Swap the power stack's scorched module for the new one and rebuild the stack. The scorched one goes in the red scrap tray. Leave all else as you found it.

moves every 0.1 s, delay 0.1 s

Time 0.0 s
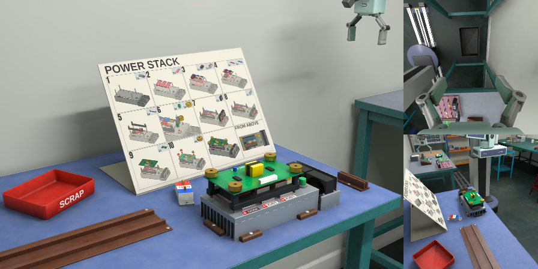C519 R624550595500600500444500583096e642498578

hold
B502500501
B509500504
B518500508
B526500511
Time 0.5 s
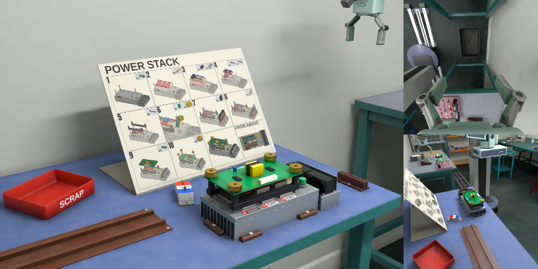C519 R619550591500600500443500582096e638498575

B534499515
B542499518
B549499521
B555497524
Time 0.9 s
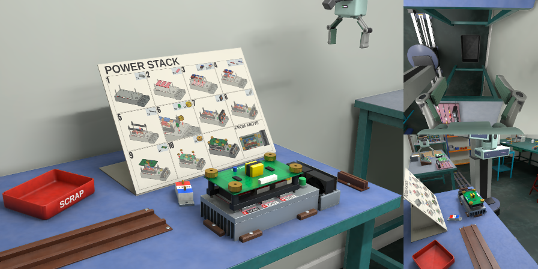C519 R599550573500600500438500579096e618498558

B560495526
B564494527
B567493529
B568492530
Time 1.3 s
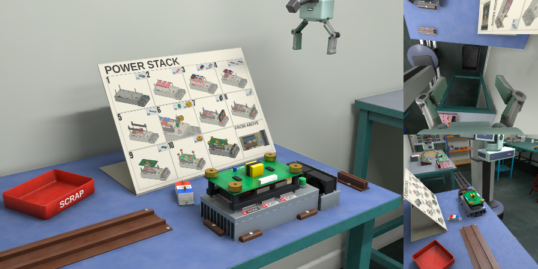C519 R563550540500600500431500573096e588498531

B568490530
B568488530
B566487529
B563485528
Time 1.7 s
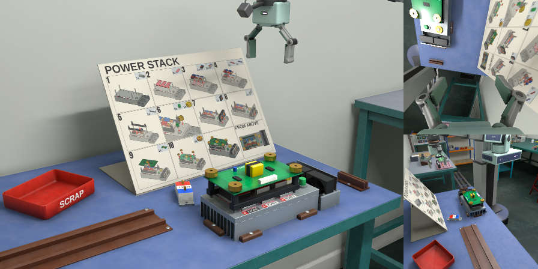C519 R534550512500600500426500567096e556498500

B559485526
B554486524
B548486522
B542487519
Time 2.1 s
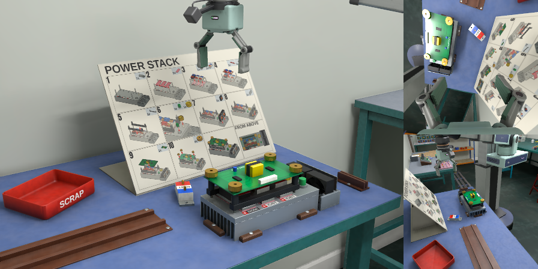C519 R508550485500600500421500561096e531498475

B535489516
B527491513
B518493509
B510496505
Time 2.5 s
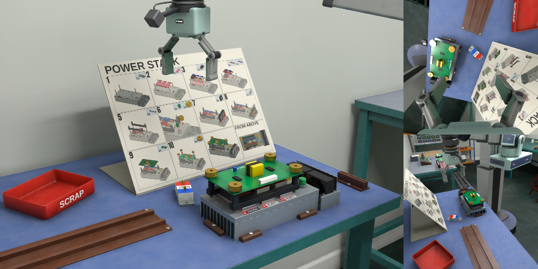C519 R494551470500600500418500558096e518498461

hold
hold
hold
hold
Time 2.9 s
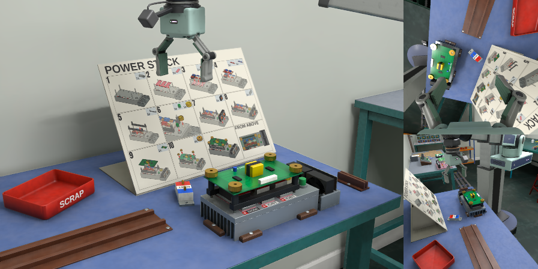C519 R494550470500600500418500558096e517498461

hold
R506503497500510500460
R513507494500520500460
R520510490500531500460
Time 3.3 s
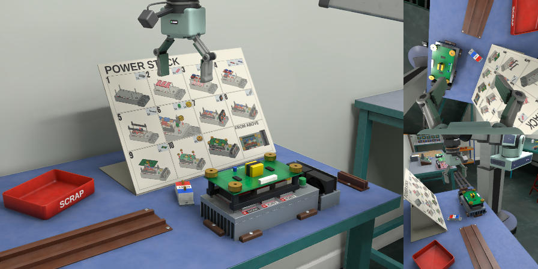C519 R496552469500600500426500568068e519499460

R524512488500538500460
R526513487500541500479
R527514486500543500500
R527514486500543500500
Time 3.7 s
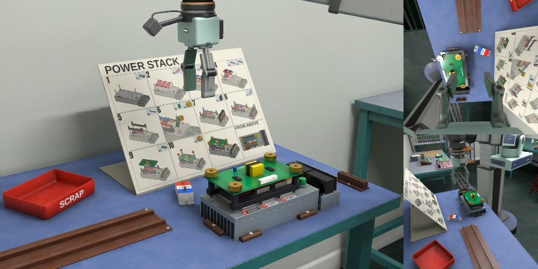C519 R504555465500600500458500591056e527503456

R527514486500544500500
R527514486500544500500
R527514487500543500500
R525512488500539500500
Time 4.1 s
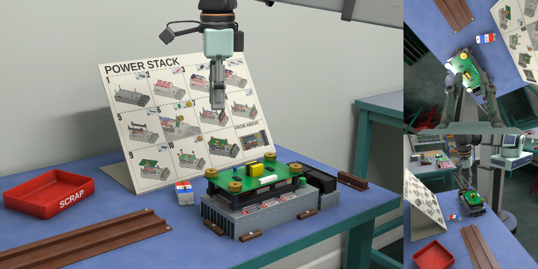C519 R514561460500600500512500599035e536507451

R521510490500533500500
R513506493499522500500
hold
R502501499
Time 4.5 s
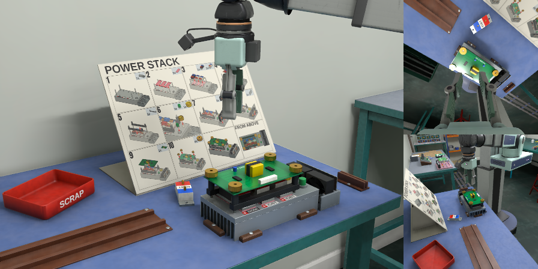C519 R518563458500600500535500594035e541509449

hold
hold
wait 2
R496507499
R491515497
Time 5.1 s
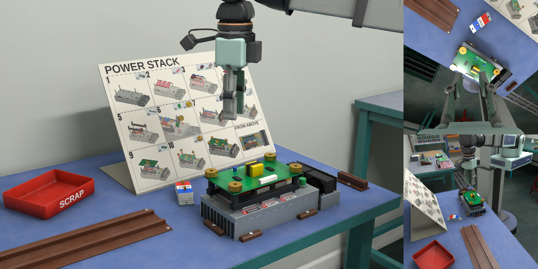C519 R518564458500600500536500593035e541509449

R483526495
R478534494
R477540494
R478542495501500500500
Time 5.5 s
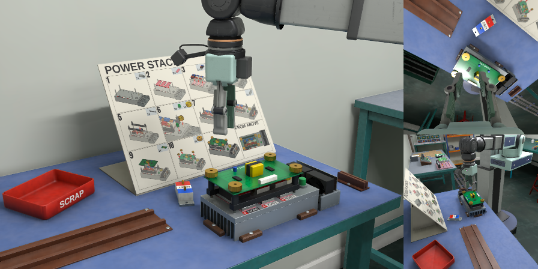C519 R511575456500600500536500593035e535518448

R484537496
R491529497
R496518499
hold
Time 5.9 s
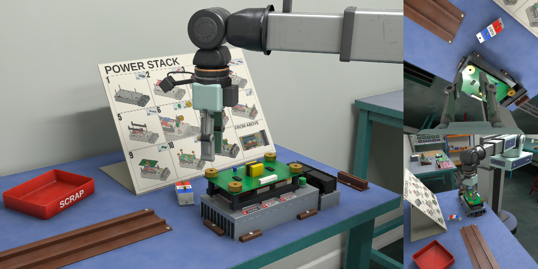C519 R508583455500600500536499593035e531527447

hold
hold
hold
R500505499
R500510499
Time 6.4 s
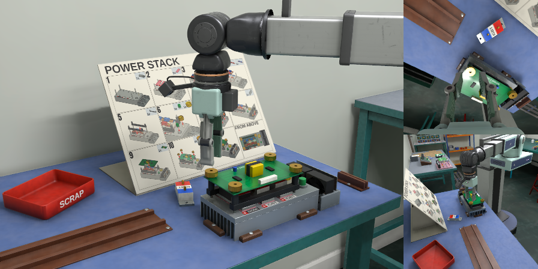C519 R508584455500600500536500593035e531527447

R500515499
R500516500
R500515500
R500514500
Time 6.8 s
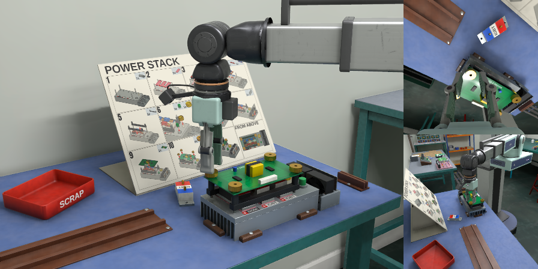C519 R507590455500600500536500593035e531532447

hold
hold
hold
hold
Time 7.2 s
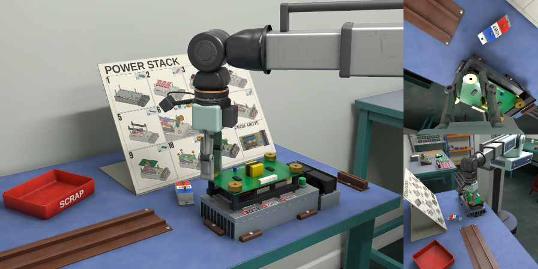C519 R508592455500600500536500593035e531534447

R500500501500496500478
R500500501500490500500
R500500500500471500500
R500500500500451500500
R500500500500436500500
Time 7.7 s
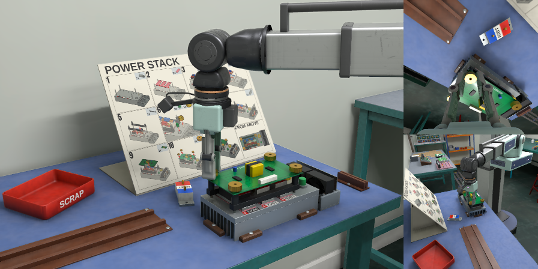C519 R508592455500600500510500599023e531534447

R500500500500429500500
R500500500500426500500
R500500500500425500500
R500500500500425500500
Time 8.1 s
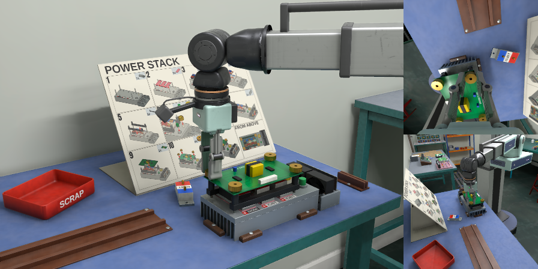C519 R507592455500600500435500576023e531534447

R500500500500425500500
R500500500500426500500
R500500500500426500500
R500500500500425500500
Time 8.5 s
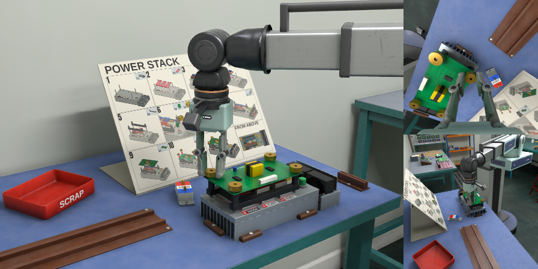C519 R507591455500600500400500503023e531533447

R501500500500425500500
R501500500500425500500
R501500500500429500500
R501500500500449500500
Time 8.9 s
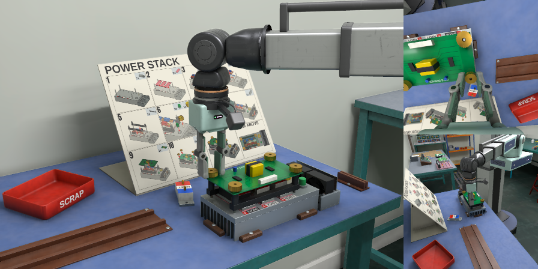C519 R507591455500600500430500428023e531533447

R501500500500471500500
hold
hold
hold
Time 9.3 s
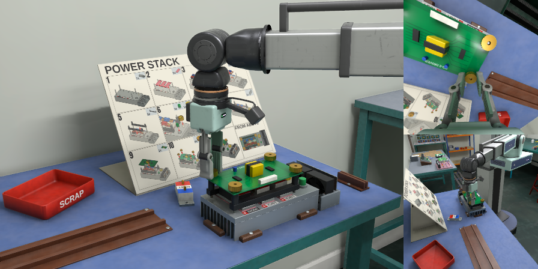C519 R507591455500600500450500413023e531533447

hold
R501500500500504500510
R501500500500511500509
R500500500500531500500
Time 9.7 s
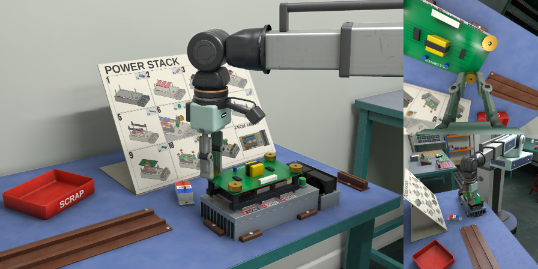C519 R508591455500600500448500415034e531533447

R500500500500553500500
R500500500500569500500
R500500500500577500500
R500500500500579500500
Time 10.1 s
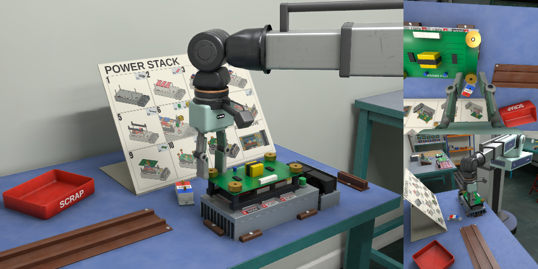C519 R508591455500600500406500465032e531533447

R500500500500580500500
R500500500500580500500
R500500500500580500500
R500500500500580500500
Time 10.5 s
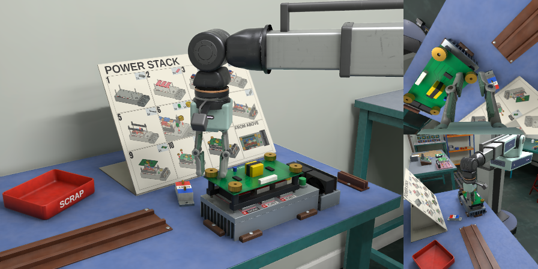C519 R508591455500600500414500551032e531533447

R500500500500580500500
R500500500500580500500
R500500500500580500500
R500500500500580500500
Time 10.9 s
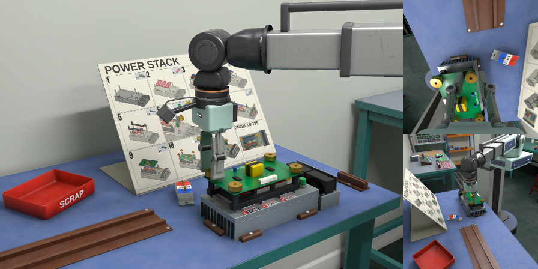C519 R508591455500600500487500599032e532533447

R500500500500580500500
R500500500500580500500
R500500500500580500500
R500500500499580500500
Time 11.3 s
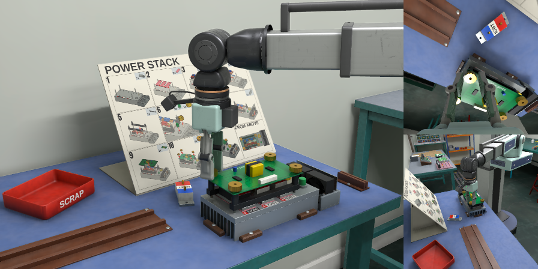C519 R508591455500600500569500572032e531533447

R500500500499580500500
R500500500500580500500
R500500500500580500500
R500500500500580500500
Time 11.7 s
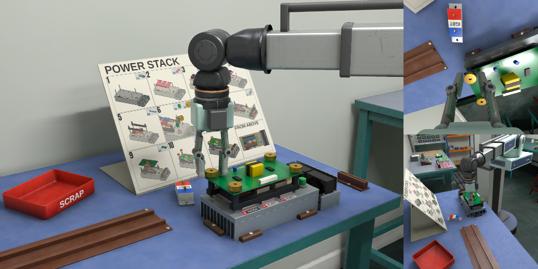C519 R508591455500600500600500502032e531533447

R500500500500580500500
R500500500500581500500
R500500500500581500500
R500500500500580500500
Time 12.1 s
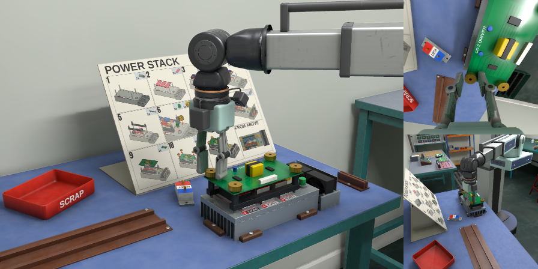C519 R508591455500600500564500423032e531533447

R500500500500576500500
R500500500500555500500
R500500500500531500500
hold
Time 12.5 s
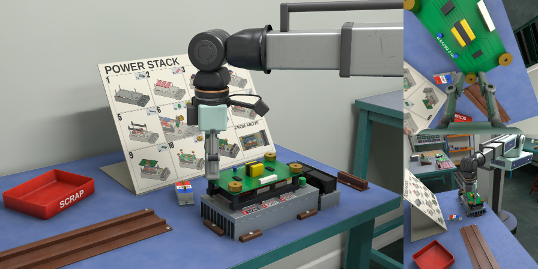C519 R508591455500600500493500400032e531533447

hold
hold
hold
R500500500500497500480
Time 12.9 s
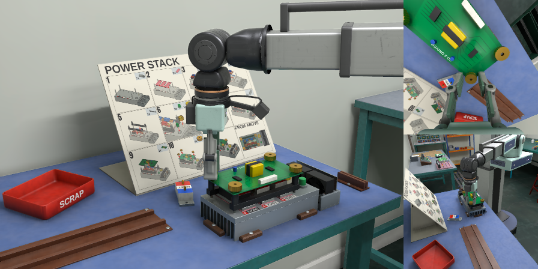C519 R508591455500600500487500401032e531533447

R500500500500490500500
R500500500500469500500
R500500500500447500500
R500500500500431500500
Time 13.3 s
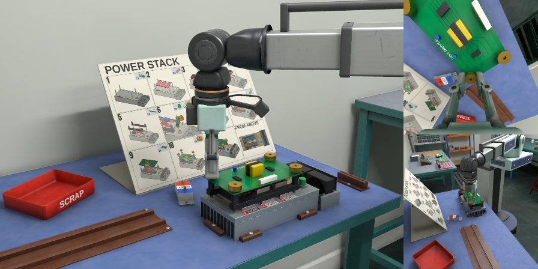C519 R508591455500600500515500401022e531533447

R500500500500424500500
R500500500500421500500
R500500500500420500500
R500500500500420500500
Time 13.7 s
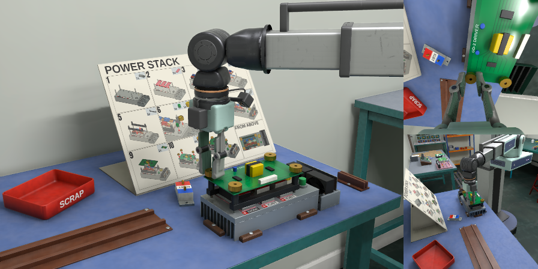C519 R508591455500600500590500457022e531533447

R500500500500420500500
R500500499500420500500
R500500499500420500500
R501500499500420500500
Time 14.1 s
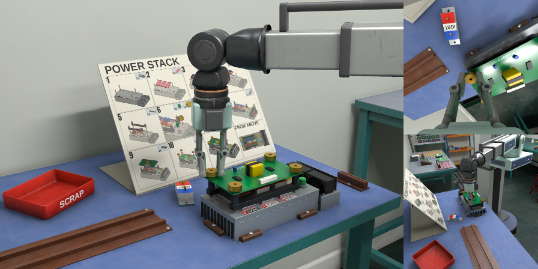C519 R507591455500600500590500543022e531533447

R501500499500420500500
R501500500500420500500
R501500500500420500500
R501500500500420500500
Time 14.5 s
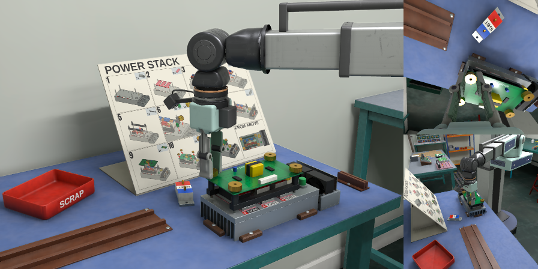C519 R507591455500600500523500597022e531533447

R501500500500419500500
R501500500500419500500
R501500500500420500500
R501500500500420500500
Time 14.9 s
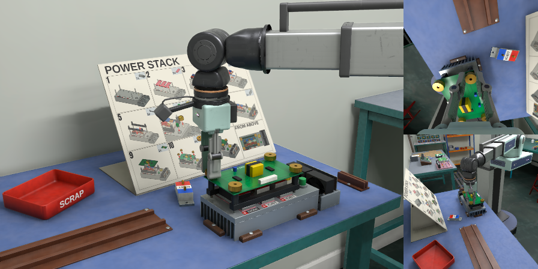C519 R507591455500600500438500578022e531533447

R501500501500420500500
R501500501500420500500
R501500501500420500500
R501500501500420500500
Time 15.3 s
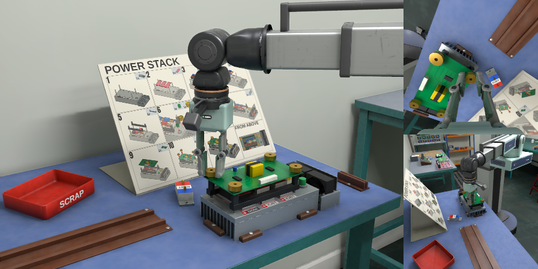C519 R507591455500600500401500511022e531533447

R501500501500420500500
R500500501500420500500
R500500501500424500500
R500500501500444500500
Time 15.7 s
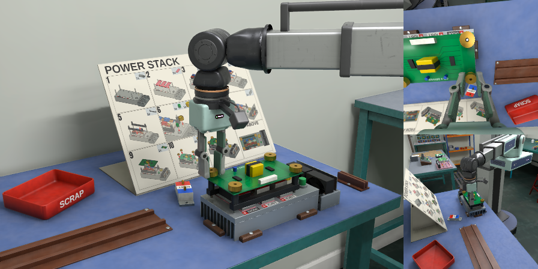C519 R508591455500600500429500430022e531533447

hold
hold
hold
hold
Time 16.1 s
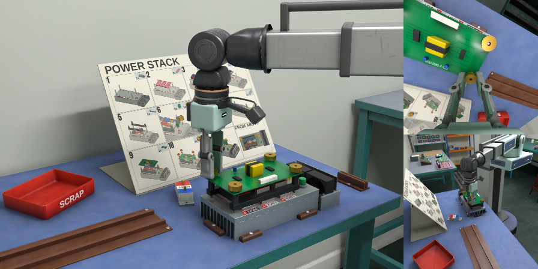C519 R508591455500600500450500413022e531533447

hold
R500500500500503500511
R500500500500510500500
R500500501500531500500
R500500500500553500500
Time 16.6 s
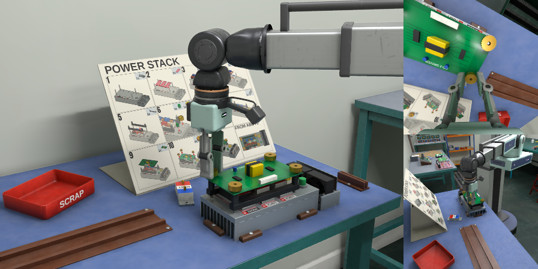C519 R508591455500600500441500420033e531533447

R500500500500569500500
R500500500500576500500
R500500500500579499500
R500500500500580499500
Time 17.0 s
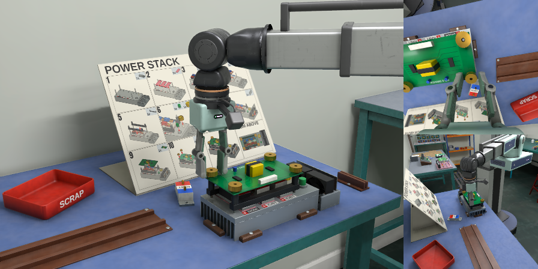C519 R508591455500600500403500476033e531533447

R500500500500580499500
R500500500500580500500
R500500500500580500500
R500500500500580500500
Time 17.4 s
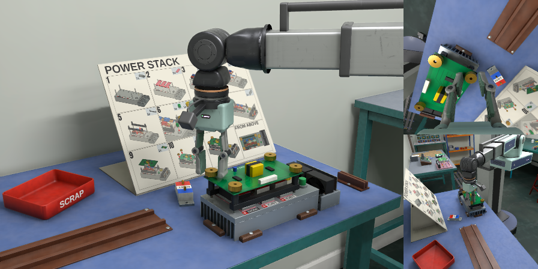C519 R508591455500600500428500569033e531533447

R500500500500580500500
R500500500500580500500
R500500500500580500500
R500500500500580500500
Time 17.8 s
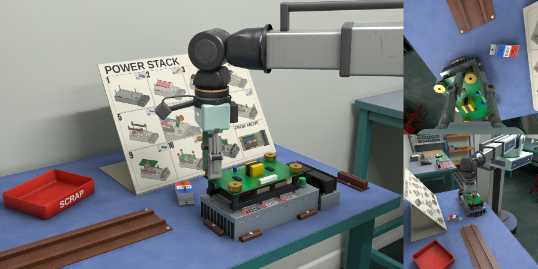C519 R508591455500600500498500600033e531533447

R500500500500580500500
R500500500500580500500
R500500500500580500500
R500500500500580500500
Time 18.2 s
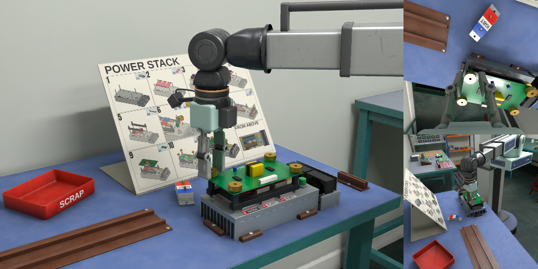C519 R508591455500600500577500564033e531533447

R500500500500580500500
R500500500500580500500
R500500500500580500500
R500500500500580500500
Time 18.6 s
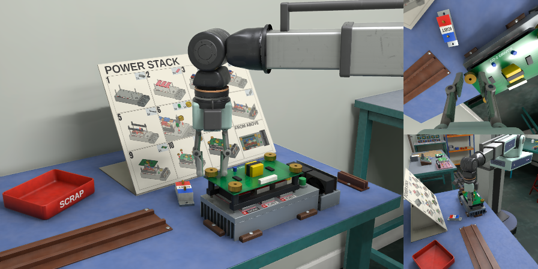C519 R508591455500600500595500469033e531533447

R500500500500580500500
R500500500500581500500
R500500500500581500500
R500500500500576500500
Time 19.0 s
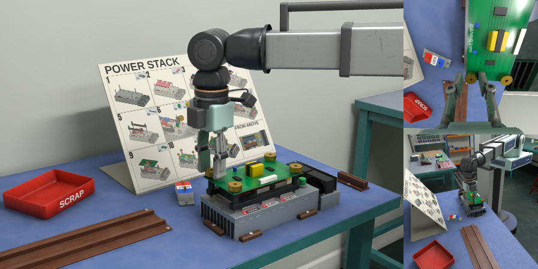C519 R508591455500600500545500411033e531533447

R500500500500555500500
R500500500500531500500
hold
hold
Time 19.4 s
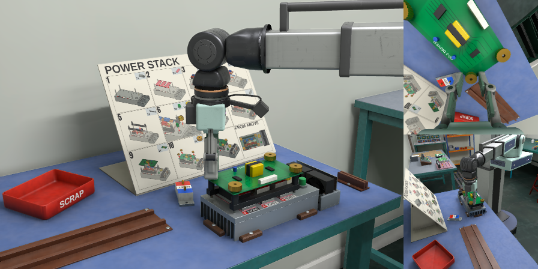C519 R508591455500600500488500401033e531533447

hold
hold
R500500500500497500480
R500500500500490500500
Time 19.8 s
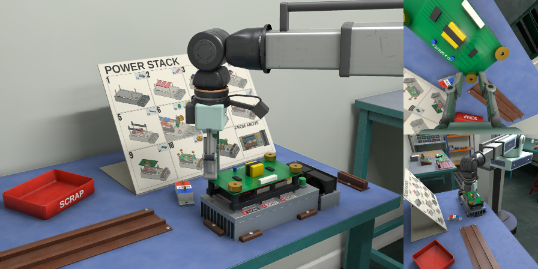C519 R508591455500600500487500401033e531533447

R500500500500469500500
R500500500500447500500
R500500500500431500500
R500500500500424500500
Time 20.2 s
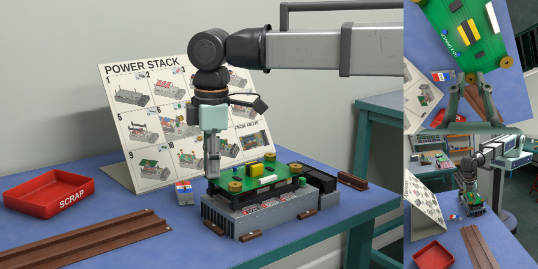C519 R508591455500600500534500406023e531533447

R500500500500421500500
R500500500500420500500
R500500500500420500500
R500500500500420500500
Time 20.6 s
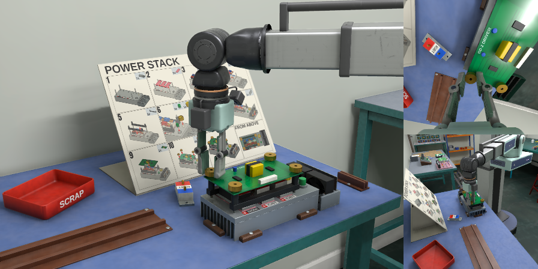C519 R508591455500600500594500467023e531533447

R500500500499420500500
R501500500499420500500
R501500500499420500500
R501500499500419500500
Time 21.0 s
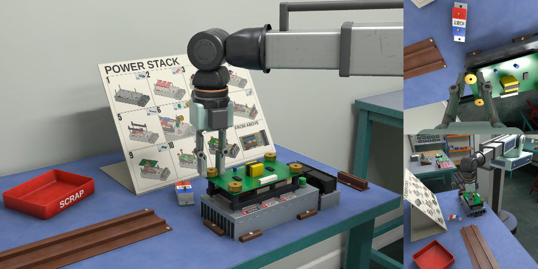C519 R507591455500600500578500562023e531533447

R501500499500419500500
R501500500500420500500
R501500500500420500500
R501500500500420500500
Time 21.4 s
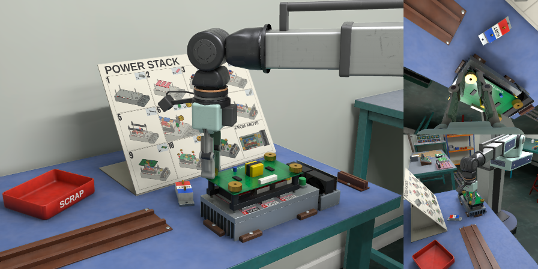C519 R507591455500600500500500600023e531533447

R501500500500420500500
R501500500500420500500
R501500500500420500500
R501499500500420500500
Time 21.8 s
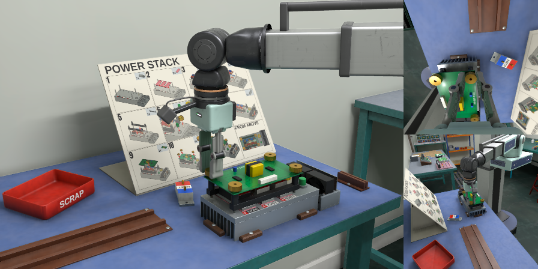C519 R507591455500600500429500571023e531533447

R501499501500420500500
R501499501500419500500
R501499501500419500500
R501498501500420500500
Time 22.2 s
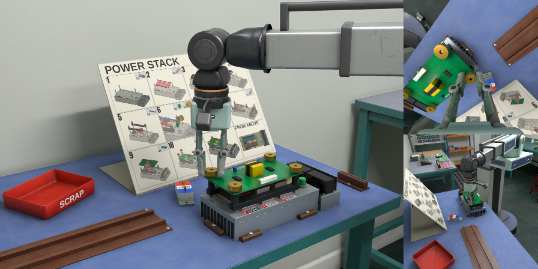C519 R508591455500600500403500477023e531533447

R500498501500420500500
R500498501500424500500
R500498501500445500500
R500498501500469500500
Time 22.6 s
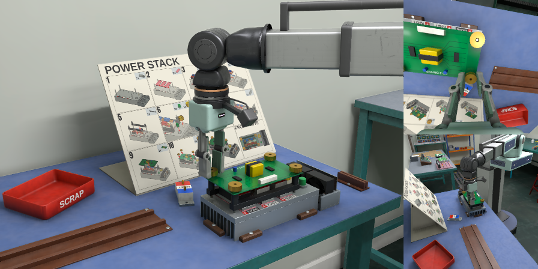C519 R508591455500600500445500417023e531533447

hold
hold
hold
hold
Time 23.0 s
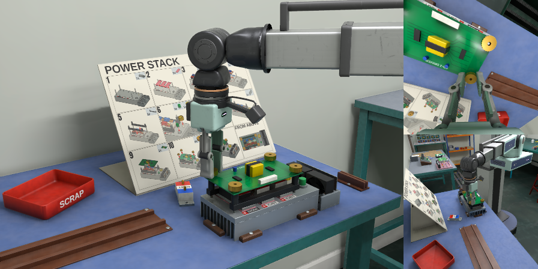C519 R508591455500600500450500413023e531533447

R500500500
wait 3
R500499501500503500510
R500498501500510500509
R500498501500531500500
R501498501500553500500
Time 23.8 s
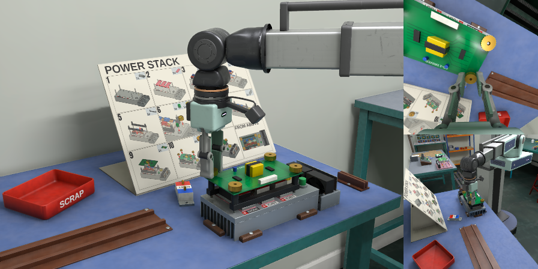C519 R508591455500600500445500416029e531533447

R500500500500569500500
R500501500500576500500
R500501500500579500500
R500500500500580500500
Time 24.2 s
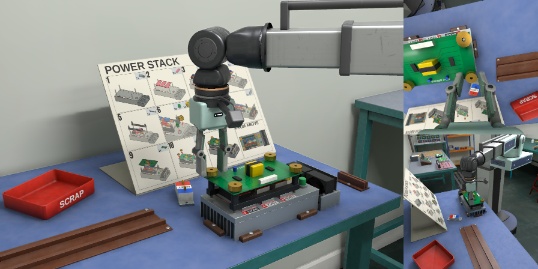C519 R508591455500600500403500476032e531533447

R500500499500580500500
R500500499500580500500
R500500500500580500500
R500500500500580500500
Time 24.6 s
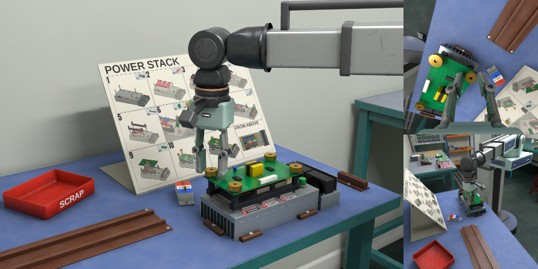C519 R508591455500600500421500561032e532533447

R500500500500580500500
R500500500500580500500
R500501500500580500500
R500501500500580500500
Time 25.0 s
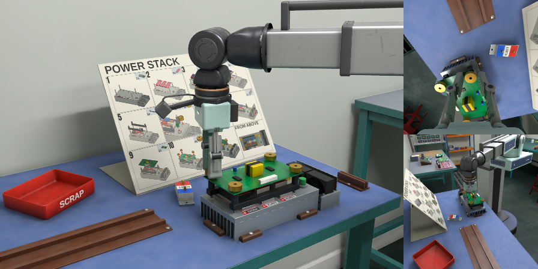C519 R508591455500600500498500600032e532533447

R500501500499580500500
R500500500499580500500
R500500500500580500500
R500500500500580500500
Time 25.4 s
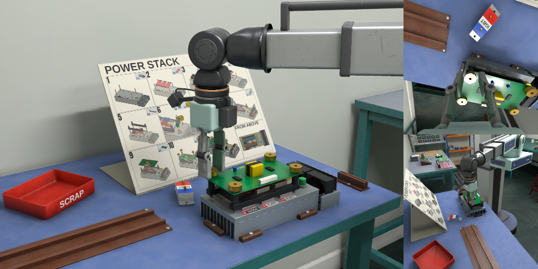C519 R508591455500600500577500564032e531533447

R500500500500580500500
R500500500500581500500
R500500500500581500500
R500500500500580500500
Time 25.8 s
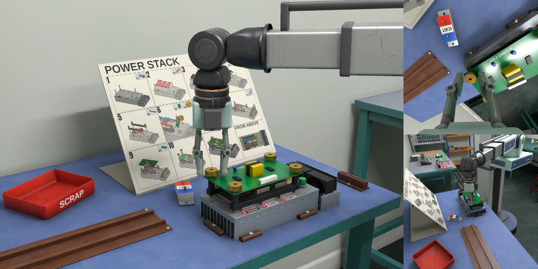C519 R508591455500600500598500479032e531533447

R500500500500580500500
R500500500500580500500
R500500500500580500500
R500500500500576500500
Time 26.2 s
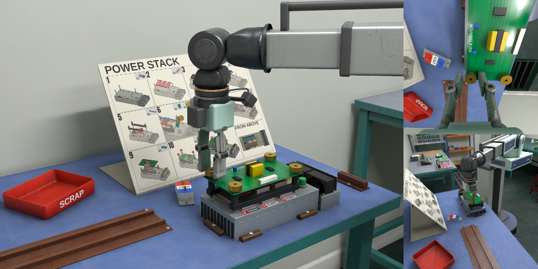C519 R508591455500600500545500411032e531533447

R500500500500555500500
R500500500500531500500
hold
R500500500500504500500
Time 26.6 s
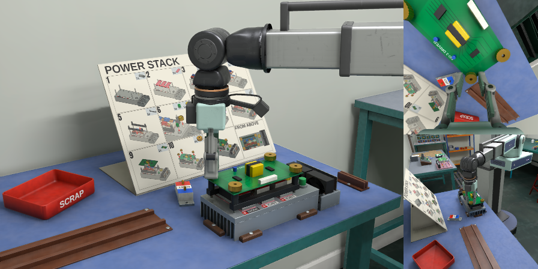C519 R508591455500600500487500401032e531533447

hold
hold
hold
R500500500500497500480
R500500500500490500500
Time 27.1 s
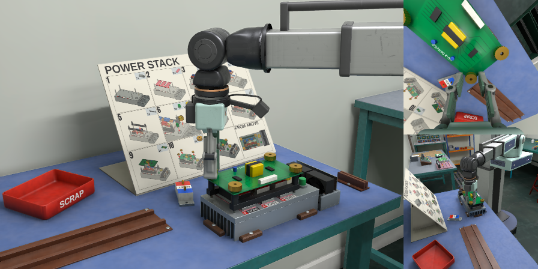C519 R508591455500600500487500401032e531533447

R500500500500469500500
R500500500500447500500
R500500500500431500500
R500500500500424500500
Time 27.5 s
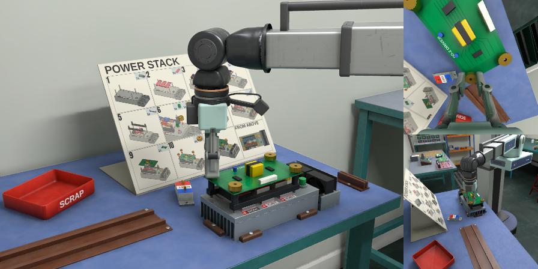C519 R508591455500600500524500403022e531533447

R500500500500421500500
R500500500500420500500
R500500500500420500500
R501500500500420500500
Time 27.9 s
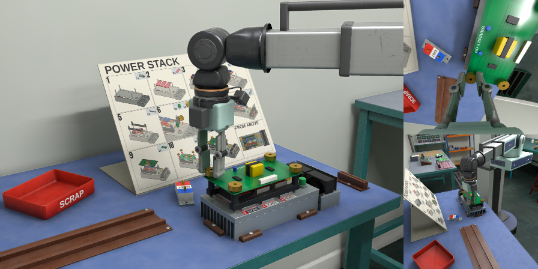C519 R508591455500600500590500456022e531533447

R501500500500420500500
R501500500500420500500
R501500500500420500500
R501500500500420500500
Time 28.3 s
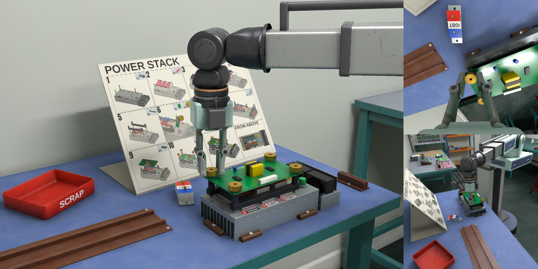C519 R507591455500600500590500543022e531533447

R501500500500419500500
R501500500500419500500
R502500500500420500500
R502500500500420499500
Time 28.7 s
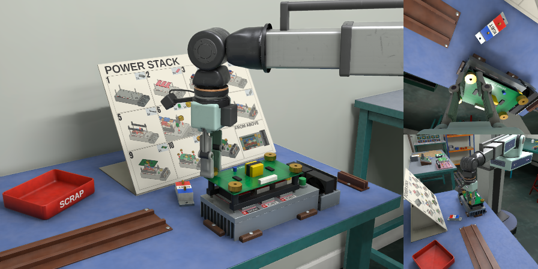C519 R507591455499600500511500599022e531533447

R502500500500420499500
R501500500500420500500
R501500500500420500500
R501500500500420500500
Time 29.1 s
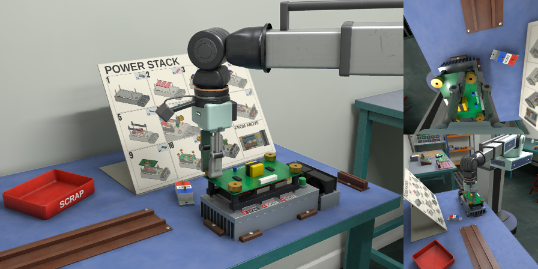C519 R507591455500600500438500578022e531533447

R501499500500420500500
R501499500500419500500
R501499500500419500500
R501499500500420500500
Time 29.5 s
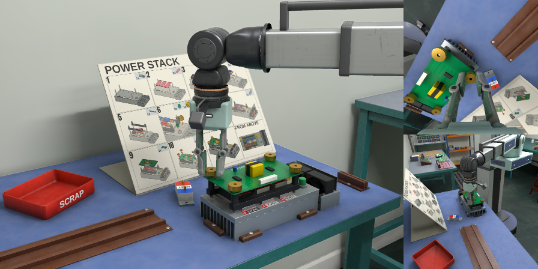C519 R507591455500600500401500489022e531533447

R501498500500420500500
R501498500500424501500
R501498500500445501500
R501498500500469500500
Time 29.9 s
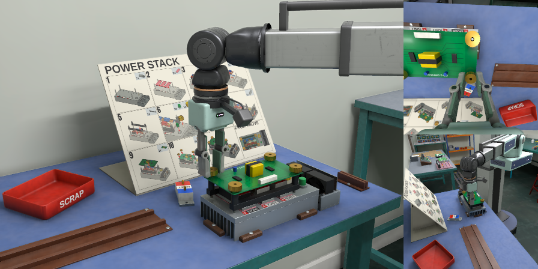C519 R507591455500600500436500424022e531533447

R501498500500487500500
hold
hold
hold
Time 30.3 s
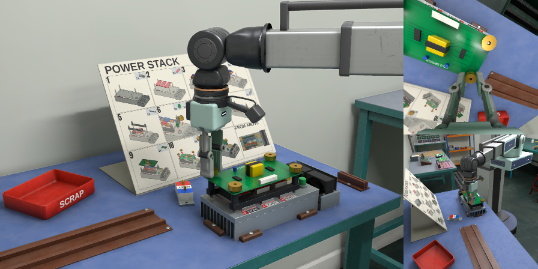C519 R507591455500600500451500413022e531533447

hold
R500500500
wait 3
R501499500500504500511
R501498500500510500500
R501498500500531500500
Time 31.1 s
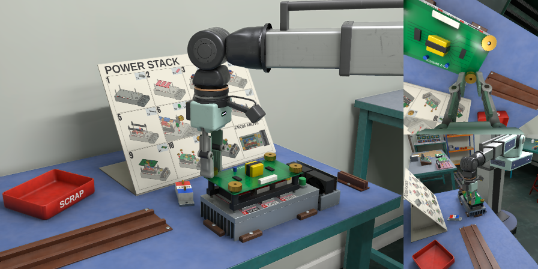C519 R508590455500600500447500415033e531533447

R500499500500553500500
R500500500500569500500
R500501500500576500500
R500501500500579500500
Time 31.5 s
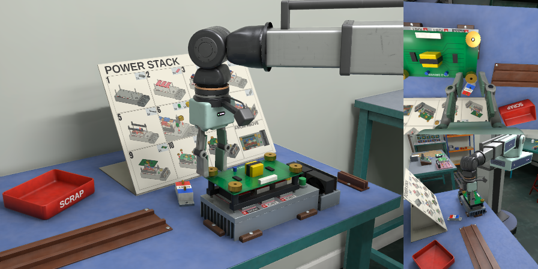C519 R508590455500600500411500455033e532532447

R500501500500580500500
R500500500500580500500
R500500500500580500500
R500500500500580500500
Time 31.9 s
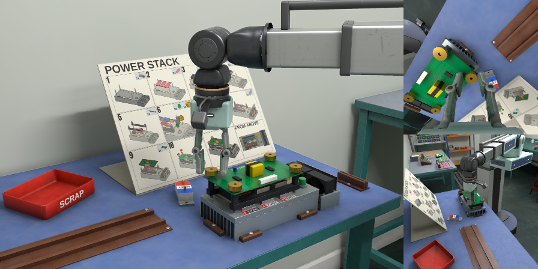C519 R508590455500600500409500542033e532533447

R500500500500580500500
R500500500500580500500
R500500500500580500500
R500500500500580500500
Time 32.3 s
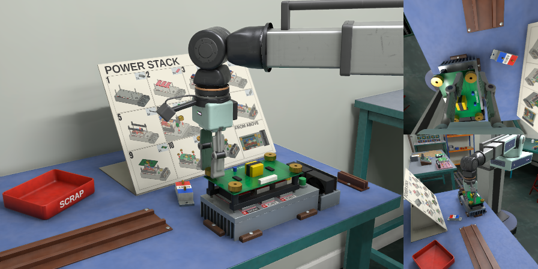C519 R508590455500600500487500599033e532533447

R500500500500580500500
R500501500499580500500
R500501500499580500500
R500500501500580500500
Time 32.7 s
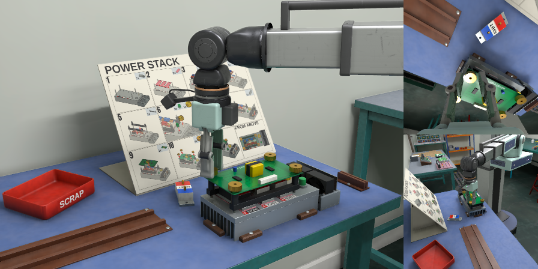C519 R508591455500600500561500580033e531533447

R500500500500580500500
R500500500500580500500
R500500500500581500500
R500500500500581500500
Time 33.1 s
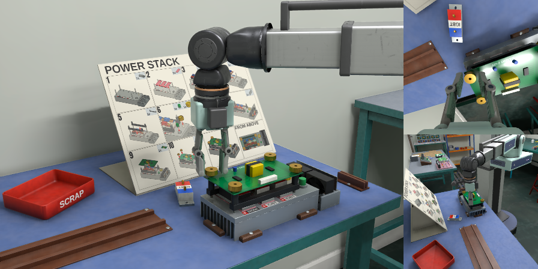C519 R508591455500600500600500502033e531533447

R500500500500580500500
R500500500500580500500
R500500500500580500500
R500501500500580500500
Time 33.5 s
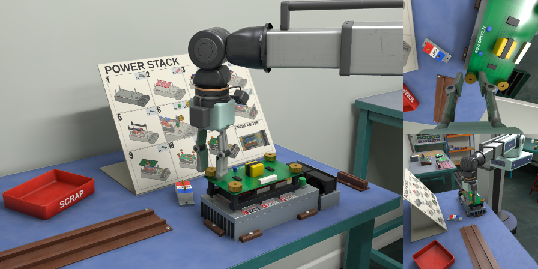C519 R508591455500600500555500416033e531533447

R500501500500576500500
R500500500500555500500
R500500500500531500500
hold
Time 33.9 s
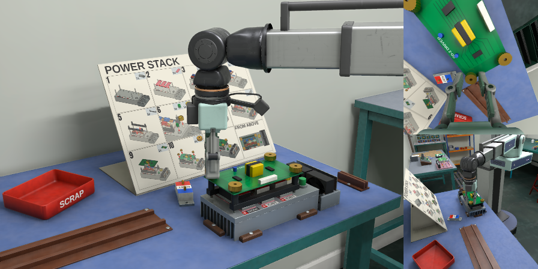C519 R508591455500600500490500400033e531533447

R500500500500504500500
hold
hold
hold
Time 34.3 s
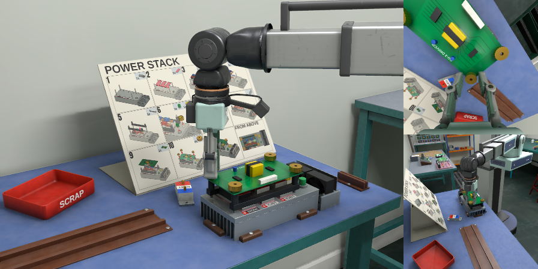C519 R508591455500600500486500401033e531533447

R500500500500497500480
R500500500500490500500
R500500500500469500500
R500500500500447500500
R500500500500431500500
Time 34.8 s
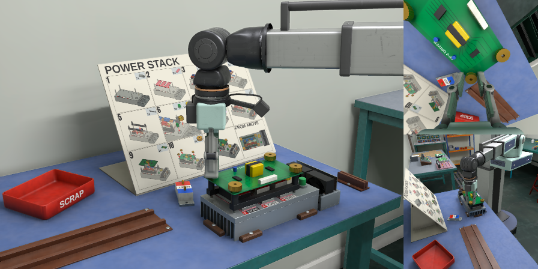C519 R508591455500600500514500401023e531533447

R500500500500424500500
R500500500500421500500
R500500500500420500500
R500500500500420500500
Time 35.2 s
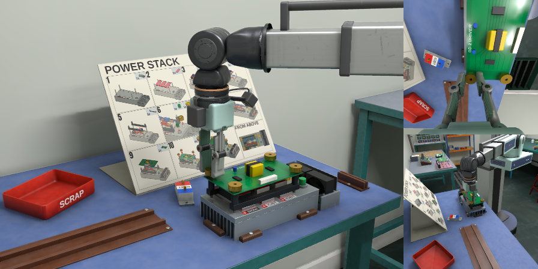C519 R508591455500600500578500437023e531533447

R500500500500420500500
R501500499500420500500
R501500499500420500500
R501500499500420500500
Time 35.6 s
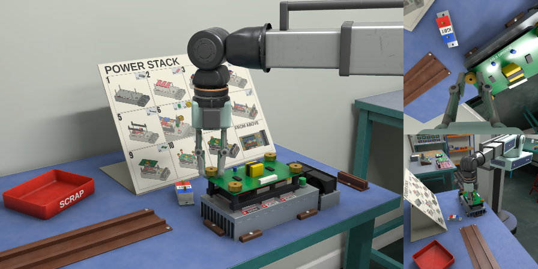C519 R507591455500600500598500522023e531533447

R501500499500419500500
R502500499500419500500
R502500500500420500500
R502500500500420500500
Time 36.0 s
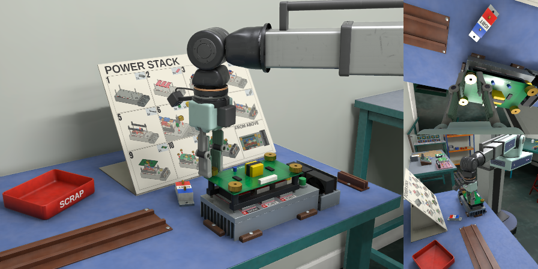C519 R507591455500600500543500590023e531533447

R502500500500420500500
R502500500500420500500
R502500500500420500500
R502500501500420499500
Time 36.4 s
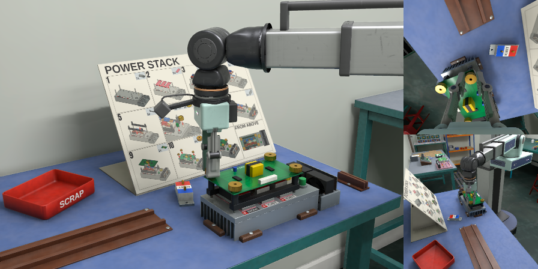C519 R507591455499600500447500585023e531533447

R502499501500420499500
R502499501500420500500
R502499501500420500500
R501499501501420500500
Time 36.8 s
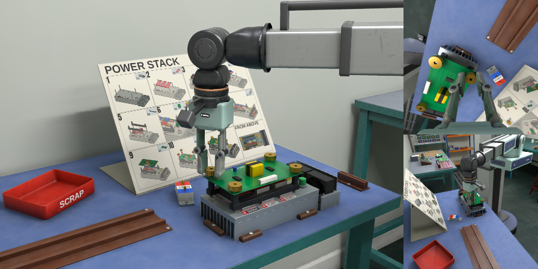C519 R507591455500600500403500523023e531533447

R501498501501419500500
R501498501501419500500
R501498501500424500500
R500498501500445500500
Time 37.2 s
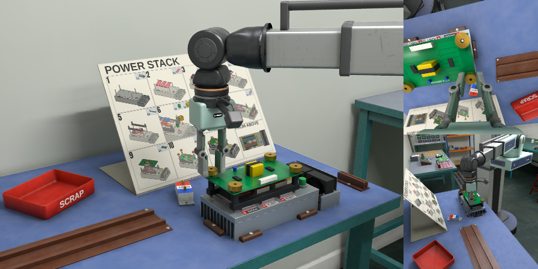C519 R508591455500600500429500430023e531533447

R500498501500469500500
hold
hold
hold
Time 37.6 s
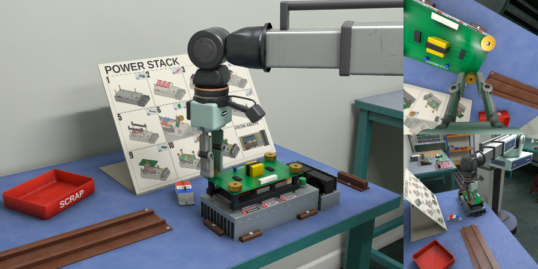C519 R508591455500600500450500413023e531533447

hold
R500500500
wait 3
R500499501500503500510
R500498501500510500500
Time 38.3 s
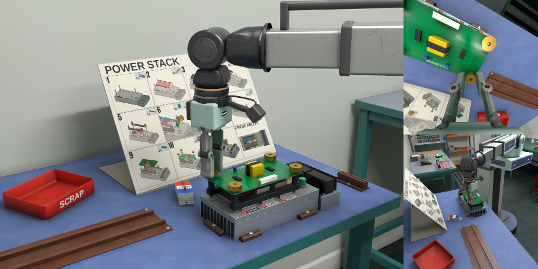C519 R508591455500600500449500414024e531533447

R500498501500531500500
R500499500500553500500
R500500500500569500500
R500500500500576500500
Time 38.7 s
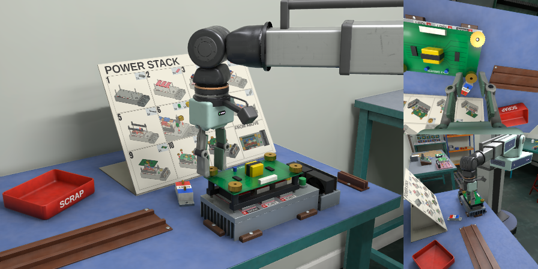C519 R508590455500600500416500446033e531532447

R500500500500579500500
R500500500500580500500
R500500500500580500500
R500501500500580499500
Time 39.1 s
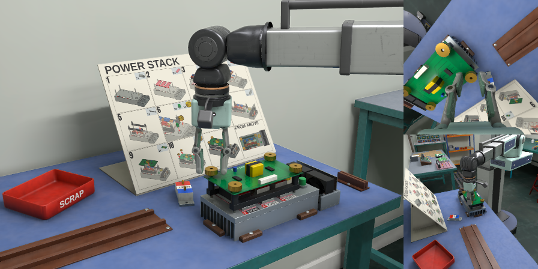C519 R508590455500600500405500531033e532532447

R500501500500580499500
R500501500500580499500
R500500500500580500500
R500500500500580500500
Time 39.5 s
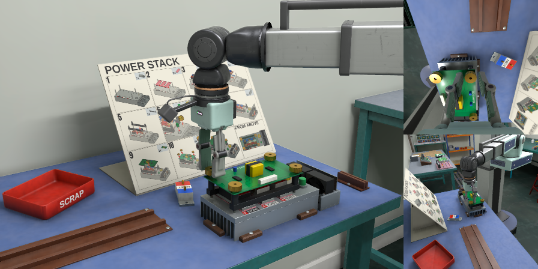C519 R508590455500600500465500594033e531533447

R500500500500580500500
R500500500500580500500
R500500500500580500500
R500500500500580500500
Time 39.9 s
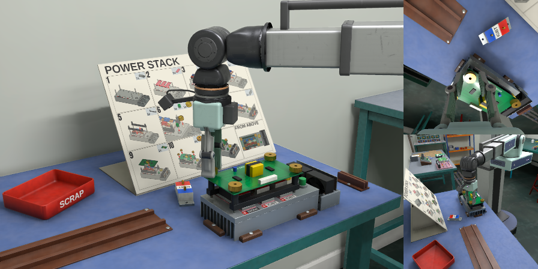C519 R508590455500600500551500586033e531533447

R500500500500580500500
R500500500500580500500
R500500500500580500500
R500500500500580500500
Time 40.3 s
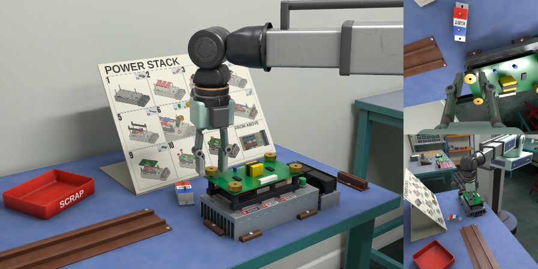C519 R508590455500600500599500513033e531533447

R500501500500581500500
R500501500500581500500
R500501500500580500500
R500500500500580500500
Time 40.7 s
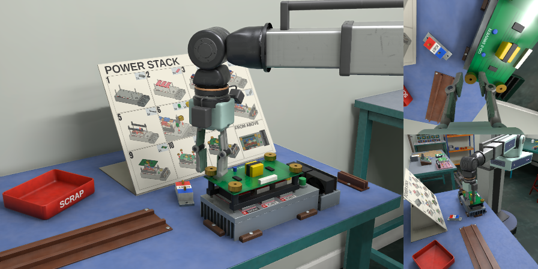C519 R508591455500600500564500423033e531533447

R500500500500580500500
R500500500500576500500
R500500500500555500500
R500500500500531500500
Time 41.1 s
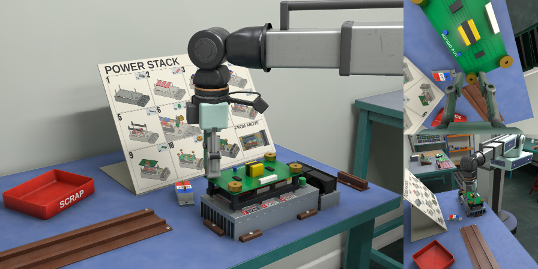C519 R508591455500600500498500400033e531533447

hold
hold
hold
hold
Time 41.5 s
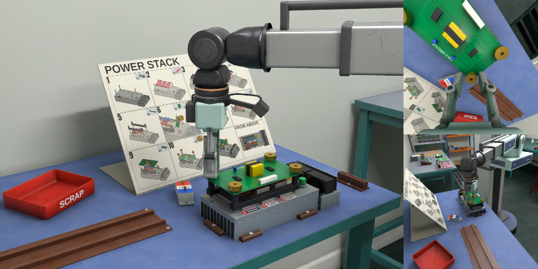C519 R508591455500600500487500401033e531533447

R500500500500497500479
R500500500500490500500
R500500500500469500500
R500500500500447500500
R500500500500431500500
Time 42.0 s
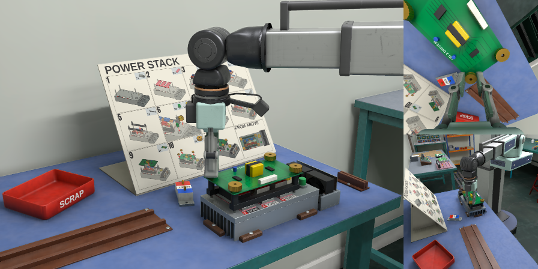C519 R508591455500600500514500401023e531533447

R500500500500424500500
R500500500500421500500
R500500500500420500500
R501500500500420500500
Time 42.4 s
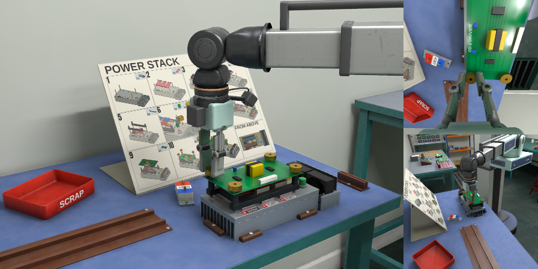C519 R508591455500600500585500447023e531533447

R501500500500420500500
R501500500500420500500
R501500500500420500500
R501500500500420500500
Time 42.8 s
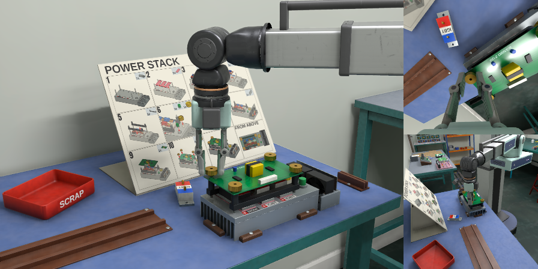C519 R507591455500600500598500522023e531533447

R501500500500420500500
R501500500500420500500
R501500500500420500500
R502500500500419500500
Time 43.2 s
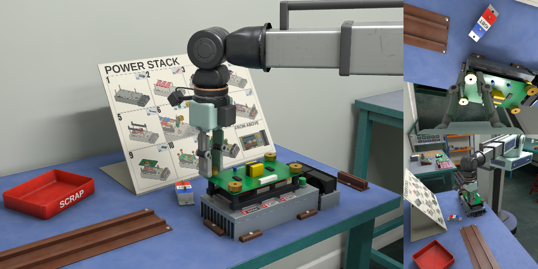C519 R507591455500600500534500594023e531533447

R502500500500419500500
R502500500500420500500
R502500500500420499500
R502499500500420499500
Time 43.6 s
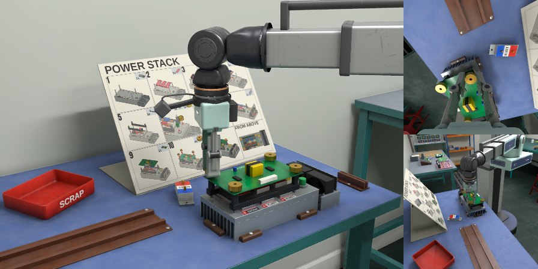C519 R507590455499600500457500590023e531533447

R502499501500420500500
R501499501500420500500
R501499501500420500500
R501499501501420500500
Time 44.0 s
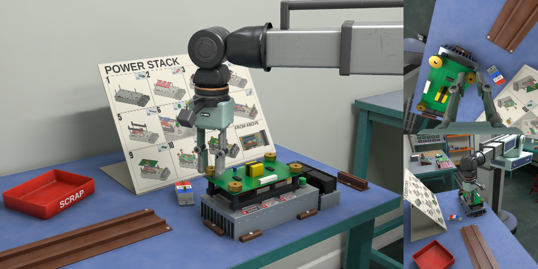C519 R508590455500600499401500511023e531532447

R501499501501420500500
R501499501501420500500
R500499501500424500500
R500499501500444500500
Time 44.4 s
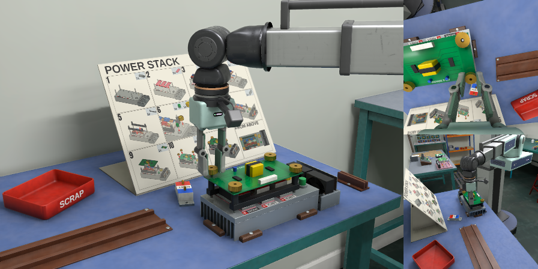C519 R508590455500600500422500438023e531532447

hold
hold
hold
hold
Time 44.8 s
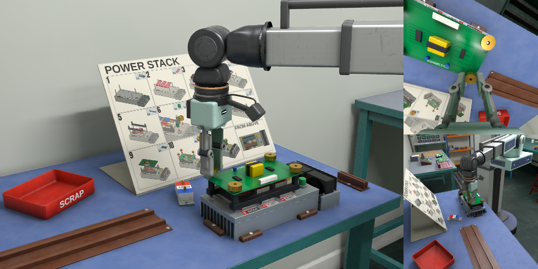C519 R508590455500600500450500413023e531532447

hold
R500493500
R499486501500501500500
R492482506500508500500
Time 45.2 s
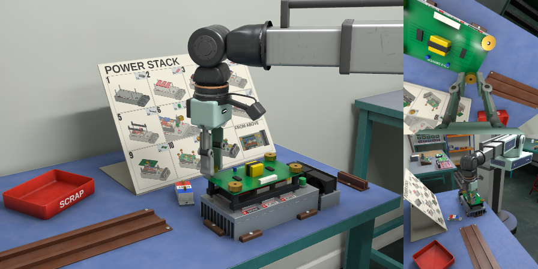C519 R507587455500600500449500414023e531531447

R484482511500517500500
R477486515500530500500
R474491517500540500500
R474496517500546500500
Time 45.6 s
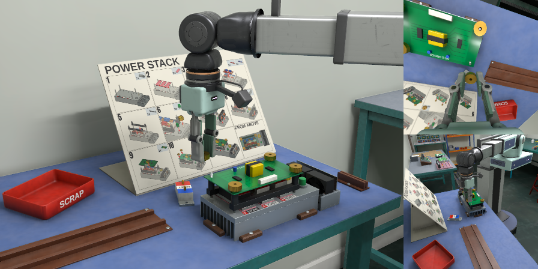C519 R502583459500600500428500430023e525527451

R475498517500548500500
R477499516500549500500
R479500515500550500500
R480501514500550500500
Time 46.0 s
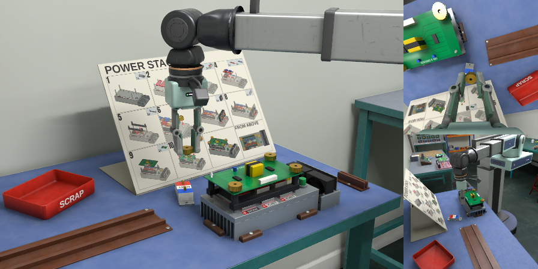C519 R494583464500600500402500478023e517526456

R480502514500550500500
R479504514500549500500
R478508515500549500500
R476514516500549500500
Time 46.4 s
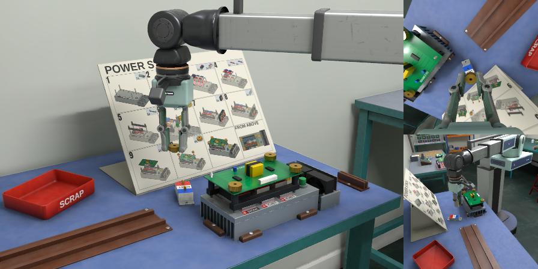C519 R487584469500600500406500533023e510527460

R476522516500548500500
R478534515500545500500
R481546513500539500500
R487554509500527500500
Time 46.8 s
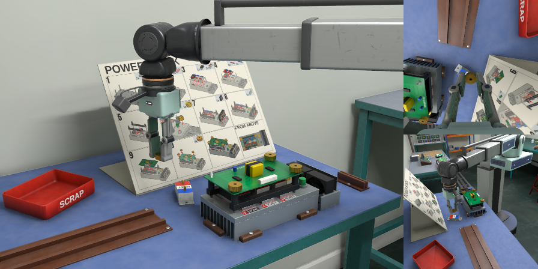C519 R480594474500600500434500575023e503536465

R493556505500515500500
R498547502
R500535500
R500521500
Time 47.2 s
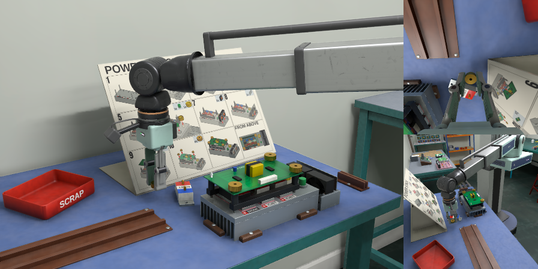C519 R478611475500600500444500583023e501550466

hold
hold
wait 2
R500501500
R500503500500501500500
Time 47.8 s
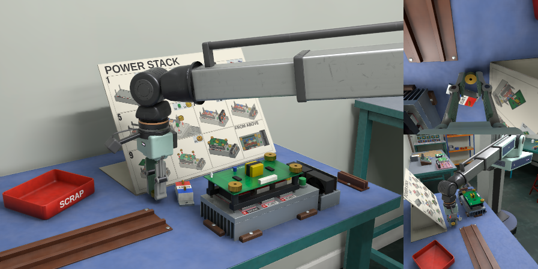C519 R478613475500600500444500583023e501552466

R500505500
R500506500
R500505500
hold
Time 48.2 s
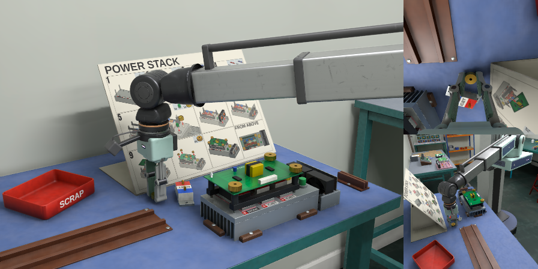C519 R478614475500600500445500583023e501554466

R500502500
hold
hold
R500501500500500500512
hold
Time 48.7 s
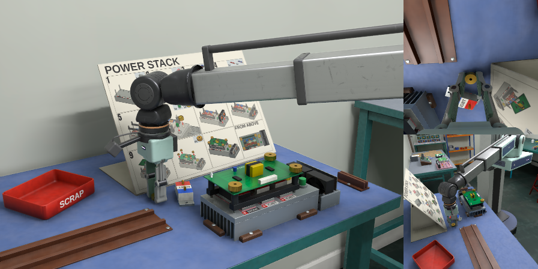C519 R478615475500600500445500583023e501554466

hold
hold
R500495500
R500486500
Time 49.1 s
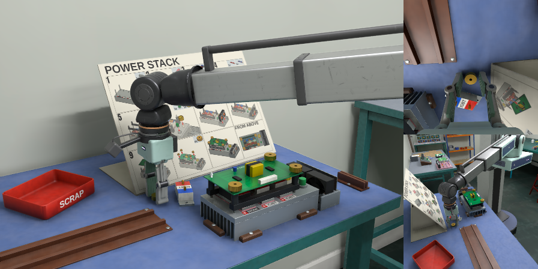C519 R478615475500600500445500583035e501554466

R500472500
R500457500
R502446499500503500500
R506439499500508500500
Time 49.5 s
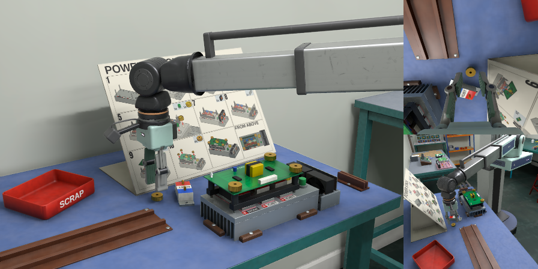C519 R478603475500600500445500584035e501544466

R515438497500521500500
R527443495500538500500
R537454492500553500500
R542469491500562499500
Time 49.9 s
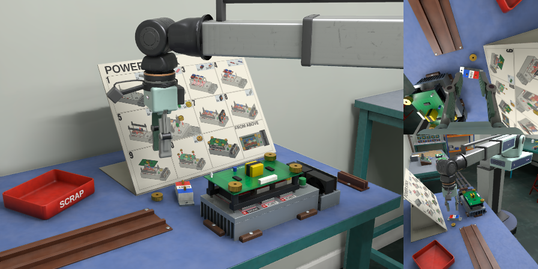C519 R485584474499600500477500597035e509527464

R543482491500566499500
R541492492500568500500
R539497492500569500500
R538499492499569500500
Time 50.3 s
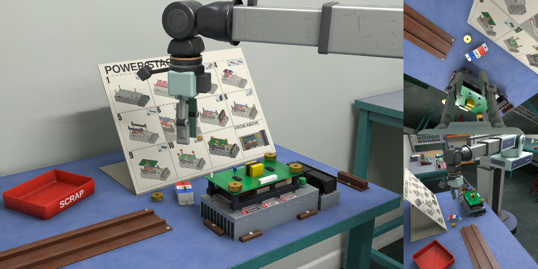C519 R499579471500600501550500587035e522523461

R536500492499569500500
R536500493499569500500
R536500493500570500500
R537500493500570499500
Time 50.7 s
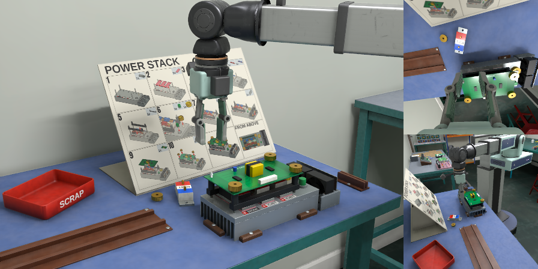C519 R512579468500600500599500517035e534523459

R537500493500569499500
R537500493500569500500
R536500492500569500500
R536500492500569500500
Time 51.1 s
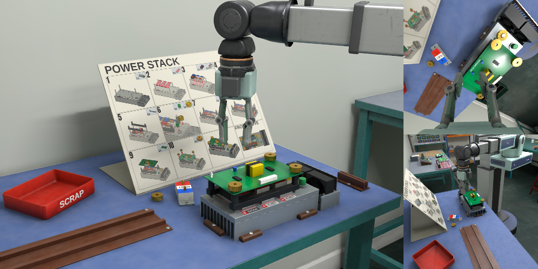C519 R522579466500600500587500451035e545523456

R537500492500569500500
R539501492500569500500
R542501492500568500500
R547503491500567500500
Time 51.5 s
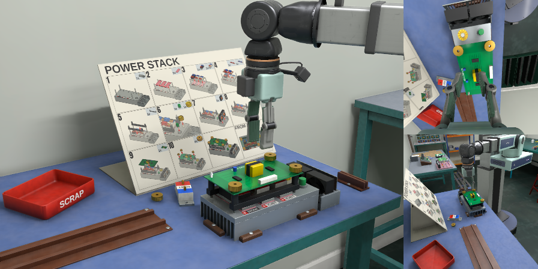C519 R535579464500600500528500404035e558523453

R546507491499557500500
R539513492499541500500
R526518494500525500500
R514522497
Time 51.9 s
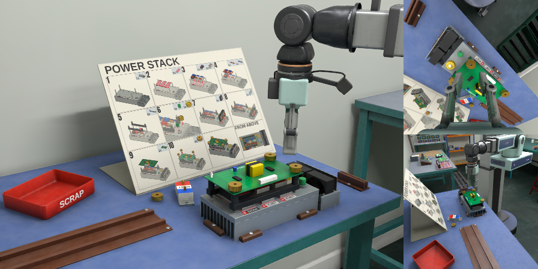C519 R549584461499600500474500403035e571526450

R506523499
R502524500
R500519500
hold
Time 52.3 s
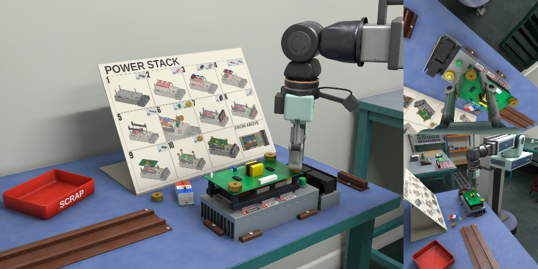C519 R550591461500600500472500404035e572532449

hold
hold
hold
R500500500500497500478
R500500500500490500500
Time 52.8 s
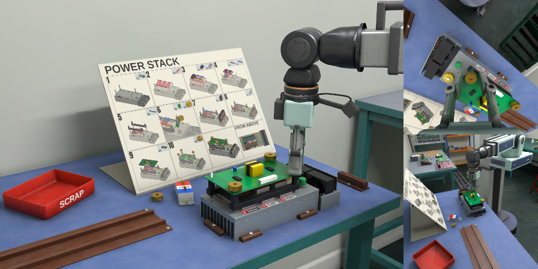C519 R550592461500600500472500404035e572533449

R500500500500469500500
R500500500500447500500
R500500501500431500500
R500500500500424500500
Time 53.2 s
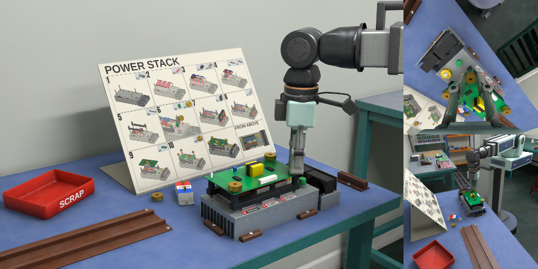C519 R550592460500600500519500402023e572533449

R500500500500421500500
R500500500500420500500
R500500500500420500500
R500500501501420500500
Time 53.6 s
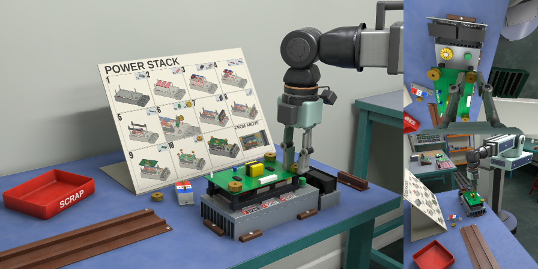C519 R550592460500600500583500444023e572533449

R500500501501420500500
R500500501501420500500
R500500501500420500500
R500500501500419500500
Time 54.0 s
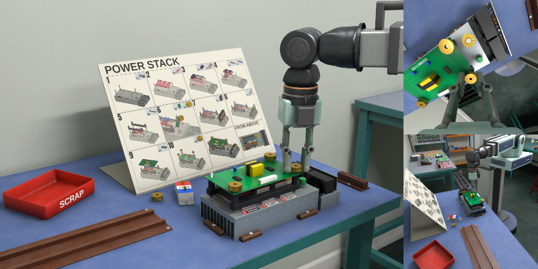C519 R550591460500600500592500540023e572533449

R500500500500419500500
R500500500500420500500
R500500500500420500500
R500500501500420500500
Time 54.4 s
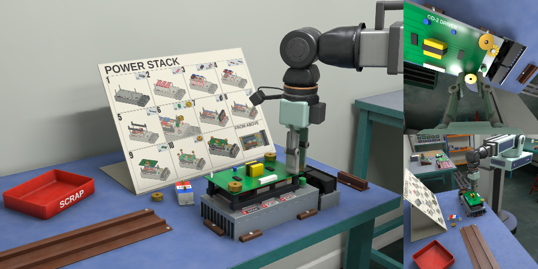C519 R550591460500600500537500593023e572533449

R500500501500420500500
R500500501500420500500
R500500500500420500500
R500500500500419500500
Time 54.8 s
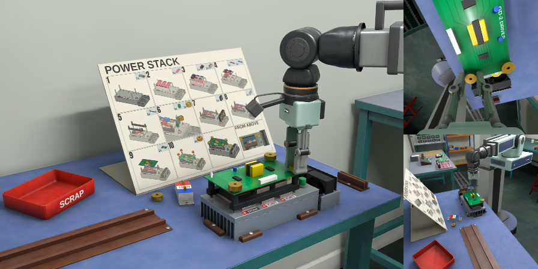C519 R550591460500600500441500581023e572533449

R500500500500419500500
R500500500500420500500
R500500500500420500500
R500500500500420500500
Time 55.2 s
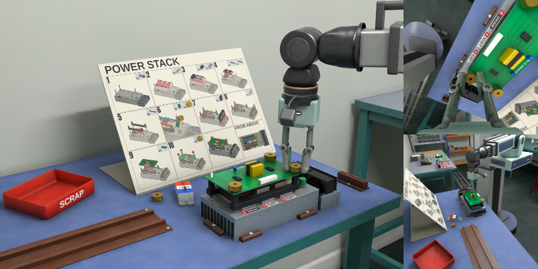C519 R550591460500600500401500515023e572533449

R500500500500420500500
R500500500500424500500
R500500500500445500500
R500500500500468500500
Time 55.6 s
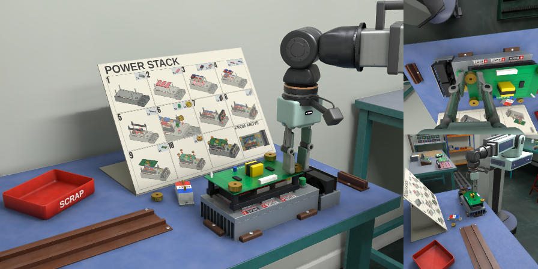C519 R550591460500600500425500434023e572533449

hold
hold
hold
hold
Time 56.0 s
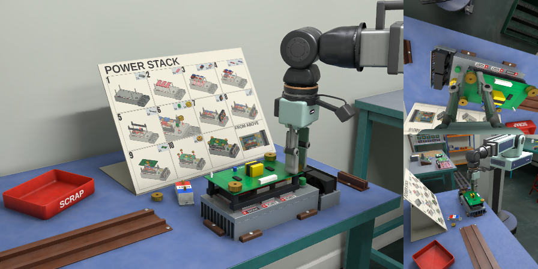C519 R550591460500600500438500421023e572533449

hold
R500500500500504500510
R500500500500511500509
R500500500500531500500
R500500500500553500500
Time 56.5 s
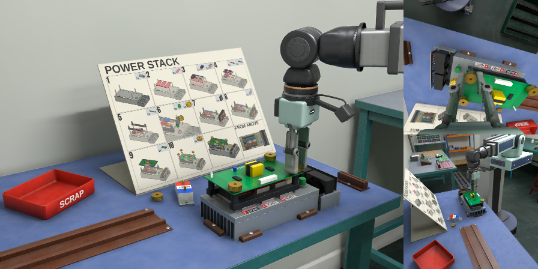C519 R550591460500600500433500426029e572533449

R500500500500569500500
R500500500500576500500
R500500500500579500500
R500500500500580500500
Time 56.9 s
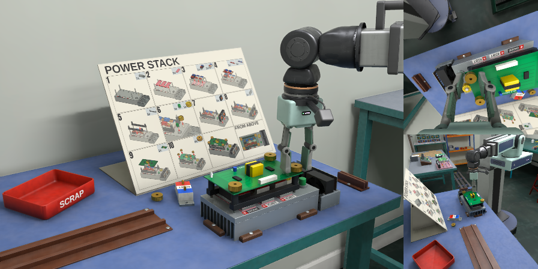C519 R550591460500600500400500502032e572533449

R500500500500580500500
R500500500500580500500
R500500500500580500500
R500500500500580500500
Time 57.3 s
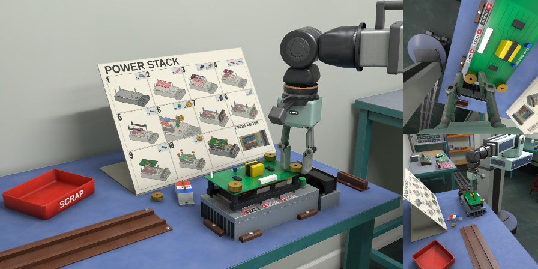C519 R550591460500600500430500572032e572533449

R500500500500580500500
R500500500500580500500
R500500500500580500500
R500500500500580500500
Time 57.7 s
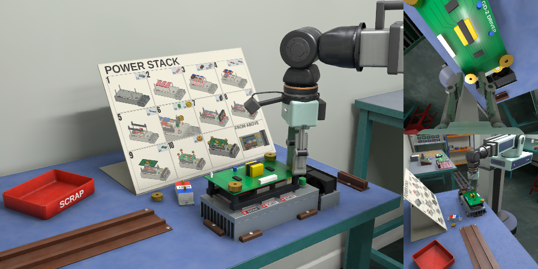C519 R550591460500600500513500599032e572533449

R500500500500580500500
R500500500500580500500
R500500501500580500500
R500500501500580500500
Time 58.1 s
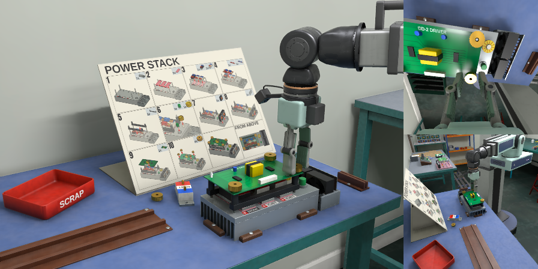C519 R550591460500600500591500542032e572533449

R500500500500580500500
R500500500500580500500
R500500500500580500500
R500500500500580500500
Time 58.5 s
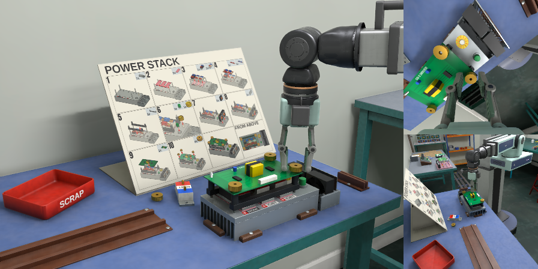C519 R550591461500600500589500455032e572533449

R500500500500580500500
R500500500500580500500
R500500500500581500500
R500500500500576500500
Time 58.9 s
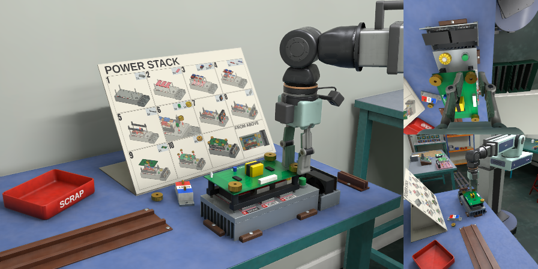C519 R550591461500600500532500405032e572533449

R500500500500555500500
R500500500500531500500
hold
hold
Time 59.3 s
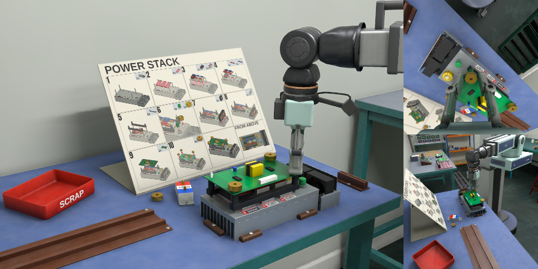C519 R550591461500600500474500403032e572533449

hold
hold
R500500500500497500480
R500500500500490500500
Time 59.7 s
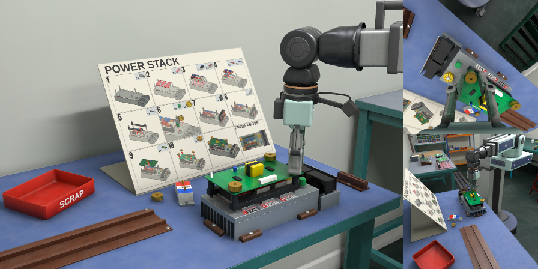C519 R550591461500600500474500404032e572533449

R500500500500469500500
R500500500500447500500
R500500500501431500500
R500500500501424500500
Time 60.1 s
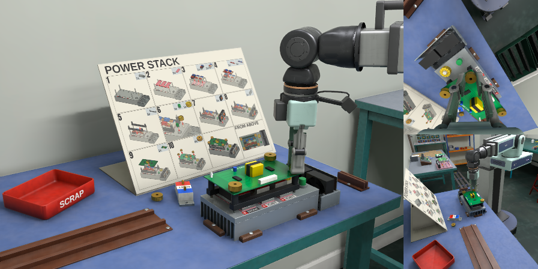C519 R550591460500600500530500405022e572533449

R500500500500421500500
R500500500500420500500
R500500500500420501500
R500500500500420501500
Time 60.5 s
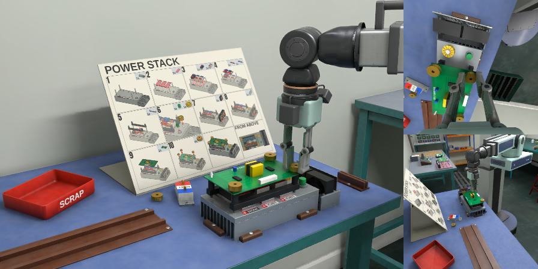C519 R550591460500600500593500463022e572533449

R500500501500420501500
R500500501500420501500
R500500501500420500500
R500500500500420500500
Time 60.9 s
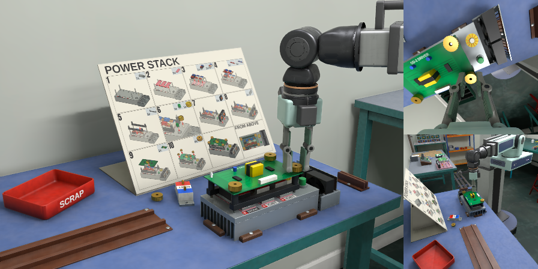C519 R550591460500600500592500540022e572533449

R500500500500420501500
R500500500500420501500
R500500500500420500500
R500500501500419500500
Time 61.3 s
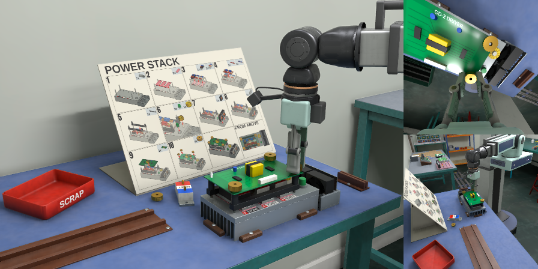C519 R550591460500600500526500597022e572533449

R500500501500419500500
R500500501500420500500
R500500500500420500500
R500499500500420500500
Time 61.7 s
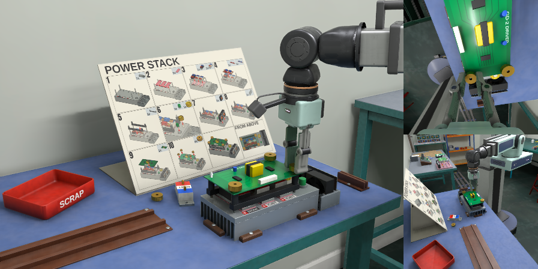C519 R550591460500600500441500580022e572533449

R500499500500420500500
R500499500500420500500
R500499500500420500500
R500498500500420500500
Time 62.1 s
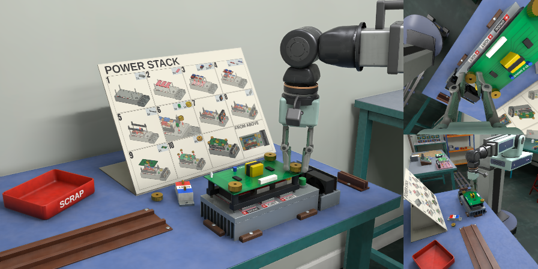C519 R550591460500600500400500504022e572533449

R500498500500419500500
R500498500500424500500
R500498500500444500500
hold
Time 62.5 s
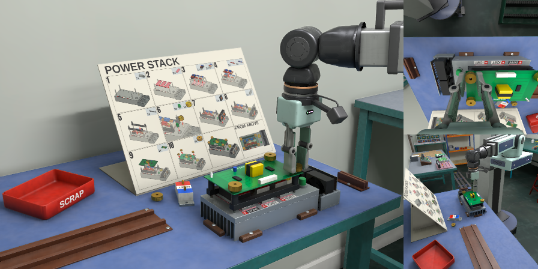C519 R550591460500600500430500429022e572533449

hold
R500498500500496500500
hold
hold
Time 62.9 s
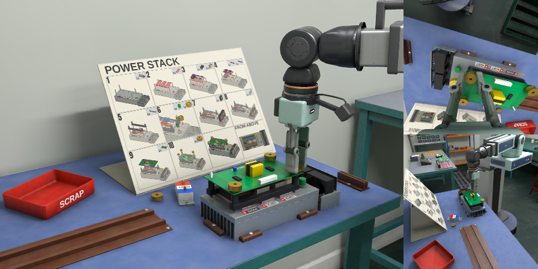C519 R550591460500600500438500421022e572533449

hold
R500500500
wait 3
R500499500500503500511
R500498500500510500500
R500498500500531500500
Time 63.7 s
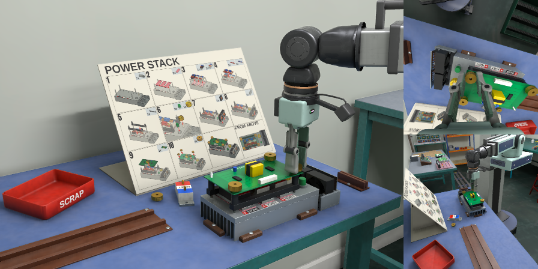C519 R549591460500600500436500424033e572533449

R500499500500553500500
R500500500500569500500
R500500500500576500500
R500500500500579500500
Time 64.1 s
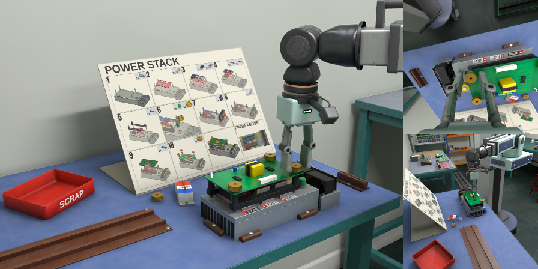C519 R549591460500600500400500490033e572532449

R500500500500580500500
R500500500500580500500
R500501500500580500500
R500501500500580500500
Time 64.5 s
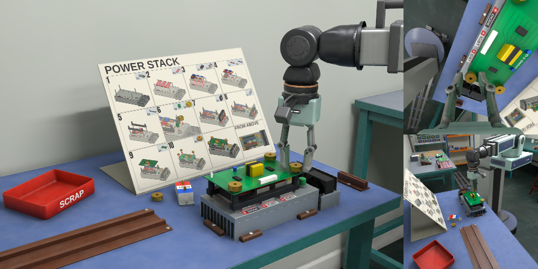C519 R550591460500600500423500563033e572533449

R500501500500580500500
R500500500500580500500
R500500500500580500500
R500500500500580500500
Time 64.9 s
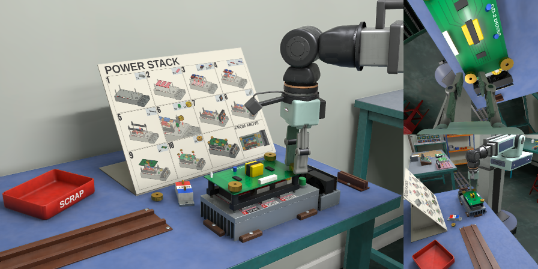C519 R550591460500600500513500599033e572533449

R500500500500580500500
R500500500500580500500
R500500500500580500500
R500500500500580500500
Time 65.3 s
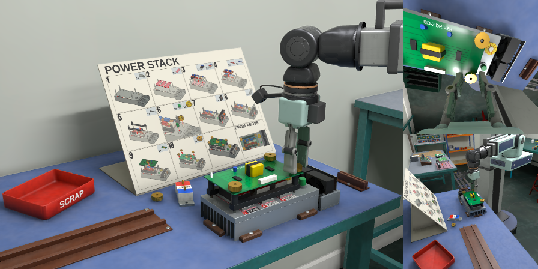C519 R550591460500600500579500561033e572533449

R500500500500580500500
R500500500500580500500
R500500500500581501500
R500501500500581501500
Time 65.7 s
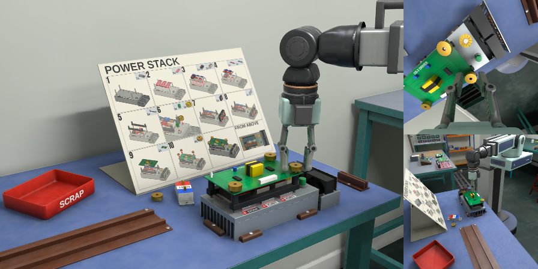C519 R549591460500600500597500476033e572533449

R500501500500580500500
R500500500500580500500
R500500500500580500500
R500500500500580500500
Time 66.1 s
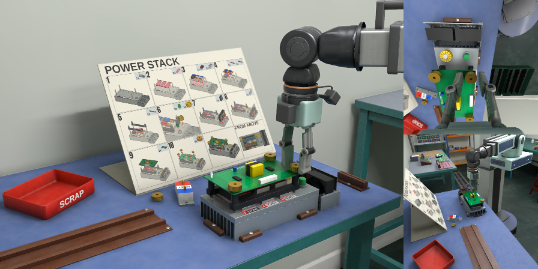C519 R549591460500600500542500409033e572533449

R500500500500576500500
R500500500500555500500
R500500500500531500500
hold
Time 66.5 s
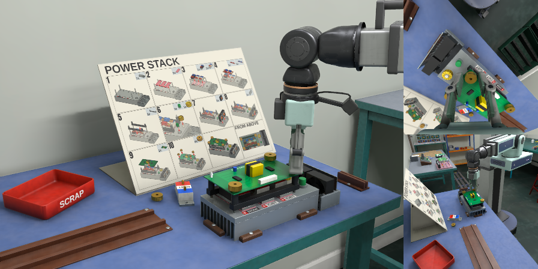C519 R549591460500600500476500403033e572533449

hold
hold
hold
R500500500500497500480
R500500500500490500500
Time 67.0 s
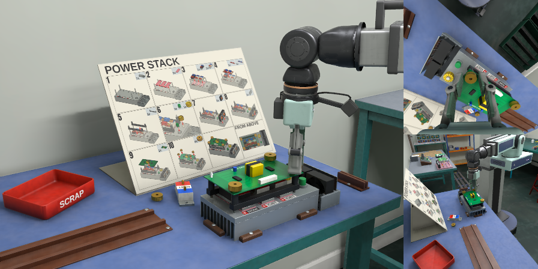C519 R549591460500600500473500404033e572533449

R500500500500469500500
R500500500500447500500
R500500500500431500500
R500500500500424500500
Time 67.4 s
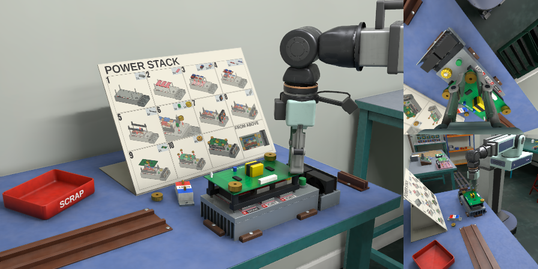C519 R549591460500600500509500400023e572533449

R500500501500421500500
R500500501500420500500
R500500501500420500500
R500500501500420500500
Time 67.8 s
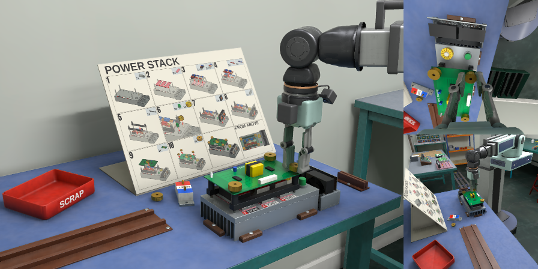C519 R549591460500600500583500444023e572533449

R500500501500420500500
R500500501500420500500
R500500501500420500500
R500500501500420500500
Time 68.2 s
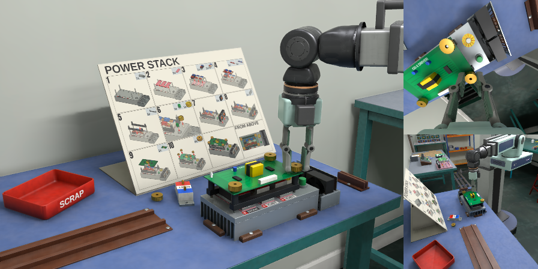C519 R550591460500600500592500540023e572533449

R500500501500420500500
R500500501500420500500
R500500501500420500500
R500500501500420500500
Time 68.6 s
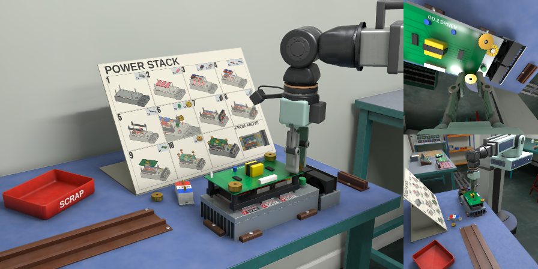C519 R550591460500600500526500597023e572533449

R500500501500420500500
R500500500500419500500
R500500500500419500500
R500499500500420500500
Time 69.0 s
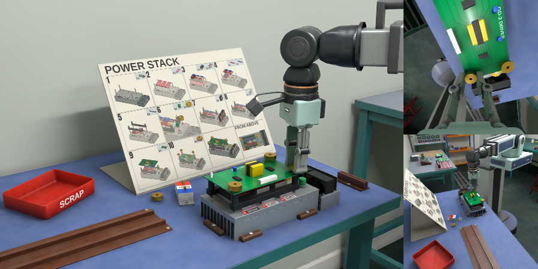C519 R550591460500600500450500587023e572533449

R500499500500420500500
R500499500500420500500
R500499500500420500500
R500498500500420500500
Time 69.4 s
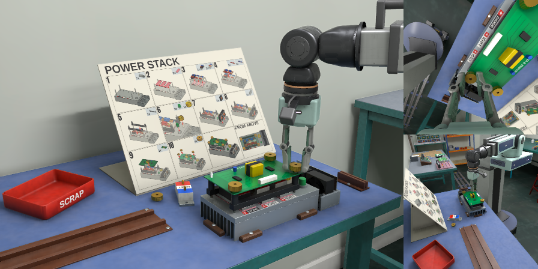C519 R550591460500600500400500504023e572533449

R500498500500420500500
R500498500500424500500
R500498500500444500500
hold
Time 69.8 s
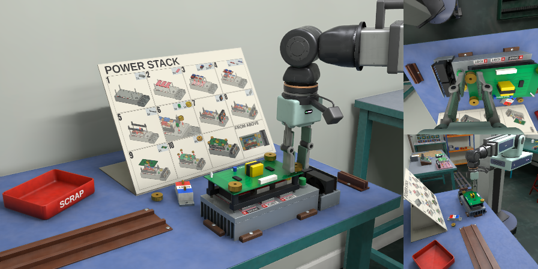C519 R549591460500600500425500434023e572533449

R500498500500487500500
hold
hold
hold
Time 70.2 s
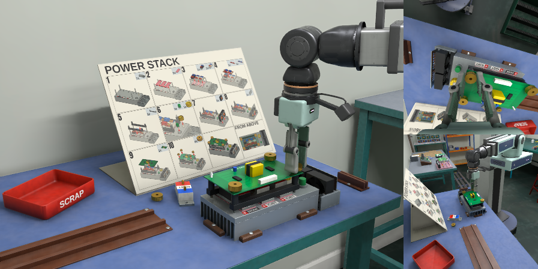C519 R549591460500600500438500421023e572533449

hold
R500500500
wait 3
R500499500500503500510
R500498500500510500509
R500498500500531500500
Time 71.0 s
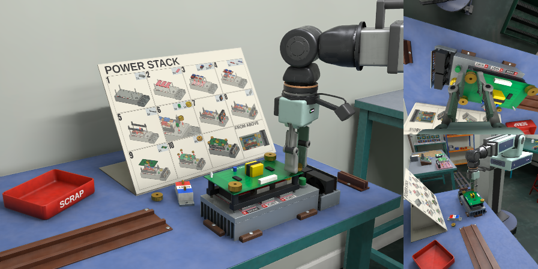C519 R549591460500600500433500426033e572532449

R500499500500553500500
R501500500500569500500
R501500500500576500500
R500500500500579500500
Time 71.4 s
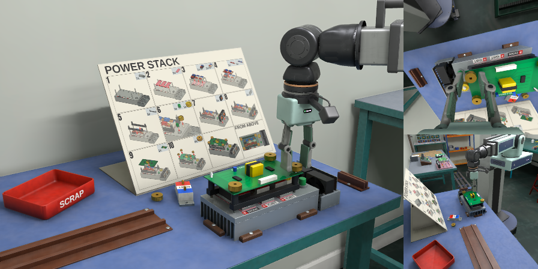C519 R550590460500600500400500490032e572532449

R500500500500580500500
R500501500500580500500
R500501500500580500500
R500501500500580500500
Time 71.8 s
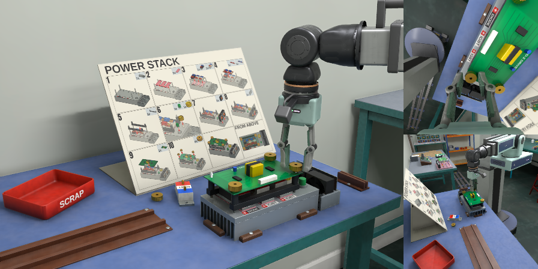C519 R550591460500600500423500564032e572532449

R500500500500580500500
R500500500500580500500
R500500500500580500500
R500500500500580500500
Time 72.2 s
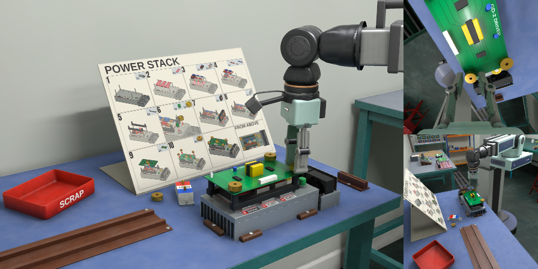C519 R550591460500600500501500600032e572533449

R500500500500580500500
R500500500500580500500
R500500500500580500500
R500500500500580500500
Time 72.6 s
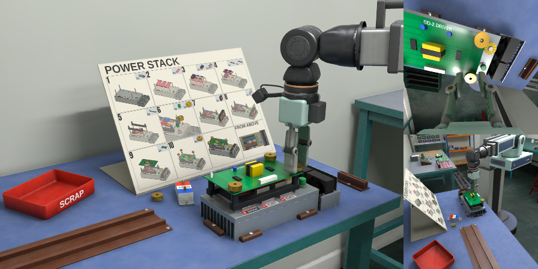C519 R550591460500600500585500552032e572533449

R500500500500580500500
R500500500500580500500
R500501500500581501500
R500501500500581501500
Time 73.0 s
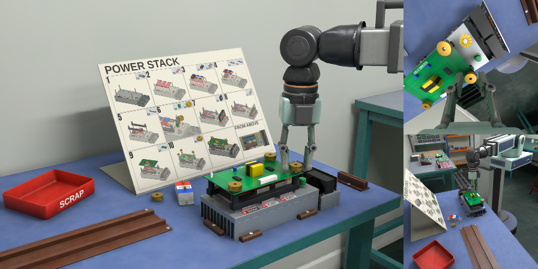C519 R550591460500600500597500476032e572533449

R500500500500580500500
R500500500500580500500
R500500500500580500500
R500500500500580500500
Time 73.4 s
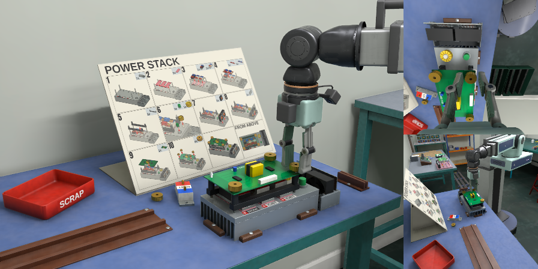C519 R550591460500600500531500405032e572533449

R500500500500576500500
R500500500500555500500
R500500500500531500500
hold
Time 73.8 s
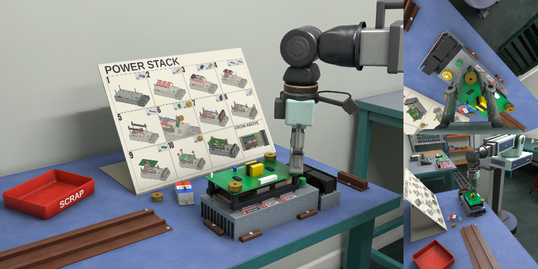C519 R550591460500600500476500403032e572533449

hold
hold
hold
R500500500500497500480
R500500500500490500500
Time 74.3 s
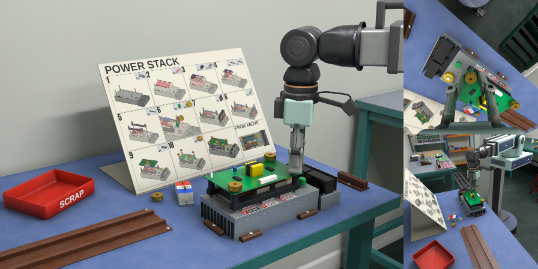C519 R550591460500600500473500404032e572533449

R500500500500469500500
R500500500500447500500
R500500500500431500500
R500500500500424500500
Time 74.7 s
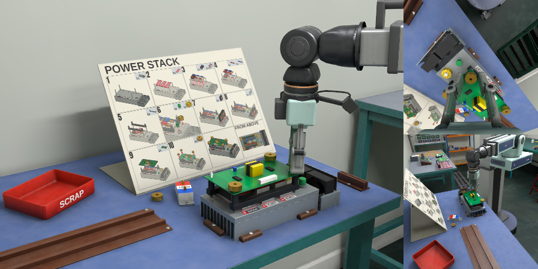C519 R550591460500600500520500402032e572533449

R500500500500421500500
R500500500500421500500
R500500500500420500500
R500500500500420500500
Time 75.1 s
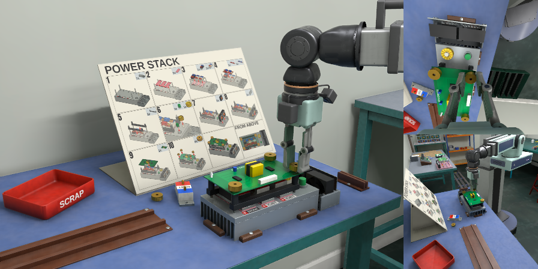C519 R550591461500600500588500453022e572533449

R500500500500420500500
R500500500500420500500
R500500500500420500500
R500500500500420500500
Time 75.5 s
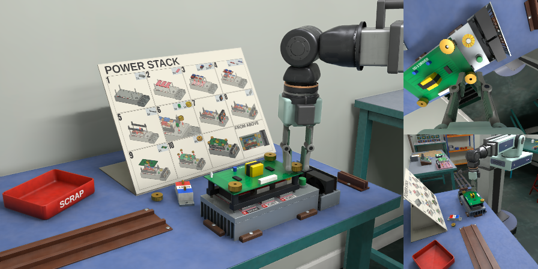C519 R550591461500600500596500529022e572533449

R500500500500420500500
R500500500500420500500
R500500500500419500500
R501500500500419500500
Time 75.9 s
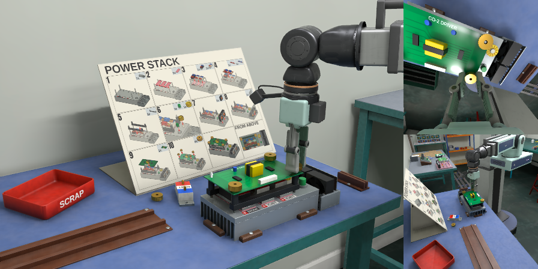C519 R549591460500600500537500593022e572533449

R501500500500420500500
R501500500500420500500
R501500500500420500500
R500499501500420500500
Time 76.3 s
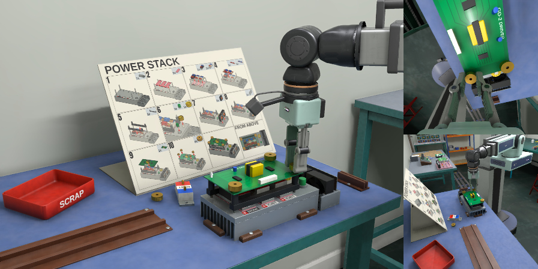C519 R549591460500600500441500580022e572533449

R500499501500420500500
R500499501500420500500
R500499501500419500500
R500498501500419501500
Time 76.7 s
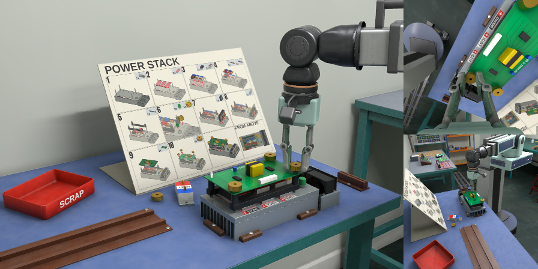C519 R550591460500600500401500515022e572533449

R500498501500420501500
R500498501500424501500
R500498501500445501500
R500498501500469501500
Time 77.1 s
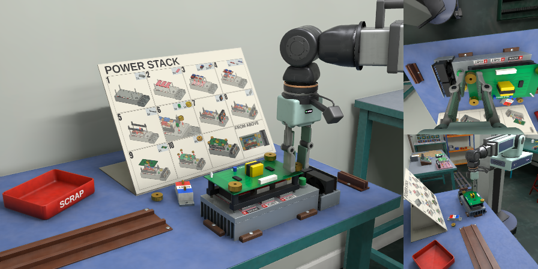C519 R550591460500600500430500429022e572532449

hold
R500498501500496500500
hold
hold
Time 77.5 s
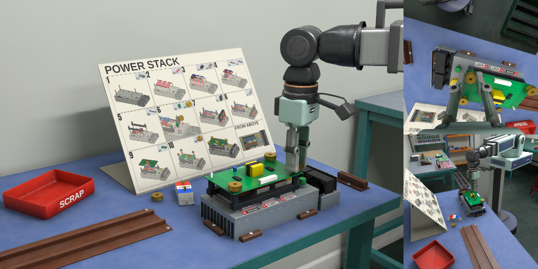C519 R550591460500600500438500421022e572532449

hold
R500500500
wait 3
R500499500500503500511
R500498501500510500500
R500498501500531500500
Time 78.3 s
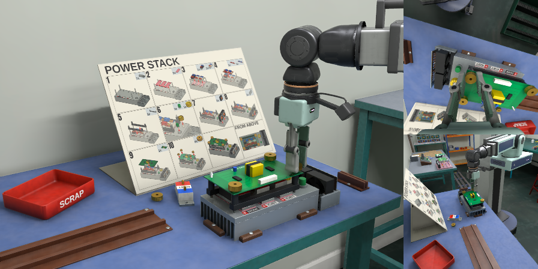C519 R550591460500600500437500422022e572532449

R500499501500553500500
R500500500500569500500
R500500500500576500500
R500500500500579500500
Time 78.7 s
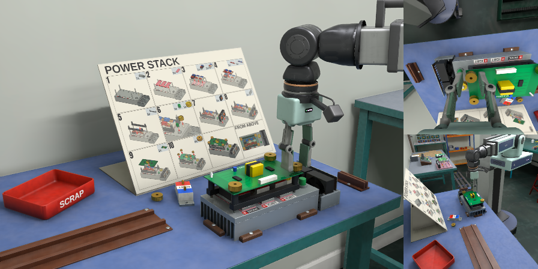C519 R550590461500600500405500469033e572532449

R500500500500580500500
R500500500500580500500
R500500500500580500500
R500501500500580500500
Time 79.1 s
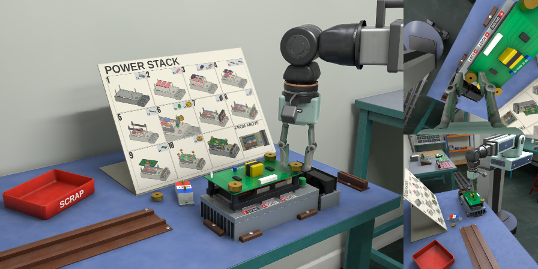C519 R550590461500600500416500554033e572532449

R500501500500580500500
R500500500500580500500
R500500500500580500500
R500500500500580500500
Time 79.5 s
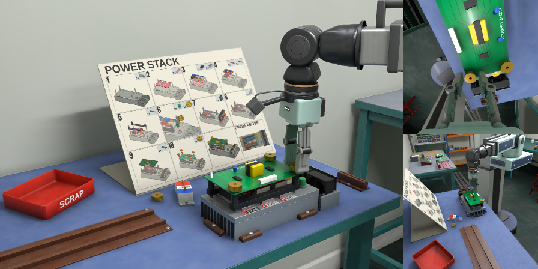C519 R550590461500600500490500600033e572532449

R500500500500580500500
R500500500500581500500
R500500500500581500500
R500500500500580500500
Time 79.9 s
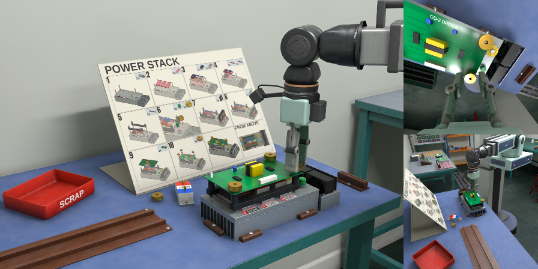C519 R550590461500600500572500570033e572532449

R500500500499580500500
R500501500499580500500
R500501500500580500500
R500501500500580500500
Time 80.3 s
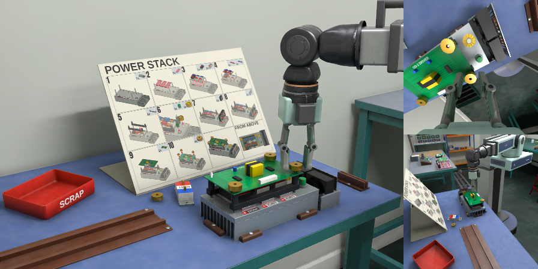C519 R550591461500600500597500476033e572532449

R500500500500580500500
R500500500500580500500
R500500500500580500500
R500500500500580500500
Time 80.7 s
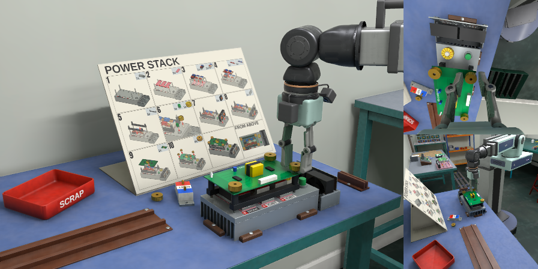C519 R550591461500600500552500414033e572533449

R500500500500576500500
R500500500500556500500
hold
hold
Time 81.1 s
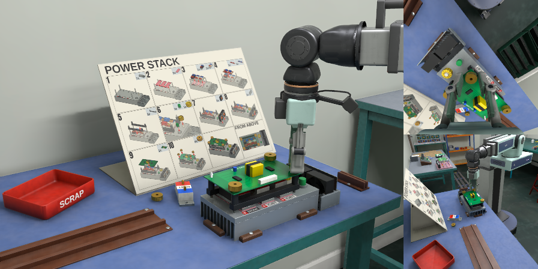C519 R550591461500600500475500403033e572533449

hold
hold
hold
R500500500500497500480
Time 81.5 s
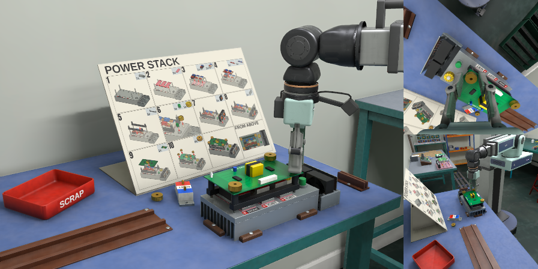C519 R550591461500600500472500404033e572533449

R500500500500490500500
R500500500500469500500
R500500500500447500500
R500500500500431500500
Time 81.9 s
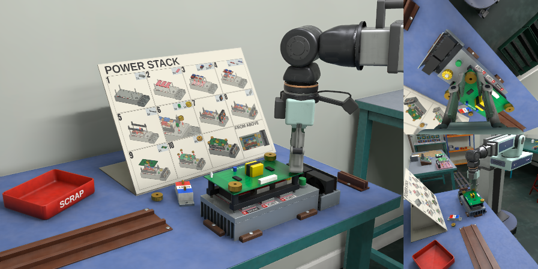C519 R550591460500600500509500400023e572533449

R500500500500424500500
R500500500500421500500
R500500500500420500500
R500500500500420500500
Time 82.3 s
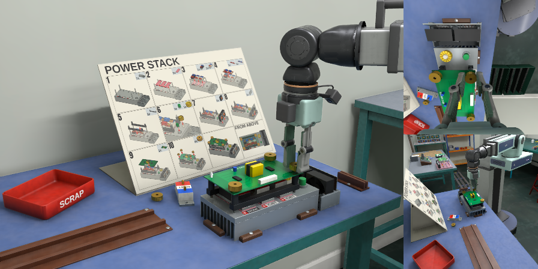C519 R550591460500600500583500444023e572532449

R500500500500420500500
R500500500500420500500
R500500500500420501500
R500500500500420501500
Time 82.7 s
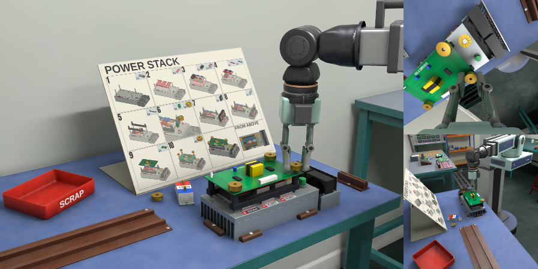C519 R550591460500600500596500529023e572532449

R500500500500420500500
R500500500500420500500
R500500500500420500500
R500500500500419500500
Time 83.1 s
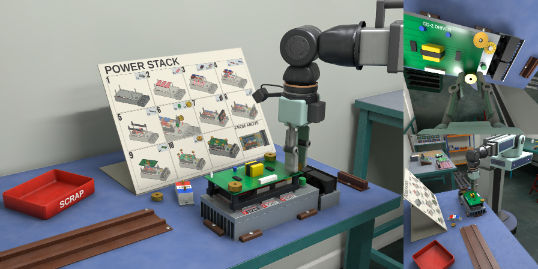C519 R550591460500600500547500588023e572532449

R500500500500419500500
R500500500500420500500
R500500501500420500500
R500500501500420500500
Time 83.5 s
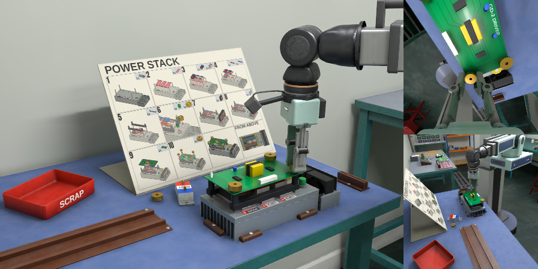C519 R550591460500600500460500592023e572532449

R500499501500420500500
R500499501500420500500
R500499500500420500500
R500499500500420500500
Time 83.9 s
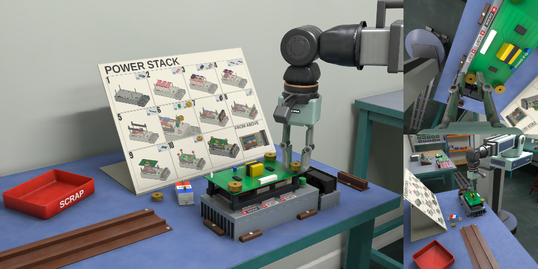C519 R550591460500600500403500526023e572532449

R500498501500420500500
R500498501500419500500
R500498501500423500500
R500498501500444500500
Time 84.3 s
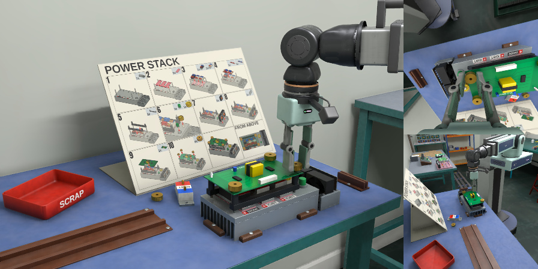C519 R550590460500600500419500441023e572532449

hold
hold
hold
hold
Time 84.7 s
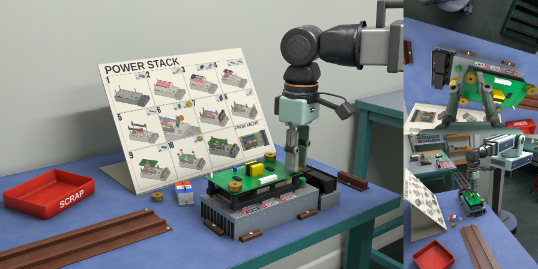C519 R550590460500600500438500422023e572532449

hold
R500500500
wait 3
R500499500500503500510
R500498501500510500509
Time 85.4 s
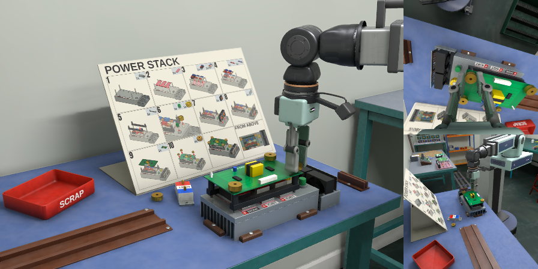C519 R550590460500600500437500422031e572532449

R500498501500529500500
R500499500500548500500
R500500500500563500500
R500500500500569500500
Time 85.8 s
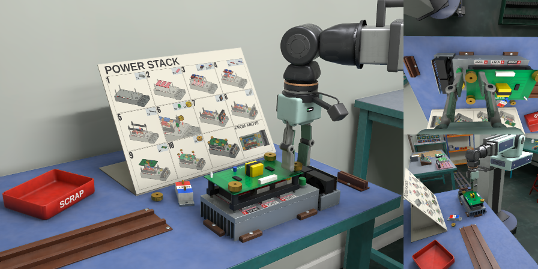C519 R550590461500600500410500456032e572532449

R500501500500572500500
R500501500500573500500
R500501500500573500500
R500500500500573500500
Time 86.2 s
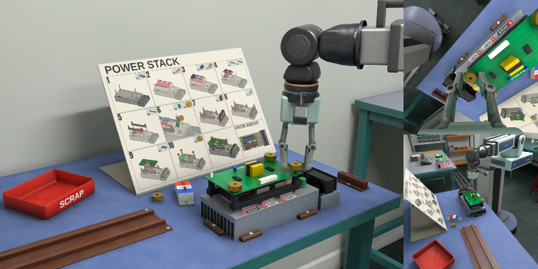C519 R550590461500600500410500544032e572532449

R500500500499573500500
R500500500499573500500
R500500500499573500500
R500500500500573499500
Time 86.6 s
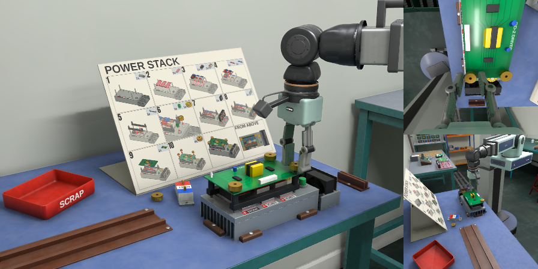C519 R550590461500600500461500592032e572532449

R500500500500573499500
R500500500500573500500
R500501500500573500500
R500501500500573500500
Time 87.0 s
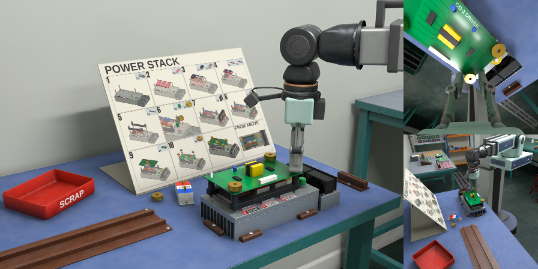C519 R550590461500600500540500591032e572532449

R500501500500573500500
R500500500500569500500
R500500500500550500500
R500500500500528500500
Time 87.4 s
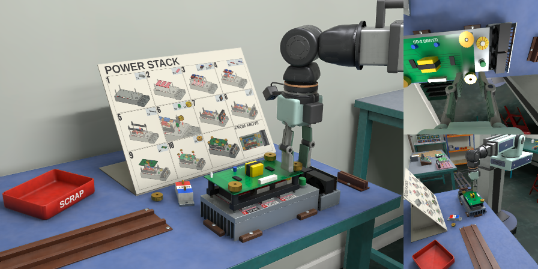C519 R550591461500600500592500539032e572532449

hold
hold
hold
hold
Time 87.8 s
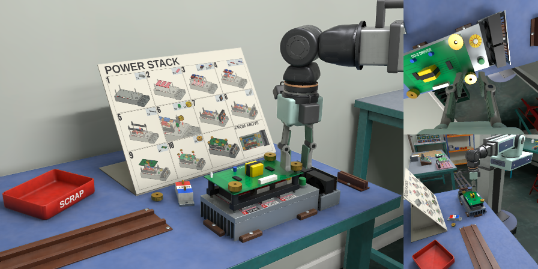C519 R550591461500600500595500530032e572532449

R500500500500497500480
R500500500500490500500
R500500500500471500500
R500500500500452500500
R500500500500437500500
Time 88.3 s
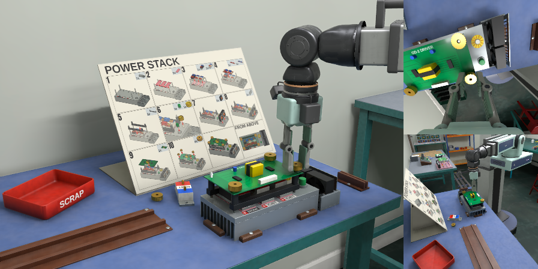C519 R549591461500600500589500546022e572532449

R501500500500431500500
R501500500500428500500
R501500500500427500500
R501500500500427500500
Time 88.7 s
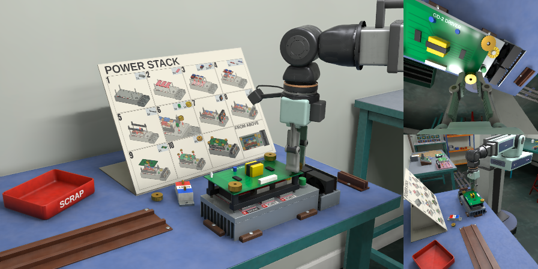C519 R549591460500600500522500598022e572532449

R501500500500427500500
R501499500500427500500
R501499501500427500500
R501499501500427500500
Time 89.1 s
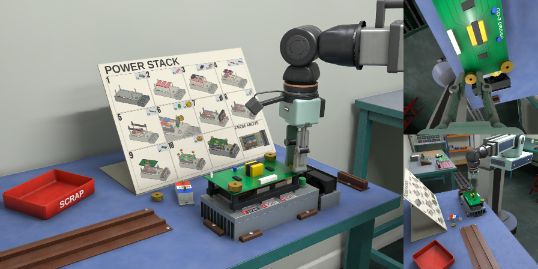C519 R549590460500600500444500583022e572532449

R501499501500427500500
R501499501500427500500
R500499501501427500500
R500499501501427500500
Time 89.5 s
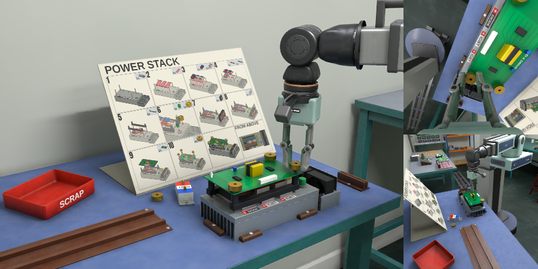C519 R550590460500600500403500526022e572532449

R500499501500427500500
R500499501500427500500
R500499501500431500500
R500499501500450501500
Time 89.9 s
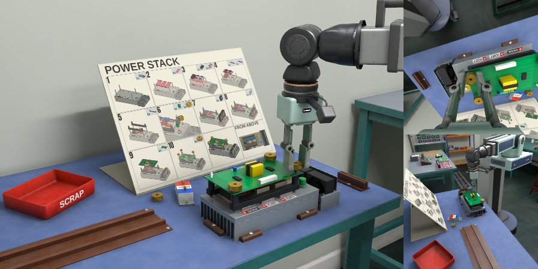C519 R550590460500600500415500447022e572532449

R500499501500472501500
hold
hold
hold
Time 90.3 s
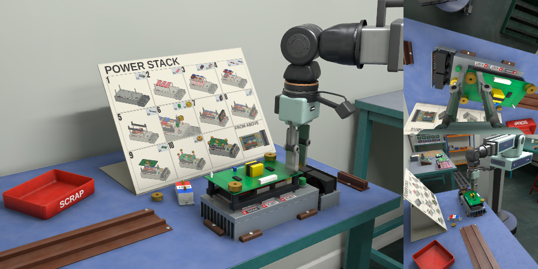C519 R550590460500600499438499422022e572532449

hold
R500493501
R499486505501502500500
R496484517501512500500
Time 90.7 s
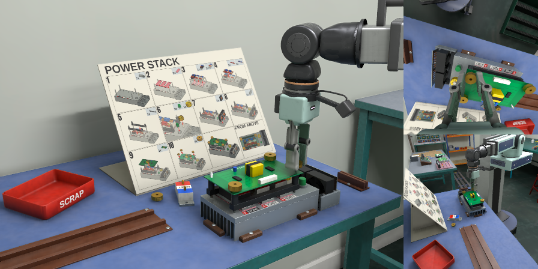C519 R550588461500600500438500422022e572530450

R494486529500525499500
R492491537500537500500
R492494539500545500500
R493497536500549500500
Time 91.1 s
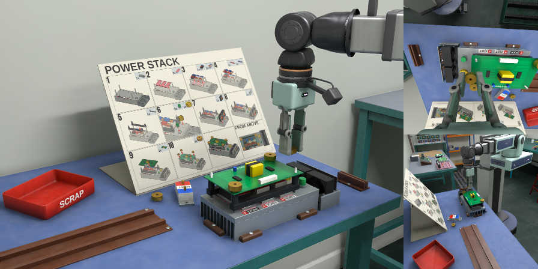C519 R547584471500600500415500448022e569527458

R493499534500551500500
R493500531500551500500
R494500530500551500500
R494502530500550500500
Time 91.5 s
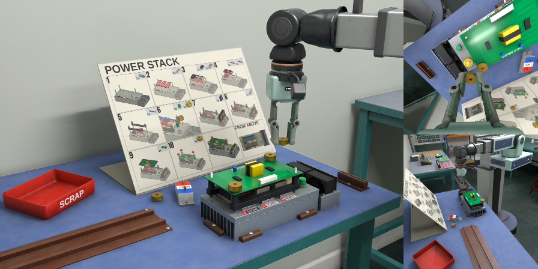C519 R545584482500600500400500502022e566527468

R493505532500550500500
R493511535500550500500
R492518536500550499500
R493531535500546499500
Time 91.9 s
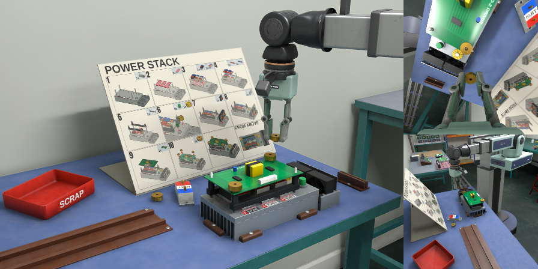C519 R543588494500600500421500561022e563530478

R493544531500541500500
R496554522501529500500
R498557512501517500500
R499548505
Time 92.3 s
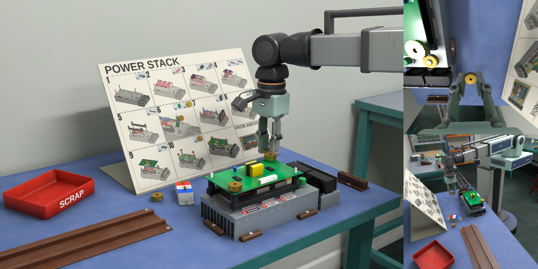C519 R541605501500600500444500583022e561543485

R500537501500503500500
R500522500
hold
hold
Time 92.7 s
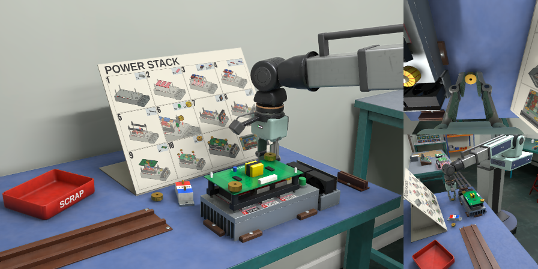C519 R541613501500600500445500583022e560551486

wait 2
R500503500
R500506500
R500507500
hold
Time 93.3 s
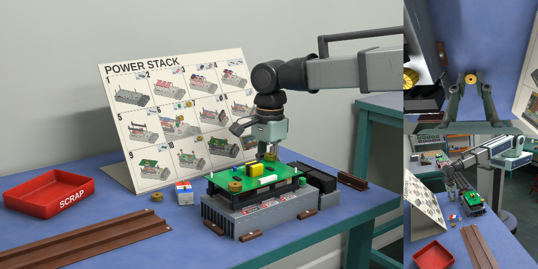C519 R541614501500600500445500583022e560553486

hold
R500500500
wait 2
R500500500500500500513
hold
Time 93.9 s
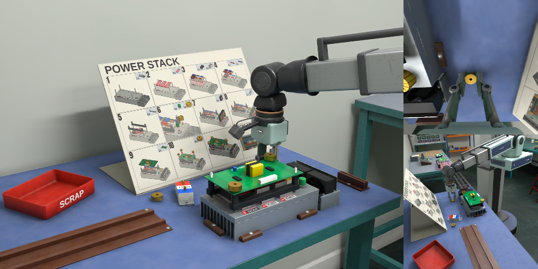C519 R541615501500600500445500583022e560553486

hold
hold
R500495500
R500486500
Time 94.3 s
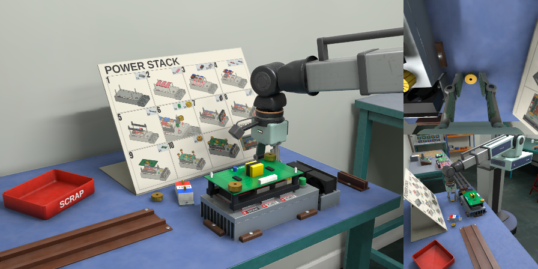C519 R541614501500600500445500583035e560553486

R500472500
R500458500
R499446498500501500500
R498439495500504500500
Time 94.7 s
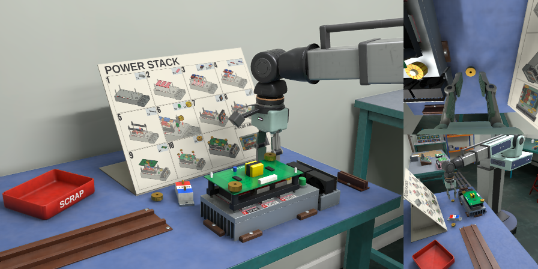C519 R541603501500600500445500584035e560543486

R495438485500510500500
R490442471500517500500
R484454454500528500500
R478469440500540500500
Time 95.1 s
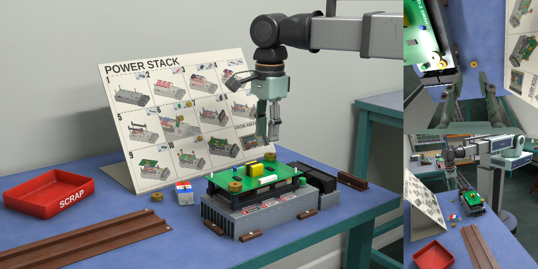C519 R537582491500600500464500593035e559527479

R475483430499549500500
R473493425499556500500
R472498423499559500500
R472500422500560500500
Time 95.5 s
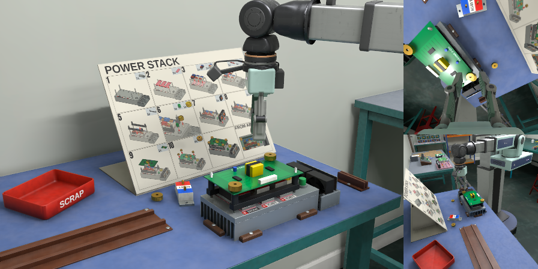C519 R530579470500600500517500599035e552523459

R472501424500556500500
R474503427500549500500
R478507438499537501500
R483513454499524501500
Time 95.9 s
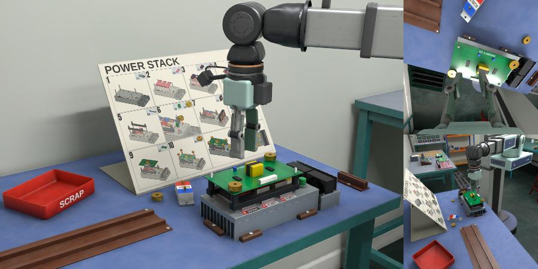C519 R521580447500600501567499574035e545524439

R490519471
R495523485
R498524494499502500500
R499523499
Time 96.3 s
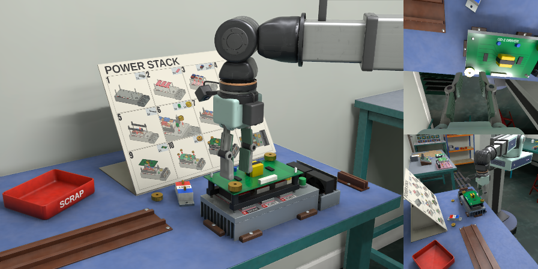C519 R519587439500600500575500567035e543530433

R499518500
R500511500
hold
hold
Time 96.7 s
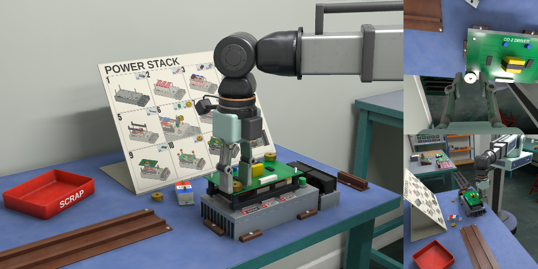C519 R518591439500600500575500566035e543533433

hold
R500500500500497500478
R500500500500490500500
R500500500500470500500
R500500500500449500500
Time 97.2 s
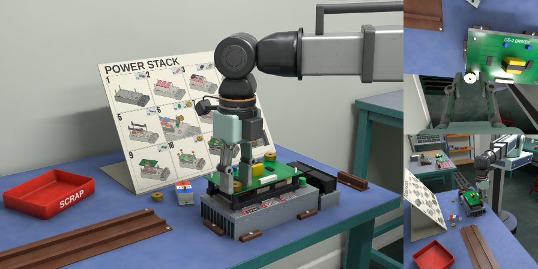C519 R518592439500600499567501574023e543533433

R500500501501433500500
R500500501501426500500
R500500500501423500500
R500500500500422500500
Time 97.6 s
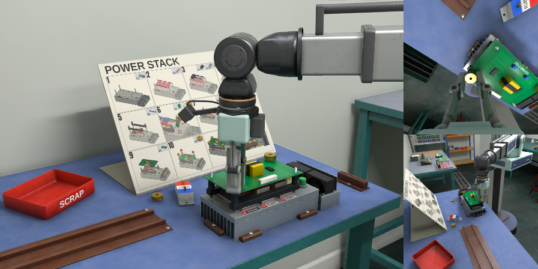C519 R518592439500600500507500600022e543533433

R500500500500422500500
R500500500500422500500
R500500500500422500500
R500500500500422500500
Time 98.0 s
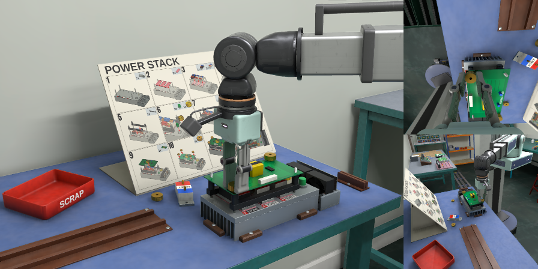C519 R518591439500600500428500569022e542533433

R500500499500422500500
R501500499500422501500
R501500499500422501500
R501500499500422500500
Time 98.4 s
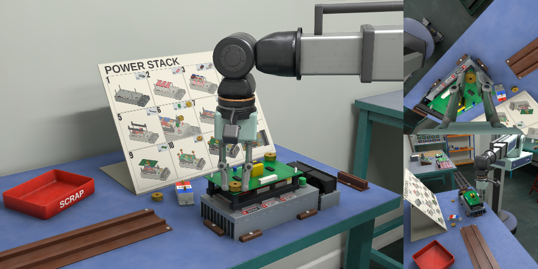C519 R518591439500600500401500489022e542533433

R501500499500423500500
R501500499500427500500
R502500499500447500500
R502500500500469500500
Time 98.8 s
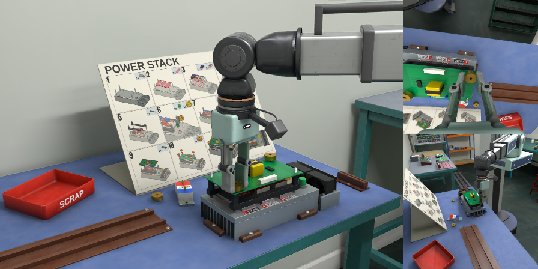C519 R518591439500600500442500419022e542533433

hold
hold
hold
hold
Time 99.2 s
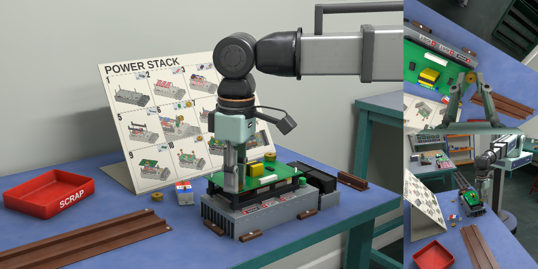C519 R518591439500600500458500409022e542533433

hold
R500500500500500500500
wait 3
R501500500500504500511
R502500500500511500500
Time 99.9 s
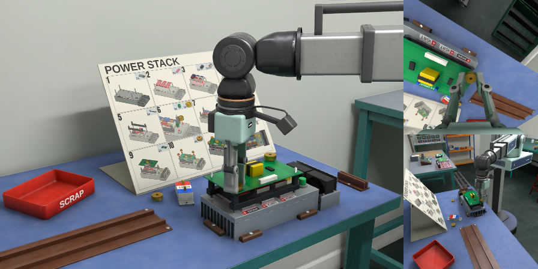C519 R518591439500600500457500410022e542533433

R502500500500532500500
R501500500500553500500
R500500500500569500500
R500500500500576500500
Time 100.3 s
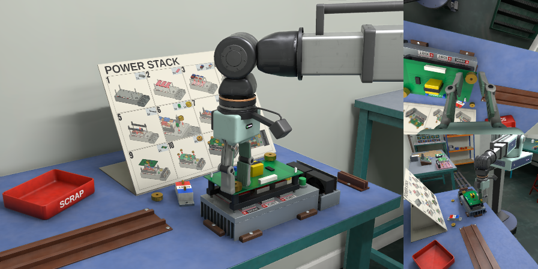C519 R518591439500600500420500440033e543533433

R500500500500579500500
R500500500500580500500
R500500500500580500500
R500500500500580500500
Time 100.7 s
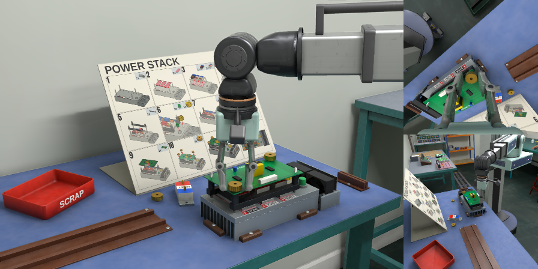C519 R518591439500600500406500535033e543533433

R500500500500580500500
R500500500500580500500
R500500500500580500500
R500500500500581500500
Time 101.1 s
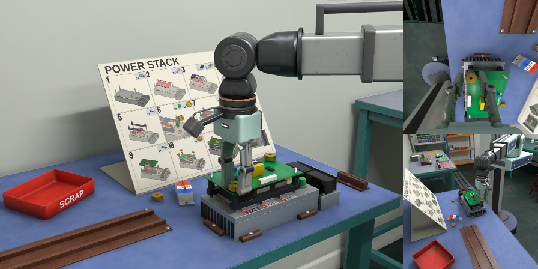C519 R518591439500600500468500595033e543533433

R500500500500581500500
R500500500500580500500
R500500500500580500500
R500500500500580500500
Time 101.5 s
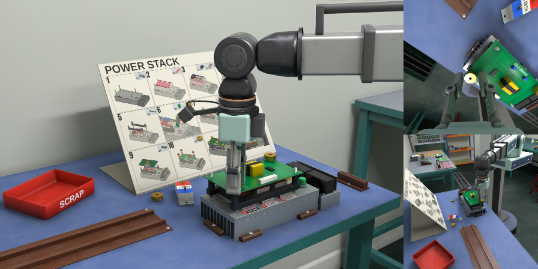C519 R518591439500600500545500589033e543533433

R500500500500580500500
R500500500500580500500
R500500500500580500500
R500500500500580500500
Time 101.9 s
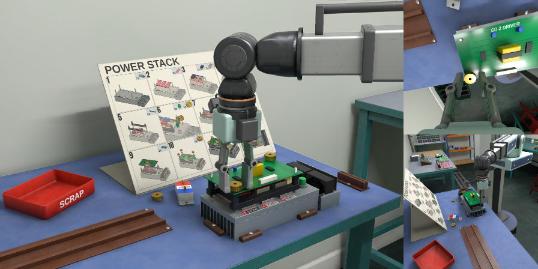C519 R518591439500600500598500520033e542533433

R500500500500580500500
R500500500500580500500
R500500500500580500500
R500500500500580500500
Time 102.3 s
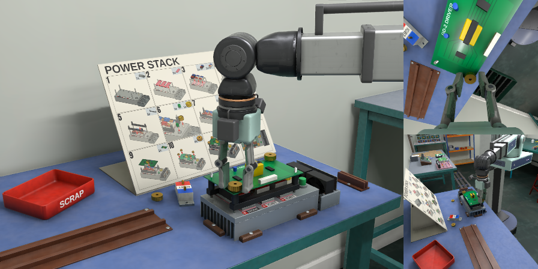C519 R518591439500600500569500428033e542533433

R500500500500580500500
R500500500500576500500
R500500500500556500500
hold
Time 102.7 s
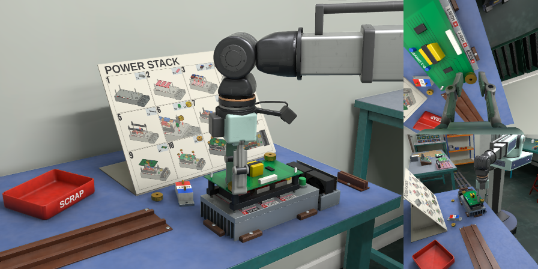C519 R518591439500600500500500400033e542533433

hold
hold
hold
hold
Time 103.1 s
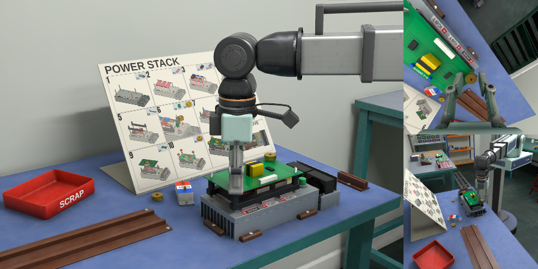C519 R518591439500600500494500400033e542533433

R500500500500497500480
R500500500500490500500
R500500500500469500500
R500500500500447500500
R500500500500431501500
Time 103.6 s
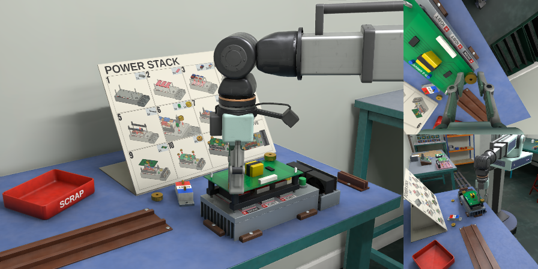C519 R518591439500600500513500401024e542533433

R500500500500424501500
R500500500500421500500
R500500500500420500500
R500500499500420500500
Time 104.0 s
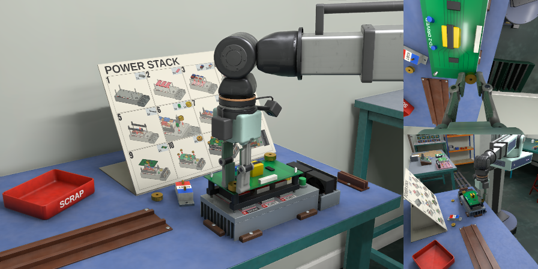C519 R518591439500600500582500443023e542533433

R501500499500420500500
R501500499500420500500
R501500499500420501500
R501500499500420501500
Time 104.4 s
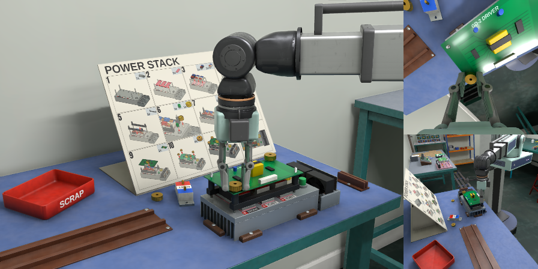C519 R518591439500600500592500539023e542533433

R502500499500420501500
R502500499500420500500
R502500499500420500500
R502500500500419500500
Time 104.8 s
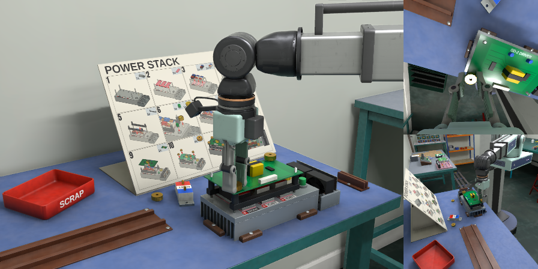C519 R518591439500600500537500593023e542533433

R502500500500419500500
R502500500500420500500
R502500500500420500500
R502500501501420500500
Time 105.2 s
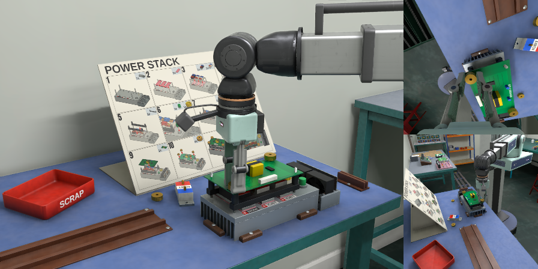C519 R518591439500600500441500581023e542533433

R502500501501420500500
R502500501501420500500
R502500501501420500500
R501500501501420500500
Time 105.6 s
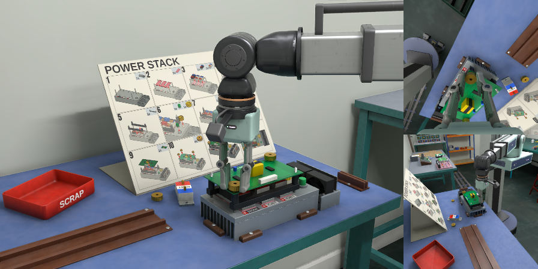C519 R518591439500600499401500515023e542533433

R501500501501420501500
R501500501501420501500
R501500501500424501500
R500500501500444500500
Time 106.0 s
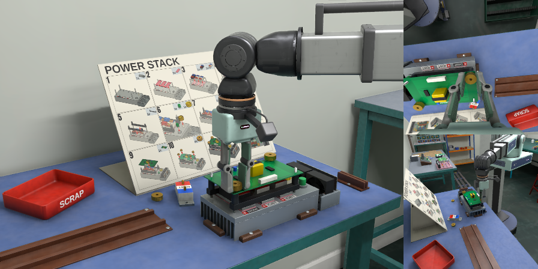C519 R518591439500600500434500425023e543533433

R500500501500468500500
hold
hold
hold
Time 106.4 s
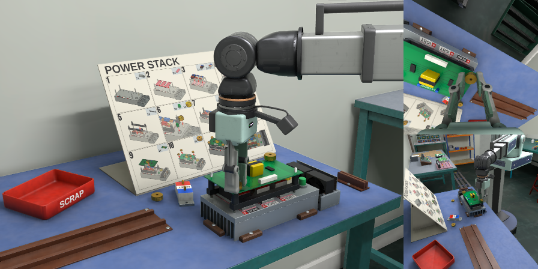C519 R518591439500600500457500410023e543533433

hold
R500500501500504500510
R500500501500510500509
R500500501500531500500
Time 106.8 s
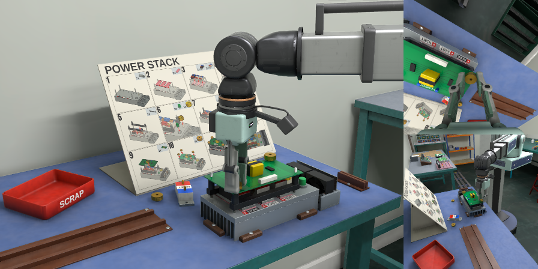C519 R518591439500600500454500411028e542533433

R500500500500553500500
R500500499500569500500
R500500500500576500500
R500500500500579500500
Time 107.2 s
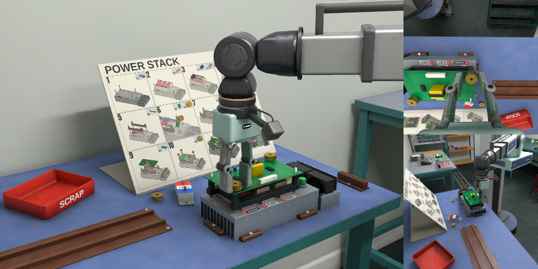C519 R518591439500600500409500458032e543533433

R500500500500580500500
R500500500500580500500
R500500500500580500500
R500500500500580500500
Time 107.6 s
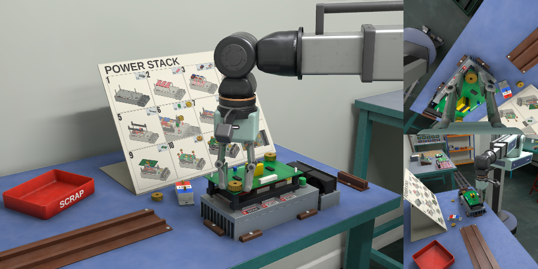C519 R518591439500600500416500555032e543533433

R500500500500580500500
R500500500500580500500
R500500500500580500500
R500500500500580500500
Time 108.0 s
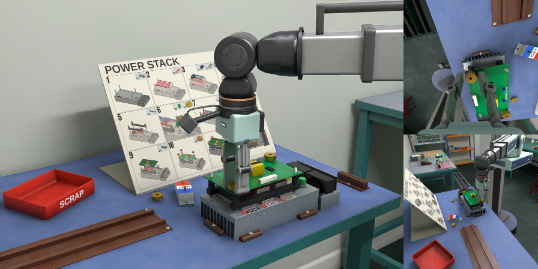C519 R518591439500600500491500600032e543533433

R500500500500580500500
R500500500500580500500
R500500500500580500500
R500500500499581500500
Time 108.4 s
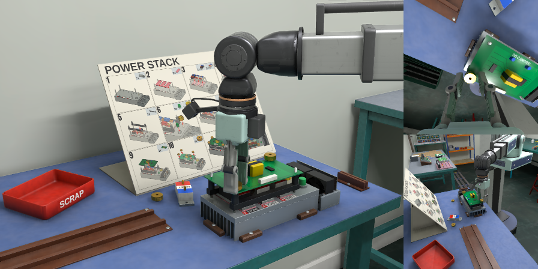C519 R518591439500600500564500577032e543533433

R500500500499581500500
R500500500500580500500
R500500500500580500500
R500500500500580500500
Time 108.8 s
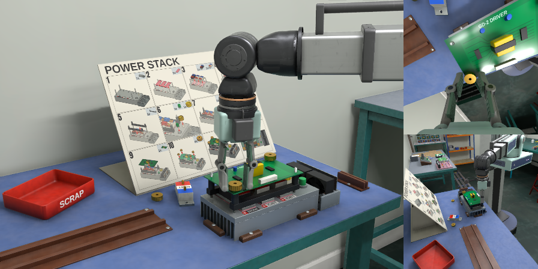C519 R518591439500600500599500487032e543533433

R500500500500580500500
R500500500500580500500
R500500500500580500500
R500500500500580500500
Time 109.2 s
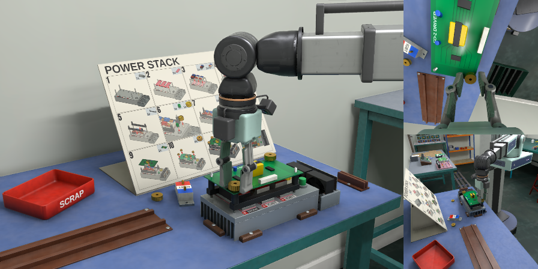C519 R518591439500600500551500414032e543533433

R500500500500576500500
R500500500500555500500
R500500500500531500500
R500500500500513500500
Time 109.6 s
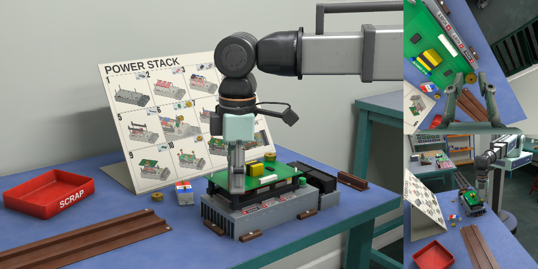C519 R518591439500600500497500400032e543533433

hold
hold
hold
hold
R500500500500496500480
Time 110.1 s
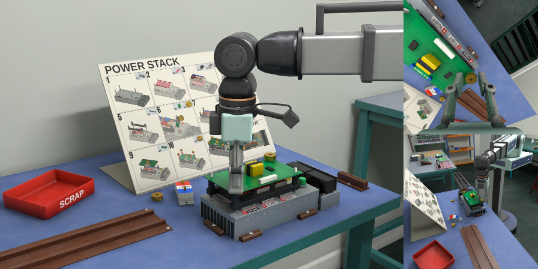C519 R518591439500600500494500400032e543533433

R500500500500490500500
R500500500500469500500
R500500500500447500500
R500500500500431500500
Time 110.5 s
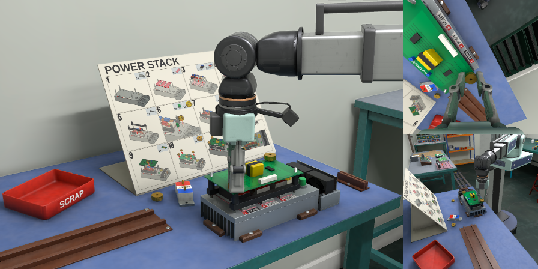C519 R518591439500600500521500402023e543533433

R500500500500424500500
R500500500500421500500
R500500500500420500500
R500500500500420500500
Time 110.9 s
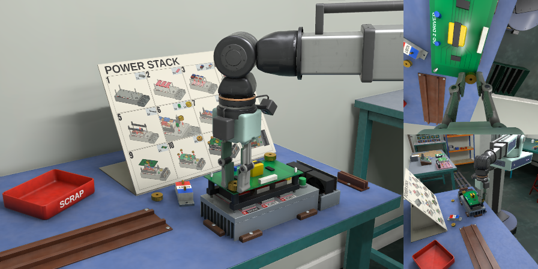C519 R518591439500600500593500463023e542533433

R501500499500420500500
R501500499500420500500
R501500499500420500500
R501500499500420500500
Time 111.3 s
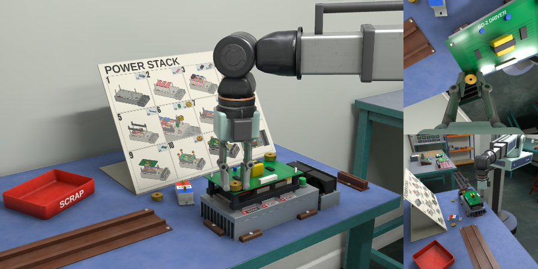C519 R518591439500600500592500539023e542533433

R501500499500420500500
R502500499500419500500
R502500500500419500500
R502500500500420500500
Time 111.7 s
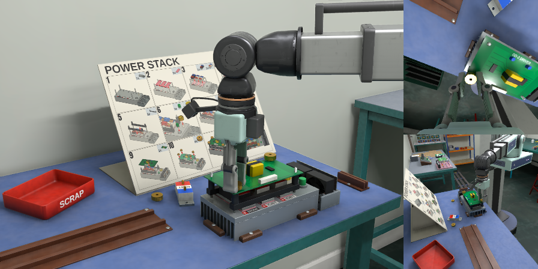C519 R518591439499600500526500597023e542533433

R502500500500420500500
R502500500500420500500
R502500500501420500500
R502500501501420500500
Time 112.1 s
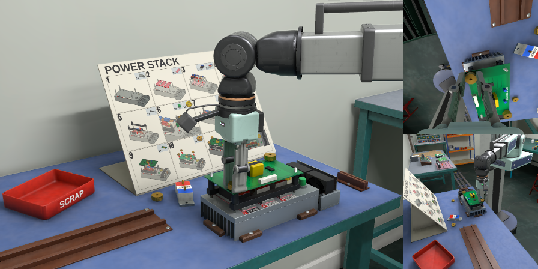C519 R518591439500600499432500574023e543533433

R502499501501420500500
R502499501501420500500
R502499501501420500500
R501499501501420500500
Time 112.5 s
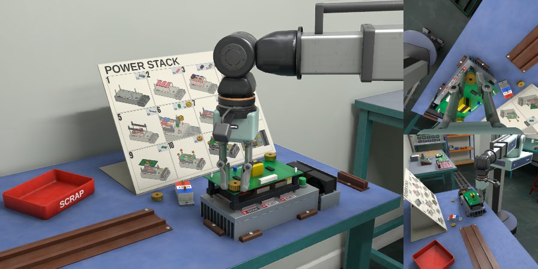C519 R518591439500600500400500493023e542533433

R501498501501419500500
R501498501500419500500
R501498501500424500500
R501498501500445501500
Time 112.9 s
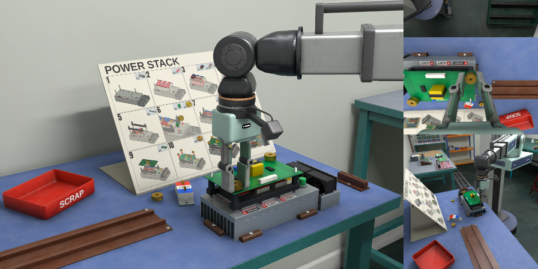C519 R518591439500600500434500425023e542533433

R500498501500469501500
hold
R500498501500496500500
hold
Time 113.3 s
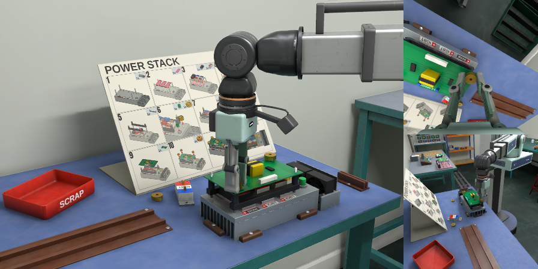C519 R518591439500600500457500410023e543533433

hold
R500500500
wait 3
R500499500500504500510
R500498501500510500500
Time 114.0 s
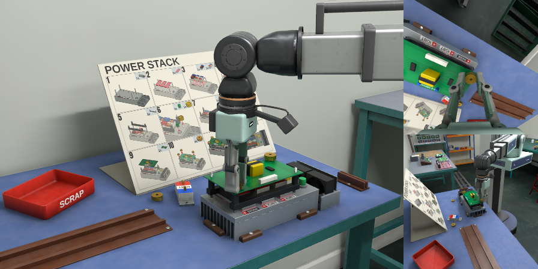C519 R518591439500600500456500410023e543533433

R500498501500531500500
R500499500500552500500
R500500500500569500500
R500500500500576500500
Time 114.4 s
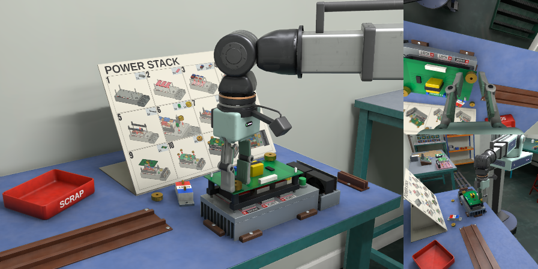C519 R518591439500600500420500440033e543533433

R500500500500579500500
R500500500500580500500
R500500500500580500500
R500501500500580500500
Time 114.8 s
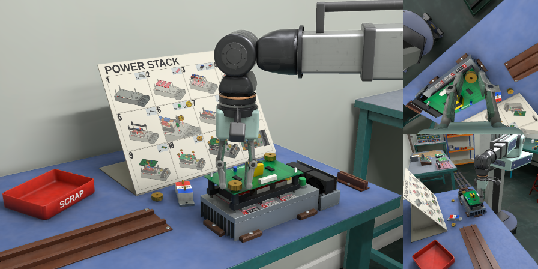C519 R518591439500600500406500535033e543533433

R500501500500580500500
R500501500500580500500
R500500500499580500500
R500500500499580500500
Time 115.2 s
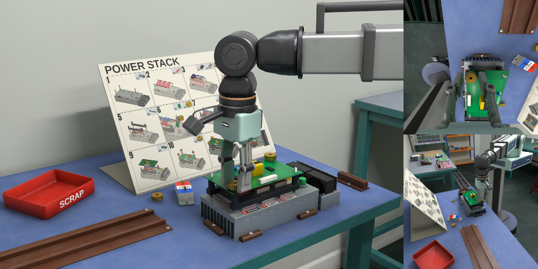C519 R518591439500600500458500591033e543533433

R500500500499580500500
R500500500500580500500
R500500500500580500500
R500500500500580500500
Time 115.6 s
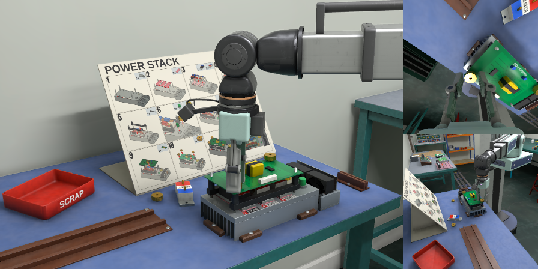C519 R518591439500600500545500589033e543533433

R500500500500580500500
R500500500500581500500
R500500500500581500500
R500500500499580500500
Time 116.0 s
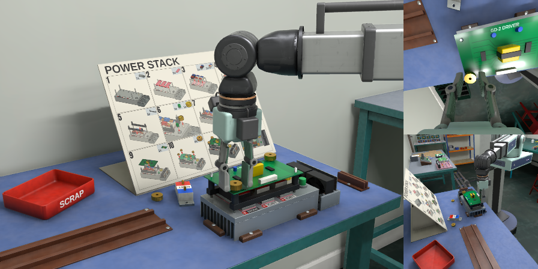C519 R518591439500600500598500520033e543533433

R500501500499580500500
R500501500499580500500
R500501500500580500500
R500500500500580500500
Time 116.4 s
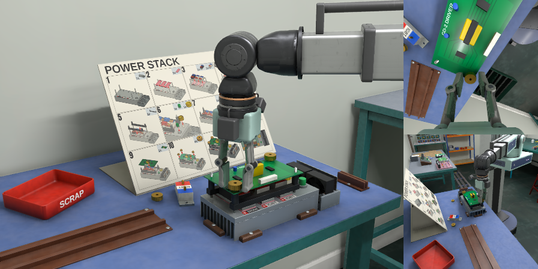C519 R518591439500600500577500436033e543533433

R500500500500580500500
R500500500500576500500
R500500500500555500500
R500500500500531500500
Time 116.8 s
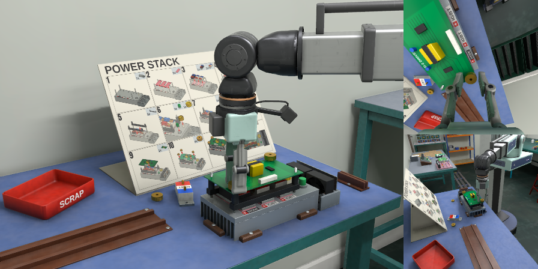C519 R518591439500600500500500400033e543533433

R500500500500513500500
hold
hold
hold
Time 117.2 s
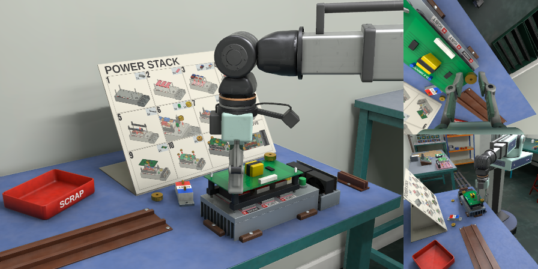C519 R518591439500600500493500400033e543533433

hold
R500500500500496500480
R500500500500489500500
R500500500500469500500
R500500500500448500500
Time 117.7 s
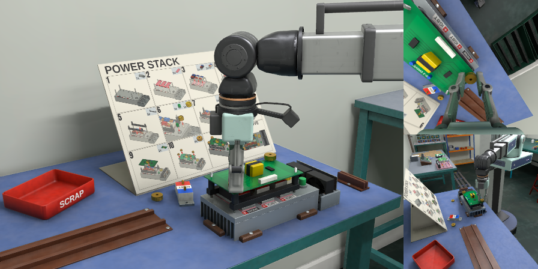C519 R518591439500600500513500401023e543533433

R500500500500431500500
R500500500500424500500
R500500500500421500500
R500500500500420500500
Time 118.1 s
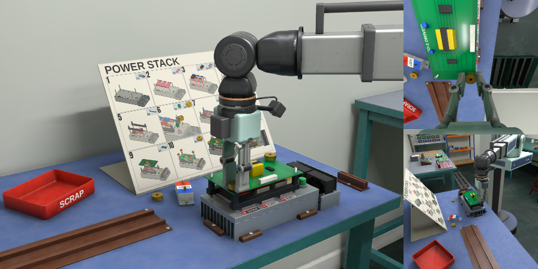C519 R518591439500600500582500443023e543533433

R500500499500420500500
R501500499500420500500
R501500499500420500500
R501500499500420500500
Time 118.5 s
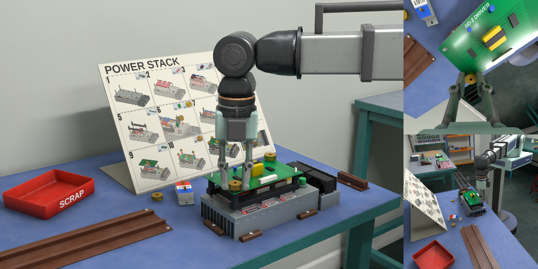C519 R518591439500600500598500518023e542533433

R501500499500420500500
R501500499500419500500
R502500499500419500500
R502500499500420500500
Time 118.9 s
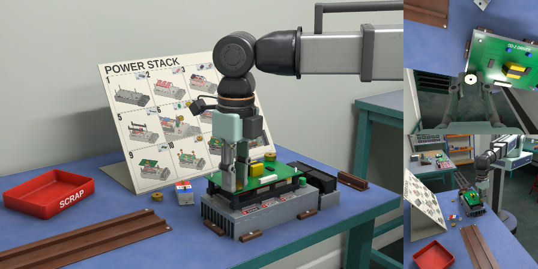C519 R518591439500600500547500588023e542533433

R502500500500420500500
R502500500500420500500
R502500500500420500500
R502500500500420500500
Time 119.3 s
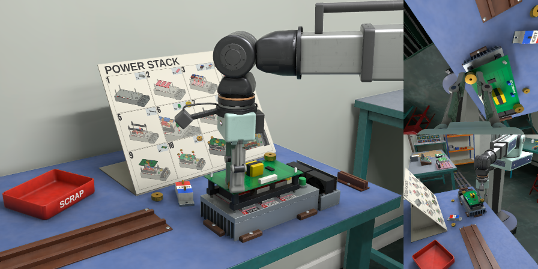C519 R518591439500600500450500587023e542533433

R502499500500420500500
R502499501500420500500
R502499501500420500500
R501499501501419500500
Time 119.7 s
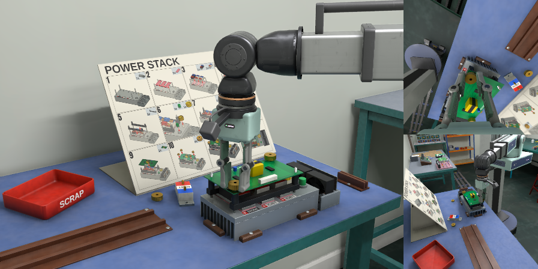C519 R518591439500600500404500526023e543533433

R501498501501419500500
R501498501501420500500
R501498501501420500500
R501498501500424500500
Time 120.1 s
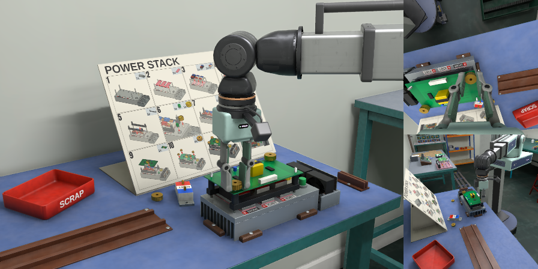C519 R518591439500600500426500432023e543533433

R501498501500445500500
R500498501500469500500
hold
hold
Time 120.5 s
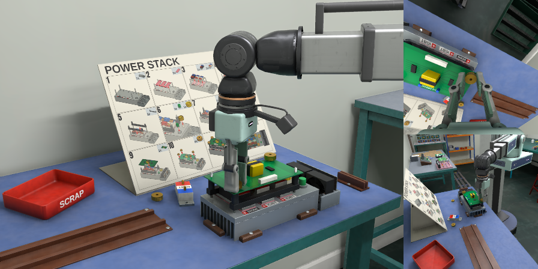C519 R518591439500600500456500410023e542533433

hold
hold
R500500500
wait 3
R500499500500503500510
R500498501500510500500
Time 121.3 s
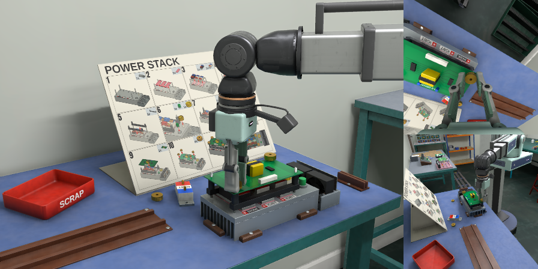C519 R518591439500600500457500410023e542533433

R500498501500531500500
R500499500500553500500
R500500500500569500500
R500500500500576500500
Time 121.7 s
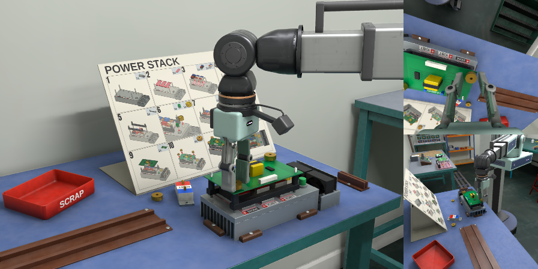C519 R518590439500600500427500432033e542532433

R500500500500579500500
R500500500500580500500
R500500500500580500500
R500500500500580500500
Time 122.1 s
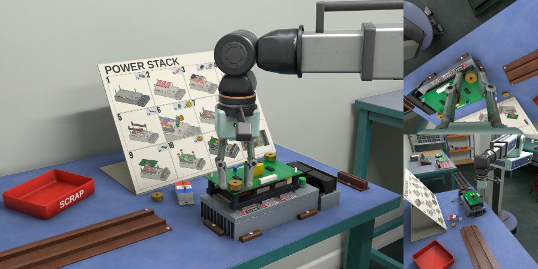C519 R518590439500600500401500513033e543532433

R500500500500580500500
R500501500500580500500
R500501500500580500500
R500500500499580500500
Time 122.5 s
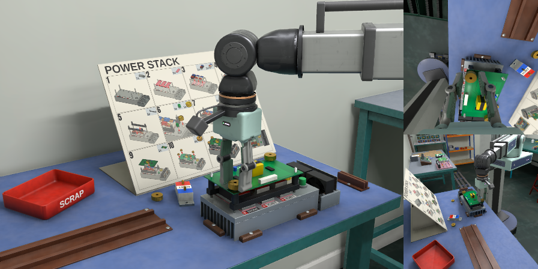C519 R518590439500600500449500586033e543533433

R500500500499580500500
R500500500499580500500
R500500500500580500500
R500500500500580499500
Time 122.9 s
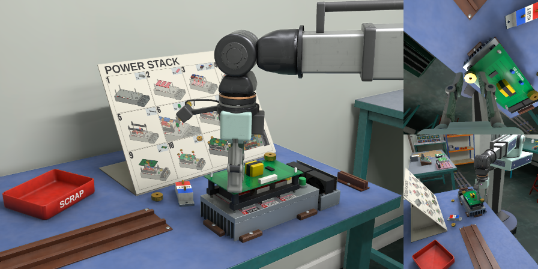C519 R518591439500600500535500594033e543533433

R500500500500580500500
R500500500500580500500
R500500500500580500500
R500501500500580500500
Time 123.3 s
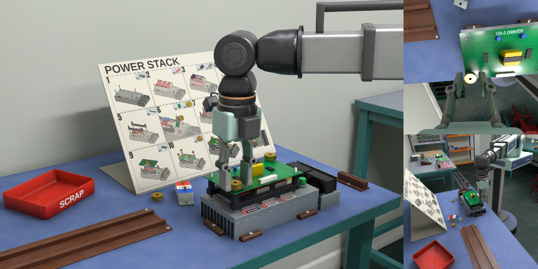C519 R518591439500600500598500520033e543533433

R500501500499580500500
R500501500500580500500
R500500500500580500500
R500500500500580500500
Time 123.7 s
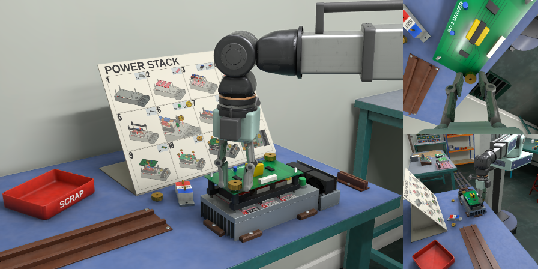C519 R518591439500600500577500436033e542533433

R500500500500580500500
R500500500500576500500
R500500500500556500500
hold
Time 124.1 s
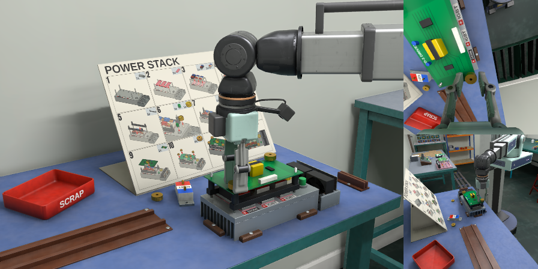C519 R518591439500600500505500400033e542533433

R500500500500513500500
hold
hold
hold
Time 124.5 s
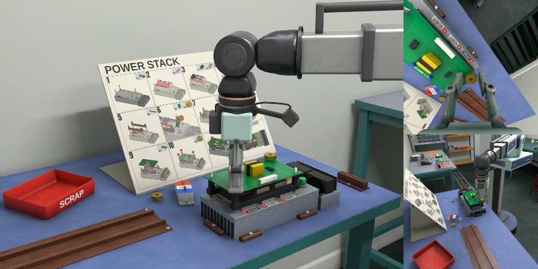C519 R518591439500600500494500400033e542533433

hold
R500500500500496500480
R500500500500490500500
R500500500500469500500
R500500500500447500500
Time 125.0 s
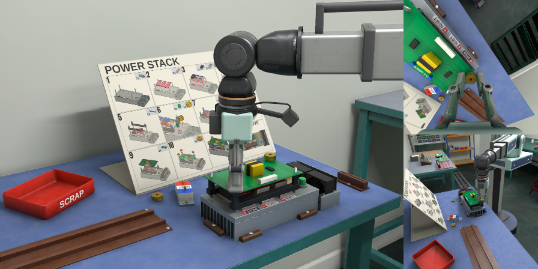C519 R518591439500600500500500400023e542533433

R500500500500431500500
R500500500500424500500
R500500500500421500500
R501500500500420500500
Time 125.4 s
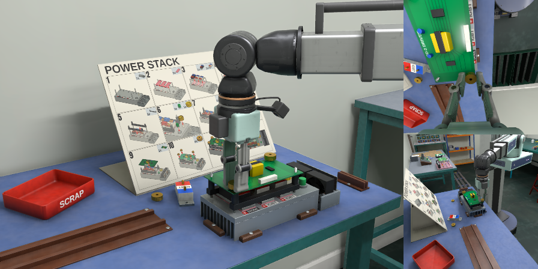C519 R518591439500600500568500426023e542533433

R501500500500420500500
R501500500500420500500
R501500499500420500500
R501500499500420500500
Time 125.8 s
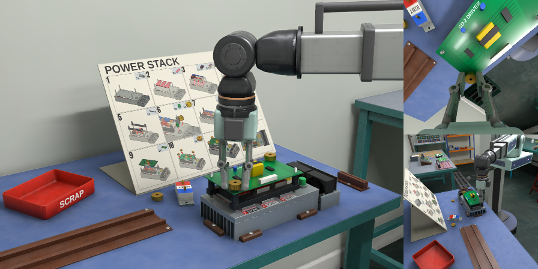C519 R518591439500600500598500518023e542533433

R501500499500420500500
R501500500500420500500
R501500500500419500500
R502500500500419500500
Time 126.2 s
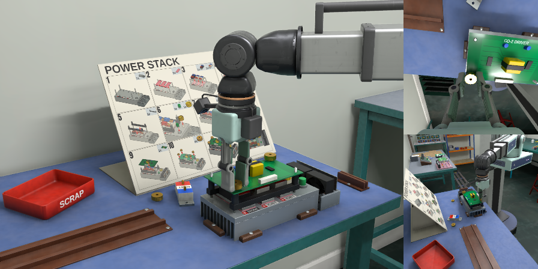C519 R518591439500600500547500588023e542533433

R502500500500420500500
R502500500500420500500
R502500500500420500500
R502500500500420500500
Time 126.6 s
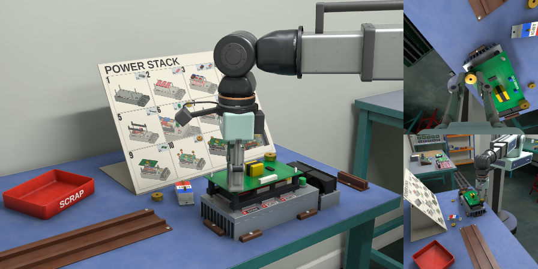C519 R518591439499600500471500596023e543533433

R502499500500420500500
R502499500501420500500
R501499501501420500500
R501499501501420500500
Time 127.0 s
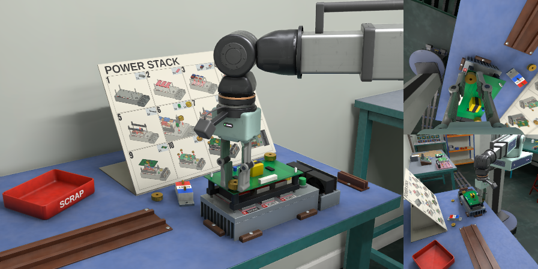C519 R518591439500600500407500537023e543533433

R501498501501420500500
R501498501500419500500
R501498501500419500500
R501498501500424500500
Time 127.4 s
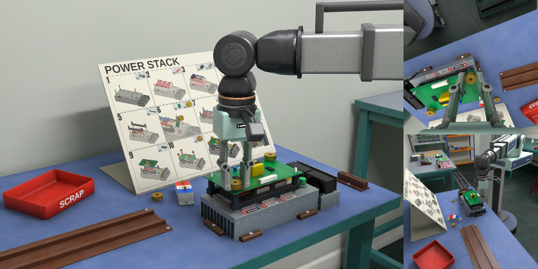C519 R518591439500600500413500450023e542533433

R501498501500445500500
R501498501500469500500
hold
hold
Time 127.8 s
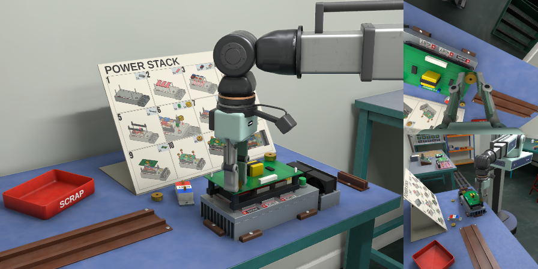C519 R518591439500600500455500411023e542533433

hold
hold
R500500500
hold
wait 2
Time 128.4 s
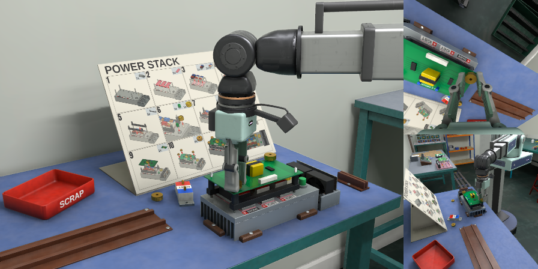C519 R518591439500600500457500410023e542533433

R500499500500504500510
R501498500500510500500
R501498500500531500500
R500498500500552500500
R500500500500569500500
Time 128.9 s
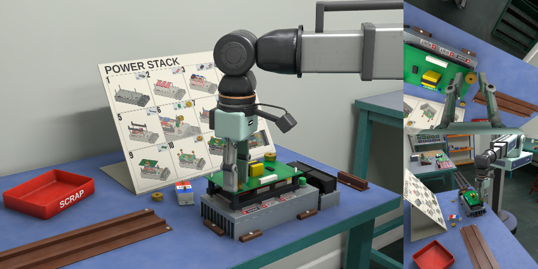C519 R518590439500600500441500420033e543532433

R500500500500576500500
R500500500500579500500
R500500500500580500500
R500501500500580500500
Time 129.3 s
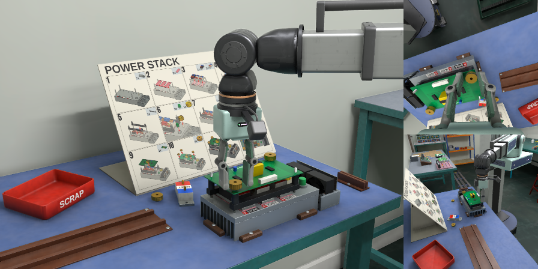C519 R518590439500600500400500502033e543532433

R500501500500580500500
R500501500500580500500
R500500500500580500500
R500500500500580500500
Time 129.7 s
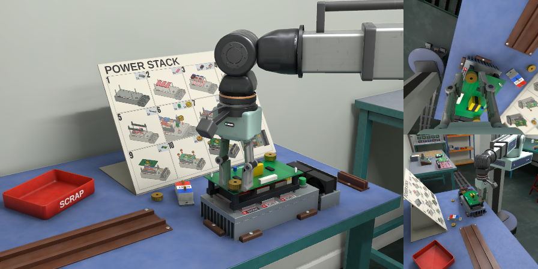C519 R518590439500600500431500572033e543532433

R500500500500580500500
R500500500500580500500
R500500500499580500500
R500500500499580500500
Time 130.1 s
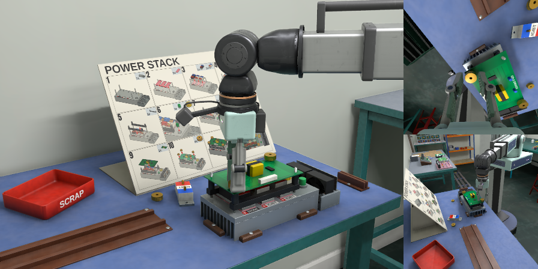C519 R518590439500600500524500597033e543532433

R500500500499581500500
R500500500500581500500
R500500500500580500500
R500500500500580500500
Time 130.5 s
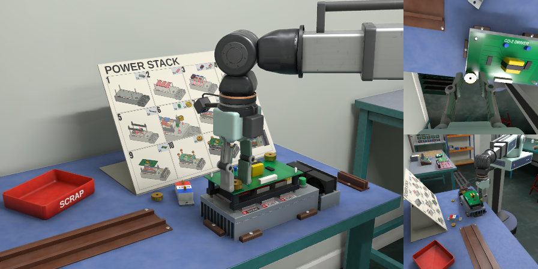C519 R518590439500600500586500551033e543532433

R500500500500580500500
R500501500500580500500
R500501500499580500500
R500501500499580500500
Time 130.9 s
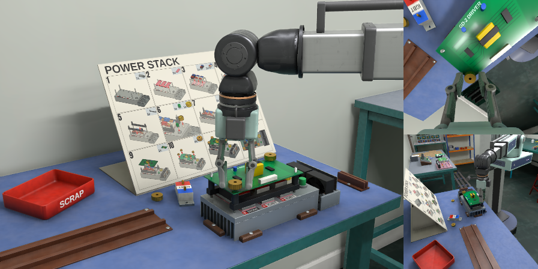C519 R518590439500600500594500465033e543533433

R500500500499580500500
R500500500500580500500
R500500500500576500500
R500500500500555500500
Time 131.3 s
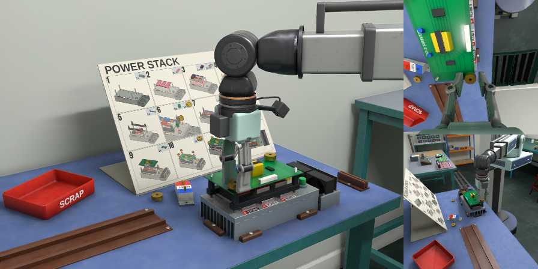C519 R518591439500600500531500405033e543533433

R500500500500531500500
R500500500500513500500
hold
hold
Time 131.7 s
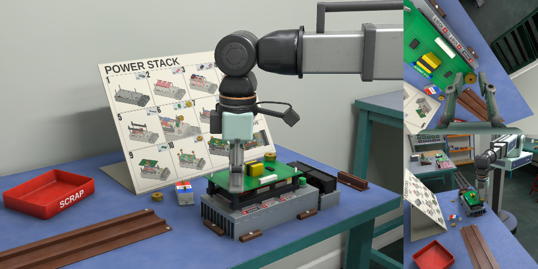C519 R518591439500600500494500400033e543533433

hold
hold
R500500500500496500480
R500500500500490500500
R500500500500469500500
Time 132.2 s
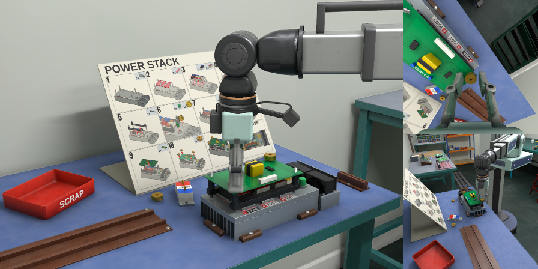C519 R518591439500600500496500400033e543533433

R500500500500447500500
R500500500500431500500
R500500500500424500500
R500500500500421500500
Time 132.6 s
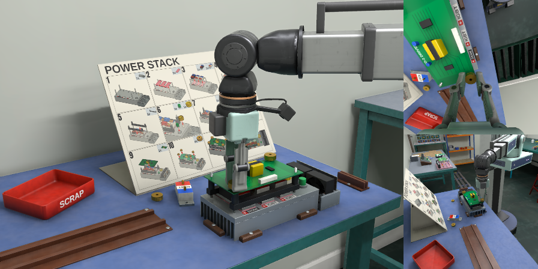C519 R518591439500600500550500413022e543533433

R500500499500420500500
R500500499500420500500
R500500499500420500500
R501500499500420500500
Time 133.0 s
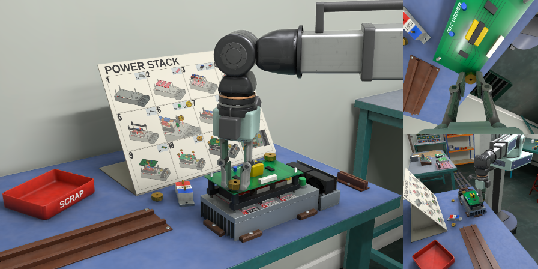C519 R518591440500600500600500496022e542533433

R501500499500420500500
R501500499500420500500
R502500499500420500500
R502500499500419500500
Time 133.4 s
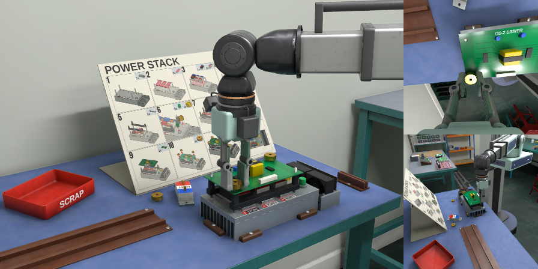C519 R518591439500600500574500567022e542533433

R502500499500419500500
R502500499500420500500
R502500500500420500500
R502500500500420500500
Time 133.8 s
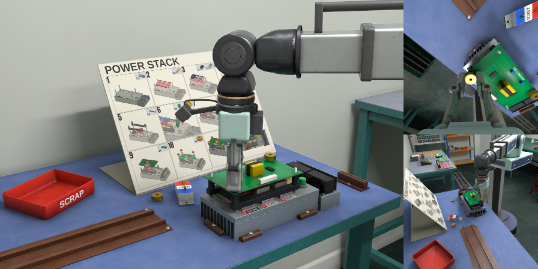C519 R518590439500600500493500600022e542532433

R502500500500420500500
R502499500500420500500
R502499501500420500500
R502499501500420500500
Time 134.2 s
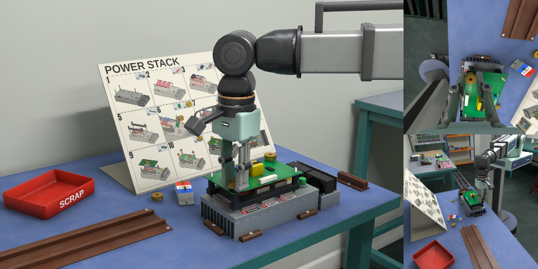C519 R518590439500600500418500557022e542532433

R501499501501420500500
R501499501501420500500
R501499501501419500500
R501499501500419500500
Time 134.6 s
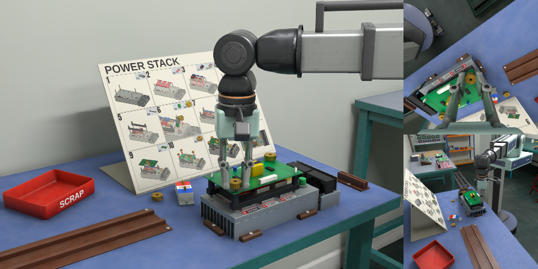C519 R518590439500600500404500471022e542532433

R500499501500424500500
R500499501500445500500
R500499501500469500500
hold
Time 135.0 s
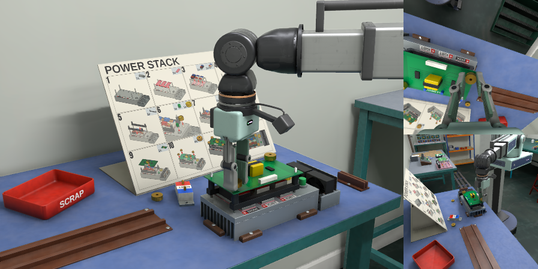C519 R518590439500600500451500413022e542532433

hold
R500500500
hold
R500496500
R499490499
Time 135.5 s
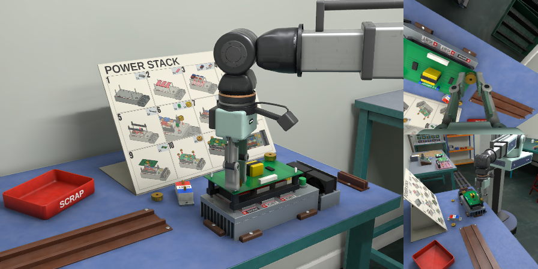C519 R518590439500600500457500410022e542532433

R492485495500506500500
R479485487500517500500
R469488480500529500500
R464492477500539500500
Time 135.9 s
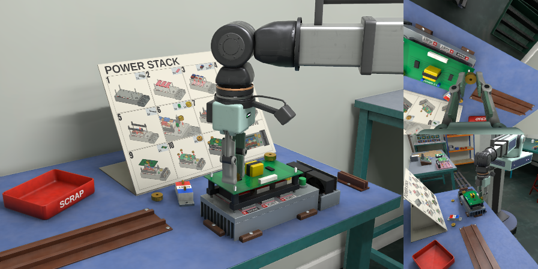C519 R515586437500600500448500415022e538528430

R465496477500546500500
R467498479500549500500
R469499480500550500500
R471500481500551501500
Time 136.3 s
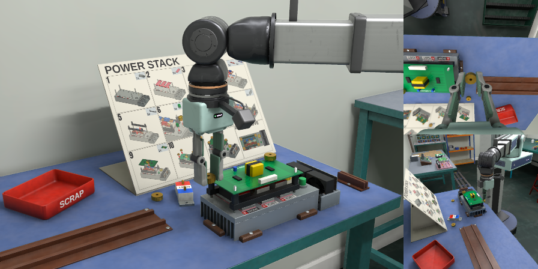C519 R502584429500600500410501457022e527527425

R472500482500551501500
R472500483500551501500
R472501482499550500500
R471503481499550500500
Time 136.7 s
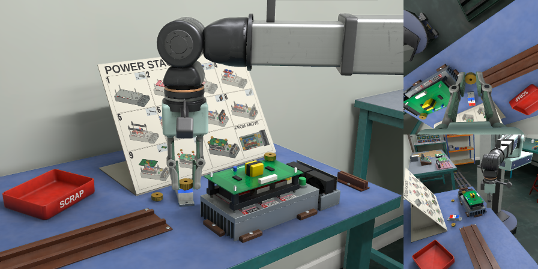C519 R494584424500600500400500505022e518527420

R469507480499550500500
R466513478500550500500
R466525479500547500500
R469539481500542500500
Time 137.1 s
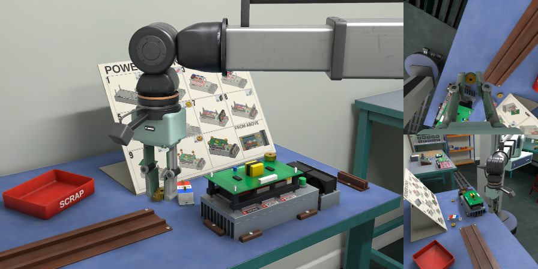C519 R484587417500600500418500558022e507531414

R476551485500533500500
R485557490500521500500
R493553495
R498543498
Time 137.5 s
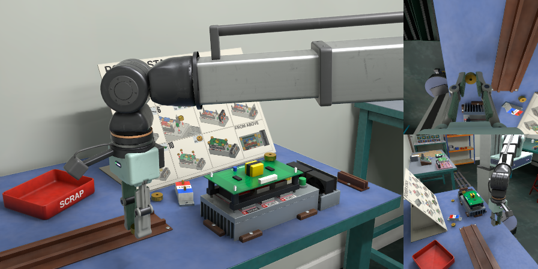C519 R476603413500600500443500582022e501545411

R500529499
hold
R500506500
hold
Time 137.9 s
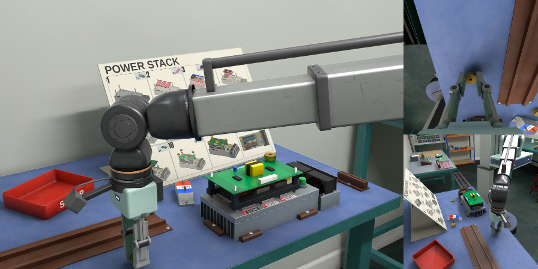C519 R476612412500600500444500583022e501552411

hold
hold
R500503500500501500500
R500507500
hold
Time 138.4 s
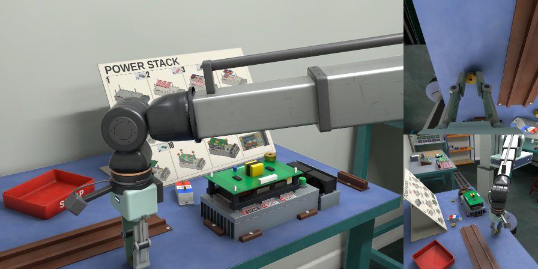C519 R476613412500600500445500583022e501553411

hold
hold
hold
R500501500500500500513
hold
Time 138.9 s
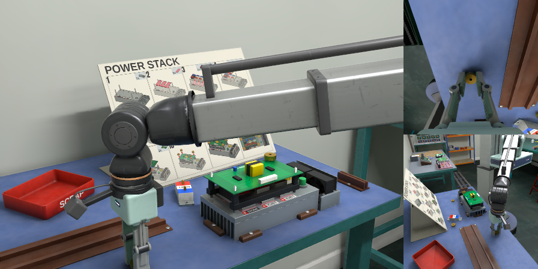C519 R476614412500600500445500584022e501554411

hold
hold
R500498500
R500491500
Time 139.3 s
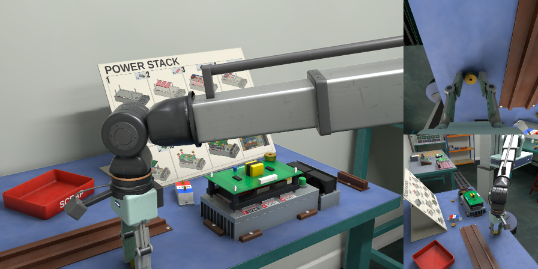C519 R476614412500600500445500584035e501554411

R500481500
R500466500
R500452500
R502442502500502500500
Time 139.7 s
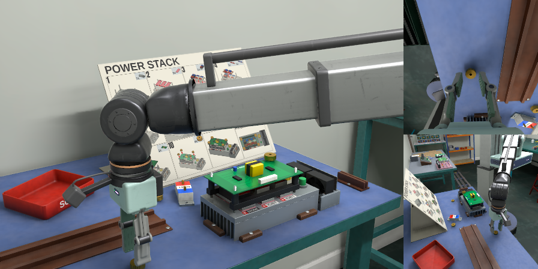C519 R476605412500600500445500584035e501546411

R506438506500504500500
R516441516500510500500
R526447526500517500500
R538460538500527500500
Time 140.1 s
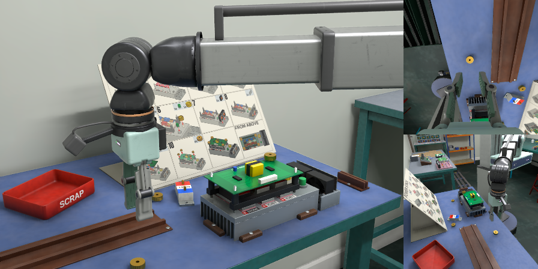C519 R481584418500600500456500590035e505529414

R546474547500536500500
R552487554500543500500
R555495556500548500500
R557499557500550499500
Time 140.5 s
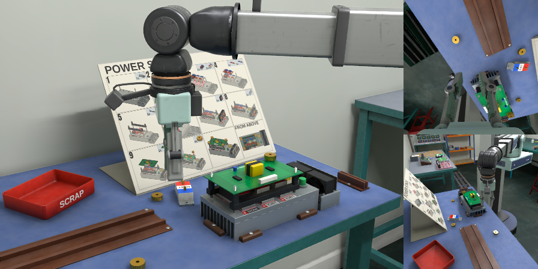C519 R496579433499600500496500600035e521523428

R557500557500551499500
R557500558500551499500
R557500558500551500500
R557500557500550500500
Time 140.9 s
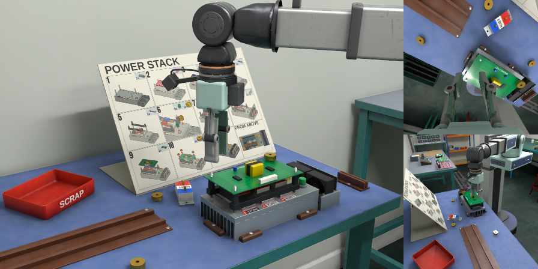C519 R514579452500600500551500586035e538523444

R556501557500548500500
R554503554501542499500
R549505550501534499500
R538510538501523499500
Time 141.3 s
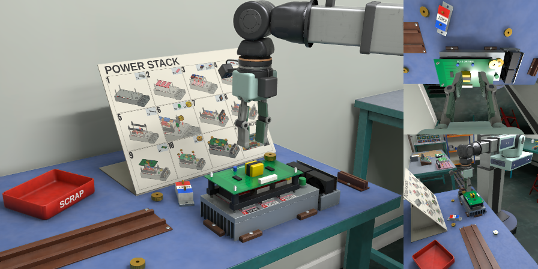C519 R532580469500600500586500552035e555524458

R526516526500513500500
R514521514500506500500
R506523506
R502523502
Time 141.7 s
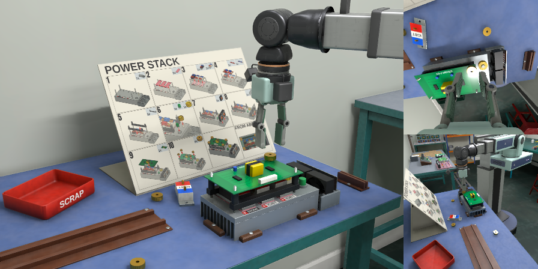C519 R539586476500600499591501541035e561529464

R501521501
R500515500
R500508500
hold
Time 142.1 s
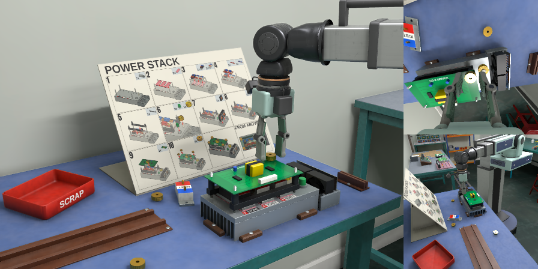C519 R539592476500600500591500541035e561533464

hold
hold
R500500500500497500478
R500500500500490500500
R500500500500470500500
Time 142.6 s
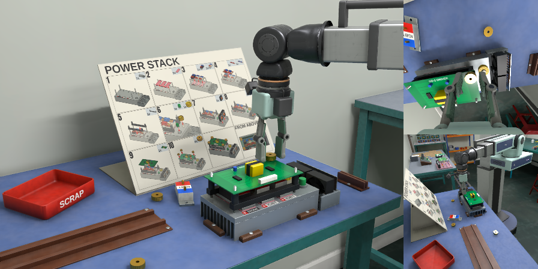C519 R539592476500600500590500544024e561533464

R500500500500449500500
R500500500501433500500
R500500500501426500500
R500500500500423500500
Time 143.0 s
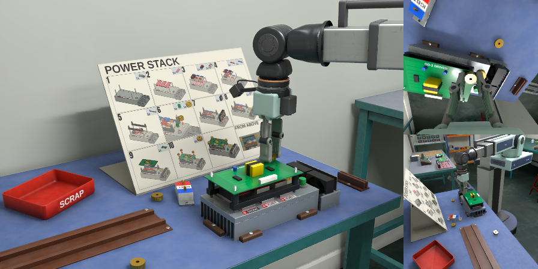C519 R539592476500600500545500589023e561533464

R500500500500422500500
R500500500501422500500
R500500500501422500500
R500500500500422500500
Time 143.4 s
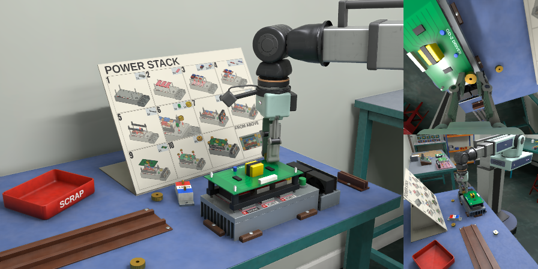C519 R539592476500600500461500592023e560533464

R500500500500422500500
R500500500500422501500
R500500500500422501500
R500500500500422501500
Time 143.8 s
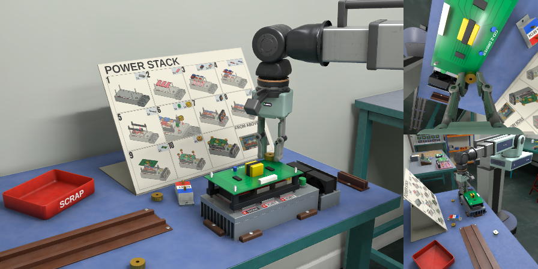C519 R539591476500600500402500518023e560533464

R500500500500422501500
R500500500500422501500
R500500500500425501500
R500500500500446501500
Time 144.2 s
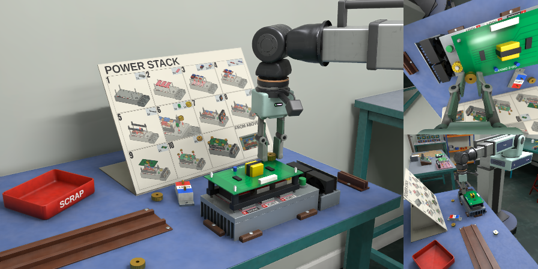C519 R539591476500600500421500438023e560533463

R500500500500469501500
hold
hold
hold
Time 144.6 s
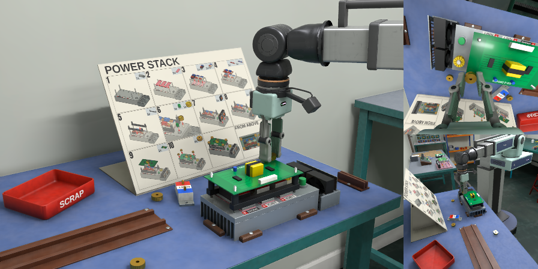C519 R539591476500600500433500425023e560533463

hold
R500500500500504500510
R500500500500510500500
R500500500499531500500
R500500500499553500500
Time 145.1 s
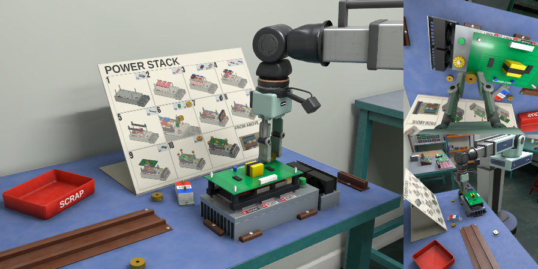C519 R539591476500600500429500430033e560533463

R500500500500569500500
R500500500500576500500
R500500500500579500500
R500500500500580500500
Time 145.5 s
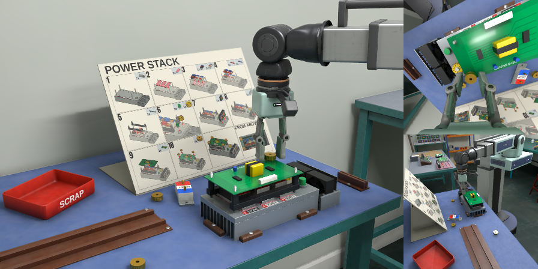C519 R539591476500600500400500497033e560533463

R500500500500580500500
R500500500500580500500
R500500500500580500500
R500500500500580500500
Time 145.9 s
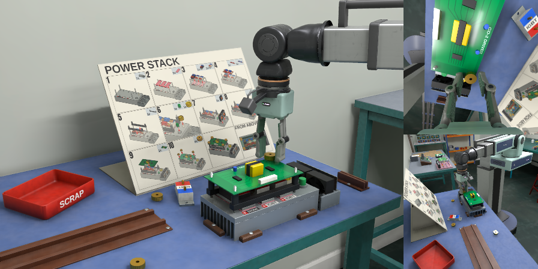C519 R539591476500600500435500576033e561533463

R500500500500580500500
R500500500500580500500
R500500500500580500500
R500500500499580500500
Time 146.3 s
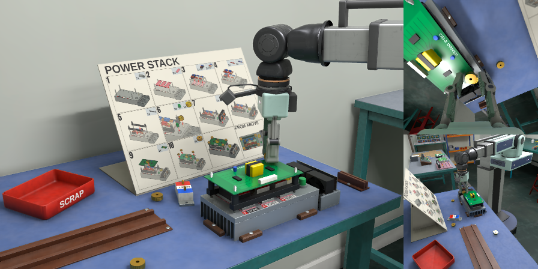C519 R539591476500600500519500598033e561533463

R500500500499580500500
R500500500500580500500
R500500500500580500500
R500500500500580500500
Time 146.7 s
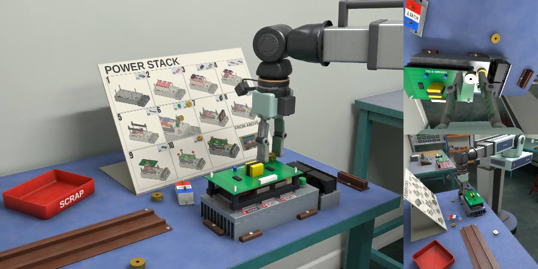C519 R539591476500600500589500547033e560533463

R500500500500580500500
R500500500500580500500
R500500500500580500500
R500500500500580500500
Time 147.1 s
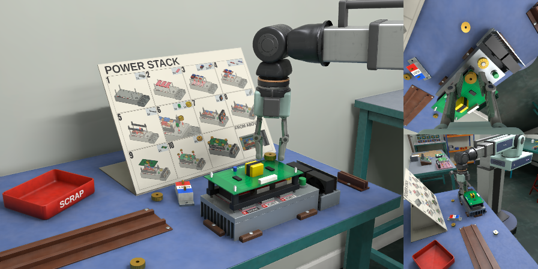C519 R539591476500600500592500460033e560533463

R500500500500581500500
R500500500500581500500
R500500500500580500500
R500500500500576500500
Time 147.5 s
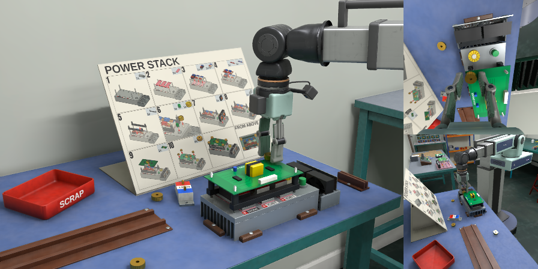C519 R539591476500600500525500403033e560533463

R500500500500555500500
R500500500500531500500
hold
hold
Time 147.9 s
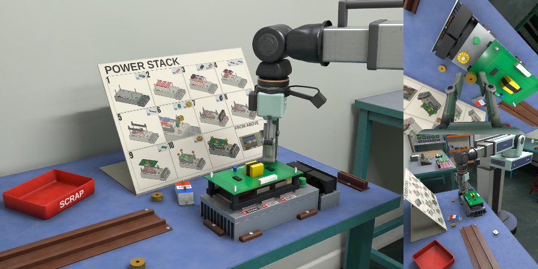C519 R539591476500600500467500406033e560533463

hold
hold
R500500500500497500479
R500500500500490500500
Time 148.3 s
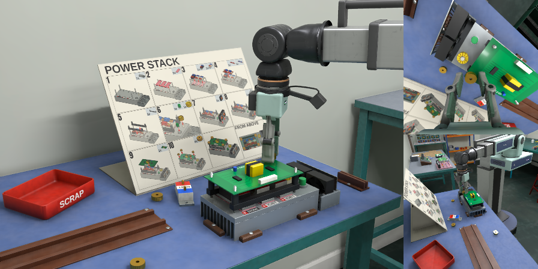C519 R539591476500600500467500406033e560533463

R500500500500469500500
R500500500500447500500
R500500500500431500500
R500500500500424500500
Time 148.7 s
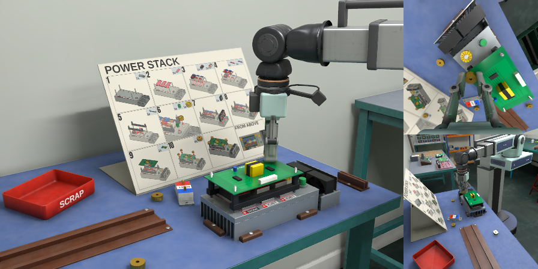C519 R539591476500600500513500401022e560533463

R500500500500421500500
R500500500500420500500
R500500500500420500500
R500500500500420500500
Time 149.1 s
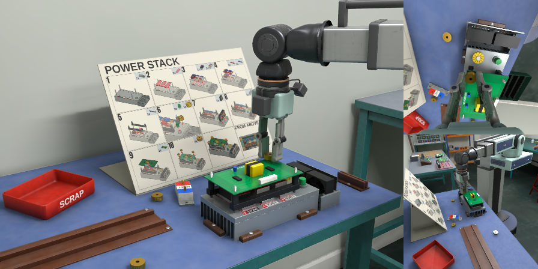C519 R539591476500600500591500458022e560533463

R500500500500420500500
R500500500500420500500
R500500500500420500500
R500500500500420500500
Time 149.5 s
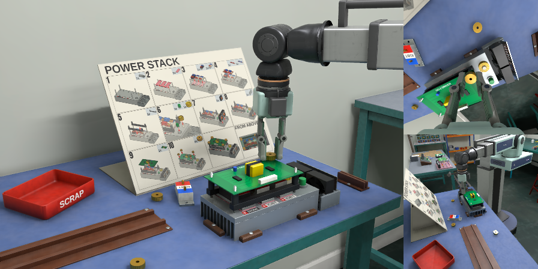C519 R539591476500600500590500544022e560533463

R500500500500420500500
R500500500500420500500
R500500500500420500500
R500500500500419500500
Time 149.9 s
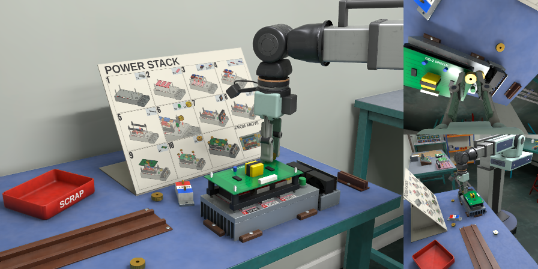C519 R539591476500600500532500595022e560533463

R500500500500419500500
R500500500500420500500
R500500500500420500500
R500500500500420500500
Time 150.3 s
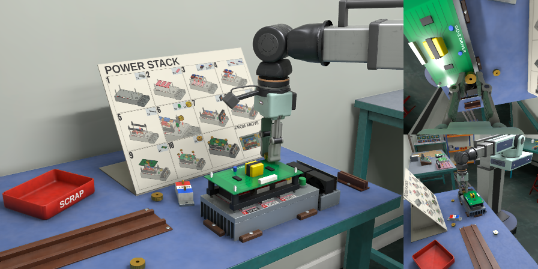C519 R539591476500600500446500584022e560533463

R500500500500420500500
R500500500500420500500
R500500500500420500500
R500500500500419500500
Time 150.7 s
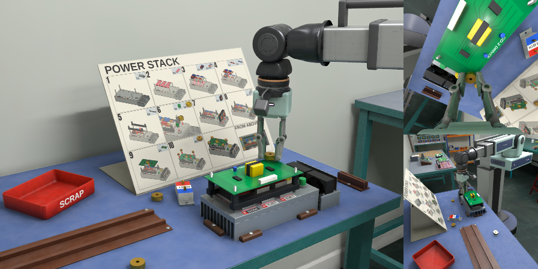C519 R539591476500600500401500510022e560533463

R500500500500419500500
R500500500500424500500
R500500500500445500500
R500500500500469500500
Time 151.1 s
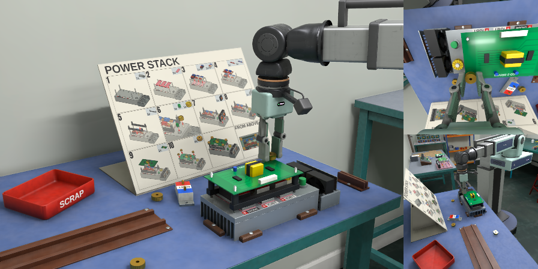C519 R539591476500600500425500433022e560533463

hold
hold
hold
hold
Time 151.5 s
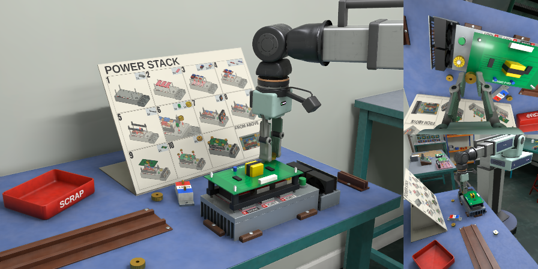C519 R539591476500600500433500426022e560533463

R500500500500503500511
R500500500500510500500
R500500500500531500500
R500500500500553500500
R500500500500569500500
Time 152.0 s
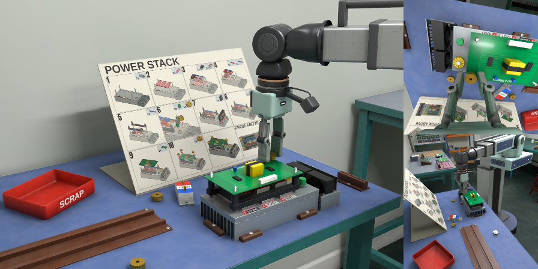C519 R539591476500600500415500447033e560533463

R500500500500576500500
R500500500500579500500
R500500500500580500500
R500500500500580500500
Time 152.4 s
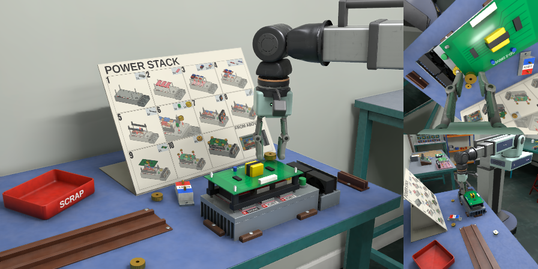C519 R539591476500600500405500530033e560533463

R500500500500580500500
R500500500500580500500
R500500500500580500500
R500500500500580500500
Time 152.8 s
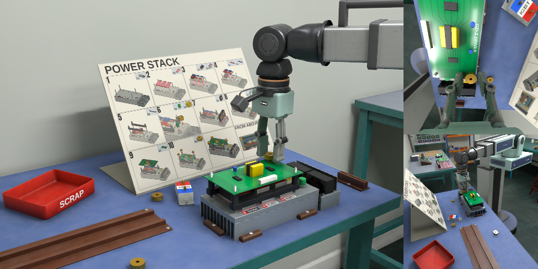C519 R539591476500600500454500589033e561533463

R500500500500580500500
R500500500500580500500
R500500500500580500500
R500500500499580500500
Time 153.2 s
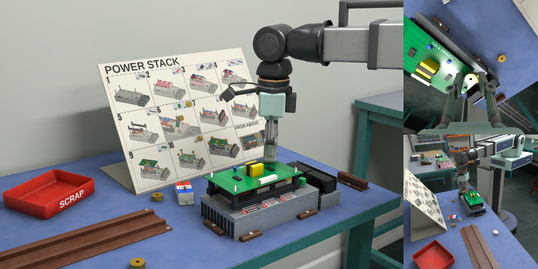C519 R539591476500600500540500592033e561533463

R500500500499580500500
R500500500500580500500
R500500500500580500500
R500500500500580500500
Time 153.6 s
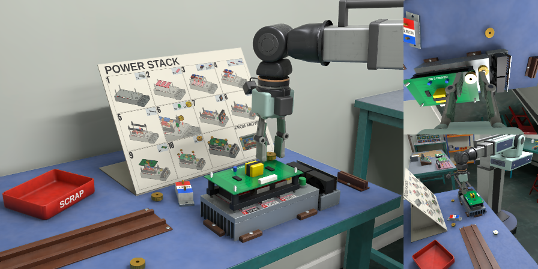C519 R539591476500600500597500526033e560533463

R500500500500580500500
R500500500500580500500
R500500500500580500500
R500500500500580500500
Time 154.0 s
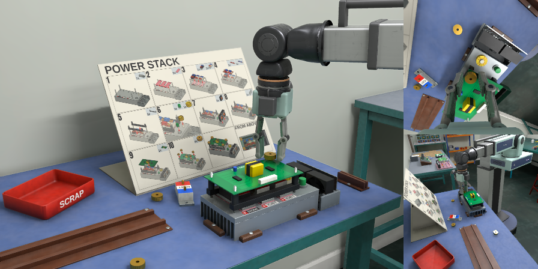C519 R539591476500600500573500432033e560533463

R500500500500581500500
R500500500500581500500
R500500500500576500500
R500500500500555500500
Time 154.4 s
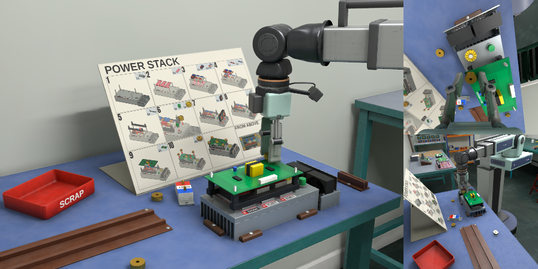C519 R539591476500600500503500400033e560533463

R500500500500531500500
hold
hold
hold
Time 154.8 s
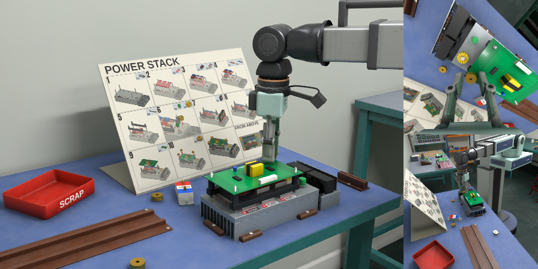C519 R539591476500600500466500406033e560533463

hold
R500500500500497500480
R500500500500490500500
R500500500500469500500
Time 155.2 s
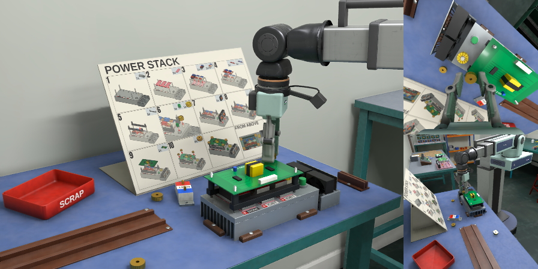C519 R539591476500600500469500405032e560533463

R500500500500447500500
R500500500500431500500
R500500500500424500500
R500500500500421500500
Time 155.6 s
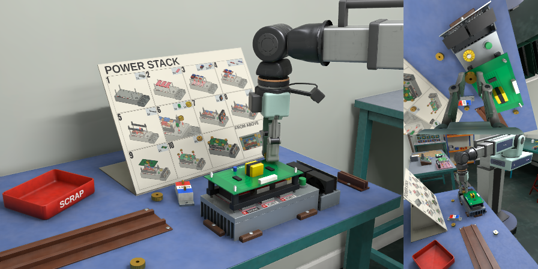C519 R539591476500600500534500406023e560533463

R500500500500420500500
R500500500500420500500
R500500500500420500500
R500500500500420500500
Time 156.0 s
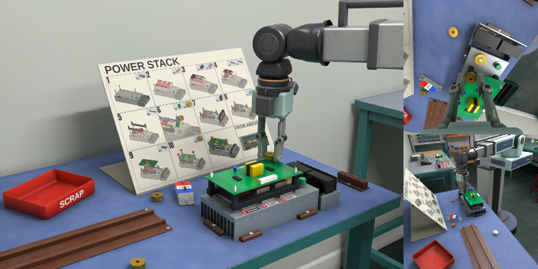C519 R539591476500600500598500479023e560533463

R500500500500420500500
R500500500500420500500
R500500500500419500500
R500500500500419500500
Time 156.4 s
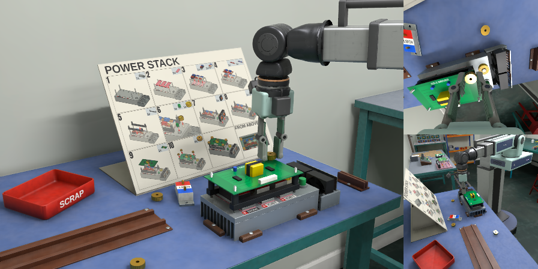C519 R539591476500600500577500563023e560533463

R500500500500420500500
R500500500500420500500
R500500500500420500500
R500500500500420500500
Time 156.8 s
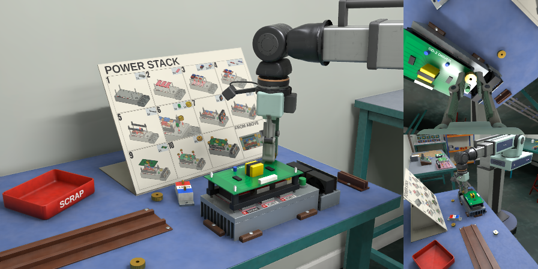C519 R539591476500600500499500600023e560533463

R500500500500420500500
R500499500500420500500
R500499500500419500500
R500499500500419500500
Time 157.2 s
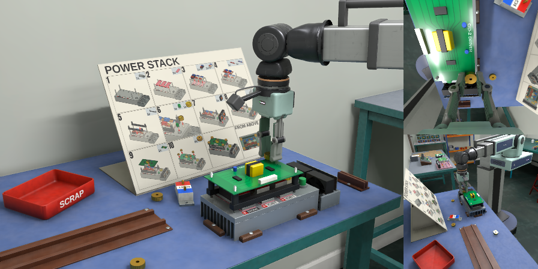C519 R539591476500600500421500561023e560533463

R500499500500420500500
R500498500500420500500
R500498500500420500500
R500498500500420500500
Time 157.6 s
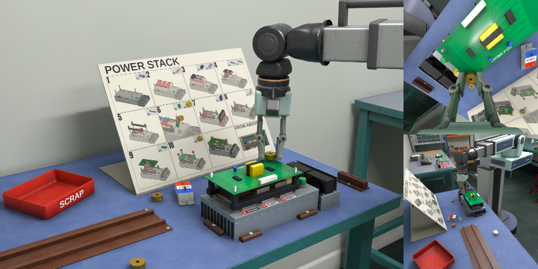C519 R539591476500600500401500487023e560533463

R500498500500424500500
R500498500500445500500
R500498500500468500500
hold
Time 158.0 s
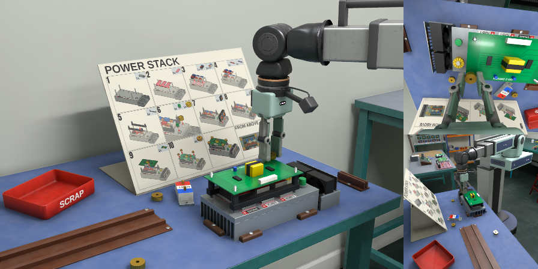C519 R539591476500600500432500427023e560533463

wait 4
R500500500
hold
hold
hold
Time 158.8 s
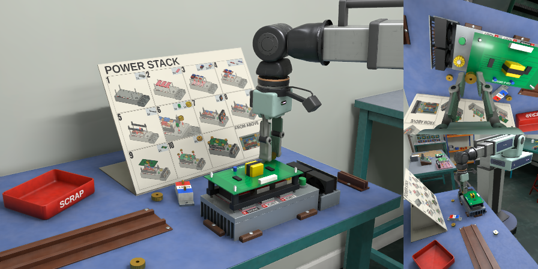C519 R539591476500600500434500425023e560533463

R500499500500504500510
R500498500500511500509
R500498500500531500500
R500499500500552500500
R500500500500569500500
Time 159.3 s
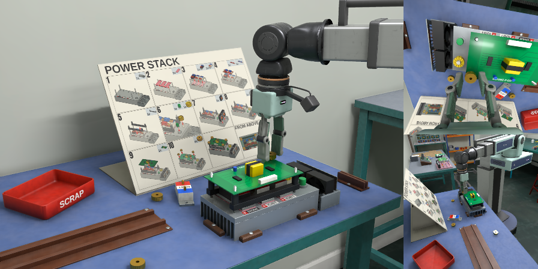C519 R539591476500600500420500439032e560533463

R500500500500576500500
R500500500500579500500
R500500500500580500500
R500500500500580500500
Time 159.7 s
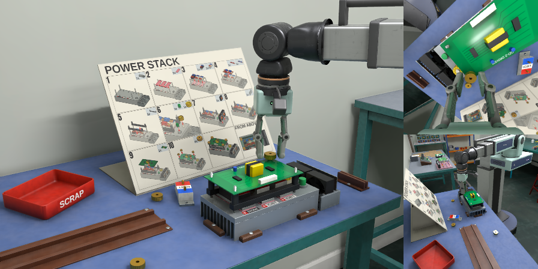C519 R539591476500600500402500519032e560533463

R500500500500580500500
R500501500500580500500
R500501500500580500500
R500500500499580500500
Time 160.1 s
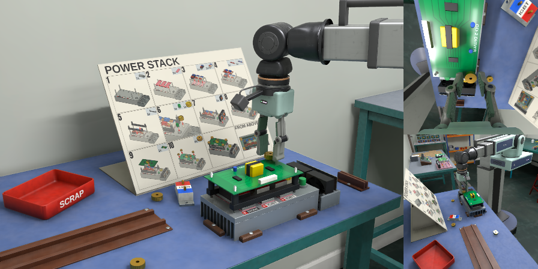C519 R539591476500600500453500588032e560533463

R500500500499580500500
R500500500500580500500
R500500500500580500500
R500500500500580500500
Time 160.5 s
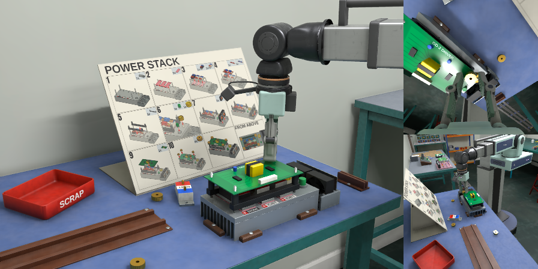C519 R539591476500600500540500592032e560533463

R500500500500580500500
R500500500500580500500
R500500500500581500500
R500501500500581500500
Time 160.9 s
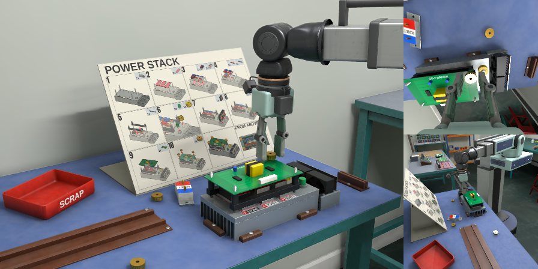C519 R539591476500600500597500526032e560533463

R500501500500580500500
R500501500500580500500
R500500500500580500500
R500500500500580500500
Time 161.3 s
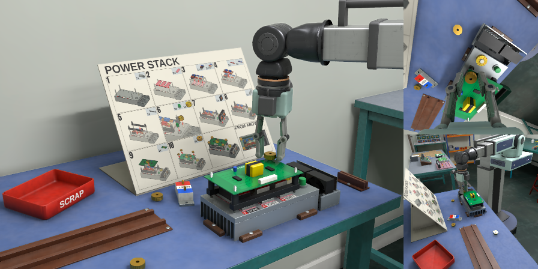C519 R539591476500600500580500440032e560533463

R500500500500580500500
R500500500500580500500
R500500500500576500500
R500500500500555500500
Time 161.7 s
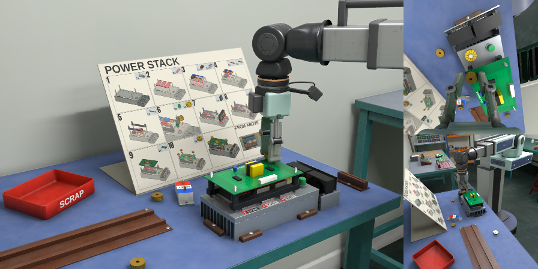C519 R539591476500600500503500400032e560533463

R500500500500531500500
hold
hold
hold
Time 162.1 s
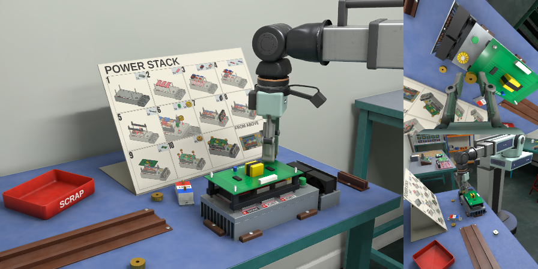C519 R539591476500600500467500406032e560533463

hold
R500500500500497500480
R500500500500490501500
R500500500500469501500
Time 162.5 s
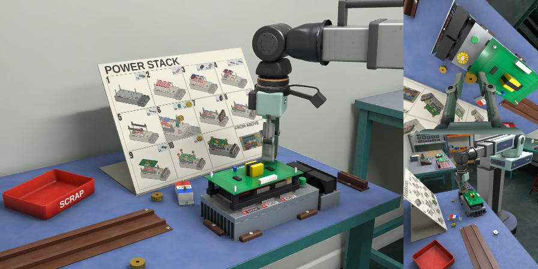C519 R539591476500600500472500404025e560533463

R500500500500447500500
R500500500500431500500
R500500500500424500500
R500500500500421500500
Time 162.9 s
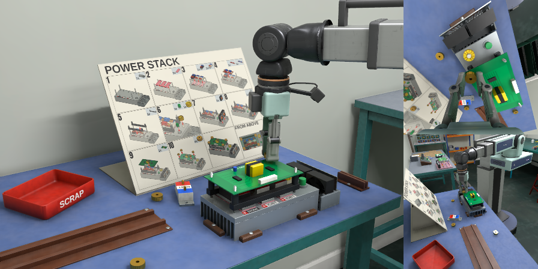C519 R539591476500600500534500406022e560533464

R500500500500420500500
R500500500500420500500
R500500500500420500500
R500500500500420500500
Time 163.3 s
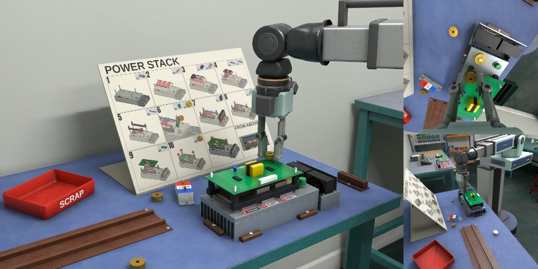C519 R539591476500600500595500468022e560533464

R500500500500420501500
R500500500500420501500
R500500500500420501500
R500500500500420500500
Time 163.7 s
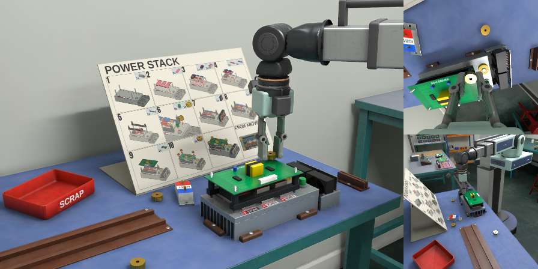C519 R539591476500600500584500554022e560533463

R500500500500420500500
R500500500500420500500
R500500500500420500500
R500500500500419500500
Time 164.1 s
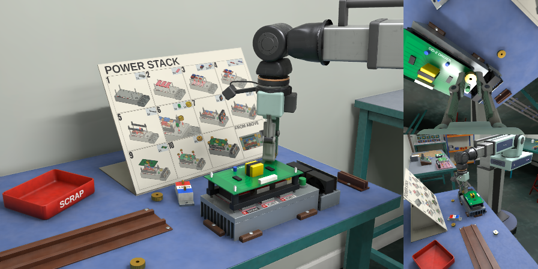C519 R539591476500600500510500599022e560533463

R500500500500419500500
R500499500500420500500
R500499500500420500500
R500499500500420500500
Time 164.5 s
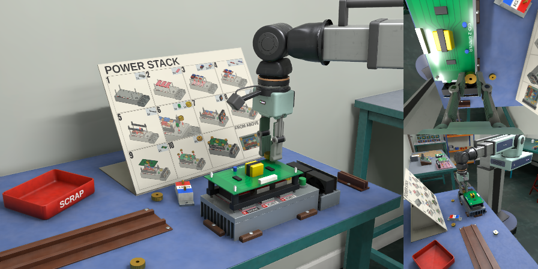C519 R539591476500600500428500570022e560533463

R500499500500420500500
R500498500500420500500
R500498500500420500500
R500498500500420500500
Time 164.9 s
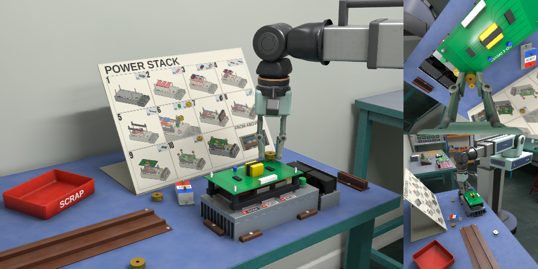C519 R539591476500600500401500488022e561533463

R500498500500424500500
R500498500500444500500
hold
R500498500500487500500
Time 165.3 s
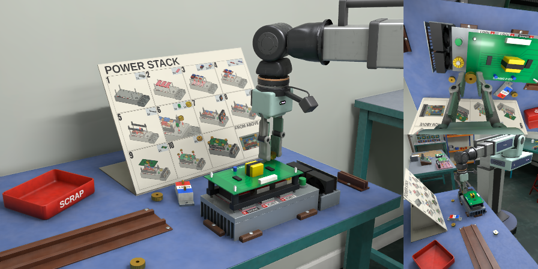C519 R539591476500600500431500428022e560533463

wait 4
R500500500
hold
hold
hold
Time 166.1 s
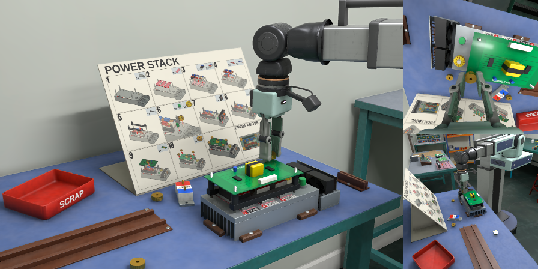C519 R539591476500600500433500425022e560533463

R500499500500503500510
R500498500500510500500
R500498500500531500500
R500498500500553500500
R500500500500569500500
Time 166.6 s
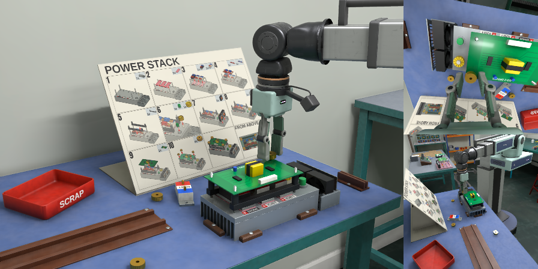C519 R539590476500600500420500439033e560532463

R500500500500576500500
R501501500500579500500
R500500500500580500500
R500500500500580500500
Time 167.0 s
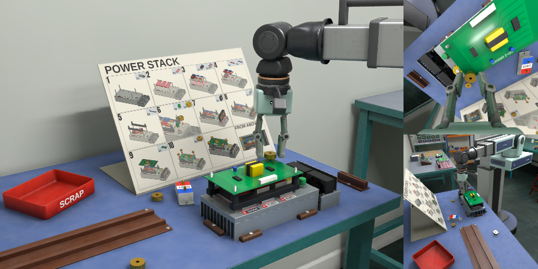C519 R539590476500600500402500519033e561532463

R500500500500580500500
R500500500500580500500
R500501500499580500500
R500501500499580500500
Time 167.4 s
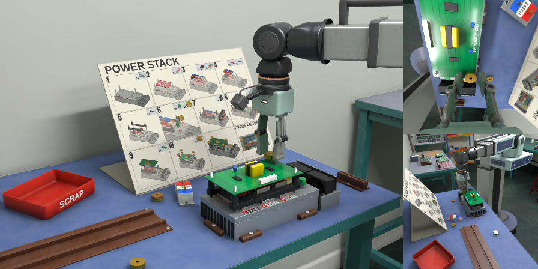C519 R539590476500600500464500593033e561532463

R500500500500580500500
R500500500500580500500
R500500500500580500500
R500500500500580500500
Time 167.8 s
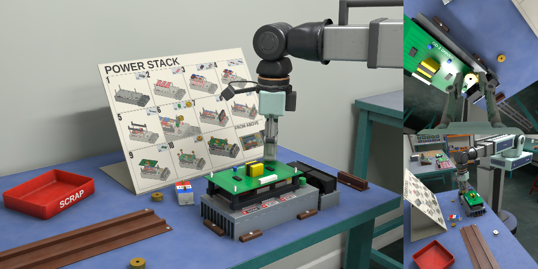C519 R539591476500600500540500592033e561533463

R500500500500580500500
R500500500500580500500
R500500500500580500500
R500500500499580500500
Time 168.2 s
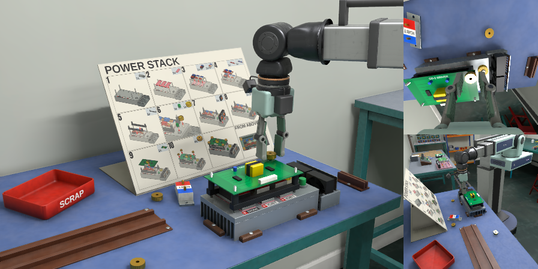C519 R539591476500600500597500526033e560533463

R500501500499580500500
R500501500500581500500
R500501500500581500500
R500500500500580500500
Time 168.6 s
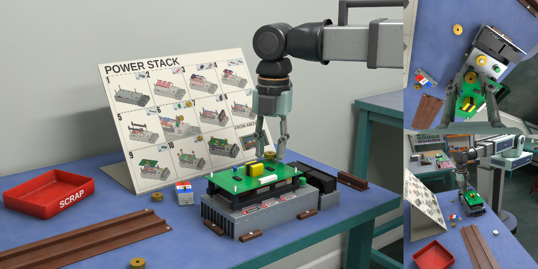C519 R539591476500600500580500440033e560533464

R500500500500580500500
R500500500500580500500
R500500500500576500500
R500500500500555500500
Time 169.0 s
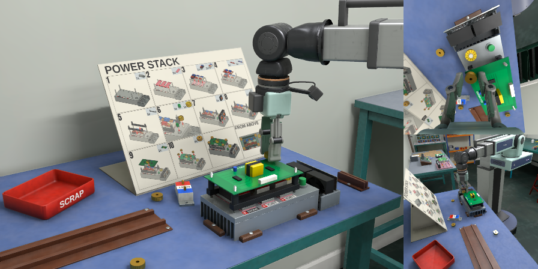C519 R539591476500600500493500400033e560533464

R500500500500531500500
hold
hold
hold
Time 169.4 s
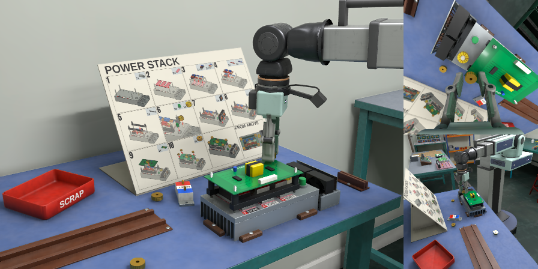C519 R539591476500600500467500406033e560533464

hold
R500500500500497500480
R500500500500490500500
R500500500500469500500
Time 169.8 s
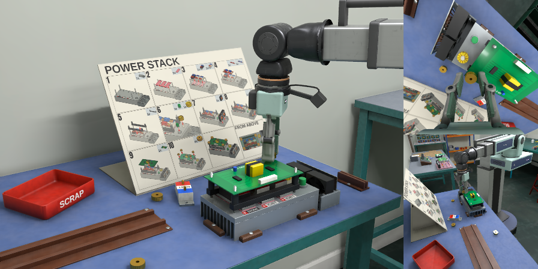C519 R539591476500600500472500404023e560533463

R500500500500447500500
R500500500500431500500
R500500500500424500500
R500500500500421500500
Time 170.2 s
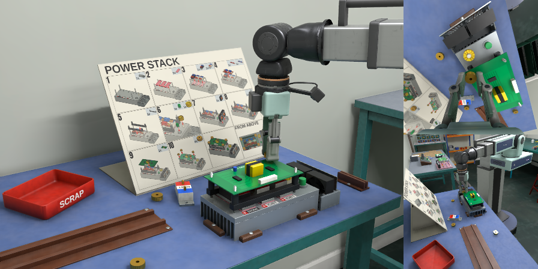C519 R539591476500600500534500406023e560533463

R500500500500420500500
R500500500500420500500
R500500500500420500500
R500500500500420500500
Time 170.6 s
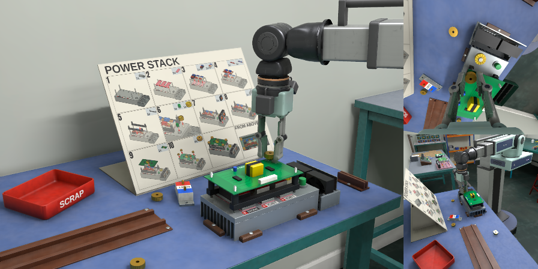C519 R539591476500600500595500468023e560533464

R500500500500420501500
R500500500500420501500
R500500500500420501500
R500500500500420501500
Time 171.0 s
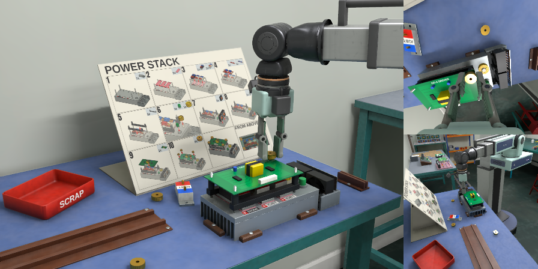C519 R539591476500600500584500554023e560533463

R500500500500420500500
R500500500500419500500
R500500500500419500500
R500500500500420500500
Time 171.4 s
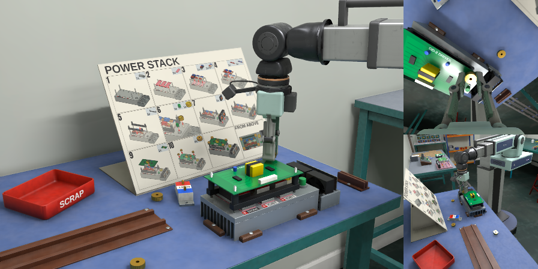C519 R539591476500600500499500600023e560533463

R500500500500420500500
R500499500500420500500
R500499500500420500500
R500499500500420500500
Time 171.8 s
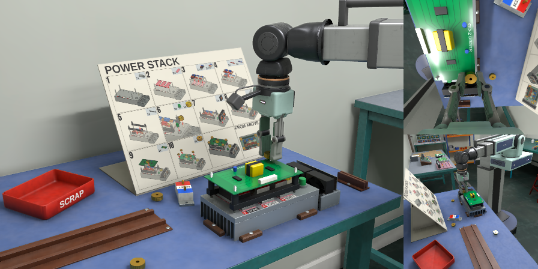C519 R539591476500600500421500561023e560533463

R500499500500420500500
R500498500500420500500
R500498500500419500500
R500498500500419500500
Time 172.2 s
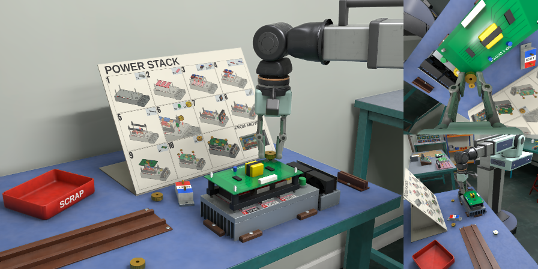C519 R539591476500600500401500488023e561533463

R500498500500424500500
R500498500500445500500
R500498500500469500500
hold
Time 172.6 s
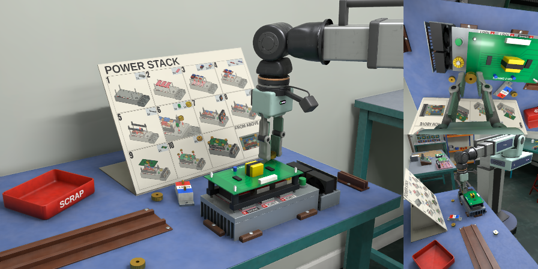C519 R539591476500600500432500427023e561533463

hold
hold
hold
R500500500
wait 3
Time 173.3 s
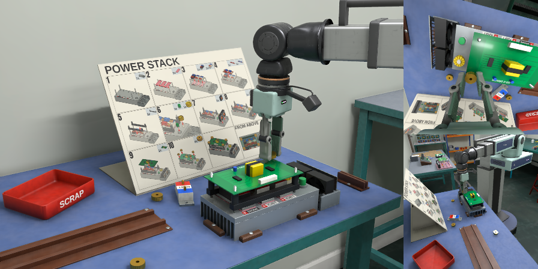C519 R539591476500600500433500426023e561533463

R500499500500503500510
R500498500500510500500
R500498500500531500500
R500499500500553499500
R500500500500569499500
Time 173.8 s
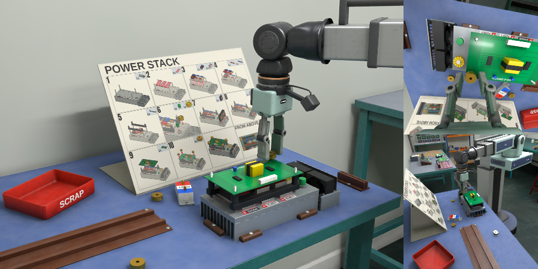C519 R539590476500600500420500440033e561532463

R500500500500576500500
R500500500500579500500
R500500500500580500500
R500500500500580500500
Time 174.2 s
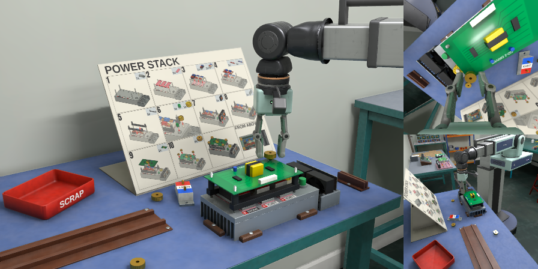C519 R539590476500600500405500530033e560532463

R500500500500580500500
R500500500500580500500
R500501500500580500500
R500501500500580500500
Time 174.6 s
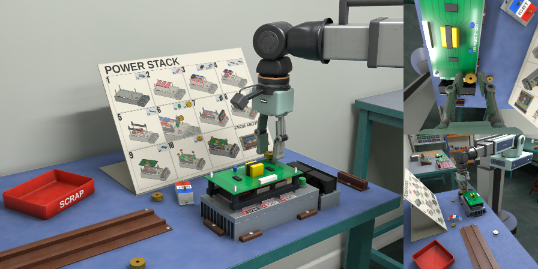C519 R539590476500600500464500593033e560532463

R500500500500580500500
R500500500499580500500
R500500500499580500500
R500500500500580500500
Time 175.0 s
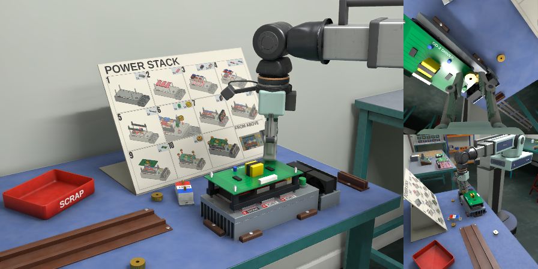C519 R539590476500600500550500586033e560532464

R500500500500580500500
R500500500500580500500
R500500500500580500500
R500501500500580500500
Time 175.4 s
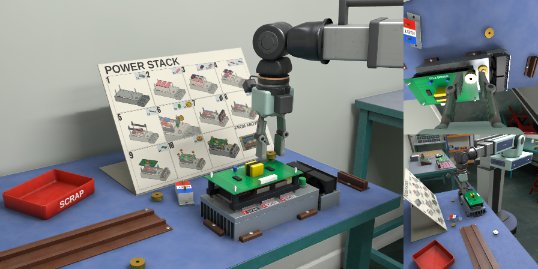C519 R539590476500600500597500526033e560532463

R500501500500580500500
R500500500500580500500
R500500500500580500500
R500500500500580500500
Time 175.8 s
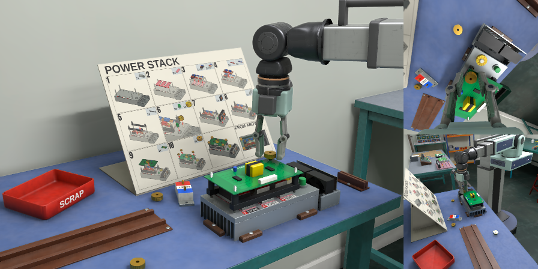C519 R539590476500600500573500432033e560532463

R500500500500580500500
R500500500500580500500
R500500500500576500500
R500500500500556500500
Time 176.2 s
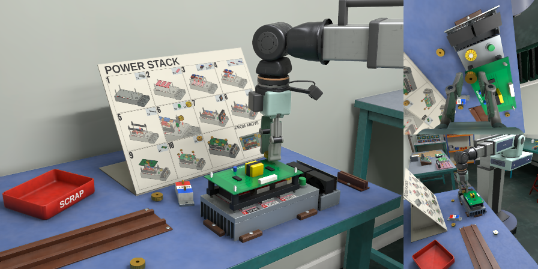C519 R539590476500600500504500400033e560533463

hold
R500500500500513500500
hold
hold
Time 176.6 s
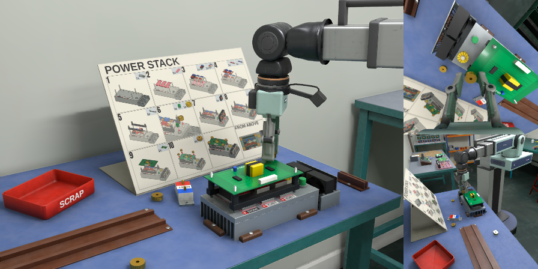C519 R539591476500600500466500406033e560533463

hold
hold
R500500500500496500480
R500500500500490500500
R500500500500469500500
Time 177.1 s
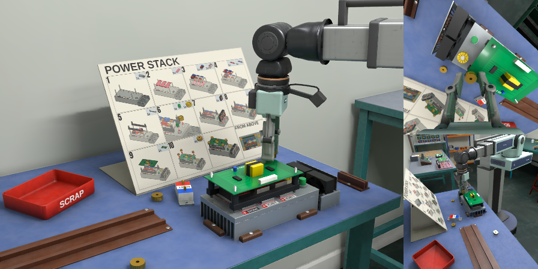C519 R539591476500600500468500405027e560533463

R500500500500447500500
R500500500500431500500
R500500500500424500500
R500500500500421500500
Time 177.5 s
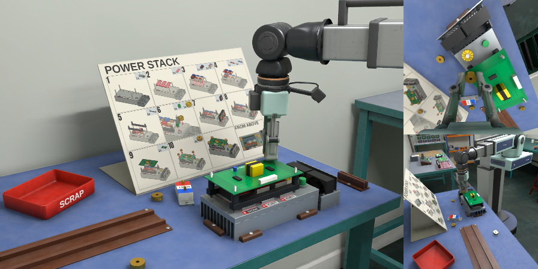C519 R539590476500600500524500403023e560533463

R500500500500420500500
R500500500500420500500
R500500500500420500500
R500500500500420500500
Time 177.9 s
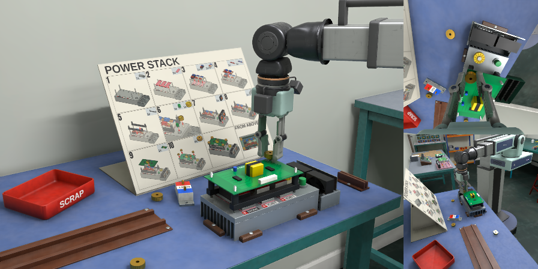C519 R539590476500600500591500458023e560532463

R500500500500420500500
R500500500500420500500
R500500500500420500500
R500500500500420500500
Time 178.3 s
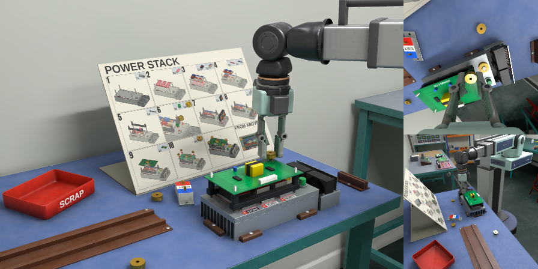C519 R539590476500600500584500554023e560532463

R500500500500419500500
R500500500500419500500
R500500500500420500500
R500500500500420500500
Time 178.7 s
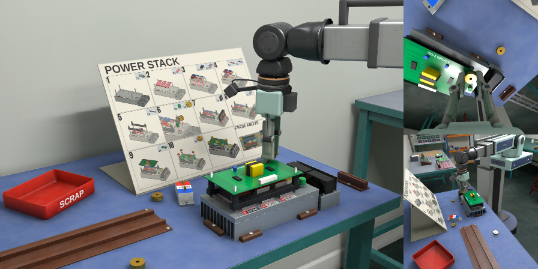C519 R539590476500600500521500598023e560532463

R500500500500420500500
R500500500500420500500
R500500500500420500500
R500499500500420500500
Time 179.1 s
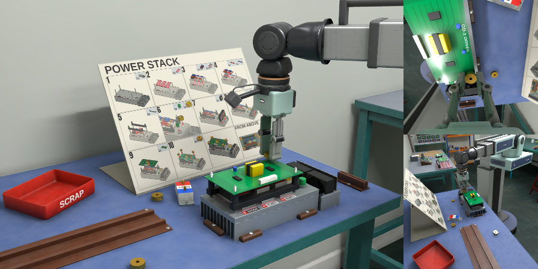C519 R539590476500600500428500570023e561532463

R500499500500420500500
R500499500500420500500
R500499500500420500500
R500499500500420500500
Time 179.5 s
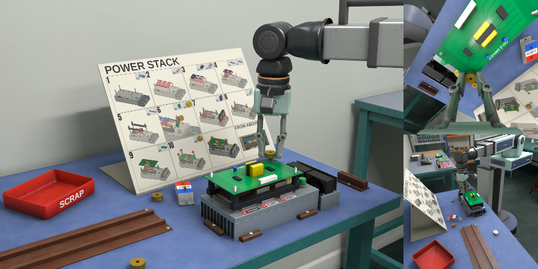C519 R539590476500600500400500499023e560532463

R500499500500424500500
R500499500500444500500
hold
R500500500500487500500
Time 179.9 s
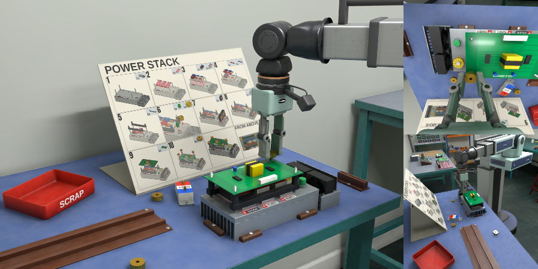C519 R539590476500600500429500430023e560532463

hold
hold
hold
hold
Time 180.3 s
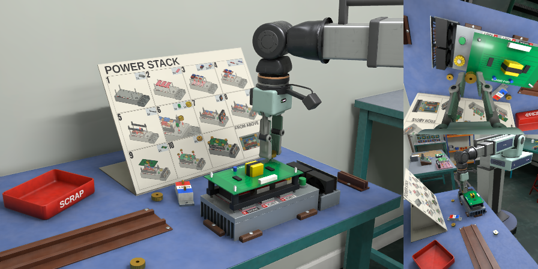C519 R539590476500600500433500425023e560532463

R500493501
R501487503500503500500
R505484513500513500500
R508486523500525500500
R510490530500536500500
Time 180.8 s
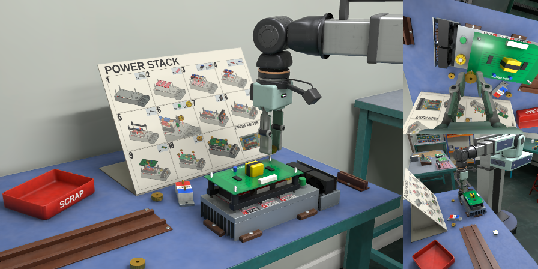C519 R540586479500600500425500434023e561529466

R510494530500543500500
R510497528500547500500
R509499526500549500500
R508500524500549500500
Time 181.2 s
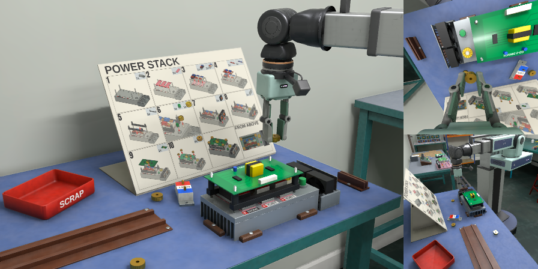C519 R543584488500600500404500471023e564527474

R508501524500549500500
R508503524500548500500
R509506525500548499500
R509513526500548499500
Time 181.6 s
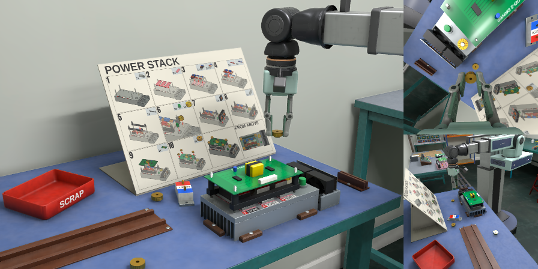C519 R546585496499600500403500526023e566528481

R509520527500548499500
R508533525501545500500
R507545521501540500500
R505553514501528500500
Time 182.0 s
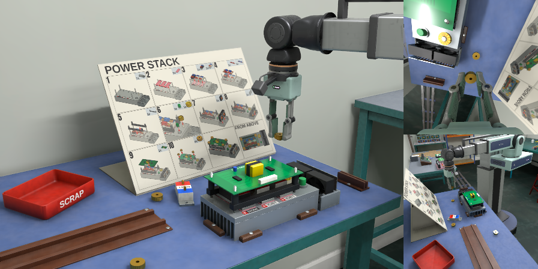C519 R548592504500600500429500571023e567536488

R503554508500516500500
R501546504500507500500
R500535501
R500520500
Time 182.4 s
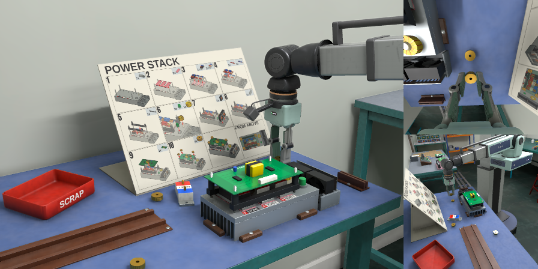C519 R549609507500600500444500583023e568549490

hold
hold
R500501500
hold
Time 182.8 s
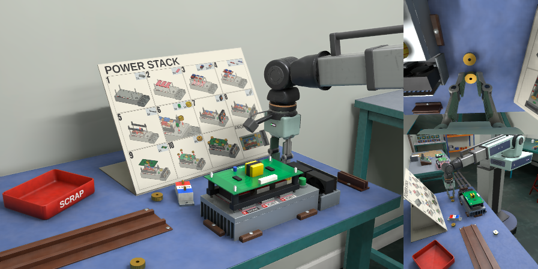C519 R549613507500600500445500583023e568551490

hold
R500504500
R500507500
R500507500
hold
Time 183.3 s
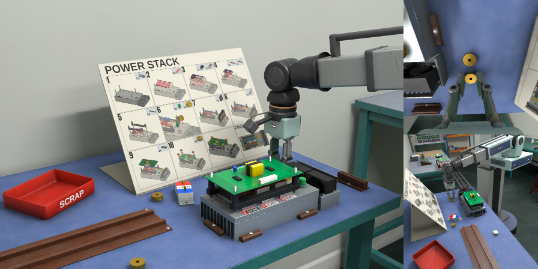C519 R549614507500600500445500583023e568553490

hold
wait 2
R500501500500500500512
hold
hold
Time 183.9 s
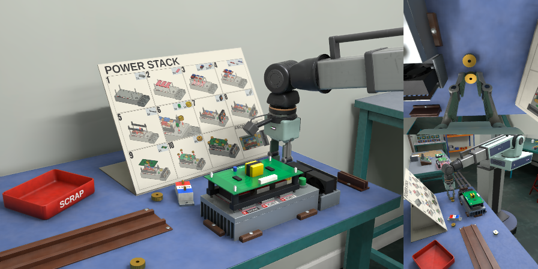C519 R549615507500600500445500583025e568553490

hold
R500498500
R500491500
R500481500
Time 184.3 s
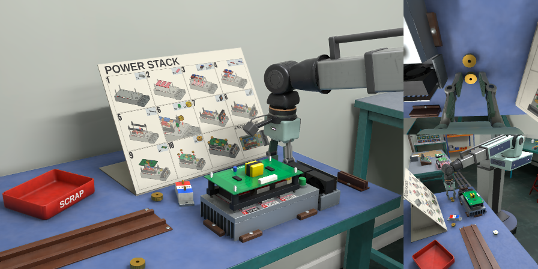C519 R549614507500600500445500583035e568552490

R500466500
R500452499
R500442498
R498438495
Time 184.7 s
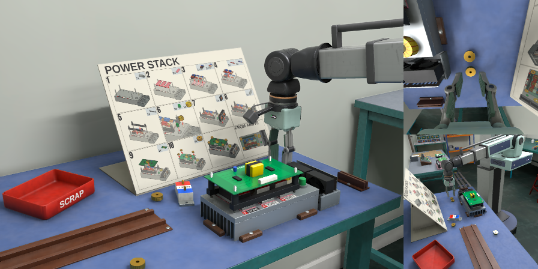C519 R549603507500600500445500583035e568541490

R494438486
R489442474
R483453458
R477467445
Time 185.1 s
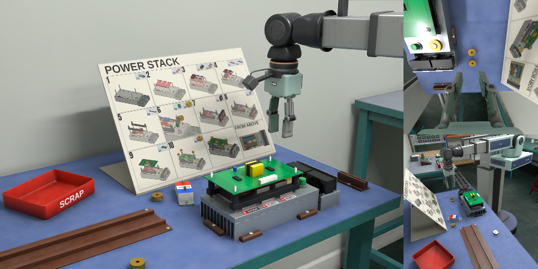C519 R547583502500600500445500583035e566525484

R472482434
R470492428
R470498427
R470501428499499500500
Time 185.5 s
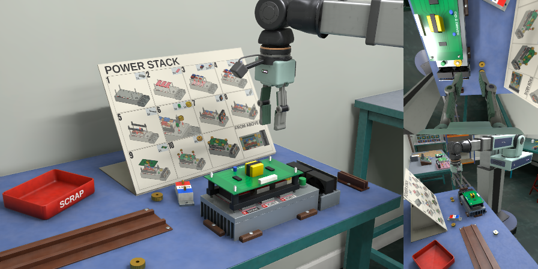C519 R538577481500600501445500583035e558521465

R473505436
R478509447
R486515465
R493521482
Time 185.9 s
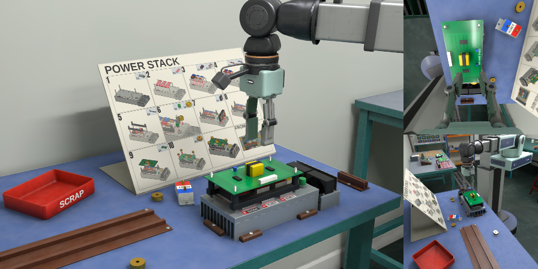C519 R530579461501600500444500583035e552523450

R497525493
R499526498
R499524499
R500521500
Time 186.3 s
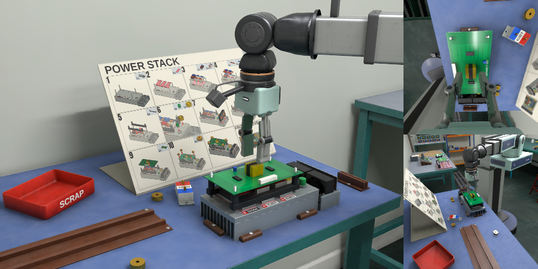C519 R529588458500600500444500583035e552530448

R500514500
hold
hold
hold
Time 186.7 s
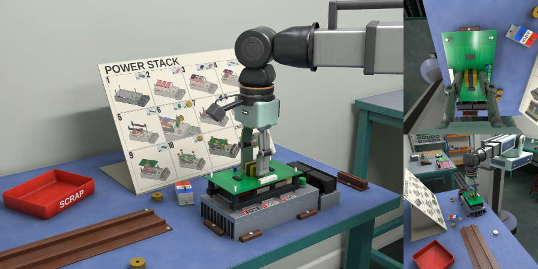C519 R529591458500600500444500583035e552533448

hold
R500500500500500500481
hold
hold
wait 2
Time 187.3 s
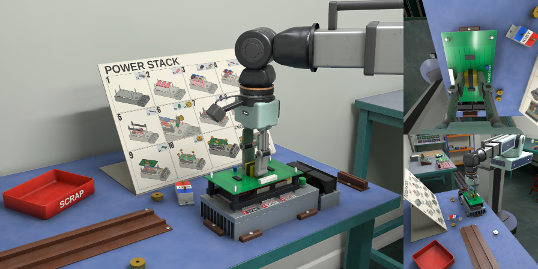C519 R529591458500600500444500583024e552533448

hold
R500496500
R500490500500500500490
R500482500
R500477500
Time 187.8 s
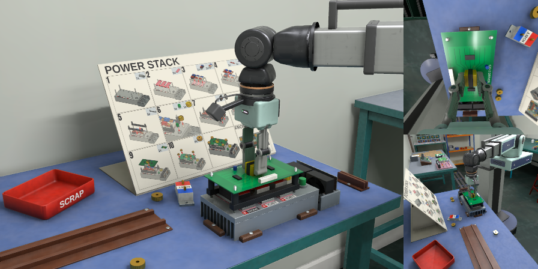C519 R529589458500600500444500583023e552531448

R492477498
R478480495
R460485491
R443491487
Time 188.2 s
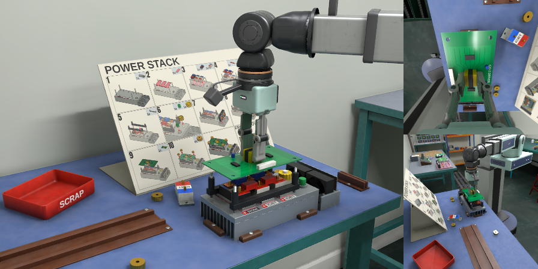C519 R523582456500600500444500583023e546525447

R431495484
R424498481
R422499480
R421499480
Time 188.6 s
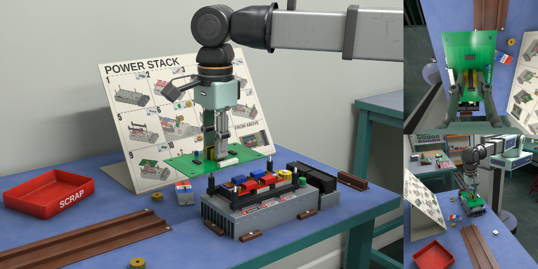C519 R500581451501600500444500583023e523524444

R422504481500500501500
R424511482
R433524484
R447539486
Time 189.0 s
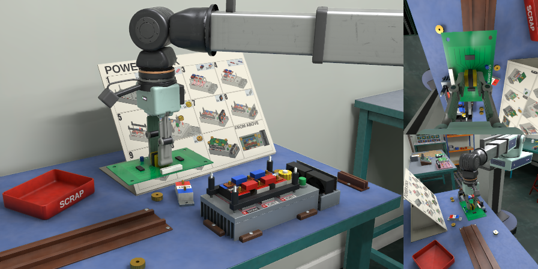C519 R478583446500600500444500583023e499527439

R463552491
R479558495
R490554497
R496543498
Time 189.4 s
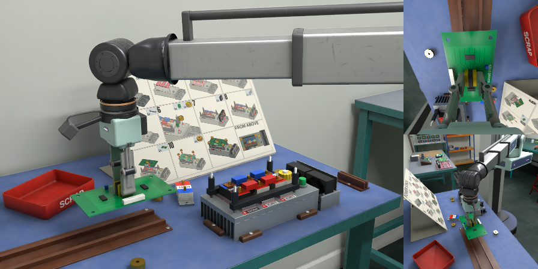C519 R466599443500600500444500583023e490542438

R499529499
hold
hold
hold
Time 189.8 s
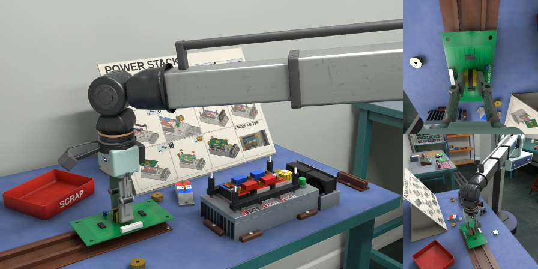C519 R465608442500600500444500583023e490549437

hold
R500501500
R500502500
R500504500
R500506500
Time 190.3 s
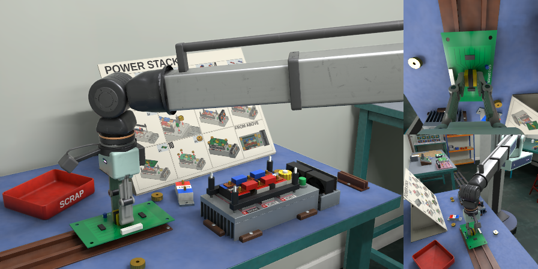C519 R465609442500600500444500583023e490549438

R500507500
hold
hold
hold
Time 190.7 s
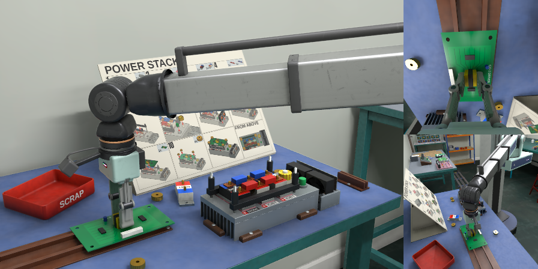C519 R465611442500600500444500583023e489551438

R500501500500500500510
R500501500500500500509
hold
hold
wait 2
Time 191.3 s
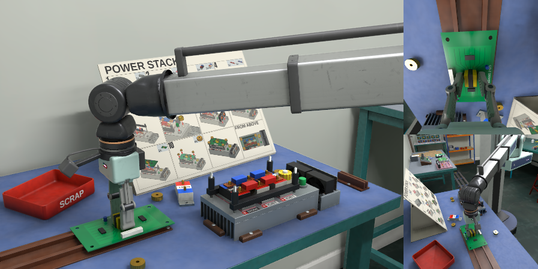C519 R465611442500600500444500583033e489551438

R500495500
R500487500
R501475500
R502463501500501500500
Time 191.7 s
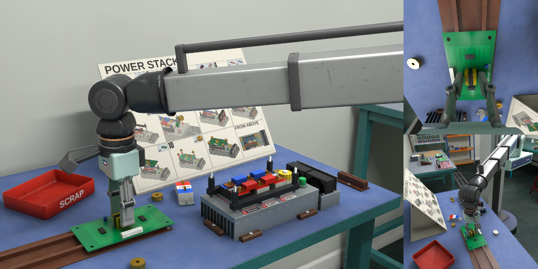C519 R465606442500600500444500583033e490548438

R508452502500504500500
R518445504500509500500
R534449507500516500500
R550459511500524500500
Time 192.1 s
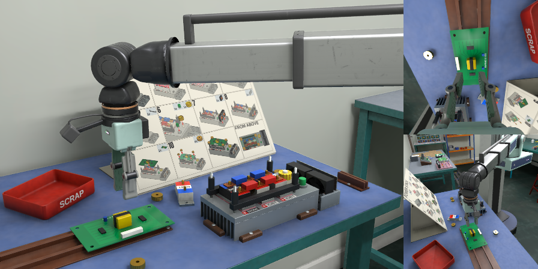C519 R470591444500600500451500587033e495533438

R564473514500533500500
R573485516500540500500
R577494516500545500500
R579498516500547499500
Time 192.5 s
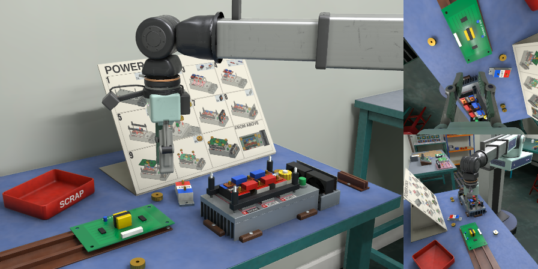C519 R495584449499600500497500600033e517527442

R579500517500548499500
R580500517500548499500
R580500517500548500500
R580500517500548500500
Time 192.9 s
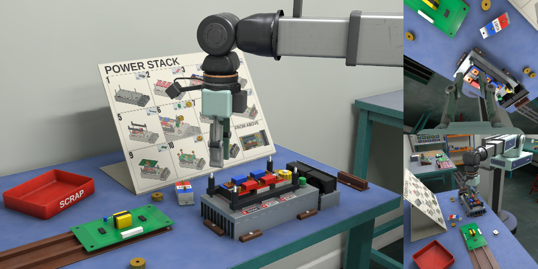C519 R521584455499600500549500587033e542527445

R577502516500544500500
R573503515500538499500
R562508513500528499500
R546513510500518499500
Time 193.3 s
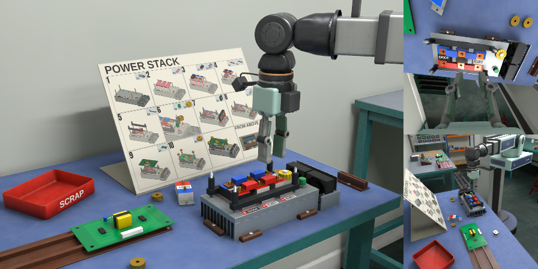C519 R544586459500600500579500561033e565528448

R529518506
R514522503500504500500
R506523501
R502523500
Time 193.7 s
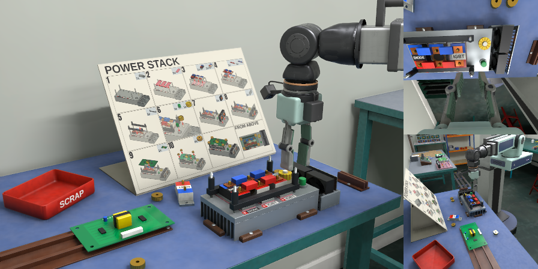C519 R550593460500600500583501556033e572533449

R500518500
R500511500
hold
hold
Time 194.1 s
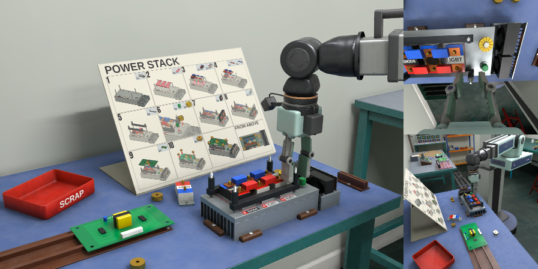C519 R550596460500600500583500556033e572537449

R500501500
hold
R500500500500500500467
R500500500
hold
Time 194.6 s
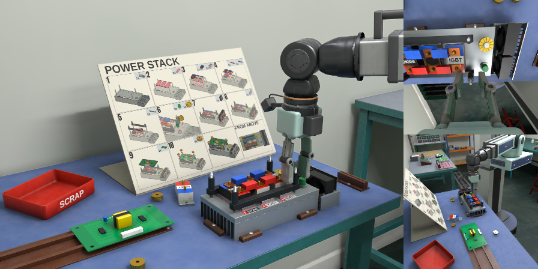C519 R550596460500600500583500556019e572537449

hold
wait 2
R500499500
R500493500
R500485500
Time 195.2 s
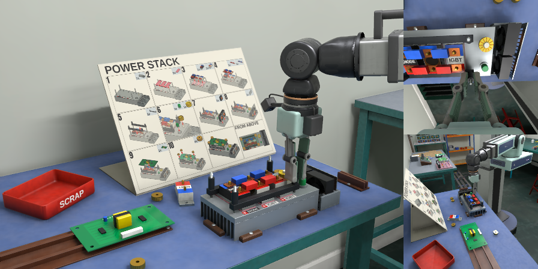C519 R550596460500600500583500556012e572537449

R500478500
R500474500
R500472500
R500472500
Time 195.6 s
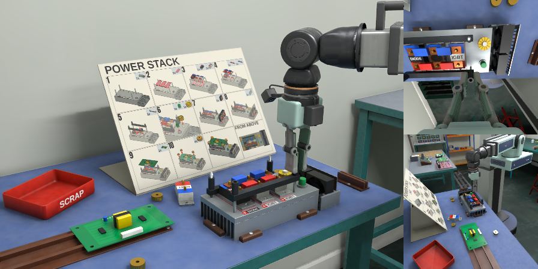C519 R550589460500600500583500556012e572531449

R500472501
R499474506
R495479521
R491484539
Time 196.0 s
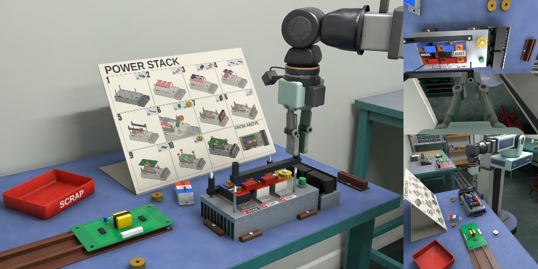C519 R549580461500600500583500556012e572524451

R486490558
R483494572
R481498579
R481501582
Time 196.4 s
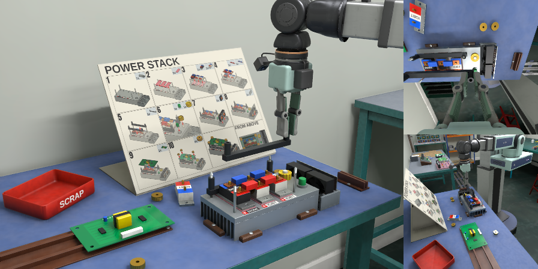C519 R545577480500600499583501556012e565521470

R482510580
R483520574
R487537560
R490552544
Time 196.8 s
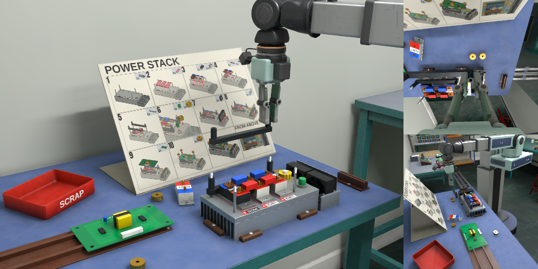C519 R539581505500600499583501556012e558526492

R495561526
R497562512
R499552504
R500539501
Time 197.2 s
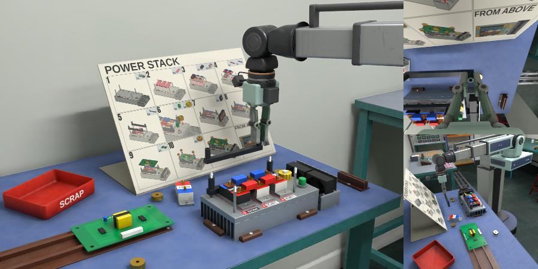C519 R537600514500600500583500556012e556543498

R501524500
hold
R500504500500500500500
hold
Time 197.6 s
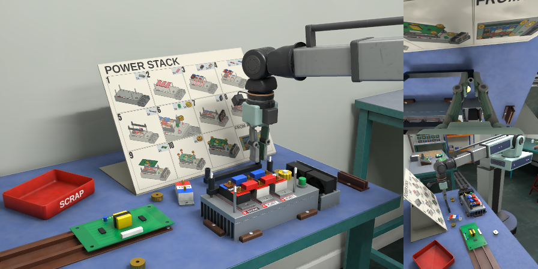C519 R537608514500600500583500556012e556548498

hold
hold
R500503500
R500507500
hold
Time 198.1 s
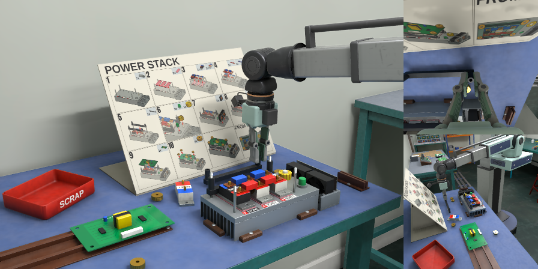C519 R537609514500600500583500556012e556549498

R500504500
hold
hold
R500500500500500500511
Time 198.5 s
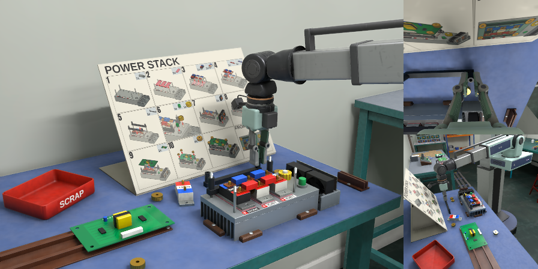C519 R537610514500600500583500556012e556550498

hold
hold
hold
R500499500
R500491500
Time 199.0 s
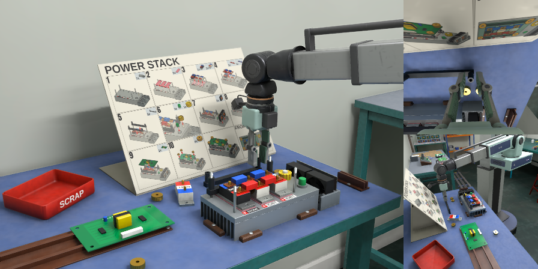C519 R537610514500600500583500556023e556549498

R500480500
R500463499
R501450496
R501441488
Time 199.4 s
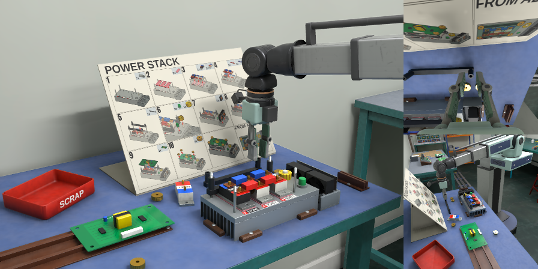C519 R537603514500600500583500556023e556541498

R502439476
R502448457
R503462439
R504479427
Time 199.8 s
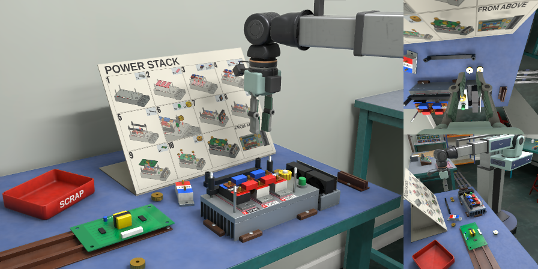C519 R538583503500600500583500556023e557526487

R504493423
R504504433
R503512447
R502519467
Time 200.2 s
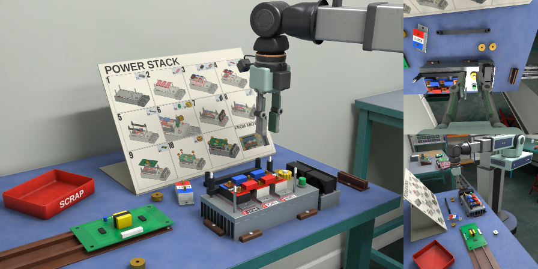C519 R539582482500600501583500556023e560526467

R500523484
R500526494
R500527499
R500526500
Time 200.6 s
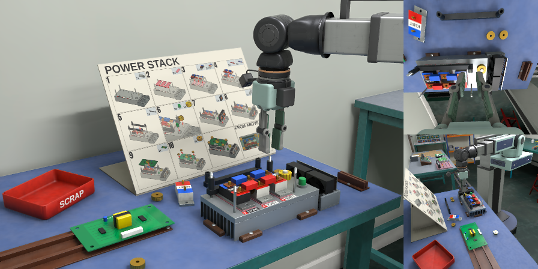C519 R539590476500600500583500556023e561532463

R500523500
R500516500
hold
hold
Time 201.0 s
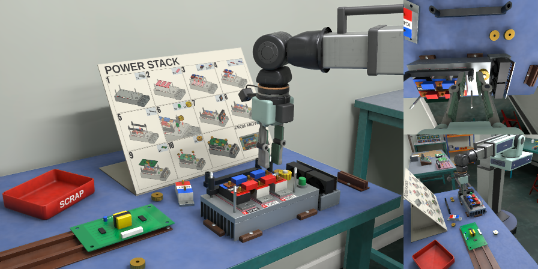C519 R539596476500600500583500556023e561537463

hold
hold
R500500500500500500477
hold
hold
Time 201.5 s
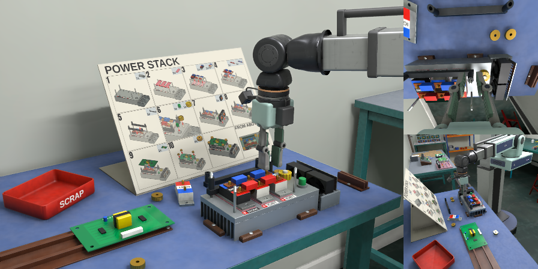C519 R539596476500600500583500556017e561537463

hold
hold
hold
R500496500
R500490500
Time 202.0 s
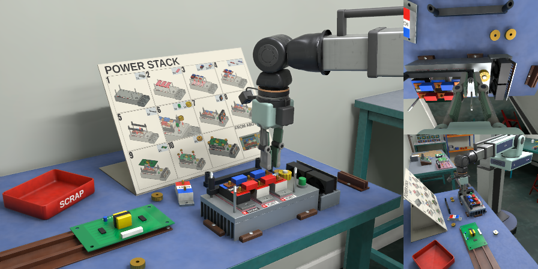C519 R539596476500600500583500556012e561537463

R500482500
R500478500
R500475500
R500475500
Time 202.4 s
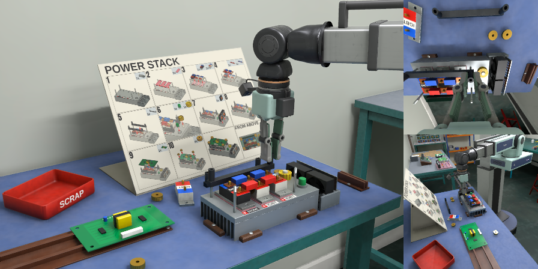C519 R539589476500600500583500556012e561532463

R500474500
R500474500
R499476507
R498479518
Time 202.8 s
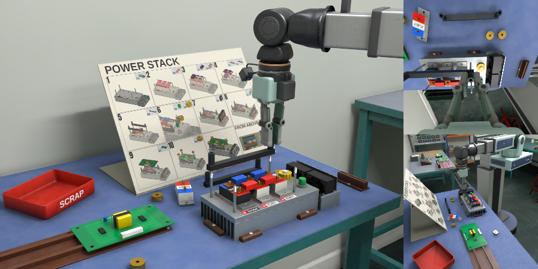C519 R539582476500600500583500556012e561525464

R495484535
R493489552
R491495565
R490499573
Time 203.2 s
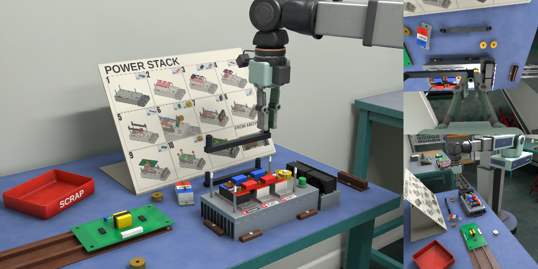C519 R537577494500600500583500556012e558522477

R490508574
R491520569
R493535558
R495548542
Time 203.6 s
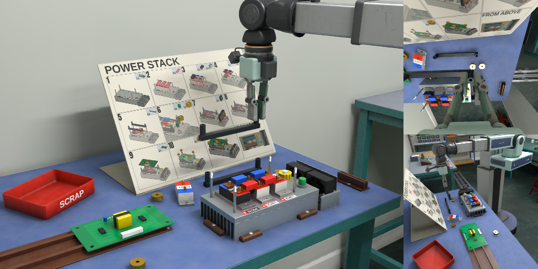C519 R534583513500600500583500556012e553526497

R497556526
R498559513
R500553505
R500542501
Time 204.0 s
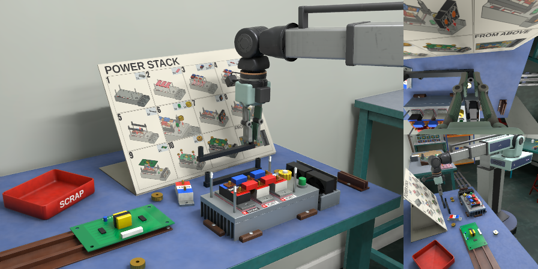C519 R533601520500600500583500556012e552542504

R500528500
hold
R500506500
hold
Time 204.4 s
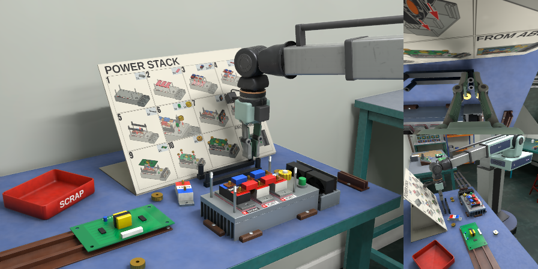C519 R533608520500600500583500556012e552548504

hold
hold
R500504500
R500507500
R500507500
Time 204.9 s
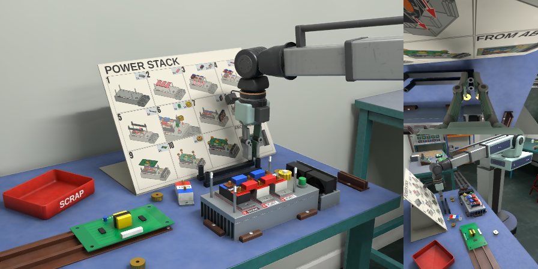C519 R533609520500600500583500556012e552549504

hold
hold
hold
R500500500500500500510
R500500500500500500507
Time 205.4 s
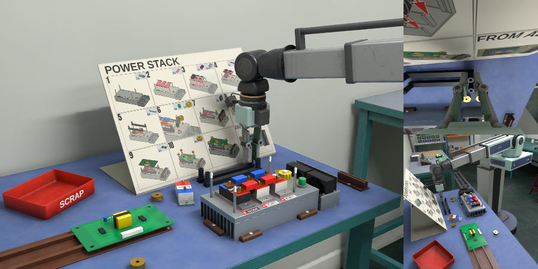C519 R533610520500600500583500556012e552550504

hold
hold
R500499500
R500491500
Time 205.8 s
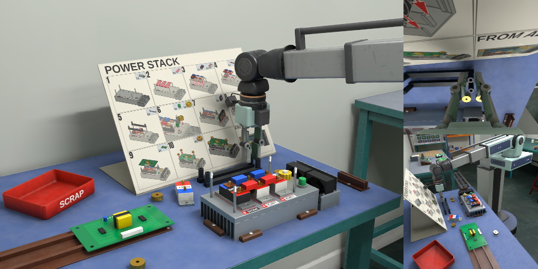C519 R533610520500600500583500556019e552550504

R500480499
R500463497500498500500
R499451492500495500500
R498445480500488500500
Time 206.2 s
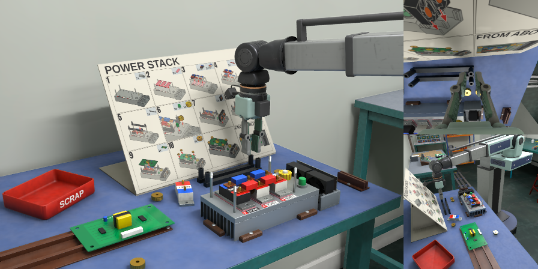C519 R533600519500600500582500558019e552541503

R497446465500479500500
R495458446500466500500
R494472431500454500500
R493486421500444500500
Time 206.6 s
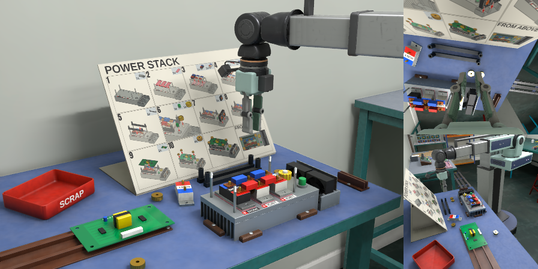C519 R531585501500600500552500585019e552528489

R492494417500438500500
R492499415500435500500
R492501415500435500500
R493502417500441500500
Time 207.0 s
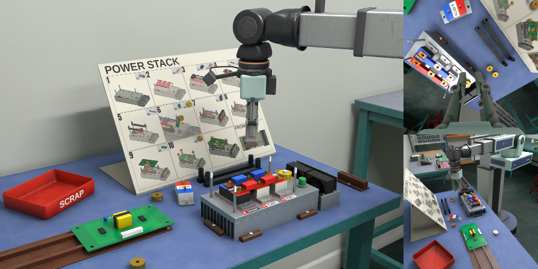C519 R529584477500600501492499600019e551527465

R493504422499449500500
R495509436499463500500
R496514452499477500500
R498520472
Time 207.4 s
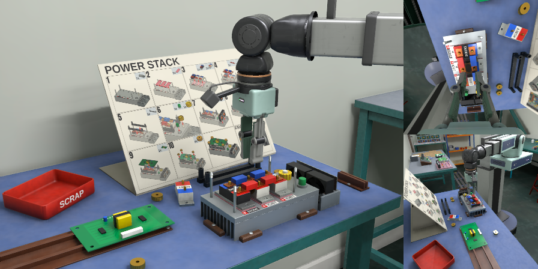C519 R527587454500600500446500584019e550529446

R498523487
R499524495
R500523499500499500500
R500516500
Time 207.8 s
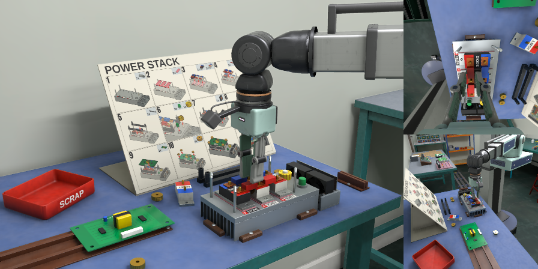C519 R527595451500600500444500583019e550535443

hold
hold
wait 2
R500500500500500500489
hold
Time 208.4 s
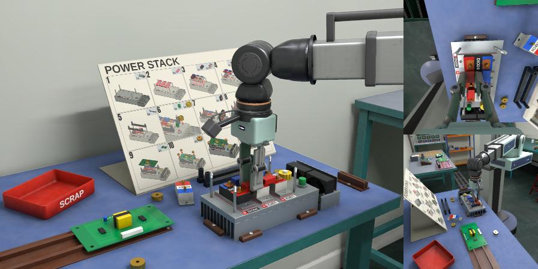C519 R527596452500600500444500583019e550537443

hold
hold
hold
hold
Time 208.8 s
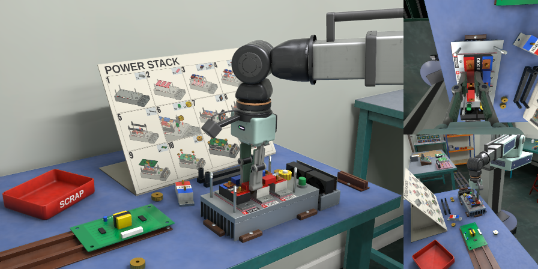C519 R527596451500600500443500582014e550537443

R500496500
R500489500
R500481502
R499475507
R496475520
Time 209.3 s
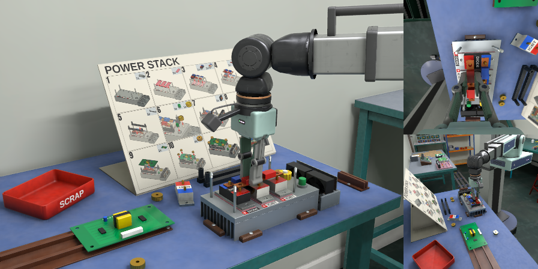C519 R527591452500600500443500582014e550533443

R492479539
R489488558
R486499570
R486515570
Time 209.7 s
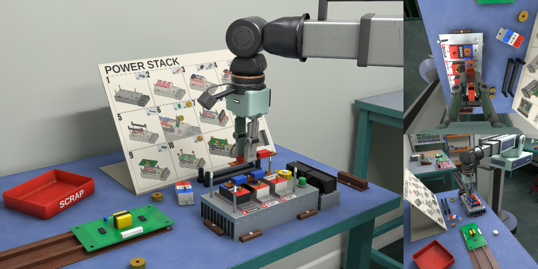C519 R523587471500600500443500582014e546529457

R488534561
R492549545
R495559527
R498556514
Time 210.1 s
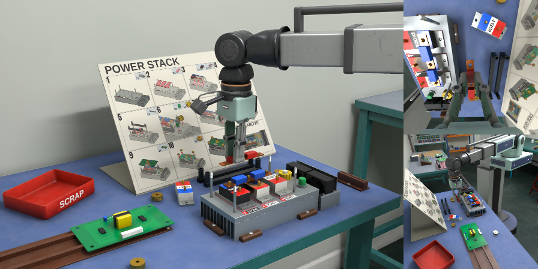C519 R520602485500600500444500583014e542541472

R499546505
R500531502
hold
hold
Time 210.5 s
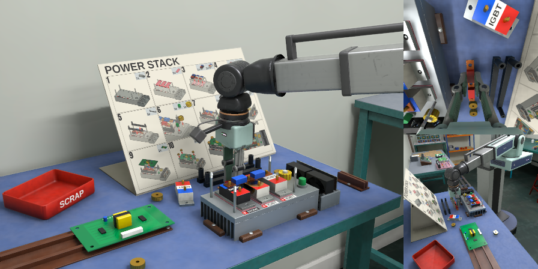C519 R520612486500600500443500582014e541551473

hold
hold
R500504500
R500508500
R500508500
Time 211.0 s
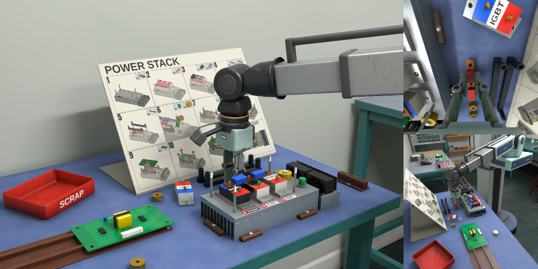C519 R520614486500600500443500582014e541552473

hold
hold
hold
R500500500500501500510
hold
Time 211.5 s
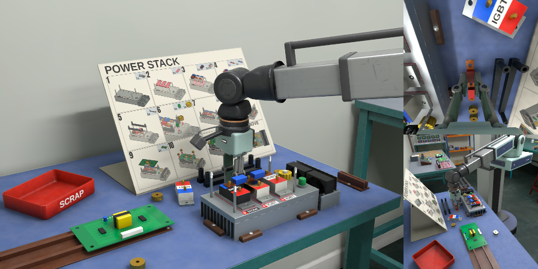C519 R520615486500600500443500582014e541553473

hold
hold
R500499500
R500492500
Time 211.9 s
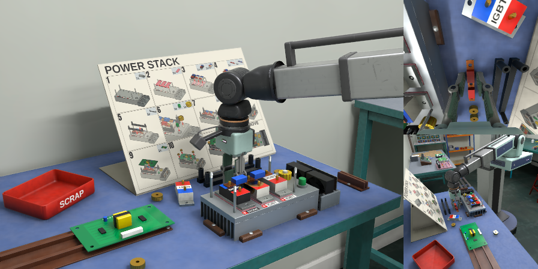C519 R520615486500600500444500583024e541553473

R500481500
R500466499
R500453498
R501443493
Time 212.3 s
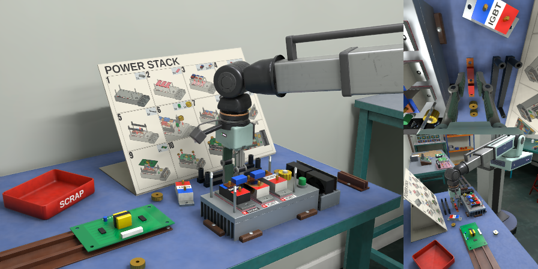C519 R520608486500600500444500583024e542546473

R501439486
R502445470
R503457454
R505474441
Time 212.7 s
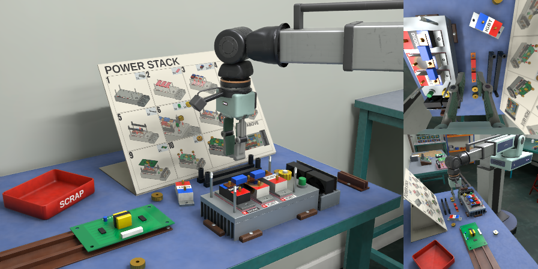C519 R520589480500600500444500583024e543530466

R505490437
R504505448
R503515463
R502521480
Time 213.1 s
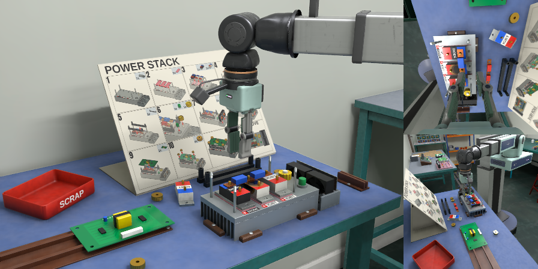C519 R522586462500600501444499583024e545530451

R500523491
R500524497
R500522499
R500515500
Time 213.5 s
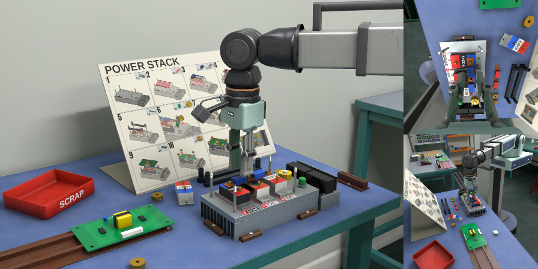C519 R522594458500600500444500583024e545536449

hold
hold
hold
hold
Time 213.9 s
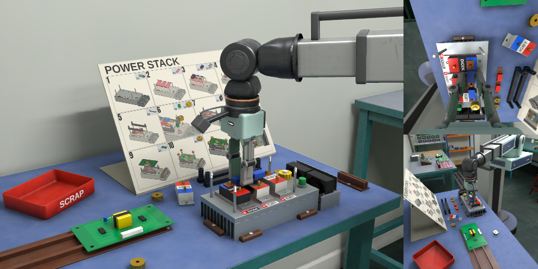C519 R522596458500600500444500583024e545537449

R500500500500499500484
hold
hold
hold
R500496500
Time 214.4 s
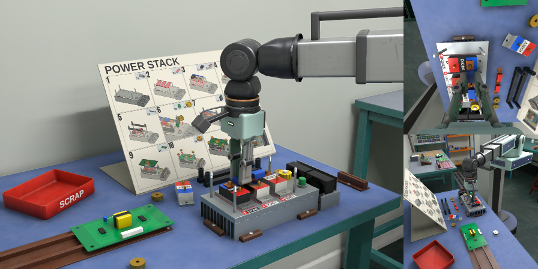C519 R522596458500600500443500582014e545537449

R500489500
R498481498
R495477495
R485477486
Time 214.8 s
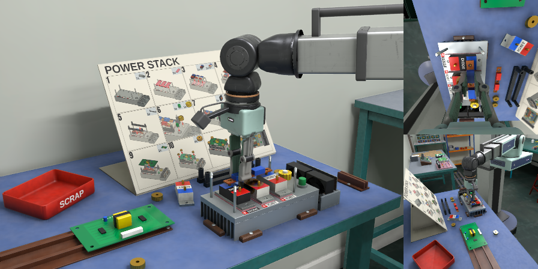C519 R522592458500600500443500583014e545533448

R472481473
R458487460
R448493451
R443499446
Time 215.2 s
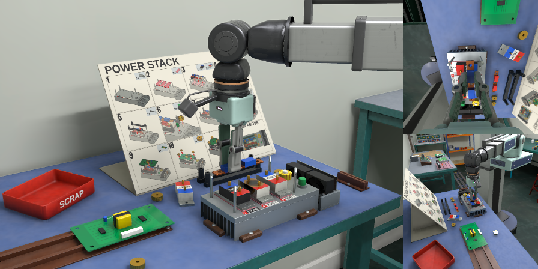C519 R512587449500600501444500583014e534529439

R442506444
R447518448
R454534456
R466548468
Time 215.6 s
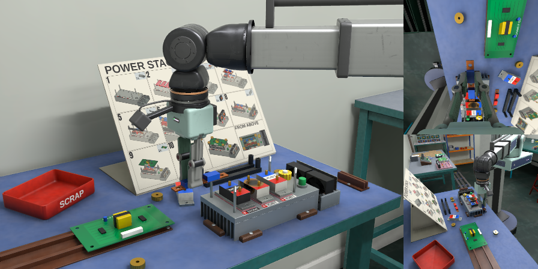C519 R494590432500600501444500583014e517533426

R479557480
R489554489
R496544495
R499530498
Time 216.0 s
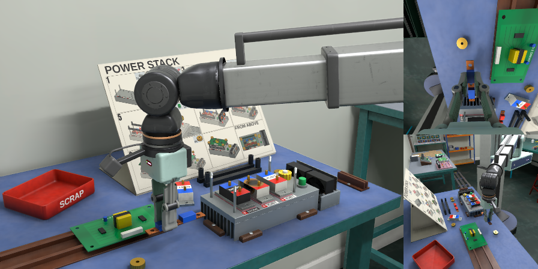C519 R487607425500600500443500582014e511548421

R500517500
hold
hold
hold
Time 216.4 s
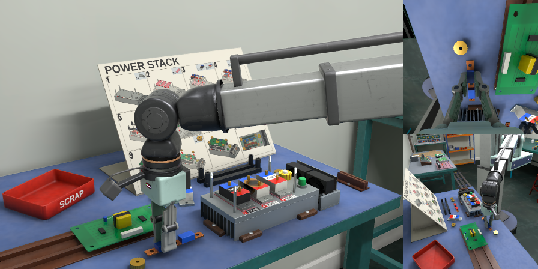C519 R487613424500600500443500582014e511552421

hold
R500504500
R500507500
R500507500
hold
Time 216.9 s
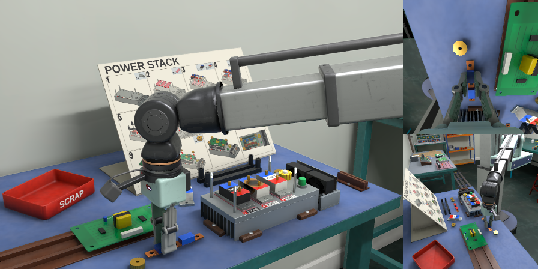C519 R487614425500600500443500582014e511553421

hold
hold
R500500500500501500540
R500500500500501500540
R500500500500500500540
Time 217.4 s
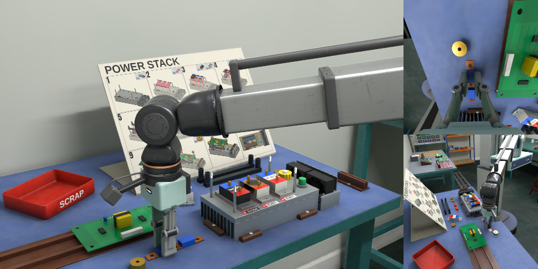C519 R487615425500600500444500583018e511554421

R500500500500500500540
R500500500500500500532
hold
hold
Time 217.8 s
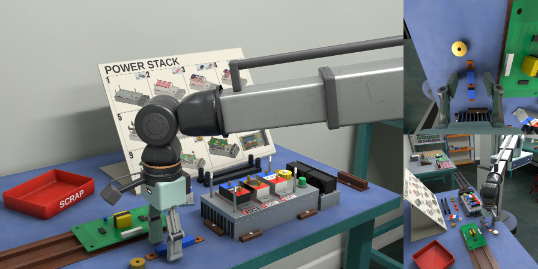C519 R487615425500600500444500583069e511554421

hold
R500499500
R500492500
R501482500
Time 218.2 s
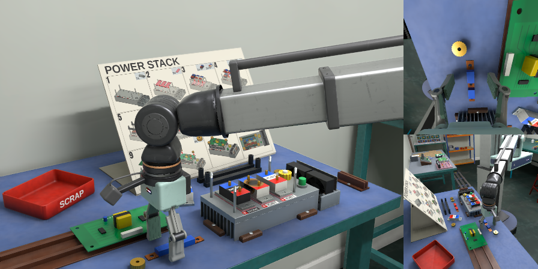C519 R487615425500600500444500583069e511553421

R501467501
R504454503
R510446508
R520445515
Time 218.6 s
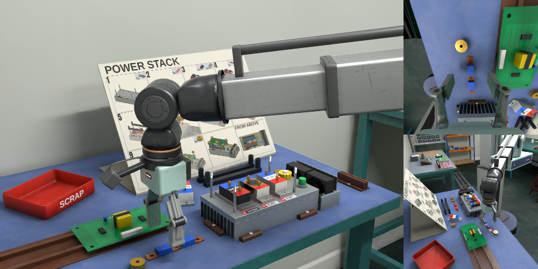C519 R487604425500600500444500583069e513542422

R533454526
R544465535
R553480542
R558490546
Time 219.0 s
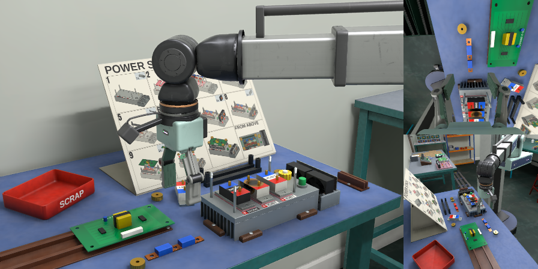C519 R500588435500600500444500583069e525531430

R560498547
R560501547
R555505544
R548509538
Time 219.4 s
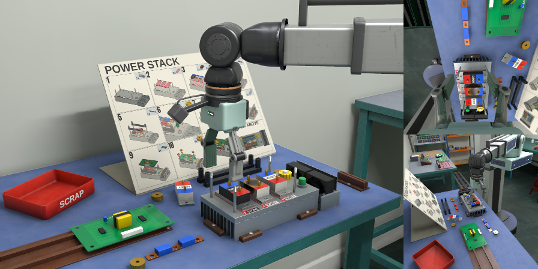C519 R517588449500600500444500583069e544531443

R534515527
R520520516
R509523507
R503524503
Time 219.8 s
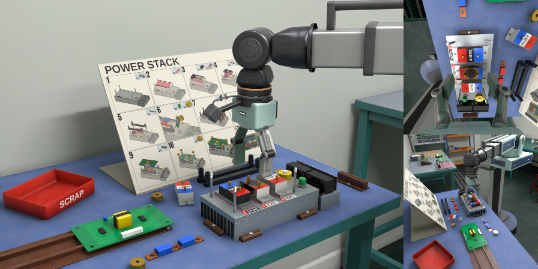C519 R528594458500600500444500583069e552535448

R501524501
R500521500
R500514500
hold
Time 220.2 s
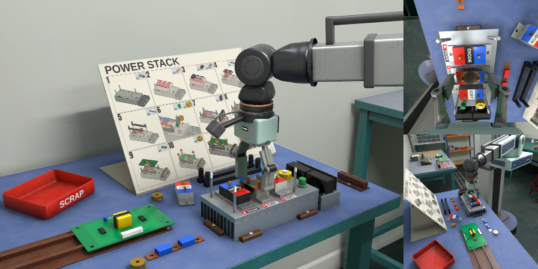C519 R529600458500600500444500583069e552541448

hold
hold
R500501500500500500481
hold
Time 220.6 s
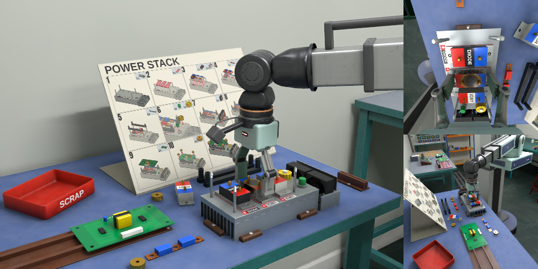C519 R529601458500600500444500583069e552542448

hold
hold
hold
hold
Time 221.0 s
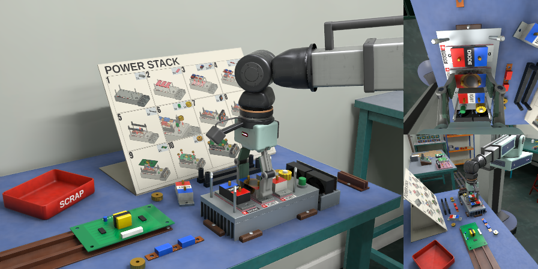C519 R529602458500600500444500583058e552542448

R500498500
R499490500
R497480500500501500500
R487466502500504500500
R474457504500509500500
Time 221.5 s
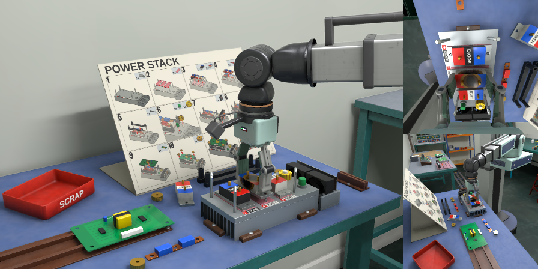C519 R528596458500600500445500584058e551537448

R454460508500517500500
R438470511499526500500
R425483514499534500500
R419491515500539500500
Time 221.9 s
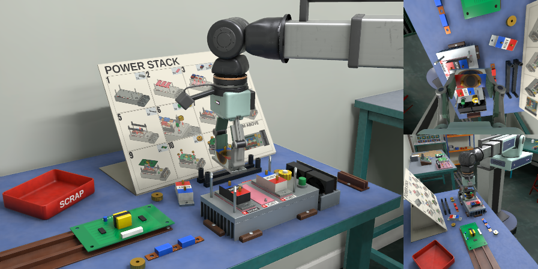C519 R510585461500600500468500595058e533528452

R416496515500542500500
R415499515500543500500
R415500515500544500500
R415500515500544501500
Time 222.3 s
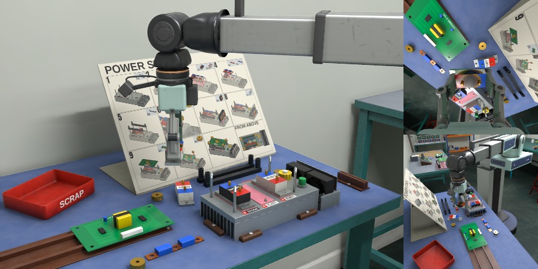C519 R482585466501600500515500599058e506528458

R415500515500545501500
R415500515500545501500
R415500515500544500500
R415500515500544500500
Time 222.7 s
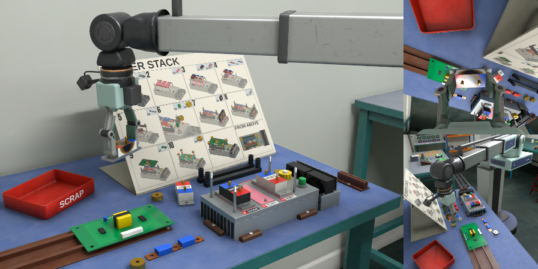C519 R455585471500600500561500579058e478528463

R417505515500541500500
R421513514500537500500
R434527511500528500500
R449539508500520501500
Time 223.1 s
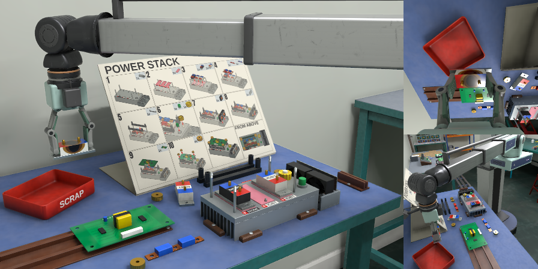C519 R429589476501600500588500547058e452531469

R469540505500512501500
R484535503
R494522501
hold
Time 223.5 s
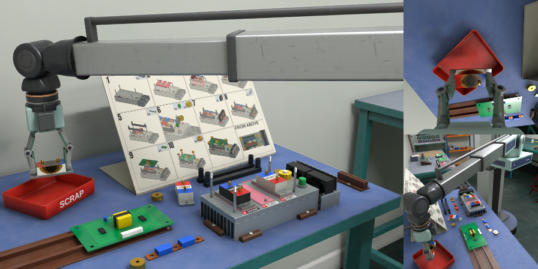C519 R421600477500600499593500538058e445542470

hold
hold
hold
R500508500
R500517500
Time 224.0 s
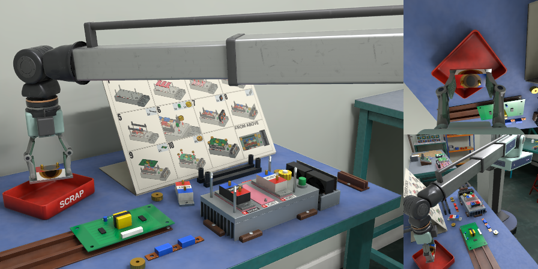C519 R421601477500600500593500538058e445543470

R500526500
R500528500
R500523500
R500518500
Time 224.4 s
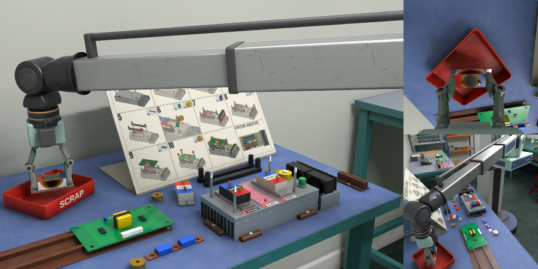C519 R421610477500600500593500538058e445551470

hold
R500504500
hold
hold
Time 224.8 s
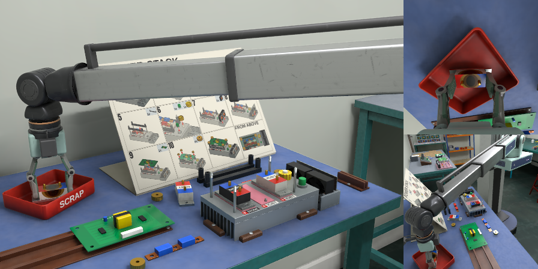C519 R421613477500600500593500538058e444553470

R500500500500500500511
hold
hold
hold
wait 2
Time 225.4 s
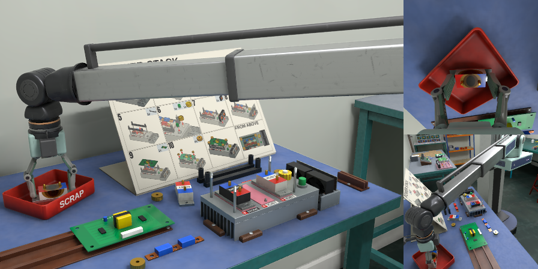C519 R421613477500600500593500538069e444553470

R500495500
R500486500
R500471500
R501456500500501500500
R506444500500504500500
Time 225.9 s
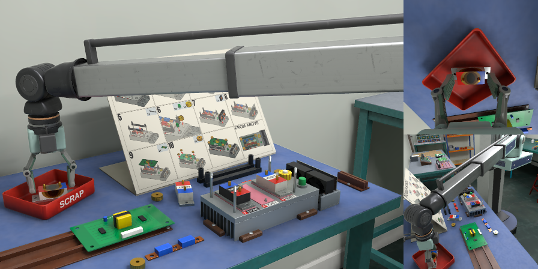C519 R421607477500600500593500538069e445546470

R514437500500509500500
R530440501500518500500
R548450502500530500500
R565466502500543499500
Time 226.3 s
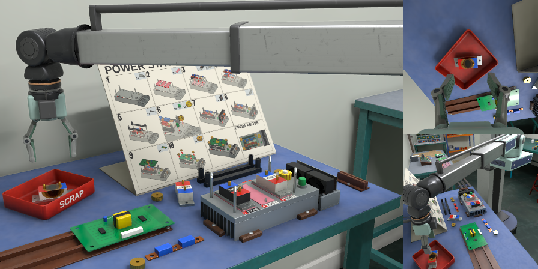C519 R426588477500600500597500526069e453529470

R577481503500554499500
R583492503500562499500
R586498503500567500500
R586500502500568500500
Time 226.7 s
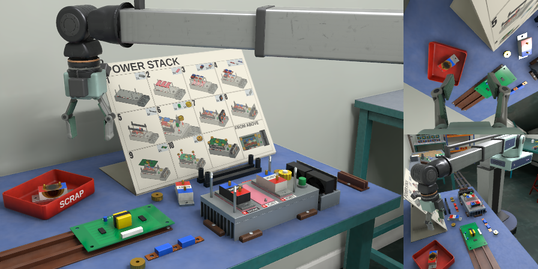C519 R451581478500600500594500466069e478525470

R586502503500567500500
R582510502500561499500
R575523502500552499500
R560539502500540499500
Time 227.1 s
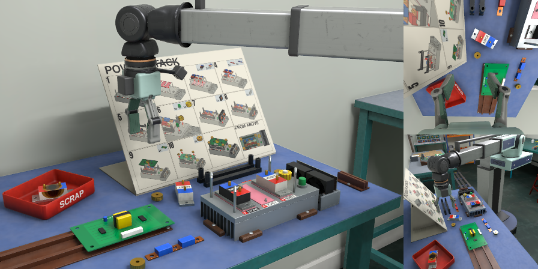C519 R478583479500600500548500412069e505527469

R542552501500527500500
R525553501500516500500
R512546500
R505531500
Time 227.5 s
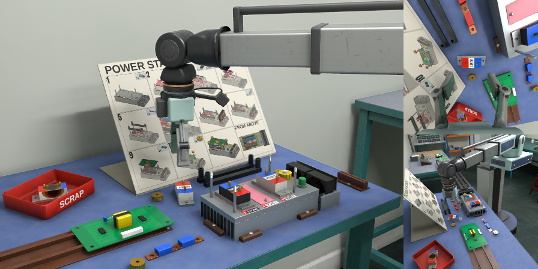C519 R492598479500600500519500402069e515541469

R501517500
hold
hold
hold
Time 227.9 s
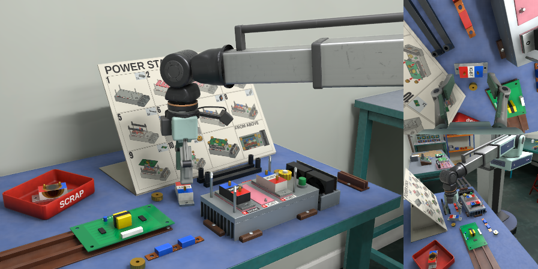C519 R493605479500600500518500402069e516545469

hold
R500506499
R500513499
R500518499
R500519500
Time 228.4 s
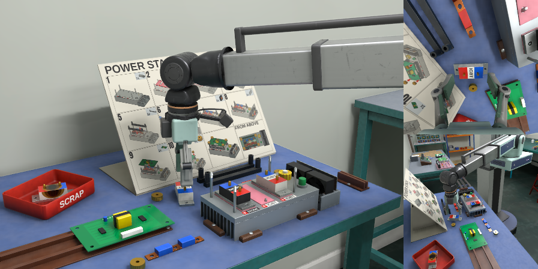C519 R493608479500600500518500402069e516548469

R500519500
R500517500
R500512500
hold
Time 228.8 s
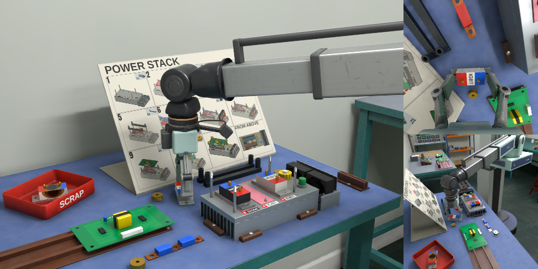C519 R493613479500600500518500402069e515553469

hold
hold
hold
R500500500500501500480
hold
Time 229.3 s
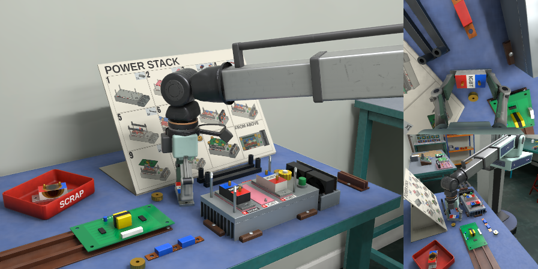C519 R493614479500600500518500402069e516553469

hold
hold
hold
hold
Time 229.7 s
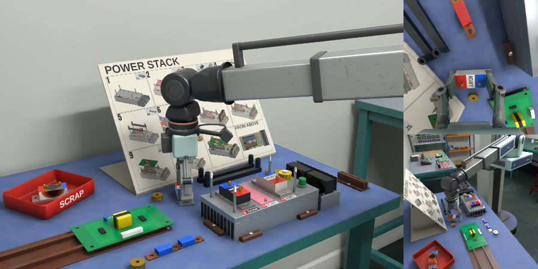C519 R493614479500600500517500401058e515553469

R500495500
R500486500
R501472499500498500500
R502456499500495500500
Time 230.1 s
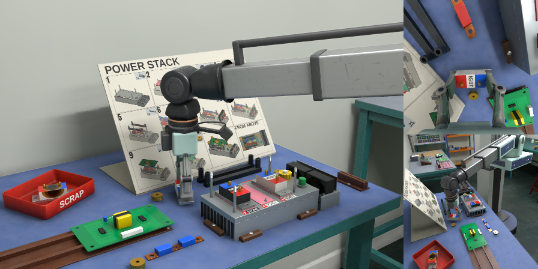C519 R493610479500600500517500402058e516550469

R505447497500485500500
R510446494500471500500
R515453491500459500500
R518464489500452500500
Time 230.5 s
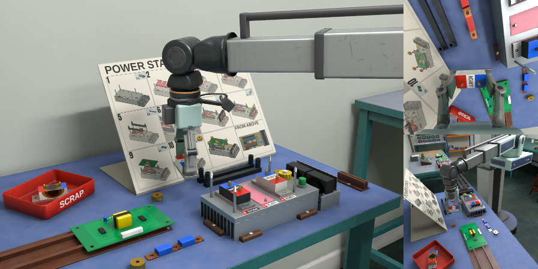C519 R496592477500600500549500413058e518535467

R519474489500449500500
R519482489500448500500
R518488489500448500500
R518492489500448500500
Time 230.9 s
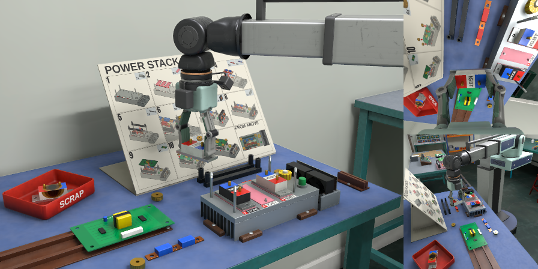C519 R502586474500600500585500447058e525529464

R517494490500448500500
R517496490500448500500
R516497491500448500500
R516498491500448500500
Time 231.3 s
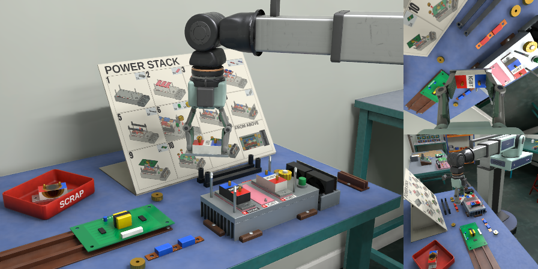C519 R508585470500600500599500511058e530528461

R515499491500448500500
R515499491500448500500
R515500491500448500500
R515500491500448500500
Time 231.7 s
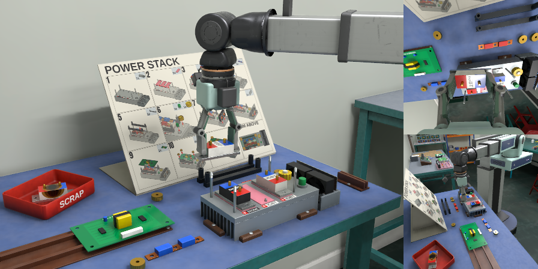C519 R512585468500600500581500558058e535528458

R515501491500448500500
R516501491501449500500
R517502490501449500500
R518503489500449500500
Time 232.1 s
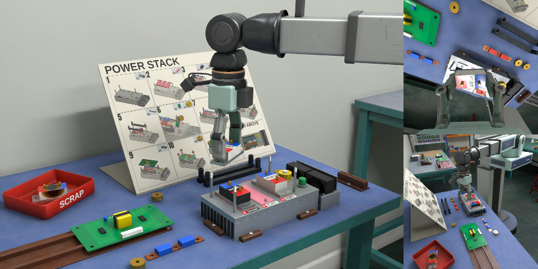C519 R518585464500600500530500596058e540528455

R519506489500449500500
R520509488500449500500
R521515487500450500500
R521523487500451500500
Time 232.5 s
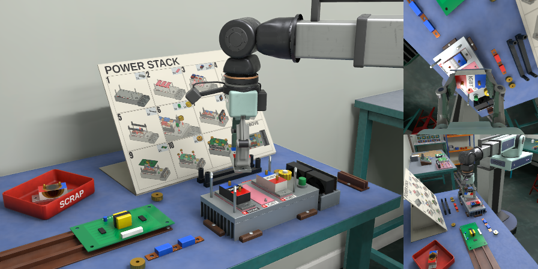C519 R523588461500600500480500598058e547531451

R518528489500459500500
R513529492500472500500
R507522496500485500500
R503514498
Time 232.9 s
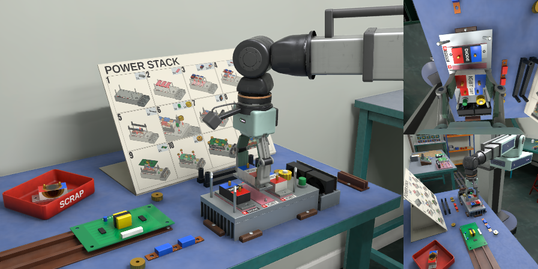C519 R528597458500600500446500584058e551538448

hold
hold
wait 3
R500501500
R500503500
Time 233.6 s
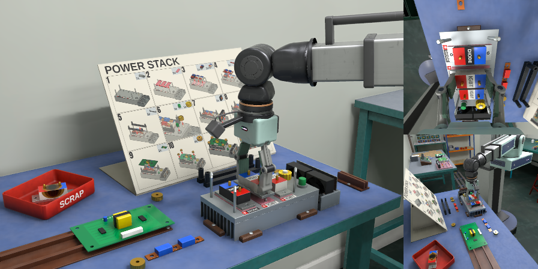C519 R528599458500600500444500583058e551539448

R500505500
R500506500
R500506500
R500505500
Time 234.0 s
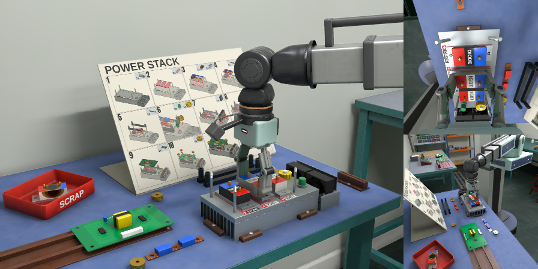C519 R528600458500600500444500583058e551541448

R500503500
hold
hold
R500501500500500500510
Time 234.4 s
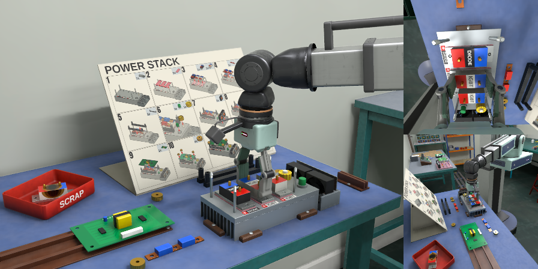C519 R528601458500600500444500583058e551542448

R500501500500500500507
hold
hold
R500495500
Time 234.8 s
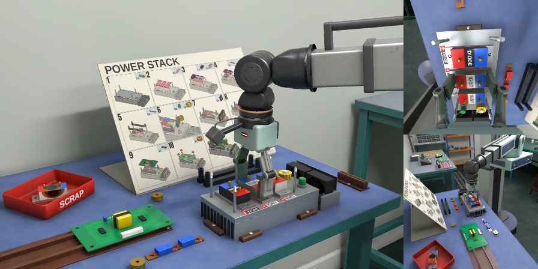C519 R528602458500600500444500583065e551542448

R500486500
R498476499
R496468496
R485467488
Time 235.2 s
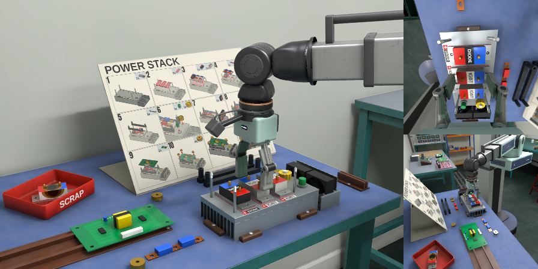C519 R528594457500600500444500583065e551537448

R470472476
R454481464
R443489455
R438496451500499500500
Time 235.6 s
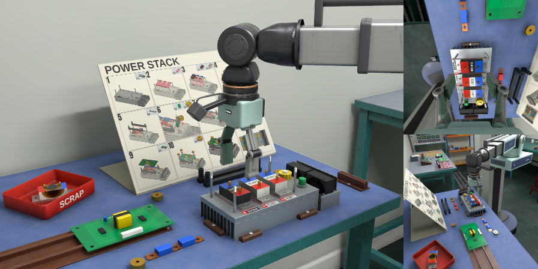C519 R513588446500600500444500583065e540530440

R436501449
R439510450
R444522454
R454536463
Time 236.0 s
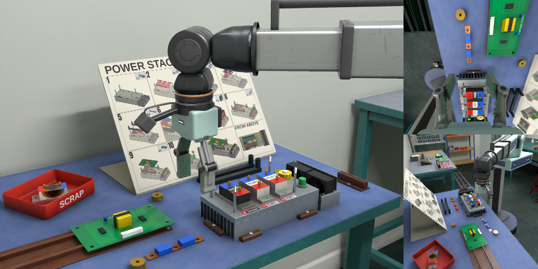C519 R493592430500600501444500583065e520532427

R467548474
R481550485
R491543492
R497529497
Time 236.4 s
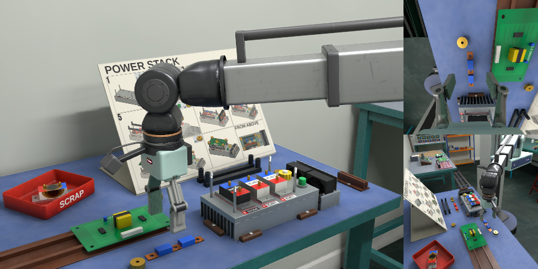C519 R487605425500600501444500583065e511546421

R499516499
hold
R500502500
hold
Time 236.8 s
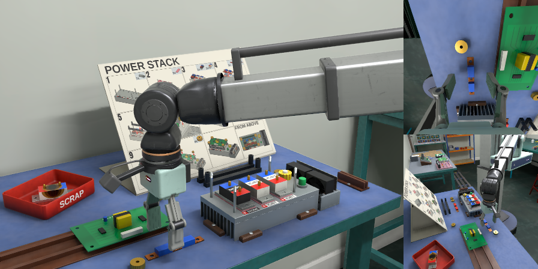C519 R487609424500600500444500583065e511549421

hold
R500505500500500500460
R500511500500500500460
R500515500500500500460
R500514500500500500468
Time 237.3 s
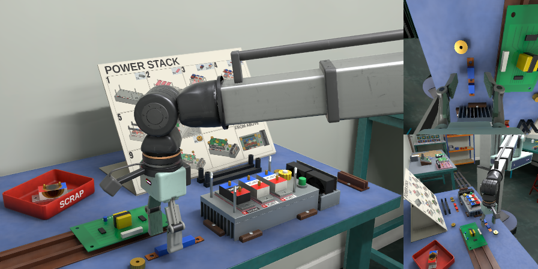C519 R487612424500600500444500583032e511551421

R500510500
hold
hold
hold
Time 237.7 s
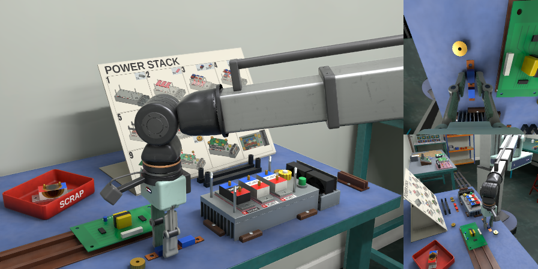C519 R487615424500600500444500583024e511553421

hold
hold
hold
R500500500500500500484
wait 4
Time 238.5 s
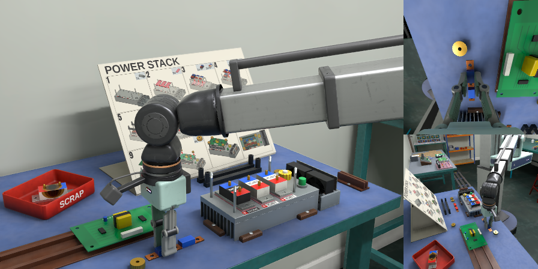C519 R487615424500600500444500583014e511553421

hold
R500495500
R500486500
R501470501
R502454502
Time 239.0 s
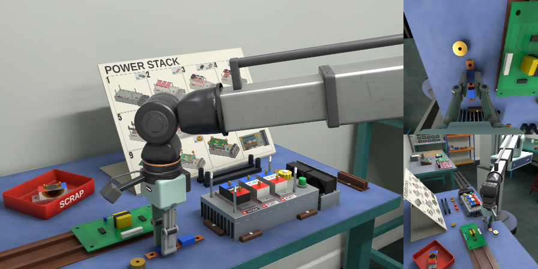C519 R487611424500600500444500583014e511550421

R508443508
R517439516
R530447528
R542461540
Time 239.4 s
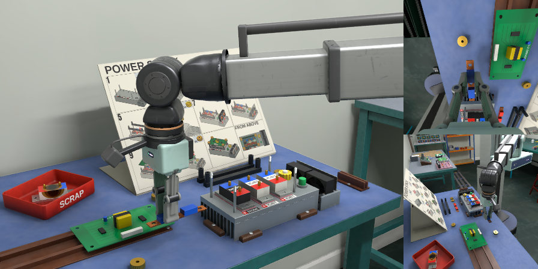C519 R490594428500600500444500583014e516534425

R552477550
R558489555
R559499556
R556506552
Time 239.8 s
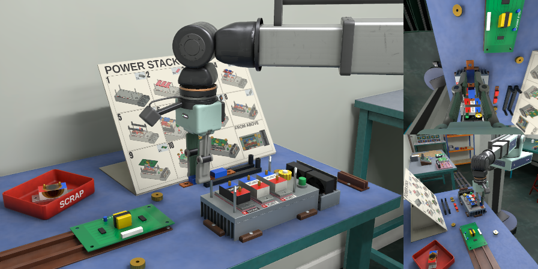C519 R509587446500600500444500583014e533529439

R546513543
R532517530
R518517517
hold
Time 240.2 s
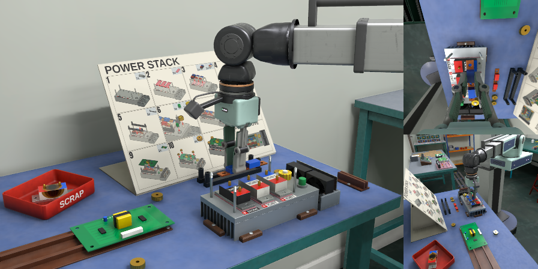C519 R521590457500600500444500583014e545533448

R503505503
hold
hold
hold
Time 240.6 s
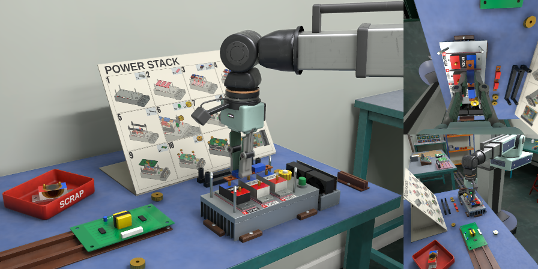C519 R522593458500600500444500583014e545534449

hold
R500501500
R499502500500501500500
R499504500
R500505500
R500506500
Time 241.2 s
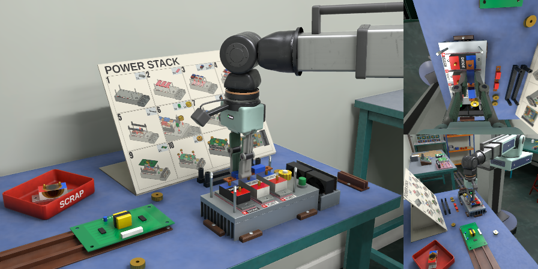C519 R522594458500600500444500583014e545535449

R500506500
R500507500
R500506500
R500504500
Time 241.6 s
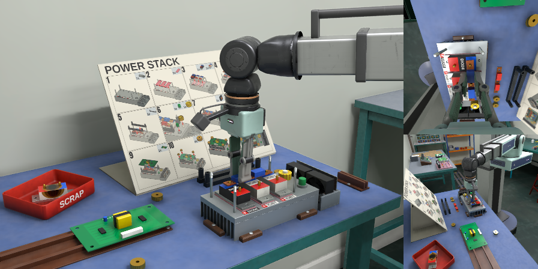C519 R522596458500600500444500583014e545537449

R500502500
hold
hold
R500501500499500500510
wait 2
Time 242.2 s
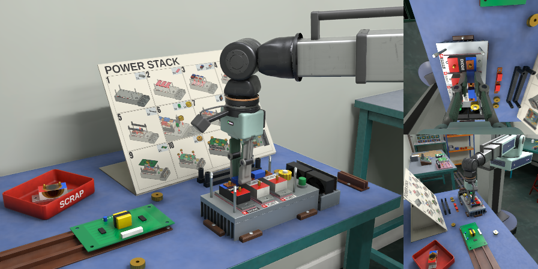C519 R522596458500600500444500583019e545537449

R500500500500500500500
R500495500
R500488500
R500480506
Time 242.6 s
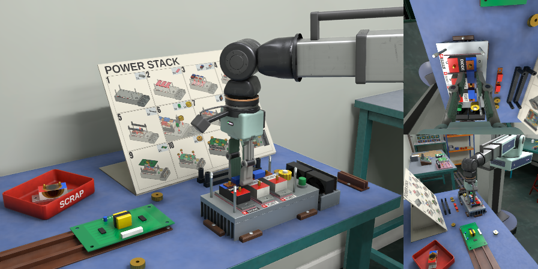C519 R522595458500600500444500583024e545536449

R499477517
R498480534
R496488552
R495503560
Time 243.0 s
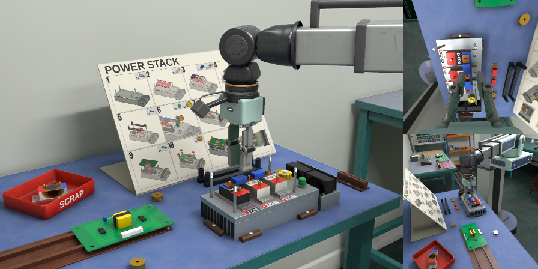C519 R521588467500600500444500583024e544531457

R495522560500499500500
R497539548
R498549532
R499548518
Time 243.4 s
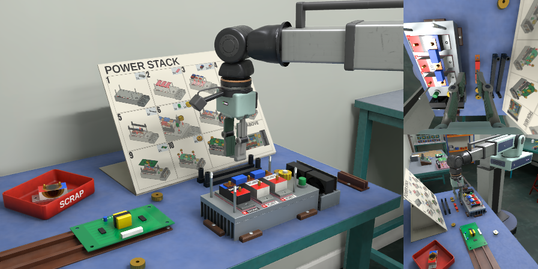C519 R520598484500600499444501583024e542539472

R500540508
R500527503
R500515501
hold
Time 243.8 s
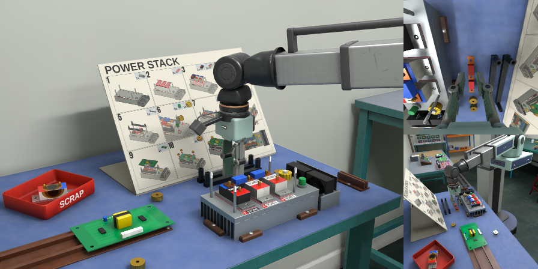C519 R520609486500600500444500583024e541548474

hold
hold
hold
R500505500
R500511500
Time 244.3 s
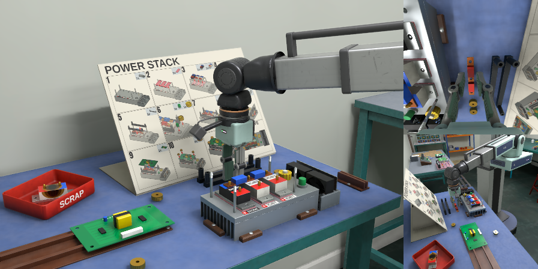C519 R520609486500600500444500583024e541549474

R500515500
R500515500
R500510500
R500505500
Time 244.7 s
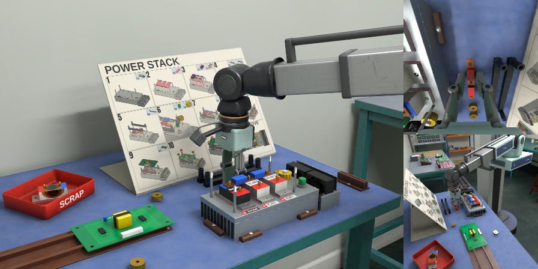C519 R520614486500600500444500583024e541553474

hold
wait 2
R500500500500500500484
hold
hold
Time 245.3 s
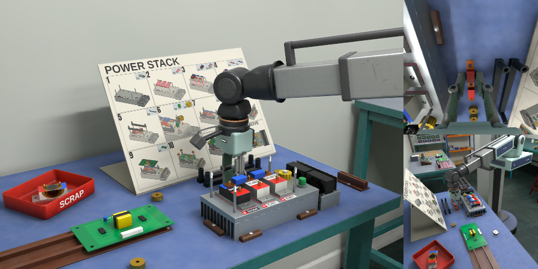C519 R520615486500600500444500583024e541553474

hold
hold
hold
R500496500
R500488500
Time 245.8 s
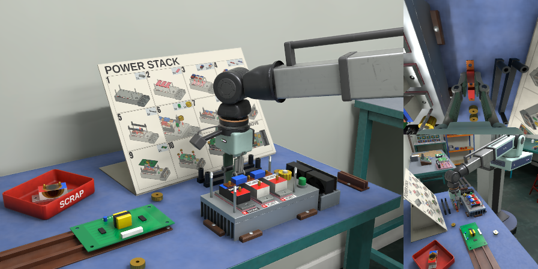C519 R520615486500600500444500583014e541553474

R500476500
R501462499
R501451495
R502444490
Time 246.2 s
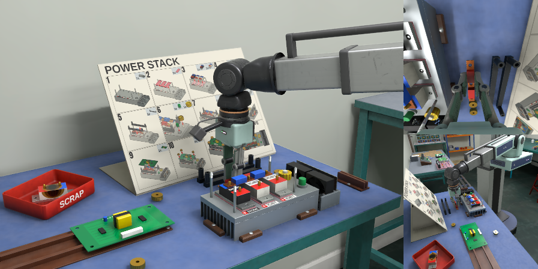C519 R520606486500600500444500583014e542544473

R504446478
R507453463
R510466448
R513480438
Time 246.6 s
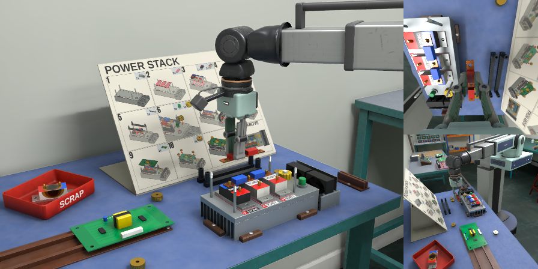C519 R521589478500600500444500583014e544531464

R513495435
R512507439
R509515452
R506519468
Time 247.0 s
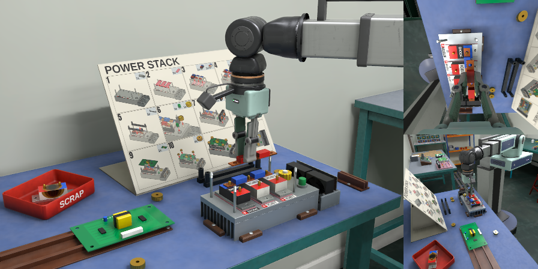C519 R525588458500600500444500583014e549531447

R503516483
hold
R500504498
hold
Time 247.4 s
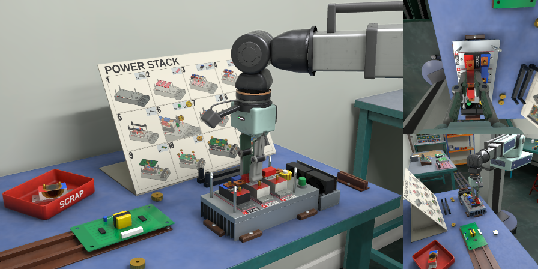C519 R526592451500600500444500583014e550534443

R500501500
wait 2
R500501500
R500502500
R500504500
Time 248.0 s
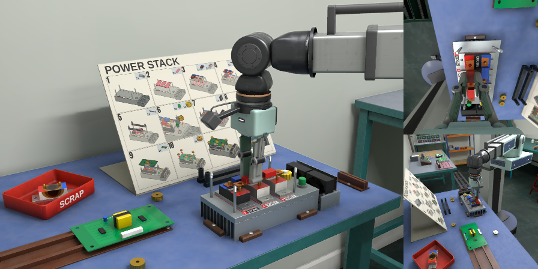C519 R526593451500600500444500583014e550535443

R501506500
R501506500
R500506500
R500506500
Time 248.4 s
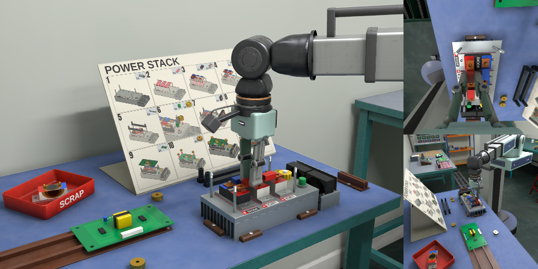C519 R527595451500600500444500583014e550536443

R500506500
hold
R500502500
hold
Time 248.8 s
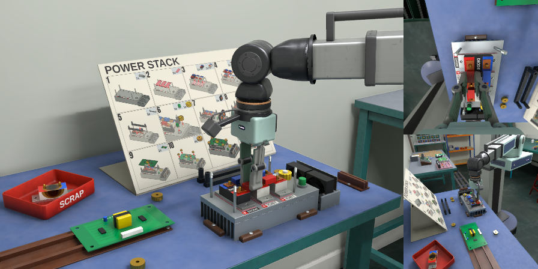C519 R527596451500600500444500583014e550537443

hold
R500501500500500500510
R500501500500500500504
hold
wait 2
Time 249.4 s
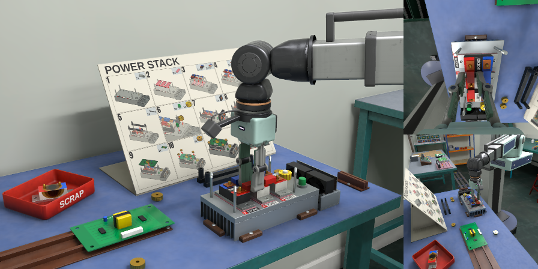C519 R527596451500600500444500583018e550537443

hold
R500495500
R500487500
R500479504500501500500
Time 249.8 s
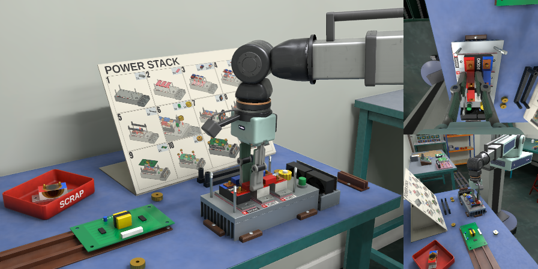C519 R527594451500600500444500583018e550536443

R501474512500503500500
R503476528500511500500
R505482547500522500500
R506490563500534500500
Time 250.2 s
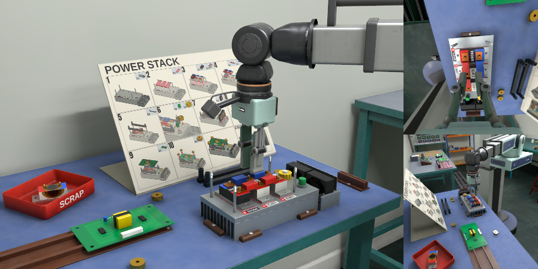C519 R527587459500600500453500588018e551530449

R507496573500546500500
R507498578500554500500
R508499580500558499500
R508500581500560499500
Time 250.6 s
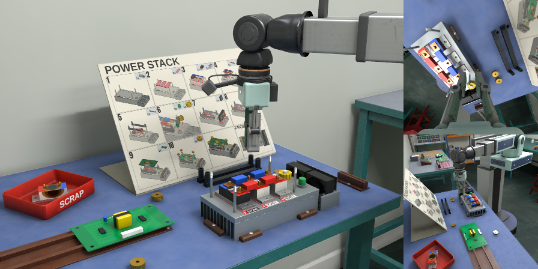C519 R530586483500600499506501600018e551529471

R508500581501560499500
R508504579501558500500
R508511576501554500500
R506523563500543500500
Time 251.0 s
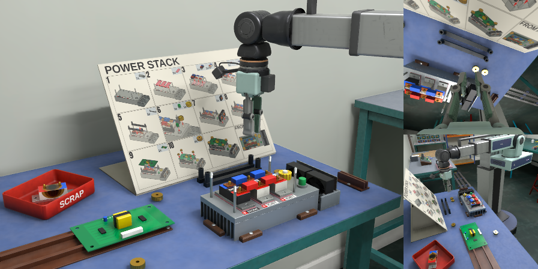C519 R533588512500600500571501571018e552530494

R504538543500528500500
R502544523501515500500
R501540509
R501528503
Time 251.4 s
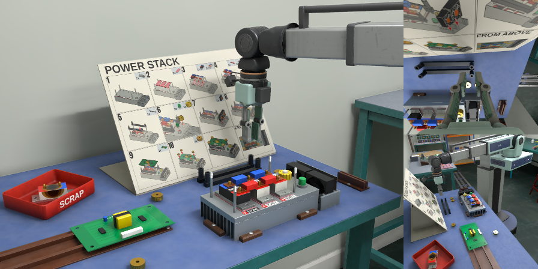C519 R533600520500600500583500556018e552541504

R500515500
hold
R500502500
hold
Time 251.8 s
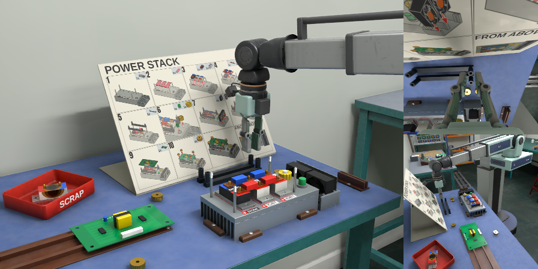C519 R533604520500600500583500556018e552544503

hold
R500507500
R500513500
R500518500
R500518501
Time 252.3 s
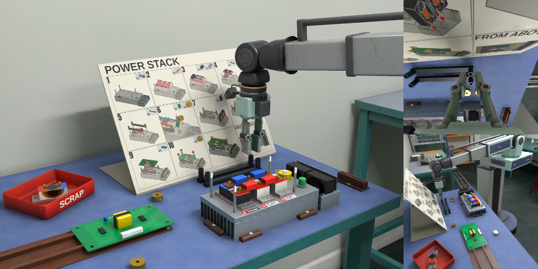C519 R533606520500600500583500556018e552547503

R500513500
R500507500
hold
hold
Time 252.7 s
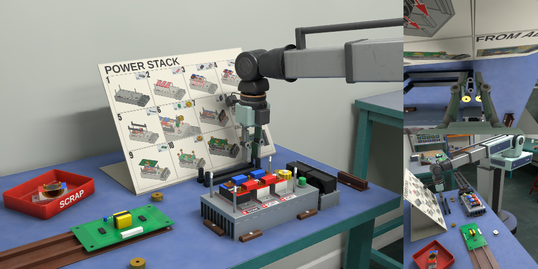C519 R533610520500600500583500556018e552550504

hold
R500500500500500500481
hold
hold
hold
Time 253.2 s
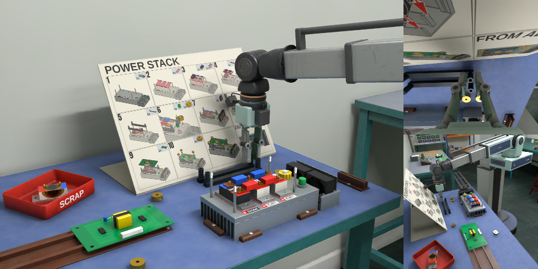C519 R533610520500600500583500556012e552550504

hold
hold
R500495500
R500486500
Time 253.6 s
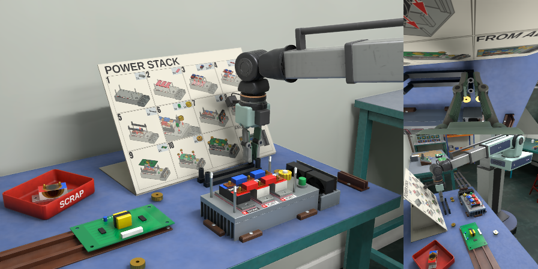C519 R533610520500600500583500556012e552549504

R500472500
R500457499
R501446493
R502440484
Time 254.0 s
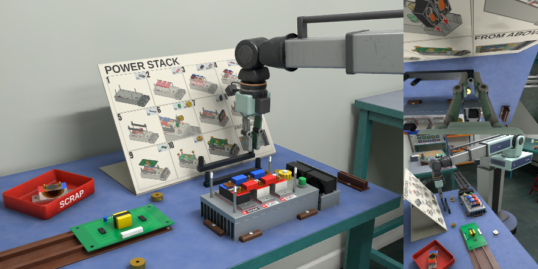C519 R533598520500600500583500556012e552539503

R504444469
R507455452
R509470437
R510483426499500500500
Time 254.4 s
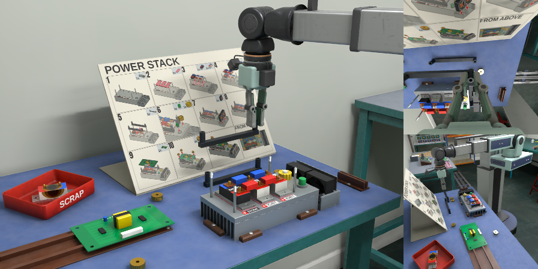C519 R535582507500600501583500556012e555526491

R510494425
R509500428
R508505440
R506508455
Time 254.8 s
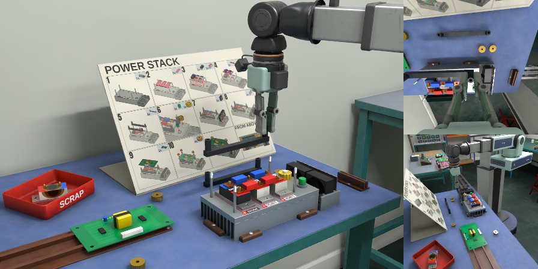C519 R538581483500600500583500556012e559525470

R504509472
hold
hold
hold
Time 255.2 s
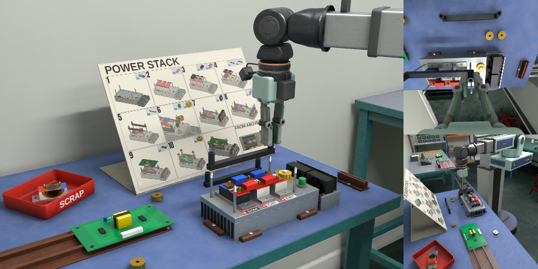C519 R539584476500600500583500556012e561527463

hold
R500500500
R500501500
R500503500
R500505500
R500506500
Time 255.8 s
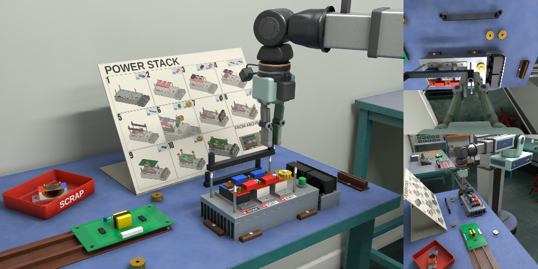C519 R539584476500600500583500556012e561527464

R500507500
R500507500
R500507500
R500507500
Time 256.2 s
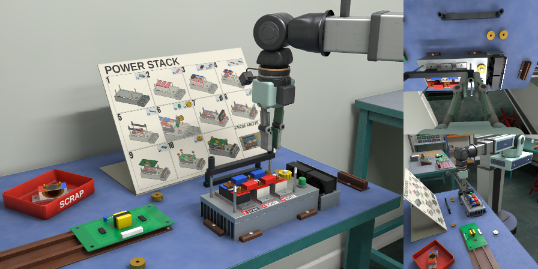C519 R539587476500600500583500556012e561529464

R500507500
R500507500
R500507500
R500507500
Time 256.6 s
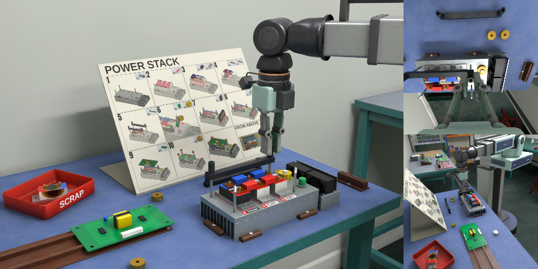C519 R539589476500600500583500556012e561531464

R500508500
R500508500
R500507500
R500507500
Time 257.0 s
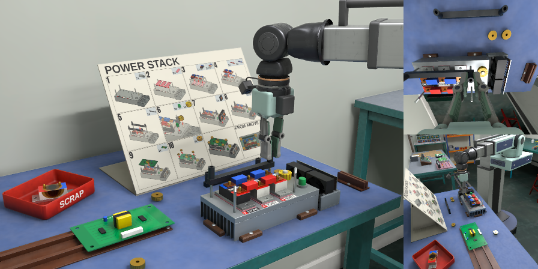C519 R539592476500600500583500556012e561534464

R500507500
R500507500
R500507500
R500507500
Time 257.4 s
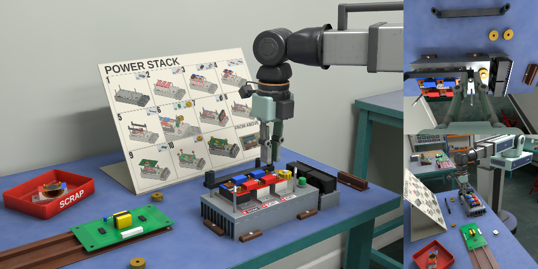C519 R539594476500600500583500556012e561536464

R500508500
R500507500
R500505500
hold
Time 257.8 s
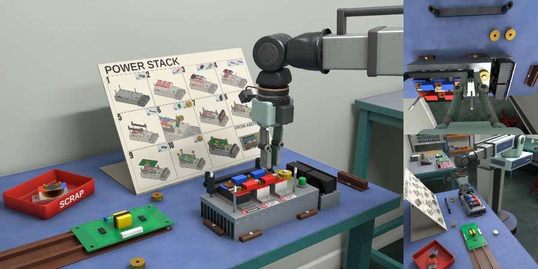C519 R539596476500600500583500556012e561537464

hold
R500501500500500500511
hold
hold
hold
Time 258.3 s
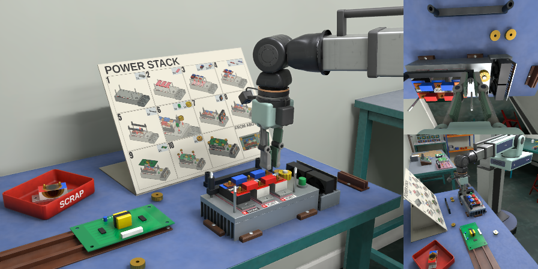C519 R539597476500600500583500556021e561538464

R500498500
R500490500
R500481500
R500471500
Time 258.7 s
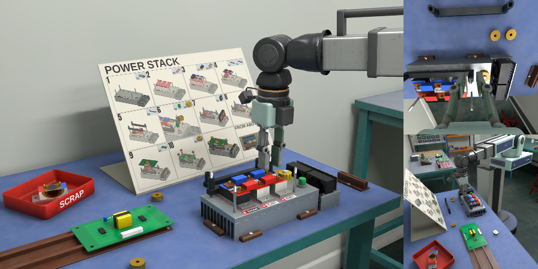C519 R539594476500600500583500556023e561536464

R500465503
R499469520
R498476540
R497487561
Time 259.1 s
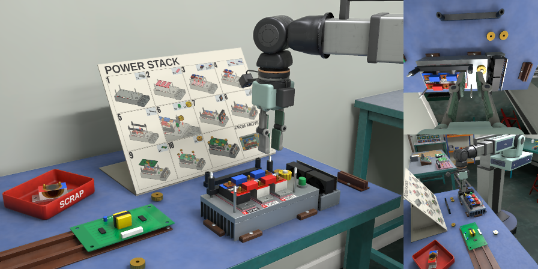C519 R539585479500600500583500556023e560527468

R496496572
R496511575
R497525570
R498541555
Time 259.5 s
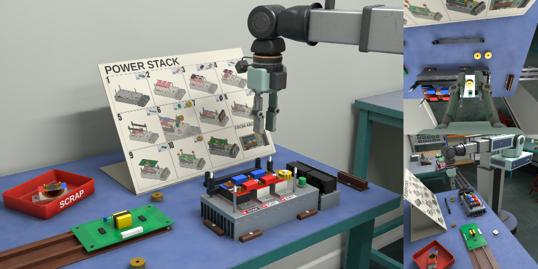C519 R537586505500600499583501556023e557529489

R499550537
R499547521
R500538509
R500523503
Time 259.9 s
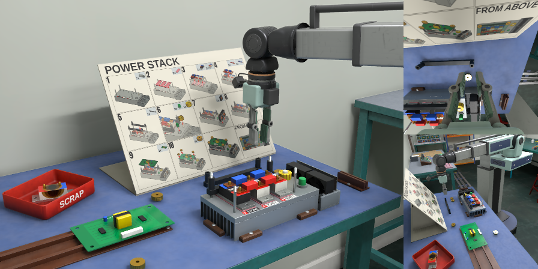C519 R537599514500600499583500556023e556541498

hold
R500504500
hold
hold
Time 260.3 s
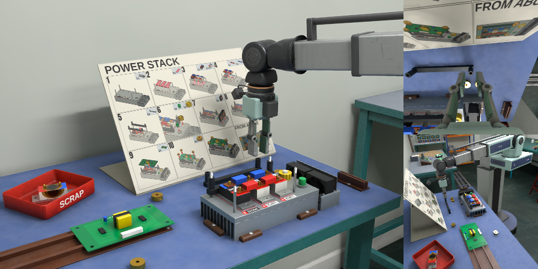C519 R537604514500600500583500556023e556544498

hold
R500506500
R500513501
R500518501
R500518500
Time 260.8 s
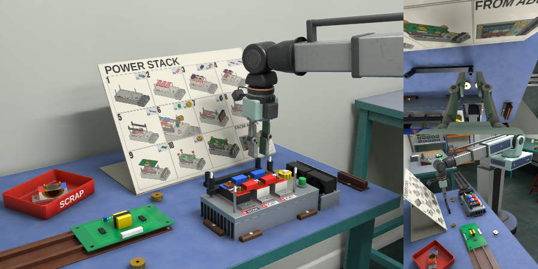C519 R537606514500600500583500556023e556547498

R500513500
R500507500
hold
hold
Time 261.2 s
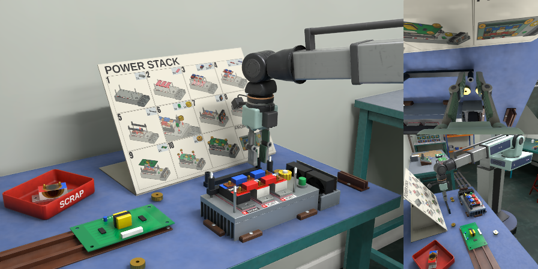C519 R537610515500600500583500556023e556550498

hold
R500500500500500500477
hold
hold
hold
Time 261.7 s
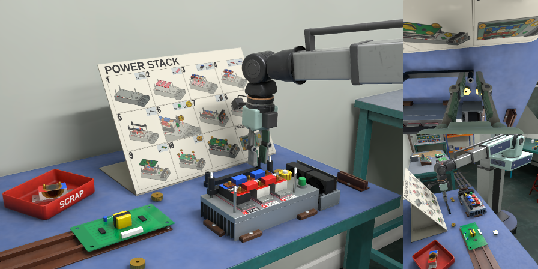C519 R537610515500600500583500556012e556550498

hold
hold
R500498500
R500491500
R500481500
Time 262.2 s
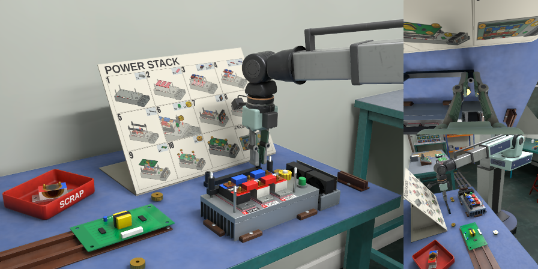C519 R537610515500600500583500556012e556549498

R500466499
R501452497
R502444490
R505441480
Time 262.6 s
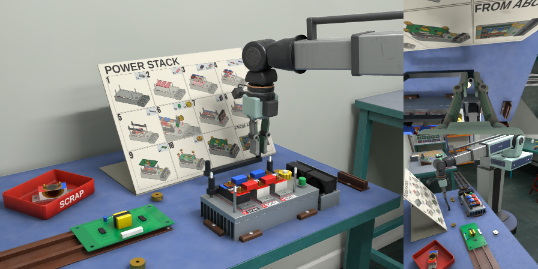C519 R537599514500600500583500556012e556538497

R508449464
R512460449
R515475435
R517487428
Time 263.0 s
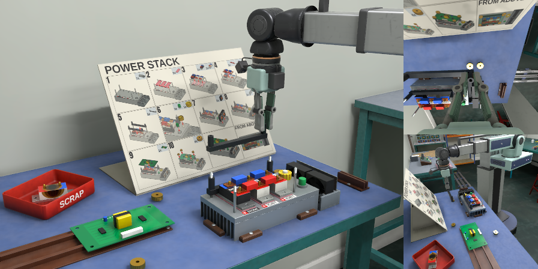C519 R541582499500600500583500556012e560525484

R518495424
R518499424
R518502428
R516504435
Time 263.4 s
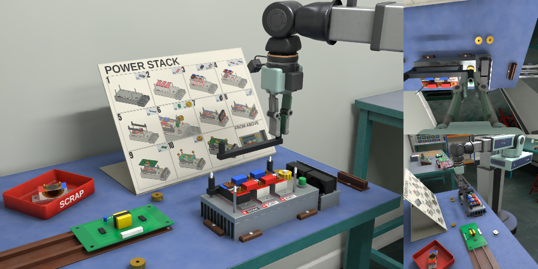C519 R546581475500600501583500556012e568524461

R512507450
R508509466
R504507482
hold
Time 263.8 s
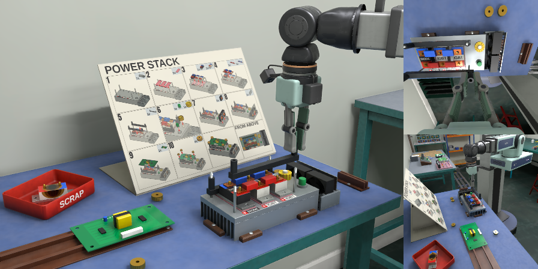C519 R549583462500600500583500556012e572527450

hold
R500500499
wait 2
R500501500
R500502500
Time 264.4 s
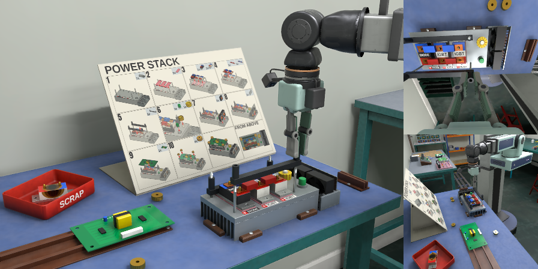C519 R550584460500600500583500556012e572527449

R500504500
R500505500
R500506500
R500507500
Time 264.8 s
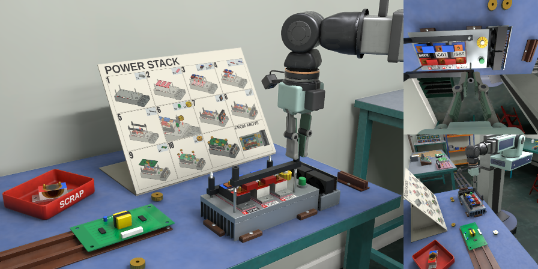C519 R550585460500600500583500556012e572528449

R500507500
R500507500
R500507500
R500507500
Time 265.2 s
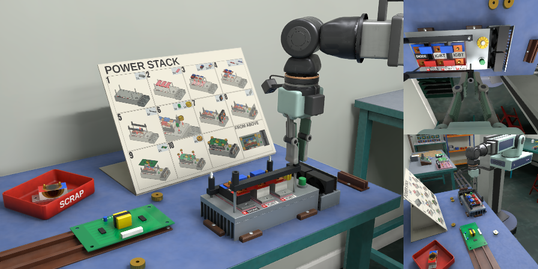C519 R550588460500600500583500556012e572530449

R500508500
R500508500
R500508500
R500507500
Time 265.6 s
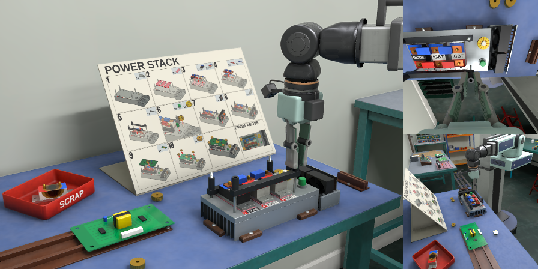C519 R550590460500600500583500556012e572532449

R500507500
R500507500
R500507500
R500507500
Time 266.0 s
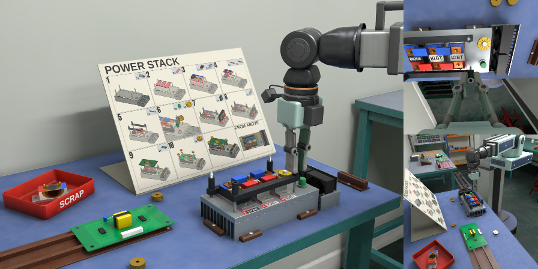C519 R550592461500600500583500556012e572534449

R500507500
R500507500
R500507500
R500507500
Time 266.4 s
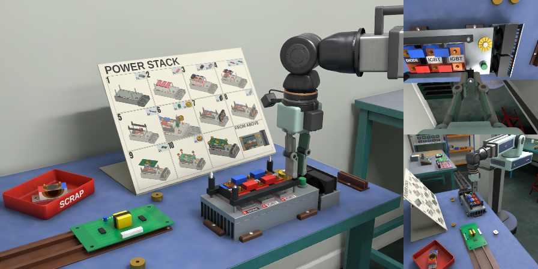C519 R550595460500600500583500556012e572536449

R500506500
hold
hold
hold
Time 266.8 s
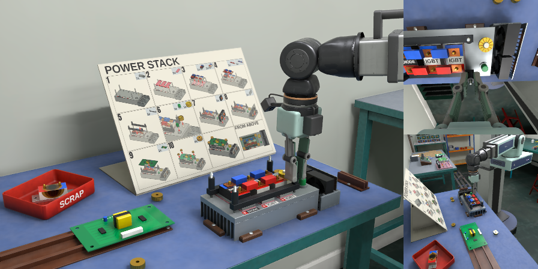C519 R550597461500600500583500556012e572537449

R500501500500500500523
hold
hold
hold
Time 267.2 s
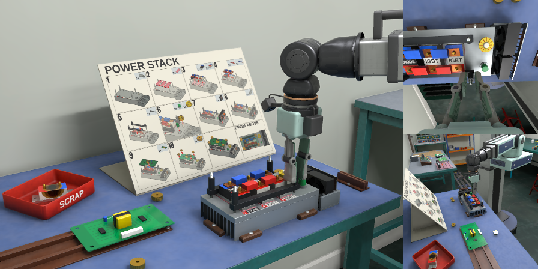C519 R550597461500600500583500556035e572537449

R500498500
R500490500
R500481500
R497472499
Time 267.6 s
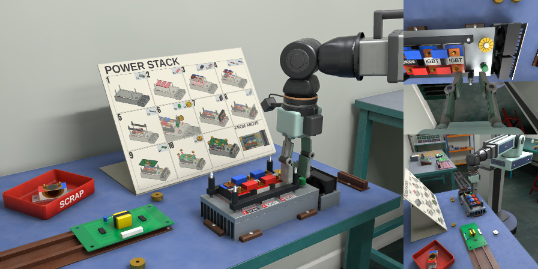C519 R550594461500600500583500556035e572535449

R490468498500498500500
R471473494500490499500
R450482489500481499500
R432491485500469500500
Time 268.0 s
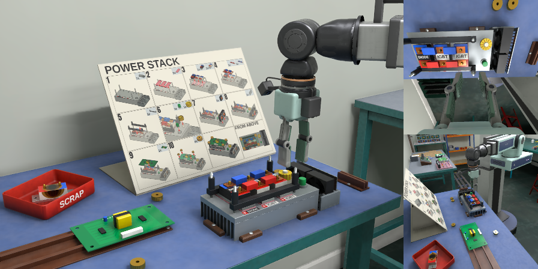C519 R545586460500600500580500561035e565528448

R423496483500460500500
R419499482500454500500
R417500482500451500500
R417500482500450501500
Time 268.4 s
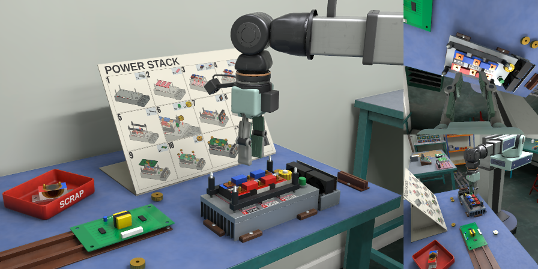C519 R520584454501600500546499589035e540527445

R417500482499449501500
R417500482499449501500
R417502481500450500500
R420509482500455500500
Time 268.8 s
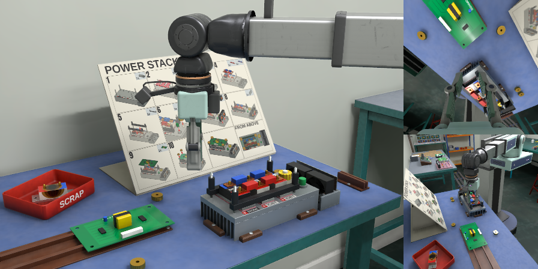C519 R493584449500600500490500600035e513527441

R426519483500461501500
R440534487500470501500
R457544491500479501500
R475544495500488500500
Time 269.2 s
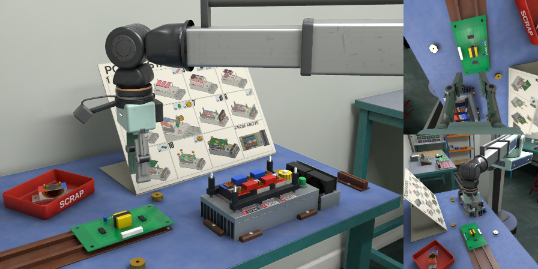C519 R470591443500600500450500587035e493535438

R487536497
R495523498
hold
hold
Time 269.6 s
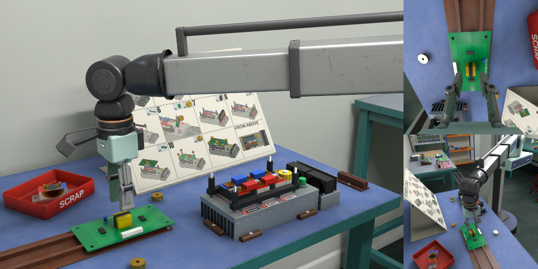C519 R465602442501600500444500583035e489544437

hold
hold
R500505501
R500510501
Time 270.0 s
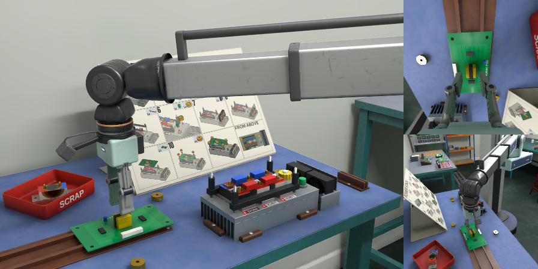C519 R465603442500600500444500583035e489544437

R500515500
R500516500
R500516500
R500514500
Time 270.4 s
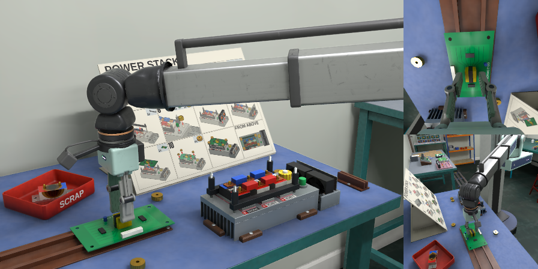C519 R465608442500600500444500583035e489548437

R500510500
hold
hold
hold
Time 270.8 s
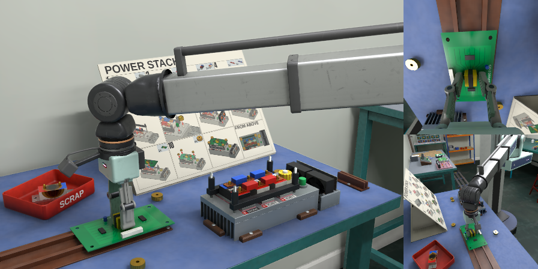C519 R465611442500600500444500583035e489551437

hold
R500500500500500500481
hold
hold
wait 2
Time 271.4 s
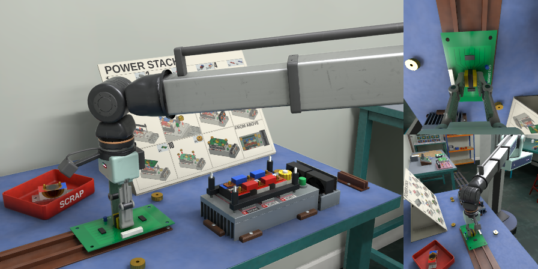C519 R465611442500600500444500583024e489551437

hold
R500495500500500500490
R500486500
R502471500
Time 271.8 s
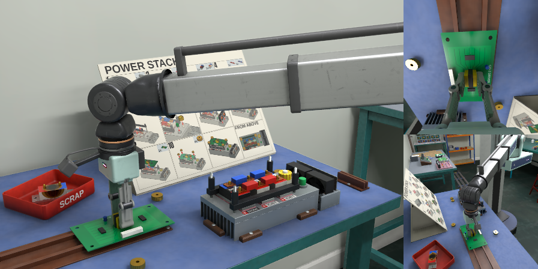C519 R465608442500600500444500583023e489549437

R504455501
R513444503
R527441507
R544449511
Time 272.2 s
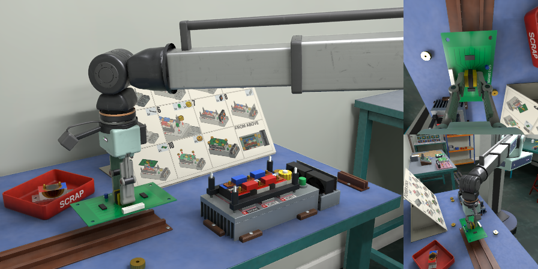C519 R468594443500600500444500583023e493535438

R560464515
R572480517
R579491519
R582497519
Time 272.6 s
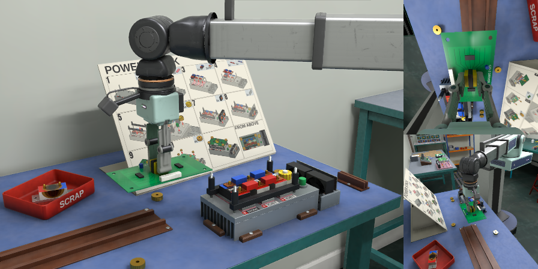C519 R490584448500600500444500583023e514527442

R582499520500500500500
R580501519
R575503518
R563505515
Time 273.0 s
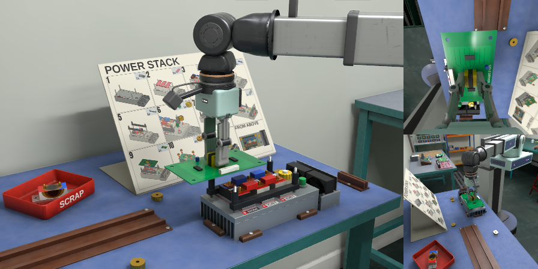C519 R519585455500600500444500583023e540527446

R546508511
R529508507
hold
hold
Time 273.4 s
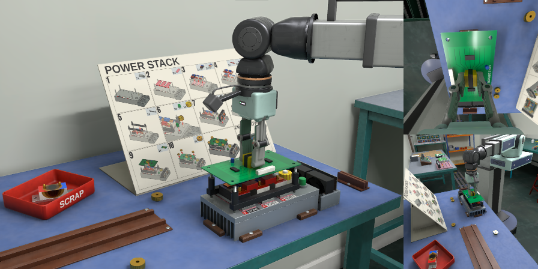C519 R528587458500600500444500583023e552530448

hold
R500500500
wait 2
R500502500
R501503500
R501505500
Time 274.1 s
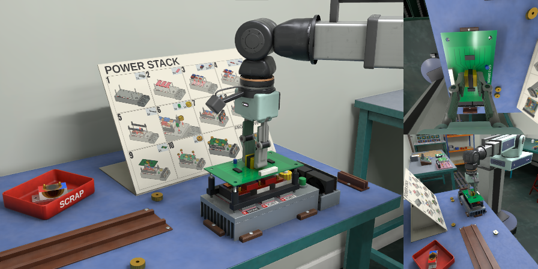C519 R529587458500600500444500583023e552530448

R500506500
R500507500
R500507500
R500507500
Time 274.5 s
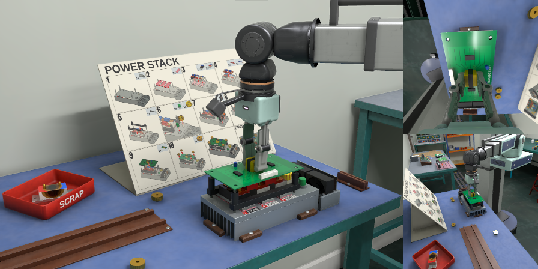C519 R529590458500600500444500583023e552532448

R500506500
R500505500
hold
R500501500
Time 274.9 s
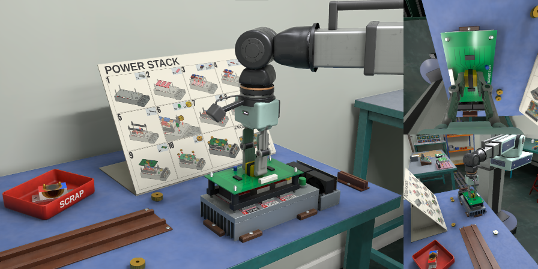C519 R529591458500600500444500583023e552533448

hold
hold
R500500500
hold
hold
hold
R500500500500500500511
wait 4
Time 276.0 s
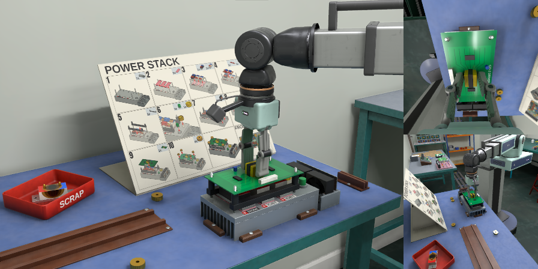C519 R529591458500600500444500583035e552533448

hold
R500497500
R500489500
R500478500
R500468500
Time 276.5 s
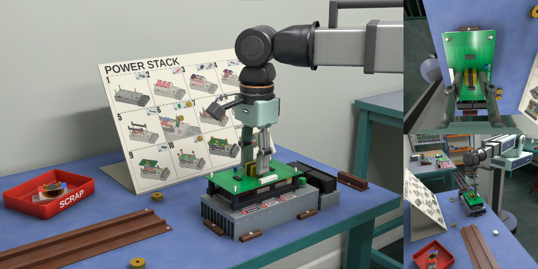C519 R529587458500600500444500583035e552531448

R493466502
R476470508
R456479515
R438488522
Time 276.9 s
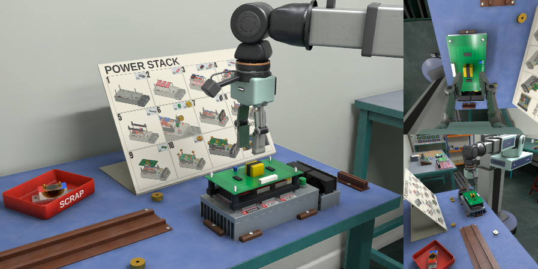C519 R520578461500600500444500583035e546522450

R427495525
R422499527
R421504527500501501500
R425515526
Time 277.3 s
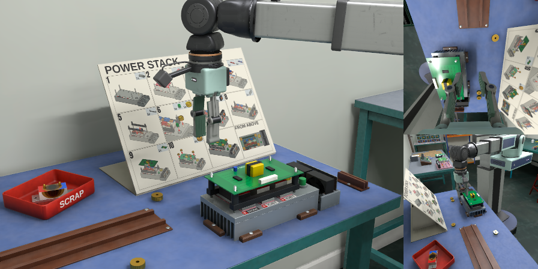C519 R498577468501600500444500583035e521521459

R434529523
R450545518
R467557512500500500500
R482563506
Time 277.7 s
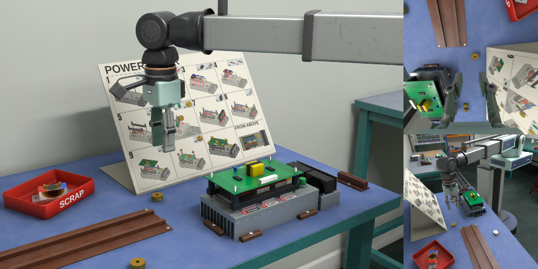C519 R480590475500600500445500583035e503532466

R492560503
R497549501
R500535500
R500520500
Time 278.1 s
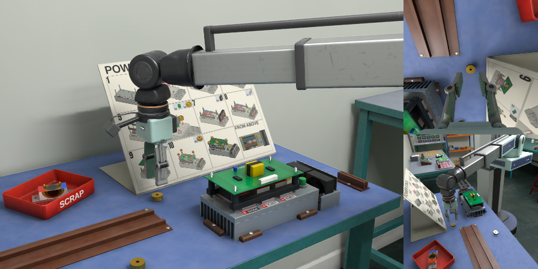C519 R478608475500600500445500583035e501547466

hold
hold
hold
hold
R501506500
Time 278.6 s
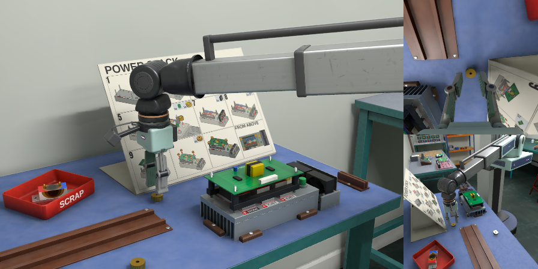C519 R478609475500600500445500583035e501549466

R501512500
R501516500
R500516500
R500511500
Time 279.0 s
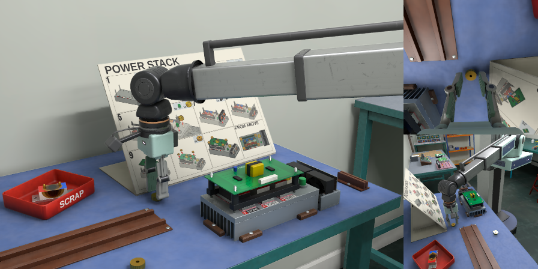C519 R478614475500600500445500583035e501553466

hold
hold
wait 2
R500500500500500500478
hold
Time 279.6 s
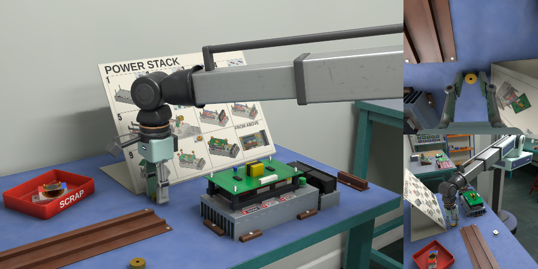C519 R478615475500600500445500583035e501554466

hold
hold
hold
hold
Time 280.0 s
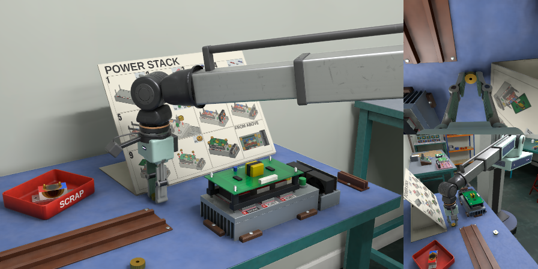C519 R478615475500600500445500583023e501554466

R500494500
R500485500
R500469499
R501453499500499500500
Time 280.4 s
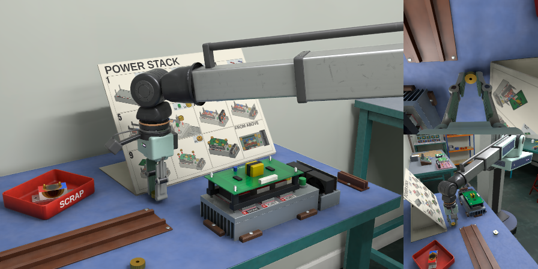C519 R478611475500600500445500583023e501550466

R507442495500496500500
R517437488500491500500
R532444478500484500500
R547458467500475500500
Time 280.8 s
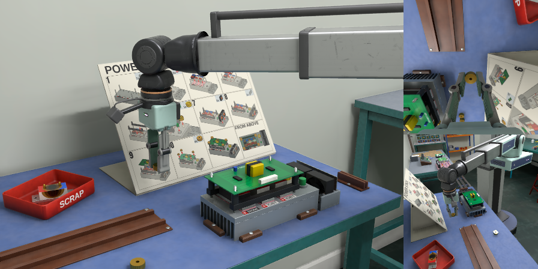C519 R483592472500600500438500578023e506534463

R557475461500470500500
R561490458500470500500
R554500463500475500500
R541507472500484499500
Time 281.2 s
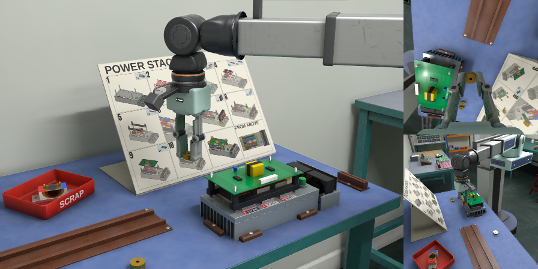C519 R503586458499600500415499553023e525529451

R526509482500491499500
hold
hold
R501501499
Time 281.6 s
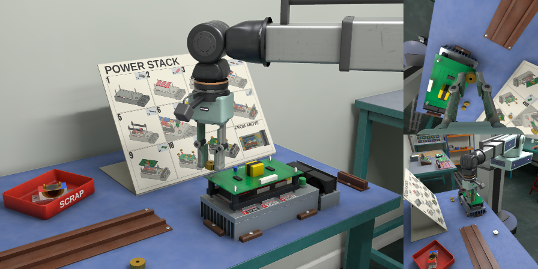C519 R508588455500600500412500548023e531530447

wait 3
R500501501
R500503501
R500505501
R500506500
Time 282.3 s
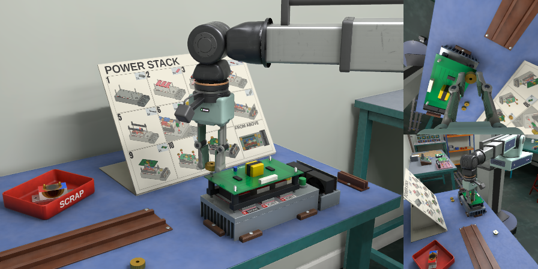C519 R508589455500600500412500548023e531531447

R500506500
R500506500
hold
hold
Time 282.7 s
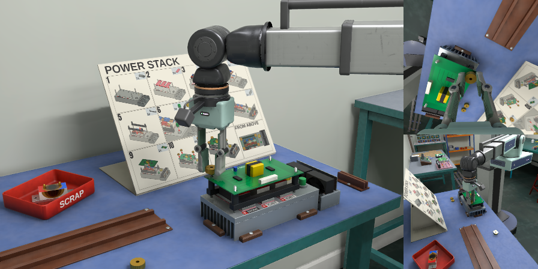C519 R508591455500600500412500548023e531533447

R500500500
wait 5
R501500500500524500500
R501500500500548500500
R501500500500567500500
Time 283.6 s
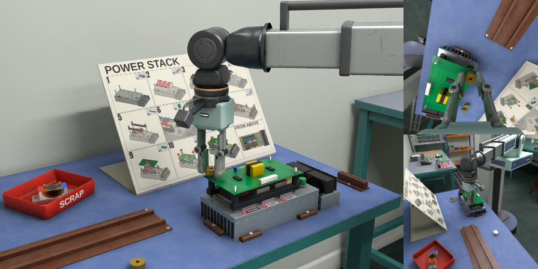C519 R508591455500600500424500565023e531533447

R501500500500574500500
R500500500500577500500
R500500500500578500500
R500500500500578500500
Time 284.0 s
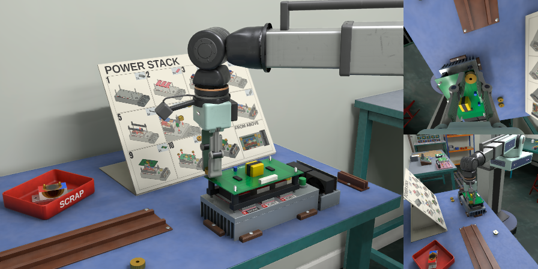C519 R508591455500600500487500599023e531533447

R500500501500577500500
R500500501500577500500
R500500501500578500500
R500500501500578500500
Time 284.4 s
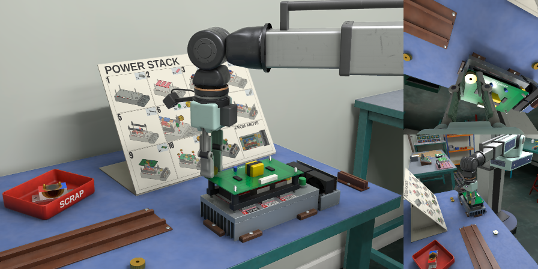C519 R508591455500600500575500566023e531533447

R501500501500578500500
R501500501500578500500
R501500501500578500500
R501500501500578500500
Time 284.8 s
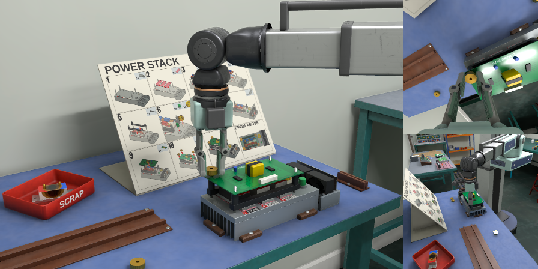C519 R507591455500600500599500485023e531533447

R501500501500577500500
R501500501500577500500
R501500500500577499500
R501500501500578499500
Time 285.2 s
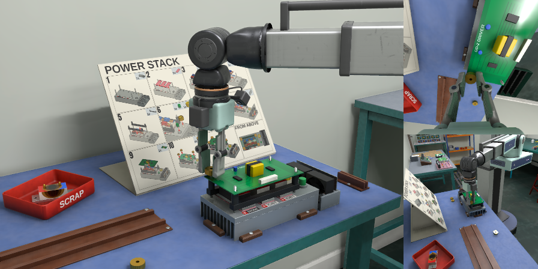C519 R508591455500600500553500415022e531533447

R501500501500574499500
R501500501500554500500
hold
hold
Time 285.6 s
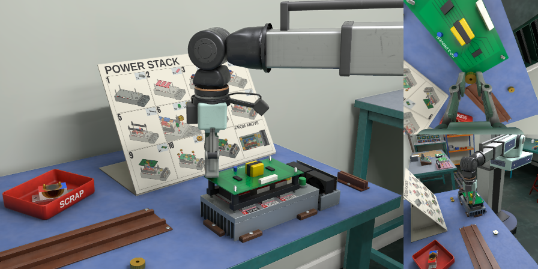C519 R508591455500600500492500400022e532533447

R501500501500504500500
hold
hold
hold
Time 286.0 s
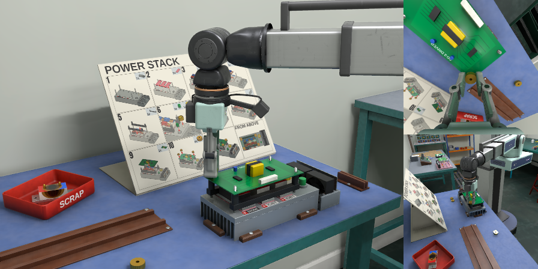C519 R508591455500600500486500401022e532533447

R500500500
hold
hold
hold
R500500500500500500500
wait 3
R500500500500496500511
R501500501500489500500
R501500501500469500500
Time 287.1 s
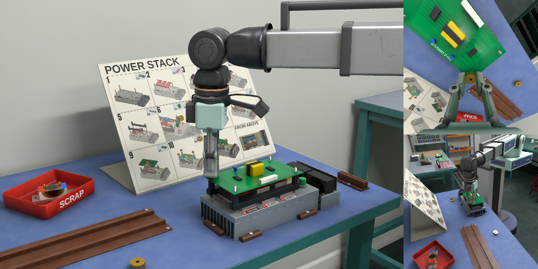C519 R508591455500600500490500401033e532533447

R501500500500447500500
R500500500500431500500
R500500500500424500500
R500500500500421500500
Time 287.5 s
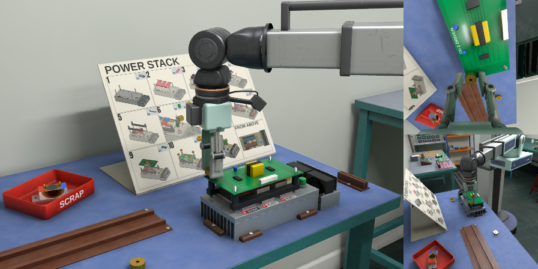C519 R508591455500600500553500415033e532533447

R500500500500420500500
R500500500500420500500
R500500500500420500500
R500500500500420500500
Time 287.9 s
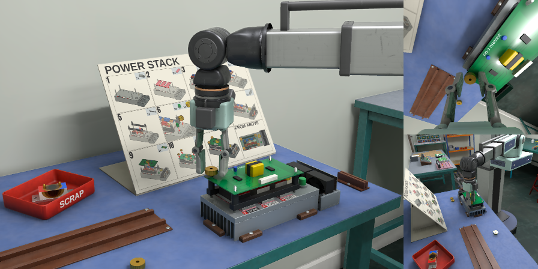C519 R508591455500600500599500488033e531533447

R500500500500420500500
R500500500500420501500
R500500500500420501500
R500500500500420500500
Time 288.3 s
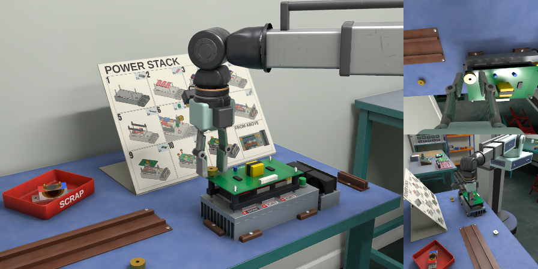C519 R508591455500600500571500570033e532533447

R500500500500420500500
R499500500500420500500
R500500500500420500500
R500500500500420500500
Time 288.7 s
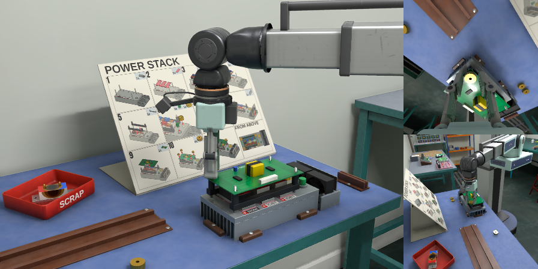C519 R508591455500600500478500598033e531533447

R500500500500420500500
R500500500500420501500
R500500500500420501500
R500500500500420501500
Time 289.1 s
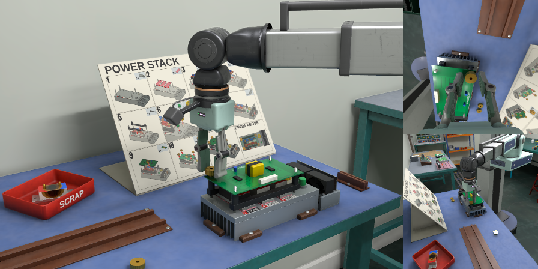C519 R508591455500600500416500554033e531533447

R500500500500420500500
R500500500501420500500
R500500500501419500500
R500500500500419500500
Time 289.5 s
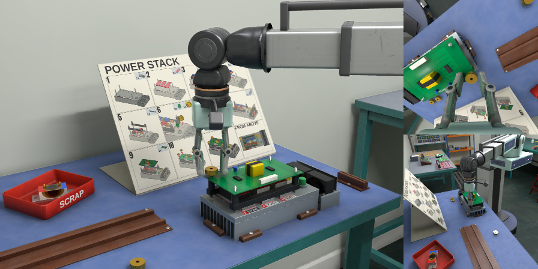C519 R508591455500600500405500467033e531533447

R500500500500424500500
R500500500500445500500
R500500500500469500500
hold
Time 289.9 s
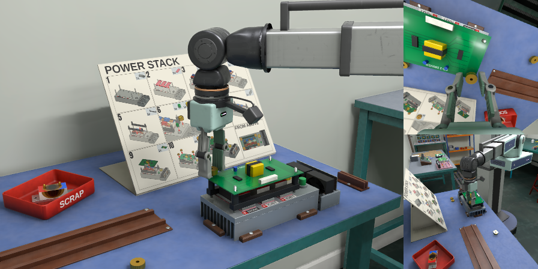C519 R508591455500600500447500415033e531533447

hold
hold
hold
R500500500500503500480
R500500500500510500500
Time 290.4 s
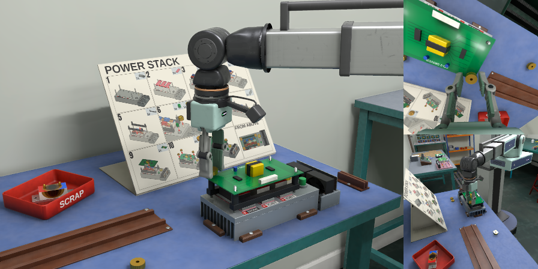C519 R508591455500600500450500414031e531533447

R500500500500531500500
R501500501500553500500
R501500501500569500500
R501500501500577500500
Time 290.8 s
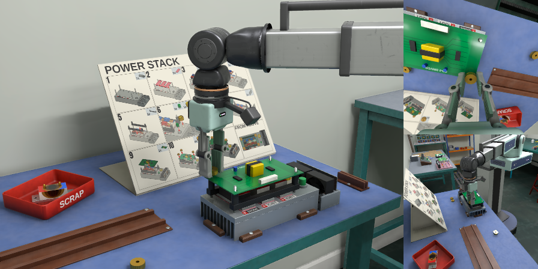C519 R508591455500600500422500437023e531533447

R501500501500580500500
R501500501500581500500
R501500501500581500500
R501500501500581500500
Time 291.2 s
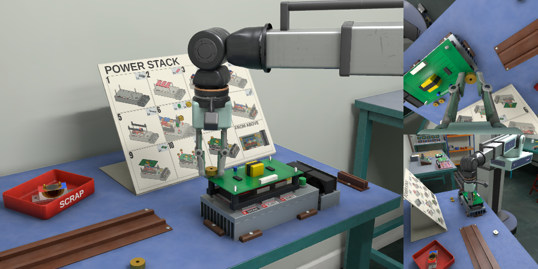C519 R507591455500600500402500520023e531533447

R501500501500580499500
R501500501500580499500
R501500501500581499500
R501500501500581500500
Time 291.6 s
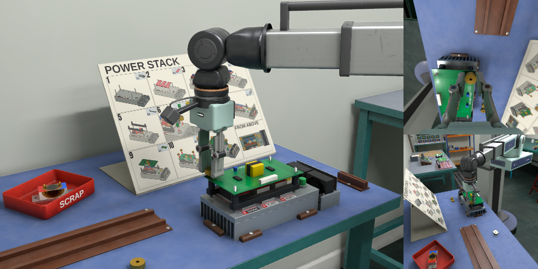C519 R507591455500600500465500594023e531533447

R501500501500581500500
R501500501499581500500
R501500501499581500500
R501500500499581500500
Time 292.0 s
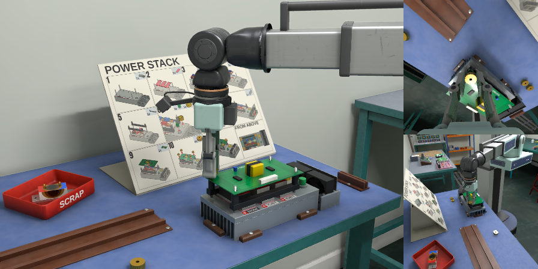C519 R507591455500600500542500591023e531533447

R501500500499581500500
R501500500499580500500
R501500500499580500500
R501500500500580500500
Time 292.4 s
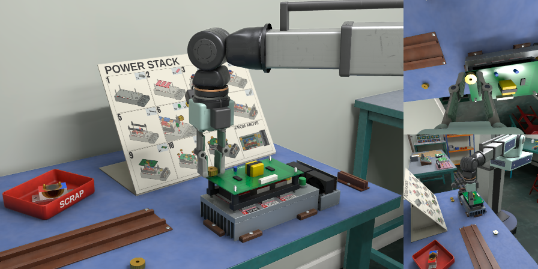C519 R507591455500600500597500524023e531533447

R501500500500580500500
R501500500500580500500
R501500500500580500500
R501500500500581500500
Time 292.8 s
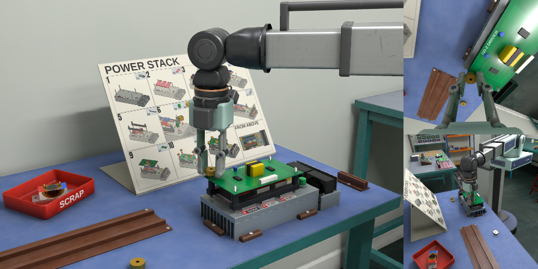C519 R508591455500600500572500431023e531533447

R501500500500581500500
R501500500500576500500
R501500500500555500500
R500500500500531500500
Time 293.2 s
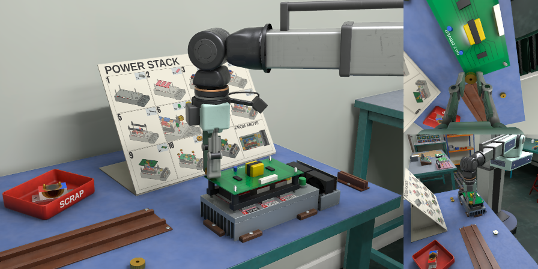C519 R508591455500600500504500400023e531533447

hold
hold
hold
hold
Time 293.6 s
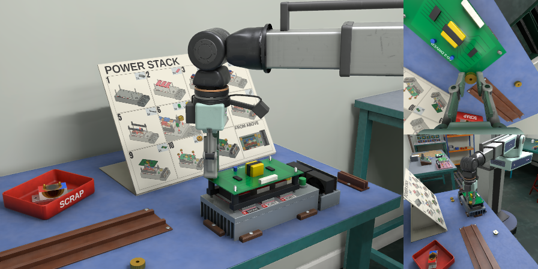C519 R508591455500600500486500401023e531533447

R501500501500497500510
R501500501500490500509
R501500501500469500500
R500500500500447500500
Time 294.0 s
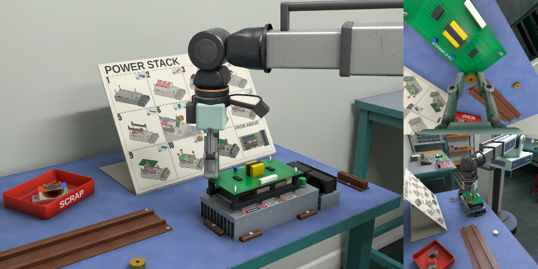C519 R508591455500600500505500400032e532533447

R499500499500431500500
R499500499500424500500
R500500500500421500500
R500500500500420500500
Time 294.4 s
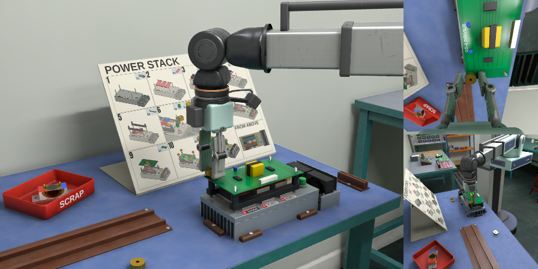C519 R508591455500600500570500429032e531533447

R500500500500420500500
R500500500500420500500
R500500500500420500500
R500500500500420500500
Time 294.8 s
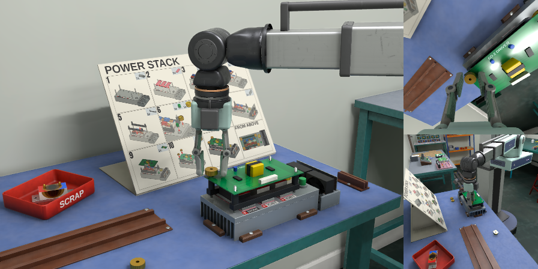C519 R508591455500600500598500522032e531533447

R500500500500420500500
R500500500500420500500
R500500500500420500500
R500500500500420500500
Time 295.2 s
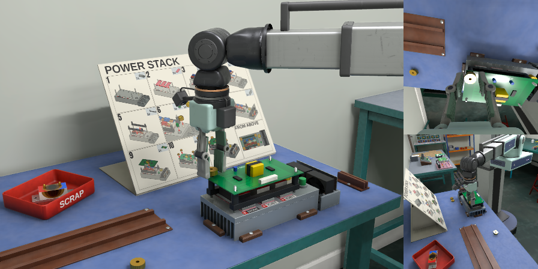C519 R508591455500600500554500584032e531533447

R500500500500420500500
R500500500500420500500
R500500500500420500500
R500500500500420500500
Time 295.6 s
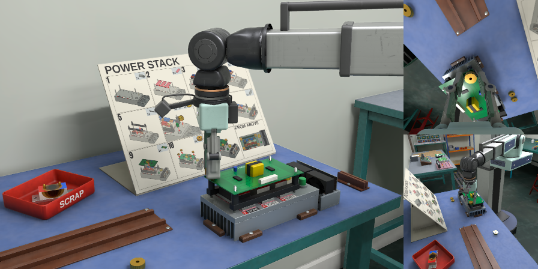C519 R508591455500600500457500590032e531533447

R500500500500420500500
R500500500500420500500
R500500500500420500500
R500500500500420501500
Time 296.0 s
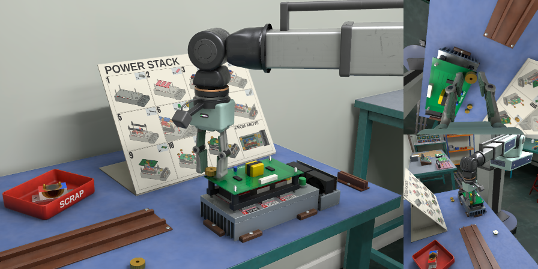C519 R508591455500600500403500523032e531533447

R500500500500419501500
R500500500500419500500
R500500500500420500500
R500500500500424500500
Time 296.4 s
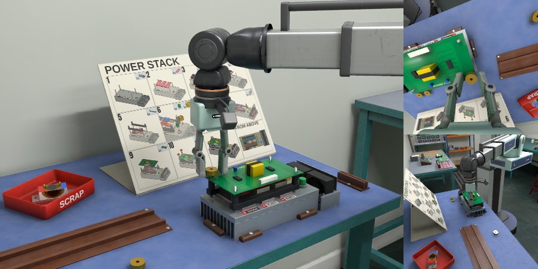C519 R508591455500600500415500447032e531533447

R500500500500445500500
R500500500500469500500
hold
hold
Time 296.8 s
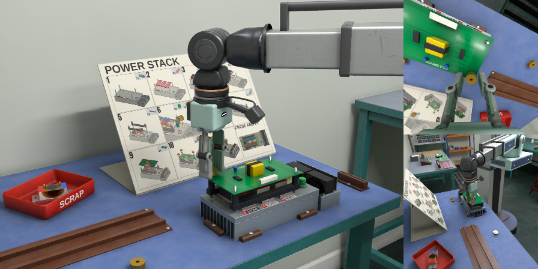C519 R508591455500600500449500414032e531533447

hold
hold
R500500500500503500480
R500500500500510500500
R500500500500531500500
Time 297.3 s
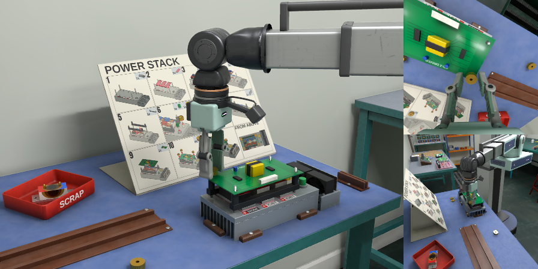C519 R508591455500600500449500414032e531533447

R500500500500553500500
R501500501500569500500
R501500501500576500500
R501500501500579500500
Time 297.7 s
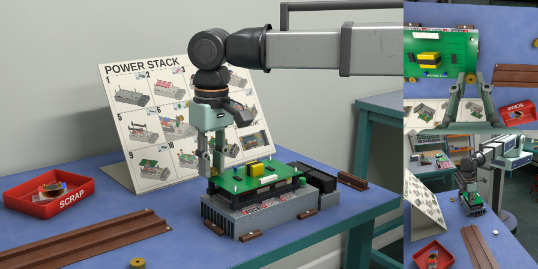C519 R508591455500600500411500455022e531533447

R501500501500580500500
R501500501500580500500
R501500501500580499500
R501500501500580499500
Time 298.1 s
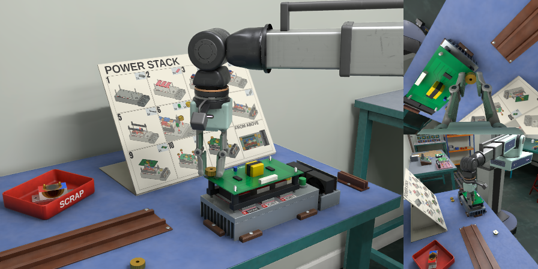C519 R507591455500600500414500551022e531533447

R501500501500580499500
R501500501500580499500
R501500501500580499500
R502500501500581500500
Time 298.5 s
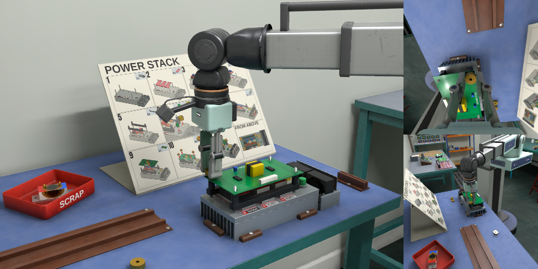C519 R507591455500600500476500597022e531533447

R502500501500581500500
R502500501499580500500
R502500500499580500500
R501500500499580500500
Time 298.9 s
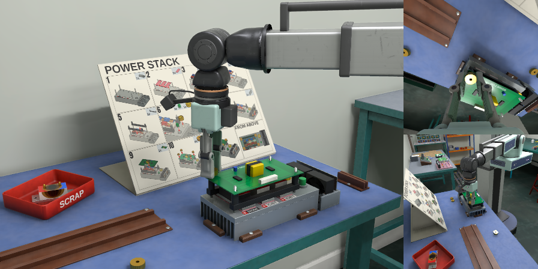C519 R507591455500600500561500579022e531533447

R501500500499580500500
R501500500499580500500
R501500500500580500500
R501500500500581500500
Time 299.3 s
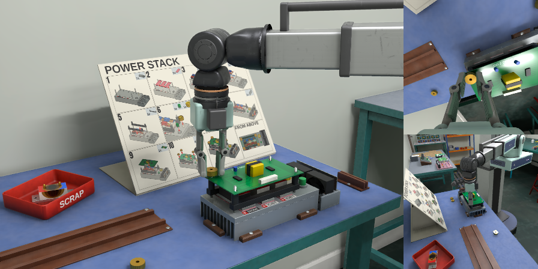C519 R507591455500600500600500502022e531533447

R501500500500581500500
R501500500500580500500
R501500500500580500500
R501500500499580500500
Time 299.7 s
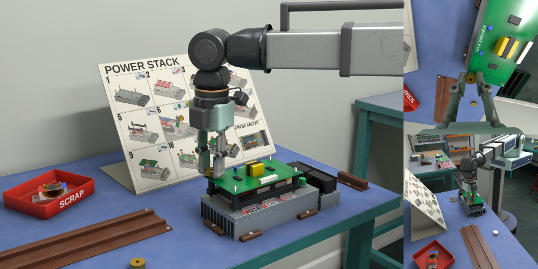C519 R508591455500600500564500423022e531533447

R500500500499576500500
R500500500499555500500
R500500500500531500500
R500500500500513500500
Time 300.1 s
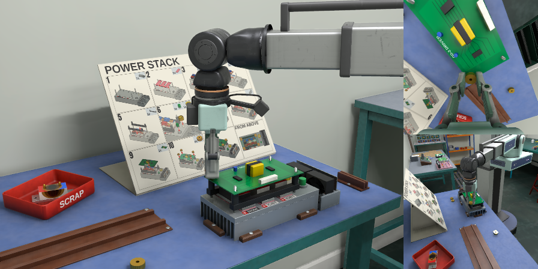C519 R508591455500600500493500400022e531533447

hold
hold
hold
hold
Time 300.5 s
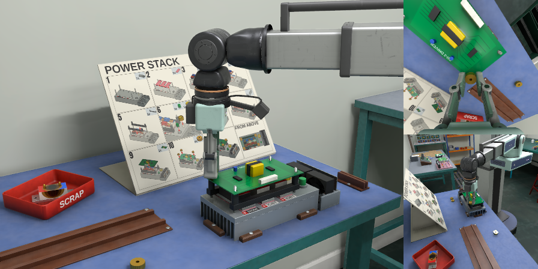C519 R508591455500600500486500401022e531533447

R500500501500497500511
R500500501500490500500
R500500501500469500500
R500500500500447500500
R500500500500431500500
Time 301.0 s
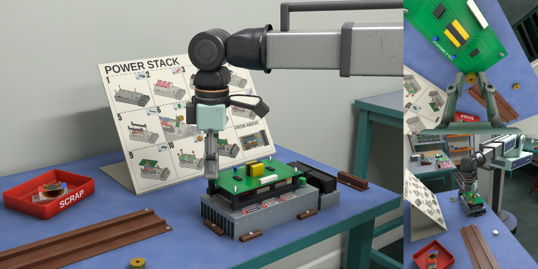C519 R508591455500600500505500400033e531533447

R500500499500424500500
R500500500500421500500
R500500500500420500500
R500500500500420500500
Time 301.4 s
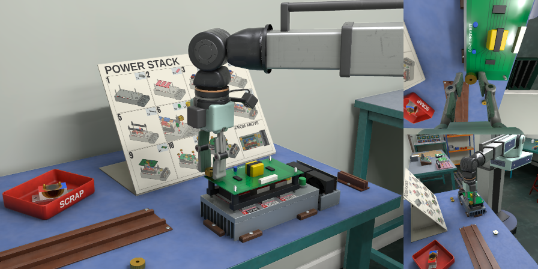C519 R508591455500600500578500437033e532533447

R500500500500420500500
R500500500500420500500
R500500500500420500500
R500500500500420500500
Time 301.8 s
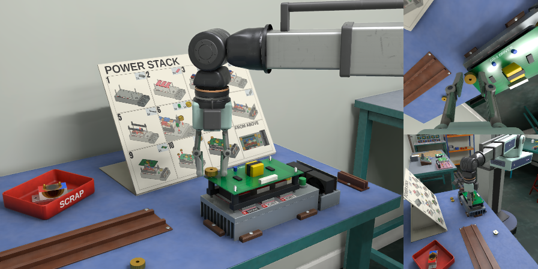C519 R508591455500600500595500533033e531533447

R500500500500420500500
R500500500500420500500
R500500500500420500500
R500500500500420500500
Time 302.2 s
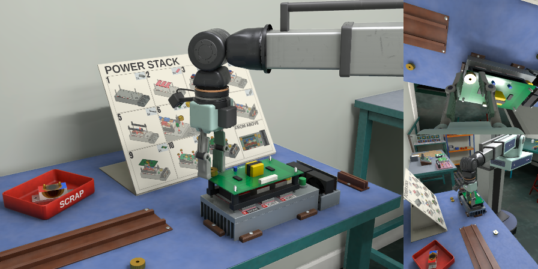C519 R508591455500600500534500594033e531533447

R500500500500420500500
R500500500500420500500
R500500500500419501500
R500500500500419501500
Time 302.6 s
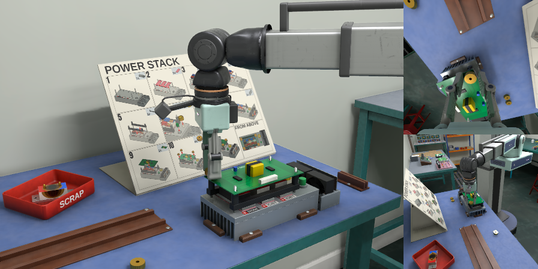C519 R508591455500600500447500585033e531533447

R500500500500420501500
R500500500500420500500
R500500500501420500500
R500500500501420500500
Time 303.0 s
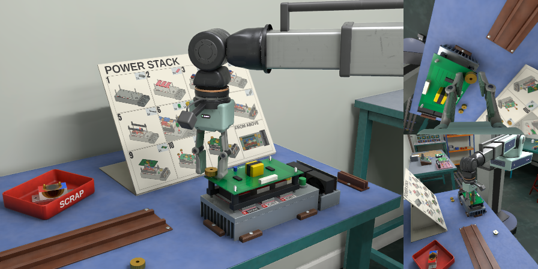C519 R508591455500600500403500522033e531533447

R500500500500420500500
R500500500500420500500
R500500500500424500500
R500500500500445500500
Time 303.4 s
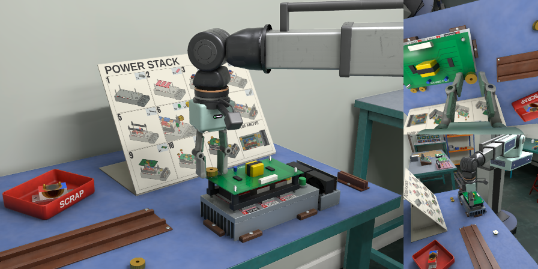C519 R508591455500600500429500430033e531533447

R500500500500469500500
hold
hold
hold
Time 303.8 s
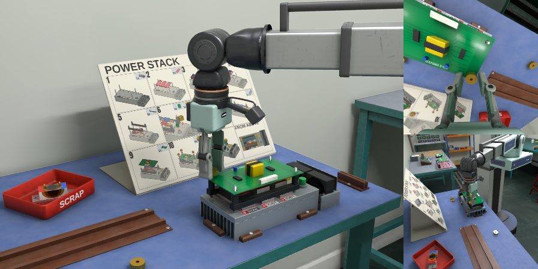C519 R508591455500600500450500414033e531533447

hold
R500500500500503500480
R500500500500510500500
R500500500500531500500
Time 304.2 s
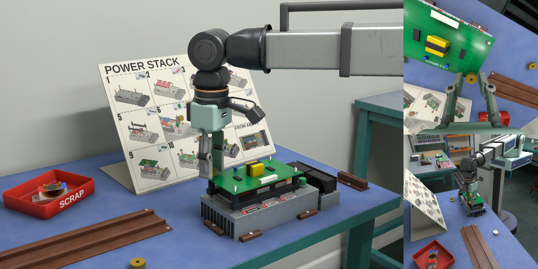C519 R508591455500600500447500415033e531533447

R500500500500553500500
R501500501500569500500
R501500501500576500500
R501500501500579500500
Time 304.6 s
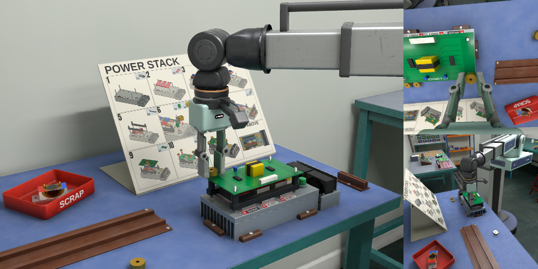C519 R507591455500600500406500465023e531533447

R501500501500580500500
R501500501500580500500
R501500501500580500500
R501500501500580500500
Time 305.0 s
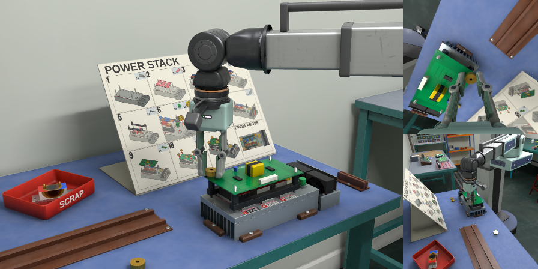C519 R507591455500600500414500551023e531533447

R501500501500580500500
R501500501500580499500
R501500501500580499500
R501500501500581499500
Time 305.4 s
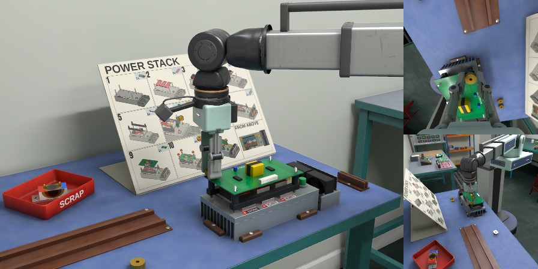C519 R507591455500600500487500599023e531533447

R501500501499581500500
R501500501499581500500
R501500500499580500500
R501500500499580500500
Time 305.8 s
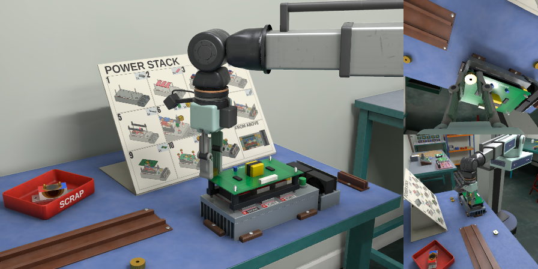C519 R507591455500600500570500572023e531533447

R501500500499580500500
R501500500500580500500
R501500500500580500500
R501500500500580500500
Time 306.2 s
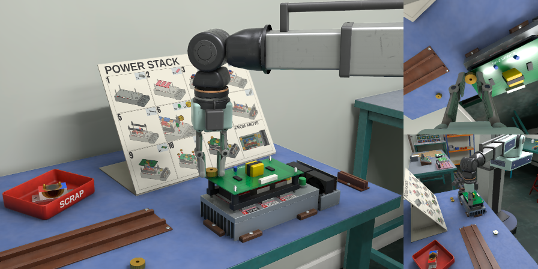C519 R507591455500600500600500491023e531533447

R501500500500580500500
R501500500500580500500
R501500500500581500500
R501500500500581500500
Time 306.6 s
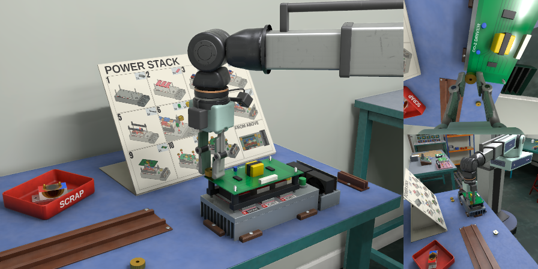C519 R508591455500600500545500411023e531533447

R501500500500576500500
R501500500500555500500
R501500500500531500500
hold
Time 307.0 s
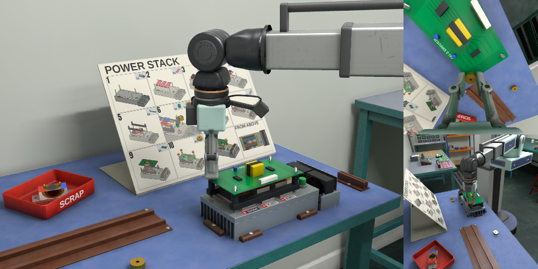C519 R508592455500600500490500401023e531533447

hold
hold
hold
R501500501500497500510
R501500501500490500500
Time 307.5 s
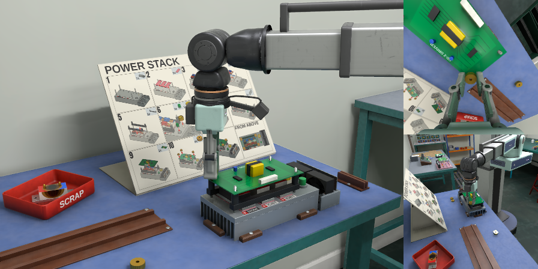C519 R508592455500600500486500401023e531533447

R501500501500469500500
R500500500500446500500
R499500499500430500500
R499500499500423500500
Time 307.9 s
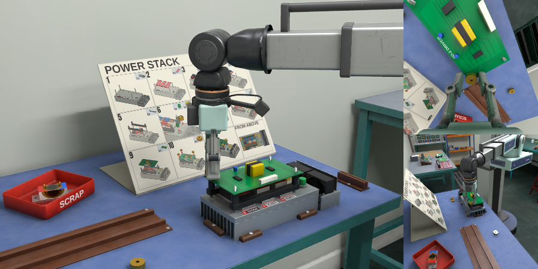C519 R508592455500600500524500403033e531534447

R500499500500421500500
R500500500500420500500
R500500500500420500500
R500500500500420500500
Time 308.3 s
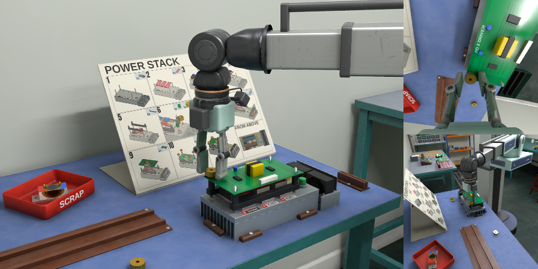C519 R508591455500600500594500467033e531533447

R500500500500420500500
R500500500500420500500
R500500500500420500500
R500500500500420500500
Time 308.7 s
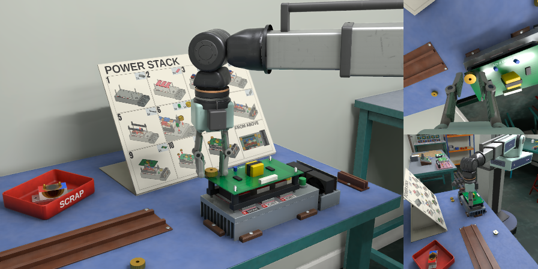C519 R508591455500600500585500553033e532533447

R500500500500420500500
R500500500500420500500
R500500500500420500500
R500500500500420500500
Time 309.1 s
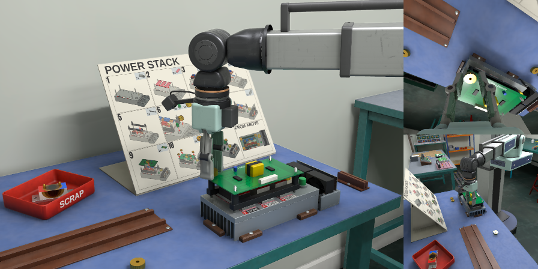C519 R508591455500600500512500599033e532533447

R500500500500420500500
R500500500500420500500
R500500500500420500500
R500500500500420500500
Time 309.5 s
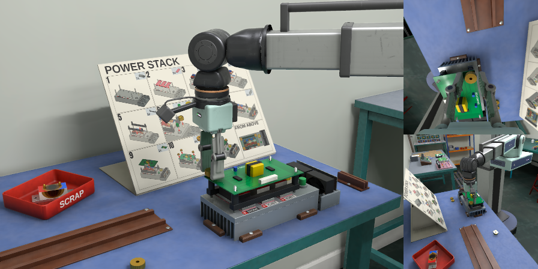C519 R508591455500600500430500571033e531533447

R500500500500420501500
R500500500500420501500
R500500500500420501500
R500500500500420500500
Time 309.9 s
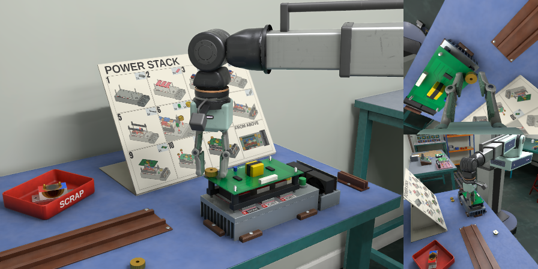C519 R508591455500600500400500500033e532533447

R500500500501420500500
R500500500501424500500
R500500500500444500500
hold
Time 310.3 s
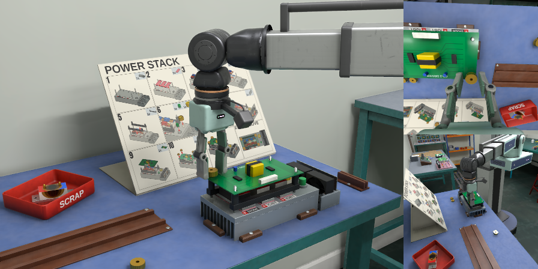C519 R508591455500600500441500419033e531533447

hold
R500500500500496500500
hold
hold
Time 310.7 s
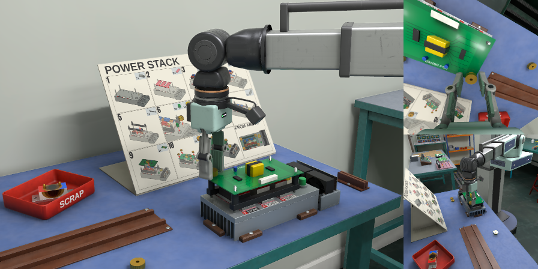C519 R508591455500600500450500413033e531533447

hold
R500500500500503500479
R500500500500510500500
R500500500500531500500
R500500500500553500500
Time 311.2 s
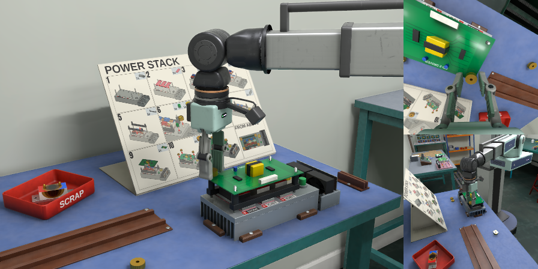C519 R508591455500600500441500420023e531533447

R500500501500569500500
R500500501500576500500
R500500501500579500500
R501500501500580500500
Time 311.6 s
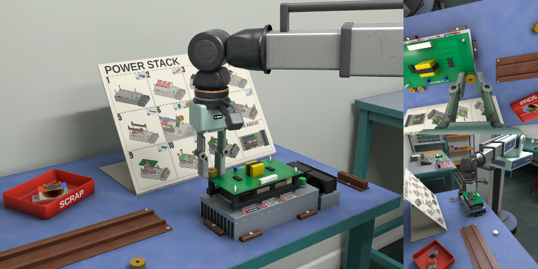C519 R508591455500600500403500476023e531533447

R501500501500581500500
R501500501500581500500
R501500501500580499500
R501500501500580499500
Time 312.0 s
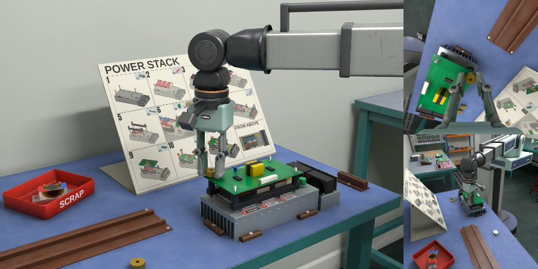C519 R507592455499600500428500569023e531534447

R501500501500580499500
R502500501500581499500
R502500501499581500500
R502500501499580500500
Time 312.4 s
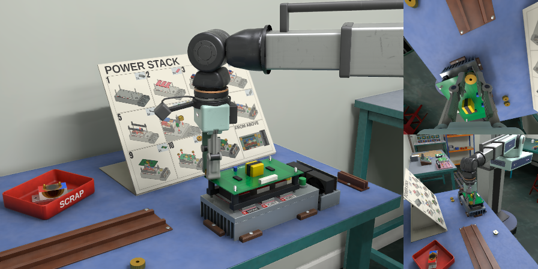C519 R507592455500600500498500600023e531534447

R502500500499580500500
R502500500499580500500
R502500500499580500500
R502500500499580500500
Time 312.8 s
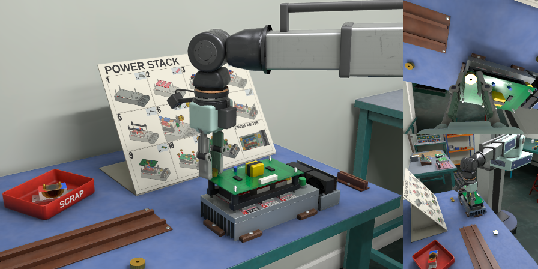C519 R507592455500600500584500555023e531534447

R501500500499581500500
R501500500499581500500
R501500500500581500500
R501500500500580500500
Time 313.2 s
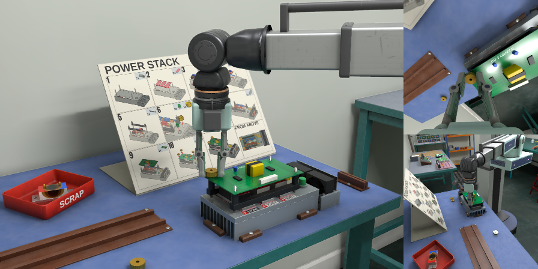C519 R508592455500600500598500479023e531534447

R501500500500580499500
R501500500500580500500
R500500500499580500500
R500500500499576500500
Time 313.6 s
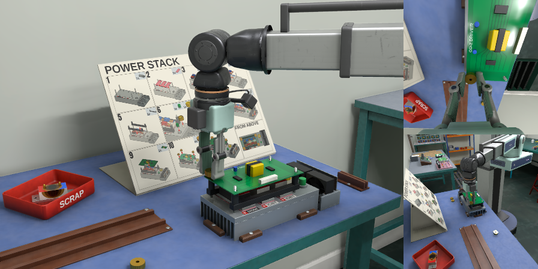C519 R508592455500600500534500406023e532534447

R500500500499555500500
R500500500499531500500
hold
hold
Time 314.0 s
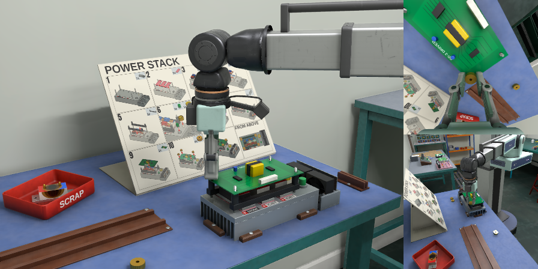C519 R508592455500600500487500401023e532534447

hold
R500500501500501500500
hold
hold
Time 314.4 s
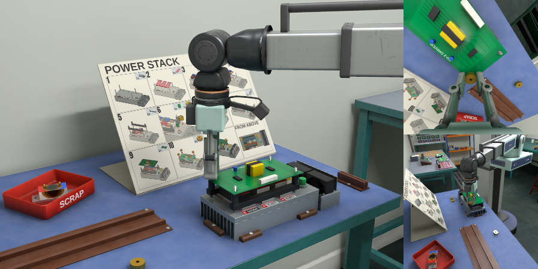C519 R508592455500600500486500401023e531534447

hold
R500500500500496500510
R500500500500490500500
R500500500500471500500
R500500500500452500500
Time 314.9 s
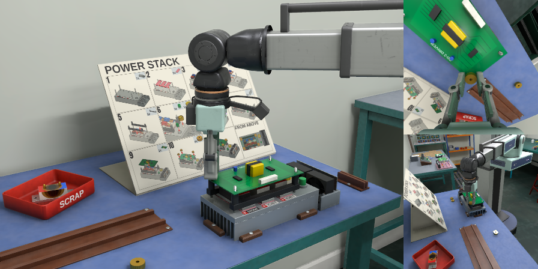C519 R508592455500600500492500400033e532534447

R500500500500437500500
R500500500500430500500
R500500500500428500500
R500500500500427500500
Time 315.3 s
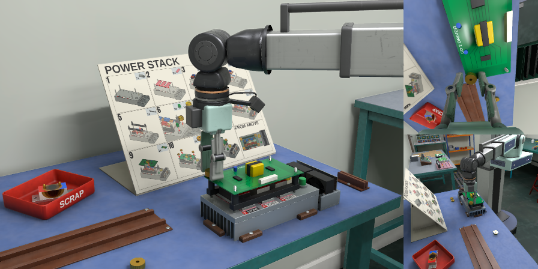C519 R508592455500600500565500424033e531534447

R500500500500427500500
R500500500500427500500
R500500500500427500500
R500500500500427500500
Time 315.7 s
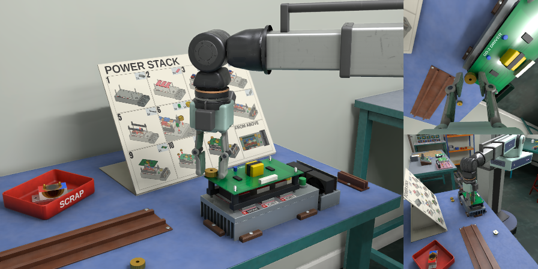C519 R508592455500600500600500495033e531534447

R500500500500427500500
R500500500500427500500
R500500500500427500500
R500500500500427500500
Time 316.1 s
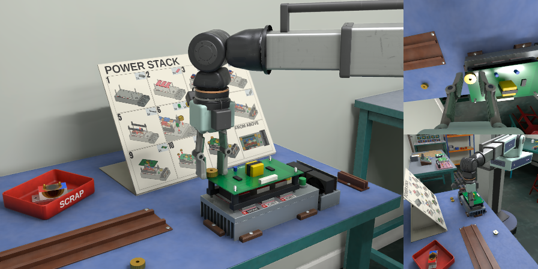C519 R508592455500600500578500562033e531534447

R500500500500427500500
R500500500500427500500
R500500500500426500500
R500500500500430500500
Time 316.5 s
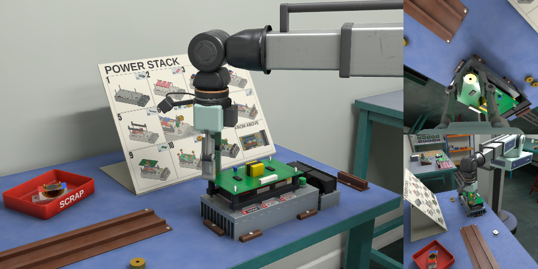C519 R508592455500600500498500600033e531534447

R500500500500449500500
hold
hold
hold
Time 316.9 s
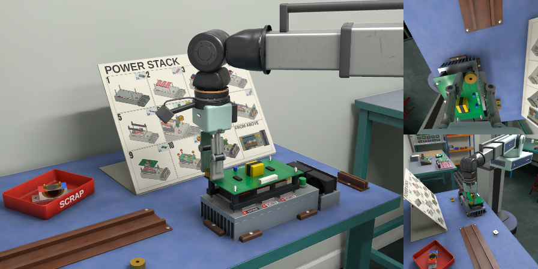C519 R508592455500600500456500590033e531534447

hold
hold
R500500500500503500480
R500500500500510500500
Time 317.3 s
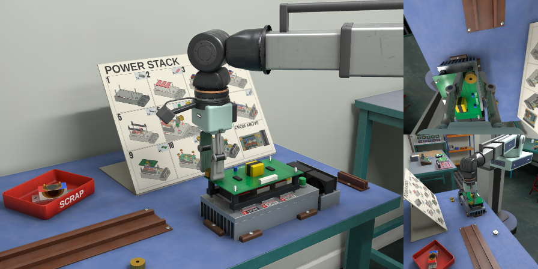C519 R508592455500600500456500590031e531534447

R500500500500530500500
R500500500500552500500
R500500500500568500500
R500500500500575500500
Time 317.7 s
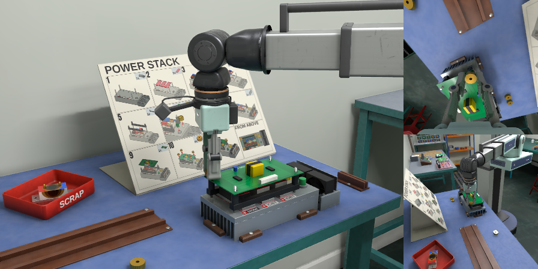C519 R508592455500600500511500599023e531534447

R500500500500578500500
R500500501500575500500
R500500501500554500500
R500500501500531500500
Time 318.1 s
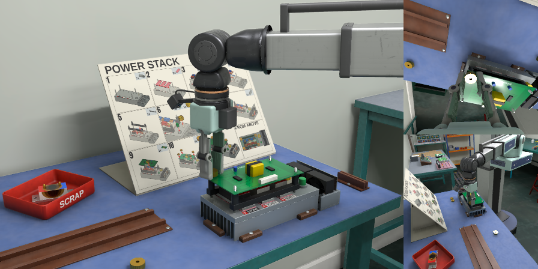C519 R508592455500600500572500569023e531534447

hold
hold
hold
hold
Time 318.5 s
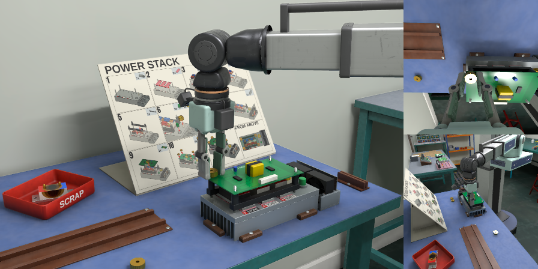C519 R508592455500600500580500561023e531534447

hold
R500500501500499500511
hold
hold
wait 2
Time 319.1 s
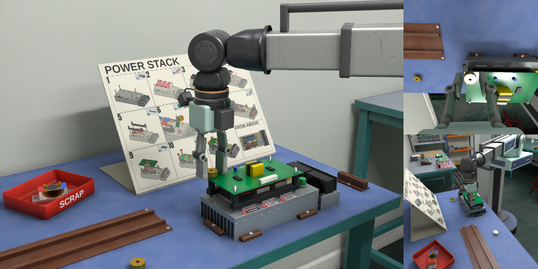C519 R508592455500600500579500561034e531534447

hold
R500495500
R500487500
R503479503500499500500
R507474509500497500500
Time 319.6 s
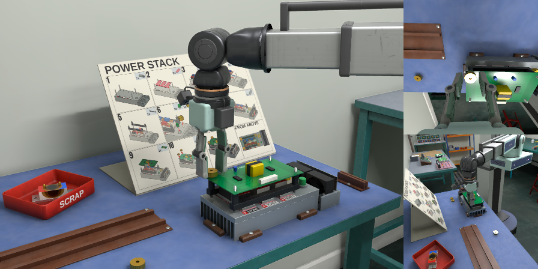C519 R508588455500600500579500561034e532531447

R516476522500488500500
R527482537500474500500
R536490550500459500500
R541495556500447500500
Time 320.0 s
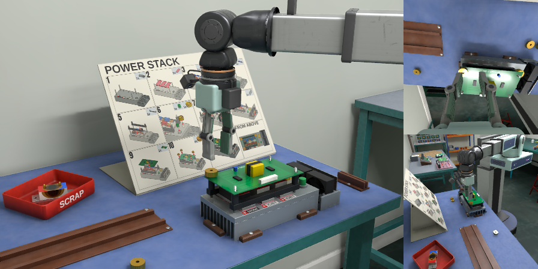C519 R513582463500600500567500574034e538525456

R542498558501439500500
R543500559501435500500
R543504559501436500500
R542512558501440500500
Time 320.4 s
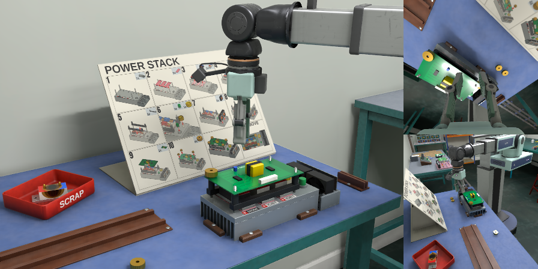C519 R527582482500600500507500600034e550525471

R538525552501449500500
R531539543501460500500
R522551530500472500500
R513556518500484500500
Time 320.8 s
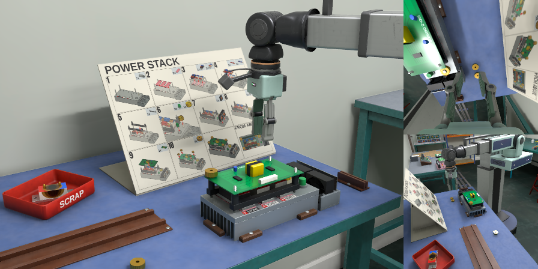C519 R540592499499600500451500587034e560534484

R506553509500492500500
R503542503
R501528501
R501515500
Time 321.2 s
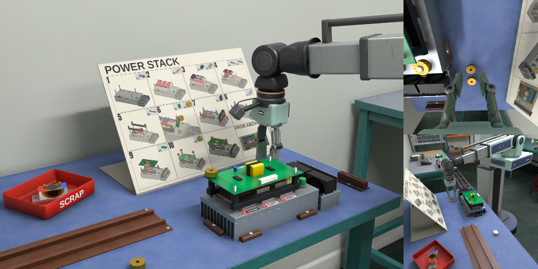C519 R541607501500600499445500583034e561547486

R500506500
hold
hold
hold
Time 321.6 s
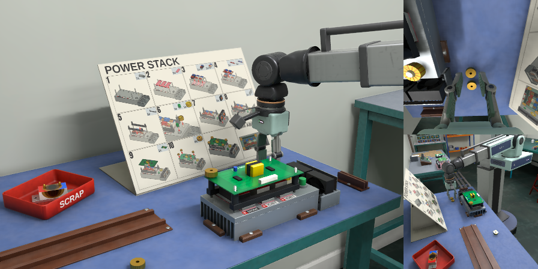C519 R541609501499600500445500583034e561548486

R500506500
R500512500
R500516500
R500516500
R500511500
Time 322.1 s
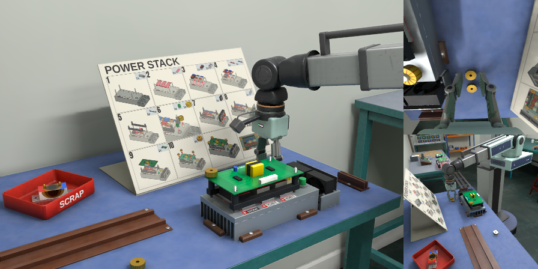C519 R541613501500600499445500583034e561552486

hold
hold
hold
hold
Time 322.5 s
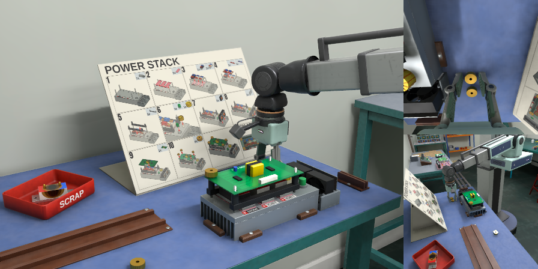C519 R541615501499600500445500583034e561553486

R500500500501500500478
hold
hold
hold
hold
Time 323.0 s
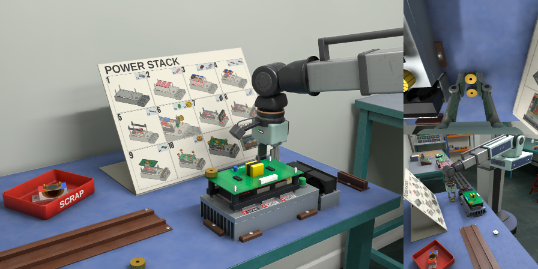C519 R541615501499600500445499583022e561553486

hold
R500495500
R500487500
R500474499
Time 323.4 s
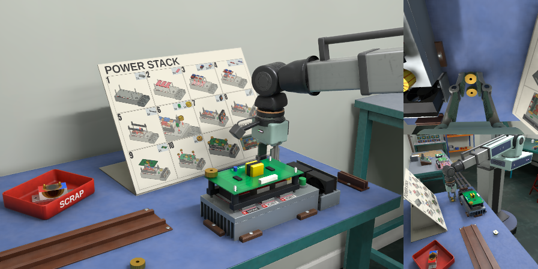C519 R541612501500600500445499583022e561552486

R500459499
R501448494500498500500
R503442487499496499500
R506445473499493499500
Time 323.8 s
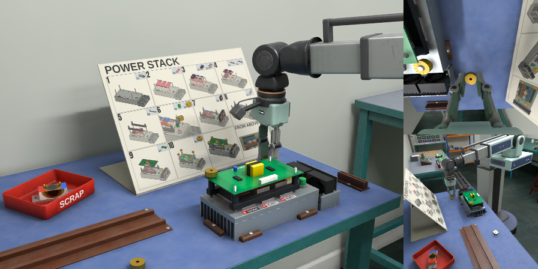C519 R542598500500600500443500582022e561539484

R509453457500490500500
R512467442500485500500
R515481431500482500500
R515493429500481500500
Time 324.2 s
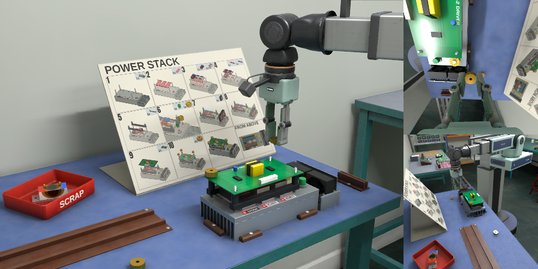C519 R546585481500600501430500571022e566529469

R514500432499483500500
R512505443499487500500
R509508458499492500500
R505508474
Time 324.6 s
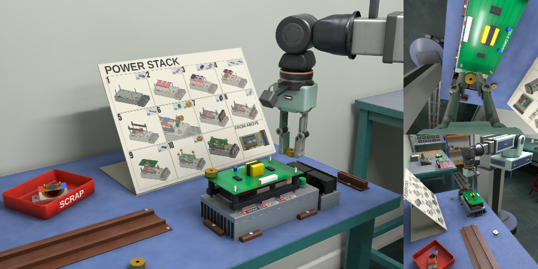C519 R549587464500600500421500562022e571529452

R503506487
R501503495
hold
hold
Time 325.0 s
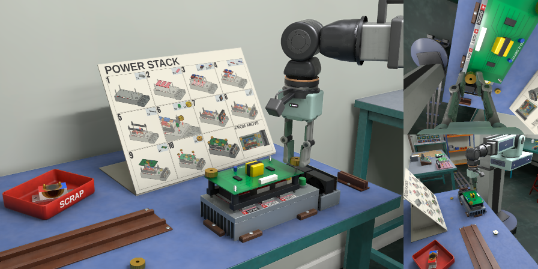C519 R550588461500600500420500561022e572530449

hold
R500501500
R500503499
R500505499
R500506500
R500506500
R500506500
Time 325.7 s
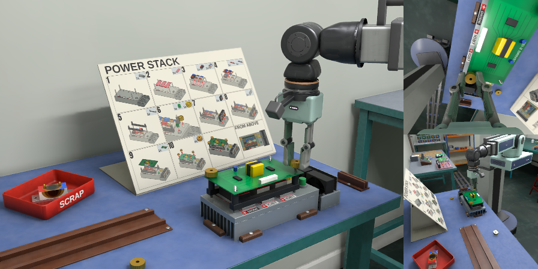C519 R550590460500600500420500561022e572532449

hold
hold
R500500500
hold
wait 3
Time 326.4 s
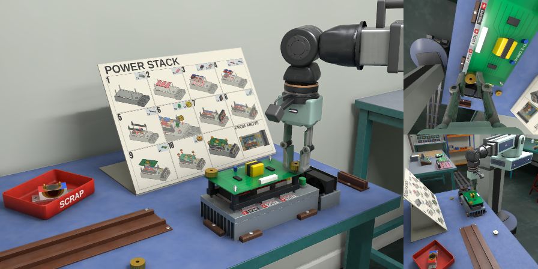C519 R550591460500600500420500561022e572532449

hold
R500500500500524500500
R500500500500548500500
R500500500500567500500
R500500500500574500500
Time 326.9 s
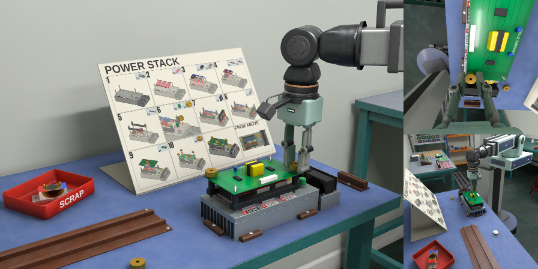C519 R550591460500600500460500592022e572532449

R500500500500576500500
R500500500500577500500
R500500500500577500500
R500500500499577500500
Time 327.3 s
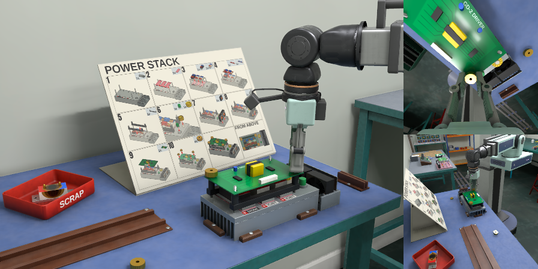C519 R550591460500600500533500594022e572532449

R500500500499577500500
R500500500499578500500
R500500500499578500500
R500500500500578500500
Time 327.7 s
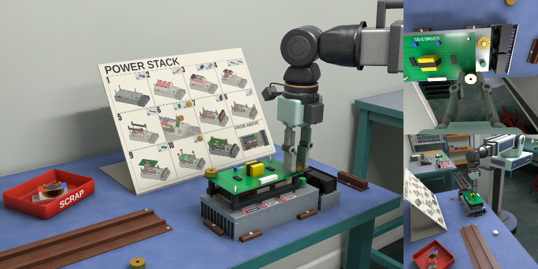C519 R550591460500600500597500525022e572533449

R500500500499578500500
R500500500499577500500
R500500500499577500500
R501500500500577500500
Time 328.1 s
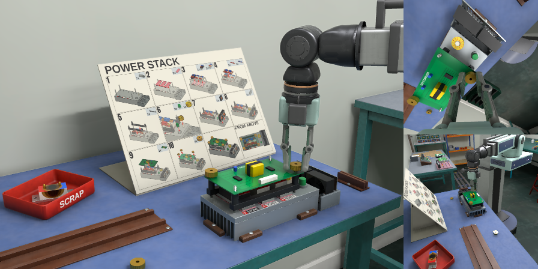C519 R550591460500600500588500452022e572533449

R501500500500578500500
R501500500500578500500
R501500500500578500500
R501500500500574500500
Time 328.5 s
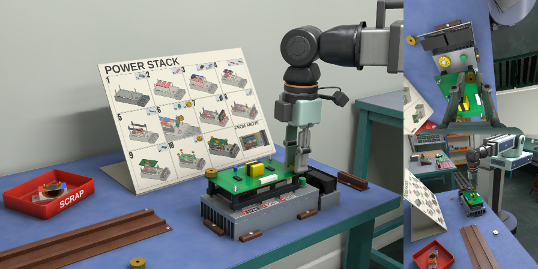C519 R550591460500600500519500402022e572533449

R501500500500554500500
hold
hold
hold
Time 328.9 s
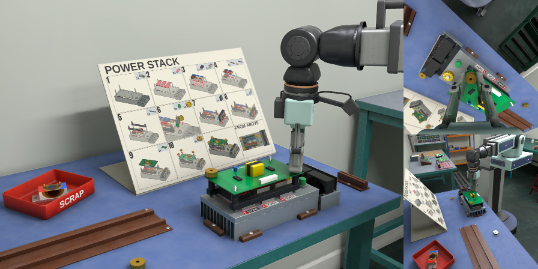C519 R550591460500600500473500404022e572533449

hold
hold
R501500500500497500511
R501500500500490500500
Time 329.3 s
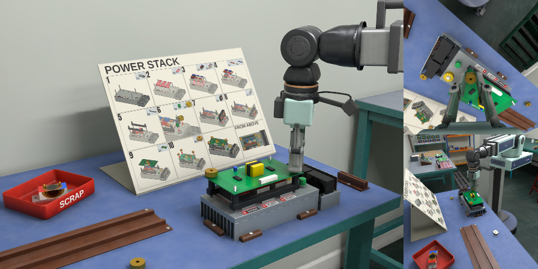C519 R550591460500600500473500404024e572533449

R500500500500469500500
R499500500500447500500
R499500500500431500500
R500500500500424500500
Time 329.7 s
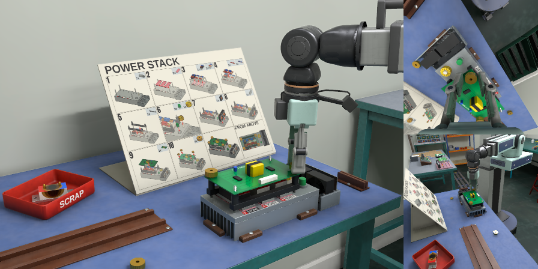C519 R550591460500600500520500402033e572533449

R500500500500421500500
R500500500500420500500
R500500500500420500500
R500500500500420500500
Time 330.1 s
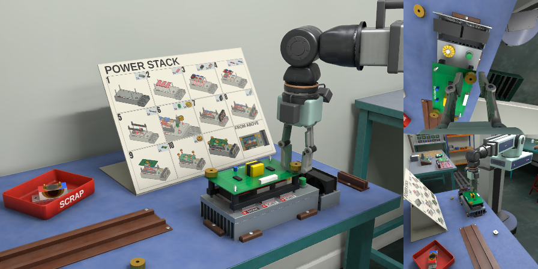C519 R550591460500600500588500453033e572533449

R500500500500420500500
R500500500500420500500
R500500500500420500500
R500500500500420500500
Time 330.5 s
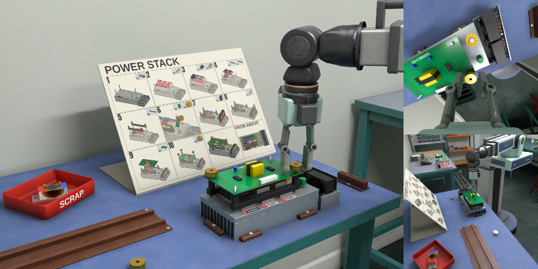C519 R550591460500600500592500540033e572533449

R500500500500420500500
R500500500500420500500
R500500500500420500500
R500500500500419500500
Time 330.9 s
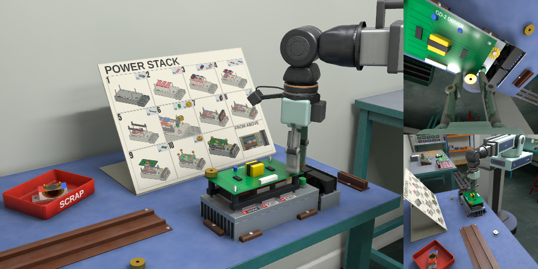C519 R550591460500600500526500597033e572533449

R500500500500419500500
R500500500500420500500
R500500500500420500500
R500500500500420501500
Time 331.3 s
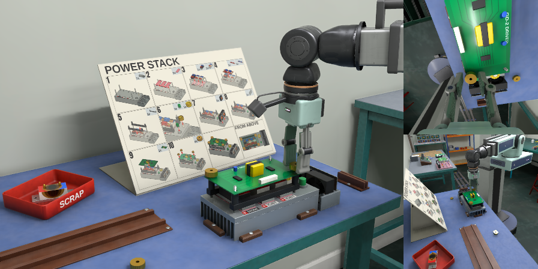C519 R550591460500600500432500573033e572533449

R500500500500420501500
R500500500500420500500
R500500500500420500500
R500500500500420500500
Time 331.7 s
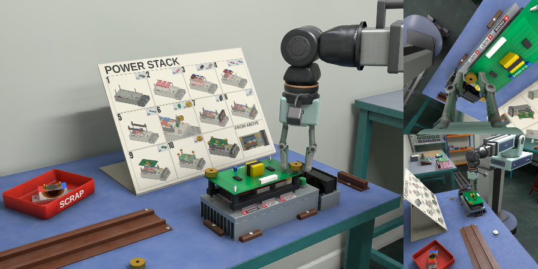C519 R550591460500600500400500492033e572533449

R500500500500420500500
R500500500500424500500
R500500500500445500500
R500500500500469500500
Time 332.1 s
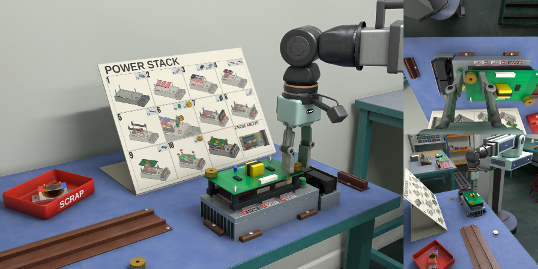C519 R550591460500600500430500429033e572533449

hold
hold
hold
hold
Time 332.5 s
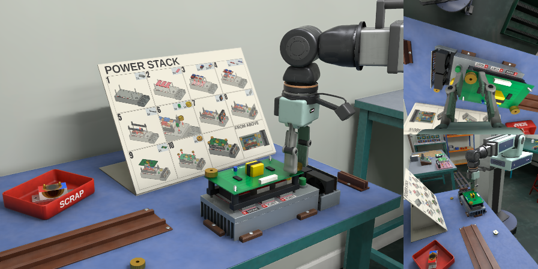C519 R550591460500600500438500422033e572533449

R500500500500503500480
R500500500500510500500
R500500500500531500500
R500500500500552500500
R500500500500569500500
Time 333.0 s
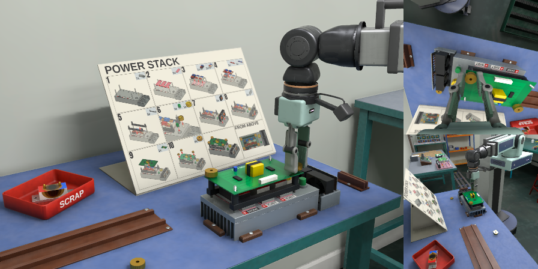C519 R550591460500600500424500435023e572533449

R500500500500576500500
R500500500500579500500
R500500500500580500500
R500500500500580500500
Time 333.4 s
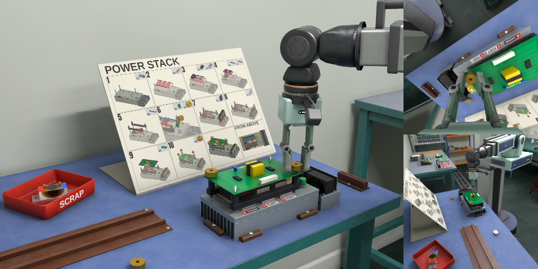C519 R550591460500600500403500523023e572533449

R500500500500580500500
R501500500500580500500
R501500500500580500500
R501500500500580500500
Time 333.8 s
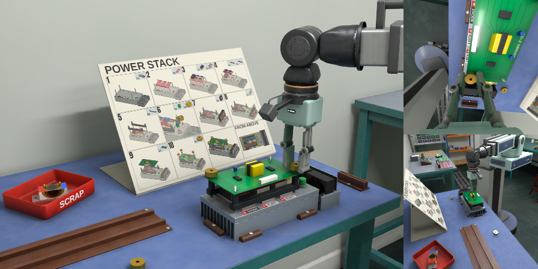C519 R550591460500600500448500585023e572533449

R501500500500580500500
R501500500500581500500
R501500500500581500500
R501500500500580500500
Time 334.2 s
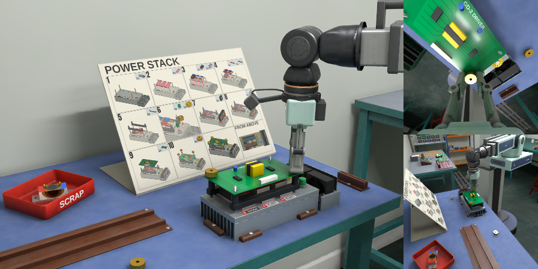C519 R550591460500600500545500589023e572533449

R501500500500580500500
R501500500499580500500
R501500500499580500500
R500500500499580500500
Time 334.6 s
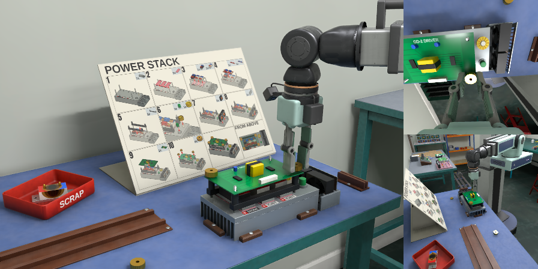C519 R550591460500600500598500521023e572533449

R500500500500580500500
R500500500500581500500
R500500500500581500500
R500500500500580500500
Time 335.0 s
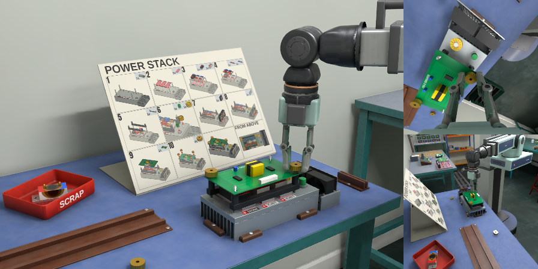C519 R550591460500600500577500436023e572533449

R500500500500580500500
R500500500500580500500
R500500500500576500500
R500500500500555500500
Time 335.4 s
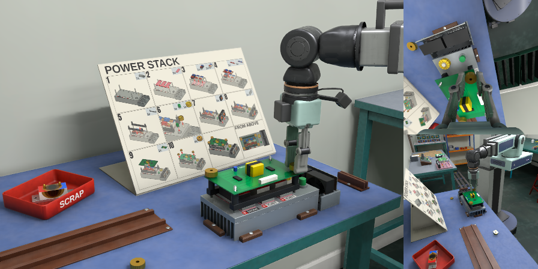C519 R550591460500600500510500400023e572533449

R500500500500531500500
R500500500500513500500
hold
hold
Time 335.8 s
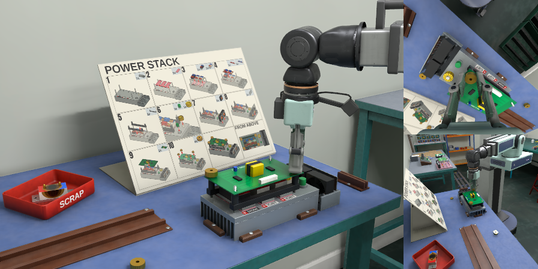C519 R550591460500600500473500404023e572533449

hold
hold
R500500500500497500510
R500500500500490500509
R500500500500469500500
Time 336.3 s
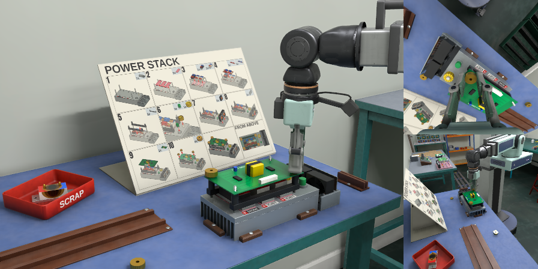C519 R550591460500600500475500403026e572533449

R500500500500447500500
R500500500500431500500
R500500500500424500500
R500500500500421500500
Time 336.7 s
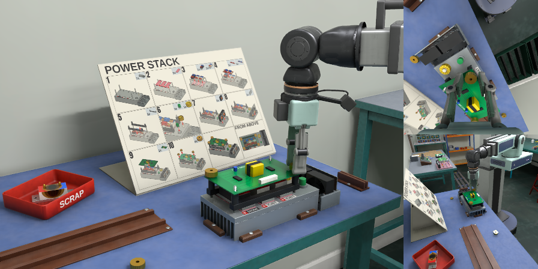C519 R550591460500600500530500405032e572533449

R500500500500420500500
R500500500500420500500
R500500500500420500500
R500500500500420500500
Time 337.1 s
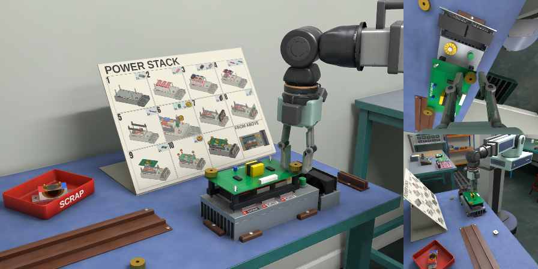C519 R550591460500600500593500463032e572533449

R500500500500420500500
R500500500500420500500
R500500500500420500500
R500500500500420500500
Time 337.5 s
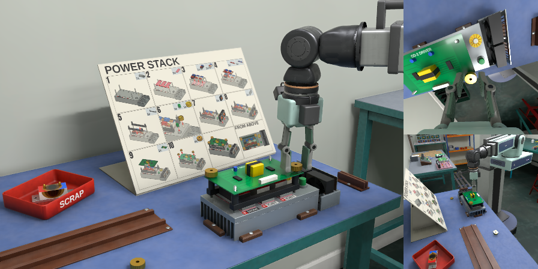C519 R550591460500600500587500550032e572533449

R500500500500420500500
R500500500500420500500
R500500500500420500500
R500500500500420500500
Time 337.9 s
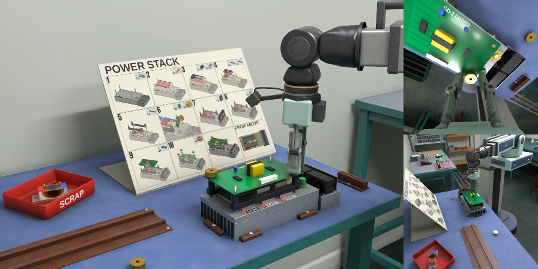C519 R550591460500600500504500600032e572533449

R500500500501420500500
R500500500501419500500
R500500500500419500500
R500500500500420500500
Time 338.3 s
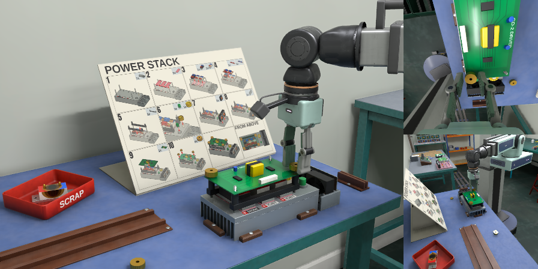C519 R550591460500600500432500573032e572533449

R500500500500420500500
R500500500500420500500
R500500500500420500500
R500500500500420500500
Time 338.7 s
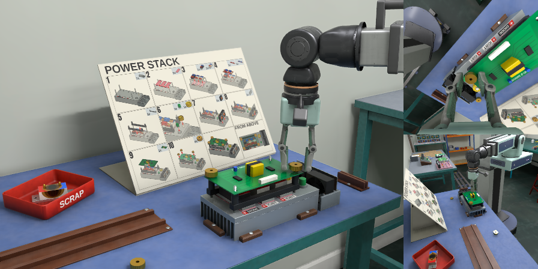C519 R550591460500600500402500481032e572533449

R500500500500424500500
R500500500500445500500
R500500500500469500500
hold
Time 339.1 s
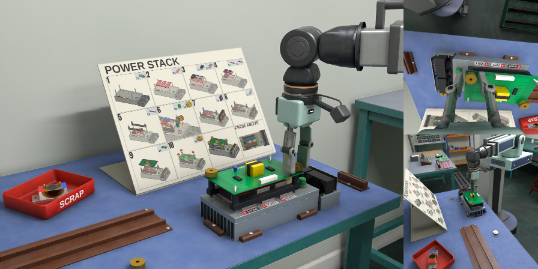C519 R550591460500600500433500426032e572533449

hold
hold
hold
R500500500500503500480
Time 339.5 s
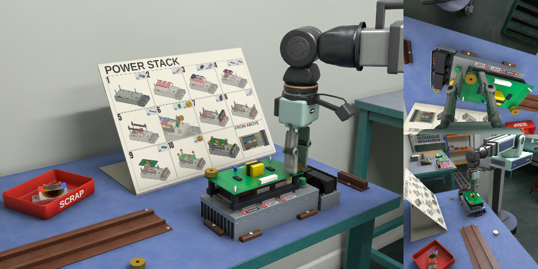C519 R550591460500600500438500421032e572533449

R500500500500510500500
R500500500500531500500
R500500500500553500500
R500500500500569500500
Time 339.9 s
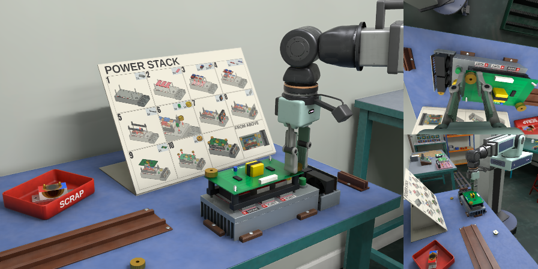C519 R550591460500600500414500450022e572533449

R500500500500576500500
R500500500500579500500
R500500500500580500500
R500500500500580500500
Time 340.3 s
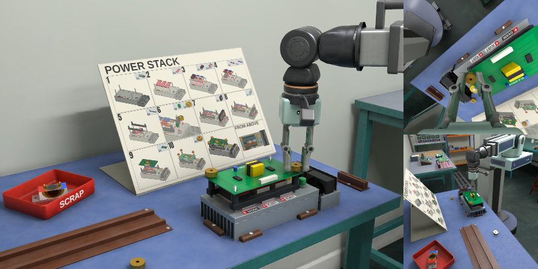C519 R550591460500600500406500534022e572533449

R501500500500580500500
R501500500500580500500
R501500500500580500500
R501500500500580500500
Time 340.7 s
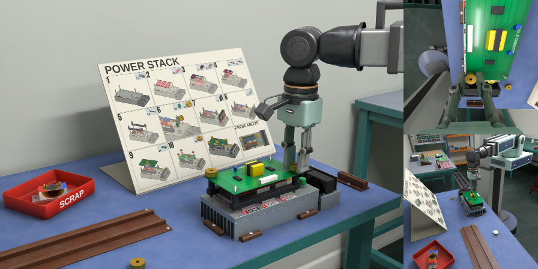C519 R549591460500600500458500591022e572533449

R501500500500580500500
R501500500500580500500
R501500500500580500500
R501500500500580500500
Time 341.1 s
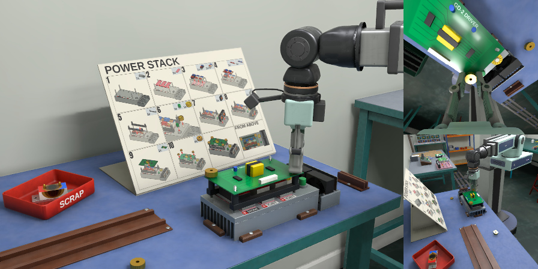C519 R549591460500600500554500584022e572533449

R501500500500580500500
R501500500500581500500
R501500500500581500500
R501500500500580500500
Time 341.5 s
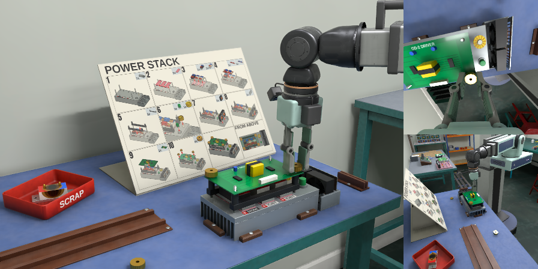C519 R550591460500600500598500521022e572533449

R501500500500580500500
R500500500500580500500
R500500500500580500500
R500500500500580500500
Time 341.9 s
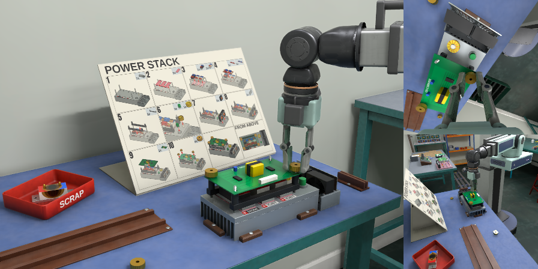C519 R550591460500600500570500428022e572533449

R500500500500580500500
R500500500500581500500
R500500500500576500500
R500500500500556500500
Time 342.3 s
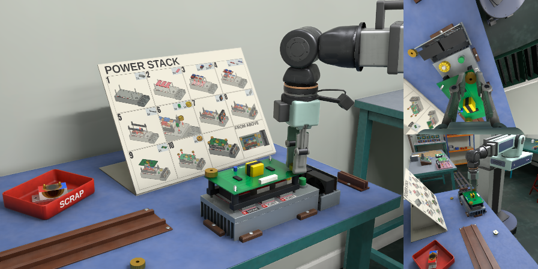C519 R550591460500600500499500400022e572533449

hold
hold
hold
hold
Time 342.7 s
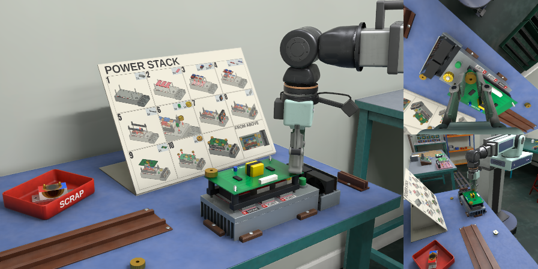C519 R550591460500600500473500404022e572533449

hold
R500500500500497500511
R500500500500490500500
R500500500500469500500
R500500500500447500500
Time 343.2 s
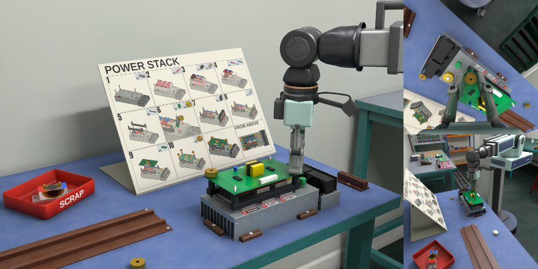C519 R550591460500600500479500402033e572533449

R500500500500431501500
R500500500500424500500
R500500500500421500500
R500500500500420500500
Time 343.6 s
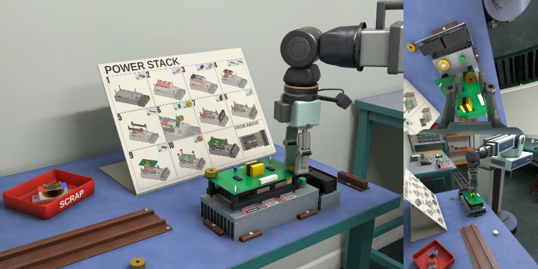C519 R550591460500600500560500420033e572533449

R500500500500420500500
R500500500500420500500
R500500500500420500500
R500500500500420500500
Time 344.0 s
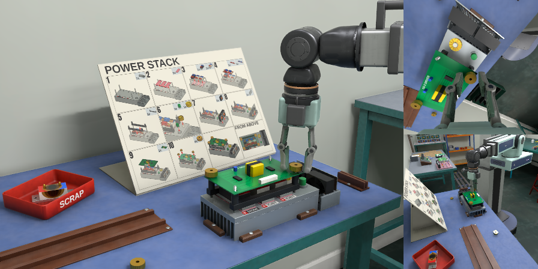C519 R550591460500600500600500497033e572533449

R500500500500420500500
R500500500500420500500
R500500500500420500500
R500500500500420500500
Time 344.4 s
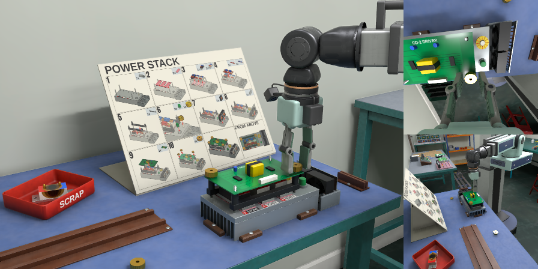C519 R550591460500600500573500568033e572533449

R500500500500420500500
R500500500500420500500
R500500500500420500500
R500500500500420500500
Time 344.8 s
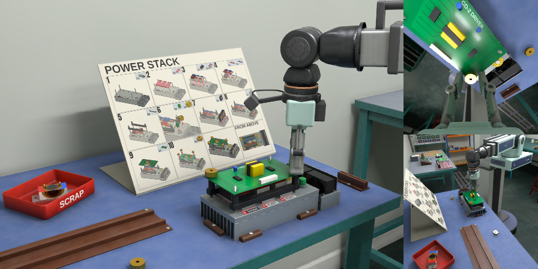C519 R550591460500600500492500600033e572533449

R500500500500420500500
R500500500500420500500
R500500500500420500500
R500500500500420501500
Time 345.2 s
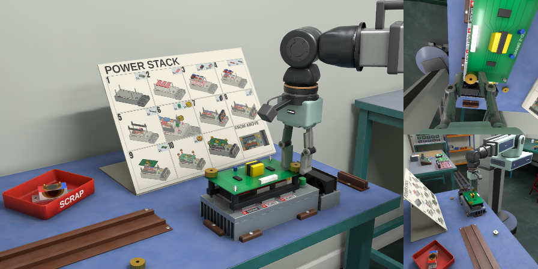C519 R550591460500600500411500547033e572533449

R500500500500420501500
R500500500500420501500
R500500500501420500500
R500500500501424500500
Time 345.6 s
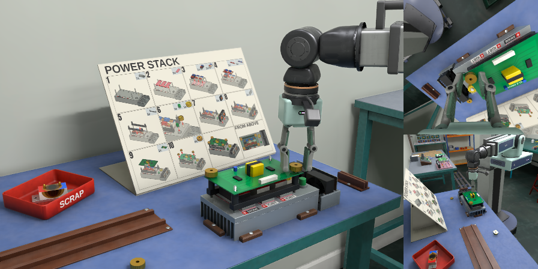C519 R550591460500600500404500470033e572533449

R500500500500444500500
hold
R500500500500487500500
hold
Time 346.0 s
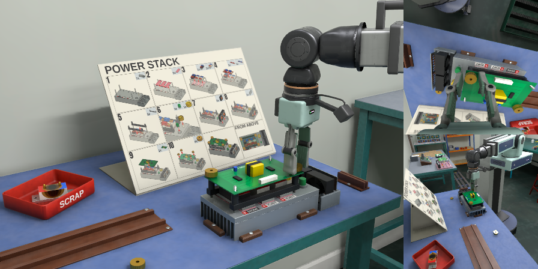C519 R550591460500600500437500422033e572533449

hold
hold
hold
R500500500500504500480
R500500500500511500500
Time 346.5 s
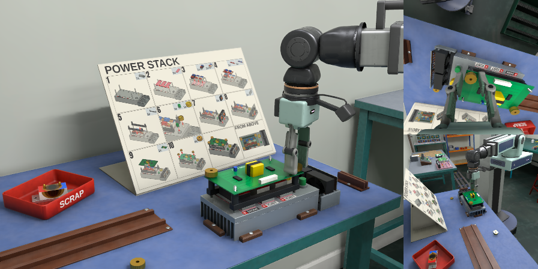C519 R550591460500600500438500422033e572533449

R500500500500531500500
R500500500500552500500
R500500500500569500500
R500500500500576500500
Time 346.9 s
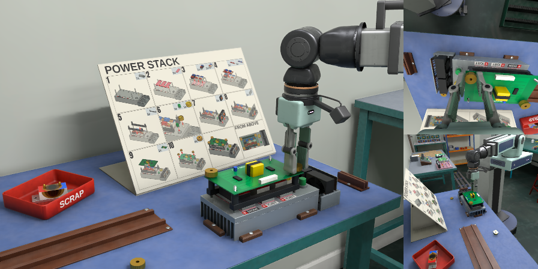C519 R550591460500600500414500449023e572533449

R500500500500579500500
R500500500500580500500
R500500500500580500500
R501500500500580500500
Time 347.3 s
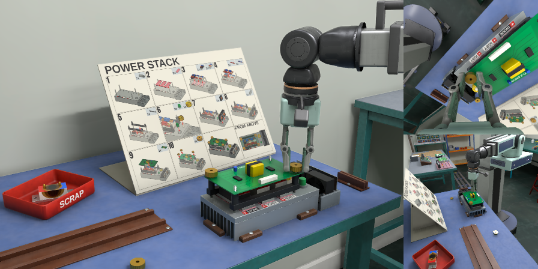C519 R550591460500600500406500534023e572533449

R501500500500580500500
R501500500500580500500
R501500500500580500500
R501500500500580500500
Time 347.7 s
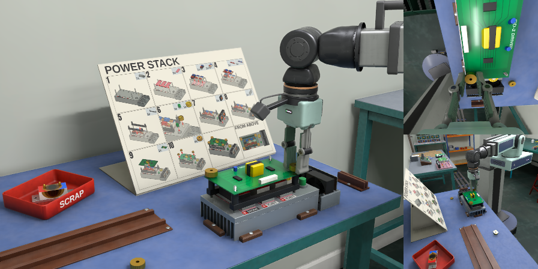C519 R549591460500600500479500598023e572533449

R501500500500581500500
R501500500500581500500
R501500500500581500500
R501500500500580500500
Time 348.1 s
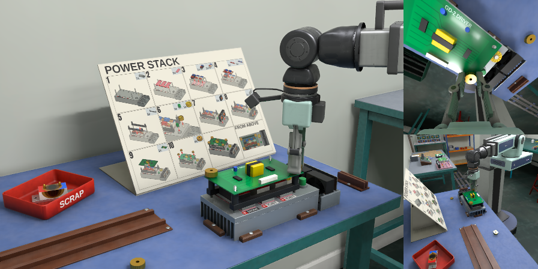C519 R549591460500600500555500584023e572533449

R501500500500580500500
R501500500500580500500
R501500500500580500500
R501500500500580500500
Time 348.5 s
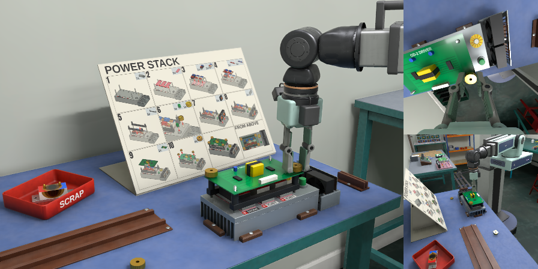C519 R550591461500600500600500510023e572533449

R500500500500580500500
R500500500500580500500
R500500500500580500500
R500500500500580500500
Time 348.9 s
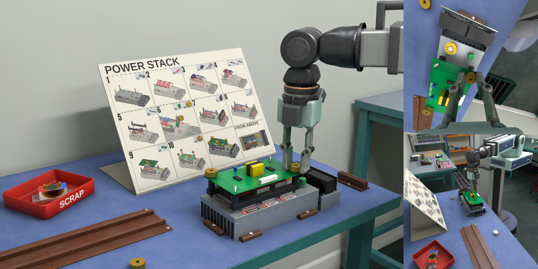C519 R550591460500600500570500428023e572533449

R500500500500581500500
R500500500500577500500
R500500500500556500500
hold
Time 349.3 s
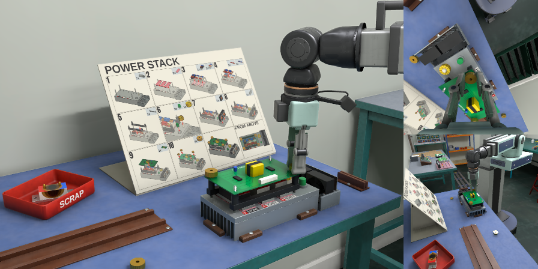C519 R550591460500600500490500401023e572533449

hold
hold
hold
hold
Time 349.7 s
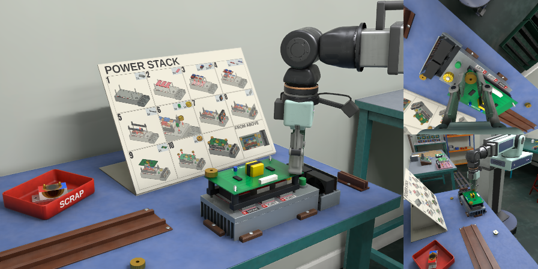C519 R550591460500600500472500404023e572533449

R500500500500497500510
R500500500500490500509
R500500500500469500500
R500500500500448500500
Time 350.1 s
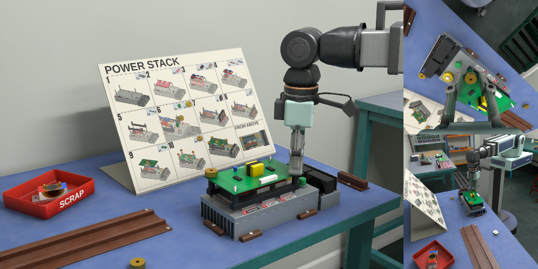C519 R550591460500600500484500401032e572533449

R500500500500431500500
R500500500500424500500
R500500500500421500500
R500500500500420500500
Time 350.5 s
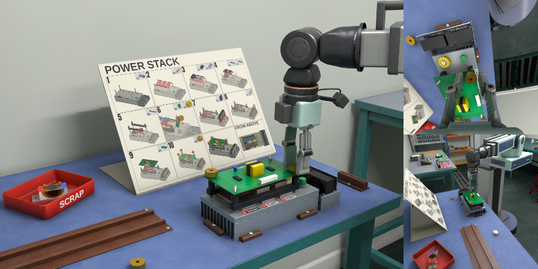C519 R550591460500600500559500420032e572533449

R500500500500420500500
R500500500500420500500
R500500500500420500500
R500500500500420500500
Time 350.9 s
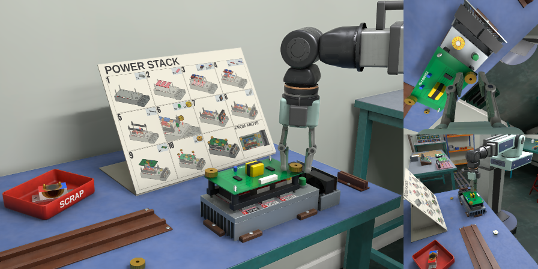C519 R550591460500600500600500496032e572533449

R500500500500420500500
R500500500500420500500
R500500500500420500500
R500500500500420500500
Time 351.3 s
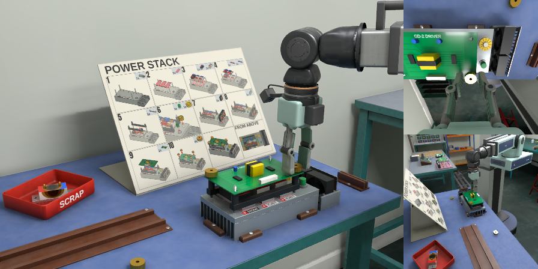C519 R550591460500600500556500583032e572533449

R500500500500420500500
R500500500500420500500
R500500500500420500500
R500500500501420500500
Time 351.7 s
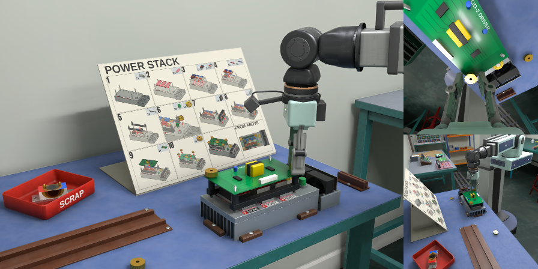C519 R550591460500600500471500596032e572533449

R500500500501420500500
R500500500500420500500
R500500500500419500500
R500500500500419500500
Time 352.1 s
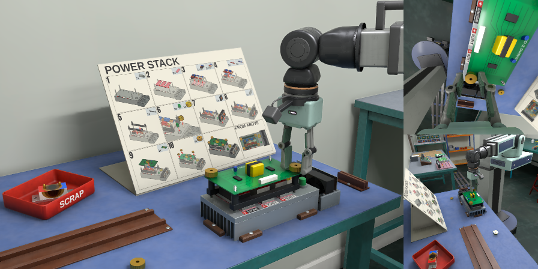C519 R550591460500600500412500547032e572533449

R500500500500420500500
R500500500500420500500
R500500500500420500500
R500500500500424500500
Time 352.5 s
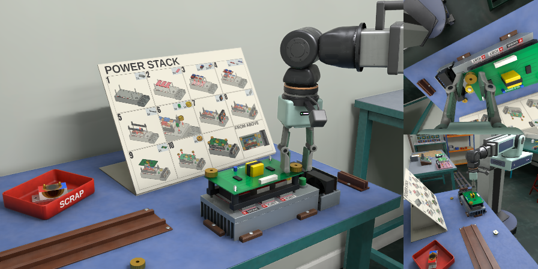C519 R550591460500600500409500460032e572533449

R500500500500445500500
R500500500500469500500
hold
hold
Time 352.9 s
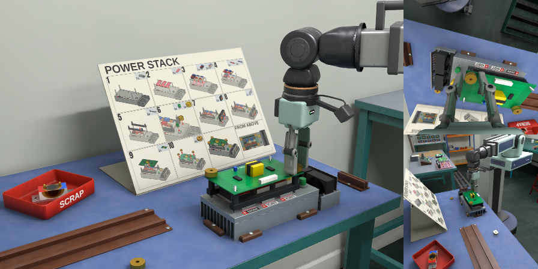C519 R550591460500600500438500422032e572533449

hold
hold
R500500500500503500480
R500500500500510500500
R500500500500531500500
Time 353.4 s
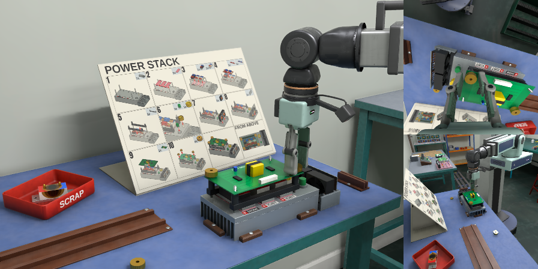C519 R550591460500600500436500424032e572533449

R500500500500553500500
R500500500500569500500
R500500500500576500500
R500500500500579500500
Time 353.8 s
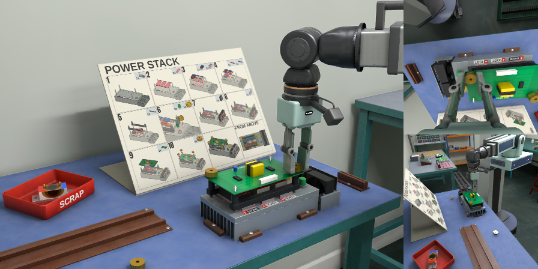C519 R550591460500600500402500479022e572533449

R500500500500580500500
R500500500500580500500
R501500500500580500500
R501500500500580500500
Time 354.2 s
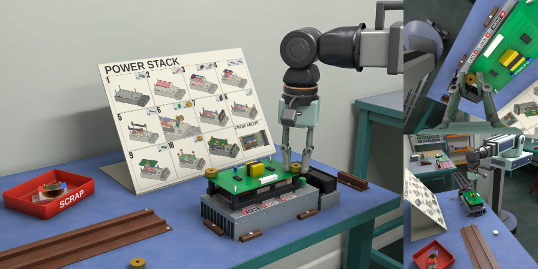C519 R549591460500600500423500563022e572533449

R501500500500580500500
R501500500500580500500
R501500500500580500500
R501500500500580500500
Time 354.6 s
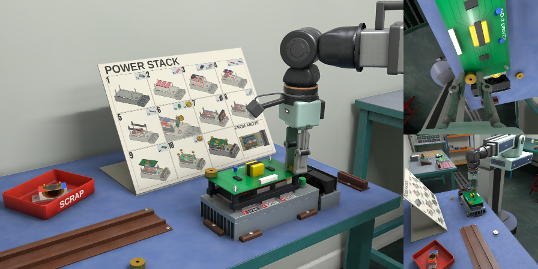C519 R549592460500600500490500599022e572533449

R501500500500580500500
R501500500500581500500
R501500500500581500500
R501500500500580500500
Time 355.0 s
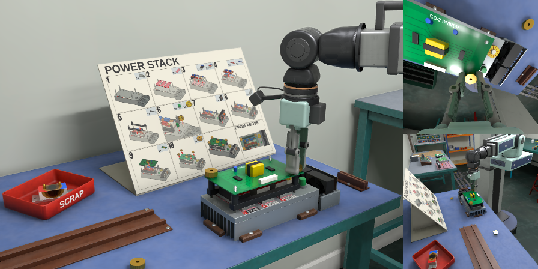C519 R549592460500600500572500570022e572533449

R501500500500580500500
R501500500500580500500
R501500500500580500500
R500500499500580500500
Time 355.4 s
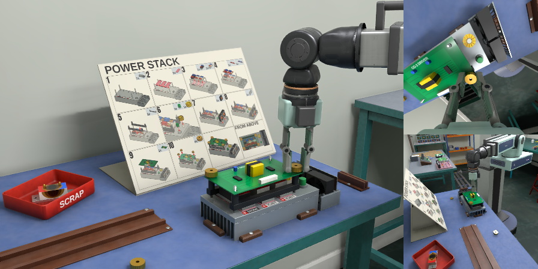C519 R550592461500600500597500476022e572533449

R500500499500580500500
R500500500500580500500
R500500500500581500500
R500500500500581500500
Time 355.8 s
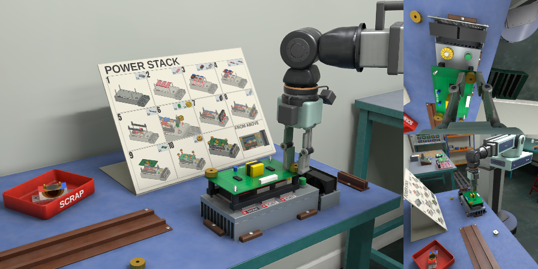C519 R550592460500600500542500409022e572533449

R500500500500576500500
R500500500500555500500
R500500500500531500500
hold
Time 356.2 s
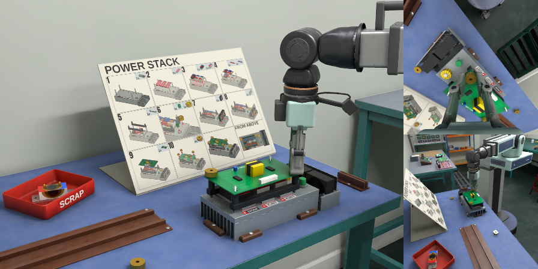C519 R550592460500600500479500402022e572533449

hold
hold
hold
R500500500500497501510
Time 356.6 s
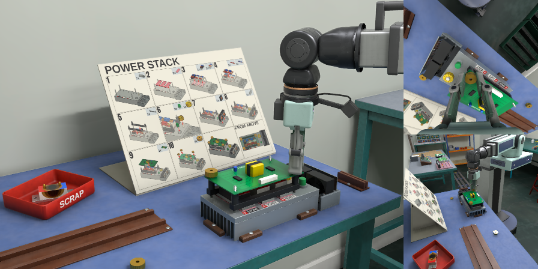C519 R550592460500600500472500404022e572533449

R500500500500490501500
R500500500500469500500
R500500500500447500500
R500500500500431500500
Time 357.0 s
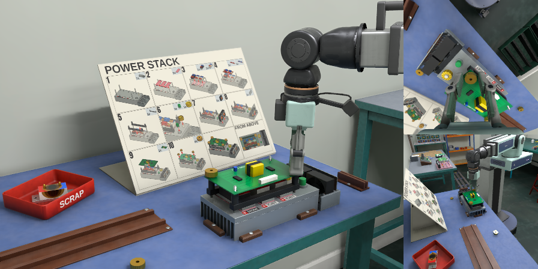C519 R550592460500600500500500400033e572533449

R500500500500424500500
R500500500500421500500
R500500500500420500500
R500500500500420500500
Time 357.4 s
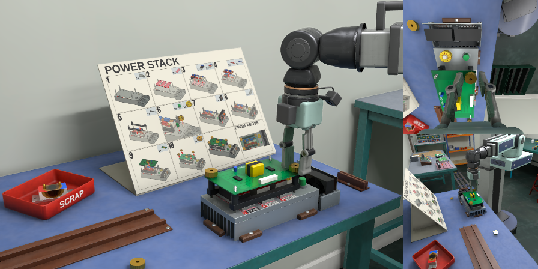C519 R550592460500600500583500444033e572533449

R500500500500420500500
R500500500500420500500
R500500500500420500500
R500500500500420500500
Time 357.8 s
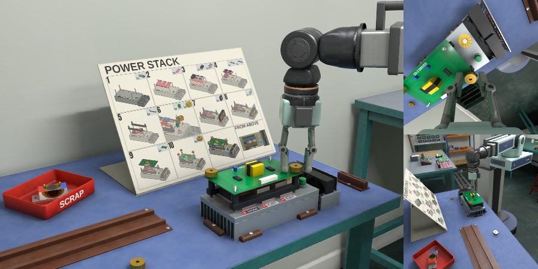C519 R550592460500600500598500519033e572533449

R500500500500420500500
R500500500500420500500
R500500500500420500500
R500500500500420500500
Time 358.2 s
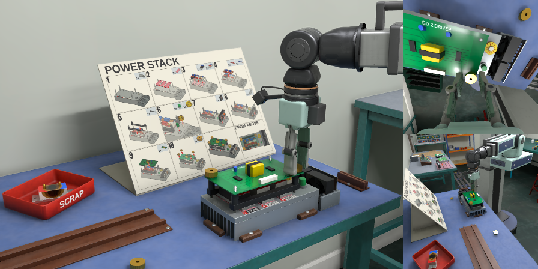C519 R550592460500600500546500589033e572533449

R500500500500420500500
R500500500500420500500
R500500500500420501500
R500500500500420501500
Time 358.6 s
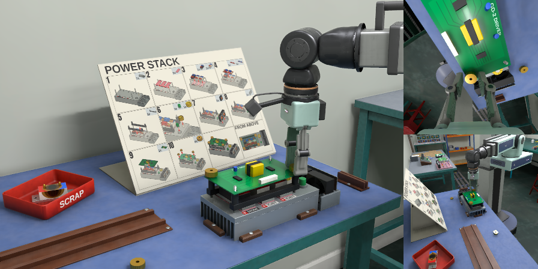C519 R550592460500600500460500592033e572533449

R500500500500420501500
R500500500501420500500
R500500500501420500500
R500500500501420500500
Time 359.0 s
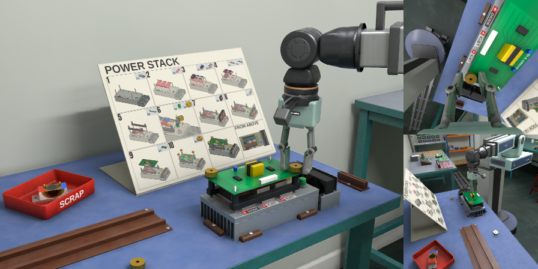C519 R550592460500600500401500515033e572533449

R500500500500420500500
R500500500500420500500
R500500500500424500500
R500500500500444500500
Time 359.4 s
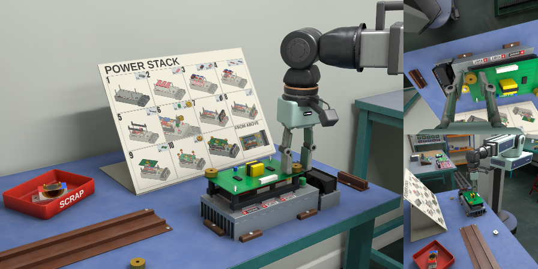C519 R550592460500600500419500441033e572533449

hold
R500500500500487500500
hold
hold
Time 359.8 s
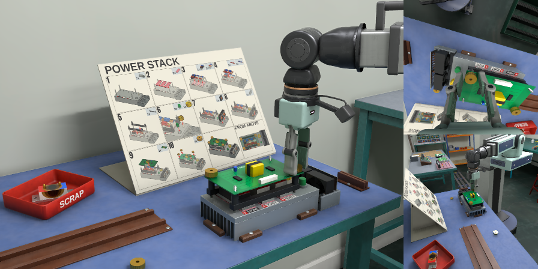C519 R550592460500600500438500421033e572533449

hold
hold
R500500500500504500480
R500500500500510500500
R500500500500527500500
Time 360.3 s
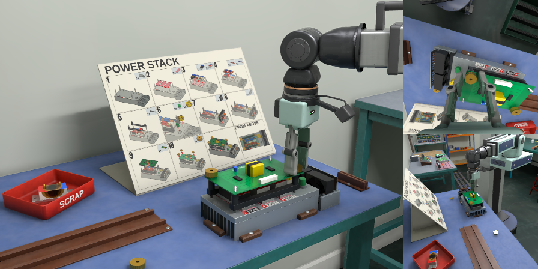C519 R550592460500600500434500425023e572533449

R500500500500544500500
R500500500500558500500
R500500500500564500500
R500500500500566500500
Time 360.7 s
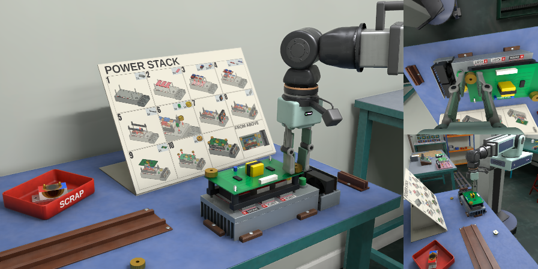C519 R550592460500600500405500469023e572533449

R500500500500566500500
R500500500500566500500
R500500500500567500500
R501500500500567500500
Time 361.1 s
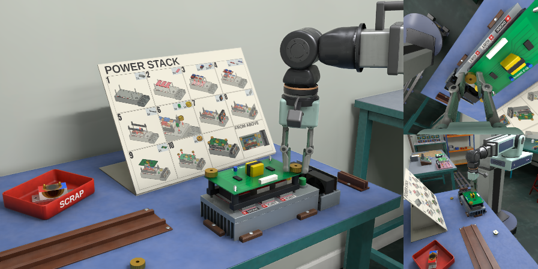C519 R549592460500600500413500550023e572533449

R501500500500566500500
R501500500500561500500
R501500500500555500500
R501500500500550500500
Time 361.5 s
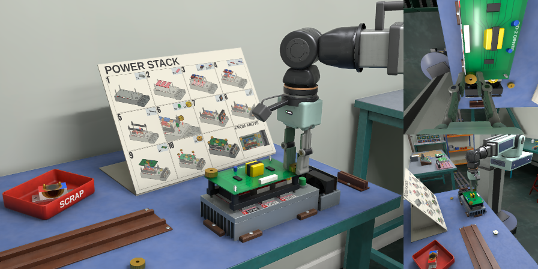C519 R549592460500600500464500593023e572533449

R501500500500548500500
R501500500500548500500
R500500500500546500500
R500500500500537500500
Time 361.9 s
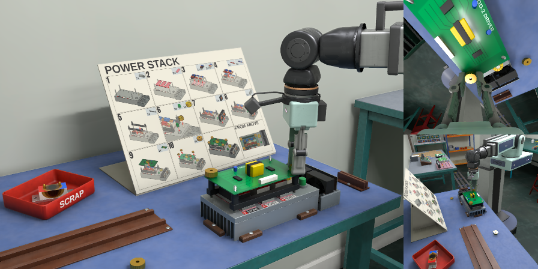C519 R550592460500600500515500599022e572533449

R500500500500528500500
R500500500500521500500
R500500500500518500500
R500500500500516500500
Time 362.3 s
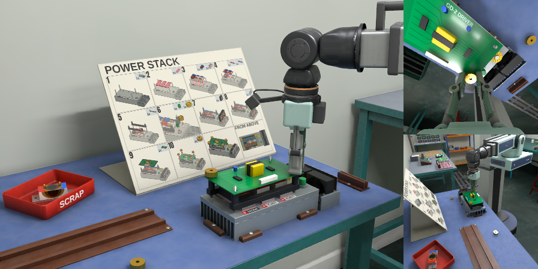C519 R550592460500600500539500592022e572533449

R500500500500516500500
R500500500500516500500
R500500500500516500500
R500500500500516500500
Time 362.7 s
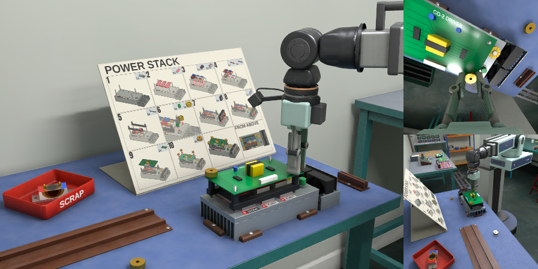C519 R550592460500600500552500585022e572533449

R500500500500516500500
R500500500500516500500
R500500500500516500500
R500500500500516500500
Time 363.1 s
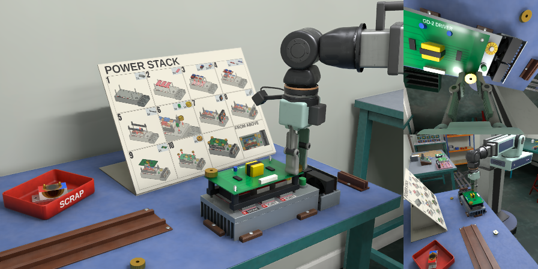C519 R550592460500600500566500575022e572533449

R500500500500516500500
R500500500500516500500
R500500501500516500500
R500500500500498500500
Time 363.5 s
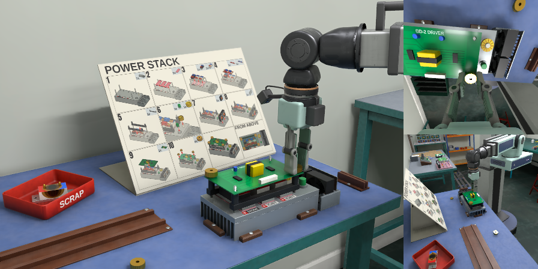C519 R550592460500600500578500562022e572533449

hold
hold
hold
hold
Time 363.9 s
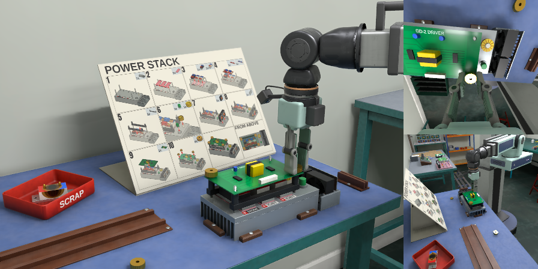C519 R550592460500600500575500566022e572533449

R500500500500499500513
hold
hold
hold
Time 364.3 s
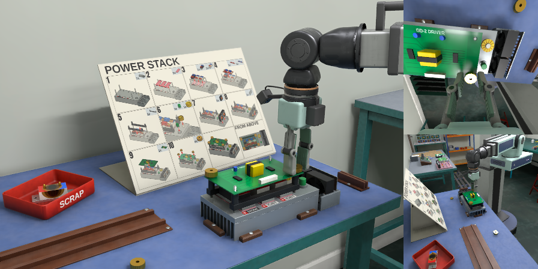C519 R550592460500600500575500567035e572533449

R500499500
R500491500
R499483499
R493475496500499500500
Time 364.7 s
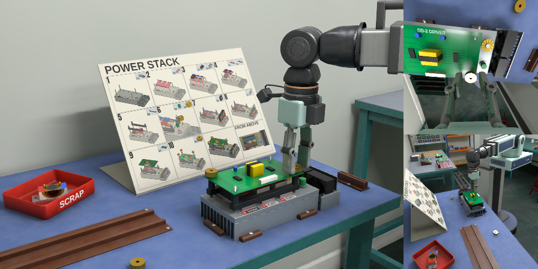C519 R549588460500600500574500567035e572532449

R485473490500496500500
R469479480500488500500
R454486469500480500500
R442493462500471500500
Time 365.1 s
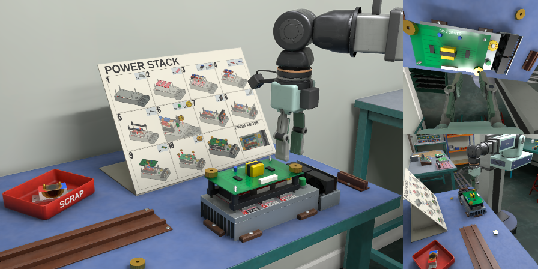C519 R542582455500600500567500574035e564526445

R435497458500464500500
R433499456500459500500
R432500455499457500500
R432500455499457501500
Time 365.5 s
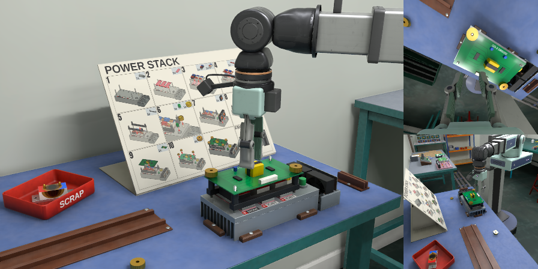C519 R517581439501600500524499597035e544525434

R432500455499457501500
R433500455499457501500
R433501455500458500500
R435507456500461500500
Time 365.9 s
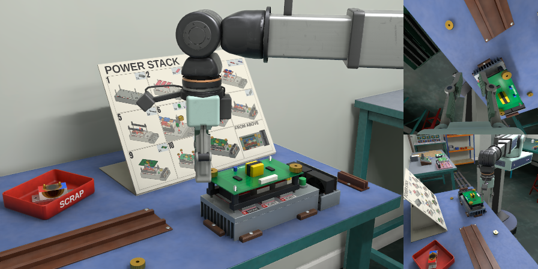C519 R495582425500600500476500597035e523525423

R438516459500465500500
R448531465499472501500
R460545473499480501500
R475555483499488501500
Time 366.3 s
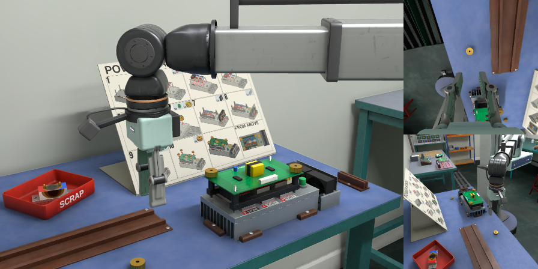C519 R480590415500600500450500586035e505532413

R486556491
R494548496500497500500
R498536499
R500522500
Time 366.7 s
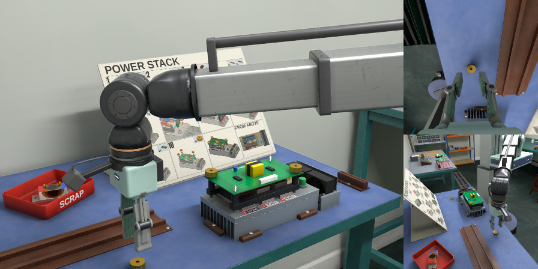C519 R476607412500600500445500583035e501546411

hold
hold
hold
hold
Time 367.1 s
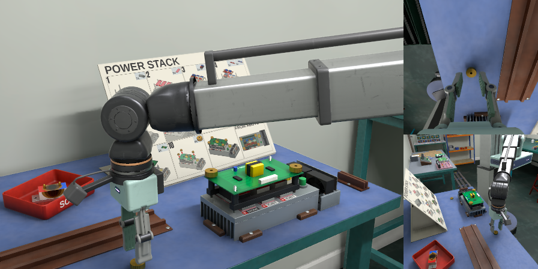C519 R476609412500600500444500583035e501549411

R500506500
R500512500
R500517501
R500516501
R500511500
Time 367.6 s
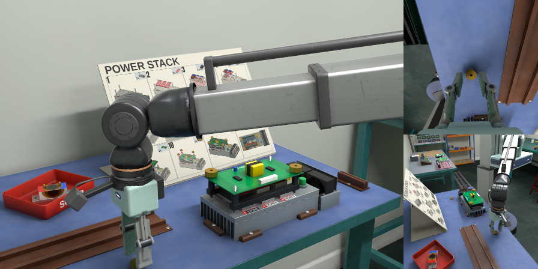C519 R476612412500600500445500583035e501552411

R500506500
hold
R500501500
hold
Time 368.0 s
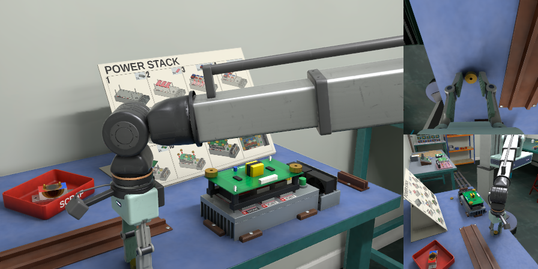C519 R476615412500600500445500583035e501554411

hold
R500500500500500500478
hold
hold
hold
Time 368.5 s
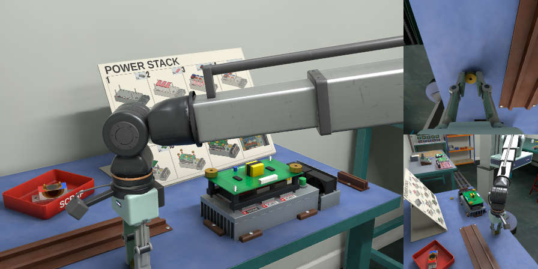C519 R476615412500600500445500583022e501554411

hold
hold
R500495500
R500485500
R501470500
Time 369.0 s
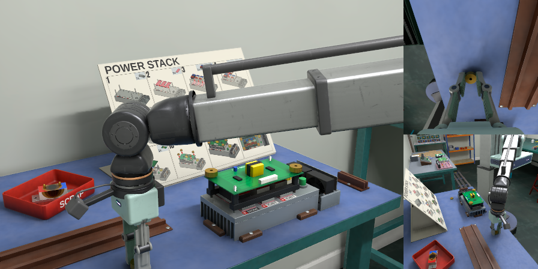C519 R476613412500600500445500583022e501552411

R502454501
R508442505500498500500
R517438511500494500500
R532444520500489500500
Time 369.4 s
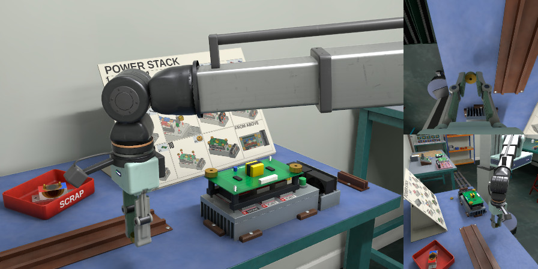C519 R480594414500600500442500581022e503538412

R548457530500483500500
R560473538500478500500
R568487543501474500500
R569496544501473500500
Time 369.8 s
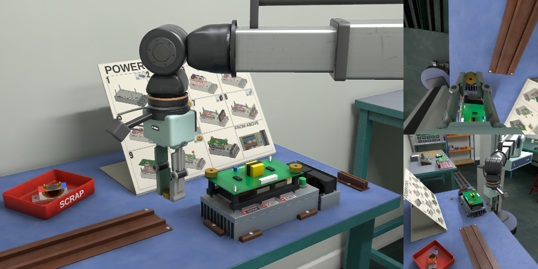C519 R499585427500600500424500564022e521528422

R566502542501476500500
R556506535500482500500
R542509526500488500500
R526509516
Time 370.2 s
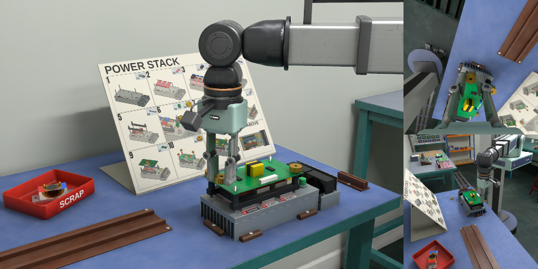C519 R515587437499600500413500549022e540529431

R513506509
hold
hold
hold
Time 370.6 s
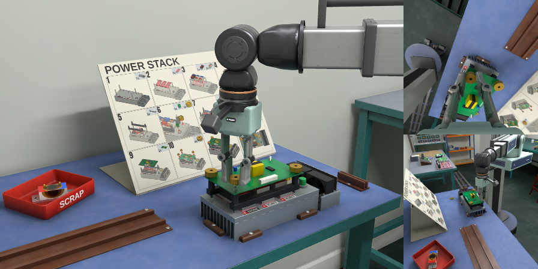C519 R518588439499600500412500547022e543531433

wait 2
R499502500
R499503500
R499505500
R500506500
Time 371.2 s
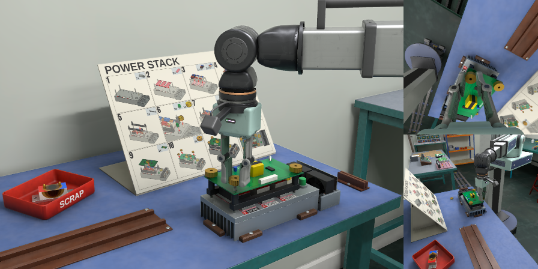C519 R518589439499600500412500547022e543531433

R500506500
R500505500
hold
R500500500
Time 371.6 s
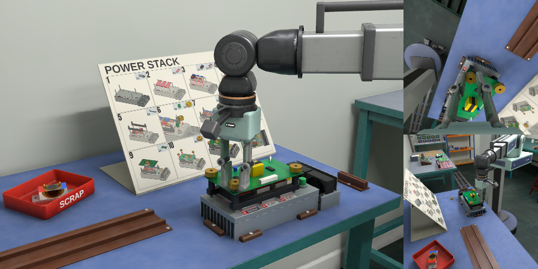C519 R518591439500600500412500547022e543533433

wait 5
R500500500500524500500
R500500500500547500500
R500500500500566500500
R500500500500573500500
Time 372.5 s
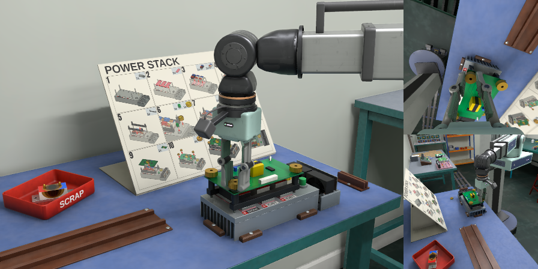C519 R518591439500600500437500577022e543533433

R500500500499575500500
R500500500499576500500
R500500500499576500500
R500500500499577500500
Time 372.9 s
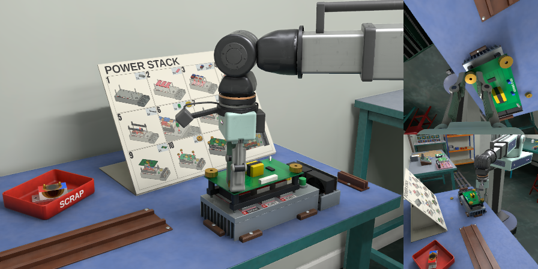C519 R518591439500600500505500600022e543533433

R500500500499577500500
R500500500499577500500
R500500500499576500500
R500500500499576500500
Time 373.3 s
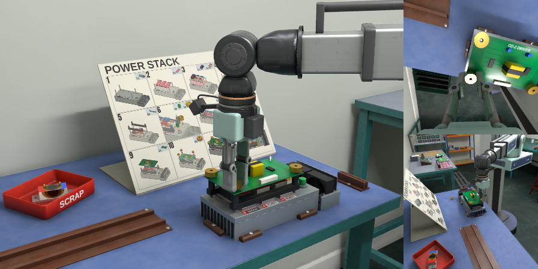C519 R518591439500600500579500561022e542533433

R500500500499576500500
R500500500499577500500
R500500500499577500500
R500500500500577500500
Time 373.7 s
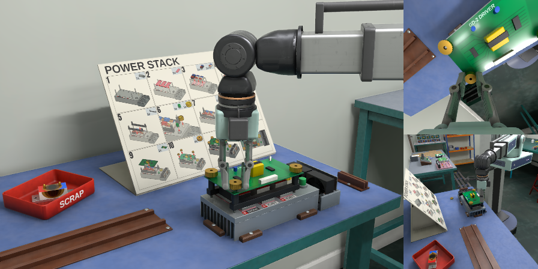C519 R518591439500600500595500470022e542533433

R500500500500576500500
R500500500500576500500
R500500500500576500500
R500500500500573500500
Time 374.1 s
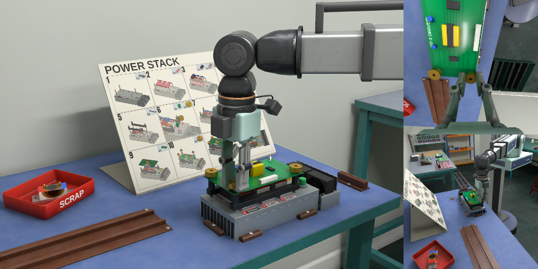C519 R518591439500600500540500408022e542533433

R500500500500553500500
R500500500500530500500
hold
hold
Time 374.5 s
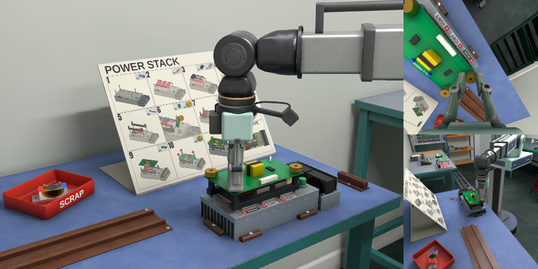C519 R518591439500600500496500400022e542533433

hold
hold
R500500500500497500511
R500500500500490500500
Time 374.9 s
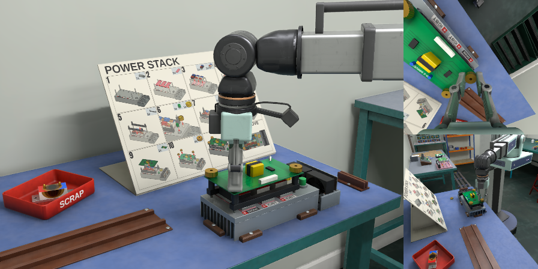C519 R518591439500600500496500400022e542533433

R500500500500469500500
R500500500500447500500
R500500500500431500500
R500500500500424500500
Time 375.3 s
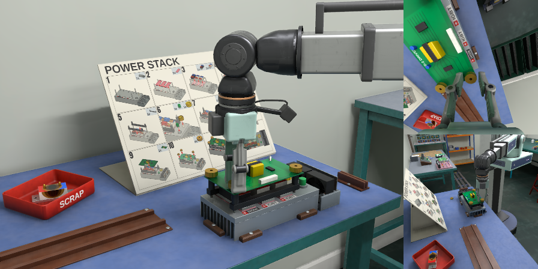C519 R518591439500600500541500409033e542533433

R500500500500422500500
R500500500500421500500
R500500500500420500500
R500500500500420500500
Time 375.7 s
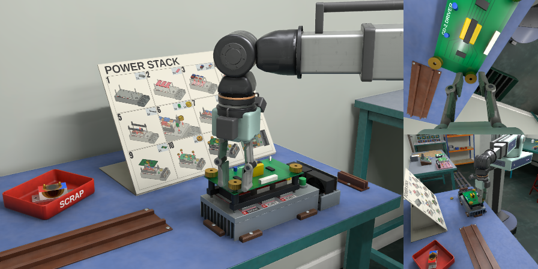C519 R518591439500600500596500474033e542533433

R500500500500420500500
R500500500500420500500
R500500500500420500500
R500500500500419500500
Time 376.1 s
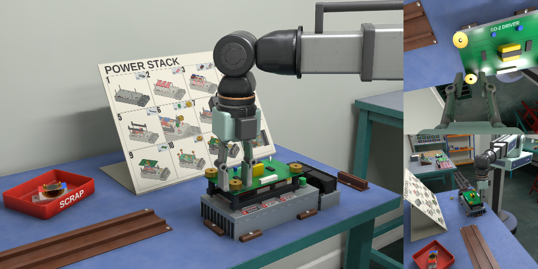C519 R518591439500600500574500568033e542533433

R500500500500419500500
R500500500500420500500
R500500500500420500500
R500500500500420500500
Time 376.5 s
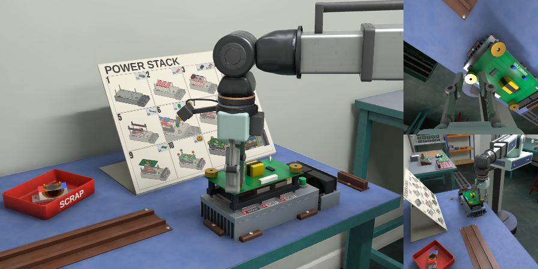C519 R518591439500600500493500600033e542533433

R500500500500420501500
R500500500500420501500
R500500500500420500500
R500500500501420500500
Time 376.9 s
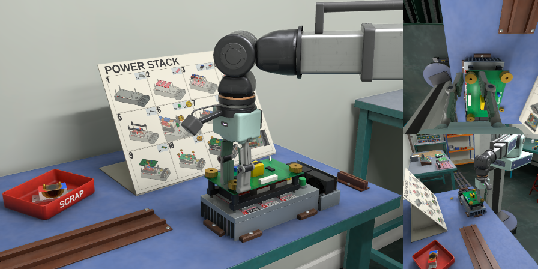C519 R518591439500600500417500556033e542533433

R500500500501420500500
R500500500500420500500
R500500500500420500500
R500500500500420500500
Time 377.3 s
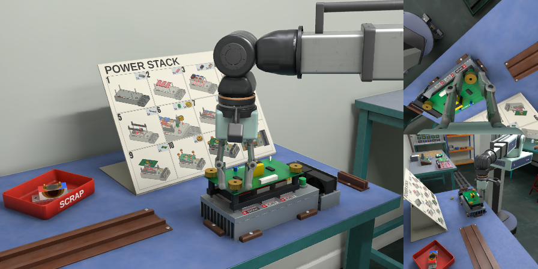C519 R518591439500600500402500482033e542533433

R500500500500420500500
R500500500500424500500
R500500500500444500500
hold
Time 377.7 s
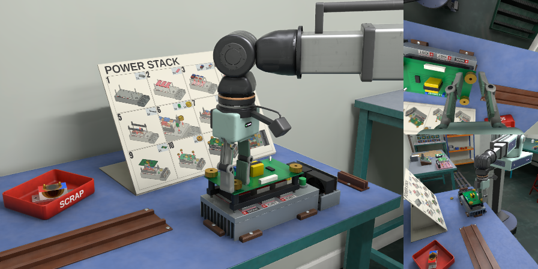C519 R518591439500600500451500413033e542533433

hold
hold
R500500500500499500500
hold
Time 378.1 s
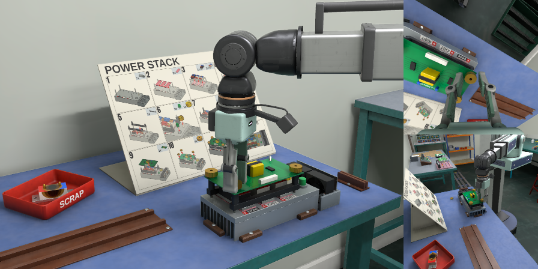C519 R518591439500600500457500410033e542533433

hold
R500500500500503500480
R500500500500510500500
R500500500500531500500
R500500500500553500500
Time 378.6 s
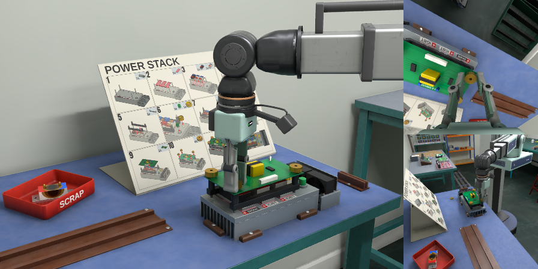C519 R518591439500600500447500415024e542533433

R500500500500569500500
R500500500500576500500
R500500500500579500500
R500500500500580500500
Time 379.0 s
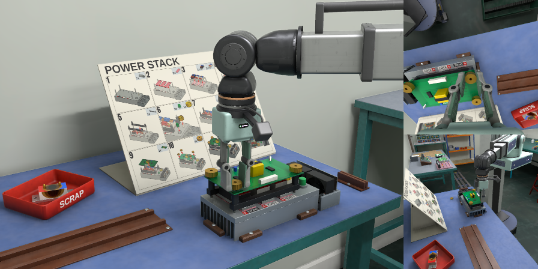C519 R518591439500600500402500479023e542533433

R500500500500580500500
R500500500500580500500
R500500500500580500500
R500500500500580500500
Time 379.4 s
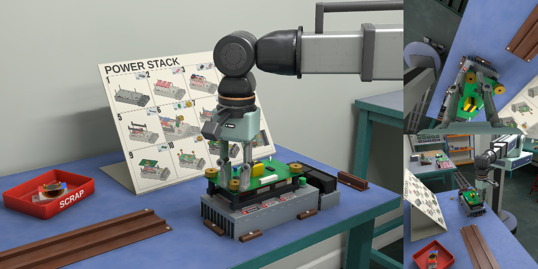C519 R518591439500600500430500572023e542533433

R500500500500580500500
R500500500500581500500
R500500500500581500500
R500500500500580500500
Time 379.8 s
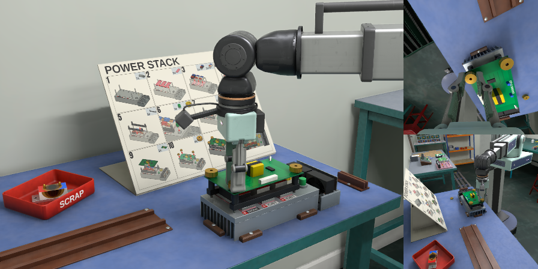C519 R518591439500600500502500600023e542533433

R500500500500580500500
R500500500500580500500
R500500500500580500500
R500500500500580500500
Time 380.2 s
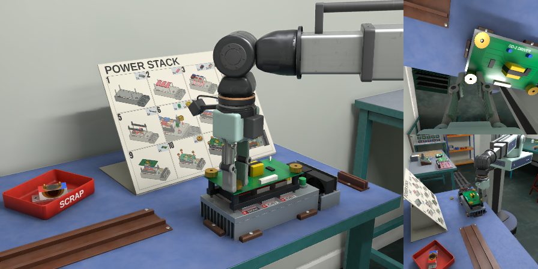C519 R518591439500600500579500561023e542533433

R500500500500580500500
R500500500500581500500
R500500500500581500500
R500500500500580500500
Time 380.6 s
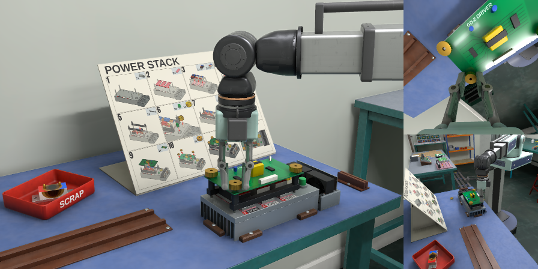C519 R518591439500600500597500476023e542533433

R500500500500580500500
R500500500500580500500
R500500500500580500500
R500500500500576500500
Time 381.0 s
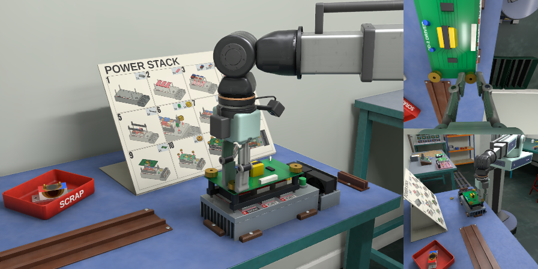C519 R518591439500600500532500405023e542533433

R500500500500555500500
R500500500500532500500
hold
hold
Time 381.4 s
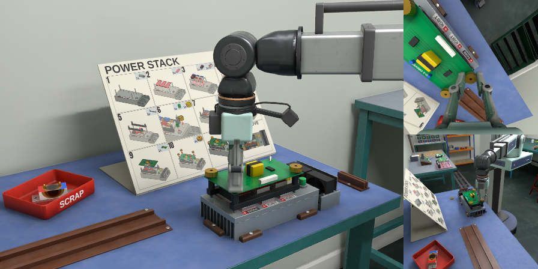C519 R518591439500600500495500400023e542533433

hold
hold
hold
R500500500500496500510
R500500500500489500509
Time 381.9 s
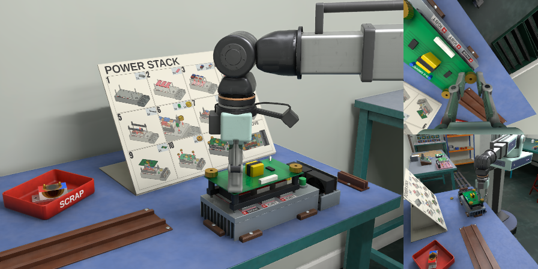C519 R518591439500600500494500400024e542533433

R500500500500469500500
R500500500500448500500
R500500500500431500500
R500500500500424500500
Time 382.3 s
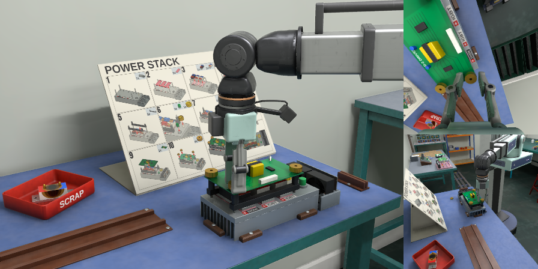C519 R518591439500600500541500409032e542533433

R500500500500421500500
R500500500500420500500
R500500500500420500500
R500500500500420500500
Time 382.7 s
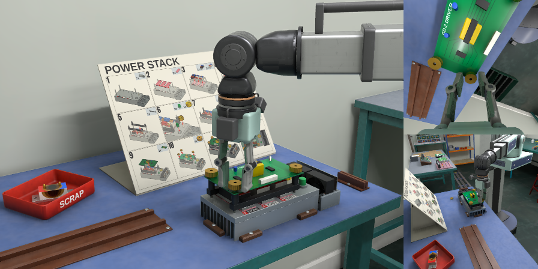C519 R518591439500600500597500474032e542533433

R500500500500420500500
R500500500500420500500
R500500500500420500500
R500500500500420500500
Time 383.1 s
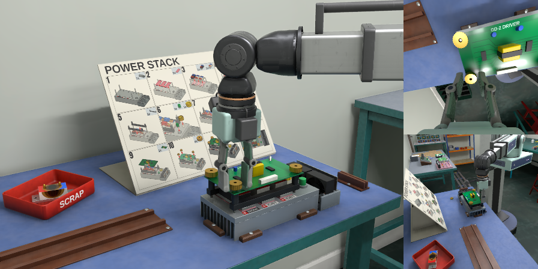C519 R518591439500600500574500568032e542533433

R500500500500420500500
R500500500500420500500
R500500500500420500500
R500500500500420500500
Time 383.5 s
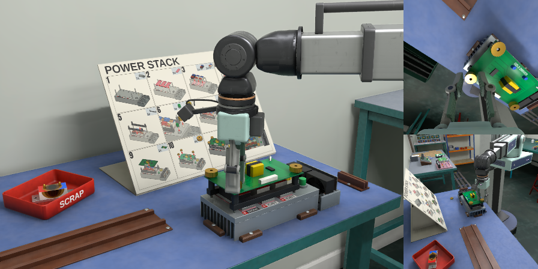C519 R518591439500600500504500600032e542533433

R500500500500420500500
R500500500500420500500
R500500500500420500500
R500500500500419500500
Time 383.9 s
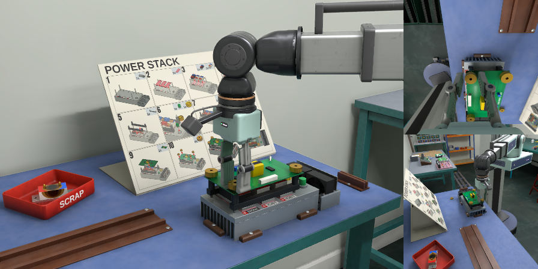C519 R518591439500600500424500566032e542533433

R500500500500419501500
R500500500500420501500
R500500500500420501500
R500500500501420500500
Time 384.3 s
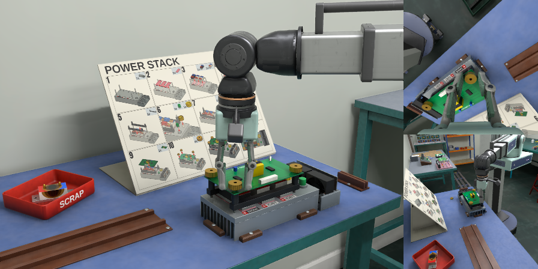C519 R518591439500600500402500481032e542533433

R500500500501420500500
R500500500500424500500
R500500500500445500500
R500500500500469500500
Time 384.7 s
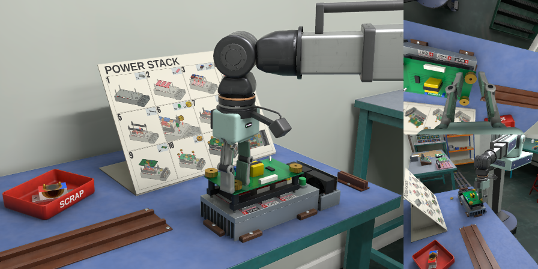C519 R518591439500600500447500415032e542533433

hold
R500500500500496500500
hold
hold
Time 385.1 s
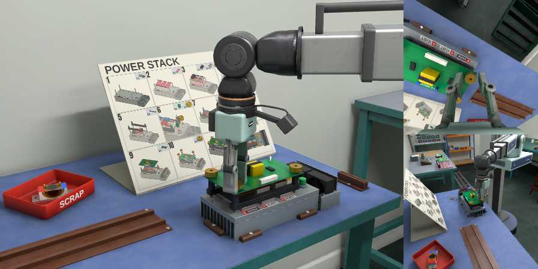C519 R518591439500600500457500410032e542533433

hold
R500500500500503500480
R500500500500510500500
R500500500500531500500
R500500500500553500500
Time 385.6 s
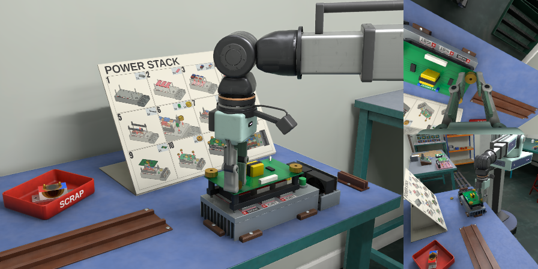C519 R518591439500600500447500415022e542533433

R500500500500569500500
R500500500500576500500
R500500500500579500500
R500500500500580500500
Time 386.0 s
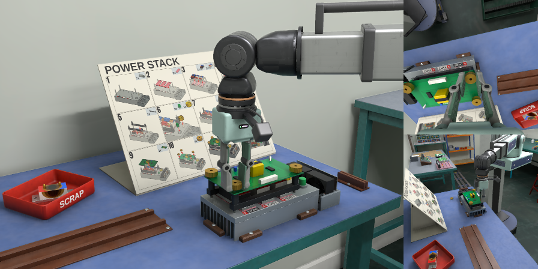C519 R518591439500600500402500479022e542533433

R500500500500580500500
R500500500500580500500
R500500500500580500500
R500500500500580500500
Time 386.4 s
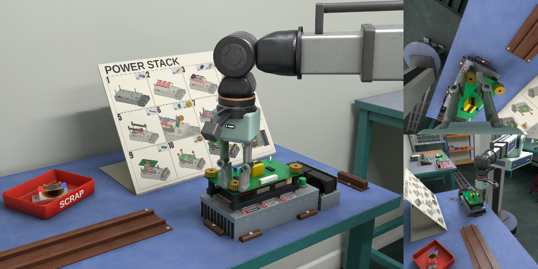C519 R518591439500600500430500572022e542533433

R500500500500580500500
R500500500500580500500
R500500500500581500500
R500500500500581500500
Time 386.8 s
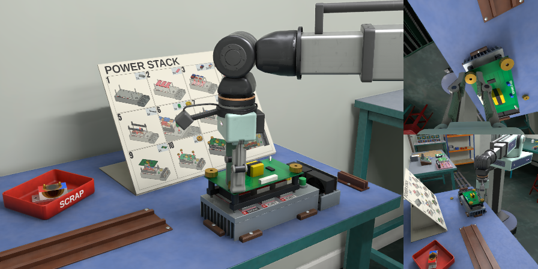C519 R518591439500600500501500600022e542533433

R500500500500580500500
R500500500500580500500
R500500500500580500500
R500500500500580500500
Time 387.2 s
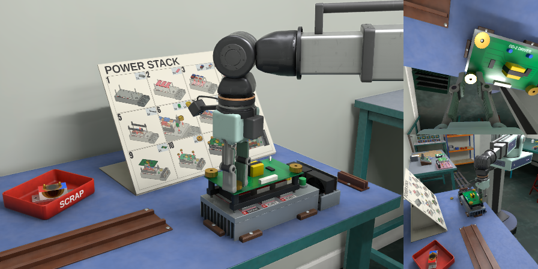C519 R518591439500600500586500552022e542533433

R500500500500580500500
R500500500500580500500
R500500500500581500500
R500500500500581500500
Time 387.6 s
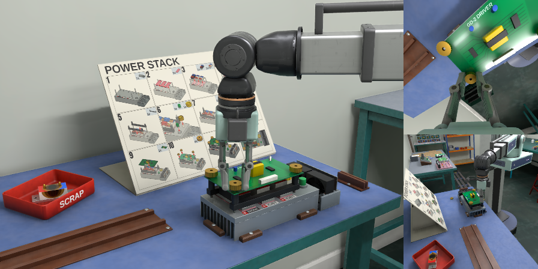C519 R518591439500600500597500476022e542533433

R500500500500580500500
R500500500500580500500
R500500500500580500500
R500500500500576500500
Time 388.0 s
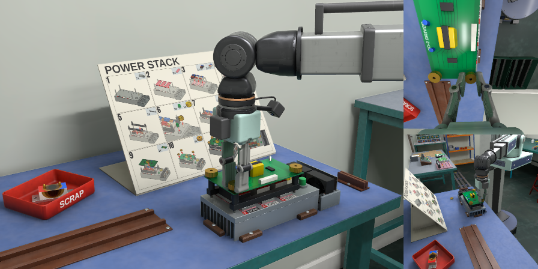C519 R518591439500600500531500405022e542533433

R500500500500555500500
R500500500500531500500
R500500500500513500500
hold
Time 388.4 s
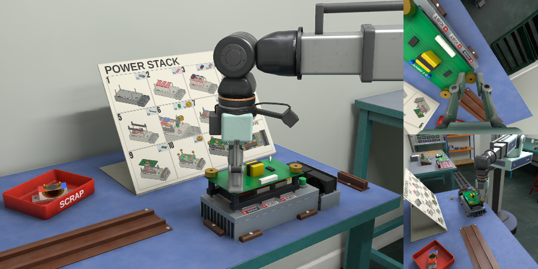C519 R518591439500600500495500400022e542533433

hold
hold
hold
R500500500500497500511
R500500500500490500500
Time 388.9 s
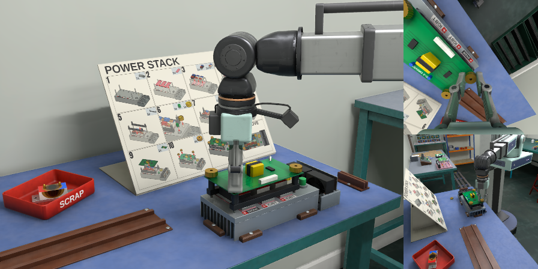C519 R518591439500600500495500400022e542533433

R500500500500469500500
R500500500500447500500
R500500500500431500500
R500500500500424500500
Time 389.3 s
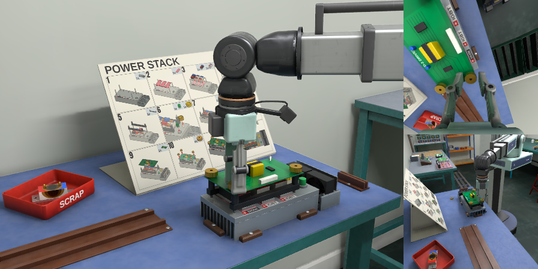C519 R518591439500600500541500409033e542533433

R500500500500421500500
R500500500500420500500
R500500500500420500500
R500500500500420500500
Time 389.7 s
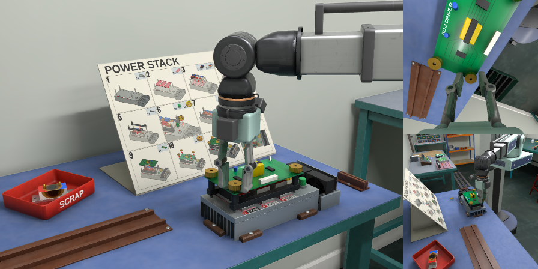C519 R518591439500600500599500485033e542533433

R500500500500420500500
R500500500500420500500
R500500500500420500500
R500500500500420500500
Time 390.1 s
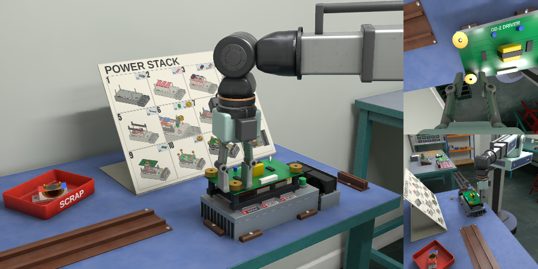C519 R518591439500600500573500568033e542533433

R500500500500420500500
R500500500500420500500
R500500500500420500500
R500500500500420500500
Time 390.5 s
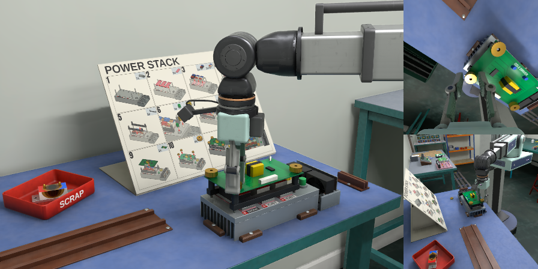C519 R518591439500600500493500600033e542533433

R500500500500420500500
R500500500500420500500
R500500500500420500500
R500500500500419500500
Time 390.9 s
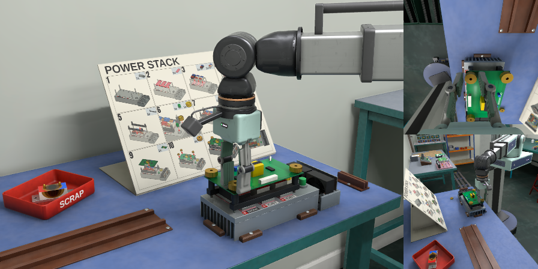C519 R518591439500600500424500566033e542533433

R500500500500419500500
R500500500500420501500
R500500500500420501500
R500500500500420500500
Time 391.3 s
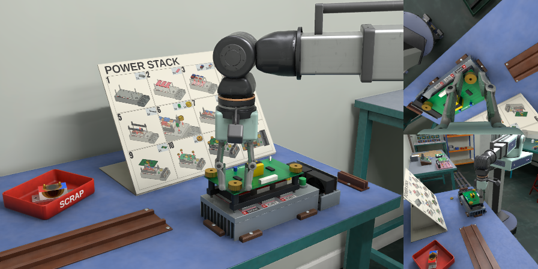C519 R518591439500600500402500481033e542533433

R500500500500420500500
R500500500500424500500
R500500500500445500500
R500500500500469500500
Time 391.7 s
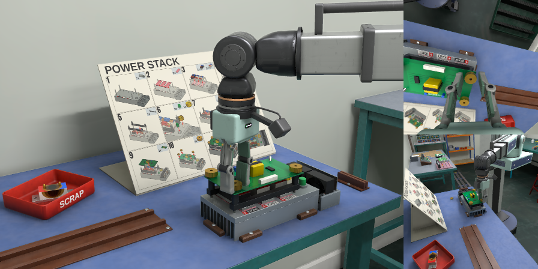C519 R518591439500600500447500415033e542533433

hold
hold
hold
hold
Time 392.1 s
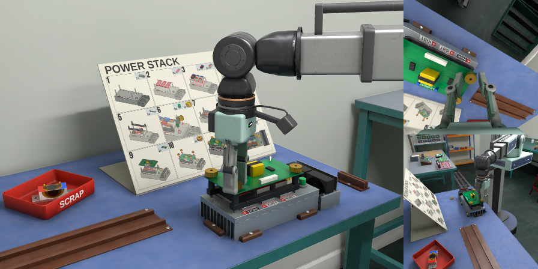C519 R518591439500600500457500410033e542533433

R500500500500503500480
R500500500500510500500
R500500500500531500500
R500500500500553500500
R500500500500569500500
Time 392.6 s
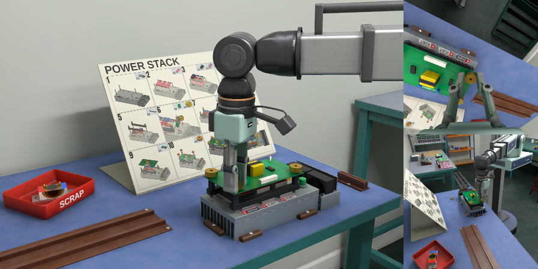C519 R518591439500600500434500425023e542533433

R500500500500576500500
R500500500500579500500
R500500500500580500500
R500500500500580500500
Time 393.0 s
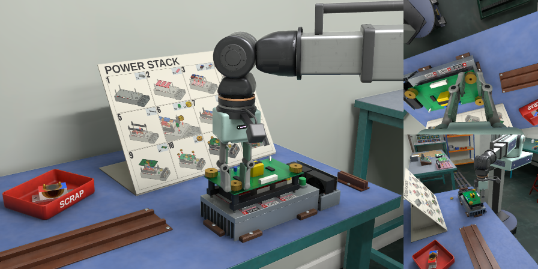C519 R518591439500600500400500502023e542533433

R500500500500580500500
R500500500500580500500
R500500500500580500500
R500500500500580500500
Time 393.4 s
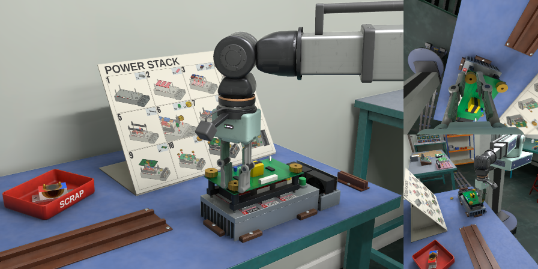C519 R518591439500600500430500572023e542533433

R500500500500580500500
R500500500500580500500
R500500500500580500500
R500500500500580500500
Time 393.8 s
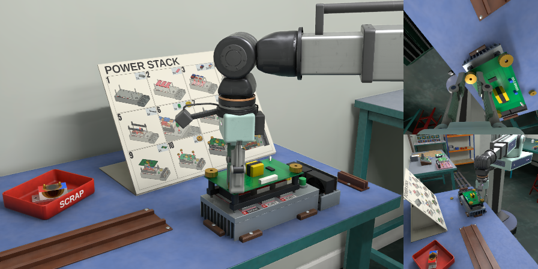C519 R518591439500600500513500599023e542533433

R500500500500581500500
R500500500500581500500
R500500500500580500500
R500500500500580500500
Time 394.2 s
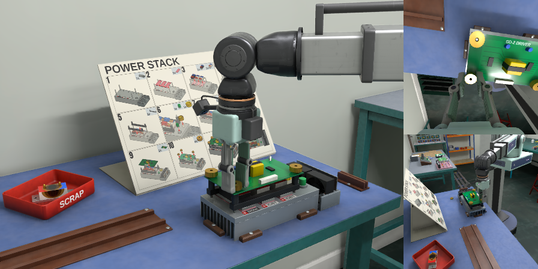C519 R518591439500600500591500542023e542533433

R500500500500580500500
R500500500500580500500
R500500500500580500500
R500500500500580500500
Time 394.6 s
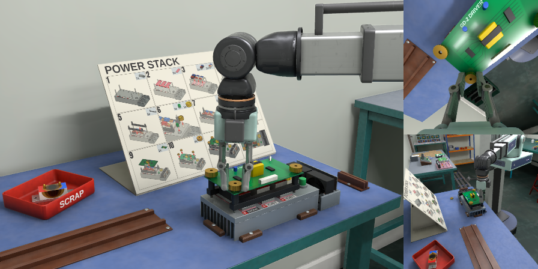C519 R518591439500600500594500465023e542533433

R500500500500581500500
R500500500500581500500
R500500500500576500500
R500500500500555500500
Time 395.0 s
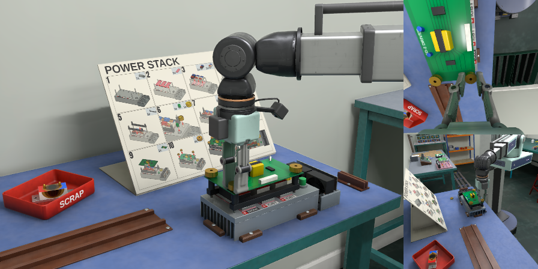C519 R518591439500600500531500405023e542533433

R500500500500531500500
hold
hold
hold
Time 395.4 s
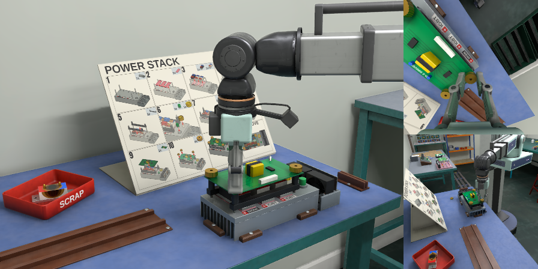C519 R518591439500600500494500400023e542533433

hold
R500500500500497500510
R500500500500490500509
R500500500500469500500
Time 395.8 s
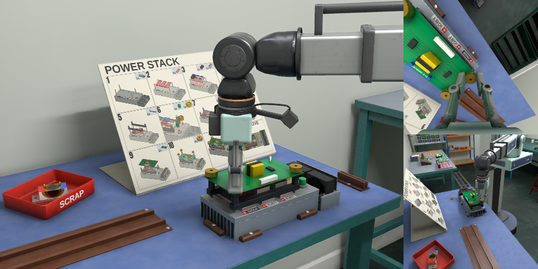C519 R518591439500600500497500400026e542533433

R500500500500447501500
R500500500500431501500
R500500500500424500500
R500500500500421500500
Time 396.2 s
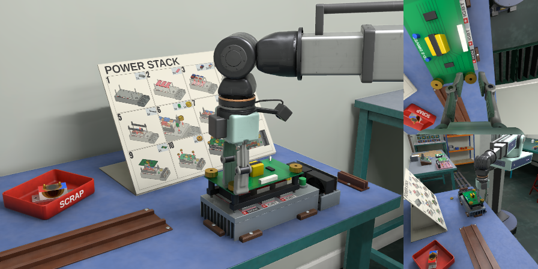C519 R518591439500600500568500427032e543533433

R500500500500420500500
R500500500500420500500
R500500500500420500500
R500500500500420500500
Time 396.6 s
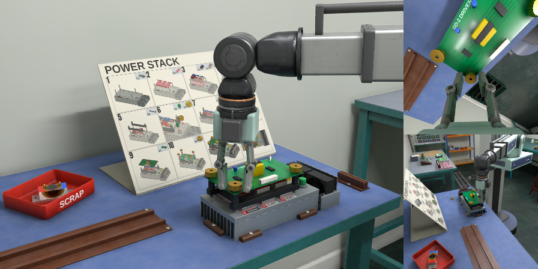C519 R518591439500600500600500507032e542533433

R500500500500420500500
R500500500500420500500
R500500500500420500500
R500500500500420500500
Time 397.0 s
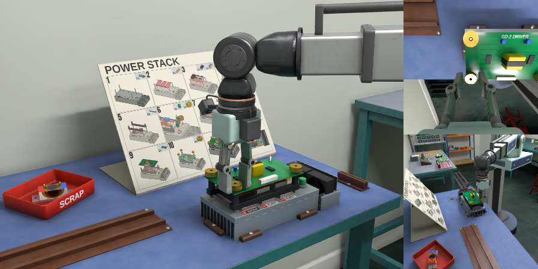C519 R518591439500600500565500576032e542533433

R500500500500420500500
R500500500500420500500
R500500500500420500500
R500500500500420501500
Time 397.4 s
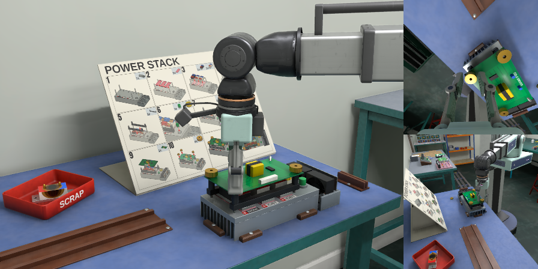C519 R518591439500600500471500596032e542533433

R500500500500420501500
R500499500500420500500
R500500500501420500500
R500500500501420500500
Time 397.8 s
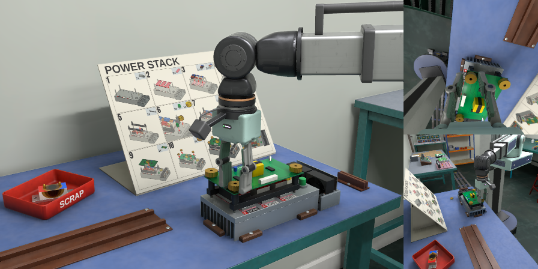C519 R518591439500600500412500547032e542533433

R500500500500420500500
R500500500500420500500
R500500500500420500500
R500500500500419500500
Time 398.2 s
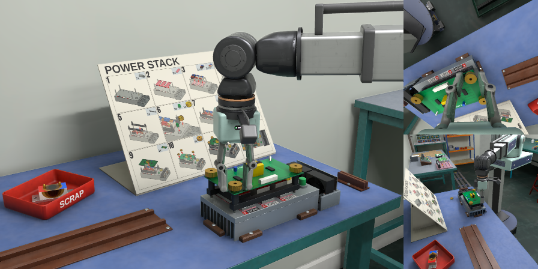C519 R518591439500600500408500460032e542533433

R500500500500424500500
R500500500500445500500
R500500500500469500500
hold
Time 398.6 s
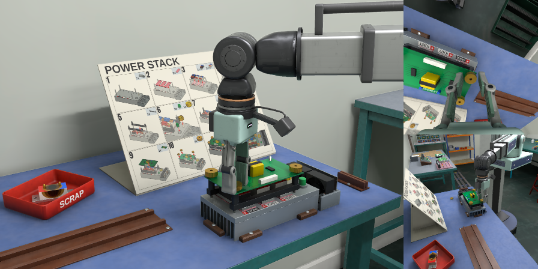C519 R518591439500600500455500411032e542533433

hold
hold
hold
R500500500500503500480
R500500500500510500500
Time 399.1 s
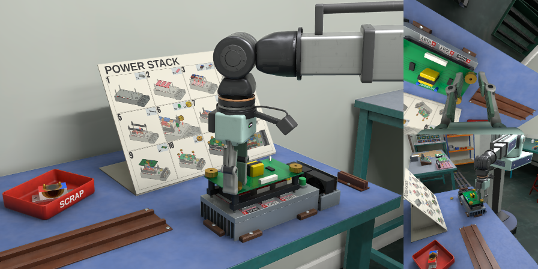C519 R518591439500600500457500410032e542533433

R500500500500531500500
R500500500500553500500
R500500500500569500500
R500500500500576500500
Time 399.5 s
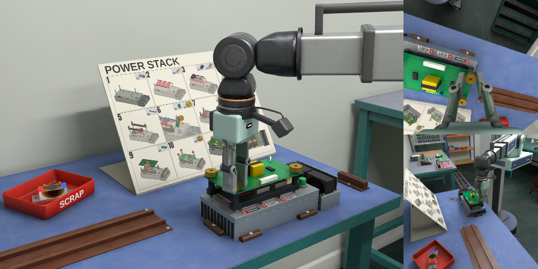C519 R518591439500600500427500432023e542533433

R500500500500579500500
R500500500500580500500
R500500500500580500500
R500500500500580500500
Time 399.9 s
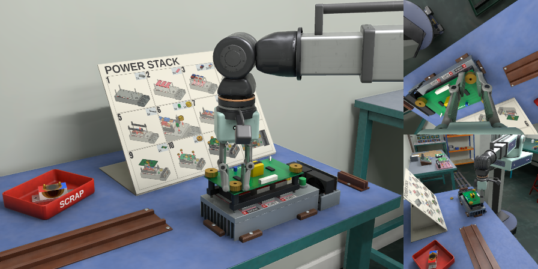C519 R518591439500600500401500513022e542533433

R500500500500580500500
R500500500500580500500
R500500500500580500500
R500500500500580500500
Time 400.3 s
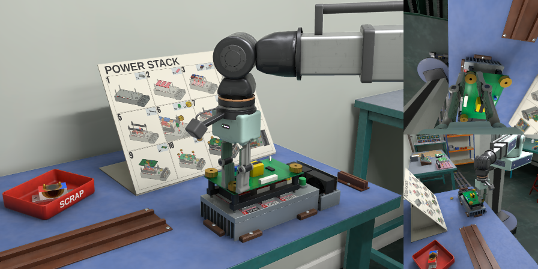C519 R518591439500600500448500585022e542533433

R500500500500580500500
R500500500500580500500
R500500500500581500500
R500500500500581500500
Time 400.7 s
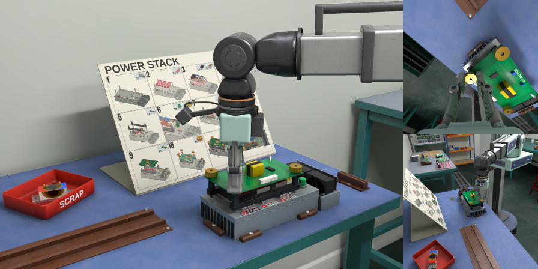C519 R518591439500600500545500589022e542533433

R500500500500580500500
R500500500500580500500
R500500500500580500500
R500500500500580500500
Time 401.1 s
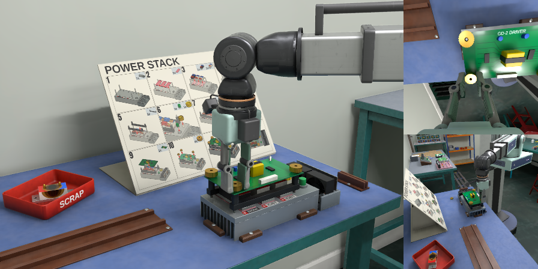C519 R518592439500600500595500531022e542533433

R500500500500580500500
R500500500500580500500
R500500500500580500500
R500500500500581500500
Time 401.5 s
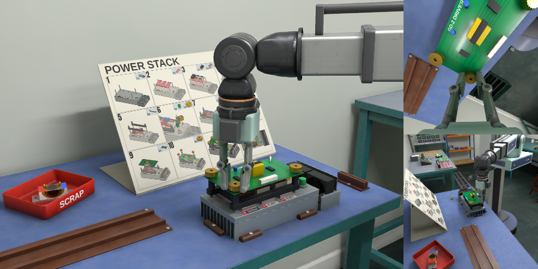C519 R518592439500600500584500446022e542533433

R500500500500581500500
R500500500500576500500
R500500500500555500500
R500500500500531500500
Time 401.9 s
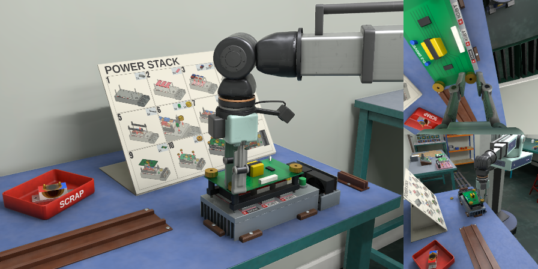C519 R518592439500600500512500401022e542533433

hold
hold
hold
hold
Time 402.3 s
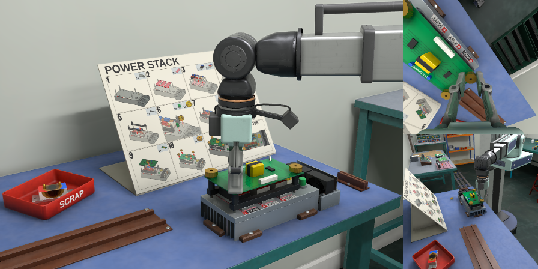C519 R518592439500600501494501400022e542533433

R500500500500497500510
R500500500500490500500
R500500500500469500500
R500500500500447500500
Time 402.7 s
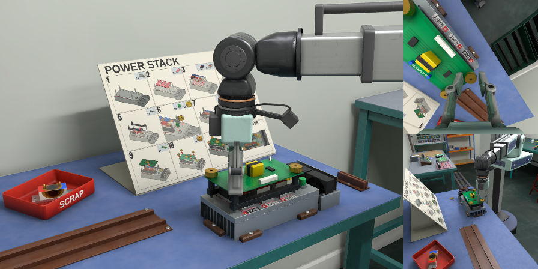C519 R518592439500600501506501400033e542533433

R500500500500431500500
R500500500500424500500
R500500500500421500500
R500500500500420500500
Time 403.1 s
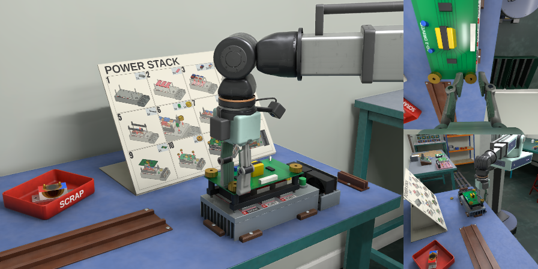C519 R518592439500600501576500435033e542533433

R500500500500420500500
R500500500500420500500
R500500500500420500500
R500500500500420500500
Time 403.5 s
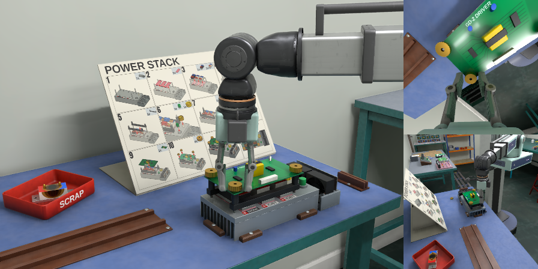C519 R518592439500600500598500519033e543533433

R500500500500420500500
R500500500500420500500
R500500500500420500500
R500500500501420500500
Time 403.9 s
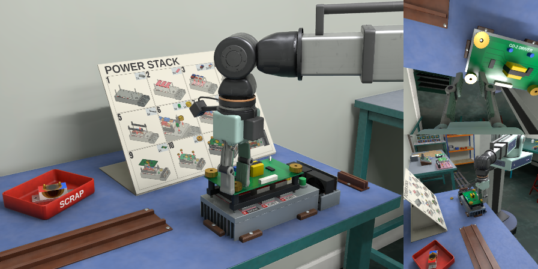C519 R518592439500600500537500593033e543533433

R500500500501420500500
R500500500501420500500
R500500500500420500500
R500500500500420500500
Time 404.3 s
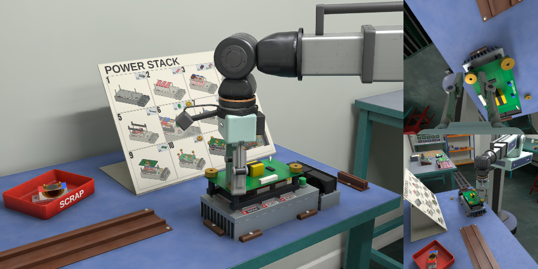C519 R518592439500600500460500592033e543533433

R500500500500420500500
R500500500500420500500
R500500500500420500500
R500500500500420500500
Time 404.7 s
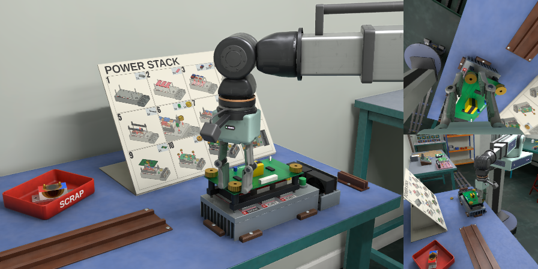C519 R518592439500600500401500515033e542533433

R500500500500420500500
R500500500501420500500
R500500500501420500500
R500500500500424500500
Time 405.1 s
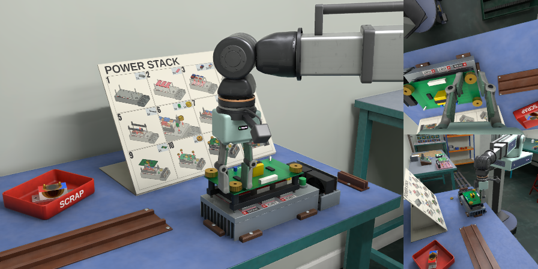C519 R518592439500600500419500441033e542533433

R500500500500444500500
hold
hold
hold
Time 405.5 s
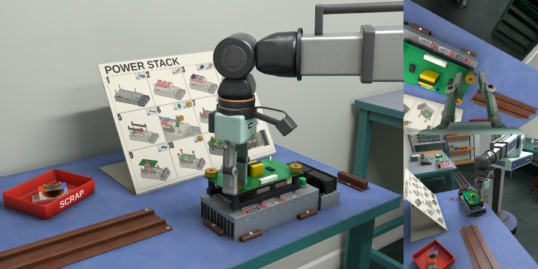C519 R518592439500600500456500410033e542533433

hold
hold
R500500500500503500480
R500500500500509500500
R500500500500526500500
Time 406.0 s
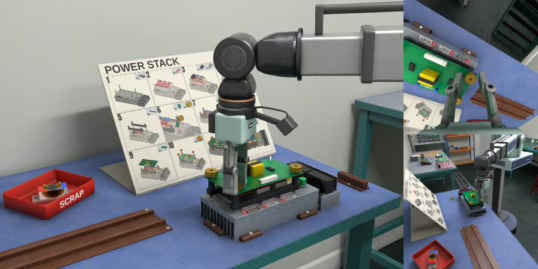C519 R518592439500600500454500411023e542533433

R500500500500544500500
R500500500500557500500
R500500500500563500500
R500500500500565500500
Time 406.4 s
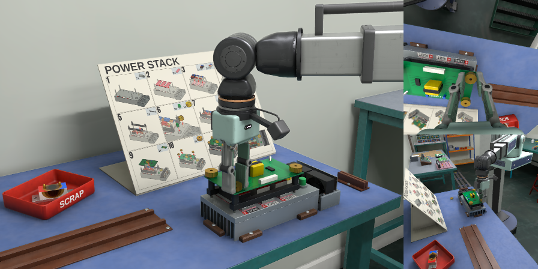C519 R518592439500600500414500448023e542534433

R500500500500566500500
R500500500500566500500
R500500500500566500500
R500500500500566501500
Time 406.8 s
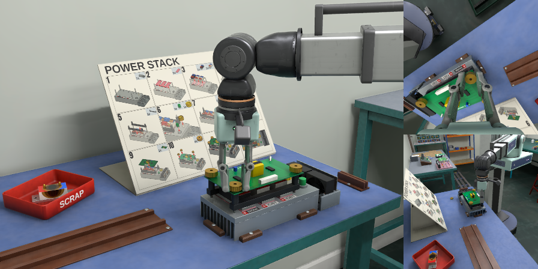C519 R518592439500600500401500510023e542534433

R500500500500565501500
R500500500500560500500
R500500500500555500500
R500500500500551500500
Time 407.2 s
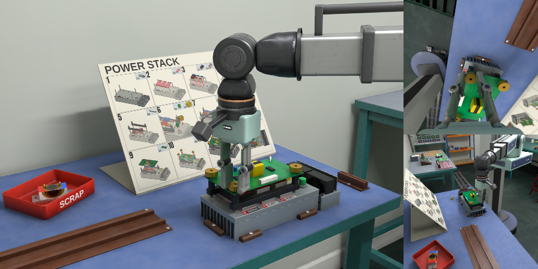C519 R518592439500600500431500572023e542534433

R500500500500549500500
R500500500500548500500
R500500500500546500500
R500500500500537500500
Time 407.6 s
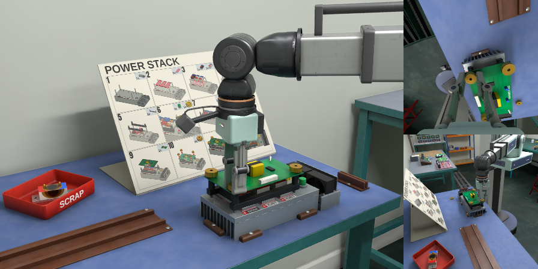C519 R518592439500600500485500599023e542534433

R500500500500528500500
R500500500500521500500
R500500500500518500500
R500500500500516500500
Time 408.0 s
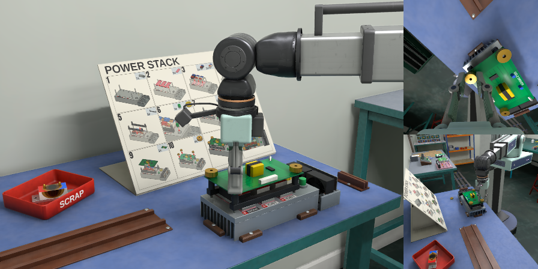C519 R518592439500600500511500599023e542534433

R500500500500517500500
R500500500500525500500
R500500500500535500500
R500500500500543500500
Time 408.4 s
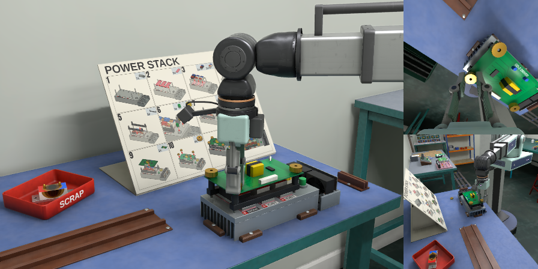C519 R518592439500600500534500594022e542534433

R500500500500544500500
R500499500500537500500
R500499500500528500500
R500499500500521500500
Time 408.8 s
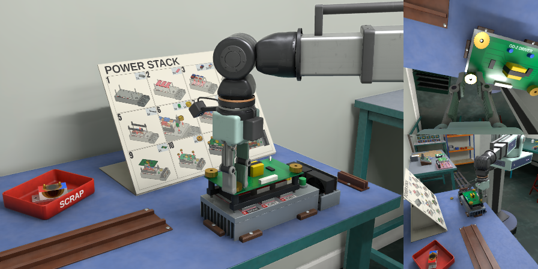C519 R518592439500600500571500570022e542534433

R500499500500518500500
R500500500500499500500
R500500500500494500500
hold
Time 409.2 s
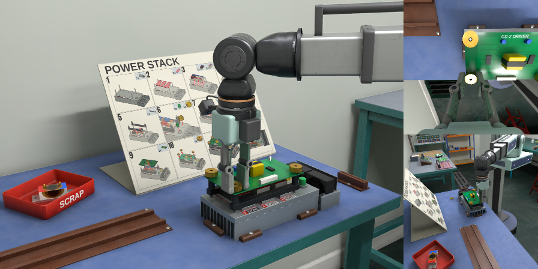C519 R518592439500600500579500562022e542534433

hold
hold
R500500500500499500513
hold
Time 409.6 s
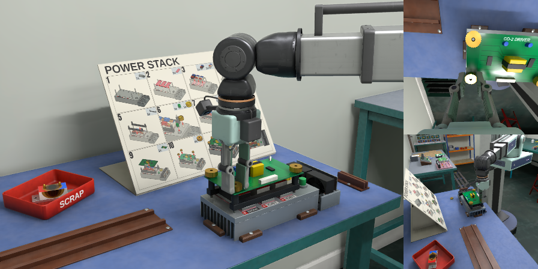C519 R518592439500600500577500564022e542534433

hold
hold
hold
R500494500
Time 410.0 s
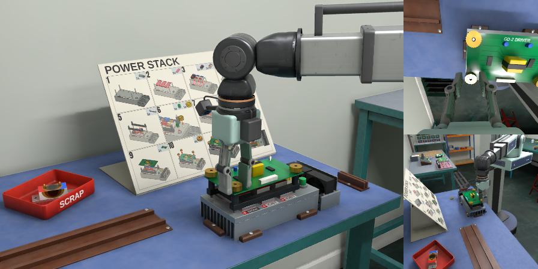C519 R518592439500600500577500564035e542534433

R500485500
R503477505500499500500
R506473513500497500500
R513477529500489500500
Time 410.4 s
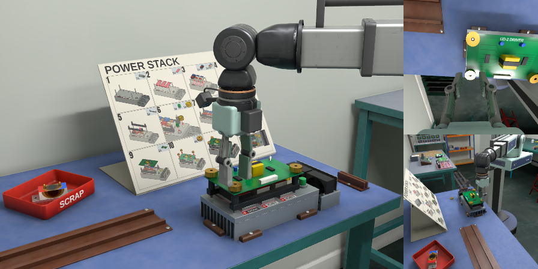C519 R519586441500600500576500565035e543529434

R521484546500479500500
R528492560500467500500
R532496569500457500500
R533498572500451500500
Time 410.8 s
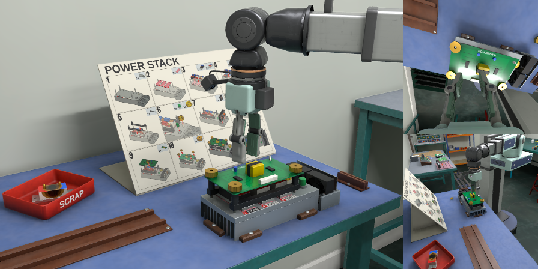C519 R527582458500600500553500585035e550525448

R534500574501448500500
R534500574501447500500
R534501574501446500500
R534506573501449500500
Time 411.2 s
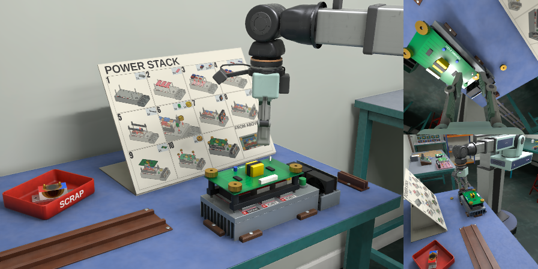C519 R538582482500600500497500600035e559525469

R532513570501454500500
R528527560501463500500
R522541548500472500500
R515553532500481500500
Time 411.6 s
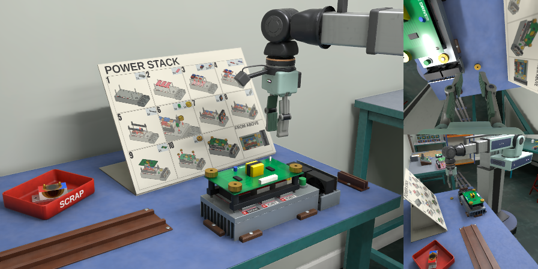C519 R547589502499600499453500588035e566531486

R508558519501489500500
R504552509
R502541503
R501526501
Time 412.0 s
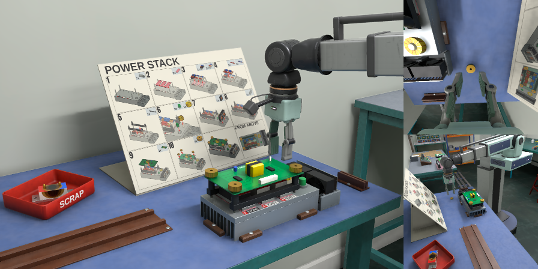C519 R549607507500600500445500583035e568546491

hold
R500505500500500500500
hold
hold
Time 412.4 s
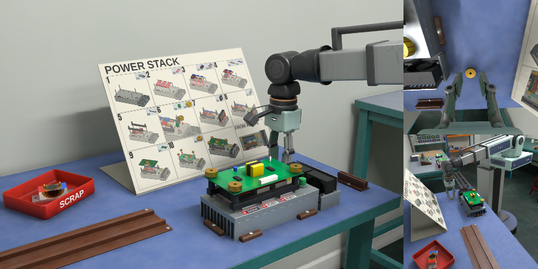C519 R549609507500600500445500583035e568548491

hold
R500505499
R500511499
R500515499
R500515500
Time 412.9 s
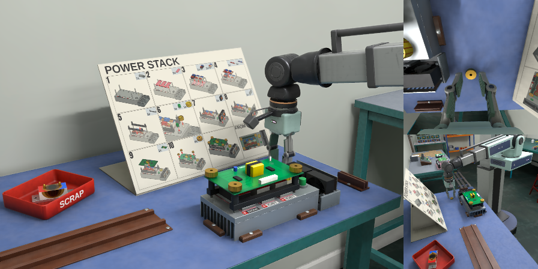C519 R550612507500600500445500583035e568551490

R500510500
R500506500
hold
hold
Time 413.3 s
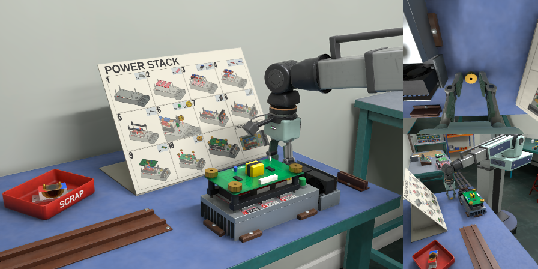C519 R549615507500600500445500583035e568553490

hold
R500500500500500499478
hold
hold
hold
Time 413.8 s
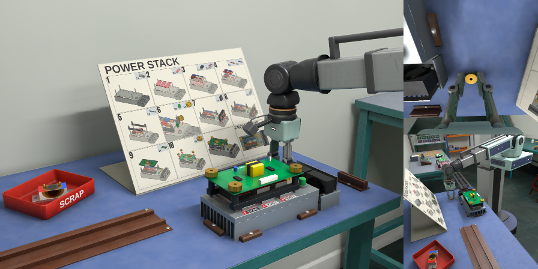C519 R549615507500600500445500583023e567553490

R500498500
R500490500
R500479500
R499463499
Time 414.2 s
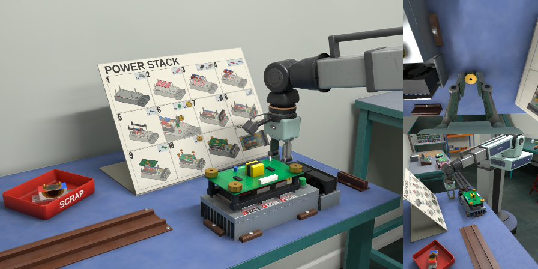C519 R549612507500600500445500583023e567551490

R499449497500499500500
R496440489500497500500
R493439478500493500500
R487449461500488500500
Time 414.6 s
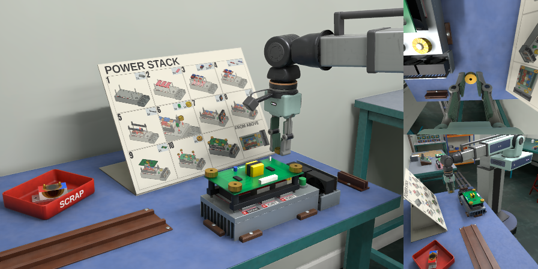C519 R548594504500600500442500582023e567536488

R482464445500484500500
R478481436500482500500
R478494436499483500500
R483504448499487500500
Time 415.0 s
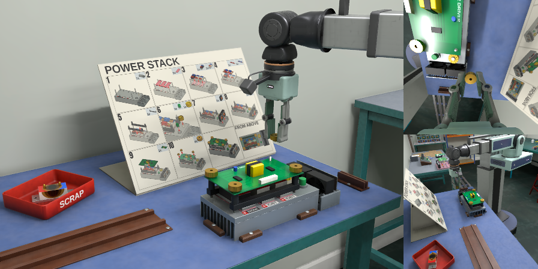C519 R542586486501600501428500570023e562528471

R488509464
R494508480
hold
hold
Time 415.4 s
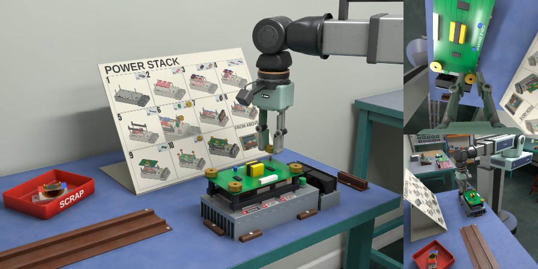C519 R539588476501600500424501565023e560530464

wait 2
R500501500
R500502500
R500504500
R500505500
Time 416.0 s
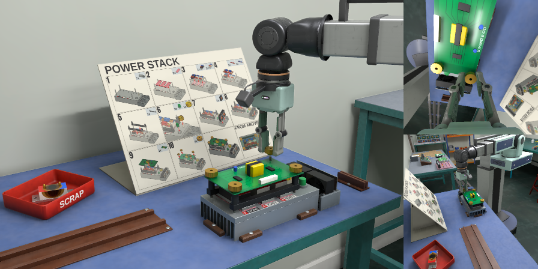C519 R539589476501600500424501565023e560531463

R500506500
R500507500
hold
R500503500
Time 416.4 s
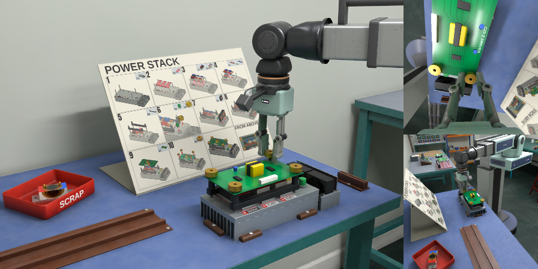C519 R539591476500600500424500565023e560533464

hold
hold
R500501500500524500500
R500501500500548500500
R500501500500567500500
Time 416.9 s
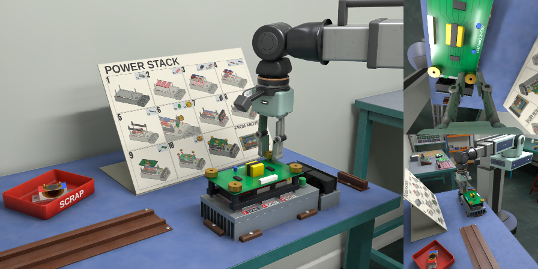C519 R539591476500600500439500579023e560533464

R500501500500574500500
R500501500500577500500
R500501500500578500500
R500501500500578500500
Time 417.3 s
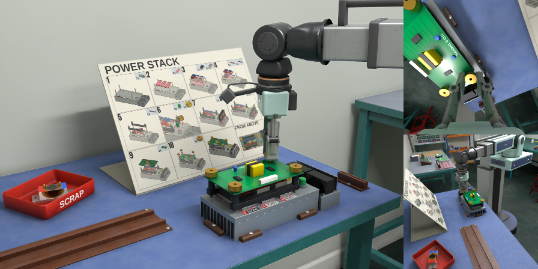C519 R539591476500600500518500598023e560533464

R500501500500578500500
R500501500500578500500
R500501500500578499500
R500501500500579499500
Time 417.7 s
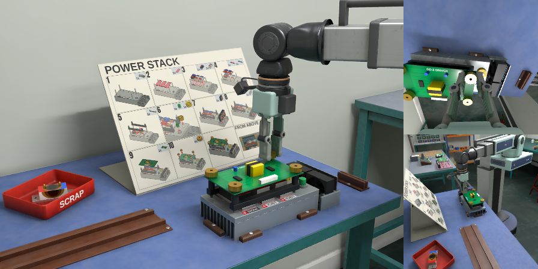C519 R539591476500600500586500550023e561533464

R500501500500579499500
R500501500500579500500
R500501500500578500500
R500500500500578500500
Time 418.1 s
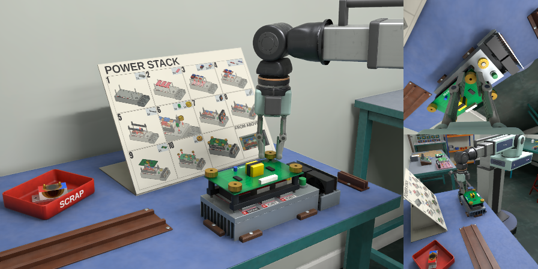C519 R539591476500600500590500456023e561533464

R500500500500578499500
R500500500500578499500
R500500500500578499500
R500500500500578500500
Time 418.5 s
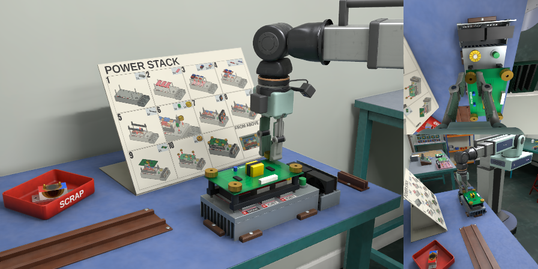C519 R539591476500600500524500403023e560533463

R500500500500574500500
R500500500500553500500
R500500500500530500500
hold
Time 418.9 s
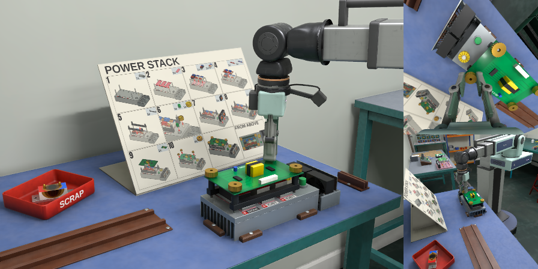C519 R539591476500600500470500405023e560533463

hold
hold
hold
R500500500500497500510
R500500500500490500500
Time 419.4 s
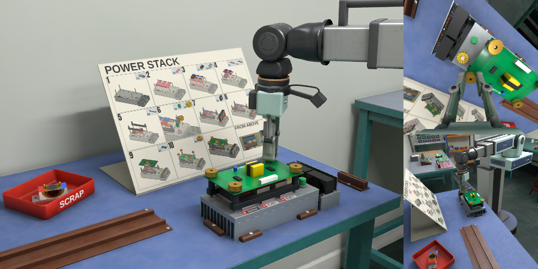C519 R539591476500600500467500406023e560533463

R500500500500469500500
R500500500500447500500
R500500500500431500500
R500500500500424500500
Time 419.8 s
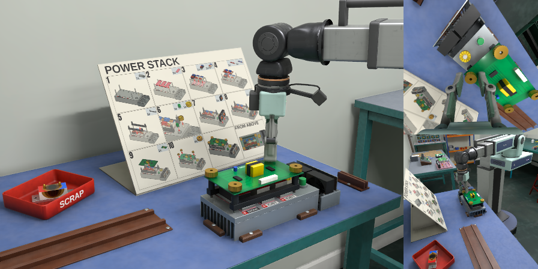C519 R539591476500600500503500400033e560533463

R500500500500421500500
R500500500500420500500
R500500500500420500500
R500500500500420500500
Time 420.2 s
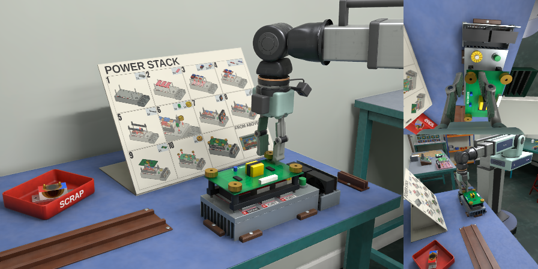C519 R539591476500600500586500448033e561533463

R500500500500420500500
R500500500500420500500
R500500500500420500500
R500500500500420500500
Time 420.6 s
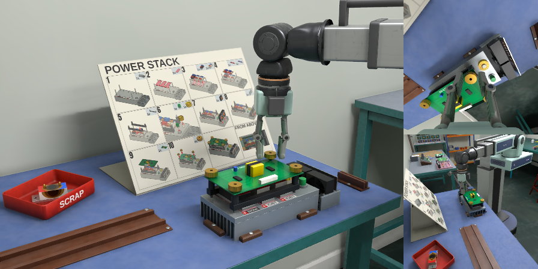C519 R539591476500600500594500534033e561533463

R500500500500420500500
R500500500500420500500
R500500500500420500500
R500500500500420500500
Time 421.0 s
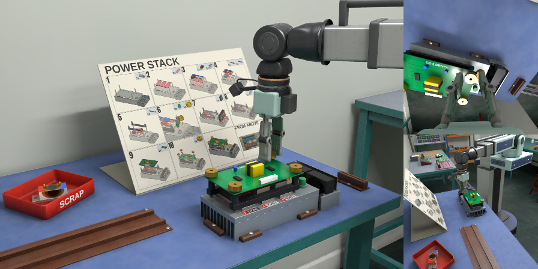C519 R539591476500600500532500595033e561533463

R500500500500420500500
R500500500500420500500
R500500500500420500500
R500500500500420500500
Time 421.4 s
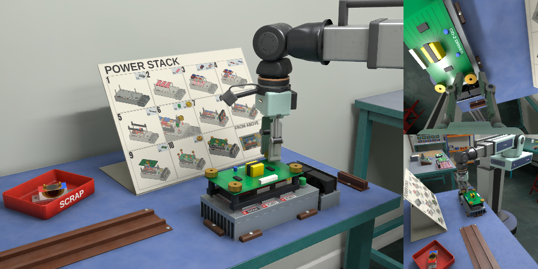C519 R539591476500600500446500584033e560533464

R500500500500420500500
R500500500500420500500
R500500500500420501500
R500500500500419501500
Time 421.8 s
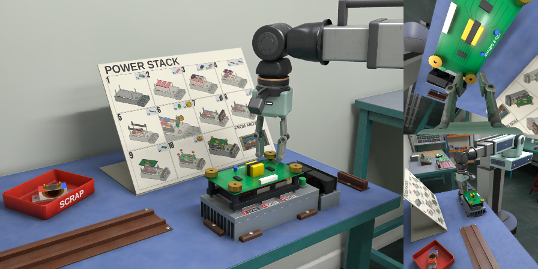C519 R539591476501600500402501521033e560533464

R500500500500419501500
R500500500500424500500
R500500500500445500500
R500500500500469500500
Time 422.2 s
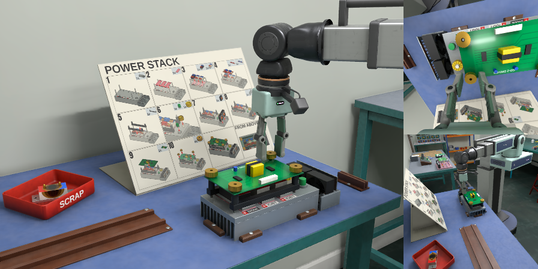C519 R539591476500600500426500433033e560533463

hold
hold
hold
hold
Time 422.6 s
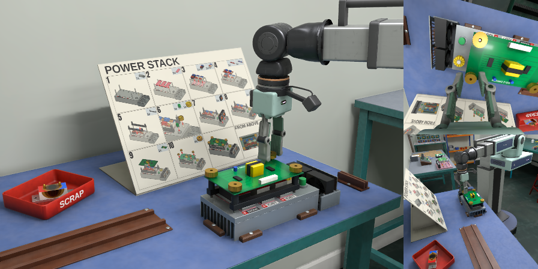C519 R539591476500600500434500425033e560533464

R500500500500503500480
R500500500500510500500
R500500500500531500500
R500500500500553500500
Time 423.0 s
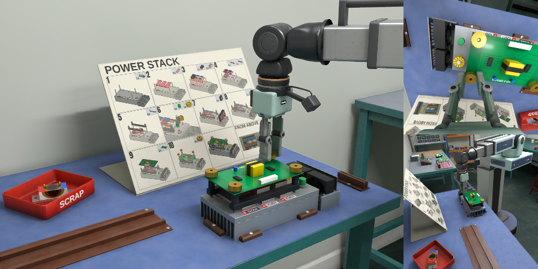C519 R539591476500600500425500433023e560533464

R500500500500569500500
R500500500500576500500
R500500500500579500500
R500500500500580499500
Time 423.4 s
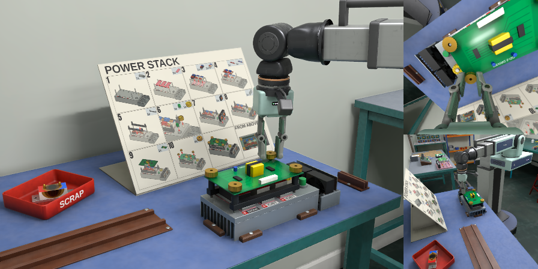C519 R539591476500600500400500507023e561533463

R500500500500580499500
R500500500500580500500
R500500500500580500500
R500500500500580500500
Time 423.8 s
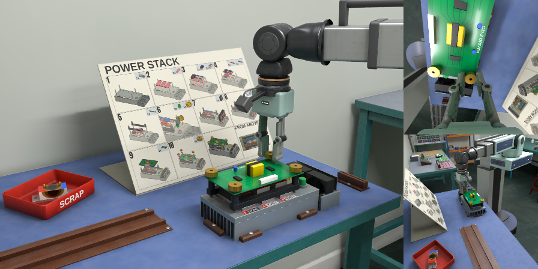C519 R539591476500600500443500582023e561533463

R500500500500580500500
R500500500500581500500
R500500500499581500500
R500500500499580500500
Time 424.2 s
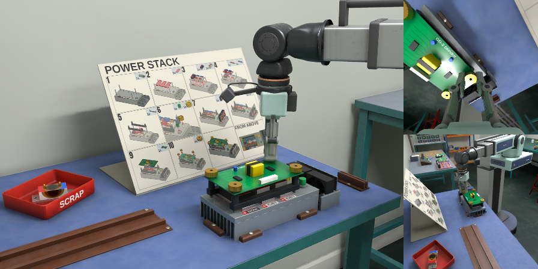C519 R539591476500600500530500596023e561533463

R500500500500580500500
R500500500500580500500
R500500500500580500500
R500500500500580500500
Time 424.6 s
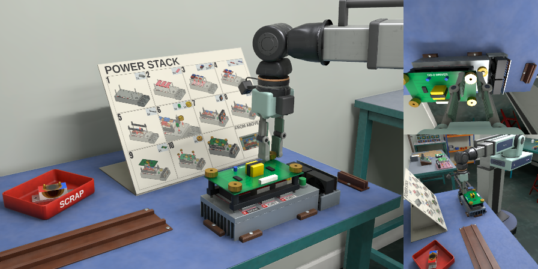C519 R539591476500600500593500537023e560533463

R500500500500580500500
R500500500500581500500
R500500500500581500500
R500500500500580500500
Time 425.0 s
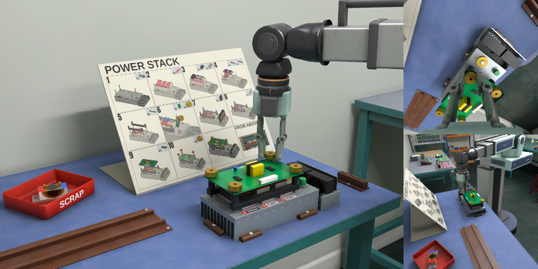C519 R539591476500600500580500440023e560533463

R500500500500580500500
R500500500500580500500
R500500500500580500500
R500500500500576500500
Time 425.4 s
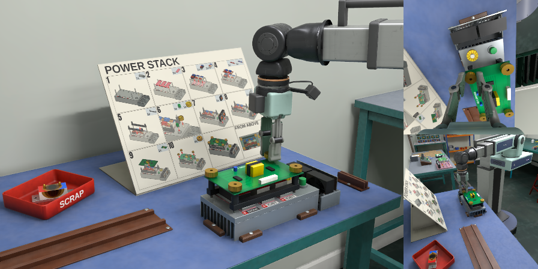C519 R539591476500600500515500401023e560533463

R500500500500555500500
R500500500500532500500
hold
hold
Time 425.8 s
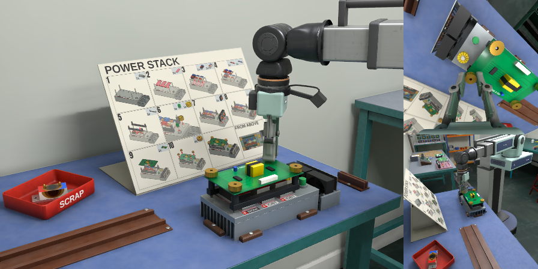C519 R539591476500600500467500406023e560533464

hold
hold
hold
R500500500500496500510
R500500500500489500500
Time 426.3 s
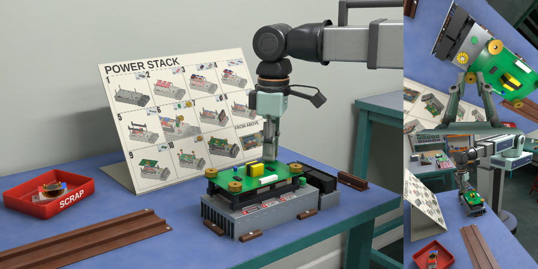C519 R539591476500600500467500406023e560533464

R500500500500469500500
R500500500500447500500
R500500500500431500500
R500500500500424500500
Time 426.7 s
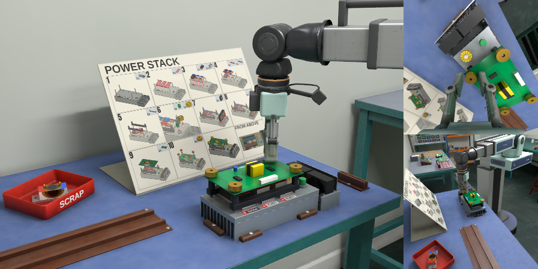C519 R539591476500600500524500403033e560533463

R500500500500421500500
R500500500500420500500
R500500500500420500500
R500500500500420500500
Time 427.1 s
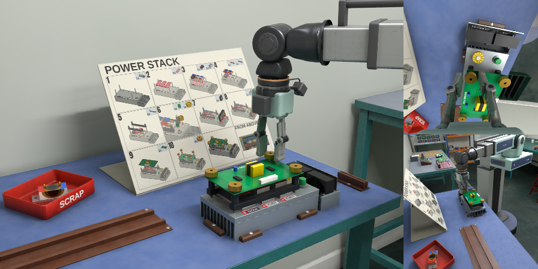C519 R539591476500600500591500458033e560533463

R500500500500420500500
R500500500500420500500
R500500500500420500500
R500500500500420500500
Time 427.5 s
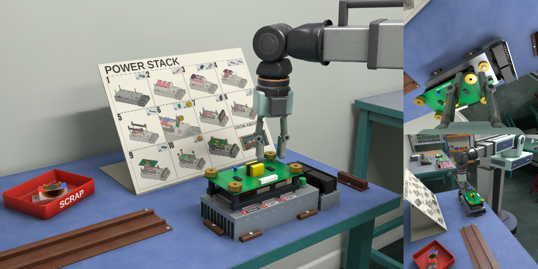C519 R539591476500600500589500545033e560533463

R500500500500420500500
R500500500500420500500
R500500500500420500500
R500500500500420500500
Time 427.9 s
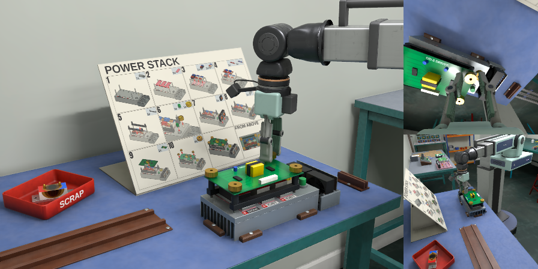C519 R539591476500600500521500598033e561533463

R500500500500420500500
R500500500500420500500
R500500500500420500500
R500500500500420500500
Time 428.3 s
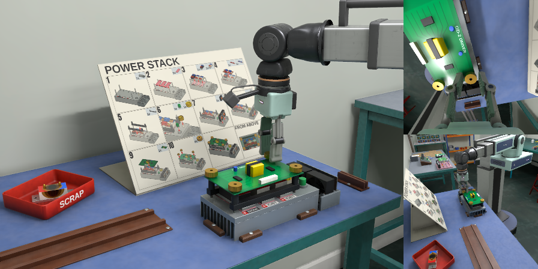C519 R539591476500600500446500584033e561533463

R500500500500420500500
R500500500500420500500
R500500500500420500500
R500500500500420500500
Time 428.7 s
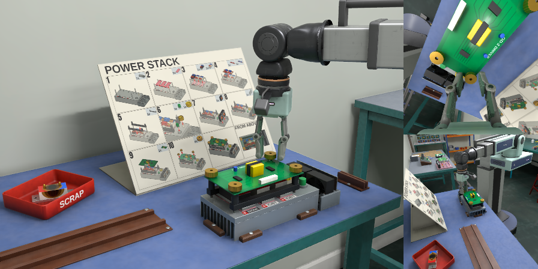C519 R539591476500600500400500510033e560533464

R500500500500420500500
R500500500500424500500
R500500500500444500500
hold
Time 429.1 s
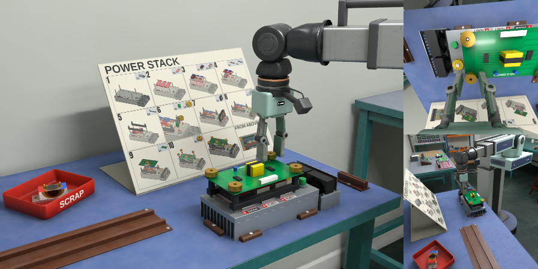C519 R539591476500600500429500430033e560533463

hold
hold
hold
hold
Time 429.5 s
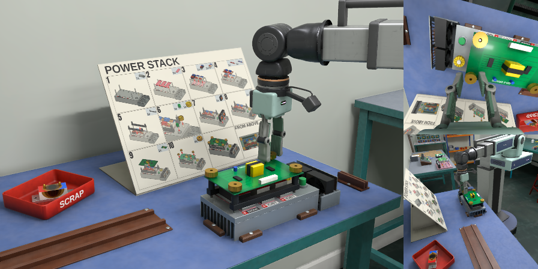C519 R539591476500600500433500425033e560533463

R500500500500503500479
R500500500500510500500
R500500500500531500500
R500500500500553500500
R500500500500569500500
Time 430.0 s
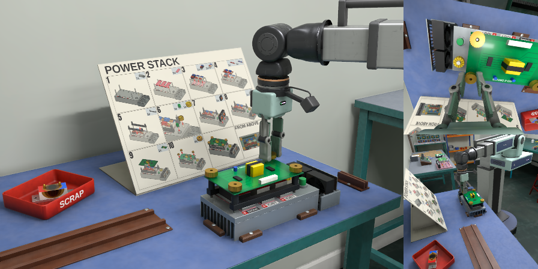C519 R539591476500600500420500439022e560533463

R500500500500576500500
R500500500500579500500
R500500500500580500500
R500500500500580500500
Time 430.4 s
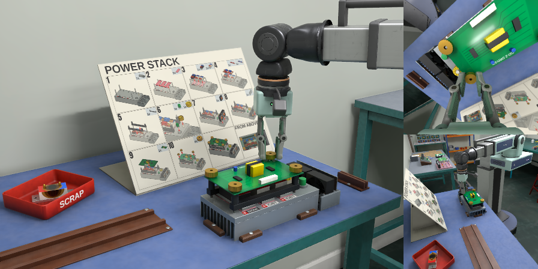C519 R539591476500600500402500519022e560533464

R500500500500580500500
R500500500500580500500
R500500500500580500500
R500500500500580499500
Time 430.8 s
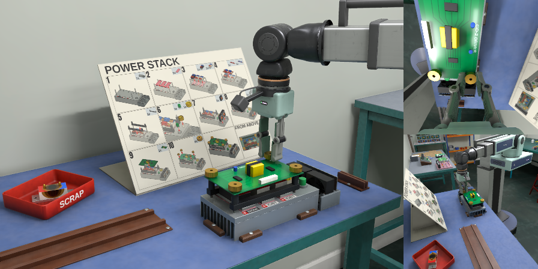C519 R539591476500600500453500588022e561533463

R500500500500580499500
R500500500500580500500
R500500500500580500500
R500500500500580500500
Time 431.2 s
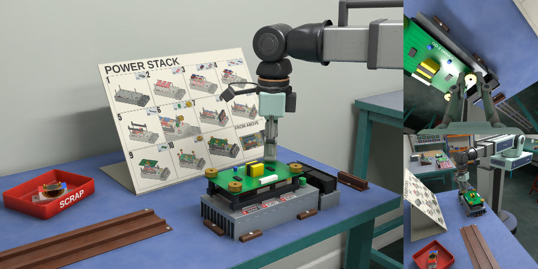C519 R539591476500600500540500592022e561533463

R500500500500580500500
R500500500500581500500
R500500500500581500500
R500500500500580500500
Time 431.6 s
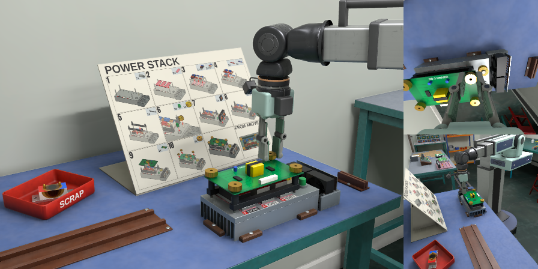C519 R539591476500600500599500515022e560533463

R500500500500580500500
R500500500500580500500
R500500500500580500500
R500500500500580500500
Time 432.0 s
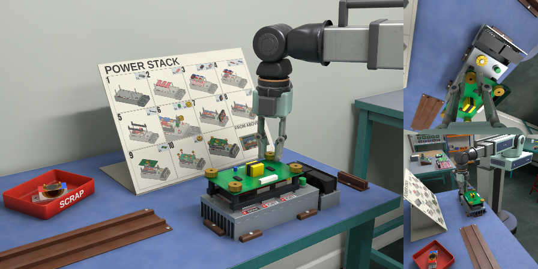C519 R539591476500600500573500432022e560533463

R500500500500580500500
R500500500500580500500
R500500500500576500500
R500500500500556500500
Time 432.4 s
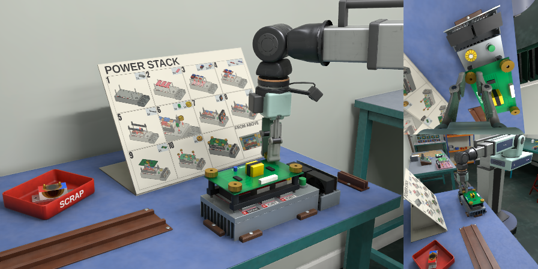C519 R539591476500600500504500400022e560533463

hold
R500500500500513500500
hold
hold
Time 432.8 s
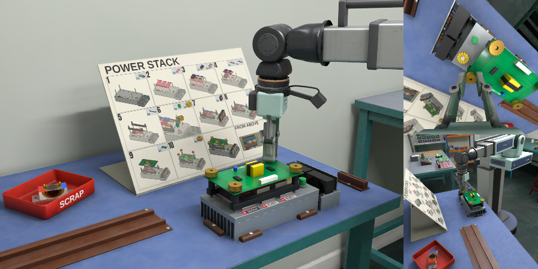C519 R539591476500600500467500406022e560533463

hold
hold
R500500500500497500511
R500500500500490500500
R500500500500469500500
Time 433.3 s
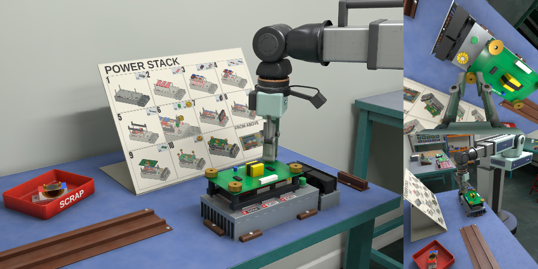C519 R539591476500600500468500405028e560533463

R500500500500447500500
R500500500500431500500
R500500500500424500500
R500500500500421500500
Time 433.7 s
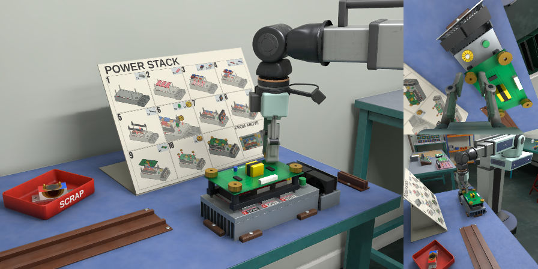C519 R539591476500600500535500406033e560533463

R500500500500420500500
R500500500500420500500
R500500500500420500500
R500500500500420500500
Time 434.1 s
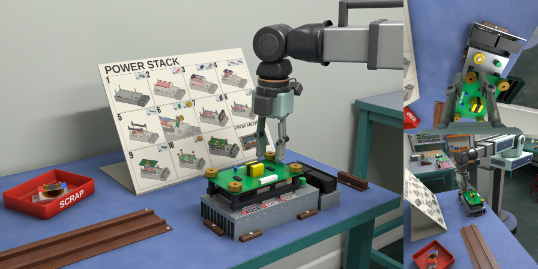C519 R539591476500600500591500458033e560533463

R500500500500420500500
R500500500500420500500
R500500500500420500500
R500500500500420500500
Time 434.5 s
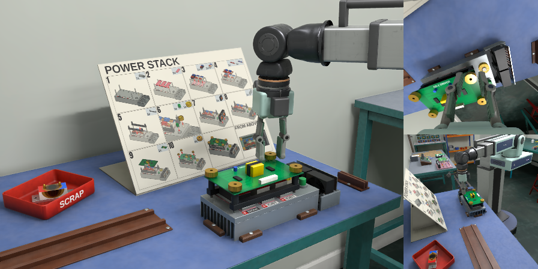C519 R539591476500600500584500554033e561533463

R500500500500420500500
R500500500500420500500
R500500500500420500500
R500500500500420500500
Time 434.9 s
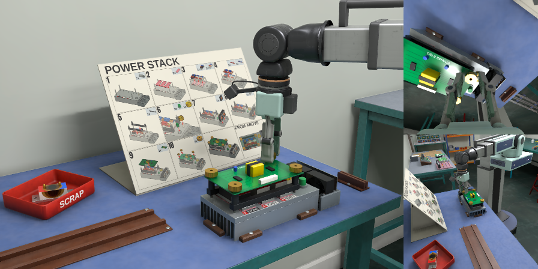C519 R539591476500600500521500598033e561533463

R500500500500420500500
R500500500500420500500
R500500500500420500500
R500500500500419500500
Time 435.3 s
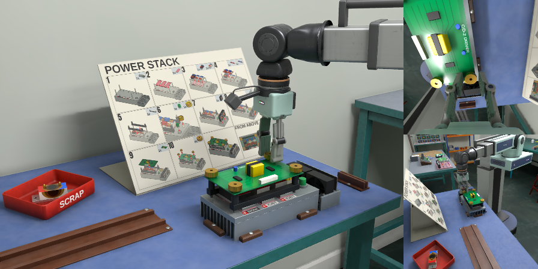C519 R539591476500600500437500577033e560533464

R500500500500419500500
R500500500500420500500
R500500500500420500500
R500500500500420501500
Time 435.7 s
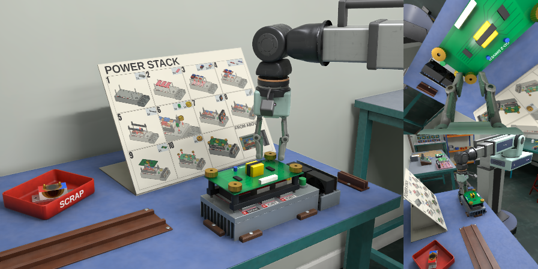C519 R539591476501600500401500487033e560533464

R500500500500424501500
R500500500500445500500
R500500500500469500500
hold
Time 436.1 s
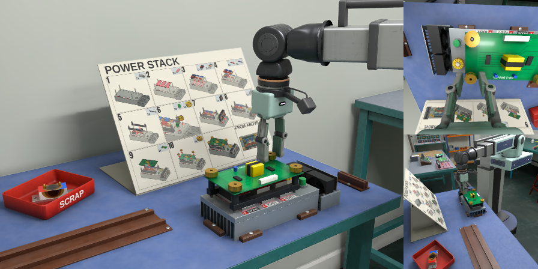C519 R539591476500600500431500428033e560533463

hold
hold
hold
R500500500500503500480
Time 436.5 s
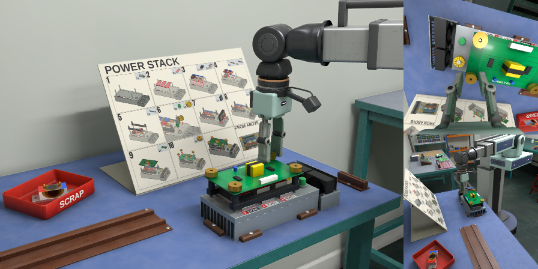C519 R539591476500600500433500425033e560533463

R500500500500510500500
R500500500500531500500
R500500500500553500500
R500500500500569500500
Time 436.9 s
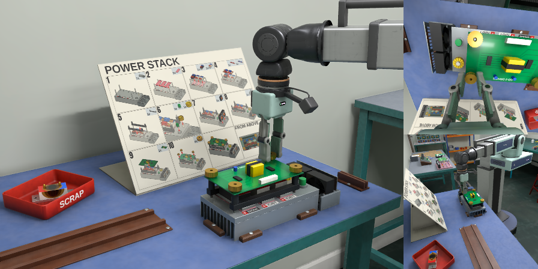C519 R539591476500600500411500455023e560533464

R500500500500576500500
R500500500500579500500
R500500500500580500500
R500500500500580500500
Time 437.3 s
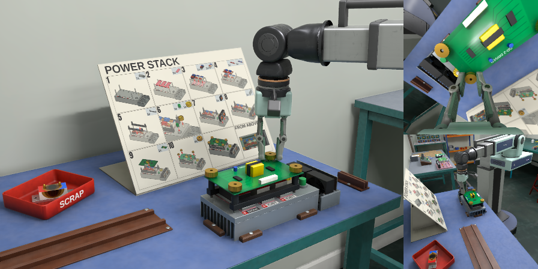C519 R539591476500600500408500540023e561533463

R500500500500580500500
R500500500500580499500
R500500500500580499500
R500500500500580500500
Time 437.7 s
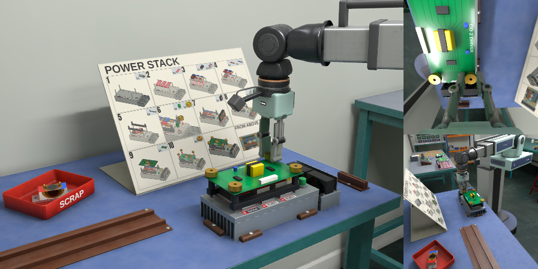C519 R539591476500600500463500593023e560533463

R500500500500580500500
R500500500500580500500
R500500500500580500500
R500500500500581500500
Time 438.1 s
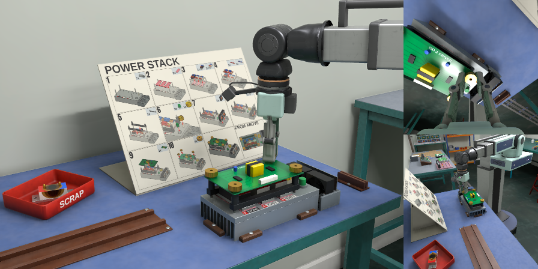C519 R539591476500600500550500587023e560533463

R500500500500581500500
R500500500500580500500
R500500500500580500500
R500500500500580500500
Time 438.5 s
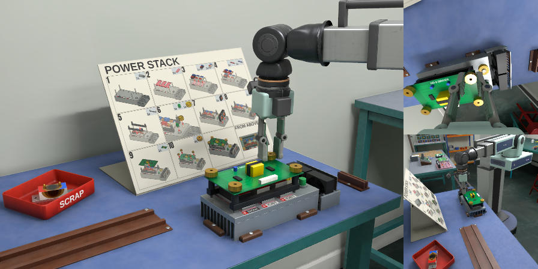C519 R539591476500600500599500515023e560533463

R500500500500580500500
R500500500500580500500
R500500500500580500500
R500500500500580500500
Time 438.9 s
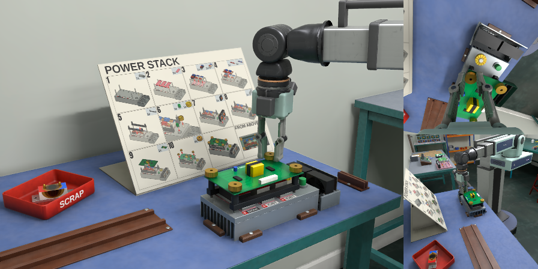C519 R539591476500600500573500432023e560533463

R500500500500581500500
R500500500500581500500
R500500500500576500500
R500500500500555500500
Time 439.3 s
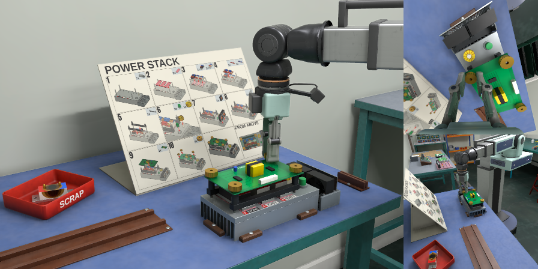C519 R539592476500600500484500401023e560533463

R500500500500531500500
hold
hold
hold
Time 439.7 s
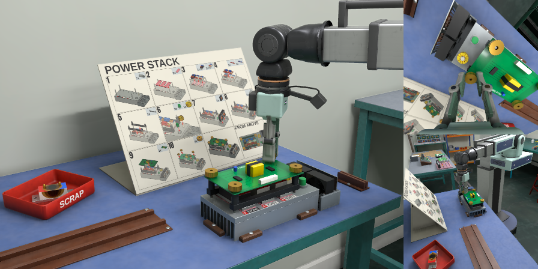C519 R539592476500600500467500406023e560533463

hold
R500500500500497500510
R500500500500490500500
R500500500500469500500
R500500500500447500500
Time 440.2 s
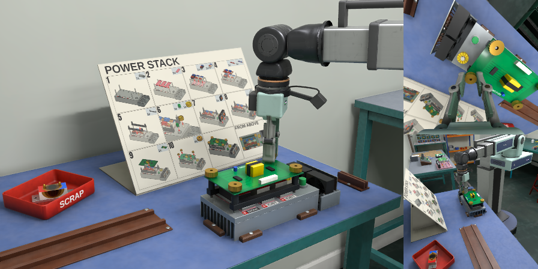C519 R539592476500600500473500404032e560533463

R500500500500431500500
R500500500500424500500
R500500500500421500500
R500500500500420500500
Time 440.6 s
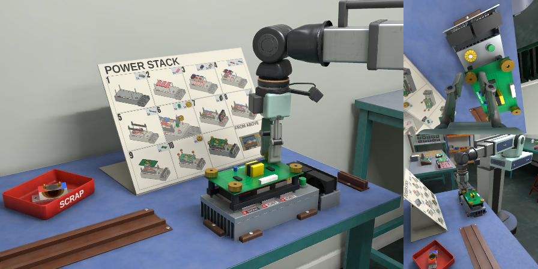C519 R539592476500600500555500416033e560533463

R500500500500420500500
R500500500500420500500
R500500500500420500500
R500500500500420500500
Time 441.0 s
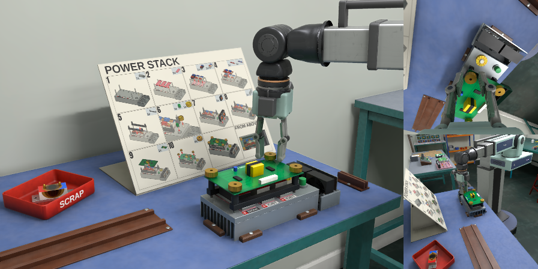C519 R539592476500600500598500479033e560533463

R500500500500420500500
R500500500500420500500
R500500500500420500500
R500500500500420500500
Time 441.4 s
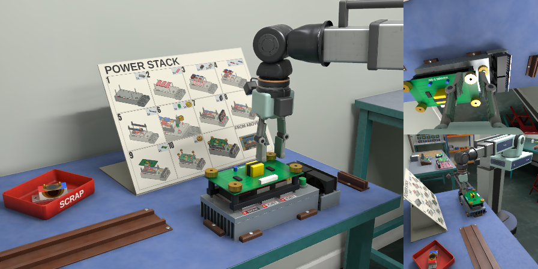C519 R539592476500600500577500564033e561533463

R500500500500420500500
R500500500500420500500
R500500500500420500500
R500500500500420500500
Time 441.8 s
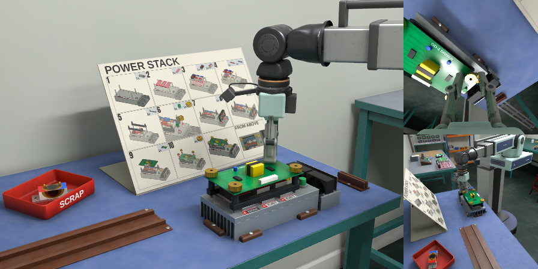C519 R539592476500600500487500599033e561533463

R500500500500420500500
R500500500500420500500
R500500500500420500500
R500500500500420500500
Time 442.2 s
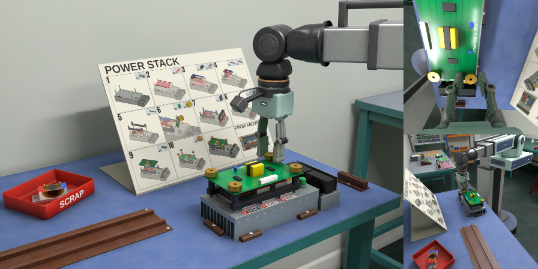C519 R539592476500600500415500552033e560533464

R500500500500420500500
R500500500500420500500
R500500500500420500500
R500500500500424500500
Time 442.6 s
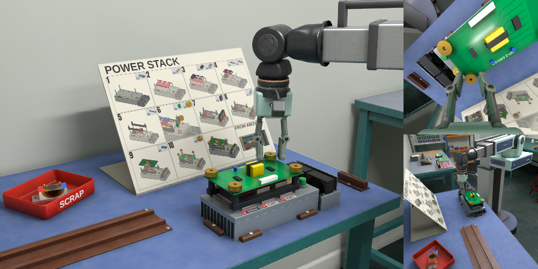C519 R539592476500600500403500476033e560533463

R500500500500444501500
hold
R500500500500487500500
hold
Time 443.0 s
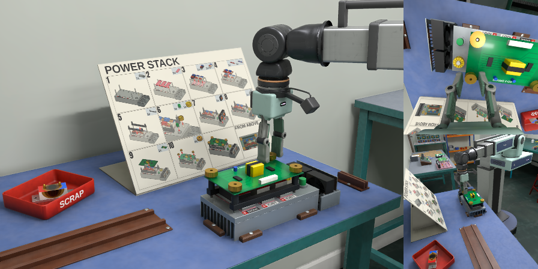C519 R539592476500600500432500426033e561533463

hold
hold
hold
R500500500500504500479
R500500500500510500500
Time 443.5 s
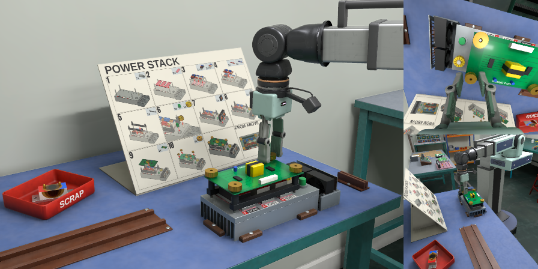C519 R539592476500600500434500425033e560533463

R500500500500531500500
R500500500500553500500
R500500500500569500500
R500500500500576500500
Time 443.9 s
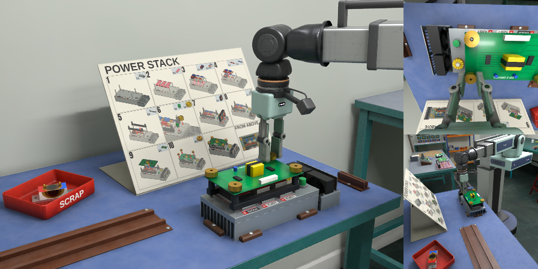C519 R539592476500600500407500464022e560533463

R500500500500579500500
R500500500500580500500
R500500500500580500500
R500500500500580500500
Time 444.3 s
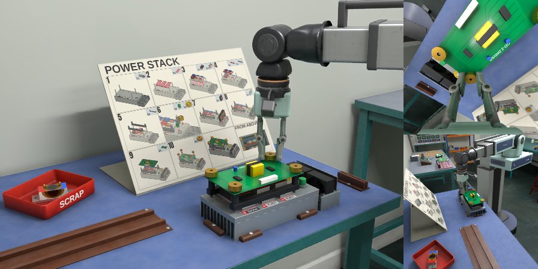C519 R539592476500600500413500550022e560533464

R500500500500580500500
R500500500500580500500
R500500500500580500500
R500500500500580500500
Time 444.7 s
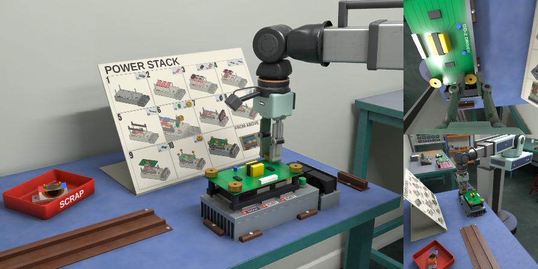C519 R539592476500600500485500599022e561533464

R500500500500581499500
R500500500500581499500
R500500500500580499500
R500500500500580500500
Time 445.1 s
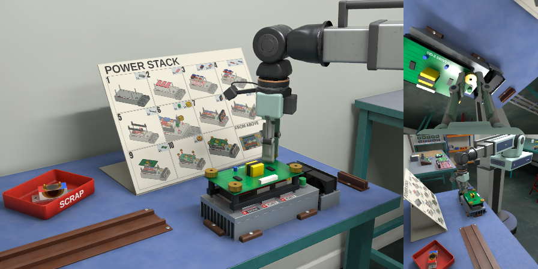C519 R539592476500600500560500580022e560533464

R500500500500580500500
R500500500500580500500
R500500500500580500500
R500500500500580499500
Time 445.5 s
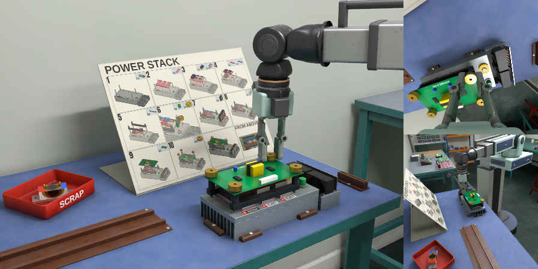C519 R539592476500600500600500504022e561534464

R500500500500580499500
R500500500500581499500
R500500500500581500500
R500500500500580500500
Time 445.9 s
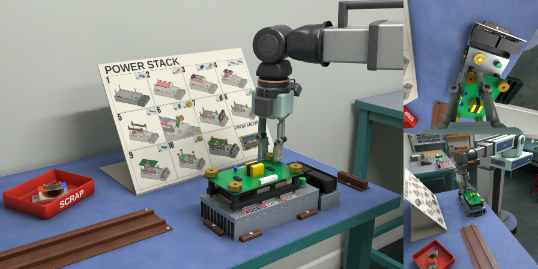C519 R539592476500600500565500424022e560534463

R500500500500580500500
R500500500500576500500
R500500500500556500500
hold
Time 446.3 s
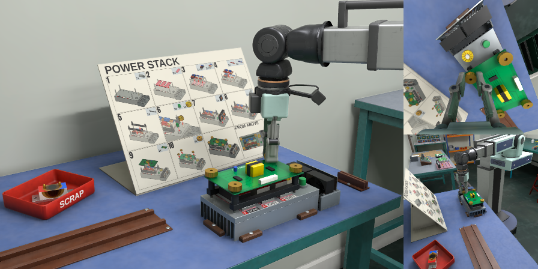C519 R539592476500600500484500401022e560534463

hold
hold
hold
hold
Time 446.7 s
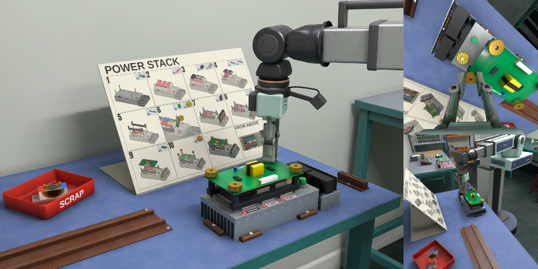C519 R539592476500600500467500406022e560534463

R500500500500497500510
R500500500500490500500
R500500500500469500500
R500500500500447500500
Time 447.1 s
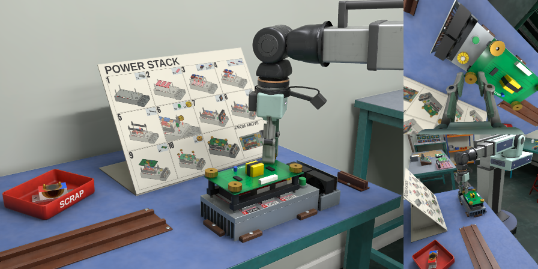C519 R539592476500600500478500403032e560534463

R500500500500431500500
R500500500500424500500
R500500500500421500500
R500500500500421500500
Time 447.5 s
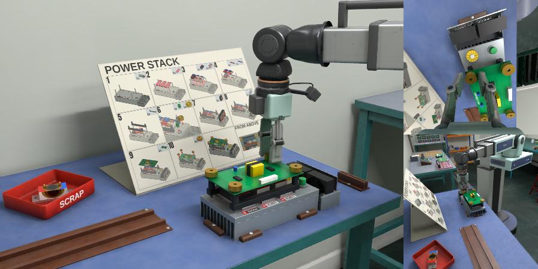C519 R539592476500600500564500423032e560534463

R500500500500420500500
R500500500500420500500
R500500500500420500500
R500500500500420500500
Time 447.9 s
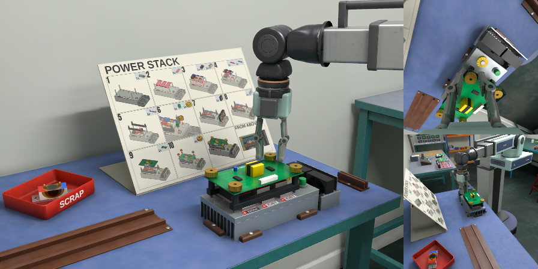C519 R539592476500600500600500501032e560534463

R500500500500420500500
R500500500500420500500
R500500500500420500500
R500500500500420500500
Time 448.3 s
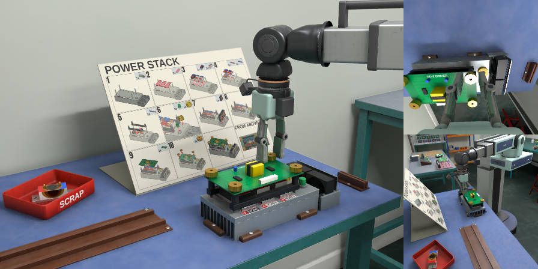C519 R539592476500600500561500579032e561534463

R500500500500420500500
R500500500500420500500
R500500500500420500500
R500500500500420500500
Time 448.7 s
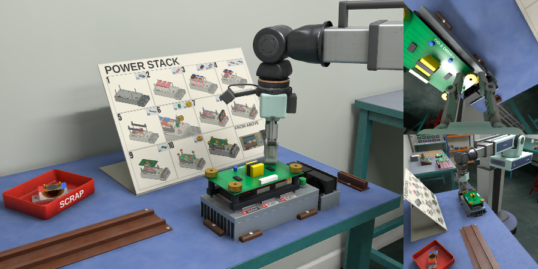C519 R539592476500600500476500597032e561534463

R500500500500420500500
R500500500500420500500
R500500500500419500500
R500500500500419500500
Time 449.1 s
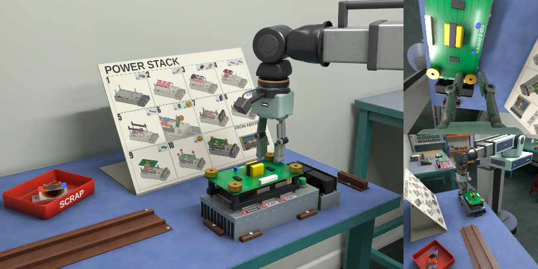C519 R539592476500600500415500552032e560534464

R500500500500420500500
R500500500500420500500
R500500500500420500500
R500500500500424500500
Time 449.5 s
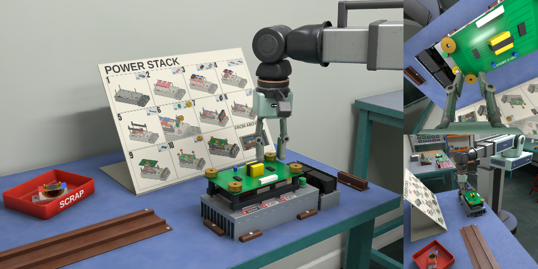C519 R539592476500600500411500455032e560534463

R500500500500445500500
R500500500500469500500
hold
hold
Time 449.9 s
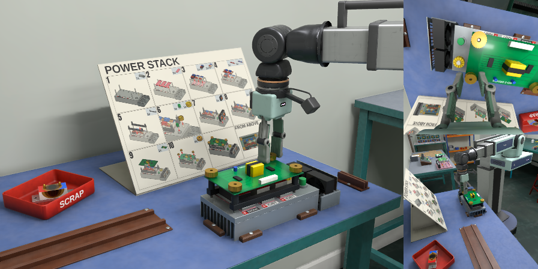C519 R539592476501600500433500426032e560534463

hold
hold
R500500500500503500480
R500500500500509500500
R500500500500525500500
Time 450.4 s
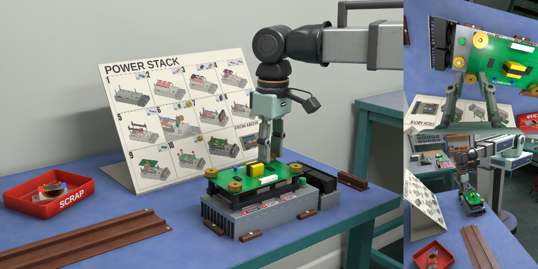C519 R539592476501600500431500428024e560534463

R500500500500542500500
R500500500500554500500
R500500500500559500500
R500500500500561500500
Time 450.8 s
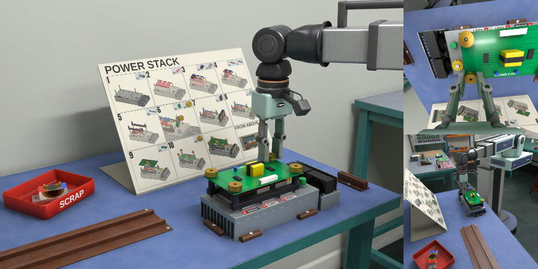C519 R539592476501600500407500463023e560534463

R500500500500561500500
R500500500500562500500
R500500500500562500500
R500500500500562500500
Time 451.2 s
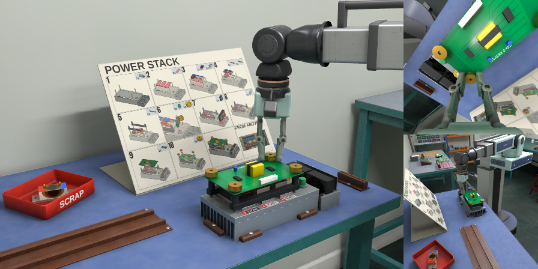C519 R539592476500600500405500531023e560534464

R500500500500561500500
R500500500500557500500
R500500500500553500500
R500500500500550500500
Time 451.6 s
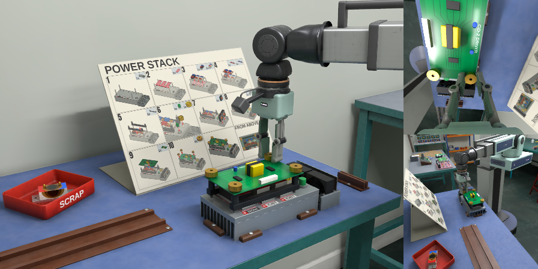C519 R539592476500600500450500587023e560534464

R500500500500549500500
R500500500500548500500
R500500500500548500500
R500500500500548499500
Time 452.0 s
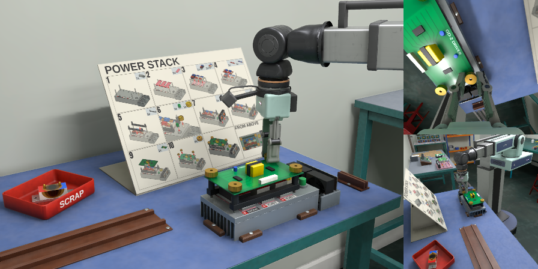C519 R539592476500600500502500600023e561534464

R500500500500548499500
R500500500500547500500
R500500500500547500500
R500500500500548500500
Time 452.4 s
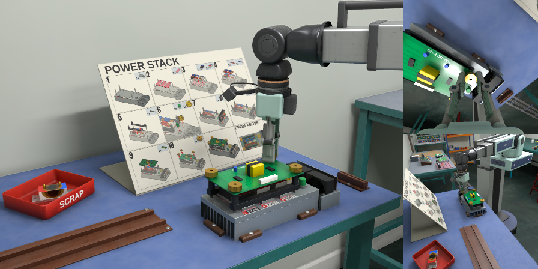C519 R539592476500600500547500588022e560534463

R500500500500547500500
R500500500500538500500
R500500500500529500500
R500500500500522500500
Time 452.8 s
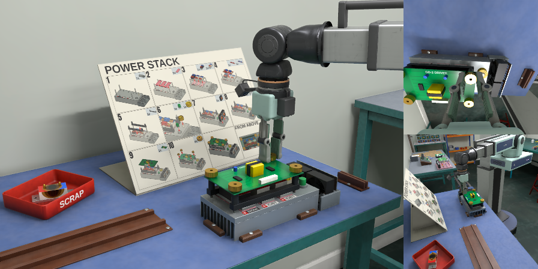C519 R539592476500600500584500554022e560534463

R500500500500518500500
R500500500500517500500
R500500500500517500500
R500500500500517500500
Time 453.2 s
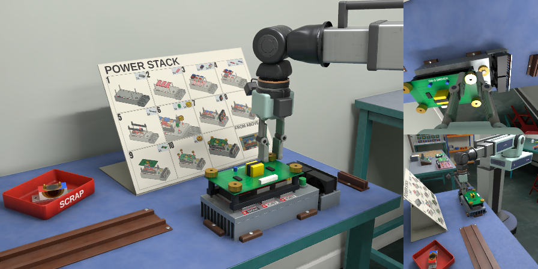C519 R539592476500600500593500537022e560534463

R500500500500516500500
R500500500500516500500
R500500500500516500500
R500500500500517500500
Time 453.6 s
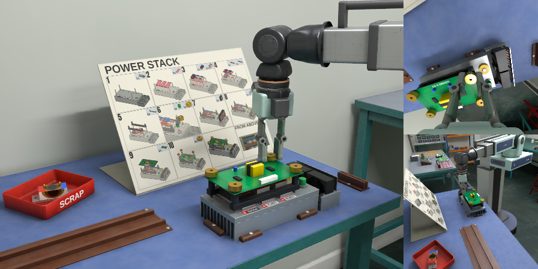C519 R539592476500600500597500523022e560534463

R500500500500517500500
R500500500500517500500
R500500500500517500500
R500500500500517500500
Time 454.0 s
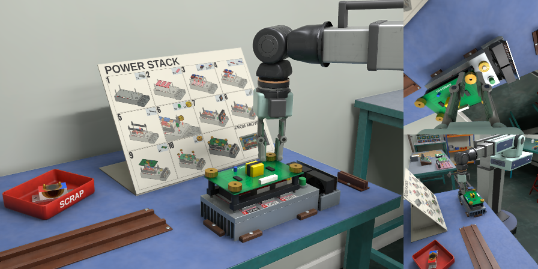C519 R539592476500600500600500505022e560534463

R500500500500500500500
hold
hold
hold
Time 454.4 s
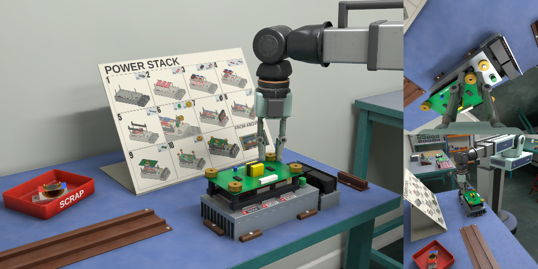C519 R539592476500600500600500501022e560534463

hold
R500500500500498500513
hold
hold
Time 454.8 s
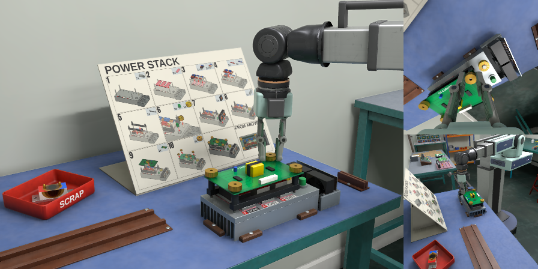C519 R539592476500600500600500503035e560534463

hold
hold
R500494500
R500486500
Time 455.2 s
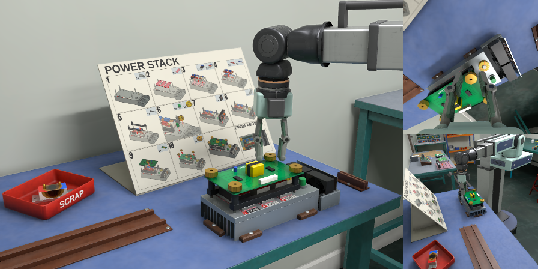C519 R539592476500600500600500503035e560533463

R497476498500493500500
R491470494500481500500
R485472489500464500500
R480479486500448500500
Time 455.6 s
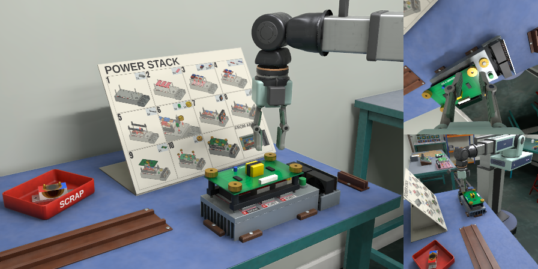C519 R537583475500600500598500521035e559526462

R479488486500438500500
R480493487500433500500
R482496488500431500500
R483498488500430501500
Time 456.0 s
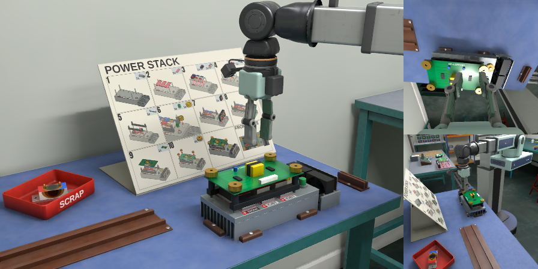C519 R529580470500600500552500585035e552524459

R484499489500430501500
R485499489500430501500
R485499490500430500500
R486500491500430500500
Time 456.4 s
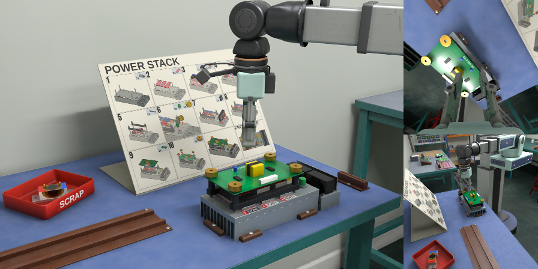C519 R525579467499600500486500599035e548523456

R486500491500431500500
R486500490500431500500
R486500490500431500500
R485500490500431501500
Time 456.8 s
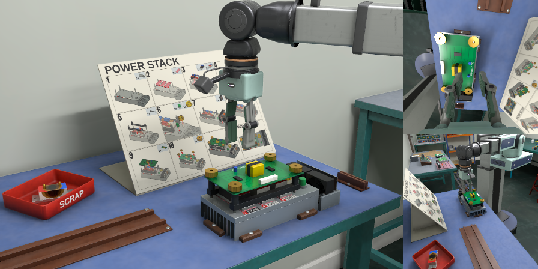C519 R520579463500600500415500552035e543523454

R485501490500431501500
R483501488500432501500
R481502487501432500500
R479503486501432500500
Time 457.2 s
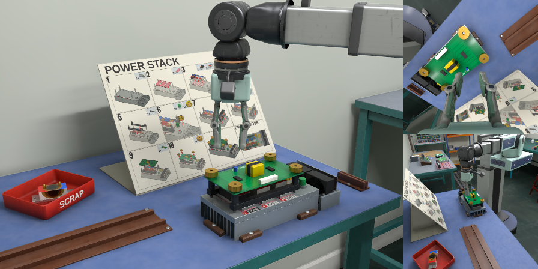C519 R514580459500600500402500479035e538523451

R479507486500439500500
R480512486500451500500
R485518489500468501500
R491522494500483501500
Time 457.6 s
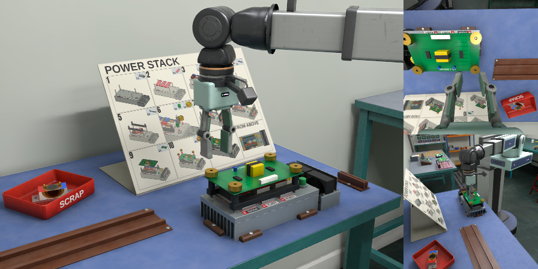C519 R509583456500600500424500435035e532526447

R496524497
R499523499
R500518500
hold
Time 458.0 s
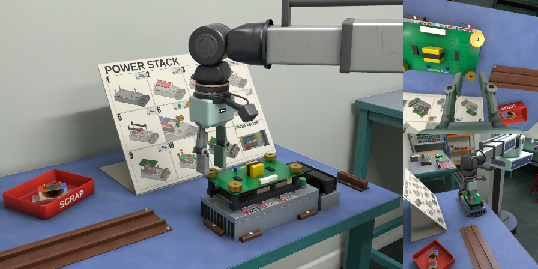C519 R508590455499600500429500430035e532533447

R500505500
hold
hold
R500500500500500500478
hold
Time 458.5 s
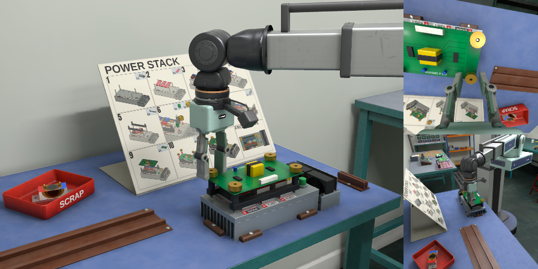C519 R508592455499600500428499430035e532534447

hold
hold
hold
R500500500500514500500
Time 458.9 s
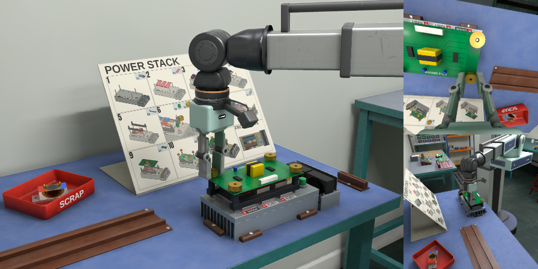C519 R508592455499600500428499430023e532534447

R500500500500535500500
R500500500500550499500
R500500500500553499500
R500500500499551499500
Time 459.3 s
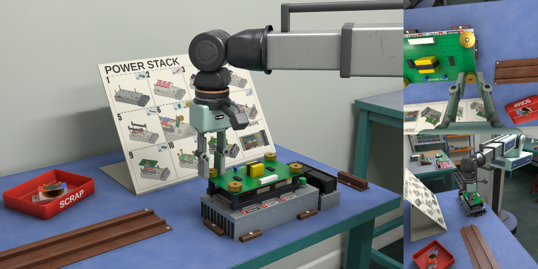C519 R508592455499600500405499468023e532534447

R500500500499549500500
R500500500500548500500
R500500500500547499500
R501500500500547499500
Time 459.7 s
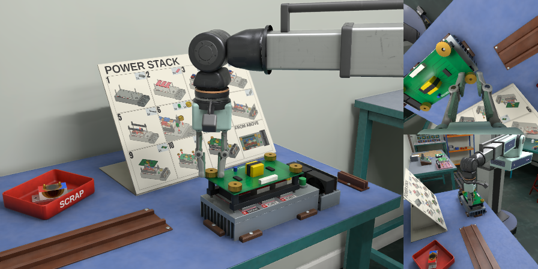C519 R507592455499600500402499521023e532534447

R501500500500547499500
R501500500499548499500
R501500500499548499500
R501500500499548499500
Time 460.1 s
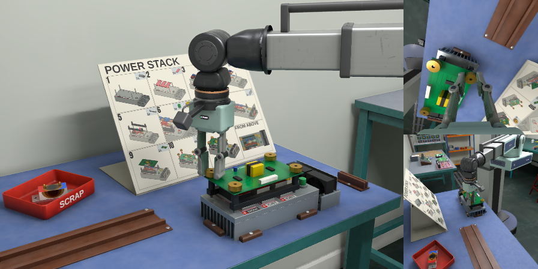C519 R507592455499600500422499563023e532534447

R501500500499547499500
R501500500499547499500
R501500500499547499500
R501500500499548500500
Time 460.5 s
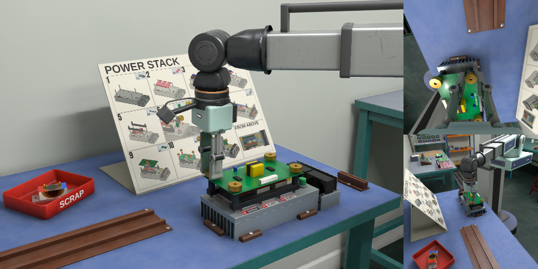C519 R507592455499600500465499594023e531534447

R501500500499548500500
R501500500499548500500
R501500500499547500500
R501499500499541500500
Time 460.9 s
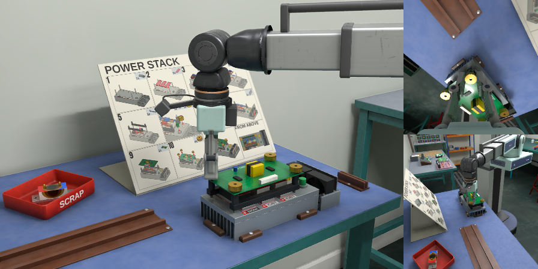C519 R507592455499600501524500597023e532534447

R501499500499532500500
R501499500499524500500
R501499500499520500500
R501499500499518500500
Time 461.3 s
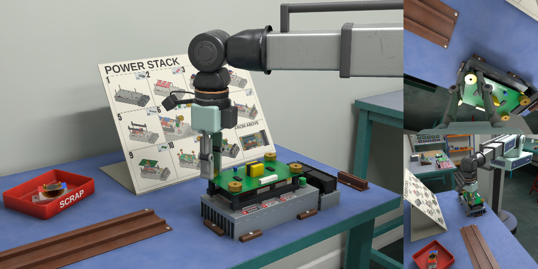C519 R507592455499600500550500587023e532534447

R501499500499517500500
R501499500499517500500
R500500500500497500500
hold
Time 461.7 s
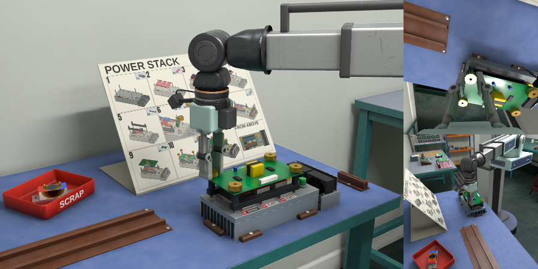C519 R508592455499600500564501576023e532534447

hold
hold
hold
R500500500500499500537
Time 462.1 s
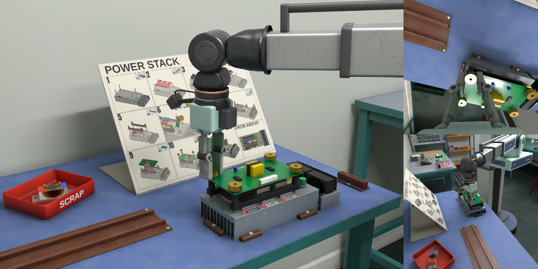C519 R507592455499600500558500581023e531534447

hold
hold
hold
hold
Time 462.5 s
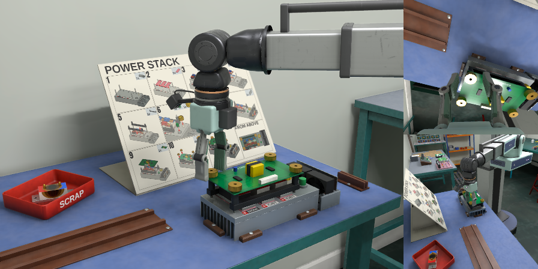C519 R507592455499600500558500582060e531534447

hold
R500497500
R500490500
R501480500
R504468499
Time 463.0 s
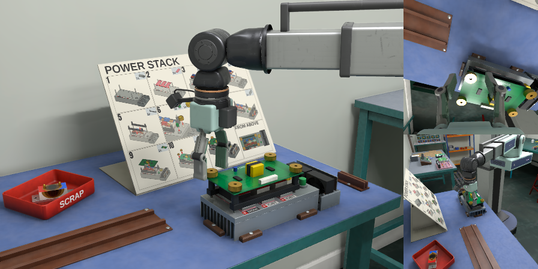C519 R507589455499600500558500582060e532531447

R510460497
R522455493
R533454489
R541457486
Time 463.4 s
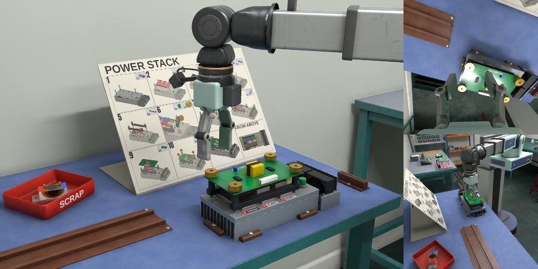C519 R513575453499600500558500582060e537520445

R541462486
R534471488
R525479491
R514488495
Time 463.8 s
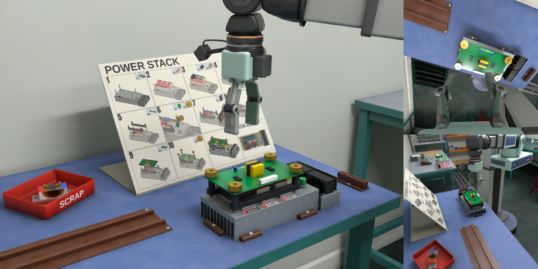C519 R525564449499600500558500582060e549511441

hold
hold
hold
hold
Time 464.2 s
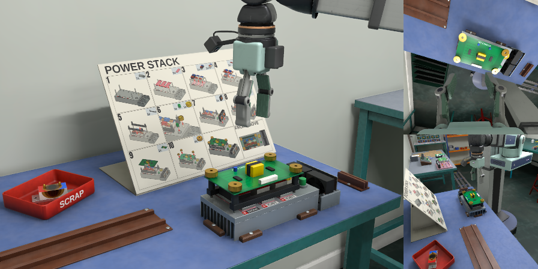C519 R526563448499600500558500582060e550510441

hold
hold
hold
hold
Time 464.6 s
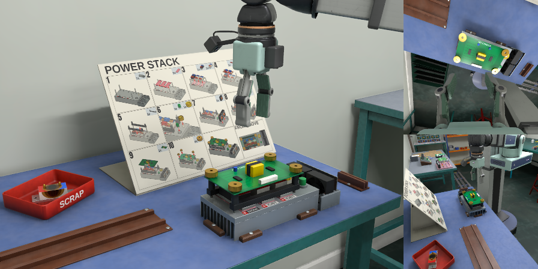C519 R526563449499600500558500582060e550510441

hold
hold
hold
hold
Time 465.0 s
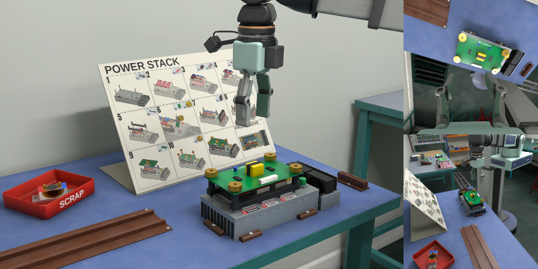C519 R526563449499600500558500582060e550510441

done
